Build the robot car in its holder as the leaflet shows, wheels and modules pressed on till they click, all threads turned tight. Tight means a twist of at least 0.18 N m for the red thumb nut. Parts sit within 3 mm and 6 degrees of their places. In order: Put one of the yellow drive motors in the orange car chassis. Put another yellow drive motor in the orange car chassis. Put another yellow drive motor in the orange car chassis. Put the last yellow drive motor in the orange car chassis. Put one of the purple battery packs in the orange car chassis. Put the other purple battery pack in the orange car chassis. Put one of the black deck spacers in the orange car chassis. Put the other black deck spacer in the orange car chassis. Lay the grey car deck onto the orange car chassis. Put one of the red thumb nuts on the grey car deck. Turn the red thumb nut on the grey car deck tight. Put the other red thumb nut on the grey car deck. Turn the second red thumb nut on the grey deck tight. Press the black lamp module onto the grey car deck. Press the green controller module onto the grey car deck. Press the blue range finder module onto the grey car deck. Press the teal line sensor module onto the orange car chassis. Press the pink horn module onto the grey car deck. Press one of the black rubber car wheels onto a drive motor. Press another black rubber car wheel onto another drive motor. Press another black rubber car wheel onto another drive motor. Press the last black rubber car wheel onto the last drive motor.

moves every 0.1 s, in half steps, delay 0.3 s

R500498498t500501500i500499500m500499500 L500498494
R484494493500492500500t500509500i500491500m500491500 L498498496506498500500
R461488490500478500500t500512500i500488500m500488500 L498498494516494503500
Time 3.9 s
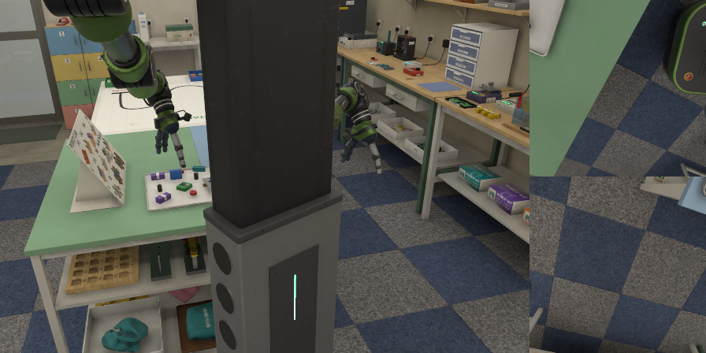C526 R577666603500600500440500580126t500425646i512574647m488574647e529602540 L422651594500600500560500420126t500575645i512426647m488426647e420564527

R437482484500466500500t500511500i500489500m500489500 L499496490526490504500
R413476479502452500500t500510499i500490499m500490499 L497496486534488504500
R393472474502442500500t500511500i500489500m500489500 L497494486540486504500
R379470471500432500500t500511500i500489500m500489500 L491492483544486505500
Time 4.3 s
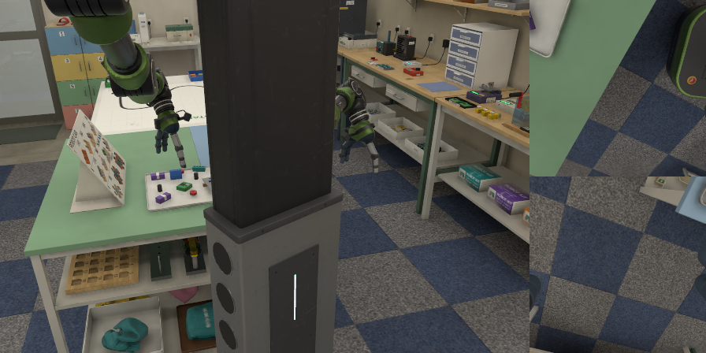C526 R571664602500600500431500572107t500437646i512561647m488561647e526603536 L422651594498600509563508422126t500575645i512426647m488426647e421574520

R373468471500430500500t500512500i500488500m500488500 L483484479546488507500
R371468470500428500500t500511500i500489500m500489500 L466472468546492509500
R371468470500428500500t500511500i500489500m500489500 L449458455545494513500
R371468470500428502500t500511500i500488500m500488500 L431444442543496517500
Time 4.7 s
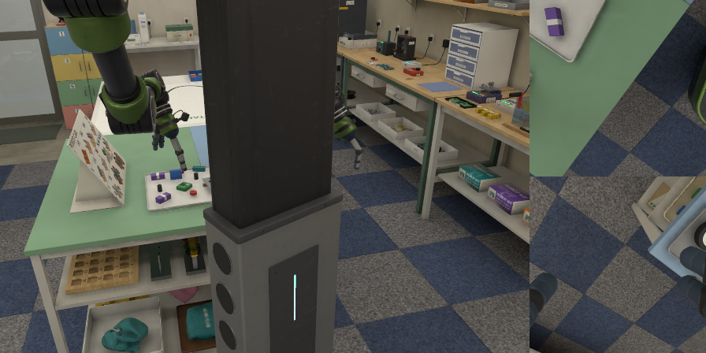C526 R551659598501600500409501541080t500451646i512548647m488548647e518606522 L420649592494594532568528432126t500575645i512426647m488426647e422589502

R369468470500428502500t500512500i500488500m500488500 L418432433541498520500
R369466470500428502500t500511500i500489500m500489500 L408426429535496522500
R369468470500428502500t500507499i500495499m500495499 L406424426531496524500
R369468470500428502500t500501500i500499500m500499500 L406426426527494526500
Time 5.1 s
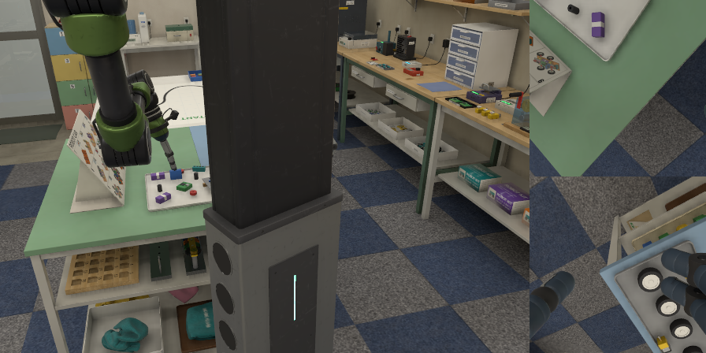C526 R533655594501600500400501506056t500462646i512536647m488536647e517606509 L410641585486585552566547441126t500575645i512426647m488426647e422600483

R369468472500428502500t500506499i500495499m500495499 L406426428525492525500
R369468472500428502500t500516496i500487498m500487498 L406426428522490527500
R371468473500428504500t500502500i500499500m500499500 L406426430524488527500
R371468473500428504500t500496501i500502501m500502501 L408428431526488530500
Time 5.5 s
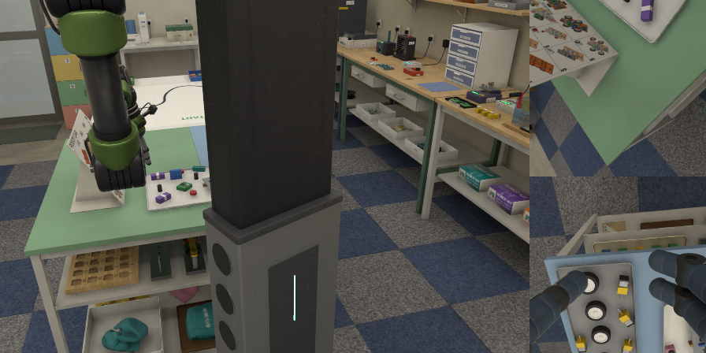C526 R511649589501600500406501466044t500469645i512530646m488530646e521605502 L394629574474572564560564452126t500575645i512426647m488426647e423604468

R369468472500428504500t500492502 L410428431528486532500
R369468472500428502500 L410428429530486534500
R369468472500428502500 L410428429530484536500
R369468472500426502500 L408426431528484538500
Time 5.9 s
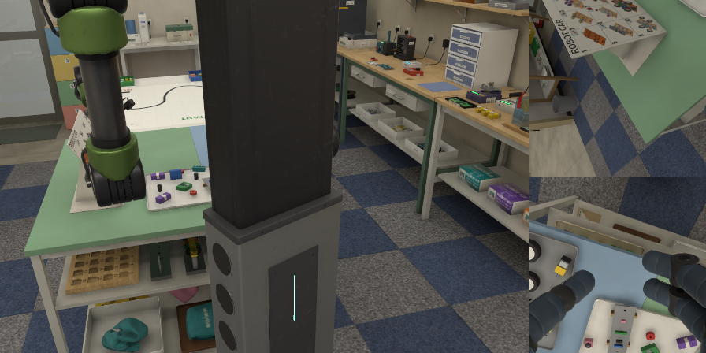C526 R490644585501600501428501431039t500472645i512528647m488528647e525605503 L379616563460557572551579466126t500575645i512426647m488426647e425606457

R369468472498428502500 L408426431526484540500
R367468472498428502500 L408426431524484539500
R369468472498428502500 L408428431522484541500
R369468472500428502500 L410430433518484541500
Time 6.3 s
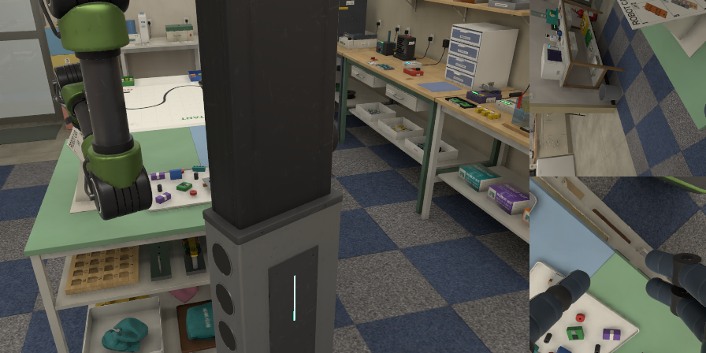C526 R468639580501600501462501407041t500471645i512528647m488528647e524606509 L363604551444535575535592484126t500575645i512426647m488426647e430606447

R369466472500428502500 L416432435516484541500
R369466472500428502500 L423438441512486537500
R369466472498428502500 L435446450510488533500
R373466475498428502500 L452462463507490524500
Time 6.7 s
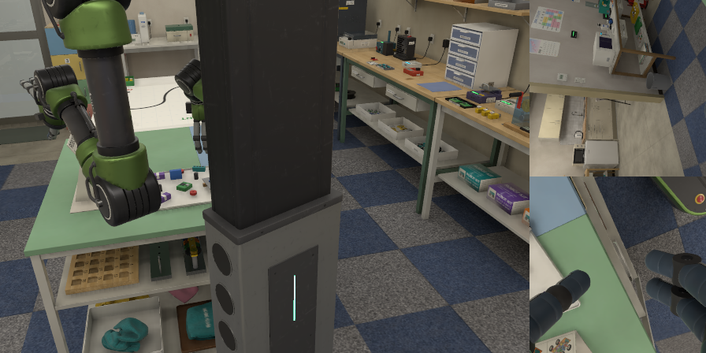C526 R447634576501600501503501400041t500471645i512528647m488528647e517606516 L347592540432513572514599496126t500575645i512426647m488426647e434606443

R375468475500430502500 L475478479
R387470477500436502500
R399474480500444502500
R429480486498460502500
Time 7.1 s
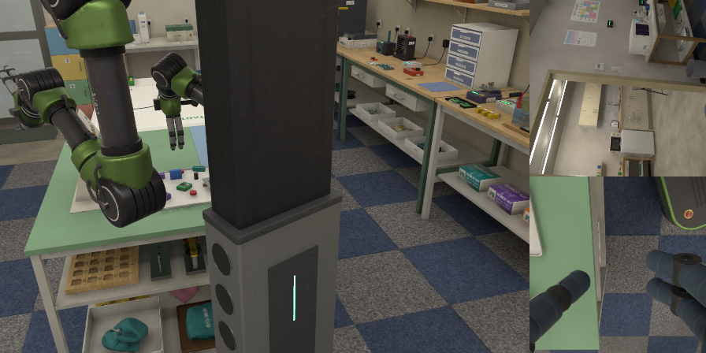C526 R425629572501600500542500409041t500471645i512528647m488528647e505605521 L338584534428499569499600501126t500575645i512426647m488426647e435606443

R462488492
hold
R500498498500498502500
hold
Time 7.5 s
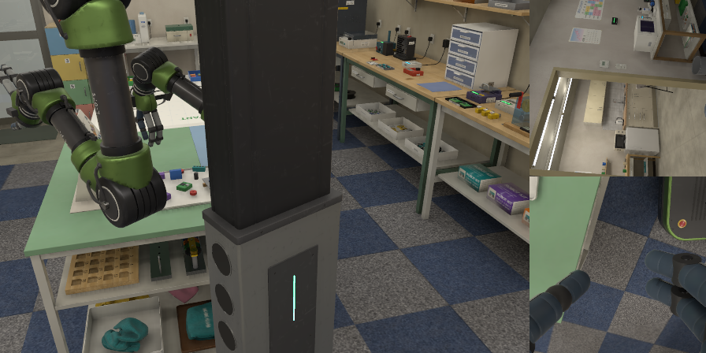C526 R411625569501600500564500424041t500471645i512528647m488528647e496603524 L337584533427498568499600501126t500575645i512426647m488426647e436606443

hold
hold
hold
R502498498
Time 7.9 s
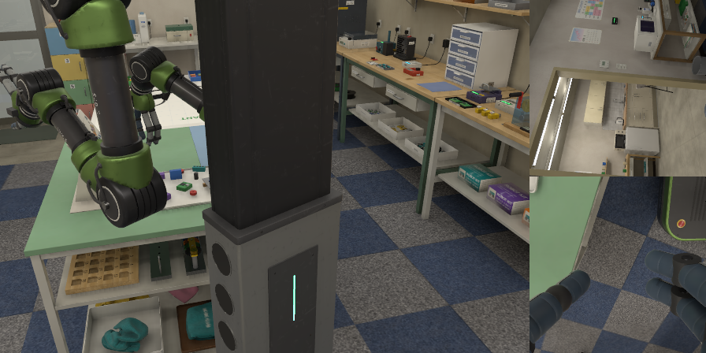C526 R411625569500600500565500424041t500471645i512528647m488528647e496603524 L338584533427498568499600501126t500575645i512426647m488426647e436606443

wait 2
B500499501
B498492504
L504498498 B496481510
B493469517
B491459523
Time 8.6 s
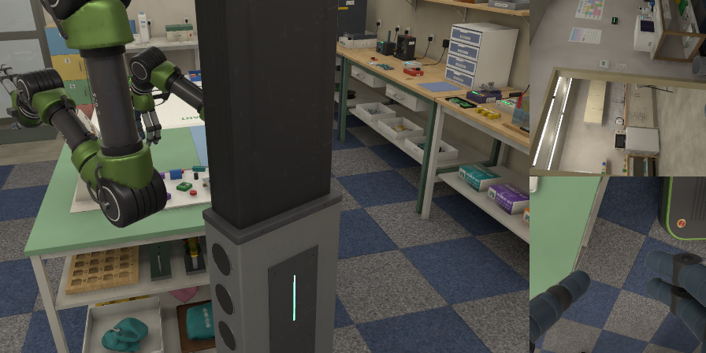C526 R411625569500600500566500425041t500471645i512528647m488528647e497603525 L338585533427498568499600501126t500575645i512426647m488426647e437606443

B489449528
B488441532
B488436536
B488434537
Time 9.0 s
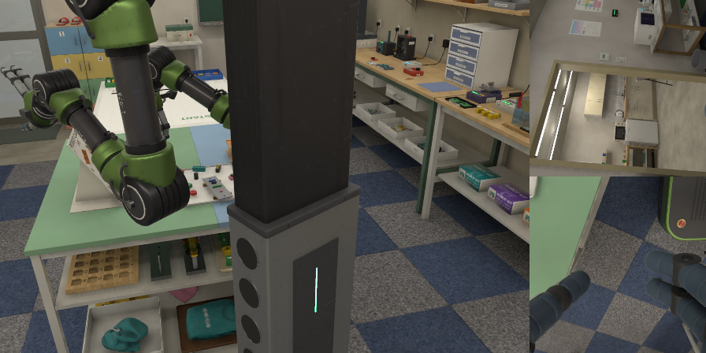C526 R422625571500600500571500429041t500471645i512528647m488528647e508604532 L352584530422498563499600501126t500575645i512426647m488426647e453606446

B487433537
L498500500 B487435536
B488440534
B490446530
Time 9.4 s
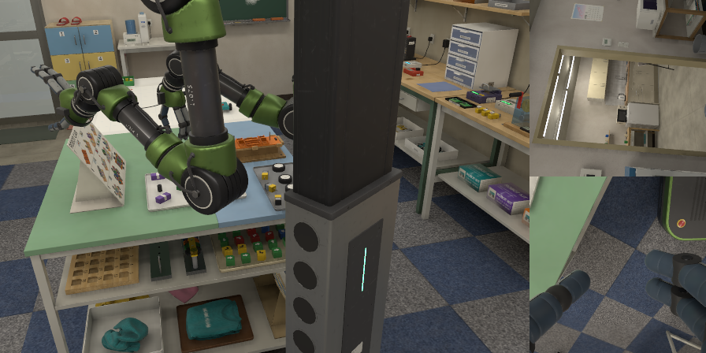C526 R436625577500600500578500437041t500471645i512528647m488528647e525603547 L370584529416498554498600501126t500575645i512426647m488426647e480606456

R501498498 B491454525
B492464520
B494476514
B497488507
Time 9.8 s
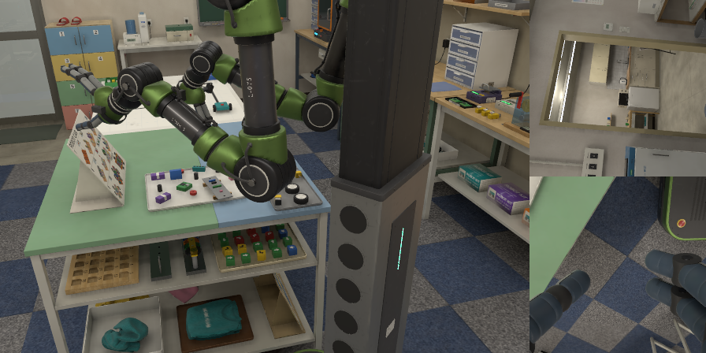C526 R447625583500600500582500443041t500471645i512528647m488528647e539603561 L385584530412498547498600500126t500575645i512426647m488426647e502606467

B498494504
B494490506
B488479513
B482467519
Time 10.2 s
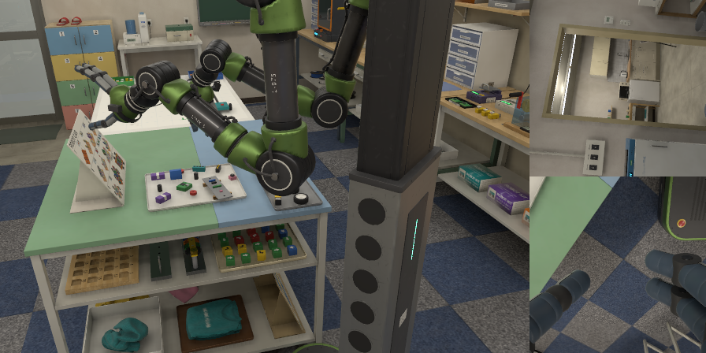C526 R449625584500600500584500446041t500471645i512528647m488528647e543603565 L389584529410498545498600501126t500575645i512426647m488426647e508606470

B478457524
B474449528
B471444532
B469440535
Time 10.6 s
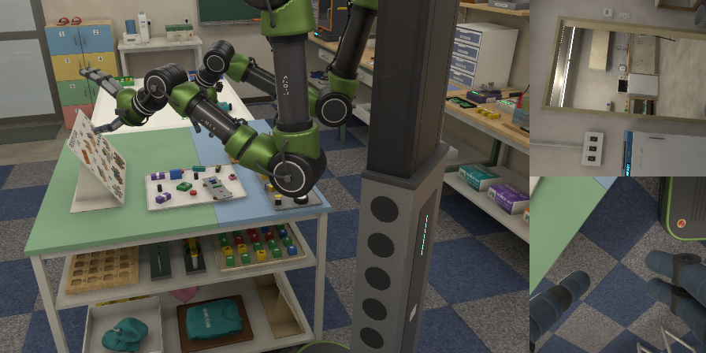C526 R457625584500600500587500450041t500471645i512528647m488528647e553604571 L399584526408498540499600501126t500575645i512426647m488426647e523606473

B469439536
B470440535
B471443533
B473448531
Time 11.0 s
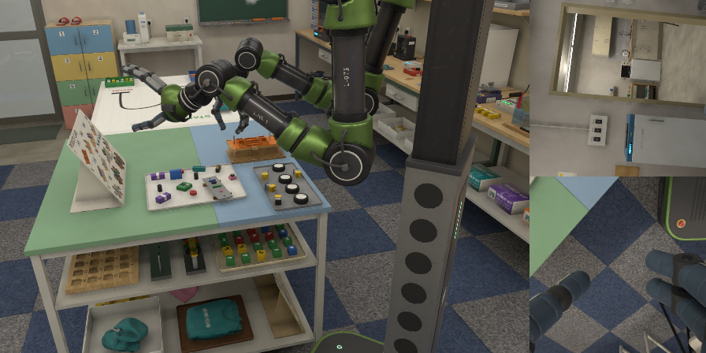C526 R476625588500600500591500459041t500471645i512528647m488528647e571603584 L424584525405498531498600500126t500575645i512426647m488426647e551606484

B476454527
B480462522
B485472517
B491483511
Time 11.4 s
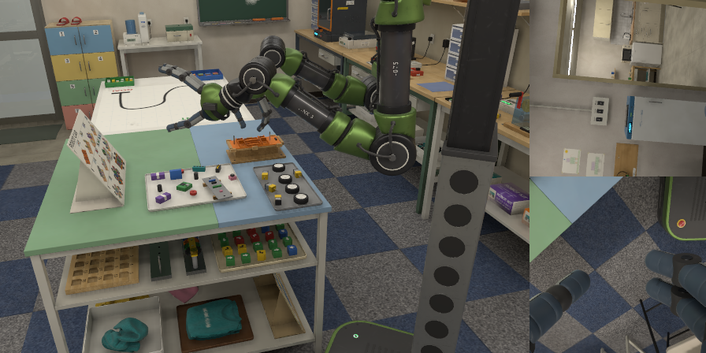C526 R492625594500600500595500468041t500471645i512528647m488528647e586603596 L447584526402498522498600500126t500575645i512426647m488426647e575606495

B496492505
B498492504
B496484509
B492471515
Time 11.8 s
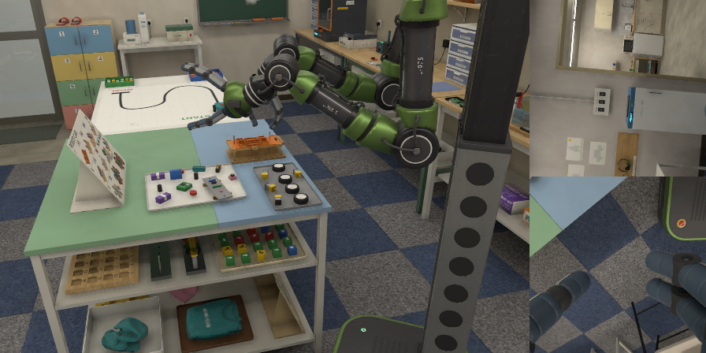C526 R497625595500600500596500471041t500471645i512528647m488528647e591603602 L453584526402498519498600500126t500575645i512426647m488426647e584606501

B489460521
B487450526
B485442531
B484437534
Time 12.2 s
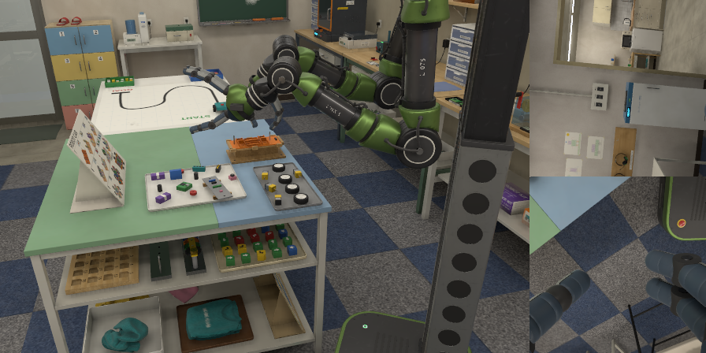C526 R501625599500600500597500475041t500471645i512528647m488528647e596604610 L461584527401498514498600500126t500575645i512426647m488426647e592606508

B484434536
B484434536
B484436535
B485440533
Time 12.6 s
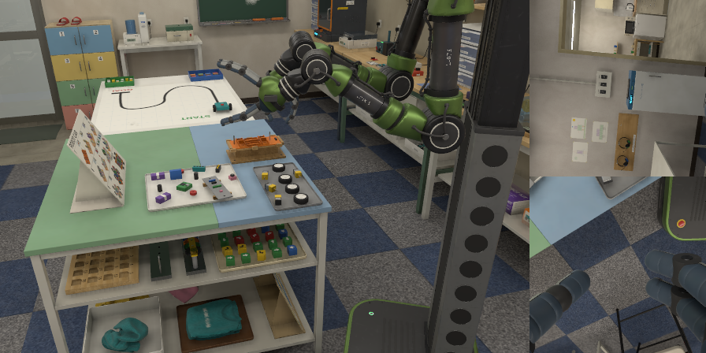C526 R512625611500600500599500485041t500471645i512528647m488528647e604603630 L480584536400498504498600500126t500575645i512426647m488426647e610606528

B486445529
B488453525
B490462520
B493474515
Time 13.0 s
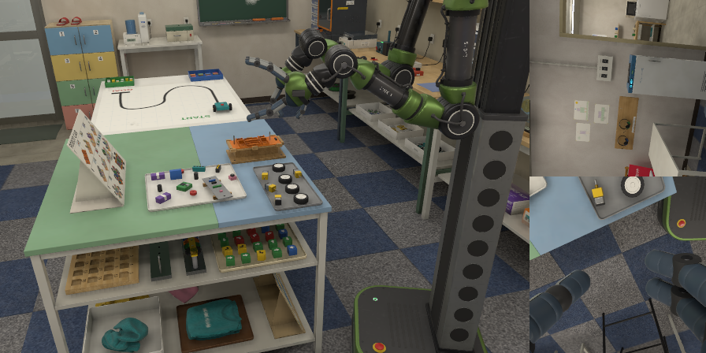C526 R521625623500600500600500494041t500471645i512528647m488528647e611603650 L495584546400498495498600500126t500575645i512426647m488426647e627606550

B496486508
B502494505
B514493508
B528488515
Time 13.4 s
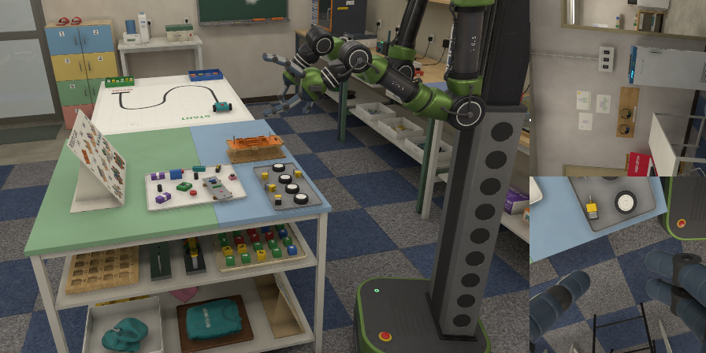C526 R524625628500600500600500498041t500471645i512528647m488528647e613603660 L501584550400498491498600499126t500575645i512426647m488426647e634606561

B538483520
B539482521
B533484518
B520490511
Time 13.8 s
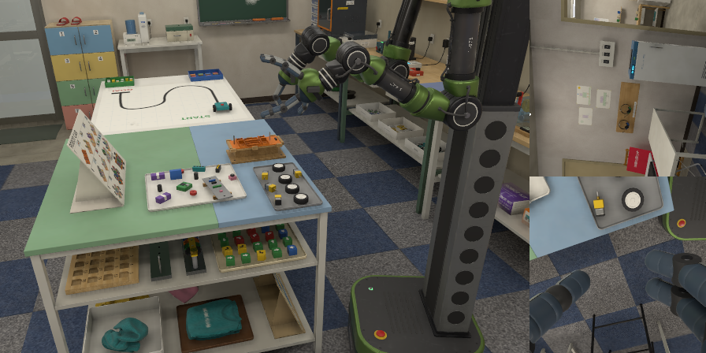C526 R515624626499600501600501502041t500471645i512528647m488528647e602603664 L496584547401498488498600500126t500575645i512426647m488426647e627606565

hold
hold
hold
hold
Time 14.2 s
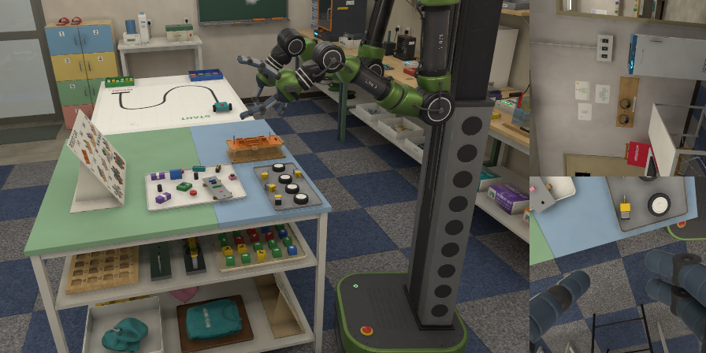C526 R503625629500600500600500505041t500471645i512528647m488528647e592604668 L486584550401499484499600499126t500575645i512426647m488426647e620606570

hold
hold
hold
hold
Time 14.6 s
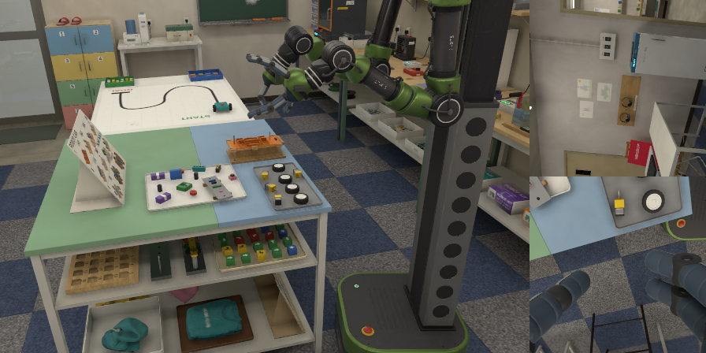C526 R506624627500600500600500505041t500471645i512528647m488528647e592603667 L489584547401498484498600500126t500575645i512426647m488426647e620606570

hold
hold
hold
hold
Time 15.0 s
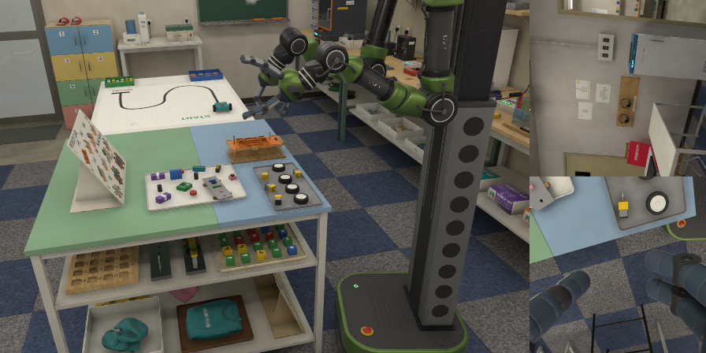C526 R505625628500600500600500505041t500471645i512528647m488528647e592603668 L488584548401498484498600499126t500575645i512426647m488426647e620606570

hold
R499502503 L499502503
R504506502e500508500 L504506502e500508500
R506516501e500518500 L506514501e500518500
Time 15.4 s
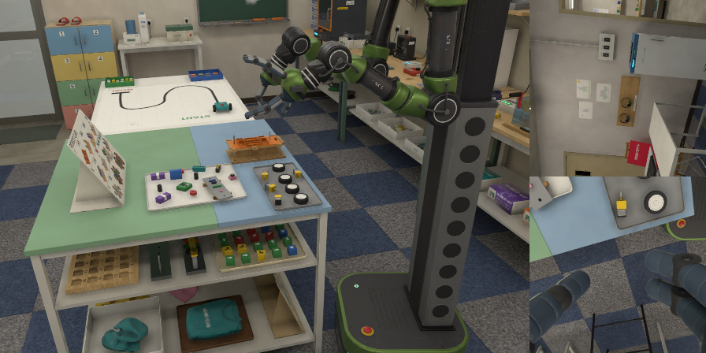C526 R505625628500600500600500505041t500471645i512528647m488528647e592603667 L488584548401498484498600500126t500575645i512426647m488426647e620606570

R504528499e500530500 L506526501e497532499
R503540501e499542498 L503538501e497542499
R501550502e500550500 L501550502e500550500
R501560502e501554502 L501560502e503554501
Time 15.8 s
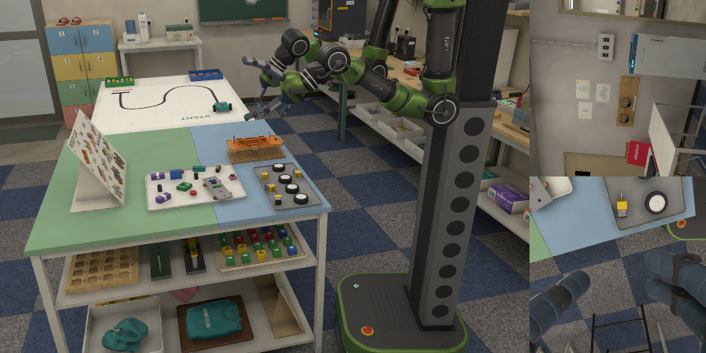C526 R505628628500600500600500505041t500471645i512528647m488528647e592606668 L488587548401498484498600500126t500575645i512426647m488426647e620608570

R501564502e503556501 L503564501e506554501
R503562501e503556501 L503562501e506554501
R503556501e500554500 L504558499e503554501
R503554501e500554500 L503554501e500554500
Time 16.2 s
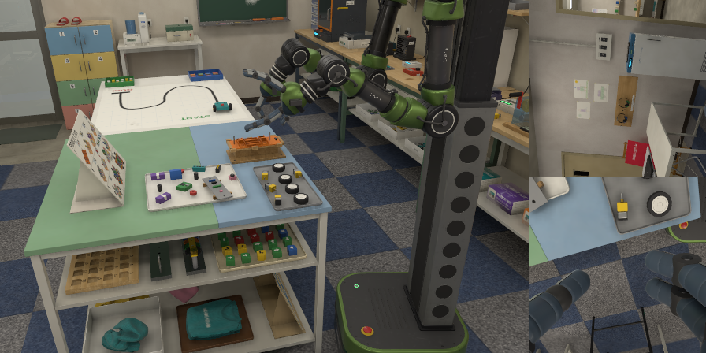C526 R505637628500600500600500505041t500471645i512528647m488528647e592614668 L488596548401498484498600500126t500575645i512426647m488426647e620616570

R503552501e499554498 L503550501e497554499
R503552501e500554500 L501552502e497554499
R503550501e499554498 L501550502e497554499
R503552501e500554500 L501552502e500554500
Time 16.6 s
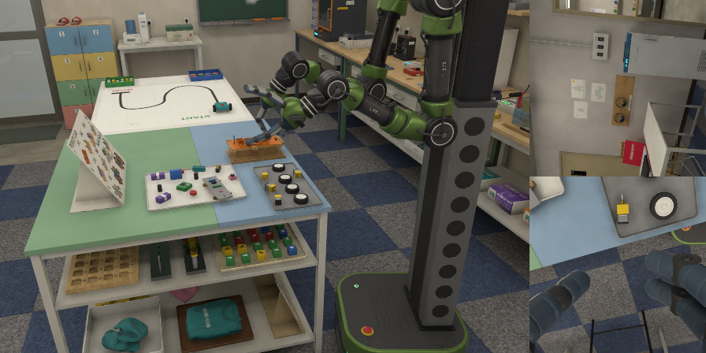C526 R505646628500600500600500505041t500471645i512528647m488528647e593623668 L488606548401498484498600500126t500575645i512426647m488426647e621625570

R501552502e500554500 L504550502e500554500
R501552502e499554498 L504550502e497554499
R501554502e500554500 L503552501e500554500
R503552501e500554500 L503552501e497554499
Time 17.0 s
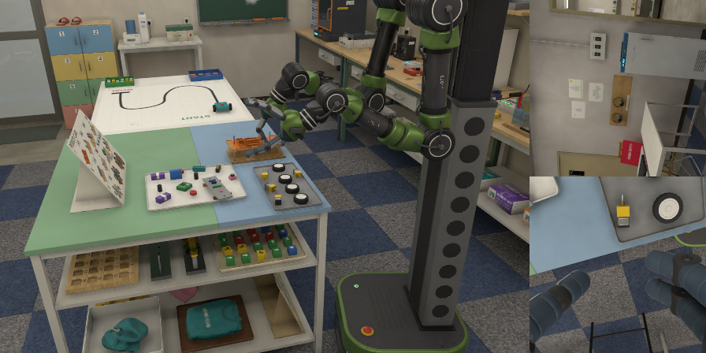C526 R505655628500600500600500505041t500471645i512528647m488528647e593632668 L488614548401498484498600500126t500575645i512426647m488426647e621634570

R503554501e500554500 L503554501e500554500
R503552501e500554500 L503552501e497554499
R503552501e500554500 L501552502e497554499
R501552502e500554500 L501552502e497554499
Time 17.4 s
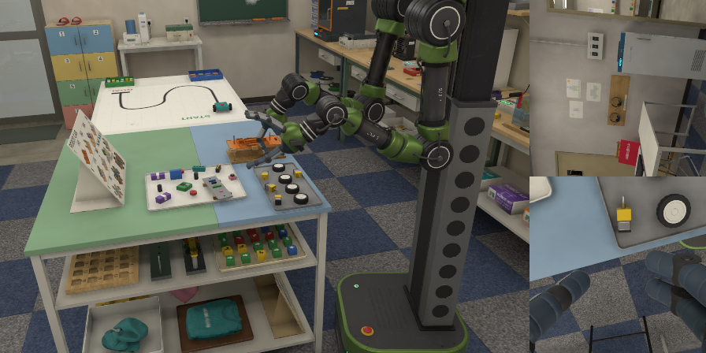C526 R505665628500600500600500505041t500471645i512528647m488528647e593641668 L488624548401498484498600500126t500575645i512426647m488426647e621643570

R501552502e500554500 L501552502e497554499
R501552502e499554498 L503552501e500554500
R503552501e500554500 L503552501e500554500
R503552501e500554500 L503552501e500554500
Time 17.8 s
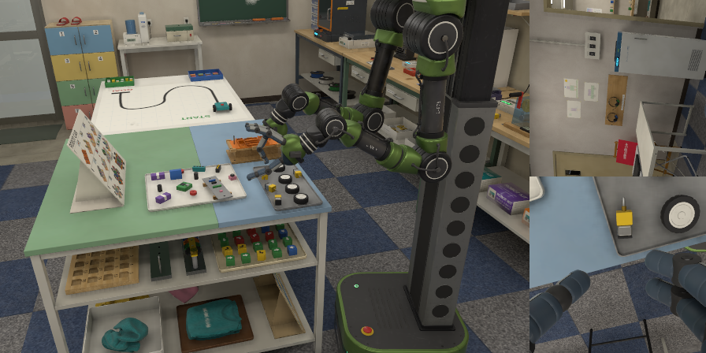C526 R505674628500600500600500505041t500471645i512528647m488528647e593650668 L488633548401498484498600500126t500575645i512426647m488426647e621652570

R503552501e500554500 L503552501e500554500
R501552502e500554500 L503552501e499554498
R501552502e499554498 L501550502e497554499
R501546502e496554498 L501546502e494554499
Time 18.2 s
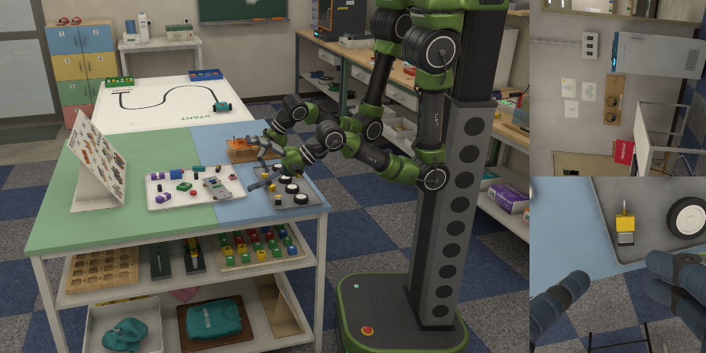C526 R505682628500600500600500505041t500471645i512528647m488528647e593659668 L488641548401498484498600500126t500575645i512426647m488426647e621661570

R503538501e495552496 L501538502e492554498
R503526501e495538496 L503526501e494540499
R502514499e496522498 L503514501e494524499
hold
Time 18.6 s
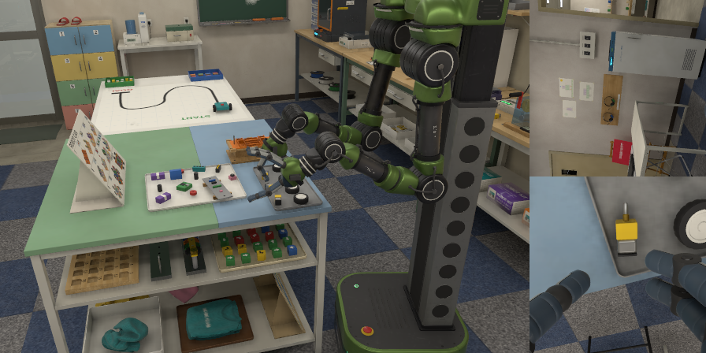C526 R505691628500600500600500505041t500471645i512528647m488528647e592668668 L488650548401498484498600500126t500575645i512426647m488426647e620670570

hold
hold
R509530503500504500500t500502500i500497500m500497500
R518558505500506500500i500497499m500497499
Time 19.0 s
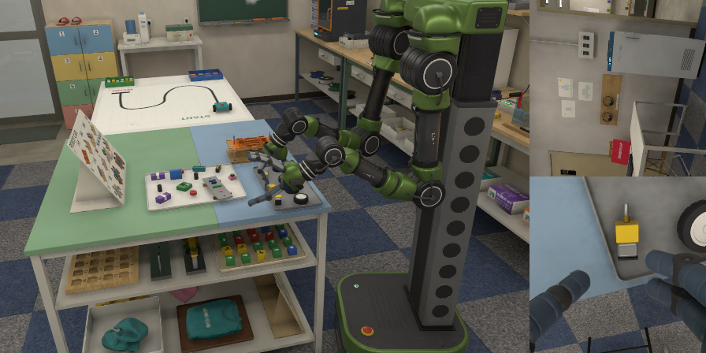C526 R505692628500600500600500505041t500471645i512528647m488528647e592670667 L488651548401498484498600500126t500575645i512426647m488426647e620673570

R521578505500506500500t500506499i500495499m500495499
R518578505500506500500t500502500i500498500m500498500
R509566503t500505498i500496499m500496499
R507552503t500499500i500501500m500501500
R503532501
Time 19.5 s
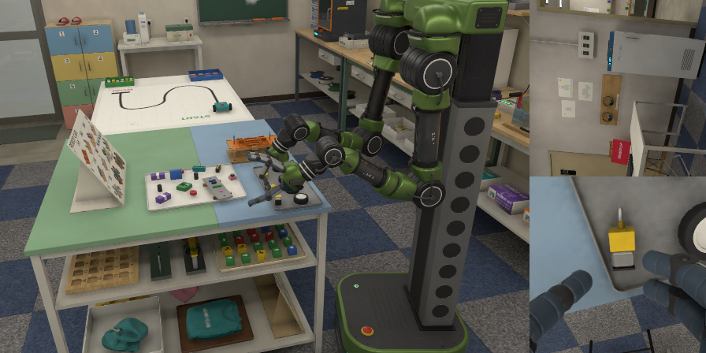C526 R507701628500600500600500502034t500474645i512525646m488525646e597672670 L488651548401498484498600500126t500575645i512426647m488426647e620673570

Rt500497501i500502501m500502501
hold
R501500502
hold
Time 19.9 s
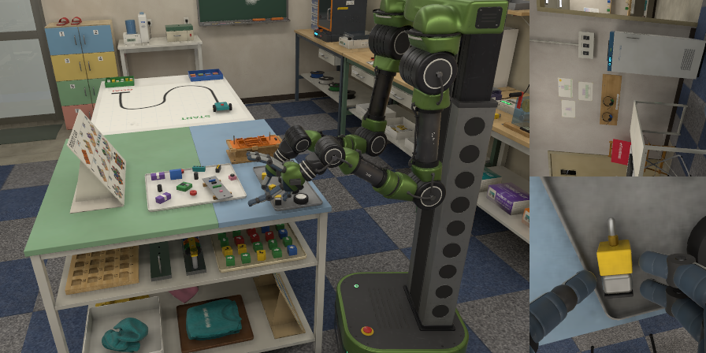C526 R508709628500600500600500501033t500474645i512525646m488525646e598672671 L488651548401498484498600500126t500575645i512426647m488426647e620673570

hold
Rt500504500i500495500m500495500
hold
Rt500504500i500495500m500495500
Rt500504500i500494500m500494500
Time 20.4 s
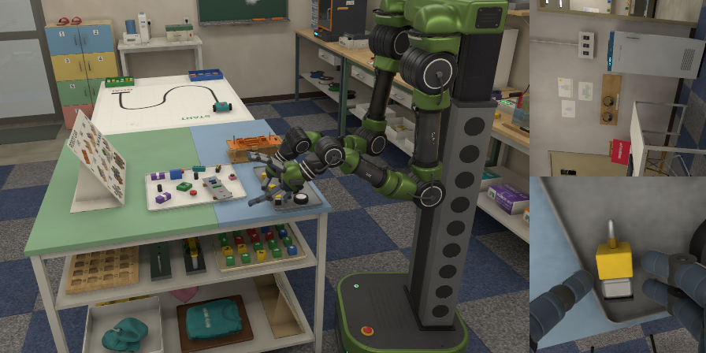C526 R508709629500600500600500501031t500475645i512523647m488523647e599672671 L488651548401498484498600500126t500575645i512426647m488426647e620673570

Rt500504500i500495500m500495500
Rt500504501i500494500m500494500
Rt500499500i500499499m500499499
Rt500504498i500496498m500496498
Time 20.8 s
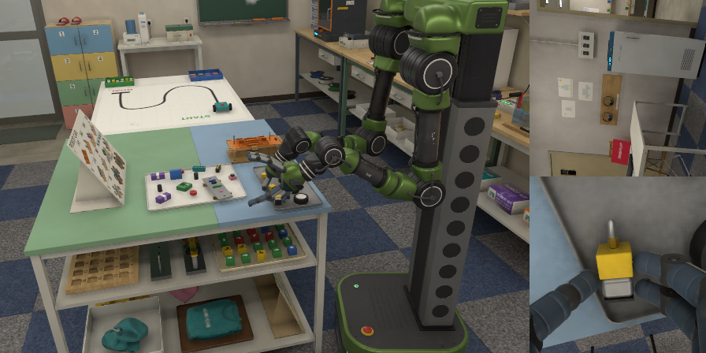C526 R508709629500600500600500501022t500479645i512518647m488518647e599672671 L488651548401498484498600500126t500575645i512426647m488426647e620673570

Rt500508496i500494497m500494497
Rt500512496i500492498m500492498
R503486501t500510497
R503464501498502501500i500492498m500492498
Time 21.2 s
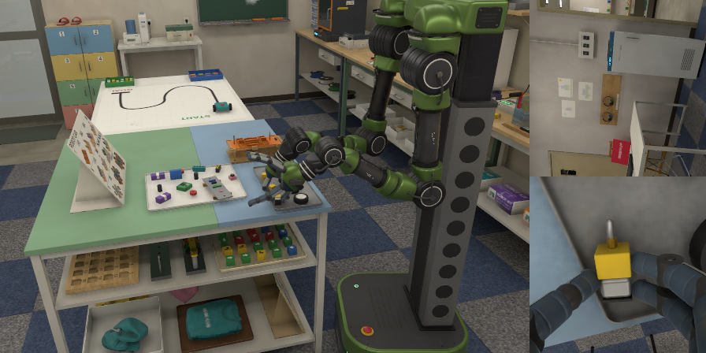C526 R508709629500600500600500501020t500479645i512517646m488517646e599672671 L488651548401498484498600500126t500575645i512426647m488426647e620673570

R503440501498518501500
R501426502498544501500
R500422500501568502500
R500420500501582502500
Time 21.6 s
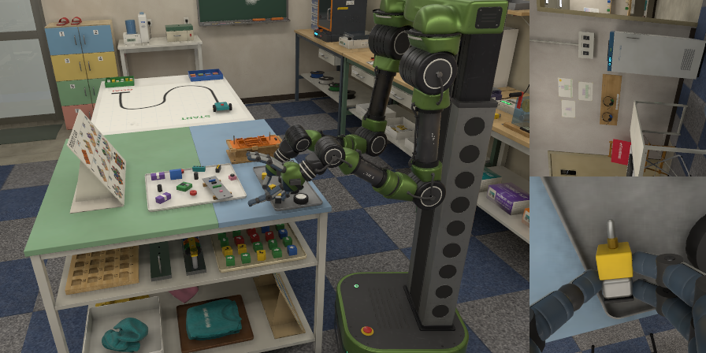C526 R508705629500600500600500499019t500481645i512517647m488517647e598672670 L488651548401498484498600500126t500575645i512426647m488426647e620673570

R502420499502588503500
R501418502500588507500
R501418512496582519500
R498418528493574536500
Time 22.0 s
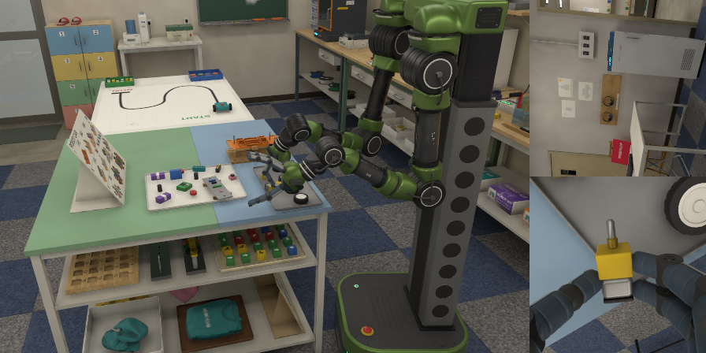C526 R508692629499600500591501458019t500480645i512517647m488517647e591670665 L488651548401498484498600500126t500575645i512426647m488426647e620673570

R491430550492568549500
R484448572490568553500
R477470591487570552500
R473486601484572550500
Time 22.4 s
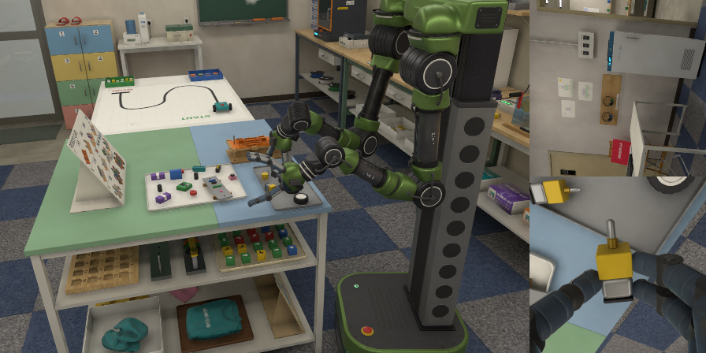C526 R507679632482598500563512423019t500480645i512517647m488517647e589669662 L488651548401498484498600500126t500575645i512426647m488426647e620673570

R471496602477572547500
R471500602471570546500
R474502596462566543500
R476502589456562542500
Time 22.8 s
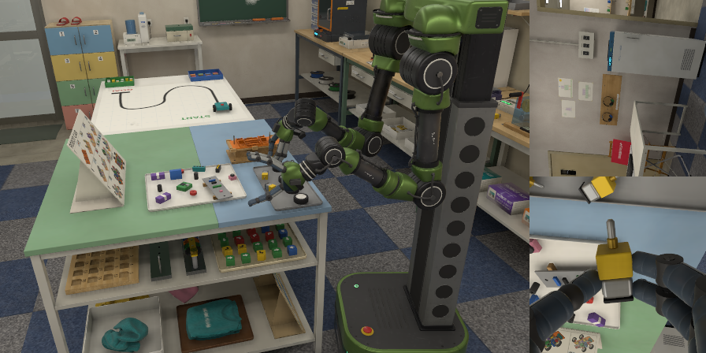C526 R501675650453588505518515403019t500481645i512517647m488517647e595671668 L488651548401498484498600500126t500575645i512426647m488426647e620673570

R479500580448558541500
R483500570444556539500
R486500561439554535500
R489500554437554531500
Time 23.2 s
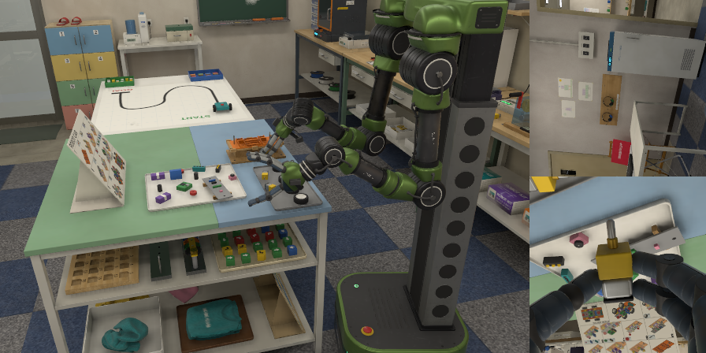C526 R497676663436577504485493401019t500480645i512517647m488517647e599672673 L488651548401498484498600500126t500575645i512426647m488426647e620673570

R490500548434552528500
R491500543432552525500
R490500538430550522500
R491500536429550520500
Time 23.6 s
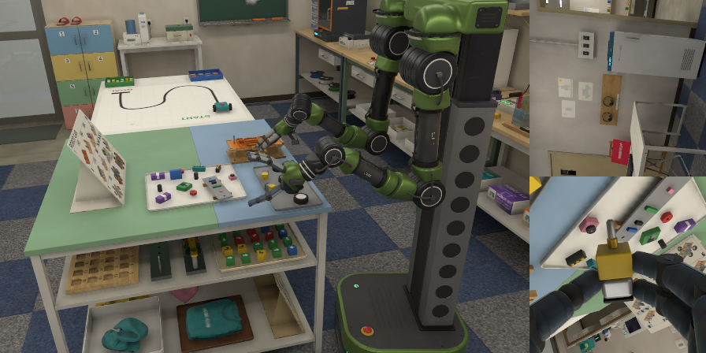C526 R494675672423564500462455419019t500480645i512517647m488517647e603673676 L488651548401498484498600500126t500575645i512426647m488426647e620673570

R493500529441542514500
R498500518462528509500
hold
hold
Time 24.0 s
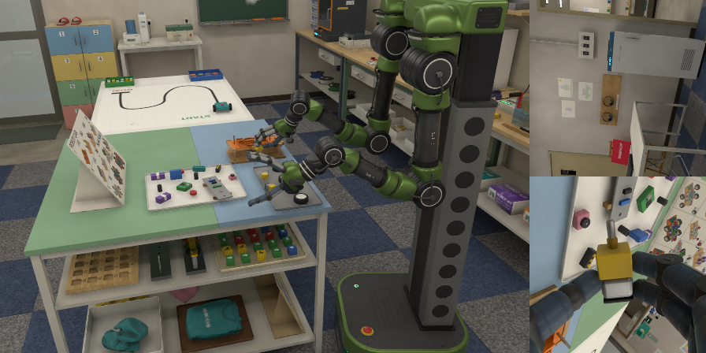C526 R492676678416554500450423459019t500480645i512517647m488517647e605673678 L488651548401498484498600499126t500575645i512426647m488426647e620673570

R503498501500500500500
hold
R501498502497502499500
R497498509478516503500
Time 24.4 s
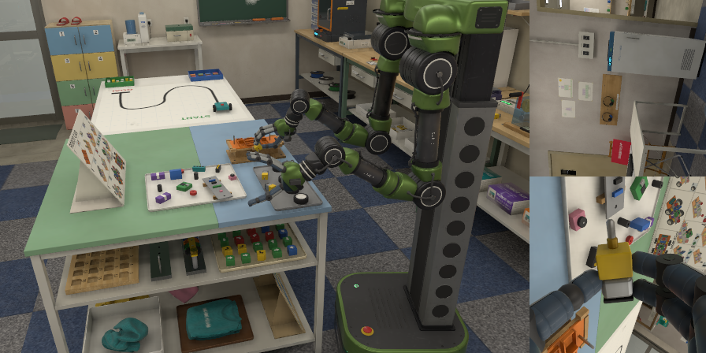C526 R492676679416554500450421464019t500480645i512517647m488517647e606673678 L488651548401498484498600500126t500575645i512426647m488426647e620673570

R495498518455532505500
R494500526437544507500
R494498531430550504500
R493498532428552501500
R490498531428552498500
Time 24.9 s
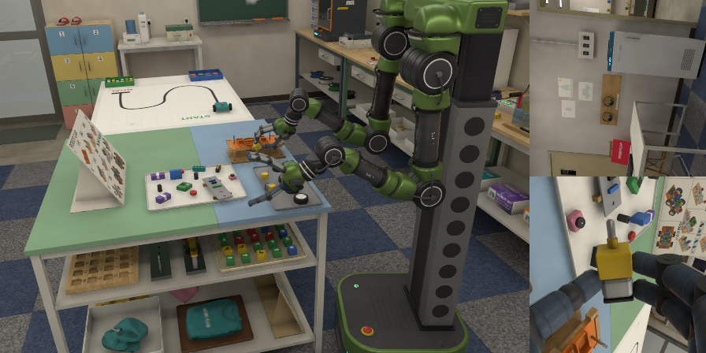C526 R491675681415552502448415488019t500480645i512517647m488517647e605673678 L488651548401498484498600500126t500575645i512426647m488426647e620673570

R490498531428552494500
R489496534428552491500
R489496537430552487500
R488496540431552484500
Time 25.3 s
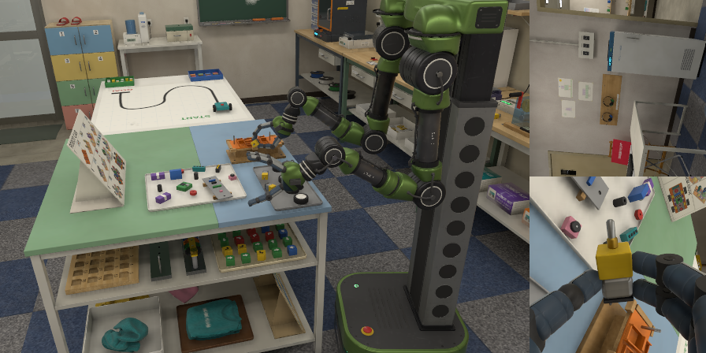C526 R489676687417555506453423543019t500480645i512517647m488517647e602673680 L488651548401498484498600499126t500575645i512426647m488426647e620673570

R487496541432552479500
R486496546433552476500
R484496550434552470500
R481496557437552468500
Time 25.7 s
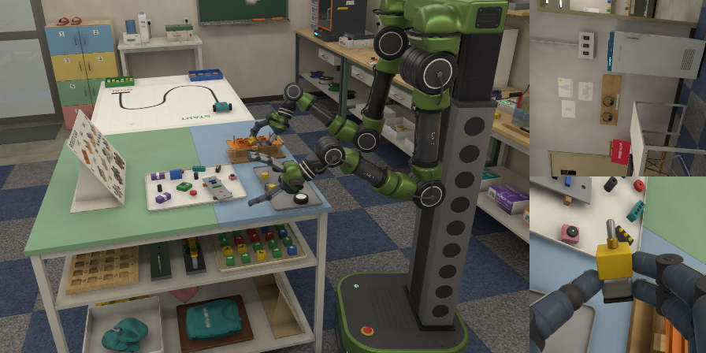C526 R487675693423564507464448577019t500480645i512517647m488517647e596672683 L488651548401498484498600499126t500575645i512426647m488426647e620673570

R478496564441552463500
R475496573444554458500
R471494581450554452500
R469494589455556448500
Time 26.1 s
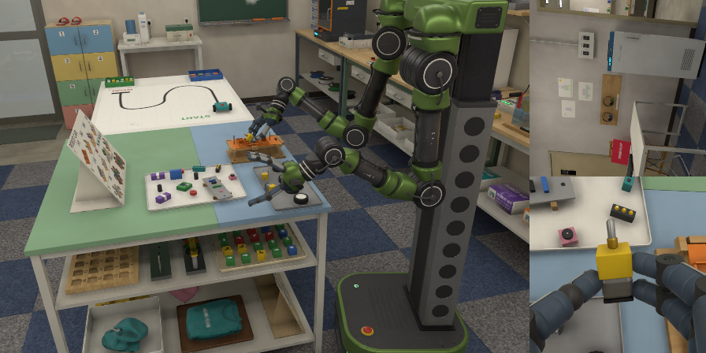C526 R484676702437578501485486598019t500480645i512517647m488517647e587669689 L488651548401498484498600499126t500575645i512426647m488426647e620673570

R465494597461556444500
R464496603469556441500
R462500604476558441500
R464504600483560444500
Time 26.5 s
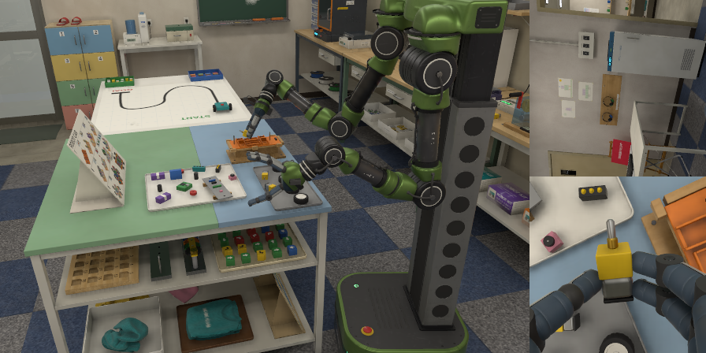C526 R478676718466594493521515597019t500480645i512517647m488517647e572662699 L488651548401498484498600499126t500575645i512426647m488426647e620673570

R469508589487568460500
R475512580494578480500
R479520572497586495500
R482528566501590502500
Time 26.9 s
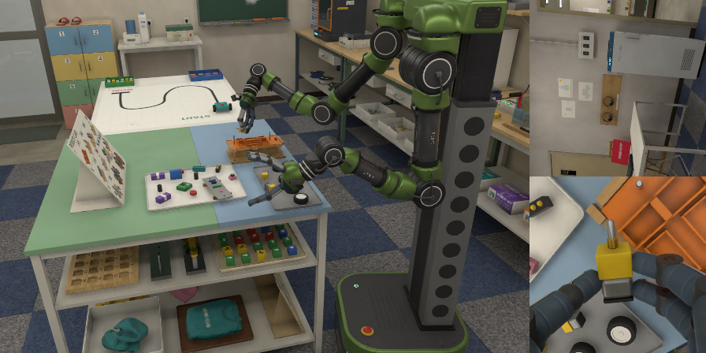C526 R473677734492599489557513581019t500480645i512517647m488517647e558650711 L488651548401498484498600499126t500575645i512426647m488426647e620673570

R484540555501590504500
R486546543502584503500
R492536527502560503500
hold
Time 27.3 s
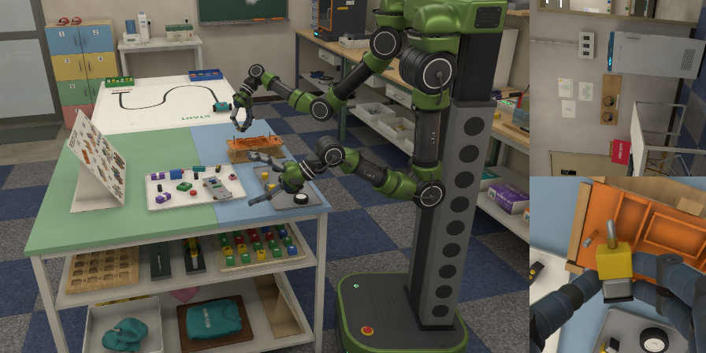C526 R470681744489599492587513548019t500480645i512517647m488517647e561651712 L488651548401498484498600499126t500575645i512426647m488426647e620673570

hold
Rt500508498i500491497m500491497
hold
R502498499501500502500
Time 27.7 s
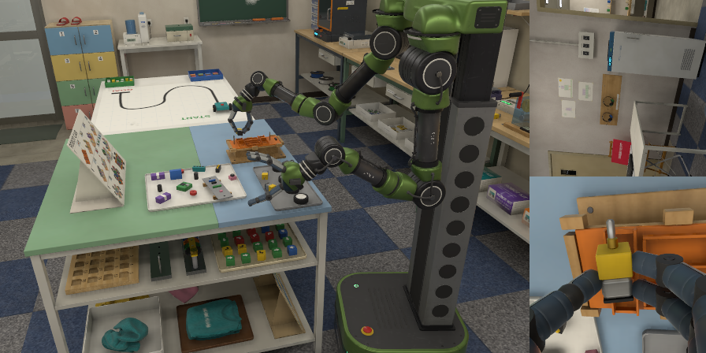C526 R468686748487599496596514524019t500480645i512517647m488517647e563654709 L488651548401498484498600499126t500575645i512426647m488426647e620673570

hold
R501500497503500501500
R502506496506502498500
R502512496
R501512497
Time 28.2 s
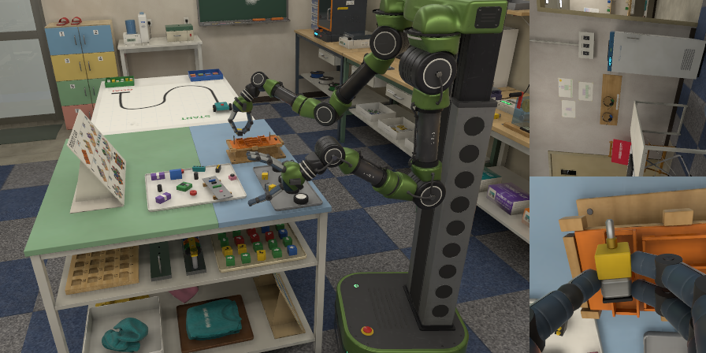C526 R468686748486599496596514524019t500480645i512516647m488516647e564654709 L488651548401498484498600499126t500575645i512426647m488426647e620673570

R501512497502500499500
R501510497
R502510496
R504510495
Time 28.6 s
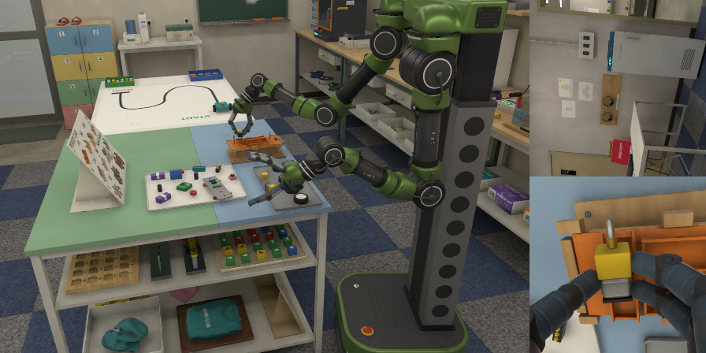C526 R468688748487599499596513524019t500480645i512516647m488516647e564655708 L488651548401498484498600499126t500575645i512426647m488426647e620673570

R504508495
R502506496
R503504498
R504504499
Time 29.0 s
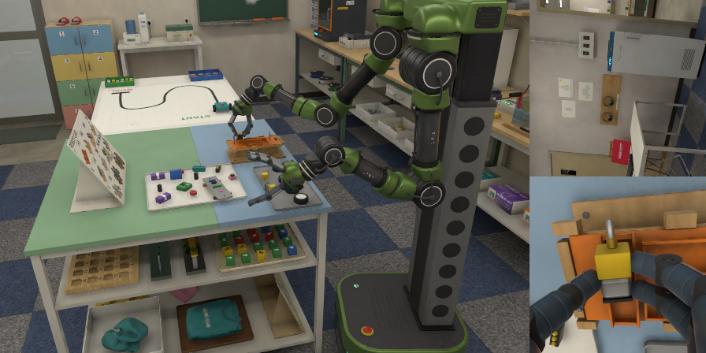C526 R468690747488599499596512524019t500480645i512516647m488516647e564655708 L488651548401498484498600499126t500575645i512426647m488426647e620673570

hold
R504502499
R503504498502500496500
R501506497504500488500
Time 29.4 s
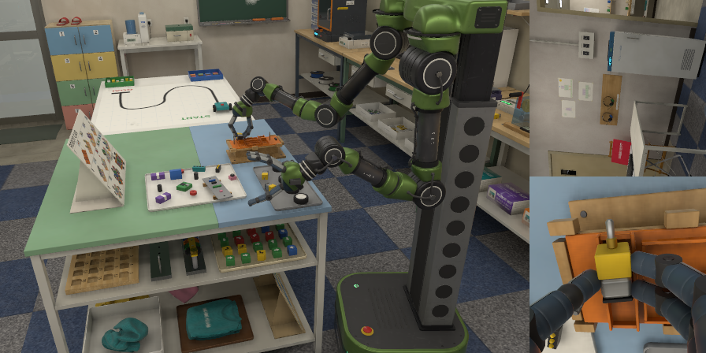C526 R468691747488599499596512524019t500480645i512516647m488516647e565655707 L488651548401498484498600499126t500575645i512426647m488426647e620673570

R496508498505500482500
R494508499504500478500
R494506499505500482500
R496504498504500488500
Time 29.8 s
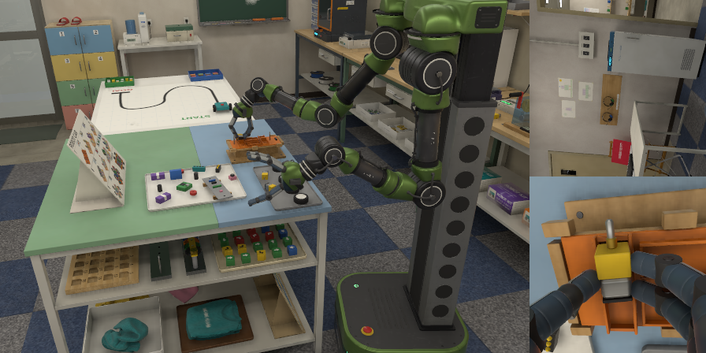C526 R468693747493600500597507524019t500480645i512516647m488516647e563654708 L488651548401498484498600499126t500575645i512426647m488426647e620673570

R499502498
hold
hold
hold
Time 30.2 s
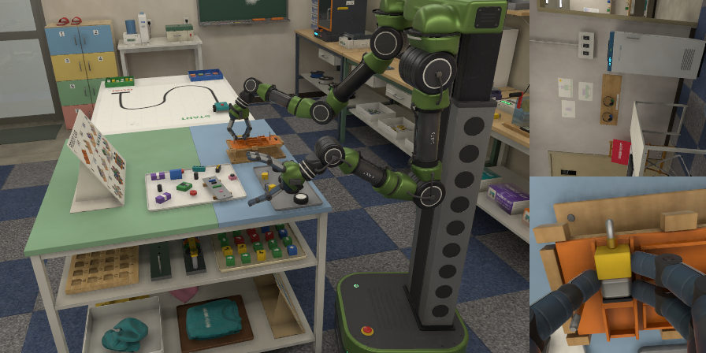C526 R468694747501600502597499524019t500480645i512516647m488516647e559651708 L488651548401498484498600499126t500575645i512426647m488426647e620673570

Rt500505499i500496499m500496499
Rt500499500i500499500m500500501
Rt500498500i500502500m500502500
Rt500497500i500503500m500503500
Rt500497500i500504500m500504500
Rt500495500i500507500m500508500
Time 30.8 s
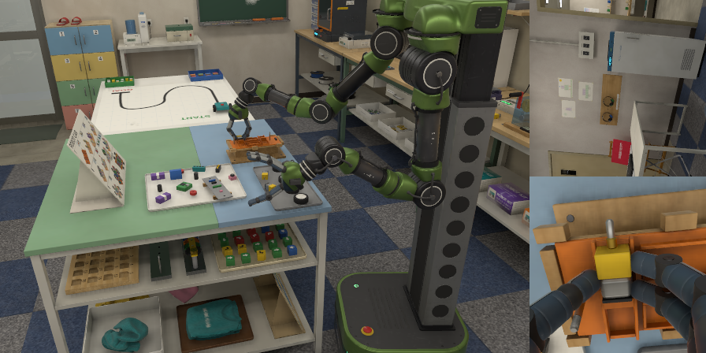C526 R468694747501600503597498524021t500478645i512517647m488517647e559651708 L488651548401498484498600499126t500575645i512426647m488426647e620673570

Rt500498500
Rt500499500m500504500
hold
hold
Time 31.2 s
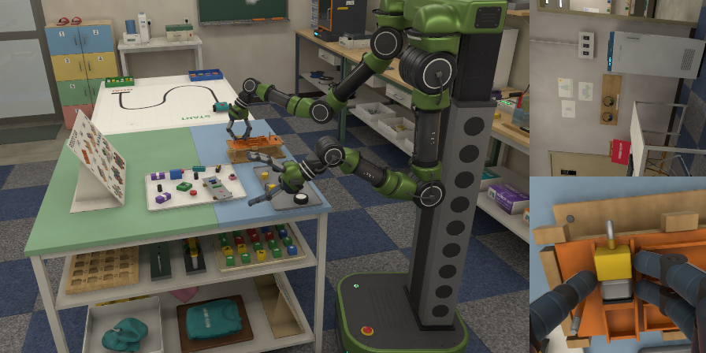C526 R468694747501600503597498524031t500474645i512522647m488522647e559651708 L488651548401498484498600499126t500575645i512426647m488426647e620673570

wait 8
R502496496
hold
hold
hold
hold
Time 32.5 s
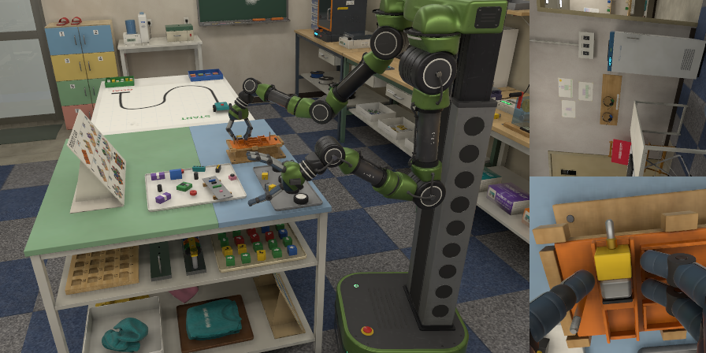C526 R468694747501600503597498524034t500474645i512525647m488525647e559651708 L488651548401498484498600499126t500575645i512426647m488426647e620673570

R504466495t500496500i500504500m500504500
R506436488500498500500
R516418460500492500500t500497500
R528426427500488500500
R538452396498484501500
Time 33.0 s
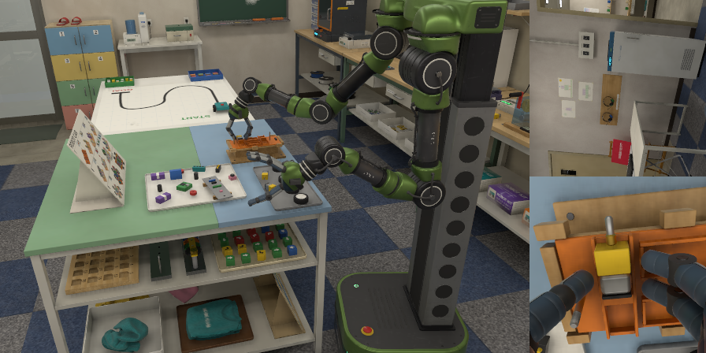C526 R468690746501600503597498524039t500471646i512527647m488527647e559651708 L488651548401498484498600499126t500575645i512426647m488426647e620673570

R544474380498484501500
R546490373497484499500
R547498371499484498500
R547500371499482498500
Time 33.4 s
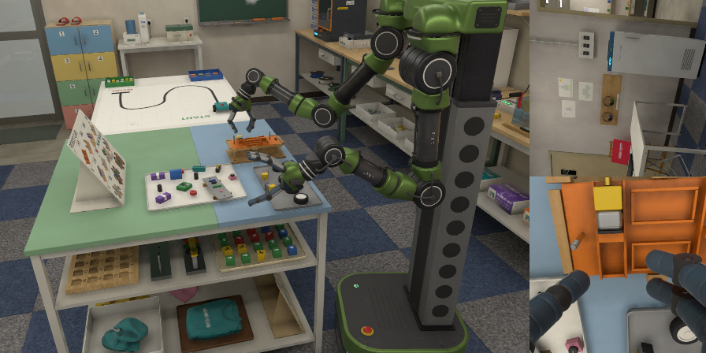C526 R473681732500600503595499532041t500471646i512529647m488529647e562656702 L488651548401498484498600499126t500575645i512426647m488426647e620673570

R545500372499482498500
R546498373497482499500
R546498373497484499500
R548498372497484499500
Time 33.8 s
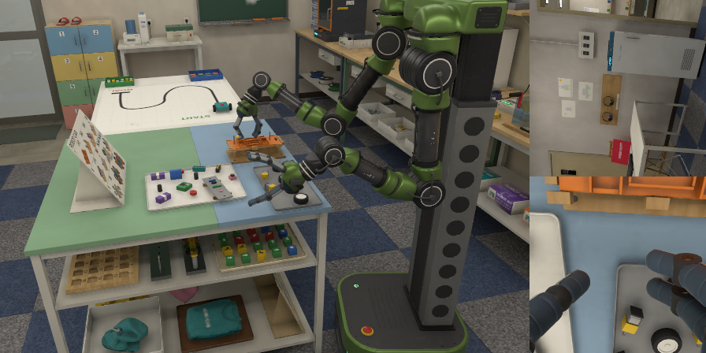C526 R481680709500600502591499542041t500471646i512529647m488529647e570662692 L488651548401498484498600499126t500575645i512426647m488426647e620673570

R548500372497484499500
R546500373497484499500
R546504373497484499500
R546512376497484499500
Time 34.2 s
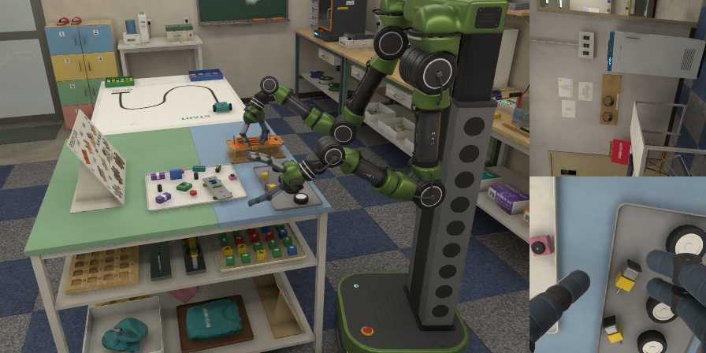C526 R488680690500600502587499549041t500471646i512529647m488529647e577667685 L488651548401498484498600499126t500575645i512426647m488426647e620673570

R545526379499484498500
R541544394500484500500
R533560410498484501500
R525570434498486501500
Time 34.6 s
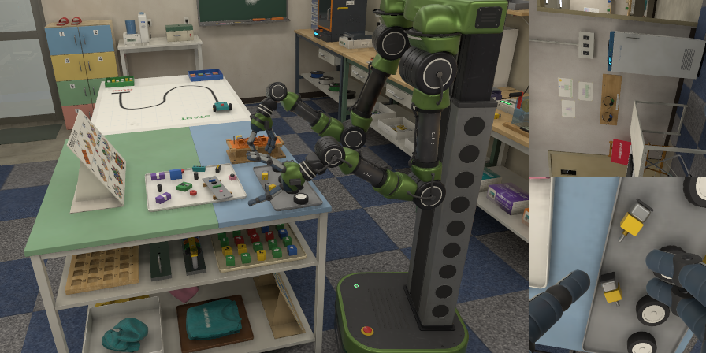C526 R495682670500600501582499557041t500471646i512529647m488529647e585669679 L488651548401498484498600499126t500575645i512426647m488426647e620673570

R518570456497488499500
R512550475
hold
hold
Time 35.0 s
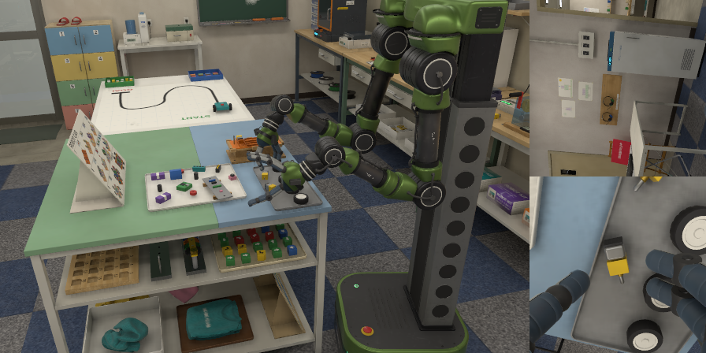C526 R500693657500600501577499563041t500471646i512529647m488529647e592671676 L488651548401498484498600500126t500575645i512426647m488426647e620673570

hold
hold
hold
hold
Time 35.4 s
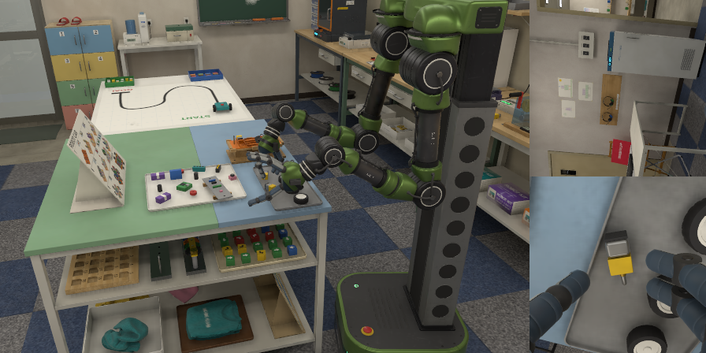C526 R500696655500600500576500565041t500471646i512529647m488529647e594671676 L488651548401498484498600500126t500575645i512426647m488426647e620673570

R501500502
hold
R502500503
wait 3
R503520501500494500500t500503500i500497500m500497500
R503542501500488500500t500504499i500496499m500497499
R503556501500486500500t500502500i500497500m500497500
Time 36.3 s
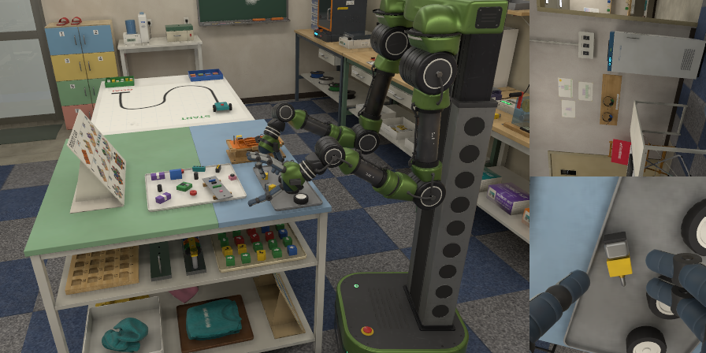C526 R500696656500600500576500565041t500471646i512529647m488529647e594672676 L488651548401498484498600500126t500575645i512426647m488426647e620673570

R503554501t500503499i500497499m500497499
R501544502t500500501i500499500m500499500
R503536501
R503522501i500501500
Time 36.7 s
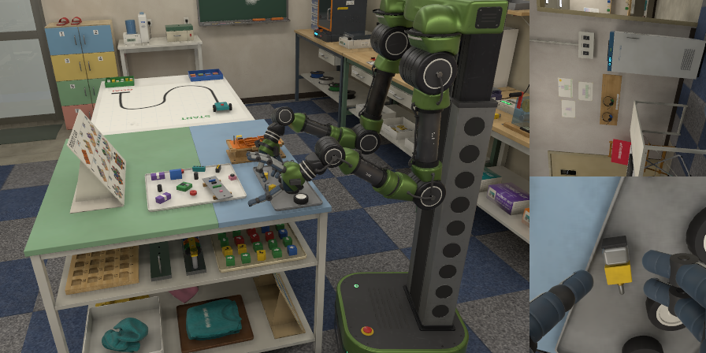C526 R500704656500600500572500569035t500474645i512525647m488526647e596672677 L488651548401498484498600500126t500575645i512426647m488426647e620673570

R502512499
hold
hold
hold
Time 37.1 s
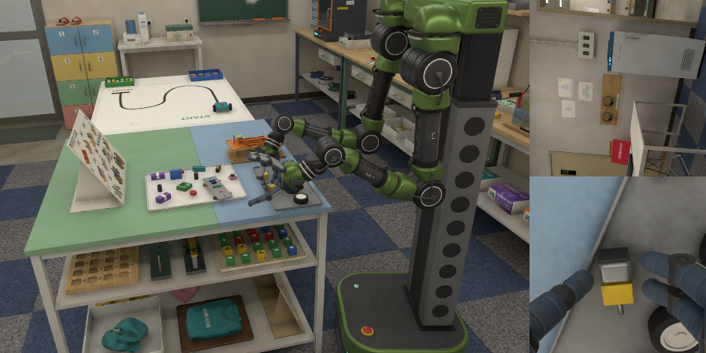C526 R501709656500600500572500570035t500473646i512525646m488525646e597672677 L488651548401498484498600500126t500575645i512426647m488426647e620673570

Rt500505499i500496500m500496500
Rt500506499i500495500
Rt500506499m500495500
Rt500505500i500495500m500496500
Rt500504500i500495500m500496500
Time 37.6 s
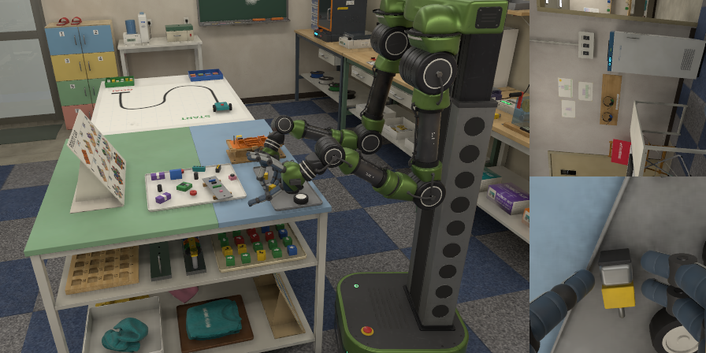C526 R500709656500600500572500570029t500477645i512523646m488523646e597672677 L488651548401498484498600500126t500575645i512426647m488426647e620673570

Rt500504500m500496500
Rt500501500i500499500m500500501
Rt500504499i500497499m500497499
Rt500508497i500494498m500494498
Rt500511496i500492497m500492497
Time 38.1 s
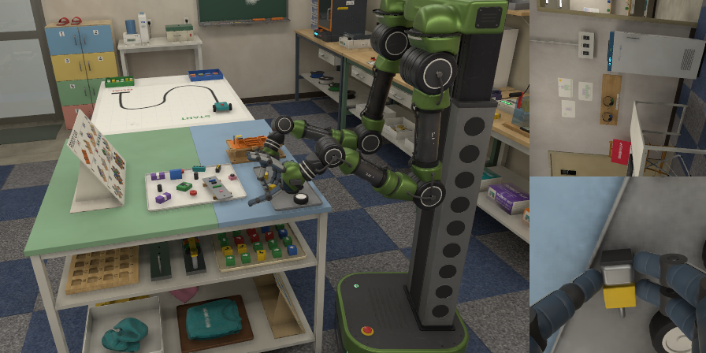C526 R500709656500600500572500570022t500481646i512519647m488520647e597672677 L488651548401498484498600500126t500575645i512426647m488426647e620673570

R504494502500498500500
R508466512498494501500i500491497m500491497
R517436525498490501500
R535428554499480503500
R555440584498470501500
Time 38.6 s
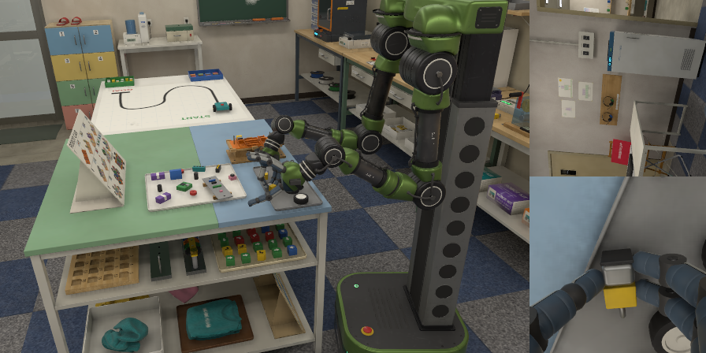C526 R501708656500600500571500570019t500482645i512519646m488519646e597672677 L488651548401498484498600500126t500575645i512426647m488426647e620673570

R571462607498460501500
R576474618498458501500
R578482621498458504500
R578484621498464508500
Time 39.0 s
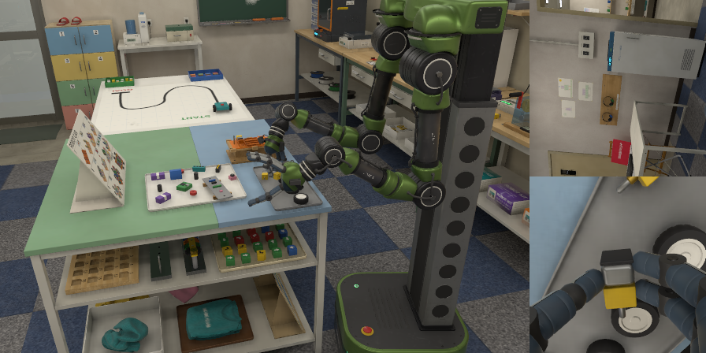C526 R508698667499600499560501580019t500482645i512519646m488519646e600672679 L488651548401498484498600500126t500575645i512426647m488426647e620673570

R580484620500474522500
R583484620502486535500
R584486619506496544500
R586486618512504545500
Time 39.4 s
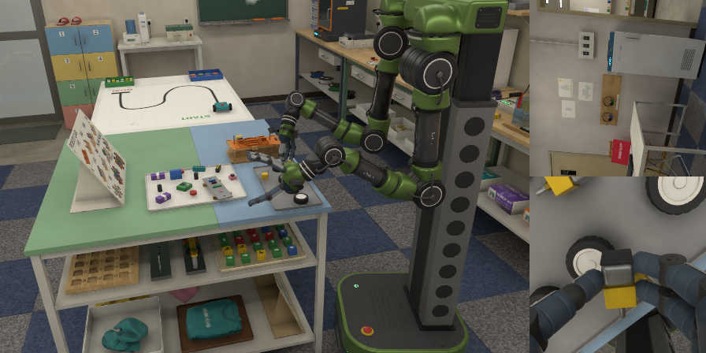C526 R520695687494600497542505591019t500482645i512519646m488519646e607673680 L488651548401498484498600499126t500575645i512426647m488426647e620673570

R583486618521506544500
R577486619527508542500
R565488623535508537500
R556490627540508530500
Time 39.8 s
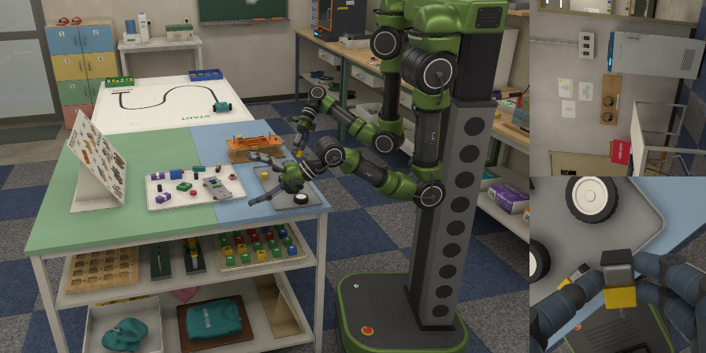C526 R535692710466594503539511591019t500482645i512519646m488519646e620673672 L488651548401498484498600499126t500575645i512426647m488426647e620673570

R557490626549504522500
R565490620555500513500
R570490605563492503500
R570490591568486492500
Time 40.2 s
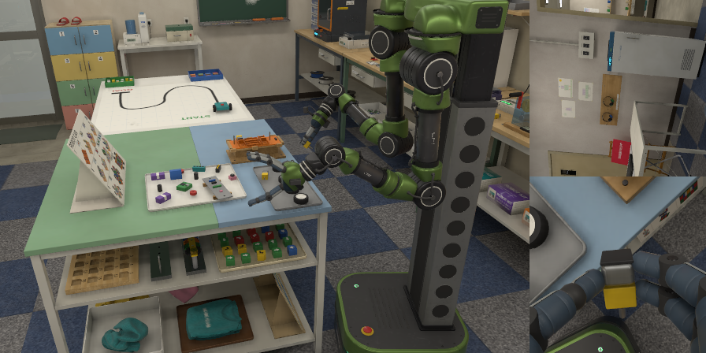C526 R543690728451585521541501591019t500482645i512519646m488519646e621672664 L488651548401498484498600499126t500575645i512426647m488426647e620673570

R560490577567480481500
R552490569566476472500
R543492563561474465500
R535494558558472460500
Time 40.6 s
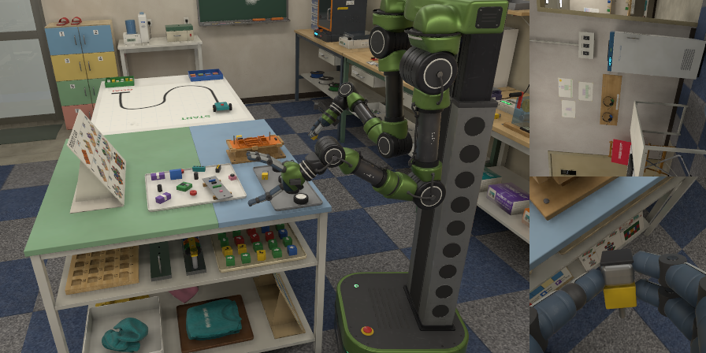C526 R553688745449573546534468588019t500482645i512519646m488518646e619671660 L488651548401498484498600499126t500575645i512426647m488426647e620673570

R529494556555470457500
R524494549548470457500
R517496535533480467500
hold
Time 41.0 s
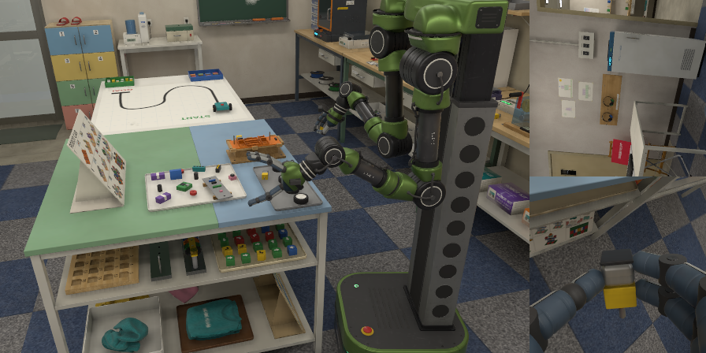C526 R560687755455564562511435575019t500482645i512519646m488518646e619671660 L488651548401498484498600499126t500575645i512426647m488426647e620673570

R505498507507496493500
hold
hold
hold
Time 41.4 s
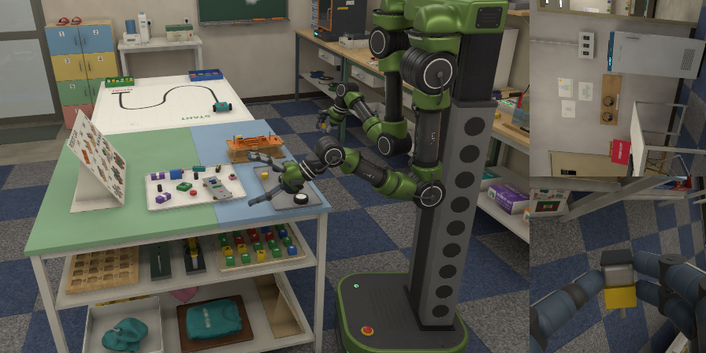C526 R562687760457561567494425565019t500482645i512519646m488518646e620671662 L488651548401498484498600499126t500575645i512426647m488426647e620673570

R508498512513490484500
R516496523525480466500
R525494529532470451500
R531494527533468446500
R536494521530468441500
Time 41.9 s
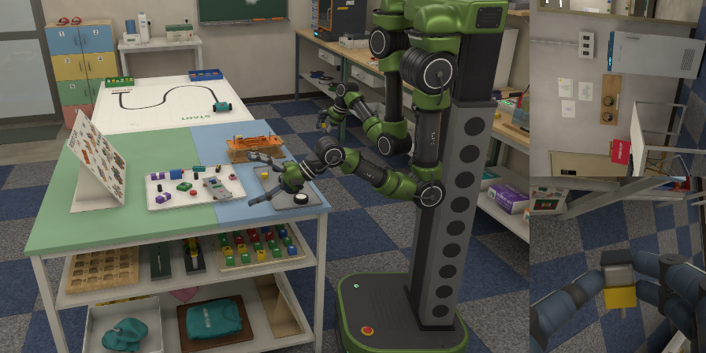C526 R563687761459560568485421560019t500482645i512519646m488518646e620672663 L488651548401498484498600499126t500575645i512426647m488426647e620673570

R540494516526468439500
R541492521520468438500
R539492529516468435500
R537490543514468435500
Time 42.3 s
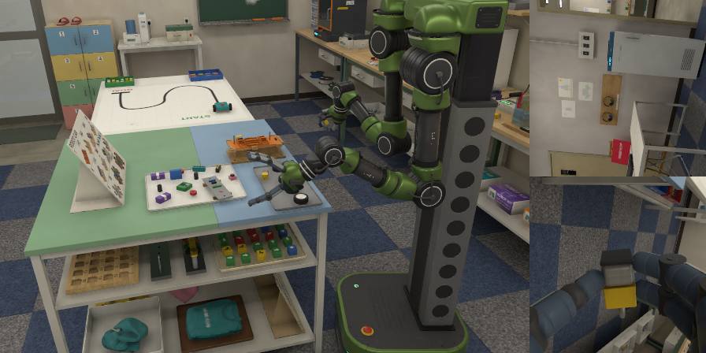C526 R568686765465560572450423540019t500482645i512519646m488518646e620672664 L488651548401498484498600499126t500575645i512426647m488426647e620673570

R536490553508470434500
R539490560502472433500
R543488570495474433500
R552486583487476431500
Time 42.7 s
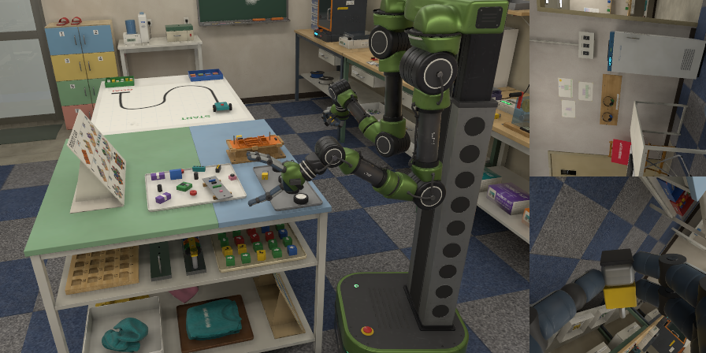C526 R574685771474565571419445522019t500482645i512519646m488518646e618673669 L488651548401498484498600499126t500575645i512426647m488426647e620673570

R560484597479480434500
R568484609469484441500
R572482618464488452500
R575480620461494461500
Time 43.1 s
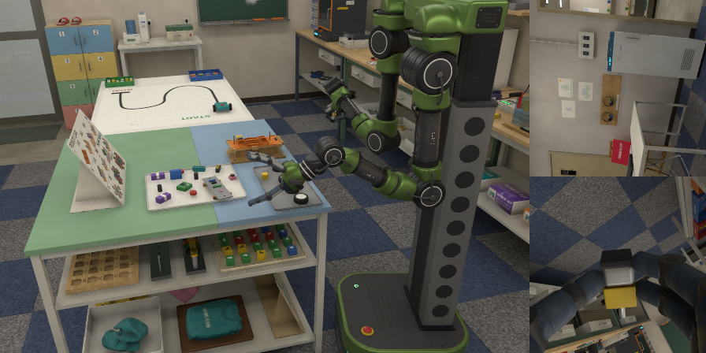C526 R581683782489574566404476511019t500482645i512519646m488518646e609673682 L488651548401498484498600499126t500575645i512426647m488426647e620673570

R577480622461496471500
R578480621459498479500
R578480624458500488500
R578480624457504493500
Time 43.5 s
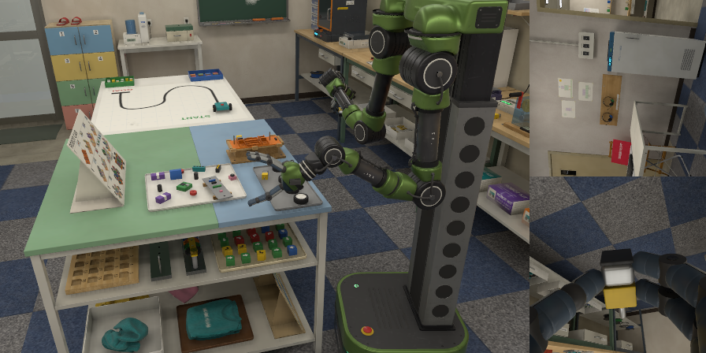C526 R593681801507587549400505506019t500482645i512519646m488518646e601669706 L488651548401498484498600499126t500575645i512426647m488426647e620673570

R577480622454506497500
R573482613457508501500
R569482603459510504500
R561484589467506505500
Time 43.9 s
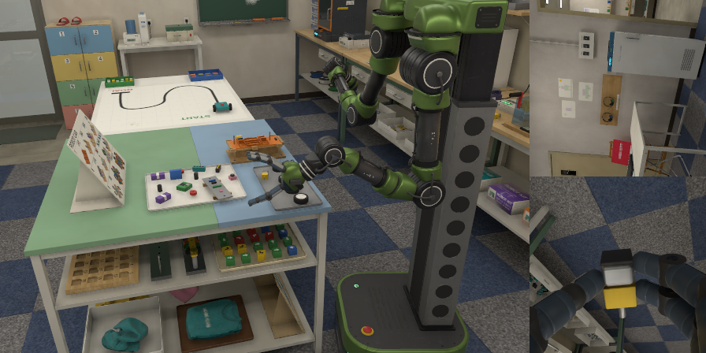C526 R606679821515595526401514504019t500482645i512519646m488518646e599655732 L488651548401498484498600499126t500575645i512426647m488426647e620673570

R553484577478498503500
R536488553
R519492528
hold
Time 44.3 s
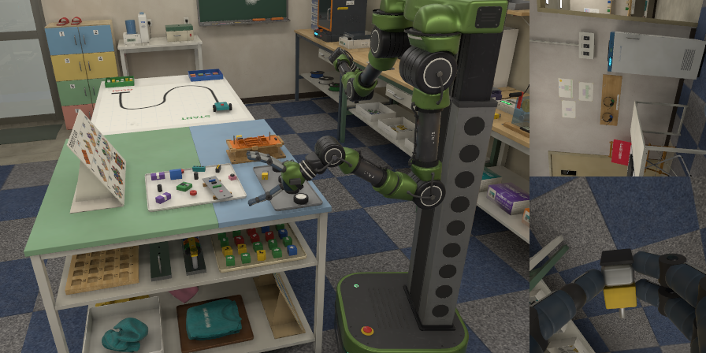C526 R617677838514599502401514505019t500482645i512519646m488518646e602634754 L488651549401498484498600499126t500575645i512426647m488426647e620673570

hold
hold
hold
hold
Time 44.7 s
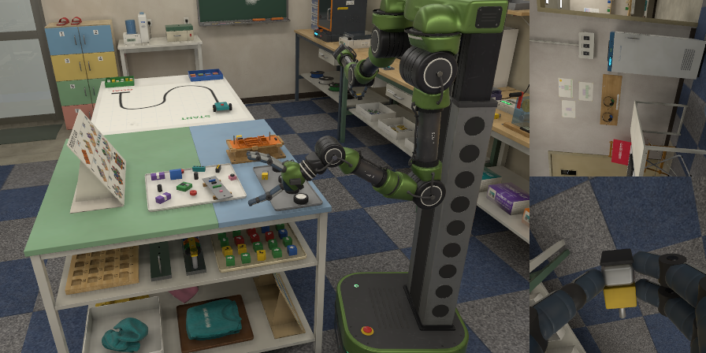C526 R620675843514599500401514502019t500482645i512519646m488518646e603629758 L488651548401498484498600499126t500575645i512426647m488426647e620673570

hold
R502498496
hold
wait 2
R501498497498500501500
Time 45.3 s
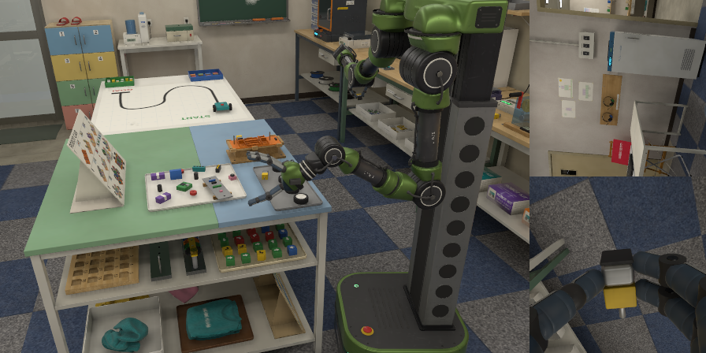C526 R620676843514599500401514502019t500482645i512519646m488518646e603629758 L488651548401498484498600499126t500575645i512426647m488426647e620673570

B494503501
B482510504
B468519508
B458525510
B453527510
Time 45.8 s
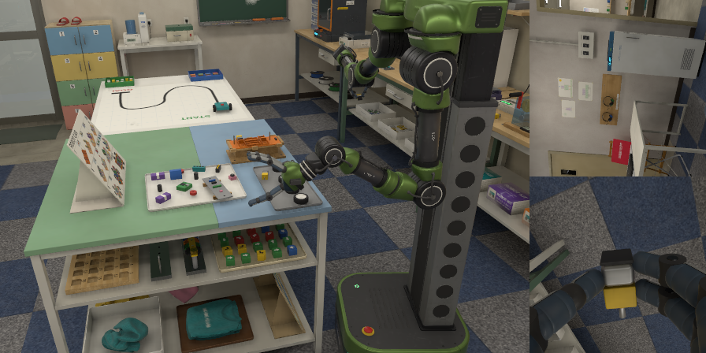C526 R621677841514599499401514501019t500482645i512519646m488518646e606629756 L492651546401499484499600499126t500575645i512426647m488426647e623673568

B454526510
B461522509
R493504504 B474515507
B489507503
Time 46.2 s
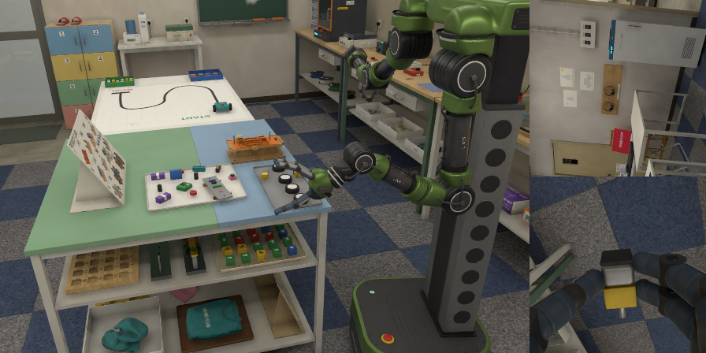C526 R635675830513599500401513499019t500482645i512519646m488518646e620629744 L513651530402498481498600500126t500575645i512426647m488426647e643673557

B502505502
B511512503
B518522506
B524532508
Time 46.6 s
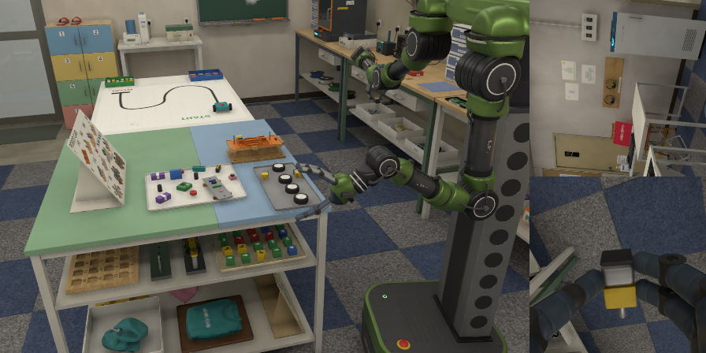C526 R638676826513599500401513498019t500482645i512519646m488518646e625629740 L520650525402498480498600499126t500575645i512426647m488426647e650673552

B529541510
B533548512
B536551513
B539554514
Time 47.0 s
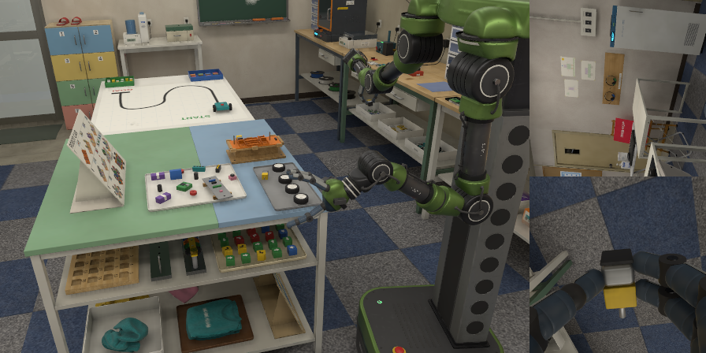C526 R624676813513599500401513496019t500482645i512519646m488518646e613630726 L513651510403498477498600499126t500575645i512426647m488426647e642673540

B540555515
B540555515
B538553514
B536549512
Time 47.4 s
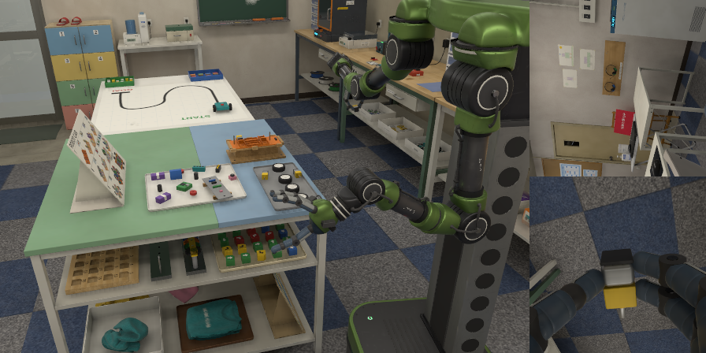C526 R600676789514599501401514492019t500482645i512519646m488518646e593629702 L501651481404498474498600499126t500575645i512426647m488426647e630673517

B531543511
B526536510
B520528508
B514518505
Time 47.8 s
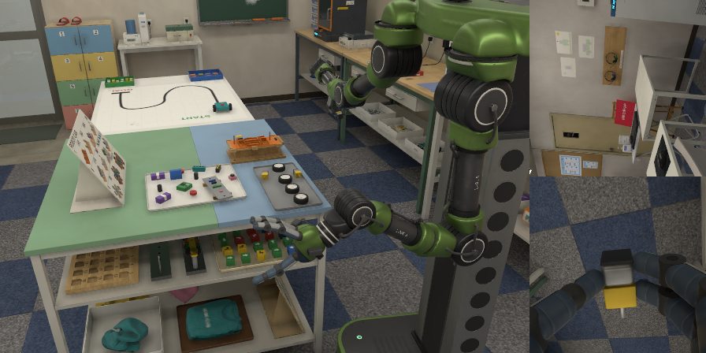C526 R579675765514599502402514488019t500482645i512519646m488518646e576629679 L491651454405498470499600499126t500575645i512426647m488426647e619673495

B507509502
B506501501
B514495503
B527492506
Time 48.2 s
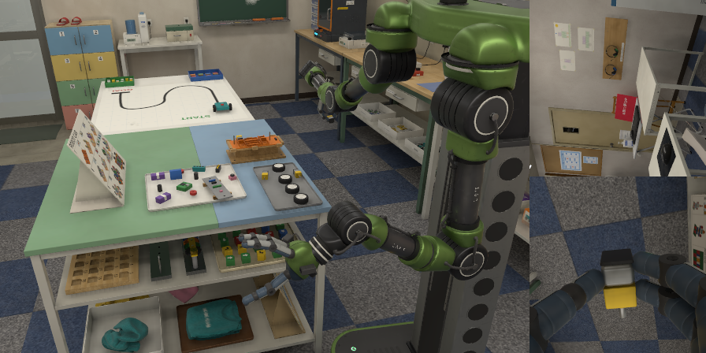C526 R570675754514599502402514486019t500482645i512519646m488518646e568629668 L488651442405498469499600499126t500575645i512426647m488426647e615673485

B540489509
B550487510
B557485512
B561485513
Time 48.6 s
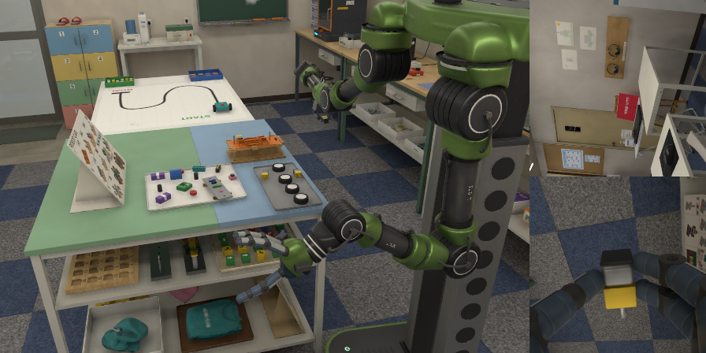C526 R554676756513599502402513484019t500482645i512519646m488518646e556629669 L478650442406498467498600499126t500575645i512426647m488426647e605673486

B562484513
B560484513
B555485512
B547487510
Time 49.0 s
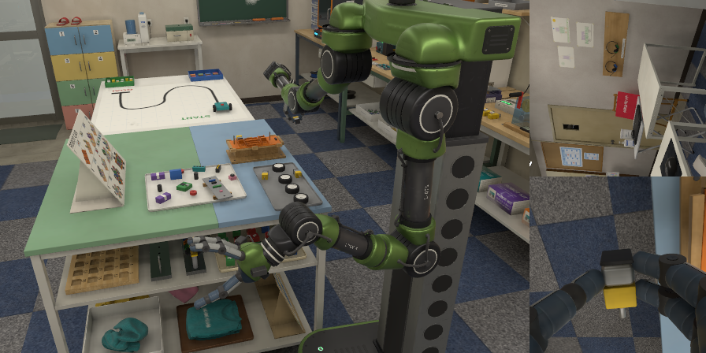C526 R524676756513599502403514481019t500482645i512519646m488518646e526629669 L458651440407498464499600499126t500575645i512426647m488426647e582673489

B537490508
B526493506
B513497503
hold
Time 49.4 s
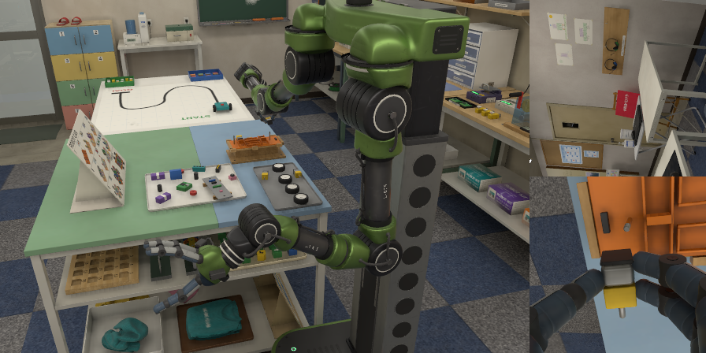C526 R496676755514599503403514478019t500482645i512519646m488518646e502629669 L439651438408499461499600499126t500575645i512426647m488426647e563673490

hold
hold
hold
hold
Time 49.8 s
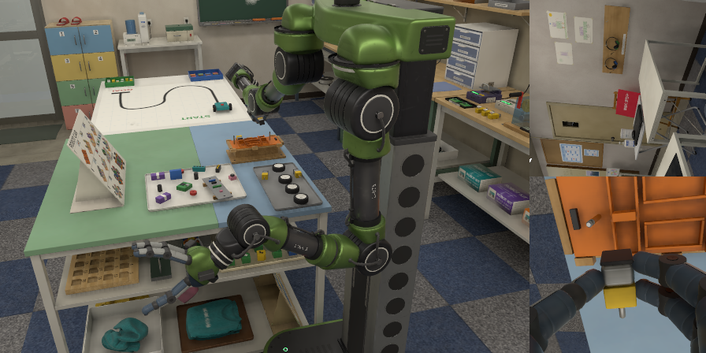C526 R493676755513599503403513478019t500482645i512519646m488518646e498629668 L438651437408498460498600499126t500575645i512426647m488426647e560673490

hold
hold
hold
hold
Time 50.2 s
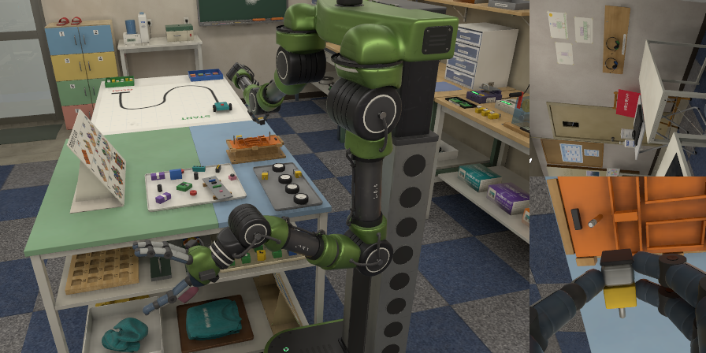C526 R492676755513599503403514478019t500482645i512519646m488518646e498629669 L437651437408498460499600499126t500575645i512426647m488426647e560673490

hold
hold
R499520492t500509497m500490496
R500540487500498500500
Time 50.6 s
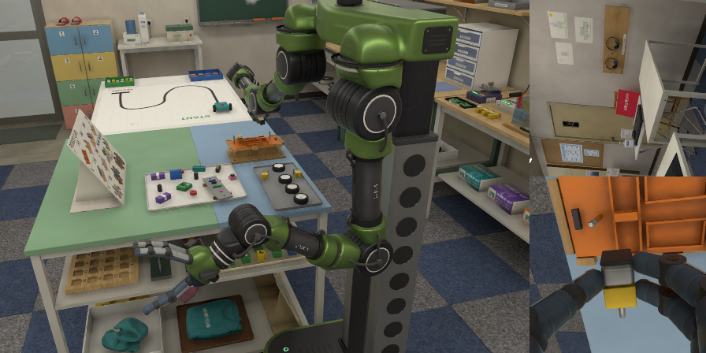C526 R492676755513599503403514478019t500482645i512519646m488518646e498629669 L437651437408498460499600499126t500575645i512426647m488426647e559673490

R498558484
R500556487
R499540492502498499500
hold
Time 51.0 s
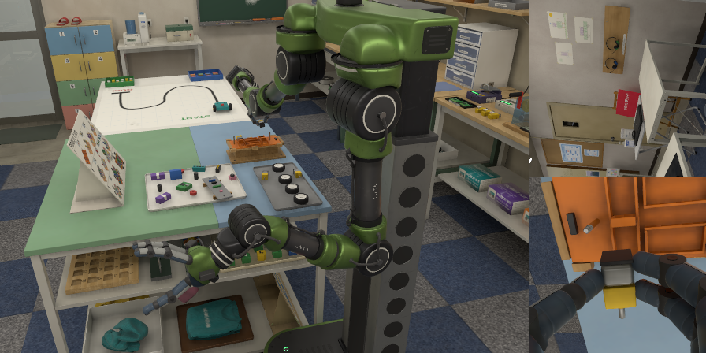C526 R492681754513599503404514477019t500482645i512518646m488518646e498631667 L437651437408498460499600499126t500575645i512426647m488426647e559673490

hold
R504498499
hold
hold
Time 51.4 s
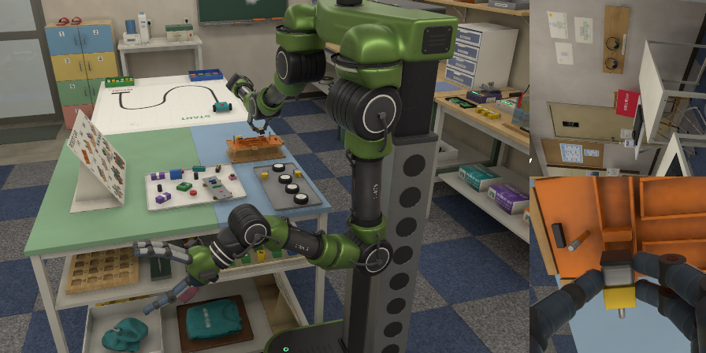C526 R492686753514599503404514477019t500482645i512518646m488518646e498633666 L437651437408498460499600499126t500575645i512426647m488426647e559673490

hold
R504502499498500501500
R504506500496498501500
R504508500
R504508499
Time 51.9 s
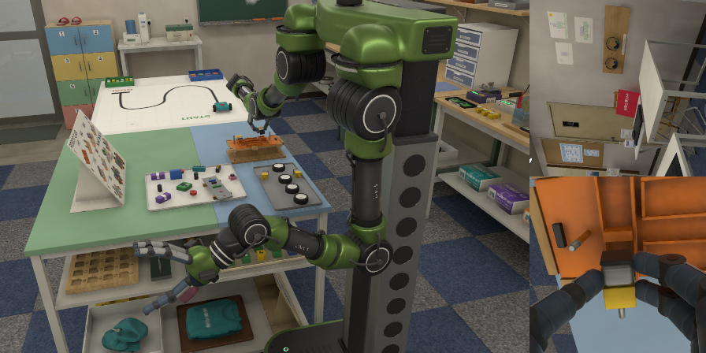C526 R492687753514599503404514476019t500482645i512518646m488518646e498633666 L437651437408498460499600499126t500575645i512426647m488426647e559673490

R504508499498500501500
R503510497
R503508497
R502508495
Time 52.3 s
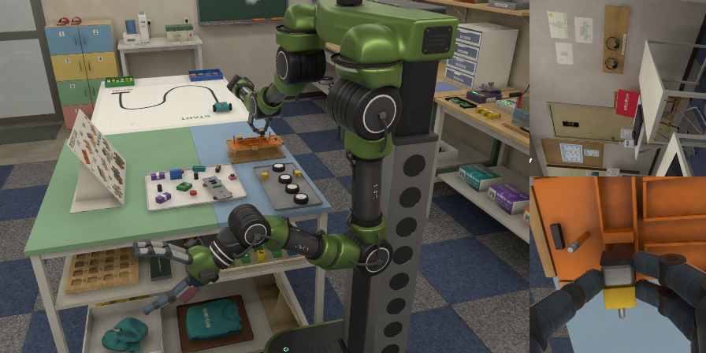C526 R492688753513599502404513475019t500482645i512518646m488518646e498632667 L437651437408498460499600499126t500575645i512426647m488426647e560673490

R502508495
R500506496
R500504496
R499502496
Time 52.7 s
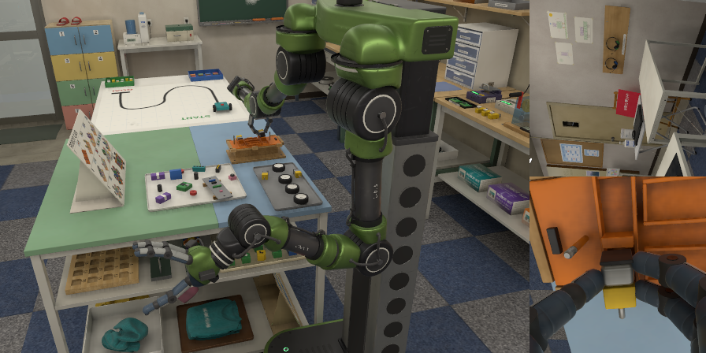C526 R492690753513599501404513475019t500482645i512518646m488518646e498632667 L437651437408498460499600499126t500575645i512426647m488426647e559673490

R499502496
R499502498501500502500
R504504499498500507500
R506508500497500516500
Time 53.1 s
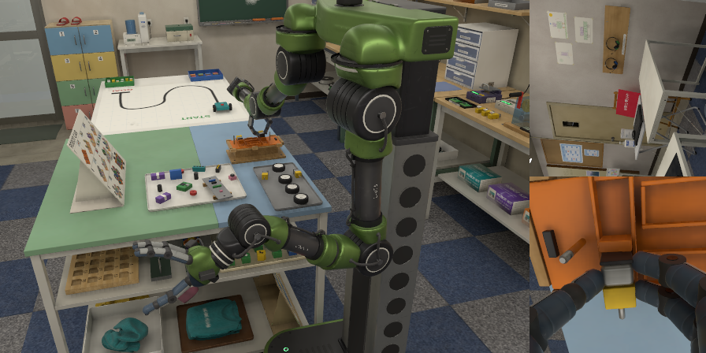C526 R492691752513599501404513475019t500482645i512518646m488518646e498632666 L437651437408498460499600499126t500575645i512426647m488426647e559673490

R509510501495500521500
R509510501496500523500
R509506501495500517500m500492498
R506504500
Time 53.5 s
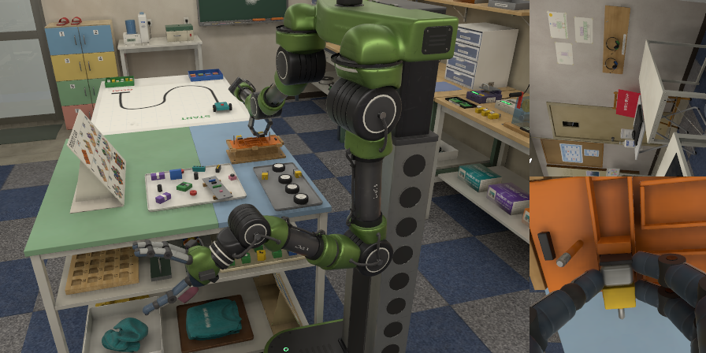C526 R492693753505600499403505475019t500482645i512518646m488518646e500633667 L437651437408498460499600499126t500575645i512426647m488426647e559673490

hold
hold
hold
Rt500505499i500496499m500496499
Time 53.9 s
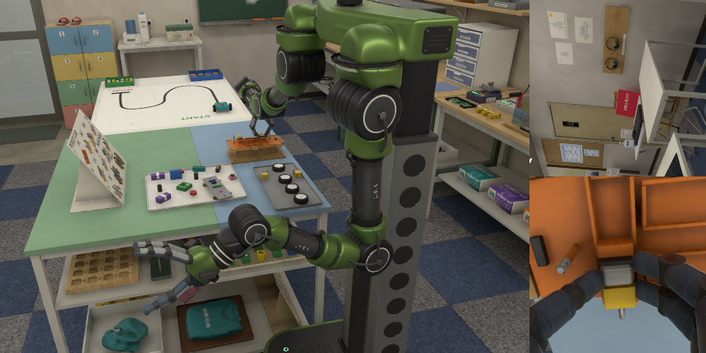C526 R493694753500600498403499475019t500482645i512518646m488518646e502633667 L437651437408498460499600499126t500575645i512426647m488426647e560673490

Rt500499500i500499500m500499500
Rt500498500i500502500m500501500
Rt500497500i500503500m500503500
Rm500503500
Ri500502500
Rt500499500
Rt500499500
Rt500498500m500501500
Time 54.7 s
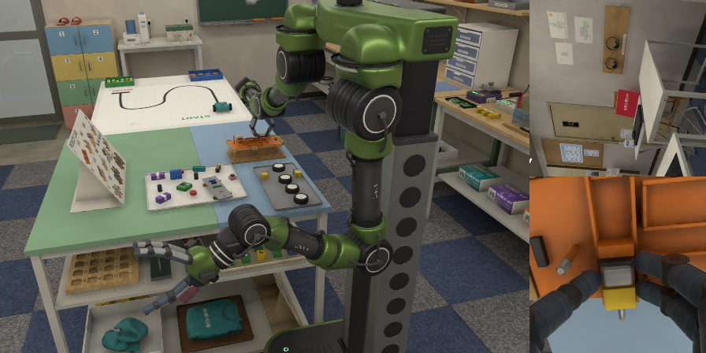C526 R493694753500600498403499475027t500478645i512522647m488522647e502633667 L437651437408498460499600499126t500575645i512426647m488426647e559673490

Ri500501500
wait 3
R502468495500510500500t500494500i500506500m500506500
R501440491503520501500
R501428480517530505500
R504438464531534508500
R506458447547534512500
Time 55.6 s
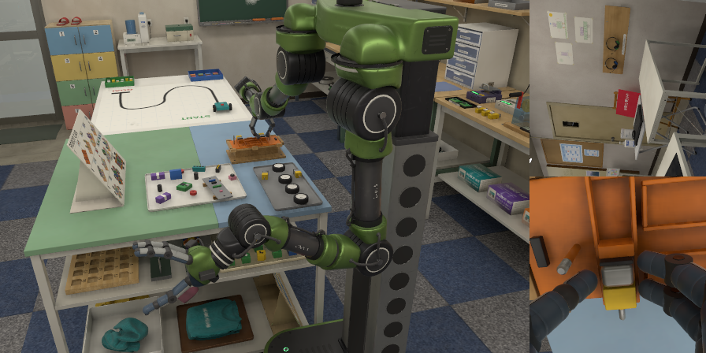C526 R493690752500600498402499480037t500472645i512526647m488526647e502633667 L437651437408498460499600499126t500575645i512426647m488426647e559673490

R506472436558532519500
R507484427563536526500
R508492423562542535500
R508496423555548544500
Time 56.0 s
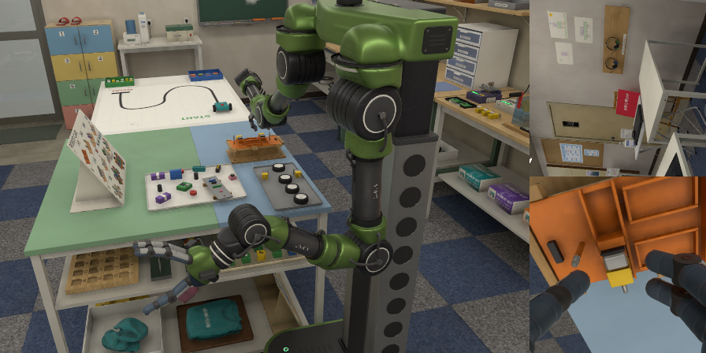C526 R493682746495598521400495498041t500470645i512528647m488528647e505648655 L437651437408498460499600499126t500575645i512426647m488426647e559673490

R507500427547552551500
R508502435538554556500
R506502442530556559500
R506502447523556562500
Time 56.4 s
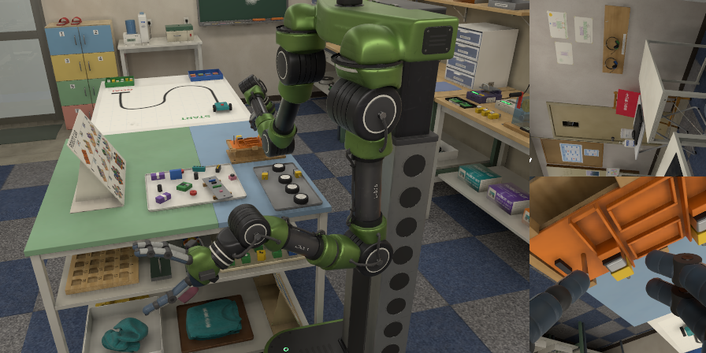C526 R493681736486585551404475515041t500470645i512528647m488528647e511663633 L437651437408498460499600499126t500575645i512426647m488426647e559673490

R504500452515556565500
R505500456510556567500
R504500460504556569500
R505500462498556569500
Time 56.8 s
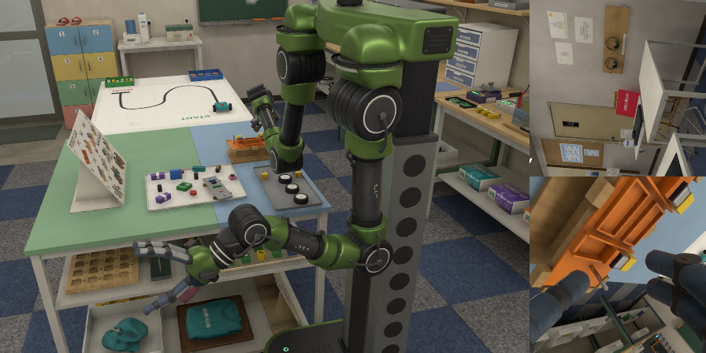C526 R494681727480568571427441535041t500470645i512528647m488528647e517669618 L437651437408498460499600499126t500575645i512426647m488426647e560673490

R503500463493556569500
R504498464488556566500
R502500465484554566500
R503498467477554566500
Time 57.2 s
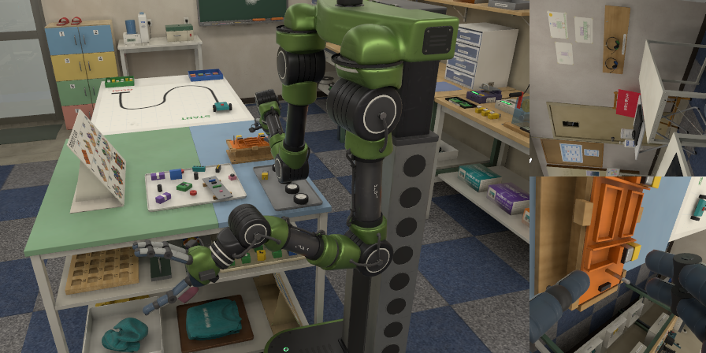C526 R494681721480558579469420551041t500470645i512528647m488528647e521672610 L437651437408498460499600499126t500575645i512426647m488426647e560673490

R503498467474552567500
R503498469470552564500
R505498466466550564500
R504498464463550561500
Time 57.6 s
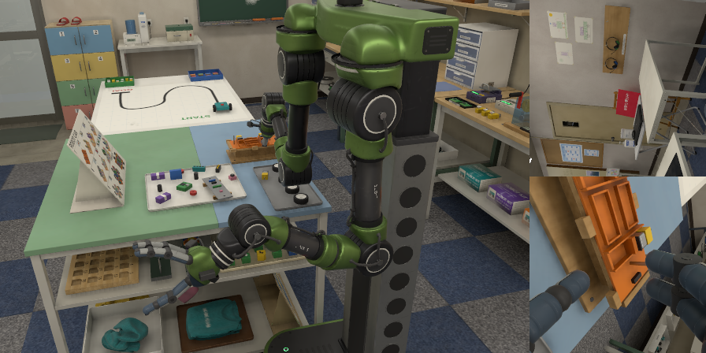C526 R495681715483559579523425562041t500470645i512528647m488528647e523672606 L437651437408498460499600499126t500575645i512426647m488426647e560673490

R503496463458548558500
R504496460452548556500
R505496456449548553500
R505498449445550548500
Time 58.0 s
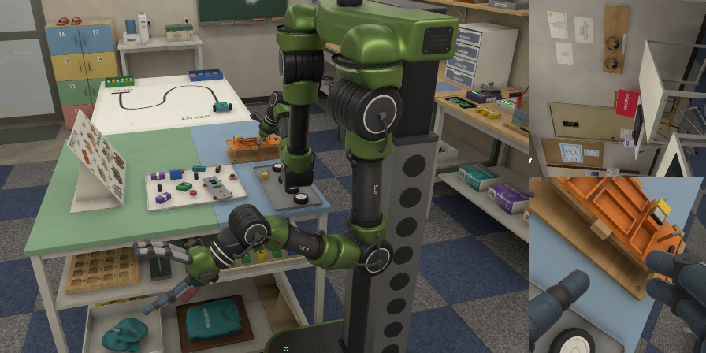C526 R495681710483567572560449562041t500470645i512528647m488528647e524673604 L437651437408498460499600499126t500575645i512426647m488426647e560673490

R504502441441550541500
R503510433436552530500
R503520427434552518500
R502536429435554503500
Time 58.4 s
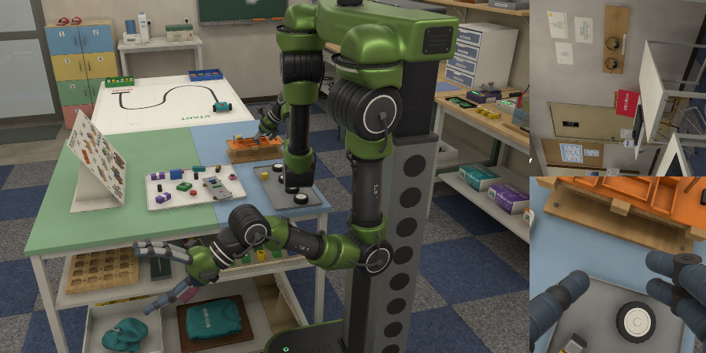C526 R495681702479581555585487550041t500470645i512528647m488528647e525673603 L437651437408498460498600499126t500575645i512426647m488426647e560673490

R501552438435554490500
R502564452438556482500
R500570466443556478500
R501554478460542483500
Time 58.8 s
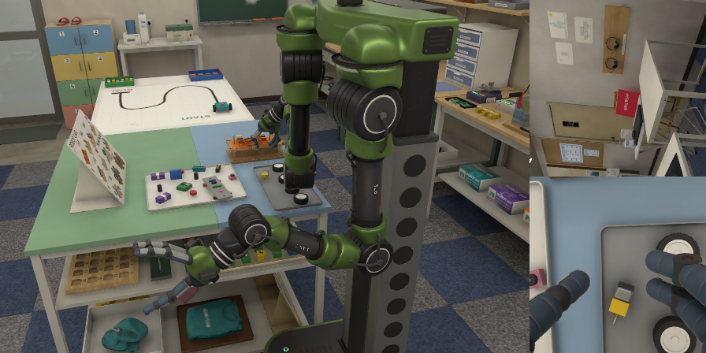C526 R496685690484594529597510522041t500470645i512528647m488528647e525673601 L437651437408498460498600499126t500575645i512426647m488426647e560673490

R500530489479524489500
hold
hold
hold
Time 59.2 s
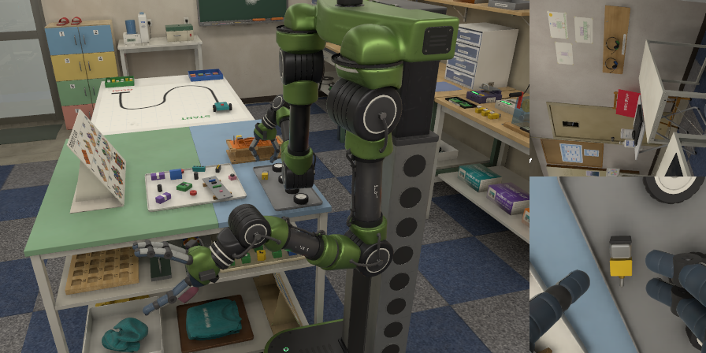C526 R496696684499600501600501492041t500470645i512528647m488528647e524673603 L437651437408498460499600499126t500575645i512426647m488426647e560673490

hold
R503522501t500501500i500499500m500499500
R503544501t500504499i500497499m500497499
R504558500t500503500i500497500m500497500
R503554501t500503500
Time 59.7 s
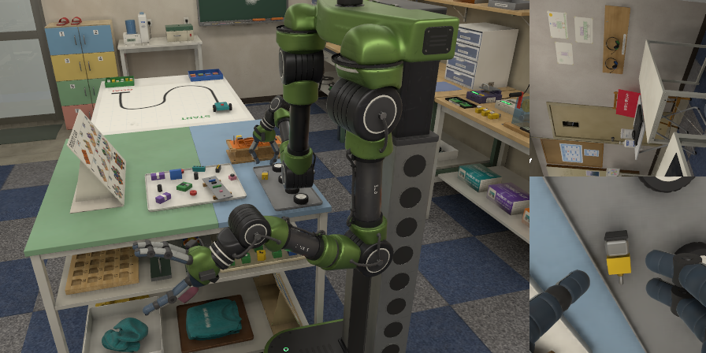C526 R496696683500600500600500490041t500470645i512528647m488528647e524673602 L437651437408498460499600499126t500575645i512426647m488426647e560673490

R502546499t500500501
R502536499t500504499i500497499m500497499
R502522499t500499500i500499500m500499500
R502510499t500499500i500501500m500501500
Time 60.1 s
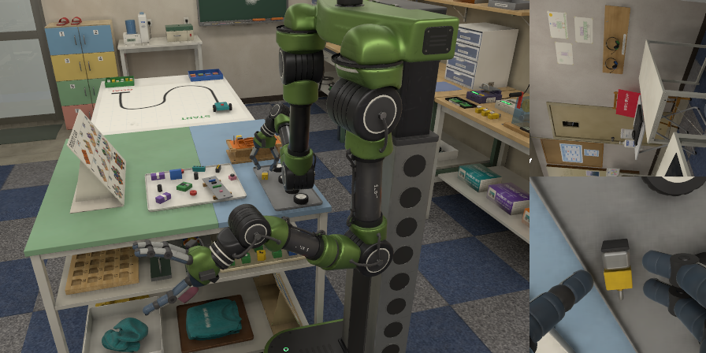C526 R496706684500600500600500490035t500474645i512526647m488526647e524673600 L437651437408498460499600499126t500575645i512426647m488426647e560673490

Ri500501501m500501501
hold
hold
Rt500505500i500495500m500495500
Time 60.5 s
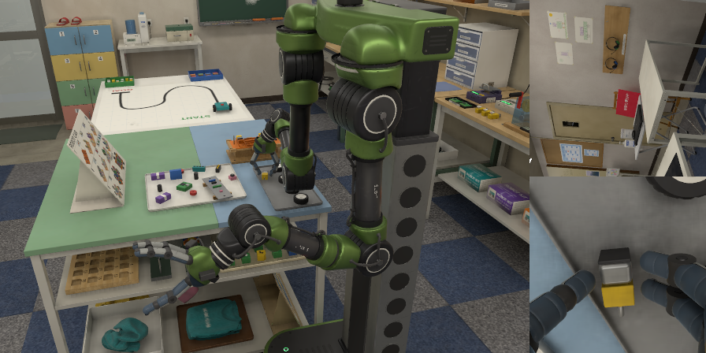C526 R496709684500600500600500490034t500474645i512525646m488525646e524673599 L437651437408498460499600499126t500575645i512426647m488426647e560673490

Ri500494500m500494500
Rt500505500i500494500m500494500
Rt500505500i500494500m500494500
Rt500505500i500494500m500494500
Rt500505500i500494500m500494500
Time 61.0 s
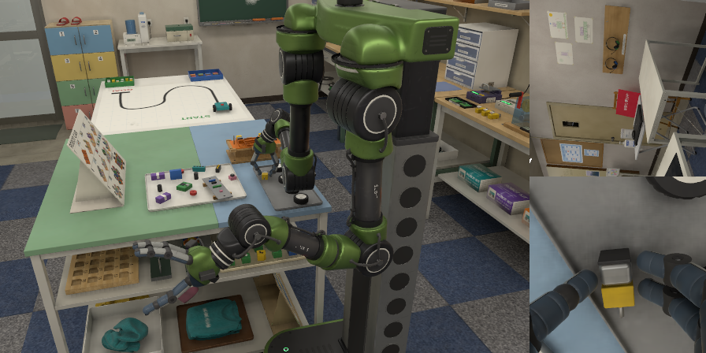C526 R496709684500600500600500490026t500478645i512521647m488521647e524673599 L437651437408498460499600499126t500575645i512426647m488426647e560673490

Rt500502499i500498499m500497499
Rt500506497i500495497m500495497
Rt500510495i500492496m500492496
Rt500511496
R500488500
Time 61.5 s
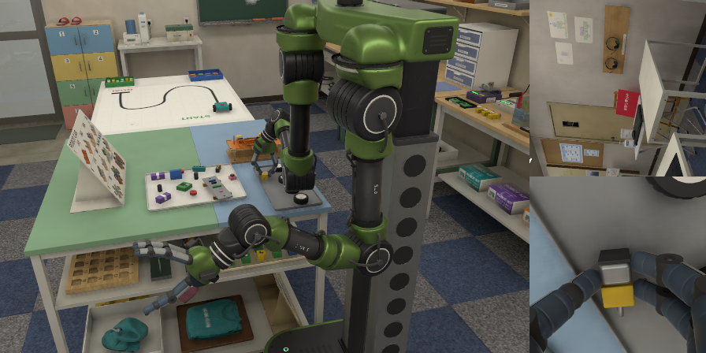C526 R496709684500600500600500490021t500479646i512518647m488517647e524673599 L437651437408498460498600499126t500575645i512426647m488426647e560673490

R501466502
R493444515501498502500
R484432538500492504500
R469432567500486506500
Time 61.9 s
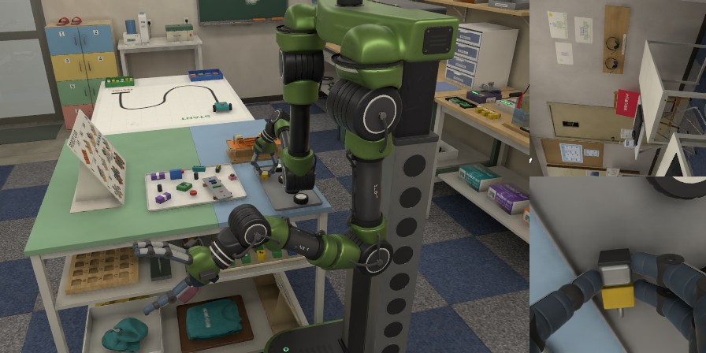C526 R496708684500600500600500490019t500481645i512517646m488517646e524673599 L437651437408498460499600499126t500575645i512426647m488426647e560673490

R455440593499482509500
R447448611499480509500
R442454621499478509500
R441456624501478508500
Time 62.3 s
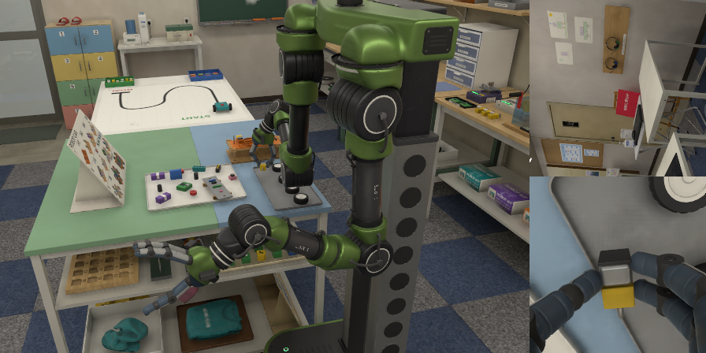C526 R493698691498600500600502495019t500481645i512517646m488517646e522671612 L437651437408498460498600499126t500575645i512426647m488426647e560673490

R441456624502478510500
R442458620502478510500
R445460616500478511500
R451472603499480509500
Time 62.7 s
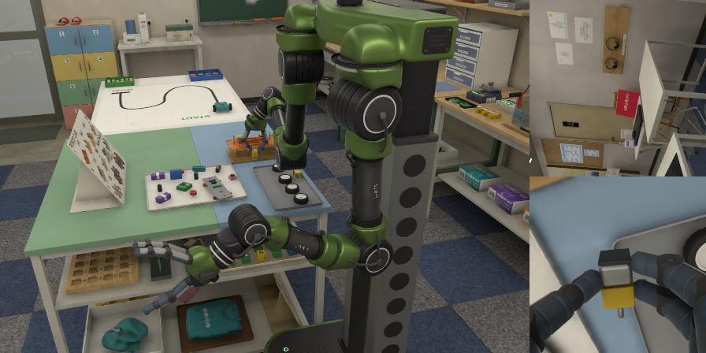C526 R483691711493600499600507507019t500481645i512517646m488517646e518663635 L437651437408498461498600499126t500575645i512426647m488426647e560673490

R460490587501484508500
R471502560500488506500
R485506533
hold
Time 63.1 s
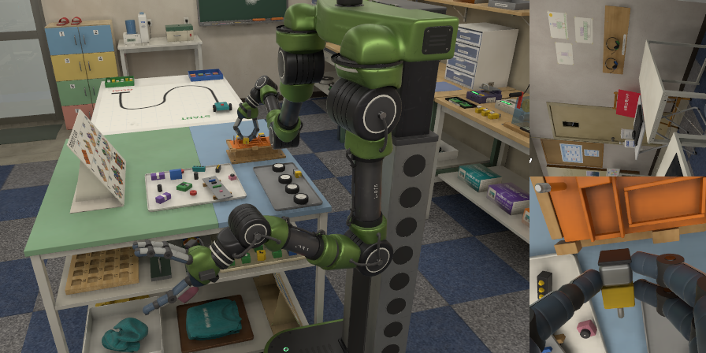C526 R473685731488599496597512520019t500481645i512517646m488517646e513650654 L437651437408498461498600499126t500575645i512426647m488426647e560673490

hold
R502496499503500501500
hold
hold
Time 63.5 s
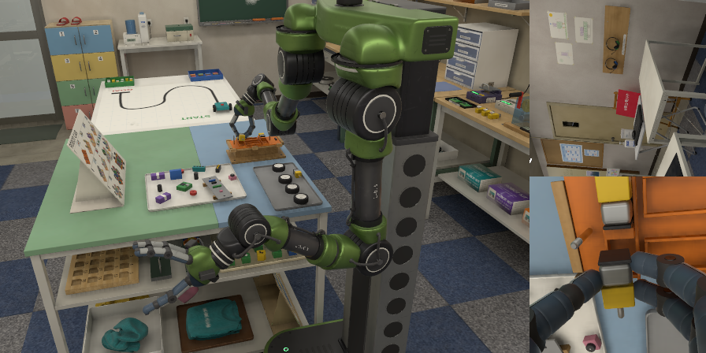C526 R471686736487599496596514523019t500481645i512517646m488517646e512646658 L437651437408498460499600499126t500575645i512426647m488426647e560673490

R504504499501500497500
R504508499502498495500
R504510499
R502508499
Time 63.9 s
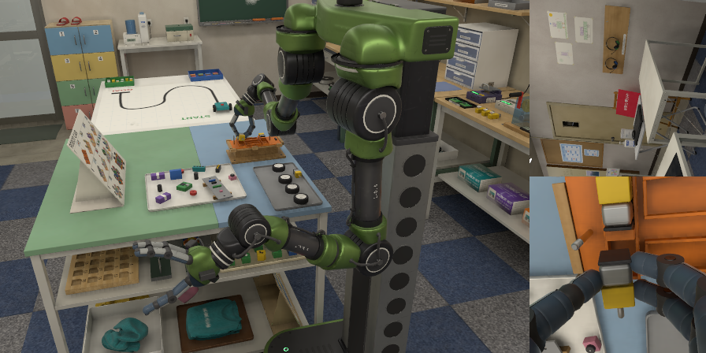C526 R471686736486599497596514523019t500481645i512517646m488517646e512647658 L437651437408498460499600499126t500575645i512426647m488426647e559673490

R502508499
R502510499
R502510499
R501510502
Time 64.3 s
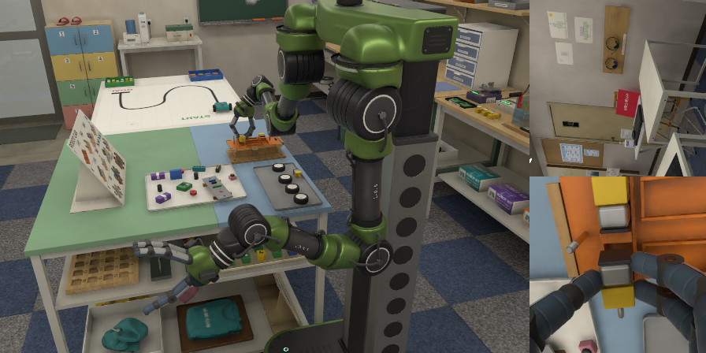C526 R471688736488599498596512524019t500481645i512517646m488517646e512647658 L437651437408498460499600499126t500575645i512426647m488426647e559673490

R501508502
R503504501
R504504500
hold
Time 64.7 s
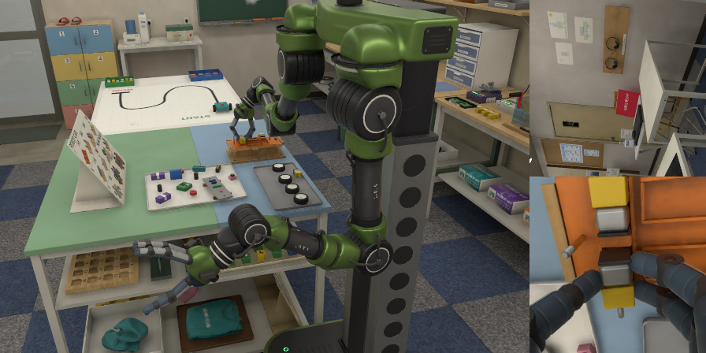C526 R471690736489599498596512524019t500481645i512517646m488517646e512647658 L437651437408498460499600499126t500575645i512426647m488426647e559673490

R504502500
R504502499
R501504497502500493500
R499508496503500484500
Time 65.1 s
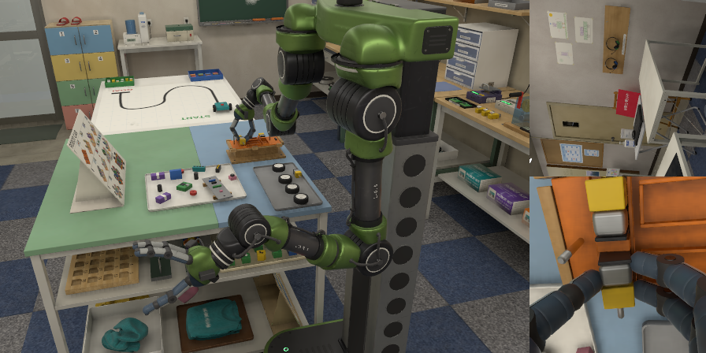C526 R471691736488599498596512524019t500481645i512517646m488517646e512647658 L437651437408498460499600499126t500575645i512426647m488426647e560673490

R494508496505500479500
R495508498507500478500
R495506498505500483500
R499506496
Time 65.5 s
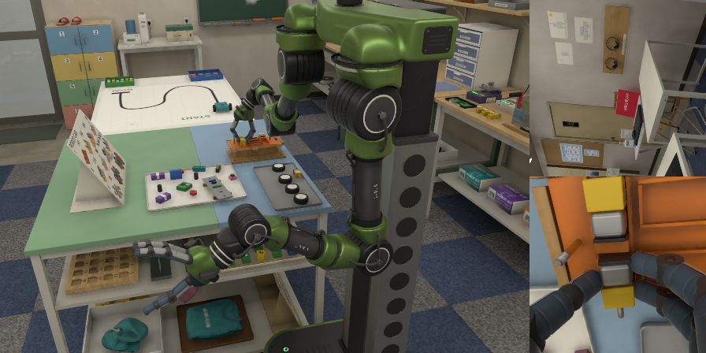C526 R471693736493600498597507524019t500481645i512517646m488517646e510647657 L437651437408498460499600499126t500575645i512426647m488426647e560673490

R501502497
hold
hold
Rt500505499i500496499m500496499
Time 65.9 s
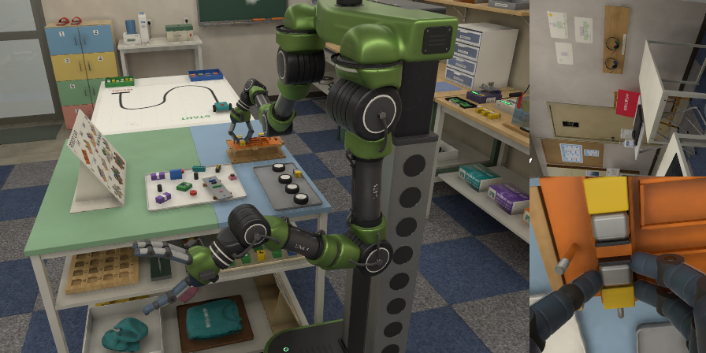C526 R470694736502600501597498524019t500481645i512517646m488517646e508647657 L437651437408498460499600499126t500575645i512426647m488426647e559673490

Rt500500501i500499500m500499500
Rt500498500i500502500m500502500
Rt500497500i500503500m500503500
Ri500503500m500503500
hold
Ri500503500m500503500
Rt500499500
hold
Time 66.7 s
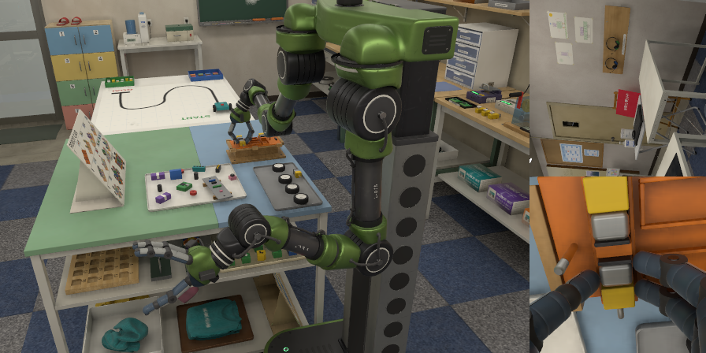C526 R470694736502600501597498524027t500477645i512521647m488521647e508647657 L437651437408498460499600499126t500575645i512426647m488426647e560673490

hold
hold
Rt500499500
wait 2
R508470493500490500500t500494500i500506500m500506500
R518444485505480502500
R536440470525472510500
R553460453547466517500
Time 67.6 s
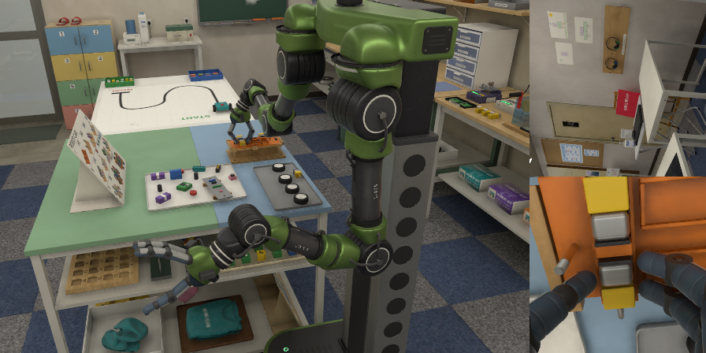C526 R470693736502600501597497525032t500475645i512524647m488524647e508647657 L437651437408498460499600499126t500575645i512426647m488426647e559673490

R567484439564460517500
R569496434570454510500
R568504435571450497500
R563510440568448483500
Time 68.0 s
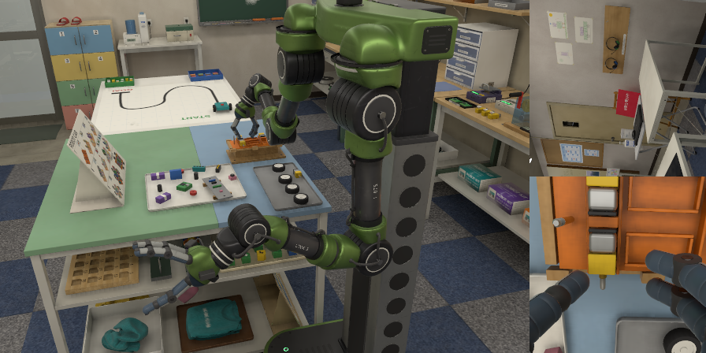C526 R477686730494598521591497542041t500470645i512529647m488529647e514657645 L437651437408498460499600499126t500575645i512426647m488426647e559673490

R555510448564446472500
R548510452559446463500
R544508458552444455500
R541506461547442449500
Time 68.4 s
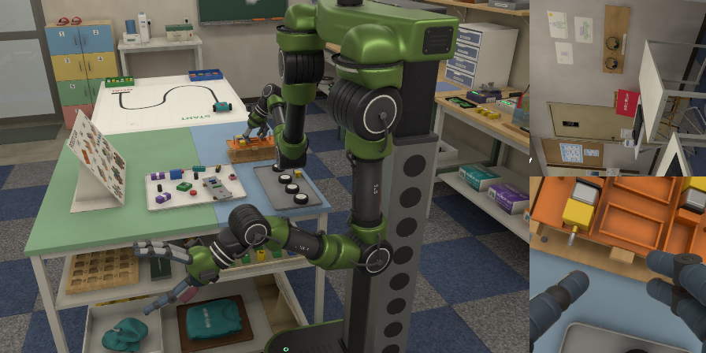C526 R488687721487580558571467562042t500470645i512529647m488529647e520668623 L437651437408498460499600499126t500575645i512426647m488426647e559673490

R536504465541442444500
R533504469535442440500
R532504471528442438500
R531504474523442436500
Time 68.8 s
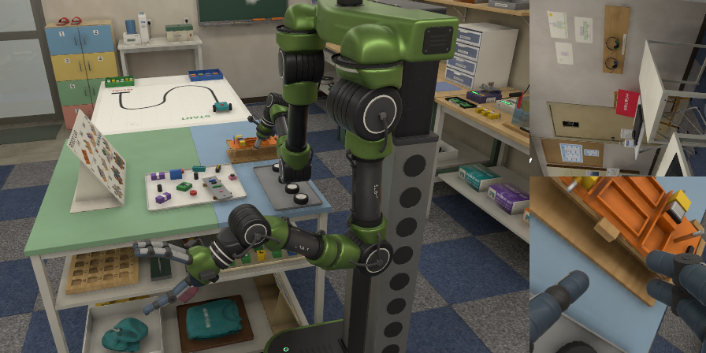C526 R494688715486568572541437567042t500470645i512529647m488529647e522672608 L437651437408498460499600499126t500575645i512426647m488426647e560673490

R531504474518442434500
R529504474513442431500
R528504477507442431500
R530502476502444431500
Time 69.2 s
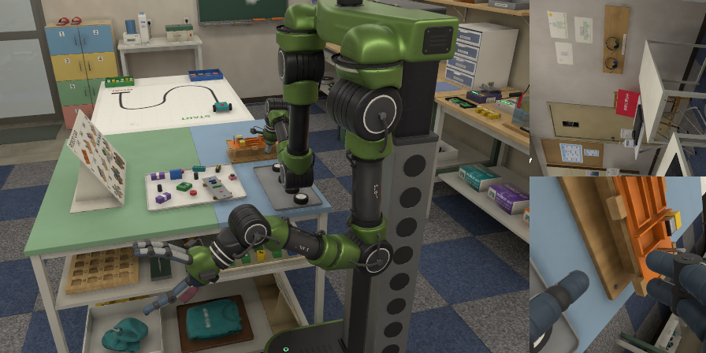C526 R499688711484561577493421561042t500470645i512529647m488529647e523673601 L437651437408498460499600499126t500575645i512426647m488426647e560673490

R530502476498444430500
R531502474491446429500
R531502474484446429500
R535502472479446431500
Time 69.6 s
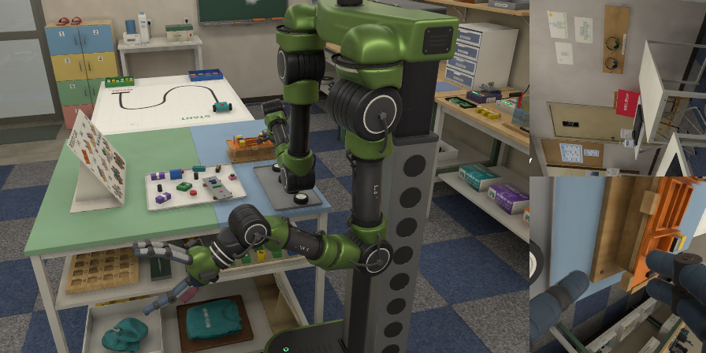C526 R504689707484566574445432548042t500470645i512529647m488529647e524673598 L437651437408498460499600499126t500575645i512426647m488426647e560673490

R538502469473446433500
R543504465468448435500
R551504460459448441500
R558506455451448448500
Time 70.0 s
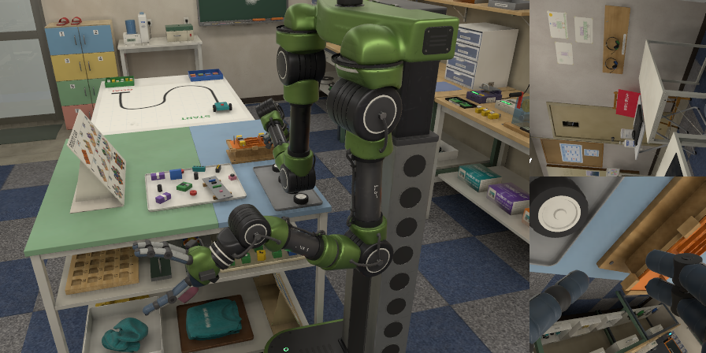C526 R509690702491578562411465530042t500470645i512529647m488529647e524673598 L437651437408498460499600499126t500575645i512426647m488426647e560673490

R567508450442448459500
R570512447436446472500
R569522449433448486500
R559532457435452498500
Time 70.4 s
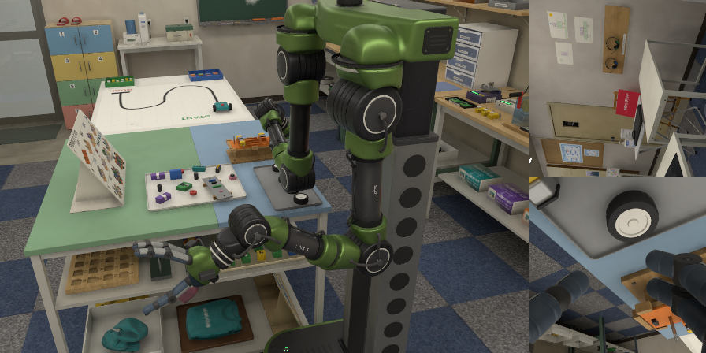C526 R520692694502594534400502501042t500470645i512529647m488529647e523673598 L437651437408498460499600499126t500575645i512426647m488426647e560673490

R541528472452468503500
hold
hold
R501500497498498501500
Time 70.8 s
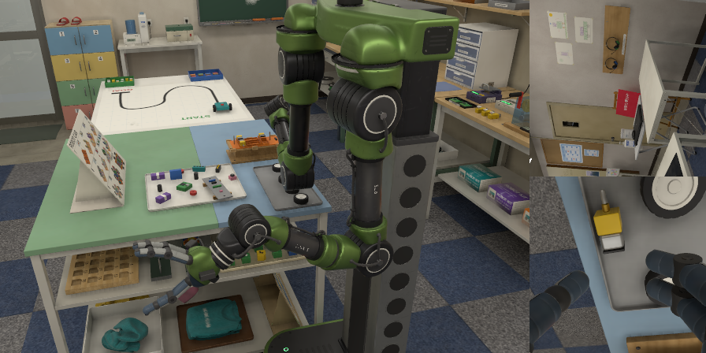C526 R528696687500600504403501477042t500470645i512529647m488529647e524673602 L437651437408498461498600499126t500575645i512426647m488426647e560673490

hold
hold
hold
R501522497t500501500i500499500m500499500
R499542498t500504499i500496499m500496499
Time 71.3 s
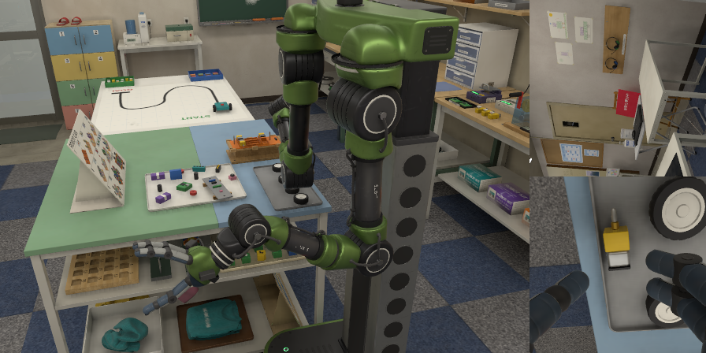C526 R529696686500600500403500474042t500470645i512529647m488529647e524673603 L437651437408498460499600499126t500575645i512426647m488426647e560673490

R499556498t500501500i500499500m500499500
R500554500t500504499i500496499m500496499
R500546500t500501500i500499500m500499500
R501536497t500502500i500498500m500498500
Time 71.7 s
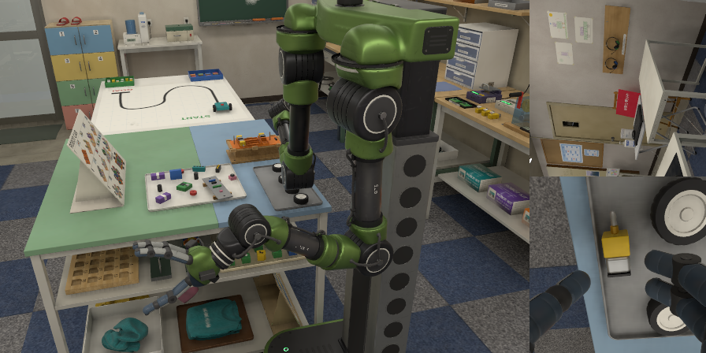C526 R529702686500600500403500474037t500472645i512527646m488527646e524673601 L437651437408498460499600499126t500575645i512426647m488426647e560673490

R501522497t500500501i500500501m500500501
Rt500502500i500498500m500498500
Rt500500501i500501500m500501500
Ri500501500
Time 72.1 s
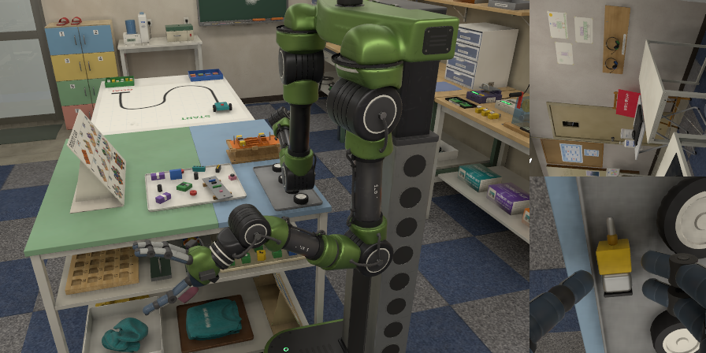C526 R529709686500600500403500474035t500474645i512525646m488525646e524673599 L437651437408498460499600499126t500575645i512426647m488426647e560673490

Ri500501500m500501500
hold
Rt500506500i500495500m500495500
hold
Rt500506500
Rt500506500i500495500m500495500
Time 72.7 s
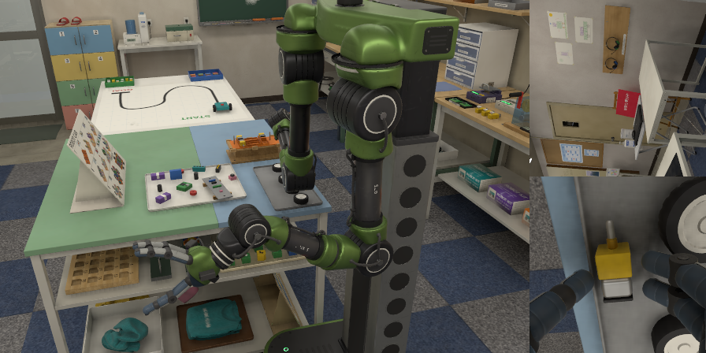C526 R529709686500600500403500474033t500475646i512525646m488525646e524673598 L437651437408498460499600499126t500575645i512426647m488426647e560673490

Rt500506500i500495500m500495500
Rt500506500i500495500m500495500
Rt500503498i500499499m500498499
Rt500507497i500496498m500495498
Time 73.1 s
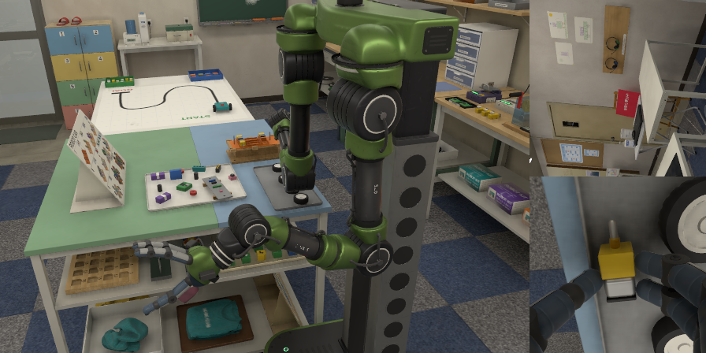C526 R529709686500600500403500474021t500481646i512519647m488520647e524673598 L437651437408498460499600499126t500575645i512426647m488426647e560673490

Rt500511495i500493497m500492497
Ri500491497
R501488502t500511496m500491497
R501468502
R492448514501500497500
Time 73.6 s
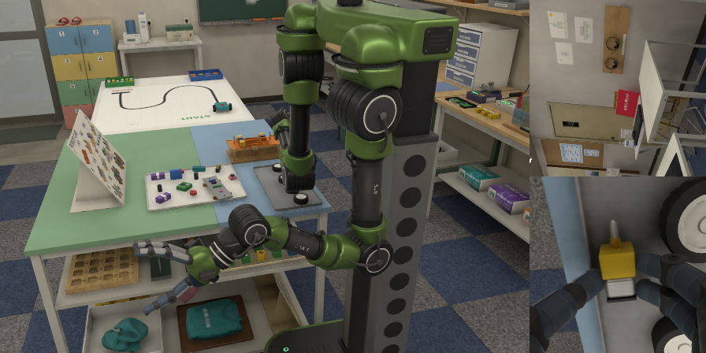C526 R529709686500600500403500474020t500483645i512519646m488520647e524673598 L437651437408498460499600499126t500575645i512426647m488426647e560673490

R481436530
R466436557502498495500
R451444582506496493500
R440454599507496491500
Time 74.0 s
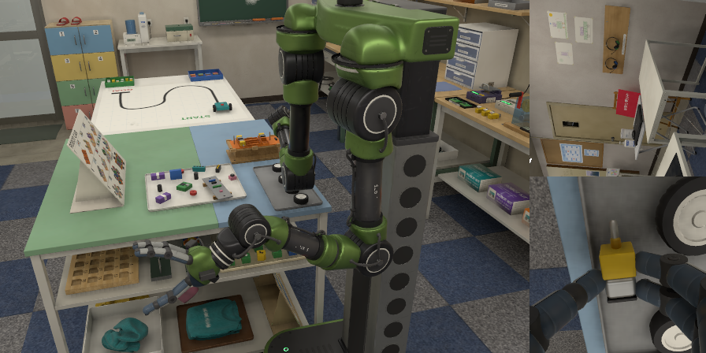C526 R528704687500600501403501474019t500483645i512519646m488519646e524673602 L437651437408498460498600499126t500575645i512426647m488426647e560673490

R433460608508496493500
R432464610506498493500
R433464612504500494500
R431464613504500494500
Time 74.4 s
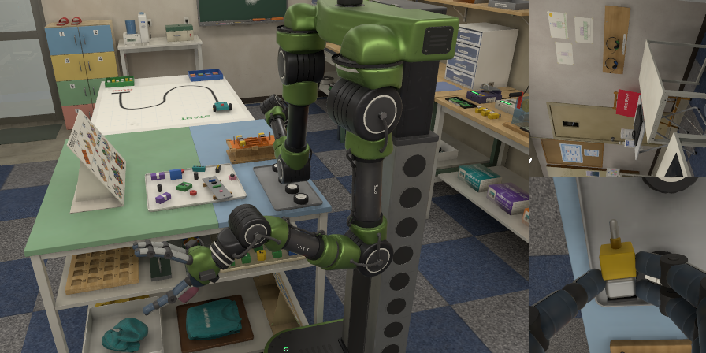C526 R520695700505600503404505473019t500483645i512519646m488519646e519670618 L437651437408498461498600499126t500575645i512426647m488426647e560673490

R431464613502502493500
R434464610500504494500
R436466605498506494500
R444478591499506496500
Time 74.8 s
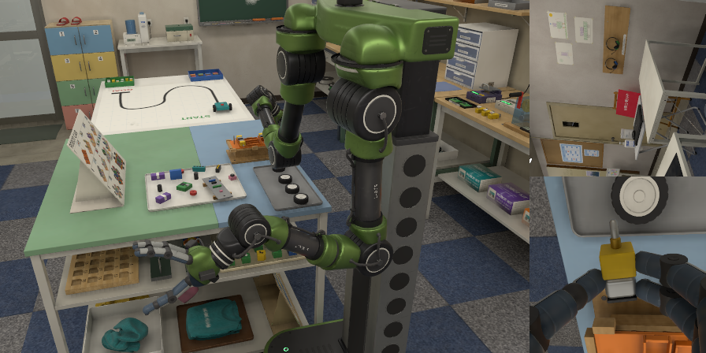C526 R509690719508599505404510473019t500483645i512519646m488519646e511662636 L437651437408498461499600499126t500575645i512426647m488426647e560673490

R455494574499506496500
R468506552
hold
R495502510502500499500
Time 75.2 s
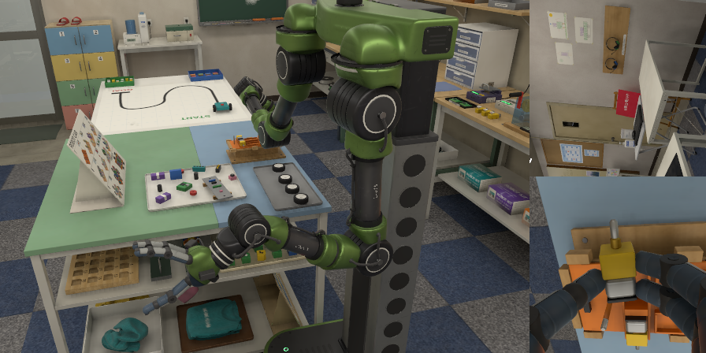C526 R497685738513599503404513476019t500483645i512519646m488519646e503649652 L437651437408498461499600499126t500575645i512426647m488426647e560673490

hold
hold
hold
R504504499500500504500
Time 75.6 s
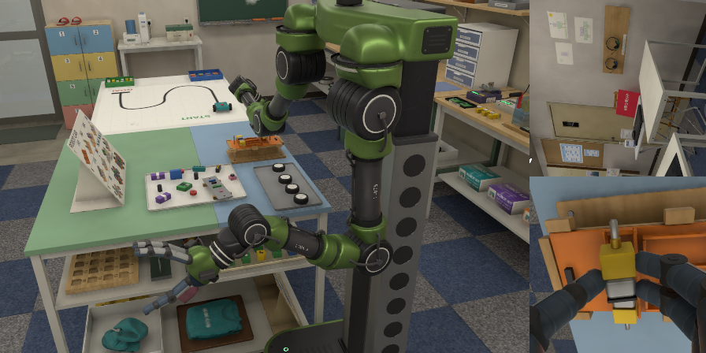C526 R495686742514599503404514477019t500483645i512519646m488519646e501645656 L437651437408498460499600499126t500575645i512426647m488426647e560673490

R506508500498502507500
R508510499498502507500
R506508498
R504508499
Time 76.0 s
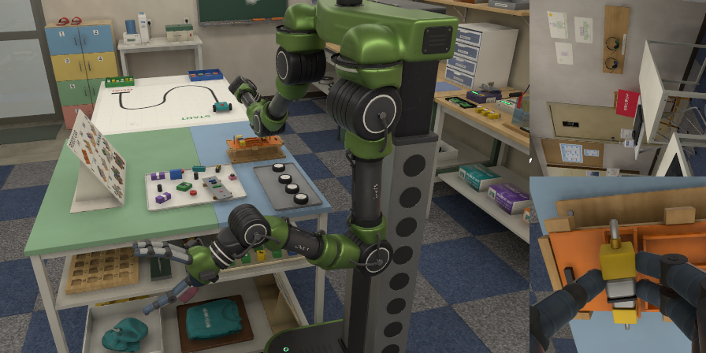C526 R495687742512599503404513477019t500483645i512519646m488519646e502646656 L437651437408498460499600499126t500575645i512426647m488426647e559673490

R502510499
R500510500
R501508502
R501506502t500509497
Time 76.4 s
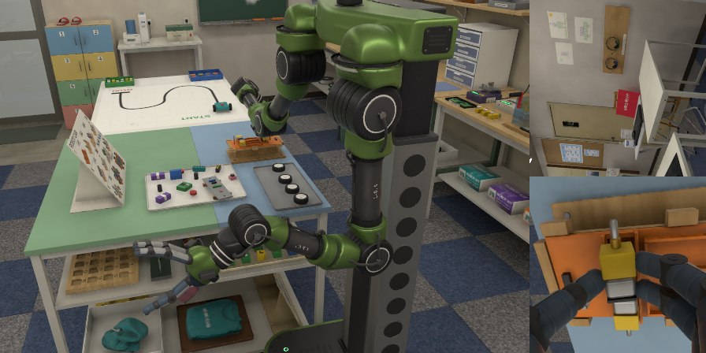C526 R496689742510599502403511477019t500483645i512519646m488519646e502646656 L437651437408498460499600499126t500575645i512426647m488426647e559673490

R500506500
hold
R499504498
R499502498
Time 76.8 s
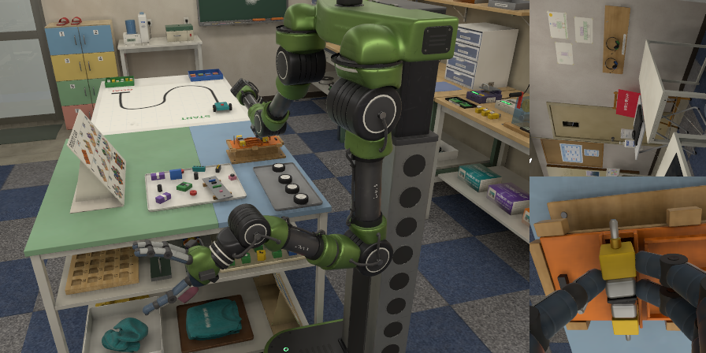C526 R495691742510599502403511477019t500483645i512519646m488519646e502646656 L437651437408498460499600499126t500575645i512426647m488426647e559673490

R499504498499500503500
R502504499496500508500
R506508500495500515500
R509510501495500521500
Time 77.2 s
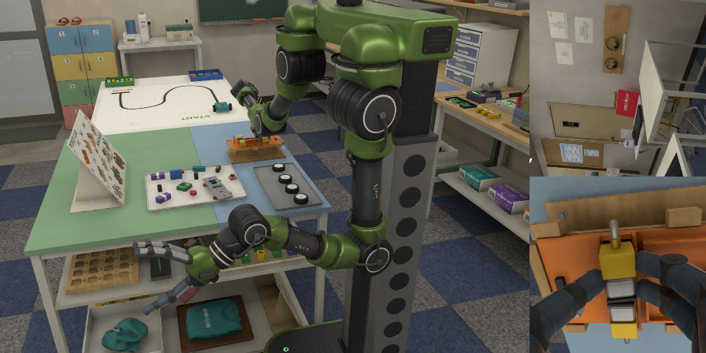C526 R495692742510599502403511477019t500483645i512519646m488519646e502646656 L437651437408498460499600499126t500575645i512426647m488426647e559673490

R511510500496500523500
R508506499
R506504498499500509500
hold
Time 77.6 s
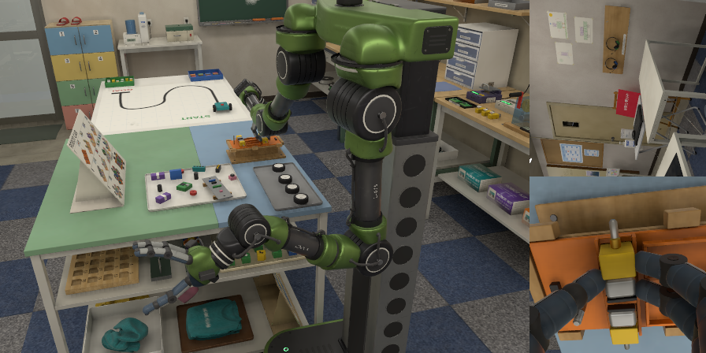C526 R496694742499600499403499477019t500483645i512519646m488519646e505646657 L437651437408498460499600499126t500575645i512426647m488426647e560673490

hold
hold
Rt500505499i500496499m500495499
Rt500499500i500500501m500499500
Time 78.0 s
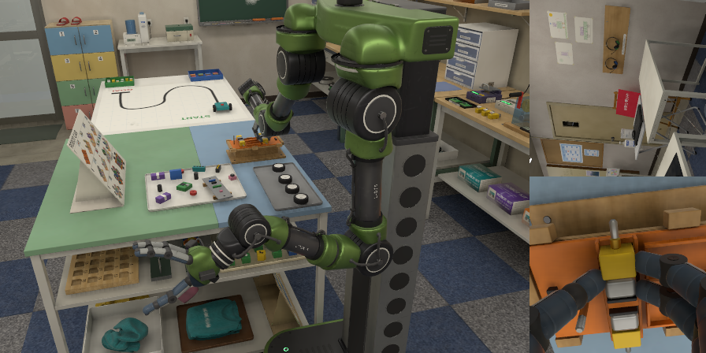C526 R496694742497600499403497477020t500483645i512519646m488519646e506646657 L437651437408498460499600499126t500575645i512426647m488426647e560673490

Rt500498500i500502500m500502500
Rt500497500i500503500m500503500
Rt500497500i500504500m500504500
Rt500497500i500504500m500504500
hold
Rt500497500i500500499m500501500
Rt500497500i500499500m500499500
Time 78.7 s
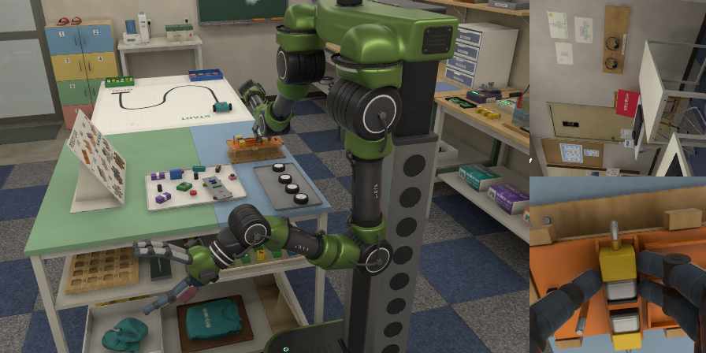C526 R496694742497600499403497477026t500479645i512523647m488523647e506646656 L437651437408498460499600499126t500575645i512426647m488426647e560673490

Rm500499500
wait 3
Ri500501500
hold
hold
R492468495500496500500t500494500i500506500m500506500
R478442487500490500500
R447438471500476500500m500505500
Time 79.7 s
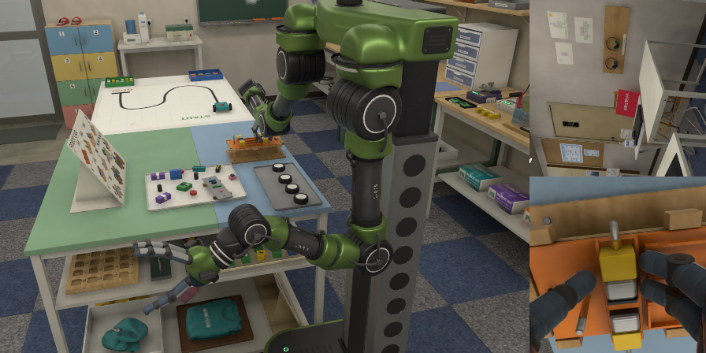C526 R496694742497600499403497477032t500475645i512524647m488524647e506646656 L437651437408498460499600499126t500575645i512426647m488426647e559673490

R419458455500466500500i500502500
R396482444500456500500
R389498441500454500500
R387504442500452500500
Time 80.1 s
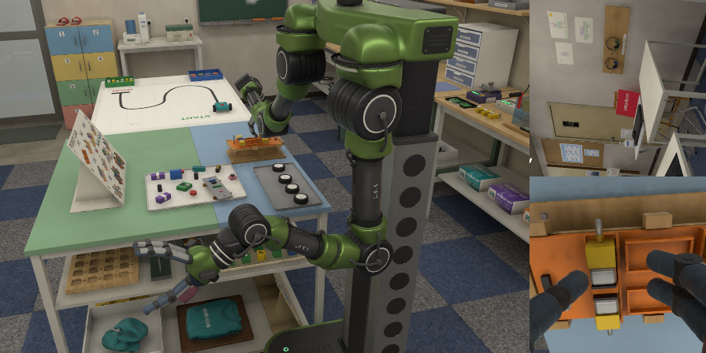C526 R489686739497600499406497467043t500469646i512529647m488529647e503648654 L437651437408498460498600499126t500575645i512426647m488426647e560673490

R388508439500452500500
R386506440500452500500
R388508439500454500500
R386506440502454499500
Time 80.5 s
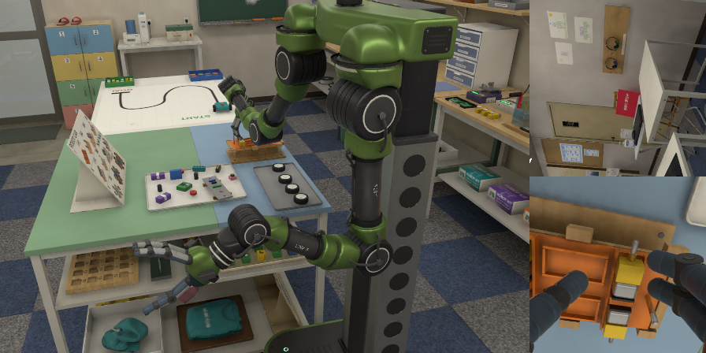C526 R468687728498600498420498440043t500469646i512529647m488529647e496652646 L437651437408498460499600499126t500575645i512426647m488426647e559673490

R389508441502454499500
R386508440501452502500
R386508440501452502500
R386506440501452502500
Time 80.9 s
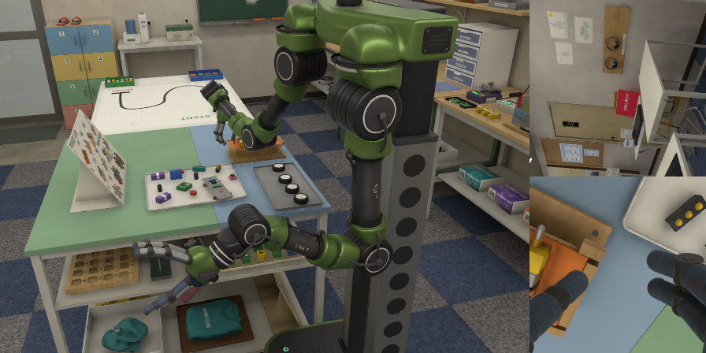C526 R449688718500600499439499421043t500469646i512529647m488529647e490653640 L437651437408498460499600499126t500575645i512426647m488426647e560673490

R386506440500452500500
R389506441500454500500
R388506439501454502500
R388508439501454502500
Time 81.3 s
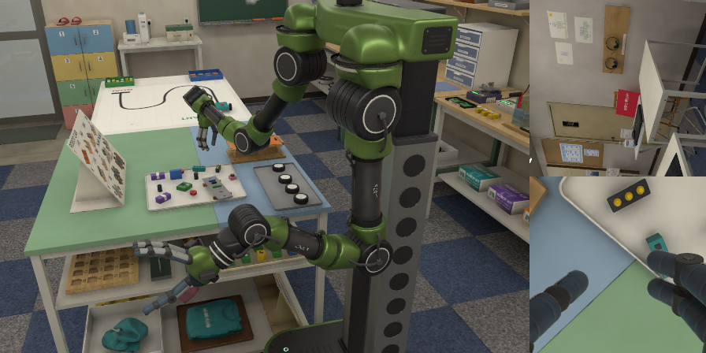C526 R432689709500600499459499409043t500469646i512529647m488529647e484653635 L437651437408498460499600499126t500575645i512426647m488426647e560673490

R386506440503452501500
R387506442503452501500
R387506442501452502500
R391506442501454502500
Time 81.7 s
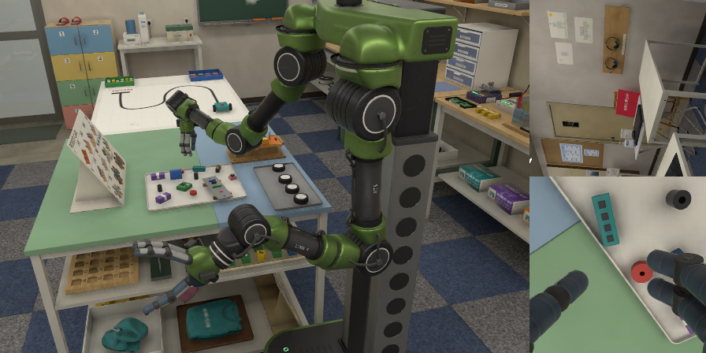C526 R413691700501600499485499401043t500469646i512529647m488529647e477651631 L437651437408498460499600499126t500575645i512426647m488426647e560673490

R398510444501456502500
R414520453501460502500
R433528463501466502500
R459524477
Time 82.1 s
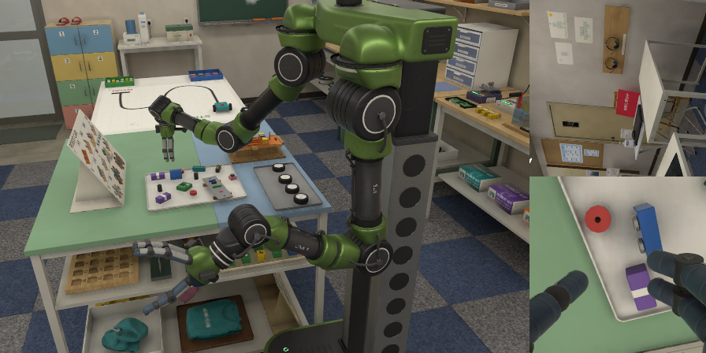C526 R394693690501600500512500401043t500469646i512529647m488529647e469647628 L437651437408498460499600499126t500575645i512426647m488426647e560673490

R481512488501488502500
R496502495
hold
hold
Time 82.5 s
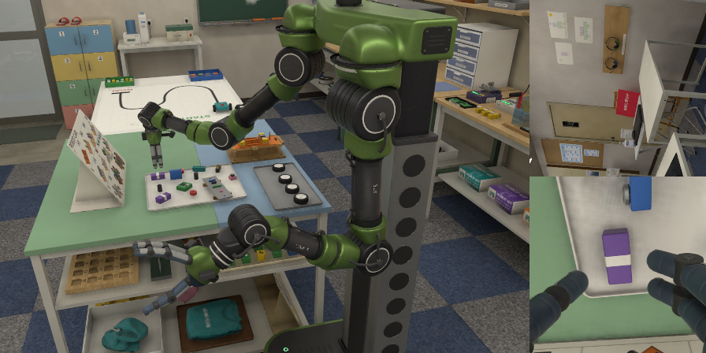C526 R385697686501600500527500404043t500469646i512529647m488529647e465644627 L437651437408498460499600499126t500575645i512426647m488426647e560673490

hold
R500518500501502502500t500502500i500498500m500499500
R497540499t500506499i500495499m500495499
R497552499t500502500i500498500m500498500
R499552498500502500500t500507498i500495499m500494499
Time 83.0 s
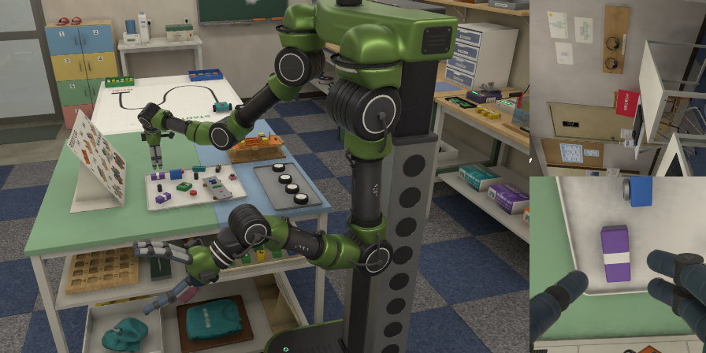C526 R385697685500600500528500404043t500469646i512529647m488529647e465644626 L437651437408498460499600499126t500575645i512426647m488426647e560673490

R501542497t500499500i500500501m500500501
R503534497
R503520497i500501500
Rt500499501
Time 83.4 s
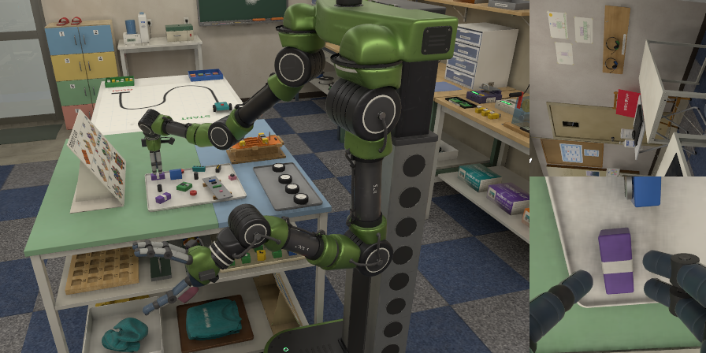C526 R384706685500600500526500403033t500475644i512525646m488525646e465643627 L437651437408498460499600499126t500575645i512426647m488426647e560673490

R502500499501500502500
hold
R502498499
hold
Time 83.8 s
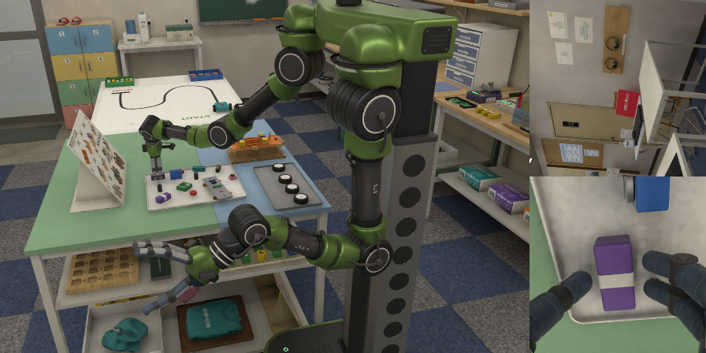C526 R384709685500600500526500403037t500472645i512526646m488527647e465643627 L437651437408498460499600499126t500575645i512426647m488426647e560673490

Rt500505500i500496501m500494500
hold
Rt500506500i500495500m500494499
Rt500506500i500494500m500494500
Rt500505500i500494500m500494500
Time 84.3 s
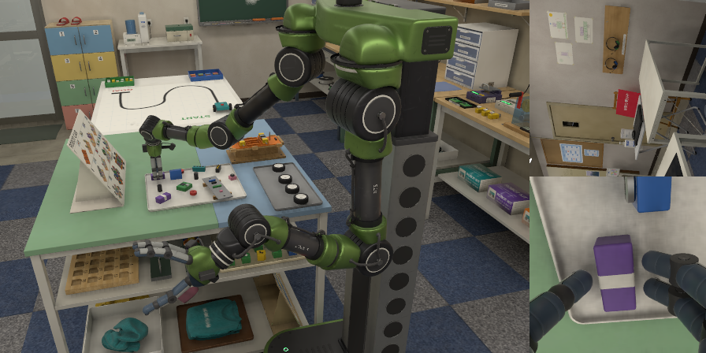C526 R384709685500600500526500403031t500476646i512524647m488523647e465643627 L437651437408498460499600499126t500575645i512426647m488426647e560673490

Rt500501500i500494500
Rt500503499i500498499m500497499
Rt500509497i500495498m500494498
Rt500514494i500492496m500491496
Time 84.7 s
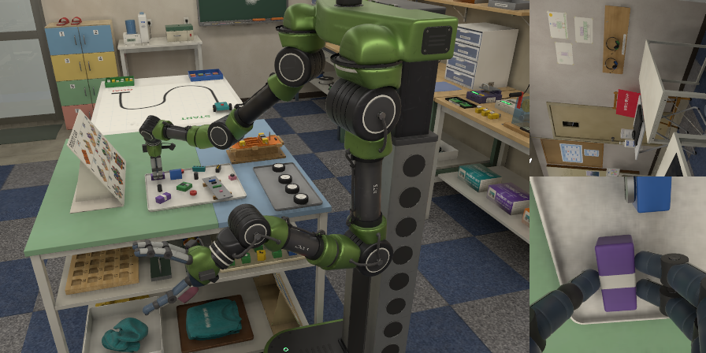C526 R384709685500600500526500403023t500479646i512519647m488519648e465643627 L437651437408498460499600499126t500575645i512426647m488426647e560673490

Rt500515494i500490496m500490496
R505480502m500489496
R510450505t500513496i500489497
R527424520502498499500
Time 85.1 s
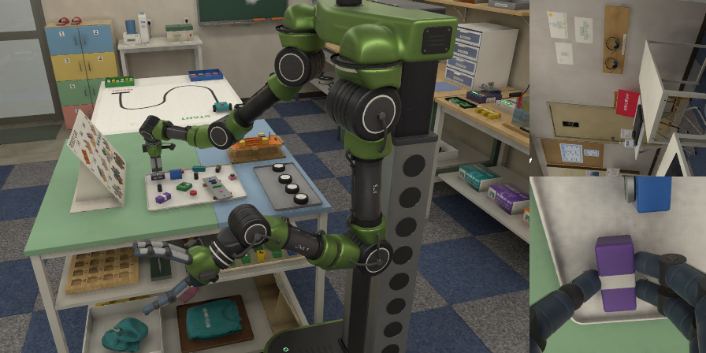C526 R384709685500600500526500403021t500481645i512519647m488519647e465643627 L437651437408498460499600499126t500575645i512426647m488426647e560673490

R552414536504494499500
R574420556508492499500
R591432567508490499500
R597440573508490499500
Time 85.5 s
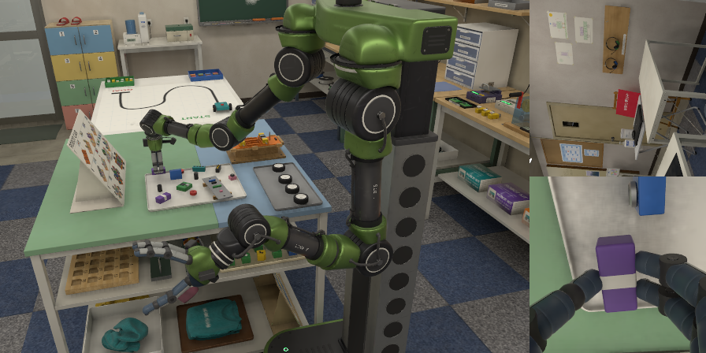C526 R388700688500600501527501404021t500481645i512519647m488519647e468646627 L437651437408498460499600499126t500575645i512426647m488426647e560673490

R600446576508490499500
R600448576510490498500
R600448576510490498500
R597448573508490499500
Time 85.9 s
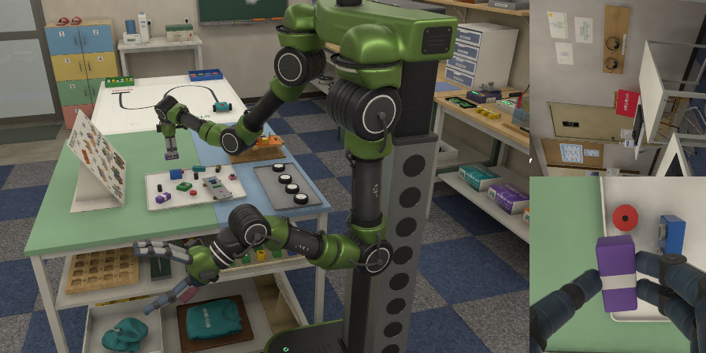C526 R405689702500600506533506406021t500481645i512519647m488519647e477651629 L437651437408498460499600499126t500575645i512426647m488426647e560673490

R594450570508492499500
R586454564508492499500
R575458558508494499500
R556468543
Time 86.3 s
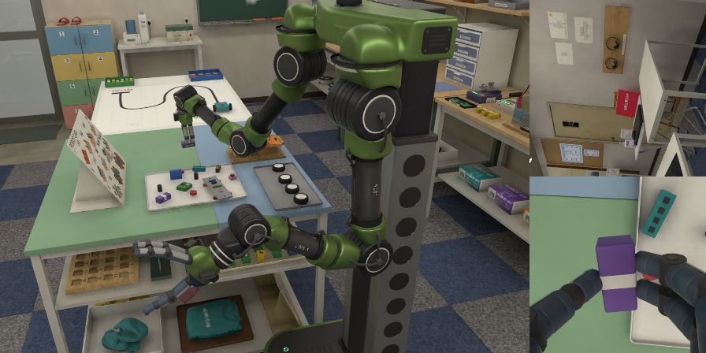C526 R420681714500599511538511408021t500481645i512519647m488519647e484654633 L437651437408498460499600499126t500575645i512426647m488426647e560673490

R534480524502496499500
R516490509
hold
hold
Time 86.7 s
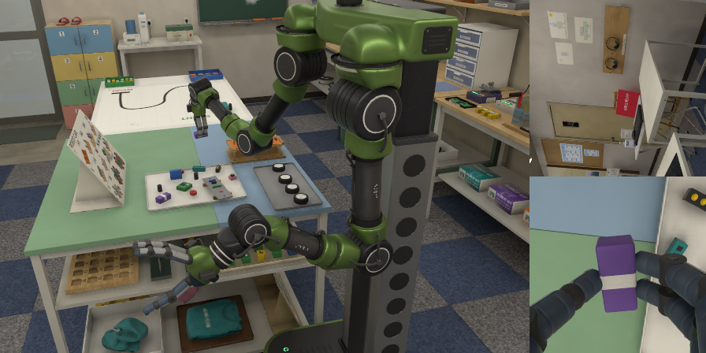C526 R428676721499599514541513410021t500481645i512519647m488519647e488655636 L437651437408498460499600499126t500575645i512426647m488426647e560673490

hold
B496501495
B486505481
B474511462
B465515449
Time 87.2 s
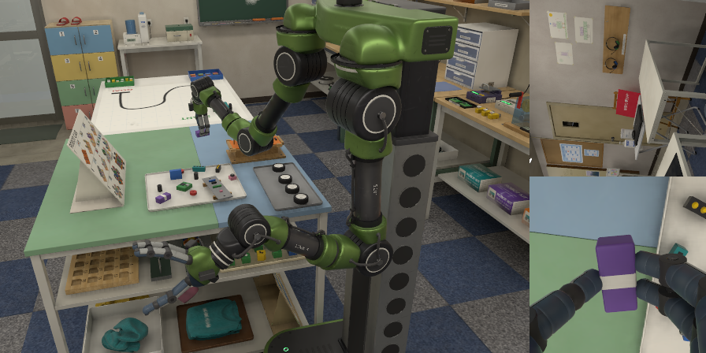C526 R429676721500599514541513410021t500481645i512519647m488519647e489655637 L437651437408498461499600499126t500575645i512426647m488426647e560673490

B462515447
B468513456
B481508472
hold
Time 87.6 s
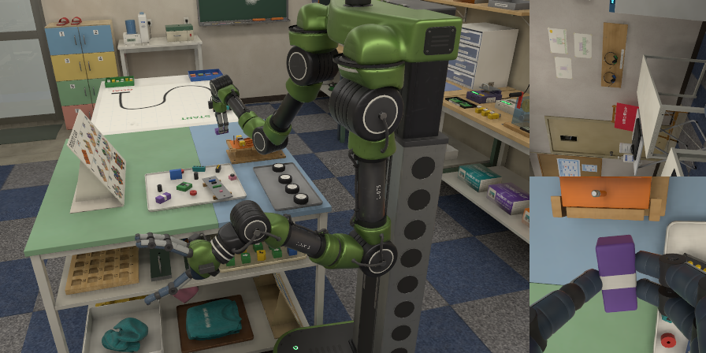C526 R468676734501599514529513405021t500481645i512519647m488519647e516655642 L439650451404498473498600499126t500575645i512426647m488426647e567673488

hold
hold
hold
hold
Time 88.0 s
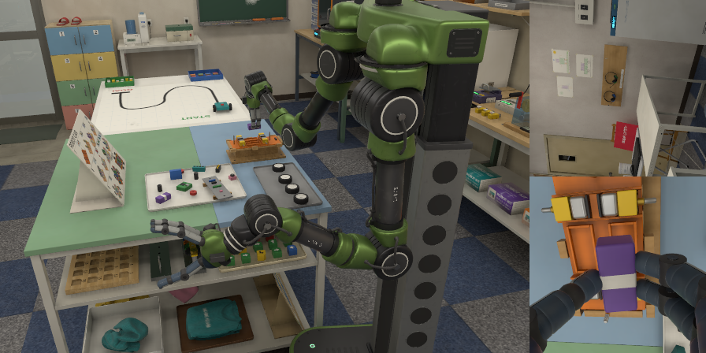C526 R483676737502599514524513404021t500481645i512519647m488519647e525655643 L440651456403498478498600499126t500575645i512426647m488426647e569673486

hold
hold
hold
hold
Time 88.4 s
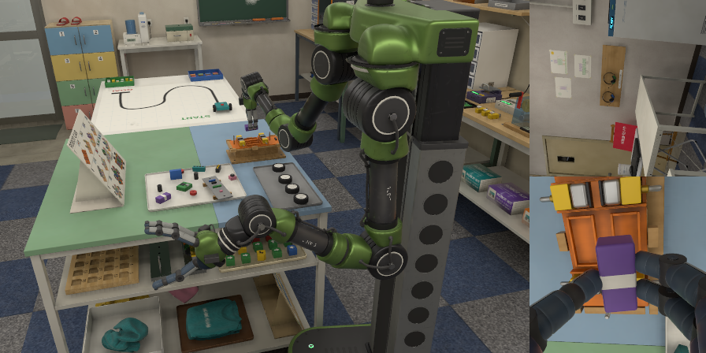C526 R482676737502599514524513404021t500481645i512519647m488519647e525655643 L439651456403498478498600499126t500575645i512426647m488426647e569673487

hold
hold
hold
Rt500512496i500488496m500488496
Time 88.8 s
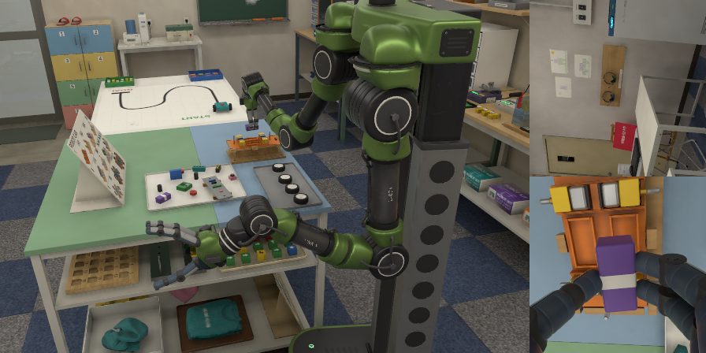C526 R482676737502599514524513404021t500481645i512519647m488519647e525655643 L439651456403498478498600499126t500575645i512426647m488426647e569673486

R503508498
R507528500
R511546498
R511554498
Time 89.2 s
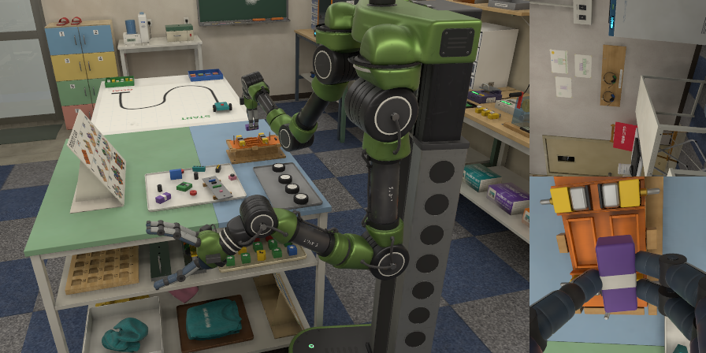C526 R482676737502599514524513404021t500481645i512519647m488519647e525655643 L439651456403498478498600499126t500575645i512426647m488426647e569673487

R508544498
R504526500
hold
hold
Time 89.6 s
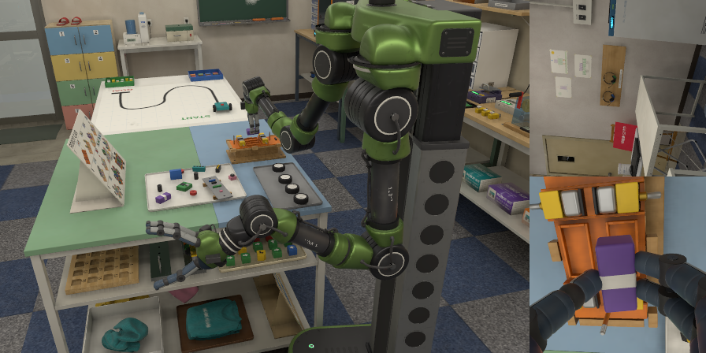C526 R483683737502599514524513404021t500481645i512519647m488519647e527657641 L439651456403498478498600499126t500575645i512426647m488426647e569673486

hold
R502508499499500498500
R500518500496500498500
R500522500
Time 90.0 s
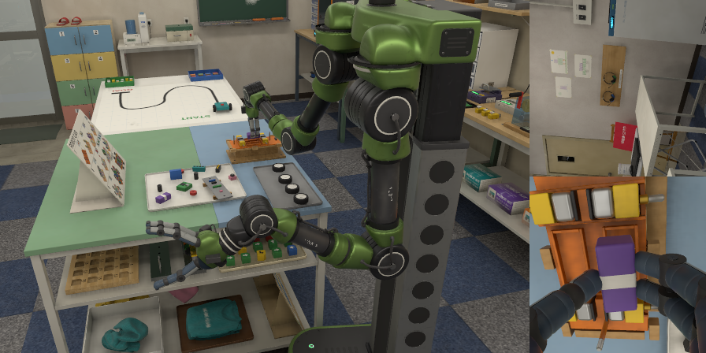C526 R483686738502599514524513404021t500481645i512519647m488519647e527657641 L439651456403498478498600499126t500575645i512426647m488426647e569673486

R500518500
R502514499
R502512499
R501510497
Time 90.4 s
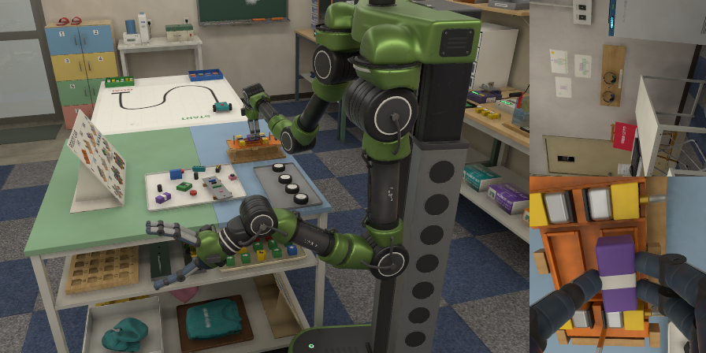C526 R483690738503599512525511404021t500481645i512519647m488519647e527656641 L439651456403498478498600499126t500575645i512426647m488426647e569673486

R501508497
R500506496
R500504496
R500502496498500501500
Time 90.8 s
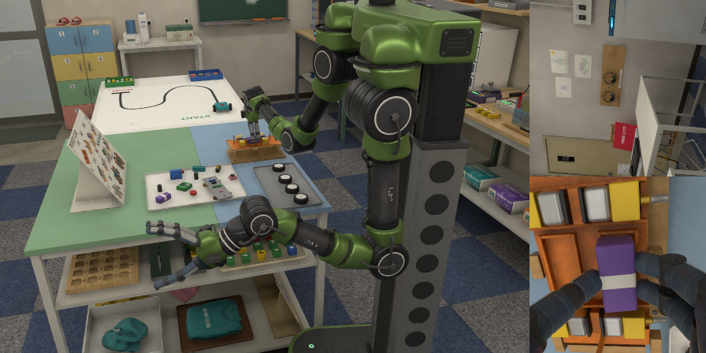C526 R483692738503599512525511404021t500481645i512519647m488519647e527657641 L439651456403498478498600499126t500575645i512426647m488426647e569673486

R500502496
R502504499492500502500
R503504501488500503500
R503506505481500504500
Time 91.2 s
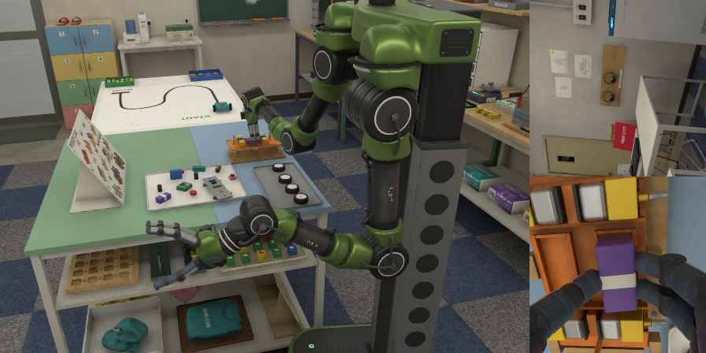C526 R483693737503599511525510404021t500481645i512519647m488519647e527657641 L439651456403498478498600499126t500575645i512426647m488426647e569673486

R503504505479500503500
R503504505483500503500
R504502502489500502500
hold
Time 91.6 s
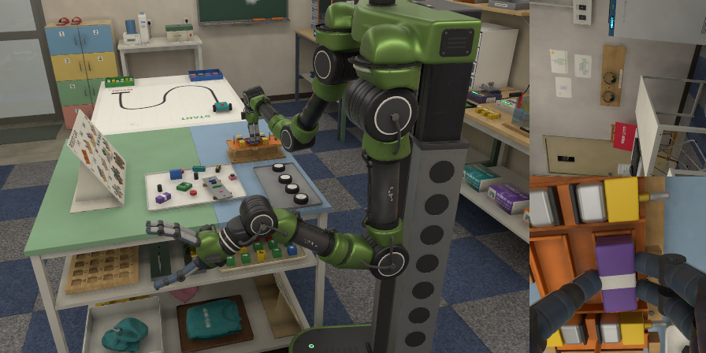C526 R483694738502600502524502403021t500481645i512519647m488519647e526654644 L439651456403498478498600499126t500575645i512426647m488426647e569673486

hold
hold
Rt500509497i500491497m500491497
Rt500503499i500497499m500497499
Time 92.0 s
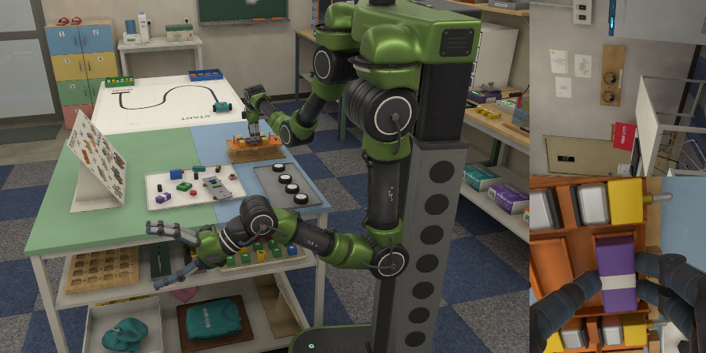C526 R483694738501600498525498403022t500480645i512519647m488519647e526652647 L439651456403498478498600499126t500575645i512426647m488426647e569673487

Rt500499500i500501500m500501500
Rt500498500i500502500m500502500
Rt500497500i500503500m500503500
Rt500497500i500504500m500504500
Ri500503500m500503500
hold
Rt500499500
hold
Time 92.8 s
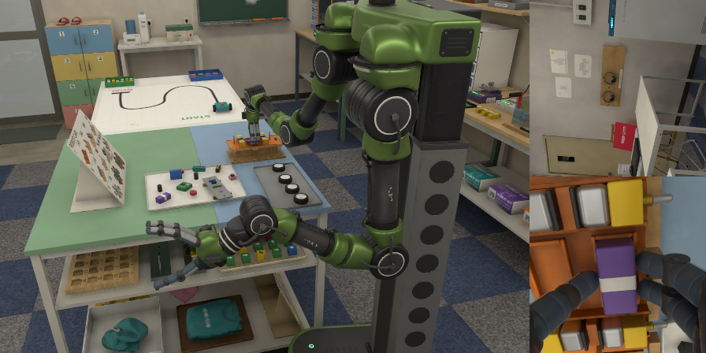C526 R483695738501600498524498403030t500476645i512523647m488523647e526653647 L439651456403498478498600499126t500575645i512426647m488426647e569673486

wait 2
R494468490500498500500t500494500i500506500m500506500
R484442477500496500500
R462436451501490502500
R441456423501486502500
R425480405500482500500
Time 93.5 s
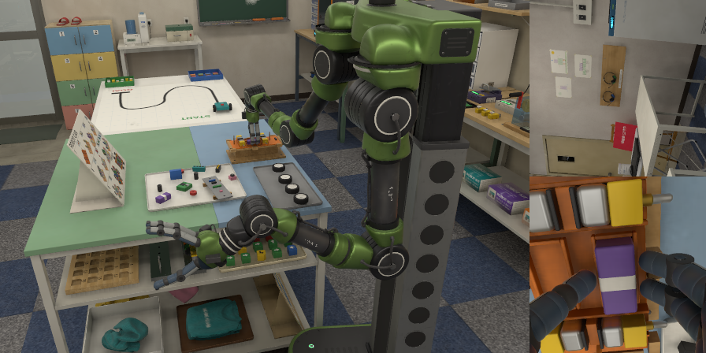C526 R482691737501600498525498403039t500472646i512527647m488527647e526652647 L439651456403498478498600499126t500575645i512426647m488426647e569673486

R417496396500480500500
R415504395500480500500
R414506393500480500500
R414506393500482500500
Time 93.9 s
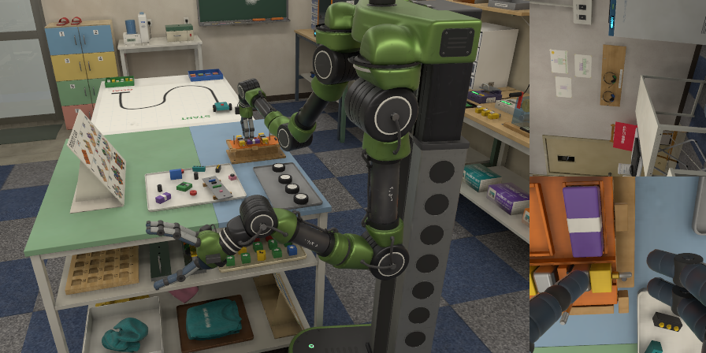C526 R471686724501600499534498406043t500470646i512530647m488529647e523656640 L439651456403498478498600499126t500575645i512426647m488426647e569673486

R415506392498482501500
R415508392498480501500
R416508394499480503500
R415506395501480502500
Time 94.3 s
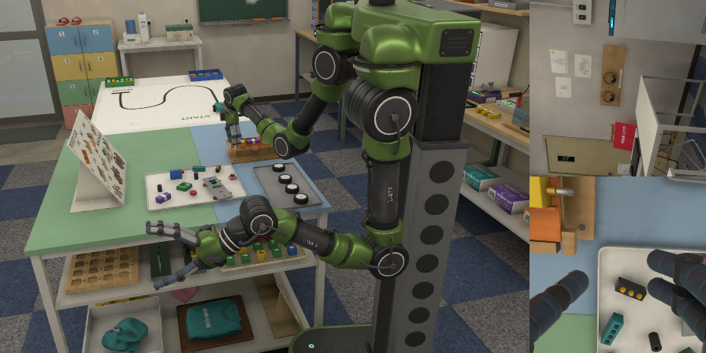C526 R456687706501600499544499410043t500470646i512530647m488529647e519659631 L439651456403498478498600499126t500575645i512426647m488426647e569673486

R415506395501480502500
R414506393500480500500
R415506392500480500500
R415506392500480500500
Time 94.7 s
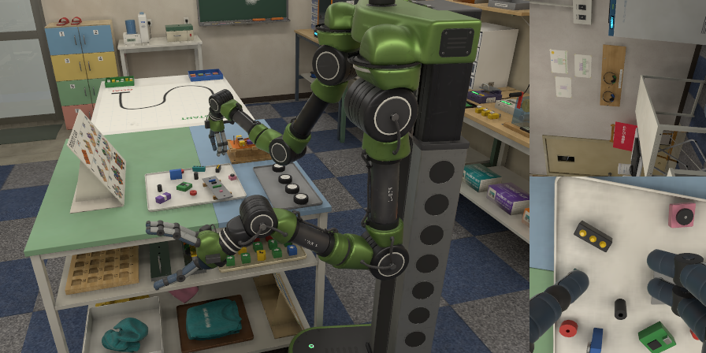C526 R444689691501600499553499415043t500470646i512530647m488529647e516660624 L439651456403498478498600499126t500575645i512426647m488426647e569673486

R416506394501482502500
R415508395499482503500
R415508395499480503500
R415506395499480503500
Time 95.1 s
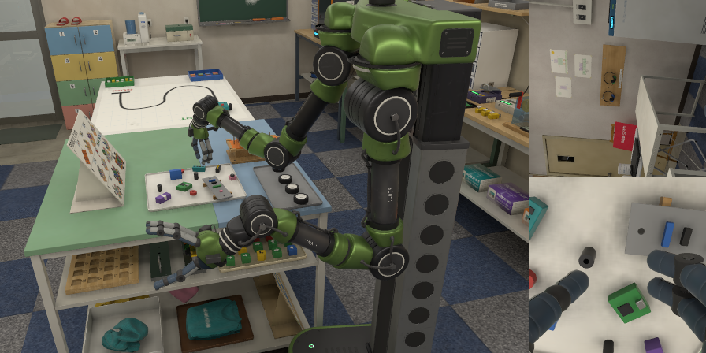C526 R429690674501600500562499422043t500470646i512530647m488529647e511660618 L439651456403498478498600499126t500575645i512426647m488426647e569673486

R415506395501480502500
R419508399500482500500
R426510407500482500500
R440520422498484501500
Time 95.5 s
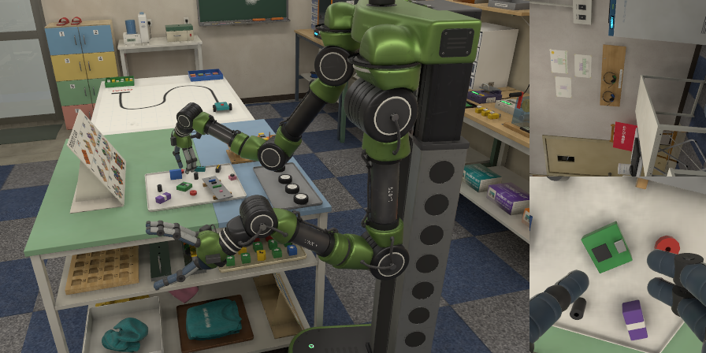C526 R415692656500600500570500429043t500470646i512530647m488529647e504657613 L439651456403498478498600499126t500575645i512426647m488426647e569673487

R453526440499488503500
R473524462499492503500
hold
hold
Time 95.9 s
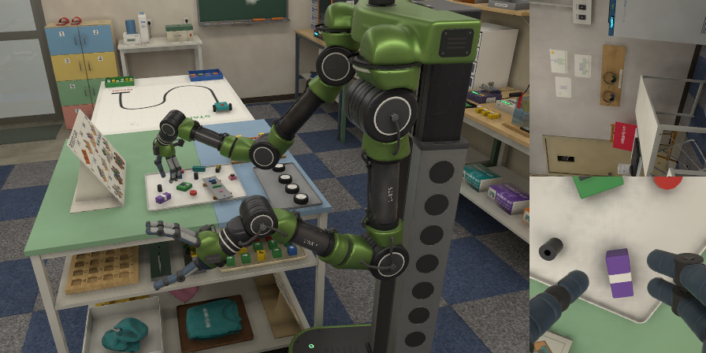C526 R403694642501600500577499436043t500470646i512530647m488530647e498654608 L439651456403498478498600499126t500575645i512426647m488426647e569673487

hold
hold
hold
hold
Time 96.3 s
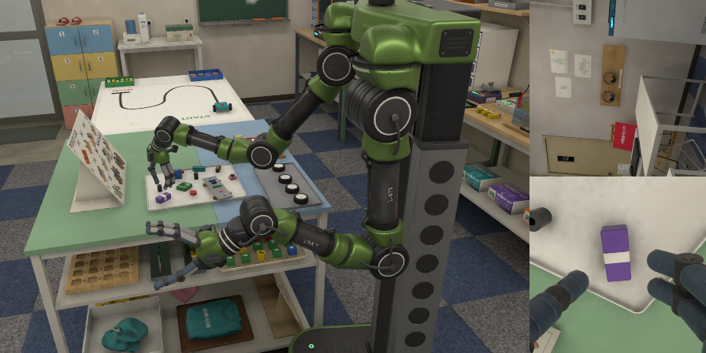C526 R400697638500600500579500438043t500470646i512530647m488530647e497654608 L439651456403498478498600499126t500575645i512426647m488426647e569673487

hold
R501498502
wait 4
R501520497t500502499i500497499m500497499
R501540495t500507499i500494499m500494499
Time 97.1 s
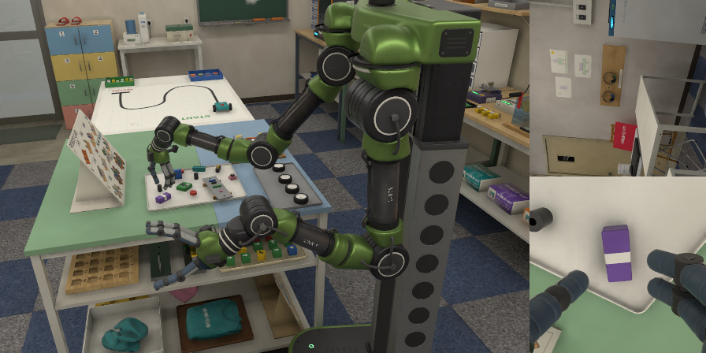C526 R400697638500600500579500438043t500470646i512530647m488530647e497654608 L439651456403498478498600499126t500575645i512426647m488426647e569673487

R501554495t500502499i500498499m500497499
R500552496t500506499i500495499m500495499
R501544497t500499501i500501501m500501501
R502536499i500501501m500501501
R502522499t500497501
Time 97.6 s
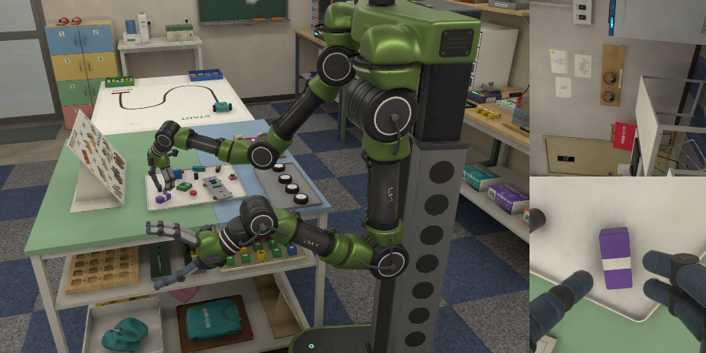C526 R400703638500600500579500438035t500474645i512526646m488525646e498654607 L439651456403498478498600499126t500575645i512426647m488426647e569673487

Rm500501500
hold
hold
hold
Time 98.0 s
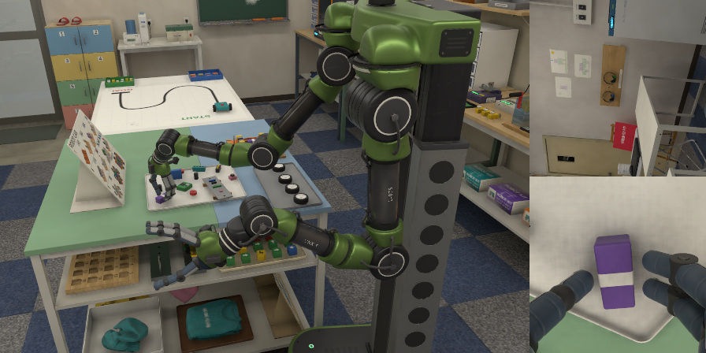C526 R400709638500600500579500438036t500473645i512526647m488526647e498654607 L439651456403498478498600499126t500575645i512426647m488426647e569673487

Rt500505500i500494500m500495500
hold
Rt500505500m500495500
Rt500505500i500494500m500495500
Rt500505500i500494500m500495500
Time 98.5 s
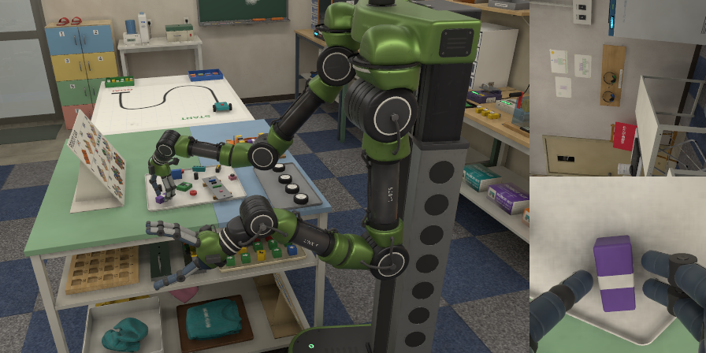C526 R400709638500600500579500438029t500476645i512522647m488523647e498654607 L439651456403498478498600499126t500575645i512426647m488426647e569673487

Rt500505500i500494500m500495500
Rt500501499i500498499m500499499
Rt500506498i500495498m500496498
Rt500511496i500491496m500492497
Rt500514495i500489496m500490497
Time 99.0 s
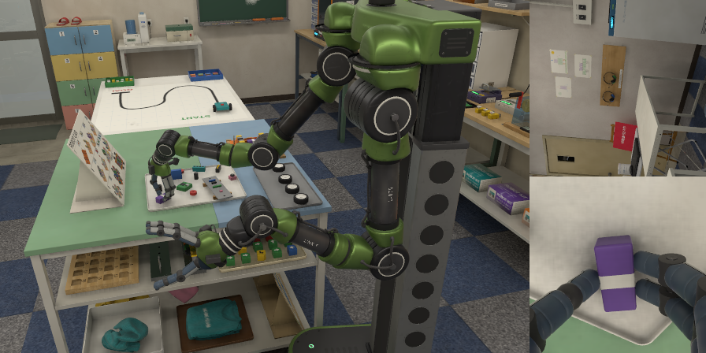C526 R400709638500600500579500438023t500479646i512519647m488519647e498654607 L439651456403498478498600499126t500575645i512426647m488426647e569673487

R502486499
R503462501
R507436508500502500500
R517416520499508498500m500490497
R533416543501512497500
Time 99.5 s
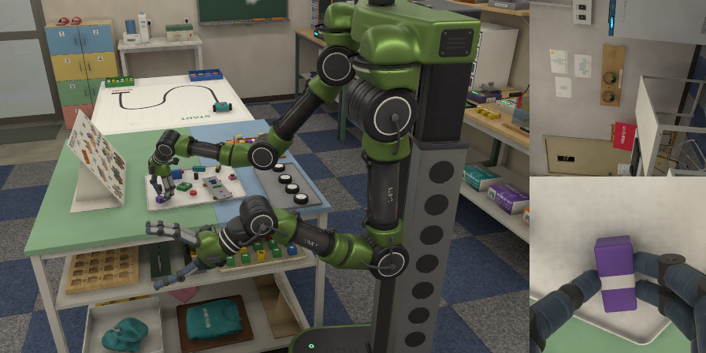C526 R400708638500600500579500438021t500480645i512518647m488519646e498654607 L439651456403498478498600499126t500575645i512426647m488426647e569673487

R554430572500516496500
R570452595500518496500
R580470611498518497500
R584480615498518497500
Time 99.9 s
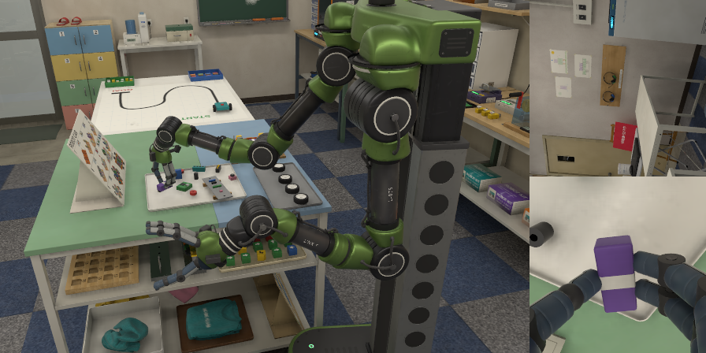C526 R405694646501600500574499433021t500480645i512518647m488518646e499654609 L439651456403498478498600499126t500575645i512426647m488426647e569673487

R585484617498518497500
R585486617499520494500
R585486617499520494500
R585486617500520496500
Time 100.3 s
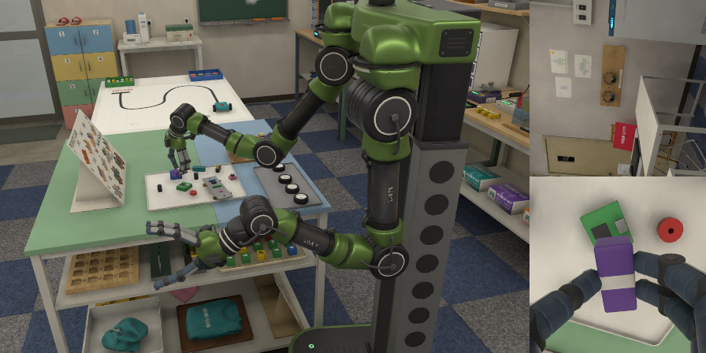C526 R417691662502600498568497427021t500480645i512518647m488518646e504656616 L439651456403498478498600499126t500575645i512426647m488426647e569673487

R585486617498518497500
R585486617498518497500
R585486617498518497500
R584486615500518496500
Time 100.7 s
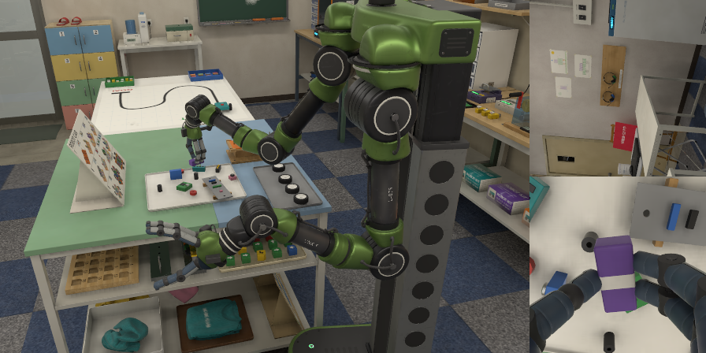C526 R431689682505600497559495419021t500480645i512518647m488518646e508656624 L439651456403498478498600499126t500575645i512426647m488426647e569673487

R585486617500520496500
R587486616500520496500
R587484616498520497500
R586484614498518497500
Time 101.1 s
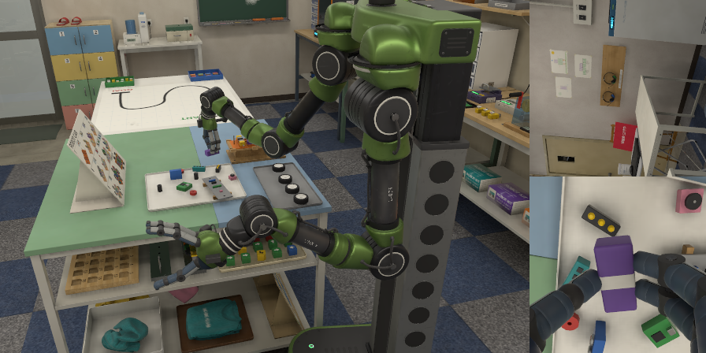C526 R445687701507600495550492414021t500480645i512518647m488518646e511654633 L439651456403498478498600499126t500575645i512426647m488426647e569673487

R584484615499518498500
R584486615499518498500
R585486617499518498500
R583486613498518497500
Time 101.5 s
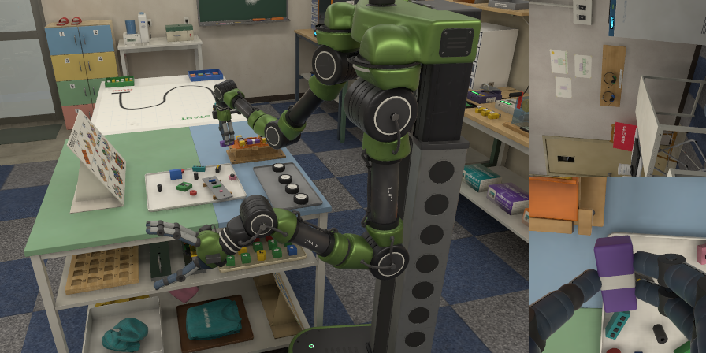C526 R459685721508599492540490409021t500480645i512518647m488518646e514649644 L439651456403498478498600499126t500575645i512426647m488426647e569673487

R580486608498518497500
R572496594499516498500
R559510577499514498500
R542516552500510500500
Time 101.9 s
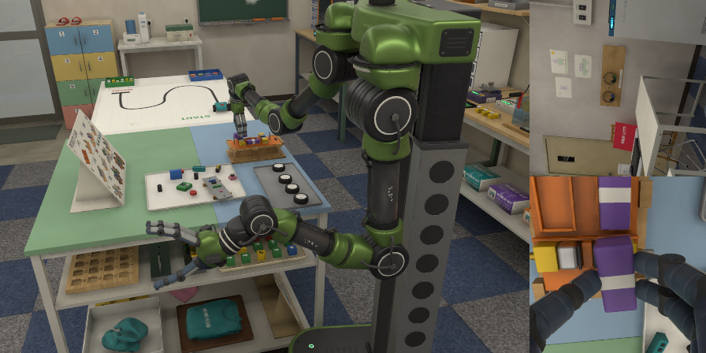C526 R472684740508599490530488405021t500480645i512518647m488518646e517640656 L439651456403498478498600499126t500575645i512426647m488426647e569673487

R523512528502506499500
hold
hold
hold
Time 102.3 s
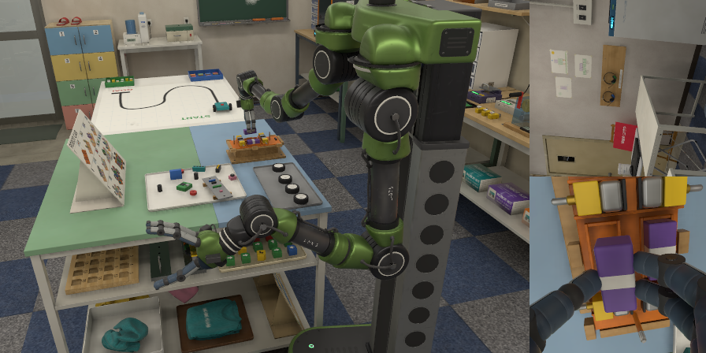C526 R480686751509599488524487404021t500480645i512518647m488518646e518633663 L439651456403498478498600499126t500575645i512426647m488426647e569673487

R502496499
R502498499
R501506502497500499500
R501516502496502500500
R500518500496502500500
R501518497
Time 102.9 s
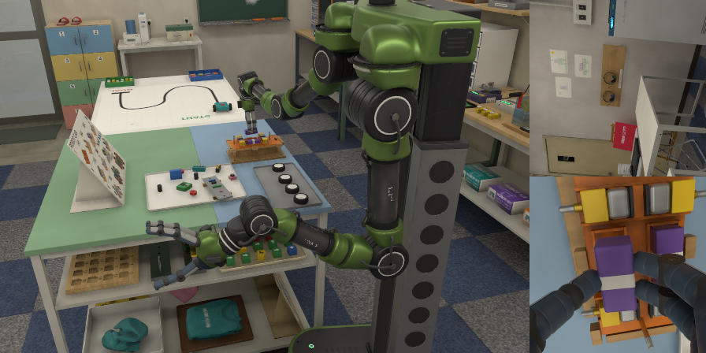C526 R480686751509599489523487404021t500480645i512518647m488518646e518633663 L439651456403498478498600499126t500575645i512426647m488426647e569673487

R501514497
R502512496
R502510499
R502508499
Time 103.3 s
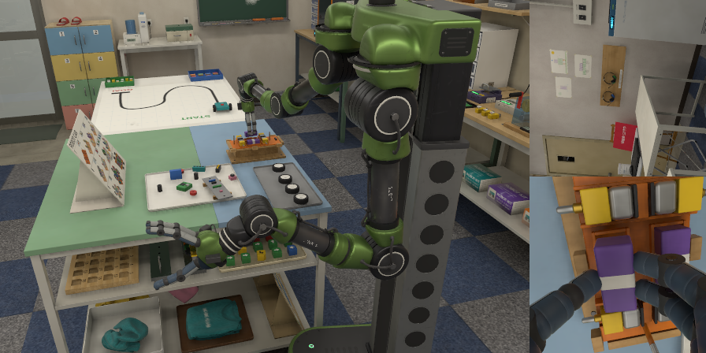C526 R480690751509599487523485404021t500480645i512518647m488518646e518631665 L439651456403498478498600499126t500575645i512426647m488426647e569673487

R500506500
R498502501
R497500499
R499500498501500502500
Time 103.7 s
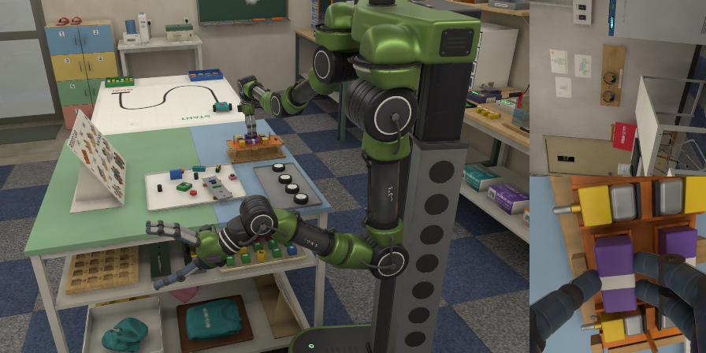C526 R480692752509599487523485404021t500480645i512518647m488518646e518631665 L439651456403498478498600499126t500575645i512426647m488426647e569673487

R501504497506500506500
R504506495511500510500
R506506494516500511500
R506506494517498513500
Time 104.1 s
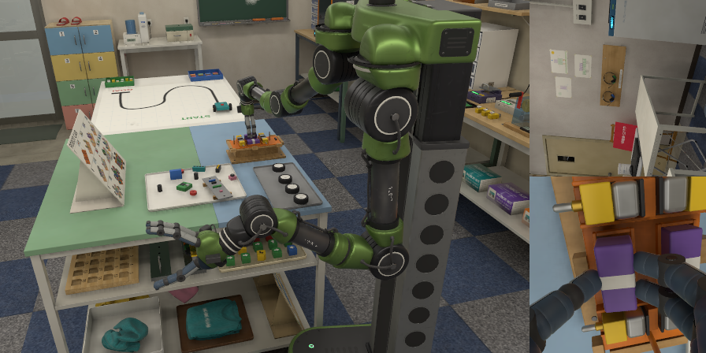C526 R479692752508599487523485404021t500480645i512518647m488519646e518631665 L439651456403498478498600499126t500575645i512426647m488426647e569673487

R506504494513498511500
R506504494509500507500
hold
hold
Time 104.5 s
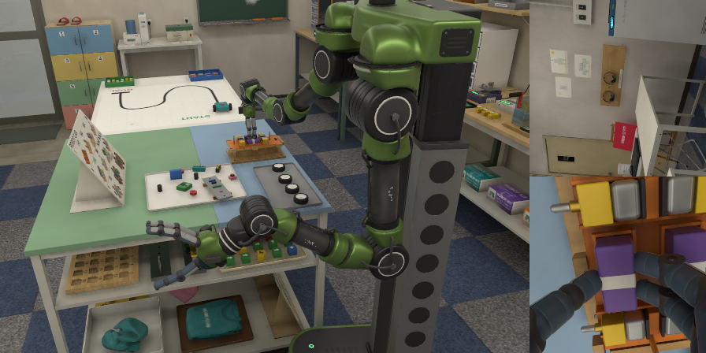C526 R480694751501600496524495403021t500481645i512518647m488519647e522640659 L439651456403498478498600499126t500575645i512426647m488426647e569673486

hold
Rt500509497i500491497m500492497
Rt500503499i500497499m500497499
Rt500499500i500501500m500501500
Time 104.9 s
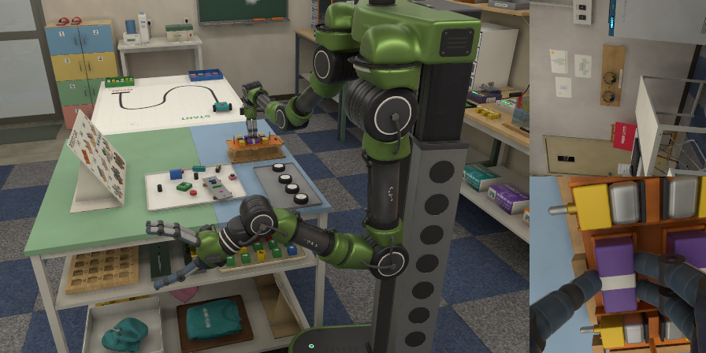C526 R480694751500600497524497403022t500480645i512519647m488519646e522642658 L439651456403498478498600499126t500575645i512426647m488426647e569673486

Rt500498500i500502500m500502500
Rt500497500i500503500m500504500
Ri500503500
Rt500498500
Rt500499500i500502500
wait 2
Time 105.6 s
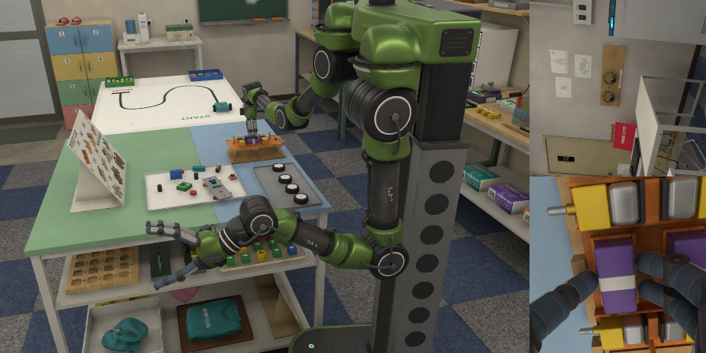C526 R480694751500600497524497403030t500476645i512523647m488523647e522642658 L439651456403498478498600499126t500575645i512426647m488426647e569673486

hold
Ri500501500
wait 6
R499462494501498502500
R492430486501496502500
R470412464501490502500
R444424438500486500500i500499500
R424450415499482498500
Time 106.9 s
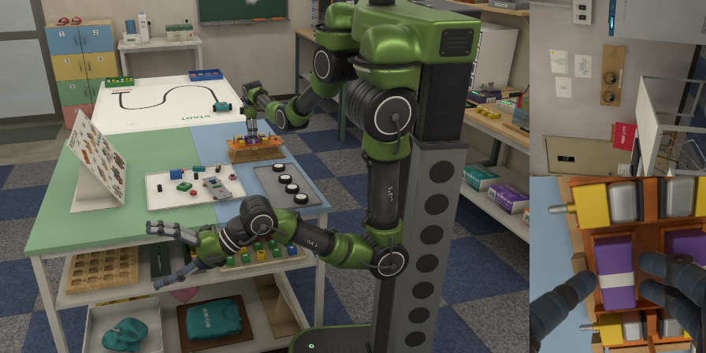C526 R479690750500600498524498403030t500476645i512524647m488523647e522642657 L439651456403498478498600499126t500575645i512426647m488426647e569673486

R411476401499480498500
R407490397500480500500
R406496395500480500500
R405498394500480500500
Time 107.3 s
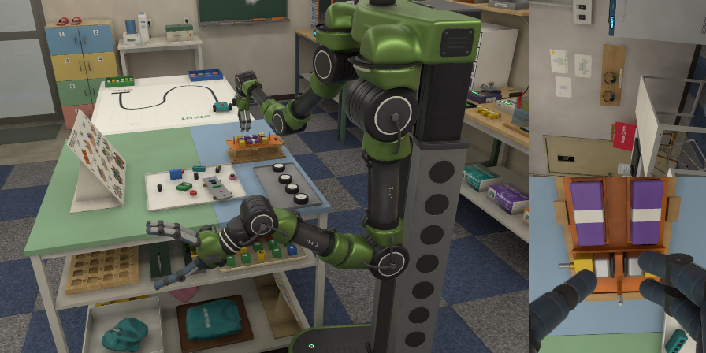C526 R469680739500600498533498406030t500476645i512523647m488523647e518645652 L439651456403498478498600499126t500575645i512426647m488426647e569673486

R405498394500480500500
R403498395501480502500
R403498395501482502500
R403498395500482500500
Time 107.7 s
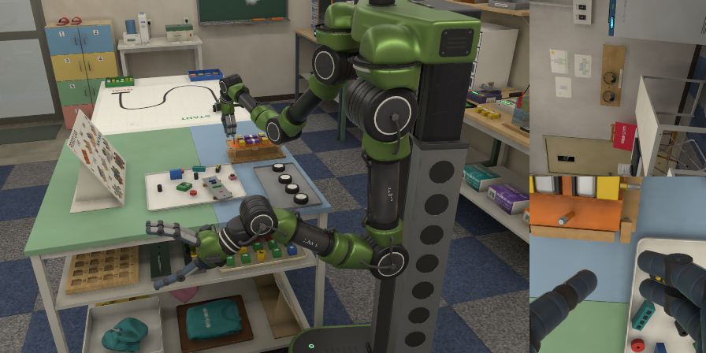C526 R453680722501600499544498410030t500476645i512523647m488523647e513649643 L439651456403498478498600499126t500575645i512426647m488426647e569673487

R405498394500480500500
R404496397500480500500
R403496395501480502500
R403496395499480503500
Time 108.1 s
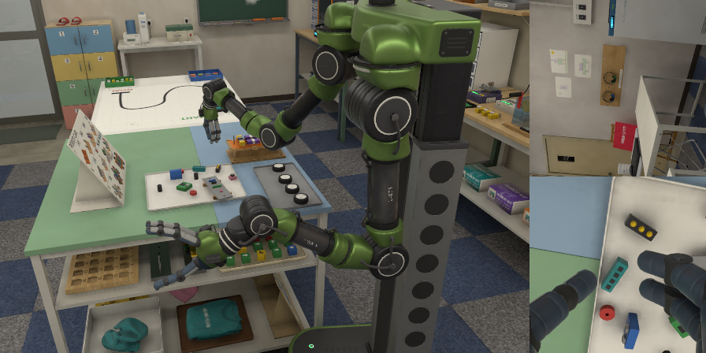C526 R436680704501600499553499415030t500476645i512523647m488523647e507650635 L439651456403498478498600499126t500575645i512426647m488426647e569673486

R405498394501480502500
R406500396500480500500
R406502395500482500500
R406512395498482501500
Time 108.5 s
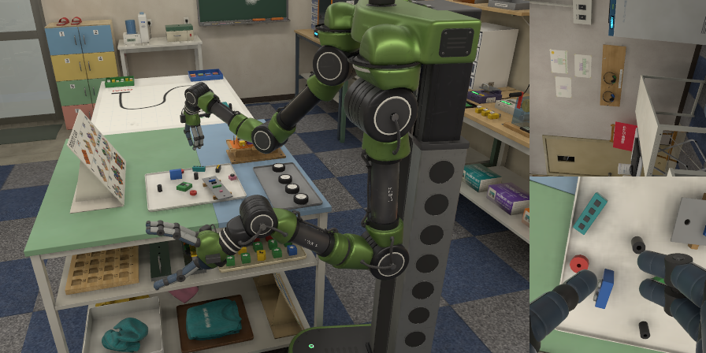C526 R420680687500600500563499422030t500476645i512523647m488523647e500649629 L439651456403498478498600499126t500575645i512426647m488426647e569673487

R408526399499480503500
R417544407501480502500
R427556420501482502500
R445566439501484502500
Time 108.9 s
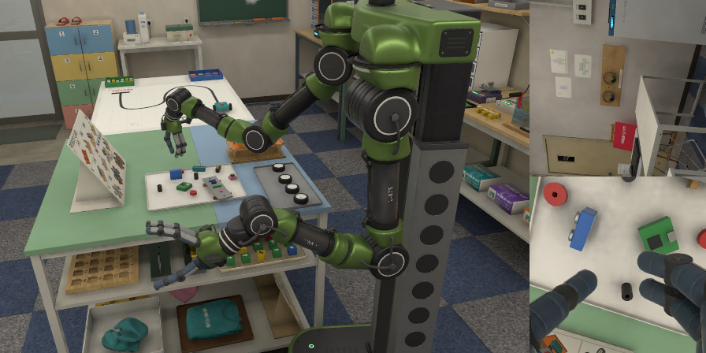C526 R404682670501600499571499429030t500476645i512523647m488523647e493645623 L439651456403498478498600499126t500575645i512426647m488426647e569673487

R462564455499488503500
R480548474499492503500
R492524486
R500506496501498502500
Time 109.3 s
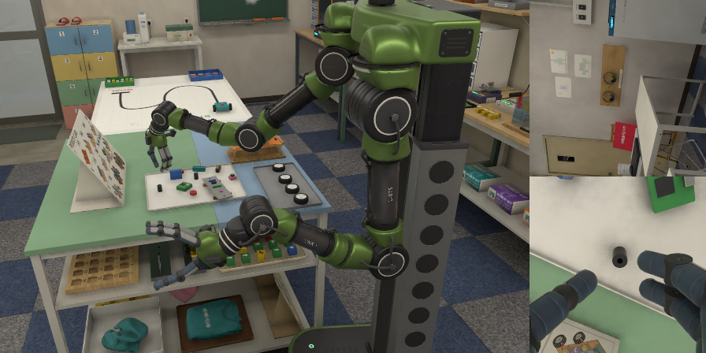C526 R393693659501600500577499436030t500476645i512523647m488523647e488642618 L439651456403498478498600499126t500575645i512426647m488426647e569673487

hold
hold
R502520499t500503500i500497500m500497500
R502542499t500502499i500497499m500498499
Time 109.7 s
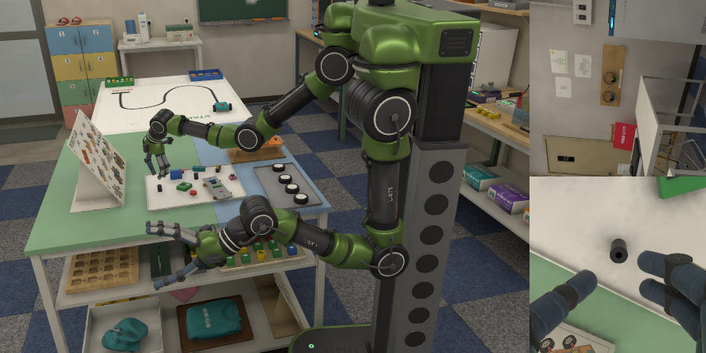C526 R392696657500600500578500438030t500476645i512523647m488523647e488643618 L439651456403498478498600499126t500575645i512426647m488426647e569673487

R503556501t500502500i500498500m500497500
R503554501t500502499i500497499
R502544499t500506499i500495499m500495499
R502534499t500501500i500499500m500499500
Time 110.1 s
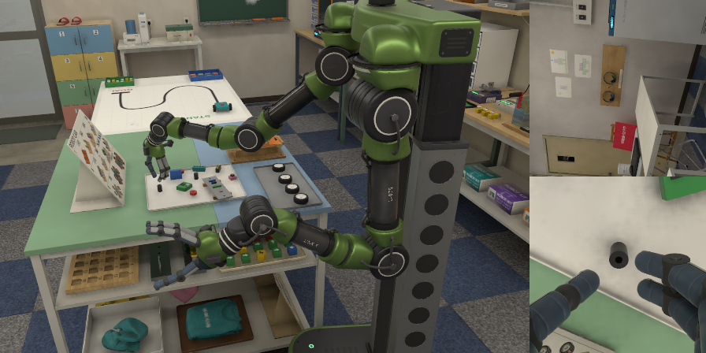C526 R392701657500600500578500438026t500478645i512520646m488521646e488642618 L439651456403498478498600499126t500575645i512426647m488426647e569673487

R502520499t500503499i500497499m500497499
Rt500497502i500503501m500502501
hold
Rt500498501
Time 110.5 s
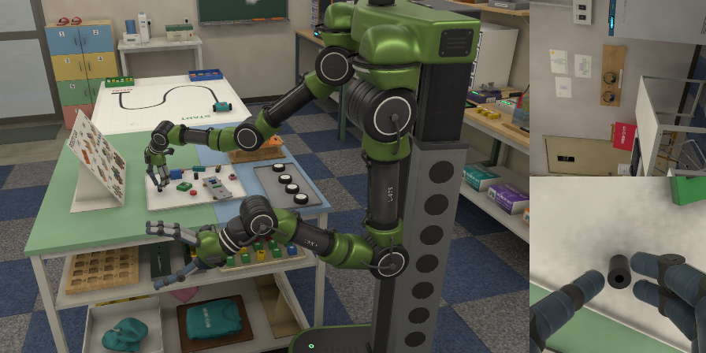C526 R392708658500600500578500438019t500481644i512517646m488518646e487642618 L439651456403498478498600499126t500575645i512426647m488426647e569673487

Ri500501500
hold
Rt500505500i500495500m500495500
hold
Ri500495500m500495500
Rt500505500i500495500m500494500
Rt500505500i500495500m500495500
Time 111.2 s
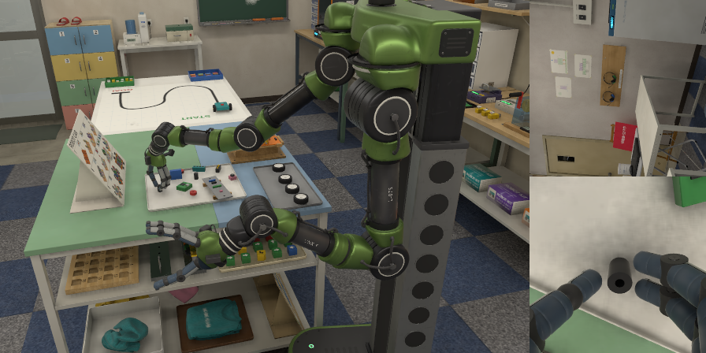C526 R392709658500600500578500438020t500481645i512518647m488518647e487642618 L439651456403498478498600499126t500575645i512426647m488426647e569673487

Rt500505500i500495500m500494500
Rt500501500i500499500m500498500
Rt500504498i500497499m500496498
Rt500509496i500494497m500493496
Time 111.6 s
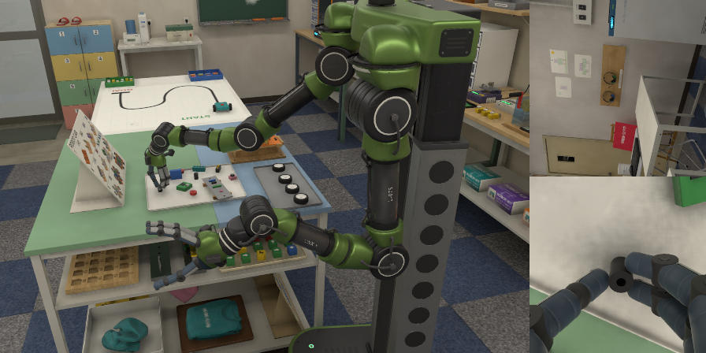C526 R392708658500600500578500438009t500486646i512512647m488513648e487642618 L439651456403498478498600499126t500575645i512426647m488426647e569673487

Rt500512495i500492497m500491496
R503486501t500510495
R504462502t500510496i500492497m500490497
R515442514500506500500m500490496
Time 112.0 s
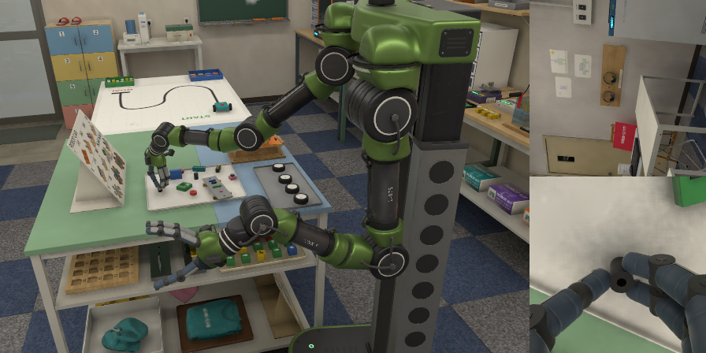C526 R392709658500600500578500438007t500487645i512512646m488512647e487642618 L439651456403498478498600499126t500575645i512426647m488426647e569673487

R533432536500514500500
R556438562500522500500
R575450583500528500500
R586458598500532500500
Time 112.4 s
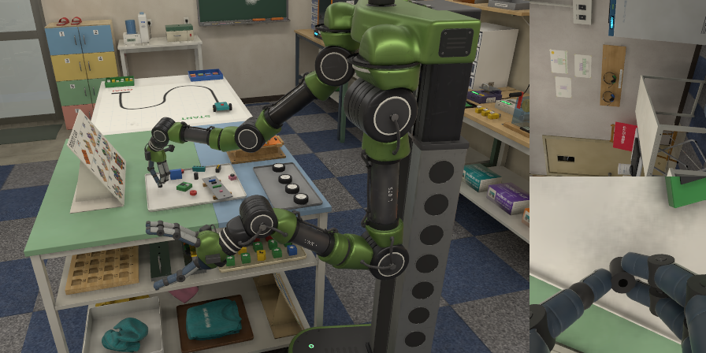C526 R394701660500600500577501436007t500488645i512511646m488512647e489643618 L439651456403498478498600499126t500575645i512426647m488426647e569673487

R593466606499534498500
R595468609499534498500
R596470608499534498500
R595468606500534500500
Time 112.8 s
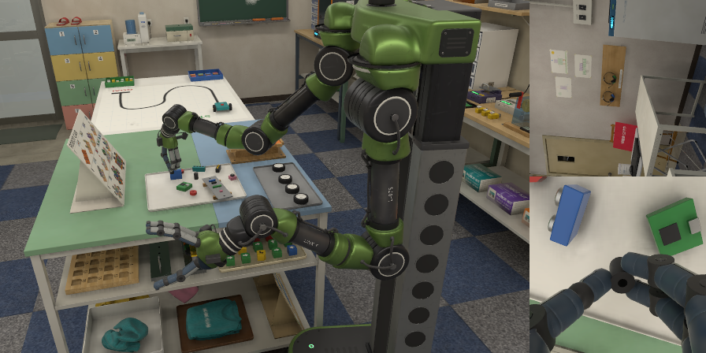C526 R406694675499600500565501424007t500488645i512511646m488512647e495648623 L439651456403498478498600499126t500575645i512426647m488426647e569673487

R594468607502536499500
R594468607502536499500
R595468609502534499500
R596468608500534500500
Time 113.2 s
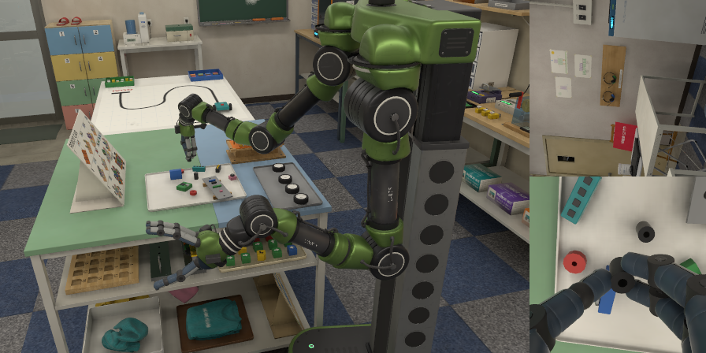C526 R422689693499600500548500412007t500488645i512511646m488512647e501649630 L439651456403498478498600499126t500575645i512426647m488426647e569673487

R596468608500534500500
R596468608500534500500
R594468607502534499500
R592470604502534499500
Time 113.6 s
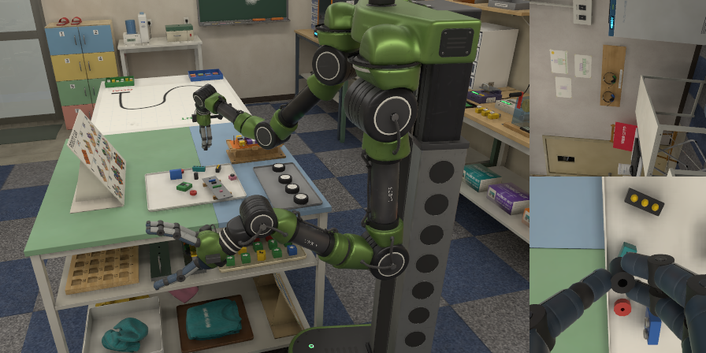C526 R437684711499600500530500405007t500488645i512511646m488512647e505648638 L439651456403498478498600499126t500575645i512426647m488426647e569673487

R590470600502534499500
R581482589500530500500
R567498574500526500500
R547510551500520500500
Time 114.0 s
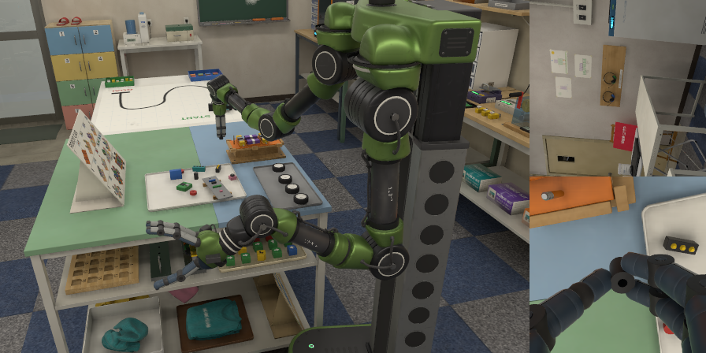C526 R452680729500600500511500401007t500488645i512511646m488512647e509643647 L439651456403498478498600499126t500575645i512426647m488426647e569673487

R528510528
hold
hold
hold
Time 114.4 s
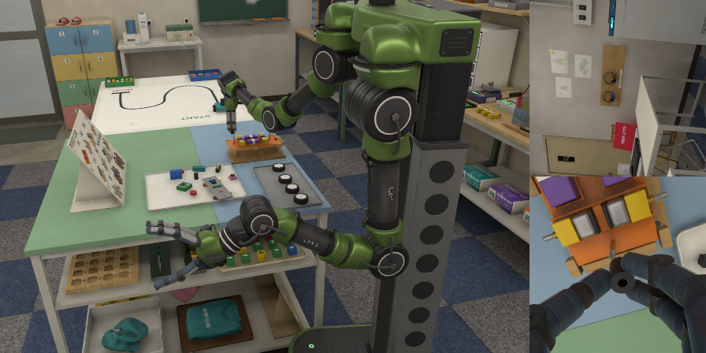C526 R461681739500600499498499400007t500488645i512511646m488512647e511639653 L439651456403498478498600499126t500575645i512426647m488426647e569673487

R501500502496500500500
R502504503489500502500
R502504503489500502500
R503506501
R501504497
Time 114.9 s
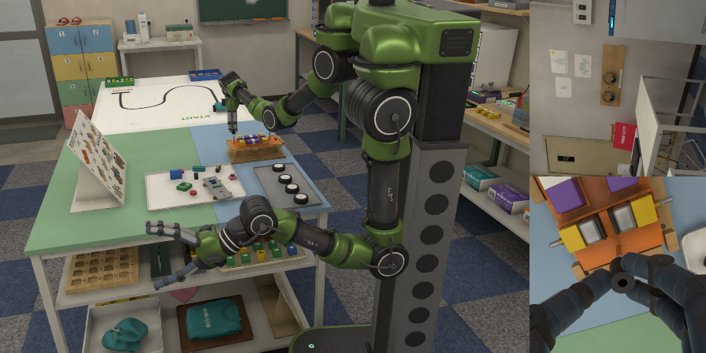C526 R461681740500600499498499400007t500488645i512511646m488512647e511638654 L439651456403498478498600499126t500575645i512426647m488426647e569673487

R501504497
R501504497
R502504499
R502506499
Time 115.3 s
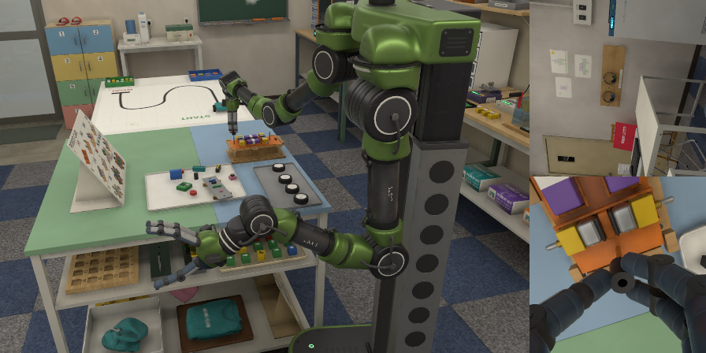C526 R461682740499600494498494400007t500488645i512511646m488512647e511637656 L439651456403498478498600499126t500575645i512426647m488426647e569673487

R503506498
R502510496
R502514496
R501518497
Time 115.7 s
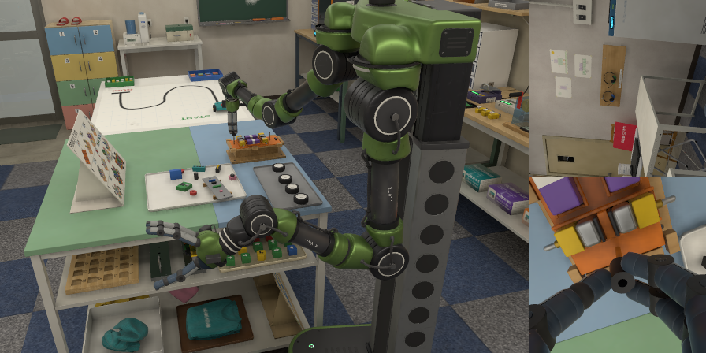C526 R461683741499600495498495400007t500488645i512511646m488512647e511637655 L439651456403498478498600499126t500575645i512426647m488426647e569673487

R502518499
R502518499500500500500
R503518498
R503520498
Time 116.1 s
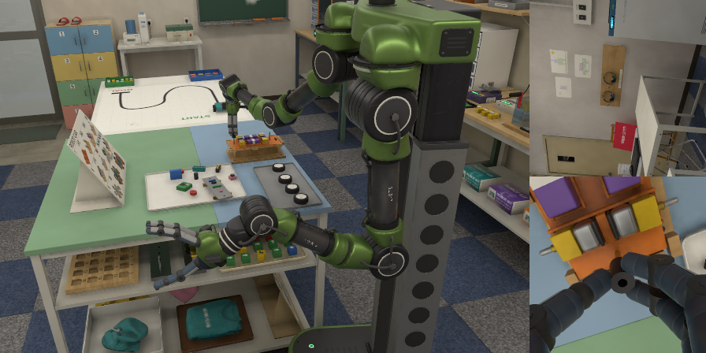C526 R461687740499600495498494400007t500488645i512511646m488512647e511637655 L439651456403498478498600499126t500575645i512426647m488426647e569673487

R502520499
R502520499
R502518499
R502512499
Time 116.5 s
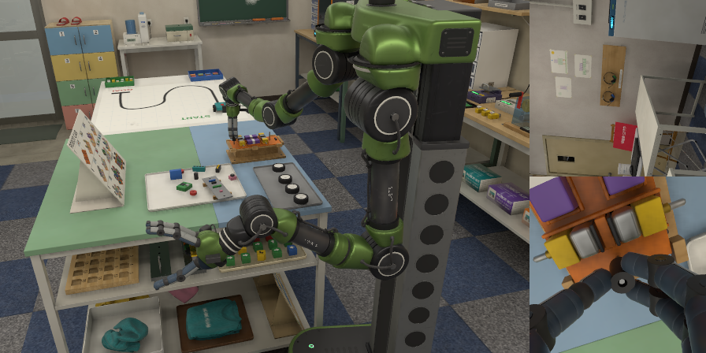C526 R461690740499600494498494400007t500488645i512511646m488512647e511637655 L439651456403498478498600499126t500575645i512426647m488426647e569673487

R501506497
R502504496
Rt500508497m500489496
hold
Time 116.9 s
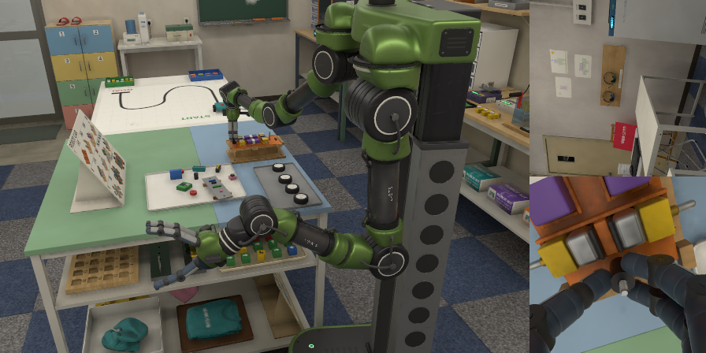C526 R461693740499600494498494400007t500488645i512511646m488512647e511637655 L439651456403498478498600499126t500575645i512426647m488426647e569673487

hold
R502500499t500504498i500496498m500495498
Rt500501500i500501500m500501500
Rt500499500i500502500m500502500
Rt500498500i500503500m500503500
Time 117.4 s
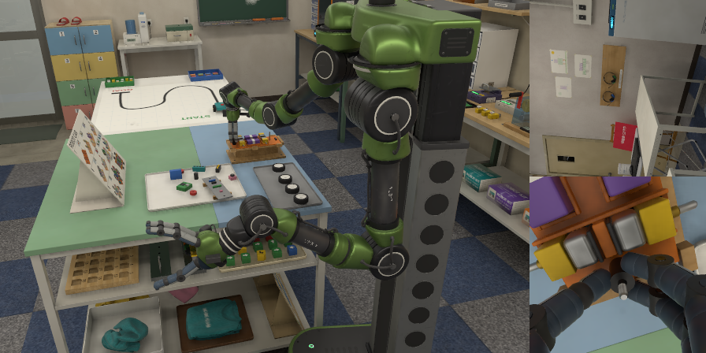C526 R461694740499600494498494400007t500487645i512511646m488512647e511638655 L439651456403498478498600499126t500575645i512426647m488426647e569673487

Rt500496500i500503500m500503500
Ri500503500
Rt500498500m500502500
Ri500502500
Rt500499500
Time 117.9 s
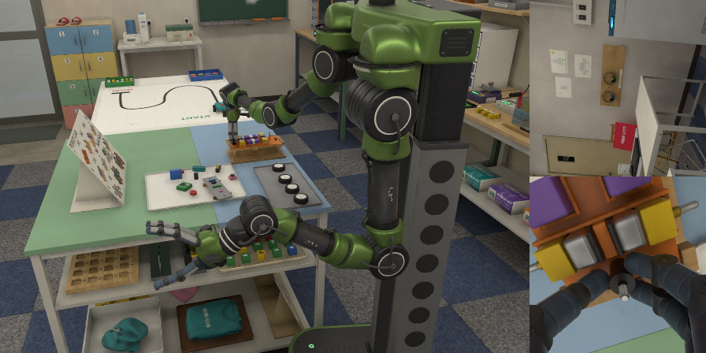C526 R461694740499600494498494400014t500484645i512514646m488516647e511638655 L439651456403498478498600499126t500575645i512426647m488426647e569673487

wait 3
R501468497500510500500t500494500i500506500m500506499
R499442494500522500500
R496430489500544500500m500505500
R491440480500564500500i500503500
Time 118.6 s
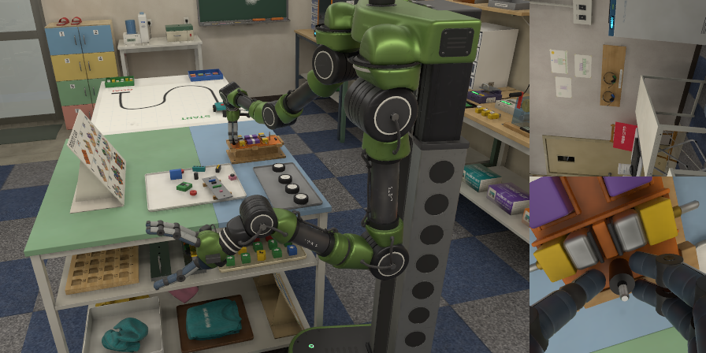C526 R461692740499600494495494400022t500480645i512519646m488519646e511637655 L439651456403498478498600499126t500575645i512426647m488426647e569673487

R486456473500580500500t500499500
R482466466502586499500
R479476464501588497500
R478482459501588497500
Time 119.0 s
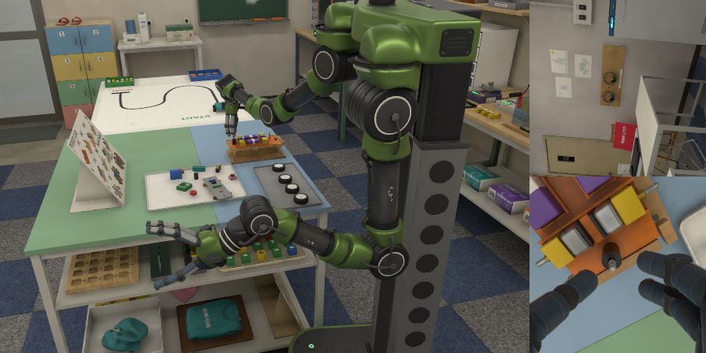C526 R460683738497600495466494406029t500476645i512523646m488523647e507634655 L439651456403498478498600499126t500575645i512426647m488426647e569673487

R476488459499588498500
R476492456503584501500
R478494459507572508500
R481498460516558516500
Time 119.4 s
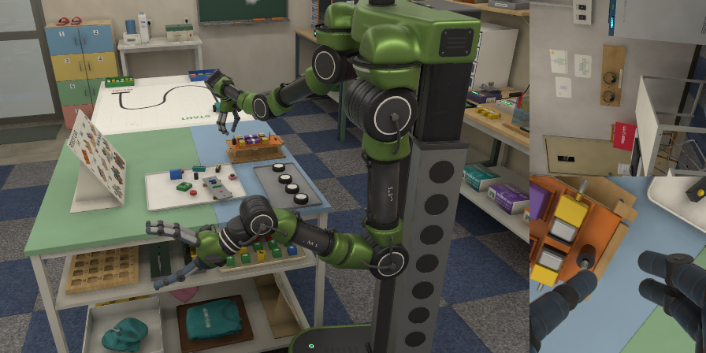C526 R456681732496600497425495434030t500476645i512523646m488523647e501628656 L439651456403498478498600499126t500575645i512426647m488426647e569673487

R483498464527542530500
R485500460537532543500
R486500457539534554500
R485500455533542560500
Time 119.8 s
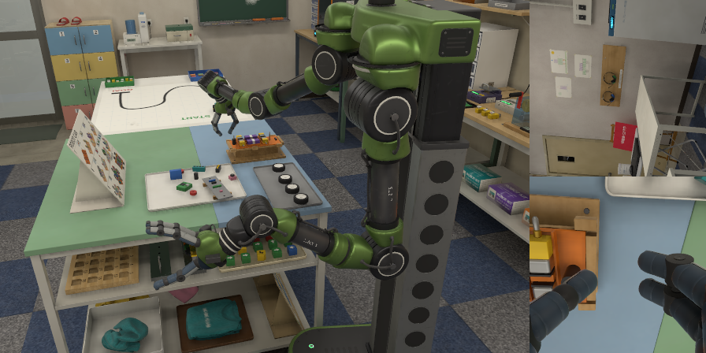C526 R452680726488599508407492465030t500476645i512523646m488523647e500631652 L439651456403498478498600499126t500575645i512426647m488426647e569673487

R484500458523550563500
R484500461513556565500
R484500465503560563500
R485500467494562561500
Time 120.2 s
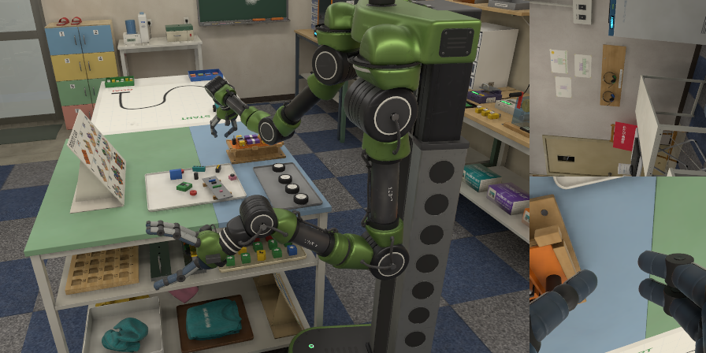C526 R448680719460585535408463486030t500476645i512523646m488523647e510650639 L439651456403498478498600499126t500575645i512426647m488426647e569673487

R484500470485562558500
R484500470480562556500
R485498471473564553500
R485498471467564550500
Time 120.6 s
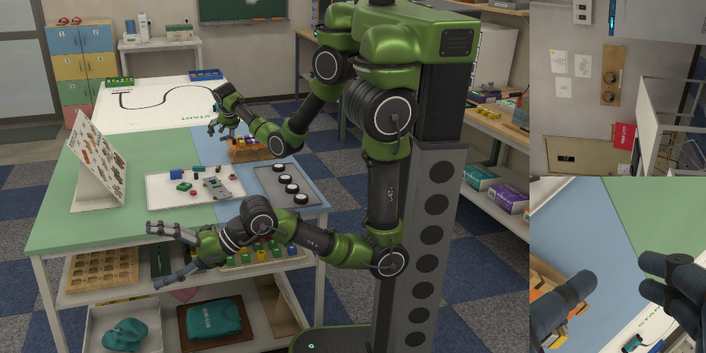C526 R445680714448570549427434518030t500476645i512523646m488523647e517657632 L439651456403498478498600499126t500575645i512426647m488426647e569673486

R486498473462564546500
R486498473457564542500
R486498473454564536500
R485496474449564532500
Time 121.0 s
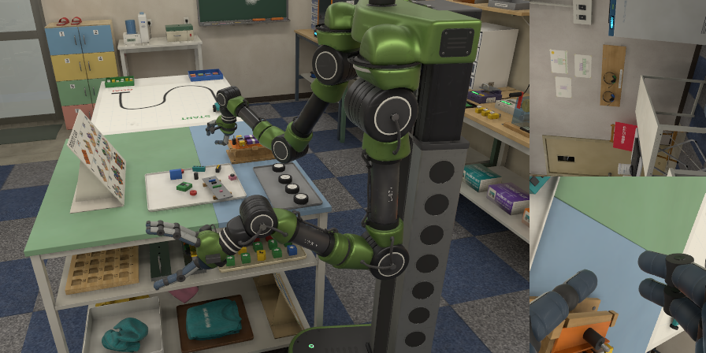C526 R442680710448565555456424548030t500476645i512523646m488523647e519660629 L439651456403498478498600499126t500575645i512426647m488426647e569673486

R483496475446562527500
R483496475442562523500
R482494473440560517500
R481496472436558510500
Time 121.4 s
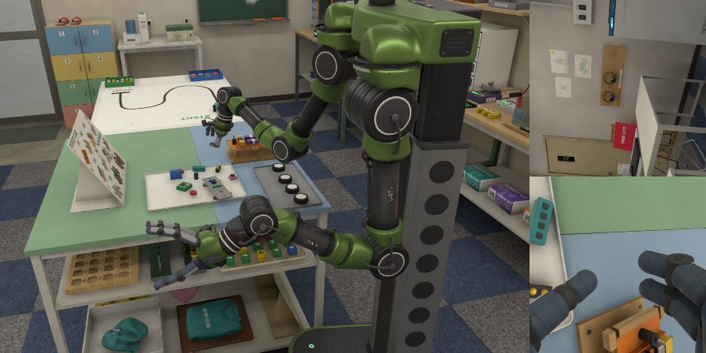C526 R439680706457573554498440580030t500476645i512523646m488523647e519659631 L439651456403498478498600499126t500575645i512426647m488426647e569673486

R477494469436556501500
R476496468433556493500
R474496464434554483500
R472500461438552474500
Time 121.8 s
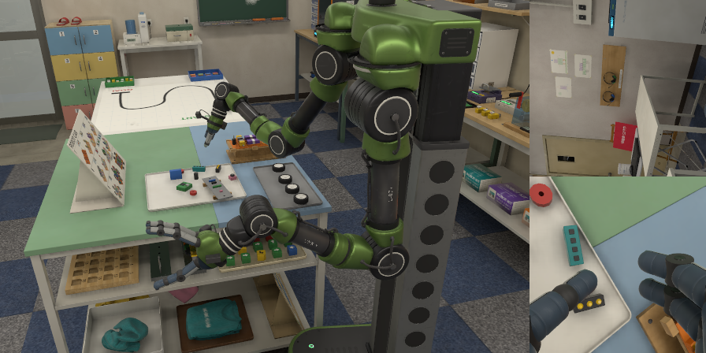C526 R435680701469587537530472591030t500476645i512523646m488523647e515655636 L439651456403498478498600499126t500575645i512426647m488426647e569673486

R468504458444550468500
R468510458454552465500
R471514459467562475500
R477520460482574485500
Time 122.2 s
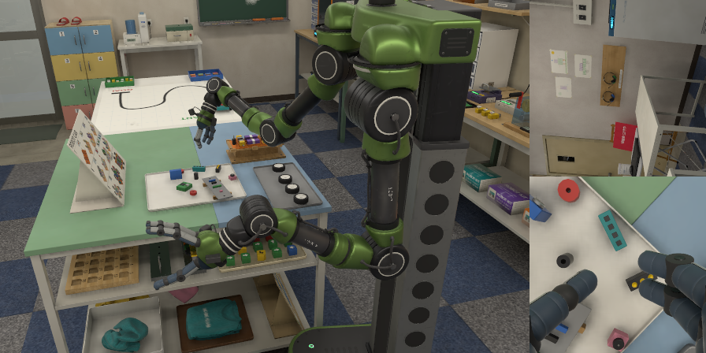C526 R431681694490599510554496584030t500476645i512523646m488523647e507645642 L439651456403498478498600499126t500575645i512426647m488426647e569673487

R481528465494582497500
R484532470498586501500
R487536475501588502500
R488540477501588502500
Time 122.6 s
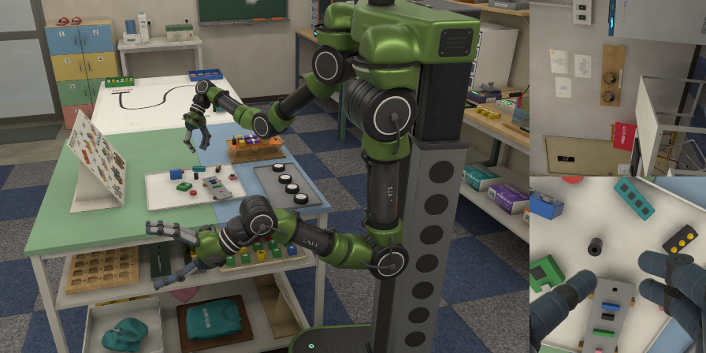C526 R427685688501600500584499555030t500476645i512523646m488523647e503644641 L439651456403498478498600499126t500575645i512426647m488426647e569673487

R491542480501588502500
R493544483502586503500
R496532489502564503500
hold
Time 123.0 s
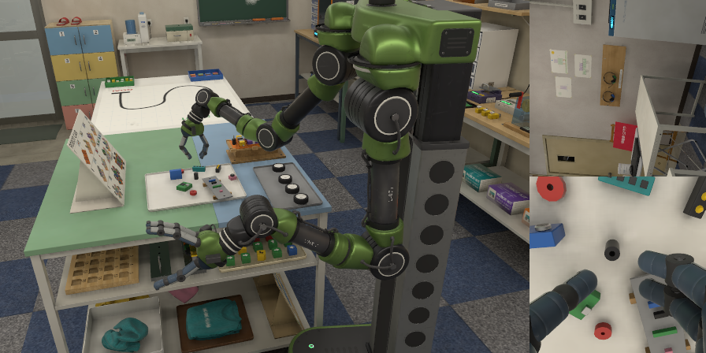C526 R425692685501600500599499514030t500476645i512523646m488523647e507651633 L439651456403498478498600499126t500575645i512426647m488426647e569673487

R501504497501514502500
hold
hold
R502498499
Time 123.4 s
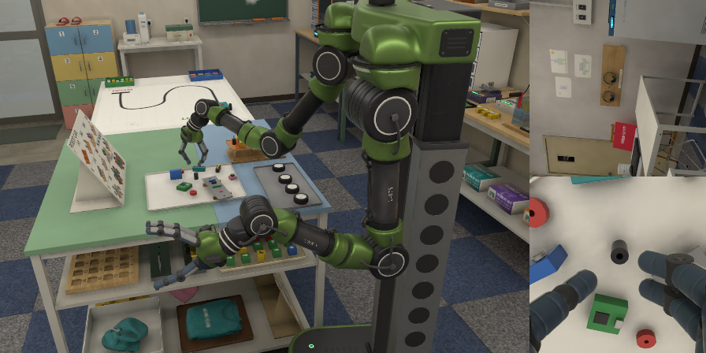C526 R424696684500600500599500485030t500476645i512523646m488523647e509655629 L439651456403498478498600499126t500575645i512426647m488426647e569673487

R502506499m500499500
R502526496t500504499i500497499m500496499
R504546495t500501500i500499500m500499500
R504554495t500504499i500497499m500497499
R502552496t500499500i500501500m500500501
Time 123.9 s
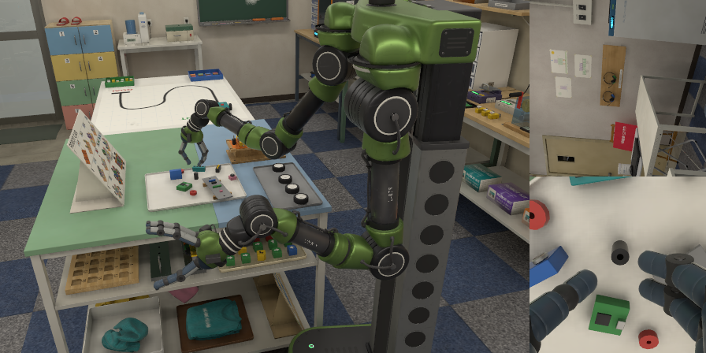C526 R424696684500600500599500485030t500476645i512523646m488523647e509655629 L439651456403498478498600499126t500575645i512426647m488426647e569673487

R501542497t500503499i500497499m500497499
R501530497t500499501i500501501m500501500
R502516499t500503500i500498500m500497499
Rt500507498i500495499m500495499
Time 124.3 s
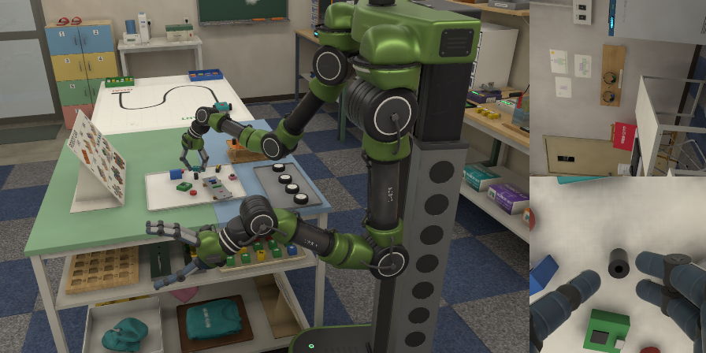C526 R424706683500600500599500485025t500479645i512521646m488520647e510656628 L439651456403498478498600499126t500575645i512426647m488426647e569673487

Rt500500501i500499501m500500501
Ri500500501m500502501
R502498499
Rt500502500i500498500m500498500
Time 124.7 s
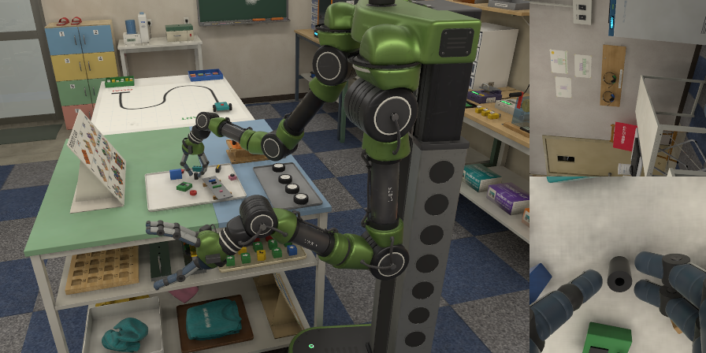C526 R424709683500600500599500485018t500483644i512519646m488517646e510656628 L439651456403498478498600499126t500575645i512426647m488426647e569673487

Rt500505500i500495500m500495500
Rt500506500i500495500
Rt500505500i500495500m500495500
Rt500505500i500495500m500495500
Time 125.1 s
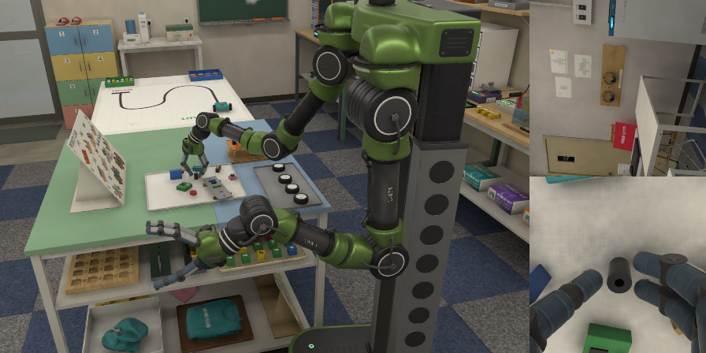C526 R424709683500600500599500485017t500483646i512517647m488516647e510656628 L439651456403498478498600499126t500575645i512426647m488426647e569673487

Rt500505500i500495500m500495500
Rt500501500i500494500m500499500
Rt500504498i500497498m500497498
Rt500508496i500495497m500494497
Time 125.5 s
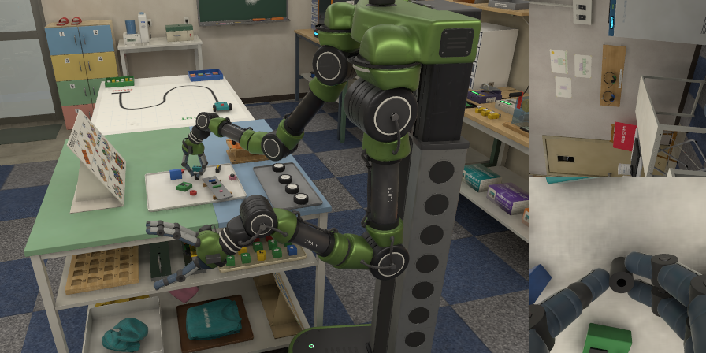C526 R424709683500600500599500485010t500487646i512513647m488513647e510656628 L439651456403498478498600499126t500575645i512426647m488426647e569673487

Rt500511495i500494497m500492497
R502496499
R504480500
R505458501t500508497m500491497
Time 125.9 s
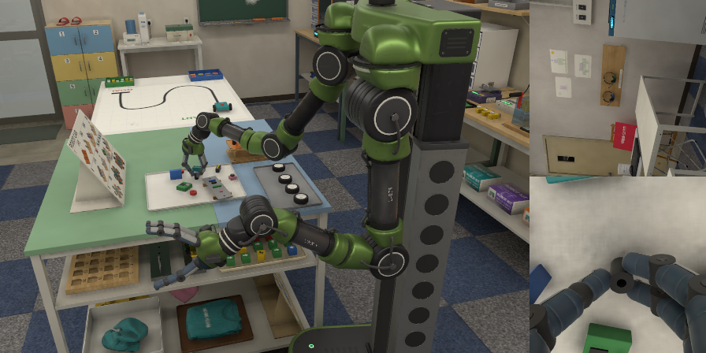C526 R424709683500600500599500485007t500488645i512512646m488513647e510656628 L439651456403498478498600499126t500575645i512426647m488426647e569673487

R520440514500506500500
R539432530500514500500
R566440552500524500500i500494497m500491496
R586450570500530500500t500509496
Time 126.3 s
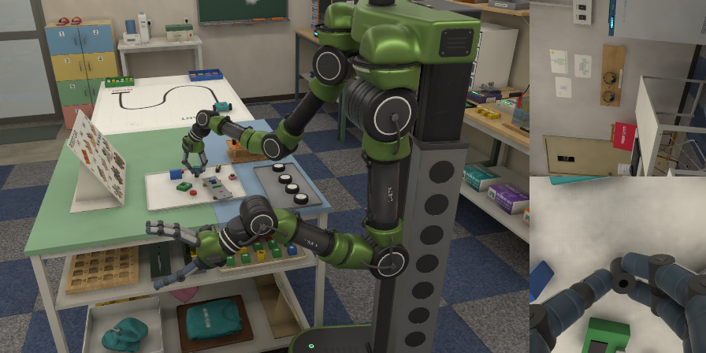C526 R425704684500600500599500485007t500488645i512511646m488513647e510656628 L439651456403498478498600499126t500575645i512426647m488426647e569673487

R599460581499534498500i500493497m500490496
R605466587499534498500i500494498
R607468586500534500500
R608468587502534499500
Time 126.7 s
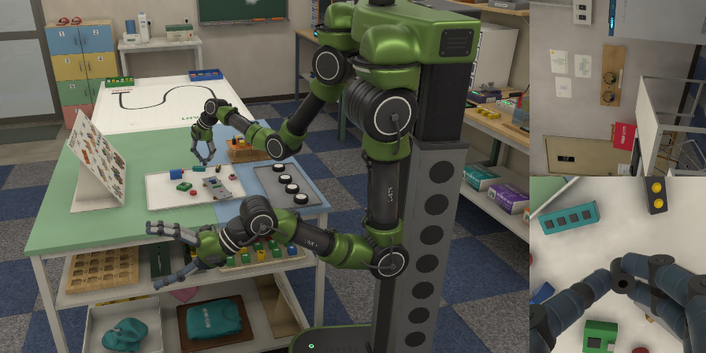C526 R437695694500600500595500470006t500488645i512511646m488513646e515657631 L439651456403498478498600499126t500575645i512426647m488426647e569673487

R607468586502536499500
R605468587502536499500
R606468588500534500500
R606468588500534500500
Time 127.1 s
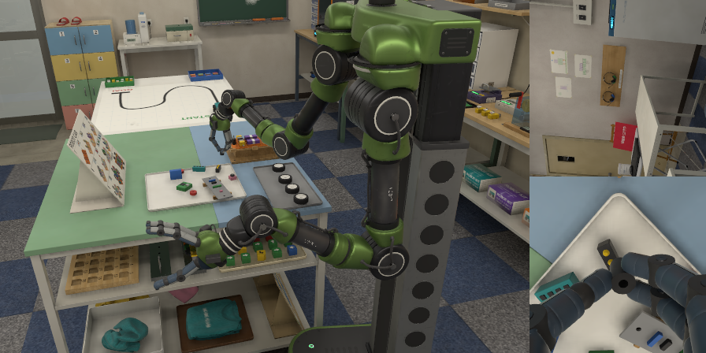C526 R454690709500600500588500452006t500489645i512511646m488513646e521658635 L439651456403498478498600499126t500575645i512426647m488426647e569673487

R608468587500534500500
R606468586500534500500
R606468586502534499500
R606466586502534499500
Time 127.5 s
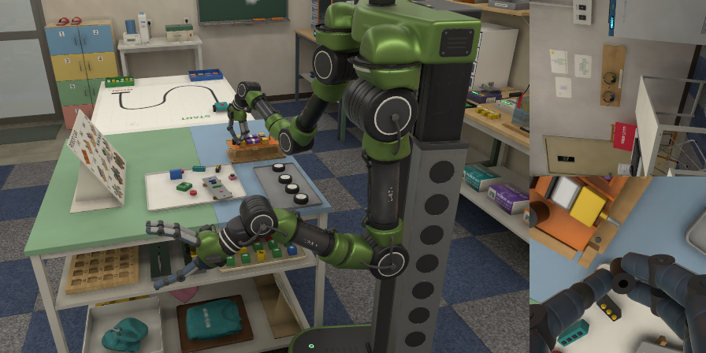C526 R474685726499600500575500433006t500489645i512511646m488513646e526656641 L439651456403498478498600499126t500575645i512426647m488426647e569673487

R603470583501534497500
R598472579500532500500
R584488567500528500500
R569502554500526500500
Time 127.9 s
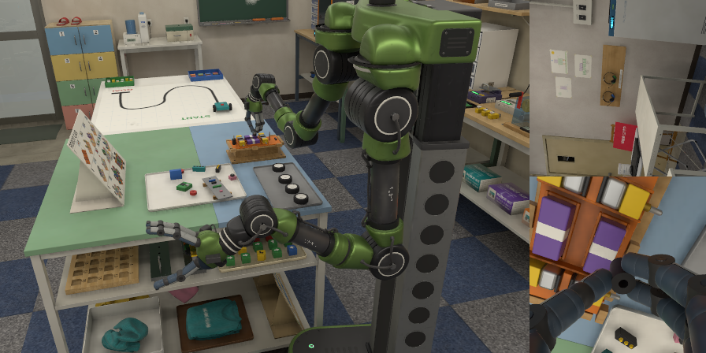C526 R489680739500600500562500422006t500489645i512511646m488513646e531652649 L439651456403498478498600499126t500575645i512426647m488426647e569673486

R546510535502518499500
hold
hold
hold
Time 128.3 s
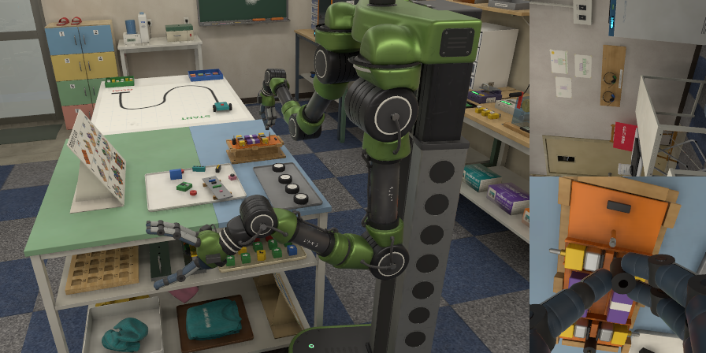C526 R501680749500600500549500413006t500489645i512511646m488513646e534649655 L439651456403498478498600499126t500575645i512426647m488426647e569673486

hold
R499504503491500496500
R497508506484500493500
R497508506485500495500
R499508503
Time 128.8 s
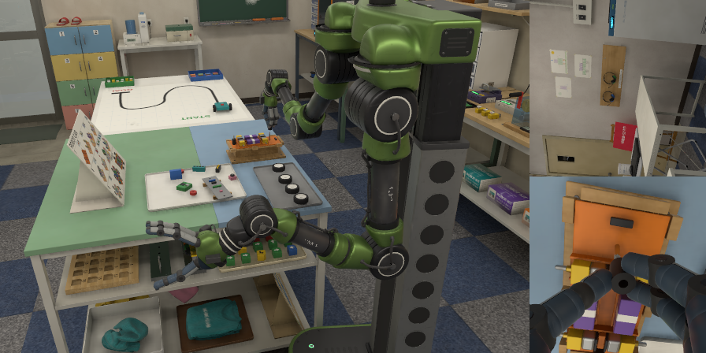C526 R502680749500600500548500412006t500489645i512511646m488513646e535649655 L439651456403498478498600499126t500575645i512426647m488426647e569673486

R502506499
R502504499
R502504499
R502506499
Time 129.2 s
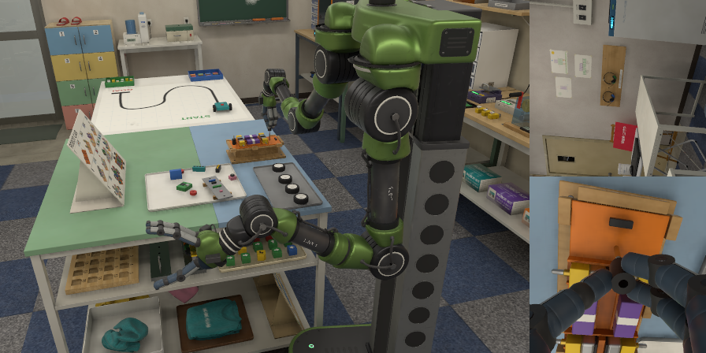C526 R501682751503600493548492413006t500489645i512511646m488513646e533645659 L439651456403498478498600499126t500575645i512426647m488426647e569673486

R501506497
R501506497
R501510497
R502514499
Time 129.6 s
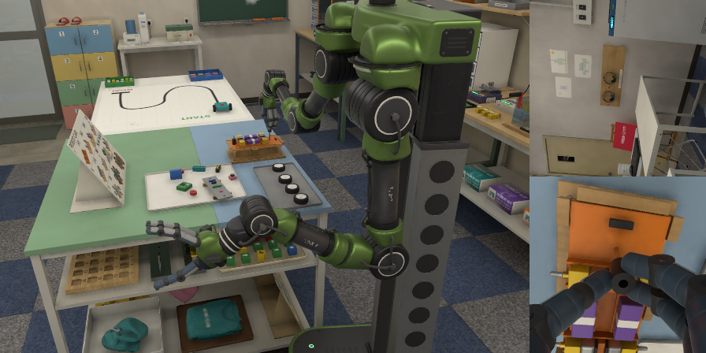C526 R501683751503600493548492413006t500489645i512511646m488513646e533645659 L439651456403498478498600499126t500575645i512426647m488426647e569673486

R503518498
R503518498
R503520498
R502520499
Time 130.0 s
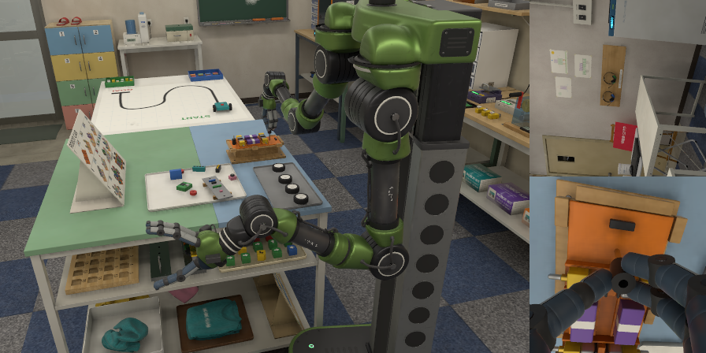C526 R501686751503600493548492413006t500489645i512511646m488513646e533645658 L439651456403498478498600499126t500575645i512426647m488426647e569673486

R502520499
R502518499
R502518499
R502518499
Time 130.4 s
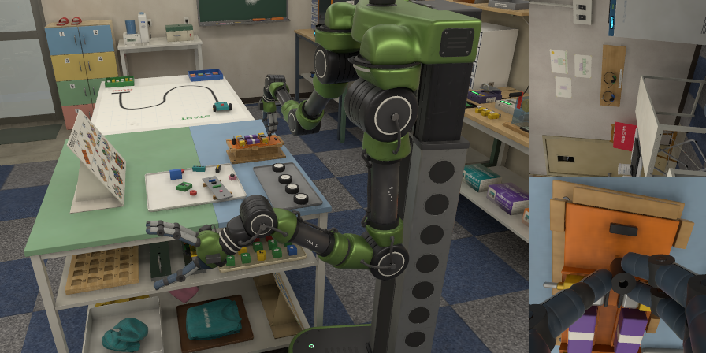C526 R501690750503600493548492413006t500489645i512511646m488513646e534646658 L439651456403498478498600499126t500575645i512426647m488426647e569673486

R501516497
R501512497t500508497m500489495
hold
hold
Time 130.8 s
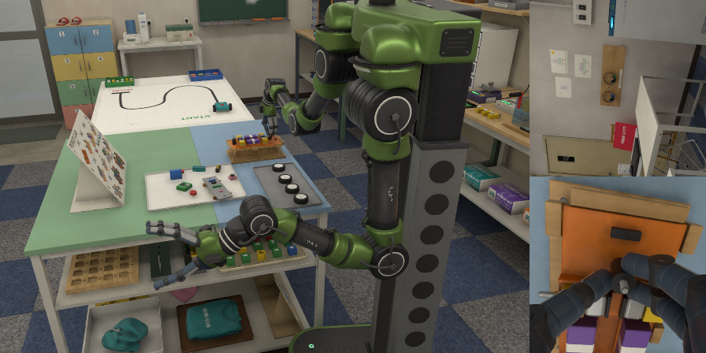C526 R501693751503600493548492413006t500489645i512511646m488513646e534646657 L439651456403498478498600499126t500575645i512426647m488426647e569673486

hold
Rt500504499i500497499m500495498
Rt500501500i500500501m500500501
Rt500499500i500502500m500501500
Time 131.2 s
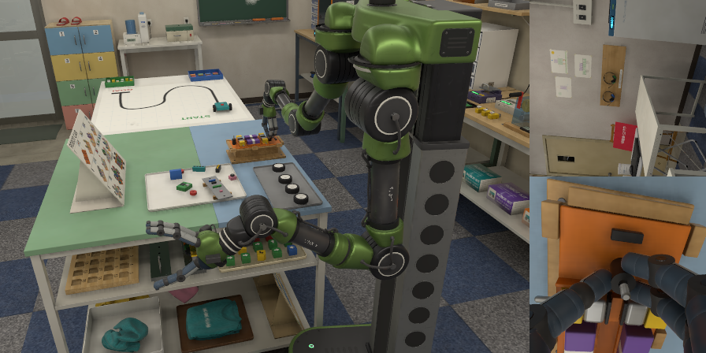C526 R501694751503600493548493413008t500488645i512512647m488514647e534647657 L439651456403498478498600499126t500575645i512426647m488426647e569673486

Rt500497500i500503500m500502500
Rt500496499i500503499m500503499
Rt500497500
Ri500502500
hold
Rt500499500
Rt500498500i500501500
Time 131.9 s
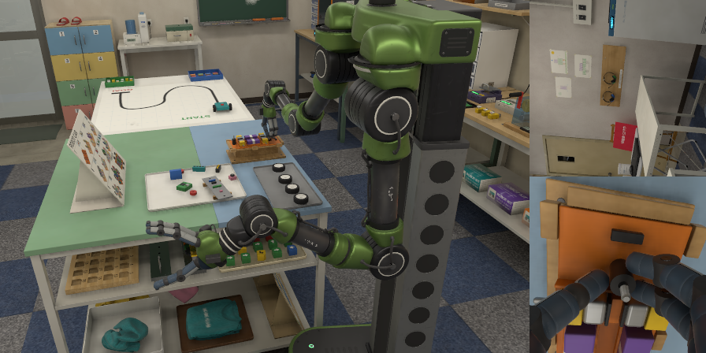C526 R501694750503600493548492413015t500484645i512516646m488517646e534647657 L439651456403498478498600499126t500575645i512426647m488426647e569673486

hold
Rm500500501
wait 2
R497466488500496500500t500491501i500510501m500509500
R489440474500490500500t500482501i500518501m500518500
R473438446501476502500t500475500i500525500m500525499
R459458419501464502500t500479500i500522500m500521500
R448484401501456502500
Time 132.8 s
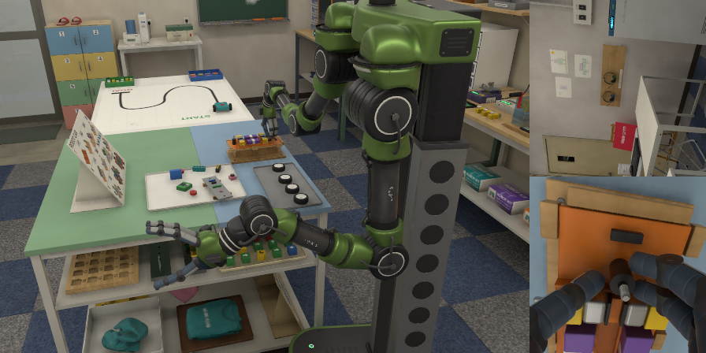C526 R500690749503600493550492414032t500474646i512524647m488524647e534647656 L439651456403498478498600499126t500575645i512426647m488426647e569673486

R444498394503454501500
R443506392501452502500m500503500
R443510392501452502500
R443510392501452502500
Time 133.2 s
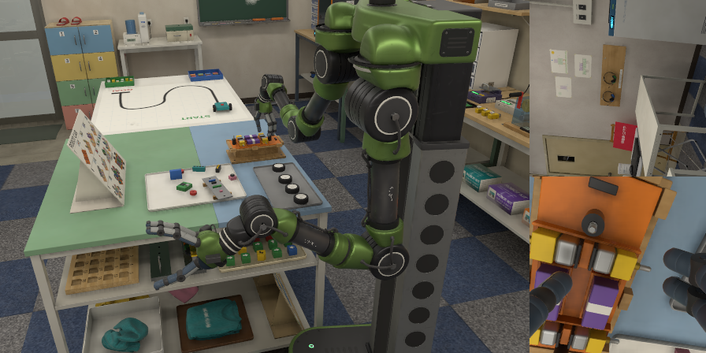C526 R494685737503600495565494424072t500455646i512544647m488544647e533654648 L439651456403498478498600499126t500575645i512426647m488426647e569673486

R443510392501452502500
R443508392499452503500
R443508392499452503500
R443508392499454503500
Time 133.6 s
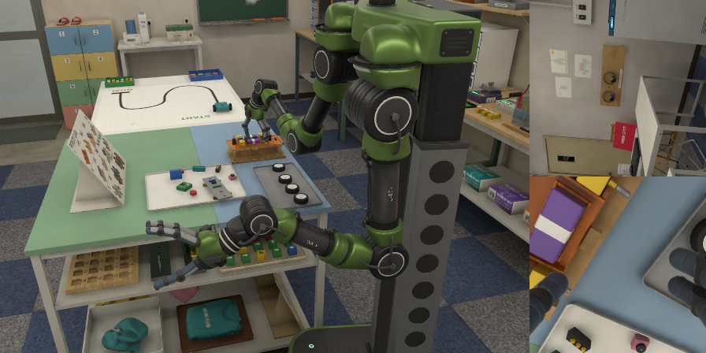C526 R484687720504600497583495445075t500454646i512545647m488545647e532660637 L439651456403498478498600499126t500575645i512426647m488426647e569673486

R443508392499454503500
R443508392499452503500
R443510392499452503500
R443510392499452503500
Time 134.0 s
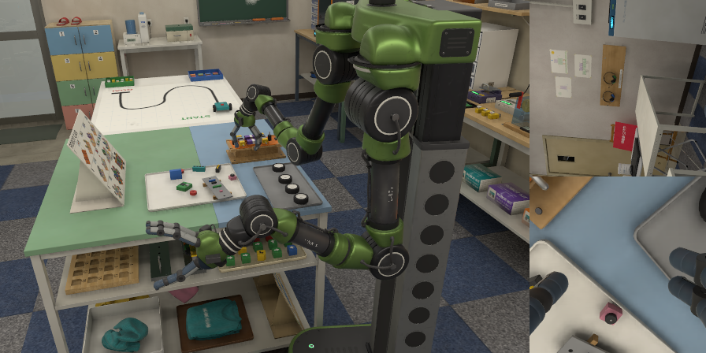C526 R474689702504600499595496469075t500454646i512545647m488545647e532664628 L439651456403498478498600499126t500575645i512426647m488426647e569673486

R445510391499452503500
R443508392499452503500
R443508392499454503500
R444510394499454503500
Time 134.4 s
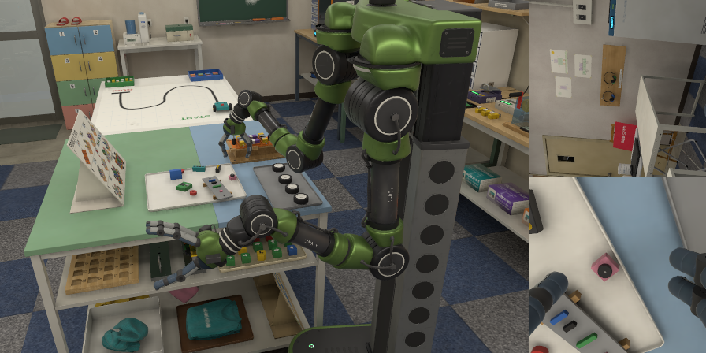C526 R463691682502600500600498500075t500454646i512545647m488545647e531667621 L439651456403498478498600499126t500575645i512426647m488426647e569673486

R446514397498456504500
R455522413498458504500
R464530431499464503500
R479526457498476501500
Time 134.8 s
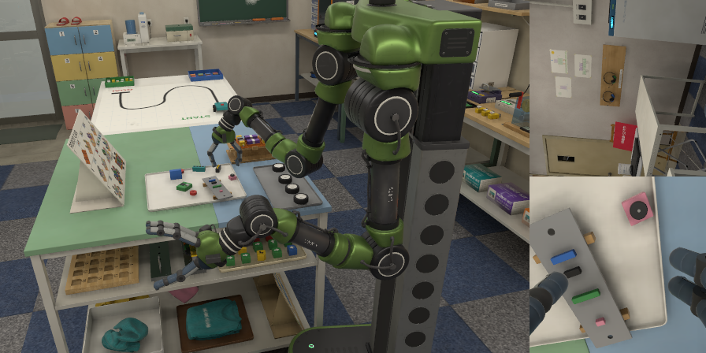C526 R454693665501600501597499526075t500454646i512545647m488545647e530668615 L439651456403498478498600499126t500575645i512426647m488426647e569673486

hold
R499504494498496501500
hold
hold
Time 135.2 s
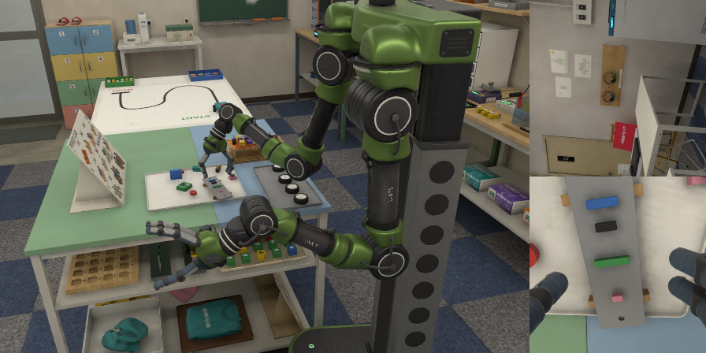C526 R449697656500600501591499541075t500454646i512545647m488545647e530668613 L439651456403498478498600499126t500575645i512426647m488426647e569673486

hold
hold
hold
hold
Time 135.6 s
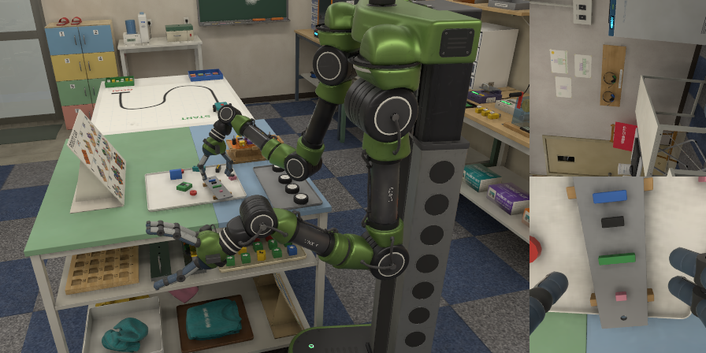C526 R449697656500600500591500542075t500454646i512545647m488545647e530668613 L439651456403498478498600499126t500575645i512426647m488426647e569673486

hold
R502520499t500501500i500499500m500499500
R502542499t500506500i500496500m500496500
R503556498500498500500t500501500i500499500m500499500
R502554499t500507499i500494499m500494499
R502544499t500499500i500499500m500499500
R502536499
R502522499
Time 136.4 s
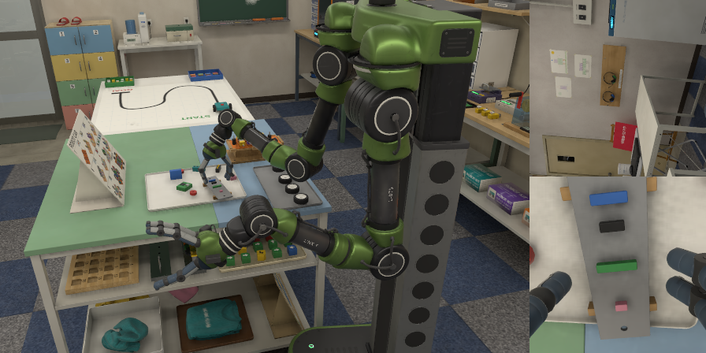C526 R449704656500600500591500542070t500457646i512543647m488543647e531669612 L439651456403498478498600499126t500575645i512426647m488426647e569673486

Rt500499500
hold
hold
hold
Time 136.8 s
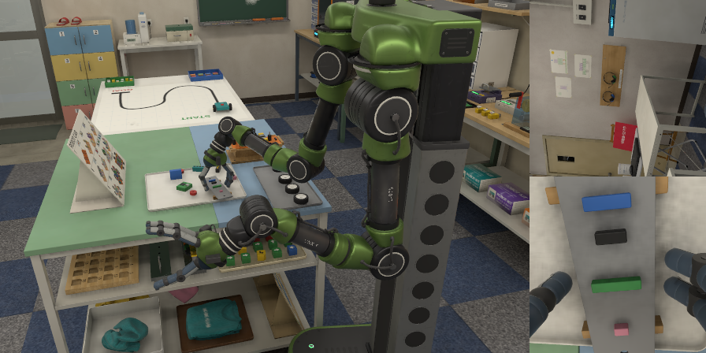C526 R449710656500600500590500543069t500456646i512542647m488542647e532669611 L439651456403498478498600499126t500575645i512426647m488426647e569673486

Rt500505500i500495500m500495500
hold
Ri500495500m500495500
Rt500505500i500495500m500495500
Rt500505500i500495500m500495500
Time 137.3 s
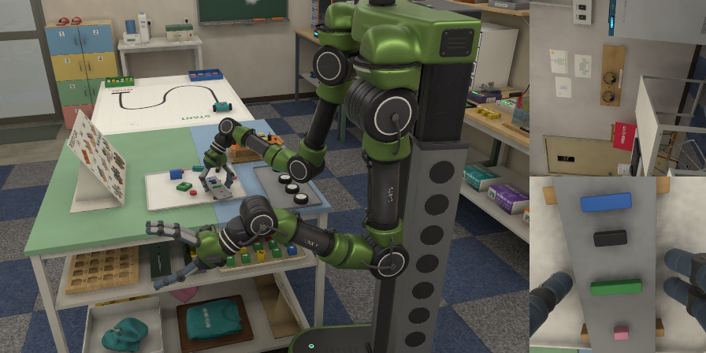C526 R449710656500600500590500543061t500460646i512539647m488539647e532669611 L439651456403498478498600499126t500575645i512426647m488426647e569673486

Rt500505500i500495500m500495500
Rt500501500i500499500m500499500
Rt500506499i500496499m500496499
Rt500511497i500492498m500492498
Rt500515497i500489498m500489498
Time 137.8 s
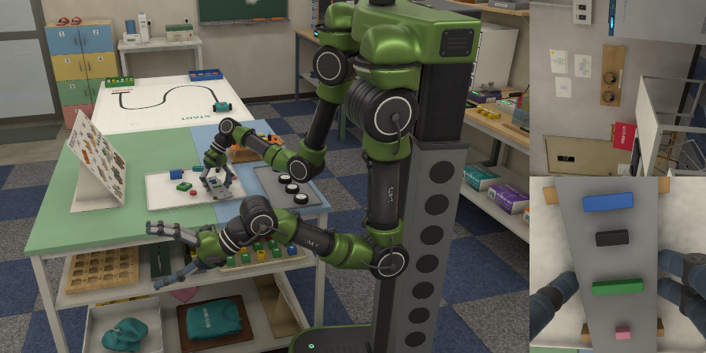C526 R449710656500600500590500543055t500463646i512535647m488535647e532669611 L439651456403498478498600499126t500575645i512426647m488426647e569673486

R502486499
R503462501i500488498m500488498
R504442507500484500500
R507434517500456500500
R513438530506434506500
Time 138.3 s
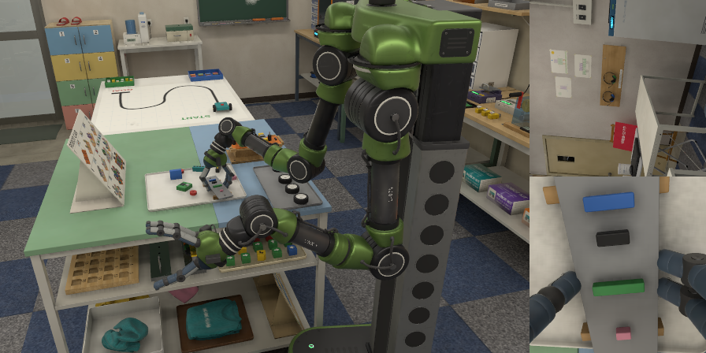C526 R449708656500600500590500543053t500465645i512535647m488535646e532669611 L439651456403498478498600499126t500575645i512426647m488426647e569673486

R519448544511424514500
R527458558522428526500
R533470567536436537500
R535478570548442539500
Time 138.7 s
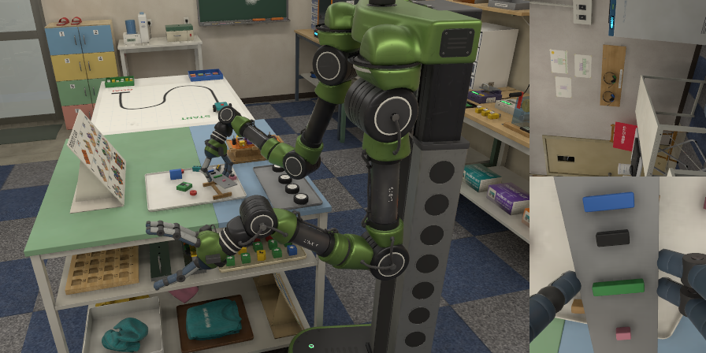C526 R450698660497600502574501567053t500465645i512535646m488535646e528667616 L439651456403498478498600499126t500575645i512426647m488426647e569673486

R534484566558444535500
R529486562565446524500
R527490554568444513500
R524490549571444502500
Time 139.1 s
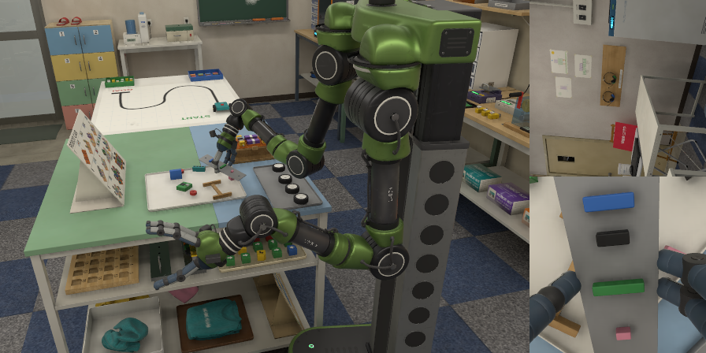C526 R456694673470592524543491590053t500465645i512535646m488535646e534669616 L439651456403498478498600499126t500575645i512426647m488426647e569673487

R521492543570442493500
R518492538568442485500
R516492535567440479500
R517492532563440472500
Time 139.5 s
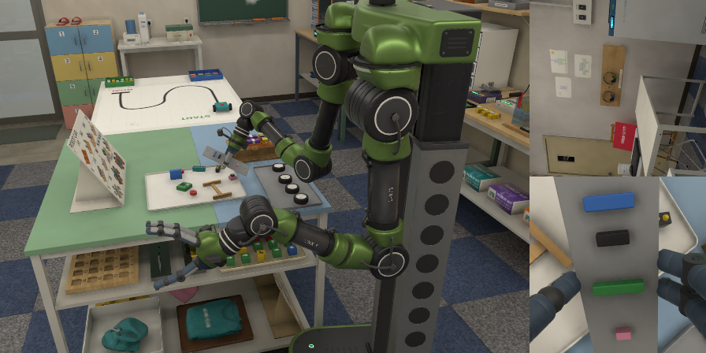C526 R459693682457578546513455588053t500465645i512535646m488535646e539671611 L439651456403498478498600499126t500575645i512426647m488426647e569673486

R517494532560440467500
R515492533555438463500
R514492531552438458500
R514492531546438452500
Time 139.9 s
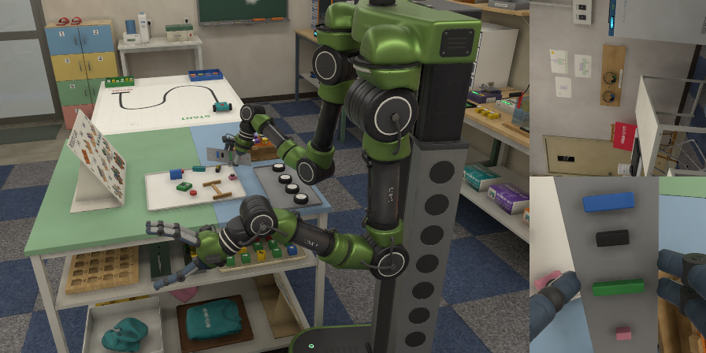C526 R461692687450567555482430569053t500465645i512535646m488535646e540671609 L439651456403498478498600499126t500575645i512426647m488426647e569673486

R514492531542438449500
R515490533536438444500
R513490534531438442500
R512488537526440438500
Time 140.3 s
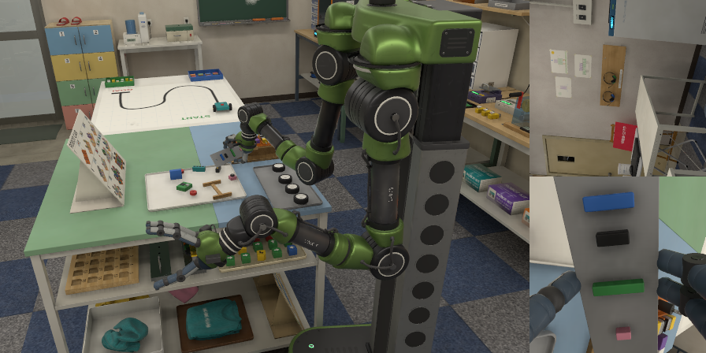C526 R463690694447566554439426530053t500465645i512535646m488535646e538671610 L439651456403498478498600499126t500575645i512426647m488426647e569673486

R513490538520440435500
R514488543511442433500
R517488548503444431500
R518486554493446430500
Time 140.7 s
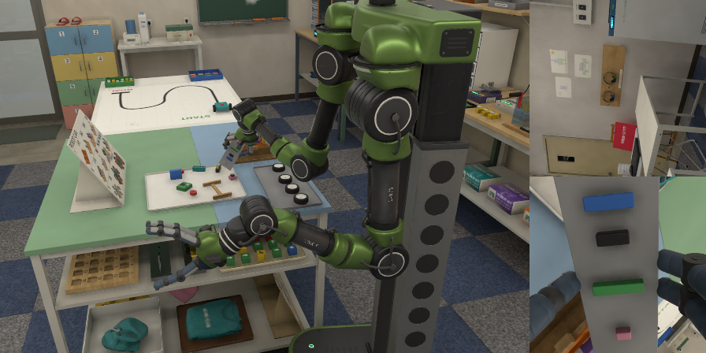C526 R465689699453574548415447499053t500465645i512535647m488535646e533669615 L439651456403498478498600499126t500575645i512426647m488426647e569673486

R521484559484446430500
R521482567470448434500
R523482575460450440500
R525480578456448449500
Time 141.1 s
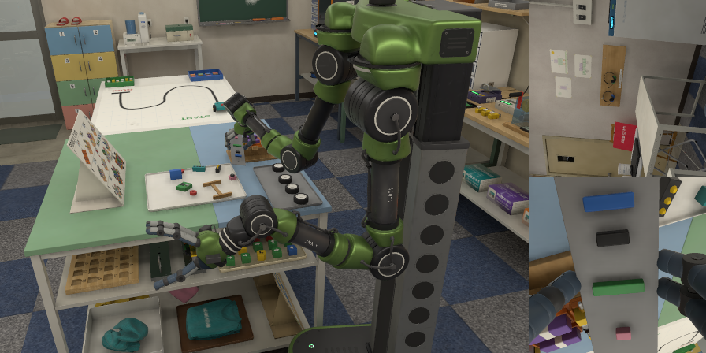C526 R468688708472590534406483469053t500465645i512535647m488535646e524663625 L439651456403498478498600499126t500575645i512426647m488426647e569673486

R529482576461440462500
R528482572474430476500
R530484566486420488500
R529484564495414496500
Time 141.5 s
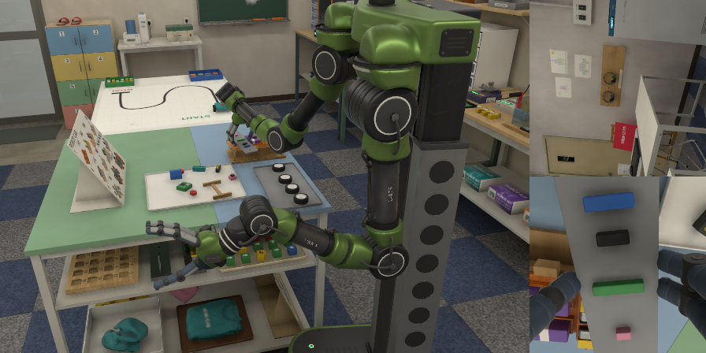C526 R472686720496600507418500443053t500465645i512535647m488535646e514651641 L439651456403498478498600499126t500575645i512426647m488426647e569673487

R529484564500410500500
R526486564503408501500
R526488564504408502500
R525496562502408503500
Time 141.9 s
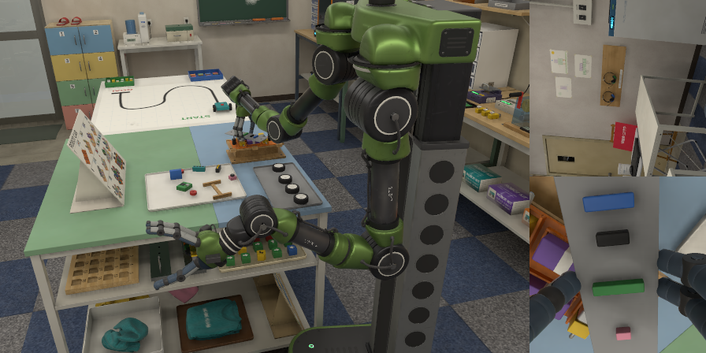C526 R477684732501600499458499409053t500465645i512535647m488535646e516648647 L439651456403498478498600499126t500575645i512426647m488426647e569673487

R524508556502410503500
R518514543502424503500
hold
R505504509503478501500
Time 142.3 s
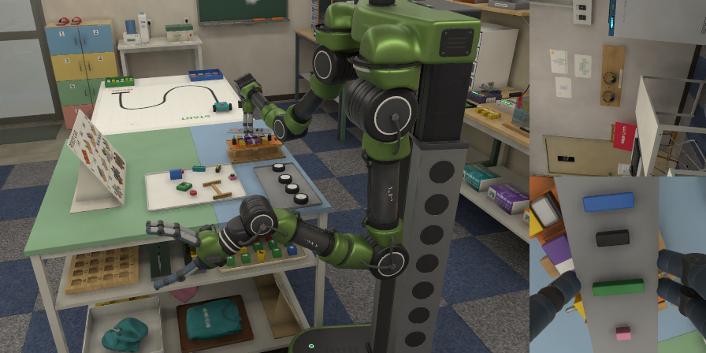C526 R480683741501600499503499400053t500465645i512535647m488535646e522648651 L439651456403498478498600499126t500575645i512426647m488426647e569673487

hold
hold
R501496497501500502500
hold
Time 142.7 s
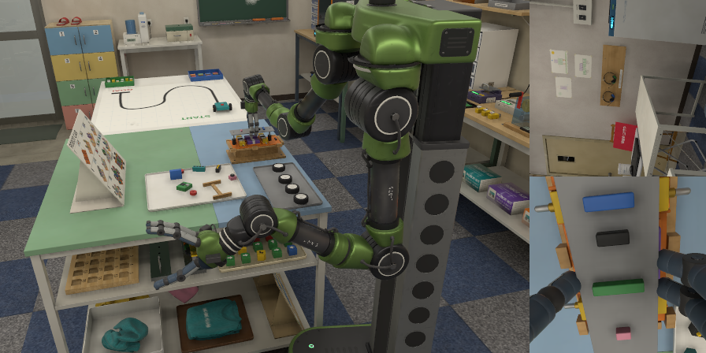C526 R482685745500600500524500403053t500465645i512535647m488535646e524648652 L439651456403498478498600499126t500575645i512426647m488426647e569673486

hold
R502502499497500499500
R502506499
R500508500497500499500
R501508497
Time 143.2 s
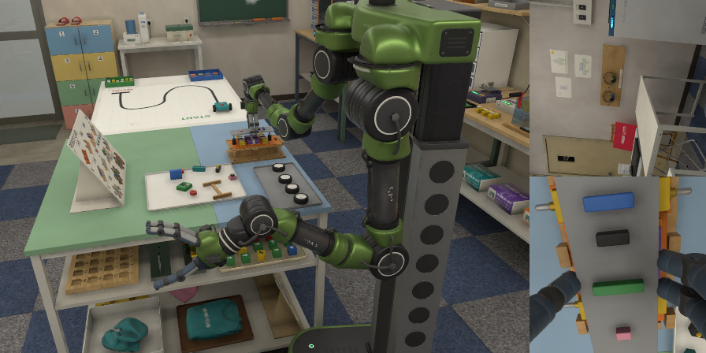C526 R482685745500600501524501403053t500465645i512535647m488535646e524648652 L439651456403498478498600499126t500575645i512426647m488426647e569673486

R501506497
R501506497
R502506499
R502506499
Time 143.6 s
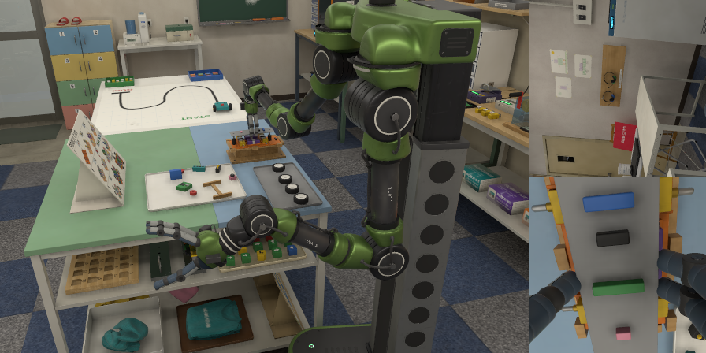C526 R481687745500600499524499403053t500465645i512535647m488535646e524647652 L439651456403498478498600499126t500575645i512426647m488426647e569673486

R503504498
R503504498
R503506498
R502510499
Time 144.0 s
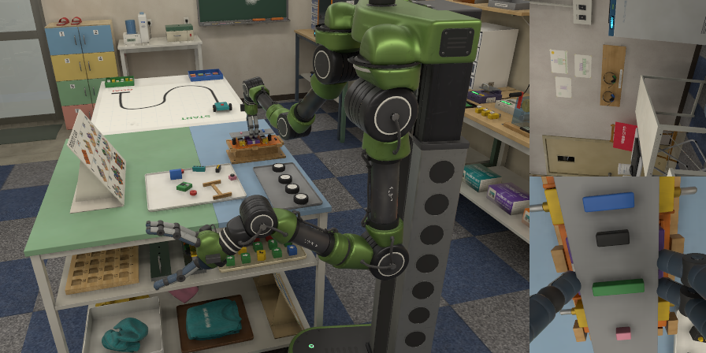C526 R481688745500600499524499403053t500465645i512535647m488535646e524647652 L439651456403498478498600499126t500575645i512426647m488426647e569673487

R501512497
R501512497
hold
R502502499
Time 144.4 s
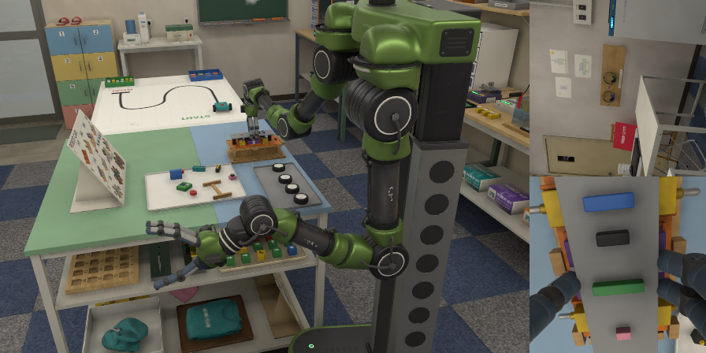C526 R481690745500600499524499403053t500465645i512535647m488535646e524648652 L439651456403498478498600499126t500575645i512426647m488426647e569673487

hold
R502500499
hold
hold
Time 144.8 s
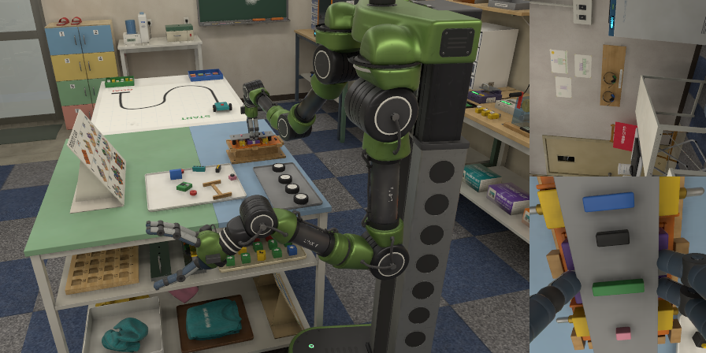C526 R481691745500600499524499403053t500465645i512535646m488535646e524648652 L439651456403498478498600499126t500575645i512426647m488426647e569673487

Rt500510499i500491499m500491499
Rt500503500i500497500m500497500
Rt500499500i500501500m500501500
Rt500498500i500502500m500502500
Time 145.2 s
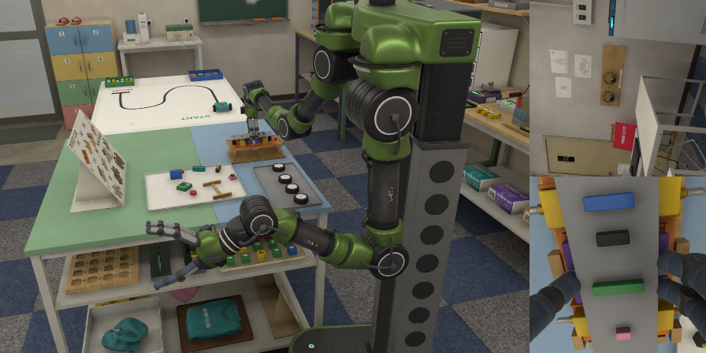C526 R481691745500600499524499403053t500465645i512535646m488535646e524648652 L439651456403498478498600499126t500575645i512426647m488426647e569673486

Rt500497500i500504500m500504500
Rt500497500i500504500m500504500
Rt500497500i500504500m500504500
Ri500504500m500504500
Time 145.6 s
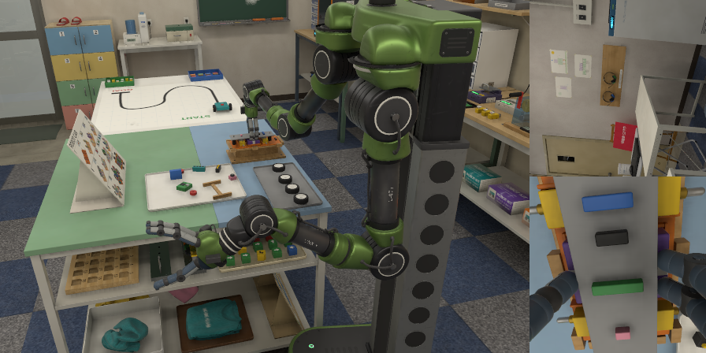C526 R481691745500600499524499403058t500462645i512537646m488537646e524648652 L439651456403498478498600499126t500575645i512426647m488426647e569673486

hold
Ri500503500m500503500
R502500499500500500500i500501500m500501500
Rm500499500
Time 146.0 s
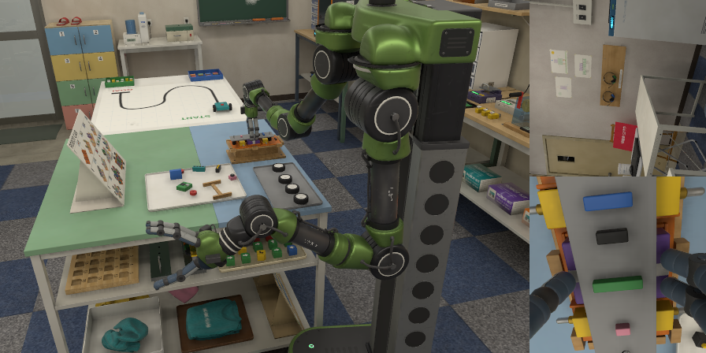C526 R481691745500600499524499403064t500459645i512540646m488541646e524648652 L439651456403498478498600499126t500575645i512426647m488426647e569673486

Ri500499500
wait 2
R496468486t500508500i500492500m500492500
R488442472t500501500i500499500m500499500
R467440440500498500500t500506499i500496500m500496500
R450462411500496500500t500511498i500492499m500492499
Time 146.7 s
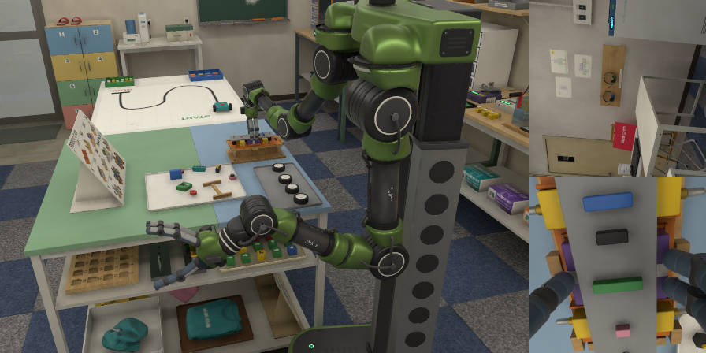C526 R481690744501600499524499403062t500460645i512539646m488539646e524648652 L439651456403498478498600499126t500575645i512426647m488426647e569673486

R438488388500494500500t500505500i500495500m500495500
R433504379t500504501i500495500m500495500
R432512377500496500500t500499501i500500501m500500501
R432516377500496500500t500505500i500496500m500496500
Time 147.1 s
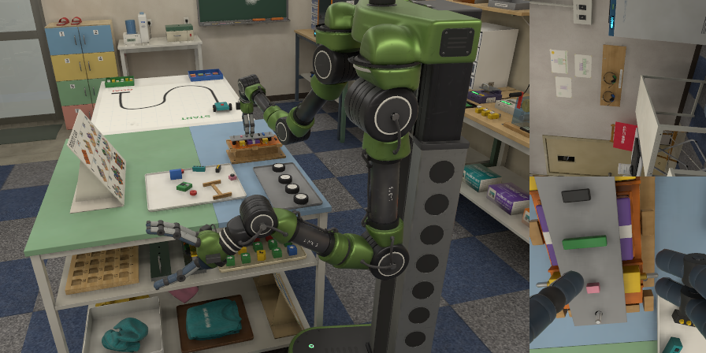C526 R474683732500600499526499403045t500470644i512532646m488532646e522652645 L439651456403498478498600499126t500575645i512426647m488426647e569673486

R434516376498494501500t500501500i500497500m500497500
R432516377498494501500t500504499i500496499m500496499
R432516377t500499500i500499500m500499500
R432516377500496500500
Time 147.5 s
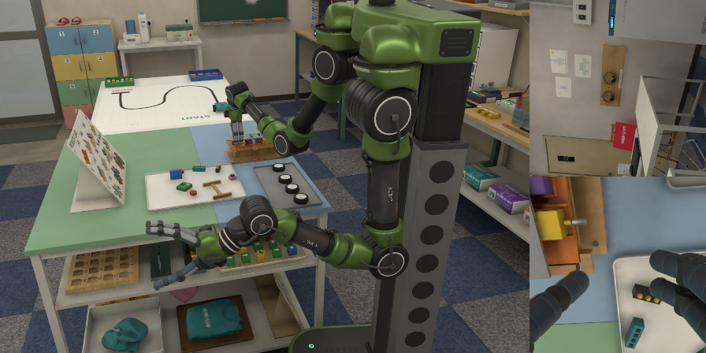C526 R463686712500600500528500404041t500472645i512530646m488529646e520658633 L439651456403498478498600499126t500575645i512426647m488426647e569673486

R432516377500496500500
R432514377500494500500
R431514376500494500500
R432514377500494500500
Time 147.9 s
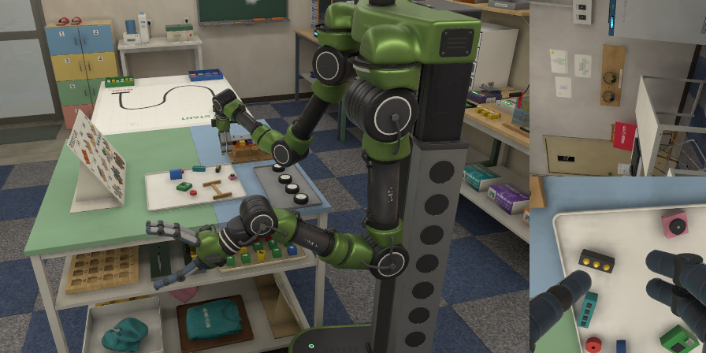C526 R451689692500600500530500405040t500471645i512529646m488529646e519662623 L439651456403498478498600499126t500575645i512426647m488426647e569673486

R432516377
R433516379498496501500
R435516383498496501500
R440518391500494500500
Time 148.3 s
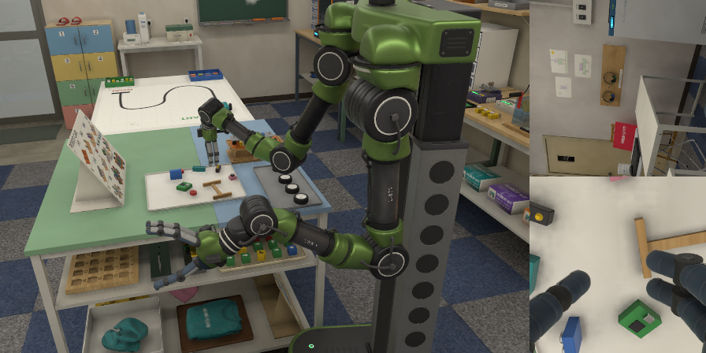C526 R440691672500600500533500406041t500471645i512529646m488529646e517663615 L439651456403498478498600499126t500575645i512426647m488426647e569673486

R451526410
R461534430
R477528458
R489516478498498501500
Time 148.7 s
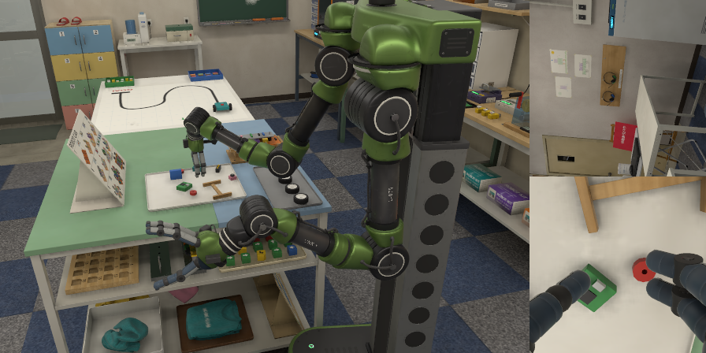C526 R429695654501600500536500407041t500471645i512529646m488529646e513663609 L439651456403498478498600499126t500575645i512426647m488426647e569673486

hold
hold
hold
R503520501t500502500i500497500m500497500
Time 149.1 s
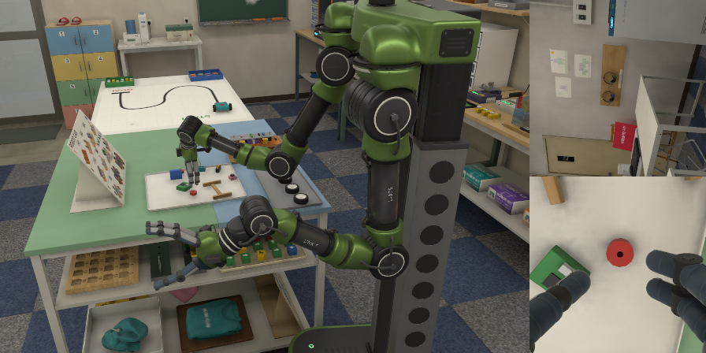C526 R426699649500600500537500407041t500471645i512529646m488529646e513663607 L439651456403498478498600499126t500575645i512426647m488426647e569673487

R504540500501500502500t500504500
R504554500t500502500
R503552498t500505499i500497499m500496499
R502544499t500500501i500499500m500499500
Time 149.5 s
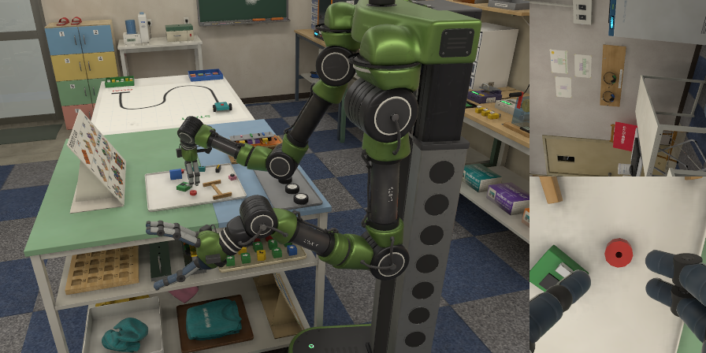C526 R426701649500600500537500407037t500472645i512527646m488527646e513663607 L439651456403498478498600499126t500575645i512426647m488426647e569673487

R502536499t500499500
R502522499
Rt500499500
hold
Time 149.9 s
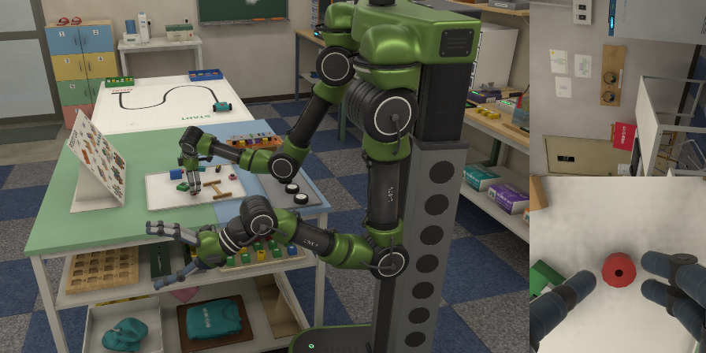C526 R426710648500600500537500407034t500474645i512525646m488525646e515664606 L439651456403498478498600499126t500575645i512426647m488426647e569673487

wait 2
R502498499t500505500i500496500m500496500
hold
Rt500505500i500496500m500496500
Rt500505500i500496500m500496500
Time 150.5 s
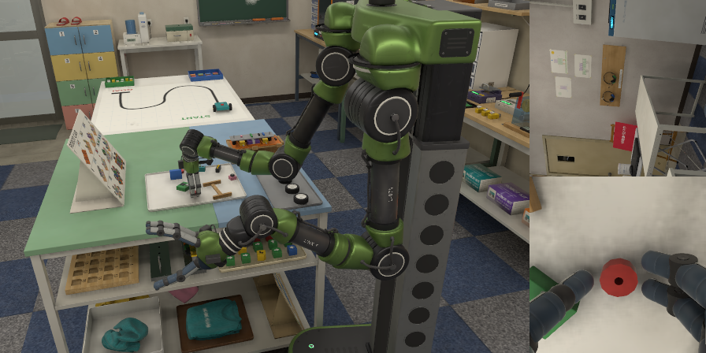C526 R426711648500600500537500407035t500473645i512525646m488525646e515664606 L439651456403498478498600499126t500575645i512426647m488426647e569673487

Rt500505500i500496500m500496500
Rt500505500i500496500m500496500
Rt500499500i500496500m500501500
Rt500504498i500498499m500497499
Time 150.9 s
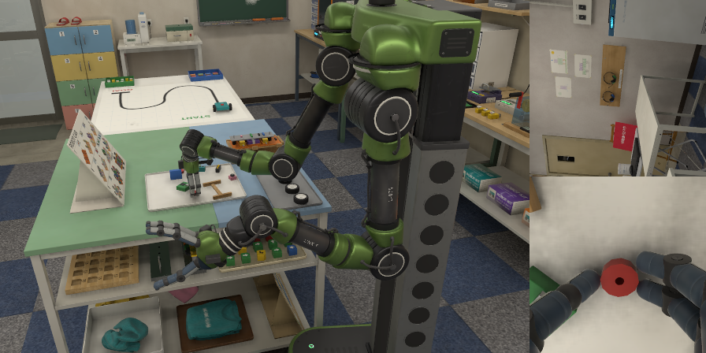C526 R426711648500600500537500407023t500480646i512520646m488520646e515664606 L439651456403498478498600499126t500575645i512426647m488426647e569673487

Rt500511496i500493498m500492498
Rt500516493i500490496m500489496
R503486501t500511496i500492497m500491497
R504464502i500492497m500490496
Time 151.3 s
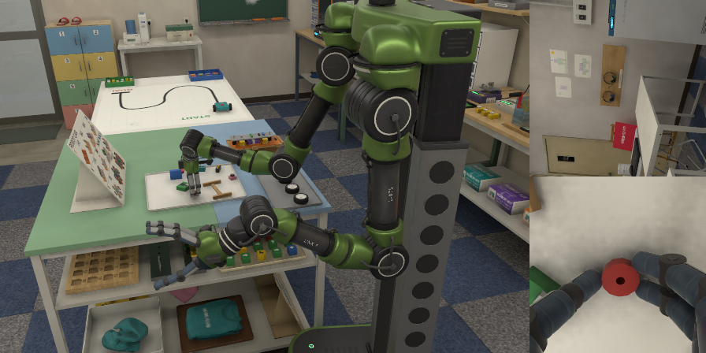C526 R426711648500600500537500407020t500482645i512519646m488519646e515664606 L439651456403498478498600499126t500575645i512426647m488426647e569673487

R508444518m500489497
R518432545500502500500t500510497
R530436578500504500500i500491498
R539446605500506500500t500511496i500491497m500489496
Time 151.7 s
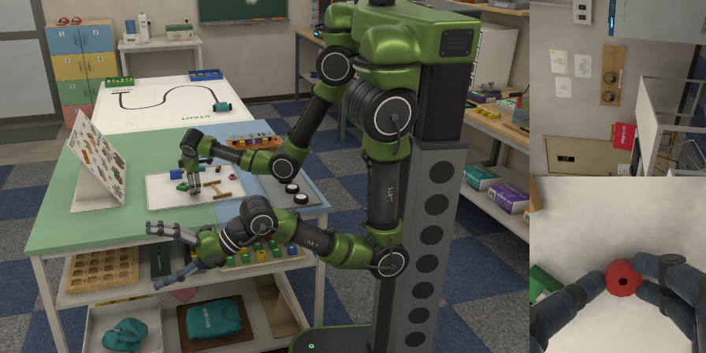C526 R427708649500600500537500407018t500484644i512518646m488519646e515664607 L439651456403498478498600499126t500575645i512426647m488426647e569673487

R546456624500506500500
R548462632500506500500
R550464635500506500500t500512495m500489496
R552466634500506500500
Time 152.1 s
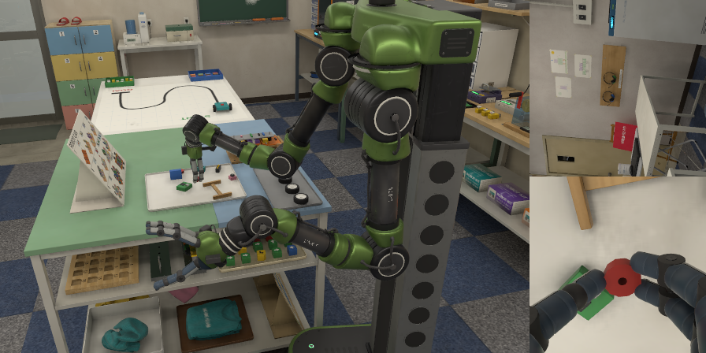C526 R431698661499600500535500406018t500483645i512517646m488519646e514663612 L439651456403498478498600499126t500575645i512426647m488426647e569673487

R552464634502506499500t500513495i500491497m500488496
R552466634502506499500i500490497
R550466635502506499500
R549464634t500513495i500489496m500487495
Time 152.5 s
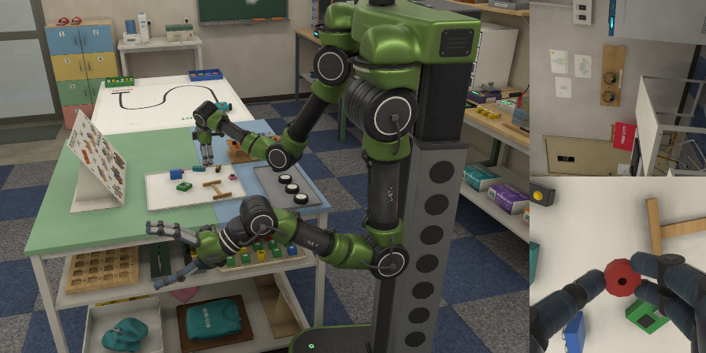C526 R439693684500600499532500405018t500483644i512518646m488519646e514660622 L439651456403498478498600499126t500575645i512426647m488426647e569673487

R551464633500506500500t500514494
R551464633501506502500i500488495m500486495
R550466631501506502500
R548468628503506501500
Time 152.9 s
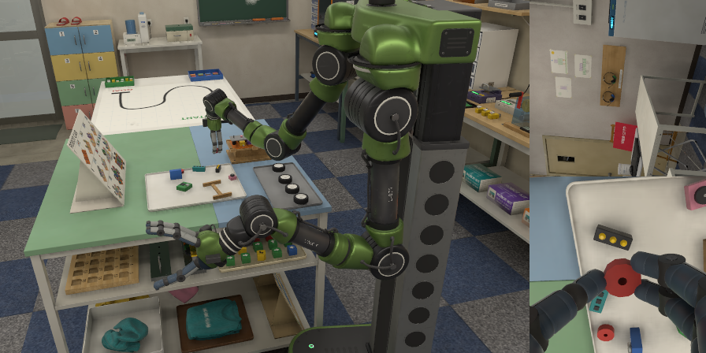C526 R447687706500600499529499404018t500483644i512518646m488519646e512654634 L439651456403498478498600499126t500575645i512426647m488426647e569673487

R543478612
R536494592502504499500
R526506564
R516506535
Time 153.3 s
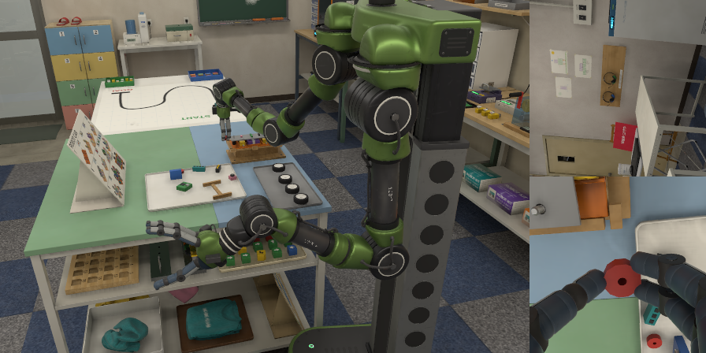C526 R454683728500600499525499403018t500483644i512518646m488518646e512645647 L439651456403498478498600499126t500575645i512426647m488426647e569673487

R508502514501502502500
hold
hold
hold
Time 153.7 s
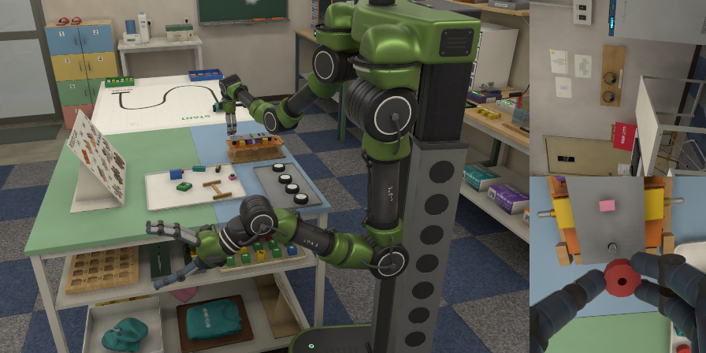C526 R458683739500600499524499403018t500483644i512518646m488518646e512641652 L439651456403498478498600499126t500575645i512426647m488426647e569673487

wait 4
R506498499
R511502503496500500500
R516504504
R517504506493500500500
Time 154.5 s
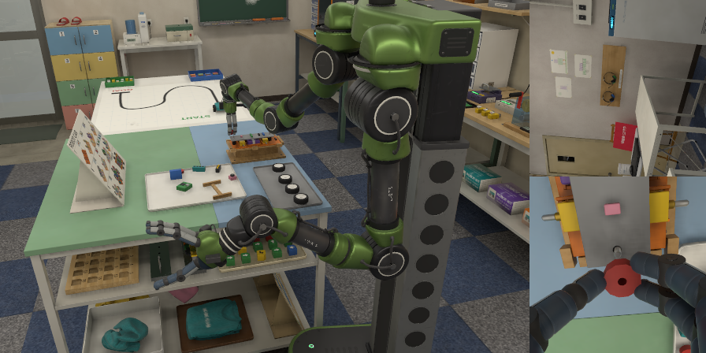C526 R458683739500600500523500403018t500483644i512518646m488518646e512641652 L439651456403498478498600499126t500575645i512426647m488426647e569673487

R514502504
R508502502
R504504500
R502504499
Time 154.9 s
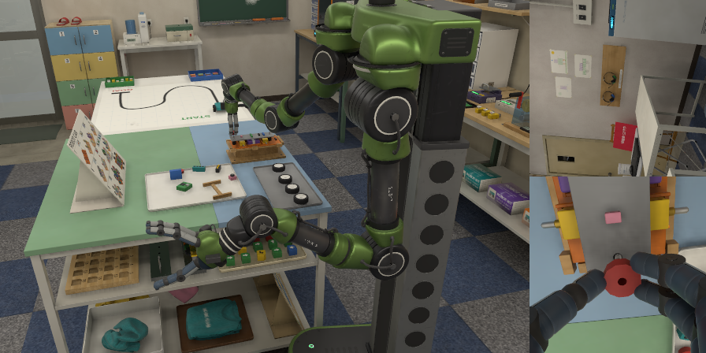C526 R461684740500600496523496403018t500483644i512518646m488518646e513640654 L439651456403498478498600499126t500575645i512426647m488426647e569673487

R502504499
R502504499
R502506499
R502508499
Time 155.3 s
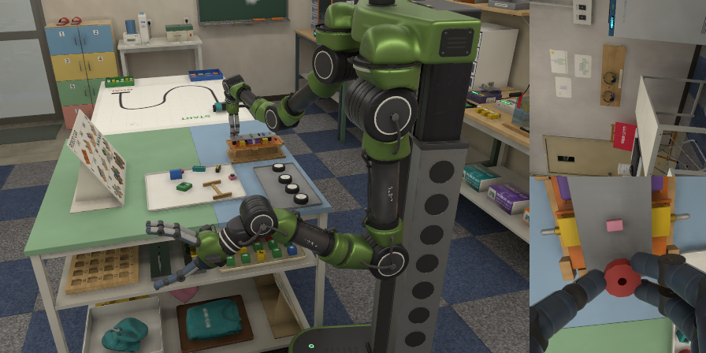C526 R461685740500600496523496403018t500483644i512518646m488518646e513640654 L439651456403498478498600499126t500575645i512426647m488426647e569673487

R503508498
R503506498500506500500
R503504498500538500500
R503500498500576500500
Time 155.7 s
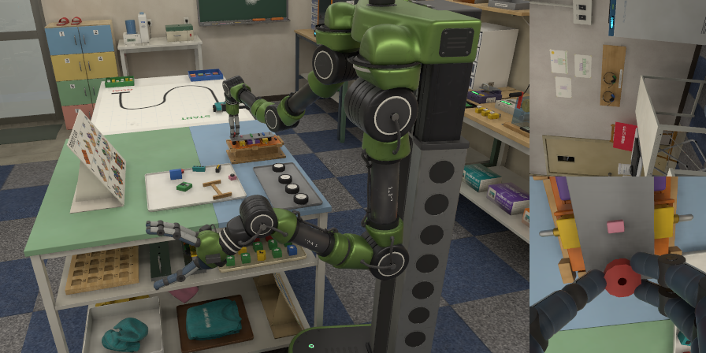C526 R461687740500600496523496403018t500483644i512518646m488518646e513640654 L439651456403498478498600499126t500575645i512426647m488426647e569673487

R505500497500606500500
R505500497502618499500
R505500497502622499500
R505500497503616498500
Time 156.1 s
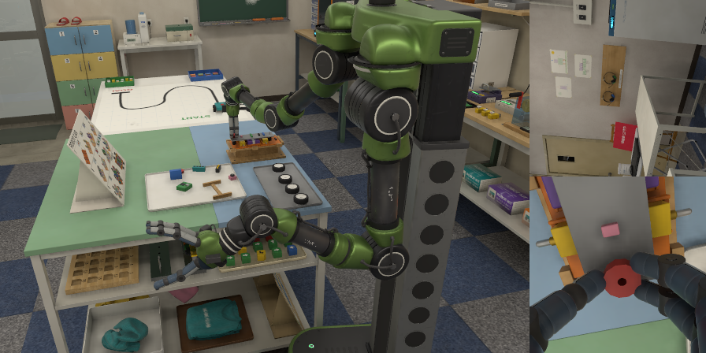C526 R461688740498600495491495401018t500483644i512517646m488518646e511637655 L439651456403498478498600499126t500575645i512426647m488426647e569673487

R505498497502584499500
R505498497501546497500
hold
hold
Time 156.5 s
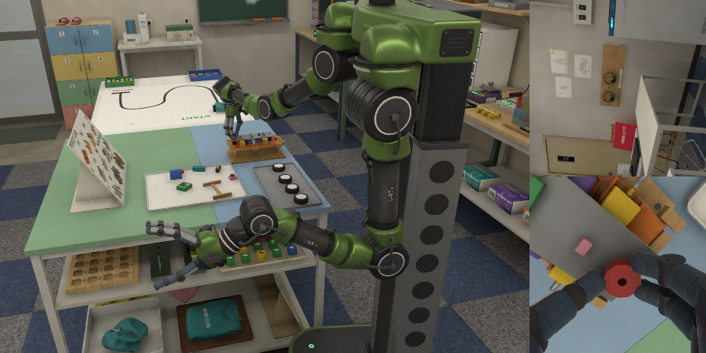C526 R462688740496600498437496422018t500483644i512518646m488518646e504627659 L439651456403498478498600499126t500575645i512426647m488426647e569673487

hold
hold
Rt500507498i500494498m500493498
Rt500501500i500499500m500499500
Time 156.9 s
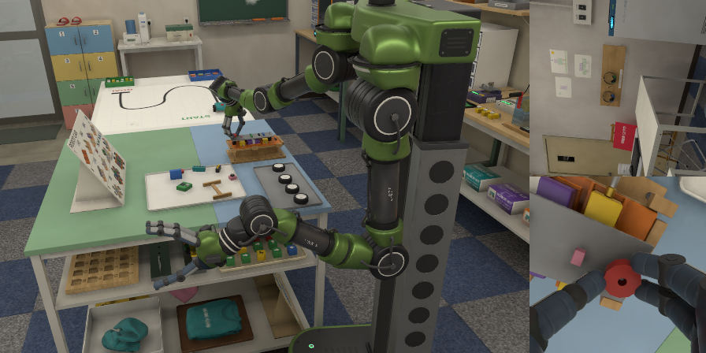C526 R462688740497600498428497431018t500483644i512517646m488518646e503624660 L439651456403498478498600499126t500575645i512426647m488426647e569673487

Rt500498500i500501500m500501500
Rt500497500i500502500m500502500
Rt500496500i500503500m500503500
Rt500494500i500505500m500505500
Ri500506501m500505500
Rt500496501i500504501m500503500
Rt500497501
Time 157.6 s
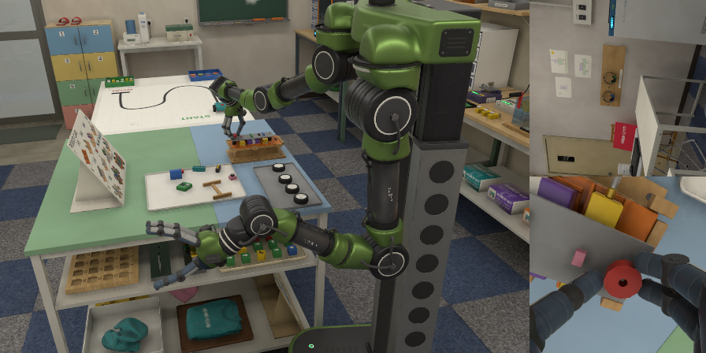C526 R462688740497600498428497431025t500479645i512521646m488522647e503624660 L439651456403498478498600499126t500575645i512426647m488426647e569673487

hold
R501496497498492501500
R501494497495478503500
R500492496491466505500
R500492496491458508500
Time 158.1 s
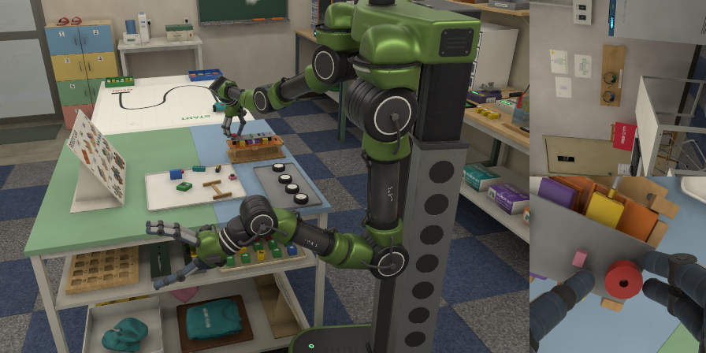C526 R462688740497600498428497431035t500474646i512526647m488526647e503624660 L439651456403498478498600499126t500575645i512426647m488426647e569673487

R500492496491454508500
R500492496490454506500
R500490496490454506500
R500490496490456506500
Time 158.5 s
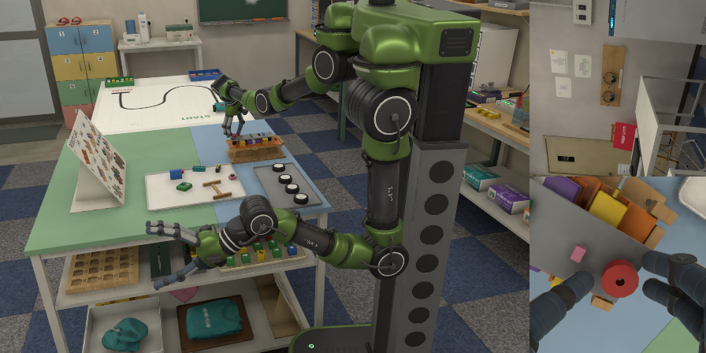C526 R462687739495600493442491419035t500474646i512526647m488526647e506628659 L439651456403498478498600499126t500575645i512426647m488426647e569673487

R506494490491462505500
R517494478
R523496468
R520496460
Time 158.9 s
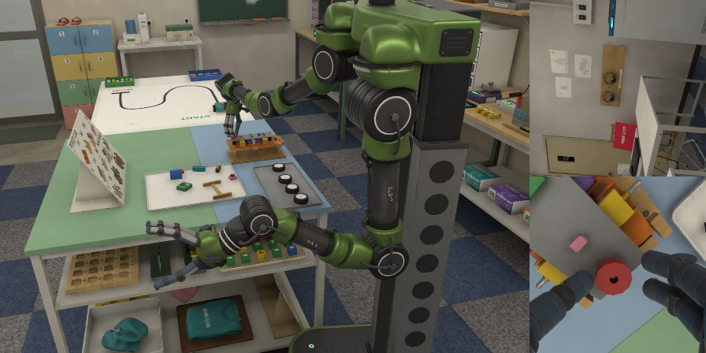C526 R461686739495599485465485408035t500474646i512526647m488526647e508630660 L439651456403498478498600499126t500575645i512426647m488426647e569673487

R507498456
R491498457t500503499
R476498463
R464500475t500504499
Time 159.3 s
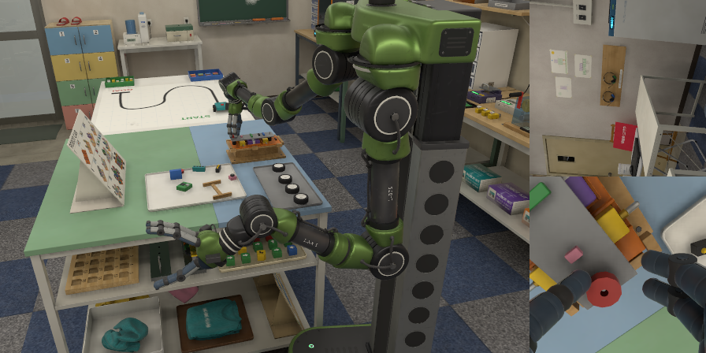C526 R464686733495599484472483405038t500471646i512526647m488526647e511637655 L439651456403498478498600499126t500575645i512426647m488426647e569673487

R455498492t500504499
R454498509t500503500
R463500524t500499501
R477500537t500497501
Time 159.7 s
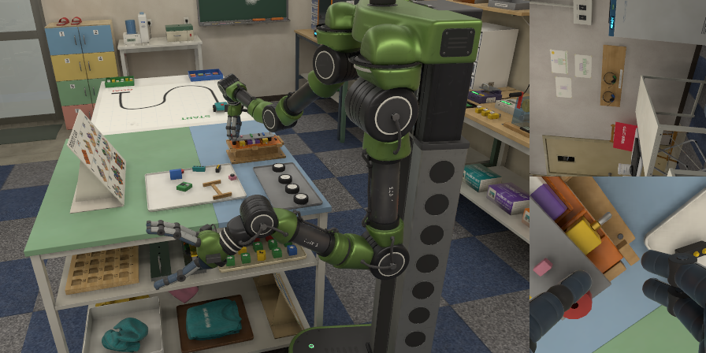C526 R460686729496599483471483406032t500476644i512526647m488526647e509638653 L439651456403498478498600499126t500575645i512426647m488426647e569673486

R497498541t500496501
R514496540t500494502
R528498532501500502500t500493502
R543498521t500492502
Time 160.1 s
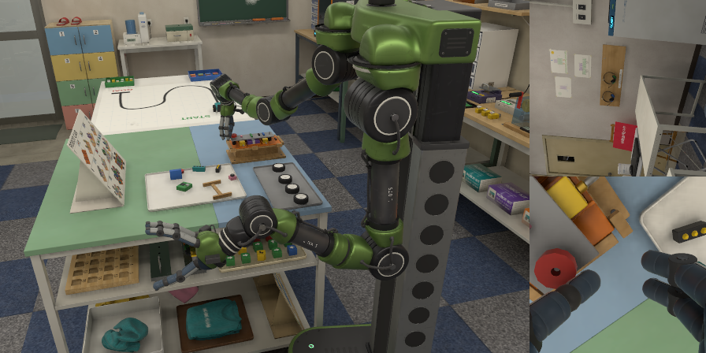C526 R455686732496598483472483406030t500479644i512526647m488526647e505630657 L439651456403498478498600499126t500575645i512426647m488426647e569673486

R550500505t500492501
R551500488
R539498472
R522496463t500502500
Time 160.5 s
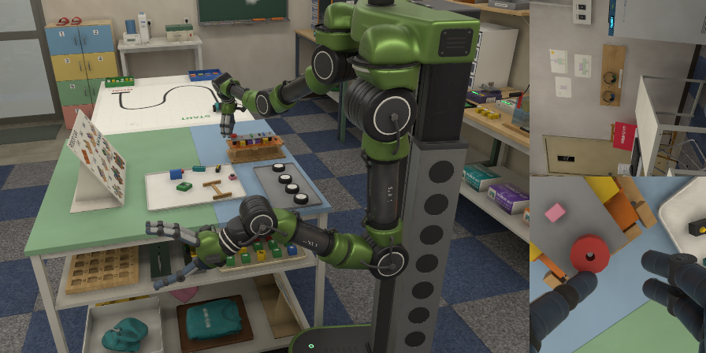C526 R458686738495599484473483405037t500472646i512526647m488526647e507629660 L439651456403498478498600499126t500575645i512426647m488426647e569673487

R506498459t500504500
R490500459t500504499
R477500465t500505499
R464498475t500506499
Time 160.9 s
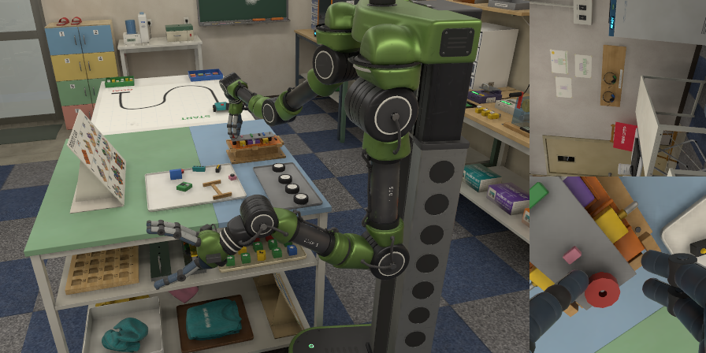C526 R464686734495599484472483405040t500469646i512526647m488526647e511638655 L439651456403498478498600499126t500575645i512426647m488426647e569673487

R454496490t500506499
R451496508
R463498524
R479500536t500498500
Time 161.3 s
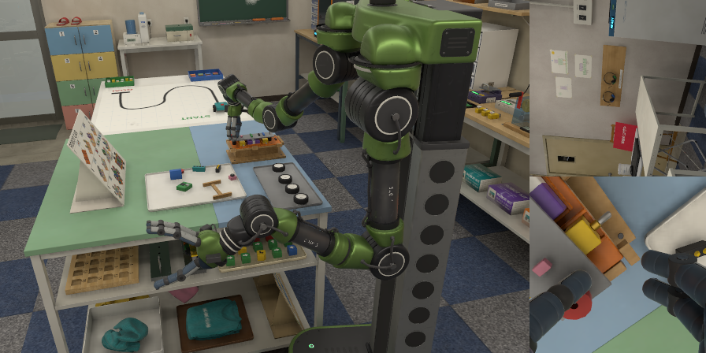C526 R462686729495599483471483406034t500474646i512526647m488526647e509639653 L439651456403498478498600499126t500575645i512426647m488426647e569673486

R498498540t500496501
R514496540t500494501
R528496532t500493502
R541498522t500492502
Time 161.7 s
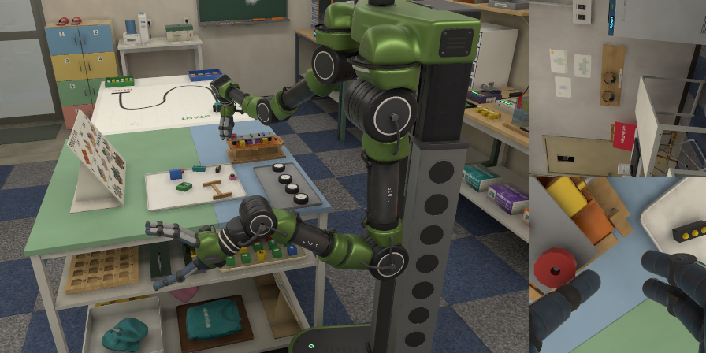C526 R455686732495598483472483405029t500479644i512526647m488526647e505630657 L439651456403498478498600499126t500575645i512426647m488426647e569673486

R543500510t500492502
R533500501
R517498497t500499500
Rt500502499
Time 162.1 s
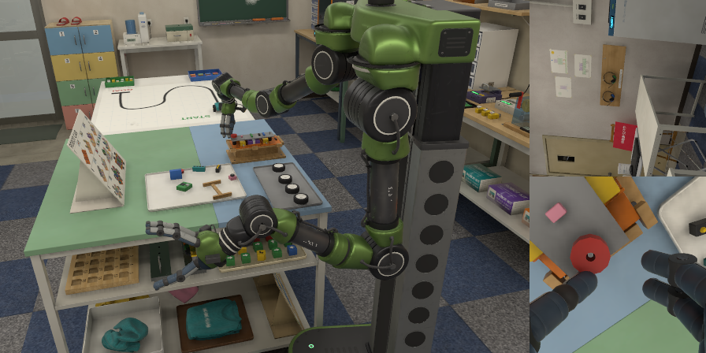C526 R458686738495599484473483405036t500472646i512526647m488526647e507629660 L439651456403498478498600499126t500575645i512426647m488426647e569673487

Rt500503499
hold
R502496496t500502500
R513496487t500502500
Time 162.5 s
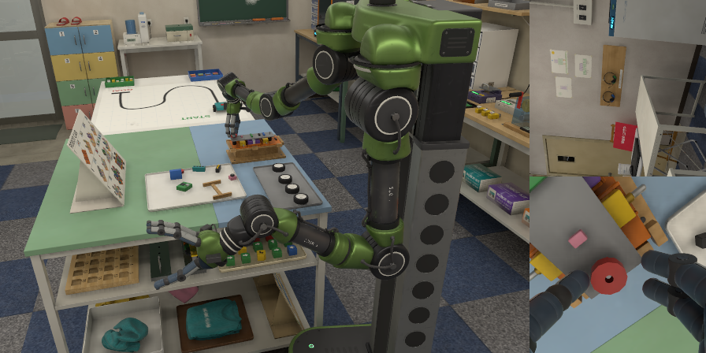C526 R461686738495599484472483405037t500471646i512526647m488526647e508630659 L439651456403498478498600499126t500575645i512426647m488426647e569673487

R523498477t500502500
R524498465t500503500
R517500458t500504499
R500500456t500505499
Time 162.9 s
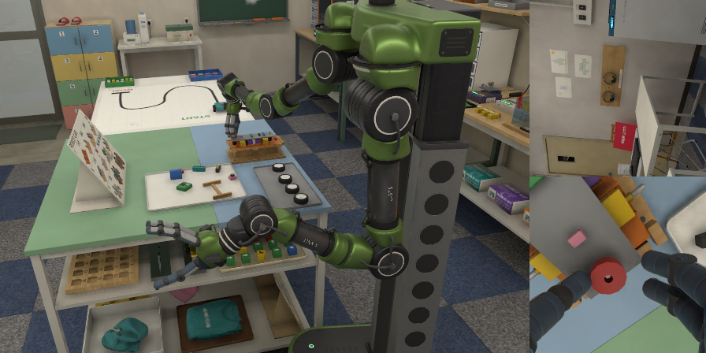C526 R462686737495599484472483405038t500471646i512526647m488526647e509633658 L439651456403498478498600499126t500575645i512426647m488426647e569673487

R484500458
R469498467t500506499
R458498481
R453498500t500504499
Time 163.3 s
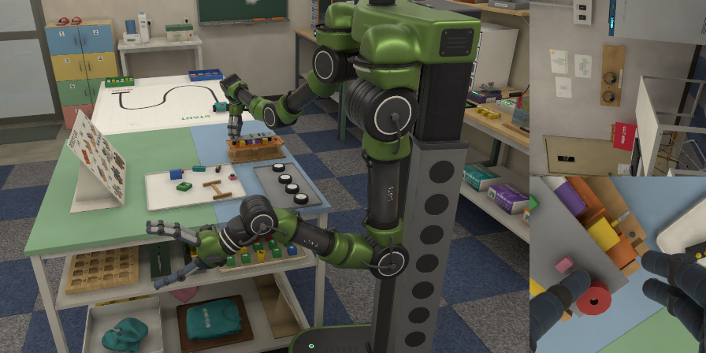C526 R464686732495599484472483406037t500471646i512526647m488526647e511639653 L439651456403498478498600499126t500575645i512426647m488426647e569673487

R459498517
R475500529t500498500
R489498537t500496501
R506498538t500495501
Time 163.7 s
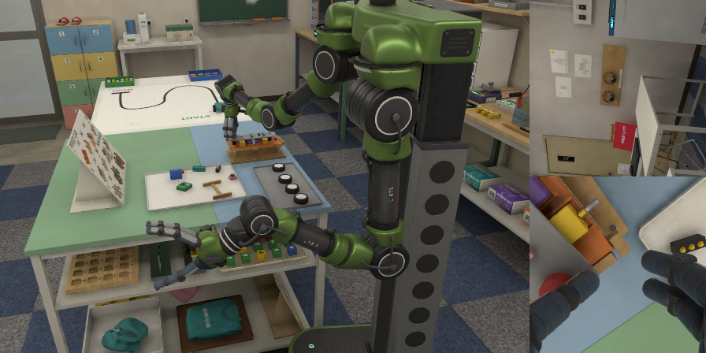C526 R458686729495599484472483406030t500478644i512526647m488526647e507636654 L439651456403498478498600499126t500575645i512426647m488426647e569673486

R522498538t500493502
R535498528t500492502
R546498515t500491502
R552500497t500492502
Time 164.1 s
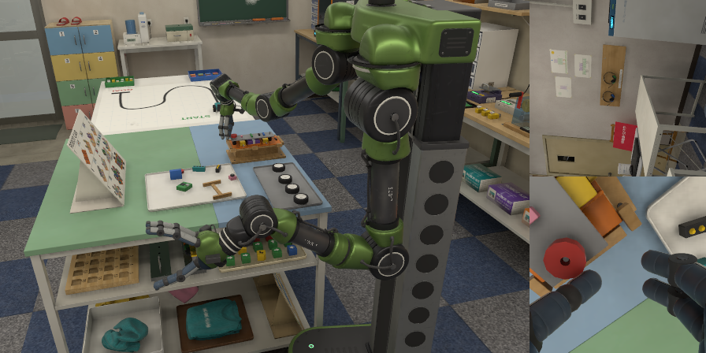C526 R455686735495598483472483405029t500479644i512526647m488526647e505628659 L439651456403498478498600499126t500575645i512426647m488426647e569673487

R548502479t500496501
R532498465t500499500
R517498458t500502500
R499498459t500503499
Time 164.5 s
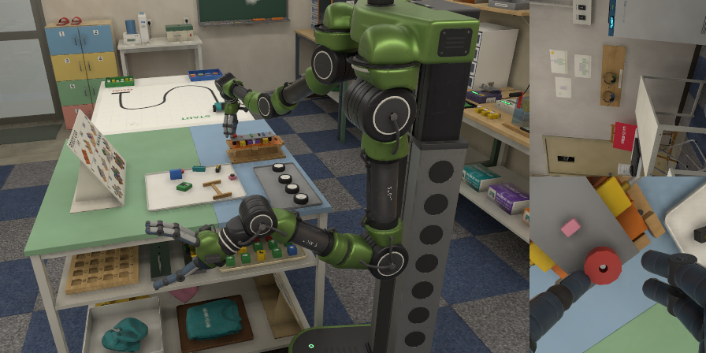C526 R462686737495599484472483405039t500469646i512526647m488526647e510633658 L439651457403498478498600499126t500575645i512426647m488426647e569673487

R484500461t500505499
R471498471t500505499
R459498482t500507499
R456496500t500505499
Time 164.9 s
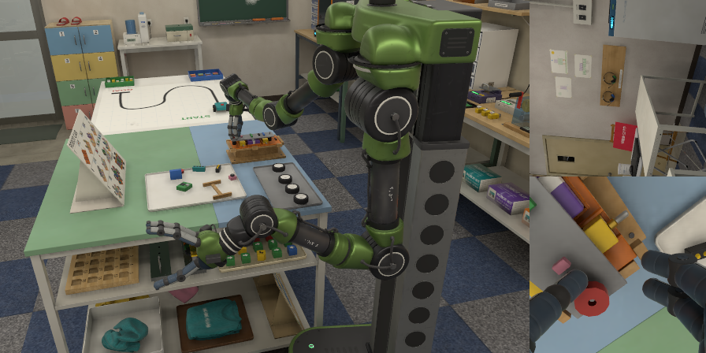C526 R464687731495599484472483406040t500469646i512526647m488526647e511639653 L439651456403498478498600499126t500575645i512426647m488426647e569673486

R455496518t500503499
R471498529t500499500
R487498538t500497501
R507498540t500496501
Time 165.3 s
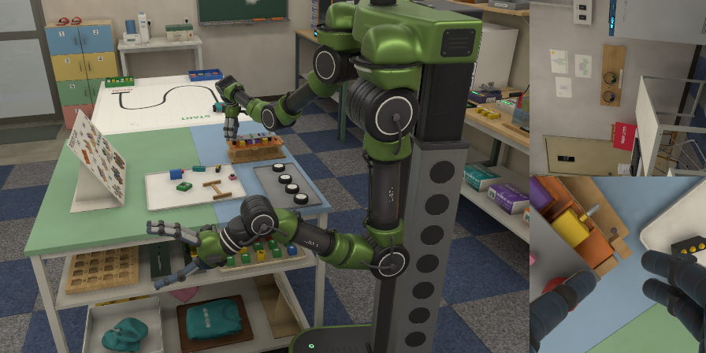C526 R458686729495599484472483406031t500478645i512526647m488526647e507636654 L439651456403498478498600499126t500575645i512426647m488426647e569673486

R522498538t500494501
R537498527
R546498515t500492502
R552500497t500492502
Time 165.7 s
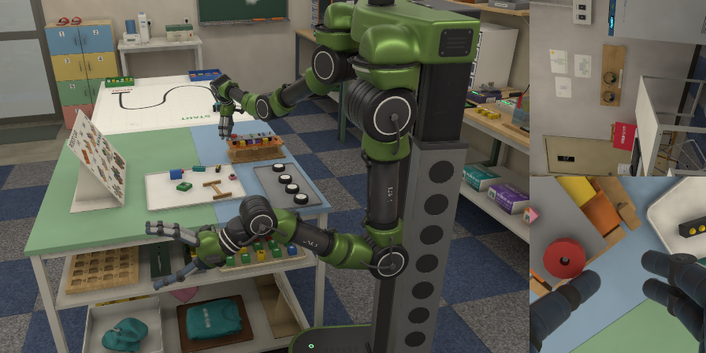C526 R455687735495598483472483405029t500479644i512526647m488526647e505629659 L439651456403498478498600499126t500575645i512426647m488426647e569673487

R548502479
R531498466
R515498459t500502500
R498498457t500503499
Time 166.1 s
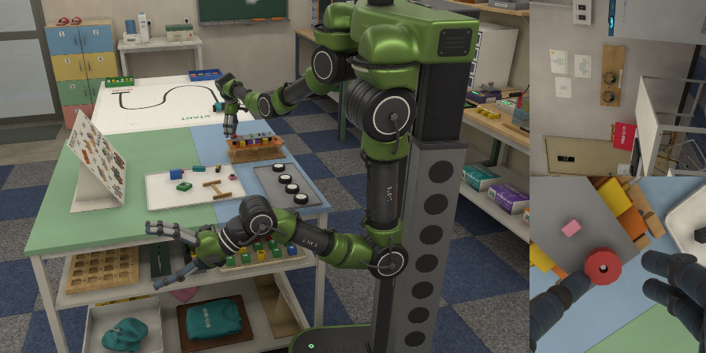C526 R462687738495599484472483405039t500470646i512526647m488526647e510633658 L439651457403498478498600499126t500575645i512426647m488426647e569673487

R485500460t500505499
R471498471
R459498482t500506499
R454496501t500504499
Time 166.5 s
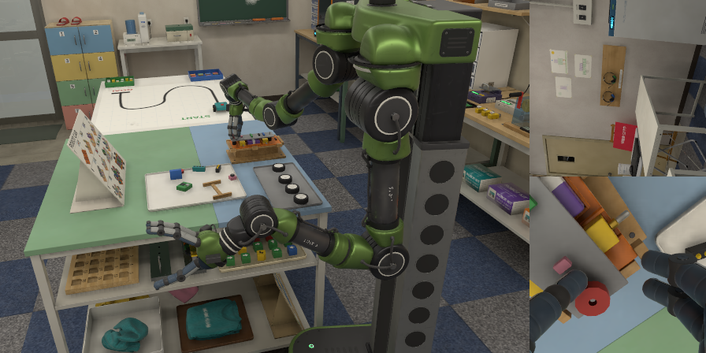C526 R464687732495599484472483405040t500469646i512526647m488526647e512640653 L439651456403498478498600499126t500575645i512426647m488426647e569673486

R455496518
R472498531
R487498538t500497501
R507498540t500496501
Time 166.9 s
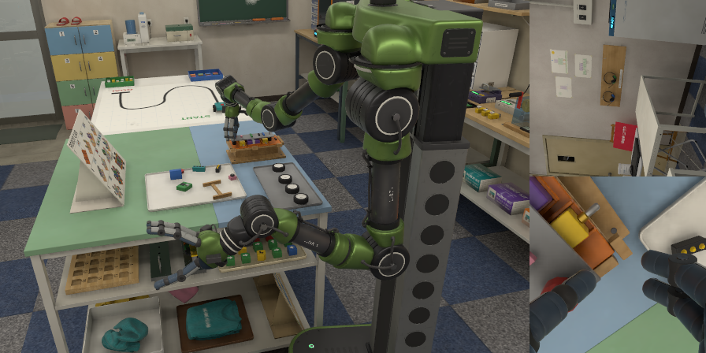C526 R457687729495599484472483406031t500478644i512526647m488526647e507636654 L439651456403498478498600499126t500575645i512426647m488426647e569673486

R522498538t500494502
R537498527t500493502
R544498516t500492502
R541498506t500493501
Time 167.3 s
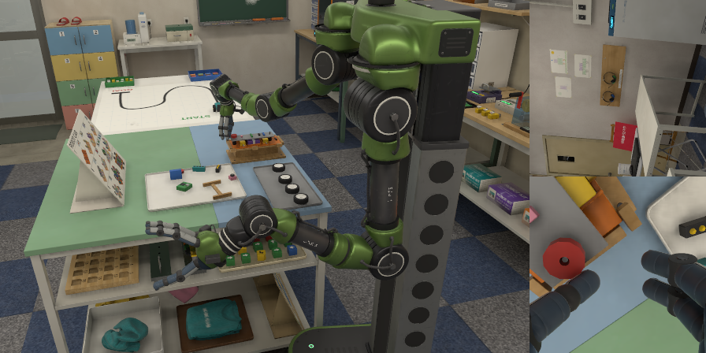C526 R455687734495598483472483405030t500479644i512526647m488526647e505629659 L439651456403498478498600499126t500575645i512426647m488426647e569673487

hold
hold
Rt500502500
Rt500503500
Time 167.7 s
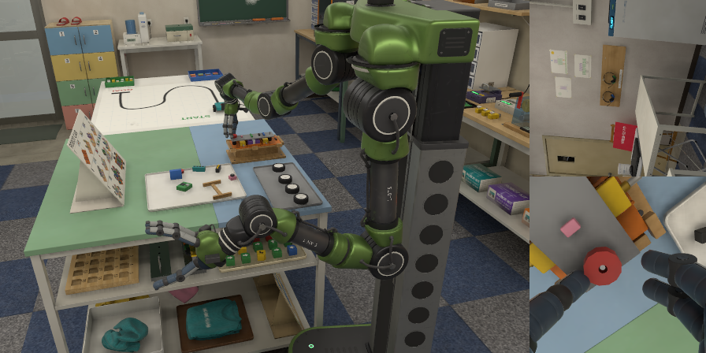C526 R461687738495598484472483405039t500470646i512526647m488526647e508631659 L439651457403498478498600499126t500575645i512426647m488426647e569673487

R502498499
R509498495t500503499
R520498483t500504499
R525498471
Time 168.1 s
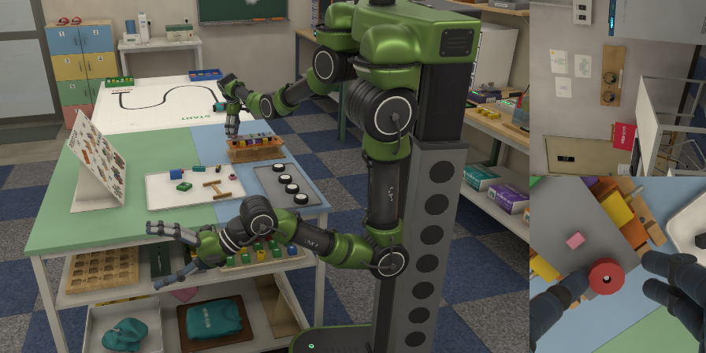C526 R461687738495599484472483405038t500471646i512526647m488526647e508631659 L439651456403498478498600499126t500575645i512426647m488426647e569673487

R520498460
R508498455t500505499
R491498457
R476498463t500506499
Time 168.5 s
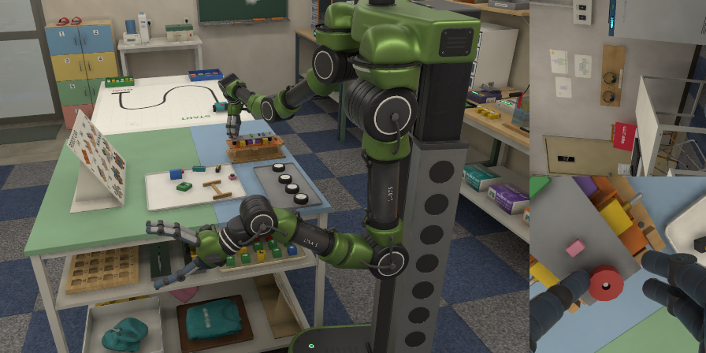C526 R464687735495599484472483405038t500471646i512526647m488526647e511636656 L439651456403498478498600499126t500575645i512426647m488426647e569673487

R464498475
R457498490
R457498509
R468498524t500499500
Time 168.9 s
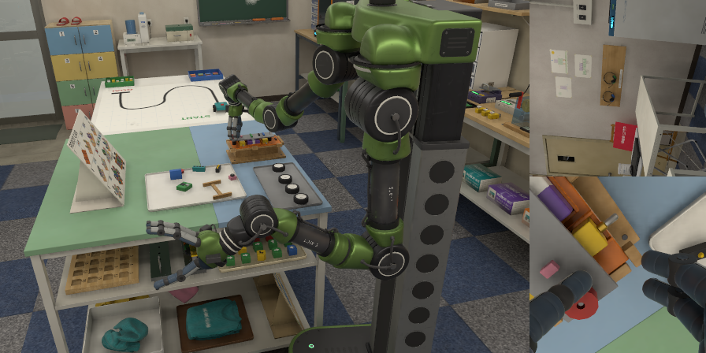C526 R463687729495599484472483406034t500475645i512526647m488526647e510640652 L439651456403498478498600499126t500575645i512426647m488426647e569673486

R481496535t500497501
R497496539t500496501
R513498539t500494501
R528498532t500494501
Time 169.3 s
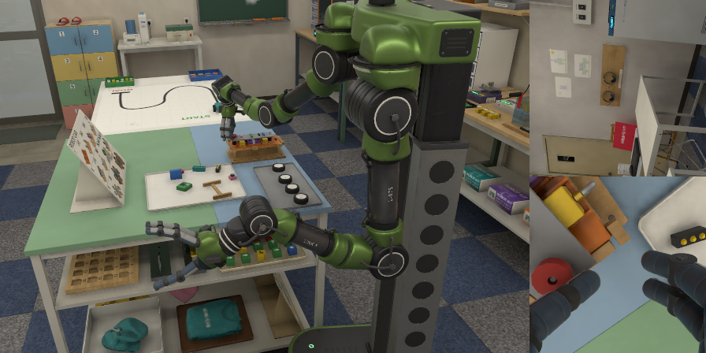C526 R455687731495599483472483405030t500479644i512526647m488526647e506633656 L439651456403498478498600499126t500575645i512426647m488426647e569673486

R543500521t500492501
R550500506t500492502
R553502487t500493501
R541502471
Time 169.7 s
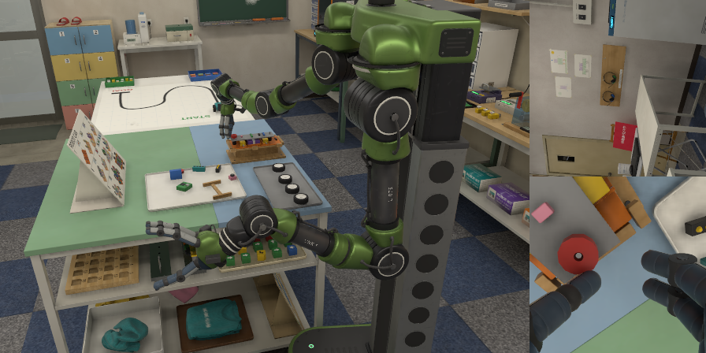C526 R456686737495598484473483405031t500478644i512526647m488526647e506628659 L439651456403498478498600499126t500575645i512426647m488426647e569673487

R525498460t500501500
R508498458
R492498458t500503500
R477498465t500504500
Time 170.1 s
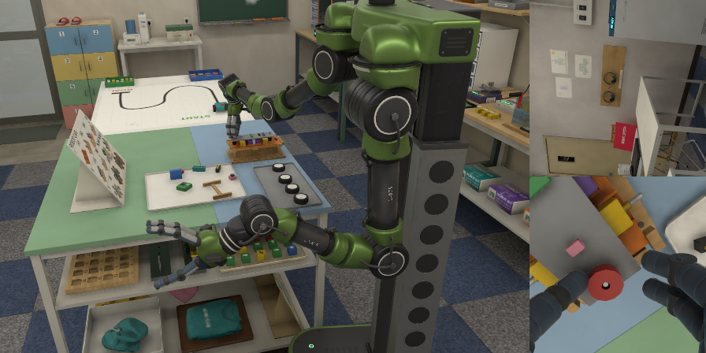C526 R464687735495599484472483405040t500469646i512526647m488526647e511636656 L439651456403498478498600499126t500575645i512426647m488426647e569673487

R464498475t500505499
R458496492t500505499
R451496508t500506499
R459496525t500502500
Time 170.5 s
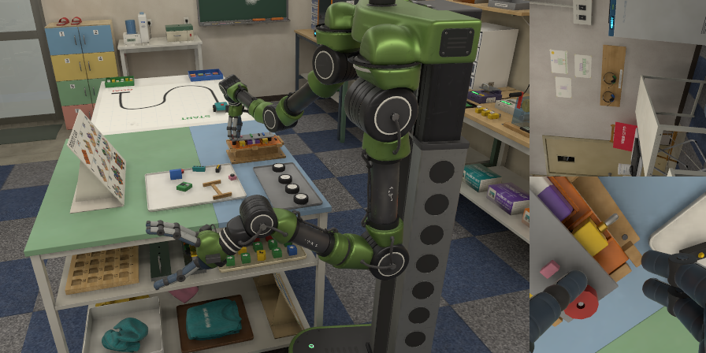C526 R463687729495599484471483406039t500469646i512526647m488526647e511640652 L439651456403498478498600499126t500575645i512426647m488426647e569673486

R477500537
R498498540t500498501
R516496539t500496501
R523494531t500495501
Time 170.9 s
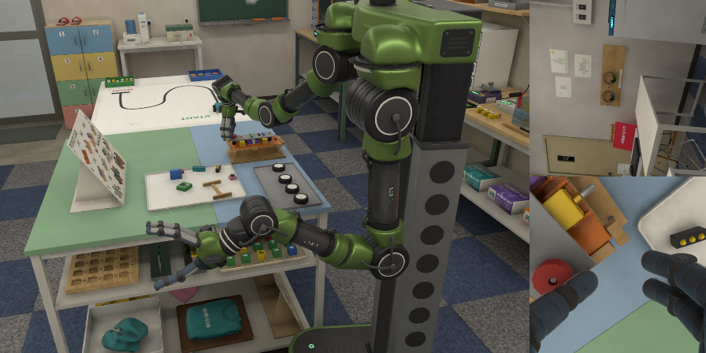C526 R455687731495599483472483406031t500477645i512526647m488526647e506633656 L438651456403498478499600499126t500575645i512426647m488426647e569673486

R524488521t500493501
R522484513t500492501
R523478507t500493501
R518480503503492501500t500495501
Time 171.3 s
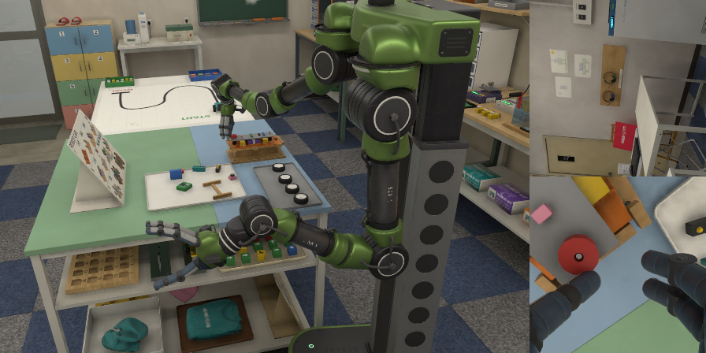C526 R456686737495598483473483405032t500477645i512526647m488526647e505628659 L439651456403498478498600499126t500575645i512426647m488426647e569673487

R513488502509472499500t500499500
R509496499516456500500t500502500
R511502498520446498500
R512502500521444499500t500502500
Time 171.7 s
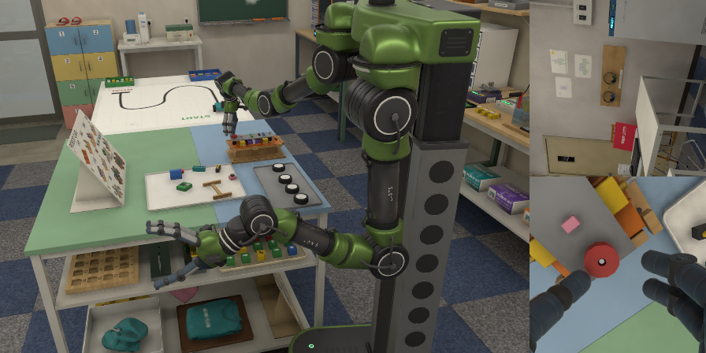C526 R459684738495599484475483405038t500470646i512526647m488526647e508630659 L439651456403498478498600499126t500575645i512426647m488426647e569673487

R513502502521442499500
R513506502517452501500t500501500
R507512500512470500500
R503516498
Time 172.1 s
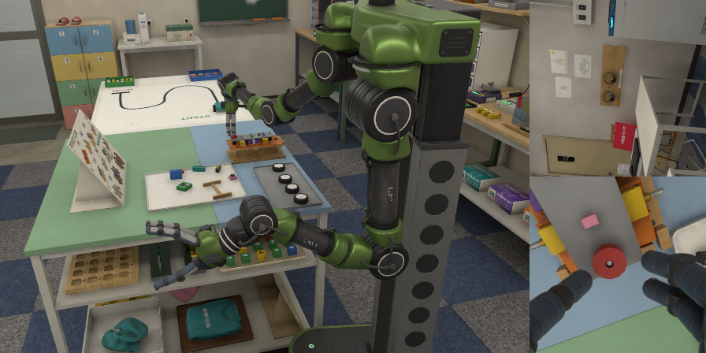C526 R461684739500600495508495400036t500473646i512526647m488526647e512639654 L439651456403498478498600499126t500575645i512426647m488426647e569673487

R502518499
R502514499
hold
hold
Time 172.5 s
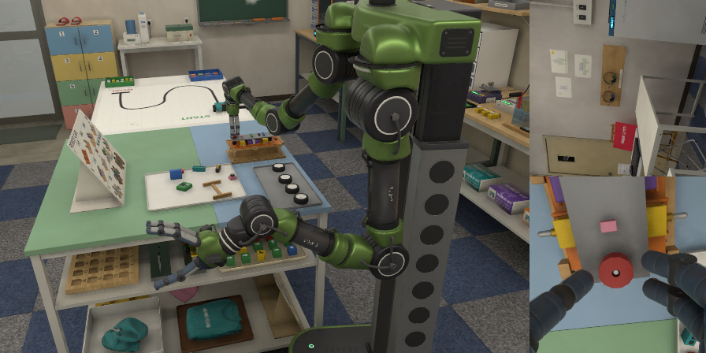C526 R461686739500600500521500402035t500473646i512526647m488526647e514643651 L439651456403498478498600499126t500575645i512426647m488426647e569673487

hold
Rt500505500i500495500m500496500
R503498498i500494500m500495500
Rt500506500m500495500
Rt500506500i500494500m500495500
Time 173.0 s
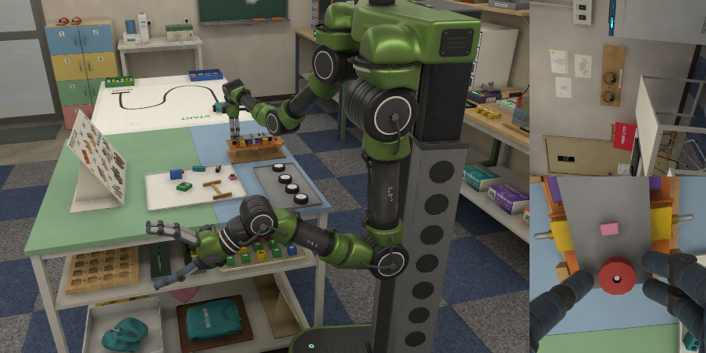C526 R461688739500600500521500402035t500473646i512525647m488526647e514643651 L439651456403498478498600499126t500575645i512426647m488426647e569673487

Rt500501500i500494500m500495500
Ri500494500m500495500
Ri500499499m500495500
Rm500495500
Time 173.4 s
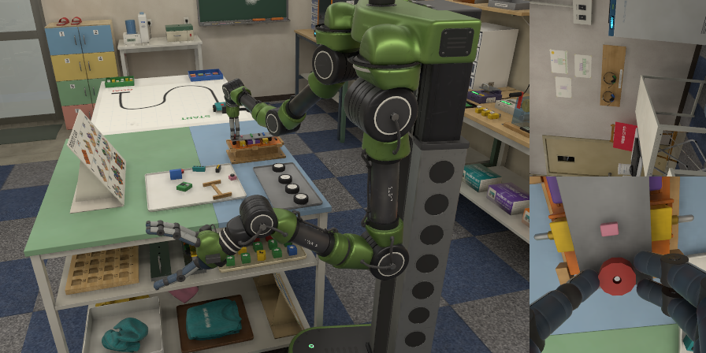C526 R461688739500600500521500402022t500479646i512518647m488519647e514643651 L439651456403498478498600499126t500575645i512426647m488426647e569673487

Rt500507498i500494498m500496499
R502498499500504500500t500519492i500485495m500488495
R502498499500528500500t500526488i500480492m500482492
R502496499500556500500t500524489
R503496498500578500500
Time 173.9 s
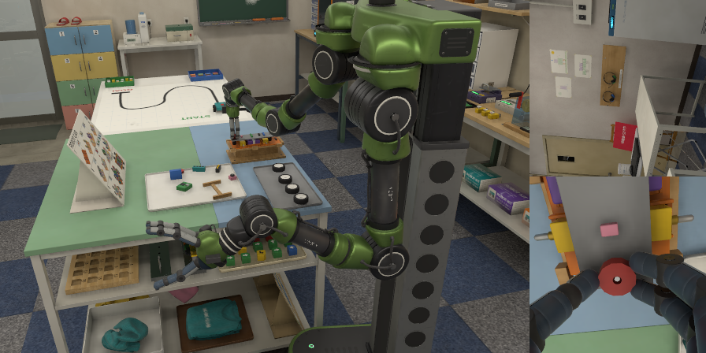C526 R461688739500600500521500402018t500480645i512515646m488516647e514643651 L439651456403498478498600499126t500575645i512426647m488426647e569673487

R503496498500586500500t500522490
R503496498502588499500t500525488i500479491m500480491
R503496498502590499500t500528486i500477490m500478490
R503496498502590499500t500523490i500481493m500482492
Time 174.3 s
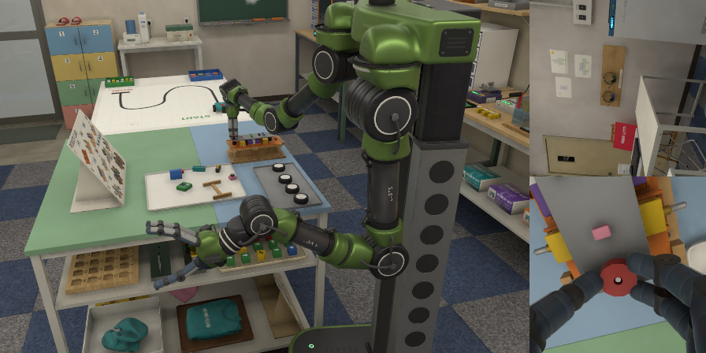C526 R461688739500600499491499400017t500481645i512515646m488515646e510639653 L439651456403498478498600499126t500575645i512426647m488426647e569673487

R503494498502586499500t500524489i500481492
R503494498502562499500t500526487i500478491m500479490
Rt500529485i500476489m500476489
Rt500531484i500475488m500475488
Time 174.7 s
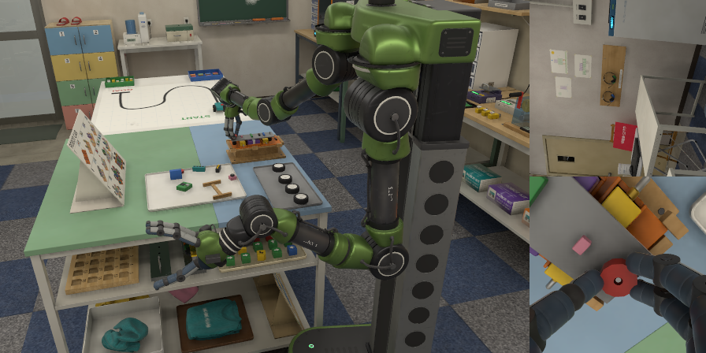C526 R462688739500600500443499418017t500481645i512515646m488515646e504629657 L439651456403498478498600499126t500575645i512426647m488426647e569673487

hold
Rt500530484
hold
Rt500516494i500487495m500487495
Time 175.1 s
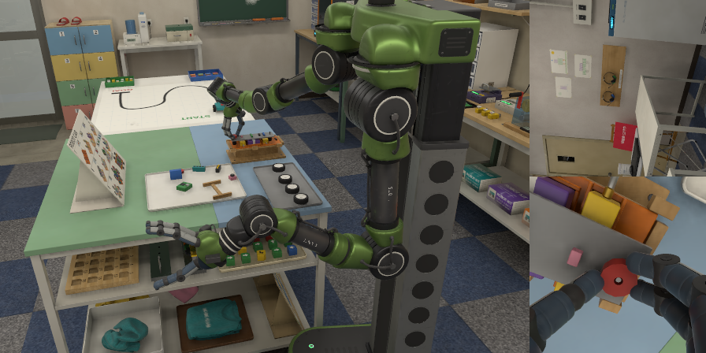C526 R462688739500600500428500431016t500482644i512514646m488515646e502625659 L439651456403498478498600499126t500575645i512426647m488426647e569673487

Rt500501500i500499500m500499500
Rt500499500i500501500m500501500
Rt500498500i500502500m500502500
Rt500497499i500503499m500503499
Rt500495500i500507500m500506500
Rt500495500i500508499m500507499
Rt500498501i500506500m500505500
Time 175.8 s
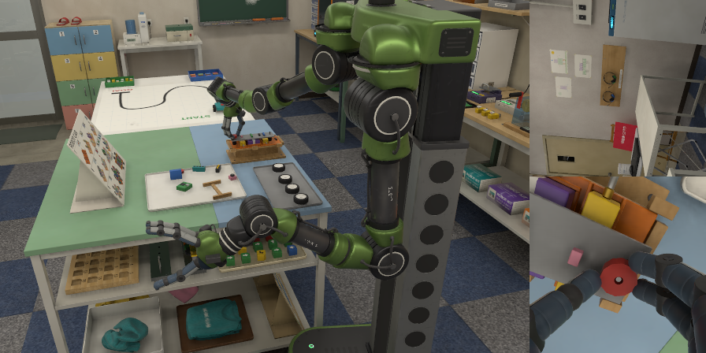C526 R462688739500600500428500431022t500479645i512517647m488518647e502625659 L439651456403498478498600499126t500575645i512426647m488426647e569673487

Ri500502500m500502500
hold
hold
hold
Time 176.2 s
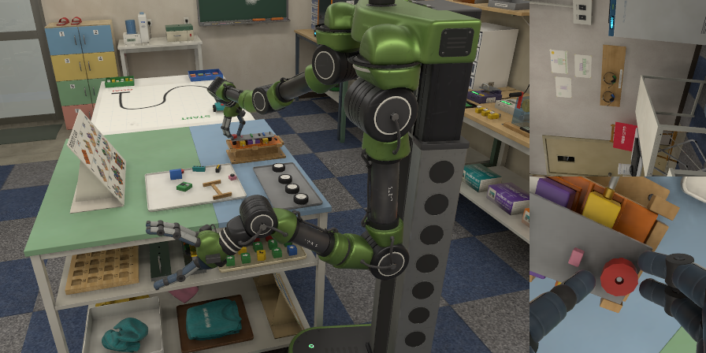C526 R462688739500600500428500431032t500475646i512524646m488524646e502624659 L439651456403498478498600499126t500575645i512426647m488426647e569673487

R502498499500480500500
R502498499498444501500
R501498497498410501500
R502498496501390502500
R503496498503382501500
R503498498503380501500
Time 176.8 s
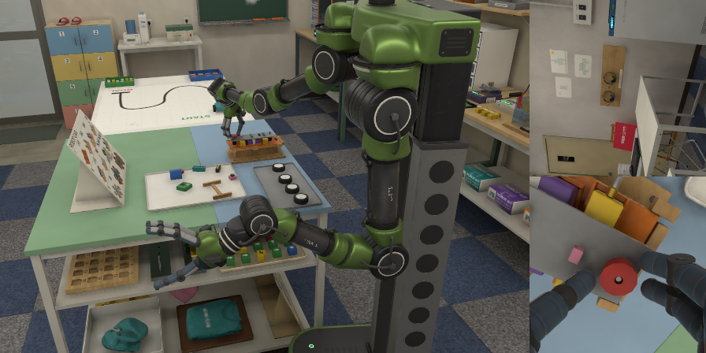C526 R461688739500600499446499416032t500475646i512524646m488524647e505631657 L439651456403498478498600499126t500575645i512426647m488426647e569673487

R503496501503400501500
R503498501503438501500
hold
hold
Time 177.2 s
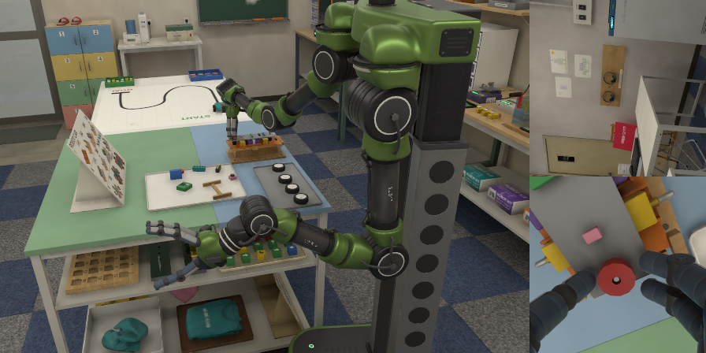C526 R461688739500600499509499400032t500475646i512524646m488524647e513642652 L439651456403498478498600499126t500575645i512426647m488426647e569673487

hold
hold
hold
hold
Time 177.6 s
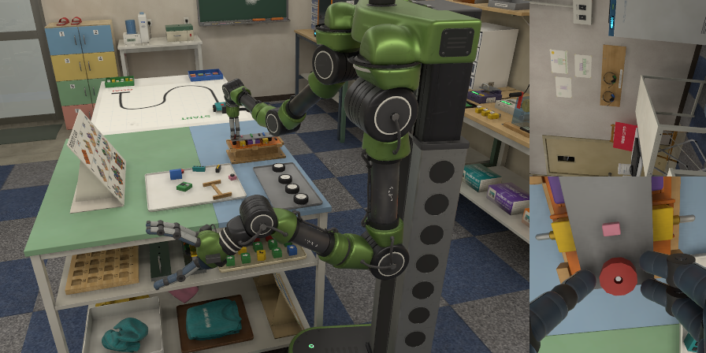C526 R461688739500600500521500402032t500475646i512524646m488524647e514643651 L439651456403498478498600499126t500575645i512426647m488426647e569673487

Rt500505500i500495500m500495500
hold
Rt500505500m500495500
Rt500501500i500495500m500495500
R502496496i500495500m500495500
Rm500495500
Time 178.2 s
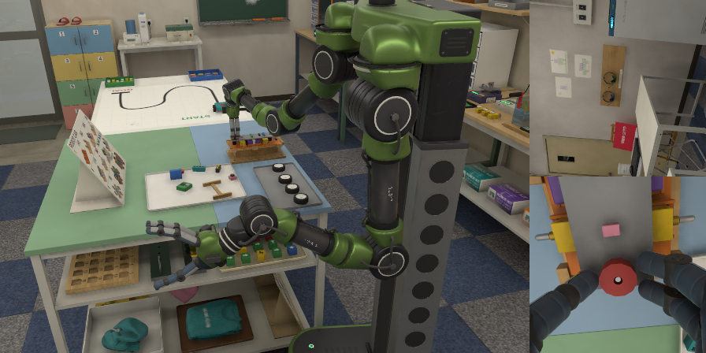C526 R461688740500600500521500402025t500478646i512520646m488521647e514643651 L439651456403498478498600499126t500575645i512426647m488426647e569673487

Rt500507498i500497499m500496499
Rt500520492i500488495m500488495
Rt500531484i500480490m500479490
Rt500533482i500477489m500476488
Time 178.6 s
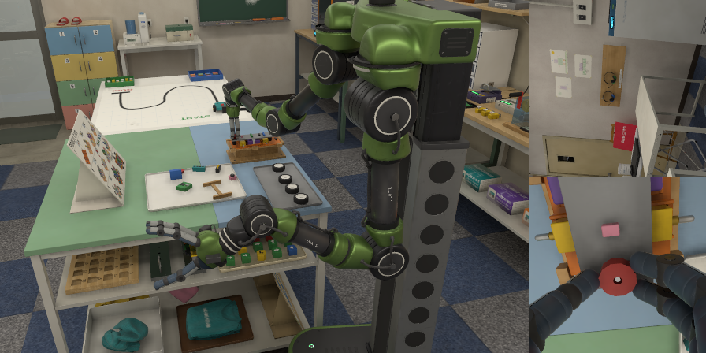C526 R462688739500600500521500402021t500479646i512517647m488517647e514643651 L439651456403498478498600499126t500575645i512426647m488426647e569673487

R501496497
Ri500477490m500476489
hold
hold
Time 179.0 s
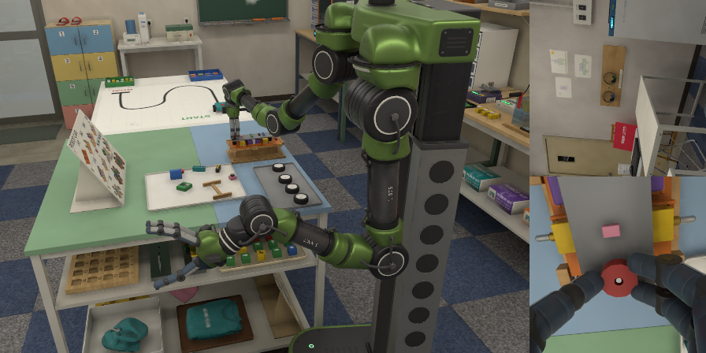C526 R462688740500600500521500402017t500482644i512515646m488516646e514643651 L439651456403498478498600499126t500575645i512426647m488426647e569673487

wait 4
R502494496500510500500
R502494496500530500500
R502494496500550500500
R501496497501564502500
R501496497501568502500
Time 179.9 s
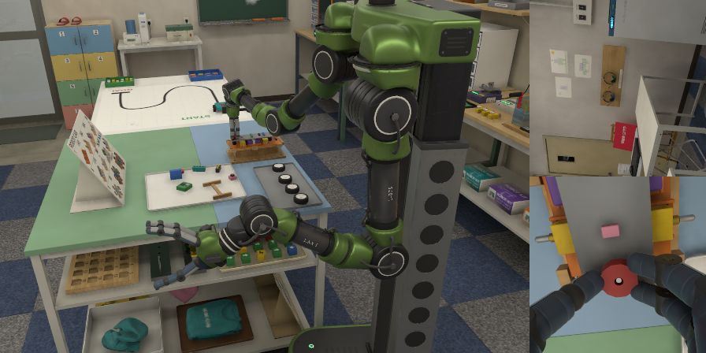C526 R462688739500600500515500401017t500482644i512515646m488516646e513643651 L439651456403498478498600499126t500575645i512426647m488426647e569673487

R501496497500570500500
R502494496502558499500
R501494497502538499500
Rt500530485
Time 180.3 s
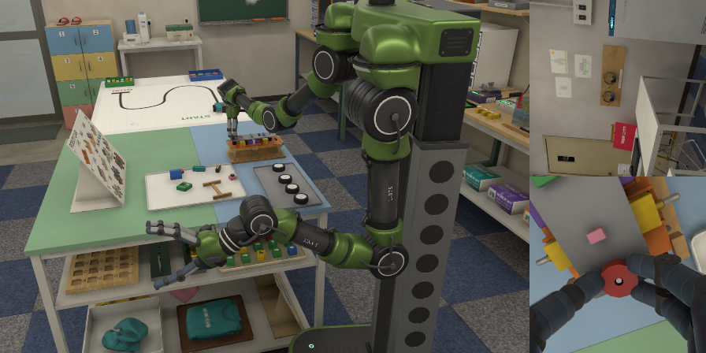C526 R462689739499600500479499402016t500482644i512514645m488516646e510639653 L439651456403498478498600499126t500575645i512426647m488426647e569673487

hold
hold
hold
hold
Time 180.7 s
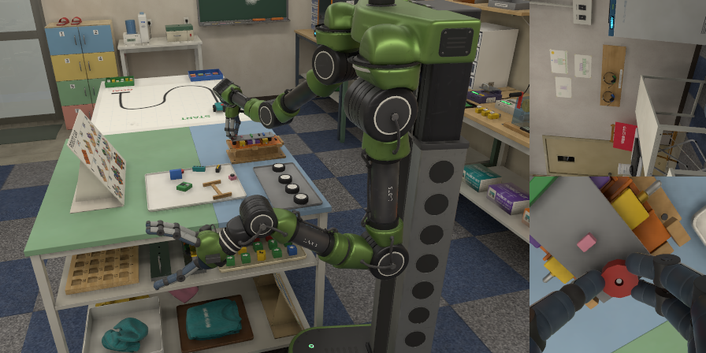C526 R462688739500600500464500407016t500482644i512514645m488516646e508636654 L439651456403498478498600499126t500575645i512426647m488426647e569673487

Rt500523490i500483493m500481492
Rt500508497i500494498m500493498
Rt500499500i500501500m500501500
Rt500498500i500502500m500502500
Rt500497500i500503500m500503500
Rt500497500i500504500m500503500
hold
R503498498t500499500
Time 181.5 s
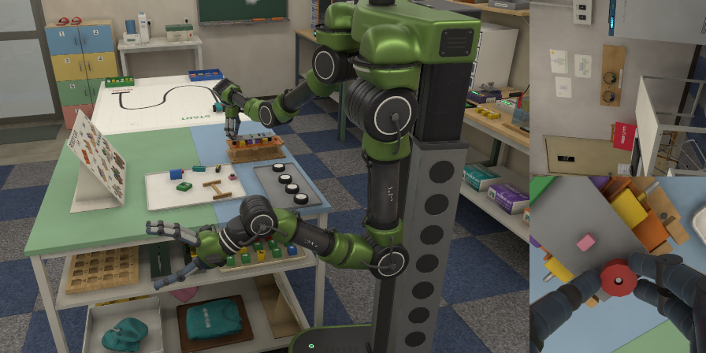C526 R461688739500600500464500407024t500478645i512518646m488520647e508636654 L439651456403498478498600499126t500575645i512426647m488426647e569673487

Ri500504500m500503500
Rt500499501
hold
Rt500499501i500502501
Rt500499500m500501500
hold
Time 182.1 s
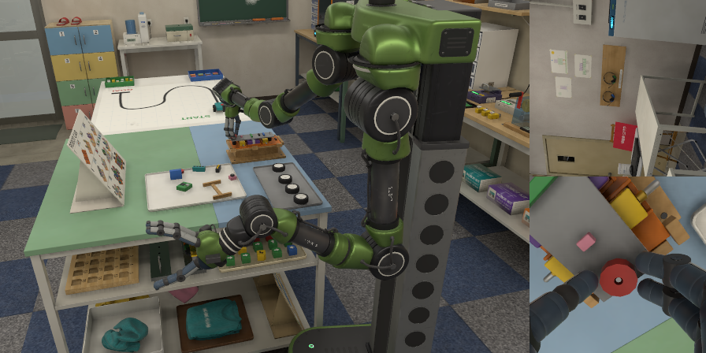C526 R462688739500600500464500407030t500476645i512522646m488523647e508636654 L439651456403498478498600499126t500575645i512426647m488426647e569673487

R501498497500496500500
R501498497500478500500
R502498499500458500500
R503496498500442500500
R502496499501434502500
R502496499501432502500
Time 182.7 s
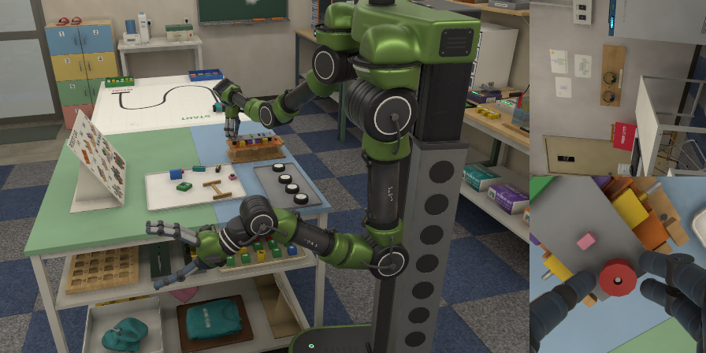C526 R461688739500600500473500404032t500475645i512524647m488524647e509637653 L439651456403498478498600499126t500575645i512426647m488426647e569673487

R502498499501436502500
R502498499500454500500
hold
R502496499
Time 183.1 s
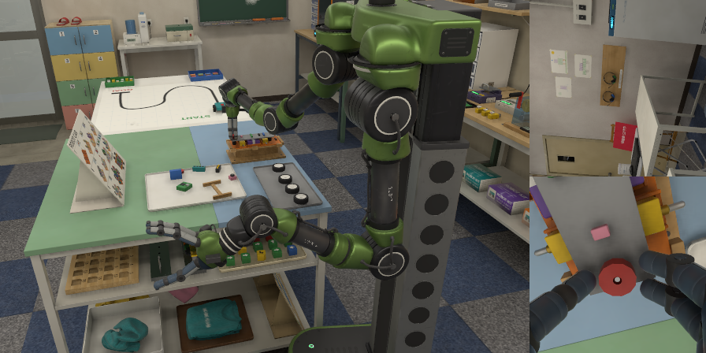C526 R461688739500600500514500401032t500475645i512524647m488524647e513642652 L439651456403498478498600499126t500575645i512426647m488426647e569673487

hold
hold
hold
hold
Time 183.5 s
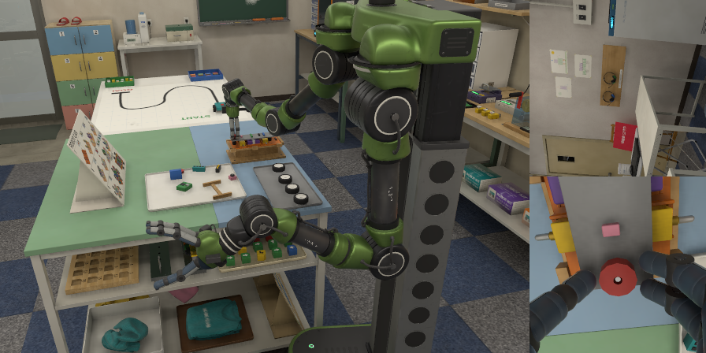C526 R461688739500600500521500402032t500475645i512524647m488524647e514643652 L439651456403498478498600499126t500575645i512426647m488426647e569673487

Rt500505500i500494500m500495500
R501498497
Ri500494500m500495500
Ri500494500m500495500
Rt500499500i500494500m500495500
Ri500494500m500495500
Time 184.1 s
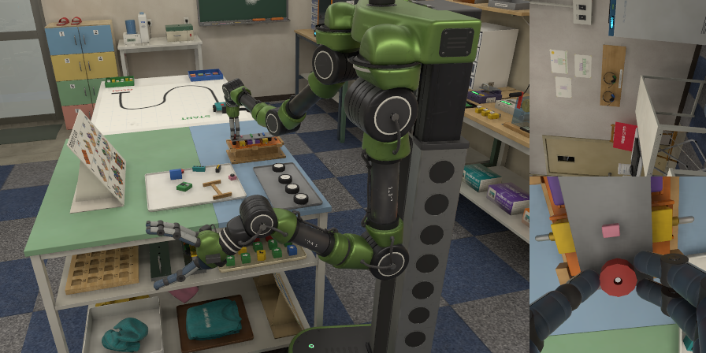C526 R461688739500600500521500402023t500479646i512518647m488519647e514643651 L439651456403498478498600499126t500575645i512426647m488426647e569673487

Rt500501500i500498499m500499500
Rt500514495i500490496m500491496
Rt500526488i500482491m500482492
Rt500533482i500475487m500476488
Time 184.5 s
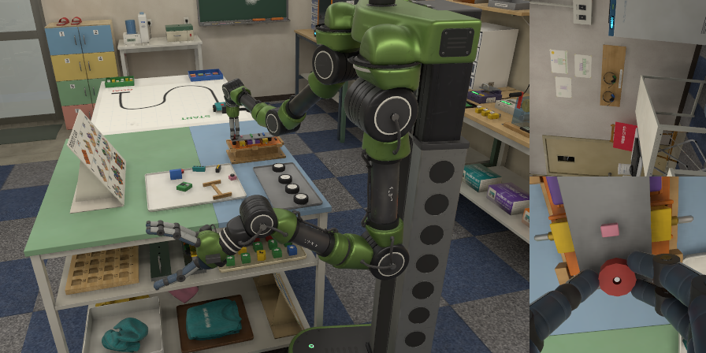C526 R461688739500600500521500402021t500478646i512515647m488516647e514643651 L439651456403498478498600499126t500575645i512426647m488426647e569673487

hold
Rt500530484i500475488
Rm500476489
hold
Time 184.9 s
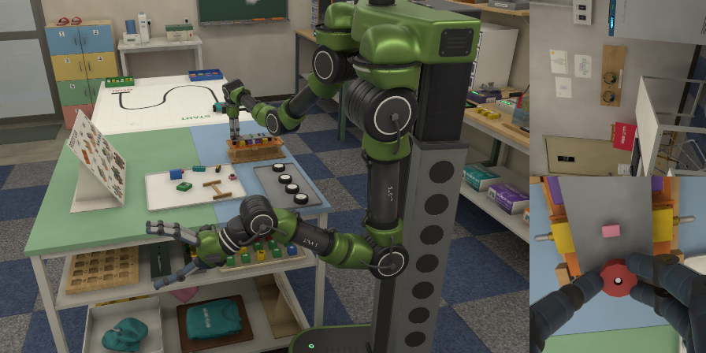C526 R461688739500600500521500402016t500481644i512514646m488515646e514643652 L439651456403498478498600499126t500575645i512426647m488426647e569673487

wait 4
R501494497501514502500
R501496497501540502500
R502496496500564500500
R502494496500580500500
R502494499502570499500
R502496499502548499500
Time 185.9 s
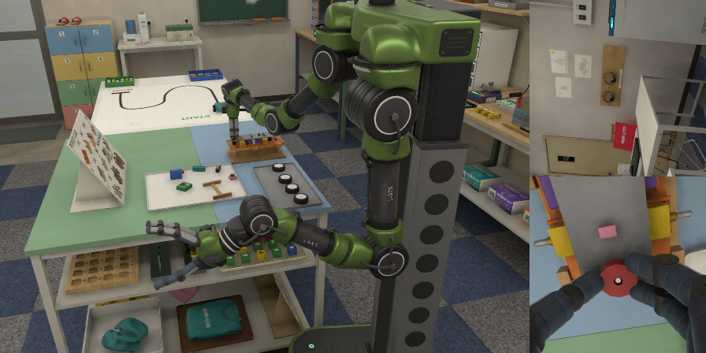C526 R461688739500600499505499400016t500481644i512514646m488515646e512642652 L439651456403498478498600499126t500575645i512426647m488426647e569673487

hold
hold
R502494496
hold
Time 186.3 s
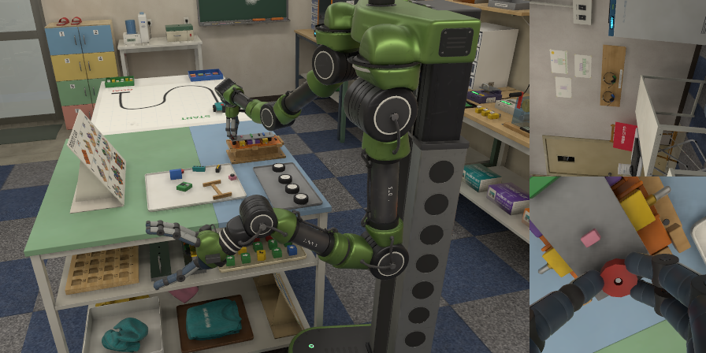C526 R461688740500600500474500403016t500481644i512514646m488515646e509638653 L439651456403498478498600499126t500575645i512426647m488426647e569673487

hold
Rt500523490i500481492m500481492
Rt500508497i500493498m500493498
Rt500499500i500501500m500501500
Rt500498500i500502500m500502500
Rt500498500i500503500m500503500
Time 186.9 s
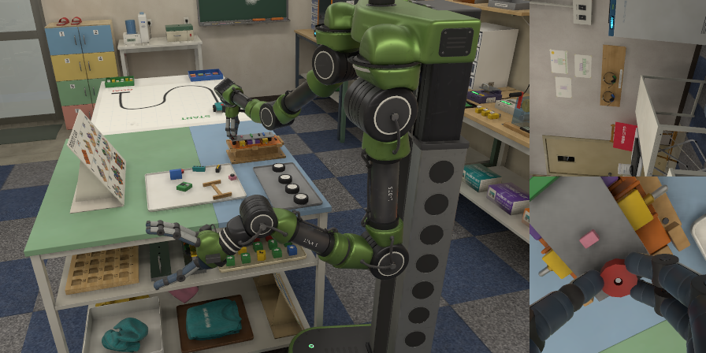C526 R461688739500600500474500404017t500481644i512514646m488515646e509637653 L439651456403498478498600499126t500575645i512426647m488426647e569673487

Rt500498500i500503500m500503500
Ri500503500
hold
Ri500505500m500503500
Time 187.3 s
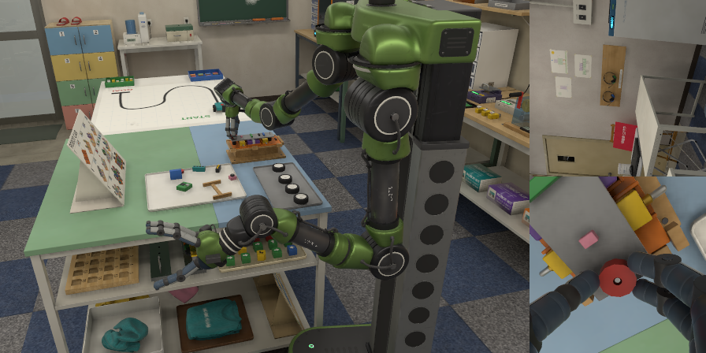C526 R461688739500600500473500404024t500477645i512517647m488519647e509637653 L439651456403498478498600499126t500575645i512426647m488426647e569673487

hold
Rt500500501
hold
Ri500501500m500501500
hold
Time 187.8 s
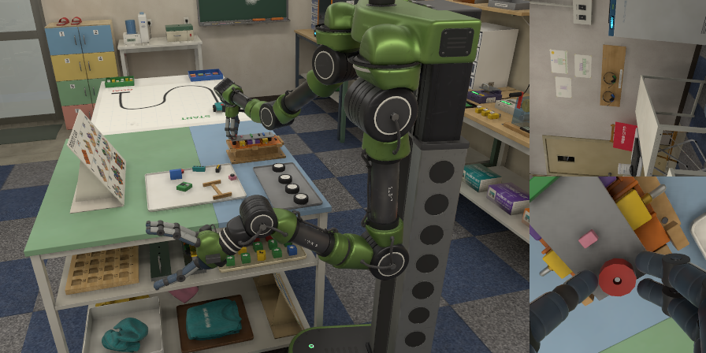C526 R461688739500600500473500404030t500476646i512523647m488523647e509637653 L439651456403498478498600499126t500575645i512426647m488426647e569673487

Rt500499500
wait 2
R499472494504502507500t500497500i500503500m500503500
R494450490508506514500
R491446485517518532500
R488464479521532548500
R486482476522542561500
R482492473517548569500
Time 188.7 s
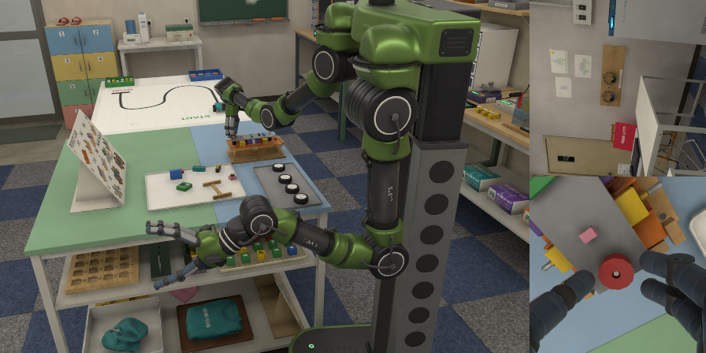C526 R461684739496600503471501404035t500473646i512525647m488525647e510641651 L439651456403498478498600499126t500575645i512426647m488426647e569673487

R479498473511550570500
R477504472507550570500
R474506471502550571500
R473508470498552571500
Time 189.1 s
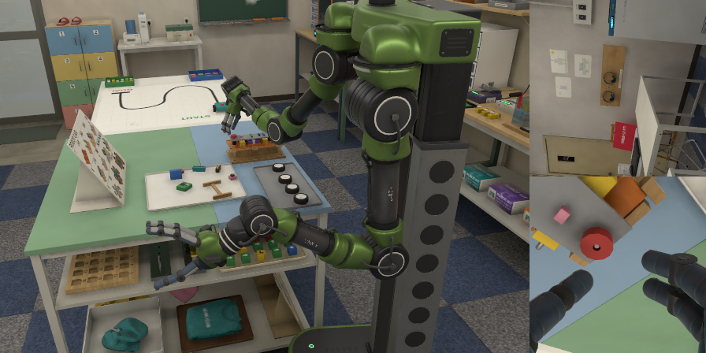C526 R456680735461590521446496416036t500473646i512526647m488526647e518653642 L439651456403498478498600499126t500575645i512426647m488426647e569673487

R473510470493552571500
R472512468488552570500
R470512469485552569500
R468512470482552568500
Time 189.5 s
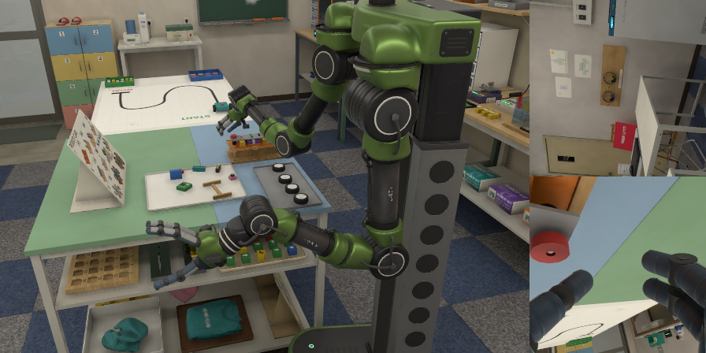C526 R451681731437569536430471435036t500473646i512526647m488526647e524660633 L439651456403498478498600499126t500575645i512426647m488426647e569673486

R468510470481552567500
R467510468479552566500
R467512468476552565500
R467512468473552565500
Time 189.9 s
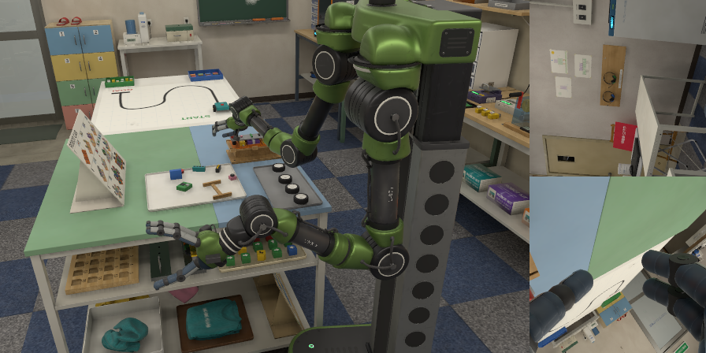C526 R445683726428546551432439460036t500473646i512526647m488526647e528664625 L439651456403498478498600499126t500575645i512426647m488426647e569673486

R467512468470552564500
R466510469469552562500
R466508469467552562500
R465510468464552561500
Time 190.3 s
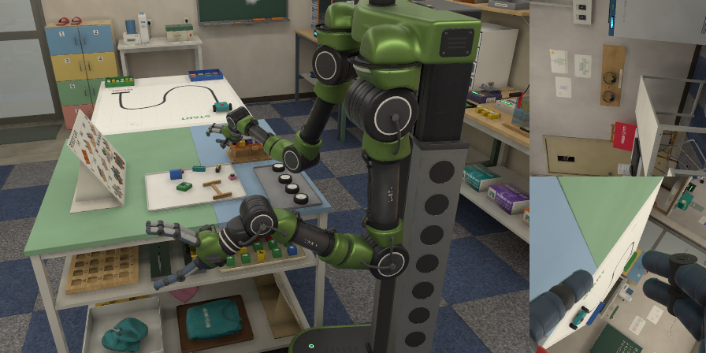C526 R440685722431530565449415485036t500473646i512526647m488526647e528666620 L439651456403498478498600499126t500575645i512426647m488426647e569673486

R465508468463554559500
R464508470462554557500
R464506470461554556500
R464506470458554555500
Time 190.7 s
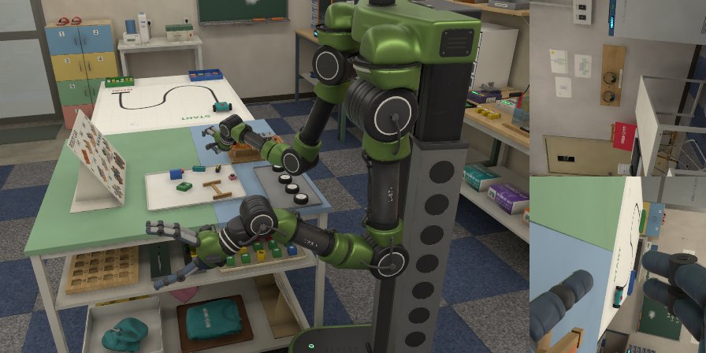C526 R434687717444522580481403514036t500473646i512526647m488526647e526666618 L439651456403498478498600499126t500575645i512426647m488426647e569673486

R464506470457554553500
R467506471454554553500
R466504474454554553500
R466504474453554551500
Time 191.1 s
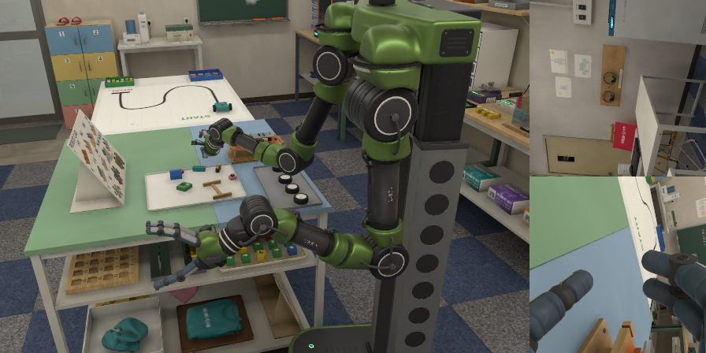C526 R428688713463526589520409535036t500473646i512526647m488526647e521664618 L439651456403498478498600499126t500575645i512426647m488426647e569673486

R467504475451554547500
R469504474450554546500
R469502474449554544500
R470502476449556544500
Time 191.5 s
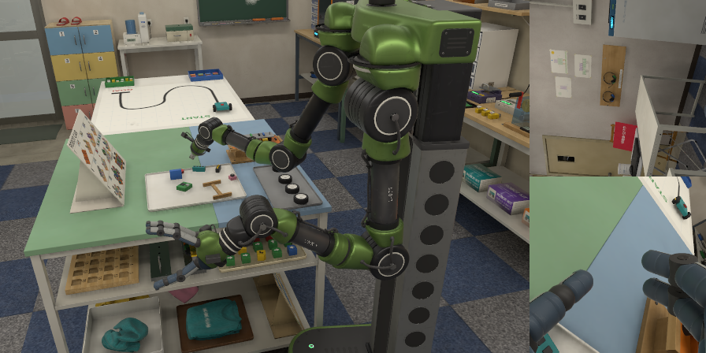C526 R422690708483544588561434544036t500473646i512526647m488526647e514661620 L439651456403498478498600499126t500575645i512426647m488426647e569673486

R469502479448556542500
R471504478445556540500
R472504480444556538500
R472504480444556535500
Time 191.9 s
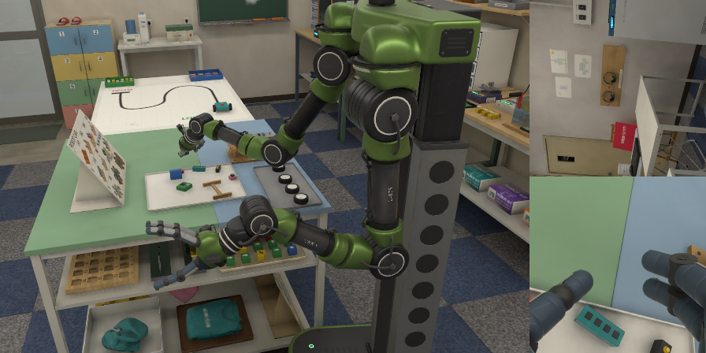C526 R418691705495563577584461537036t500473646i512526647m488526647e508656623 L439651456403498478498600499126t500575645i512426647m488426647e569673487

R473504481443558534500
R474506483443558529500
R476510484442558527500
R478516487442558523500
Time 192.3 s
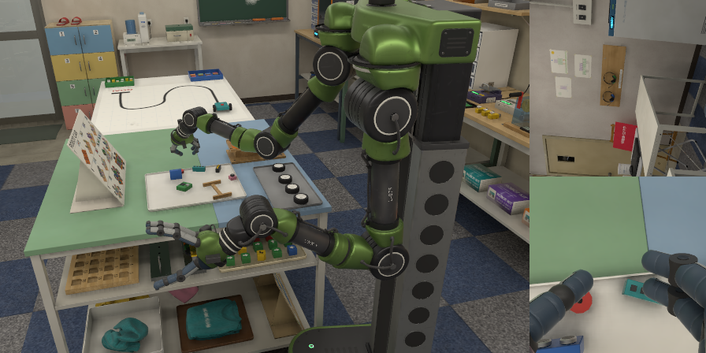C526 R412693700501586551599492512036t500473646i512526647m488526647e502651627 L439651456403498478498600499126t500575645i512426647m488426647e569673487

R486520492440560517500
R492522498442558511500
R497516499457542507500
R499506498476522503500
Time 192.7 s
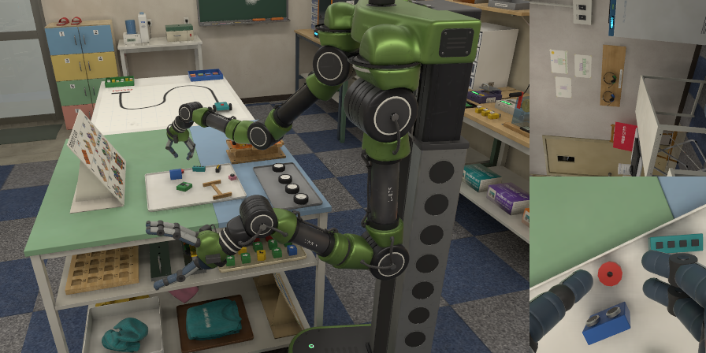C526 R409696698500597523598504483036t500473646i512526647m488526647e496643634 L439651456403498478498600499126t500575645i512426647m488426647e569673487

hold
R502496496
hold
hold
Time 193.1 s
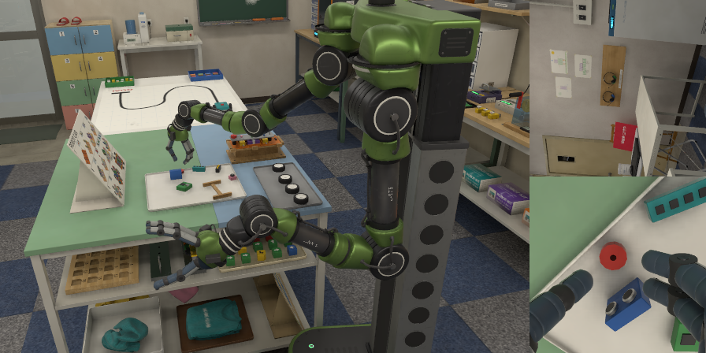C526 R408699697500600500592500460036t500473646i512526647m488526647e493636639 L439651456403498478498600499126t500575645i512426647m488426647e569673487

hold
R496516500t500503500i500497500m500497500
R491536501t500505499i500496499m500496499
R491548501t500503500i500497500m500497500
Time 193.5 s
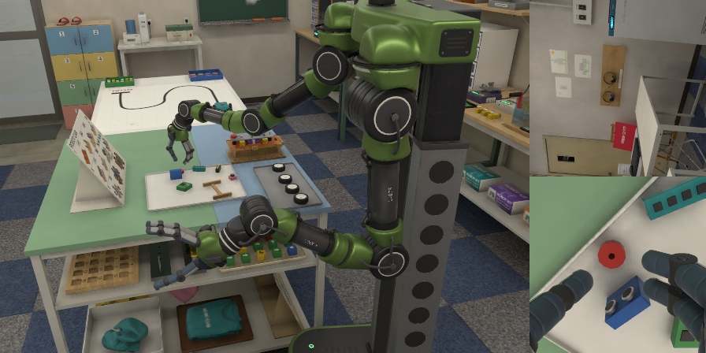C526 R408699697500600500592500460036t500473646i512526647m488526647e493637639 L439651456403498478498600499126t500575645i512426647m488426647e569673487

R496546500t500506499i500495499m500495499
R498540501t500499500i500500501m500500501
R502530499t500499500i500501500m500501500
R503520498
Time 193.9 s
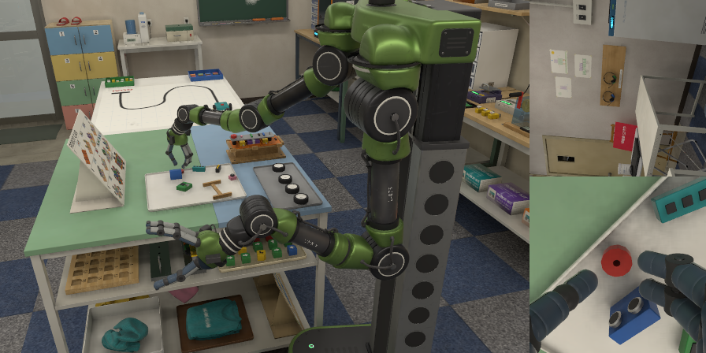C526 R406706698500600500592499460028t500477645i512522647m488522646e491632640 L439651456403498478498600499126t500575645i512426647m488426647e569673487

R507510496
R507504496
R509504495
R507502496t500499501
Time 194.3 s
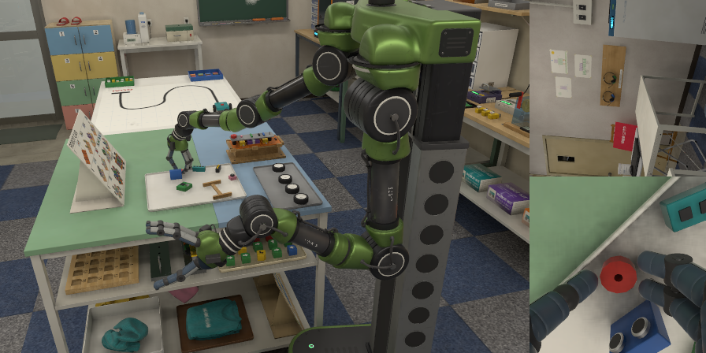C526 R406710697500600500592500460029t500477645i512523647m488523647e489630641 L439651456403498478498600499126t500575645i512426647m488426647e569673487

R507502496
hold
R505498497t500499500
hold
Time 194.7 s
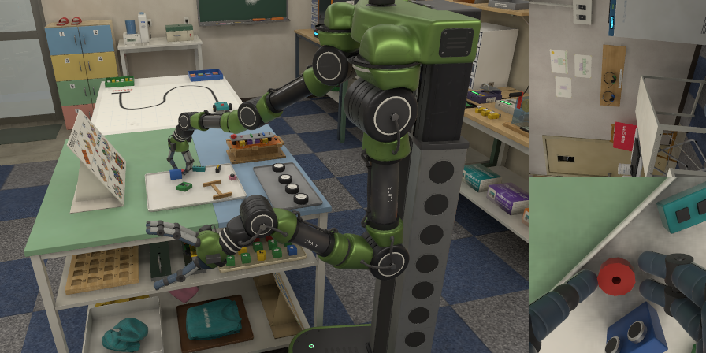C526 R407711697500600500592500460030t500476646i512523647m488523647e491632641 L439651456403498478498600499126t500575645i512426647m488426647e569673487

hold
hold
Rt500501500
hold
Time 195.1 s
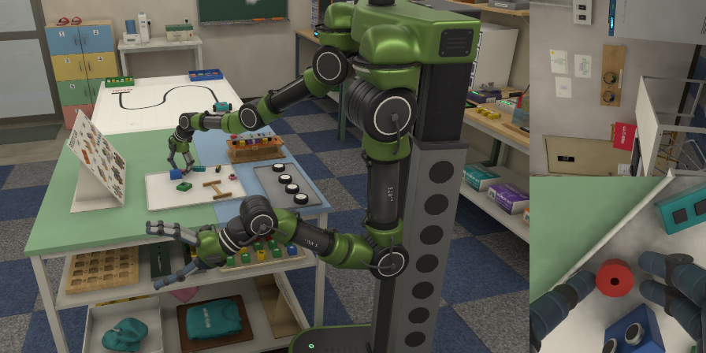C526 R407711697500600500592500460031t500475646i512523647m488523647e491633640 L439651456403498478498600499126t500575645i512426647m488426647e569673487

Rt500505500i500495500m500495500
R502496499t500505500
Rt500506500i500495500m500495500
Rt500506500i500495500m500495500
Rt500501500i500495500m500495500
Rt500504498i500497499m500497499
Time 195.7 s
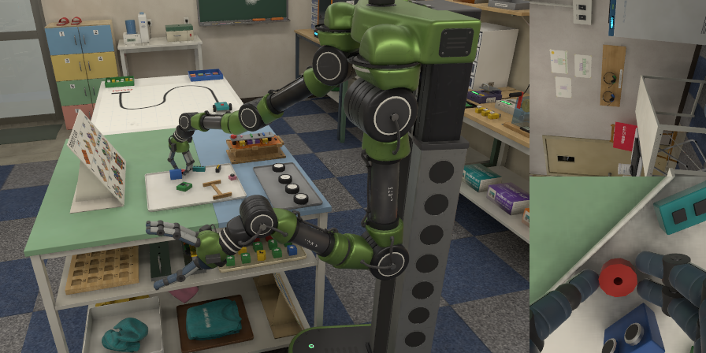C526 R407711697500600500592500460022t500480646i512519647m488519647e491632641 L439651456403498478498600499126t500575645i512426647m488426647e569673487

Rt500511495i500493497m500493497
Rt500518492i500489495m500489495
R503486498t500517493i500487495m500488495
R503464498m500487495
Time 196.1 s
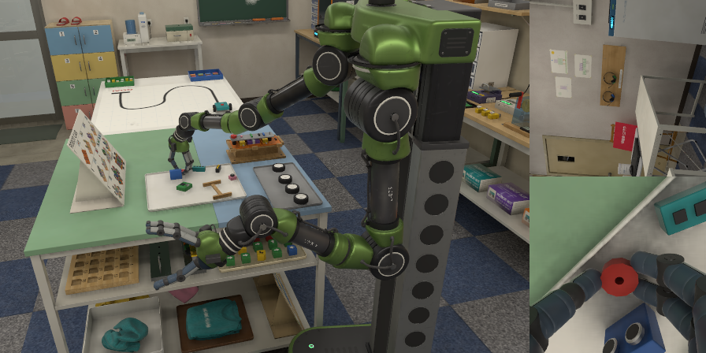C526 R407711697500600500592500460019t500481645i512518647m488518647e491632641 L439651456403498478498600499126t500575645i512426647m488426647e569673487

R509440499
R517420506500502500500
R541416518500504500500
R566424533500504500500
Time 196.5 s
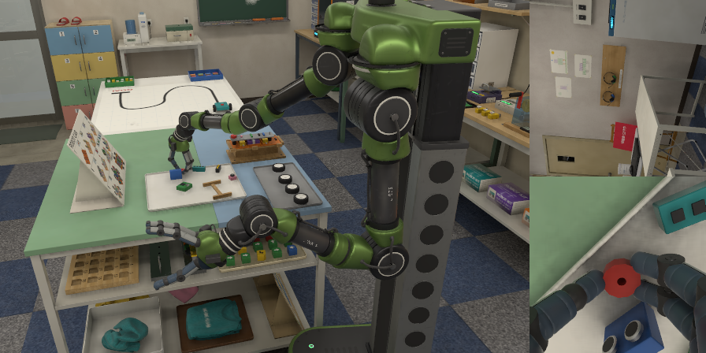C526 R407708697500600500592500461017t500483644i512518646m488517646e492635640 L439651456403498478498600499126t500575645i512426647m488426647e569673487

R592440545500504500500
R610458556500504500500
R617470561500504500500
R620476561499504498500
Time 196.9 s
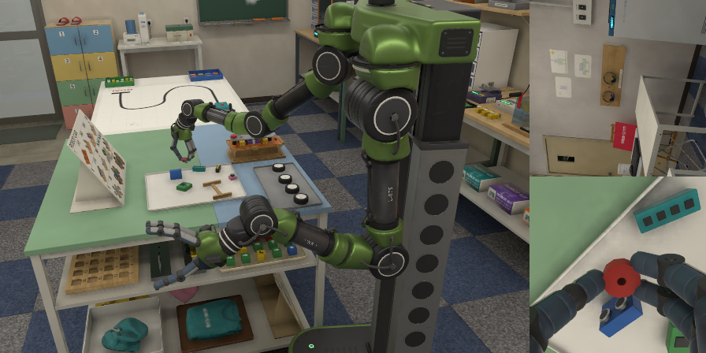C526 R416695702499600500591501459017t500483644i512518646m488517646e499642639 L439651456403498478498600499126t500575645i512426647m488426647e569673487

R620478561499504498500
R620478561499504498500
R620478561500506500500
R620478561
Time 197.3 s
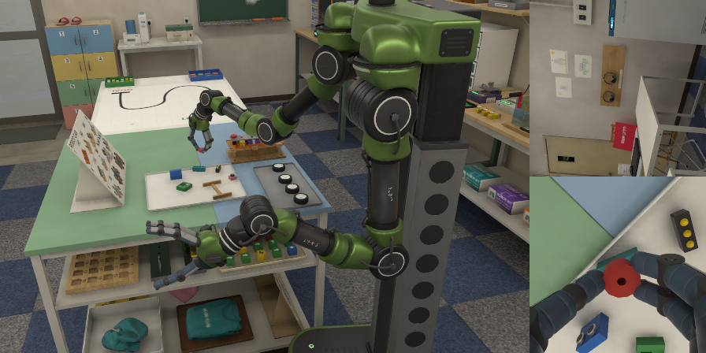C526 R433691711499600500590501457017t500483644i512518646m488517646e510648642 L439651456403498478498600499126t500575645i512426647m488426647e569673487

R620478561500504500500
R620478561499504498500
R620478561499506498500
R620478561
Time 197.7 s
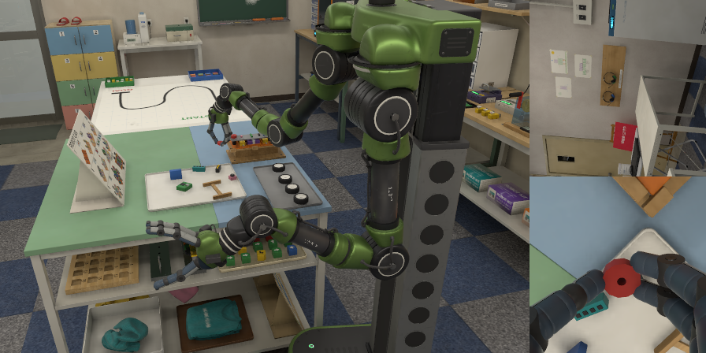C526 R452688721499600500589501454017t500483644i512518646m488517646e519651645 L439651456403498478498600499126t500575645i512426647m488426647e569673487

R621478563500504500500
R620478561500504500500
R617478561
R610480556500504500500
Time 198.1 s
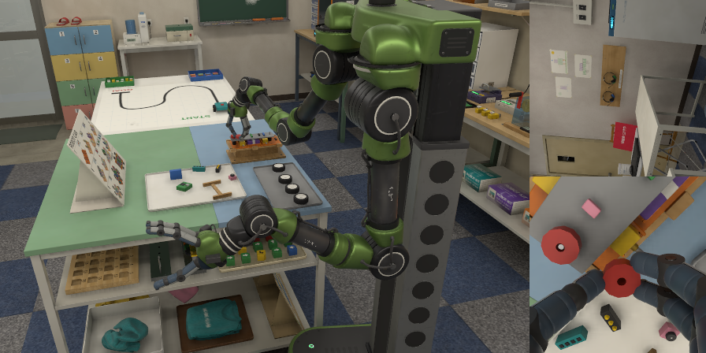C526 R472684732500600500588500452017t500483644i512518646m488517646e527650650 L439651456403498478498600499126t500575645i512426647m488426647e569673487

R600490550502504499500
R582506540502504499500
R558514528t500514495i500486495
R531512514500502500500
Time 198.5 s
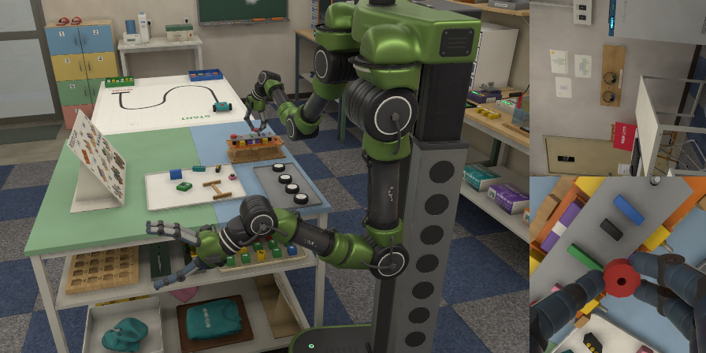C526 R493681743499600500587500450017t500483644i512518646m488517646e534648655 L439651456403498478498600499126t500575645i512426647m488426647e569673486

hold
R504500500
hold
hold
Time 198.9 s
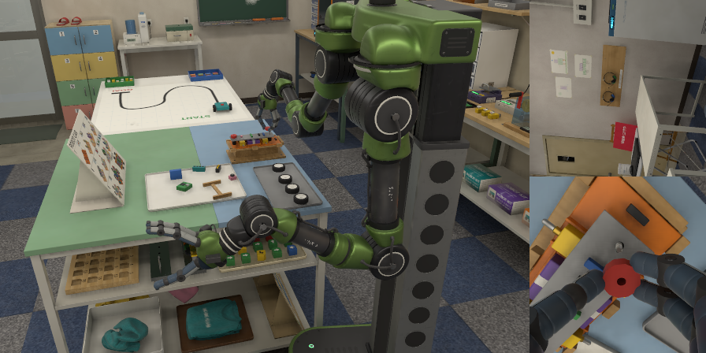C526 R500683747500600500586500449017t500483645i512517646m488517646e537648657 L439651456403498478498600499126t500575645i512426647m488426647e569673486

R504500502500500496500
R505502509499500494500
R505502513498500492500
R508504514498500492500
R506504510
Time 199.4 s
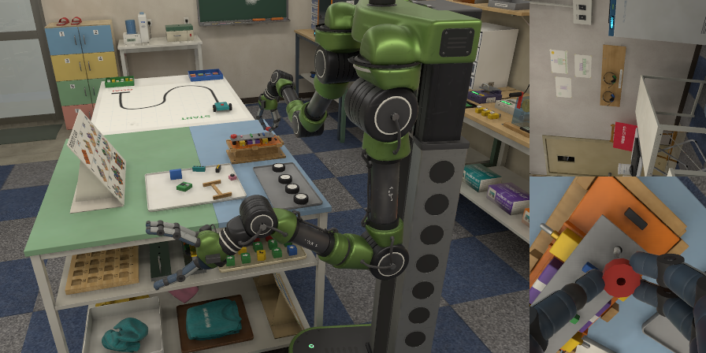C526 R500684747501600500586499449017t500483645i512517646m488517646e536647657 L439651456403498478498600499126t500575645i512426647m488426647e569673486

R505504504
R503504501
R502504499
R502506499
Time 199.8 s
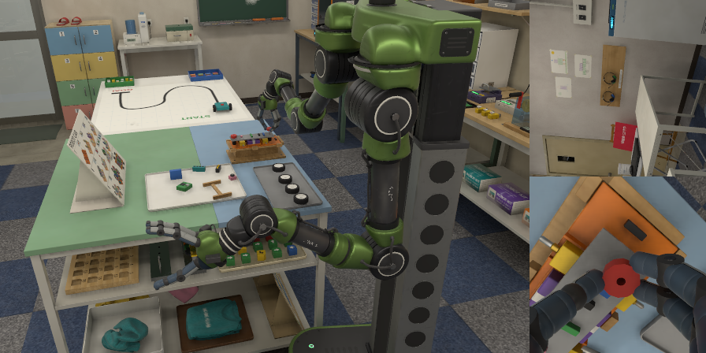C526 R501685750505600498586495449017t500483645i512517646m488517646e536645660 L439651456403498478498600499126t500575645i512426647m488426647e569673486

R501506497
R501508497
R501508497
R503508498
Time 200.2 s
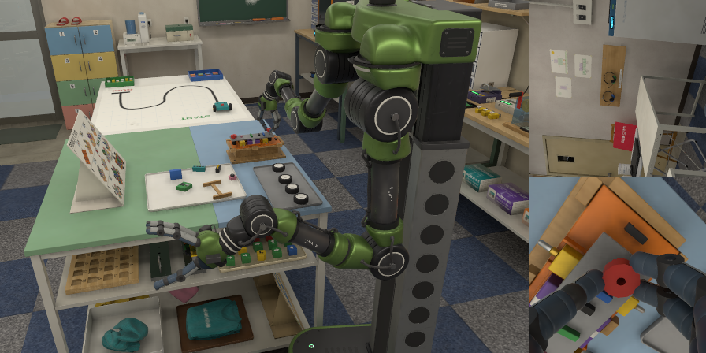C526 R501686750505600499586495449017t500483645i512517646m488517646e536645659 L439651456403498478498600499126t500575645i512426647m488426647e569673486

R503506498500506500500
R503504498500530500500
R503500501500558500500
R503500501500578500500
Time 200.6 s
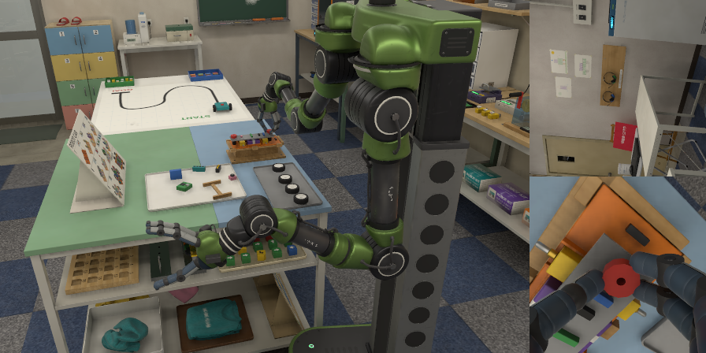C526 R501688750505600498585495448017t500483645i512517646m488517646e536645659 L439651456403498478498600499126t500575645i512426647m488426647e569673486

R503500501500584500500
R503500501500562500500
hold
hold
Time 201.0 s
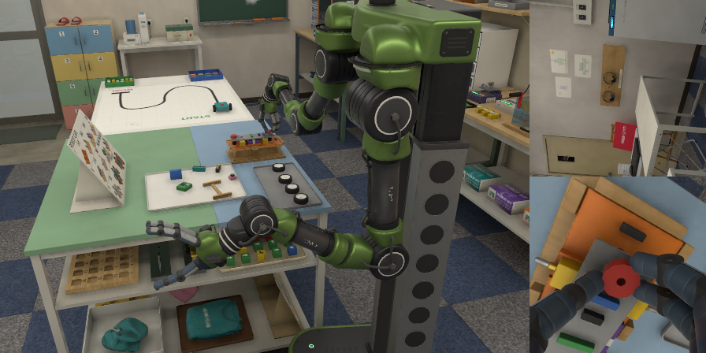C526 R501688750504600496561494421017t500483645i512517646m488517646e534647657 L439651456403498478498600499126t500575645i512426647m488426647e569673486

hold
hold
Rt500511496i500490496m500490496
Rt500504499i500496499m500496499
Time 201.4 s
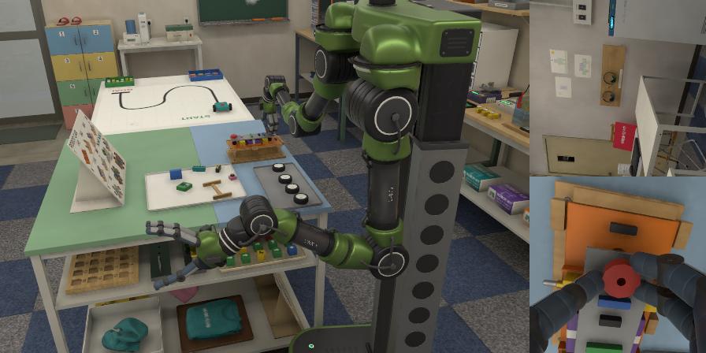C526 R501688750504600496549495413017t500483645i512517646m488517646e534647656 L439651456403498478498600499126t500575645i512426647m488426647e569673486

Rt500499500i500501500m500501500
Rt500498500i500502500m500502500
Rt500497500i500503500m500503500
Rt500496500i500504500m500504500
Rt500493500i500506500m500506500
hold
Rm500503500
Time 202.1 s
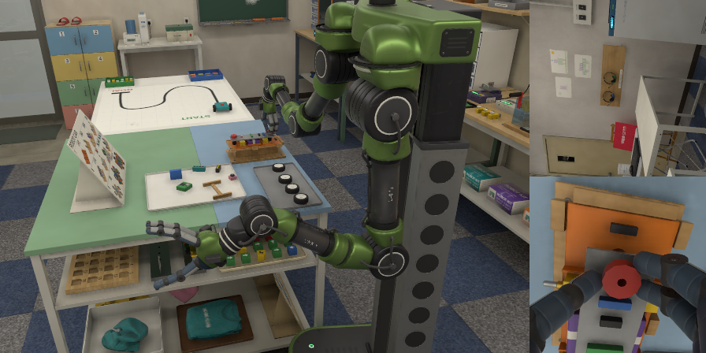C526 R501688750504600496549494413026t500479645i512522647m488522646e534647656 L439651456403498478498600499126t500575645i512426647m488426647e569673486

Ri500501500
Rt500499501
R502494496492492495500
R502490496485482490500
R502486496477474485500
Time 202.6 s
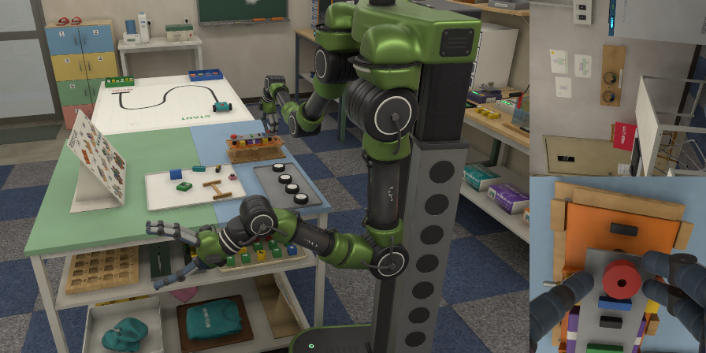C526 R501688750504600496549494413035t500473645i512525647m488525646e534647656 L439651456403498478498600499126t500575645i512426647m488426647e569673486

R501484497476470484500t500501500
R503484498475470482500
R505486497476472484500
R517488501482480490500
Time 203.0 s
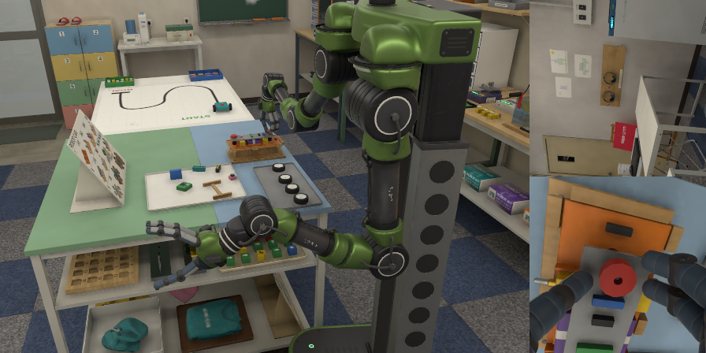C526 R502687749512598486558482420035t500473646i512525647m488525646e532641662 L439651456403498478498600499126t500575645i512426647m488426647e569673486

R532492502
R543496498
R545498490
R539498475t500503499
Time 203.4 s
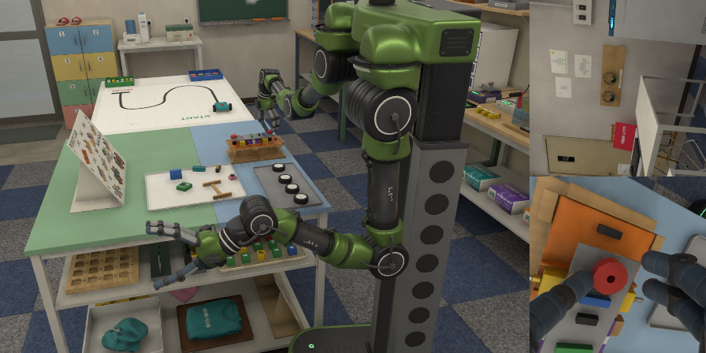C526 R504685750521595478566469431037t500471646i512525647m488525646e530633668 L439651456403498478498600499126t500575645i512426647m488426647e569673486

R529500462
R512500453t500506498
R495500452t500506499
R477498460
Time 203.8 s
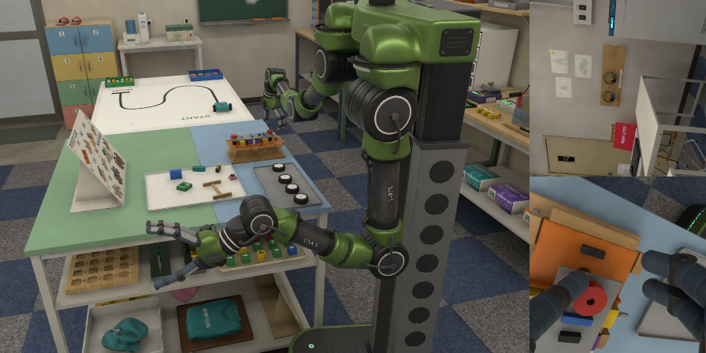C526 R510685747521595478566469431037t500472646i512525647m488525646e533638665 L439651457403498478498600499126t500575645i512426647m488426647e569673487

R465498472
R458500488
R458502504t500496501
R466502520t500494501
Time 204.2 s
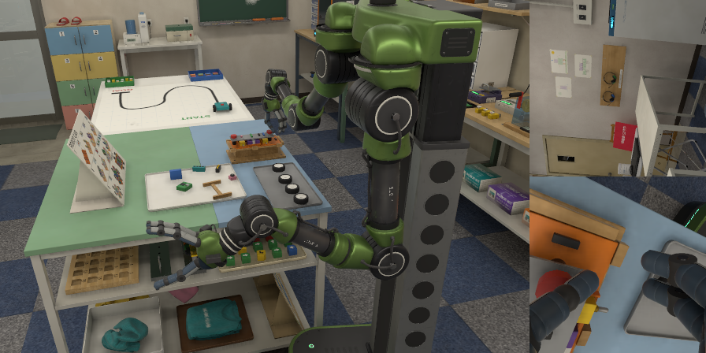C526 R508685741521595478566470431030t500479644i512525647m488525646e533643661 L439651456403498478498600499126t500575645i512426647m488426647e569673486

R477500532t500492502
R492498542t500490502
R510498545t500489502
R527500538t500491502
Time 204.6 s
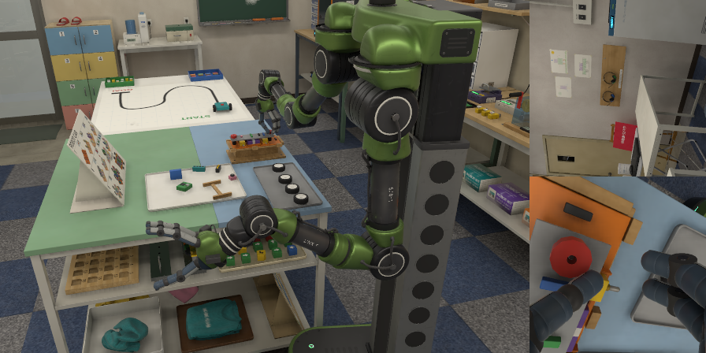C526 R501685743521595477566469432029t500479644i512525647m488525646e529639663 L439651456403498478498600499126t500575645i512426647m488426647e569673486

R539500526t500495501
R544498507
R543496491t500501500
R534496475t500503500
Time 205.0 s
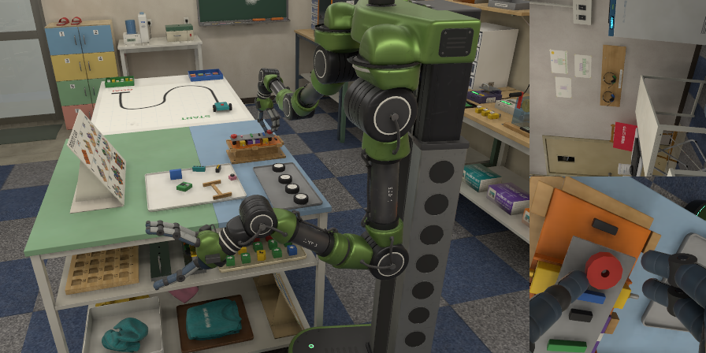C526 R505686750521595477566469432041t500468646i512525647m488525646e530634668 L439651457403498478498600499126t500575645i512426647m488426647e569673487

R525498464t500505499
R510500457t500507499
R496500454t500508499
R476500456t500509499
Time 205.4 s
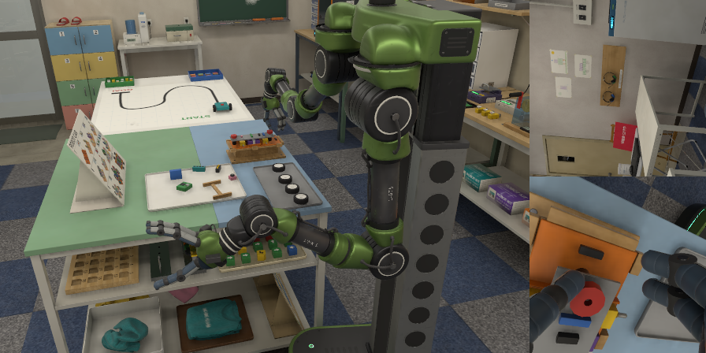C526 R510685748521595478566470431042t500466647i512525647m488525646e533638665 L439651456403498478498600499126t500575645i512426647m488426647e569673487

R460498463t500506499
R453498484
R455502503t500498500
R467502522t500496501
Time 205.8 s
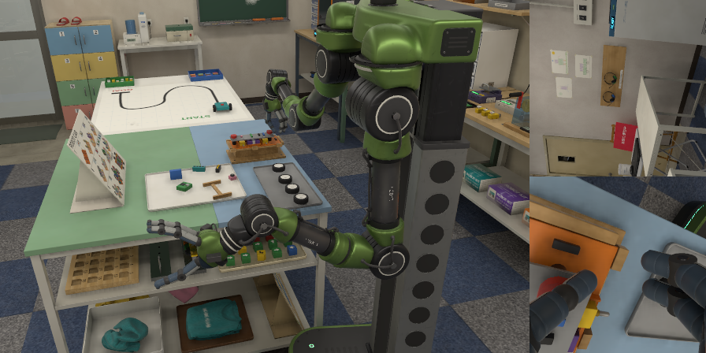C526 R508685741521595478565470431030t500478645i512525647m488525646e533643660 L439651456403498478498600499126t500575645i512426647m488426647e569673487

R478500534
R494498541t500493502
R507498543t500492502
R514498531t500492501
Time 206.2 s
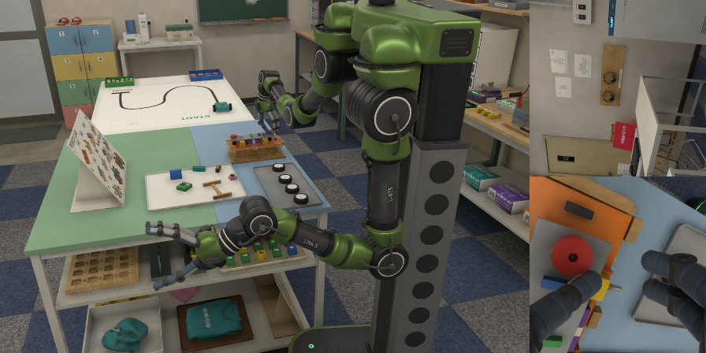C526 R501685743521595477566469432029t500479644i512525647m488525646e529639663 L439651456403498478498600499126t500575645i512426647m488426647e569673486

hold
hold
R504496500t500501500
Rt500503500
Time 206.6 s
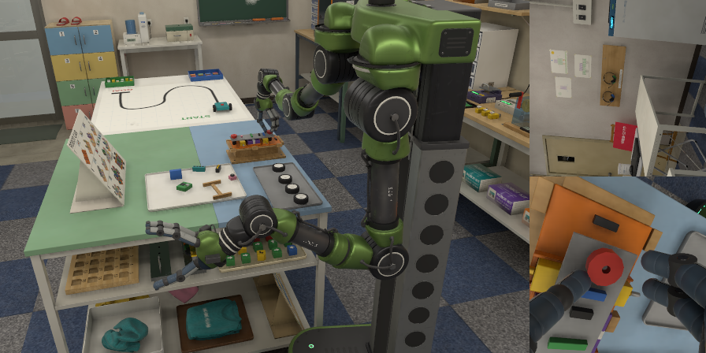C526 R502686749521595477566469432038t500470646i512525647m488525646e529634667 L439651457403498478498600499126t500575645i512426647m488426647e569673487

hold
R510498501t500504499
R523498507
R535496505t500504499
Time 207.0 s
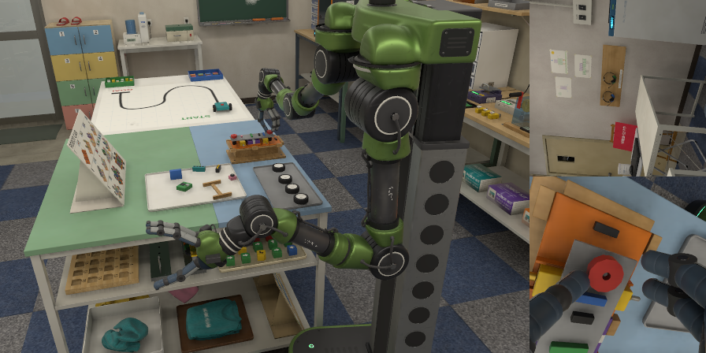C526 R502685749521595478566469431037t500471646i512525647m488525646e529634667 L439651456403498478498600499126t500575645i512426647m488426647e569673487

R545496497
R543498482t500505499
R535498468
R519498458t500506499
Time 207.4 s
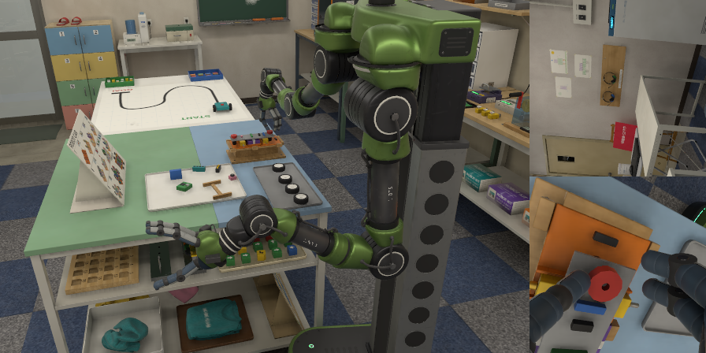C526 R506685750521595478566470431037t500471646i512525647m488525646e531634667 L439651456403498478498600499126t500575645i512426647m488426647e569673487

R502498452
R483498456t500504500
R470500465
R463500480t500499501
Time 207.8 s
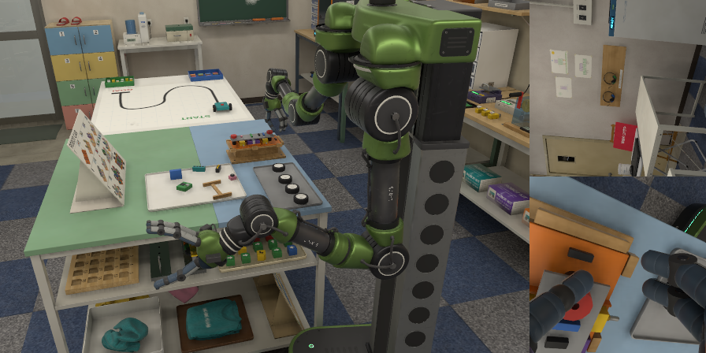C526 R511685745521595478566470431032t500476645i512525647m488525646e534641663 L439651456403498478498600499126t500575645i512426647m488426647e569673487

R459502497t500497501
R463500512t500495501
R471500526t500493501
R485498537t500491502
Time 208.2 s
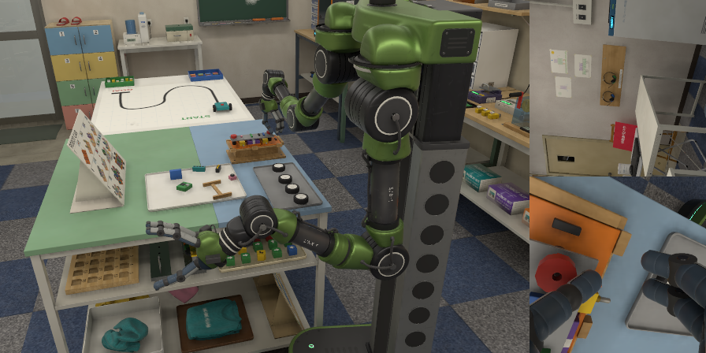C526 R505685741521595478566469431028t500480644i512525647m488525646e532643660 L439651456403498478498600499126t500575645i512426647m488426647e569673486

R500498544t500489502
R519498544t500488502
R536500534t500491502
R545498517t500496501
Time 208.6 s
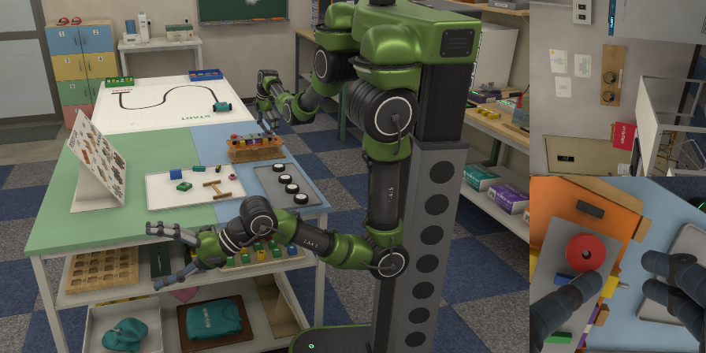C526 R501685746521595477566469432035t500474645i512525647m488525646e529636665 L439651456403498478498600499126t500575645i512426647m488426647e569673486

R546496499t500501500
R538496482t500504499
R530498468t500506499
R517498462t500506499
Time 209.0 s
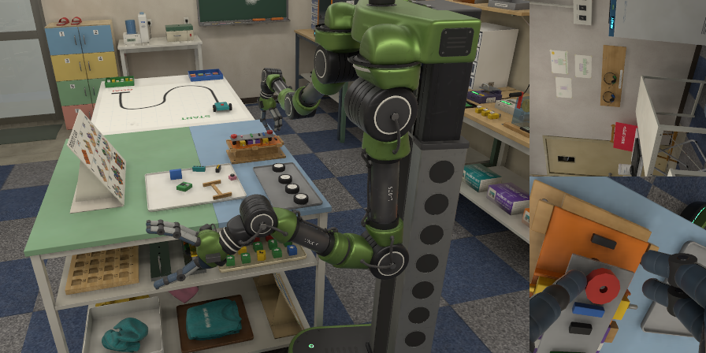C526 R508685750521595478566469431041t500468647i512525647m488525646e531634668 L439651457403498478498600499126t500575645i512426647m488426647e569673487

R503500454t500508499
R486498457t500506499
R469498463t500505499
R460498480
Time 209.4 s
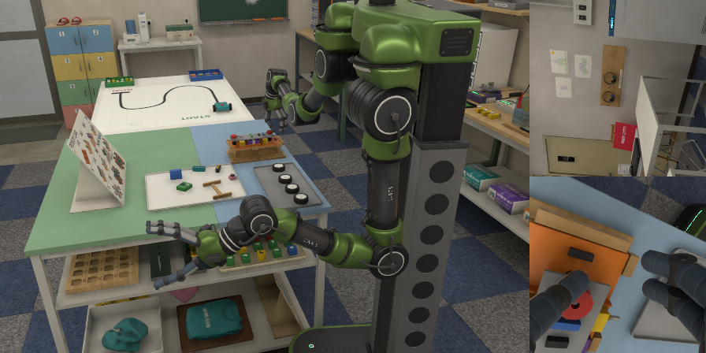C526 R511685745521595478565470431037t500472646i512525647m488525646e534641663 L439651457403498478498600499126t500575645i512426647m488426647e569673487

R457500495t500498500
R461500513t500496501
R472500528t500495501
R485498537t500493501
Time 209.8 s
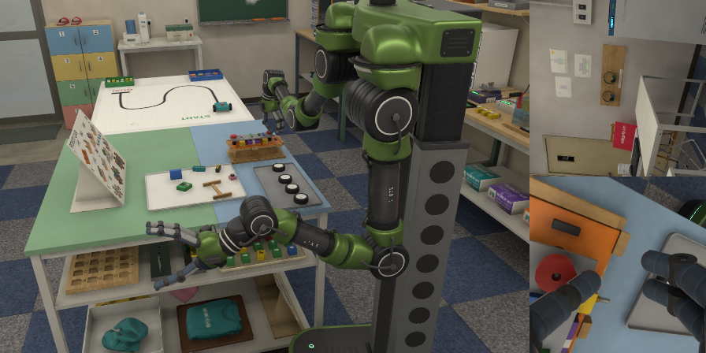C526 R504685741521595478566469431029t500479644i512525647m488525646e531643660 L439651456403498478498600499126t500575645i512426647m488426647e569673486

R502498543t500491502
R520498542t500491502
R534500534t500492502
R543500518
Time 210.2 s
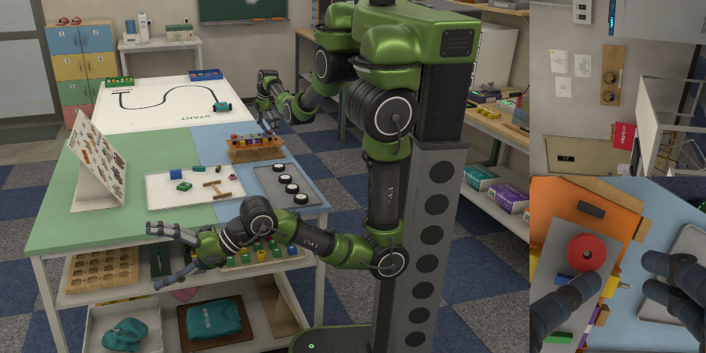C526 R501685745521595477566469432032t500477644i512525647m488525646e529636665 L439651456403498478498600499126t500575645i512426647m488426647e569673486

R547498500
R541496483t500501500
R532496467t500503500
R519498461t500505499
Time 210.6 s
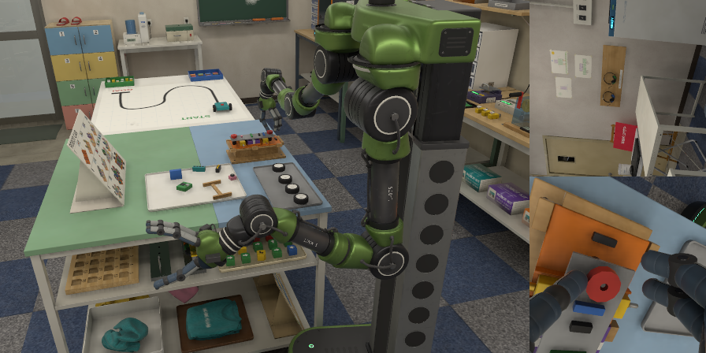C526 R507686750521595478566469431040t500468646i512525647m488525646e531634668 L439651457403498478498600499126t500575645i512426647m488426647e569673487

R503500454t500507499
R486500457t500507499
R468498461t500507499
R459498478
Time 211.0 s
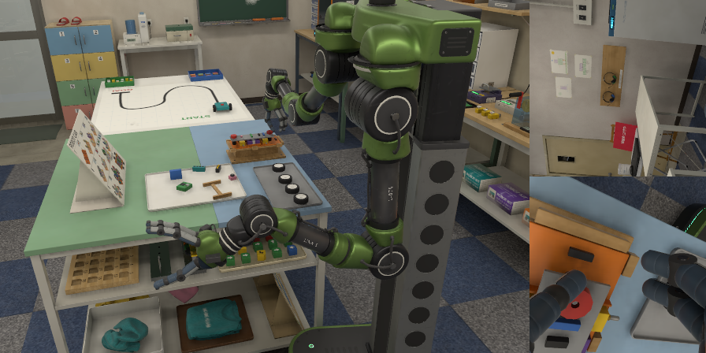C526 R511685746521595478565470430039t500469646i512525647m488525646e534641663 L439651457403498478498600499126t500575645i512426647m488426647e569673487

R456500496t500499500
R461500513t500497500
R472500528t500495501
R485498537t500494502
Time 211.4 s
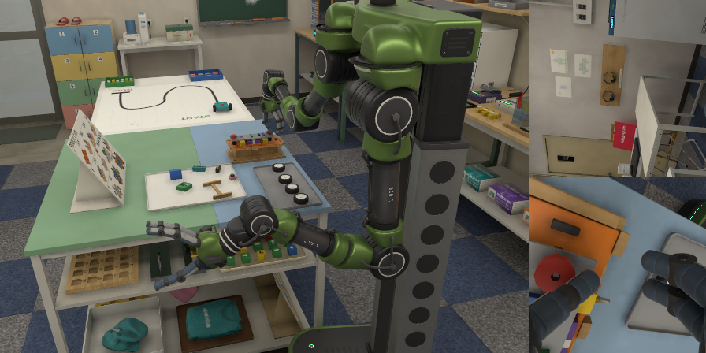C526 R505685740521595478566469431030t500478645i512525647m488525646e531643660 L439651456403498478498600499126t500575645i512426647m488426647e569673486

R502496543t500491502
R512498540t500491502
Rt500492502
hold
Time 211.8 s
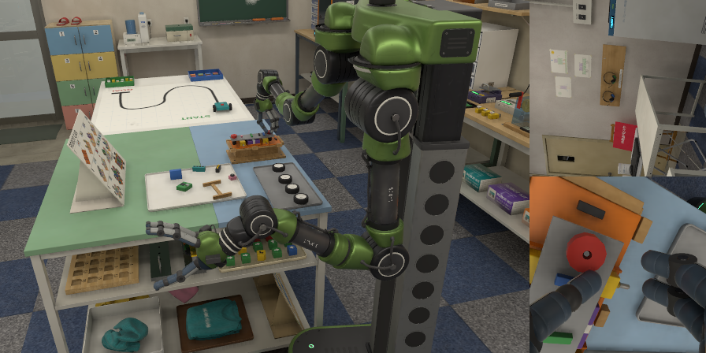C526 R500685745521595477566469432031t500477645i512525647m488525646e529636665 L439651456403498478498600499126t500575645i512426647m488426647e569673486

hold
Rt500502499
Rt500504499
hold
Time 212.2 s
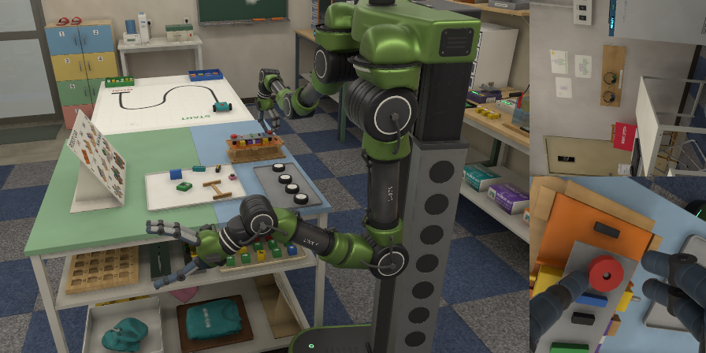C526 R503686749521595477566469432039t500469647i512525647m488525646e529634667 L439651457403498478498600499126t500575645i512426647m488426647e569673487

Rt500504499
R510498501
R522496506t500504499
R535496505
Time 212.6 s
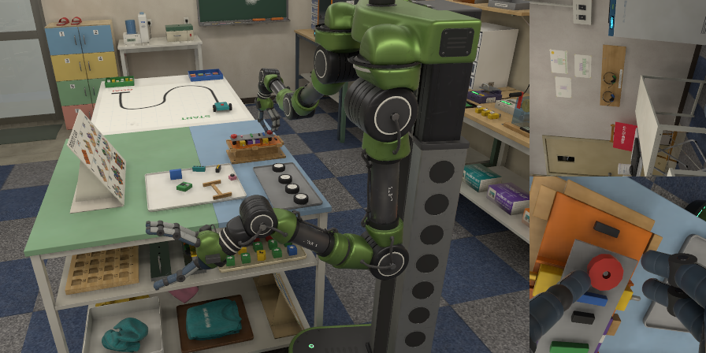C526 R502686749521595478566469431037t500471646i512525647m488525646e529634667 L439651456403498478498600499126t500575645i512426647m488426647e569673487

R545496497
R544498483t500505499
R535500468
R519500458t500506499
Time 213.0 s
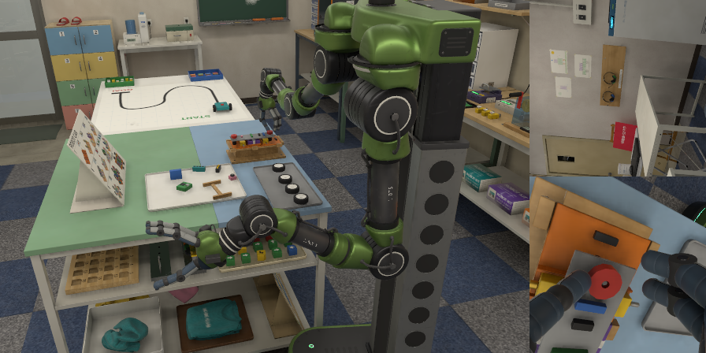C526 R506685750521595478566470431037t500471646i512525647m488525646e531634667 L439651456403498478498600499126t500575645i512426647m488426647e569673487

R502500452
R486500457t500503500
R471500466
R464500482t500499501
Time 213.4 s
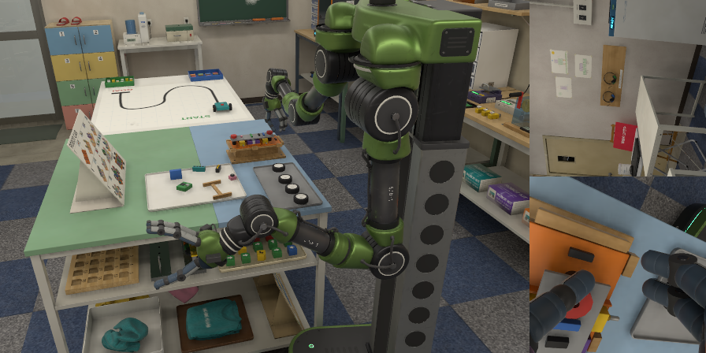C526 R511685745521595478566470431032t500477645i512525647m488525646e534641663 L439651456403498478498600499126t500575645i512426647m488426647e569673487

R460498496t500497501
R465498511t500495501
R471498526t500493501
R485498537t500492501
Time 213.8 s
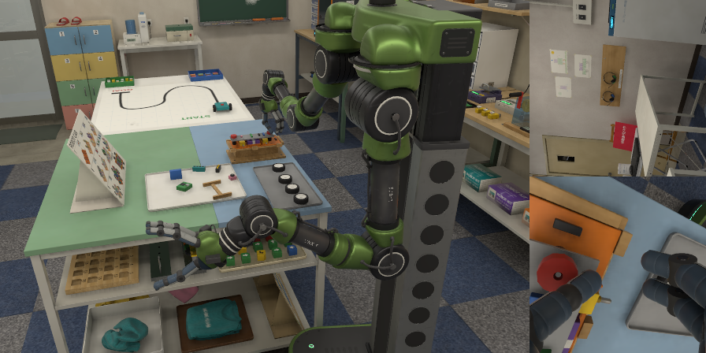C526 R505685741521595478566469431029t500480644i512525647m488525646e531642661 L439651456403498478498600499126t500575645i512426647m488426647e569673486

R500498544t500490502
R512500540t500489502
R515502526t500491502
hold
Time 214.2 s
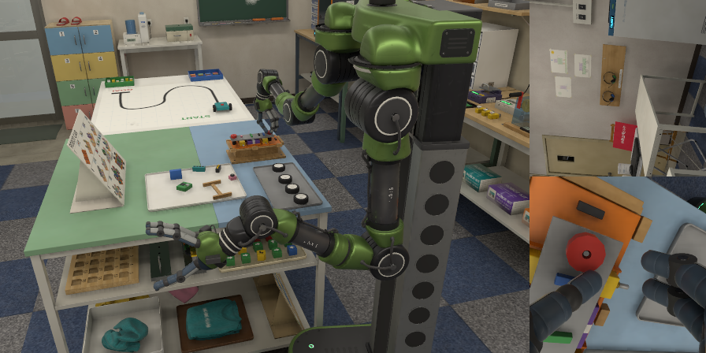C526 R501685745521595477566469432032t500477644i512525647m488525646e529636665 L439651456403498478498600499126t500575645i512426647m488426647e569673486

Rt500500501
Rt500504499
Rt500505499
R503498498
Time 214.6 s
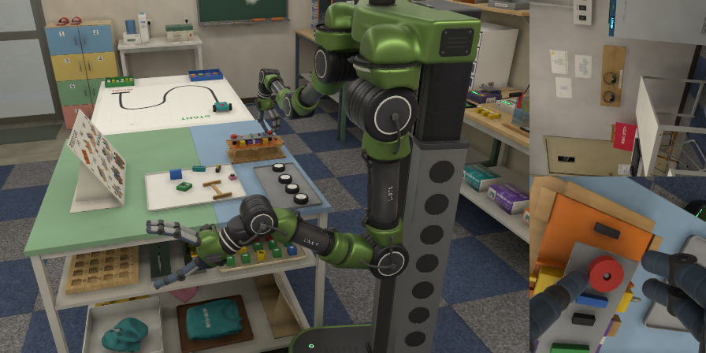C526 R503686749521595477566469431040t500469647i512525647m488525646e529634667 L439651456403498478498600499126t500575645i512426647m488426647e569673487

R516498504
R529498506t500503499
R540496502
R543498491t500504499
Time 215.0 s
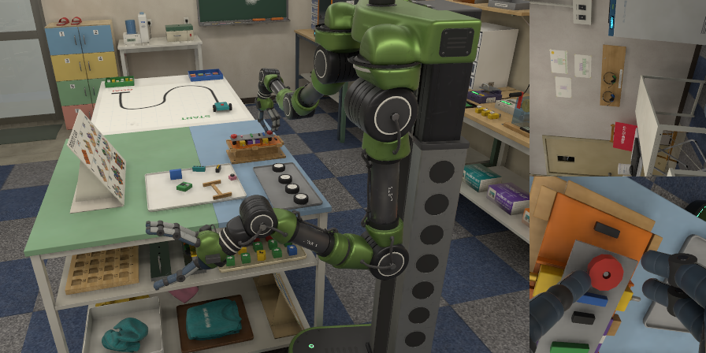C526 R503686749521595478566469431037t500471646i512525647m488525646e529634667 L439651456403498478498600499126t500575645i512426647m488426647e569673487

R537498476t500505499
R527498463
R510498454t500506499
R495500452t500506500
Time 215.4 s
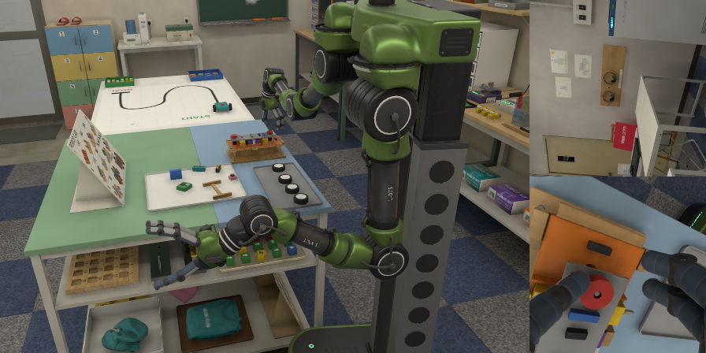C526 R509685749521595478566470431037t500471645i512525647m488525646e533636666 L439651456403498478498600499126t500575645i512426647m488426647e569673487

R478500459
R468500473t500500501
R462498490t500498501
R461500505t500497501
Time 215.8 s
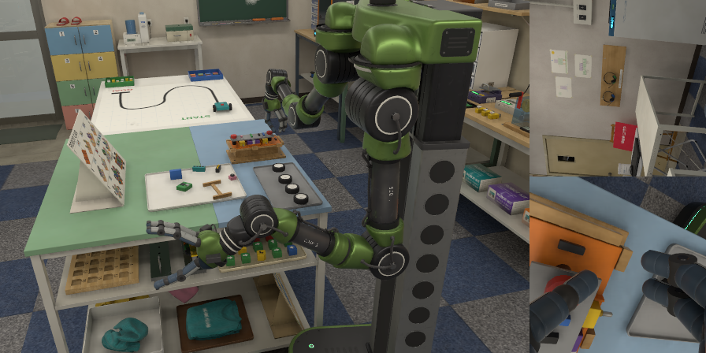C526 R509685742521595478566470431030t500478645i512525647m488525646e533643661 L439651456403498478498600499126t500575645i512426647m488426647e569673486

R468498521t500495501
R477498532t500493501
R493498539t500490501
R509498543t500488502
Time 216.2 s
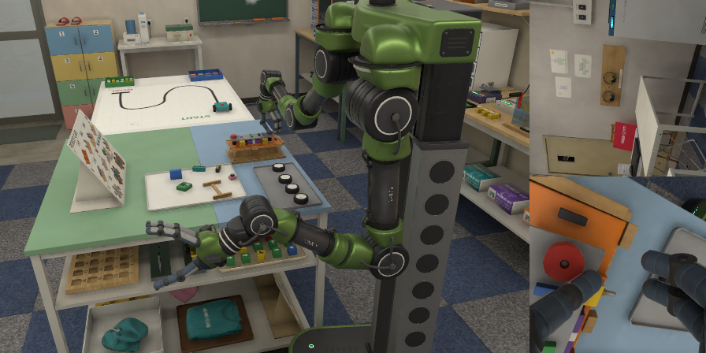C526 R502685742521595477566469432027t500481644i512525647m488525646e530641662 L439651456403498478498600499126t500575645i512426647m488426647e569673486

R528500539t500487502
R544502535t500488502
R547502512t500493501
R544498495t500498501
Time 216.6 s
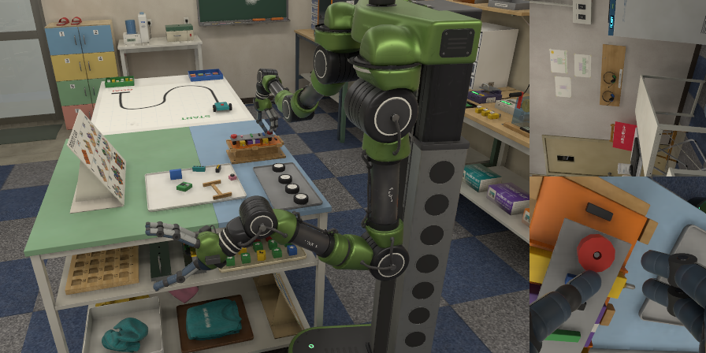C526 R501685748521595477566469432035t500473645i512525647m488525646e529634667 L439651456403498478498600499126t500575645i512426647m488426647e569673486

R531490486t500503500
R521486485t500506499
R514482489t500507499
R508482490501496502500t500507499
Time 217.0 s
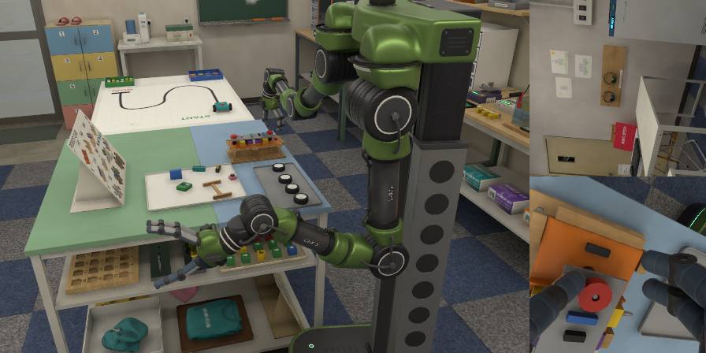C526 R509685749521595478566469431041t500467646i512525647m488525646e533636667 L439651456403498478498600499126t500575645i512426647m488426647e569673487

R491488496510484513500
R472496500522472526500t500501500
R458504504530462538500
R455510506532460539500t500499500
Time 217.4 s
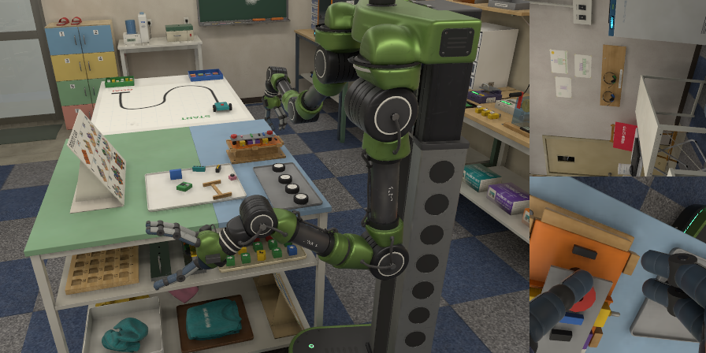C526 R510683748520596480568471433034t500474645i512525647m488525646e534638665 L439651456403498478498600499126t500575645i512426647m488426647e569673487

R468514505525470530500
R483518503
R496520500504494507500
R500516500
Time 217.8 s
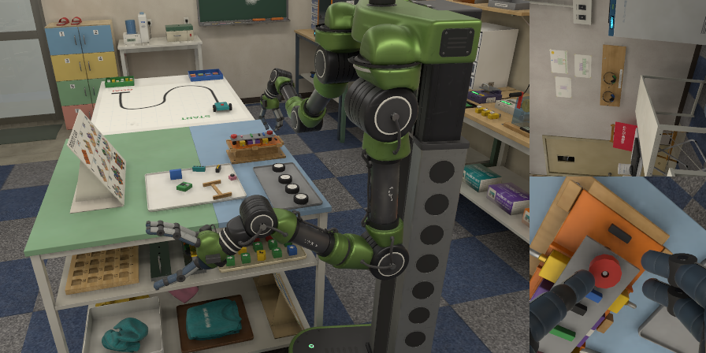C526 R502685749502600499585498447035t500474645i512525647m488525646e537646659 L439651456403498478498600499126t500575645i512426647m488426647e569673486

R502510499
hold
R503500498
hold
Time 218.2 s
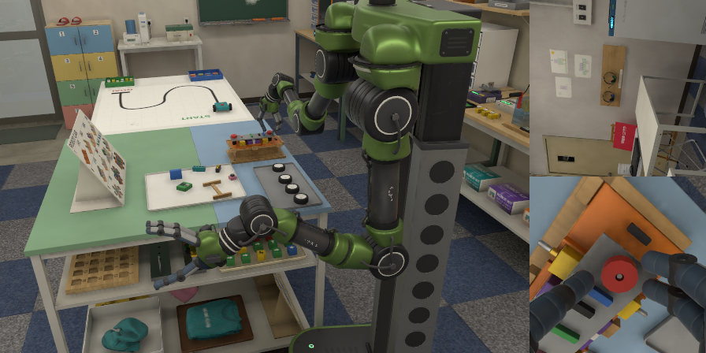C526 R501688750500600500586500448035t500474645i512525647m488525646e537647658 L439651456403498478498600499126t500575645i512426647m488426647e569673486

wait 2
Rt500504500i500496500m500496500
Rt500505500i500495500
Ri500495500m500496500
Rt500505500i500495500m500496500
Rt500505500i500495500m500496500
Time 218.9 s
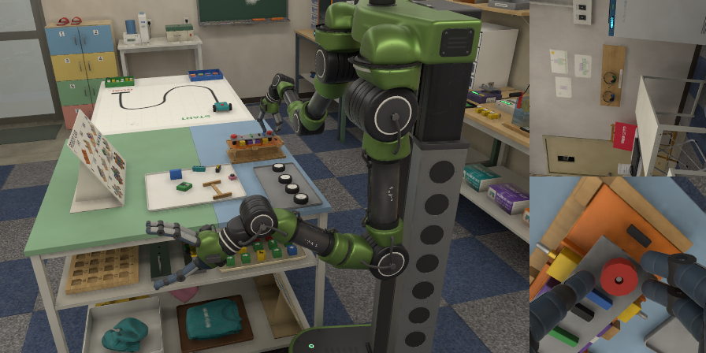C526 R502688750500600500586500448029t500477645i512523647m488523646e537647658 L439651456403498478498600499126t500575645i512426647m488426647e569673486

Rt500500501i500495500m500496500
Rt500499500i500495500m500496500
Rt500507498i500495499m500496499
Rt500521491i500487494m500488495
Rt500531484i500479490m500479491
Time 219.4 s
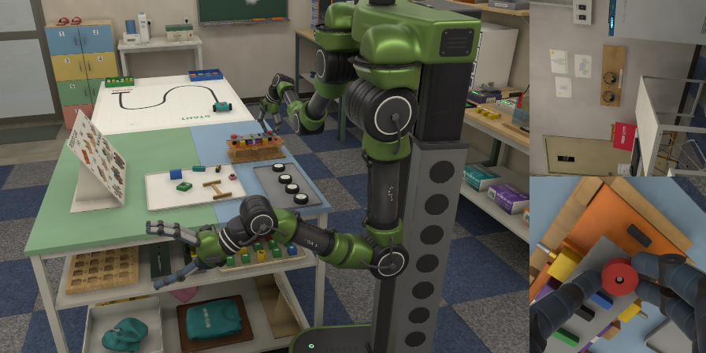C526 R502688750500600500586500448021t500480646i512517647m488518647e537647658 L439651456403498478498600499126t500575645i512426647m488426647e569673486

Rt500533481i500476488m500476489
R502496496t500531483i500476489
hold
hold
hold
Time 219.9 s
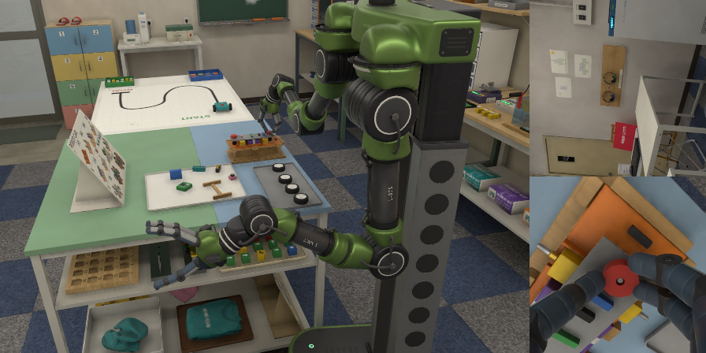C526 R501688750500600500586500448017t500483644i512516646m488518646e537647658 L439651456403498478498600499126t500575645i512426647m488426647e569673487

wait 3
R502496496500504500500
R502496496500528500500
R502496496500556500500
R502496496501578502500
R503496498501584502500
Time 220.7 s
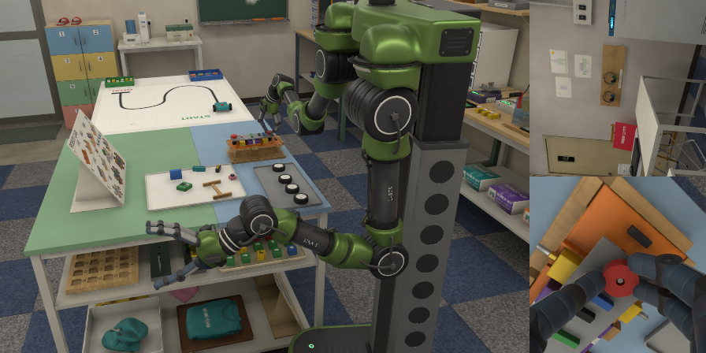C526 R501688750500600500585500447017t500483644i512516646m488518646e537647658 L439651456403498478498600499126t500575645i512426647m488426647e569673487

R503496498503562501500
R501496497503536501500
R501496497
hold
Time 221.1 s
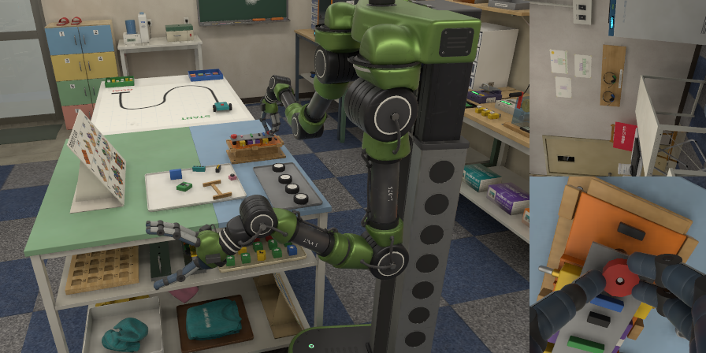C526 R502688750500600499557500418016t500483644i512515646m488517646e536650654 L439651456403498478498600499126t500575645i512426647m488426647e569673487

R501496497500502500500
hold
hold
Rt500516493i500488495m500487495
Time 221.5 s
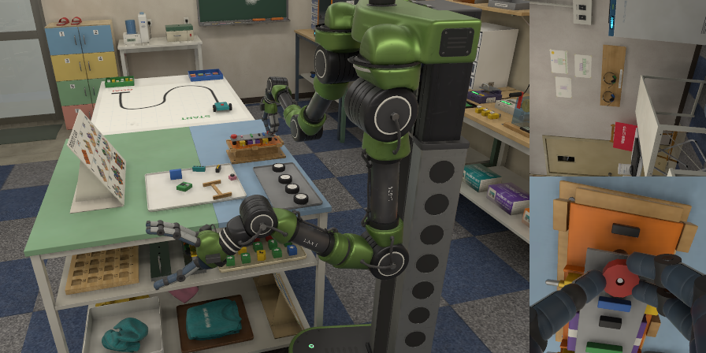C526 R502688750500600500549500413016t500483644i512515646m488517646e535650653 L439651456403498478498600499126t500575645i512426647m488426647e569673486

Rt500499500i500499500m500499500
Rt500499500i500501500m500501500
Rt500498500i500503500m500502500
Rt500497500i500504500m500503500
Rm500503500
Ri500503500
R503496498i500504500m500502500
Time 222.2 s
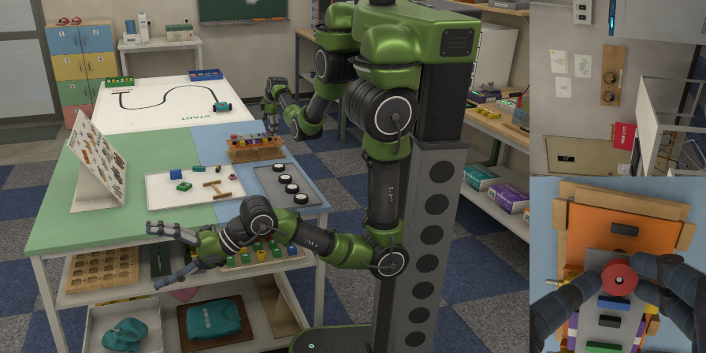C526 R502688750500600500549500413023t500479645i512518646m488520646e535650653 L439651456403498478498600499126t500575645i512426647m488426647e569673486

Rt500498500m500502500
hold
Ri500502500
Rt500499500
Rt500499500m500501500
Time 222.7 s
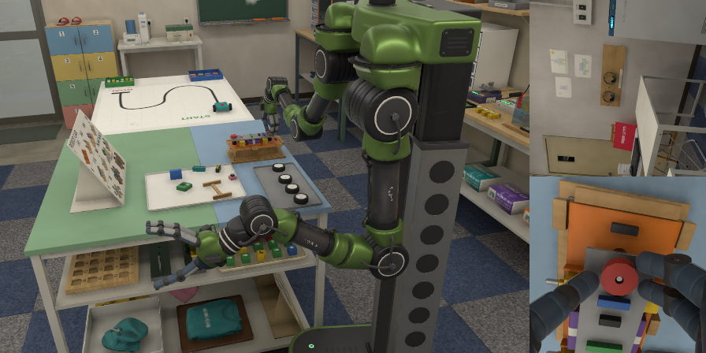C526 R502688750500600500549500413029t500476645i512523646m488523646e535650653 L439651456403498478498600499126t500575645i512426647m488426647e569673486

Rt500499501
R502498499500490500500
R502498499500472500500
R502498499500454500500
R501498497500444500500
R501498497501440502500
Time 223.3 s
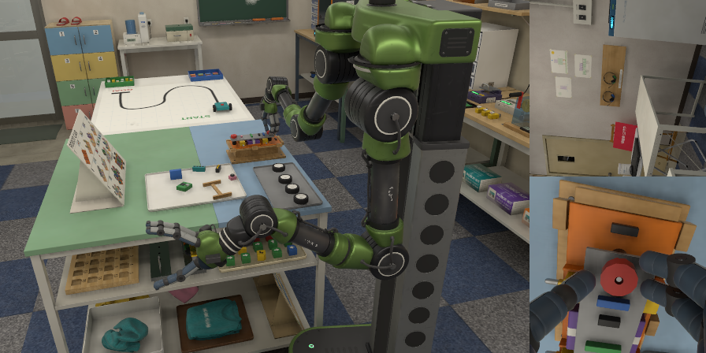C526 R502688750500600500556500417032t500475646i512524646m488524646e535650654 L439651456403498478498600499126t500575645i512426647m488426647e569673486

R501498497499438503500
R502498499499450503500
R502496499500468500500
R503496498500486500500
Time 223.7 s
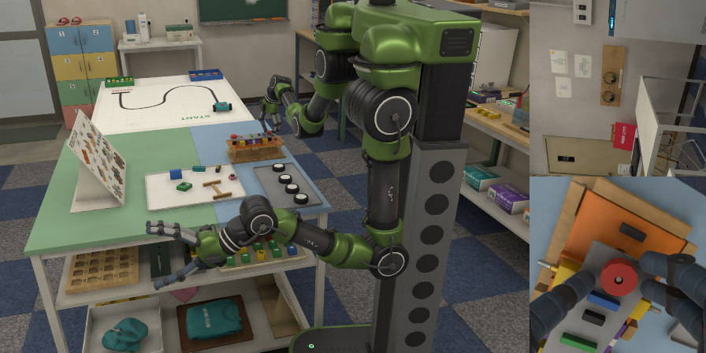C526 R502688749500600500578500437032t500475646i512524646m488524646e537648656 L439651456403498478498600499126t500575645i512426647m488426647e569673486

hold
hold
R502498499
Rt500505500i500496500m500496500
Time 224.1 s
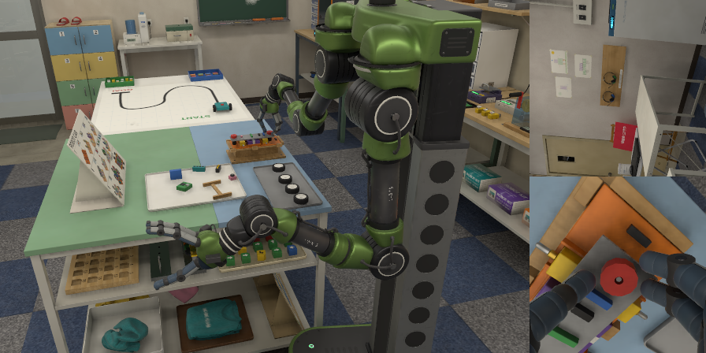C526 R502688749500600500586500449032t500475646i512524646m488524646e537647658 L439651456403498478498600499126t500575645i512426647m488426647e569673486

hold
R501498497t500505500i500496500m500496500
Rt500505500i500496500m500496500
Rt500501500i500496500m500496500
Ri500496500m500496500
Ri500496500m500496500
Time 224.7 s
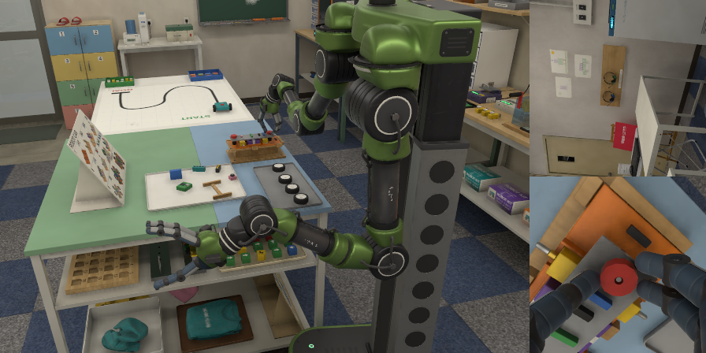C526 R501688750500600500586500449024t500479646i512520646m488520646e537647658 L439651456403498478498600499126t500575645i512426647m488426647e569673486

Rt500508498i500497499m500496499
Rt500521491i500488495m500488495
Rt500531483i500479490m500479490
Rt500533481i500477489m500476489
Rt500531483i500477489m500476489
hold
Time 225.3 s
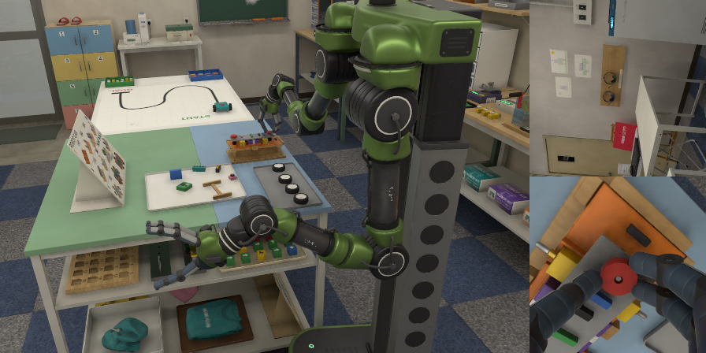C526 R501688750500600500586500449017t500482645i512516646m488516646e537647658 L439651456403498478498600499126t500575645i512426647m488426647e569673486

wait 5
R503496498501506502500
R503496498500530500500
R503496498500558500500
R503496498500580500500
R503496498501584502500
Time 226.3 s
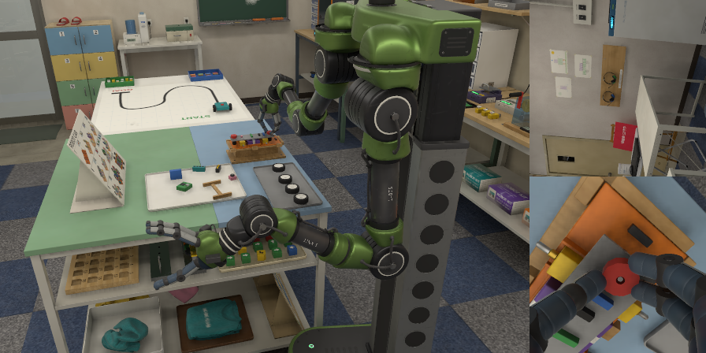C526 R501688750500600500585500447016t500483644i512516646m488516646e537647657 L439651456403498478498600499126t500575645i512426647m488426647e569673487

R502494496503564501500
hold
hold
hold
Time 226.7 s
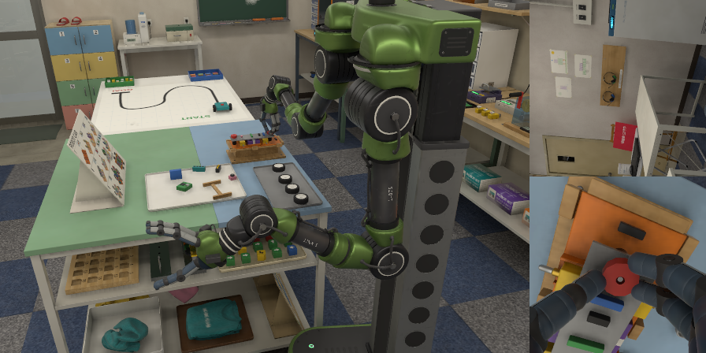C526 R501688750500600499558499418016t500483644i512516646m488516646e536650654 L439651456403498478498600499126t500575645i512426647m488426647e569673487

hold
Rt500523489i500482493m500481492
Rt500508497i500494498m500493498
Rt500499500i500501500m500501500
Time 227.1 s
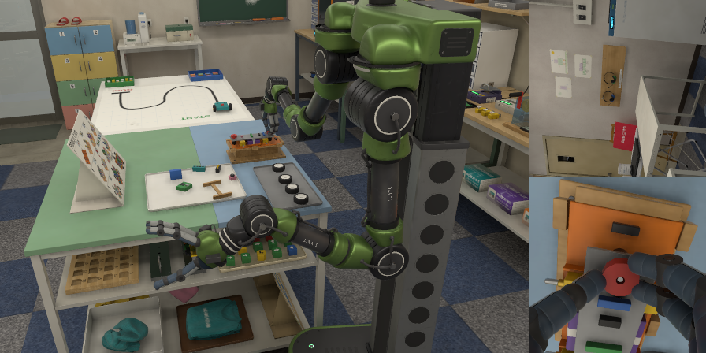C526 R502688750500600500550500413016t500483644i512516646m488517646e535650653 L439651456403498478498600499126t500575645i512426647m488426647e569673487

Rt500498500i500502500m500502500
Rt500498500i500504500m500503500
Rt500497500i500504500m500504500
R502498499
Rt500499499i500502500
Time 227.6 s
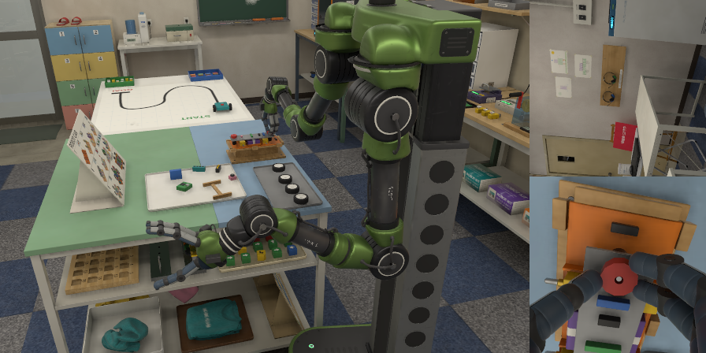C526 R502688750500600500549500413022t500479645i512518646m488518646e535650653 L439651456403498478498600499126t500575645i512426647m488426647e569673486

Rt500499500i500502500m500502500
Rt500499500i500502500m500502500
Rt500498501i500502501
hold
hold
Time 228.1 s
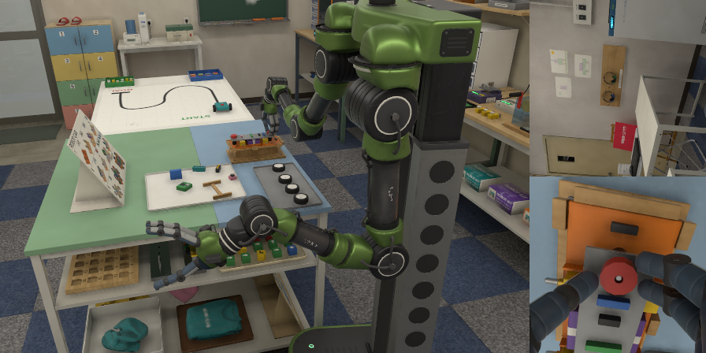C526 R502688750500600500549500413030t500476645i512523646m488523646e535650653 L439651456403498478498600499126t500575645i512426647m488426647e569673486

Ri500501500
R502498499500496500500
R502498499500480500500
R502498499500462500500
R501496497498448501500
R501496497498442501500
R502496499501440502500
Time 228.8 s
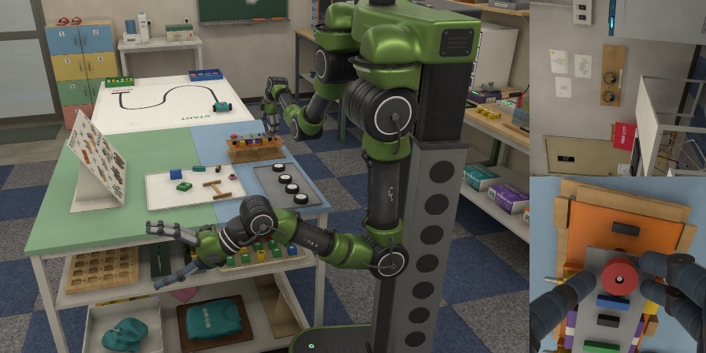C526 R501688750500600500556500417031t500475645i512524647m488524646e536650654 L439651456403498478498600499126t500575645i512426647m488426647e569673486

R502498499501442502500
R502498499501458502500
hold
hold
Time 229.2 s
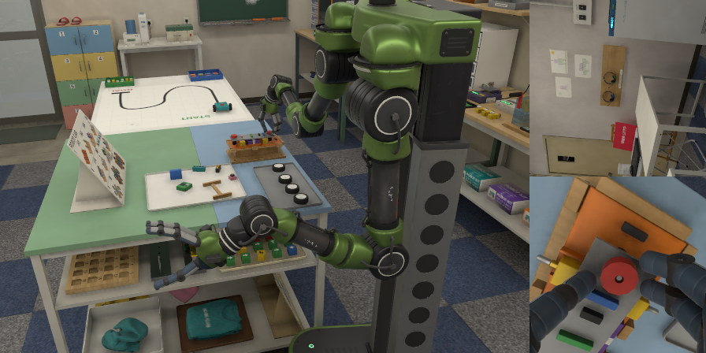C526 R501688750500600500583500444031t500475645i512524647m488524646e537648657 L439651456403498478498600499126t500575645i512426647m488426647e569673486

hold
hold
Rt500504500i500496500m500496500
Rt500505500i500495500
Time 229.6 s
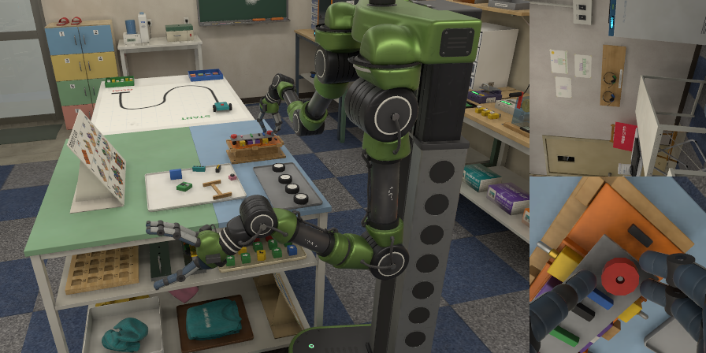C526 R501688750500600500586500449031t500475645i512524647m488524646e537647658 L439651456403498478498600499126t500575645i512426647m488426647e569673486

Rt500505500i500495500m500496500
Rt500505500i500495500m500495500
Rt500501500i500495500
Ri500499500m500500501
Rt500513495i500491497m500492497
Rt500525488i500482492m500482492
Rt500533481i500475488m500475488
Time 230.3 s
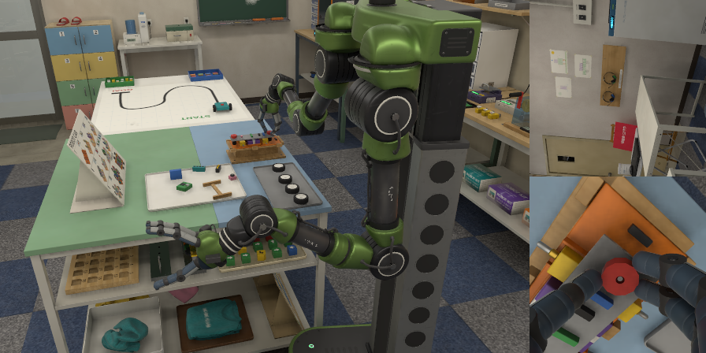C526 R501688750500600500586500449021t500480646i512518647m488519647e537647658 L439651456403498478498600499126t500575645i512426647m488426647e569673486

Rt500531483
Ri500476489
Rm500475489
hold
hold
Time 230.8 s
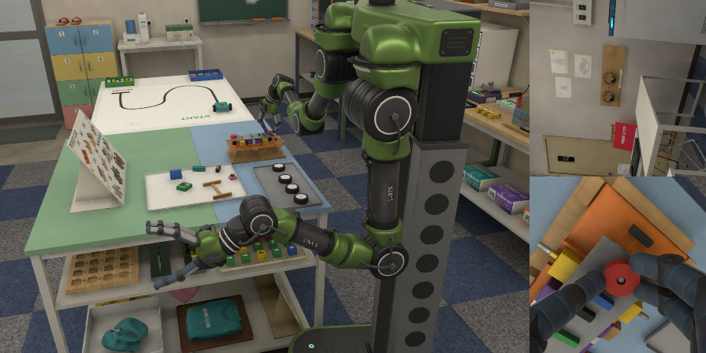C526 R501688750500600500586500449017t500483644i512517646m488518646e537647658 L439651456403498478498600499126t500575645i512426647m488426647e569673487

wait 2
R502494496500506500500
R505494497500530500500
R505496497500558500500
R503496498500580500500
R502496496501584502500
R501496497503562501500
R501496497503536501500
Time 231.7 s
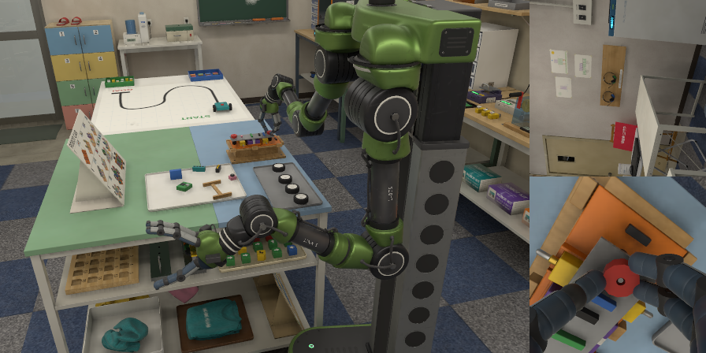C526 R502688750500600499571499429016t500483644i512516646m488517646e537649656 L439651456403498478498600499126t500575645i512426647m488426647e569673487

Ri500479490m500475488
hold
hold
hold
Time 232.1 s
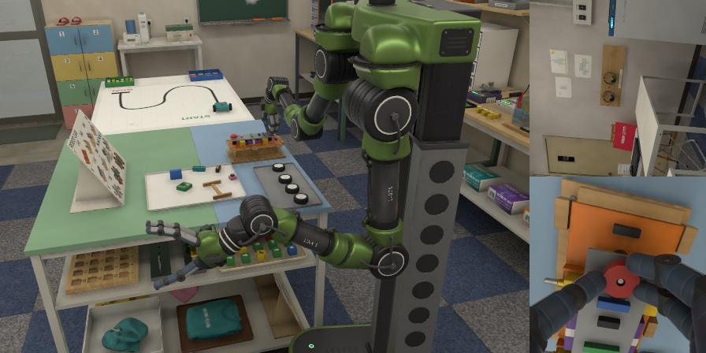C526 R502688750500600500550500413016t500483644i512514645m488518646e535650654 L439651456403498478498600499126t500575645i512426647m488426647e569673487

Rt500516494i500489496m500487495
Rt500499500i500499500m500499500
Rt500499500i500501500m500501500
Rt500498500i500503500m500502500
Rt500498500i500504500m500503500
Rt500498500m500503500
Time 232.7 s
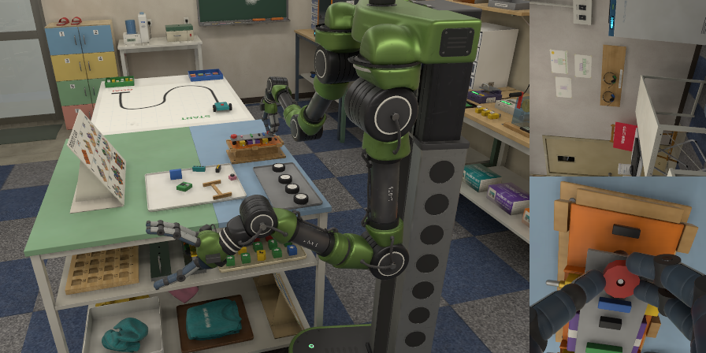C526 R502688750500600500549500413019t500481645i512515646m488519646e535650653 L439651456403498478498600499126t500575645i512426647m488426647e569673486

Ri500503500
hold
hold
Rt500499500i500503500m500501500
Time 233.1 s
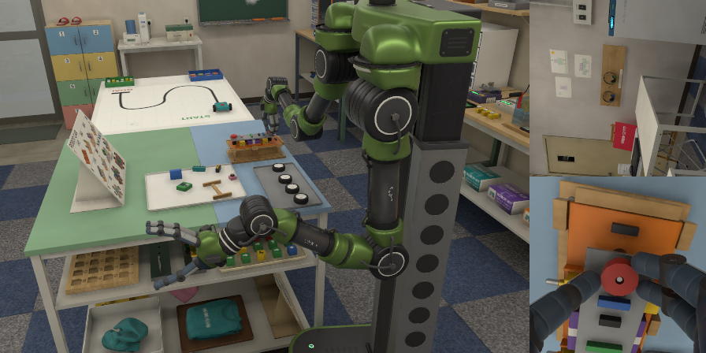C526 R501688750500600500549500413026t500478645i512520646m488522646e535650653 L439651456403498478498600499126t500575645i512426647m488426647e569673486

Rt500498500
Rm500501500
Rt500498500i500502500m500501500
hold
R502498496500490500500
R502498496500470500500t500499501
R501498497500454500500i500500501
R502496499500444500500
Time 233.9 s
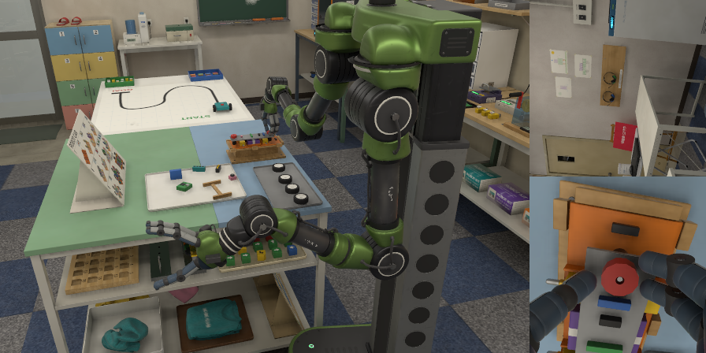C526 R502688750500600500551500414031t500475645i512524646m488524646e535650653 L439651456403498478498600499126t500575645i512426647m488426647e569673486

R502496499498440501500
R502496499498440501500
R502498499499450503500
R502496499501468502500
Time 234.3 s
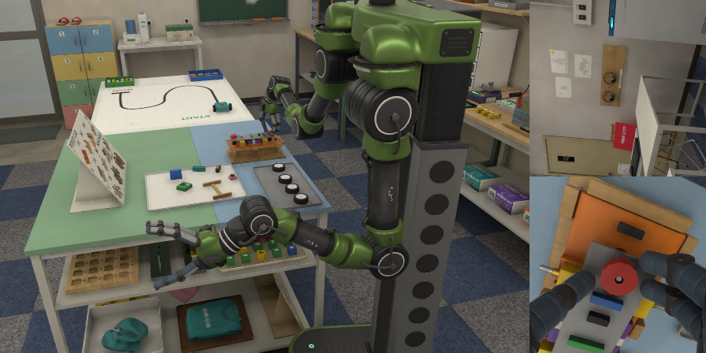C526 R502688750500600500572500430032t500475646i512524647m488524646e537649655 L439651456403498478498600499126t500575645i512426647m488426647e569673486

hold
hold
hold
hold
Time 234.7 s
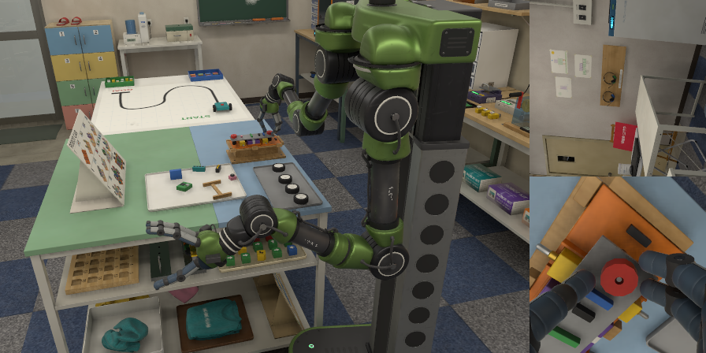C526 R501688750500600500586500448032t500475646i512524647m488524646e537647658 L439651456403498478498600499126t500575645i512426647m488426647e569673486

Rt500506500i500494500m500495500
hold
R501498497t500506500i500494500
Ri500494500m500495500
Rt500500499i500494499m500495500
Ri500499499m500495500
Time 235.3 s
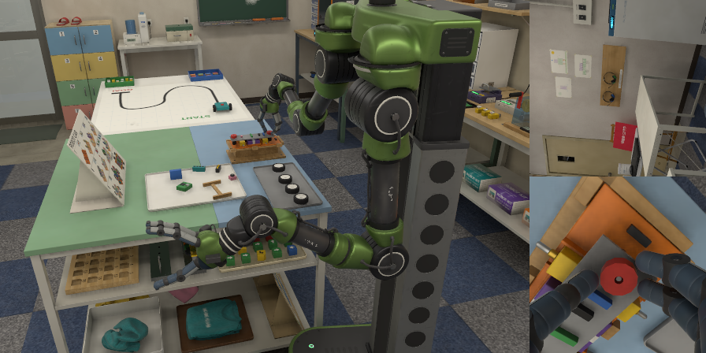C526 R501688750500600500586500449024t500479646i512519647m488520647e537647658 L439651456403498478498600499126t500575645i512426647m488426647e569673486

Rt500514495i500490496m500492497
Rt500527488i500482492m500484493
Rt500531485i500478490m500480491
Rt500526488i500480492m500482492
Rt500527487i500478491m500479491
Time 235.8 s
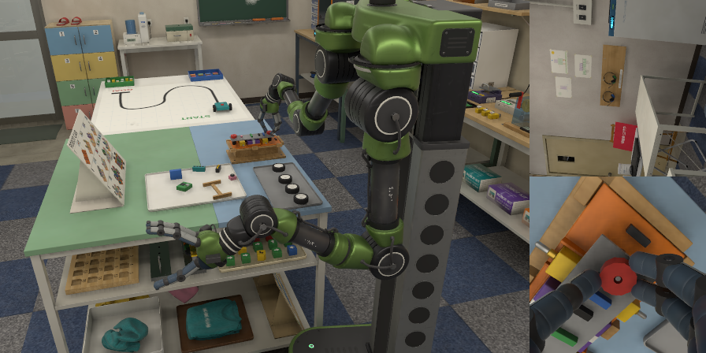C526 R501688750500600500586500449018t500481645i512516646m488517646e537647658 L439651456403498478498600499126t500575645i512426647m488426647e569673486

Rt500530484i500475489m500477489
Rt500531483i500475488m500476488
hold
Rm500476489
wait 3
R503496498500516500500
R503496498500544500500
R503496498500572500500
R503496498500586500500
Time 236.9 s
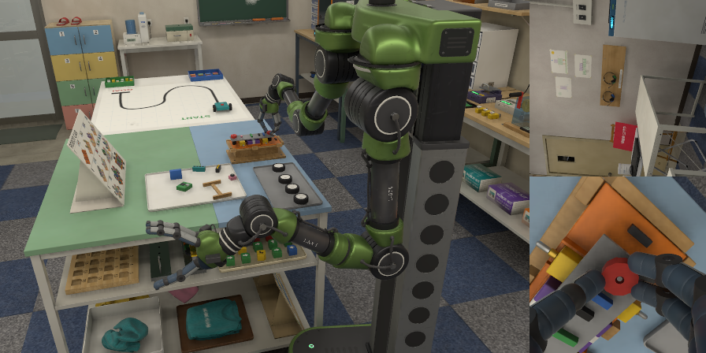C526 R501688750500600500585500448017t500482645i512516646m488516646e537647658 L439651456403498478498600499126t500575645i512426647m488426647e569673487

R501496497501576502500i500478490m500474488
R498496497503550501500
hold
hold
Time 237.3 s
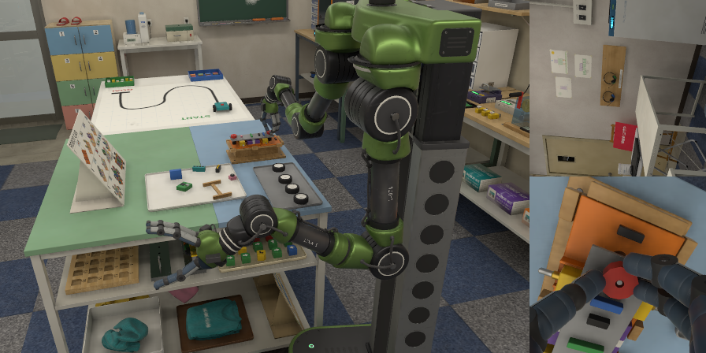C526 R502688750500600499554500416016t500483644i512513645m488518646e536649654 L439651456403498478498600499126t500575645i512426647m488426647e569673487

hold
Rt500530484m500473487
Rt500524489i500484493m500479491
Rt500508497i500495498m500492498
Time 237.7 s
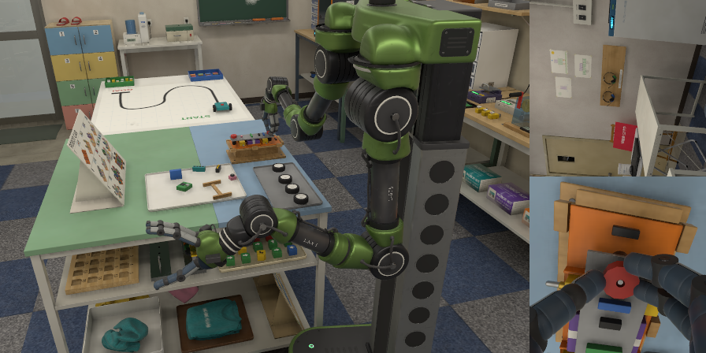C526 R502688750500600500549500413017t500482645i512513646m488518646e535650653 L439651456403498478498600499126t500575645i512426647m488426647e569673486

Rt500499500i500501500m500501500
Rt500498500i500502500m500502500
Rt500497500i500503500m500503500
Rm500503500
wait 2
Rt500501500
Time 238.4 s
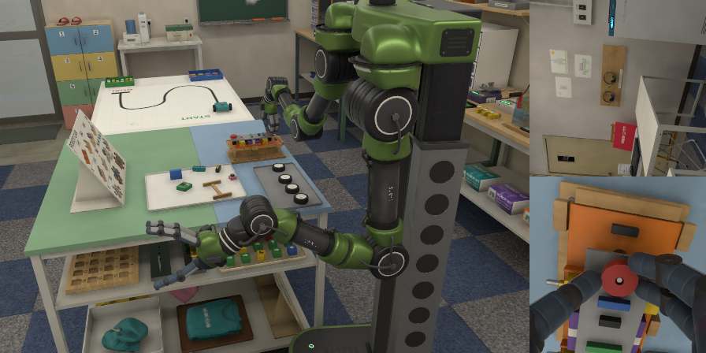C526 R502688750500600500549500413023t500479645i512517646m488520647e535650653 L439651456403498478498600499126t500575645i512426647m488426647e569673486

Ri500500499
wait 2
R492468491498496501500t500497500i500506500m500502500
R481444479498490501500i500507501
R453444456500478500500t500496501i500507501
R428472433500466500500i500503501
R410500418500458500500
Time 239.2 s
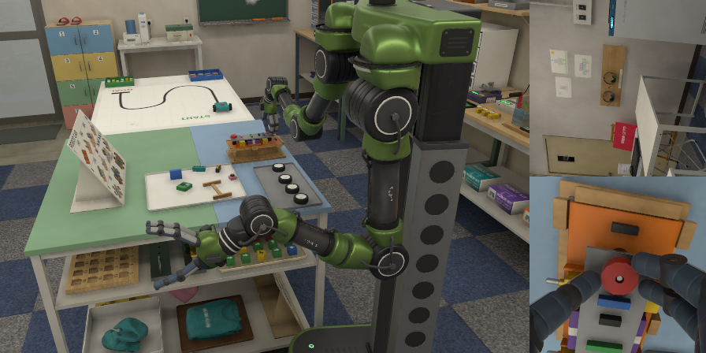C526 R500684749500600500550500413029t500477645i512522646m488524647e535650654 L439651456403498478498600499126t500575645i512426647m488426647e569673486

R402516414500454500500
R401524412500452500500i500499500
R400526410498452501500
R400526410498452501500
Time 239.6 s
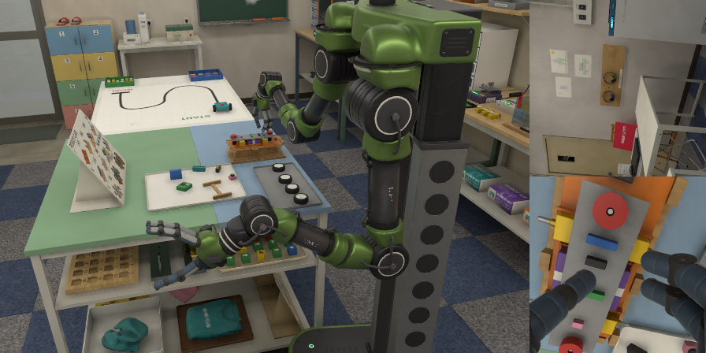C526 R489682739500600500565500424033t500475646i512525647m488524647e531653648 L439651456403498478498600499126t500575645i512426647m488426647e569673486

R399526411498452501500
R400526413500452500500
R400526413500454500500
R406526416500456500500
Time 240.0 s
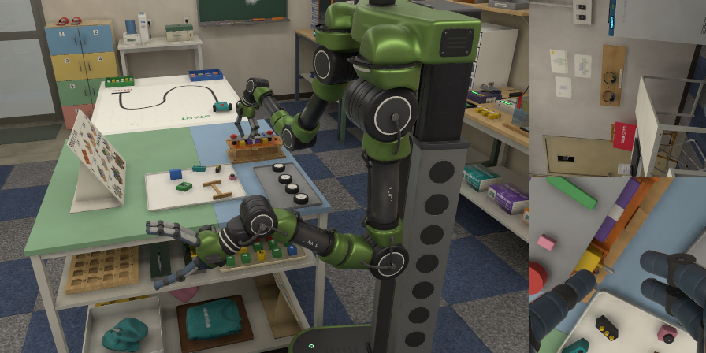C526 R470687723500600500585500447032t500475646i512524647m488524647e526656642 L439651456403498478498600499126t500575645i512426647m488426647e569673486

R411528420499458503500
R426534434499462503500
R444538449499466503500
R467530468
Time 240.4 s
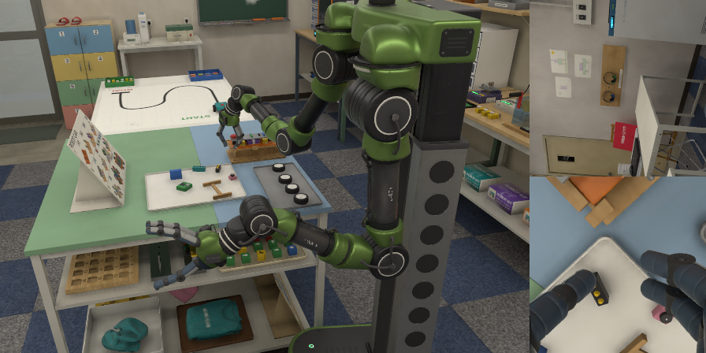C526 R454691709501600500596499471032t500475646i512524647m488524647e521657637 L439651456403498478498600499126t500575645i512426647m488426647e569673486

R485516483500488500500
hold
hold
hold
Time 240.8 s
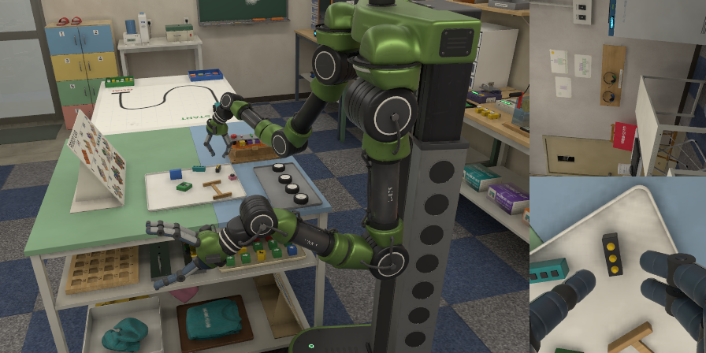C526 R446697703500600500599500485032t500475646i512524647m488524647e519657635 L439651456403498478498600499126t500575645i512426647m488426647e569673486

R502518499498498501500t500503500i500497500m500497500
R502540499t500505499i500496499m500496499
R502554499500496500500t500502500i500498500m500498500
R501554497i500499500m500499500
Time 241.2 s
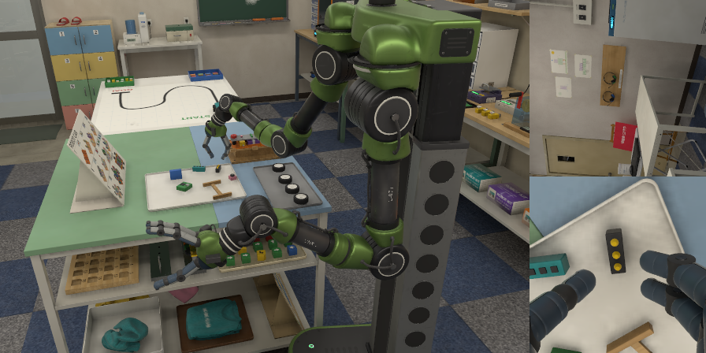C526 R446698702500600500599500486032t500475646i512524647m488524647e519657635 L439651456403498478498600499126t500575645i512426647m488426647e569673486

R501544497501498502500
R501534497
R502520499
hold
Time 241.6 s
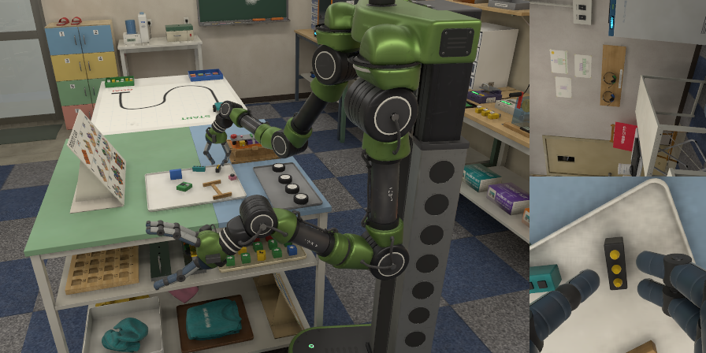C526 R446707702500600500599500488027t500478646i512522646m488522647e519657635 L439651456403498478498600499126t500575645i512426647m488426647e569673486

hold
hold
hold
Rt500505500i500495500m500495500
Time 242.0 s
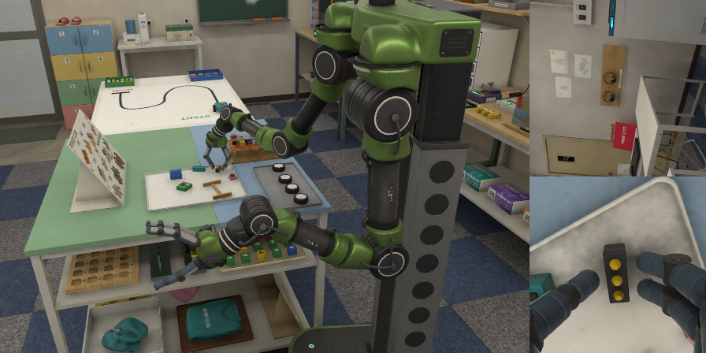C526 R446709702500600500599500488027t500478646i512522646m488522647e519657634 L439651456403498478498600499126t500575645i512426647m488426647e569673486

hold
Rt500505500m500495500
Rt500505500i500495500m500495500
Rt500505500i500495500m500495500
Rt500505500m500495500
Rt500502499i500499499m500499499
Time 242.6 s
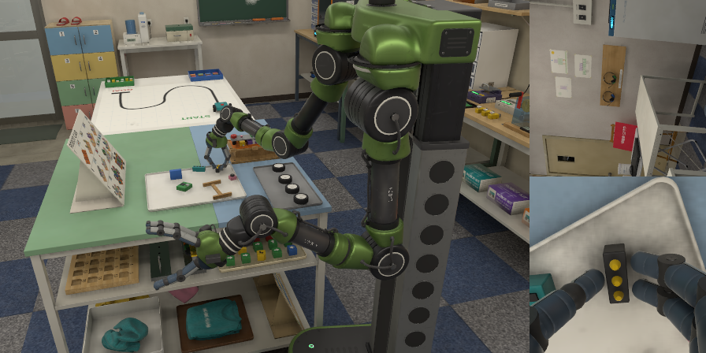C526 R446709702500600500599500488016t500483646i512517646m488516647e519657634 L439651456403498478498600499126t500575645i512426647m488426647e569673486

Rt500513494i500491496m500490496
Rt500524487i500481492m500481491
Rt500531481i500475488m500474487
R503486498
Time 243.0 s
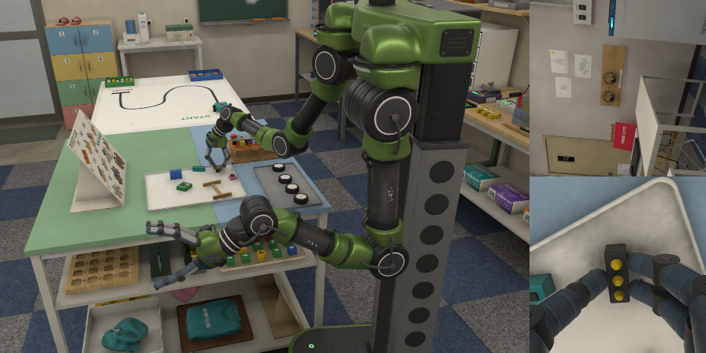C526 R446709702500600500599500488011t500486645i512515646m488514647e519657634 L439651456403498478498600499126t500575645i512426647m488426647e569673486

R503466498t500528483i500475488
R506440503500498500500m500474487
R513420511500494500500t500527484
R530412527500488500500
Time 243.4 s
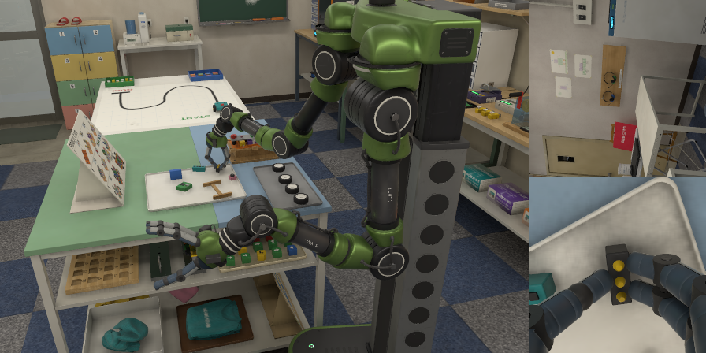C526 R446708702500600500599500488009t500488644i512514646m488514646e520657634 L439651456403498478498600499126t500575645i512426647m488426647e569673486

R554416547500484500500
R576430569500482500500
R589444584500480500500
R597456589500480500500
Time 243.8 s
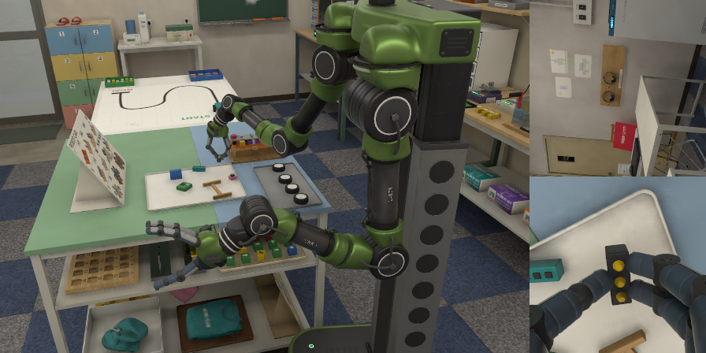C526 R450695706500600500600500493009t500488644i512514646m488514646e520656638 L439651456403498478498600499126t500575645i512426647m488426647e569673487

R598460591500480500500
R600462590499480498500
R601462591499480498500
R597464589500480500500
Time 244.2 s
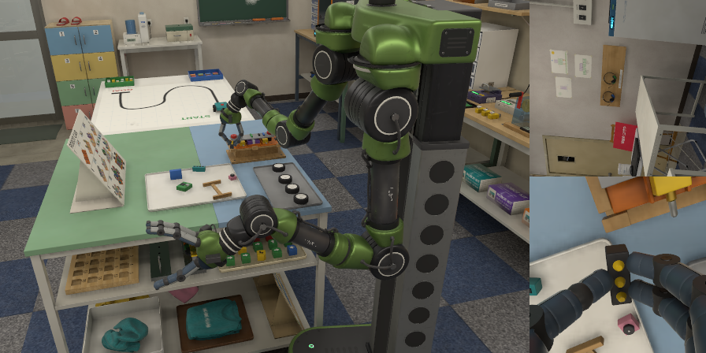C526 R465687720499600500600501504009t500488644i512514646m488514646e524651648 L439651456403498478498600499126t500575645i512426647m488426647e569673487

R595468586500480500500
R584478576500482500500
R569494561502486499500
R549506543502490499500
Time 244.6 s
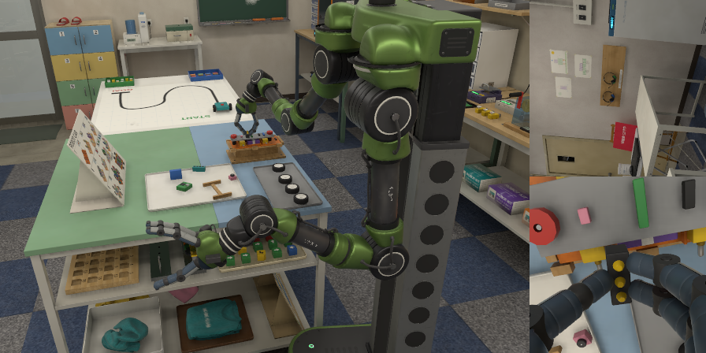C526 R482681737500600500598500517009t500488644i512514646m488514646e528643659 L439651456403498478498600499126t500575645i512426647m488426647e569673487

R529508522
Rt500527485i500474487m500473486
hold
hold
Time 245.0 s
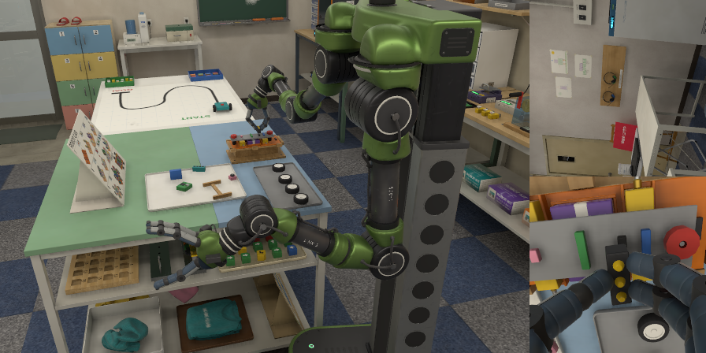C526 R490681744500600500597500523009t500488644i512514646m488514646e532636666 L439651456403498478498600499126t500575645i512426647m488426647e569673486

hold
R496504505504498491500
R491510512506498483500
R488512512506498483500
R494510506
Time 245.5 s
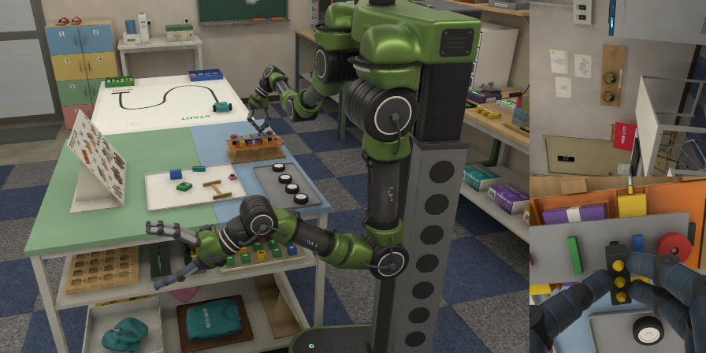C526 R490682745503600501597497523009t500488644i512514646m488514646e532636666 L439651456403498478498600499126t500575645i512426647m488426647e569673486

R500508500
R502504499
R502504499
R502504499
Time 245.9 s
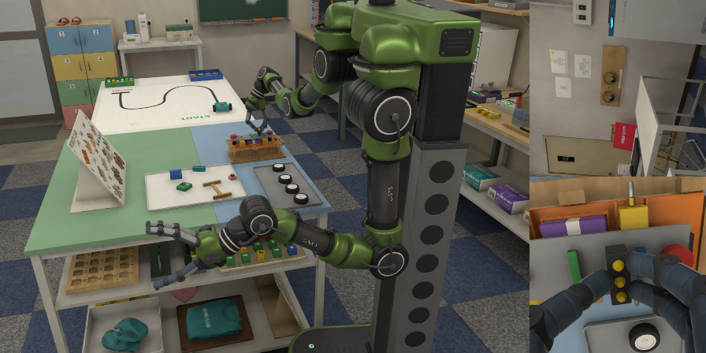C526 R489684747509600503597491524009t500488644i512514646m488514646e529633667 L439651456403498478498600499126t500575645i512426647m488426647e569673486

R502506499
R502506499t500526486
R502508499
R502512499
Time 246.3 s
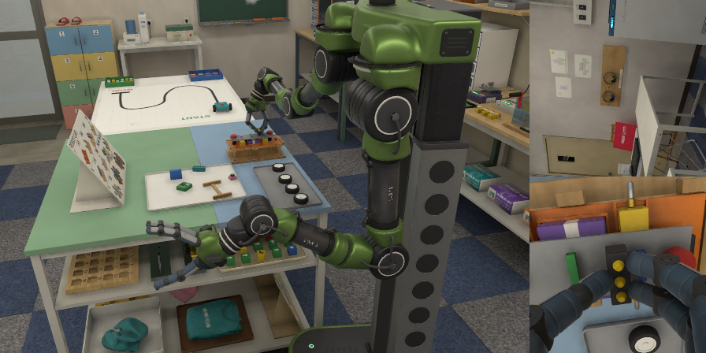C526 R489685747509600503597491524009t500488644i512514646m488514646e529633667 L439651456403498478498600499126t500575645i512426647m488426647e569673486

R502516499
R501520497
R501524497
R502526499
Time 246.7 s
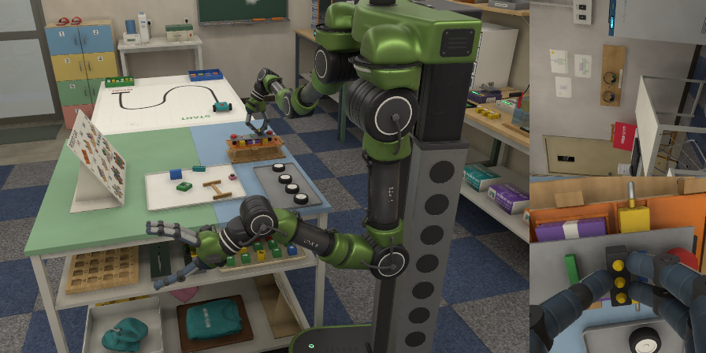C526 R489686747509600503597491524009t500488644i512514646m488514646e529633668 L439651456403498478498600499126t500575645i512426647m488426647e569673486

hold
R502516499t500528483i500476488m500475488
R502510499
R502502499
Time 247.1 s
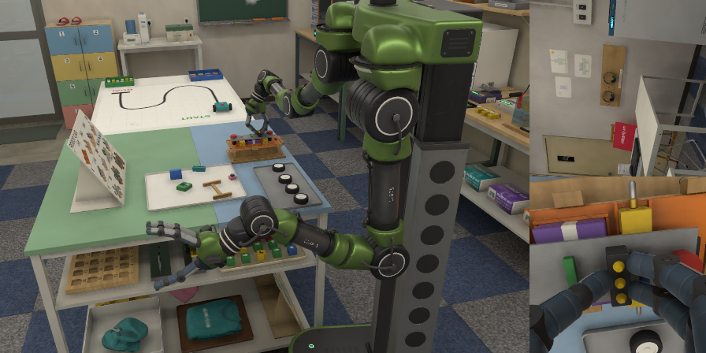C526 R489687747509600503597491524009t500488644i512514646m488514646e529633668 L439651456403498478498600500126t500575645i512426647m488426647e569673486

R502496499
R502490499
R502490499
hold
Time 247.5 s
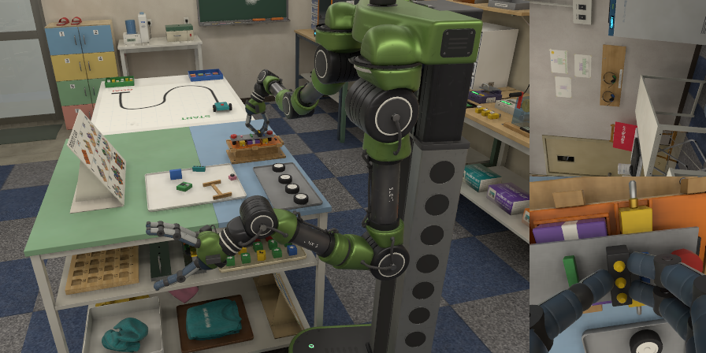C526 R489687747509600503597491524009t500488643i512515646m488514646e529633667 L439651456403498478498600499126t500575645i512426647m488426647e569673486

hold
hold
Rt500515493i500487495m500486495
Rt500501500i500499500m500499500
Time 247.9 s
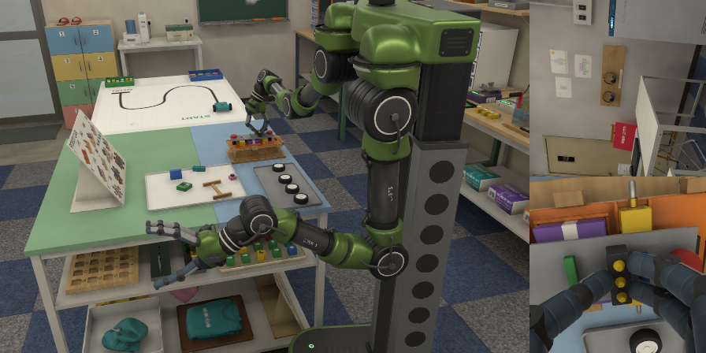C526 R489687747509600503597491524009t500488643i512515646m488514646e529634667 L439651456403498478498600499126t500575645i512426647m488426647e569673486

Rt500499500i500501500m500501500
Rt500498500i500503500m500503500
Rt500498499
hold
hold
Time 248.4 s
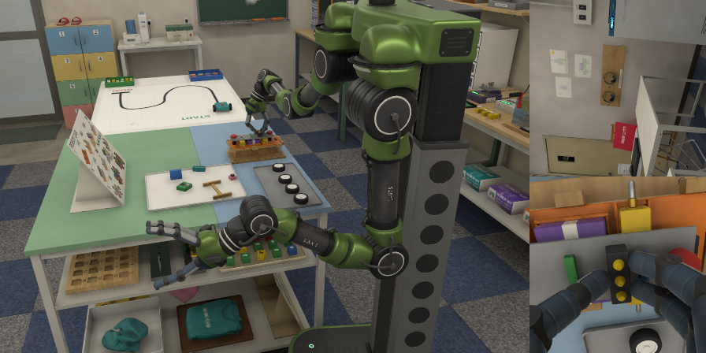C526 R489686747509600503597491524015t500485644i512517647m488517647e529633667 L439651456403498478498600499126t500575645i512426647m488426647e569673487

Rt500497501i500501500m500501500
Rt500496502
Rm500501500
Rt500497501
hold
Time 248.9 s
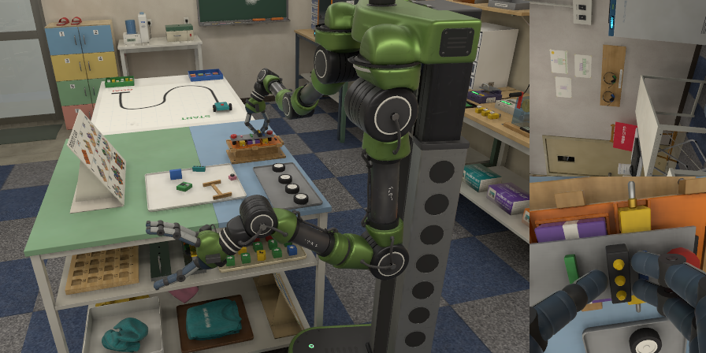C526 R489686747509600503597491524020t500481645i512519647m488519647e529633667 L439651456403498478498600499126t500575645i512426647m488426647e569673486

hold
R493466488500498500500t500492500i500508500m500508500
R482442473500494500500t500484500i500517500m500517500
R457442447501486502500t500480500i500520500m500520500
R436468419499478503500
R419496402498474504500
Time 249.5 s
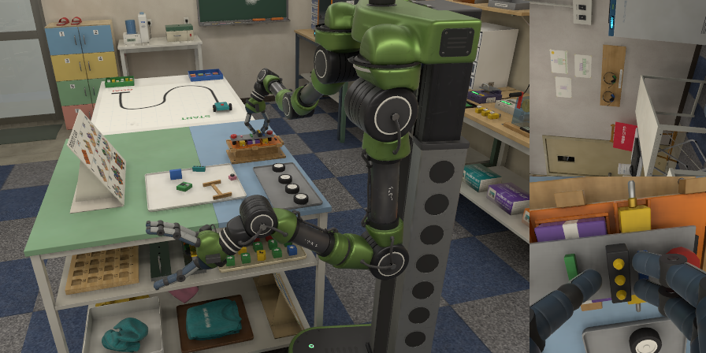C526 R488683746509600503596491525035t500473645i512525647m488525647e528634667 L439651456403498478498600499126t500575645i512426647m488426647e569673486

R412510394498472504500
R410518391497470502500
R411520392498470504500i500501500
R410520391498470504500
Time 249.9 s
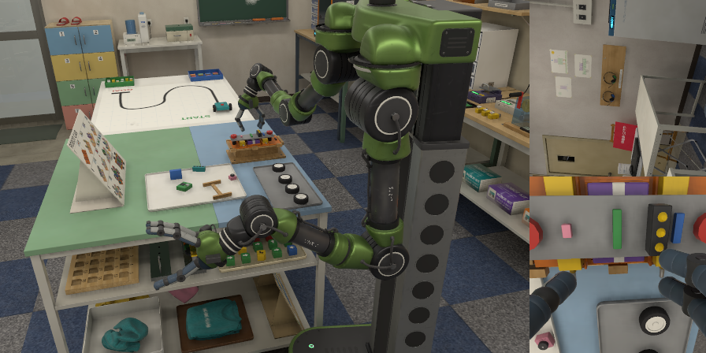C526 R477679734507600504593492536063t500459645i512539647m488539647e524641659 L439651456403498478498600499126t500575645i512426647m488426647e569673486

R410520391498472504500
R408520392497470502500
R409520393497470502500
R411520392497470502500
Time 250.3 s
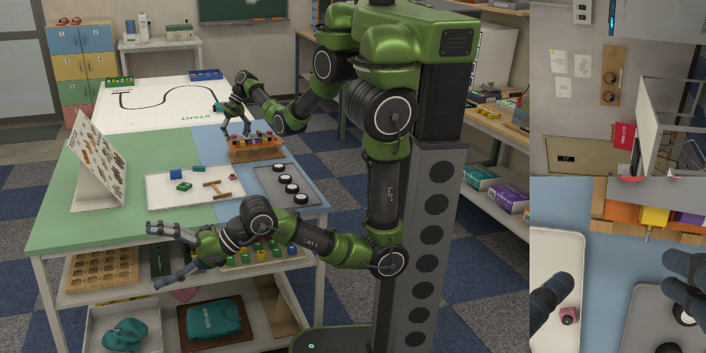C526 R460683714504600504585494553064t500459645i512540647m488540647e518647650 L439651456403498478498600499126t500575645i512426647m488426647e569673486

R411520392498472504500
R411520392498472504500
R410520391498470504500
R410522391497470502500
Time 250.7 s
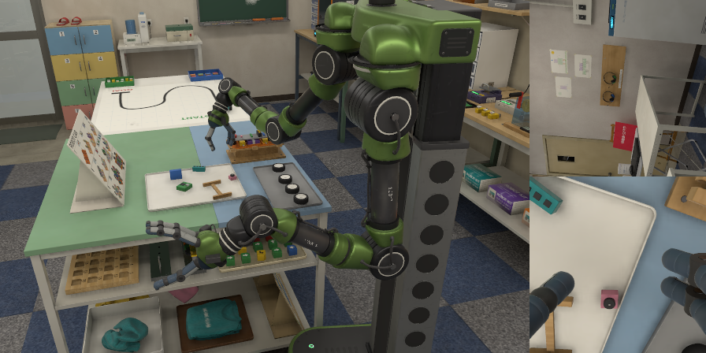C526 R447687698503600503576495565064t500459645i512540647m488540647e512649642 L439651456403498478498600499126t500575645i512426647m488426647e569673487

R411520392497470502500
R414520398497472502500
R421522405498474504500
R434530420498476504500
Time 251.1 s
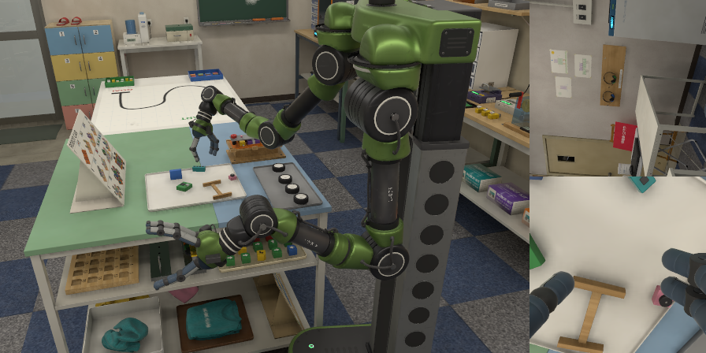C526 R432690681502600502564497577064t500459645i512540647m488540647e505648636 L439651456403498478498600499126t500575645i512426647m488426647e569673486

R450536439497480502500
R470528462
R487514482498494501500
hold
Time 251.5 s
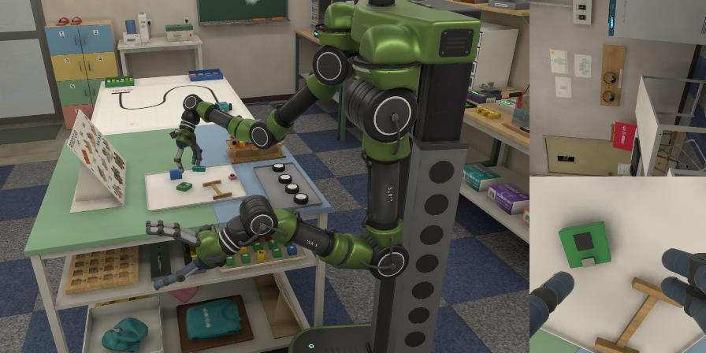C526 R419695666501600501552499586064t500459645i512540647m488540647e498646631 L439651456403498478498600499126t500575645i512426647m488426647e569673487

hold
hold
R502520499t500503500i500498500m500498500
R500542500t500509499i500493499m500493499
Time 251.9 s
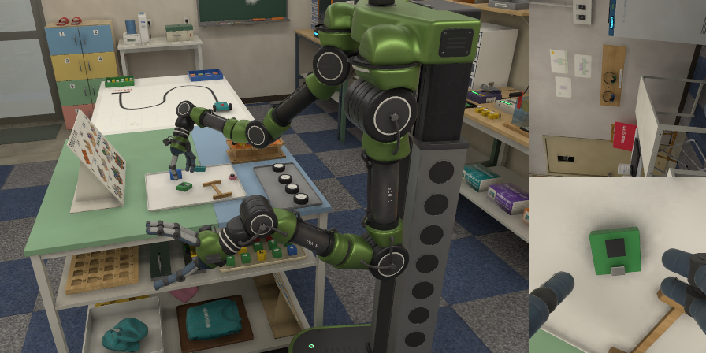C526 R416698662500600500548500588064t500459645i512540647m488540647e497645631 L439651456403498478498600499126t500575645i512426647m488426647e569673487

R502554499t500504500i500497500m500497500
R502552499t500511499i500491500m500491499
R502544499501498502500t500497500i500502500m500502500
R501534497i500502500
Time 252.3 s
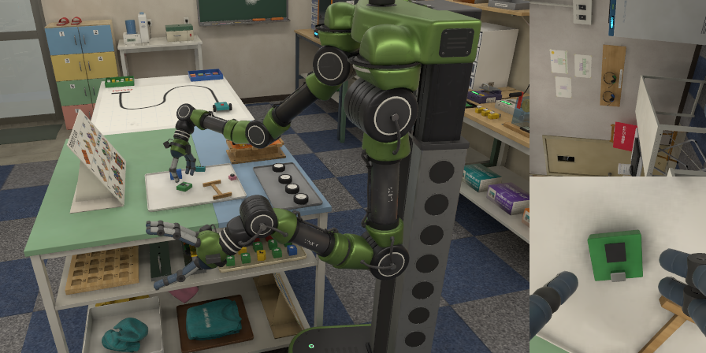C526 R416703662500600500548500588054t500464645i512536646m488536646e497645631 L439651456403498478498600499126t500575645i512426647m488426647e569673487

R501520497
hold
hold
hold
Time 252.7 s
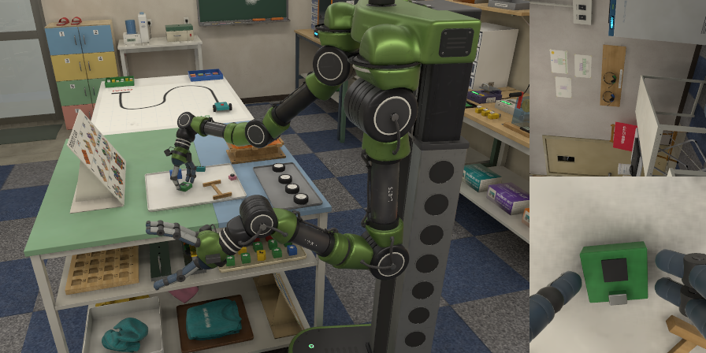C526 R415710662500600500548500588057t500462645i512536646m488536646e496644631 L439651456403498478498600499126t500575645i512426647m488426647e569673487

Rt500504500i500496500m500496500
Ri500495500m500495500
Rt500505500
Rt500504500i500495500m500495500
Rt500504500i500495500m500495500
Rt500504500m500495500
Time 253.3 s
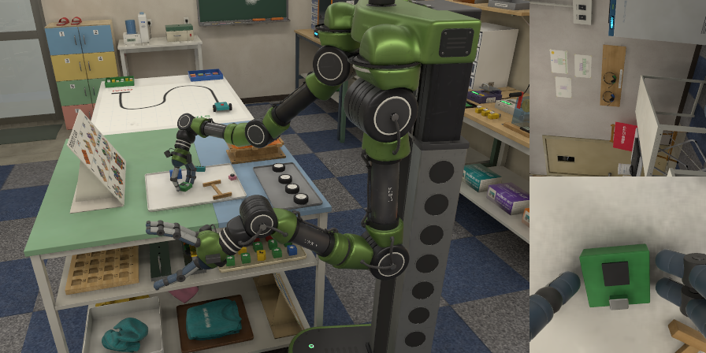C526 R415710662500600500548500588050t500466645i512533646m488533646e496644631 L439651456403498478498600499126t500575645i512426647m488426647e569673487

R502498499t500499500i500501500m500495500
Rt500512497i500492498m500492498
Rt500524492i500482495m500482495
Rt500534486i500474492m500475491
R502494499t500532487m500474491
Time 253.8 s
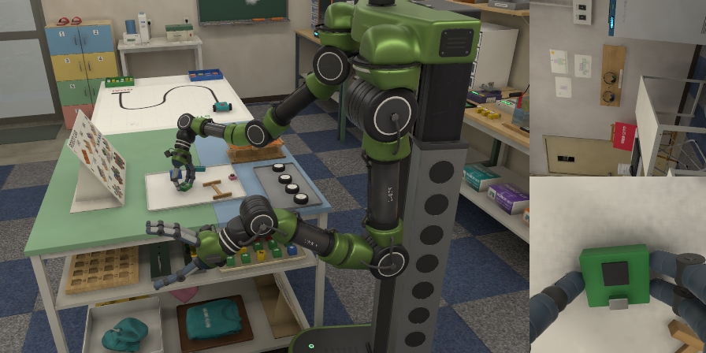C526 R415711662500600500548500588044t500469645i512529646m488529647e496644631 L439651456403498478498600499126t500575645i512426647m488426647e569673487

R503474501i500473492m500473491
R508454505500496500500t500531488
R517440518500472500500
R528438532504448502500
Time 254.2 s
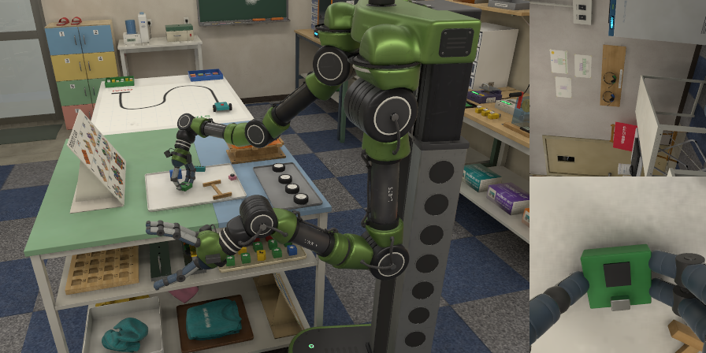C526 R415710662500600500548500588041t500471644i512529646m488529646e496644631 L439651456403498478498600499126t500575645i512426647m488426647e569673487

R538448545517444518500
R547462549532456534500
R555474549544462543500
R556476551554460545500
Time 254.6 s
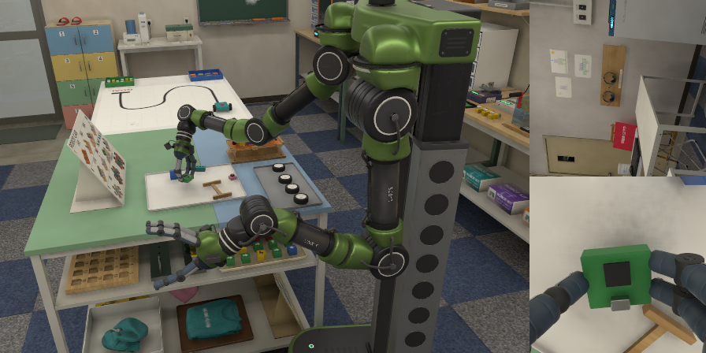C526 R419700668494600504525497597041t500471644i512529646m488529646e497643634 L439651456403498478498600499126t500575645i512426647m488426647e569673487

R553480550560452534500
R549484548564446525500
R544486546564442513500
R542488543563438505500
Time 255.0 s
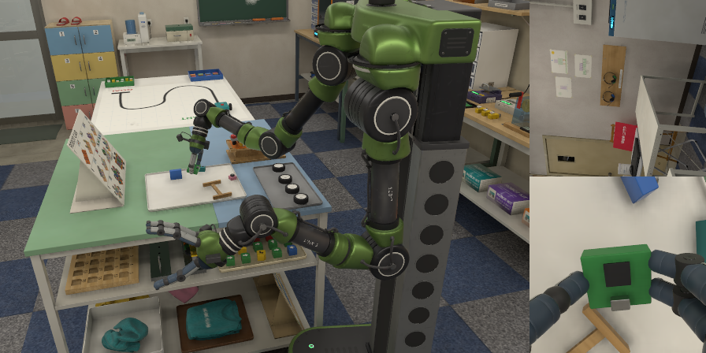C526 R427696677467590528505472596041t500471644i512529646m488529646e512657627 L439651456403498478498600499126t500575645i512426647m488426647e569673487

R538486540562436496500
R537488539560436488500
R534488538558434480500
R533488536554434473500
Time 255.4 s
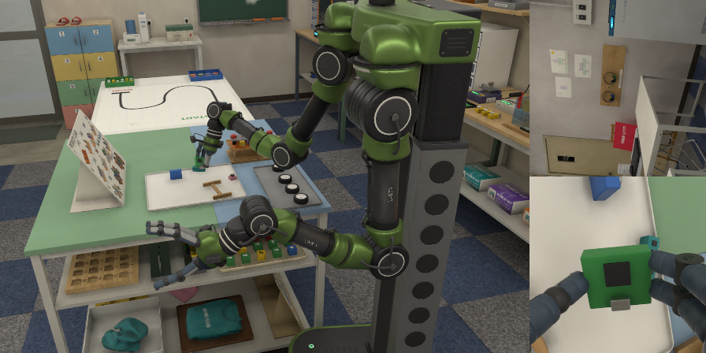C526 R433694684452577542479443580041t500471644i512529646m488529646e520663622 L439651456403498478498600499126t500575645i512426647m488426647e569673486

R532488534548434467500
R530486536545434462500
R531484537539434456500
R530484538536434451500
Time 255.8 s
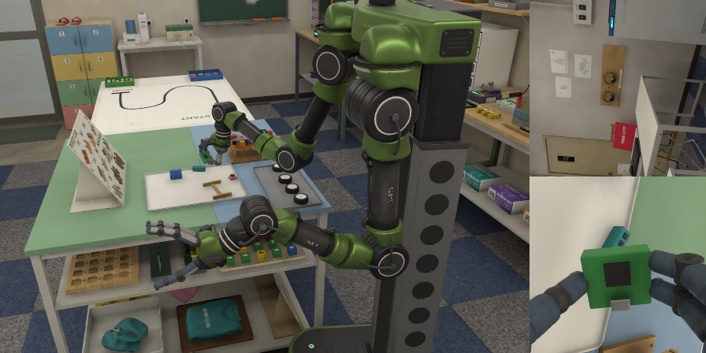C526 R438692691445570546446428544041t500471644i512529646m488529646e523664620 L439651456403498478498600499126t500575645i512426647m488426647e569673486

R532484539528436446500
R532484542524438442500
R534482545517440439500
R536482549508442435500
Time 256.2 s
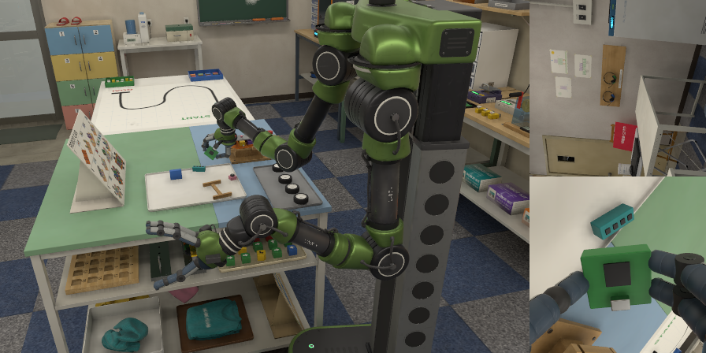C526 R443690697447575540419441504041t500471644i512529646m488529646e521663622 L439651456403498478498600499126t500575645i512426647m488426647e569673486

R539480554498444434500
R543476561488446433500
R549476566475450434500
R552474572463452438500
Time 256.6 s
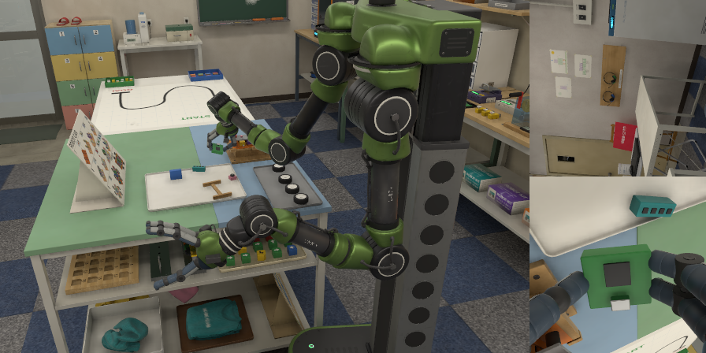C526 R449688705465589530408473471041t500471644i512529646m488529646e514658629 L439651456403498478498600499126t500575645i512426647m488426647e569673486

R555474574466448450500
R556474571473438467500
R557476569487426482500
R555476565496416493500
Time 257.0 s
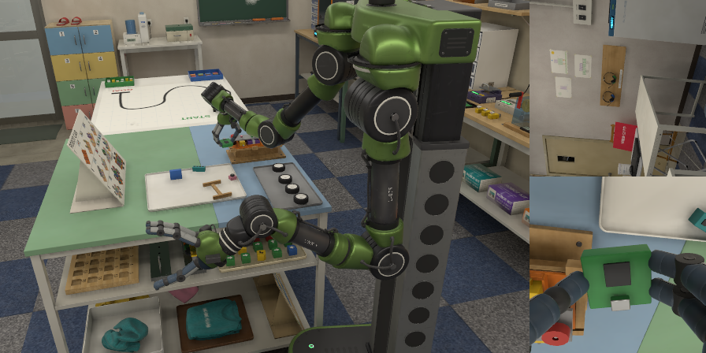C526 R458685718496600505418499443041t500471644i512529646m488529646e506645643 L439651456403498478498600499126t500575645i512426647m488426647e569673487

R555476565499412498500t500530489i500473490m500472490
R555476565500412500500
R555478565503412501500
R555480565503412501500
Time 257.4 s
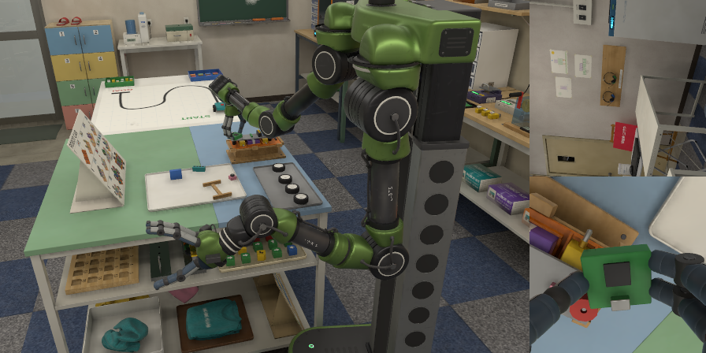C526 R466681728500600499447499415041t500471644i512529646m488529646e510644648 L439651456403498478498600499126t500575645i512426647m488426647e569673487

R553492562503412501500
R547506556501414502500
R535510540501434502500
R519506521
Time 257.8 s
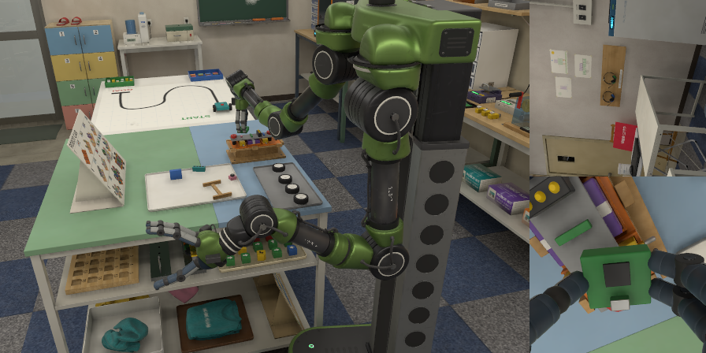C526 R475679739500600499495499400041t500471644i512529646m488529646e518645651 L439651456403498478498600499126t500575645i512426647m488426647e569673487

hold
hold
R501498497503500501500
hold
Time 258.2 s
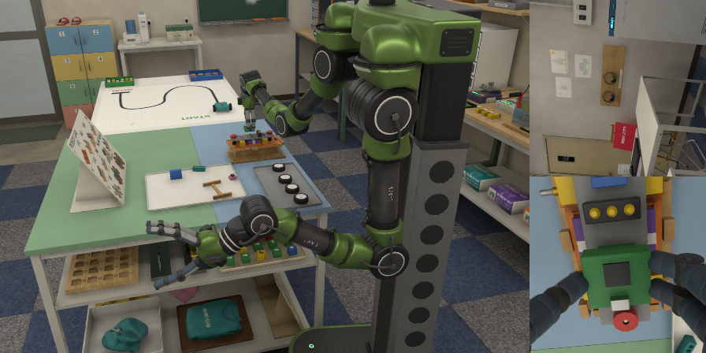C526 R479680744500600499523499403041t500471644i512529646m488529646e522646653 L439651456403498478498600499126t500575645i512426647m488426647e569673486

hold
hold
R512508500497500499500
R519520500494500497500
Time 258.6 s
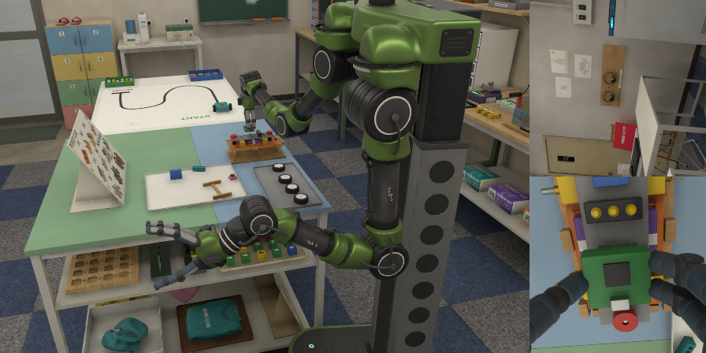C526 R479680744500600500523500403041t500471644i512529646m488529646e522646653 L439651456403498478498600499126t500575645i512426647m488426647e569673486

R520526502
R512522500
R504516500
R503510498
R502506499
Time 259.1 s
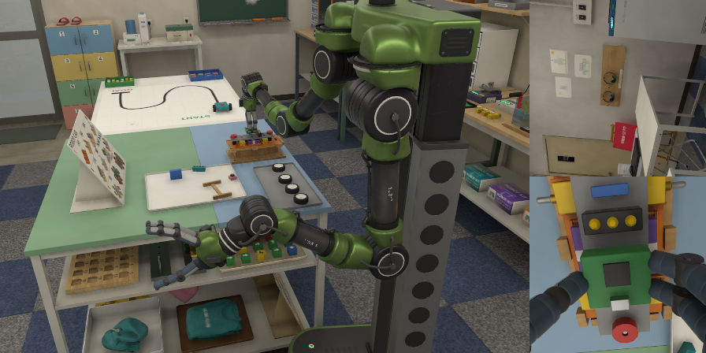C526 R481684745501600498523497403041t500471644i512529646m488529646e523646654 L439651456403498478498600499126t500575645i512426647m488426647e569673487

R502504499
R502504499
R502506499
R502510499
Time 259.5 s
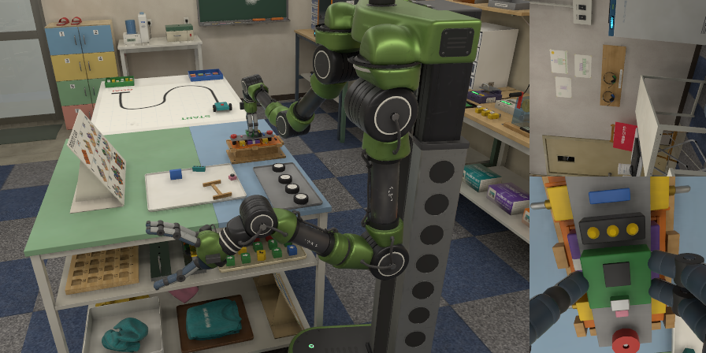C526 R481686745501600497523497403041t500471644i512529646m488529646e523646653 L439651456403498478498600499126t500575645i512426647m488426647e569673487

R502514499
R502516499
R502520499
R502524499
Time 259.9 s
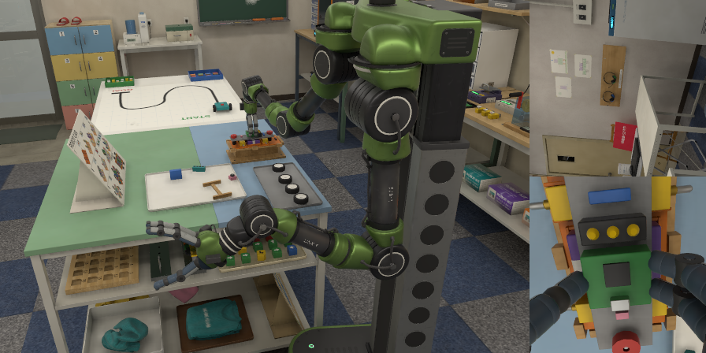C526 R481687745501600498523497403041t500471644i512529646m488529646e523646653 L439651456403498478498600499126t500575645i512426647m488426647e569673486

R502526499
hold
Rt500531488i500474492m500474492
R503510498
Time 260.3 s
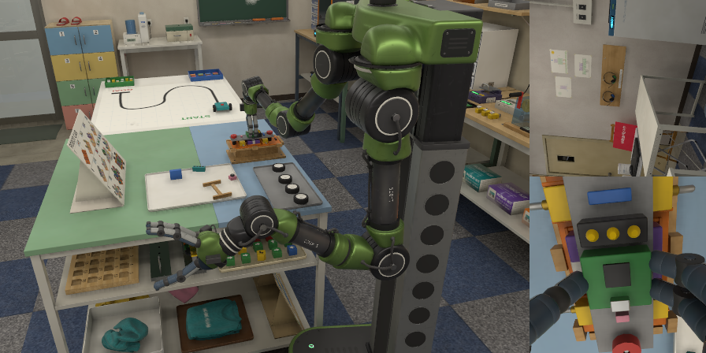C526 R481688744501600498523498403041t500471644i512529646m488529646e523646653 L439651456403498478498600499126t500575645i512426647m488426647e569673486

R503502498
R502496499
R502490499
hold
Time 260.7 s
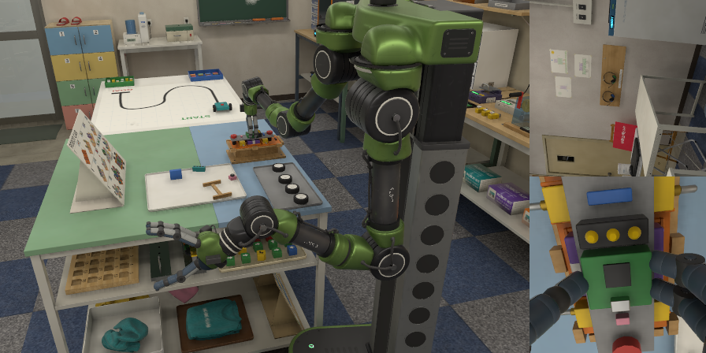C526 R481688745501600498523498403041t500471644i512529646m488529646e523646653 L439651456403498478498600499126t500575645i512426647m488426647e569673486

hold
hold
Rt500524492i500479494m500479494
Rt500508498i500493499m500493499
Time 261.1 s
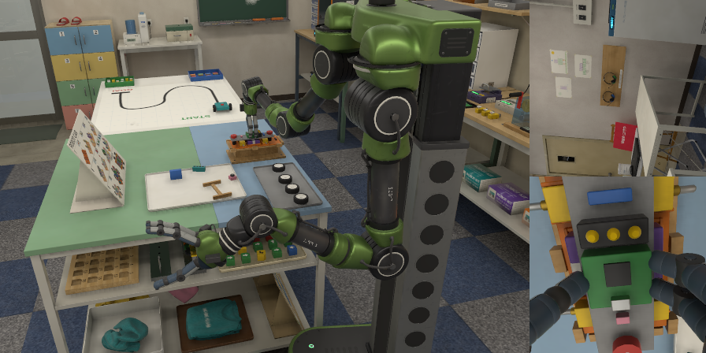C526 R481688745501600497523497403041t500471644i512530646m488529646e523646653 L439651456403498478498600499126t500575645i512426647m488426647e569673486

Rt500499500i500501500m500501500
Rt500498500i500502500m500502500
Rt500497500i500503500m500503500
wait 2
Rm500502500
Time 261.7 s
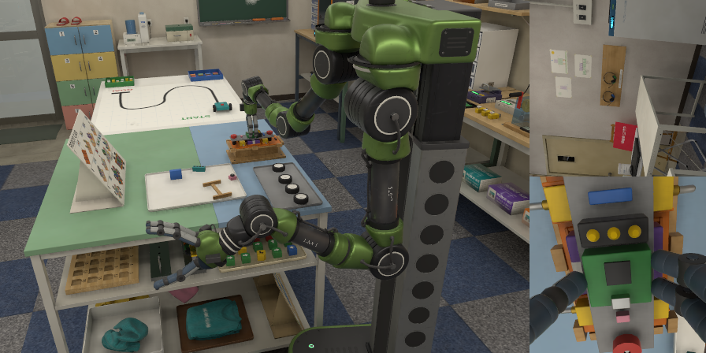C526 R481687745501600498523497403047t500468644i512533646m488532647e523646653 L439651456403498478498600499126t500575645i512426647m488426647e569673487

Rt500499501i500501500
Rt500498501
Rt500498501
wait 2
R494468490t500504501i500495500m500495500
R482442481
R451438460t500504500m500495500
R424460438t500505500i500495500m500494500
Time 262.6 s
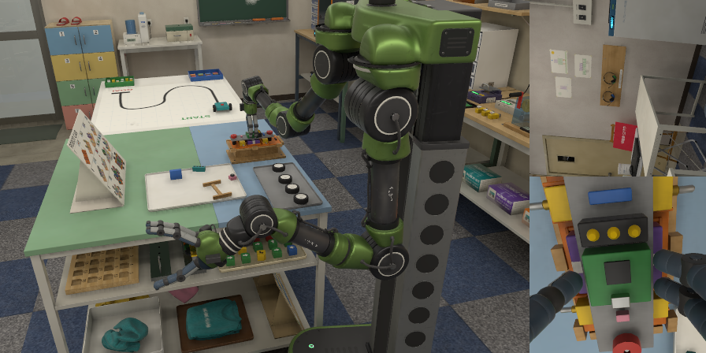C526 R481687745501600498523497403052t500465645i512534646m488534647e523646653 L439651456403498478498600499126t500575645i512426647m488426647e569673486

R402486421500498500500t500505500i500495500m500494500
R394502414t500505500
R391510414t500507498i500494499m500494498
R392512413501500502500t500501500i500499500m500499500
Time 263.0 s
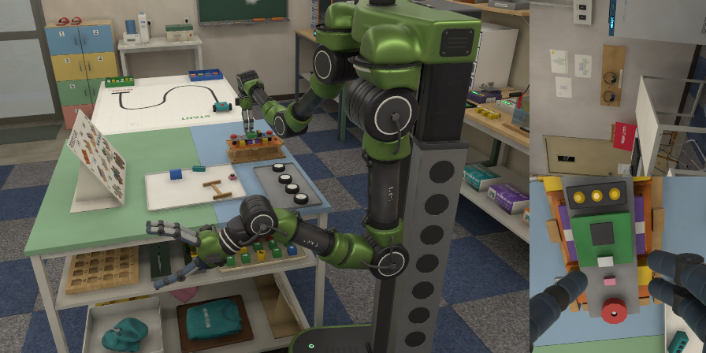C526 R470679736501600498523498403039t500471646i512527646m488527647e518646650 L439651456403498478498600499126t500575645i512426647m488426647e569673486

R392514413
R392514413t500498501
R392514413
R392512413
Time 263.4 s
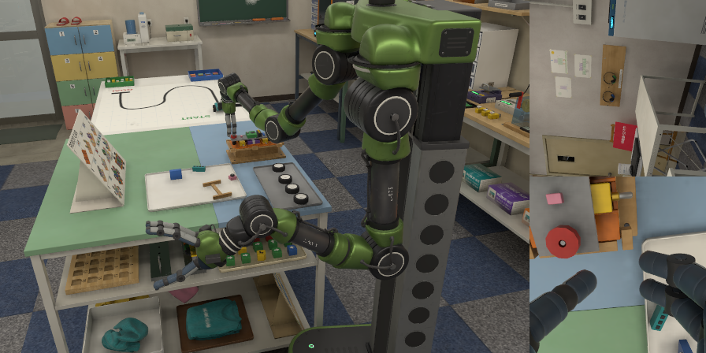C526 R454681724501600498524498403031t500476645i512524646m488523646e511648643 L439651456403498478498600499126t500575645i512426647m488426647e569673487

R392512413501500502500
R391512414
R391512414
R394512414
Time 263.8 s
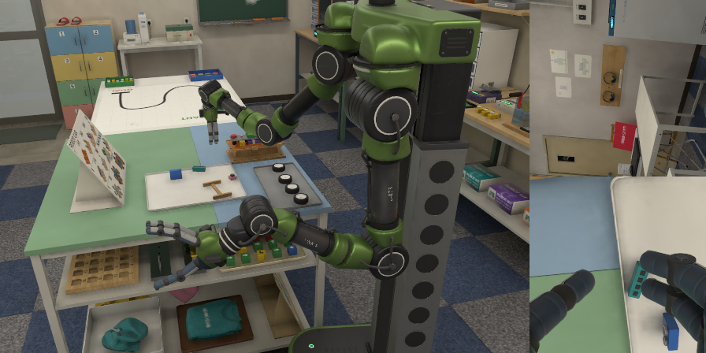C526 R436684710501600498524498403033t500474646i512524646m488524647e502646637 L439651456403498478498600499126t500575645i512426647m488426647e569673487

R398512418503498501500
R406516423
R422524435
R440530450501500502500
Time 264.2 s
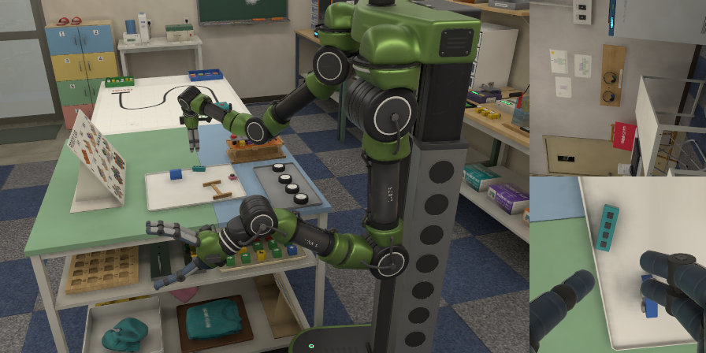C526 R416686694501600499524499403033t500474646i512524646m488524647e493640632 L439651456403498478498600499126t500575645i512426647m488426647e569673487

R466524469
R485514483
R497502495
hold
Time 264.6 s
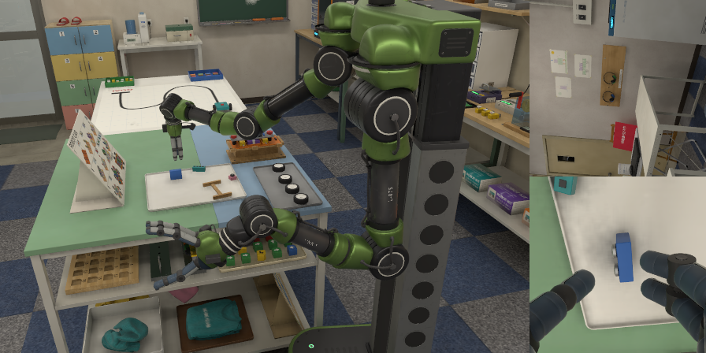C526 R405691686501600500525500403033t500474646i512524646m488524647e486635629 L439651456403498478498600499126t500575645i512426647m488426647e569673487

hold
R502520499t500503500i500497500m500497500
R503542498t500506498i500496499m500495498
R503554498t500503500i500497500m500497500
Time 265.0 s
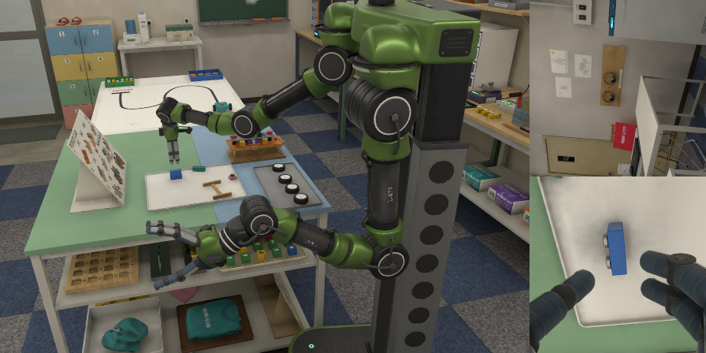C526 R403692685500600500524500403033t500474646i512524646m488524647e485634629 L439651456403498478498600499126t500575645i512426647m488426647e569673487

R503554498t500506498i500495499m500495499
R502544499t500499501i500501501m500501501
R502536496i500501501
R501520497
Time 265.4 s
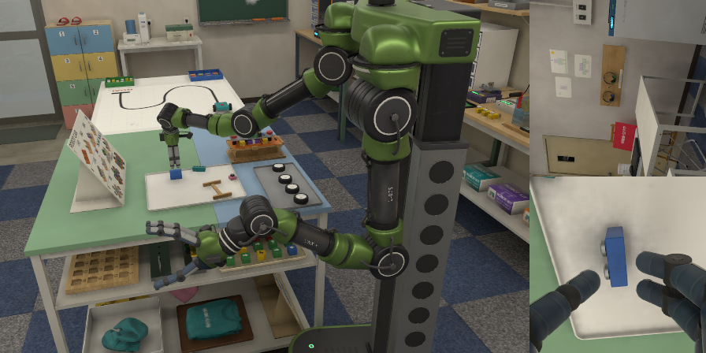C526 R404700685500600500524500403025t500479645i512521646m488521646e485634629 L439651456403498478498600499126t500575645i512426647m488426647e569673487

Rm500501500
R502500499
hold
hold
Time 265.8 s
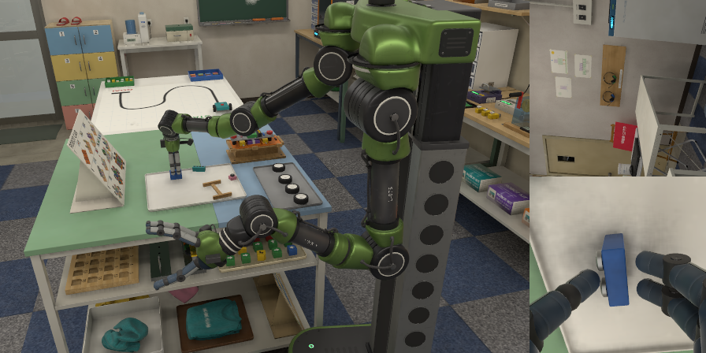C526 R403705684500600500524500403027t500478645i512522647m488521647e484632629 L439651456403498478498600499126t500575645i512426647m488426647e569673487

hold
Rt500504500i500495500m500496500
Rt500505500i500494500m500495500
Rt500505500
Rt500505500i500494500m500495500
Rt500505500i500494500m500495500
Rt500501500i500499500m500495500
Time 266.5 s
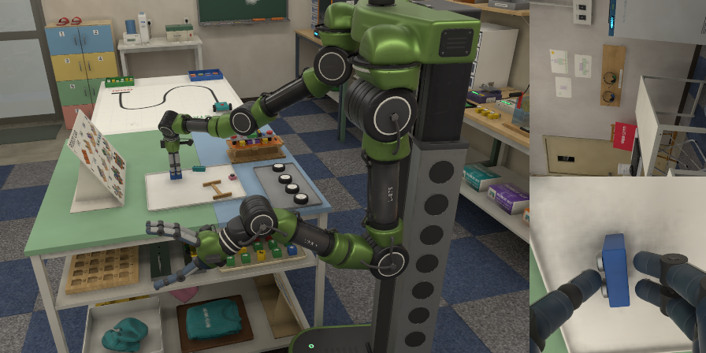C526 R403705684500600500524500403020t500481646i512518647m488518647e484632629 L439651456403498478498600499126t500575645i512426647m488426647e569673487

Rt500507497i500494497m500496498
Rt500519491i500485493m500487494
Rt500529483i500476488m500478489
Rt500530482i500475488m500476488
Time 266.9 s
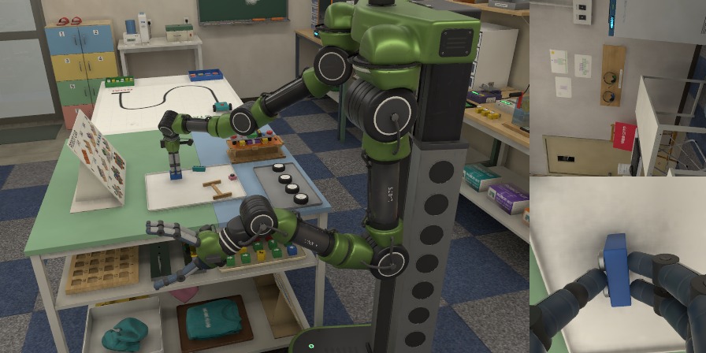C526 R403705684500600500524500403014t500483646i512515647m488515647e484632629 L439651456403498478498600499126t500575645i512426647m488426647e569673487

R503492498
R503474498t500528484i500475487
R504450500501502502500
R508424502501514502500
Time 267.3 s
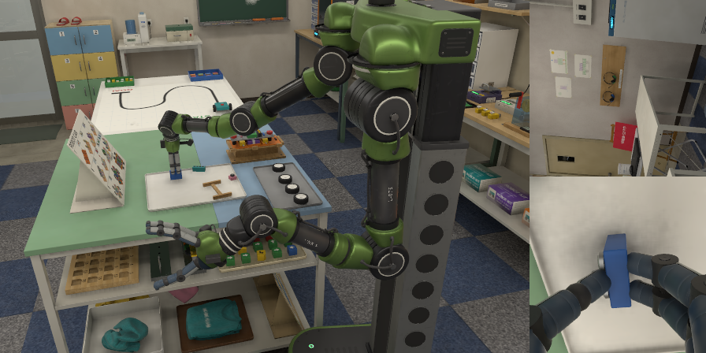C526 R403705684500600500524500403010t500487644i512514646m488514646e484632629 L439651456403498478498600499126t500575645i512426647m488426647e569673487

R518408510500526500500
R540408525500538500500
R563416544500544500500
R587440560499546498500
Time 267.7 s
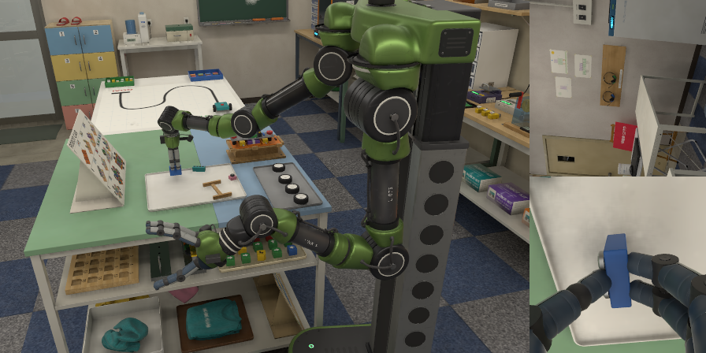C526 R404695685499600500519500402010t500487644i512514646m488514646e485635629 L439651456403498478498600499126t500575645i512426647m488426647e569673487

R599458569499548498500
R606474572499548498500
R607480574500548500500
R606480572500548500500
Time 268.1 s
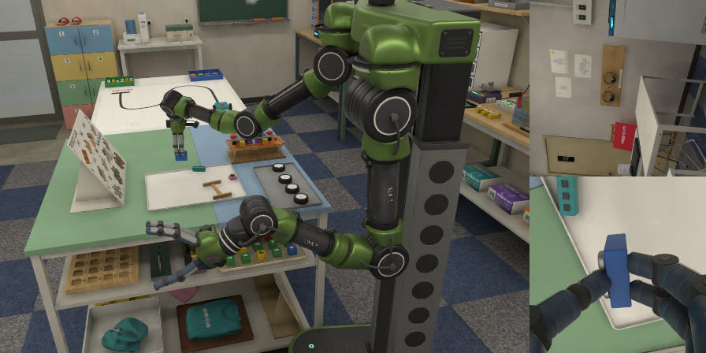C526 R416684694499600500493500400010t500487644i512514646m488514646e489637632 L439651456403498478498600499126t500575645i512426647m488426647e569673487

R608480573500548500500
R608480573499548498500
R607480574499548498500t500527485i500474487
R607480574499548498500
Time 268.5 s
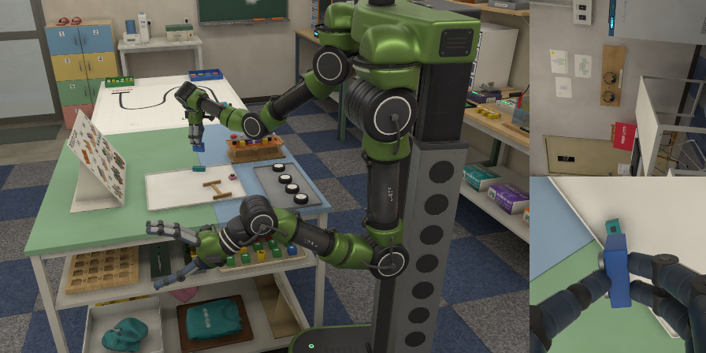C526 R431681705499600500469500405010t500487644i512514646m488514646e496640638 L439651456403498478498600499126t500575645i512426647m488426647e569673487

R607480574502548499500
R607480574502548499500
R607480574500548500500
R607480574500548500500
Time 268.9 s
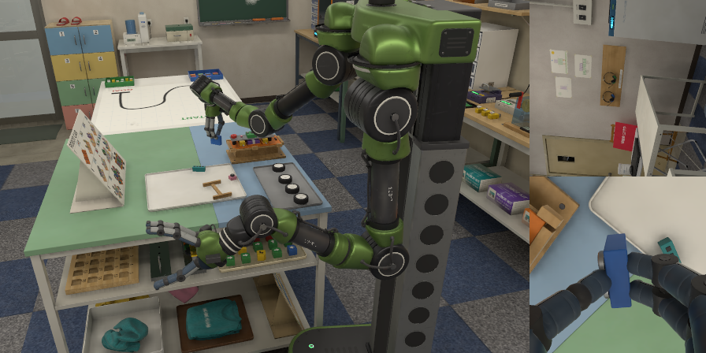C526 R449678717499600500444499417010t500487644i512513646m488514646e501639645 L439651456403498478498600499126t500575645i512426647m488426647e569673487

R607480574499548498500
R607478574499548498500
R606480572500548500500
R605480571500546500500
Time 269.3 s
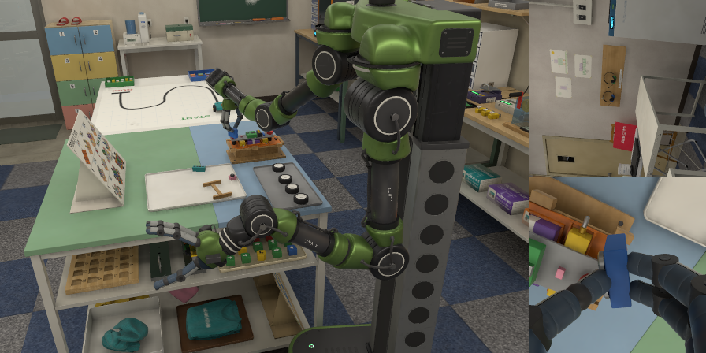C526 R466675730499600500424499435010t500487644i512513646m488514646e507636654 L439651456403498478498600499126t500575645i512426647m488426647e569673487

R600486566502544499500
R587498557502540499500
R569510545502536499500
R544512527500524500500
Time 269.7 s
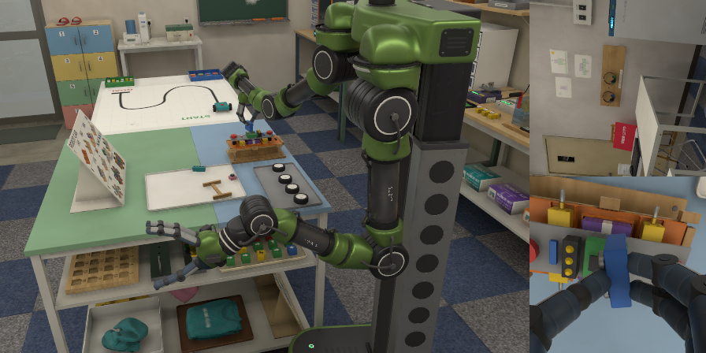C526 R483673742499600500409499458010t500487644i512513646m488514646e513629663 L439651456403498478498600499126t500575645i512426647m488426647e569673487

hold
hold
hold
hold
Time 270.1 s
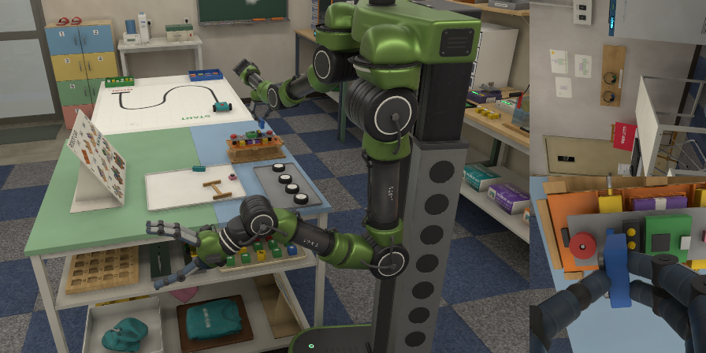C526 R494674750500600500403500476010t500487644i512513646m488514646e516623669 L439651456403498478498600499126t500575645i512426647m488426647e569673487

R504510491502500499500
R506524483501502497500
R506530483
R505526488t500526486m500475487
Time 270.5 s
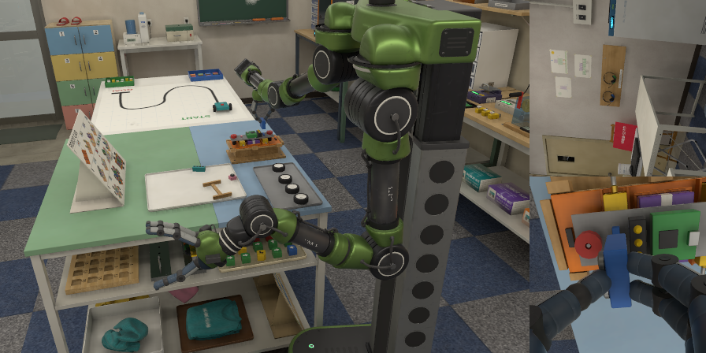C526 R494675750500600500403500477010t500487644i512513646m488514646e516623669 L439651456403498478498600499126t500575645i512426647m488426647e569673486

R503516494
R502510496
R502506496
R502504499
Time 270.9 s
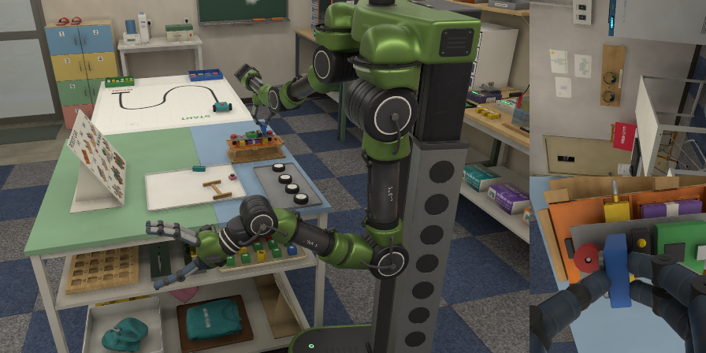C526 R495679748501600500403501477010t500487644i512513646m488514646e516626667 L439651456403498478498600499126t500575645i512426647m488426647e569673486

R502506499
R503506498
R503508498
R503512498
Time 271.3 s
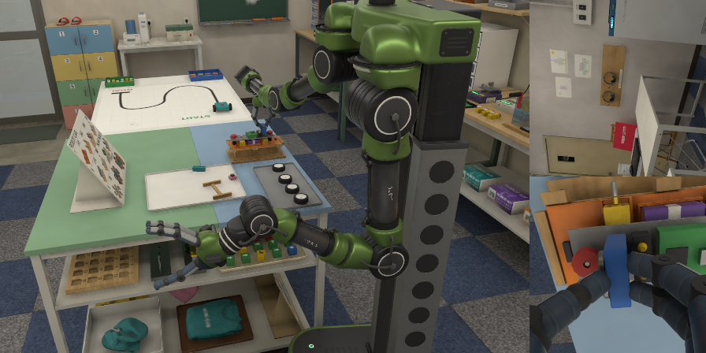C526 R495681748501600500403501478010t500487644i512513646m488514646e516626667 L439651456403498478498600499126t500575645i512426647m488426647e569673487

R502518499
R502522499
R501524497
R501526497
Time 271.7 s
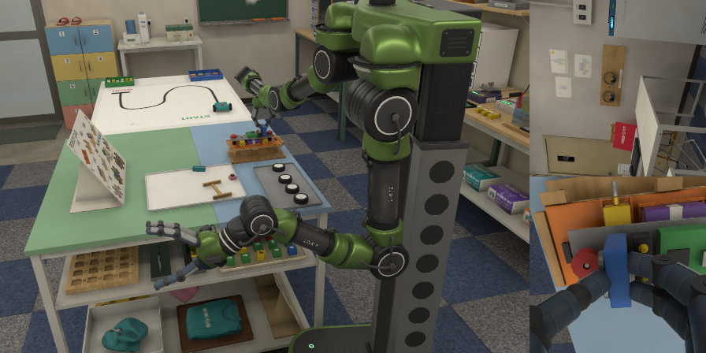C526 R495681748501600500403501477010t500487644i512513646m488514646e516626667 L439651456403498478498600499126t500575645i512426647m488426647e569673487

hold
R502518499t500528483i500476488m500477489
R502512499
R502504499
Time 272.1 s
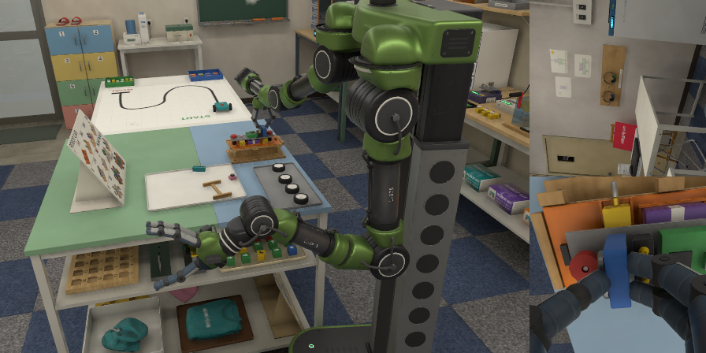C526 R495682748501600501403501478009t500487644i512513646m488513646e516626667 L439651456403498478498600499126t500575645i512426647m488426647e569673486

R502496499
R502492499
R502490499
hold
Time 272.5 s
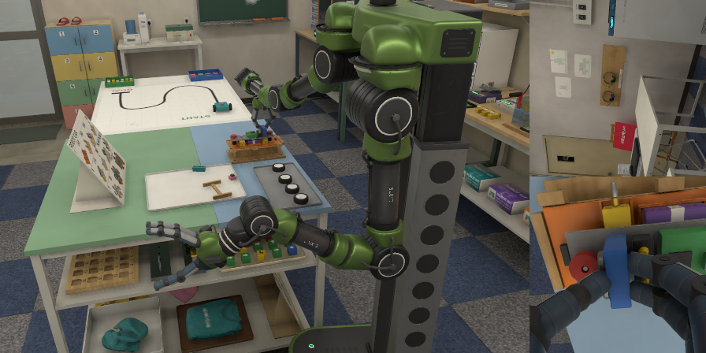C526 R495682748501600500403501477009t500487643i512513646m488514646e516626667 L439651456403498478498600499126t500575645i512426647m488426647e569673486

hold
hold
R503492498t500515493i500487495m500488495
Rt500499500i500499500m500499500
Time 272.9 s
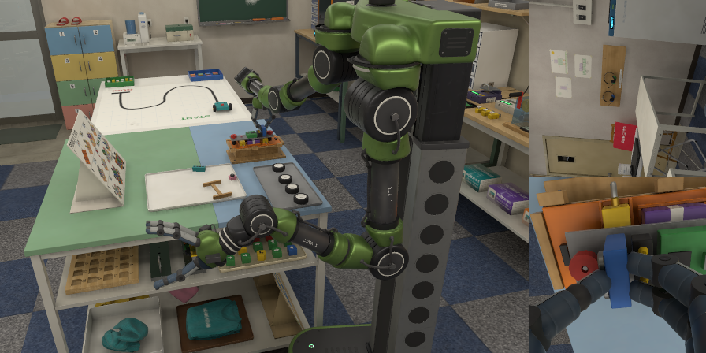C526 R494682748501600500403501477010t500487643i512513646m488514646e516627667 L439651456403498478498600499126t500575645i512426647m488426647e569673486

Rt500498500i500501500m500501500
Ri500501500m500501500
hold
hold
Ri500500499
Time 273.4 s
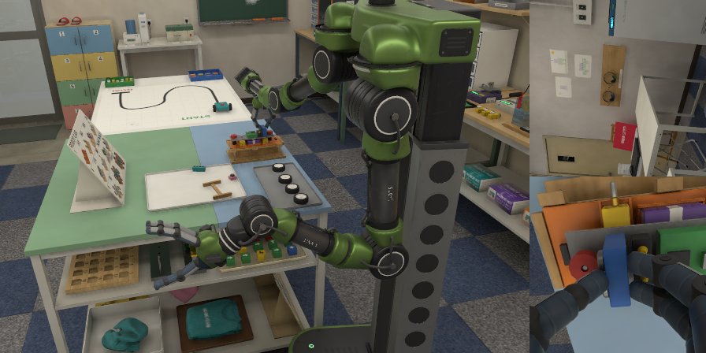C526 R495682748501600500403501477014t500484644i512515647m488515646e516627667 L439651456403498478498600499126t500575645i512426647m488426647e569673487

hold
Rm500500499
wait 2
R496472493509498504500t500490500i500510500m500509500
R488448488520498507500t500477502i500519501m500518501
R471444475539504519500t500470502i500525501m500525501
R456458461552514529500t500480501
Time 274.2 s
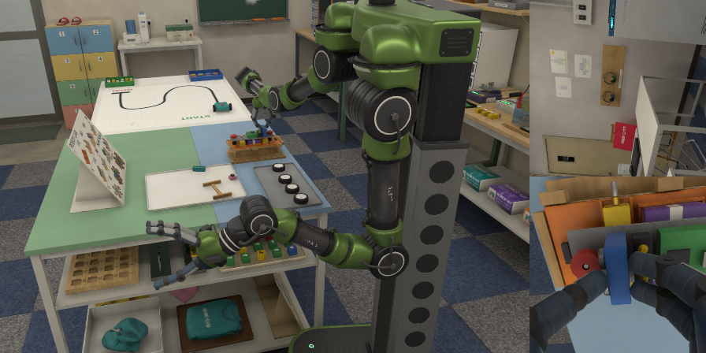C526 R495681748501600500403501477015t500484643i512516646m488516646e516627666 L439651456403498478498600499126t500575645i512426647m488426647e569673487

R445480451556526544500m500512500
R444494449551536551500t500498500i500505500
R446504453540542560500
R451508460529546564500
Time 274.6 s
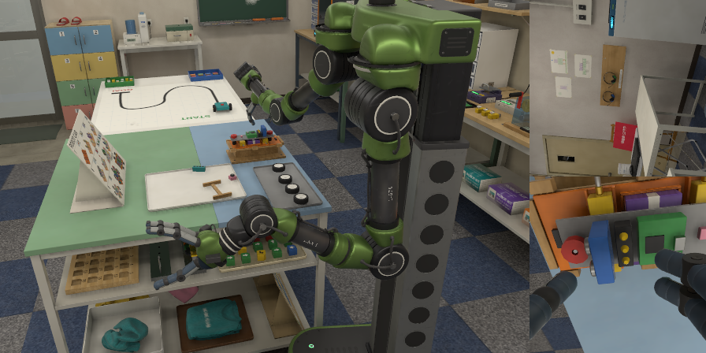C526 R489674745491597522402495480066t500457645i512540647m488540647e519643654 L439651456403498478498600499126t500575645i512426647m488426647e569673486

R455510464518550566500
R457508467509552567500
R460508468500554567500
R462506471495556566500
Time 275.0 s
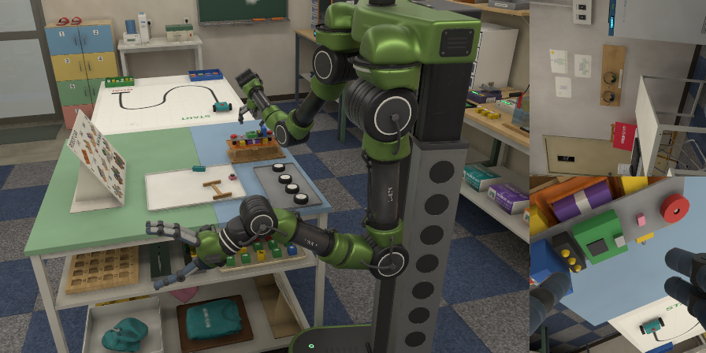C526 R480674738469582548406465500070t500456645i512543647m488543647e523655642 L439651456403498478498600499126t500575645i512426647m488426647e569673486

R465506472487558564500
R466504474481558562500
R466504474475558559500
R467504475470558555500
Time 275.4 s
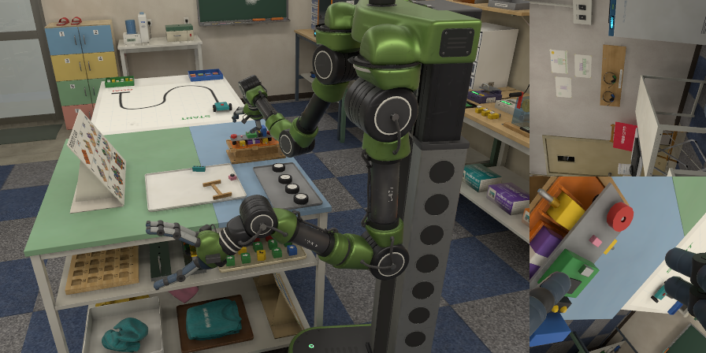C526 R472675734458567561430434525070t500456645i512543647m488543647e526659636 L439651456403498478498600499126t500575645i512426647m488426647e569673486

R465504476465558551500
R465504476460558547500
R462502476454558544500
R461502474449558539500
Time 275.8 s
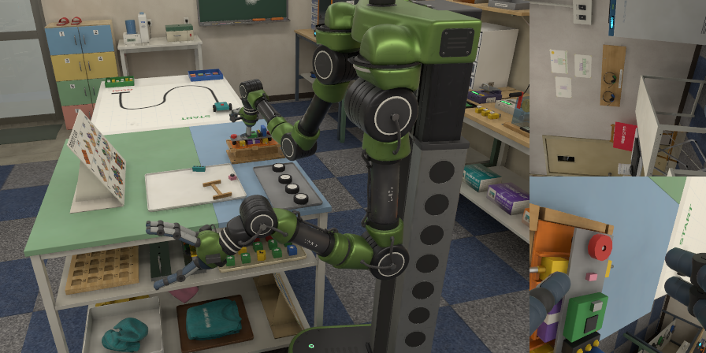C526 R465676729459563566473422557070t500456645i512543647m488543647e527660635 L439651456403498478498600499126t500575645i512426647m488426647e569673486

R460502475445556533500
R459502473442556527500
R454502474437554519500
R450502471433552512500
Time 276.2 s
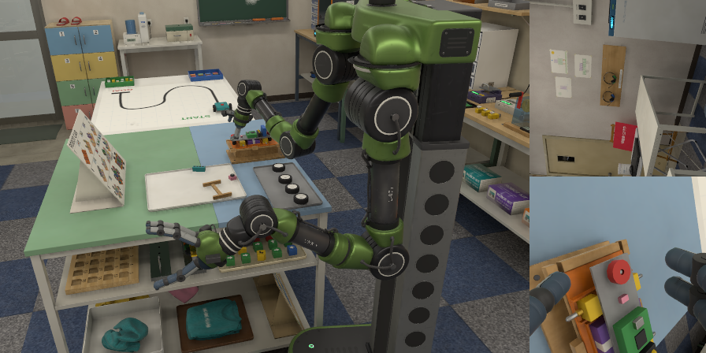C526 R459677725465571561513440579070t500456645i512543647m488543647e525658638 L439651456403498478498600499126t500575645i512426647m488426647e569673486

R445502470431548501500
R443504466429544491500
R444504468434534479500
R446504472439522471500
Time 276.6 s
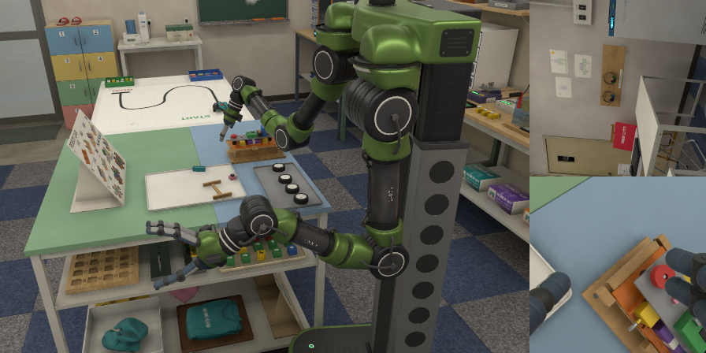C526 R452679721473586544539468586070t500456645i512543647m488543647e519650645 L439651456403498478498600499126t500575645i512426647m488426647e569673487

R447504469450524471500
R447508466463536477500
R444518461477556485500
R444528461490570494500
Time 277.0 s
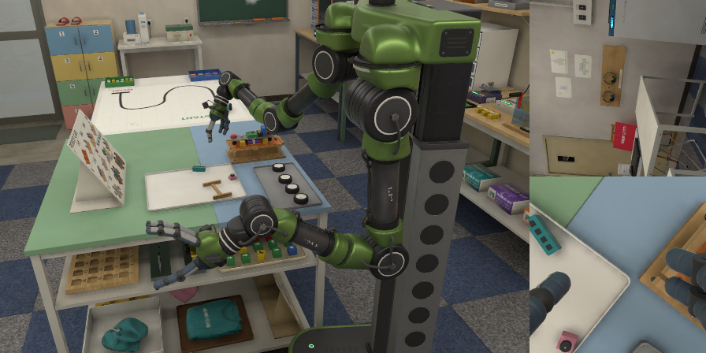C526 R442680716490599512554495584070t500456645i512543647m488543647e507633656 L439651456403498478498600499126t500575645i512426647m488426647e569673487

R445538463497580499500
R451550464501584502500
R457558470501586502500
R468566477501586502500
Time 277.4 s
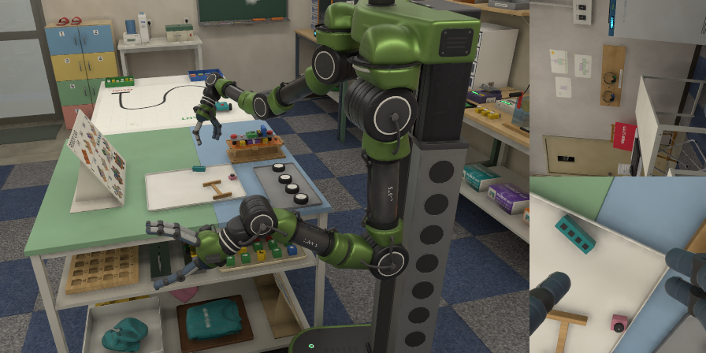C526 R433684710500600500577500564070t500456645i512543647m488543647e502632654 L439651456403498478498600499126t500575645i512426647m488426647e569673487

R476556484501570502500
R490534492501544502500
hold
R502502499
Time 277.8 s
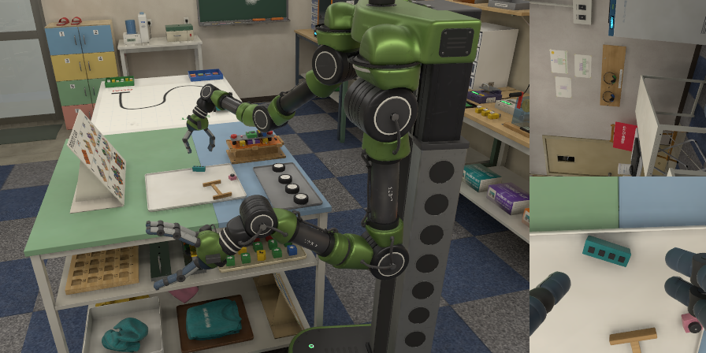C526 R426694705501600499598499520070t500456645i512543647m488543647e503640646 L439651456403498478498600499126t500575645i512426647m488426647e569673487

hold
hold
R502520496t500503500i500497500m500497500
R502540496t500506500i500496500m500495500
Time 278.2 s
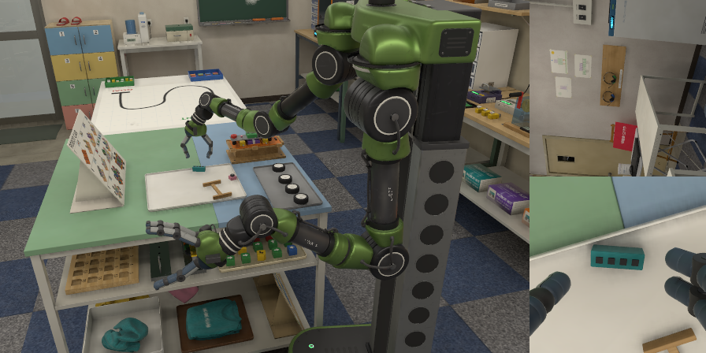C526 R425697705500600499600500507070t500456645i512543647m488543647e504641645 L439651456403498478498600499126t500575645i512426647m488426647e569673487

R502556496t500503500i500498500m500498500
R502552499503500501500t500508499i500494499m500494499
R502544499t500499500i500500499m500501500
R503534498i500501500m500501500
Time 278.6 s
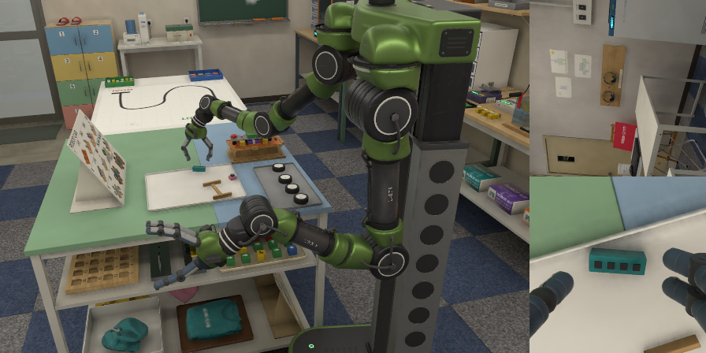C526 R425704704500600500600500507063t500460645i512540647m488539647e504641645 L439651456403498478498600499126t500575645i512426647m488426647e569673487

R503522498
R503508498500500500500
R502500499
hold
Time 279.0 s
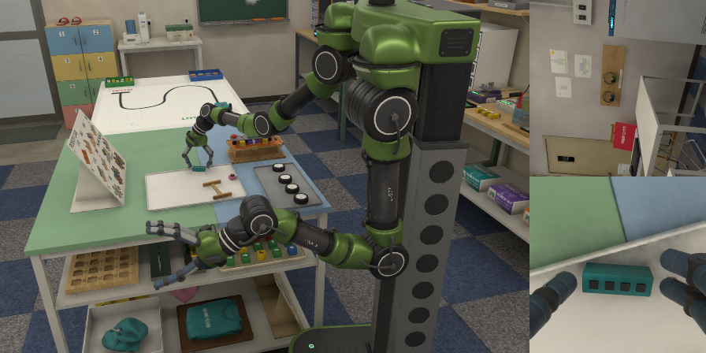C526 R425709704500600500600500507063t500460645i512540647m488539646e503641645 L439651456403498478498600499126t500575645i512426647m488426647e569673487

hold
hold
Rt500520500m500484500
Rt500518502m500488503
Rt500518502m500488503
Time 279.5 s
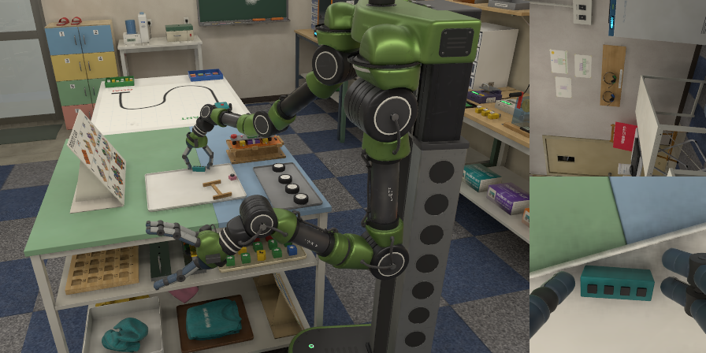C526 R425710704500600500600500507064t500459645i512540647m488540646e503641645 L439651456403498478498600499126t500575645i512426647m488426647e569673487

Rt500518500m500488502
Rt500521499m500484501
Rt500520497m500481499
Rt500516497m500477498
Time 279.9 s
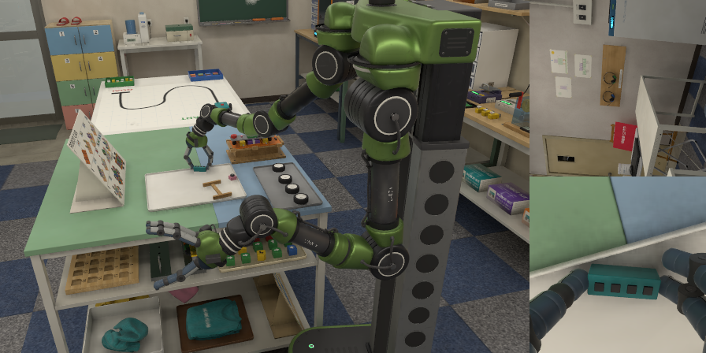C526 R425709704500600500600500507049t500473649i512540647m488538650e503641645 L439651456403498478498600499126t500575645i512426647m488426647e569673487

Rm500473497
hold
hold
R503494498
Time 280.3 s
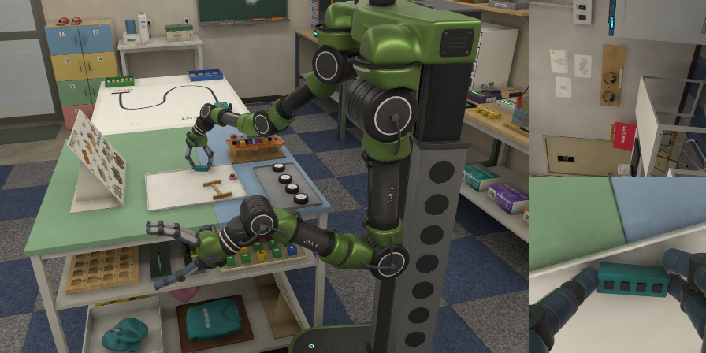C526 R425709705500600500600500507045t500478650i512540647m488541652e503641645 L439651456403498478498600499126t500575645i512426647m488426647e569673487

R503484498
R502474496
R501468497
hold
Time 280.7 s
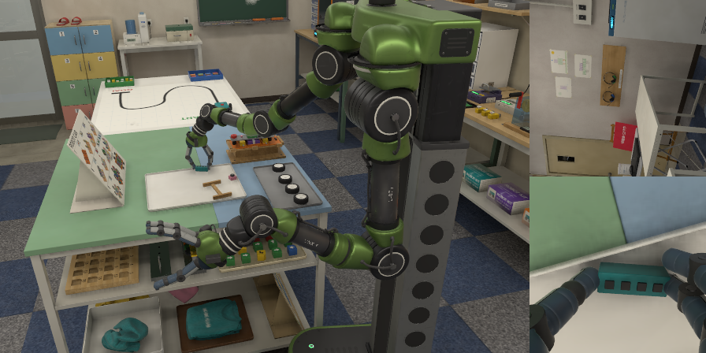C526 R425708705500600500600500507044t500478650i512540647m488540652e503641645 L439651456403498478498600499126t500575645i512426647m488426647e569673486

R502486499
hold
hold
R502496499
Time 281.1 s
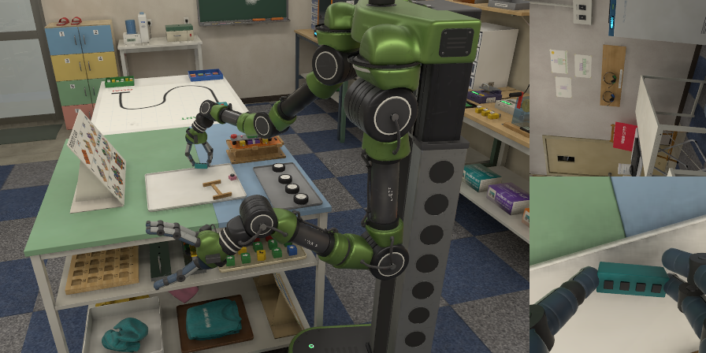C526 R425705704500600500600500507045t500478650i512540647m488540652e504642644 L439651456403498478498600499126t500575645i512426647m488426647e569673487

hold
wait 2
R503490498e500492500 L502492499e497494499
R503478498e500480500 L502480499e497480499
R502460499e498462501 L502462499e497464499
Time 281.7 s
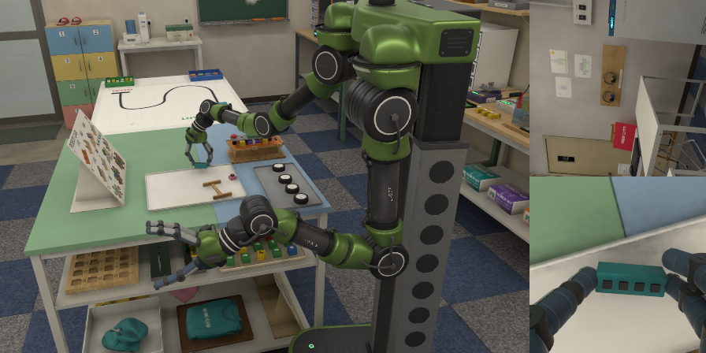C526 R425705704500600500600500507047t500477650i512540647m488541652e504642644 L439651456403498478498600499126t500575645i512426647m488426647e569673487

R502446499e498450501 L503448498e497452499
R502432499e498446501 L502434496e492448498
R502434496e500446500 L502436496e492446498
R502438496e500444500 L501440497e495446499
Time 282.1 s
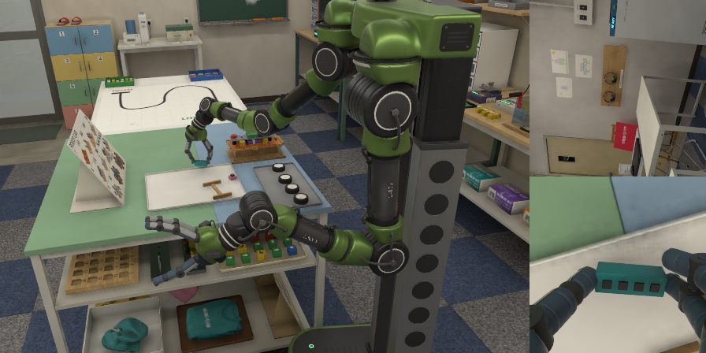C526 R425698705500600500600500507047t500477650i512540647m488541652e504637644 L439645456403498478498600499126t500575645i512426647m488426647e569668486

R501440497e498442501 L502442499e497444499
R502440499e498442501 L502444499e497444499
R502442499e498442501 L503444498e499446498
R503444498e498444501 L503446498e500446500
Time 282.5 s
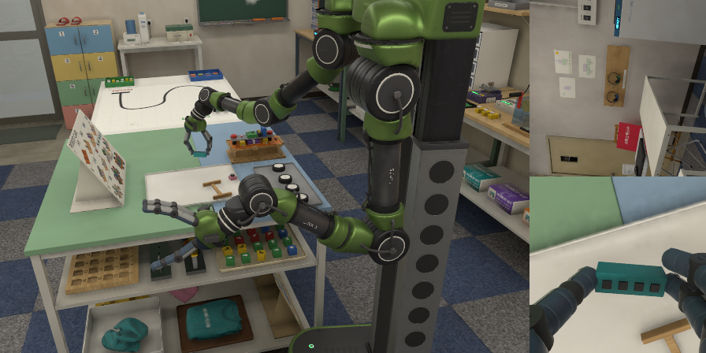C526 R425688704500600500600500507047t500477650i512540647m488541652e504628644 L439634456403498478498600499126t500575645i512426647m488426647e568659486

R503444498e498444501 L503446498e500446500
R502444499e498444501 L503446498e500446500
R502444499e498444501 L502448499e499446498
R502446499e498444501 L501448497e500446500
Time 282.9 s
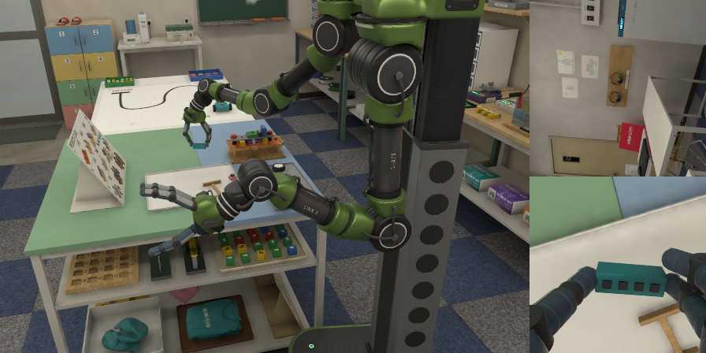C526 R425679704500600500600500507047t500477650i512540647m488541652e504619644 L439625456403498478498600499126t500575645i512426647m488426647e568650486

R502452496e498442501 L501454497e503446501
R502464496e498452501 L502466496e505454501
L503482498
hold
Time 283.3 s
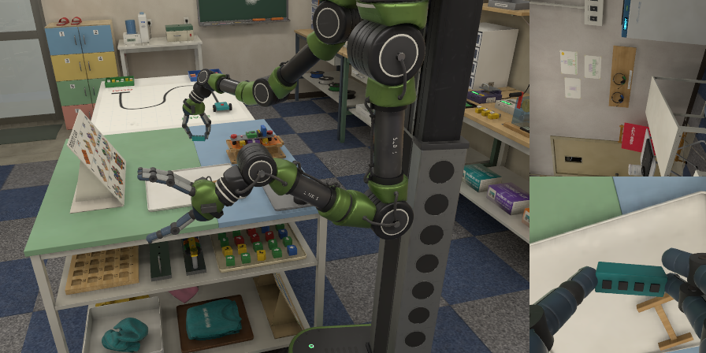C526 R425672705500600500600500507047t500477650i512540647m488541652e504610644 L439618456403498478498600499126t500575645i512426647m488426647e568641486

R502496499
hold
hold
hold
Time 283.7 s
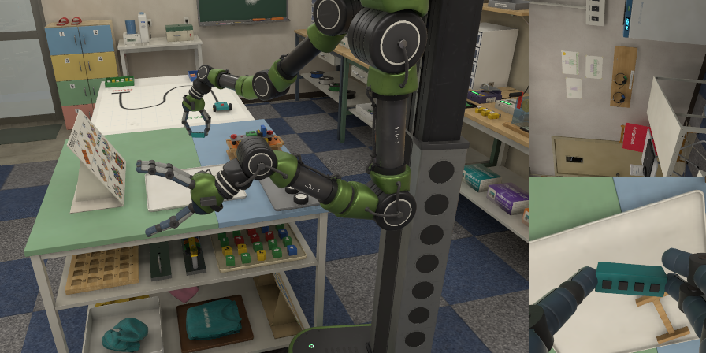C526 R425670704500600500600500507047t500477650i512540647m488541652e504607644 L439616456403498478498600499126t500575645i512426647m488426647e569638487

R532496495500472500500
R559496490500444500500
R583496488500422500500
R590496486498414501500
R590496486498410501500
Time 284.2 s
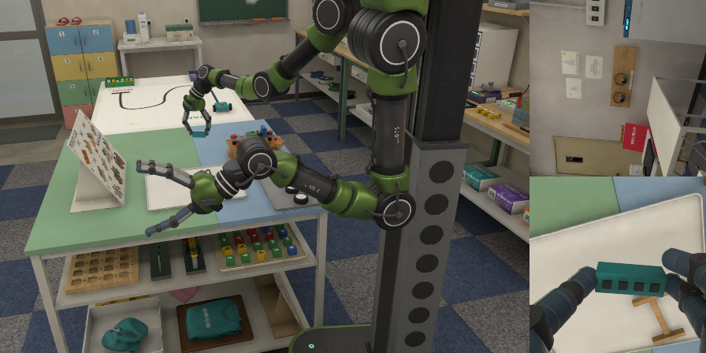C526 R430670704500600501597500524047t500477650i512540647m488541652e506608645 L439616456403498478498600499126t500575645i512426647m488426647e569638487

R590496486500412500500
R590498484506418503500
R591498485517426509500
R594500482536438518500
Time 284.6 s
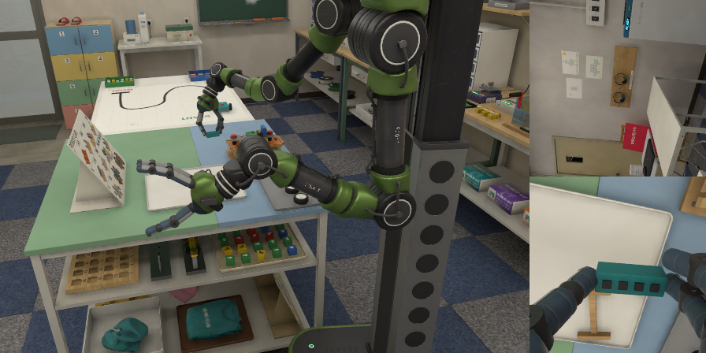C526 R443670702499600501578500563047t500477650i512540647m488541652e512611646 L439616456403498478498600499126t500575645i512426647m488426647e569638487

R595498481552448525500
R596498478561452524500
R592496478566450517500
R584498481566444505500
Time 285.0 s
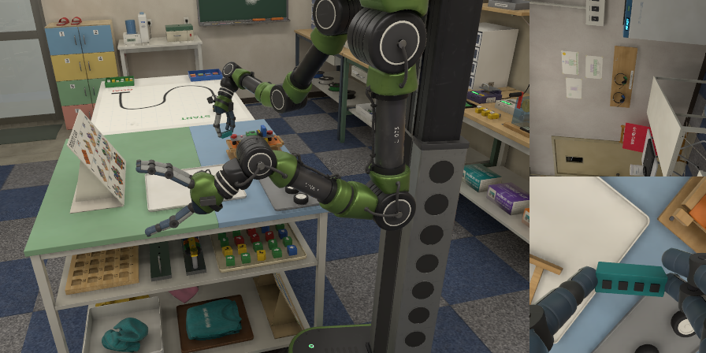C526 R459670700485597520546489588047t500477650i512540647m488541652e523622637 L439616456403498478498600499126t500575645i512426647m488426647e569638487

R576500483562440496500
R568500485558438484500
R563500488554436477500
R559500490550434470500
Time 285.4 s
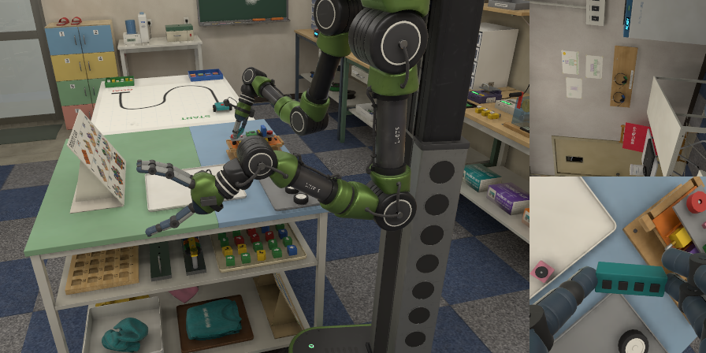C526 R471669698472585544523461589047t500477650i512540647m488541652e537633619 L439616456403498478498600499126t500575645i512426647m488426647e569638486

R557500490545432466500
R553500492541432459500
R550498491536434455500
R550498491532434451500
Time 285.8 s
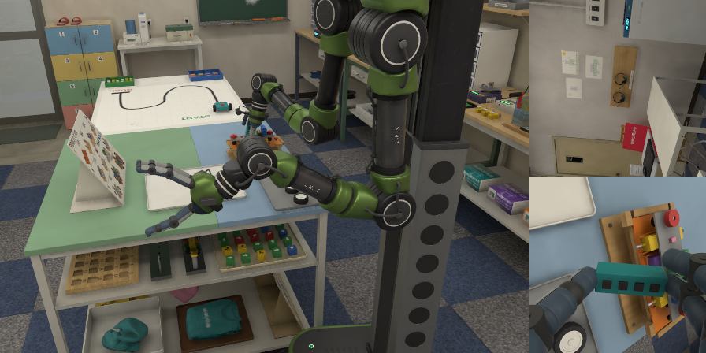C526 R482669697463574556478434572047t500477650i512540647m488541652e544637609 L439616456403498478498600499126t500575645i512426647m488426647e569638486

R550498491526434450500
R551498493521434446500
R553496494515436442500
R554496493509436441500
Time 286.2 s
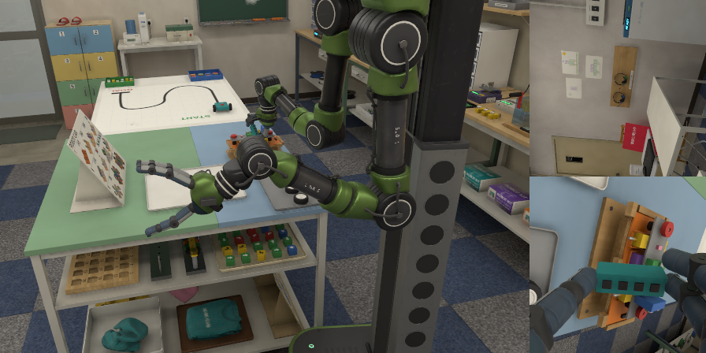C526 R489669696462574556442434547047t500477650i512540647m488541652e547637604 L439616456403498478498600499126t500575645i512426647m488426647e569638486

R557496494503438438500
R563498493497438437500
R568496493490440436500
R577496492480442440500
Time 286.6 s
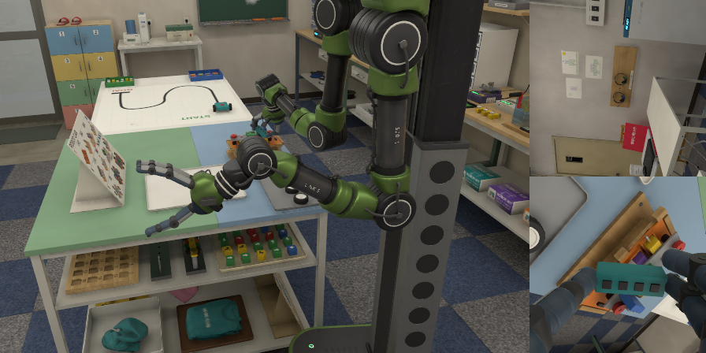C526 R498669695468582548412456515047t500477650i512540647m488541652e548638602 L439616456403498478498600499126t500575645i512426647m488426647e569638486

R585496491471444443500
R595496492459444450500
R602496491452444459500
R606496491455438471500
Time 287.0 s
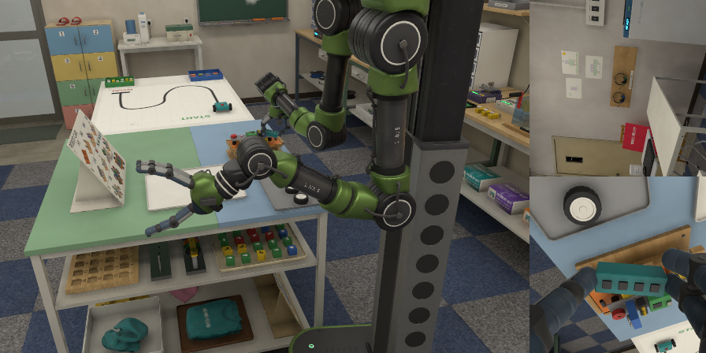C526 R510669693485594531402489485047t500477650i512540647m488541652e547637604 L439616456403498478498600499126t500575645i512426647m488426647e569638486

R603498490465432481500
R600498488479422489500
R594498486491416493500
R590498484499414498500
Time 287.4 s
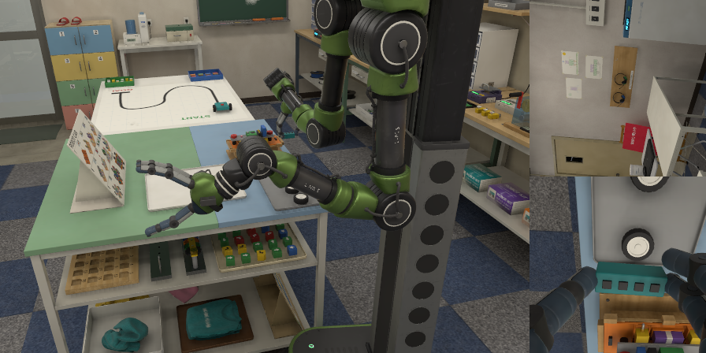C526 R529669692498600502414500448047t500477650i512540647m488541652e548637606 L439616456403498478498600499126t500575645i512426647m488426647e569638486

R582496486502420499500
R559496490503444498500
R533498497503470498500
hold
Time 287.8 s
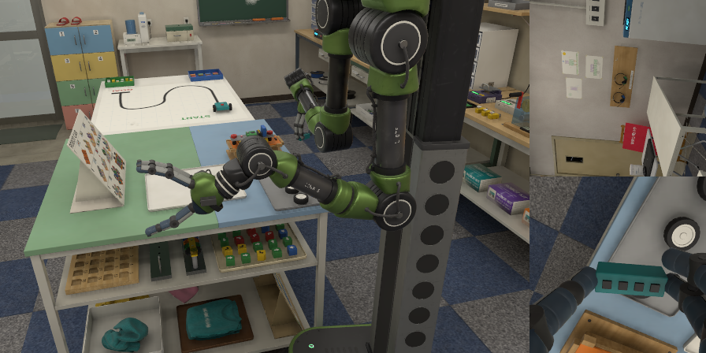C526 R543669689499600499447499415047t500477650i512540647m488541652e553638596 L439616456403498478498600499126t500575645i512426647m488426647e569638486

hold
hold
hold
hold
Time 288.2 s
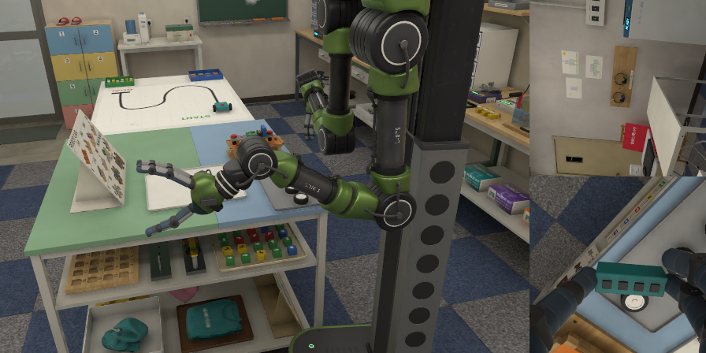C526 R546669689500600500455500411047t500477650i512540647m488541652e554638592 L439616456403498478498600499126t500575645i512426647m488426647e569638486

B499500501
B492501506
B478504515
B462506525
B450508532
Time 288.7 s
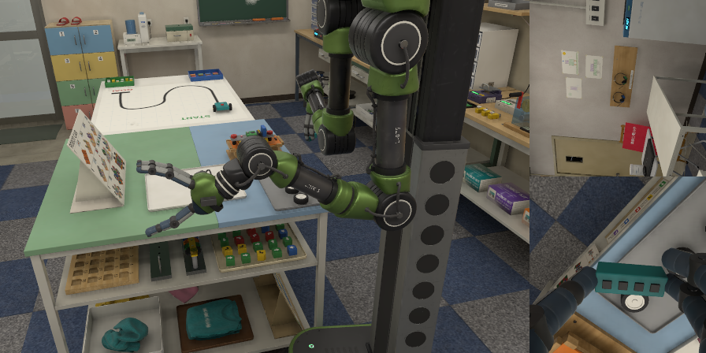C526 R545669689500600500455500411047t500477650i512540647m488541652e554638592 L440616455403498477499600499126t500575645i512426647m488426647e570638486

B443509537
B441509539
B445508537
B454507531
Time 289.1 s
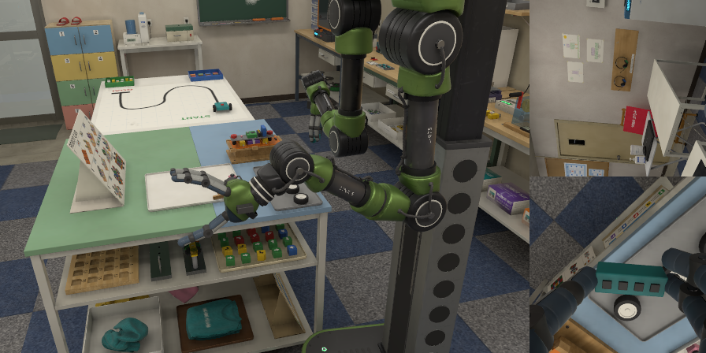C526 R553669684500600500463500407047t500477650i512540647m488541652e569638588 L468616442405498469498600499126t500575645i512426647m488426647e594638485

B468505522
B484502512
B493498506
B490493507
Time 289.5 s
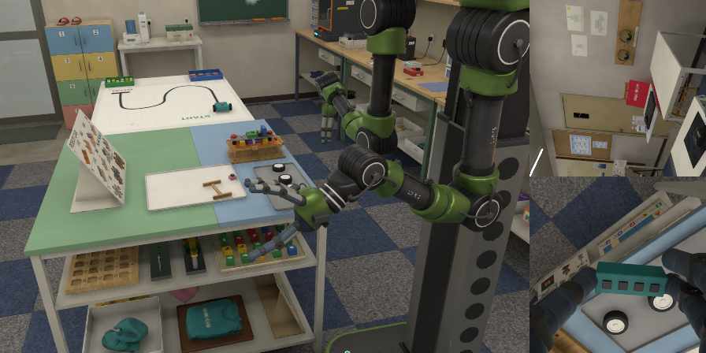C526 R561669679500600500472500404047t500477650i512540647m488541652e584638586 L499615431408498460498600499126t500575645i512426647m488426647e618638484

B481486514
B471479522
B462473528
B455468533
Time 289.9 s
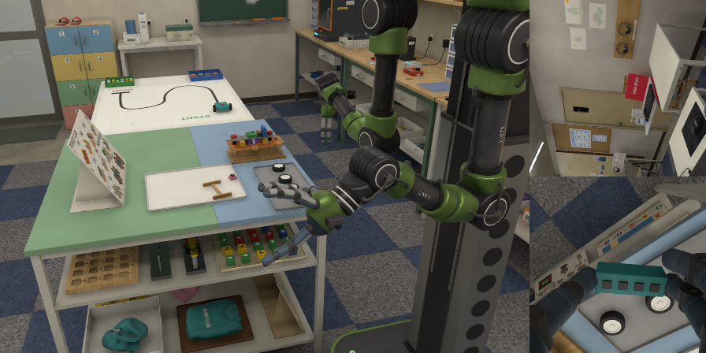C526 R558669681501600501474501403047t500477650i512540647m488541652e587638589 L501617430409499458499600499126t500575645i512426647m488426647e624638488

B450464537
B447461541
B446459543
B445459543
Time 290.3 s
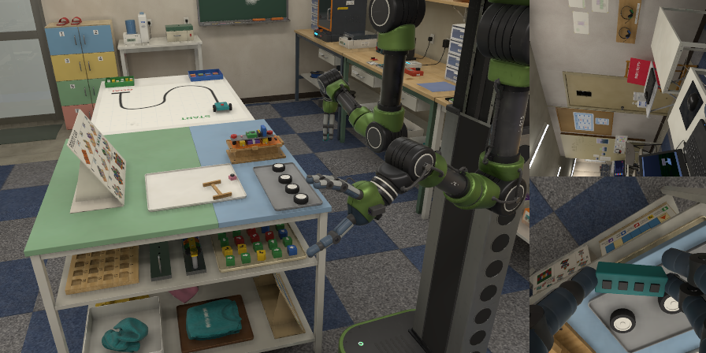C526 R561669693500600500483500401047t500477650i512540647m488541652e597638603 L528616438414498450498600499126t500575645i512426647m488426647e643638506

B446460542
B449462539
B454466536
B459471531
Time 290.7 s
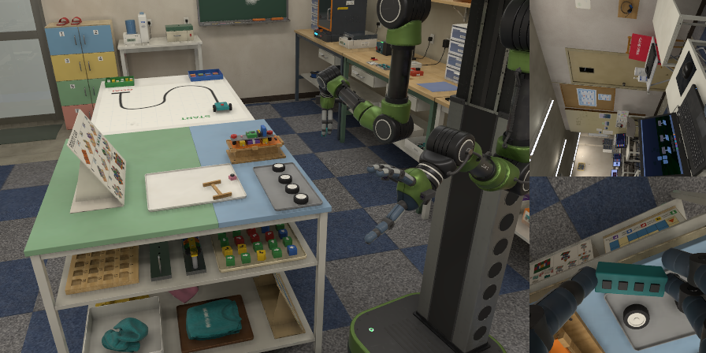C526 R559669707500600500495500400047t500477650i512540647m488541652e607638622 L558616450420498439499600499126t500575645i512426647m488426647e664638532

B467476525
B475482519
B485489512
B493495506
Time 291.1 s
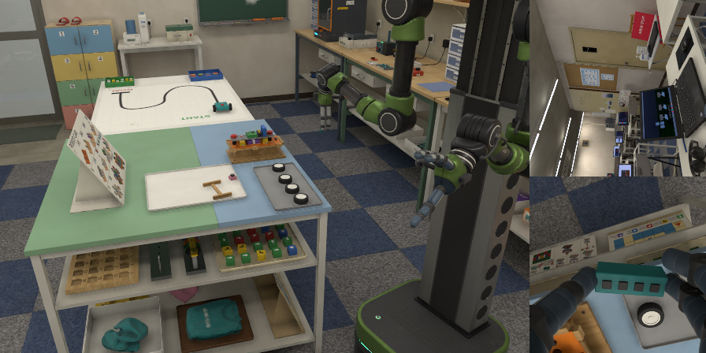C526 R558669718500600500504500400047t500477650i512540647m488541652e613638637 L581615463426498432499600498126t500575645i512426647m488426647e678638553

B496494505
B492486510
B486474517
B480464524
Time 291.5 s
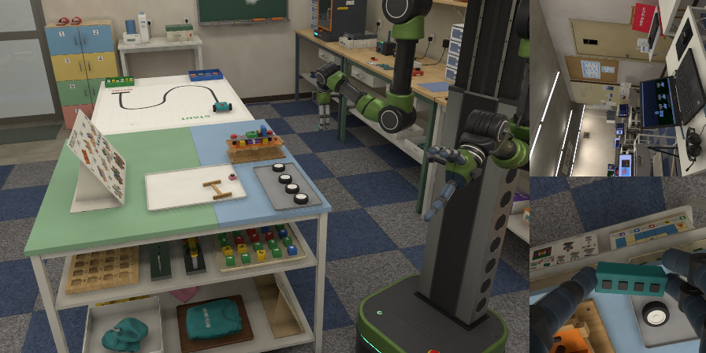C526 R557669720500600500507500400047t500477650i512540647m488541652e614638641 L586616465428498430499600499126t500575645i512426647m488426647e681638559

B475455530
B471448535
B469443538
B468441541
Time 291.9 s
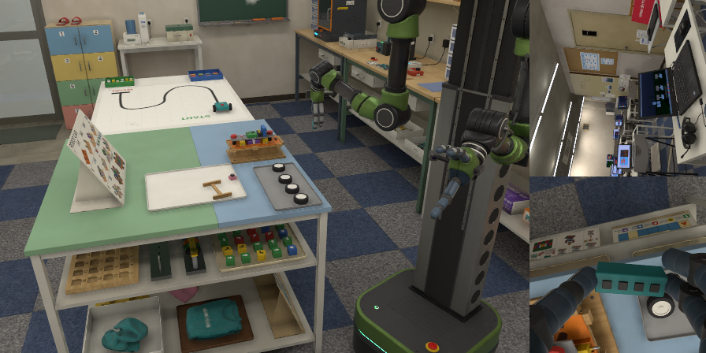C526 R548669728500600501513501401047t500477650i512540647m488541652e610638654 L594616476433498426499600499126t500575645i512426647m488426647e683638576

B468440542
B469440541
B470443538
B472448535
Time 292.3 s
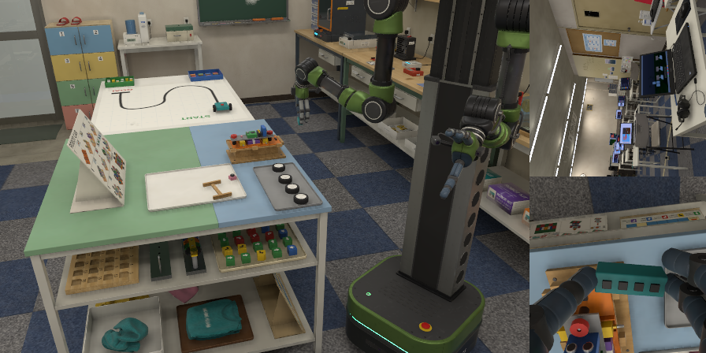C526 R532669743500600500525500403047t500477650i512540647m488541652e602638675 L606616497442498419499600498126t500575645i512426647m488426647e683638606

B475455531
B480463526
B485473519
B491483512
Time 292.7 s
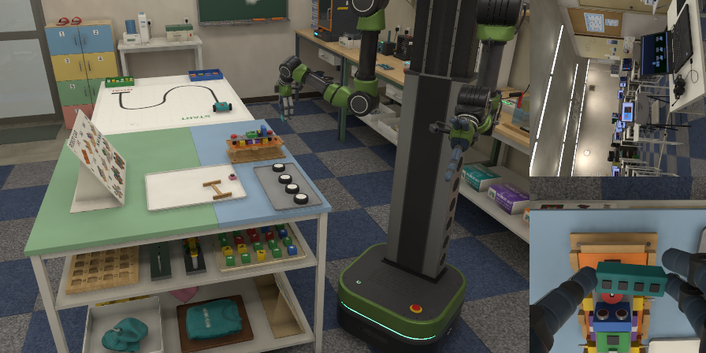C526 R513669755500600500536500407047t500477650i512540647m488541652e592638694 L615615520451498413499600498126t500575645i512426647m488426647e680638633

hold
hold
hold
hold
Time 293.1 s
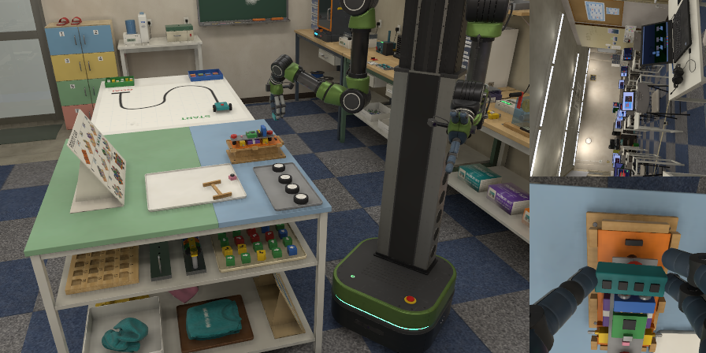C526 R509669757500600500538500408047t500477650i512540647m488541652e588638700 L617615525454498411499600498126t500575645i512426647m488426647e678638643

hold
hold
hold
hold
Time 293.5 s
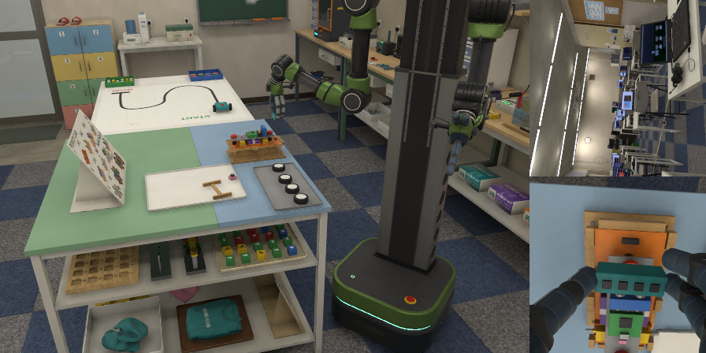C526 R509669756500600500538501408047t500477650i512540647m488541652e588638700 L618616524454498411499600498126t500575645i512426647m488426647e678638643

hold
R503502499
R501524496
R503550492500498500500
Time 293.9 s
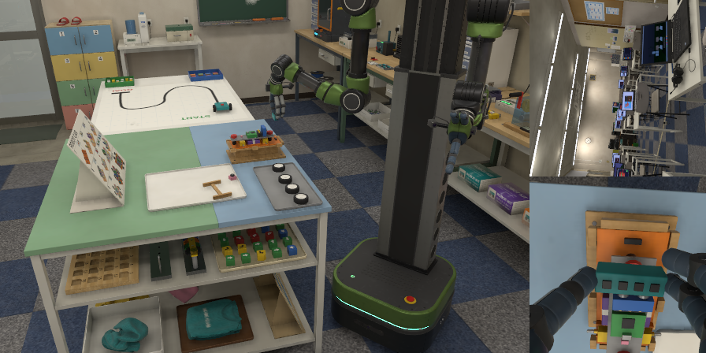C526 R509669757500600500538500408047t500477650i512540647m488541652e588638700 L617616524454498411499600498126t500575645i512426647m488426647e678638643

R502572488
R502580488500496500500
R501578490
R503570492
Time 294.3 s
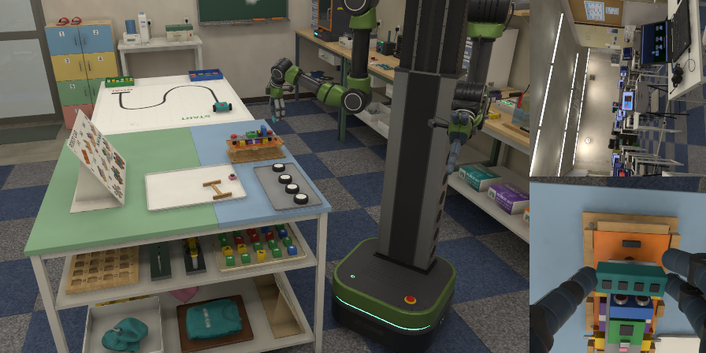C526 R509675756500600500539500408047t500477650i512540647m488541652e590638699 L617616524454498411499600498126t500575645i512426647m488426647e678638643

R502548494
hold
hold
hold
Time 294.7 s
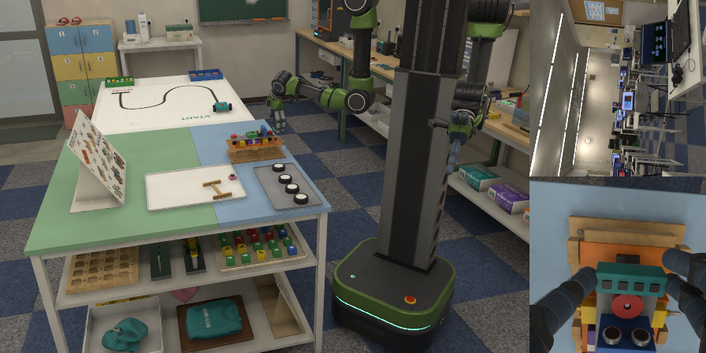C526 R509687754500600500540500408047t500477650i512540647m488541652e592638698 L617616524454498411499600498126t500575645i512426647m488426647e678638643

hold
hold
R501498503
hold
R499498504
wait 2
R502500501
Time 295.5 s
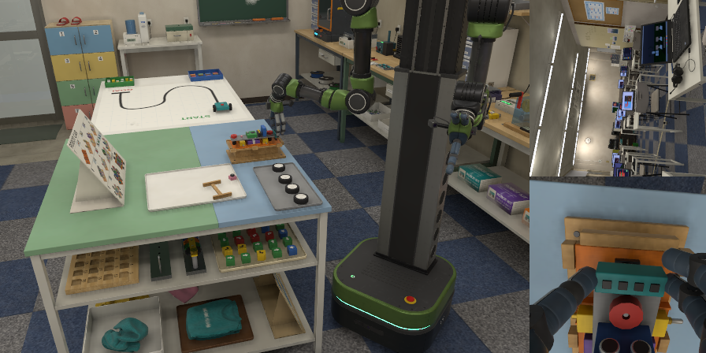C526 R509688754500600500540500408047t500477650i512540647m488541652e592638698 L617616524454498411499600498126t500575645i512426647m488426647e678638643

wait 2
R504506501498498499500
R504512501497496501500
R504514501
R502512501
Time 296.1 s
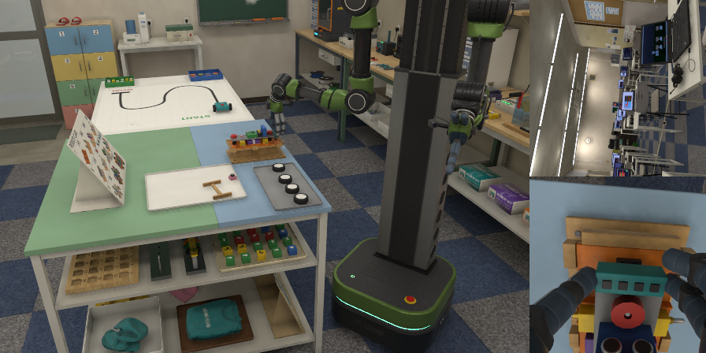C526 R509689754500600500540500408047t500477650i512540647m488541652e592638698 L617616524454498411499600498126t500575645i512426647m488426647e678638643

R502510501
R502508501
R502506501
R502506501
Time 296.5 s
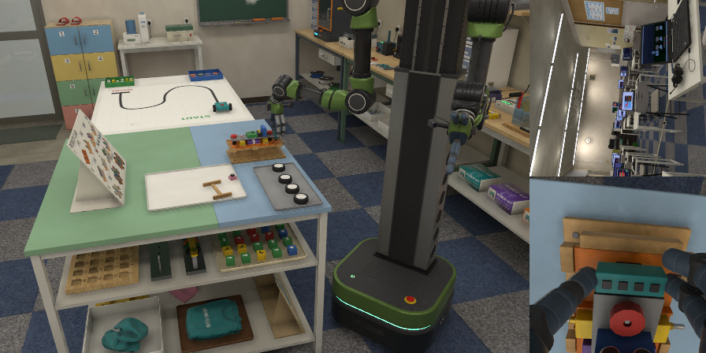C526 R509691754500600499542499409047t500477650i512540647m488541652e592638698 L617616524454498411499600498126t500575645i512426647m488426647e678638643

R502506501
R502508501
R502512501
R500516500
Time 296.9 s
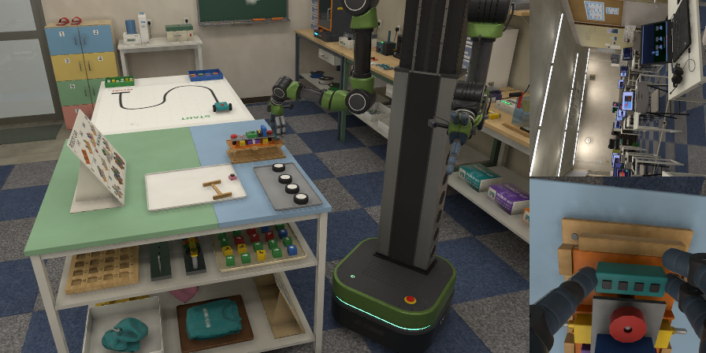C526 R509692754500600499542500409047t500477650i512540647m488541652e592638697 L617616524454498411499600498126t500575645i512426647m488426647e678638643

R500520500
R502524501
R503528499
R503530499
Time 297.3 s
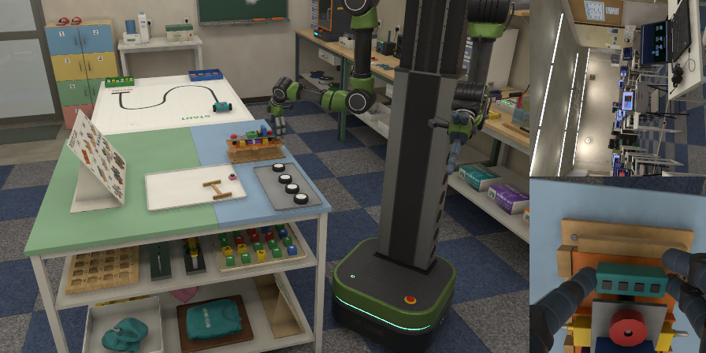C526 R509693754499600499542500409046t500477650i512540647m488541652e592638698 L618616524454498411499600498126t500575645i512426647m488426647e678638643

hold
R503520499
R503508499
R503498499
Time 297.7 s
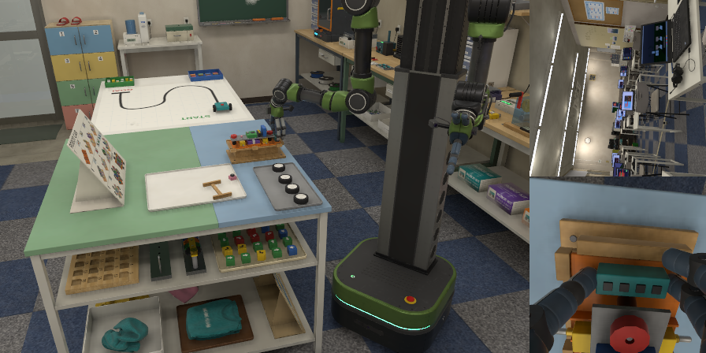C526 R509695754499600499542500409046t500478650i512540647m488542652e592638698 L618616524454498411499600498126t500575645i512426647m488426647e678638643

R503496499
R503496499
hold
hold
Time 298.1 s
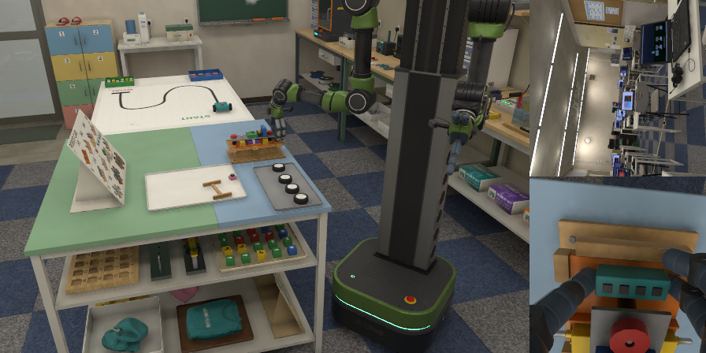C526 R509695754499600499542499409046t500477650i512540647m488542652e592638697 L618616524454498411499600498126t500575645i512426647m488426647e678638643

hold
hold
R502496501
hold
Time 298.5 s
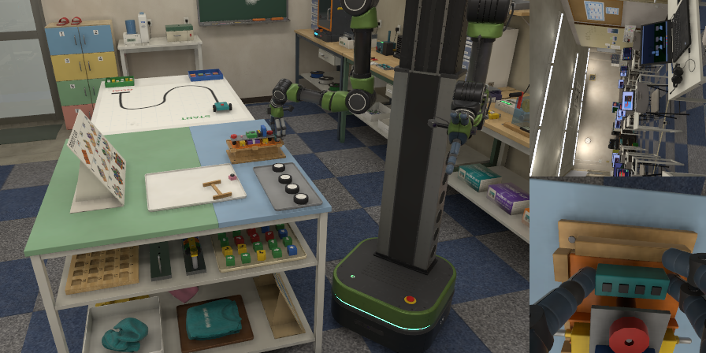C526 R509694754500600499542499409047t500477650i512540647m488541652e592638697 L617616524454498411499600498126t500575645i512426647m488426647e678638643

R502494501
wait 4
Rt500507498m500487499
Rt500501500m500499500
Rt500498500i500502500m500501501
Rt500498500i500503500m500503501
Rt500496499i500505500m500503501
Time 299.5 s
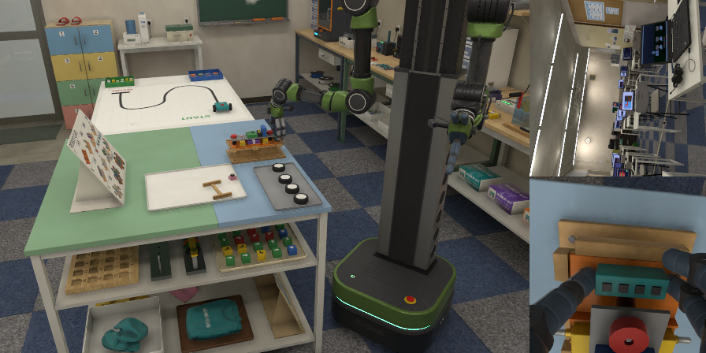C526 R509694754500600499542500409047t500476650i512540647m488542652e593638697 L617616524454498411499600498126t500575645i512426647m488426647e678638643

Rt500492497i500508500m500513500
Rt500485496i500511500m500520497
Rt500481496i500507499m500521495
Ri500501500m500517495
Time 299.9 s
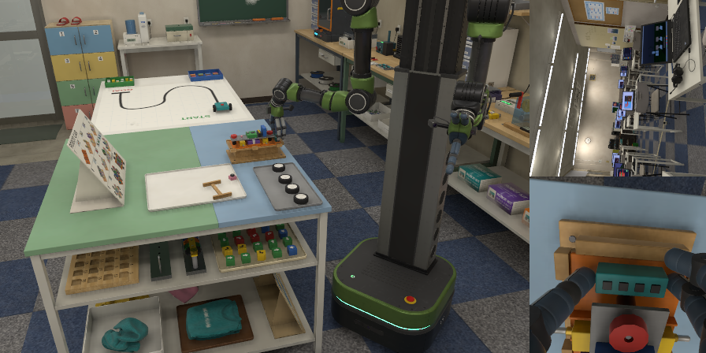C526 R509694754500600499542500409057t500472649i512545647m488548653e593638697 L617616524454498411499600498126t500575645i512426647m488426647e678638643

Rt500492499i500496500m500510496
Ri500494500m500503497
Rt500500499i500495500m500498498
Rt500501500m500496499
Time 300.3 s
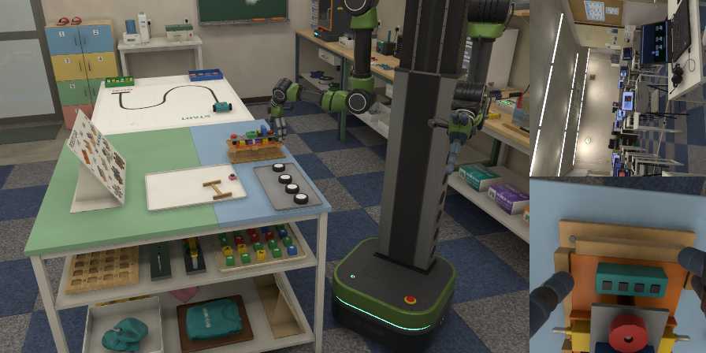C526 R509694754500600499542499409088t500455646i512551647m488568649e593638697 L617616524454498411499600498126t500575645i512426647m488426647e678638643

Rm500495500
Ri500499500m500495500
Rm500494500
Rm500493500
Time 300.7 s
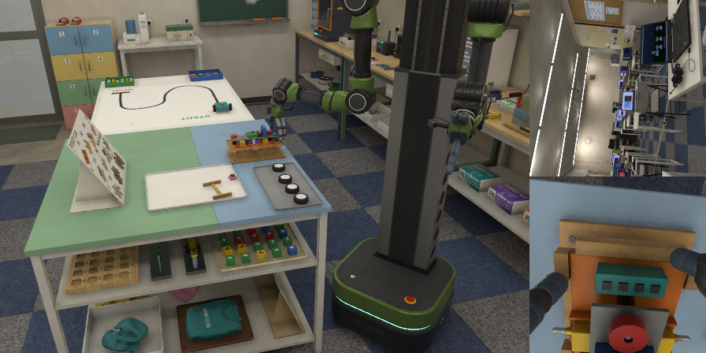C526 R509694754500600499542499409084t500454646i512545647m488565647e593638697 L617616524454498411499600498126t500575645i512426647m488426647e678638643

Rm500493500
Rm500493500
Rm500493500
Rm500493500
Rm500493500
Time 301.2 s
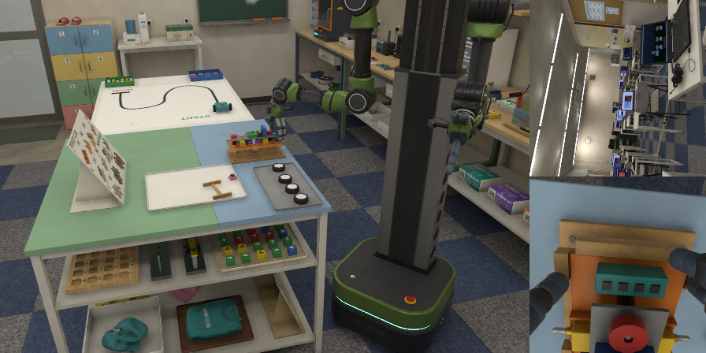C526 R509694754500600499542499409079t500455646i512545647m488557647e593638697 L617616524454498411499600498126t500575645i512426647m488426647e678638643

Rm500493500
hold
hold
Rm500498500
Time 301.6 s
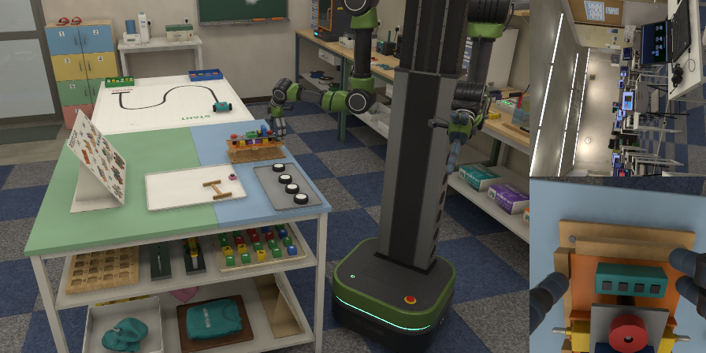C526 R509694754500600499542499409075t500455646i512545647m488548647e593638697 L617616524454498411499600498126t500575645i512426647m488426647e678638643

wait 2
R500466500500508500500t500508500i500492500m500492500
R500434500500520500500t500512500i500488500m500488500
R494406494500542500500t500512500i500488500m500488500
R488404481500562500500t500503500i500497500m500498500
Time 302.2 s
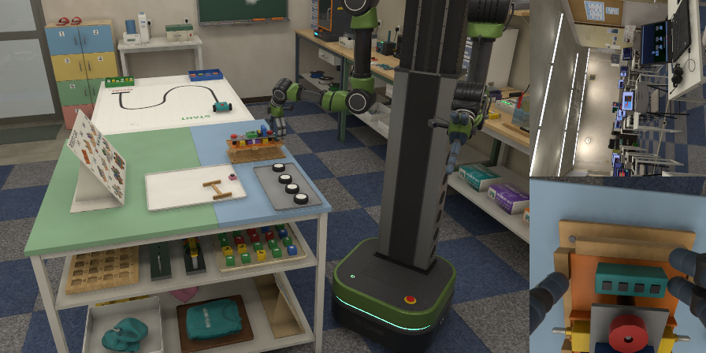C526 R509693754500600499541499409071t500456646i512544647m488543647e592638697 L617616524454498411499600498126t500575645i512426647m488426647e678638643

R474418459500578500500t500514497i500489498m500489498
R461438440500584500500t500503499i500498499m500497499
R451462422502582507500t500515496i500488498m500488498
R445480409503576516500t500497501i500500501m500500501
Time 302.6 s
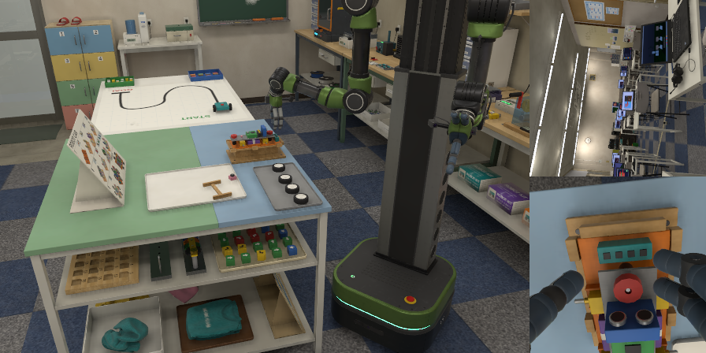C526 R507678751499600500513500401049t500467645i512533647m488533647e588638700 L618616524454498411499600498126t500575645i512426647m488426647e678638643

R442494399505566535500
R441498397503558552500
R446500399496552560500
R450500406485552562500
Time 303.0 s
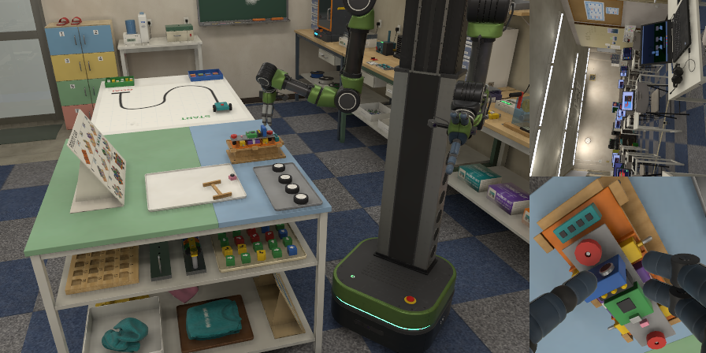C526 R497674735487599504465500406040t500471645i512528646m488528647e580638702 L617616524454498411500600498126t500575645i512426647m488426647e678638643

R455500417471554558500
R458500426463556553500
R462502434455558546500
R466502440451560538500
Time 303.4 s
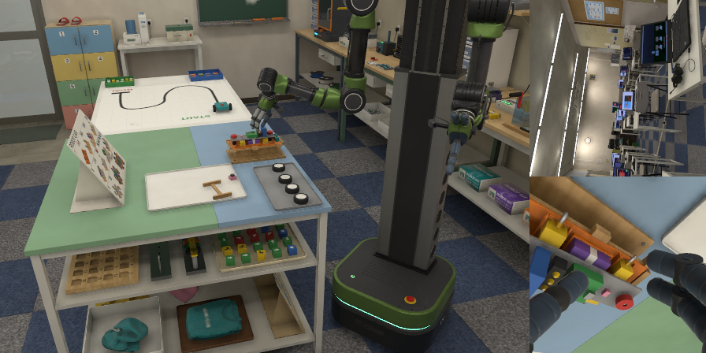C526 R488673721459591507445481419043t500469645i512529647m488529647e585638701 L618616524454498411499600498126t500575645i512426647m488426647e678638643

R468500445447562530500
R469500449447562526500
R470500452445562519500
R472500452445564513500
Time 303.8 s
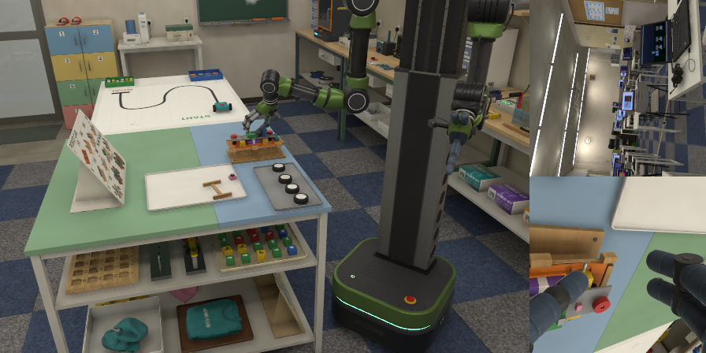C526 R482674711440580502430449450043t500469645i512529647m488529647e587638701 L617616524454498411499600498126t500575645i512426647m488426647e678638643

R471500454443564506500
R471500454443564499500
R470504453446564492500
R468508451446564484500
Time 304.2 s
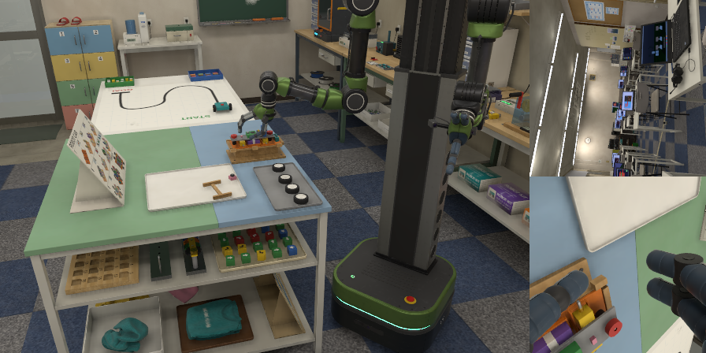C526 R476674702434575501425434496043t500469645i512529647m488529647e584638701 L617616524454498411499600498126t500575645i512426647m488426647e678638643

R466518450450564474500
R466528450454562467500
R468542453462560457500
R469556455467556448500
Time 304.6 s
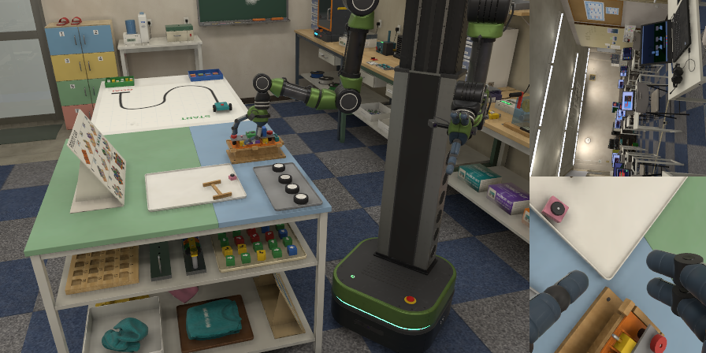C526 R470676693442581502429448548043t500469645i512529647m488529647e576638701 L617616524454498411499600498126t500575645i512426647m488426647e678638643

R469568460477550439500
R470576464483544433500
R476578473489540435500
R482574479492536444500
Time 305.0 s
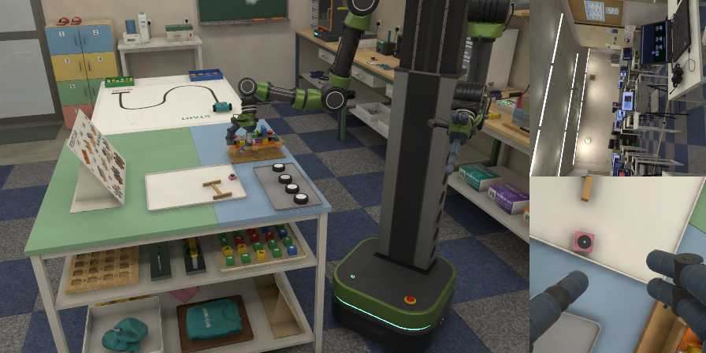C526 R466684686465594501437475574043t500469645i512529647m488529647e560635700 L617616524454498411499600498126t500575645i512426647m488426647e678638643

R492552487495524465500
R500526494498512482500
hold
hold
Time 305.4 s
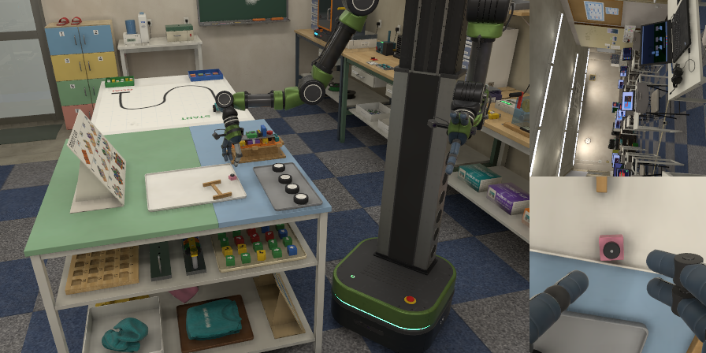C526 R462698682499600500450500587043t500469645i512529647m488529647e540626700 L617616524454498411500600498126t500575645i512426647m488426647e678638643

hold
hold
R498520499500502500500t500502500i500498500m500498500
R496540499t500509498i500493498m500492498
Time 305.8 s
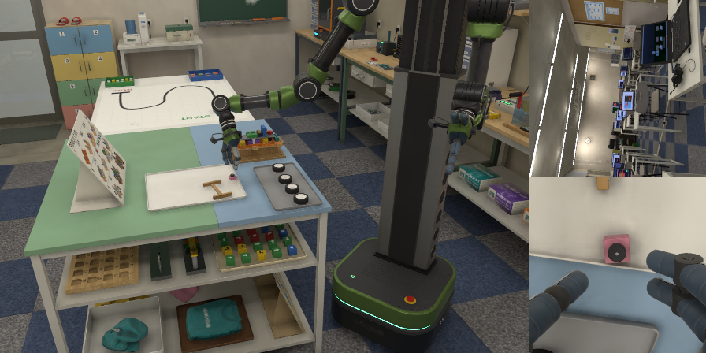C526 R463698682500600500451500587043t500469645i512529647m488529647e539625700 L618616524454498411499600498126t500575645i512426647m488426647e678638643

R496554499t500503499i500497499m500497499
R500554500502502501500t500511497i500491498m500491498
R500544500t500498501i500502501m500502501
R502534501i500502501
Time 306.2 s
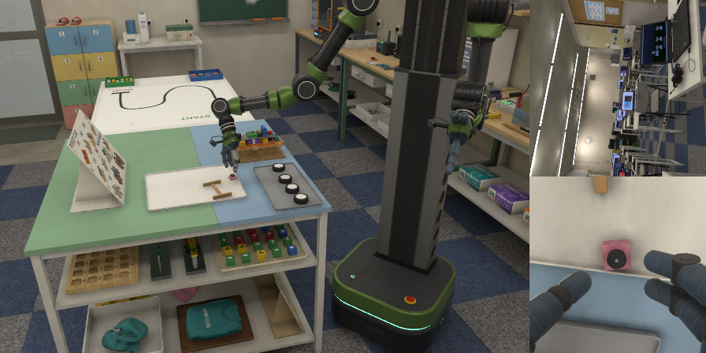C526 R462703682500600500452500588033t500475644i512525645m488524646e536624700 L617616524454498411500600498126t500575645i512426647m488426647e678638643

R504520501
Rt500497501
hold
hold
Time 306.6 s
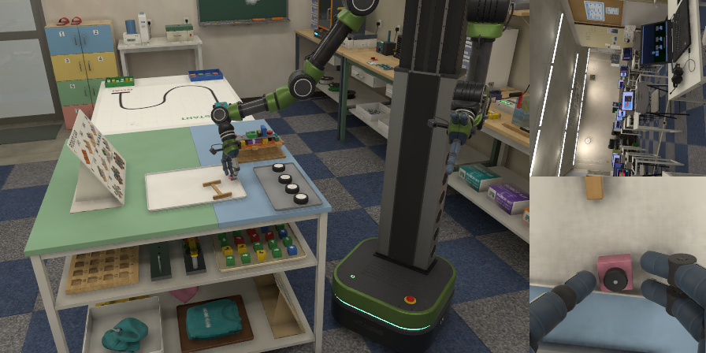C526 R462710682500600501452500588035t500473645i512526646m488526647e534622699 L617616524454498411500600498126t500575645i512426647m488426647e678638643

hold
Rt500504500i500496500m500496500
Rt500505500m500495500
Rt500505500i500496500m500495500
Rt500505500i500496500m500495500
Rt500505500i500496500m500495500
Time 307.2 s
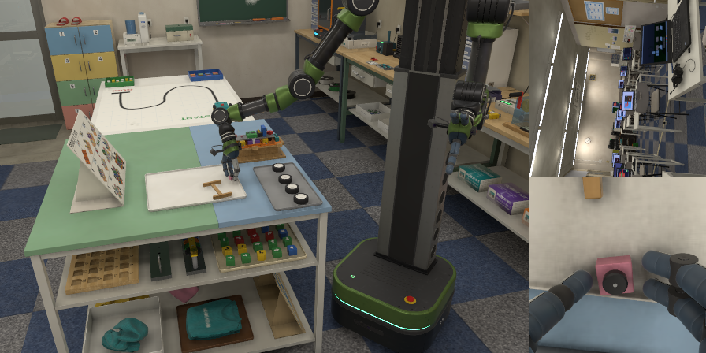C526 R462711682500600501452500588031t500475645i512524646m488523647e534622699 L617616524454498411500600498126t500575645i512426647m488426647e678638643

Rt500505500i500496500m500495500
Rt500499500i500499500m500499500
Rt500512495i500492497m500491496
Rt500524488i500482493m500481492
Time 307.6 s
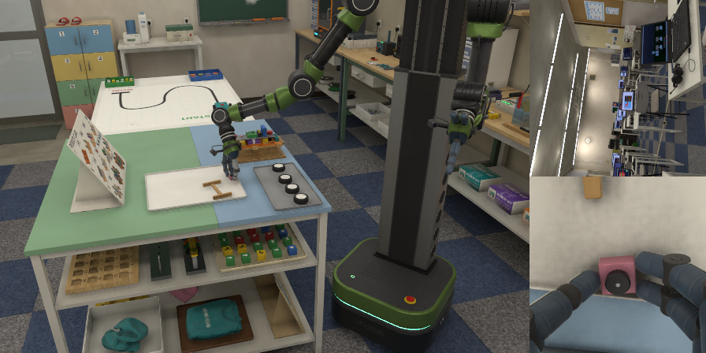C526 R462711682500600501452500588023t500480646i512520647m488519647e534622699 L617616524454498411499600498126t500575645i512426647m488426647e678638643

Rt500533482i500475489m500475488
R502494501t500530484m500475489
R502476501
R502456505499496502500
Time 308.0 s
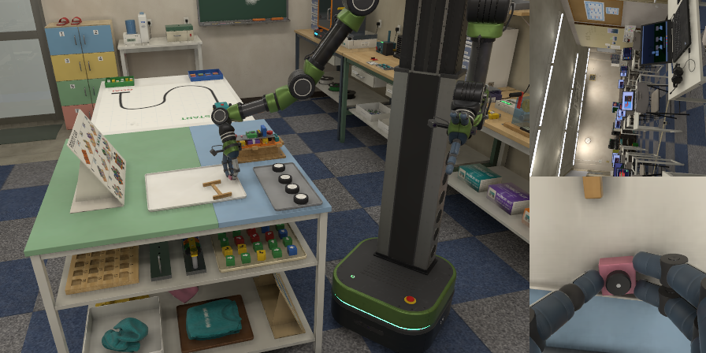C526 R462711682500600501452500588020t500482644i512519646m488519646e534622699 L617616524454498411500600498126t500575645i512426647m488426647e678638643

R503444516499476504500
R507442530501454509500
R509450541507444528500
R513458549511444546500
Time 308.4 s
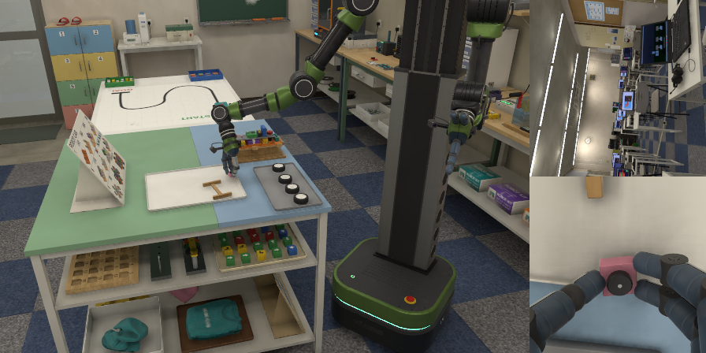C526 R462704683499600500447499585019t500482644i512519646m488519646e536624700 L617616524454498411499600498126t500575645i512426647m488426647e678638643

R516466552515442554500
R515470554520438553500
R513474553525432545500
R511478553530428536500
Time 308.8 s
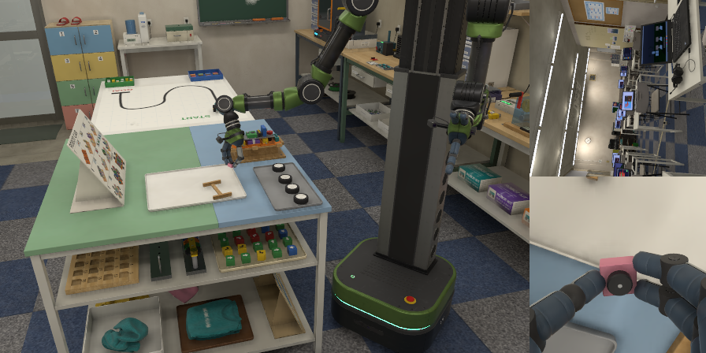C526 R463698691474597502425479562019t500482644i512519646m488519646e548630701 L617616524454498411500600498126t500575645i512426647m488426647e678638643

R510480550533426526500
R509482548536424519500
R509482548537422511500
R507482547539422505500
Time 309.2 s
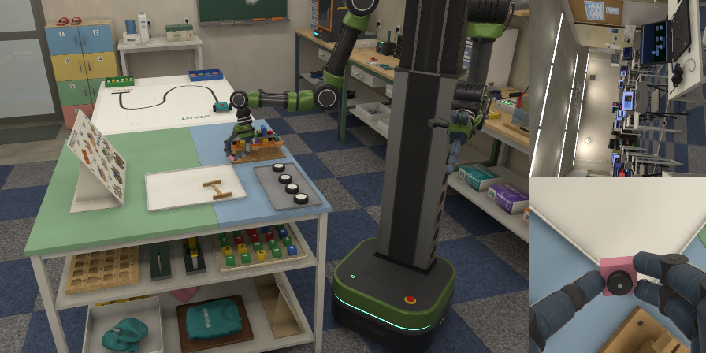C526 R464694699455589502414457528019t500482644i512519646m488519646e560634701 L617616524454498411499600498126t500575645i512426647m488426647e678638643

R507480547537422496500
R507480547537424490500
R504478548538424483500t500528486i500475489m500474488
R504480548536426476500
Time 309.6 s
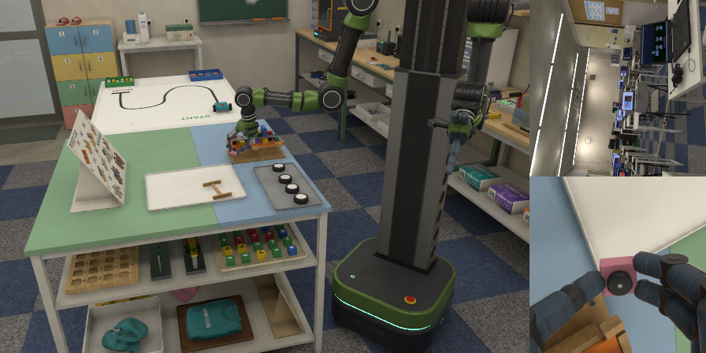C526 R465692706451587499415452480019t500482644i512519646m488519646e563635701 L617616524454498411499600498126t500575645i512426647m488426647e678638643

R505478553534426469500
R504476556530428462500
R504472563526432456500
R504472567520434450500
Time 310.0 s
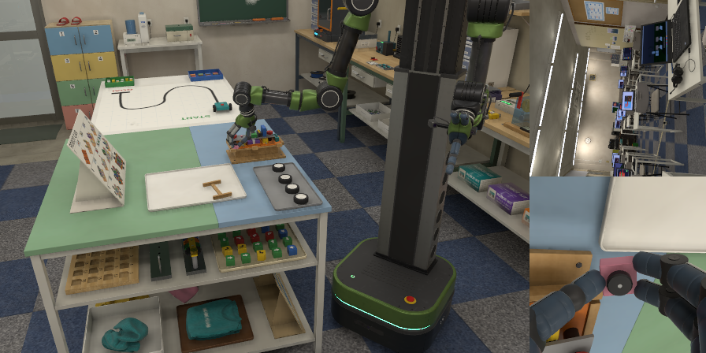C526 R465688714462593498429470437019t500482644i512519646m488519646e560634702 L617616524454498411499600498126t500575645i512426647m488426647e678638643

R505470572514434452500
R506470574507430460500
R509472573505424474500
R510476569503418486500
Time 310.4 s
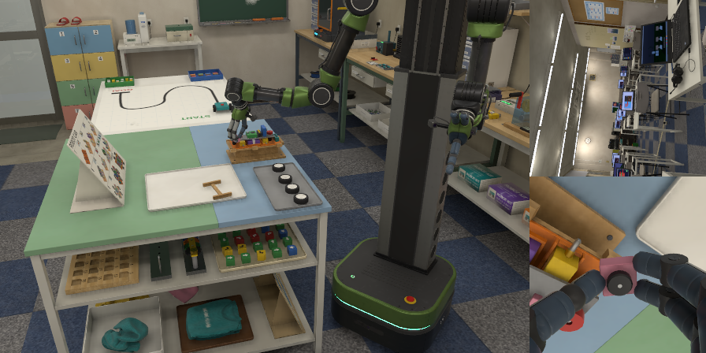C526 R466684725488599500454495411019t500482644i512519646m488519646e551631703 L617616524454498411499600498126t500575645i512426647m488426647e678638643

R510490563501416496500
R509502554502418501500
R508506537502442501500
R504504518502468501500
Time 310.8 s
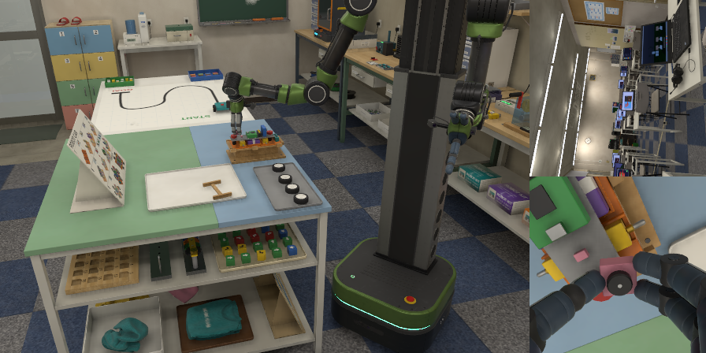C526 R467681737500600499498499400019t500482644i512519646m488519646e552632706 L617616524454498411499600498126t500575645i512426647m488426647e678638643

hold
R502500501
hold
R504498501499500502500
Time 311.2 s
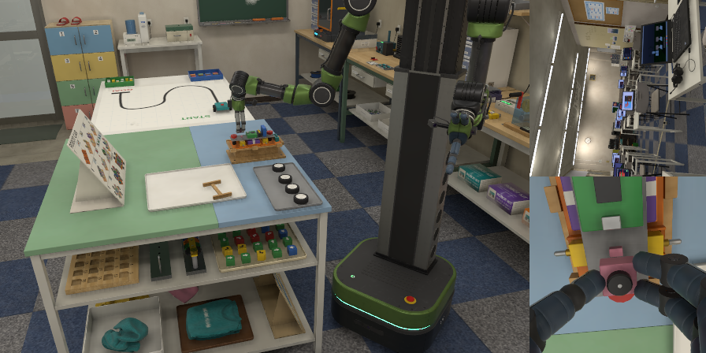C526 R468682741501600500523500403019t500482644i512519646m488519646e556633707 L617616524454498411500600498126t500575645i512426647m488426647e678638643

hold
hold
R509506503495498496500
R514516507490496492500
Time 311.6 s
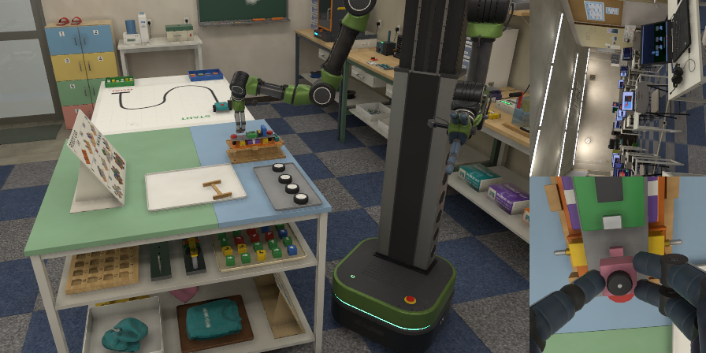C526 R468682741500600500523500403019t500482644i512519646m488519646e556633707 L617616524454498411500600498126t500575645i512426647m488426647e678638643

R516520508490496492500
R511518506t500527487i500474488
R506512502
R502508501
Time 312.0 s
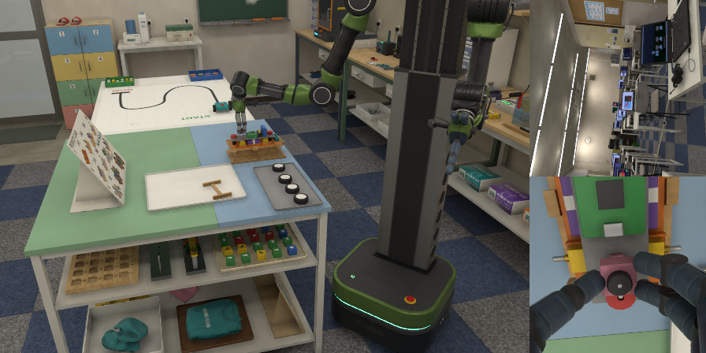C526 R469684742503600496525495403019t500482644i512519646m488519646e556633708 L617616524454498411500600498126t500575645i512426647m488426647e678638643

R502506501
R502504501
R504504501
R504506501
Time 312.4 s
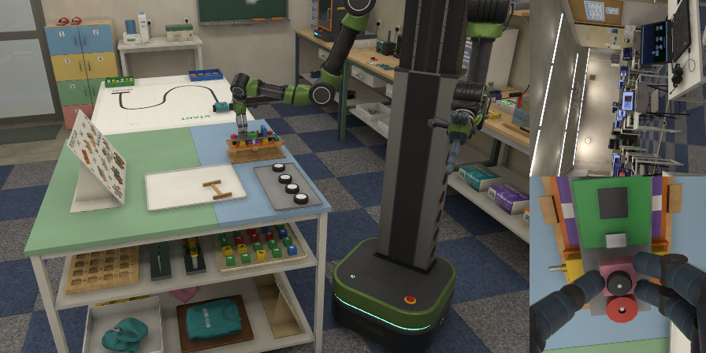C526 R470686742504600495525494403019t500482644i512519646m488518646e556633708 L617616524454498411500600498126t500575645i512426647m488426647e678638643

R502510501
R502514501
hold
hold
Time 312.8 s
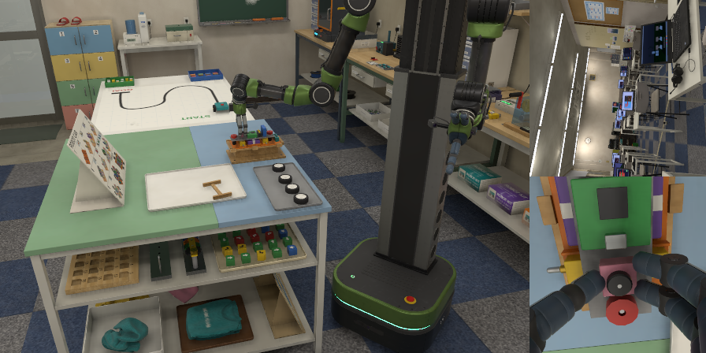C526 R470687742504600495525494403019t500482644i512519646m488518646e556633708 L617616524454498411499600498126t500575645i512426647m488426647e678638643

hold
hold
R504514501
R504518501
R504522501
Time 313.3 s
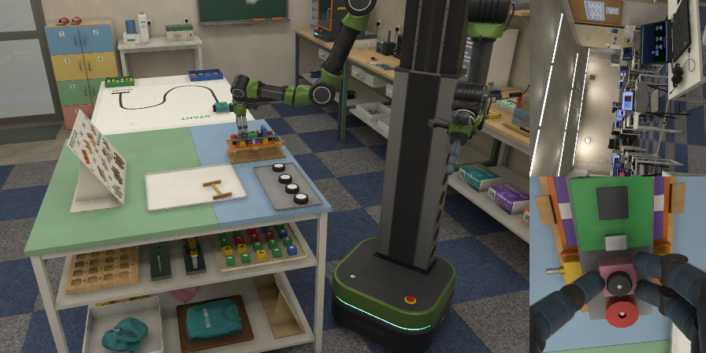C526 R470688742504600495525495403019t500482644i512519646m488518646e556633708 L618616524454498411499600498126t500575645i512426647m488426647e678638643

R504524501
R502522501
R502518501
R502510501t500529484i500476490m500475489
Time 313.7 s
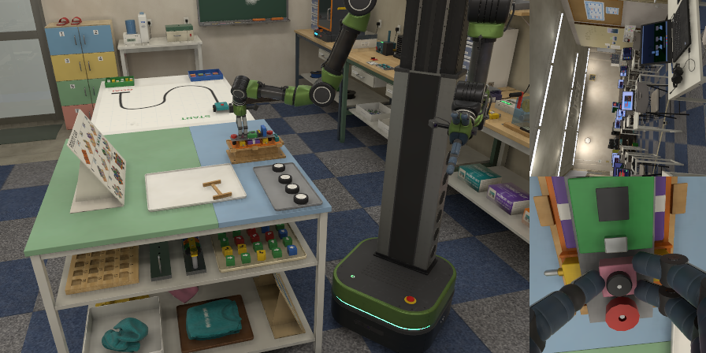C526 R470689742503600495525495403019t500482644i512519645m488518646e556633708 L618616524454498411499600498126t500575645i512426647m488426647e678638643

R502502501
R502496501
R502492501
R504490501
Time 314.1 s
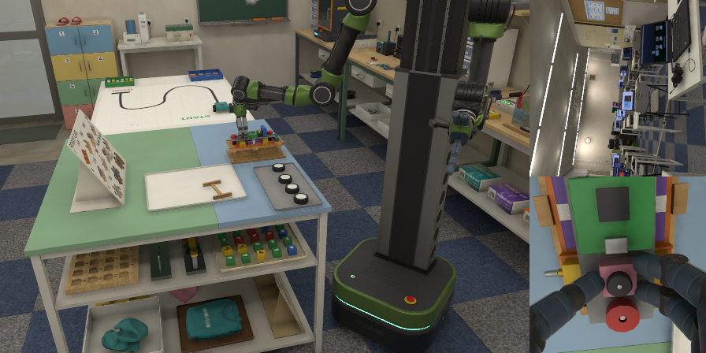C526 R470689742503600495525495403019t500483643i512519646m488519646e556633708 L618616524454498411499600498126t500575645i512426647m488426647e678638643

hold
hold
hold
R502494501
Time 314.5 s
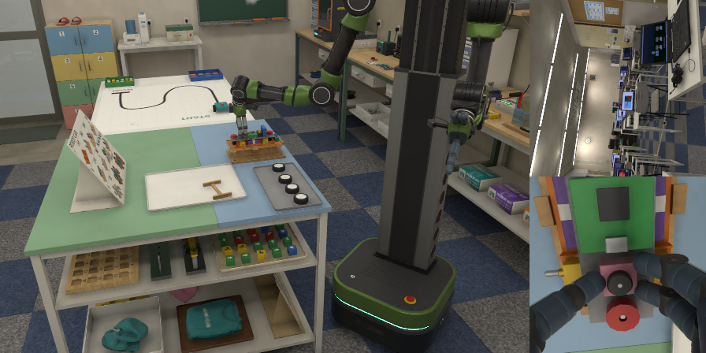C526 R470688742504600495525494403019t500483643i512519646m488519646e556633708 L617616524454498411500600498126t500575645i512426647m488426647e678638643

hold
Rt500518492i500485494m500484494
Rt500503499i500497499m500497499
Rt500499500i500501500m500501500
Rt500498500i500502500m500502500
Rt500498500i500502500m500502500
hold
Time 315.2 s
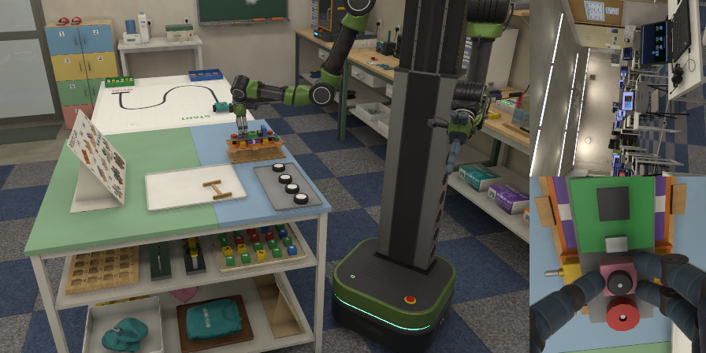C526 R470688742504600495525494403022t500481644i512520646m488520646e556633708 L617616524454498411500600498126t500575645i512426647m488426647e678638643

hold
Rt500499500i500501500m500501500
Rt500497501m500502500
Rt500497501i500501500
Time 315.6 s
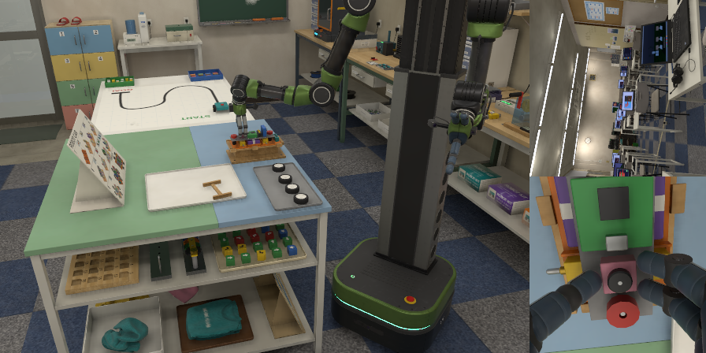C526 R470688742504600495525494403028t500478644i512523646m488523646e556633708 L617616524454498411500600498126t500575645i512426647m488426647e678638643

Rt500497501i500501500
Rt500498501
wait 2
R508468488499508502500t500493500i500507500m500507500
R519442470499518502500t500485500i500515500m500515500
R537440437500540500500t500481500i500519500m500518500
R554466406502558501500t500486500i500514500m500514500
R566492383502568507500
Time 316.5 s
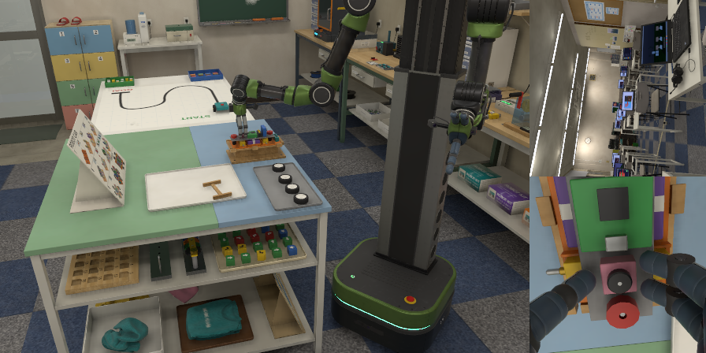C526 R470686741503600495523494403038t500472646i512527647m488527647e557633707 L617616524454498411500600498126t500575645i512426647m488426647e678638643

R571508374501568515500
R576516372498560529500
R578520373492552542500
R579520375484550547500
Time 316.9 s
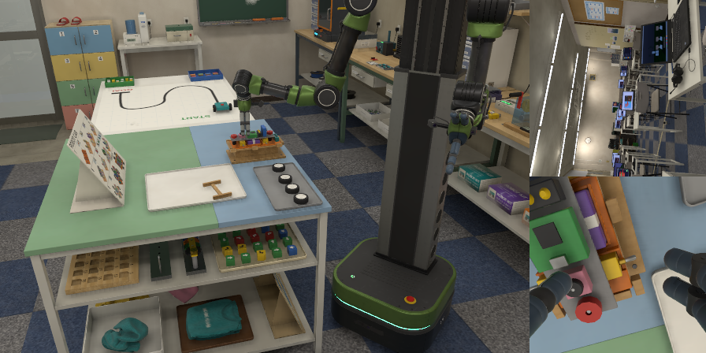C526 R478680726499600496493496400070t500456646i512543647m488543647e564636702 L617616524454498411500600498126t500575645i512426647m488426647e678638643

R578520379475554548500
R571518387464558543500
R566518396457562534500
R558516406452564523500
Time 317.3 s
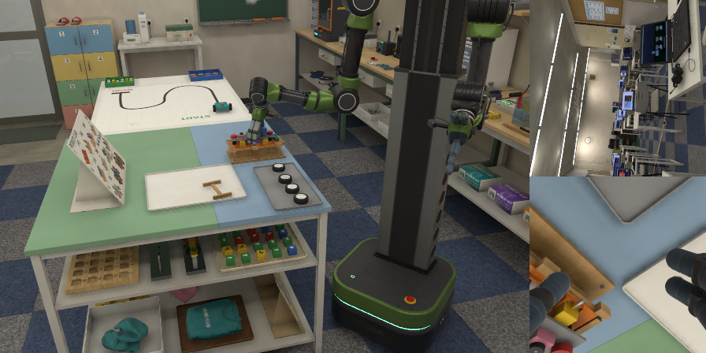C526 R491683703471596494462483409071t500455646i512543647m488543647e585638701 L617616524454498411499600498126t500575645i512426647m488426647e678638643

R554516413449566514500
R544514416447568505500
R539512418448570497500
R536512419451570489500
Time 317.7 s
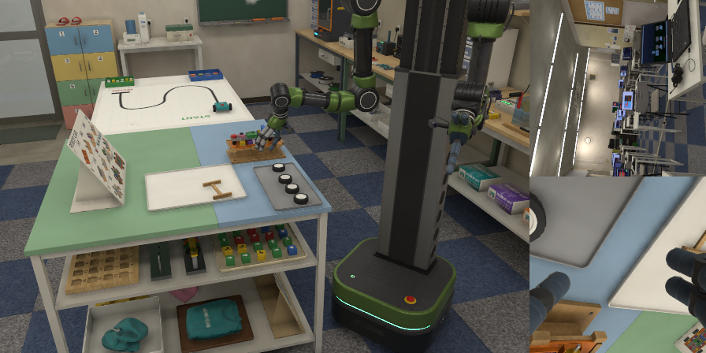C526 R500686686452587486438455435071t500455646i512543647m488543647e599637704 L617616524454498411499600498126t500575645i512426647m488426647e678638643

R538512422453570482500
R546512423459568473500
R552512423461568465500
R554512417468566459500
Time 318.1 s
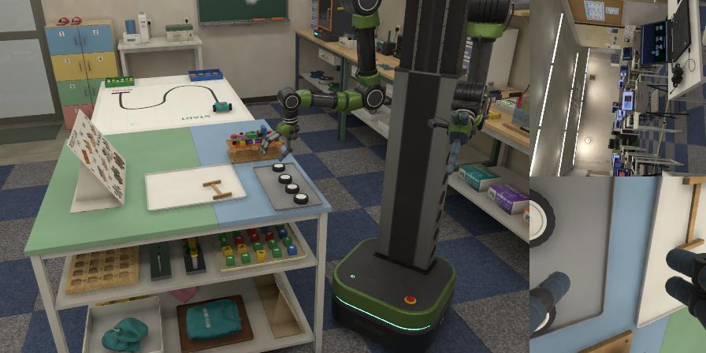C526 R505688674448584483421445473071t500455646i512543647m488543647e602637707 L618616524454498411499600498126t500575645i512426647m488426647e678638643

R554512411474564453500
R554514400483562445500
R554514392493558440500
R556516386504550440500
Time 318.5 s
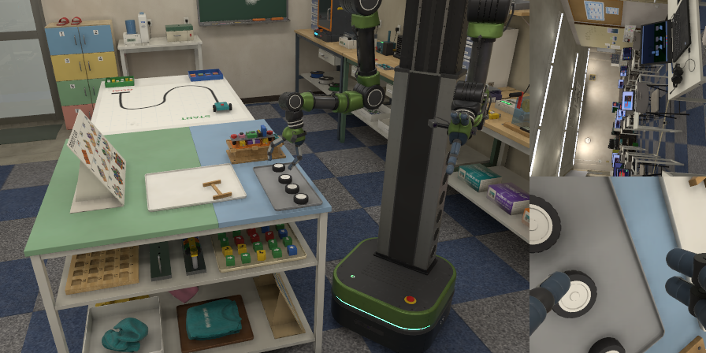C526 R514690661458589484410460516071t500455646i512543647m488543647e600637707 L618616524454498411499600498126t500575645i512426647m488426647e678638643

R556520388513542443500
R550528403515538457500
R541534425512536470500
R526528454505526485500
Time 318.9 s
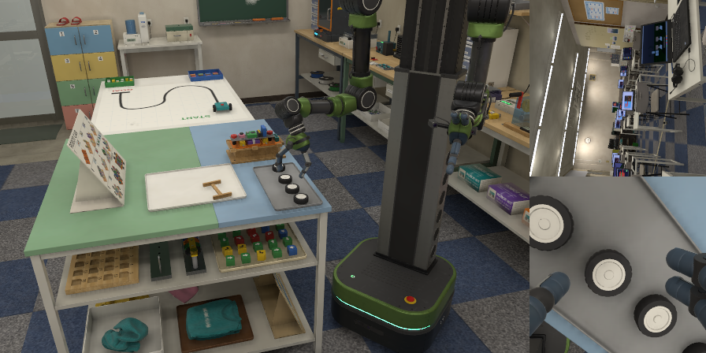C526 R524693642487599494413492548071t500455646i512543647m488543647e587638702 L617616524454498411499600498126t500575645i512426647m488426647e678638643

R514516477
hold
hold
hold
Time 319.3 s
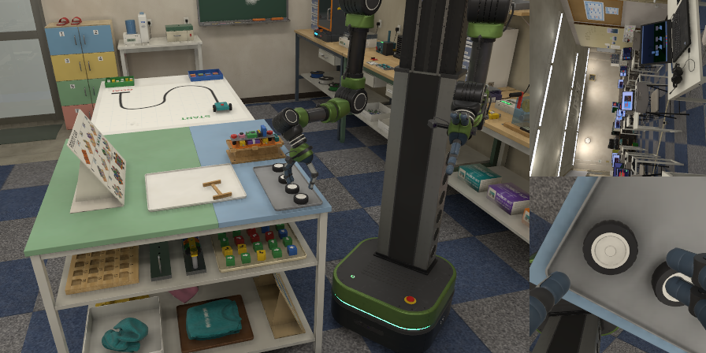C526 R529697632499600501421499561071t500455646i512543647m488543647e582638698 L617616524454498411499600498126t500575645i512426647m488426647e678638643

hold
R502500501
hold
hold
R502500501
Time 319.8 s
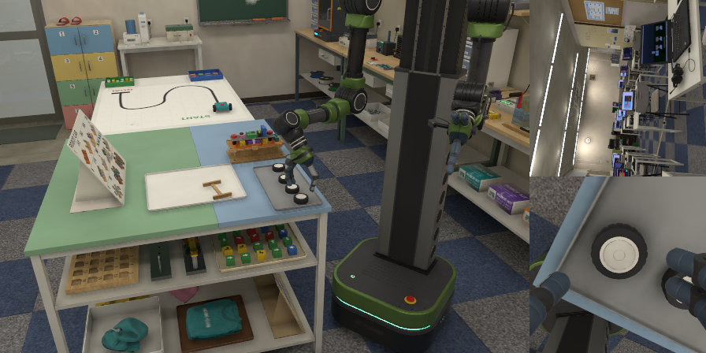C526 R530698632500600500421500562071t500455646i512543647m488543647e582638698 L618616524454498411499600498126t500575645i512426647m488426647e678638643

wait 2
R499522502t500502500i500498500m500498500
R499542504t500510499i500492500m500492500
R499556504t500504500i500497500m500497500
R497554501t500512498i500490499m500490499
R499546502t500497500i500502500m500502500
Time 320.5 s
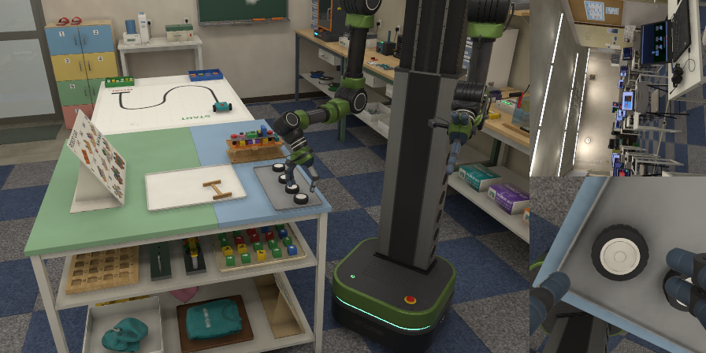C526 R530702632500600500421500562062t500460645i512539647m488540647e582638698 L618616524454498411499600498126t500575645i512426647m488426647e678638643

R501536503500500500500
R501522503
hold
hold
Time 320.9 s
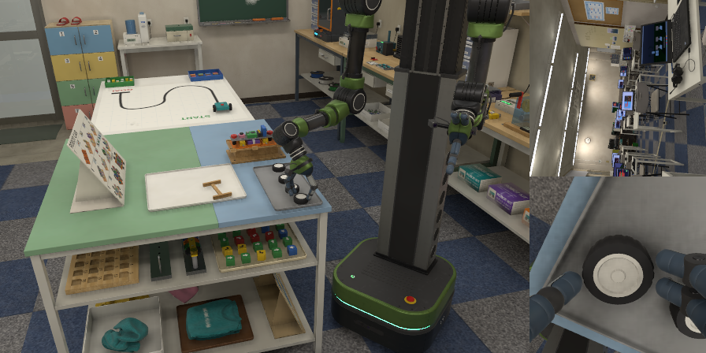C526 R529710632500600500421500562062t500460645i512539647m488539647e581638697 L617616524454498411499600498126t500575645i512426647m488426647e678638643

R502500501
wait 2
Rt500505500i500495500m500495500
hold
Rt500505500i500495500m500495500
Rt500505500i500495500m500495500
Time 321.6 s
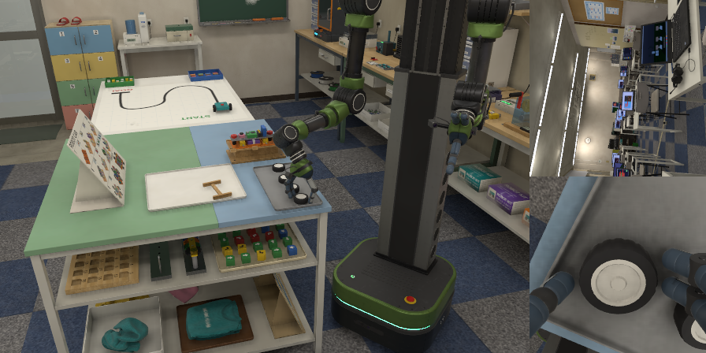C526 R529711632500600500421500562063t500459645i512540647m488540647e581638697 L617616524454498411499600498126t500575645i512426647m488426647e678638643

Rt500505500i500495500m500495500
Rt500505500i500495500m500495500
Rt500499500i500495500m500499500
Rt500506499i500495499m500495499
Rt500520495i500486497m500485497
Rt500533488i500477493m500476493
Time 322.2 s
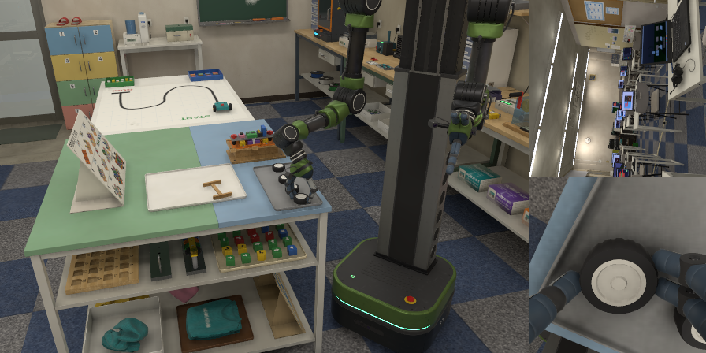C526 R529711632500600500421500562049t500466645i512532647m488533647e581638697 L617616524454498411499600498126t500575645i512426647m488426647e678638643

R499486502t500534487i500474492m500473492
R498464506t500533487i500472491m500471491
R490448518504504508500
R478442539512512521500
R466452560522520533500
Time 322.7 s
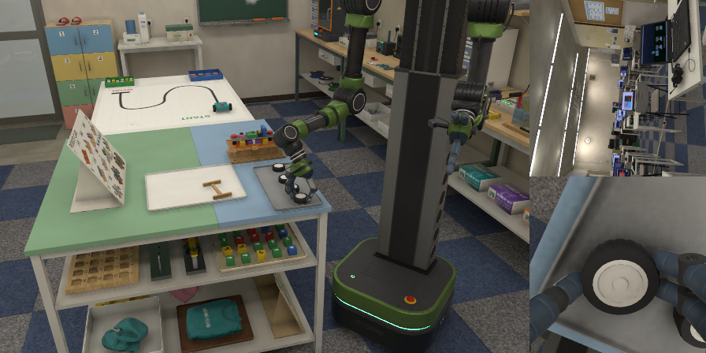C526 R529709632500600500421500562046t500469644i512532647m488533646e581638697 L617616524454498411499600498126t500575645i512426647m488426647e678638643

R455468575529528540500
R450482584535532540500
R445492587537534538500
R442494588538534537500
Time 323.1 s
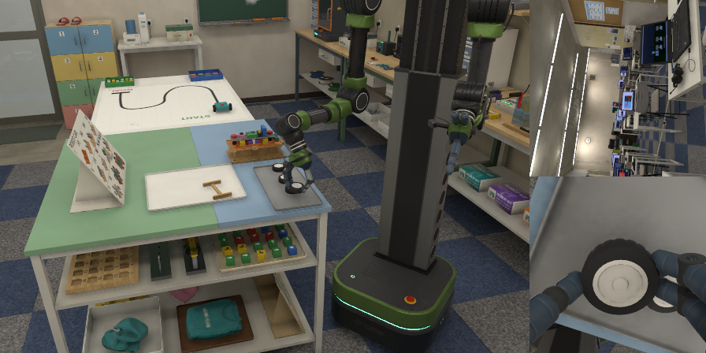C526 R524701640486598510429483568046t500469644i512531647m488533646e586638701 L618616524454498411499600498126t500575645i512426647m488426647e678638643

R441496590538536537500
R441496592538536537500
R441496592540536537500
R441498592540534537500
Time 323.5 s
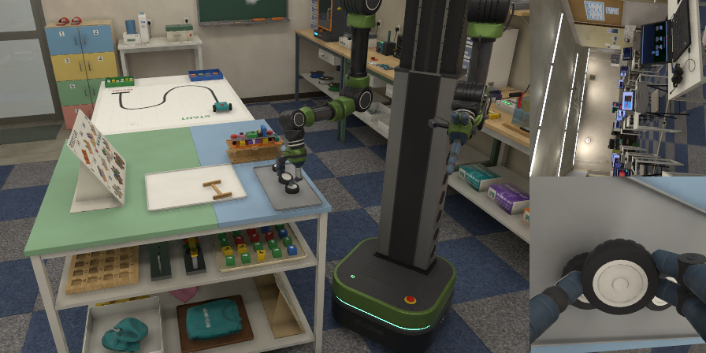C526 R514700655470589534449455573046t500469644i512531647m488533646e589638703 L617616524454498411499600498126t500575645i512426647m488426647e678638643

R439498591540534537500
R438498593541532535500
R438498595543532534500
R435498596543530534500
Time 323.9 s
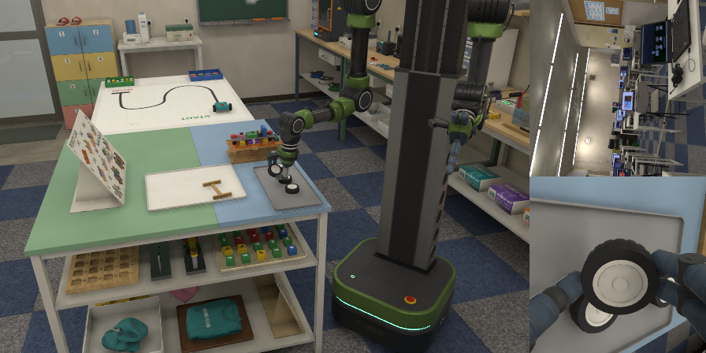C526 R504699671463572559475431568046t500469644i512531647m488533646e588638702 L618616524454498411499600498126t500575645i512426647m488426647e678638643

R434498598546530533500
R433500602548528532500
R430500605550526528500
R429500607551522524500
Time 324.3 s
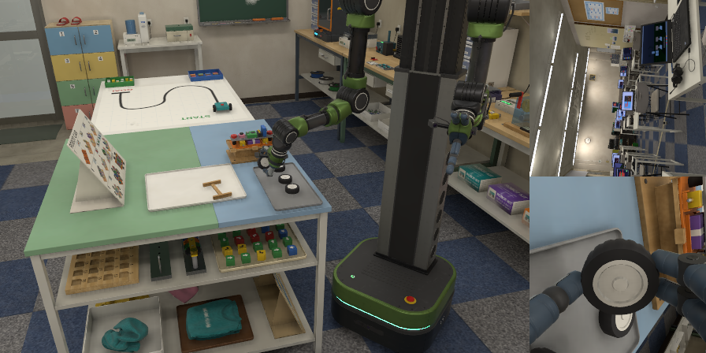C526 R493698687465548580501414552046t500469644i512531647m488533646e583638699 L617616524454498411499600498126t500575645i512426647m488426647e678638643

R431498607552520520500
R439498604545514516500
R450500597537510511500
R467500576523504506500
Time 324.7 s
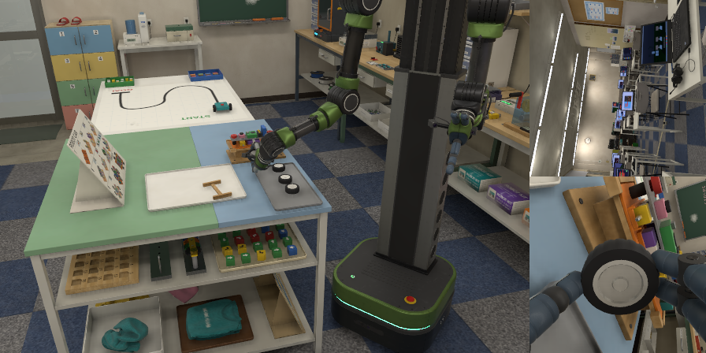C526 R480697707474514596522404520046t500469644i512531647m488533646e571637693 L617616524454498411499600498126t500575645i512426647m488426647e678638643

R484500547512502502500
hold
hold
hold
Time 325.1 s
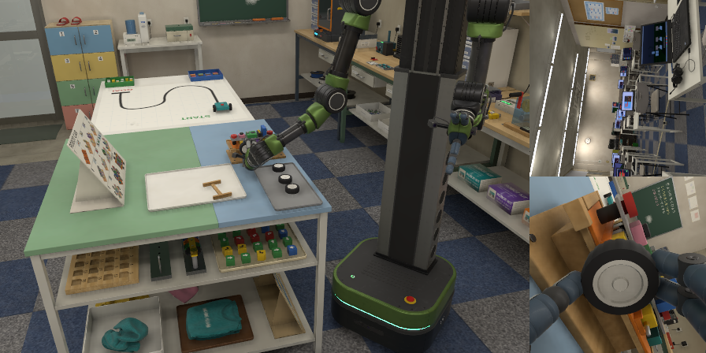C526 R475697718477500597526404506046t500469644i512531647m488533646e561634691 L617616524454498411500600498126t500575645i512426647m488426647e678638643

hold
R499502504502500501500
R497502508504500501500
R497502509
R497500509
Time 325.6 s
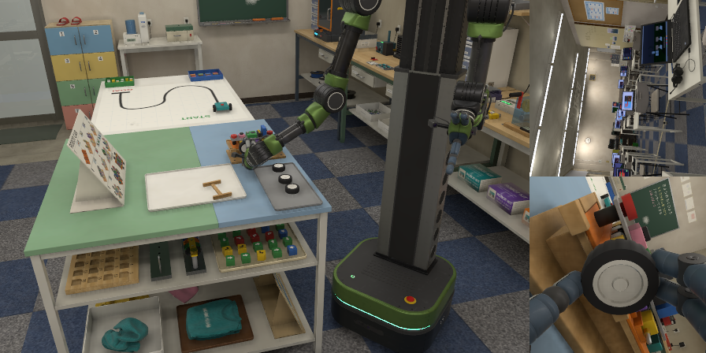C526 R475697719477500597525403506046t500469644i512531647m488533646e561634691 L617616524454498411499600498126t500575645i512426647m488426647e678638643

R499500508502500501500
R500498506
R500498506
R499498508
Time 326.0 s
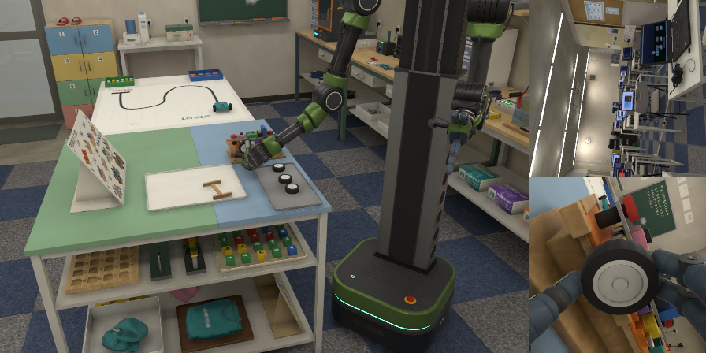C526 R474698720477498597526404504046t500469644i512531647m488533646e559634691 L617616524454498411499600498126t500575645i512426647m488426647e678638643

R499498508
R501498509
R500498513
R499500516
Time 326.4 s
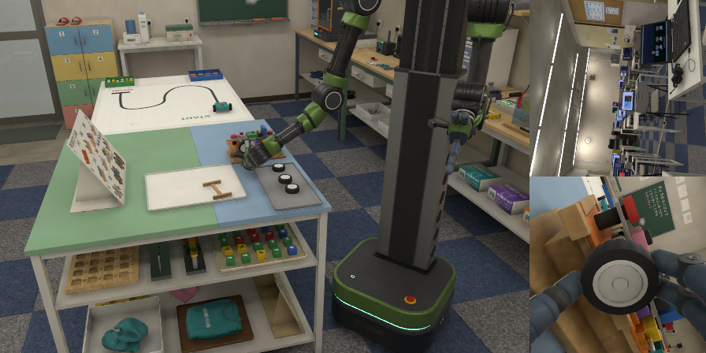C526 R474698721477497597526404504046t500469644i512531647m488533646e559634691 L617616524454498411499600498126t500575645i512426647m488426647e678638643

R497498516
R497498514
R499498516
R497498520
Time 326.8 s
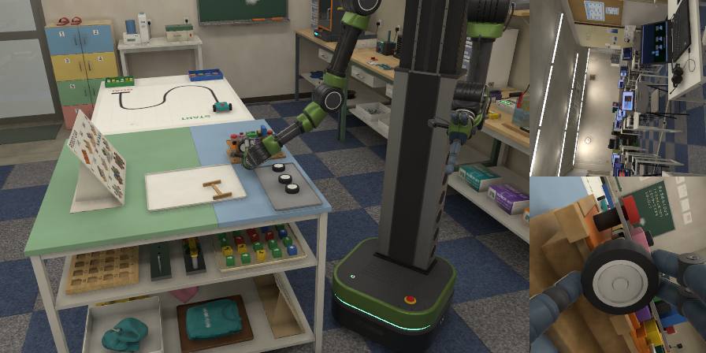C526 R473698723477497597526404504046t500469644i512531647m488533646e559634692 L617616524454498411499600498126t500575645i512426647m488426647e678638643

R496498524
R495498528
hold
R497500522
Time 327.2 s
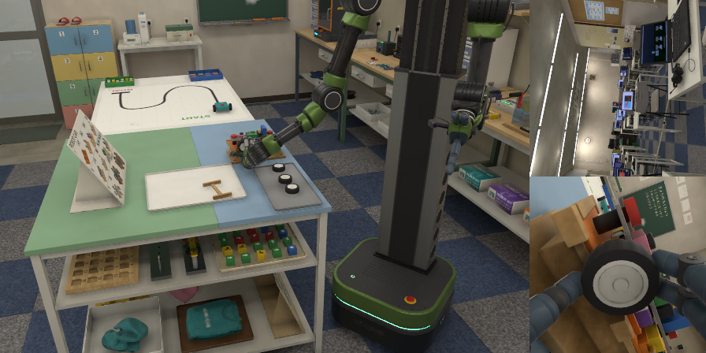C526 R473698724476497597526404504046t500469644i512532646m488533646e559634692 L618616524454498411499600499126t500575645i512426647m488426647e678638643

R499500510
R502500501
R503500492
R504498489
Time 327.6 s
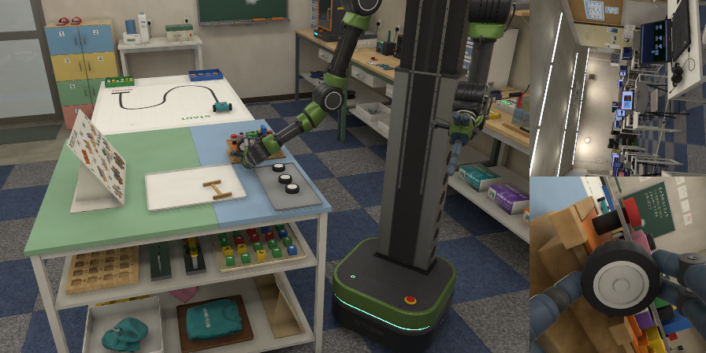C526 R473698725476497597526404504046t500470644i512532646m488533646e559634693 L618616524454498411499600499126t500575645i512426647m488426647e679638643

R506498489
hold
hold
hold
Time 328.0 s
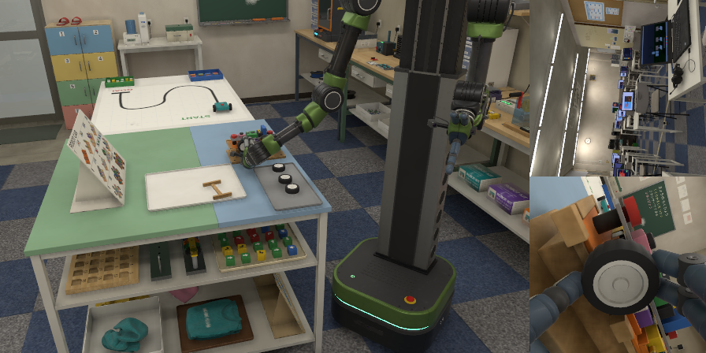C526 R473698724477497597526404504046t500469644i512532646m488533646e559634692 L617616525454498411499600498126t500575645i512426647m488426647e678638643

hold
hold
Rt500517495i500486497m500485497
R502498494t500501500i500499500m500499500
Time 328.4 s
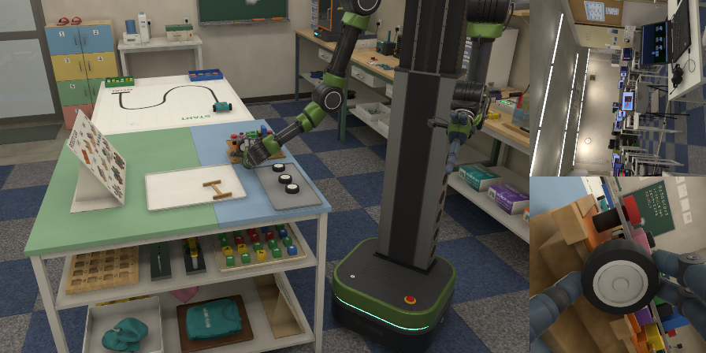C526 R473698724477497597526404504046t500469644i512531646m488533646e559634692 L617616525454498411500600498126t500575645i512426647m488426647e678638643

Rt500499500i500501500m500501500
Rt500498500i500502500m500502500
Rt500497500i500503500m500503500
Ri500503500m500503500
Rt500498500i500503500
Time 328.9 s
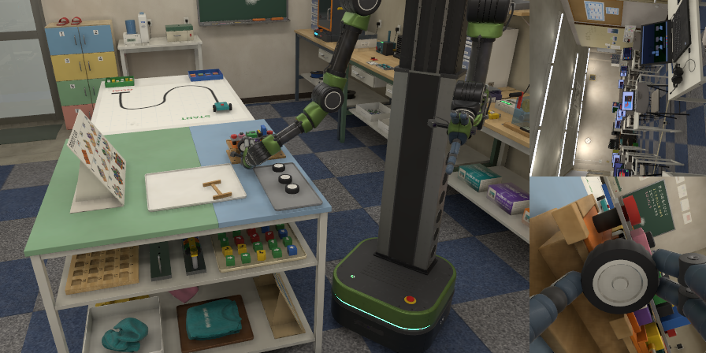C526 R473698723477497597526404504050t500467644i512533647m488535647e559634692 L617616524454498411499600498126t500575645i512426647m488426647e678638643

Rt500498500
Rt500498501
Rt500498501i500501500
Rt500498501
hold
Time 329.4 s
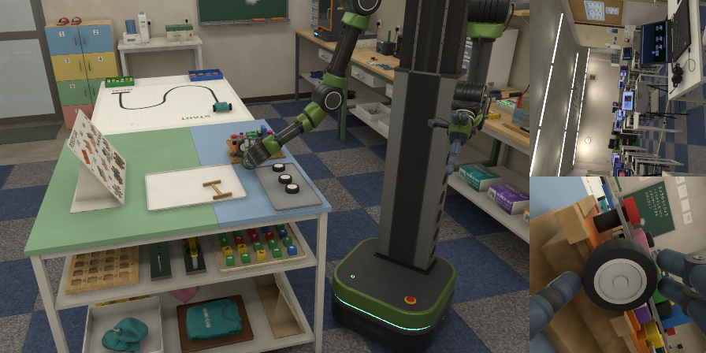C526 R473698723477497597526404504057t500463645i512537647m488537647e559634692 L617616524454498411499600498126t500575645i512426647m488426647e678638643

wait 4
R510500470t500494500i500506500m500506500
R520500437496500501500
R531498411481500500500
R541494406464500500500
R550490411449498499500
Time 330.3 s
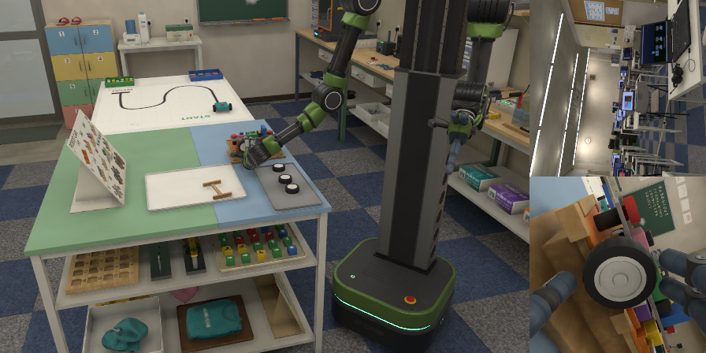C526 R475698717476498597526404505068t500457646i512542647m488542647e559634691 L617616524454498411499600498126t500575645i512426647m488426647e678638643

R556490418444496497500i500501500
R561488422441492492500
R562488424443490489500
R562488426444488485500
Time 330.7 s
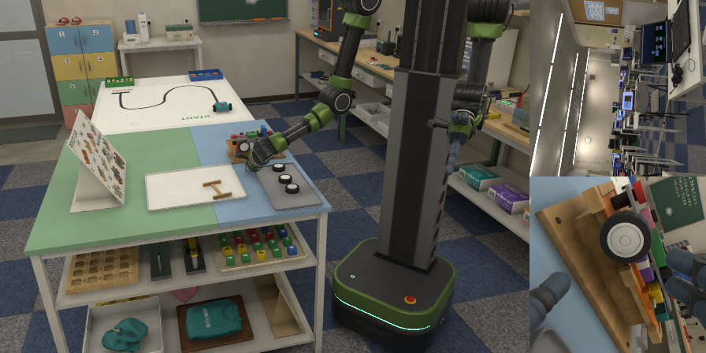C526 R481698704476521595525407527070t500456645i512543647m488543647e570636693 L617616524454498411499600498126t500575645i512426647m488426647e678638643

R562490426445486481500
R563490427446484479500
R563490427448482478500
R563490429449480476500
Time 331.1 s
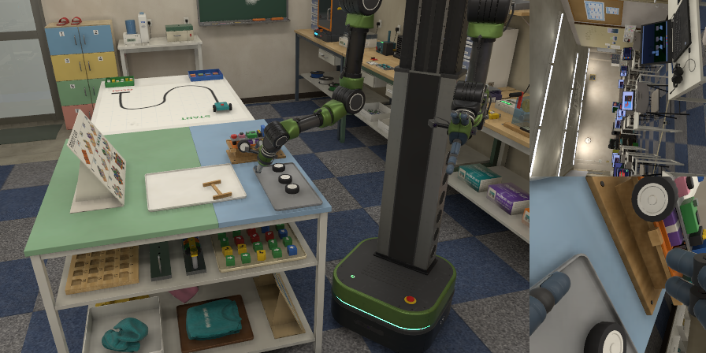C526 R491697691473551581516419557070t500456645i512543647m488543647e582638699 L617616524454498411499600498126t500575645i512426647m488426647e678638643

R561490428450478474500
R560492430450478474500
R560492430450478474500
R560492430450478472500
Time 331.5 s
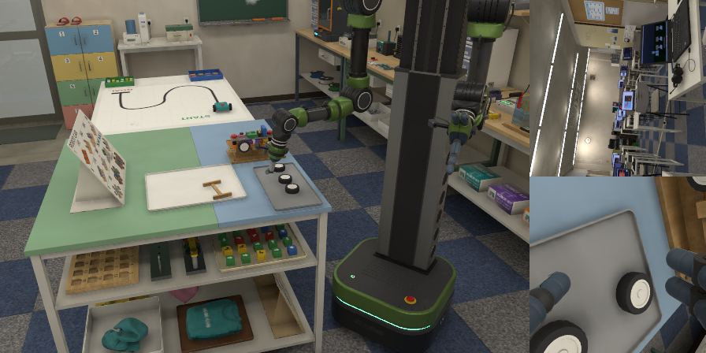C526 R502696678473576560499438578070t500456645i512543647m488543647e590638703 L618616524454498411499600498126t500575645i512426647m488426647e678638643

R561492428450476472500
R560494430451476470500
R558498431453476471500
R551510439454480469500
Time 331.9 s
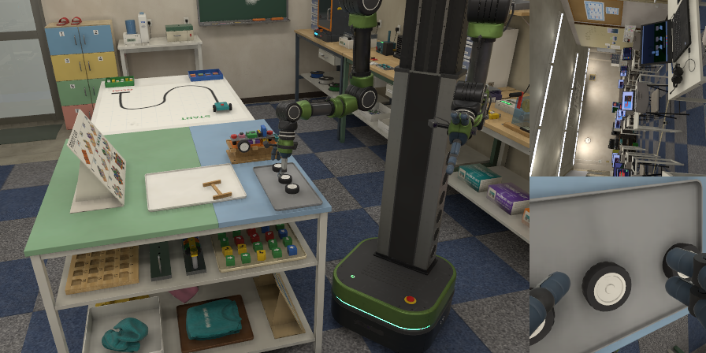C526 R512695665480592533480463591071t500456645i512543647m488543647e594638706 L618616524454498411499600498126t500575645i512426647m488426647e678638643

R540520451460486469500
R526520469472492476500
hold
hold
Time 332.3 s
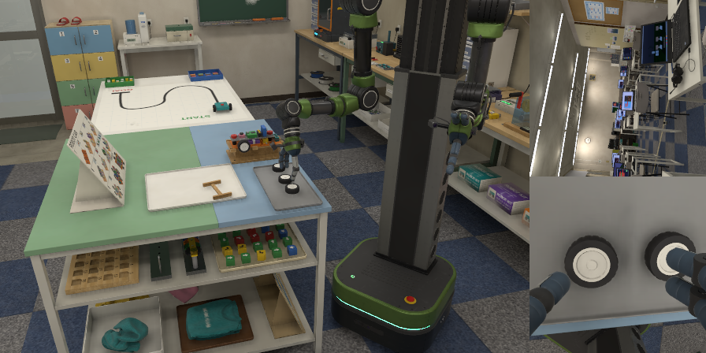C526 R521697654494600507465492593071t500456645i512543647m488543647e595638705 L618616524454498411499600498126t500575645i512426647m488426647e678638643

hold
R502498501498500499500
hold
hold
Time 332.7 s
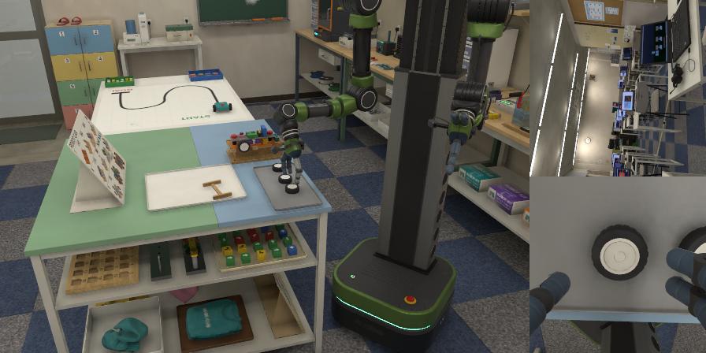C526 R522698652500600500463499593071t500456645i512543647m488543647e594638705 L617616524454498411499600498126t500575645i512426647m488426647e678638643

R501500503
R501512503t500503500i500498500m500498500
R502532505t500510499i500493499m500493499
R502550505t500504500i500497500m500497500
R501554504t500512499i500490499m500490499
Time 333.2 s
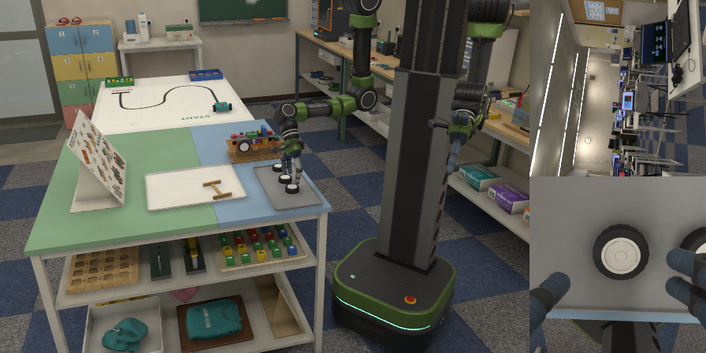C526 R522698652500600500463500593070t500456645i512543647m488543647e594638705 L617616524454498411499600498126t500575645i512426647m488426647e678638643

R501550504t500497500i500501500m500501500
R501542503i500502500m500502500
R501530503
hold
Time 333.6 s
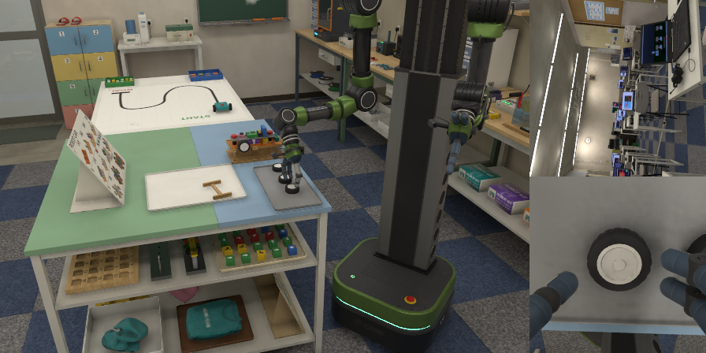C526 R522706652500600500463500593054t500465645i512536646m488536646e593638704 L618616524454498411499600498126t500575645i512426647m488426647e678638643

hold
hold
hold
Rt500505500i500495500m500495500
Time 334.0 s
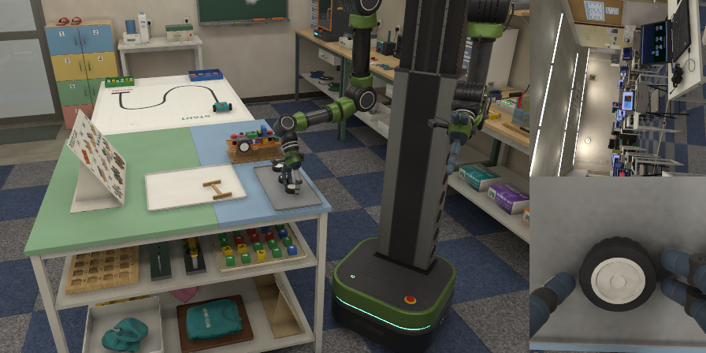C526 R522711652500600500463500593063t500459645i512540646m488540646e593638704 L617616524454498411499600498126t500575645i512426647m488426647e678638643

hold
Rt500505500i500495500m500495500
Rt500505500i500495500m500495500
Rt500505500i500495500m500495500
Ri500495500m500495500
Rt500499500i500501500m500495500
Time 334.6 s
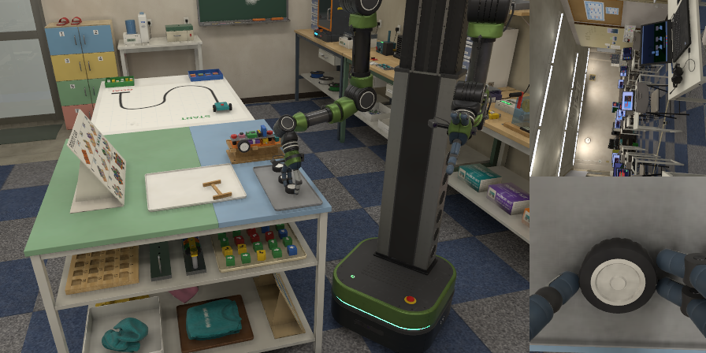C526 R522711652500600500463500593053t500465645i512535646m488535646e593638704 L617616524454498411499600498126t500575645i512426647m488426647e678638643

Rt500512498i500491499m500491499
Rt500525492i500481495m500482495
Rt500535486i500473492m500475492
R499488502t500533487m500474492
R499468502t500533487i500471491m500473491
R499448508508502507500t500532488m500472491
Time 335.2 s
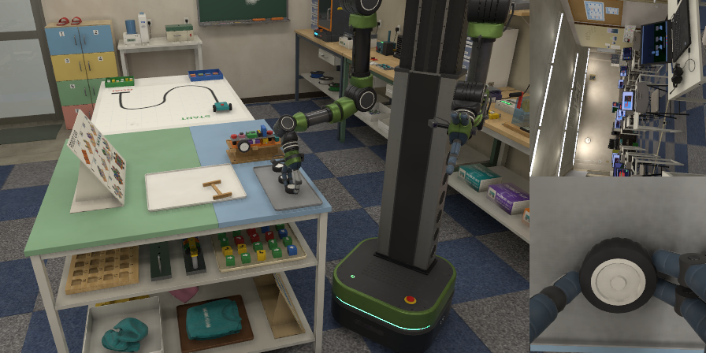C526 R522711652500600500463500593047t500468645i512532646m488531647e593638704 L617616524454498411499600498126t500575645i512426647m488426647e678638643

R497436520521506518500
R493440540535512527500
R487452557544522532500
R481470572548528533500
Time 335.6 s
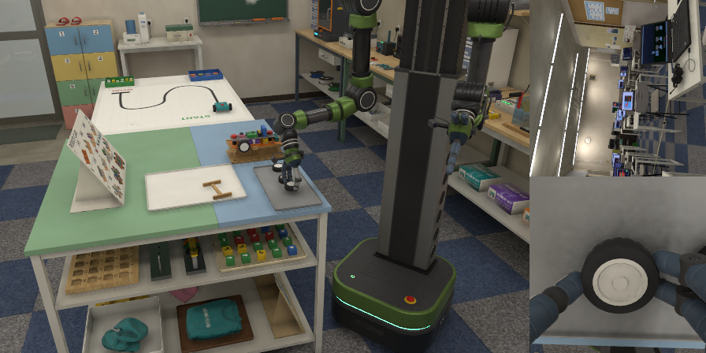C526 R522705653498600502463498593046t500469644i512533646m488531646e595638705 L617616524454498411499600498126t500575645i512426647m488426647e678638643

R477484579550532532500
R476494583552534533500
R473498584551534535500
R474500586551534537500
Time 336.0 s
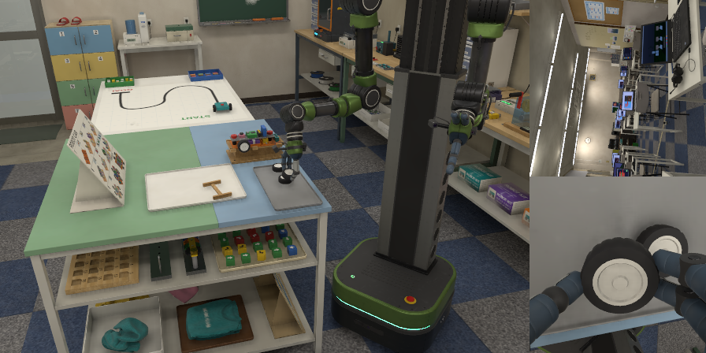C526 R519698665482593531480466592046t500469644i512533646m488531646e599637709 L618616524454498411499600498126t500575645i512426647m488426647e678638643

R474502586548532538500
R474502588548532540500
R474502588548530540500
R473502590549528542500
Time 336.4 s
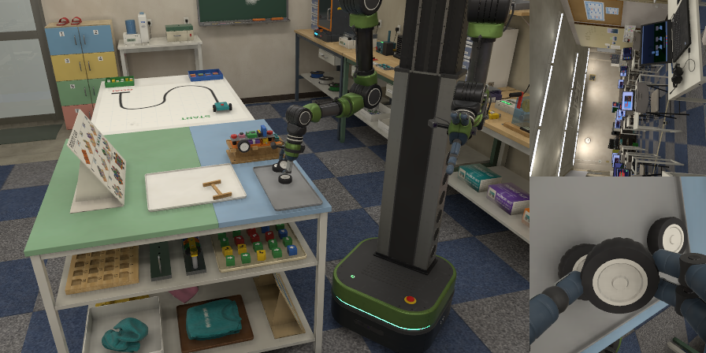C526 R514698677474578557503442581046t500469644i512533646m488531646e599637710 L617616524454498411499600498126t500575645i512426647m488426647e678638643

R472504592548526544500
R472504594550524545500
R470504598550522545500
R469504601550520545500
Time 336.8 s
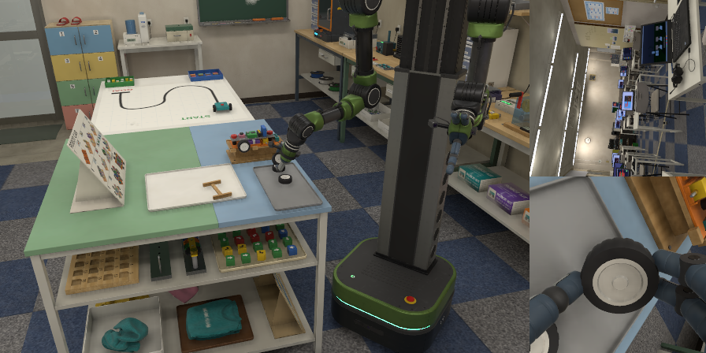C526 R509697695471550582535426557046t500469644i512533646m488531646e598637710 L617616524454498411499600498126t500575645i512426647m488426647e678638643

R468504603549516542500
R472504600543512536500
R474504593532506524500
R483504573521502514500
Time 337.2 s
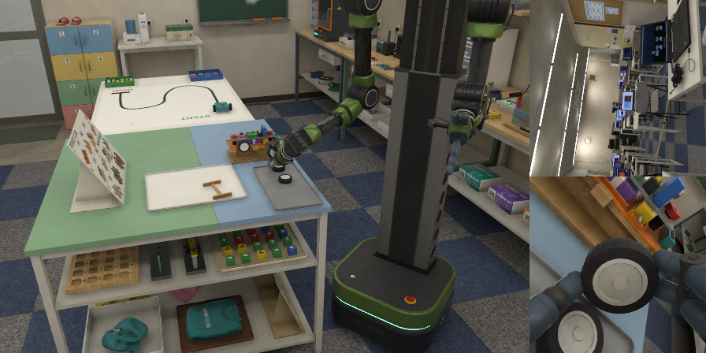C526 R504697709473521594557425533046t500469644i512533646m488531646e594638706 L617616524454498411499600498126t500575645i512426647m488426647e678638643

R491502545
R499502521503500503500
R502500507
hold
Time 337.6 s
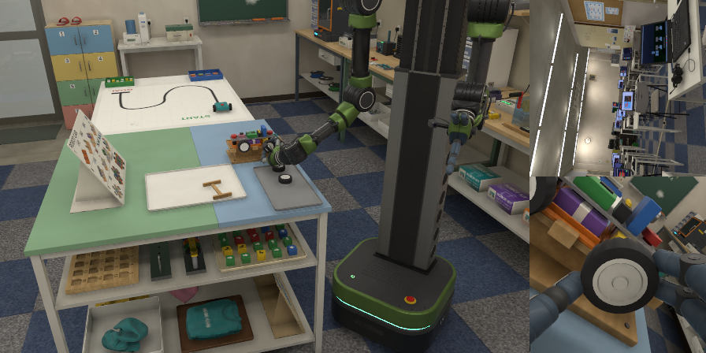C526 R500697723476501597568429518046t500469644i512533646m488531646e591638703 L617616524454498411499600498126t500575645i512426647m488426647e678638643

hold
R498502506502502501500
R497502509504506501500
R496502511
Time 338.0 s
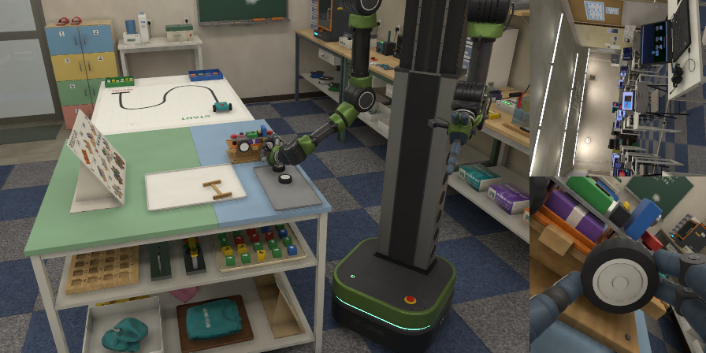C526 R500697724476500597569430517046t500469644i512533646m488531646e591638703 L617616524454498411499600498126t500575645i512426647m488426647e678638643

R497500509
R499500508
R499498508
R499498508
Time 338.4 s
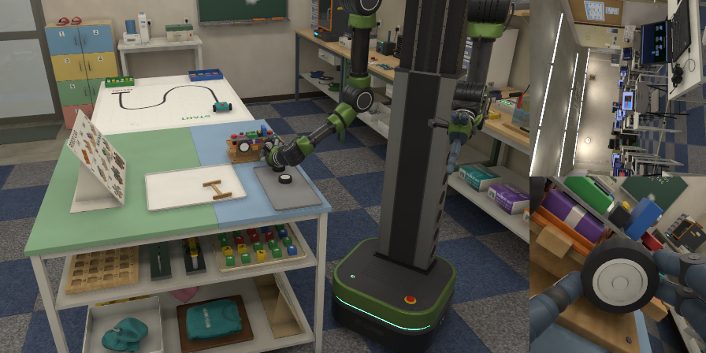C526 R499698726478498598570430514046t500469644i512533646m488531646e589638702 L617616524454498411499600498126t500575645i512426647m488426647e678638643

R499498508
R499500508
R499500510
R498500512
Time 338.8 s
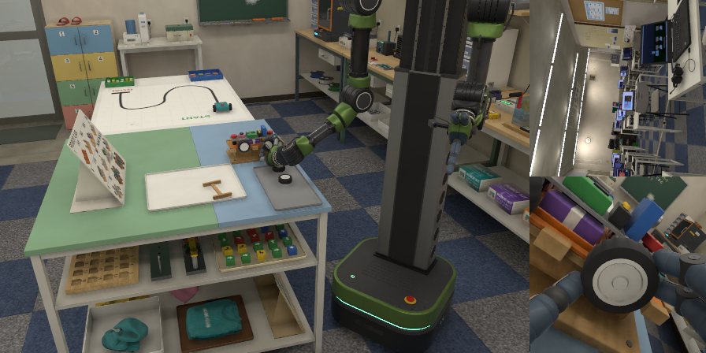C526 R499698727478498598570430514046t500469644i512533646m488531646e589638702 L617616524454498411499600498126t500575645i512426647m488426647e678638643

R499498516
R499498516
R499498516
R497498516
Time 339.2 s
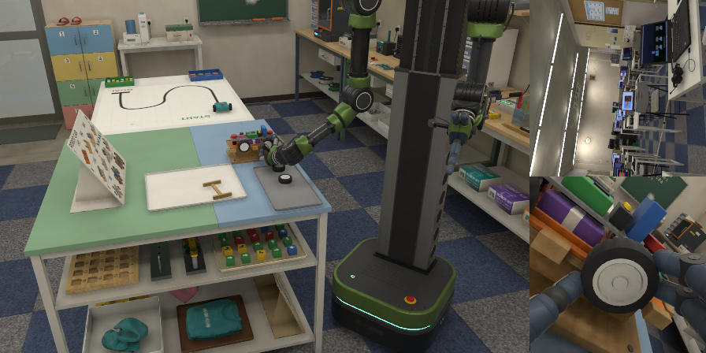C526 R498698729478498598570430514046t500469644i512533646m488531646e590638702 L617616524454498411499600498126t500575645i512426647m488426647e678638643

R497498520
R496500524
R495500528
hold
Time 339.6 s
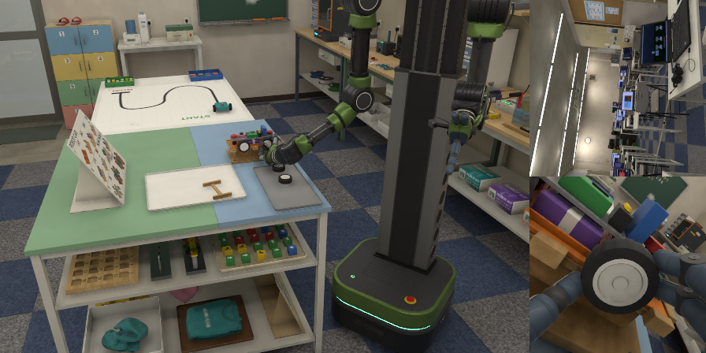C526 R498698730478498598570430514046t500469644i512533646m488531646e590638702 L618616524454498411499600498126t500575645i512426647m488426647e678638643

hold
R500500513
R502502501
R505502493
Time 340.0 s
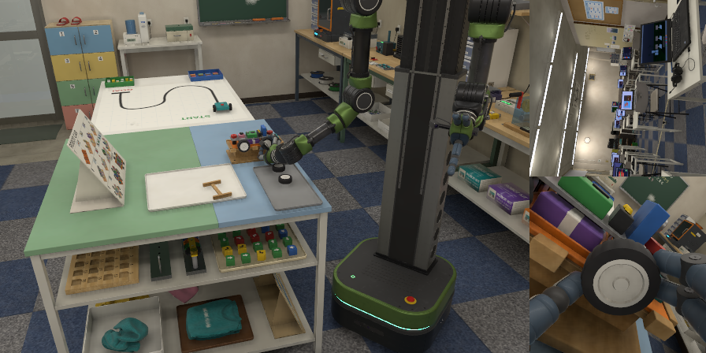C526 R498697731478498597570430514046t500470644i512533646m488532646e590638702 L618616523454498411499600499126t500575645i512426647m488426647e679638643

R504500489
hold
R503498492
hold
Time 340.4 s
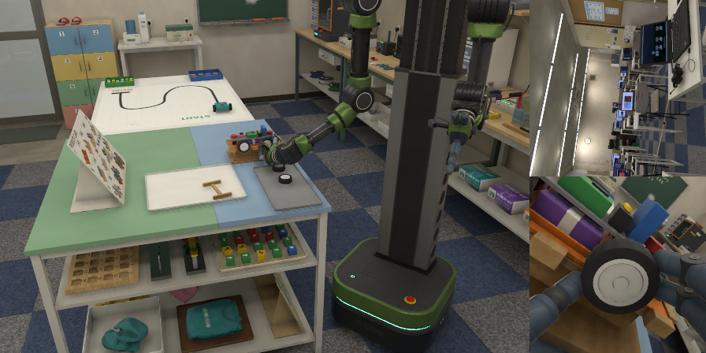C526 R498698730478498598570430514046t500469644i512533646m488531646e590638703 L617616525454498411499600498126t500575645i512426647m488426647e678638643

Ri500472492m500473492
hold
hold
Rt500517495i500485497m500486497
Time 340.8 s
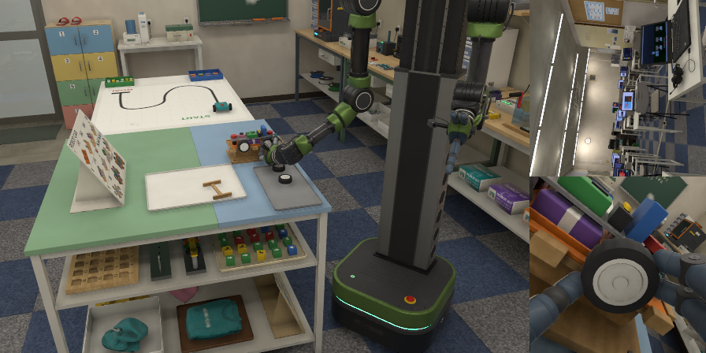C526 R498698730479498598570430514046t500469644i512533646m488531646e590638703 L617616524454498411499600498126t500575645i512426647m488426647e678638643

Rt500499500i500499500m500499500
Rt500498500i500501500m500501500
Rt500498500i500502500m500502500
Rt500498500i500504500m500503500
Rt500496501i500504500m500505500
Rt500495501
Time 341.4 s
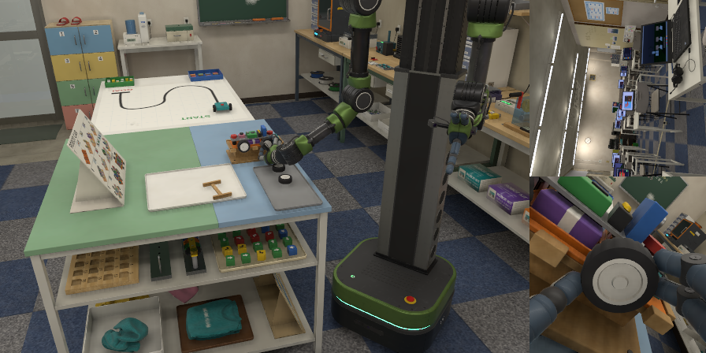C526 R498698729478498598570430514051t500466644i512534647m488533647e590638702 L617616524454498411499600498126t500575645i512426647m488426647e678638643

hold
Rm500501500
hold
hold
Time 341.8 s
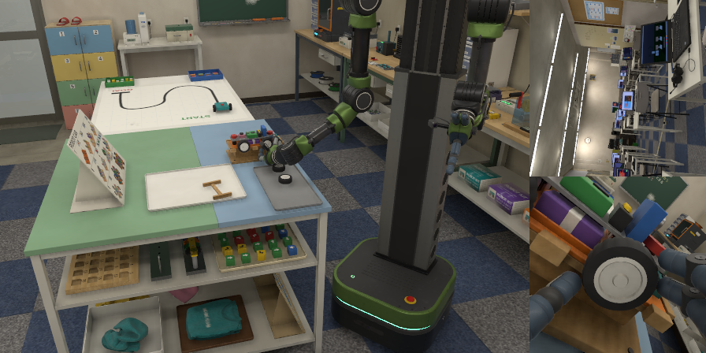C526 R498698729478498598570430514059t500462645i512538647m488538647e590638702 L617616524454498411499600498126t500575645i512426647m488426647e678638643

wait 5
R509498467501498498500t500494500i500505500m500505500
R518494434504494495500
R524484413515478482500
R525474416526460469500
R521462421535446459500
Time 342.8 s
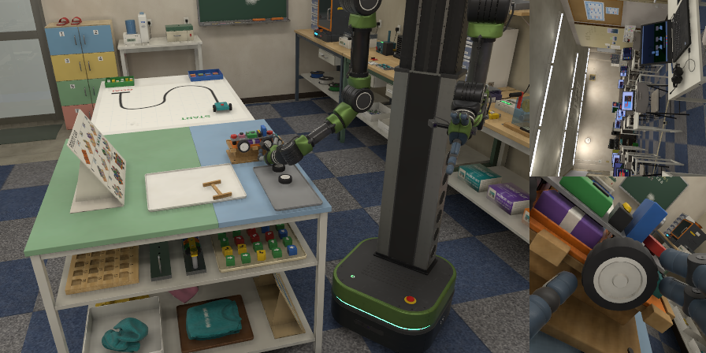C526 R499698727478498597569429514065t500459645i512540647m488540647e590638703 L617616524454498411499600498126t500575645i512426647m488426647e678638643

R512450422540442459500m500501500
R493442411541442461500
R475440396542444466500
R466444384541446468500
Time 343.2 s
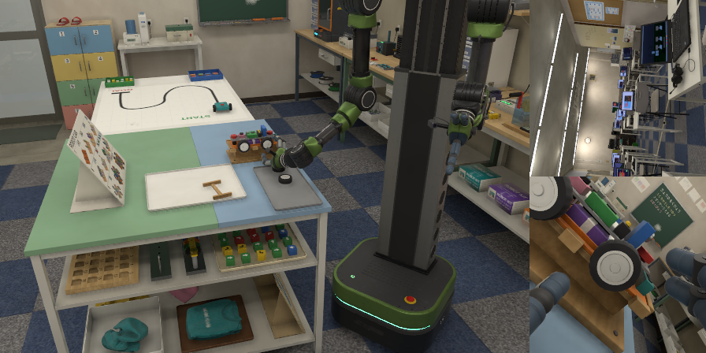C526 R502693712456491589553417517070t500455645i512543647m488543647e596637709 L617616524454498411499600498126t500575645i512426647m488426647e678638643

R469450377542446470500
R478458374542446470500
R486464370544444471500
R493472366543446473500
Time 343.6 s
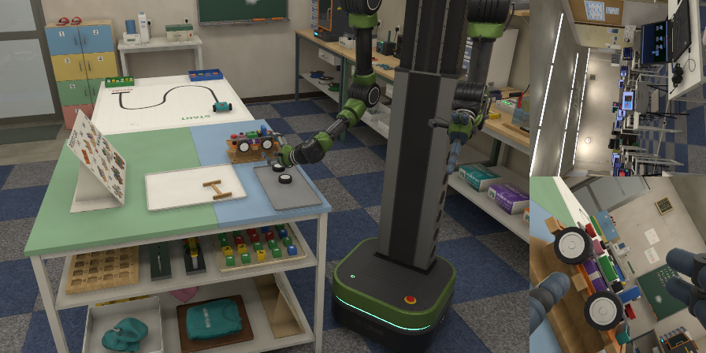C526 R497683694428484567530405509071t500455645i512543647m488543647e597637713 L618616524454498411499600498126t500575645i512426647m488426647e678638643

R496480365545446473500
R503488363546448476500
R507492363546446476500
R516496364548446477500
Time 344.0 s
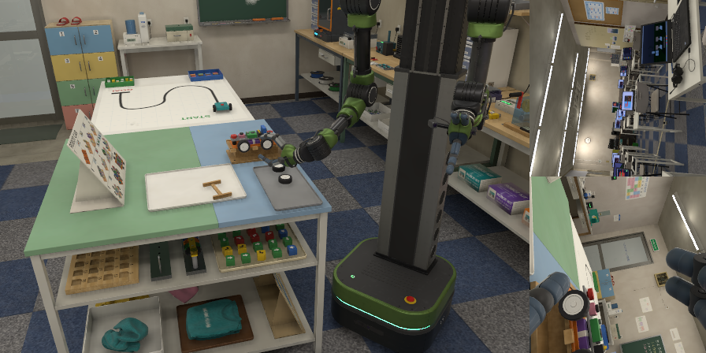C526 R494678669407485534512401489071t500455645i512543647m488543647e595637713 L618616524454498411499600498126t500575645i512426647m488426647e678638643

R521496366550444477500
R531496367552442478500
R536496371556440479500
R543496375558438480500
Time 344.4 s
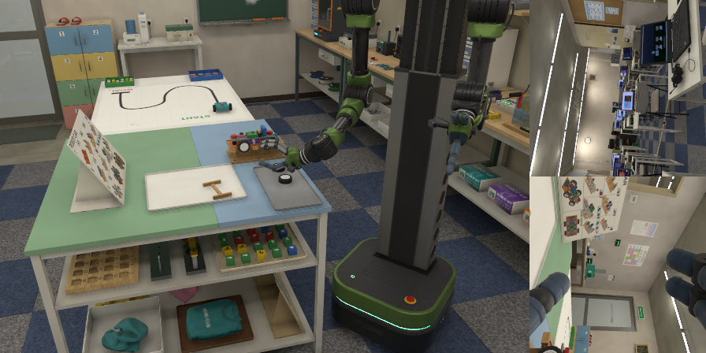C526 R496677645400494501505407465071t500455645i512543647m488543647e591637711 L617616524454498411499600498126t500575645i512426647m488426647e678638643

R547494383557436482500
R551496395559434482500
R554494406558434484500
R555496420560432487500
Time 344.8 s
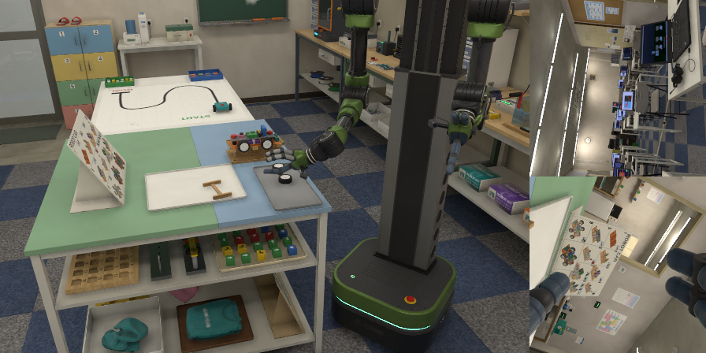C526 R503677623406511468512421439071t500455645i512543647m488543647e589638708 L618616524454498411499600498126t500575645i512426647m488426647e678638643

R558494429559432489500
R561494441558432492500
R563494448555430494500
R565496459554430496500
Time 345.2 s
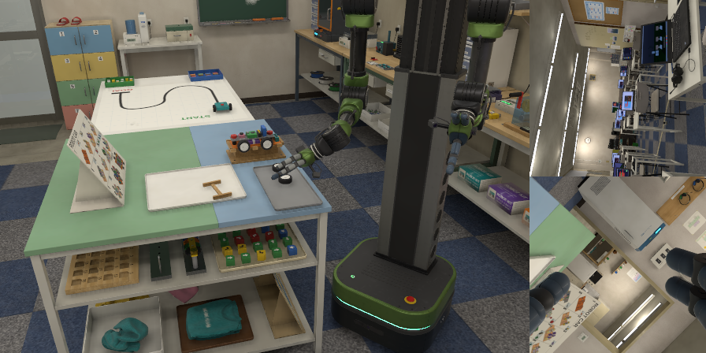C526 R511677609422530445529440425071t500455645i512543647m488543647e588638707 L618616524454498411499600498126t500575645i512426647m488426647e678638643

R564496467556430498500
R567496477554430502500
R567496483554428504500
R567496491553428506500
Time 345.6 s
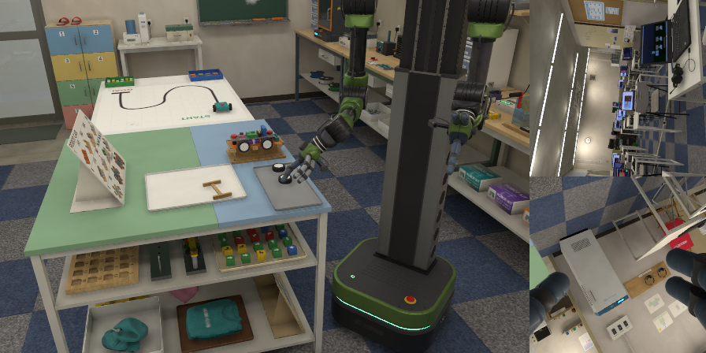C526 R522677600448553433557463427071t500455645i512543647m488543647e588638707 L618616524454498411499600498126t500575645i512426647m488426647e678638643

R565494491553428506500
R554496468554428508500
R544498439554428508500
R534498414554430508500
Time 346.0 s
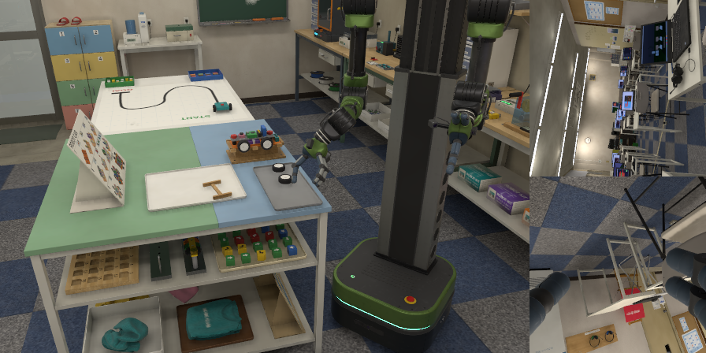C526 R533677597474573437584485448071t500455645i512543647m488543647e587638706 L618616524454498411499600498126t500575645i512426647m488426647e678638643

R531500405556430509500
R527500404556432509500
R528502406557432507500
R526502412557434505500
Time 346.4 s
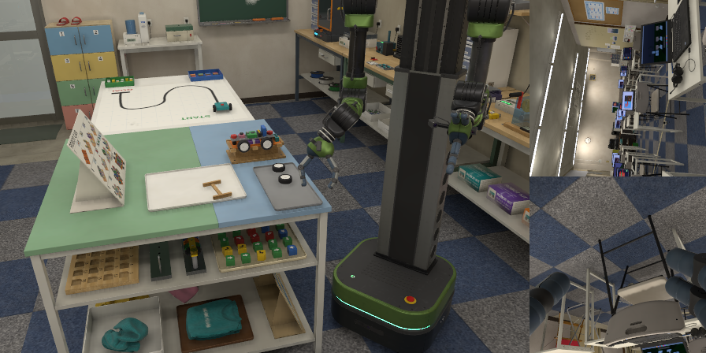C526 R541677588492589456599500483071t500455645i512543647m488543647e583637690 L618616524454498411499600498126t500575645i512426647m488426647e678638643

R526502420556438504500
R517500445541456504500
hold
hold
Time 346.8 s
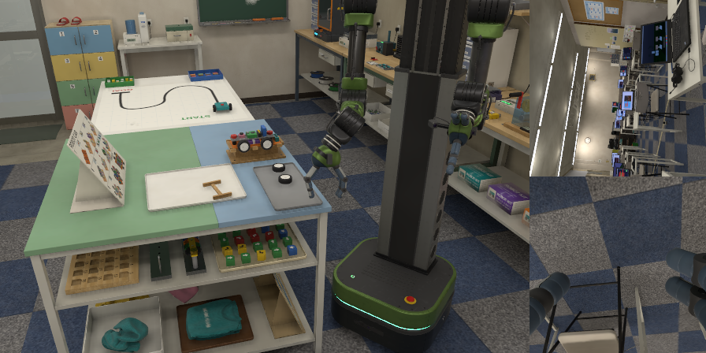C526 R546678573500599486597503522071t500455645i512543647m488543647e579631666 L618616524454498411499600498126t500575645i512426647m488426647e678638643

hold
hold
hold
hold
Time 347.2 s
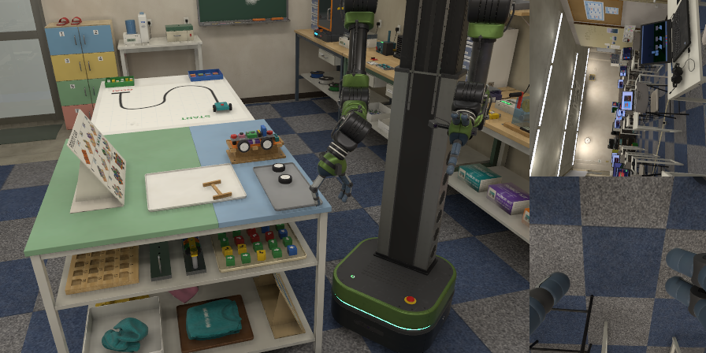C526 R547678568500600500593500537071t500455645i512543647m488543647e579628659 L618616524454498411499600498126t500575645i512426647m488426647e678638643

hold
R497500501
hold
hold
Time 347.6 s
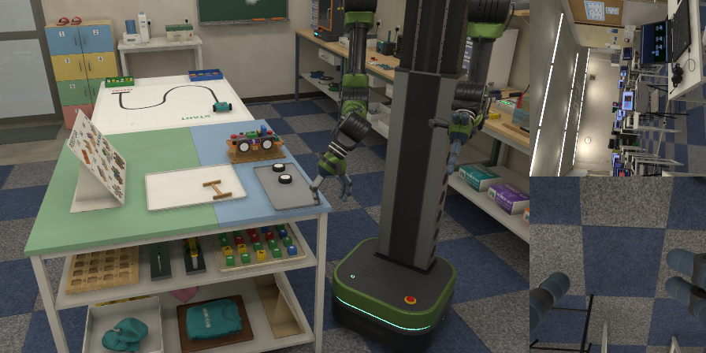C526 R547678568500600500593500537071t500455645i512543647m488543647e579628659 L618616524454498411499600498126t500575645i512426647m488426647e678638643

hold
B499499500
B495495500
B487486500
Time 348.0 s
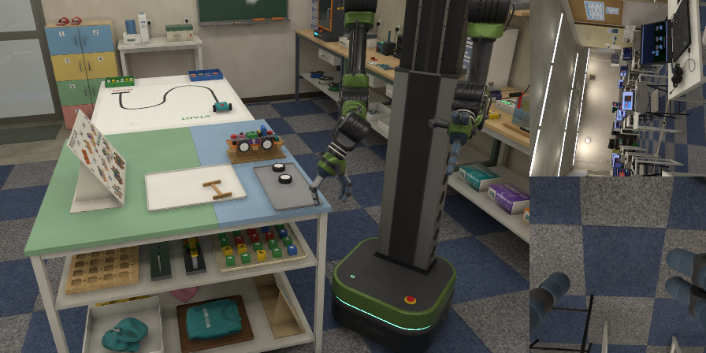C526 R547678568500600500593500537071t500455645i512543647m488543647e579628659 L618616524454498411499600498126t500575645i512426647m488426647e678638643

B477476500
B467467499
B460461499
B456456499
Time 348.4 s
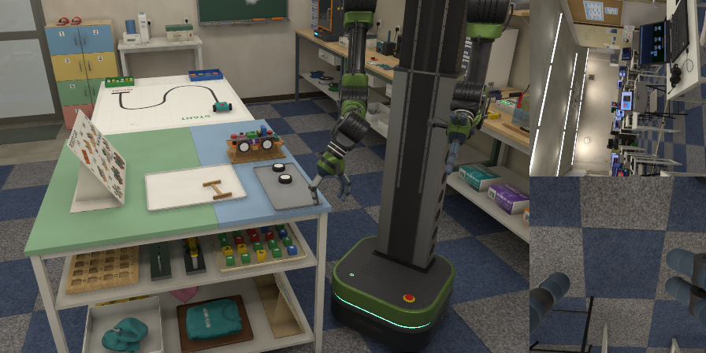C526 R546679573500600500593500537071t500455645i512543647m488543647e577628667 L617617529454499411499600499126t500575645i512426647m488426647e677638650

B455454500
R501500496 B456455499
B460459499
B466465499
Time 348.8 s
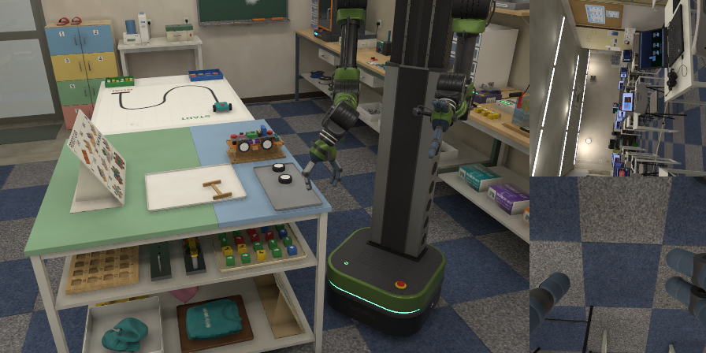C526 R542678600500600500593500536071t500455645i512543647m488543647e574628691 L613615557454498411499600498126t500575645i512426647m488426647e674638675

B473473500
B481482500
B491491500
B495492500
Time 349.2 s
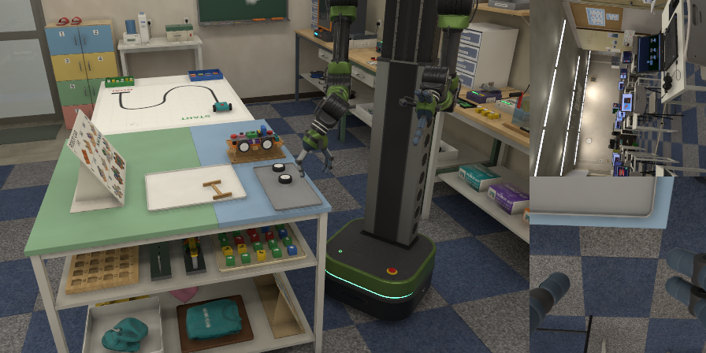C526 R539678621500600499593500536071t500455645i512543647m488543647e571628712 L609615578454498411500600498126t500575645i512426647m488426647e671638695

B492485500
B485472500
B479460500
B474451500
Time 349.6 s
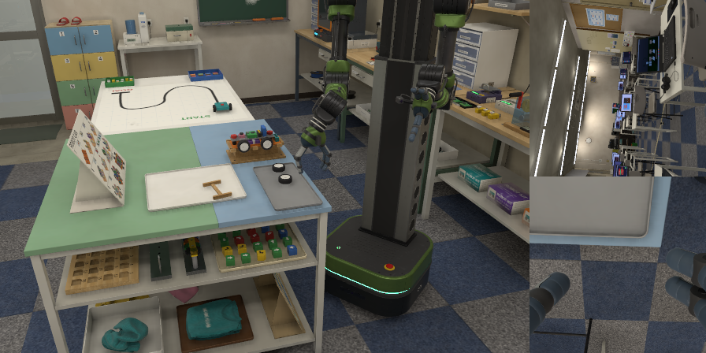C526 R538679625500600500593500536071t500455645i512543647m488543647e570628718 L609617581454499411499600499126t500575645i512426647m488426647e669638701

B471446499
B469444499
B470445500
B473449500
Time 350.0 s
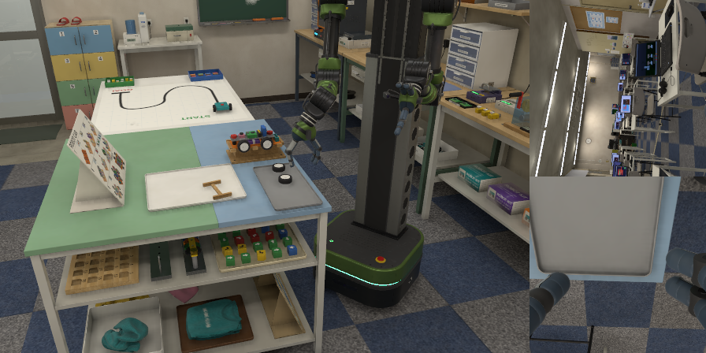C526 R527678650500600499593500536071t500455645i512543647m488543647e561628738 L597615607453498412499600498126t500575645i512426647m488426647e661638721

B477456500
B482466500
B488477500
B494489500
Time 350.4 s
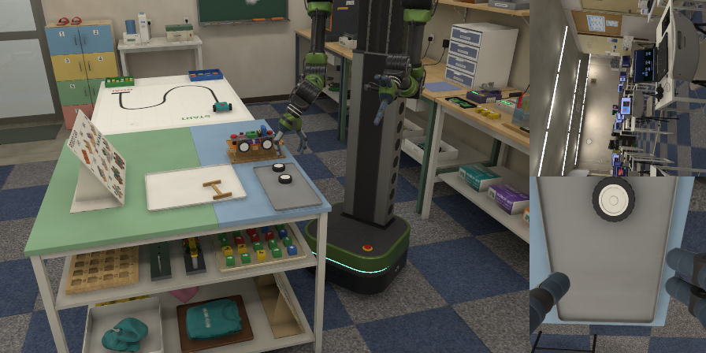C526 R518678668500600500593500536071t500455645i512543647m488543647e551628759 L589616625454498411499600498126t500575645i512426647m488426647e650638743

hold
hold
hold
hold
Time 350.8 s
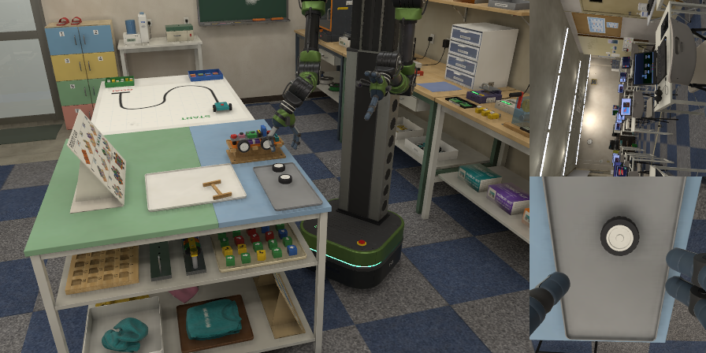C526 R515678675500600499593500536071t500455645i512543647m488543647e548628766 L586616631454498411500600498126t500575645i512426647m488426647e648638749

hold
hold
hold
hold
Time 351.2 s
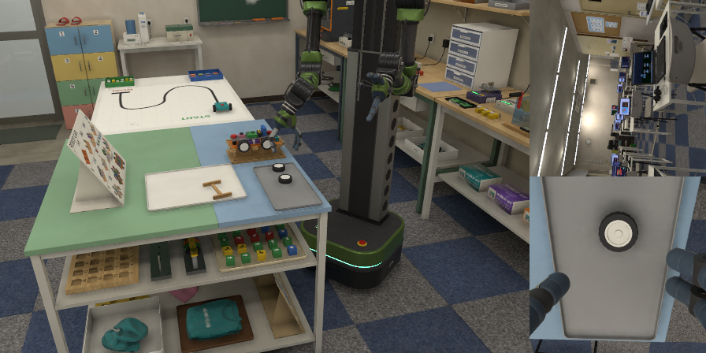C526 R516678674500600500593500536071t500455645i512543647m488543647e548628766 L587616630454498411499600498126t500575645i512426647m488426647e648638749

hold
hold
hold
hold
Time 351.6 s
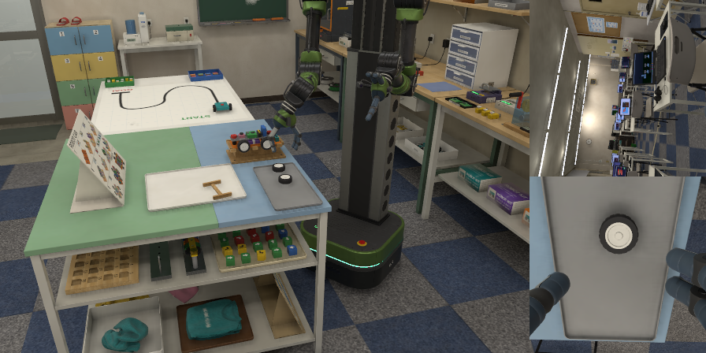C526 R516678674500600500593500536071t500455645i512543647m488543647e548628766 L586616630454498411499600498126t500575645i512426647m488426647e648638749

R501524503
R502552501
R502576501500498500500
R502582501
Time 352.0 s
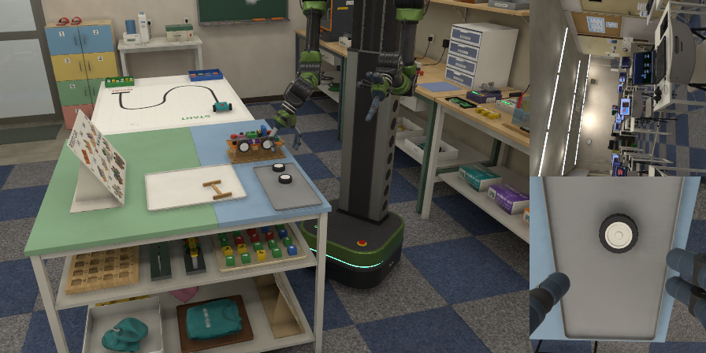C526 R516679674500600500593500536071t500455645i512543647m488543647e548628766 L586616631454498411499600498126t500575645i512426647m488426647e648638749

R501578503
R501570503
R501546503
R501524503
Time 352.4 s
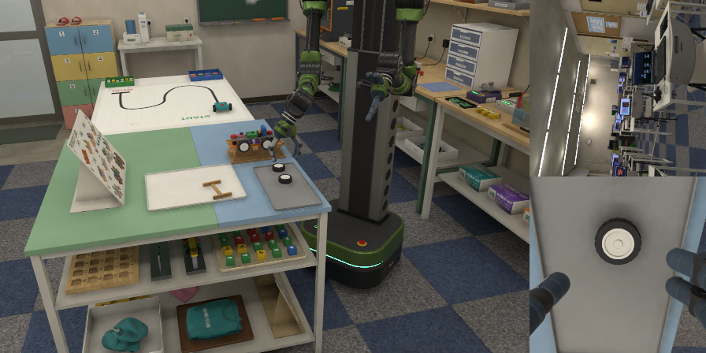C526 R516692674500600500593500537071t500455645i512543647m488543647e548628765 L586616631454498411499600498126t500575645i512426647m488426647e648638749

hold
hold
R499498502500498500500
R499498502
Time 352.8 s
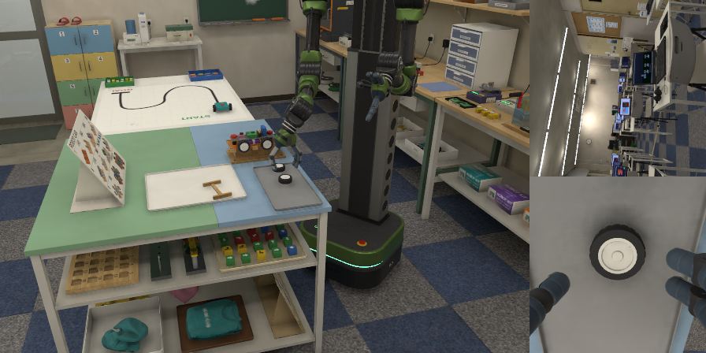C526 R516698674500600500593500537071t500455645i512543647m488543647e548627765 L586616631454498411499600498126t500575645i512426647m488426647e648638749

hold
hold
R499520502t500503500i500498500m500498500
R500542500t500510500i500493500m500493500
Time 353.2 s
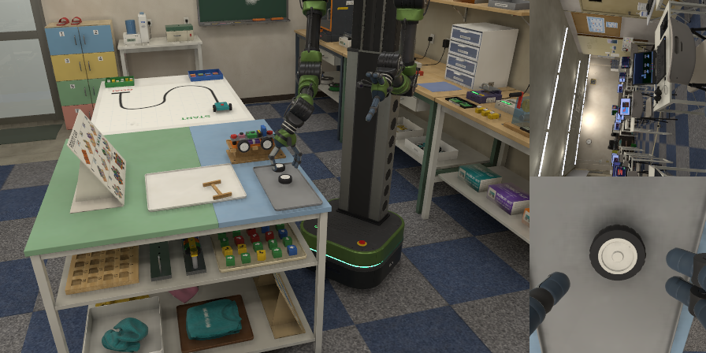C526 R516698674500600500593500538071t500455645i512543647m488543647e548627765 L586616631454498411499600498126t500575645i512426647m488426647e648638749

R500556500t500504500i500497500m500497500
R500554500t500511499i500491499m500491499
R501544503t500497500i500501500m500501500
R501536503i500502500m500502500
R501522503
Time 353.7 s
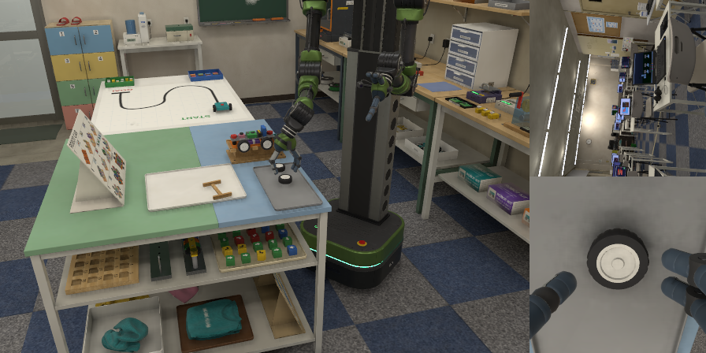C526 R516704674500600500593500538061t500461645i512539647m488539647e547626762 L586616631454498411499600498126t500575645i512426647m488426647e648638749

hold
hold
hold
Rt500504500i500496500m500496500
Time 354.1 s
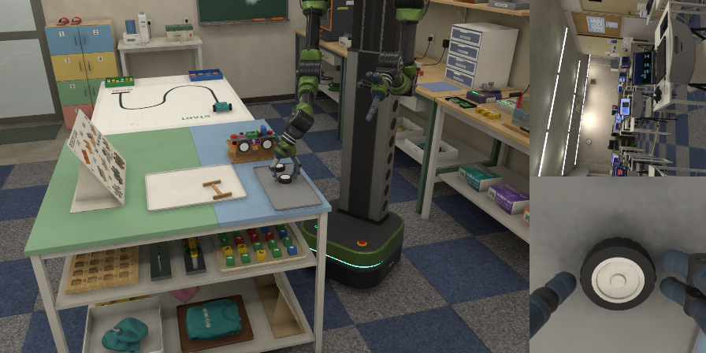C526 R516710674500600500593500538064t500459645i512540647m488540647e547625761 L586616631454498411499600498126t500575645i512426647m488426647e648638749

Rt500505500i500495500m500495500
Rt500505500i500495500m500495500
Rt500505500i500495500m500495500
Rt500505500i500495500m500495500
Rt500505500i500495500m500495500
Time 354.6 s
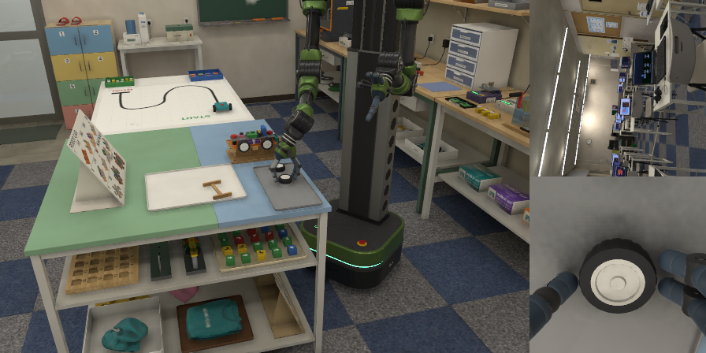C526 R516711674500600500593500538055t500463645i512535647m488536647e547625761 L586616631454498411499600498126t500575645i512426647m488426647e648638749

Rt500499500i500499500m500499500
Rt500512497i500491498m500491498
Rt500525492i500481495m500481495
Rt500535486i500473492m500473492
R499494502t500533487
R499474502i500472492m500472492
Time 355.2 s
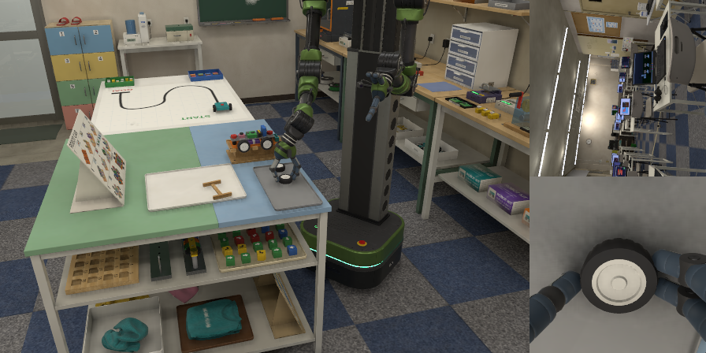C526 R516711674500600500593500538049t500467645i512532646m488533646e547625761 L586616631454498411499600498126t500575645i512426647m488426647e648638749

R499448502496502499500m500471491
R499418502483506494500
R500396506470512488500
R499376510460514480500
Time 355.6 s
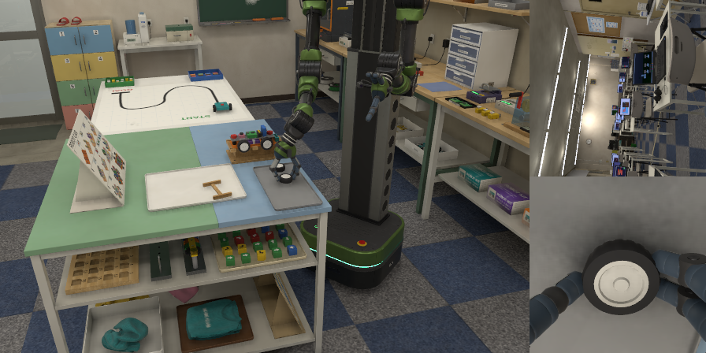C526 R516707674500600500593500537046t500469644i512532646m488533646e547626762 L586616630454498411499600498126t500575645i512426647m488426647e648638749

R495364513455516476500
R486362529456516474500
R475374549460520474500
R458408579470524471500
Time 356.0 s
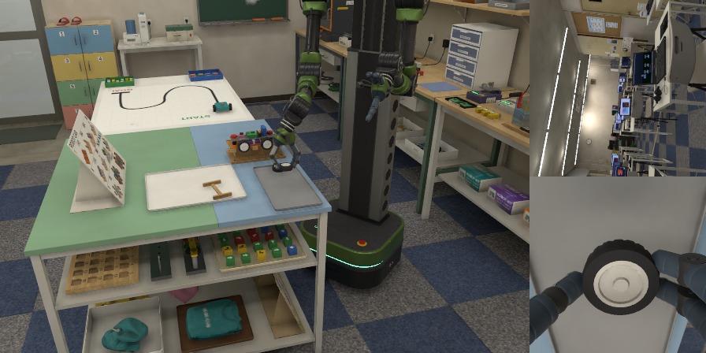C526 R516689674508598480595498531046t500469644i512532646m488532646e548632775 L586616631454498411499600498126t500575645i512426647m488426647e648638749

R443444605479528468500
R432476625488530466500
R428492632491534465500
R428498632493536464500
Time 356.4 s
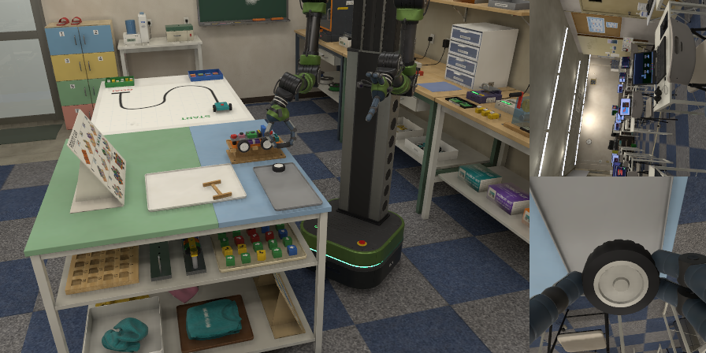C526 R510672684519590460597488519046t500469644i512532646m488532646e548636789 L586616631454498411499600498126t500575645i512426647m488426647e648638749

R430500632493538464500
R430500632491538463500
R431502633489540463500
R431502633487542464500
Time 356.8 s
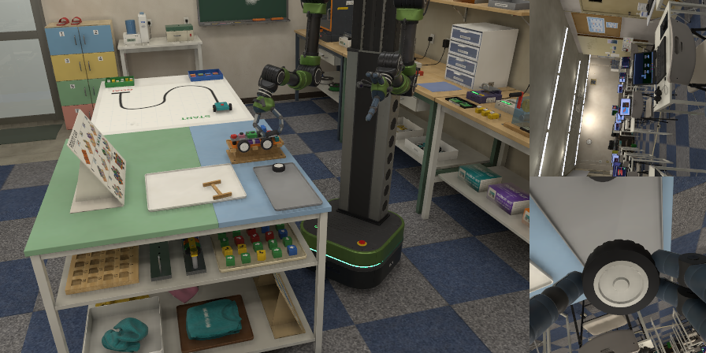C526 R498671706528583451595469501046t500469644i512532646m488532646e550638801 L586616631453498411499600498126t500575645i512426647m488426647e648638749

R431502633487544464500
R431502633484544465500
R431502633483544464500
R431504633480544466500
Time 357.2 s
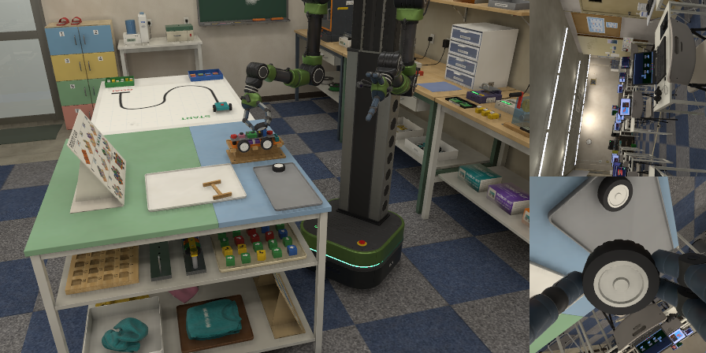C526 R488671724531574440586451485046t500469644i512532646m488532646e554638806 L586616631453498411499600498126t500575645i512426647m488426647e648638749

R432506631478544465500
R436518626477542463500
R442534615476538460500
R451552595475532456500
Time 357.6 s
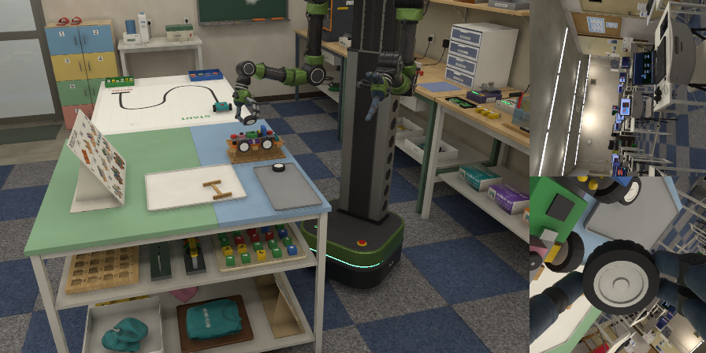C526 R477671746528560425568433471046t500469644i512532646m488532646e554638807 L586616631453498411499600498126t500575645i512426647m488426647e648638749

R461568578474526451500
R470574557476520447500
R476576545476516445500
R482570534476514445500t500531489i500472491
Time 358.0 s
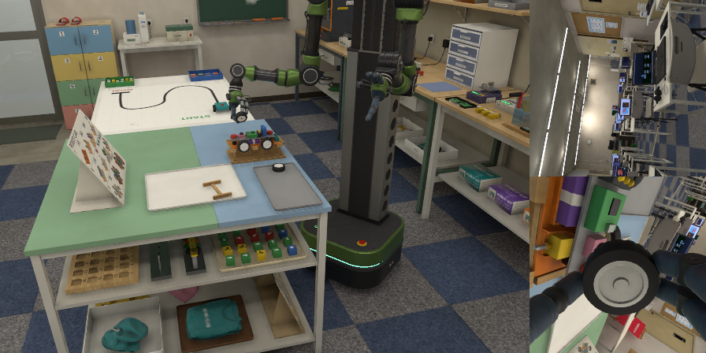C526 R466678765523539411540413472046t500469644i512532646m488532646e546638808 L586616631454498411499600498126t500575645i512426647m488426647e648638749

R487566527476512445500
R491556520479510444500
R495546509481506443500
R501534492485504451500
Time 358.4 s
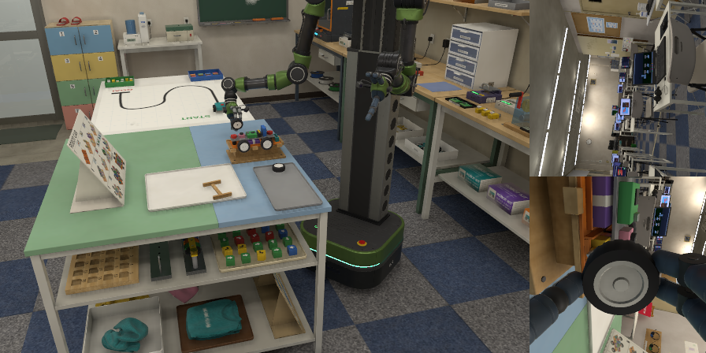C526 R462689771524521405512402482046t500469644i512532646m488532646e531635811 L586616631453498411499600498126t500575645i512426647m488426647e648638749

R506526477491502463500
R508516475496500480500
hold
hold
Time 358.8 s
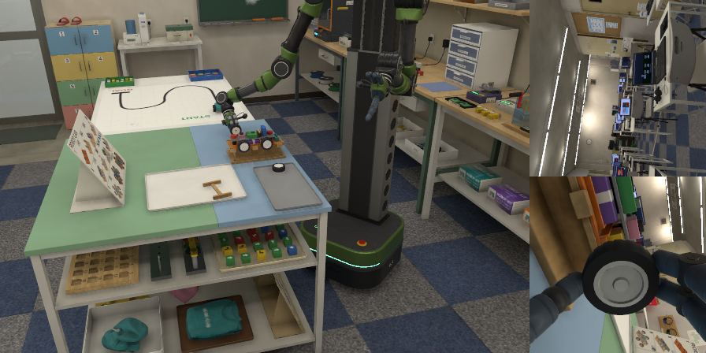C526 R461696772524502403481402493046t500469644i512532646m488532646e513628814 L586616631454498411500600498126t500575645i512426647m488426647e648638749

hold
hold
hold
hold
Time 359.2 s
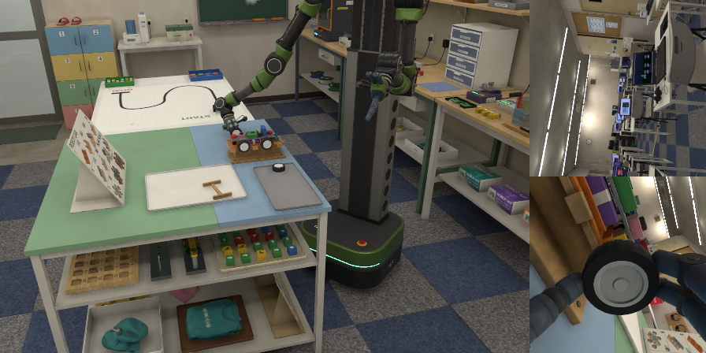C526 R462697769524500403475403494046t500469644i512532646m488532646e511626814 L586616631454498411499600498126t500575645i512426647m488426647e648638749

hold
R504496499
hold
hold
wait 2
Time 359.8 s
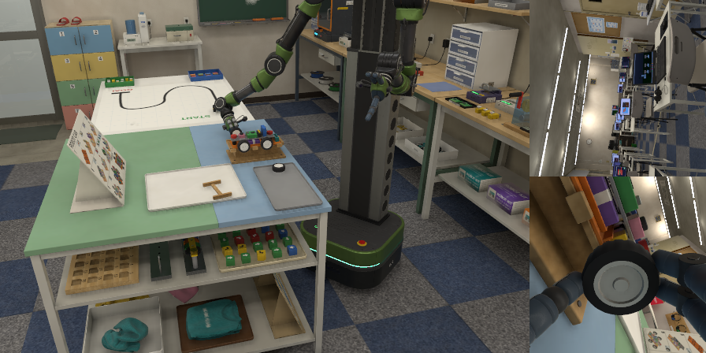C526 R462697769524500403475403494046t500469644i512532646m488532646e511627813 L586616631454498411500600498126t500575645i512426647m488426647e648638749

R508500482496502499500
R515500467494504498500
R517500462
R513498468
R509498480
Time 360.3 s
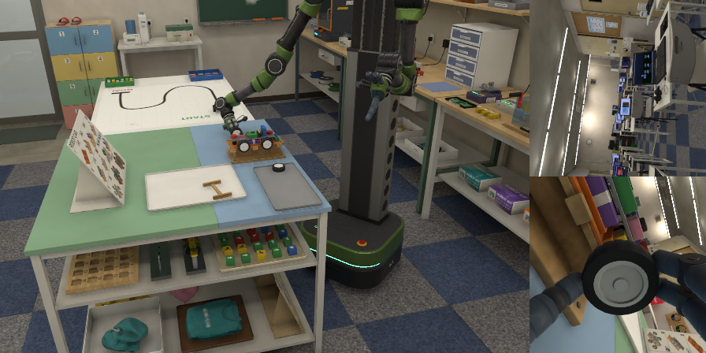C526 R463698767523499403474403495046t500469644i512532646m488532646e512627813 L586616631454498411500600498126t500575645i512426647m488426647e648638749

R505498487
R504498493
R504498493
R504498493
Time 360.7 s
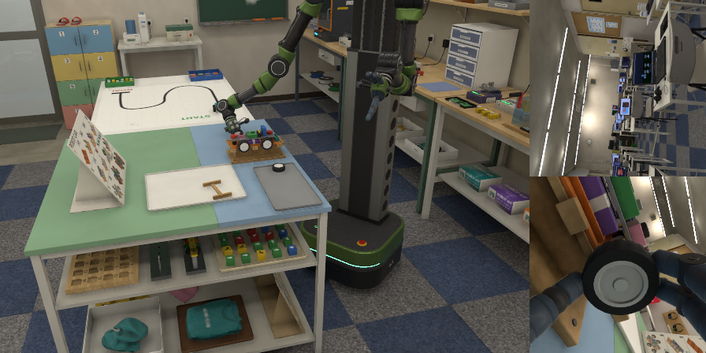C526 R464698763523498403474404496046t500469644i512532646m488532646e515629811 L586616631454498411499600498126t500575645i512426647m488426647e648638749

R504498493
R506498489
R506498487
R505498485
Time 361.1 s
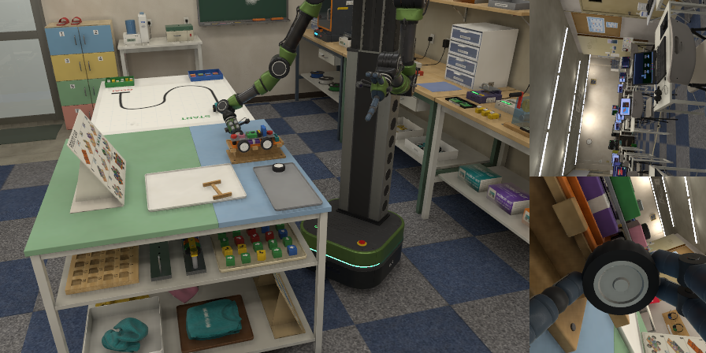C526 R464698761523497403474404496046t500469644i512532646m488532646e516629810 L586616631454498411499600498126t500575645i512426647m488426647e648638749

R505498485
R506498483
R506498481
R508498477
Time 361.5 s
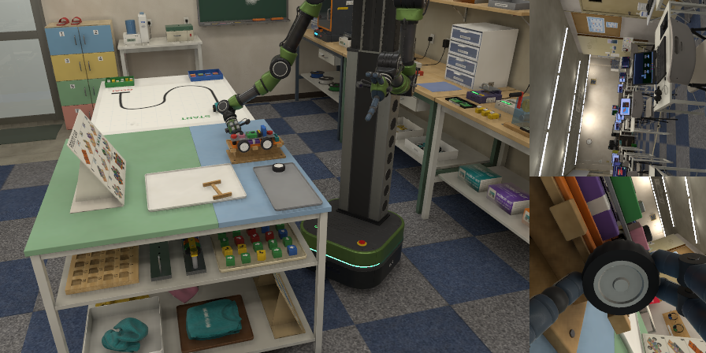C526 R465698759523497403474404496046t500469644i512532646m488532646e517630809 L586616631454498411499600498126t500575645i512426647m488426647e648638749

R509498473
Rt500532488i500473492m500473492
R509498480
R505498491
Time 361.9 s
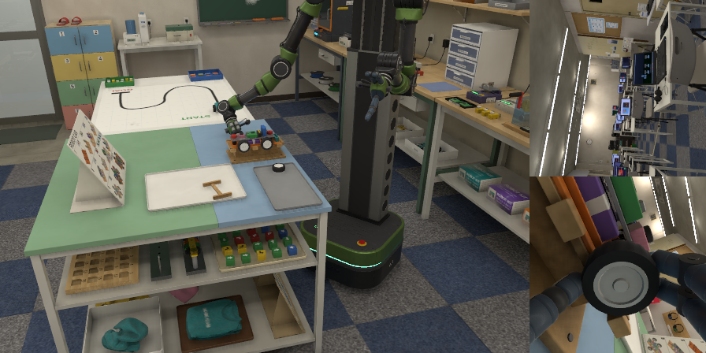C526 R465698758522497403474404497046t500469644i512531646m488532646e517630809 L586615632453498412500600498126t500575645i512426647m488426647e648638749

R504498501
R501498509
R500498513
R500498513
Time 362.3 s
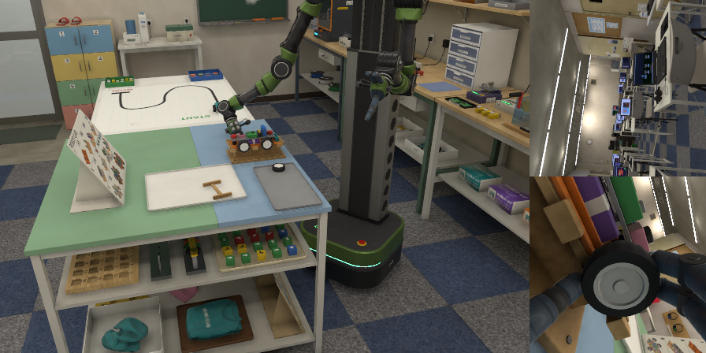C526 R465697758522497403474404497046t500469644i512531646m488532646e517630809 L586616631454498411499600498126t500575645i512426647m488426647e648638749

hold
hold
hold
hold
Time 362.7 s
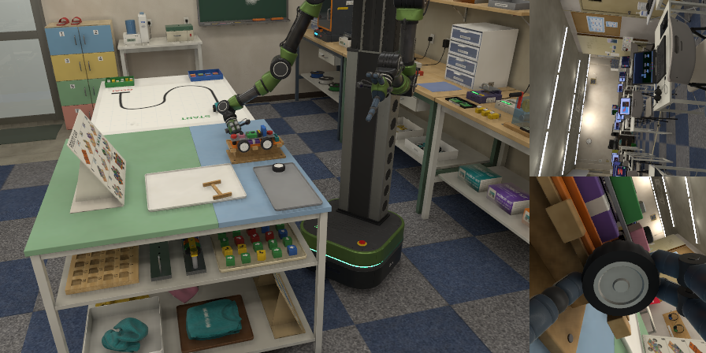C526 R465698759523497403474404496046t500469644i512531646m488532646e516630809 L586616630454498411499600498126t500575645i512426647m488426647e648638749

hold
R500498506t500517495i500486497m500486497
Rt500501500i500499500m500499500
Rt500499500i500501500m500501500
Rt500498500i500502500m500502500
Rt500497500i500503500m500503500
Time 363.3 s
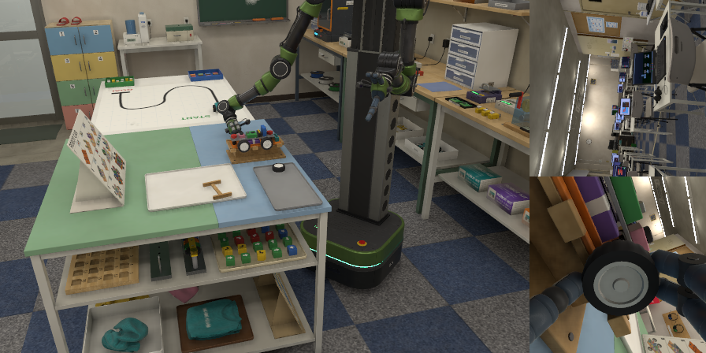C526 R465698759523497403474404497047t500469644i512532646m488533646e516630810 L586616631454498411499600498126t500575645i512426647m488426647e648638749

Ri500503500m500503500
hold
Rt500498500i500502500m500501500
Rt500498501
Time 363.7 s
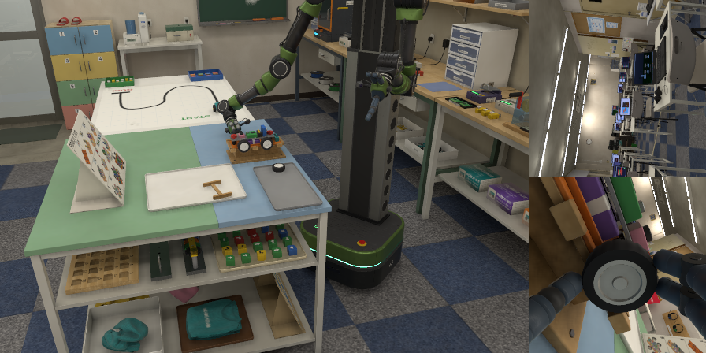C526 R465698760522497403474404497053t500465644i512534646m488536647e516629810 L586616631454498411499600498126t500575645i512426647m488426647e648638749

Rt500498501
Ri500501500
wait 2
R495494534t500494500i500507500m500506500
R489490564501500504500
R489480568506500521500
R496474549512498540500m500503500
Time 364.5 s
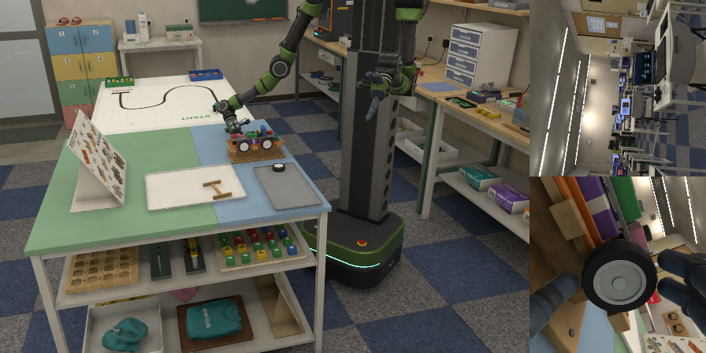C526 R465698761523497403474404496060t500461645i512538646m488538647e516629810 L586616631454498411499600498126t500575645i512426647m488426647e648638749

R505462523519496555500t500499500
R511446506525494563500
R516430491530490567500
R520420479532484568500
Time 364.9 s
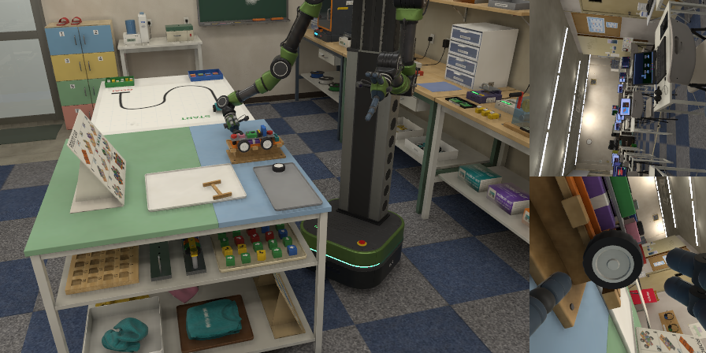C526 R463695770523504403487401492070t500456645i512543646m488543647e525633812 L586616631454498411500600498126t500575645i512426647m488426647e648638749

R527416465534478567500
R536418451533474564500
R547428431532468560500
R559444414534460554500
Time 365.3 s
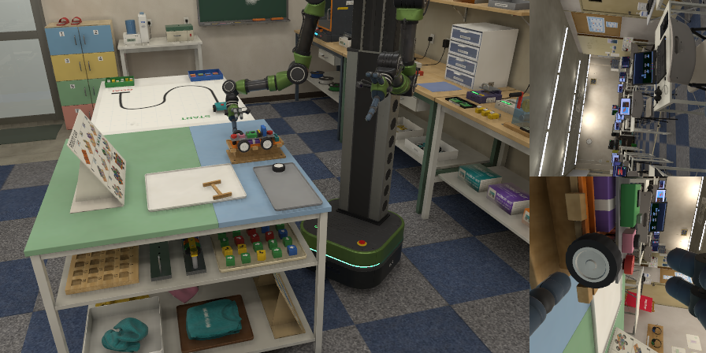C526 R466683768523534409530408474070t500456645i512543646m488543647e544637808 L586616631454498411499600498126t500575645i512426647m488426647e648638749

R566464398534454550500
R573480390533450545500
R577490387529446544500
R577492385528444543500
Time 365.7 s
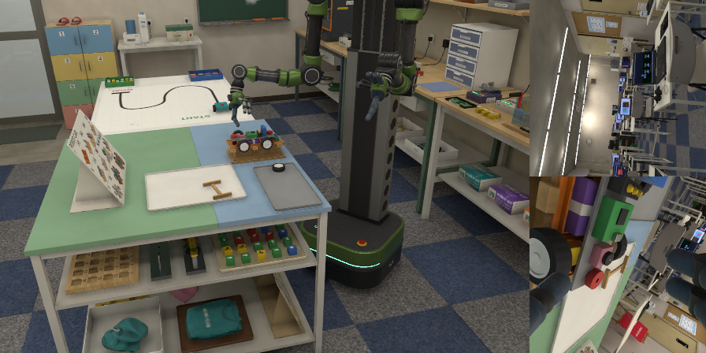C526 R473675757525556421559427467070t500456645i512543646m488543647e555638808 L586616631454498411499600498126t500575645i512426647m488426647e648638749

R579494385525444544500
R582494384524444546500
R582498382522444546500
R583502380520444547500
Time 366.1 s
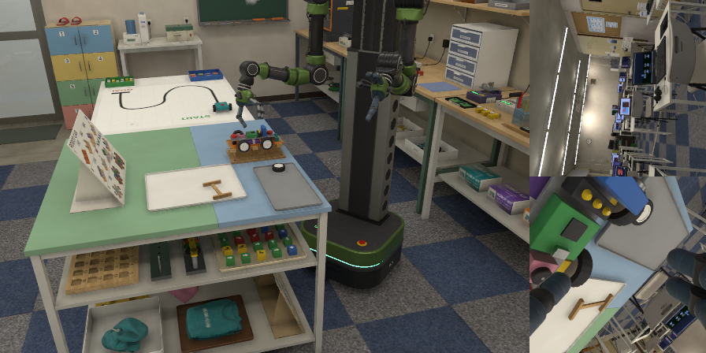C526 R487673736529578444587454480070t500456645i512543646m488543647e558638809 L586616631454498411499600498126t500575645i512426647m488426647e648638749

R581522386521444543500
R574548394526448541500
R564574412532454536500
R552592429535458533500
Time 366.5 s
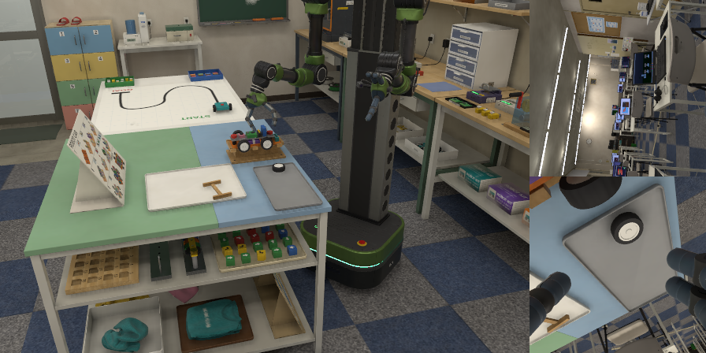C526 R498674720522590462597477503070t500456645i512543646m488543647e555638807 L586616631454498411499600498126t500575645i512426647m488426647e648638749

R539596448536464529500
R527594465535470527500
R517570481527480520500
R510540491515488511500
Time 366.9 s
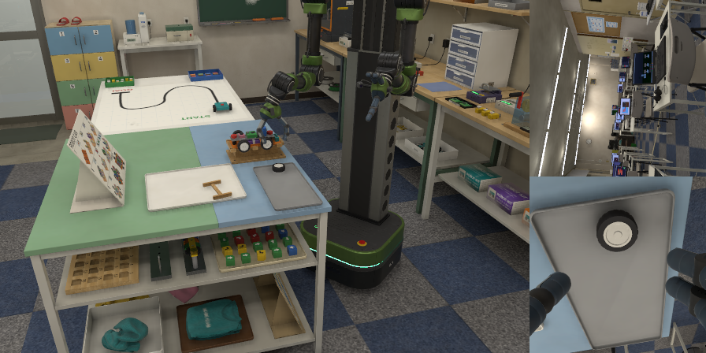C526 R508686705510598484596494526070t500456645i512544646m488543647e552638797 L586616631454498411499600498126t500575645i512426647m488426647e648638749

hold
hold
R499498502
hold
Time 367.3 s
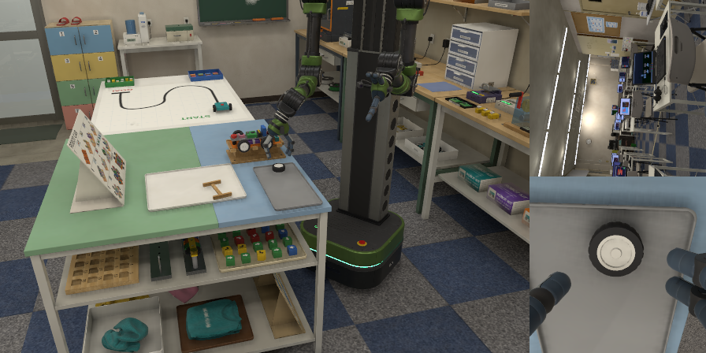C526 R511698702500600500593500537070t500456645i512544646m488543647e551637792 L586616631454498411499600498126t500575645i512426647m488426647e648638749

hold
hold
R499500502
hold
hold
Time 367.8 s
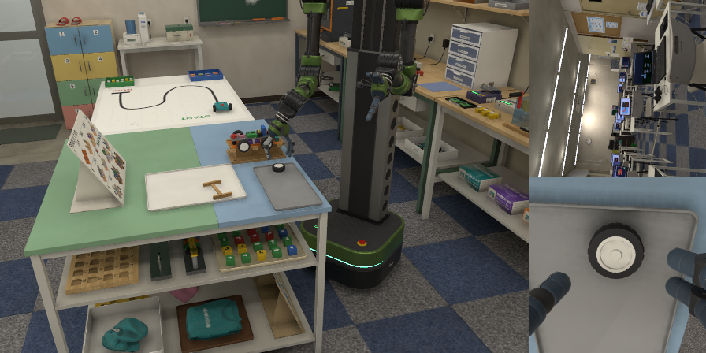C526 R511698702500600500593500537070t500456645i512544646m488543647e551637792 L586616631454498411499600498126t500575645i512426647m488426647e648638749

hold
R499520502t500501500i500499500
R499542502t500506500i500496500m500496500
R499556504t500502500i500497500m500497500
R499554502t500507500i500495500m500494500
R499546502t500499500i500499500m500499500
R499536502
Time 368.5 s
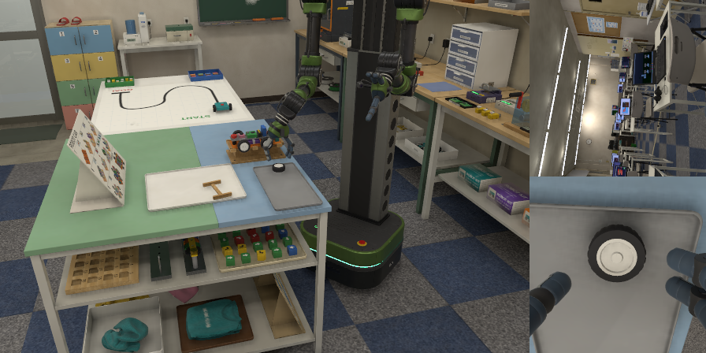C526 R510702702500600500593500537066t500459645i512542646m488542647e551637791 L586616631454498411499600498126t500575645i512426647m488426647e648638749

R501524503
hold
hold
hold
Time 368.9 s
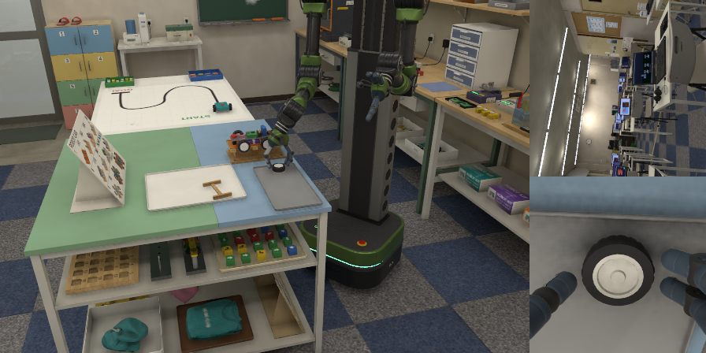C526 R510710702500600500593500537063t500459645i512540646m488540647e550636790 L586616631454498411499600498126t500575645i512426647m488426647e648638749

hold
Rt500505500i500495500m500495500
hold
Rt500505500i500495500m500495500
Rt500505500i500495500m500495500
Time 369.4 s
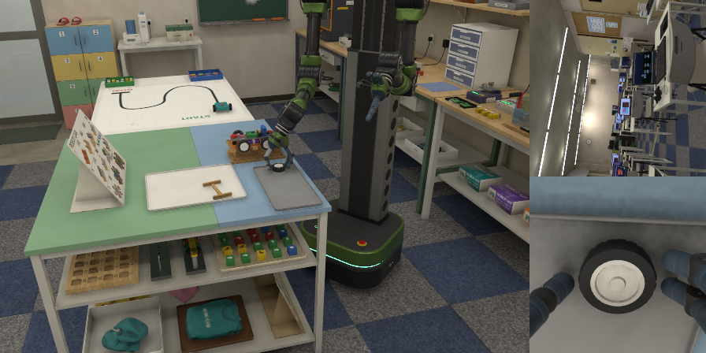C526 R510711702500600500593500537063t500459645i512539646m488539647e550636790 L586616631454498411499600498126t500575645i512426647m488426647e648638749

Rt500505500i500495500m500495500
Rt500505500i500495500m500495500
Rt500499500i500495500m500499500
Rt500506499m500495499
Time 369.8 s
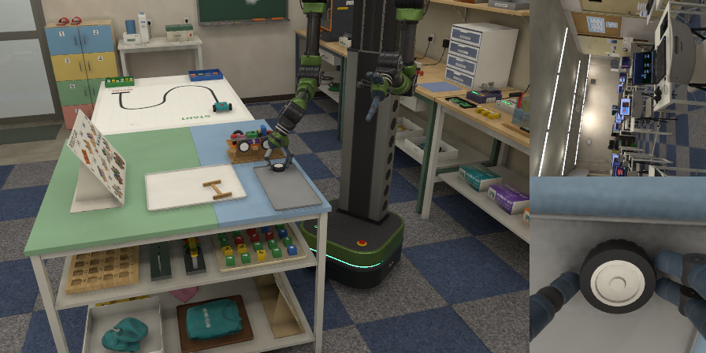C526 R510711702500600500593500537050t500466645i512532646m488533647e550636790 L586616631454498411499600498126t500575645i512426647m488426647e648638749

Rt500519495i500487497m500485497
Rt500532489i500478494m500476494
R499486502t500534487i500474492m500473492
R499466502t500533487i500473491m500471491
R499438502495504496500
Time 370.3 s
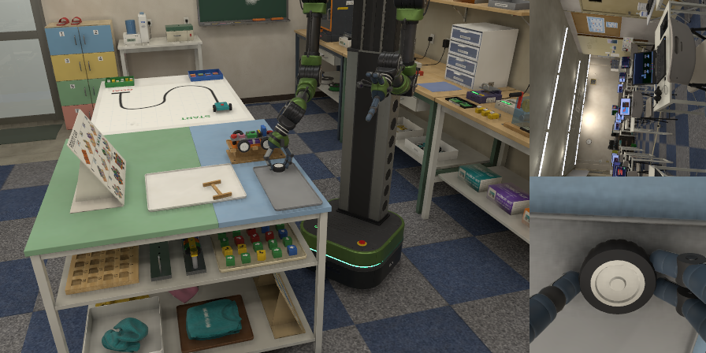C526 R510711702500600500593500537047t500467645i512531647m488532647e550636790 L586616631454498411499600498126t500575645i512426647m488426647e648638749

R499416504484512490500
R499396504475518481500
R498380506466524476500
R495370513462526470500
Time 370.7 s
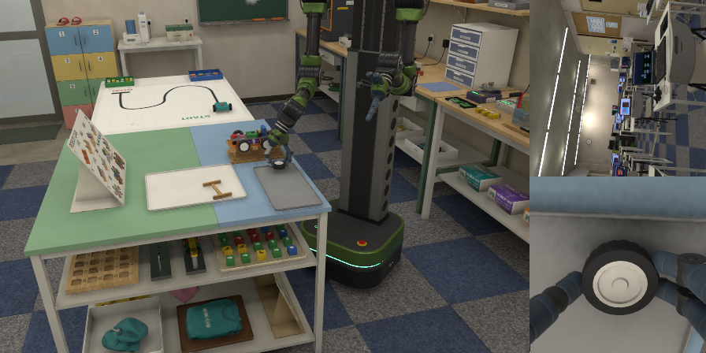C526 R510705702501600498593500536046t500469644i512531646m488533646e551637792 L586616631454498411499600498126t500575645i512426647m488426647e648638749

R492368523462526468500
R486384548465530465500
R477414581474534464500
R467448609482540460500
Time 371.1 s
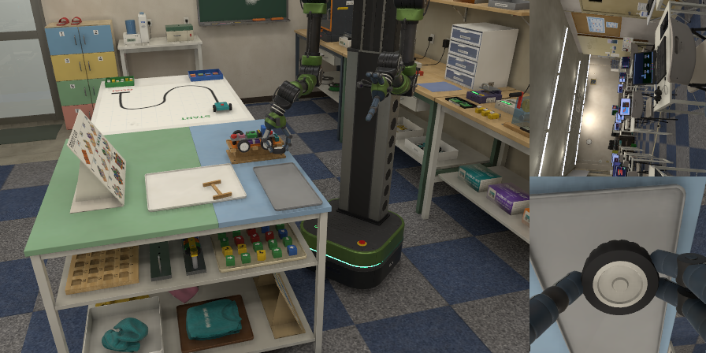C526 R510682703515596476597491523046t500469644i512531646m488533646e552638800 L586616631454498411499600498126t500575645i512426647m488426647e648638749

R461476626487542458500
R460492630490546454500
R460500630490548454500
R461502626490550454500
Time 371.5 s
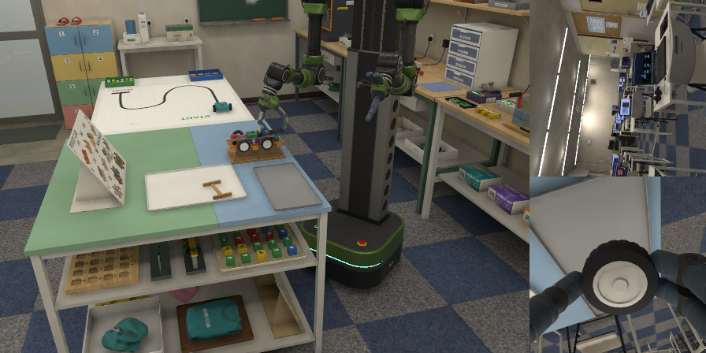C526 R506671715526588460596474507046t500469644i512531646m488533646e557638809 L586616631454498411499600498126t500575645i512426647m488426647e648638749

R464502623488550456500
R466502619485552457500
R469502616484552459500
R470506612482552460500
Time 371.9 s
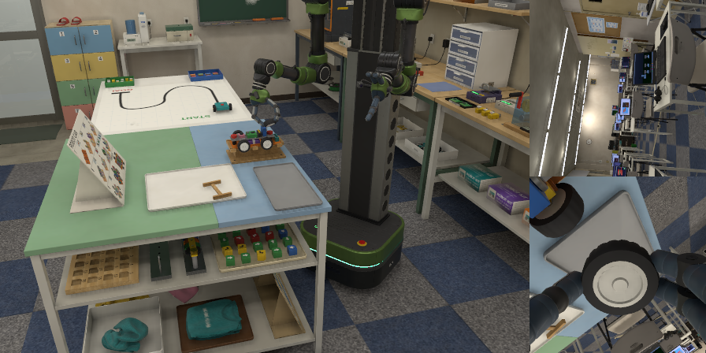C526 R499671736535576446585450484046t500469644i512531646m488533646e564638813 L586616631454498411499600498126t500575645i512426647m488426647e648638749

R472512607480550459500
R473524598478548459500
R476538589478544454500
R479554573476538452500
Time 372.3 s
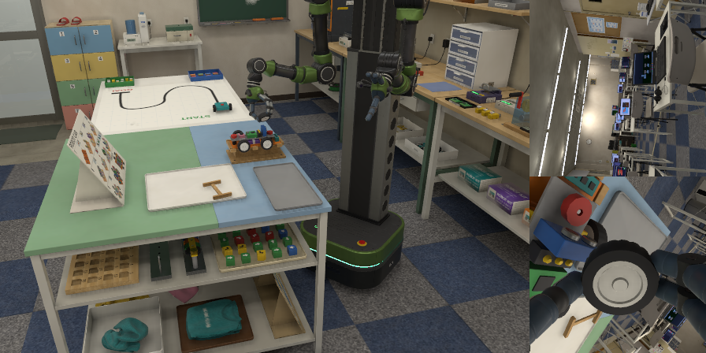C526 R494671755533562429563429468046t500469644i512531646m488533646e569637811 L586616631454498411499600498126t500575645i512426647m488426647e648638749

R484566558474532447500
R487574544472526446500
R490576535471522444500
R493574527469518443500
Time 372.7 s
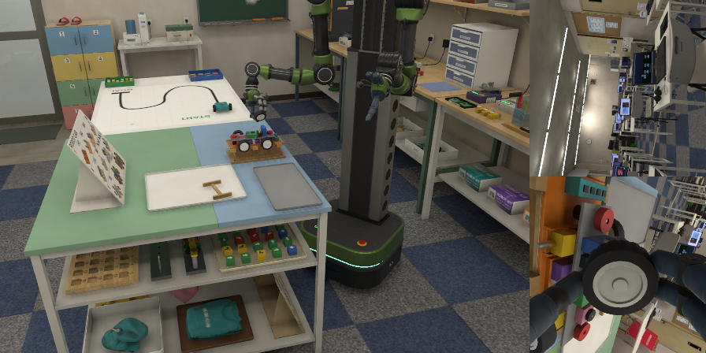C526 R489677768527543414533412467046t500469644i512531646m488533646e565638807 L586616631454498411499600498126t500575645i512426647m488426647e648638749

R497570520469514441500
R501562504473510449500
R506550483480506459500
R509534473488504475500
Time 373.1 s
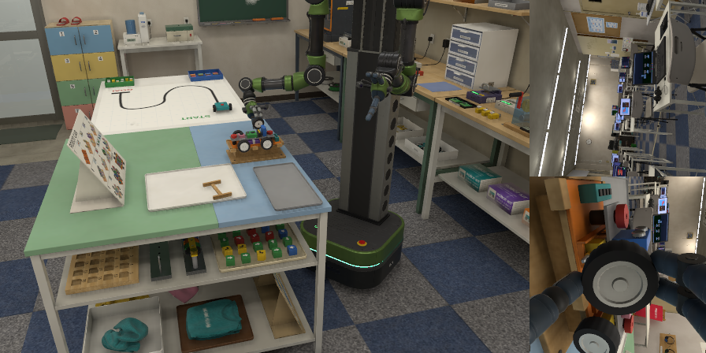C526 R488690774526514404494401484046t500469644i512531646m488533646e552638808 L586616631454498411499600498126t500575645i512426647m488426647e648638749

hold
R505506491
hold
hold
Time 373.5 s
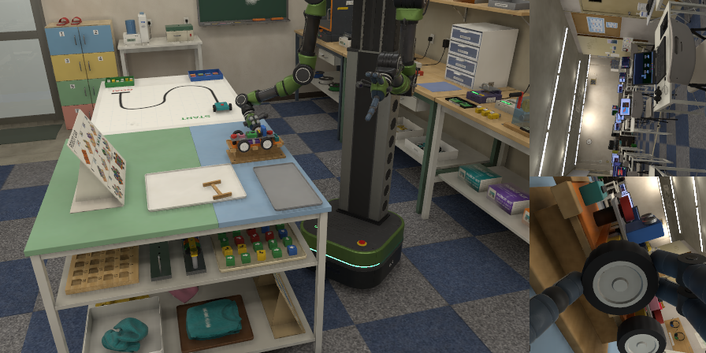C526 R488697771524500403476403494046t500469644i512531646m488533646e544637810 L586616631454498411500600498126t500575645i512426647m488426647e648638749

hold
R505500498498502499500
R506502494496502499500
R507502492
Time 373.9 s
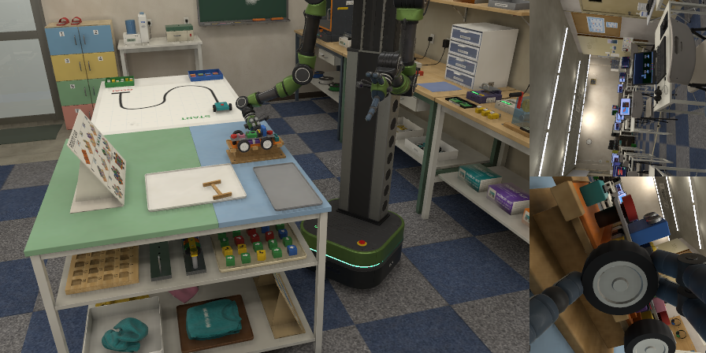C526 R488697771524500403475403494046t500469644i512531646m488533646e544637810 L586616631454498411499600498126t500575645i512426647m488426647e648638749

R506500494496502499500
R504500493t500532489i500472491
R504500493
R503498492
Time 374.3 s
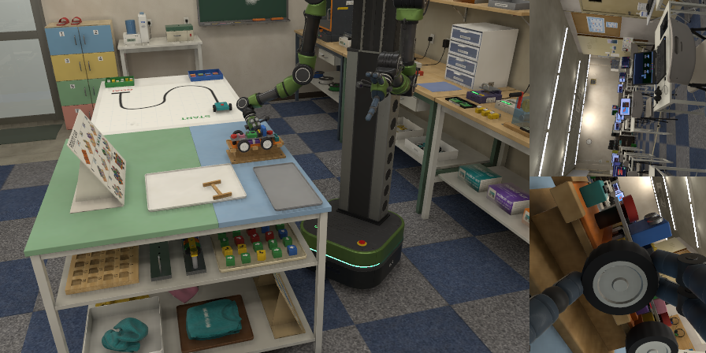C526 R489698769523497403474403497046t500469644i512531646m488533646e544637810 L586616631454498411499600498126t500575645i512426647m488426647e648638749

R504498495
R504498495
R504498495
R503498491
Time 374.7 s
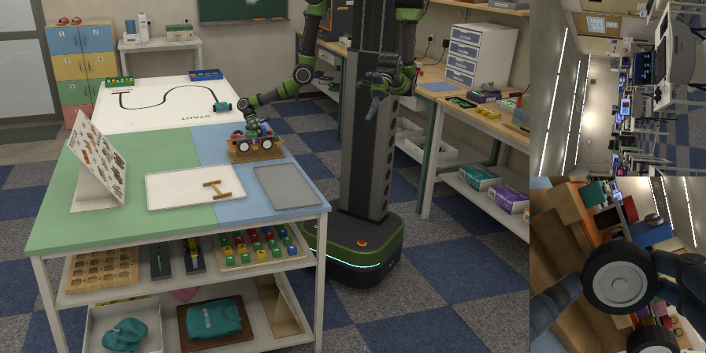C526 R489698768522497403474403497046t500469644i512531646m488533646e545638810 L586616631454498411499600498126t500575645i512426647m488426647e648638749

R505498487
R505500485
R507500485
R507498485
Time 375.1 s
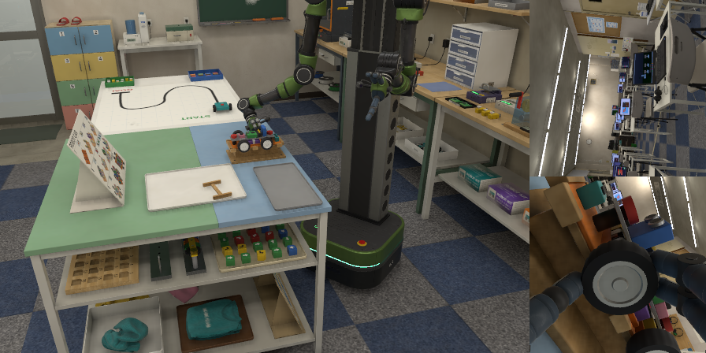C526 R490698766522497403474403497046t500469644i512531646m488533646e546638809 L586616631454498411499600498126t500575645i512426647m488426647e648638749

R506498483
R507498479
R508498475
R510498476
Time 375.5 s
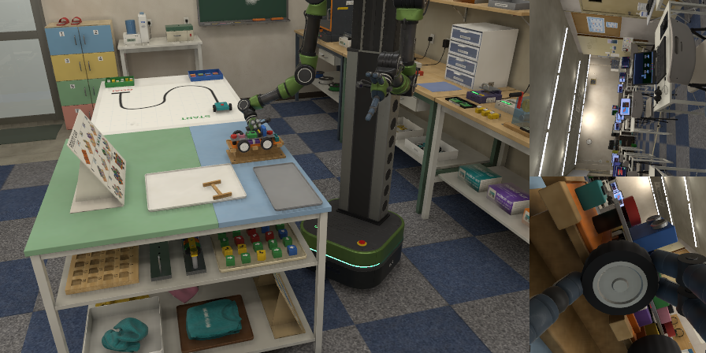C526 R490698765522497403474403497046t500469644i512531646m488532646e546638809 L586616631454498411499600498126t500575645i512426647m488426647e648638749

R509498480t500533487i500473492m500472492
R505500491
R503500503
R501500511
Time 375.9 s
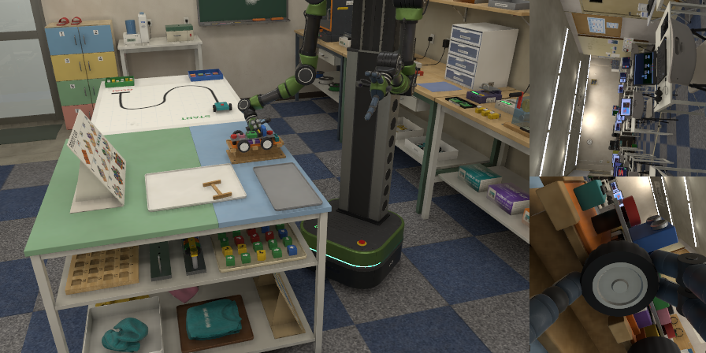C526 R490698764522497403474403497046t500469644i512530646m488532646e547638809 L586615632453498412499600498126t500575645i512426647m488426647e648638749

R499498515
hold
R499498510
hold
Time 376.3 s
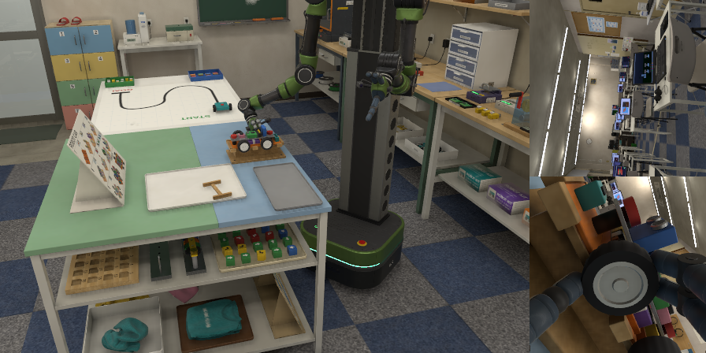C526 R490698765522497403474403497046t500469644i512531646m488533646e546638809 L587616630454498411499600498126t500575645i512426647m488426647e648638749

hold
hold
Rt500525492i500479494m500478494
Rt500509498i500493499m500492499
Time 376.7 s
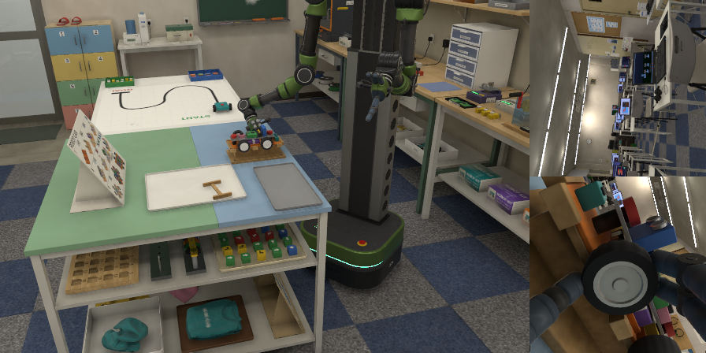C526 R490698765522497403474403497046t500469644i512531646m488533647e546638809 L586616630454498411499600498126t500575645i512426647m488426647e648638749

Rt500499500i500501500m500501500
Rt500498500i500502500m500502500
Rt500497500i500503500m500503500
Rt500497500i500504500m500504500
hold
Rt500498500i500503500m500502500
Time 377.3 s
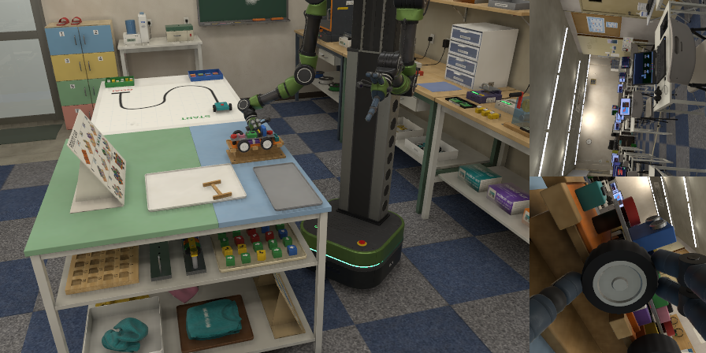C526 R490698766522497403474403497051t500466644i512533647m488535647e546638809 L586616631454498411499600498126t500575645i512426647m488426647e648638749

Rt500498501
Rt500498501
hold
hold
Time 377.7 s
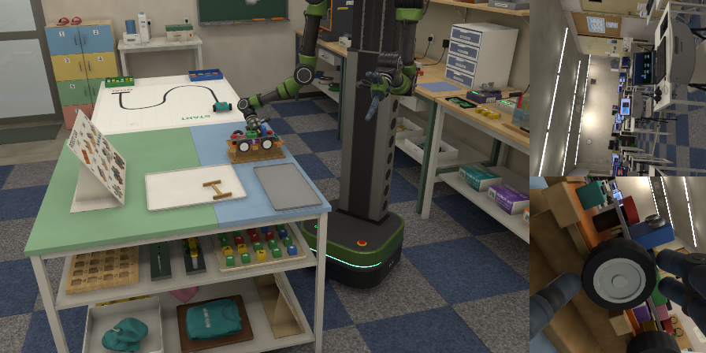C526 R490698766522497403474403497058t500463645i512537647m488538647e546638809 L586616631454498411499600498126t500575645i512426647m488426647e648638749

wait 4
R504498501
hold
hold
hold
R495500528
R489496557499500502500
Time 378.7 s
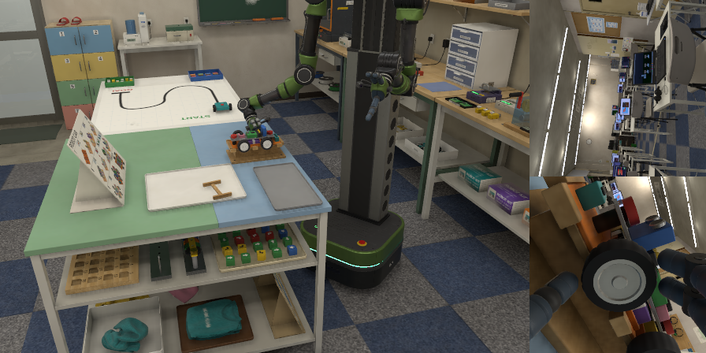C526 R490698766522497403474403497059t500462645i512537647m488538647e546638809 L586616631454498411499600498126t500575645i512426647m488426647e648638749

R482484583496500505500
R481468593494500511500
R483452587491498514500
R484440577491498514500
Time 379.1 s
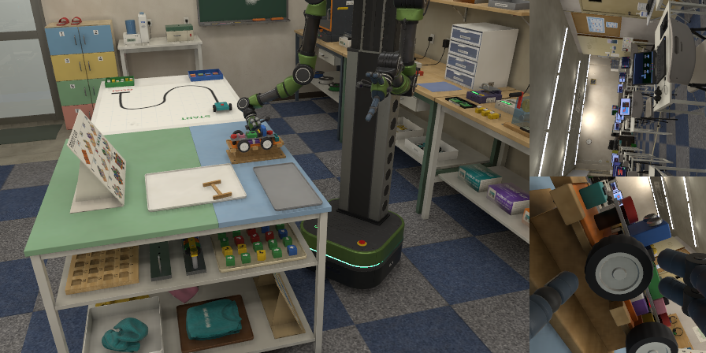C526 R488697773522497403475403498059t500462645i512537647m488538647e544637810 L586616631454498411499600498126t500575645i512426647m488426647e648638749

R487438563491498514500
R490442549492500512500
R495458532
hold
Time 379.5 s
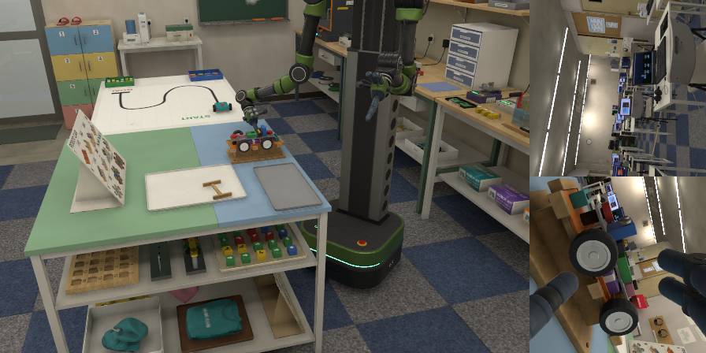C526 R485688787523494403482402502059t500462645i512537647m488538647e542637813 L586616631454498411499600498126t500575645i512426647m488426647e648638749

hold
hold
hold
hold
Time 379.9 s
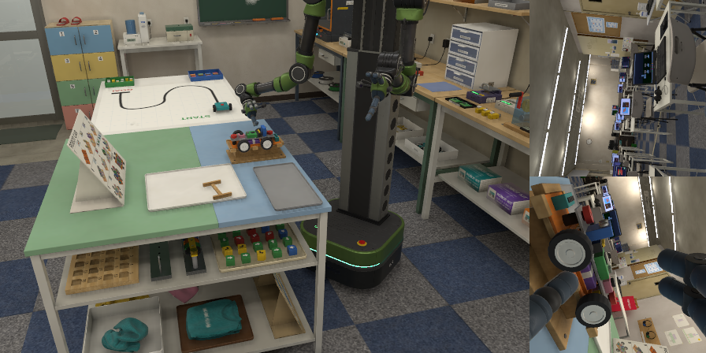C526 R485683791523492403486401504059t500462645i512537647m488538647e542637814 L586616631454498411499600498126t500575645i512426647m488426647e648638749

hold
hold
hold
hold
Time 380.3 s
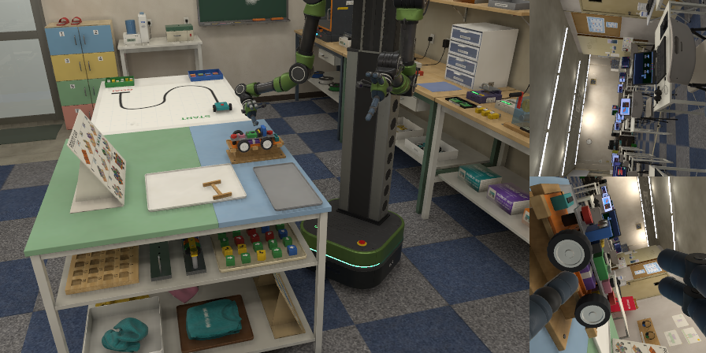C526 R485683791523492403485401504059t500462645i512537647m488538647e542637814 L586616631454498411499600498126t500575645i512426647m488426647e648638749

hold
hold
hold
hold
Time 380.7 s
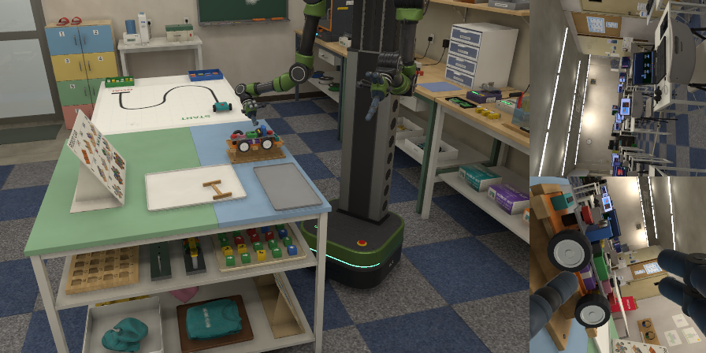C526 R485683791523492403485401504059t500462645i512537647m488538647e542637814 L586616631454498411499600498126t500575645i512426647m488426647e648638749

done
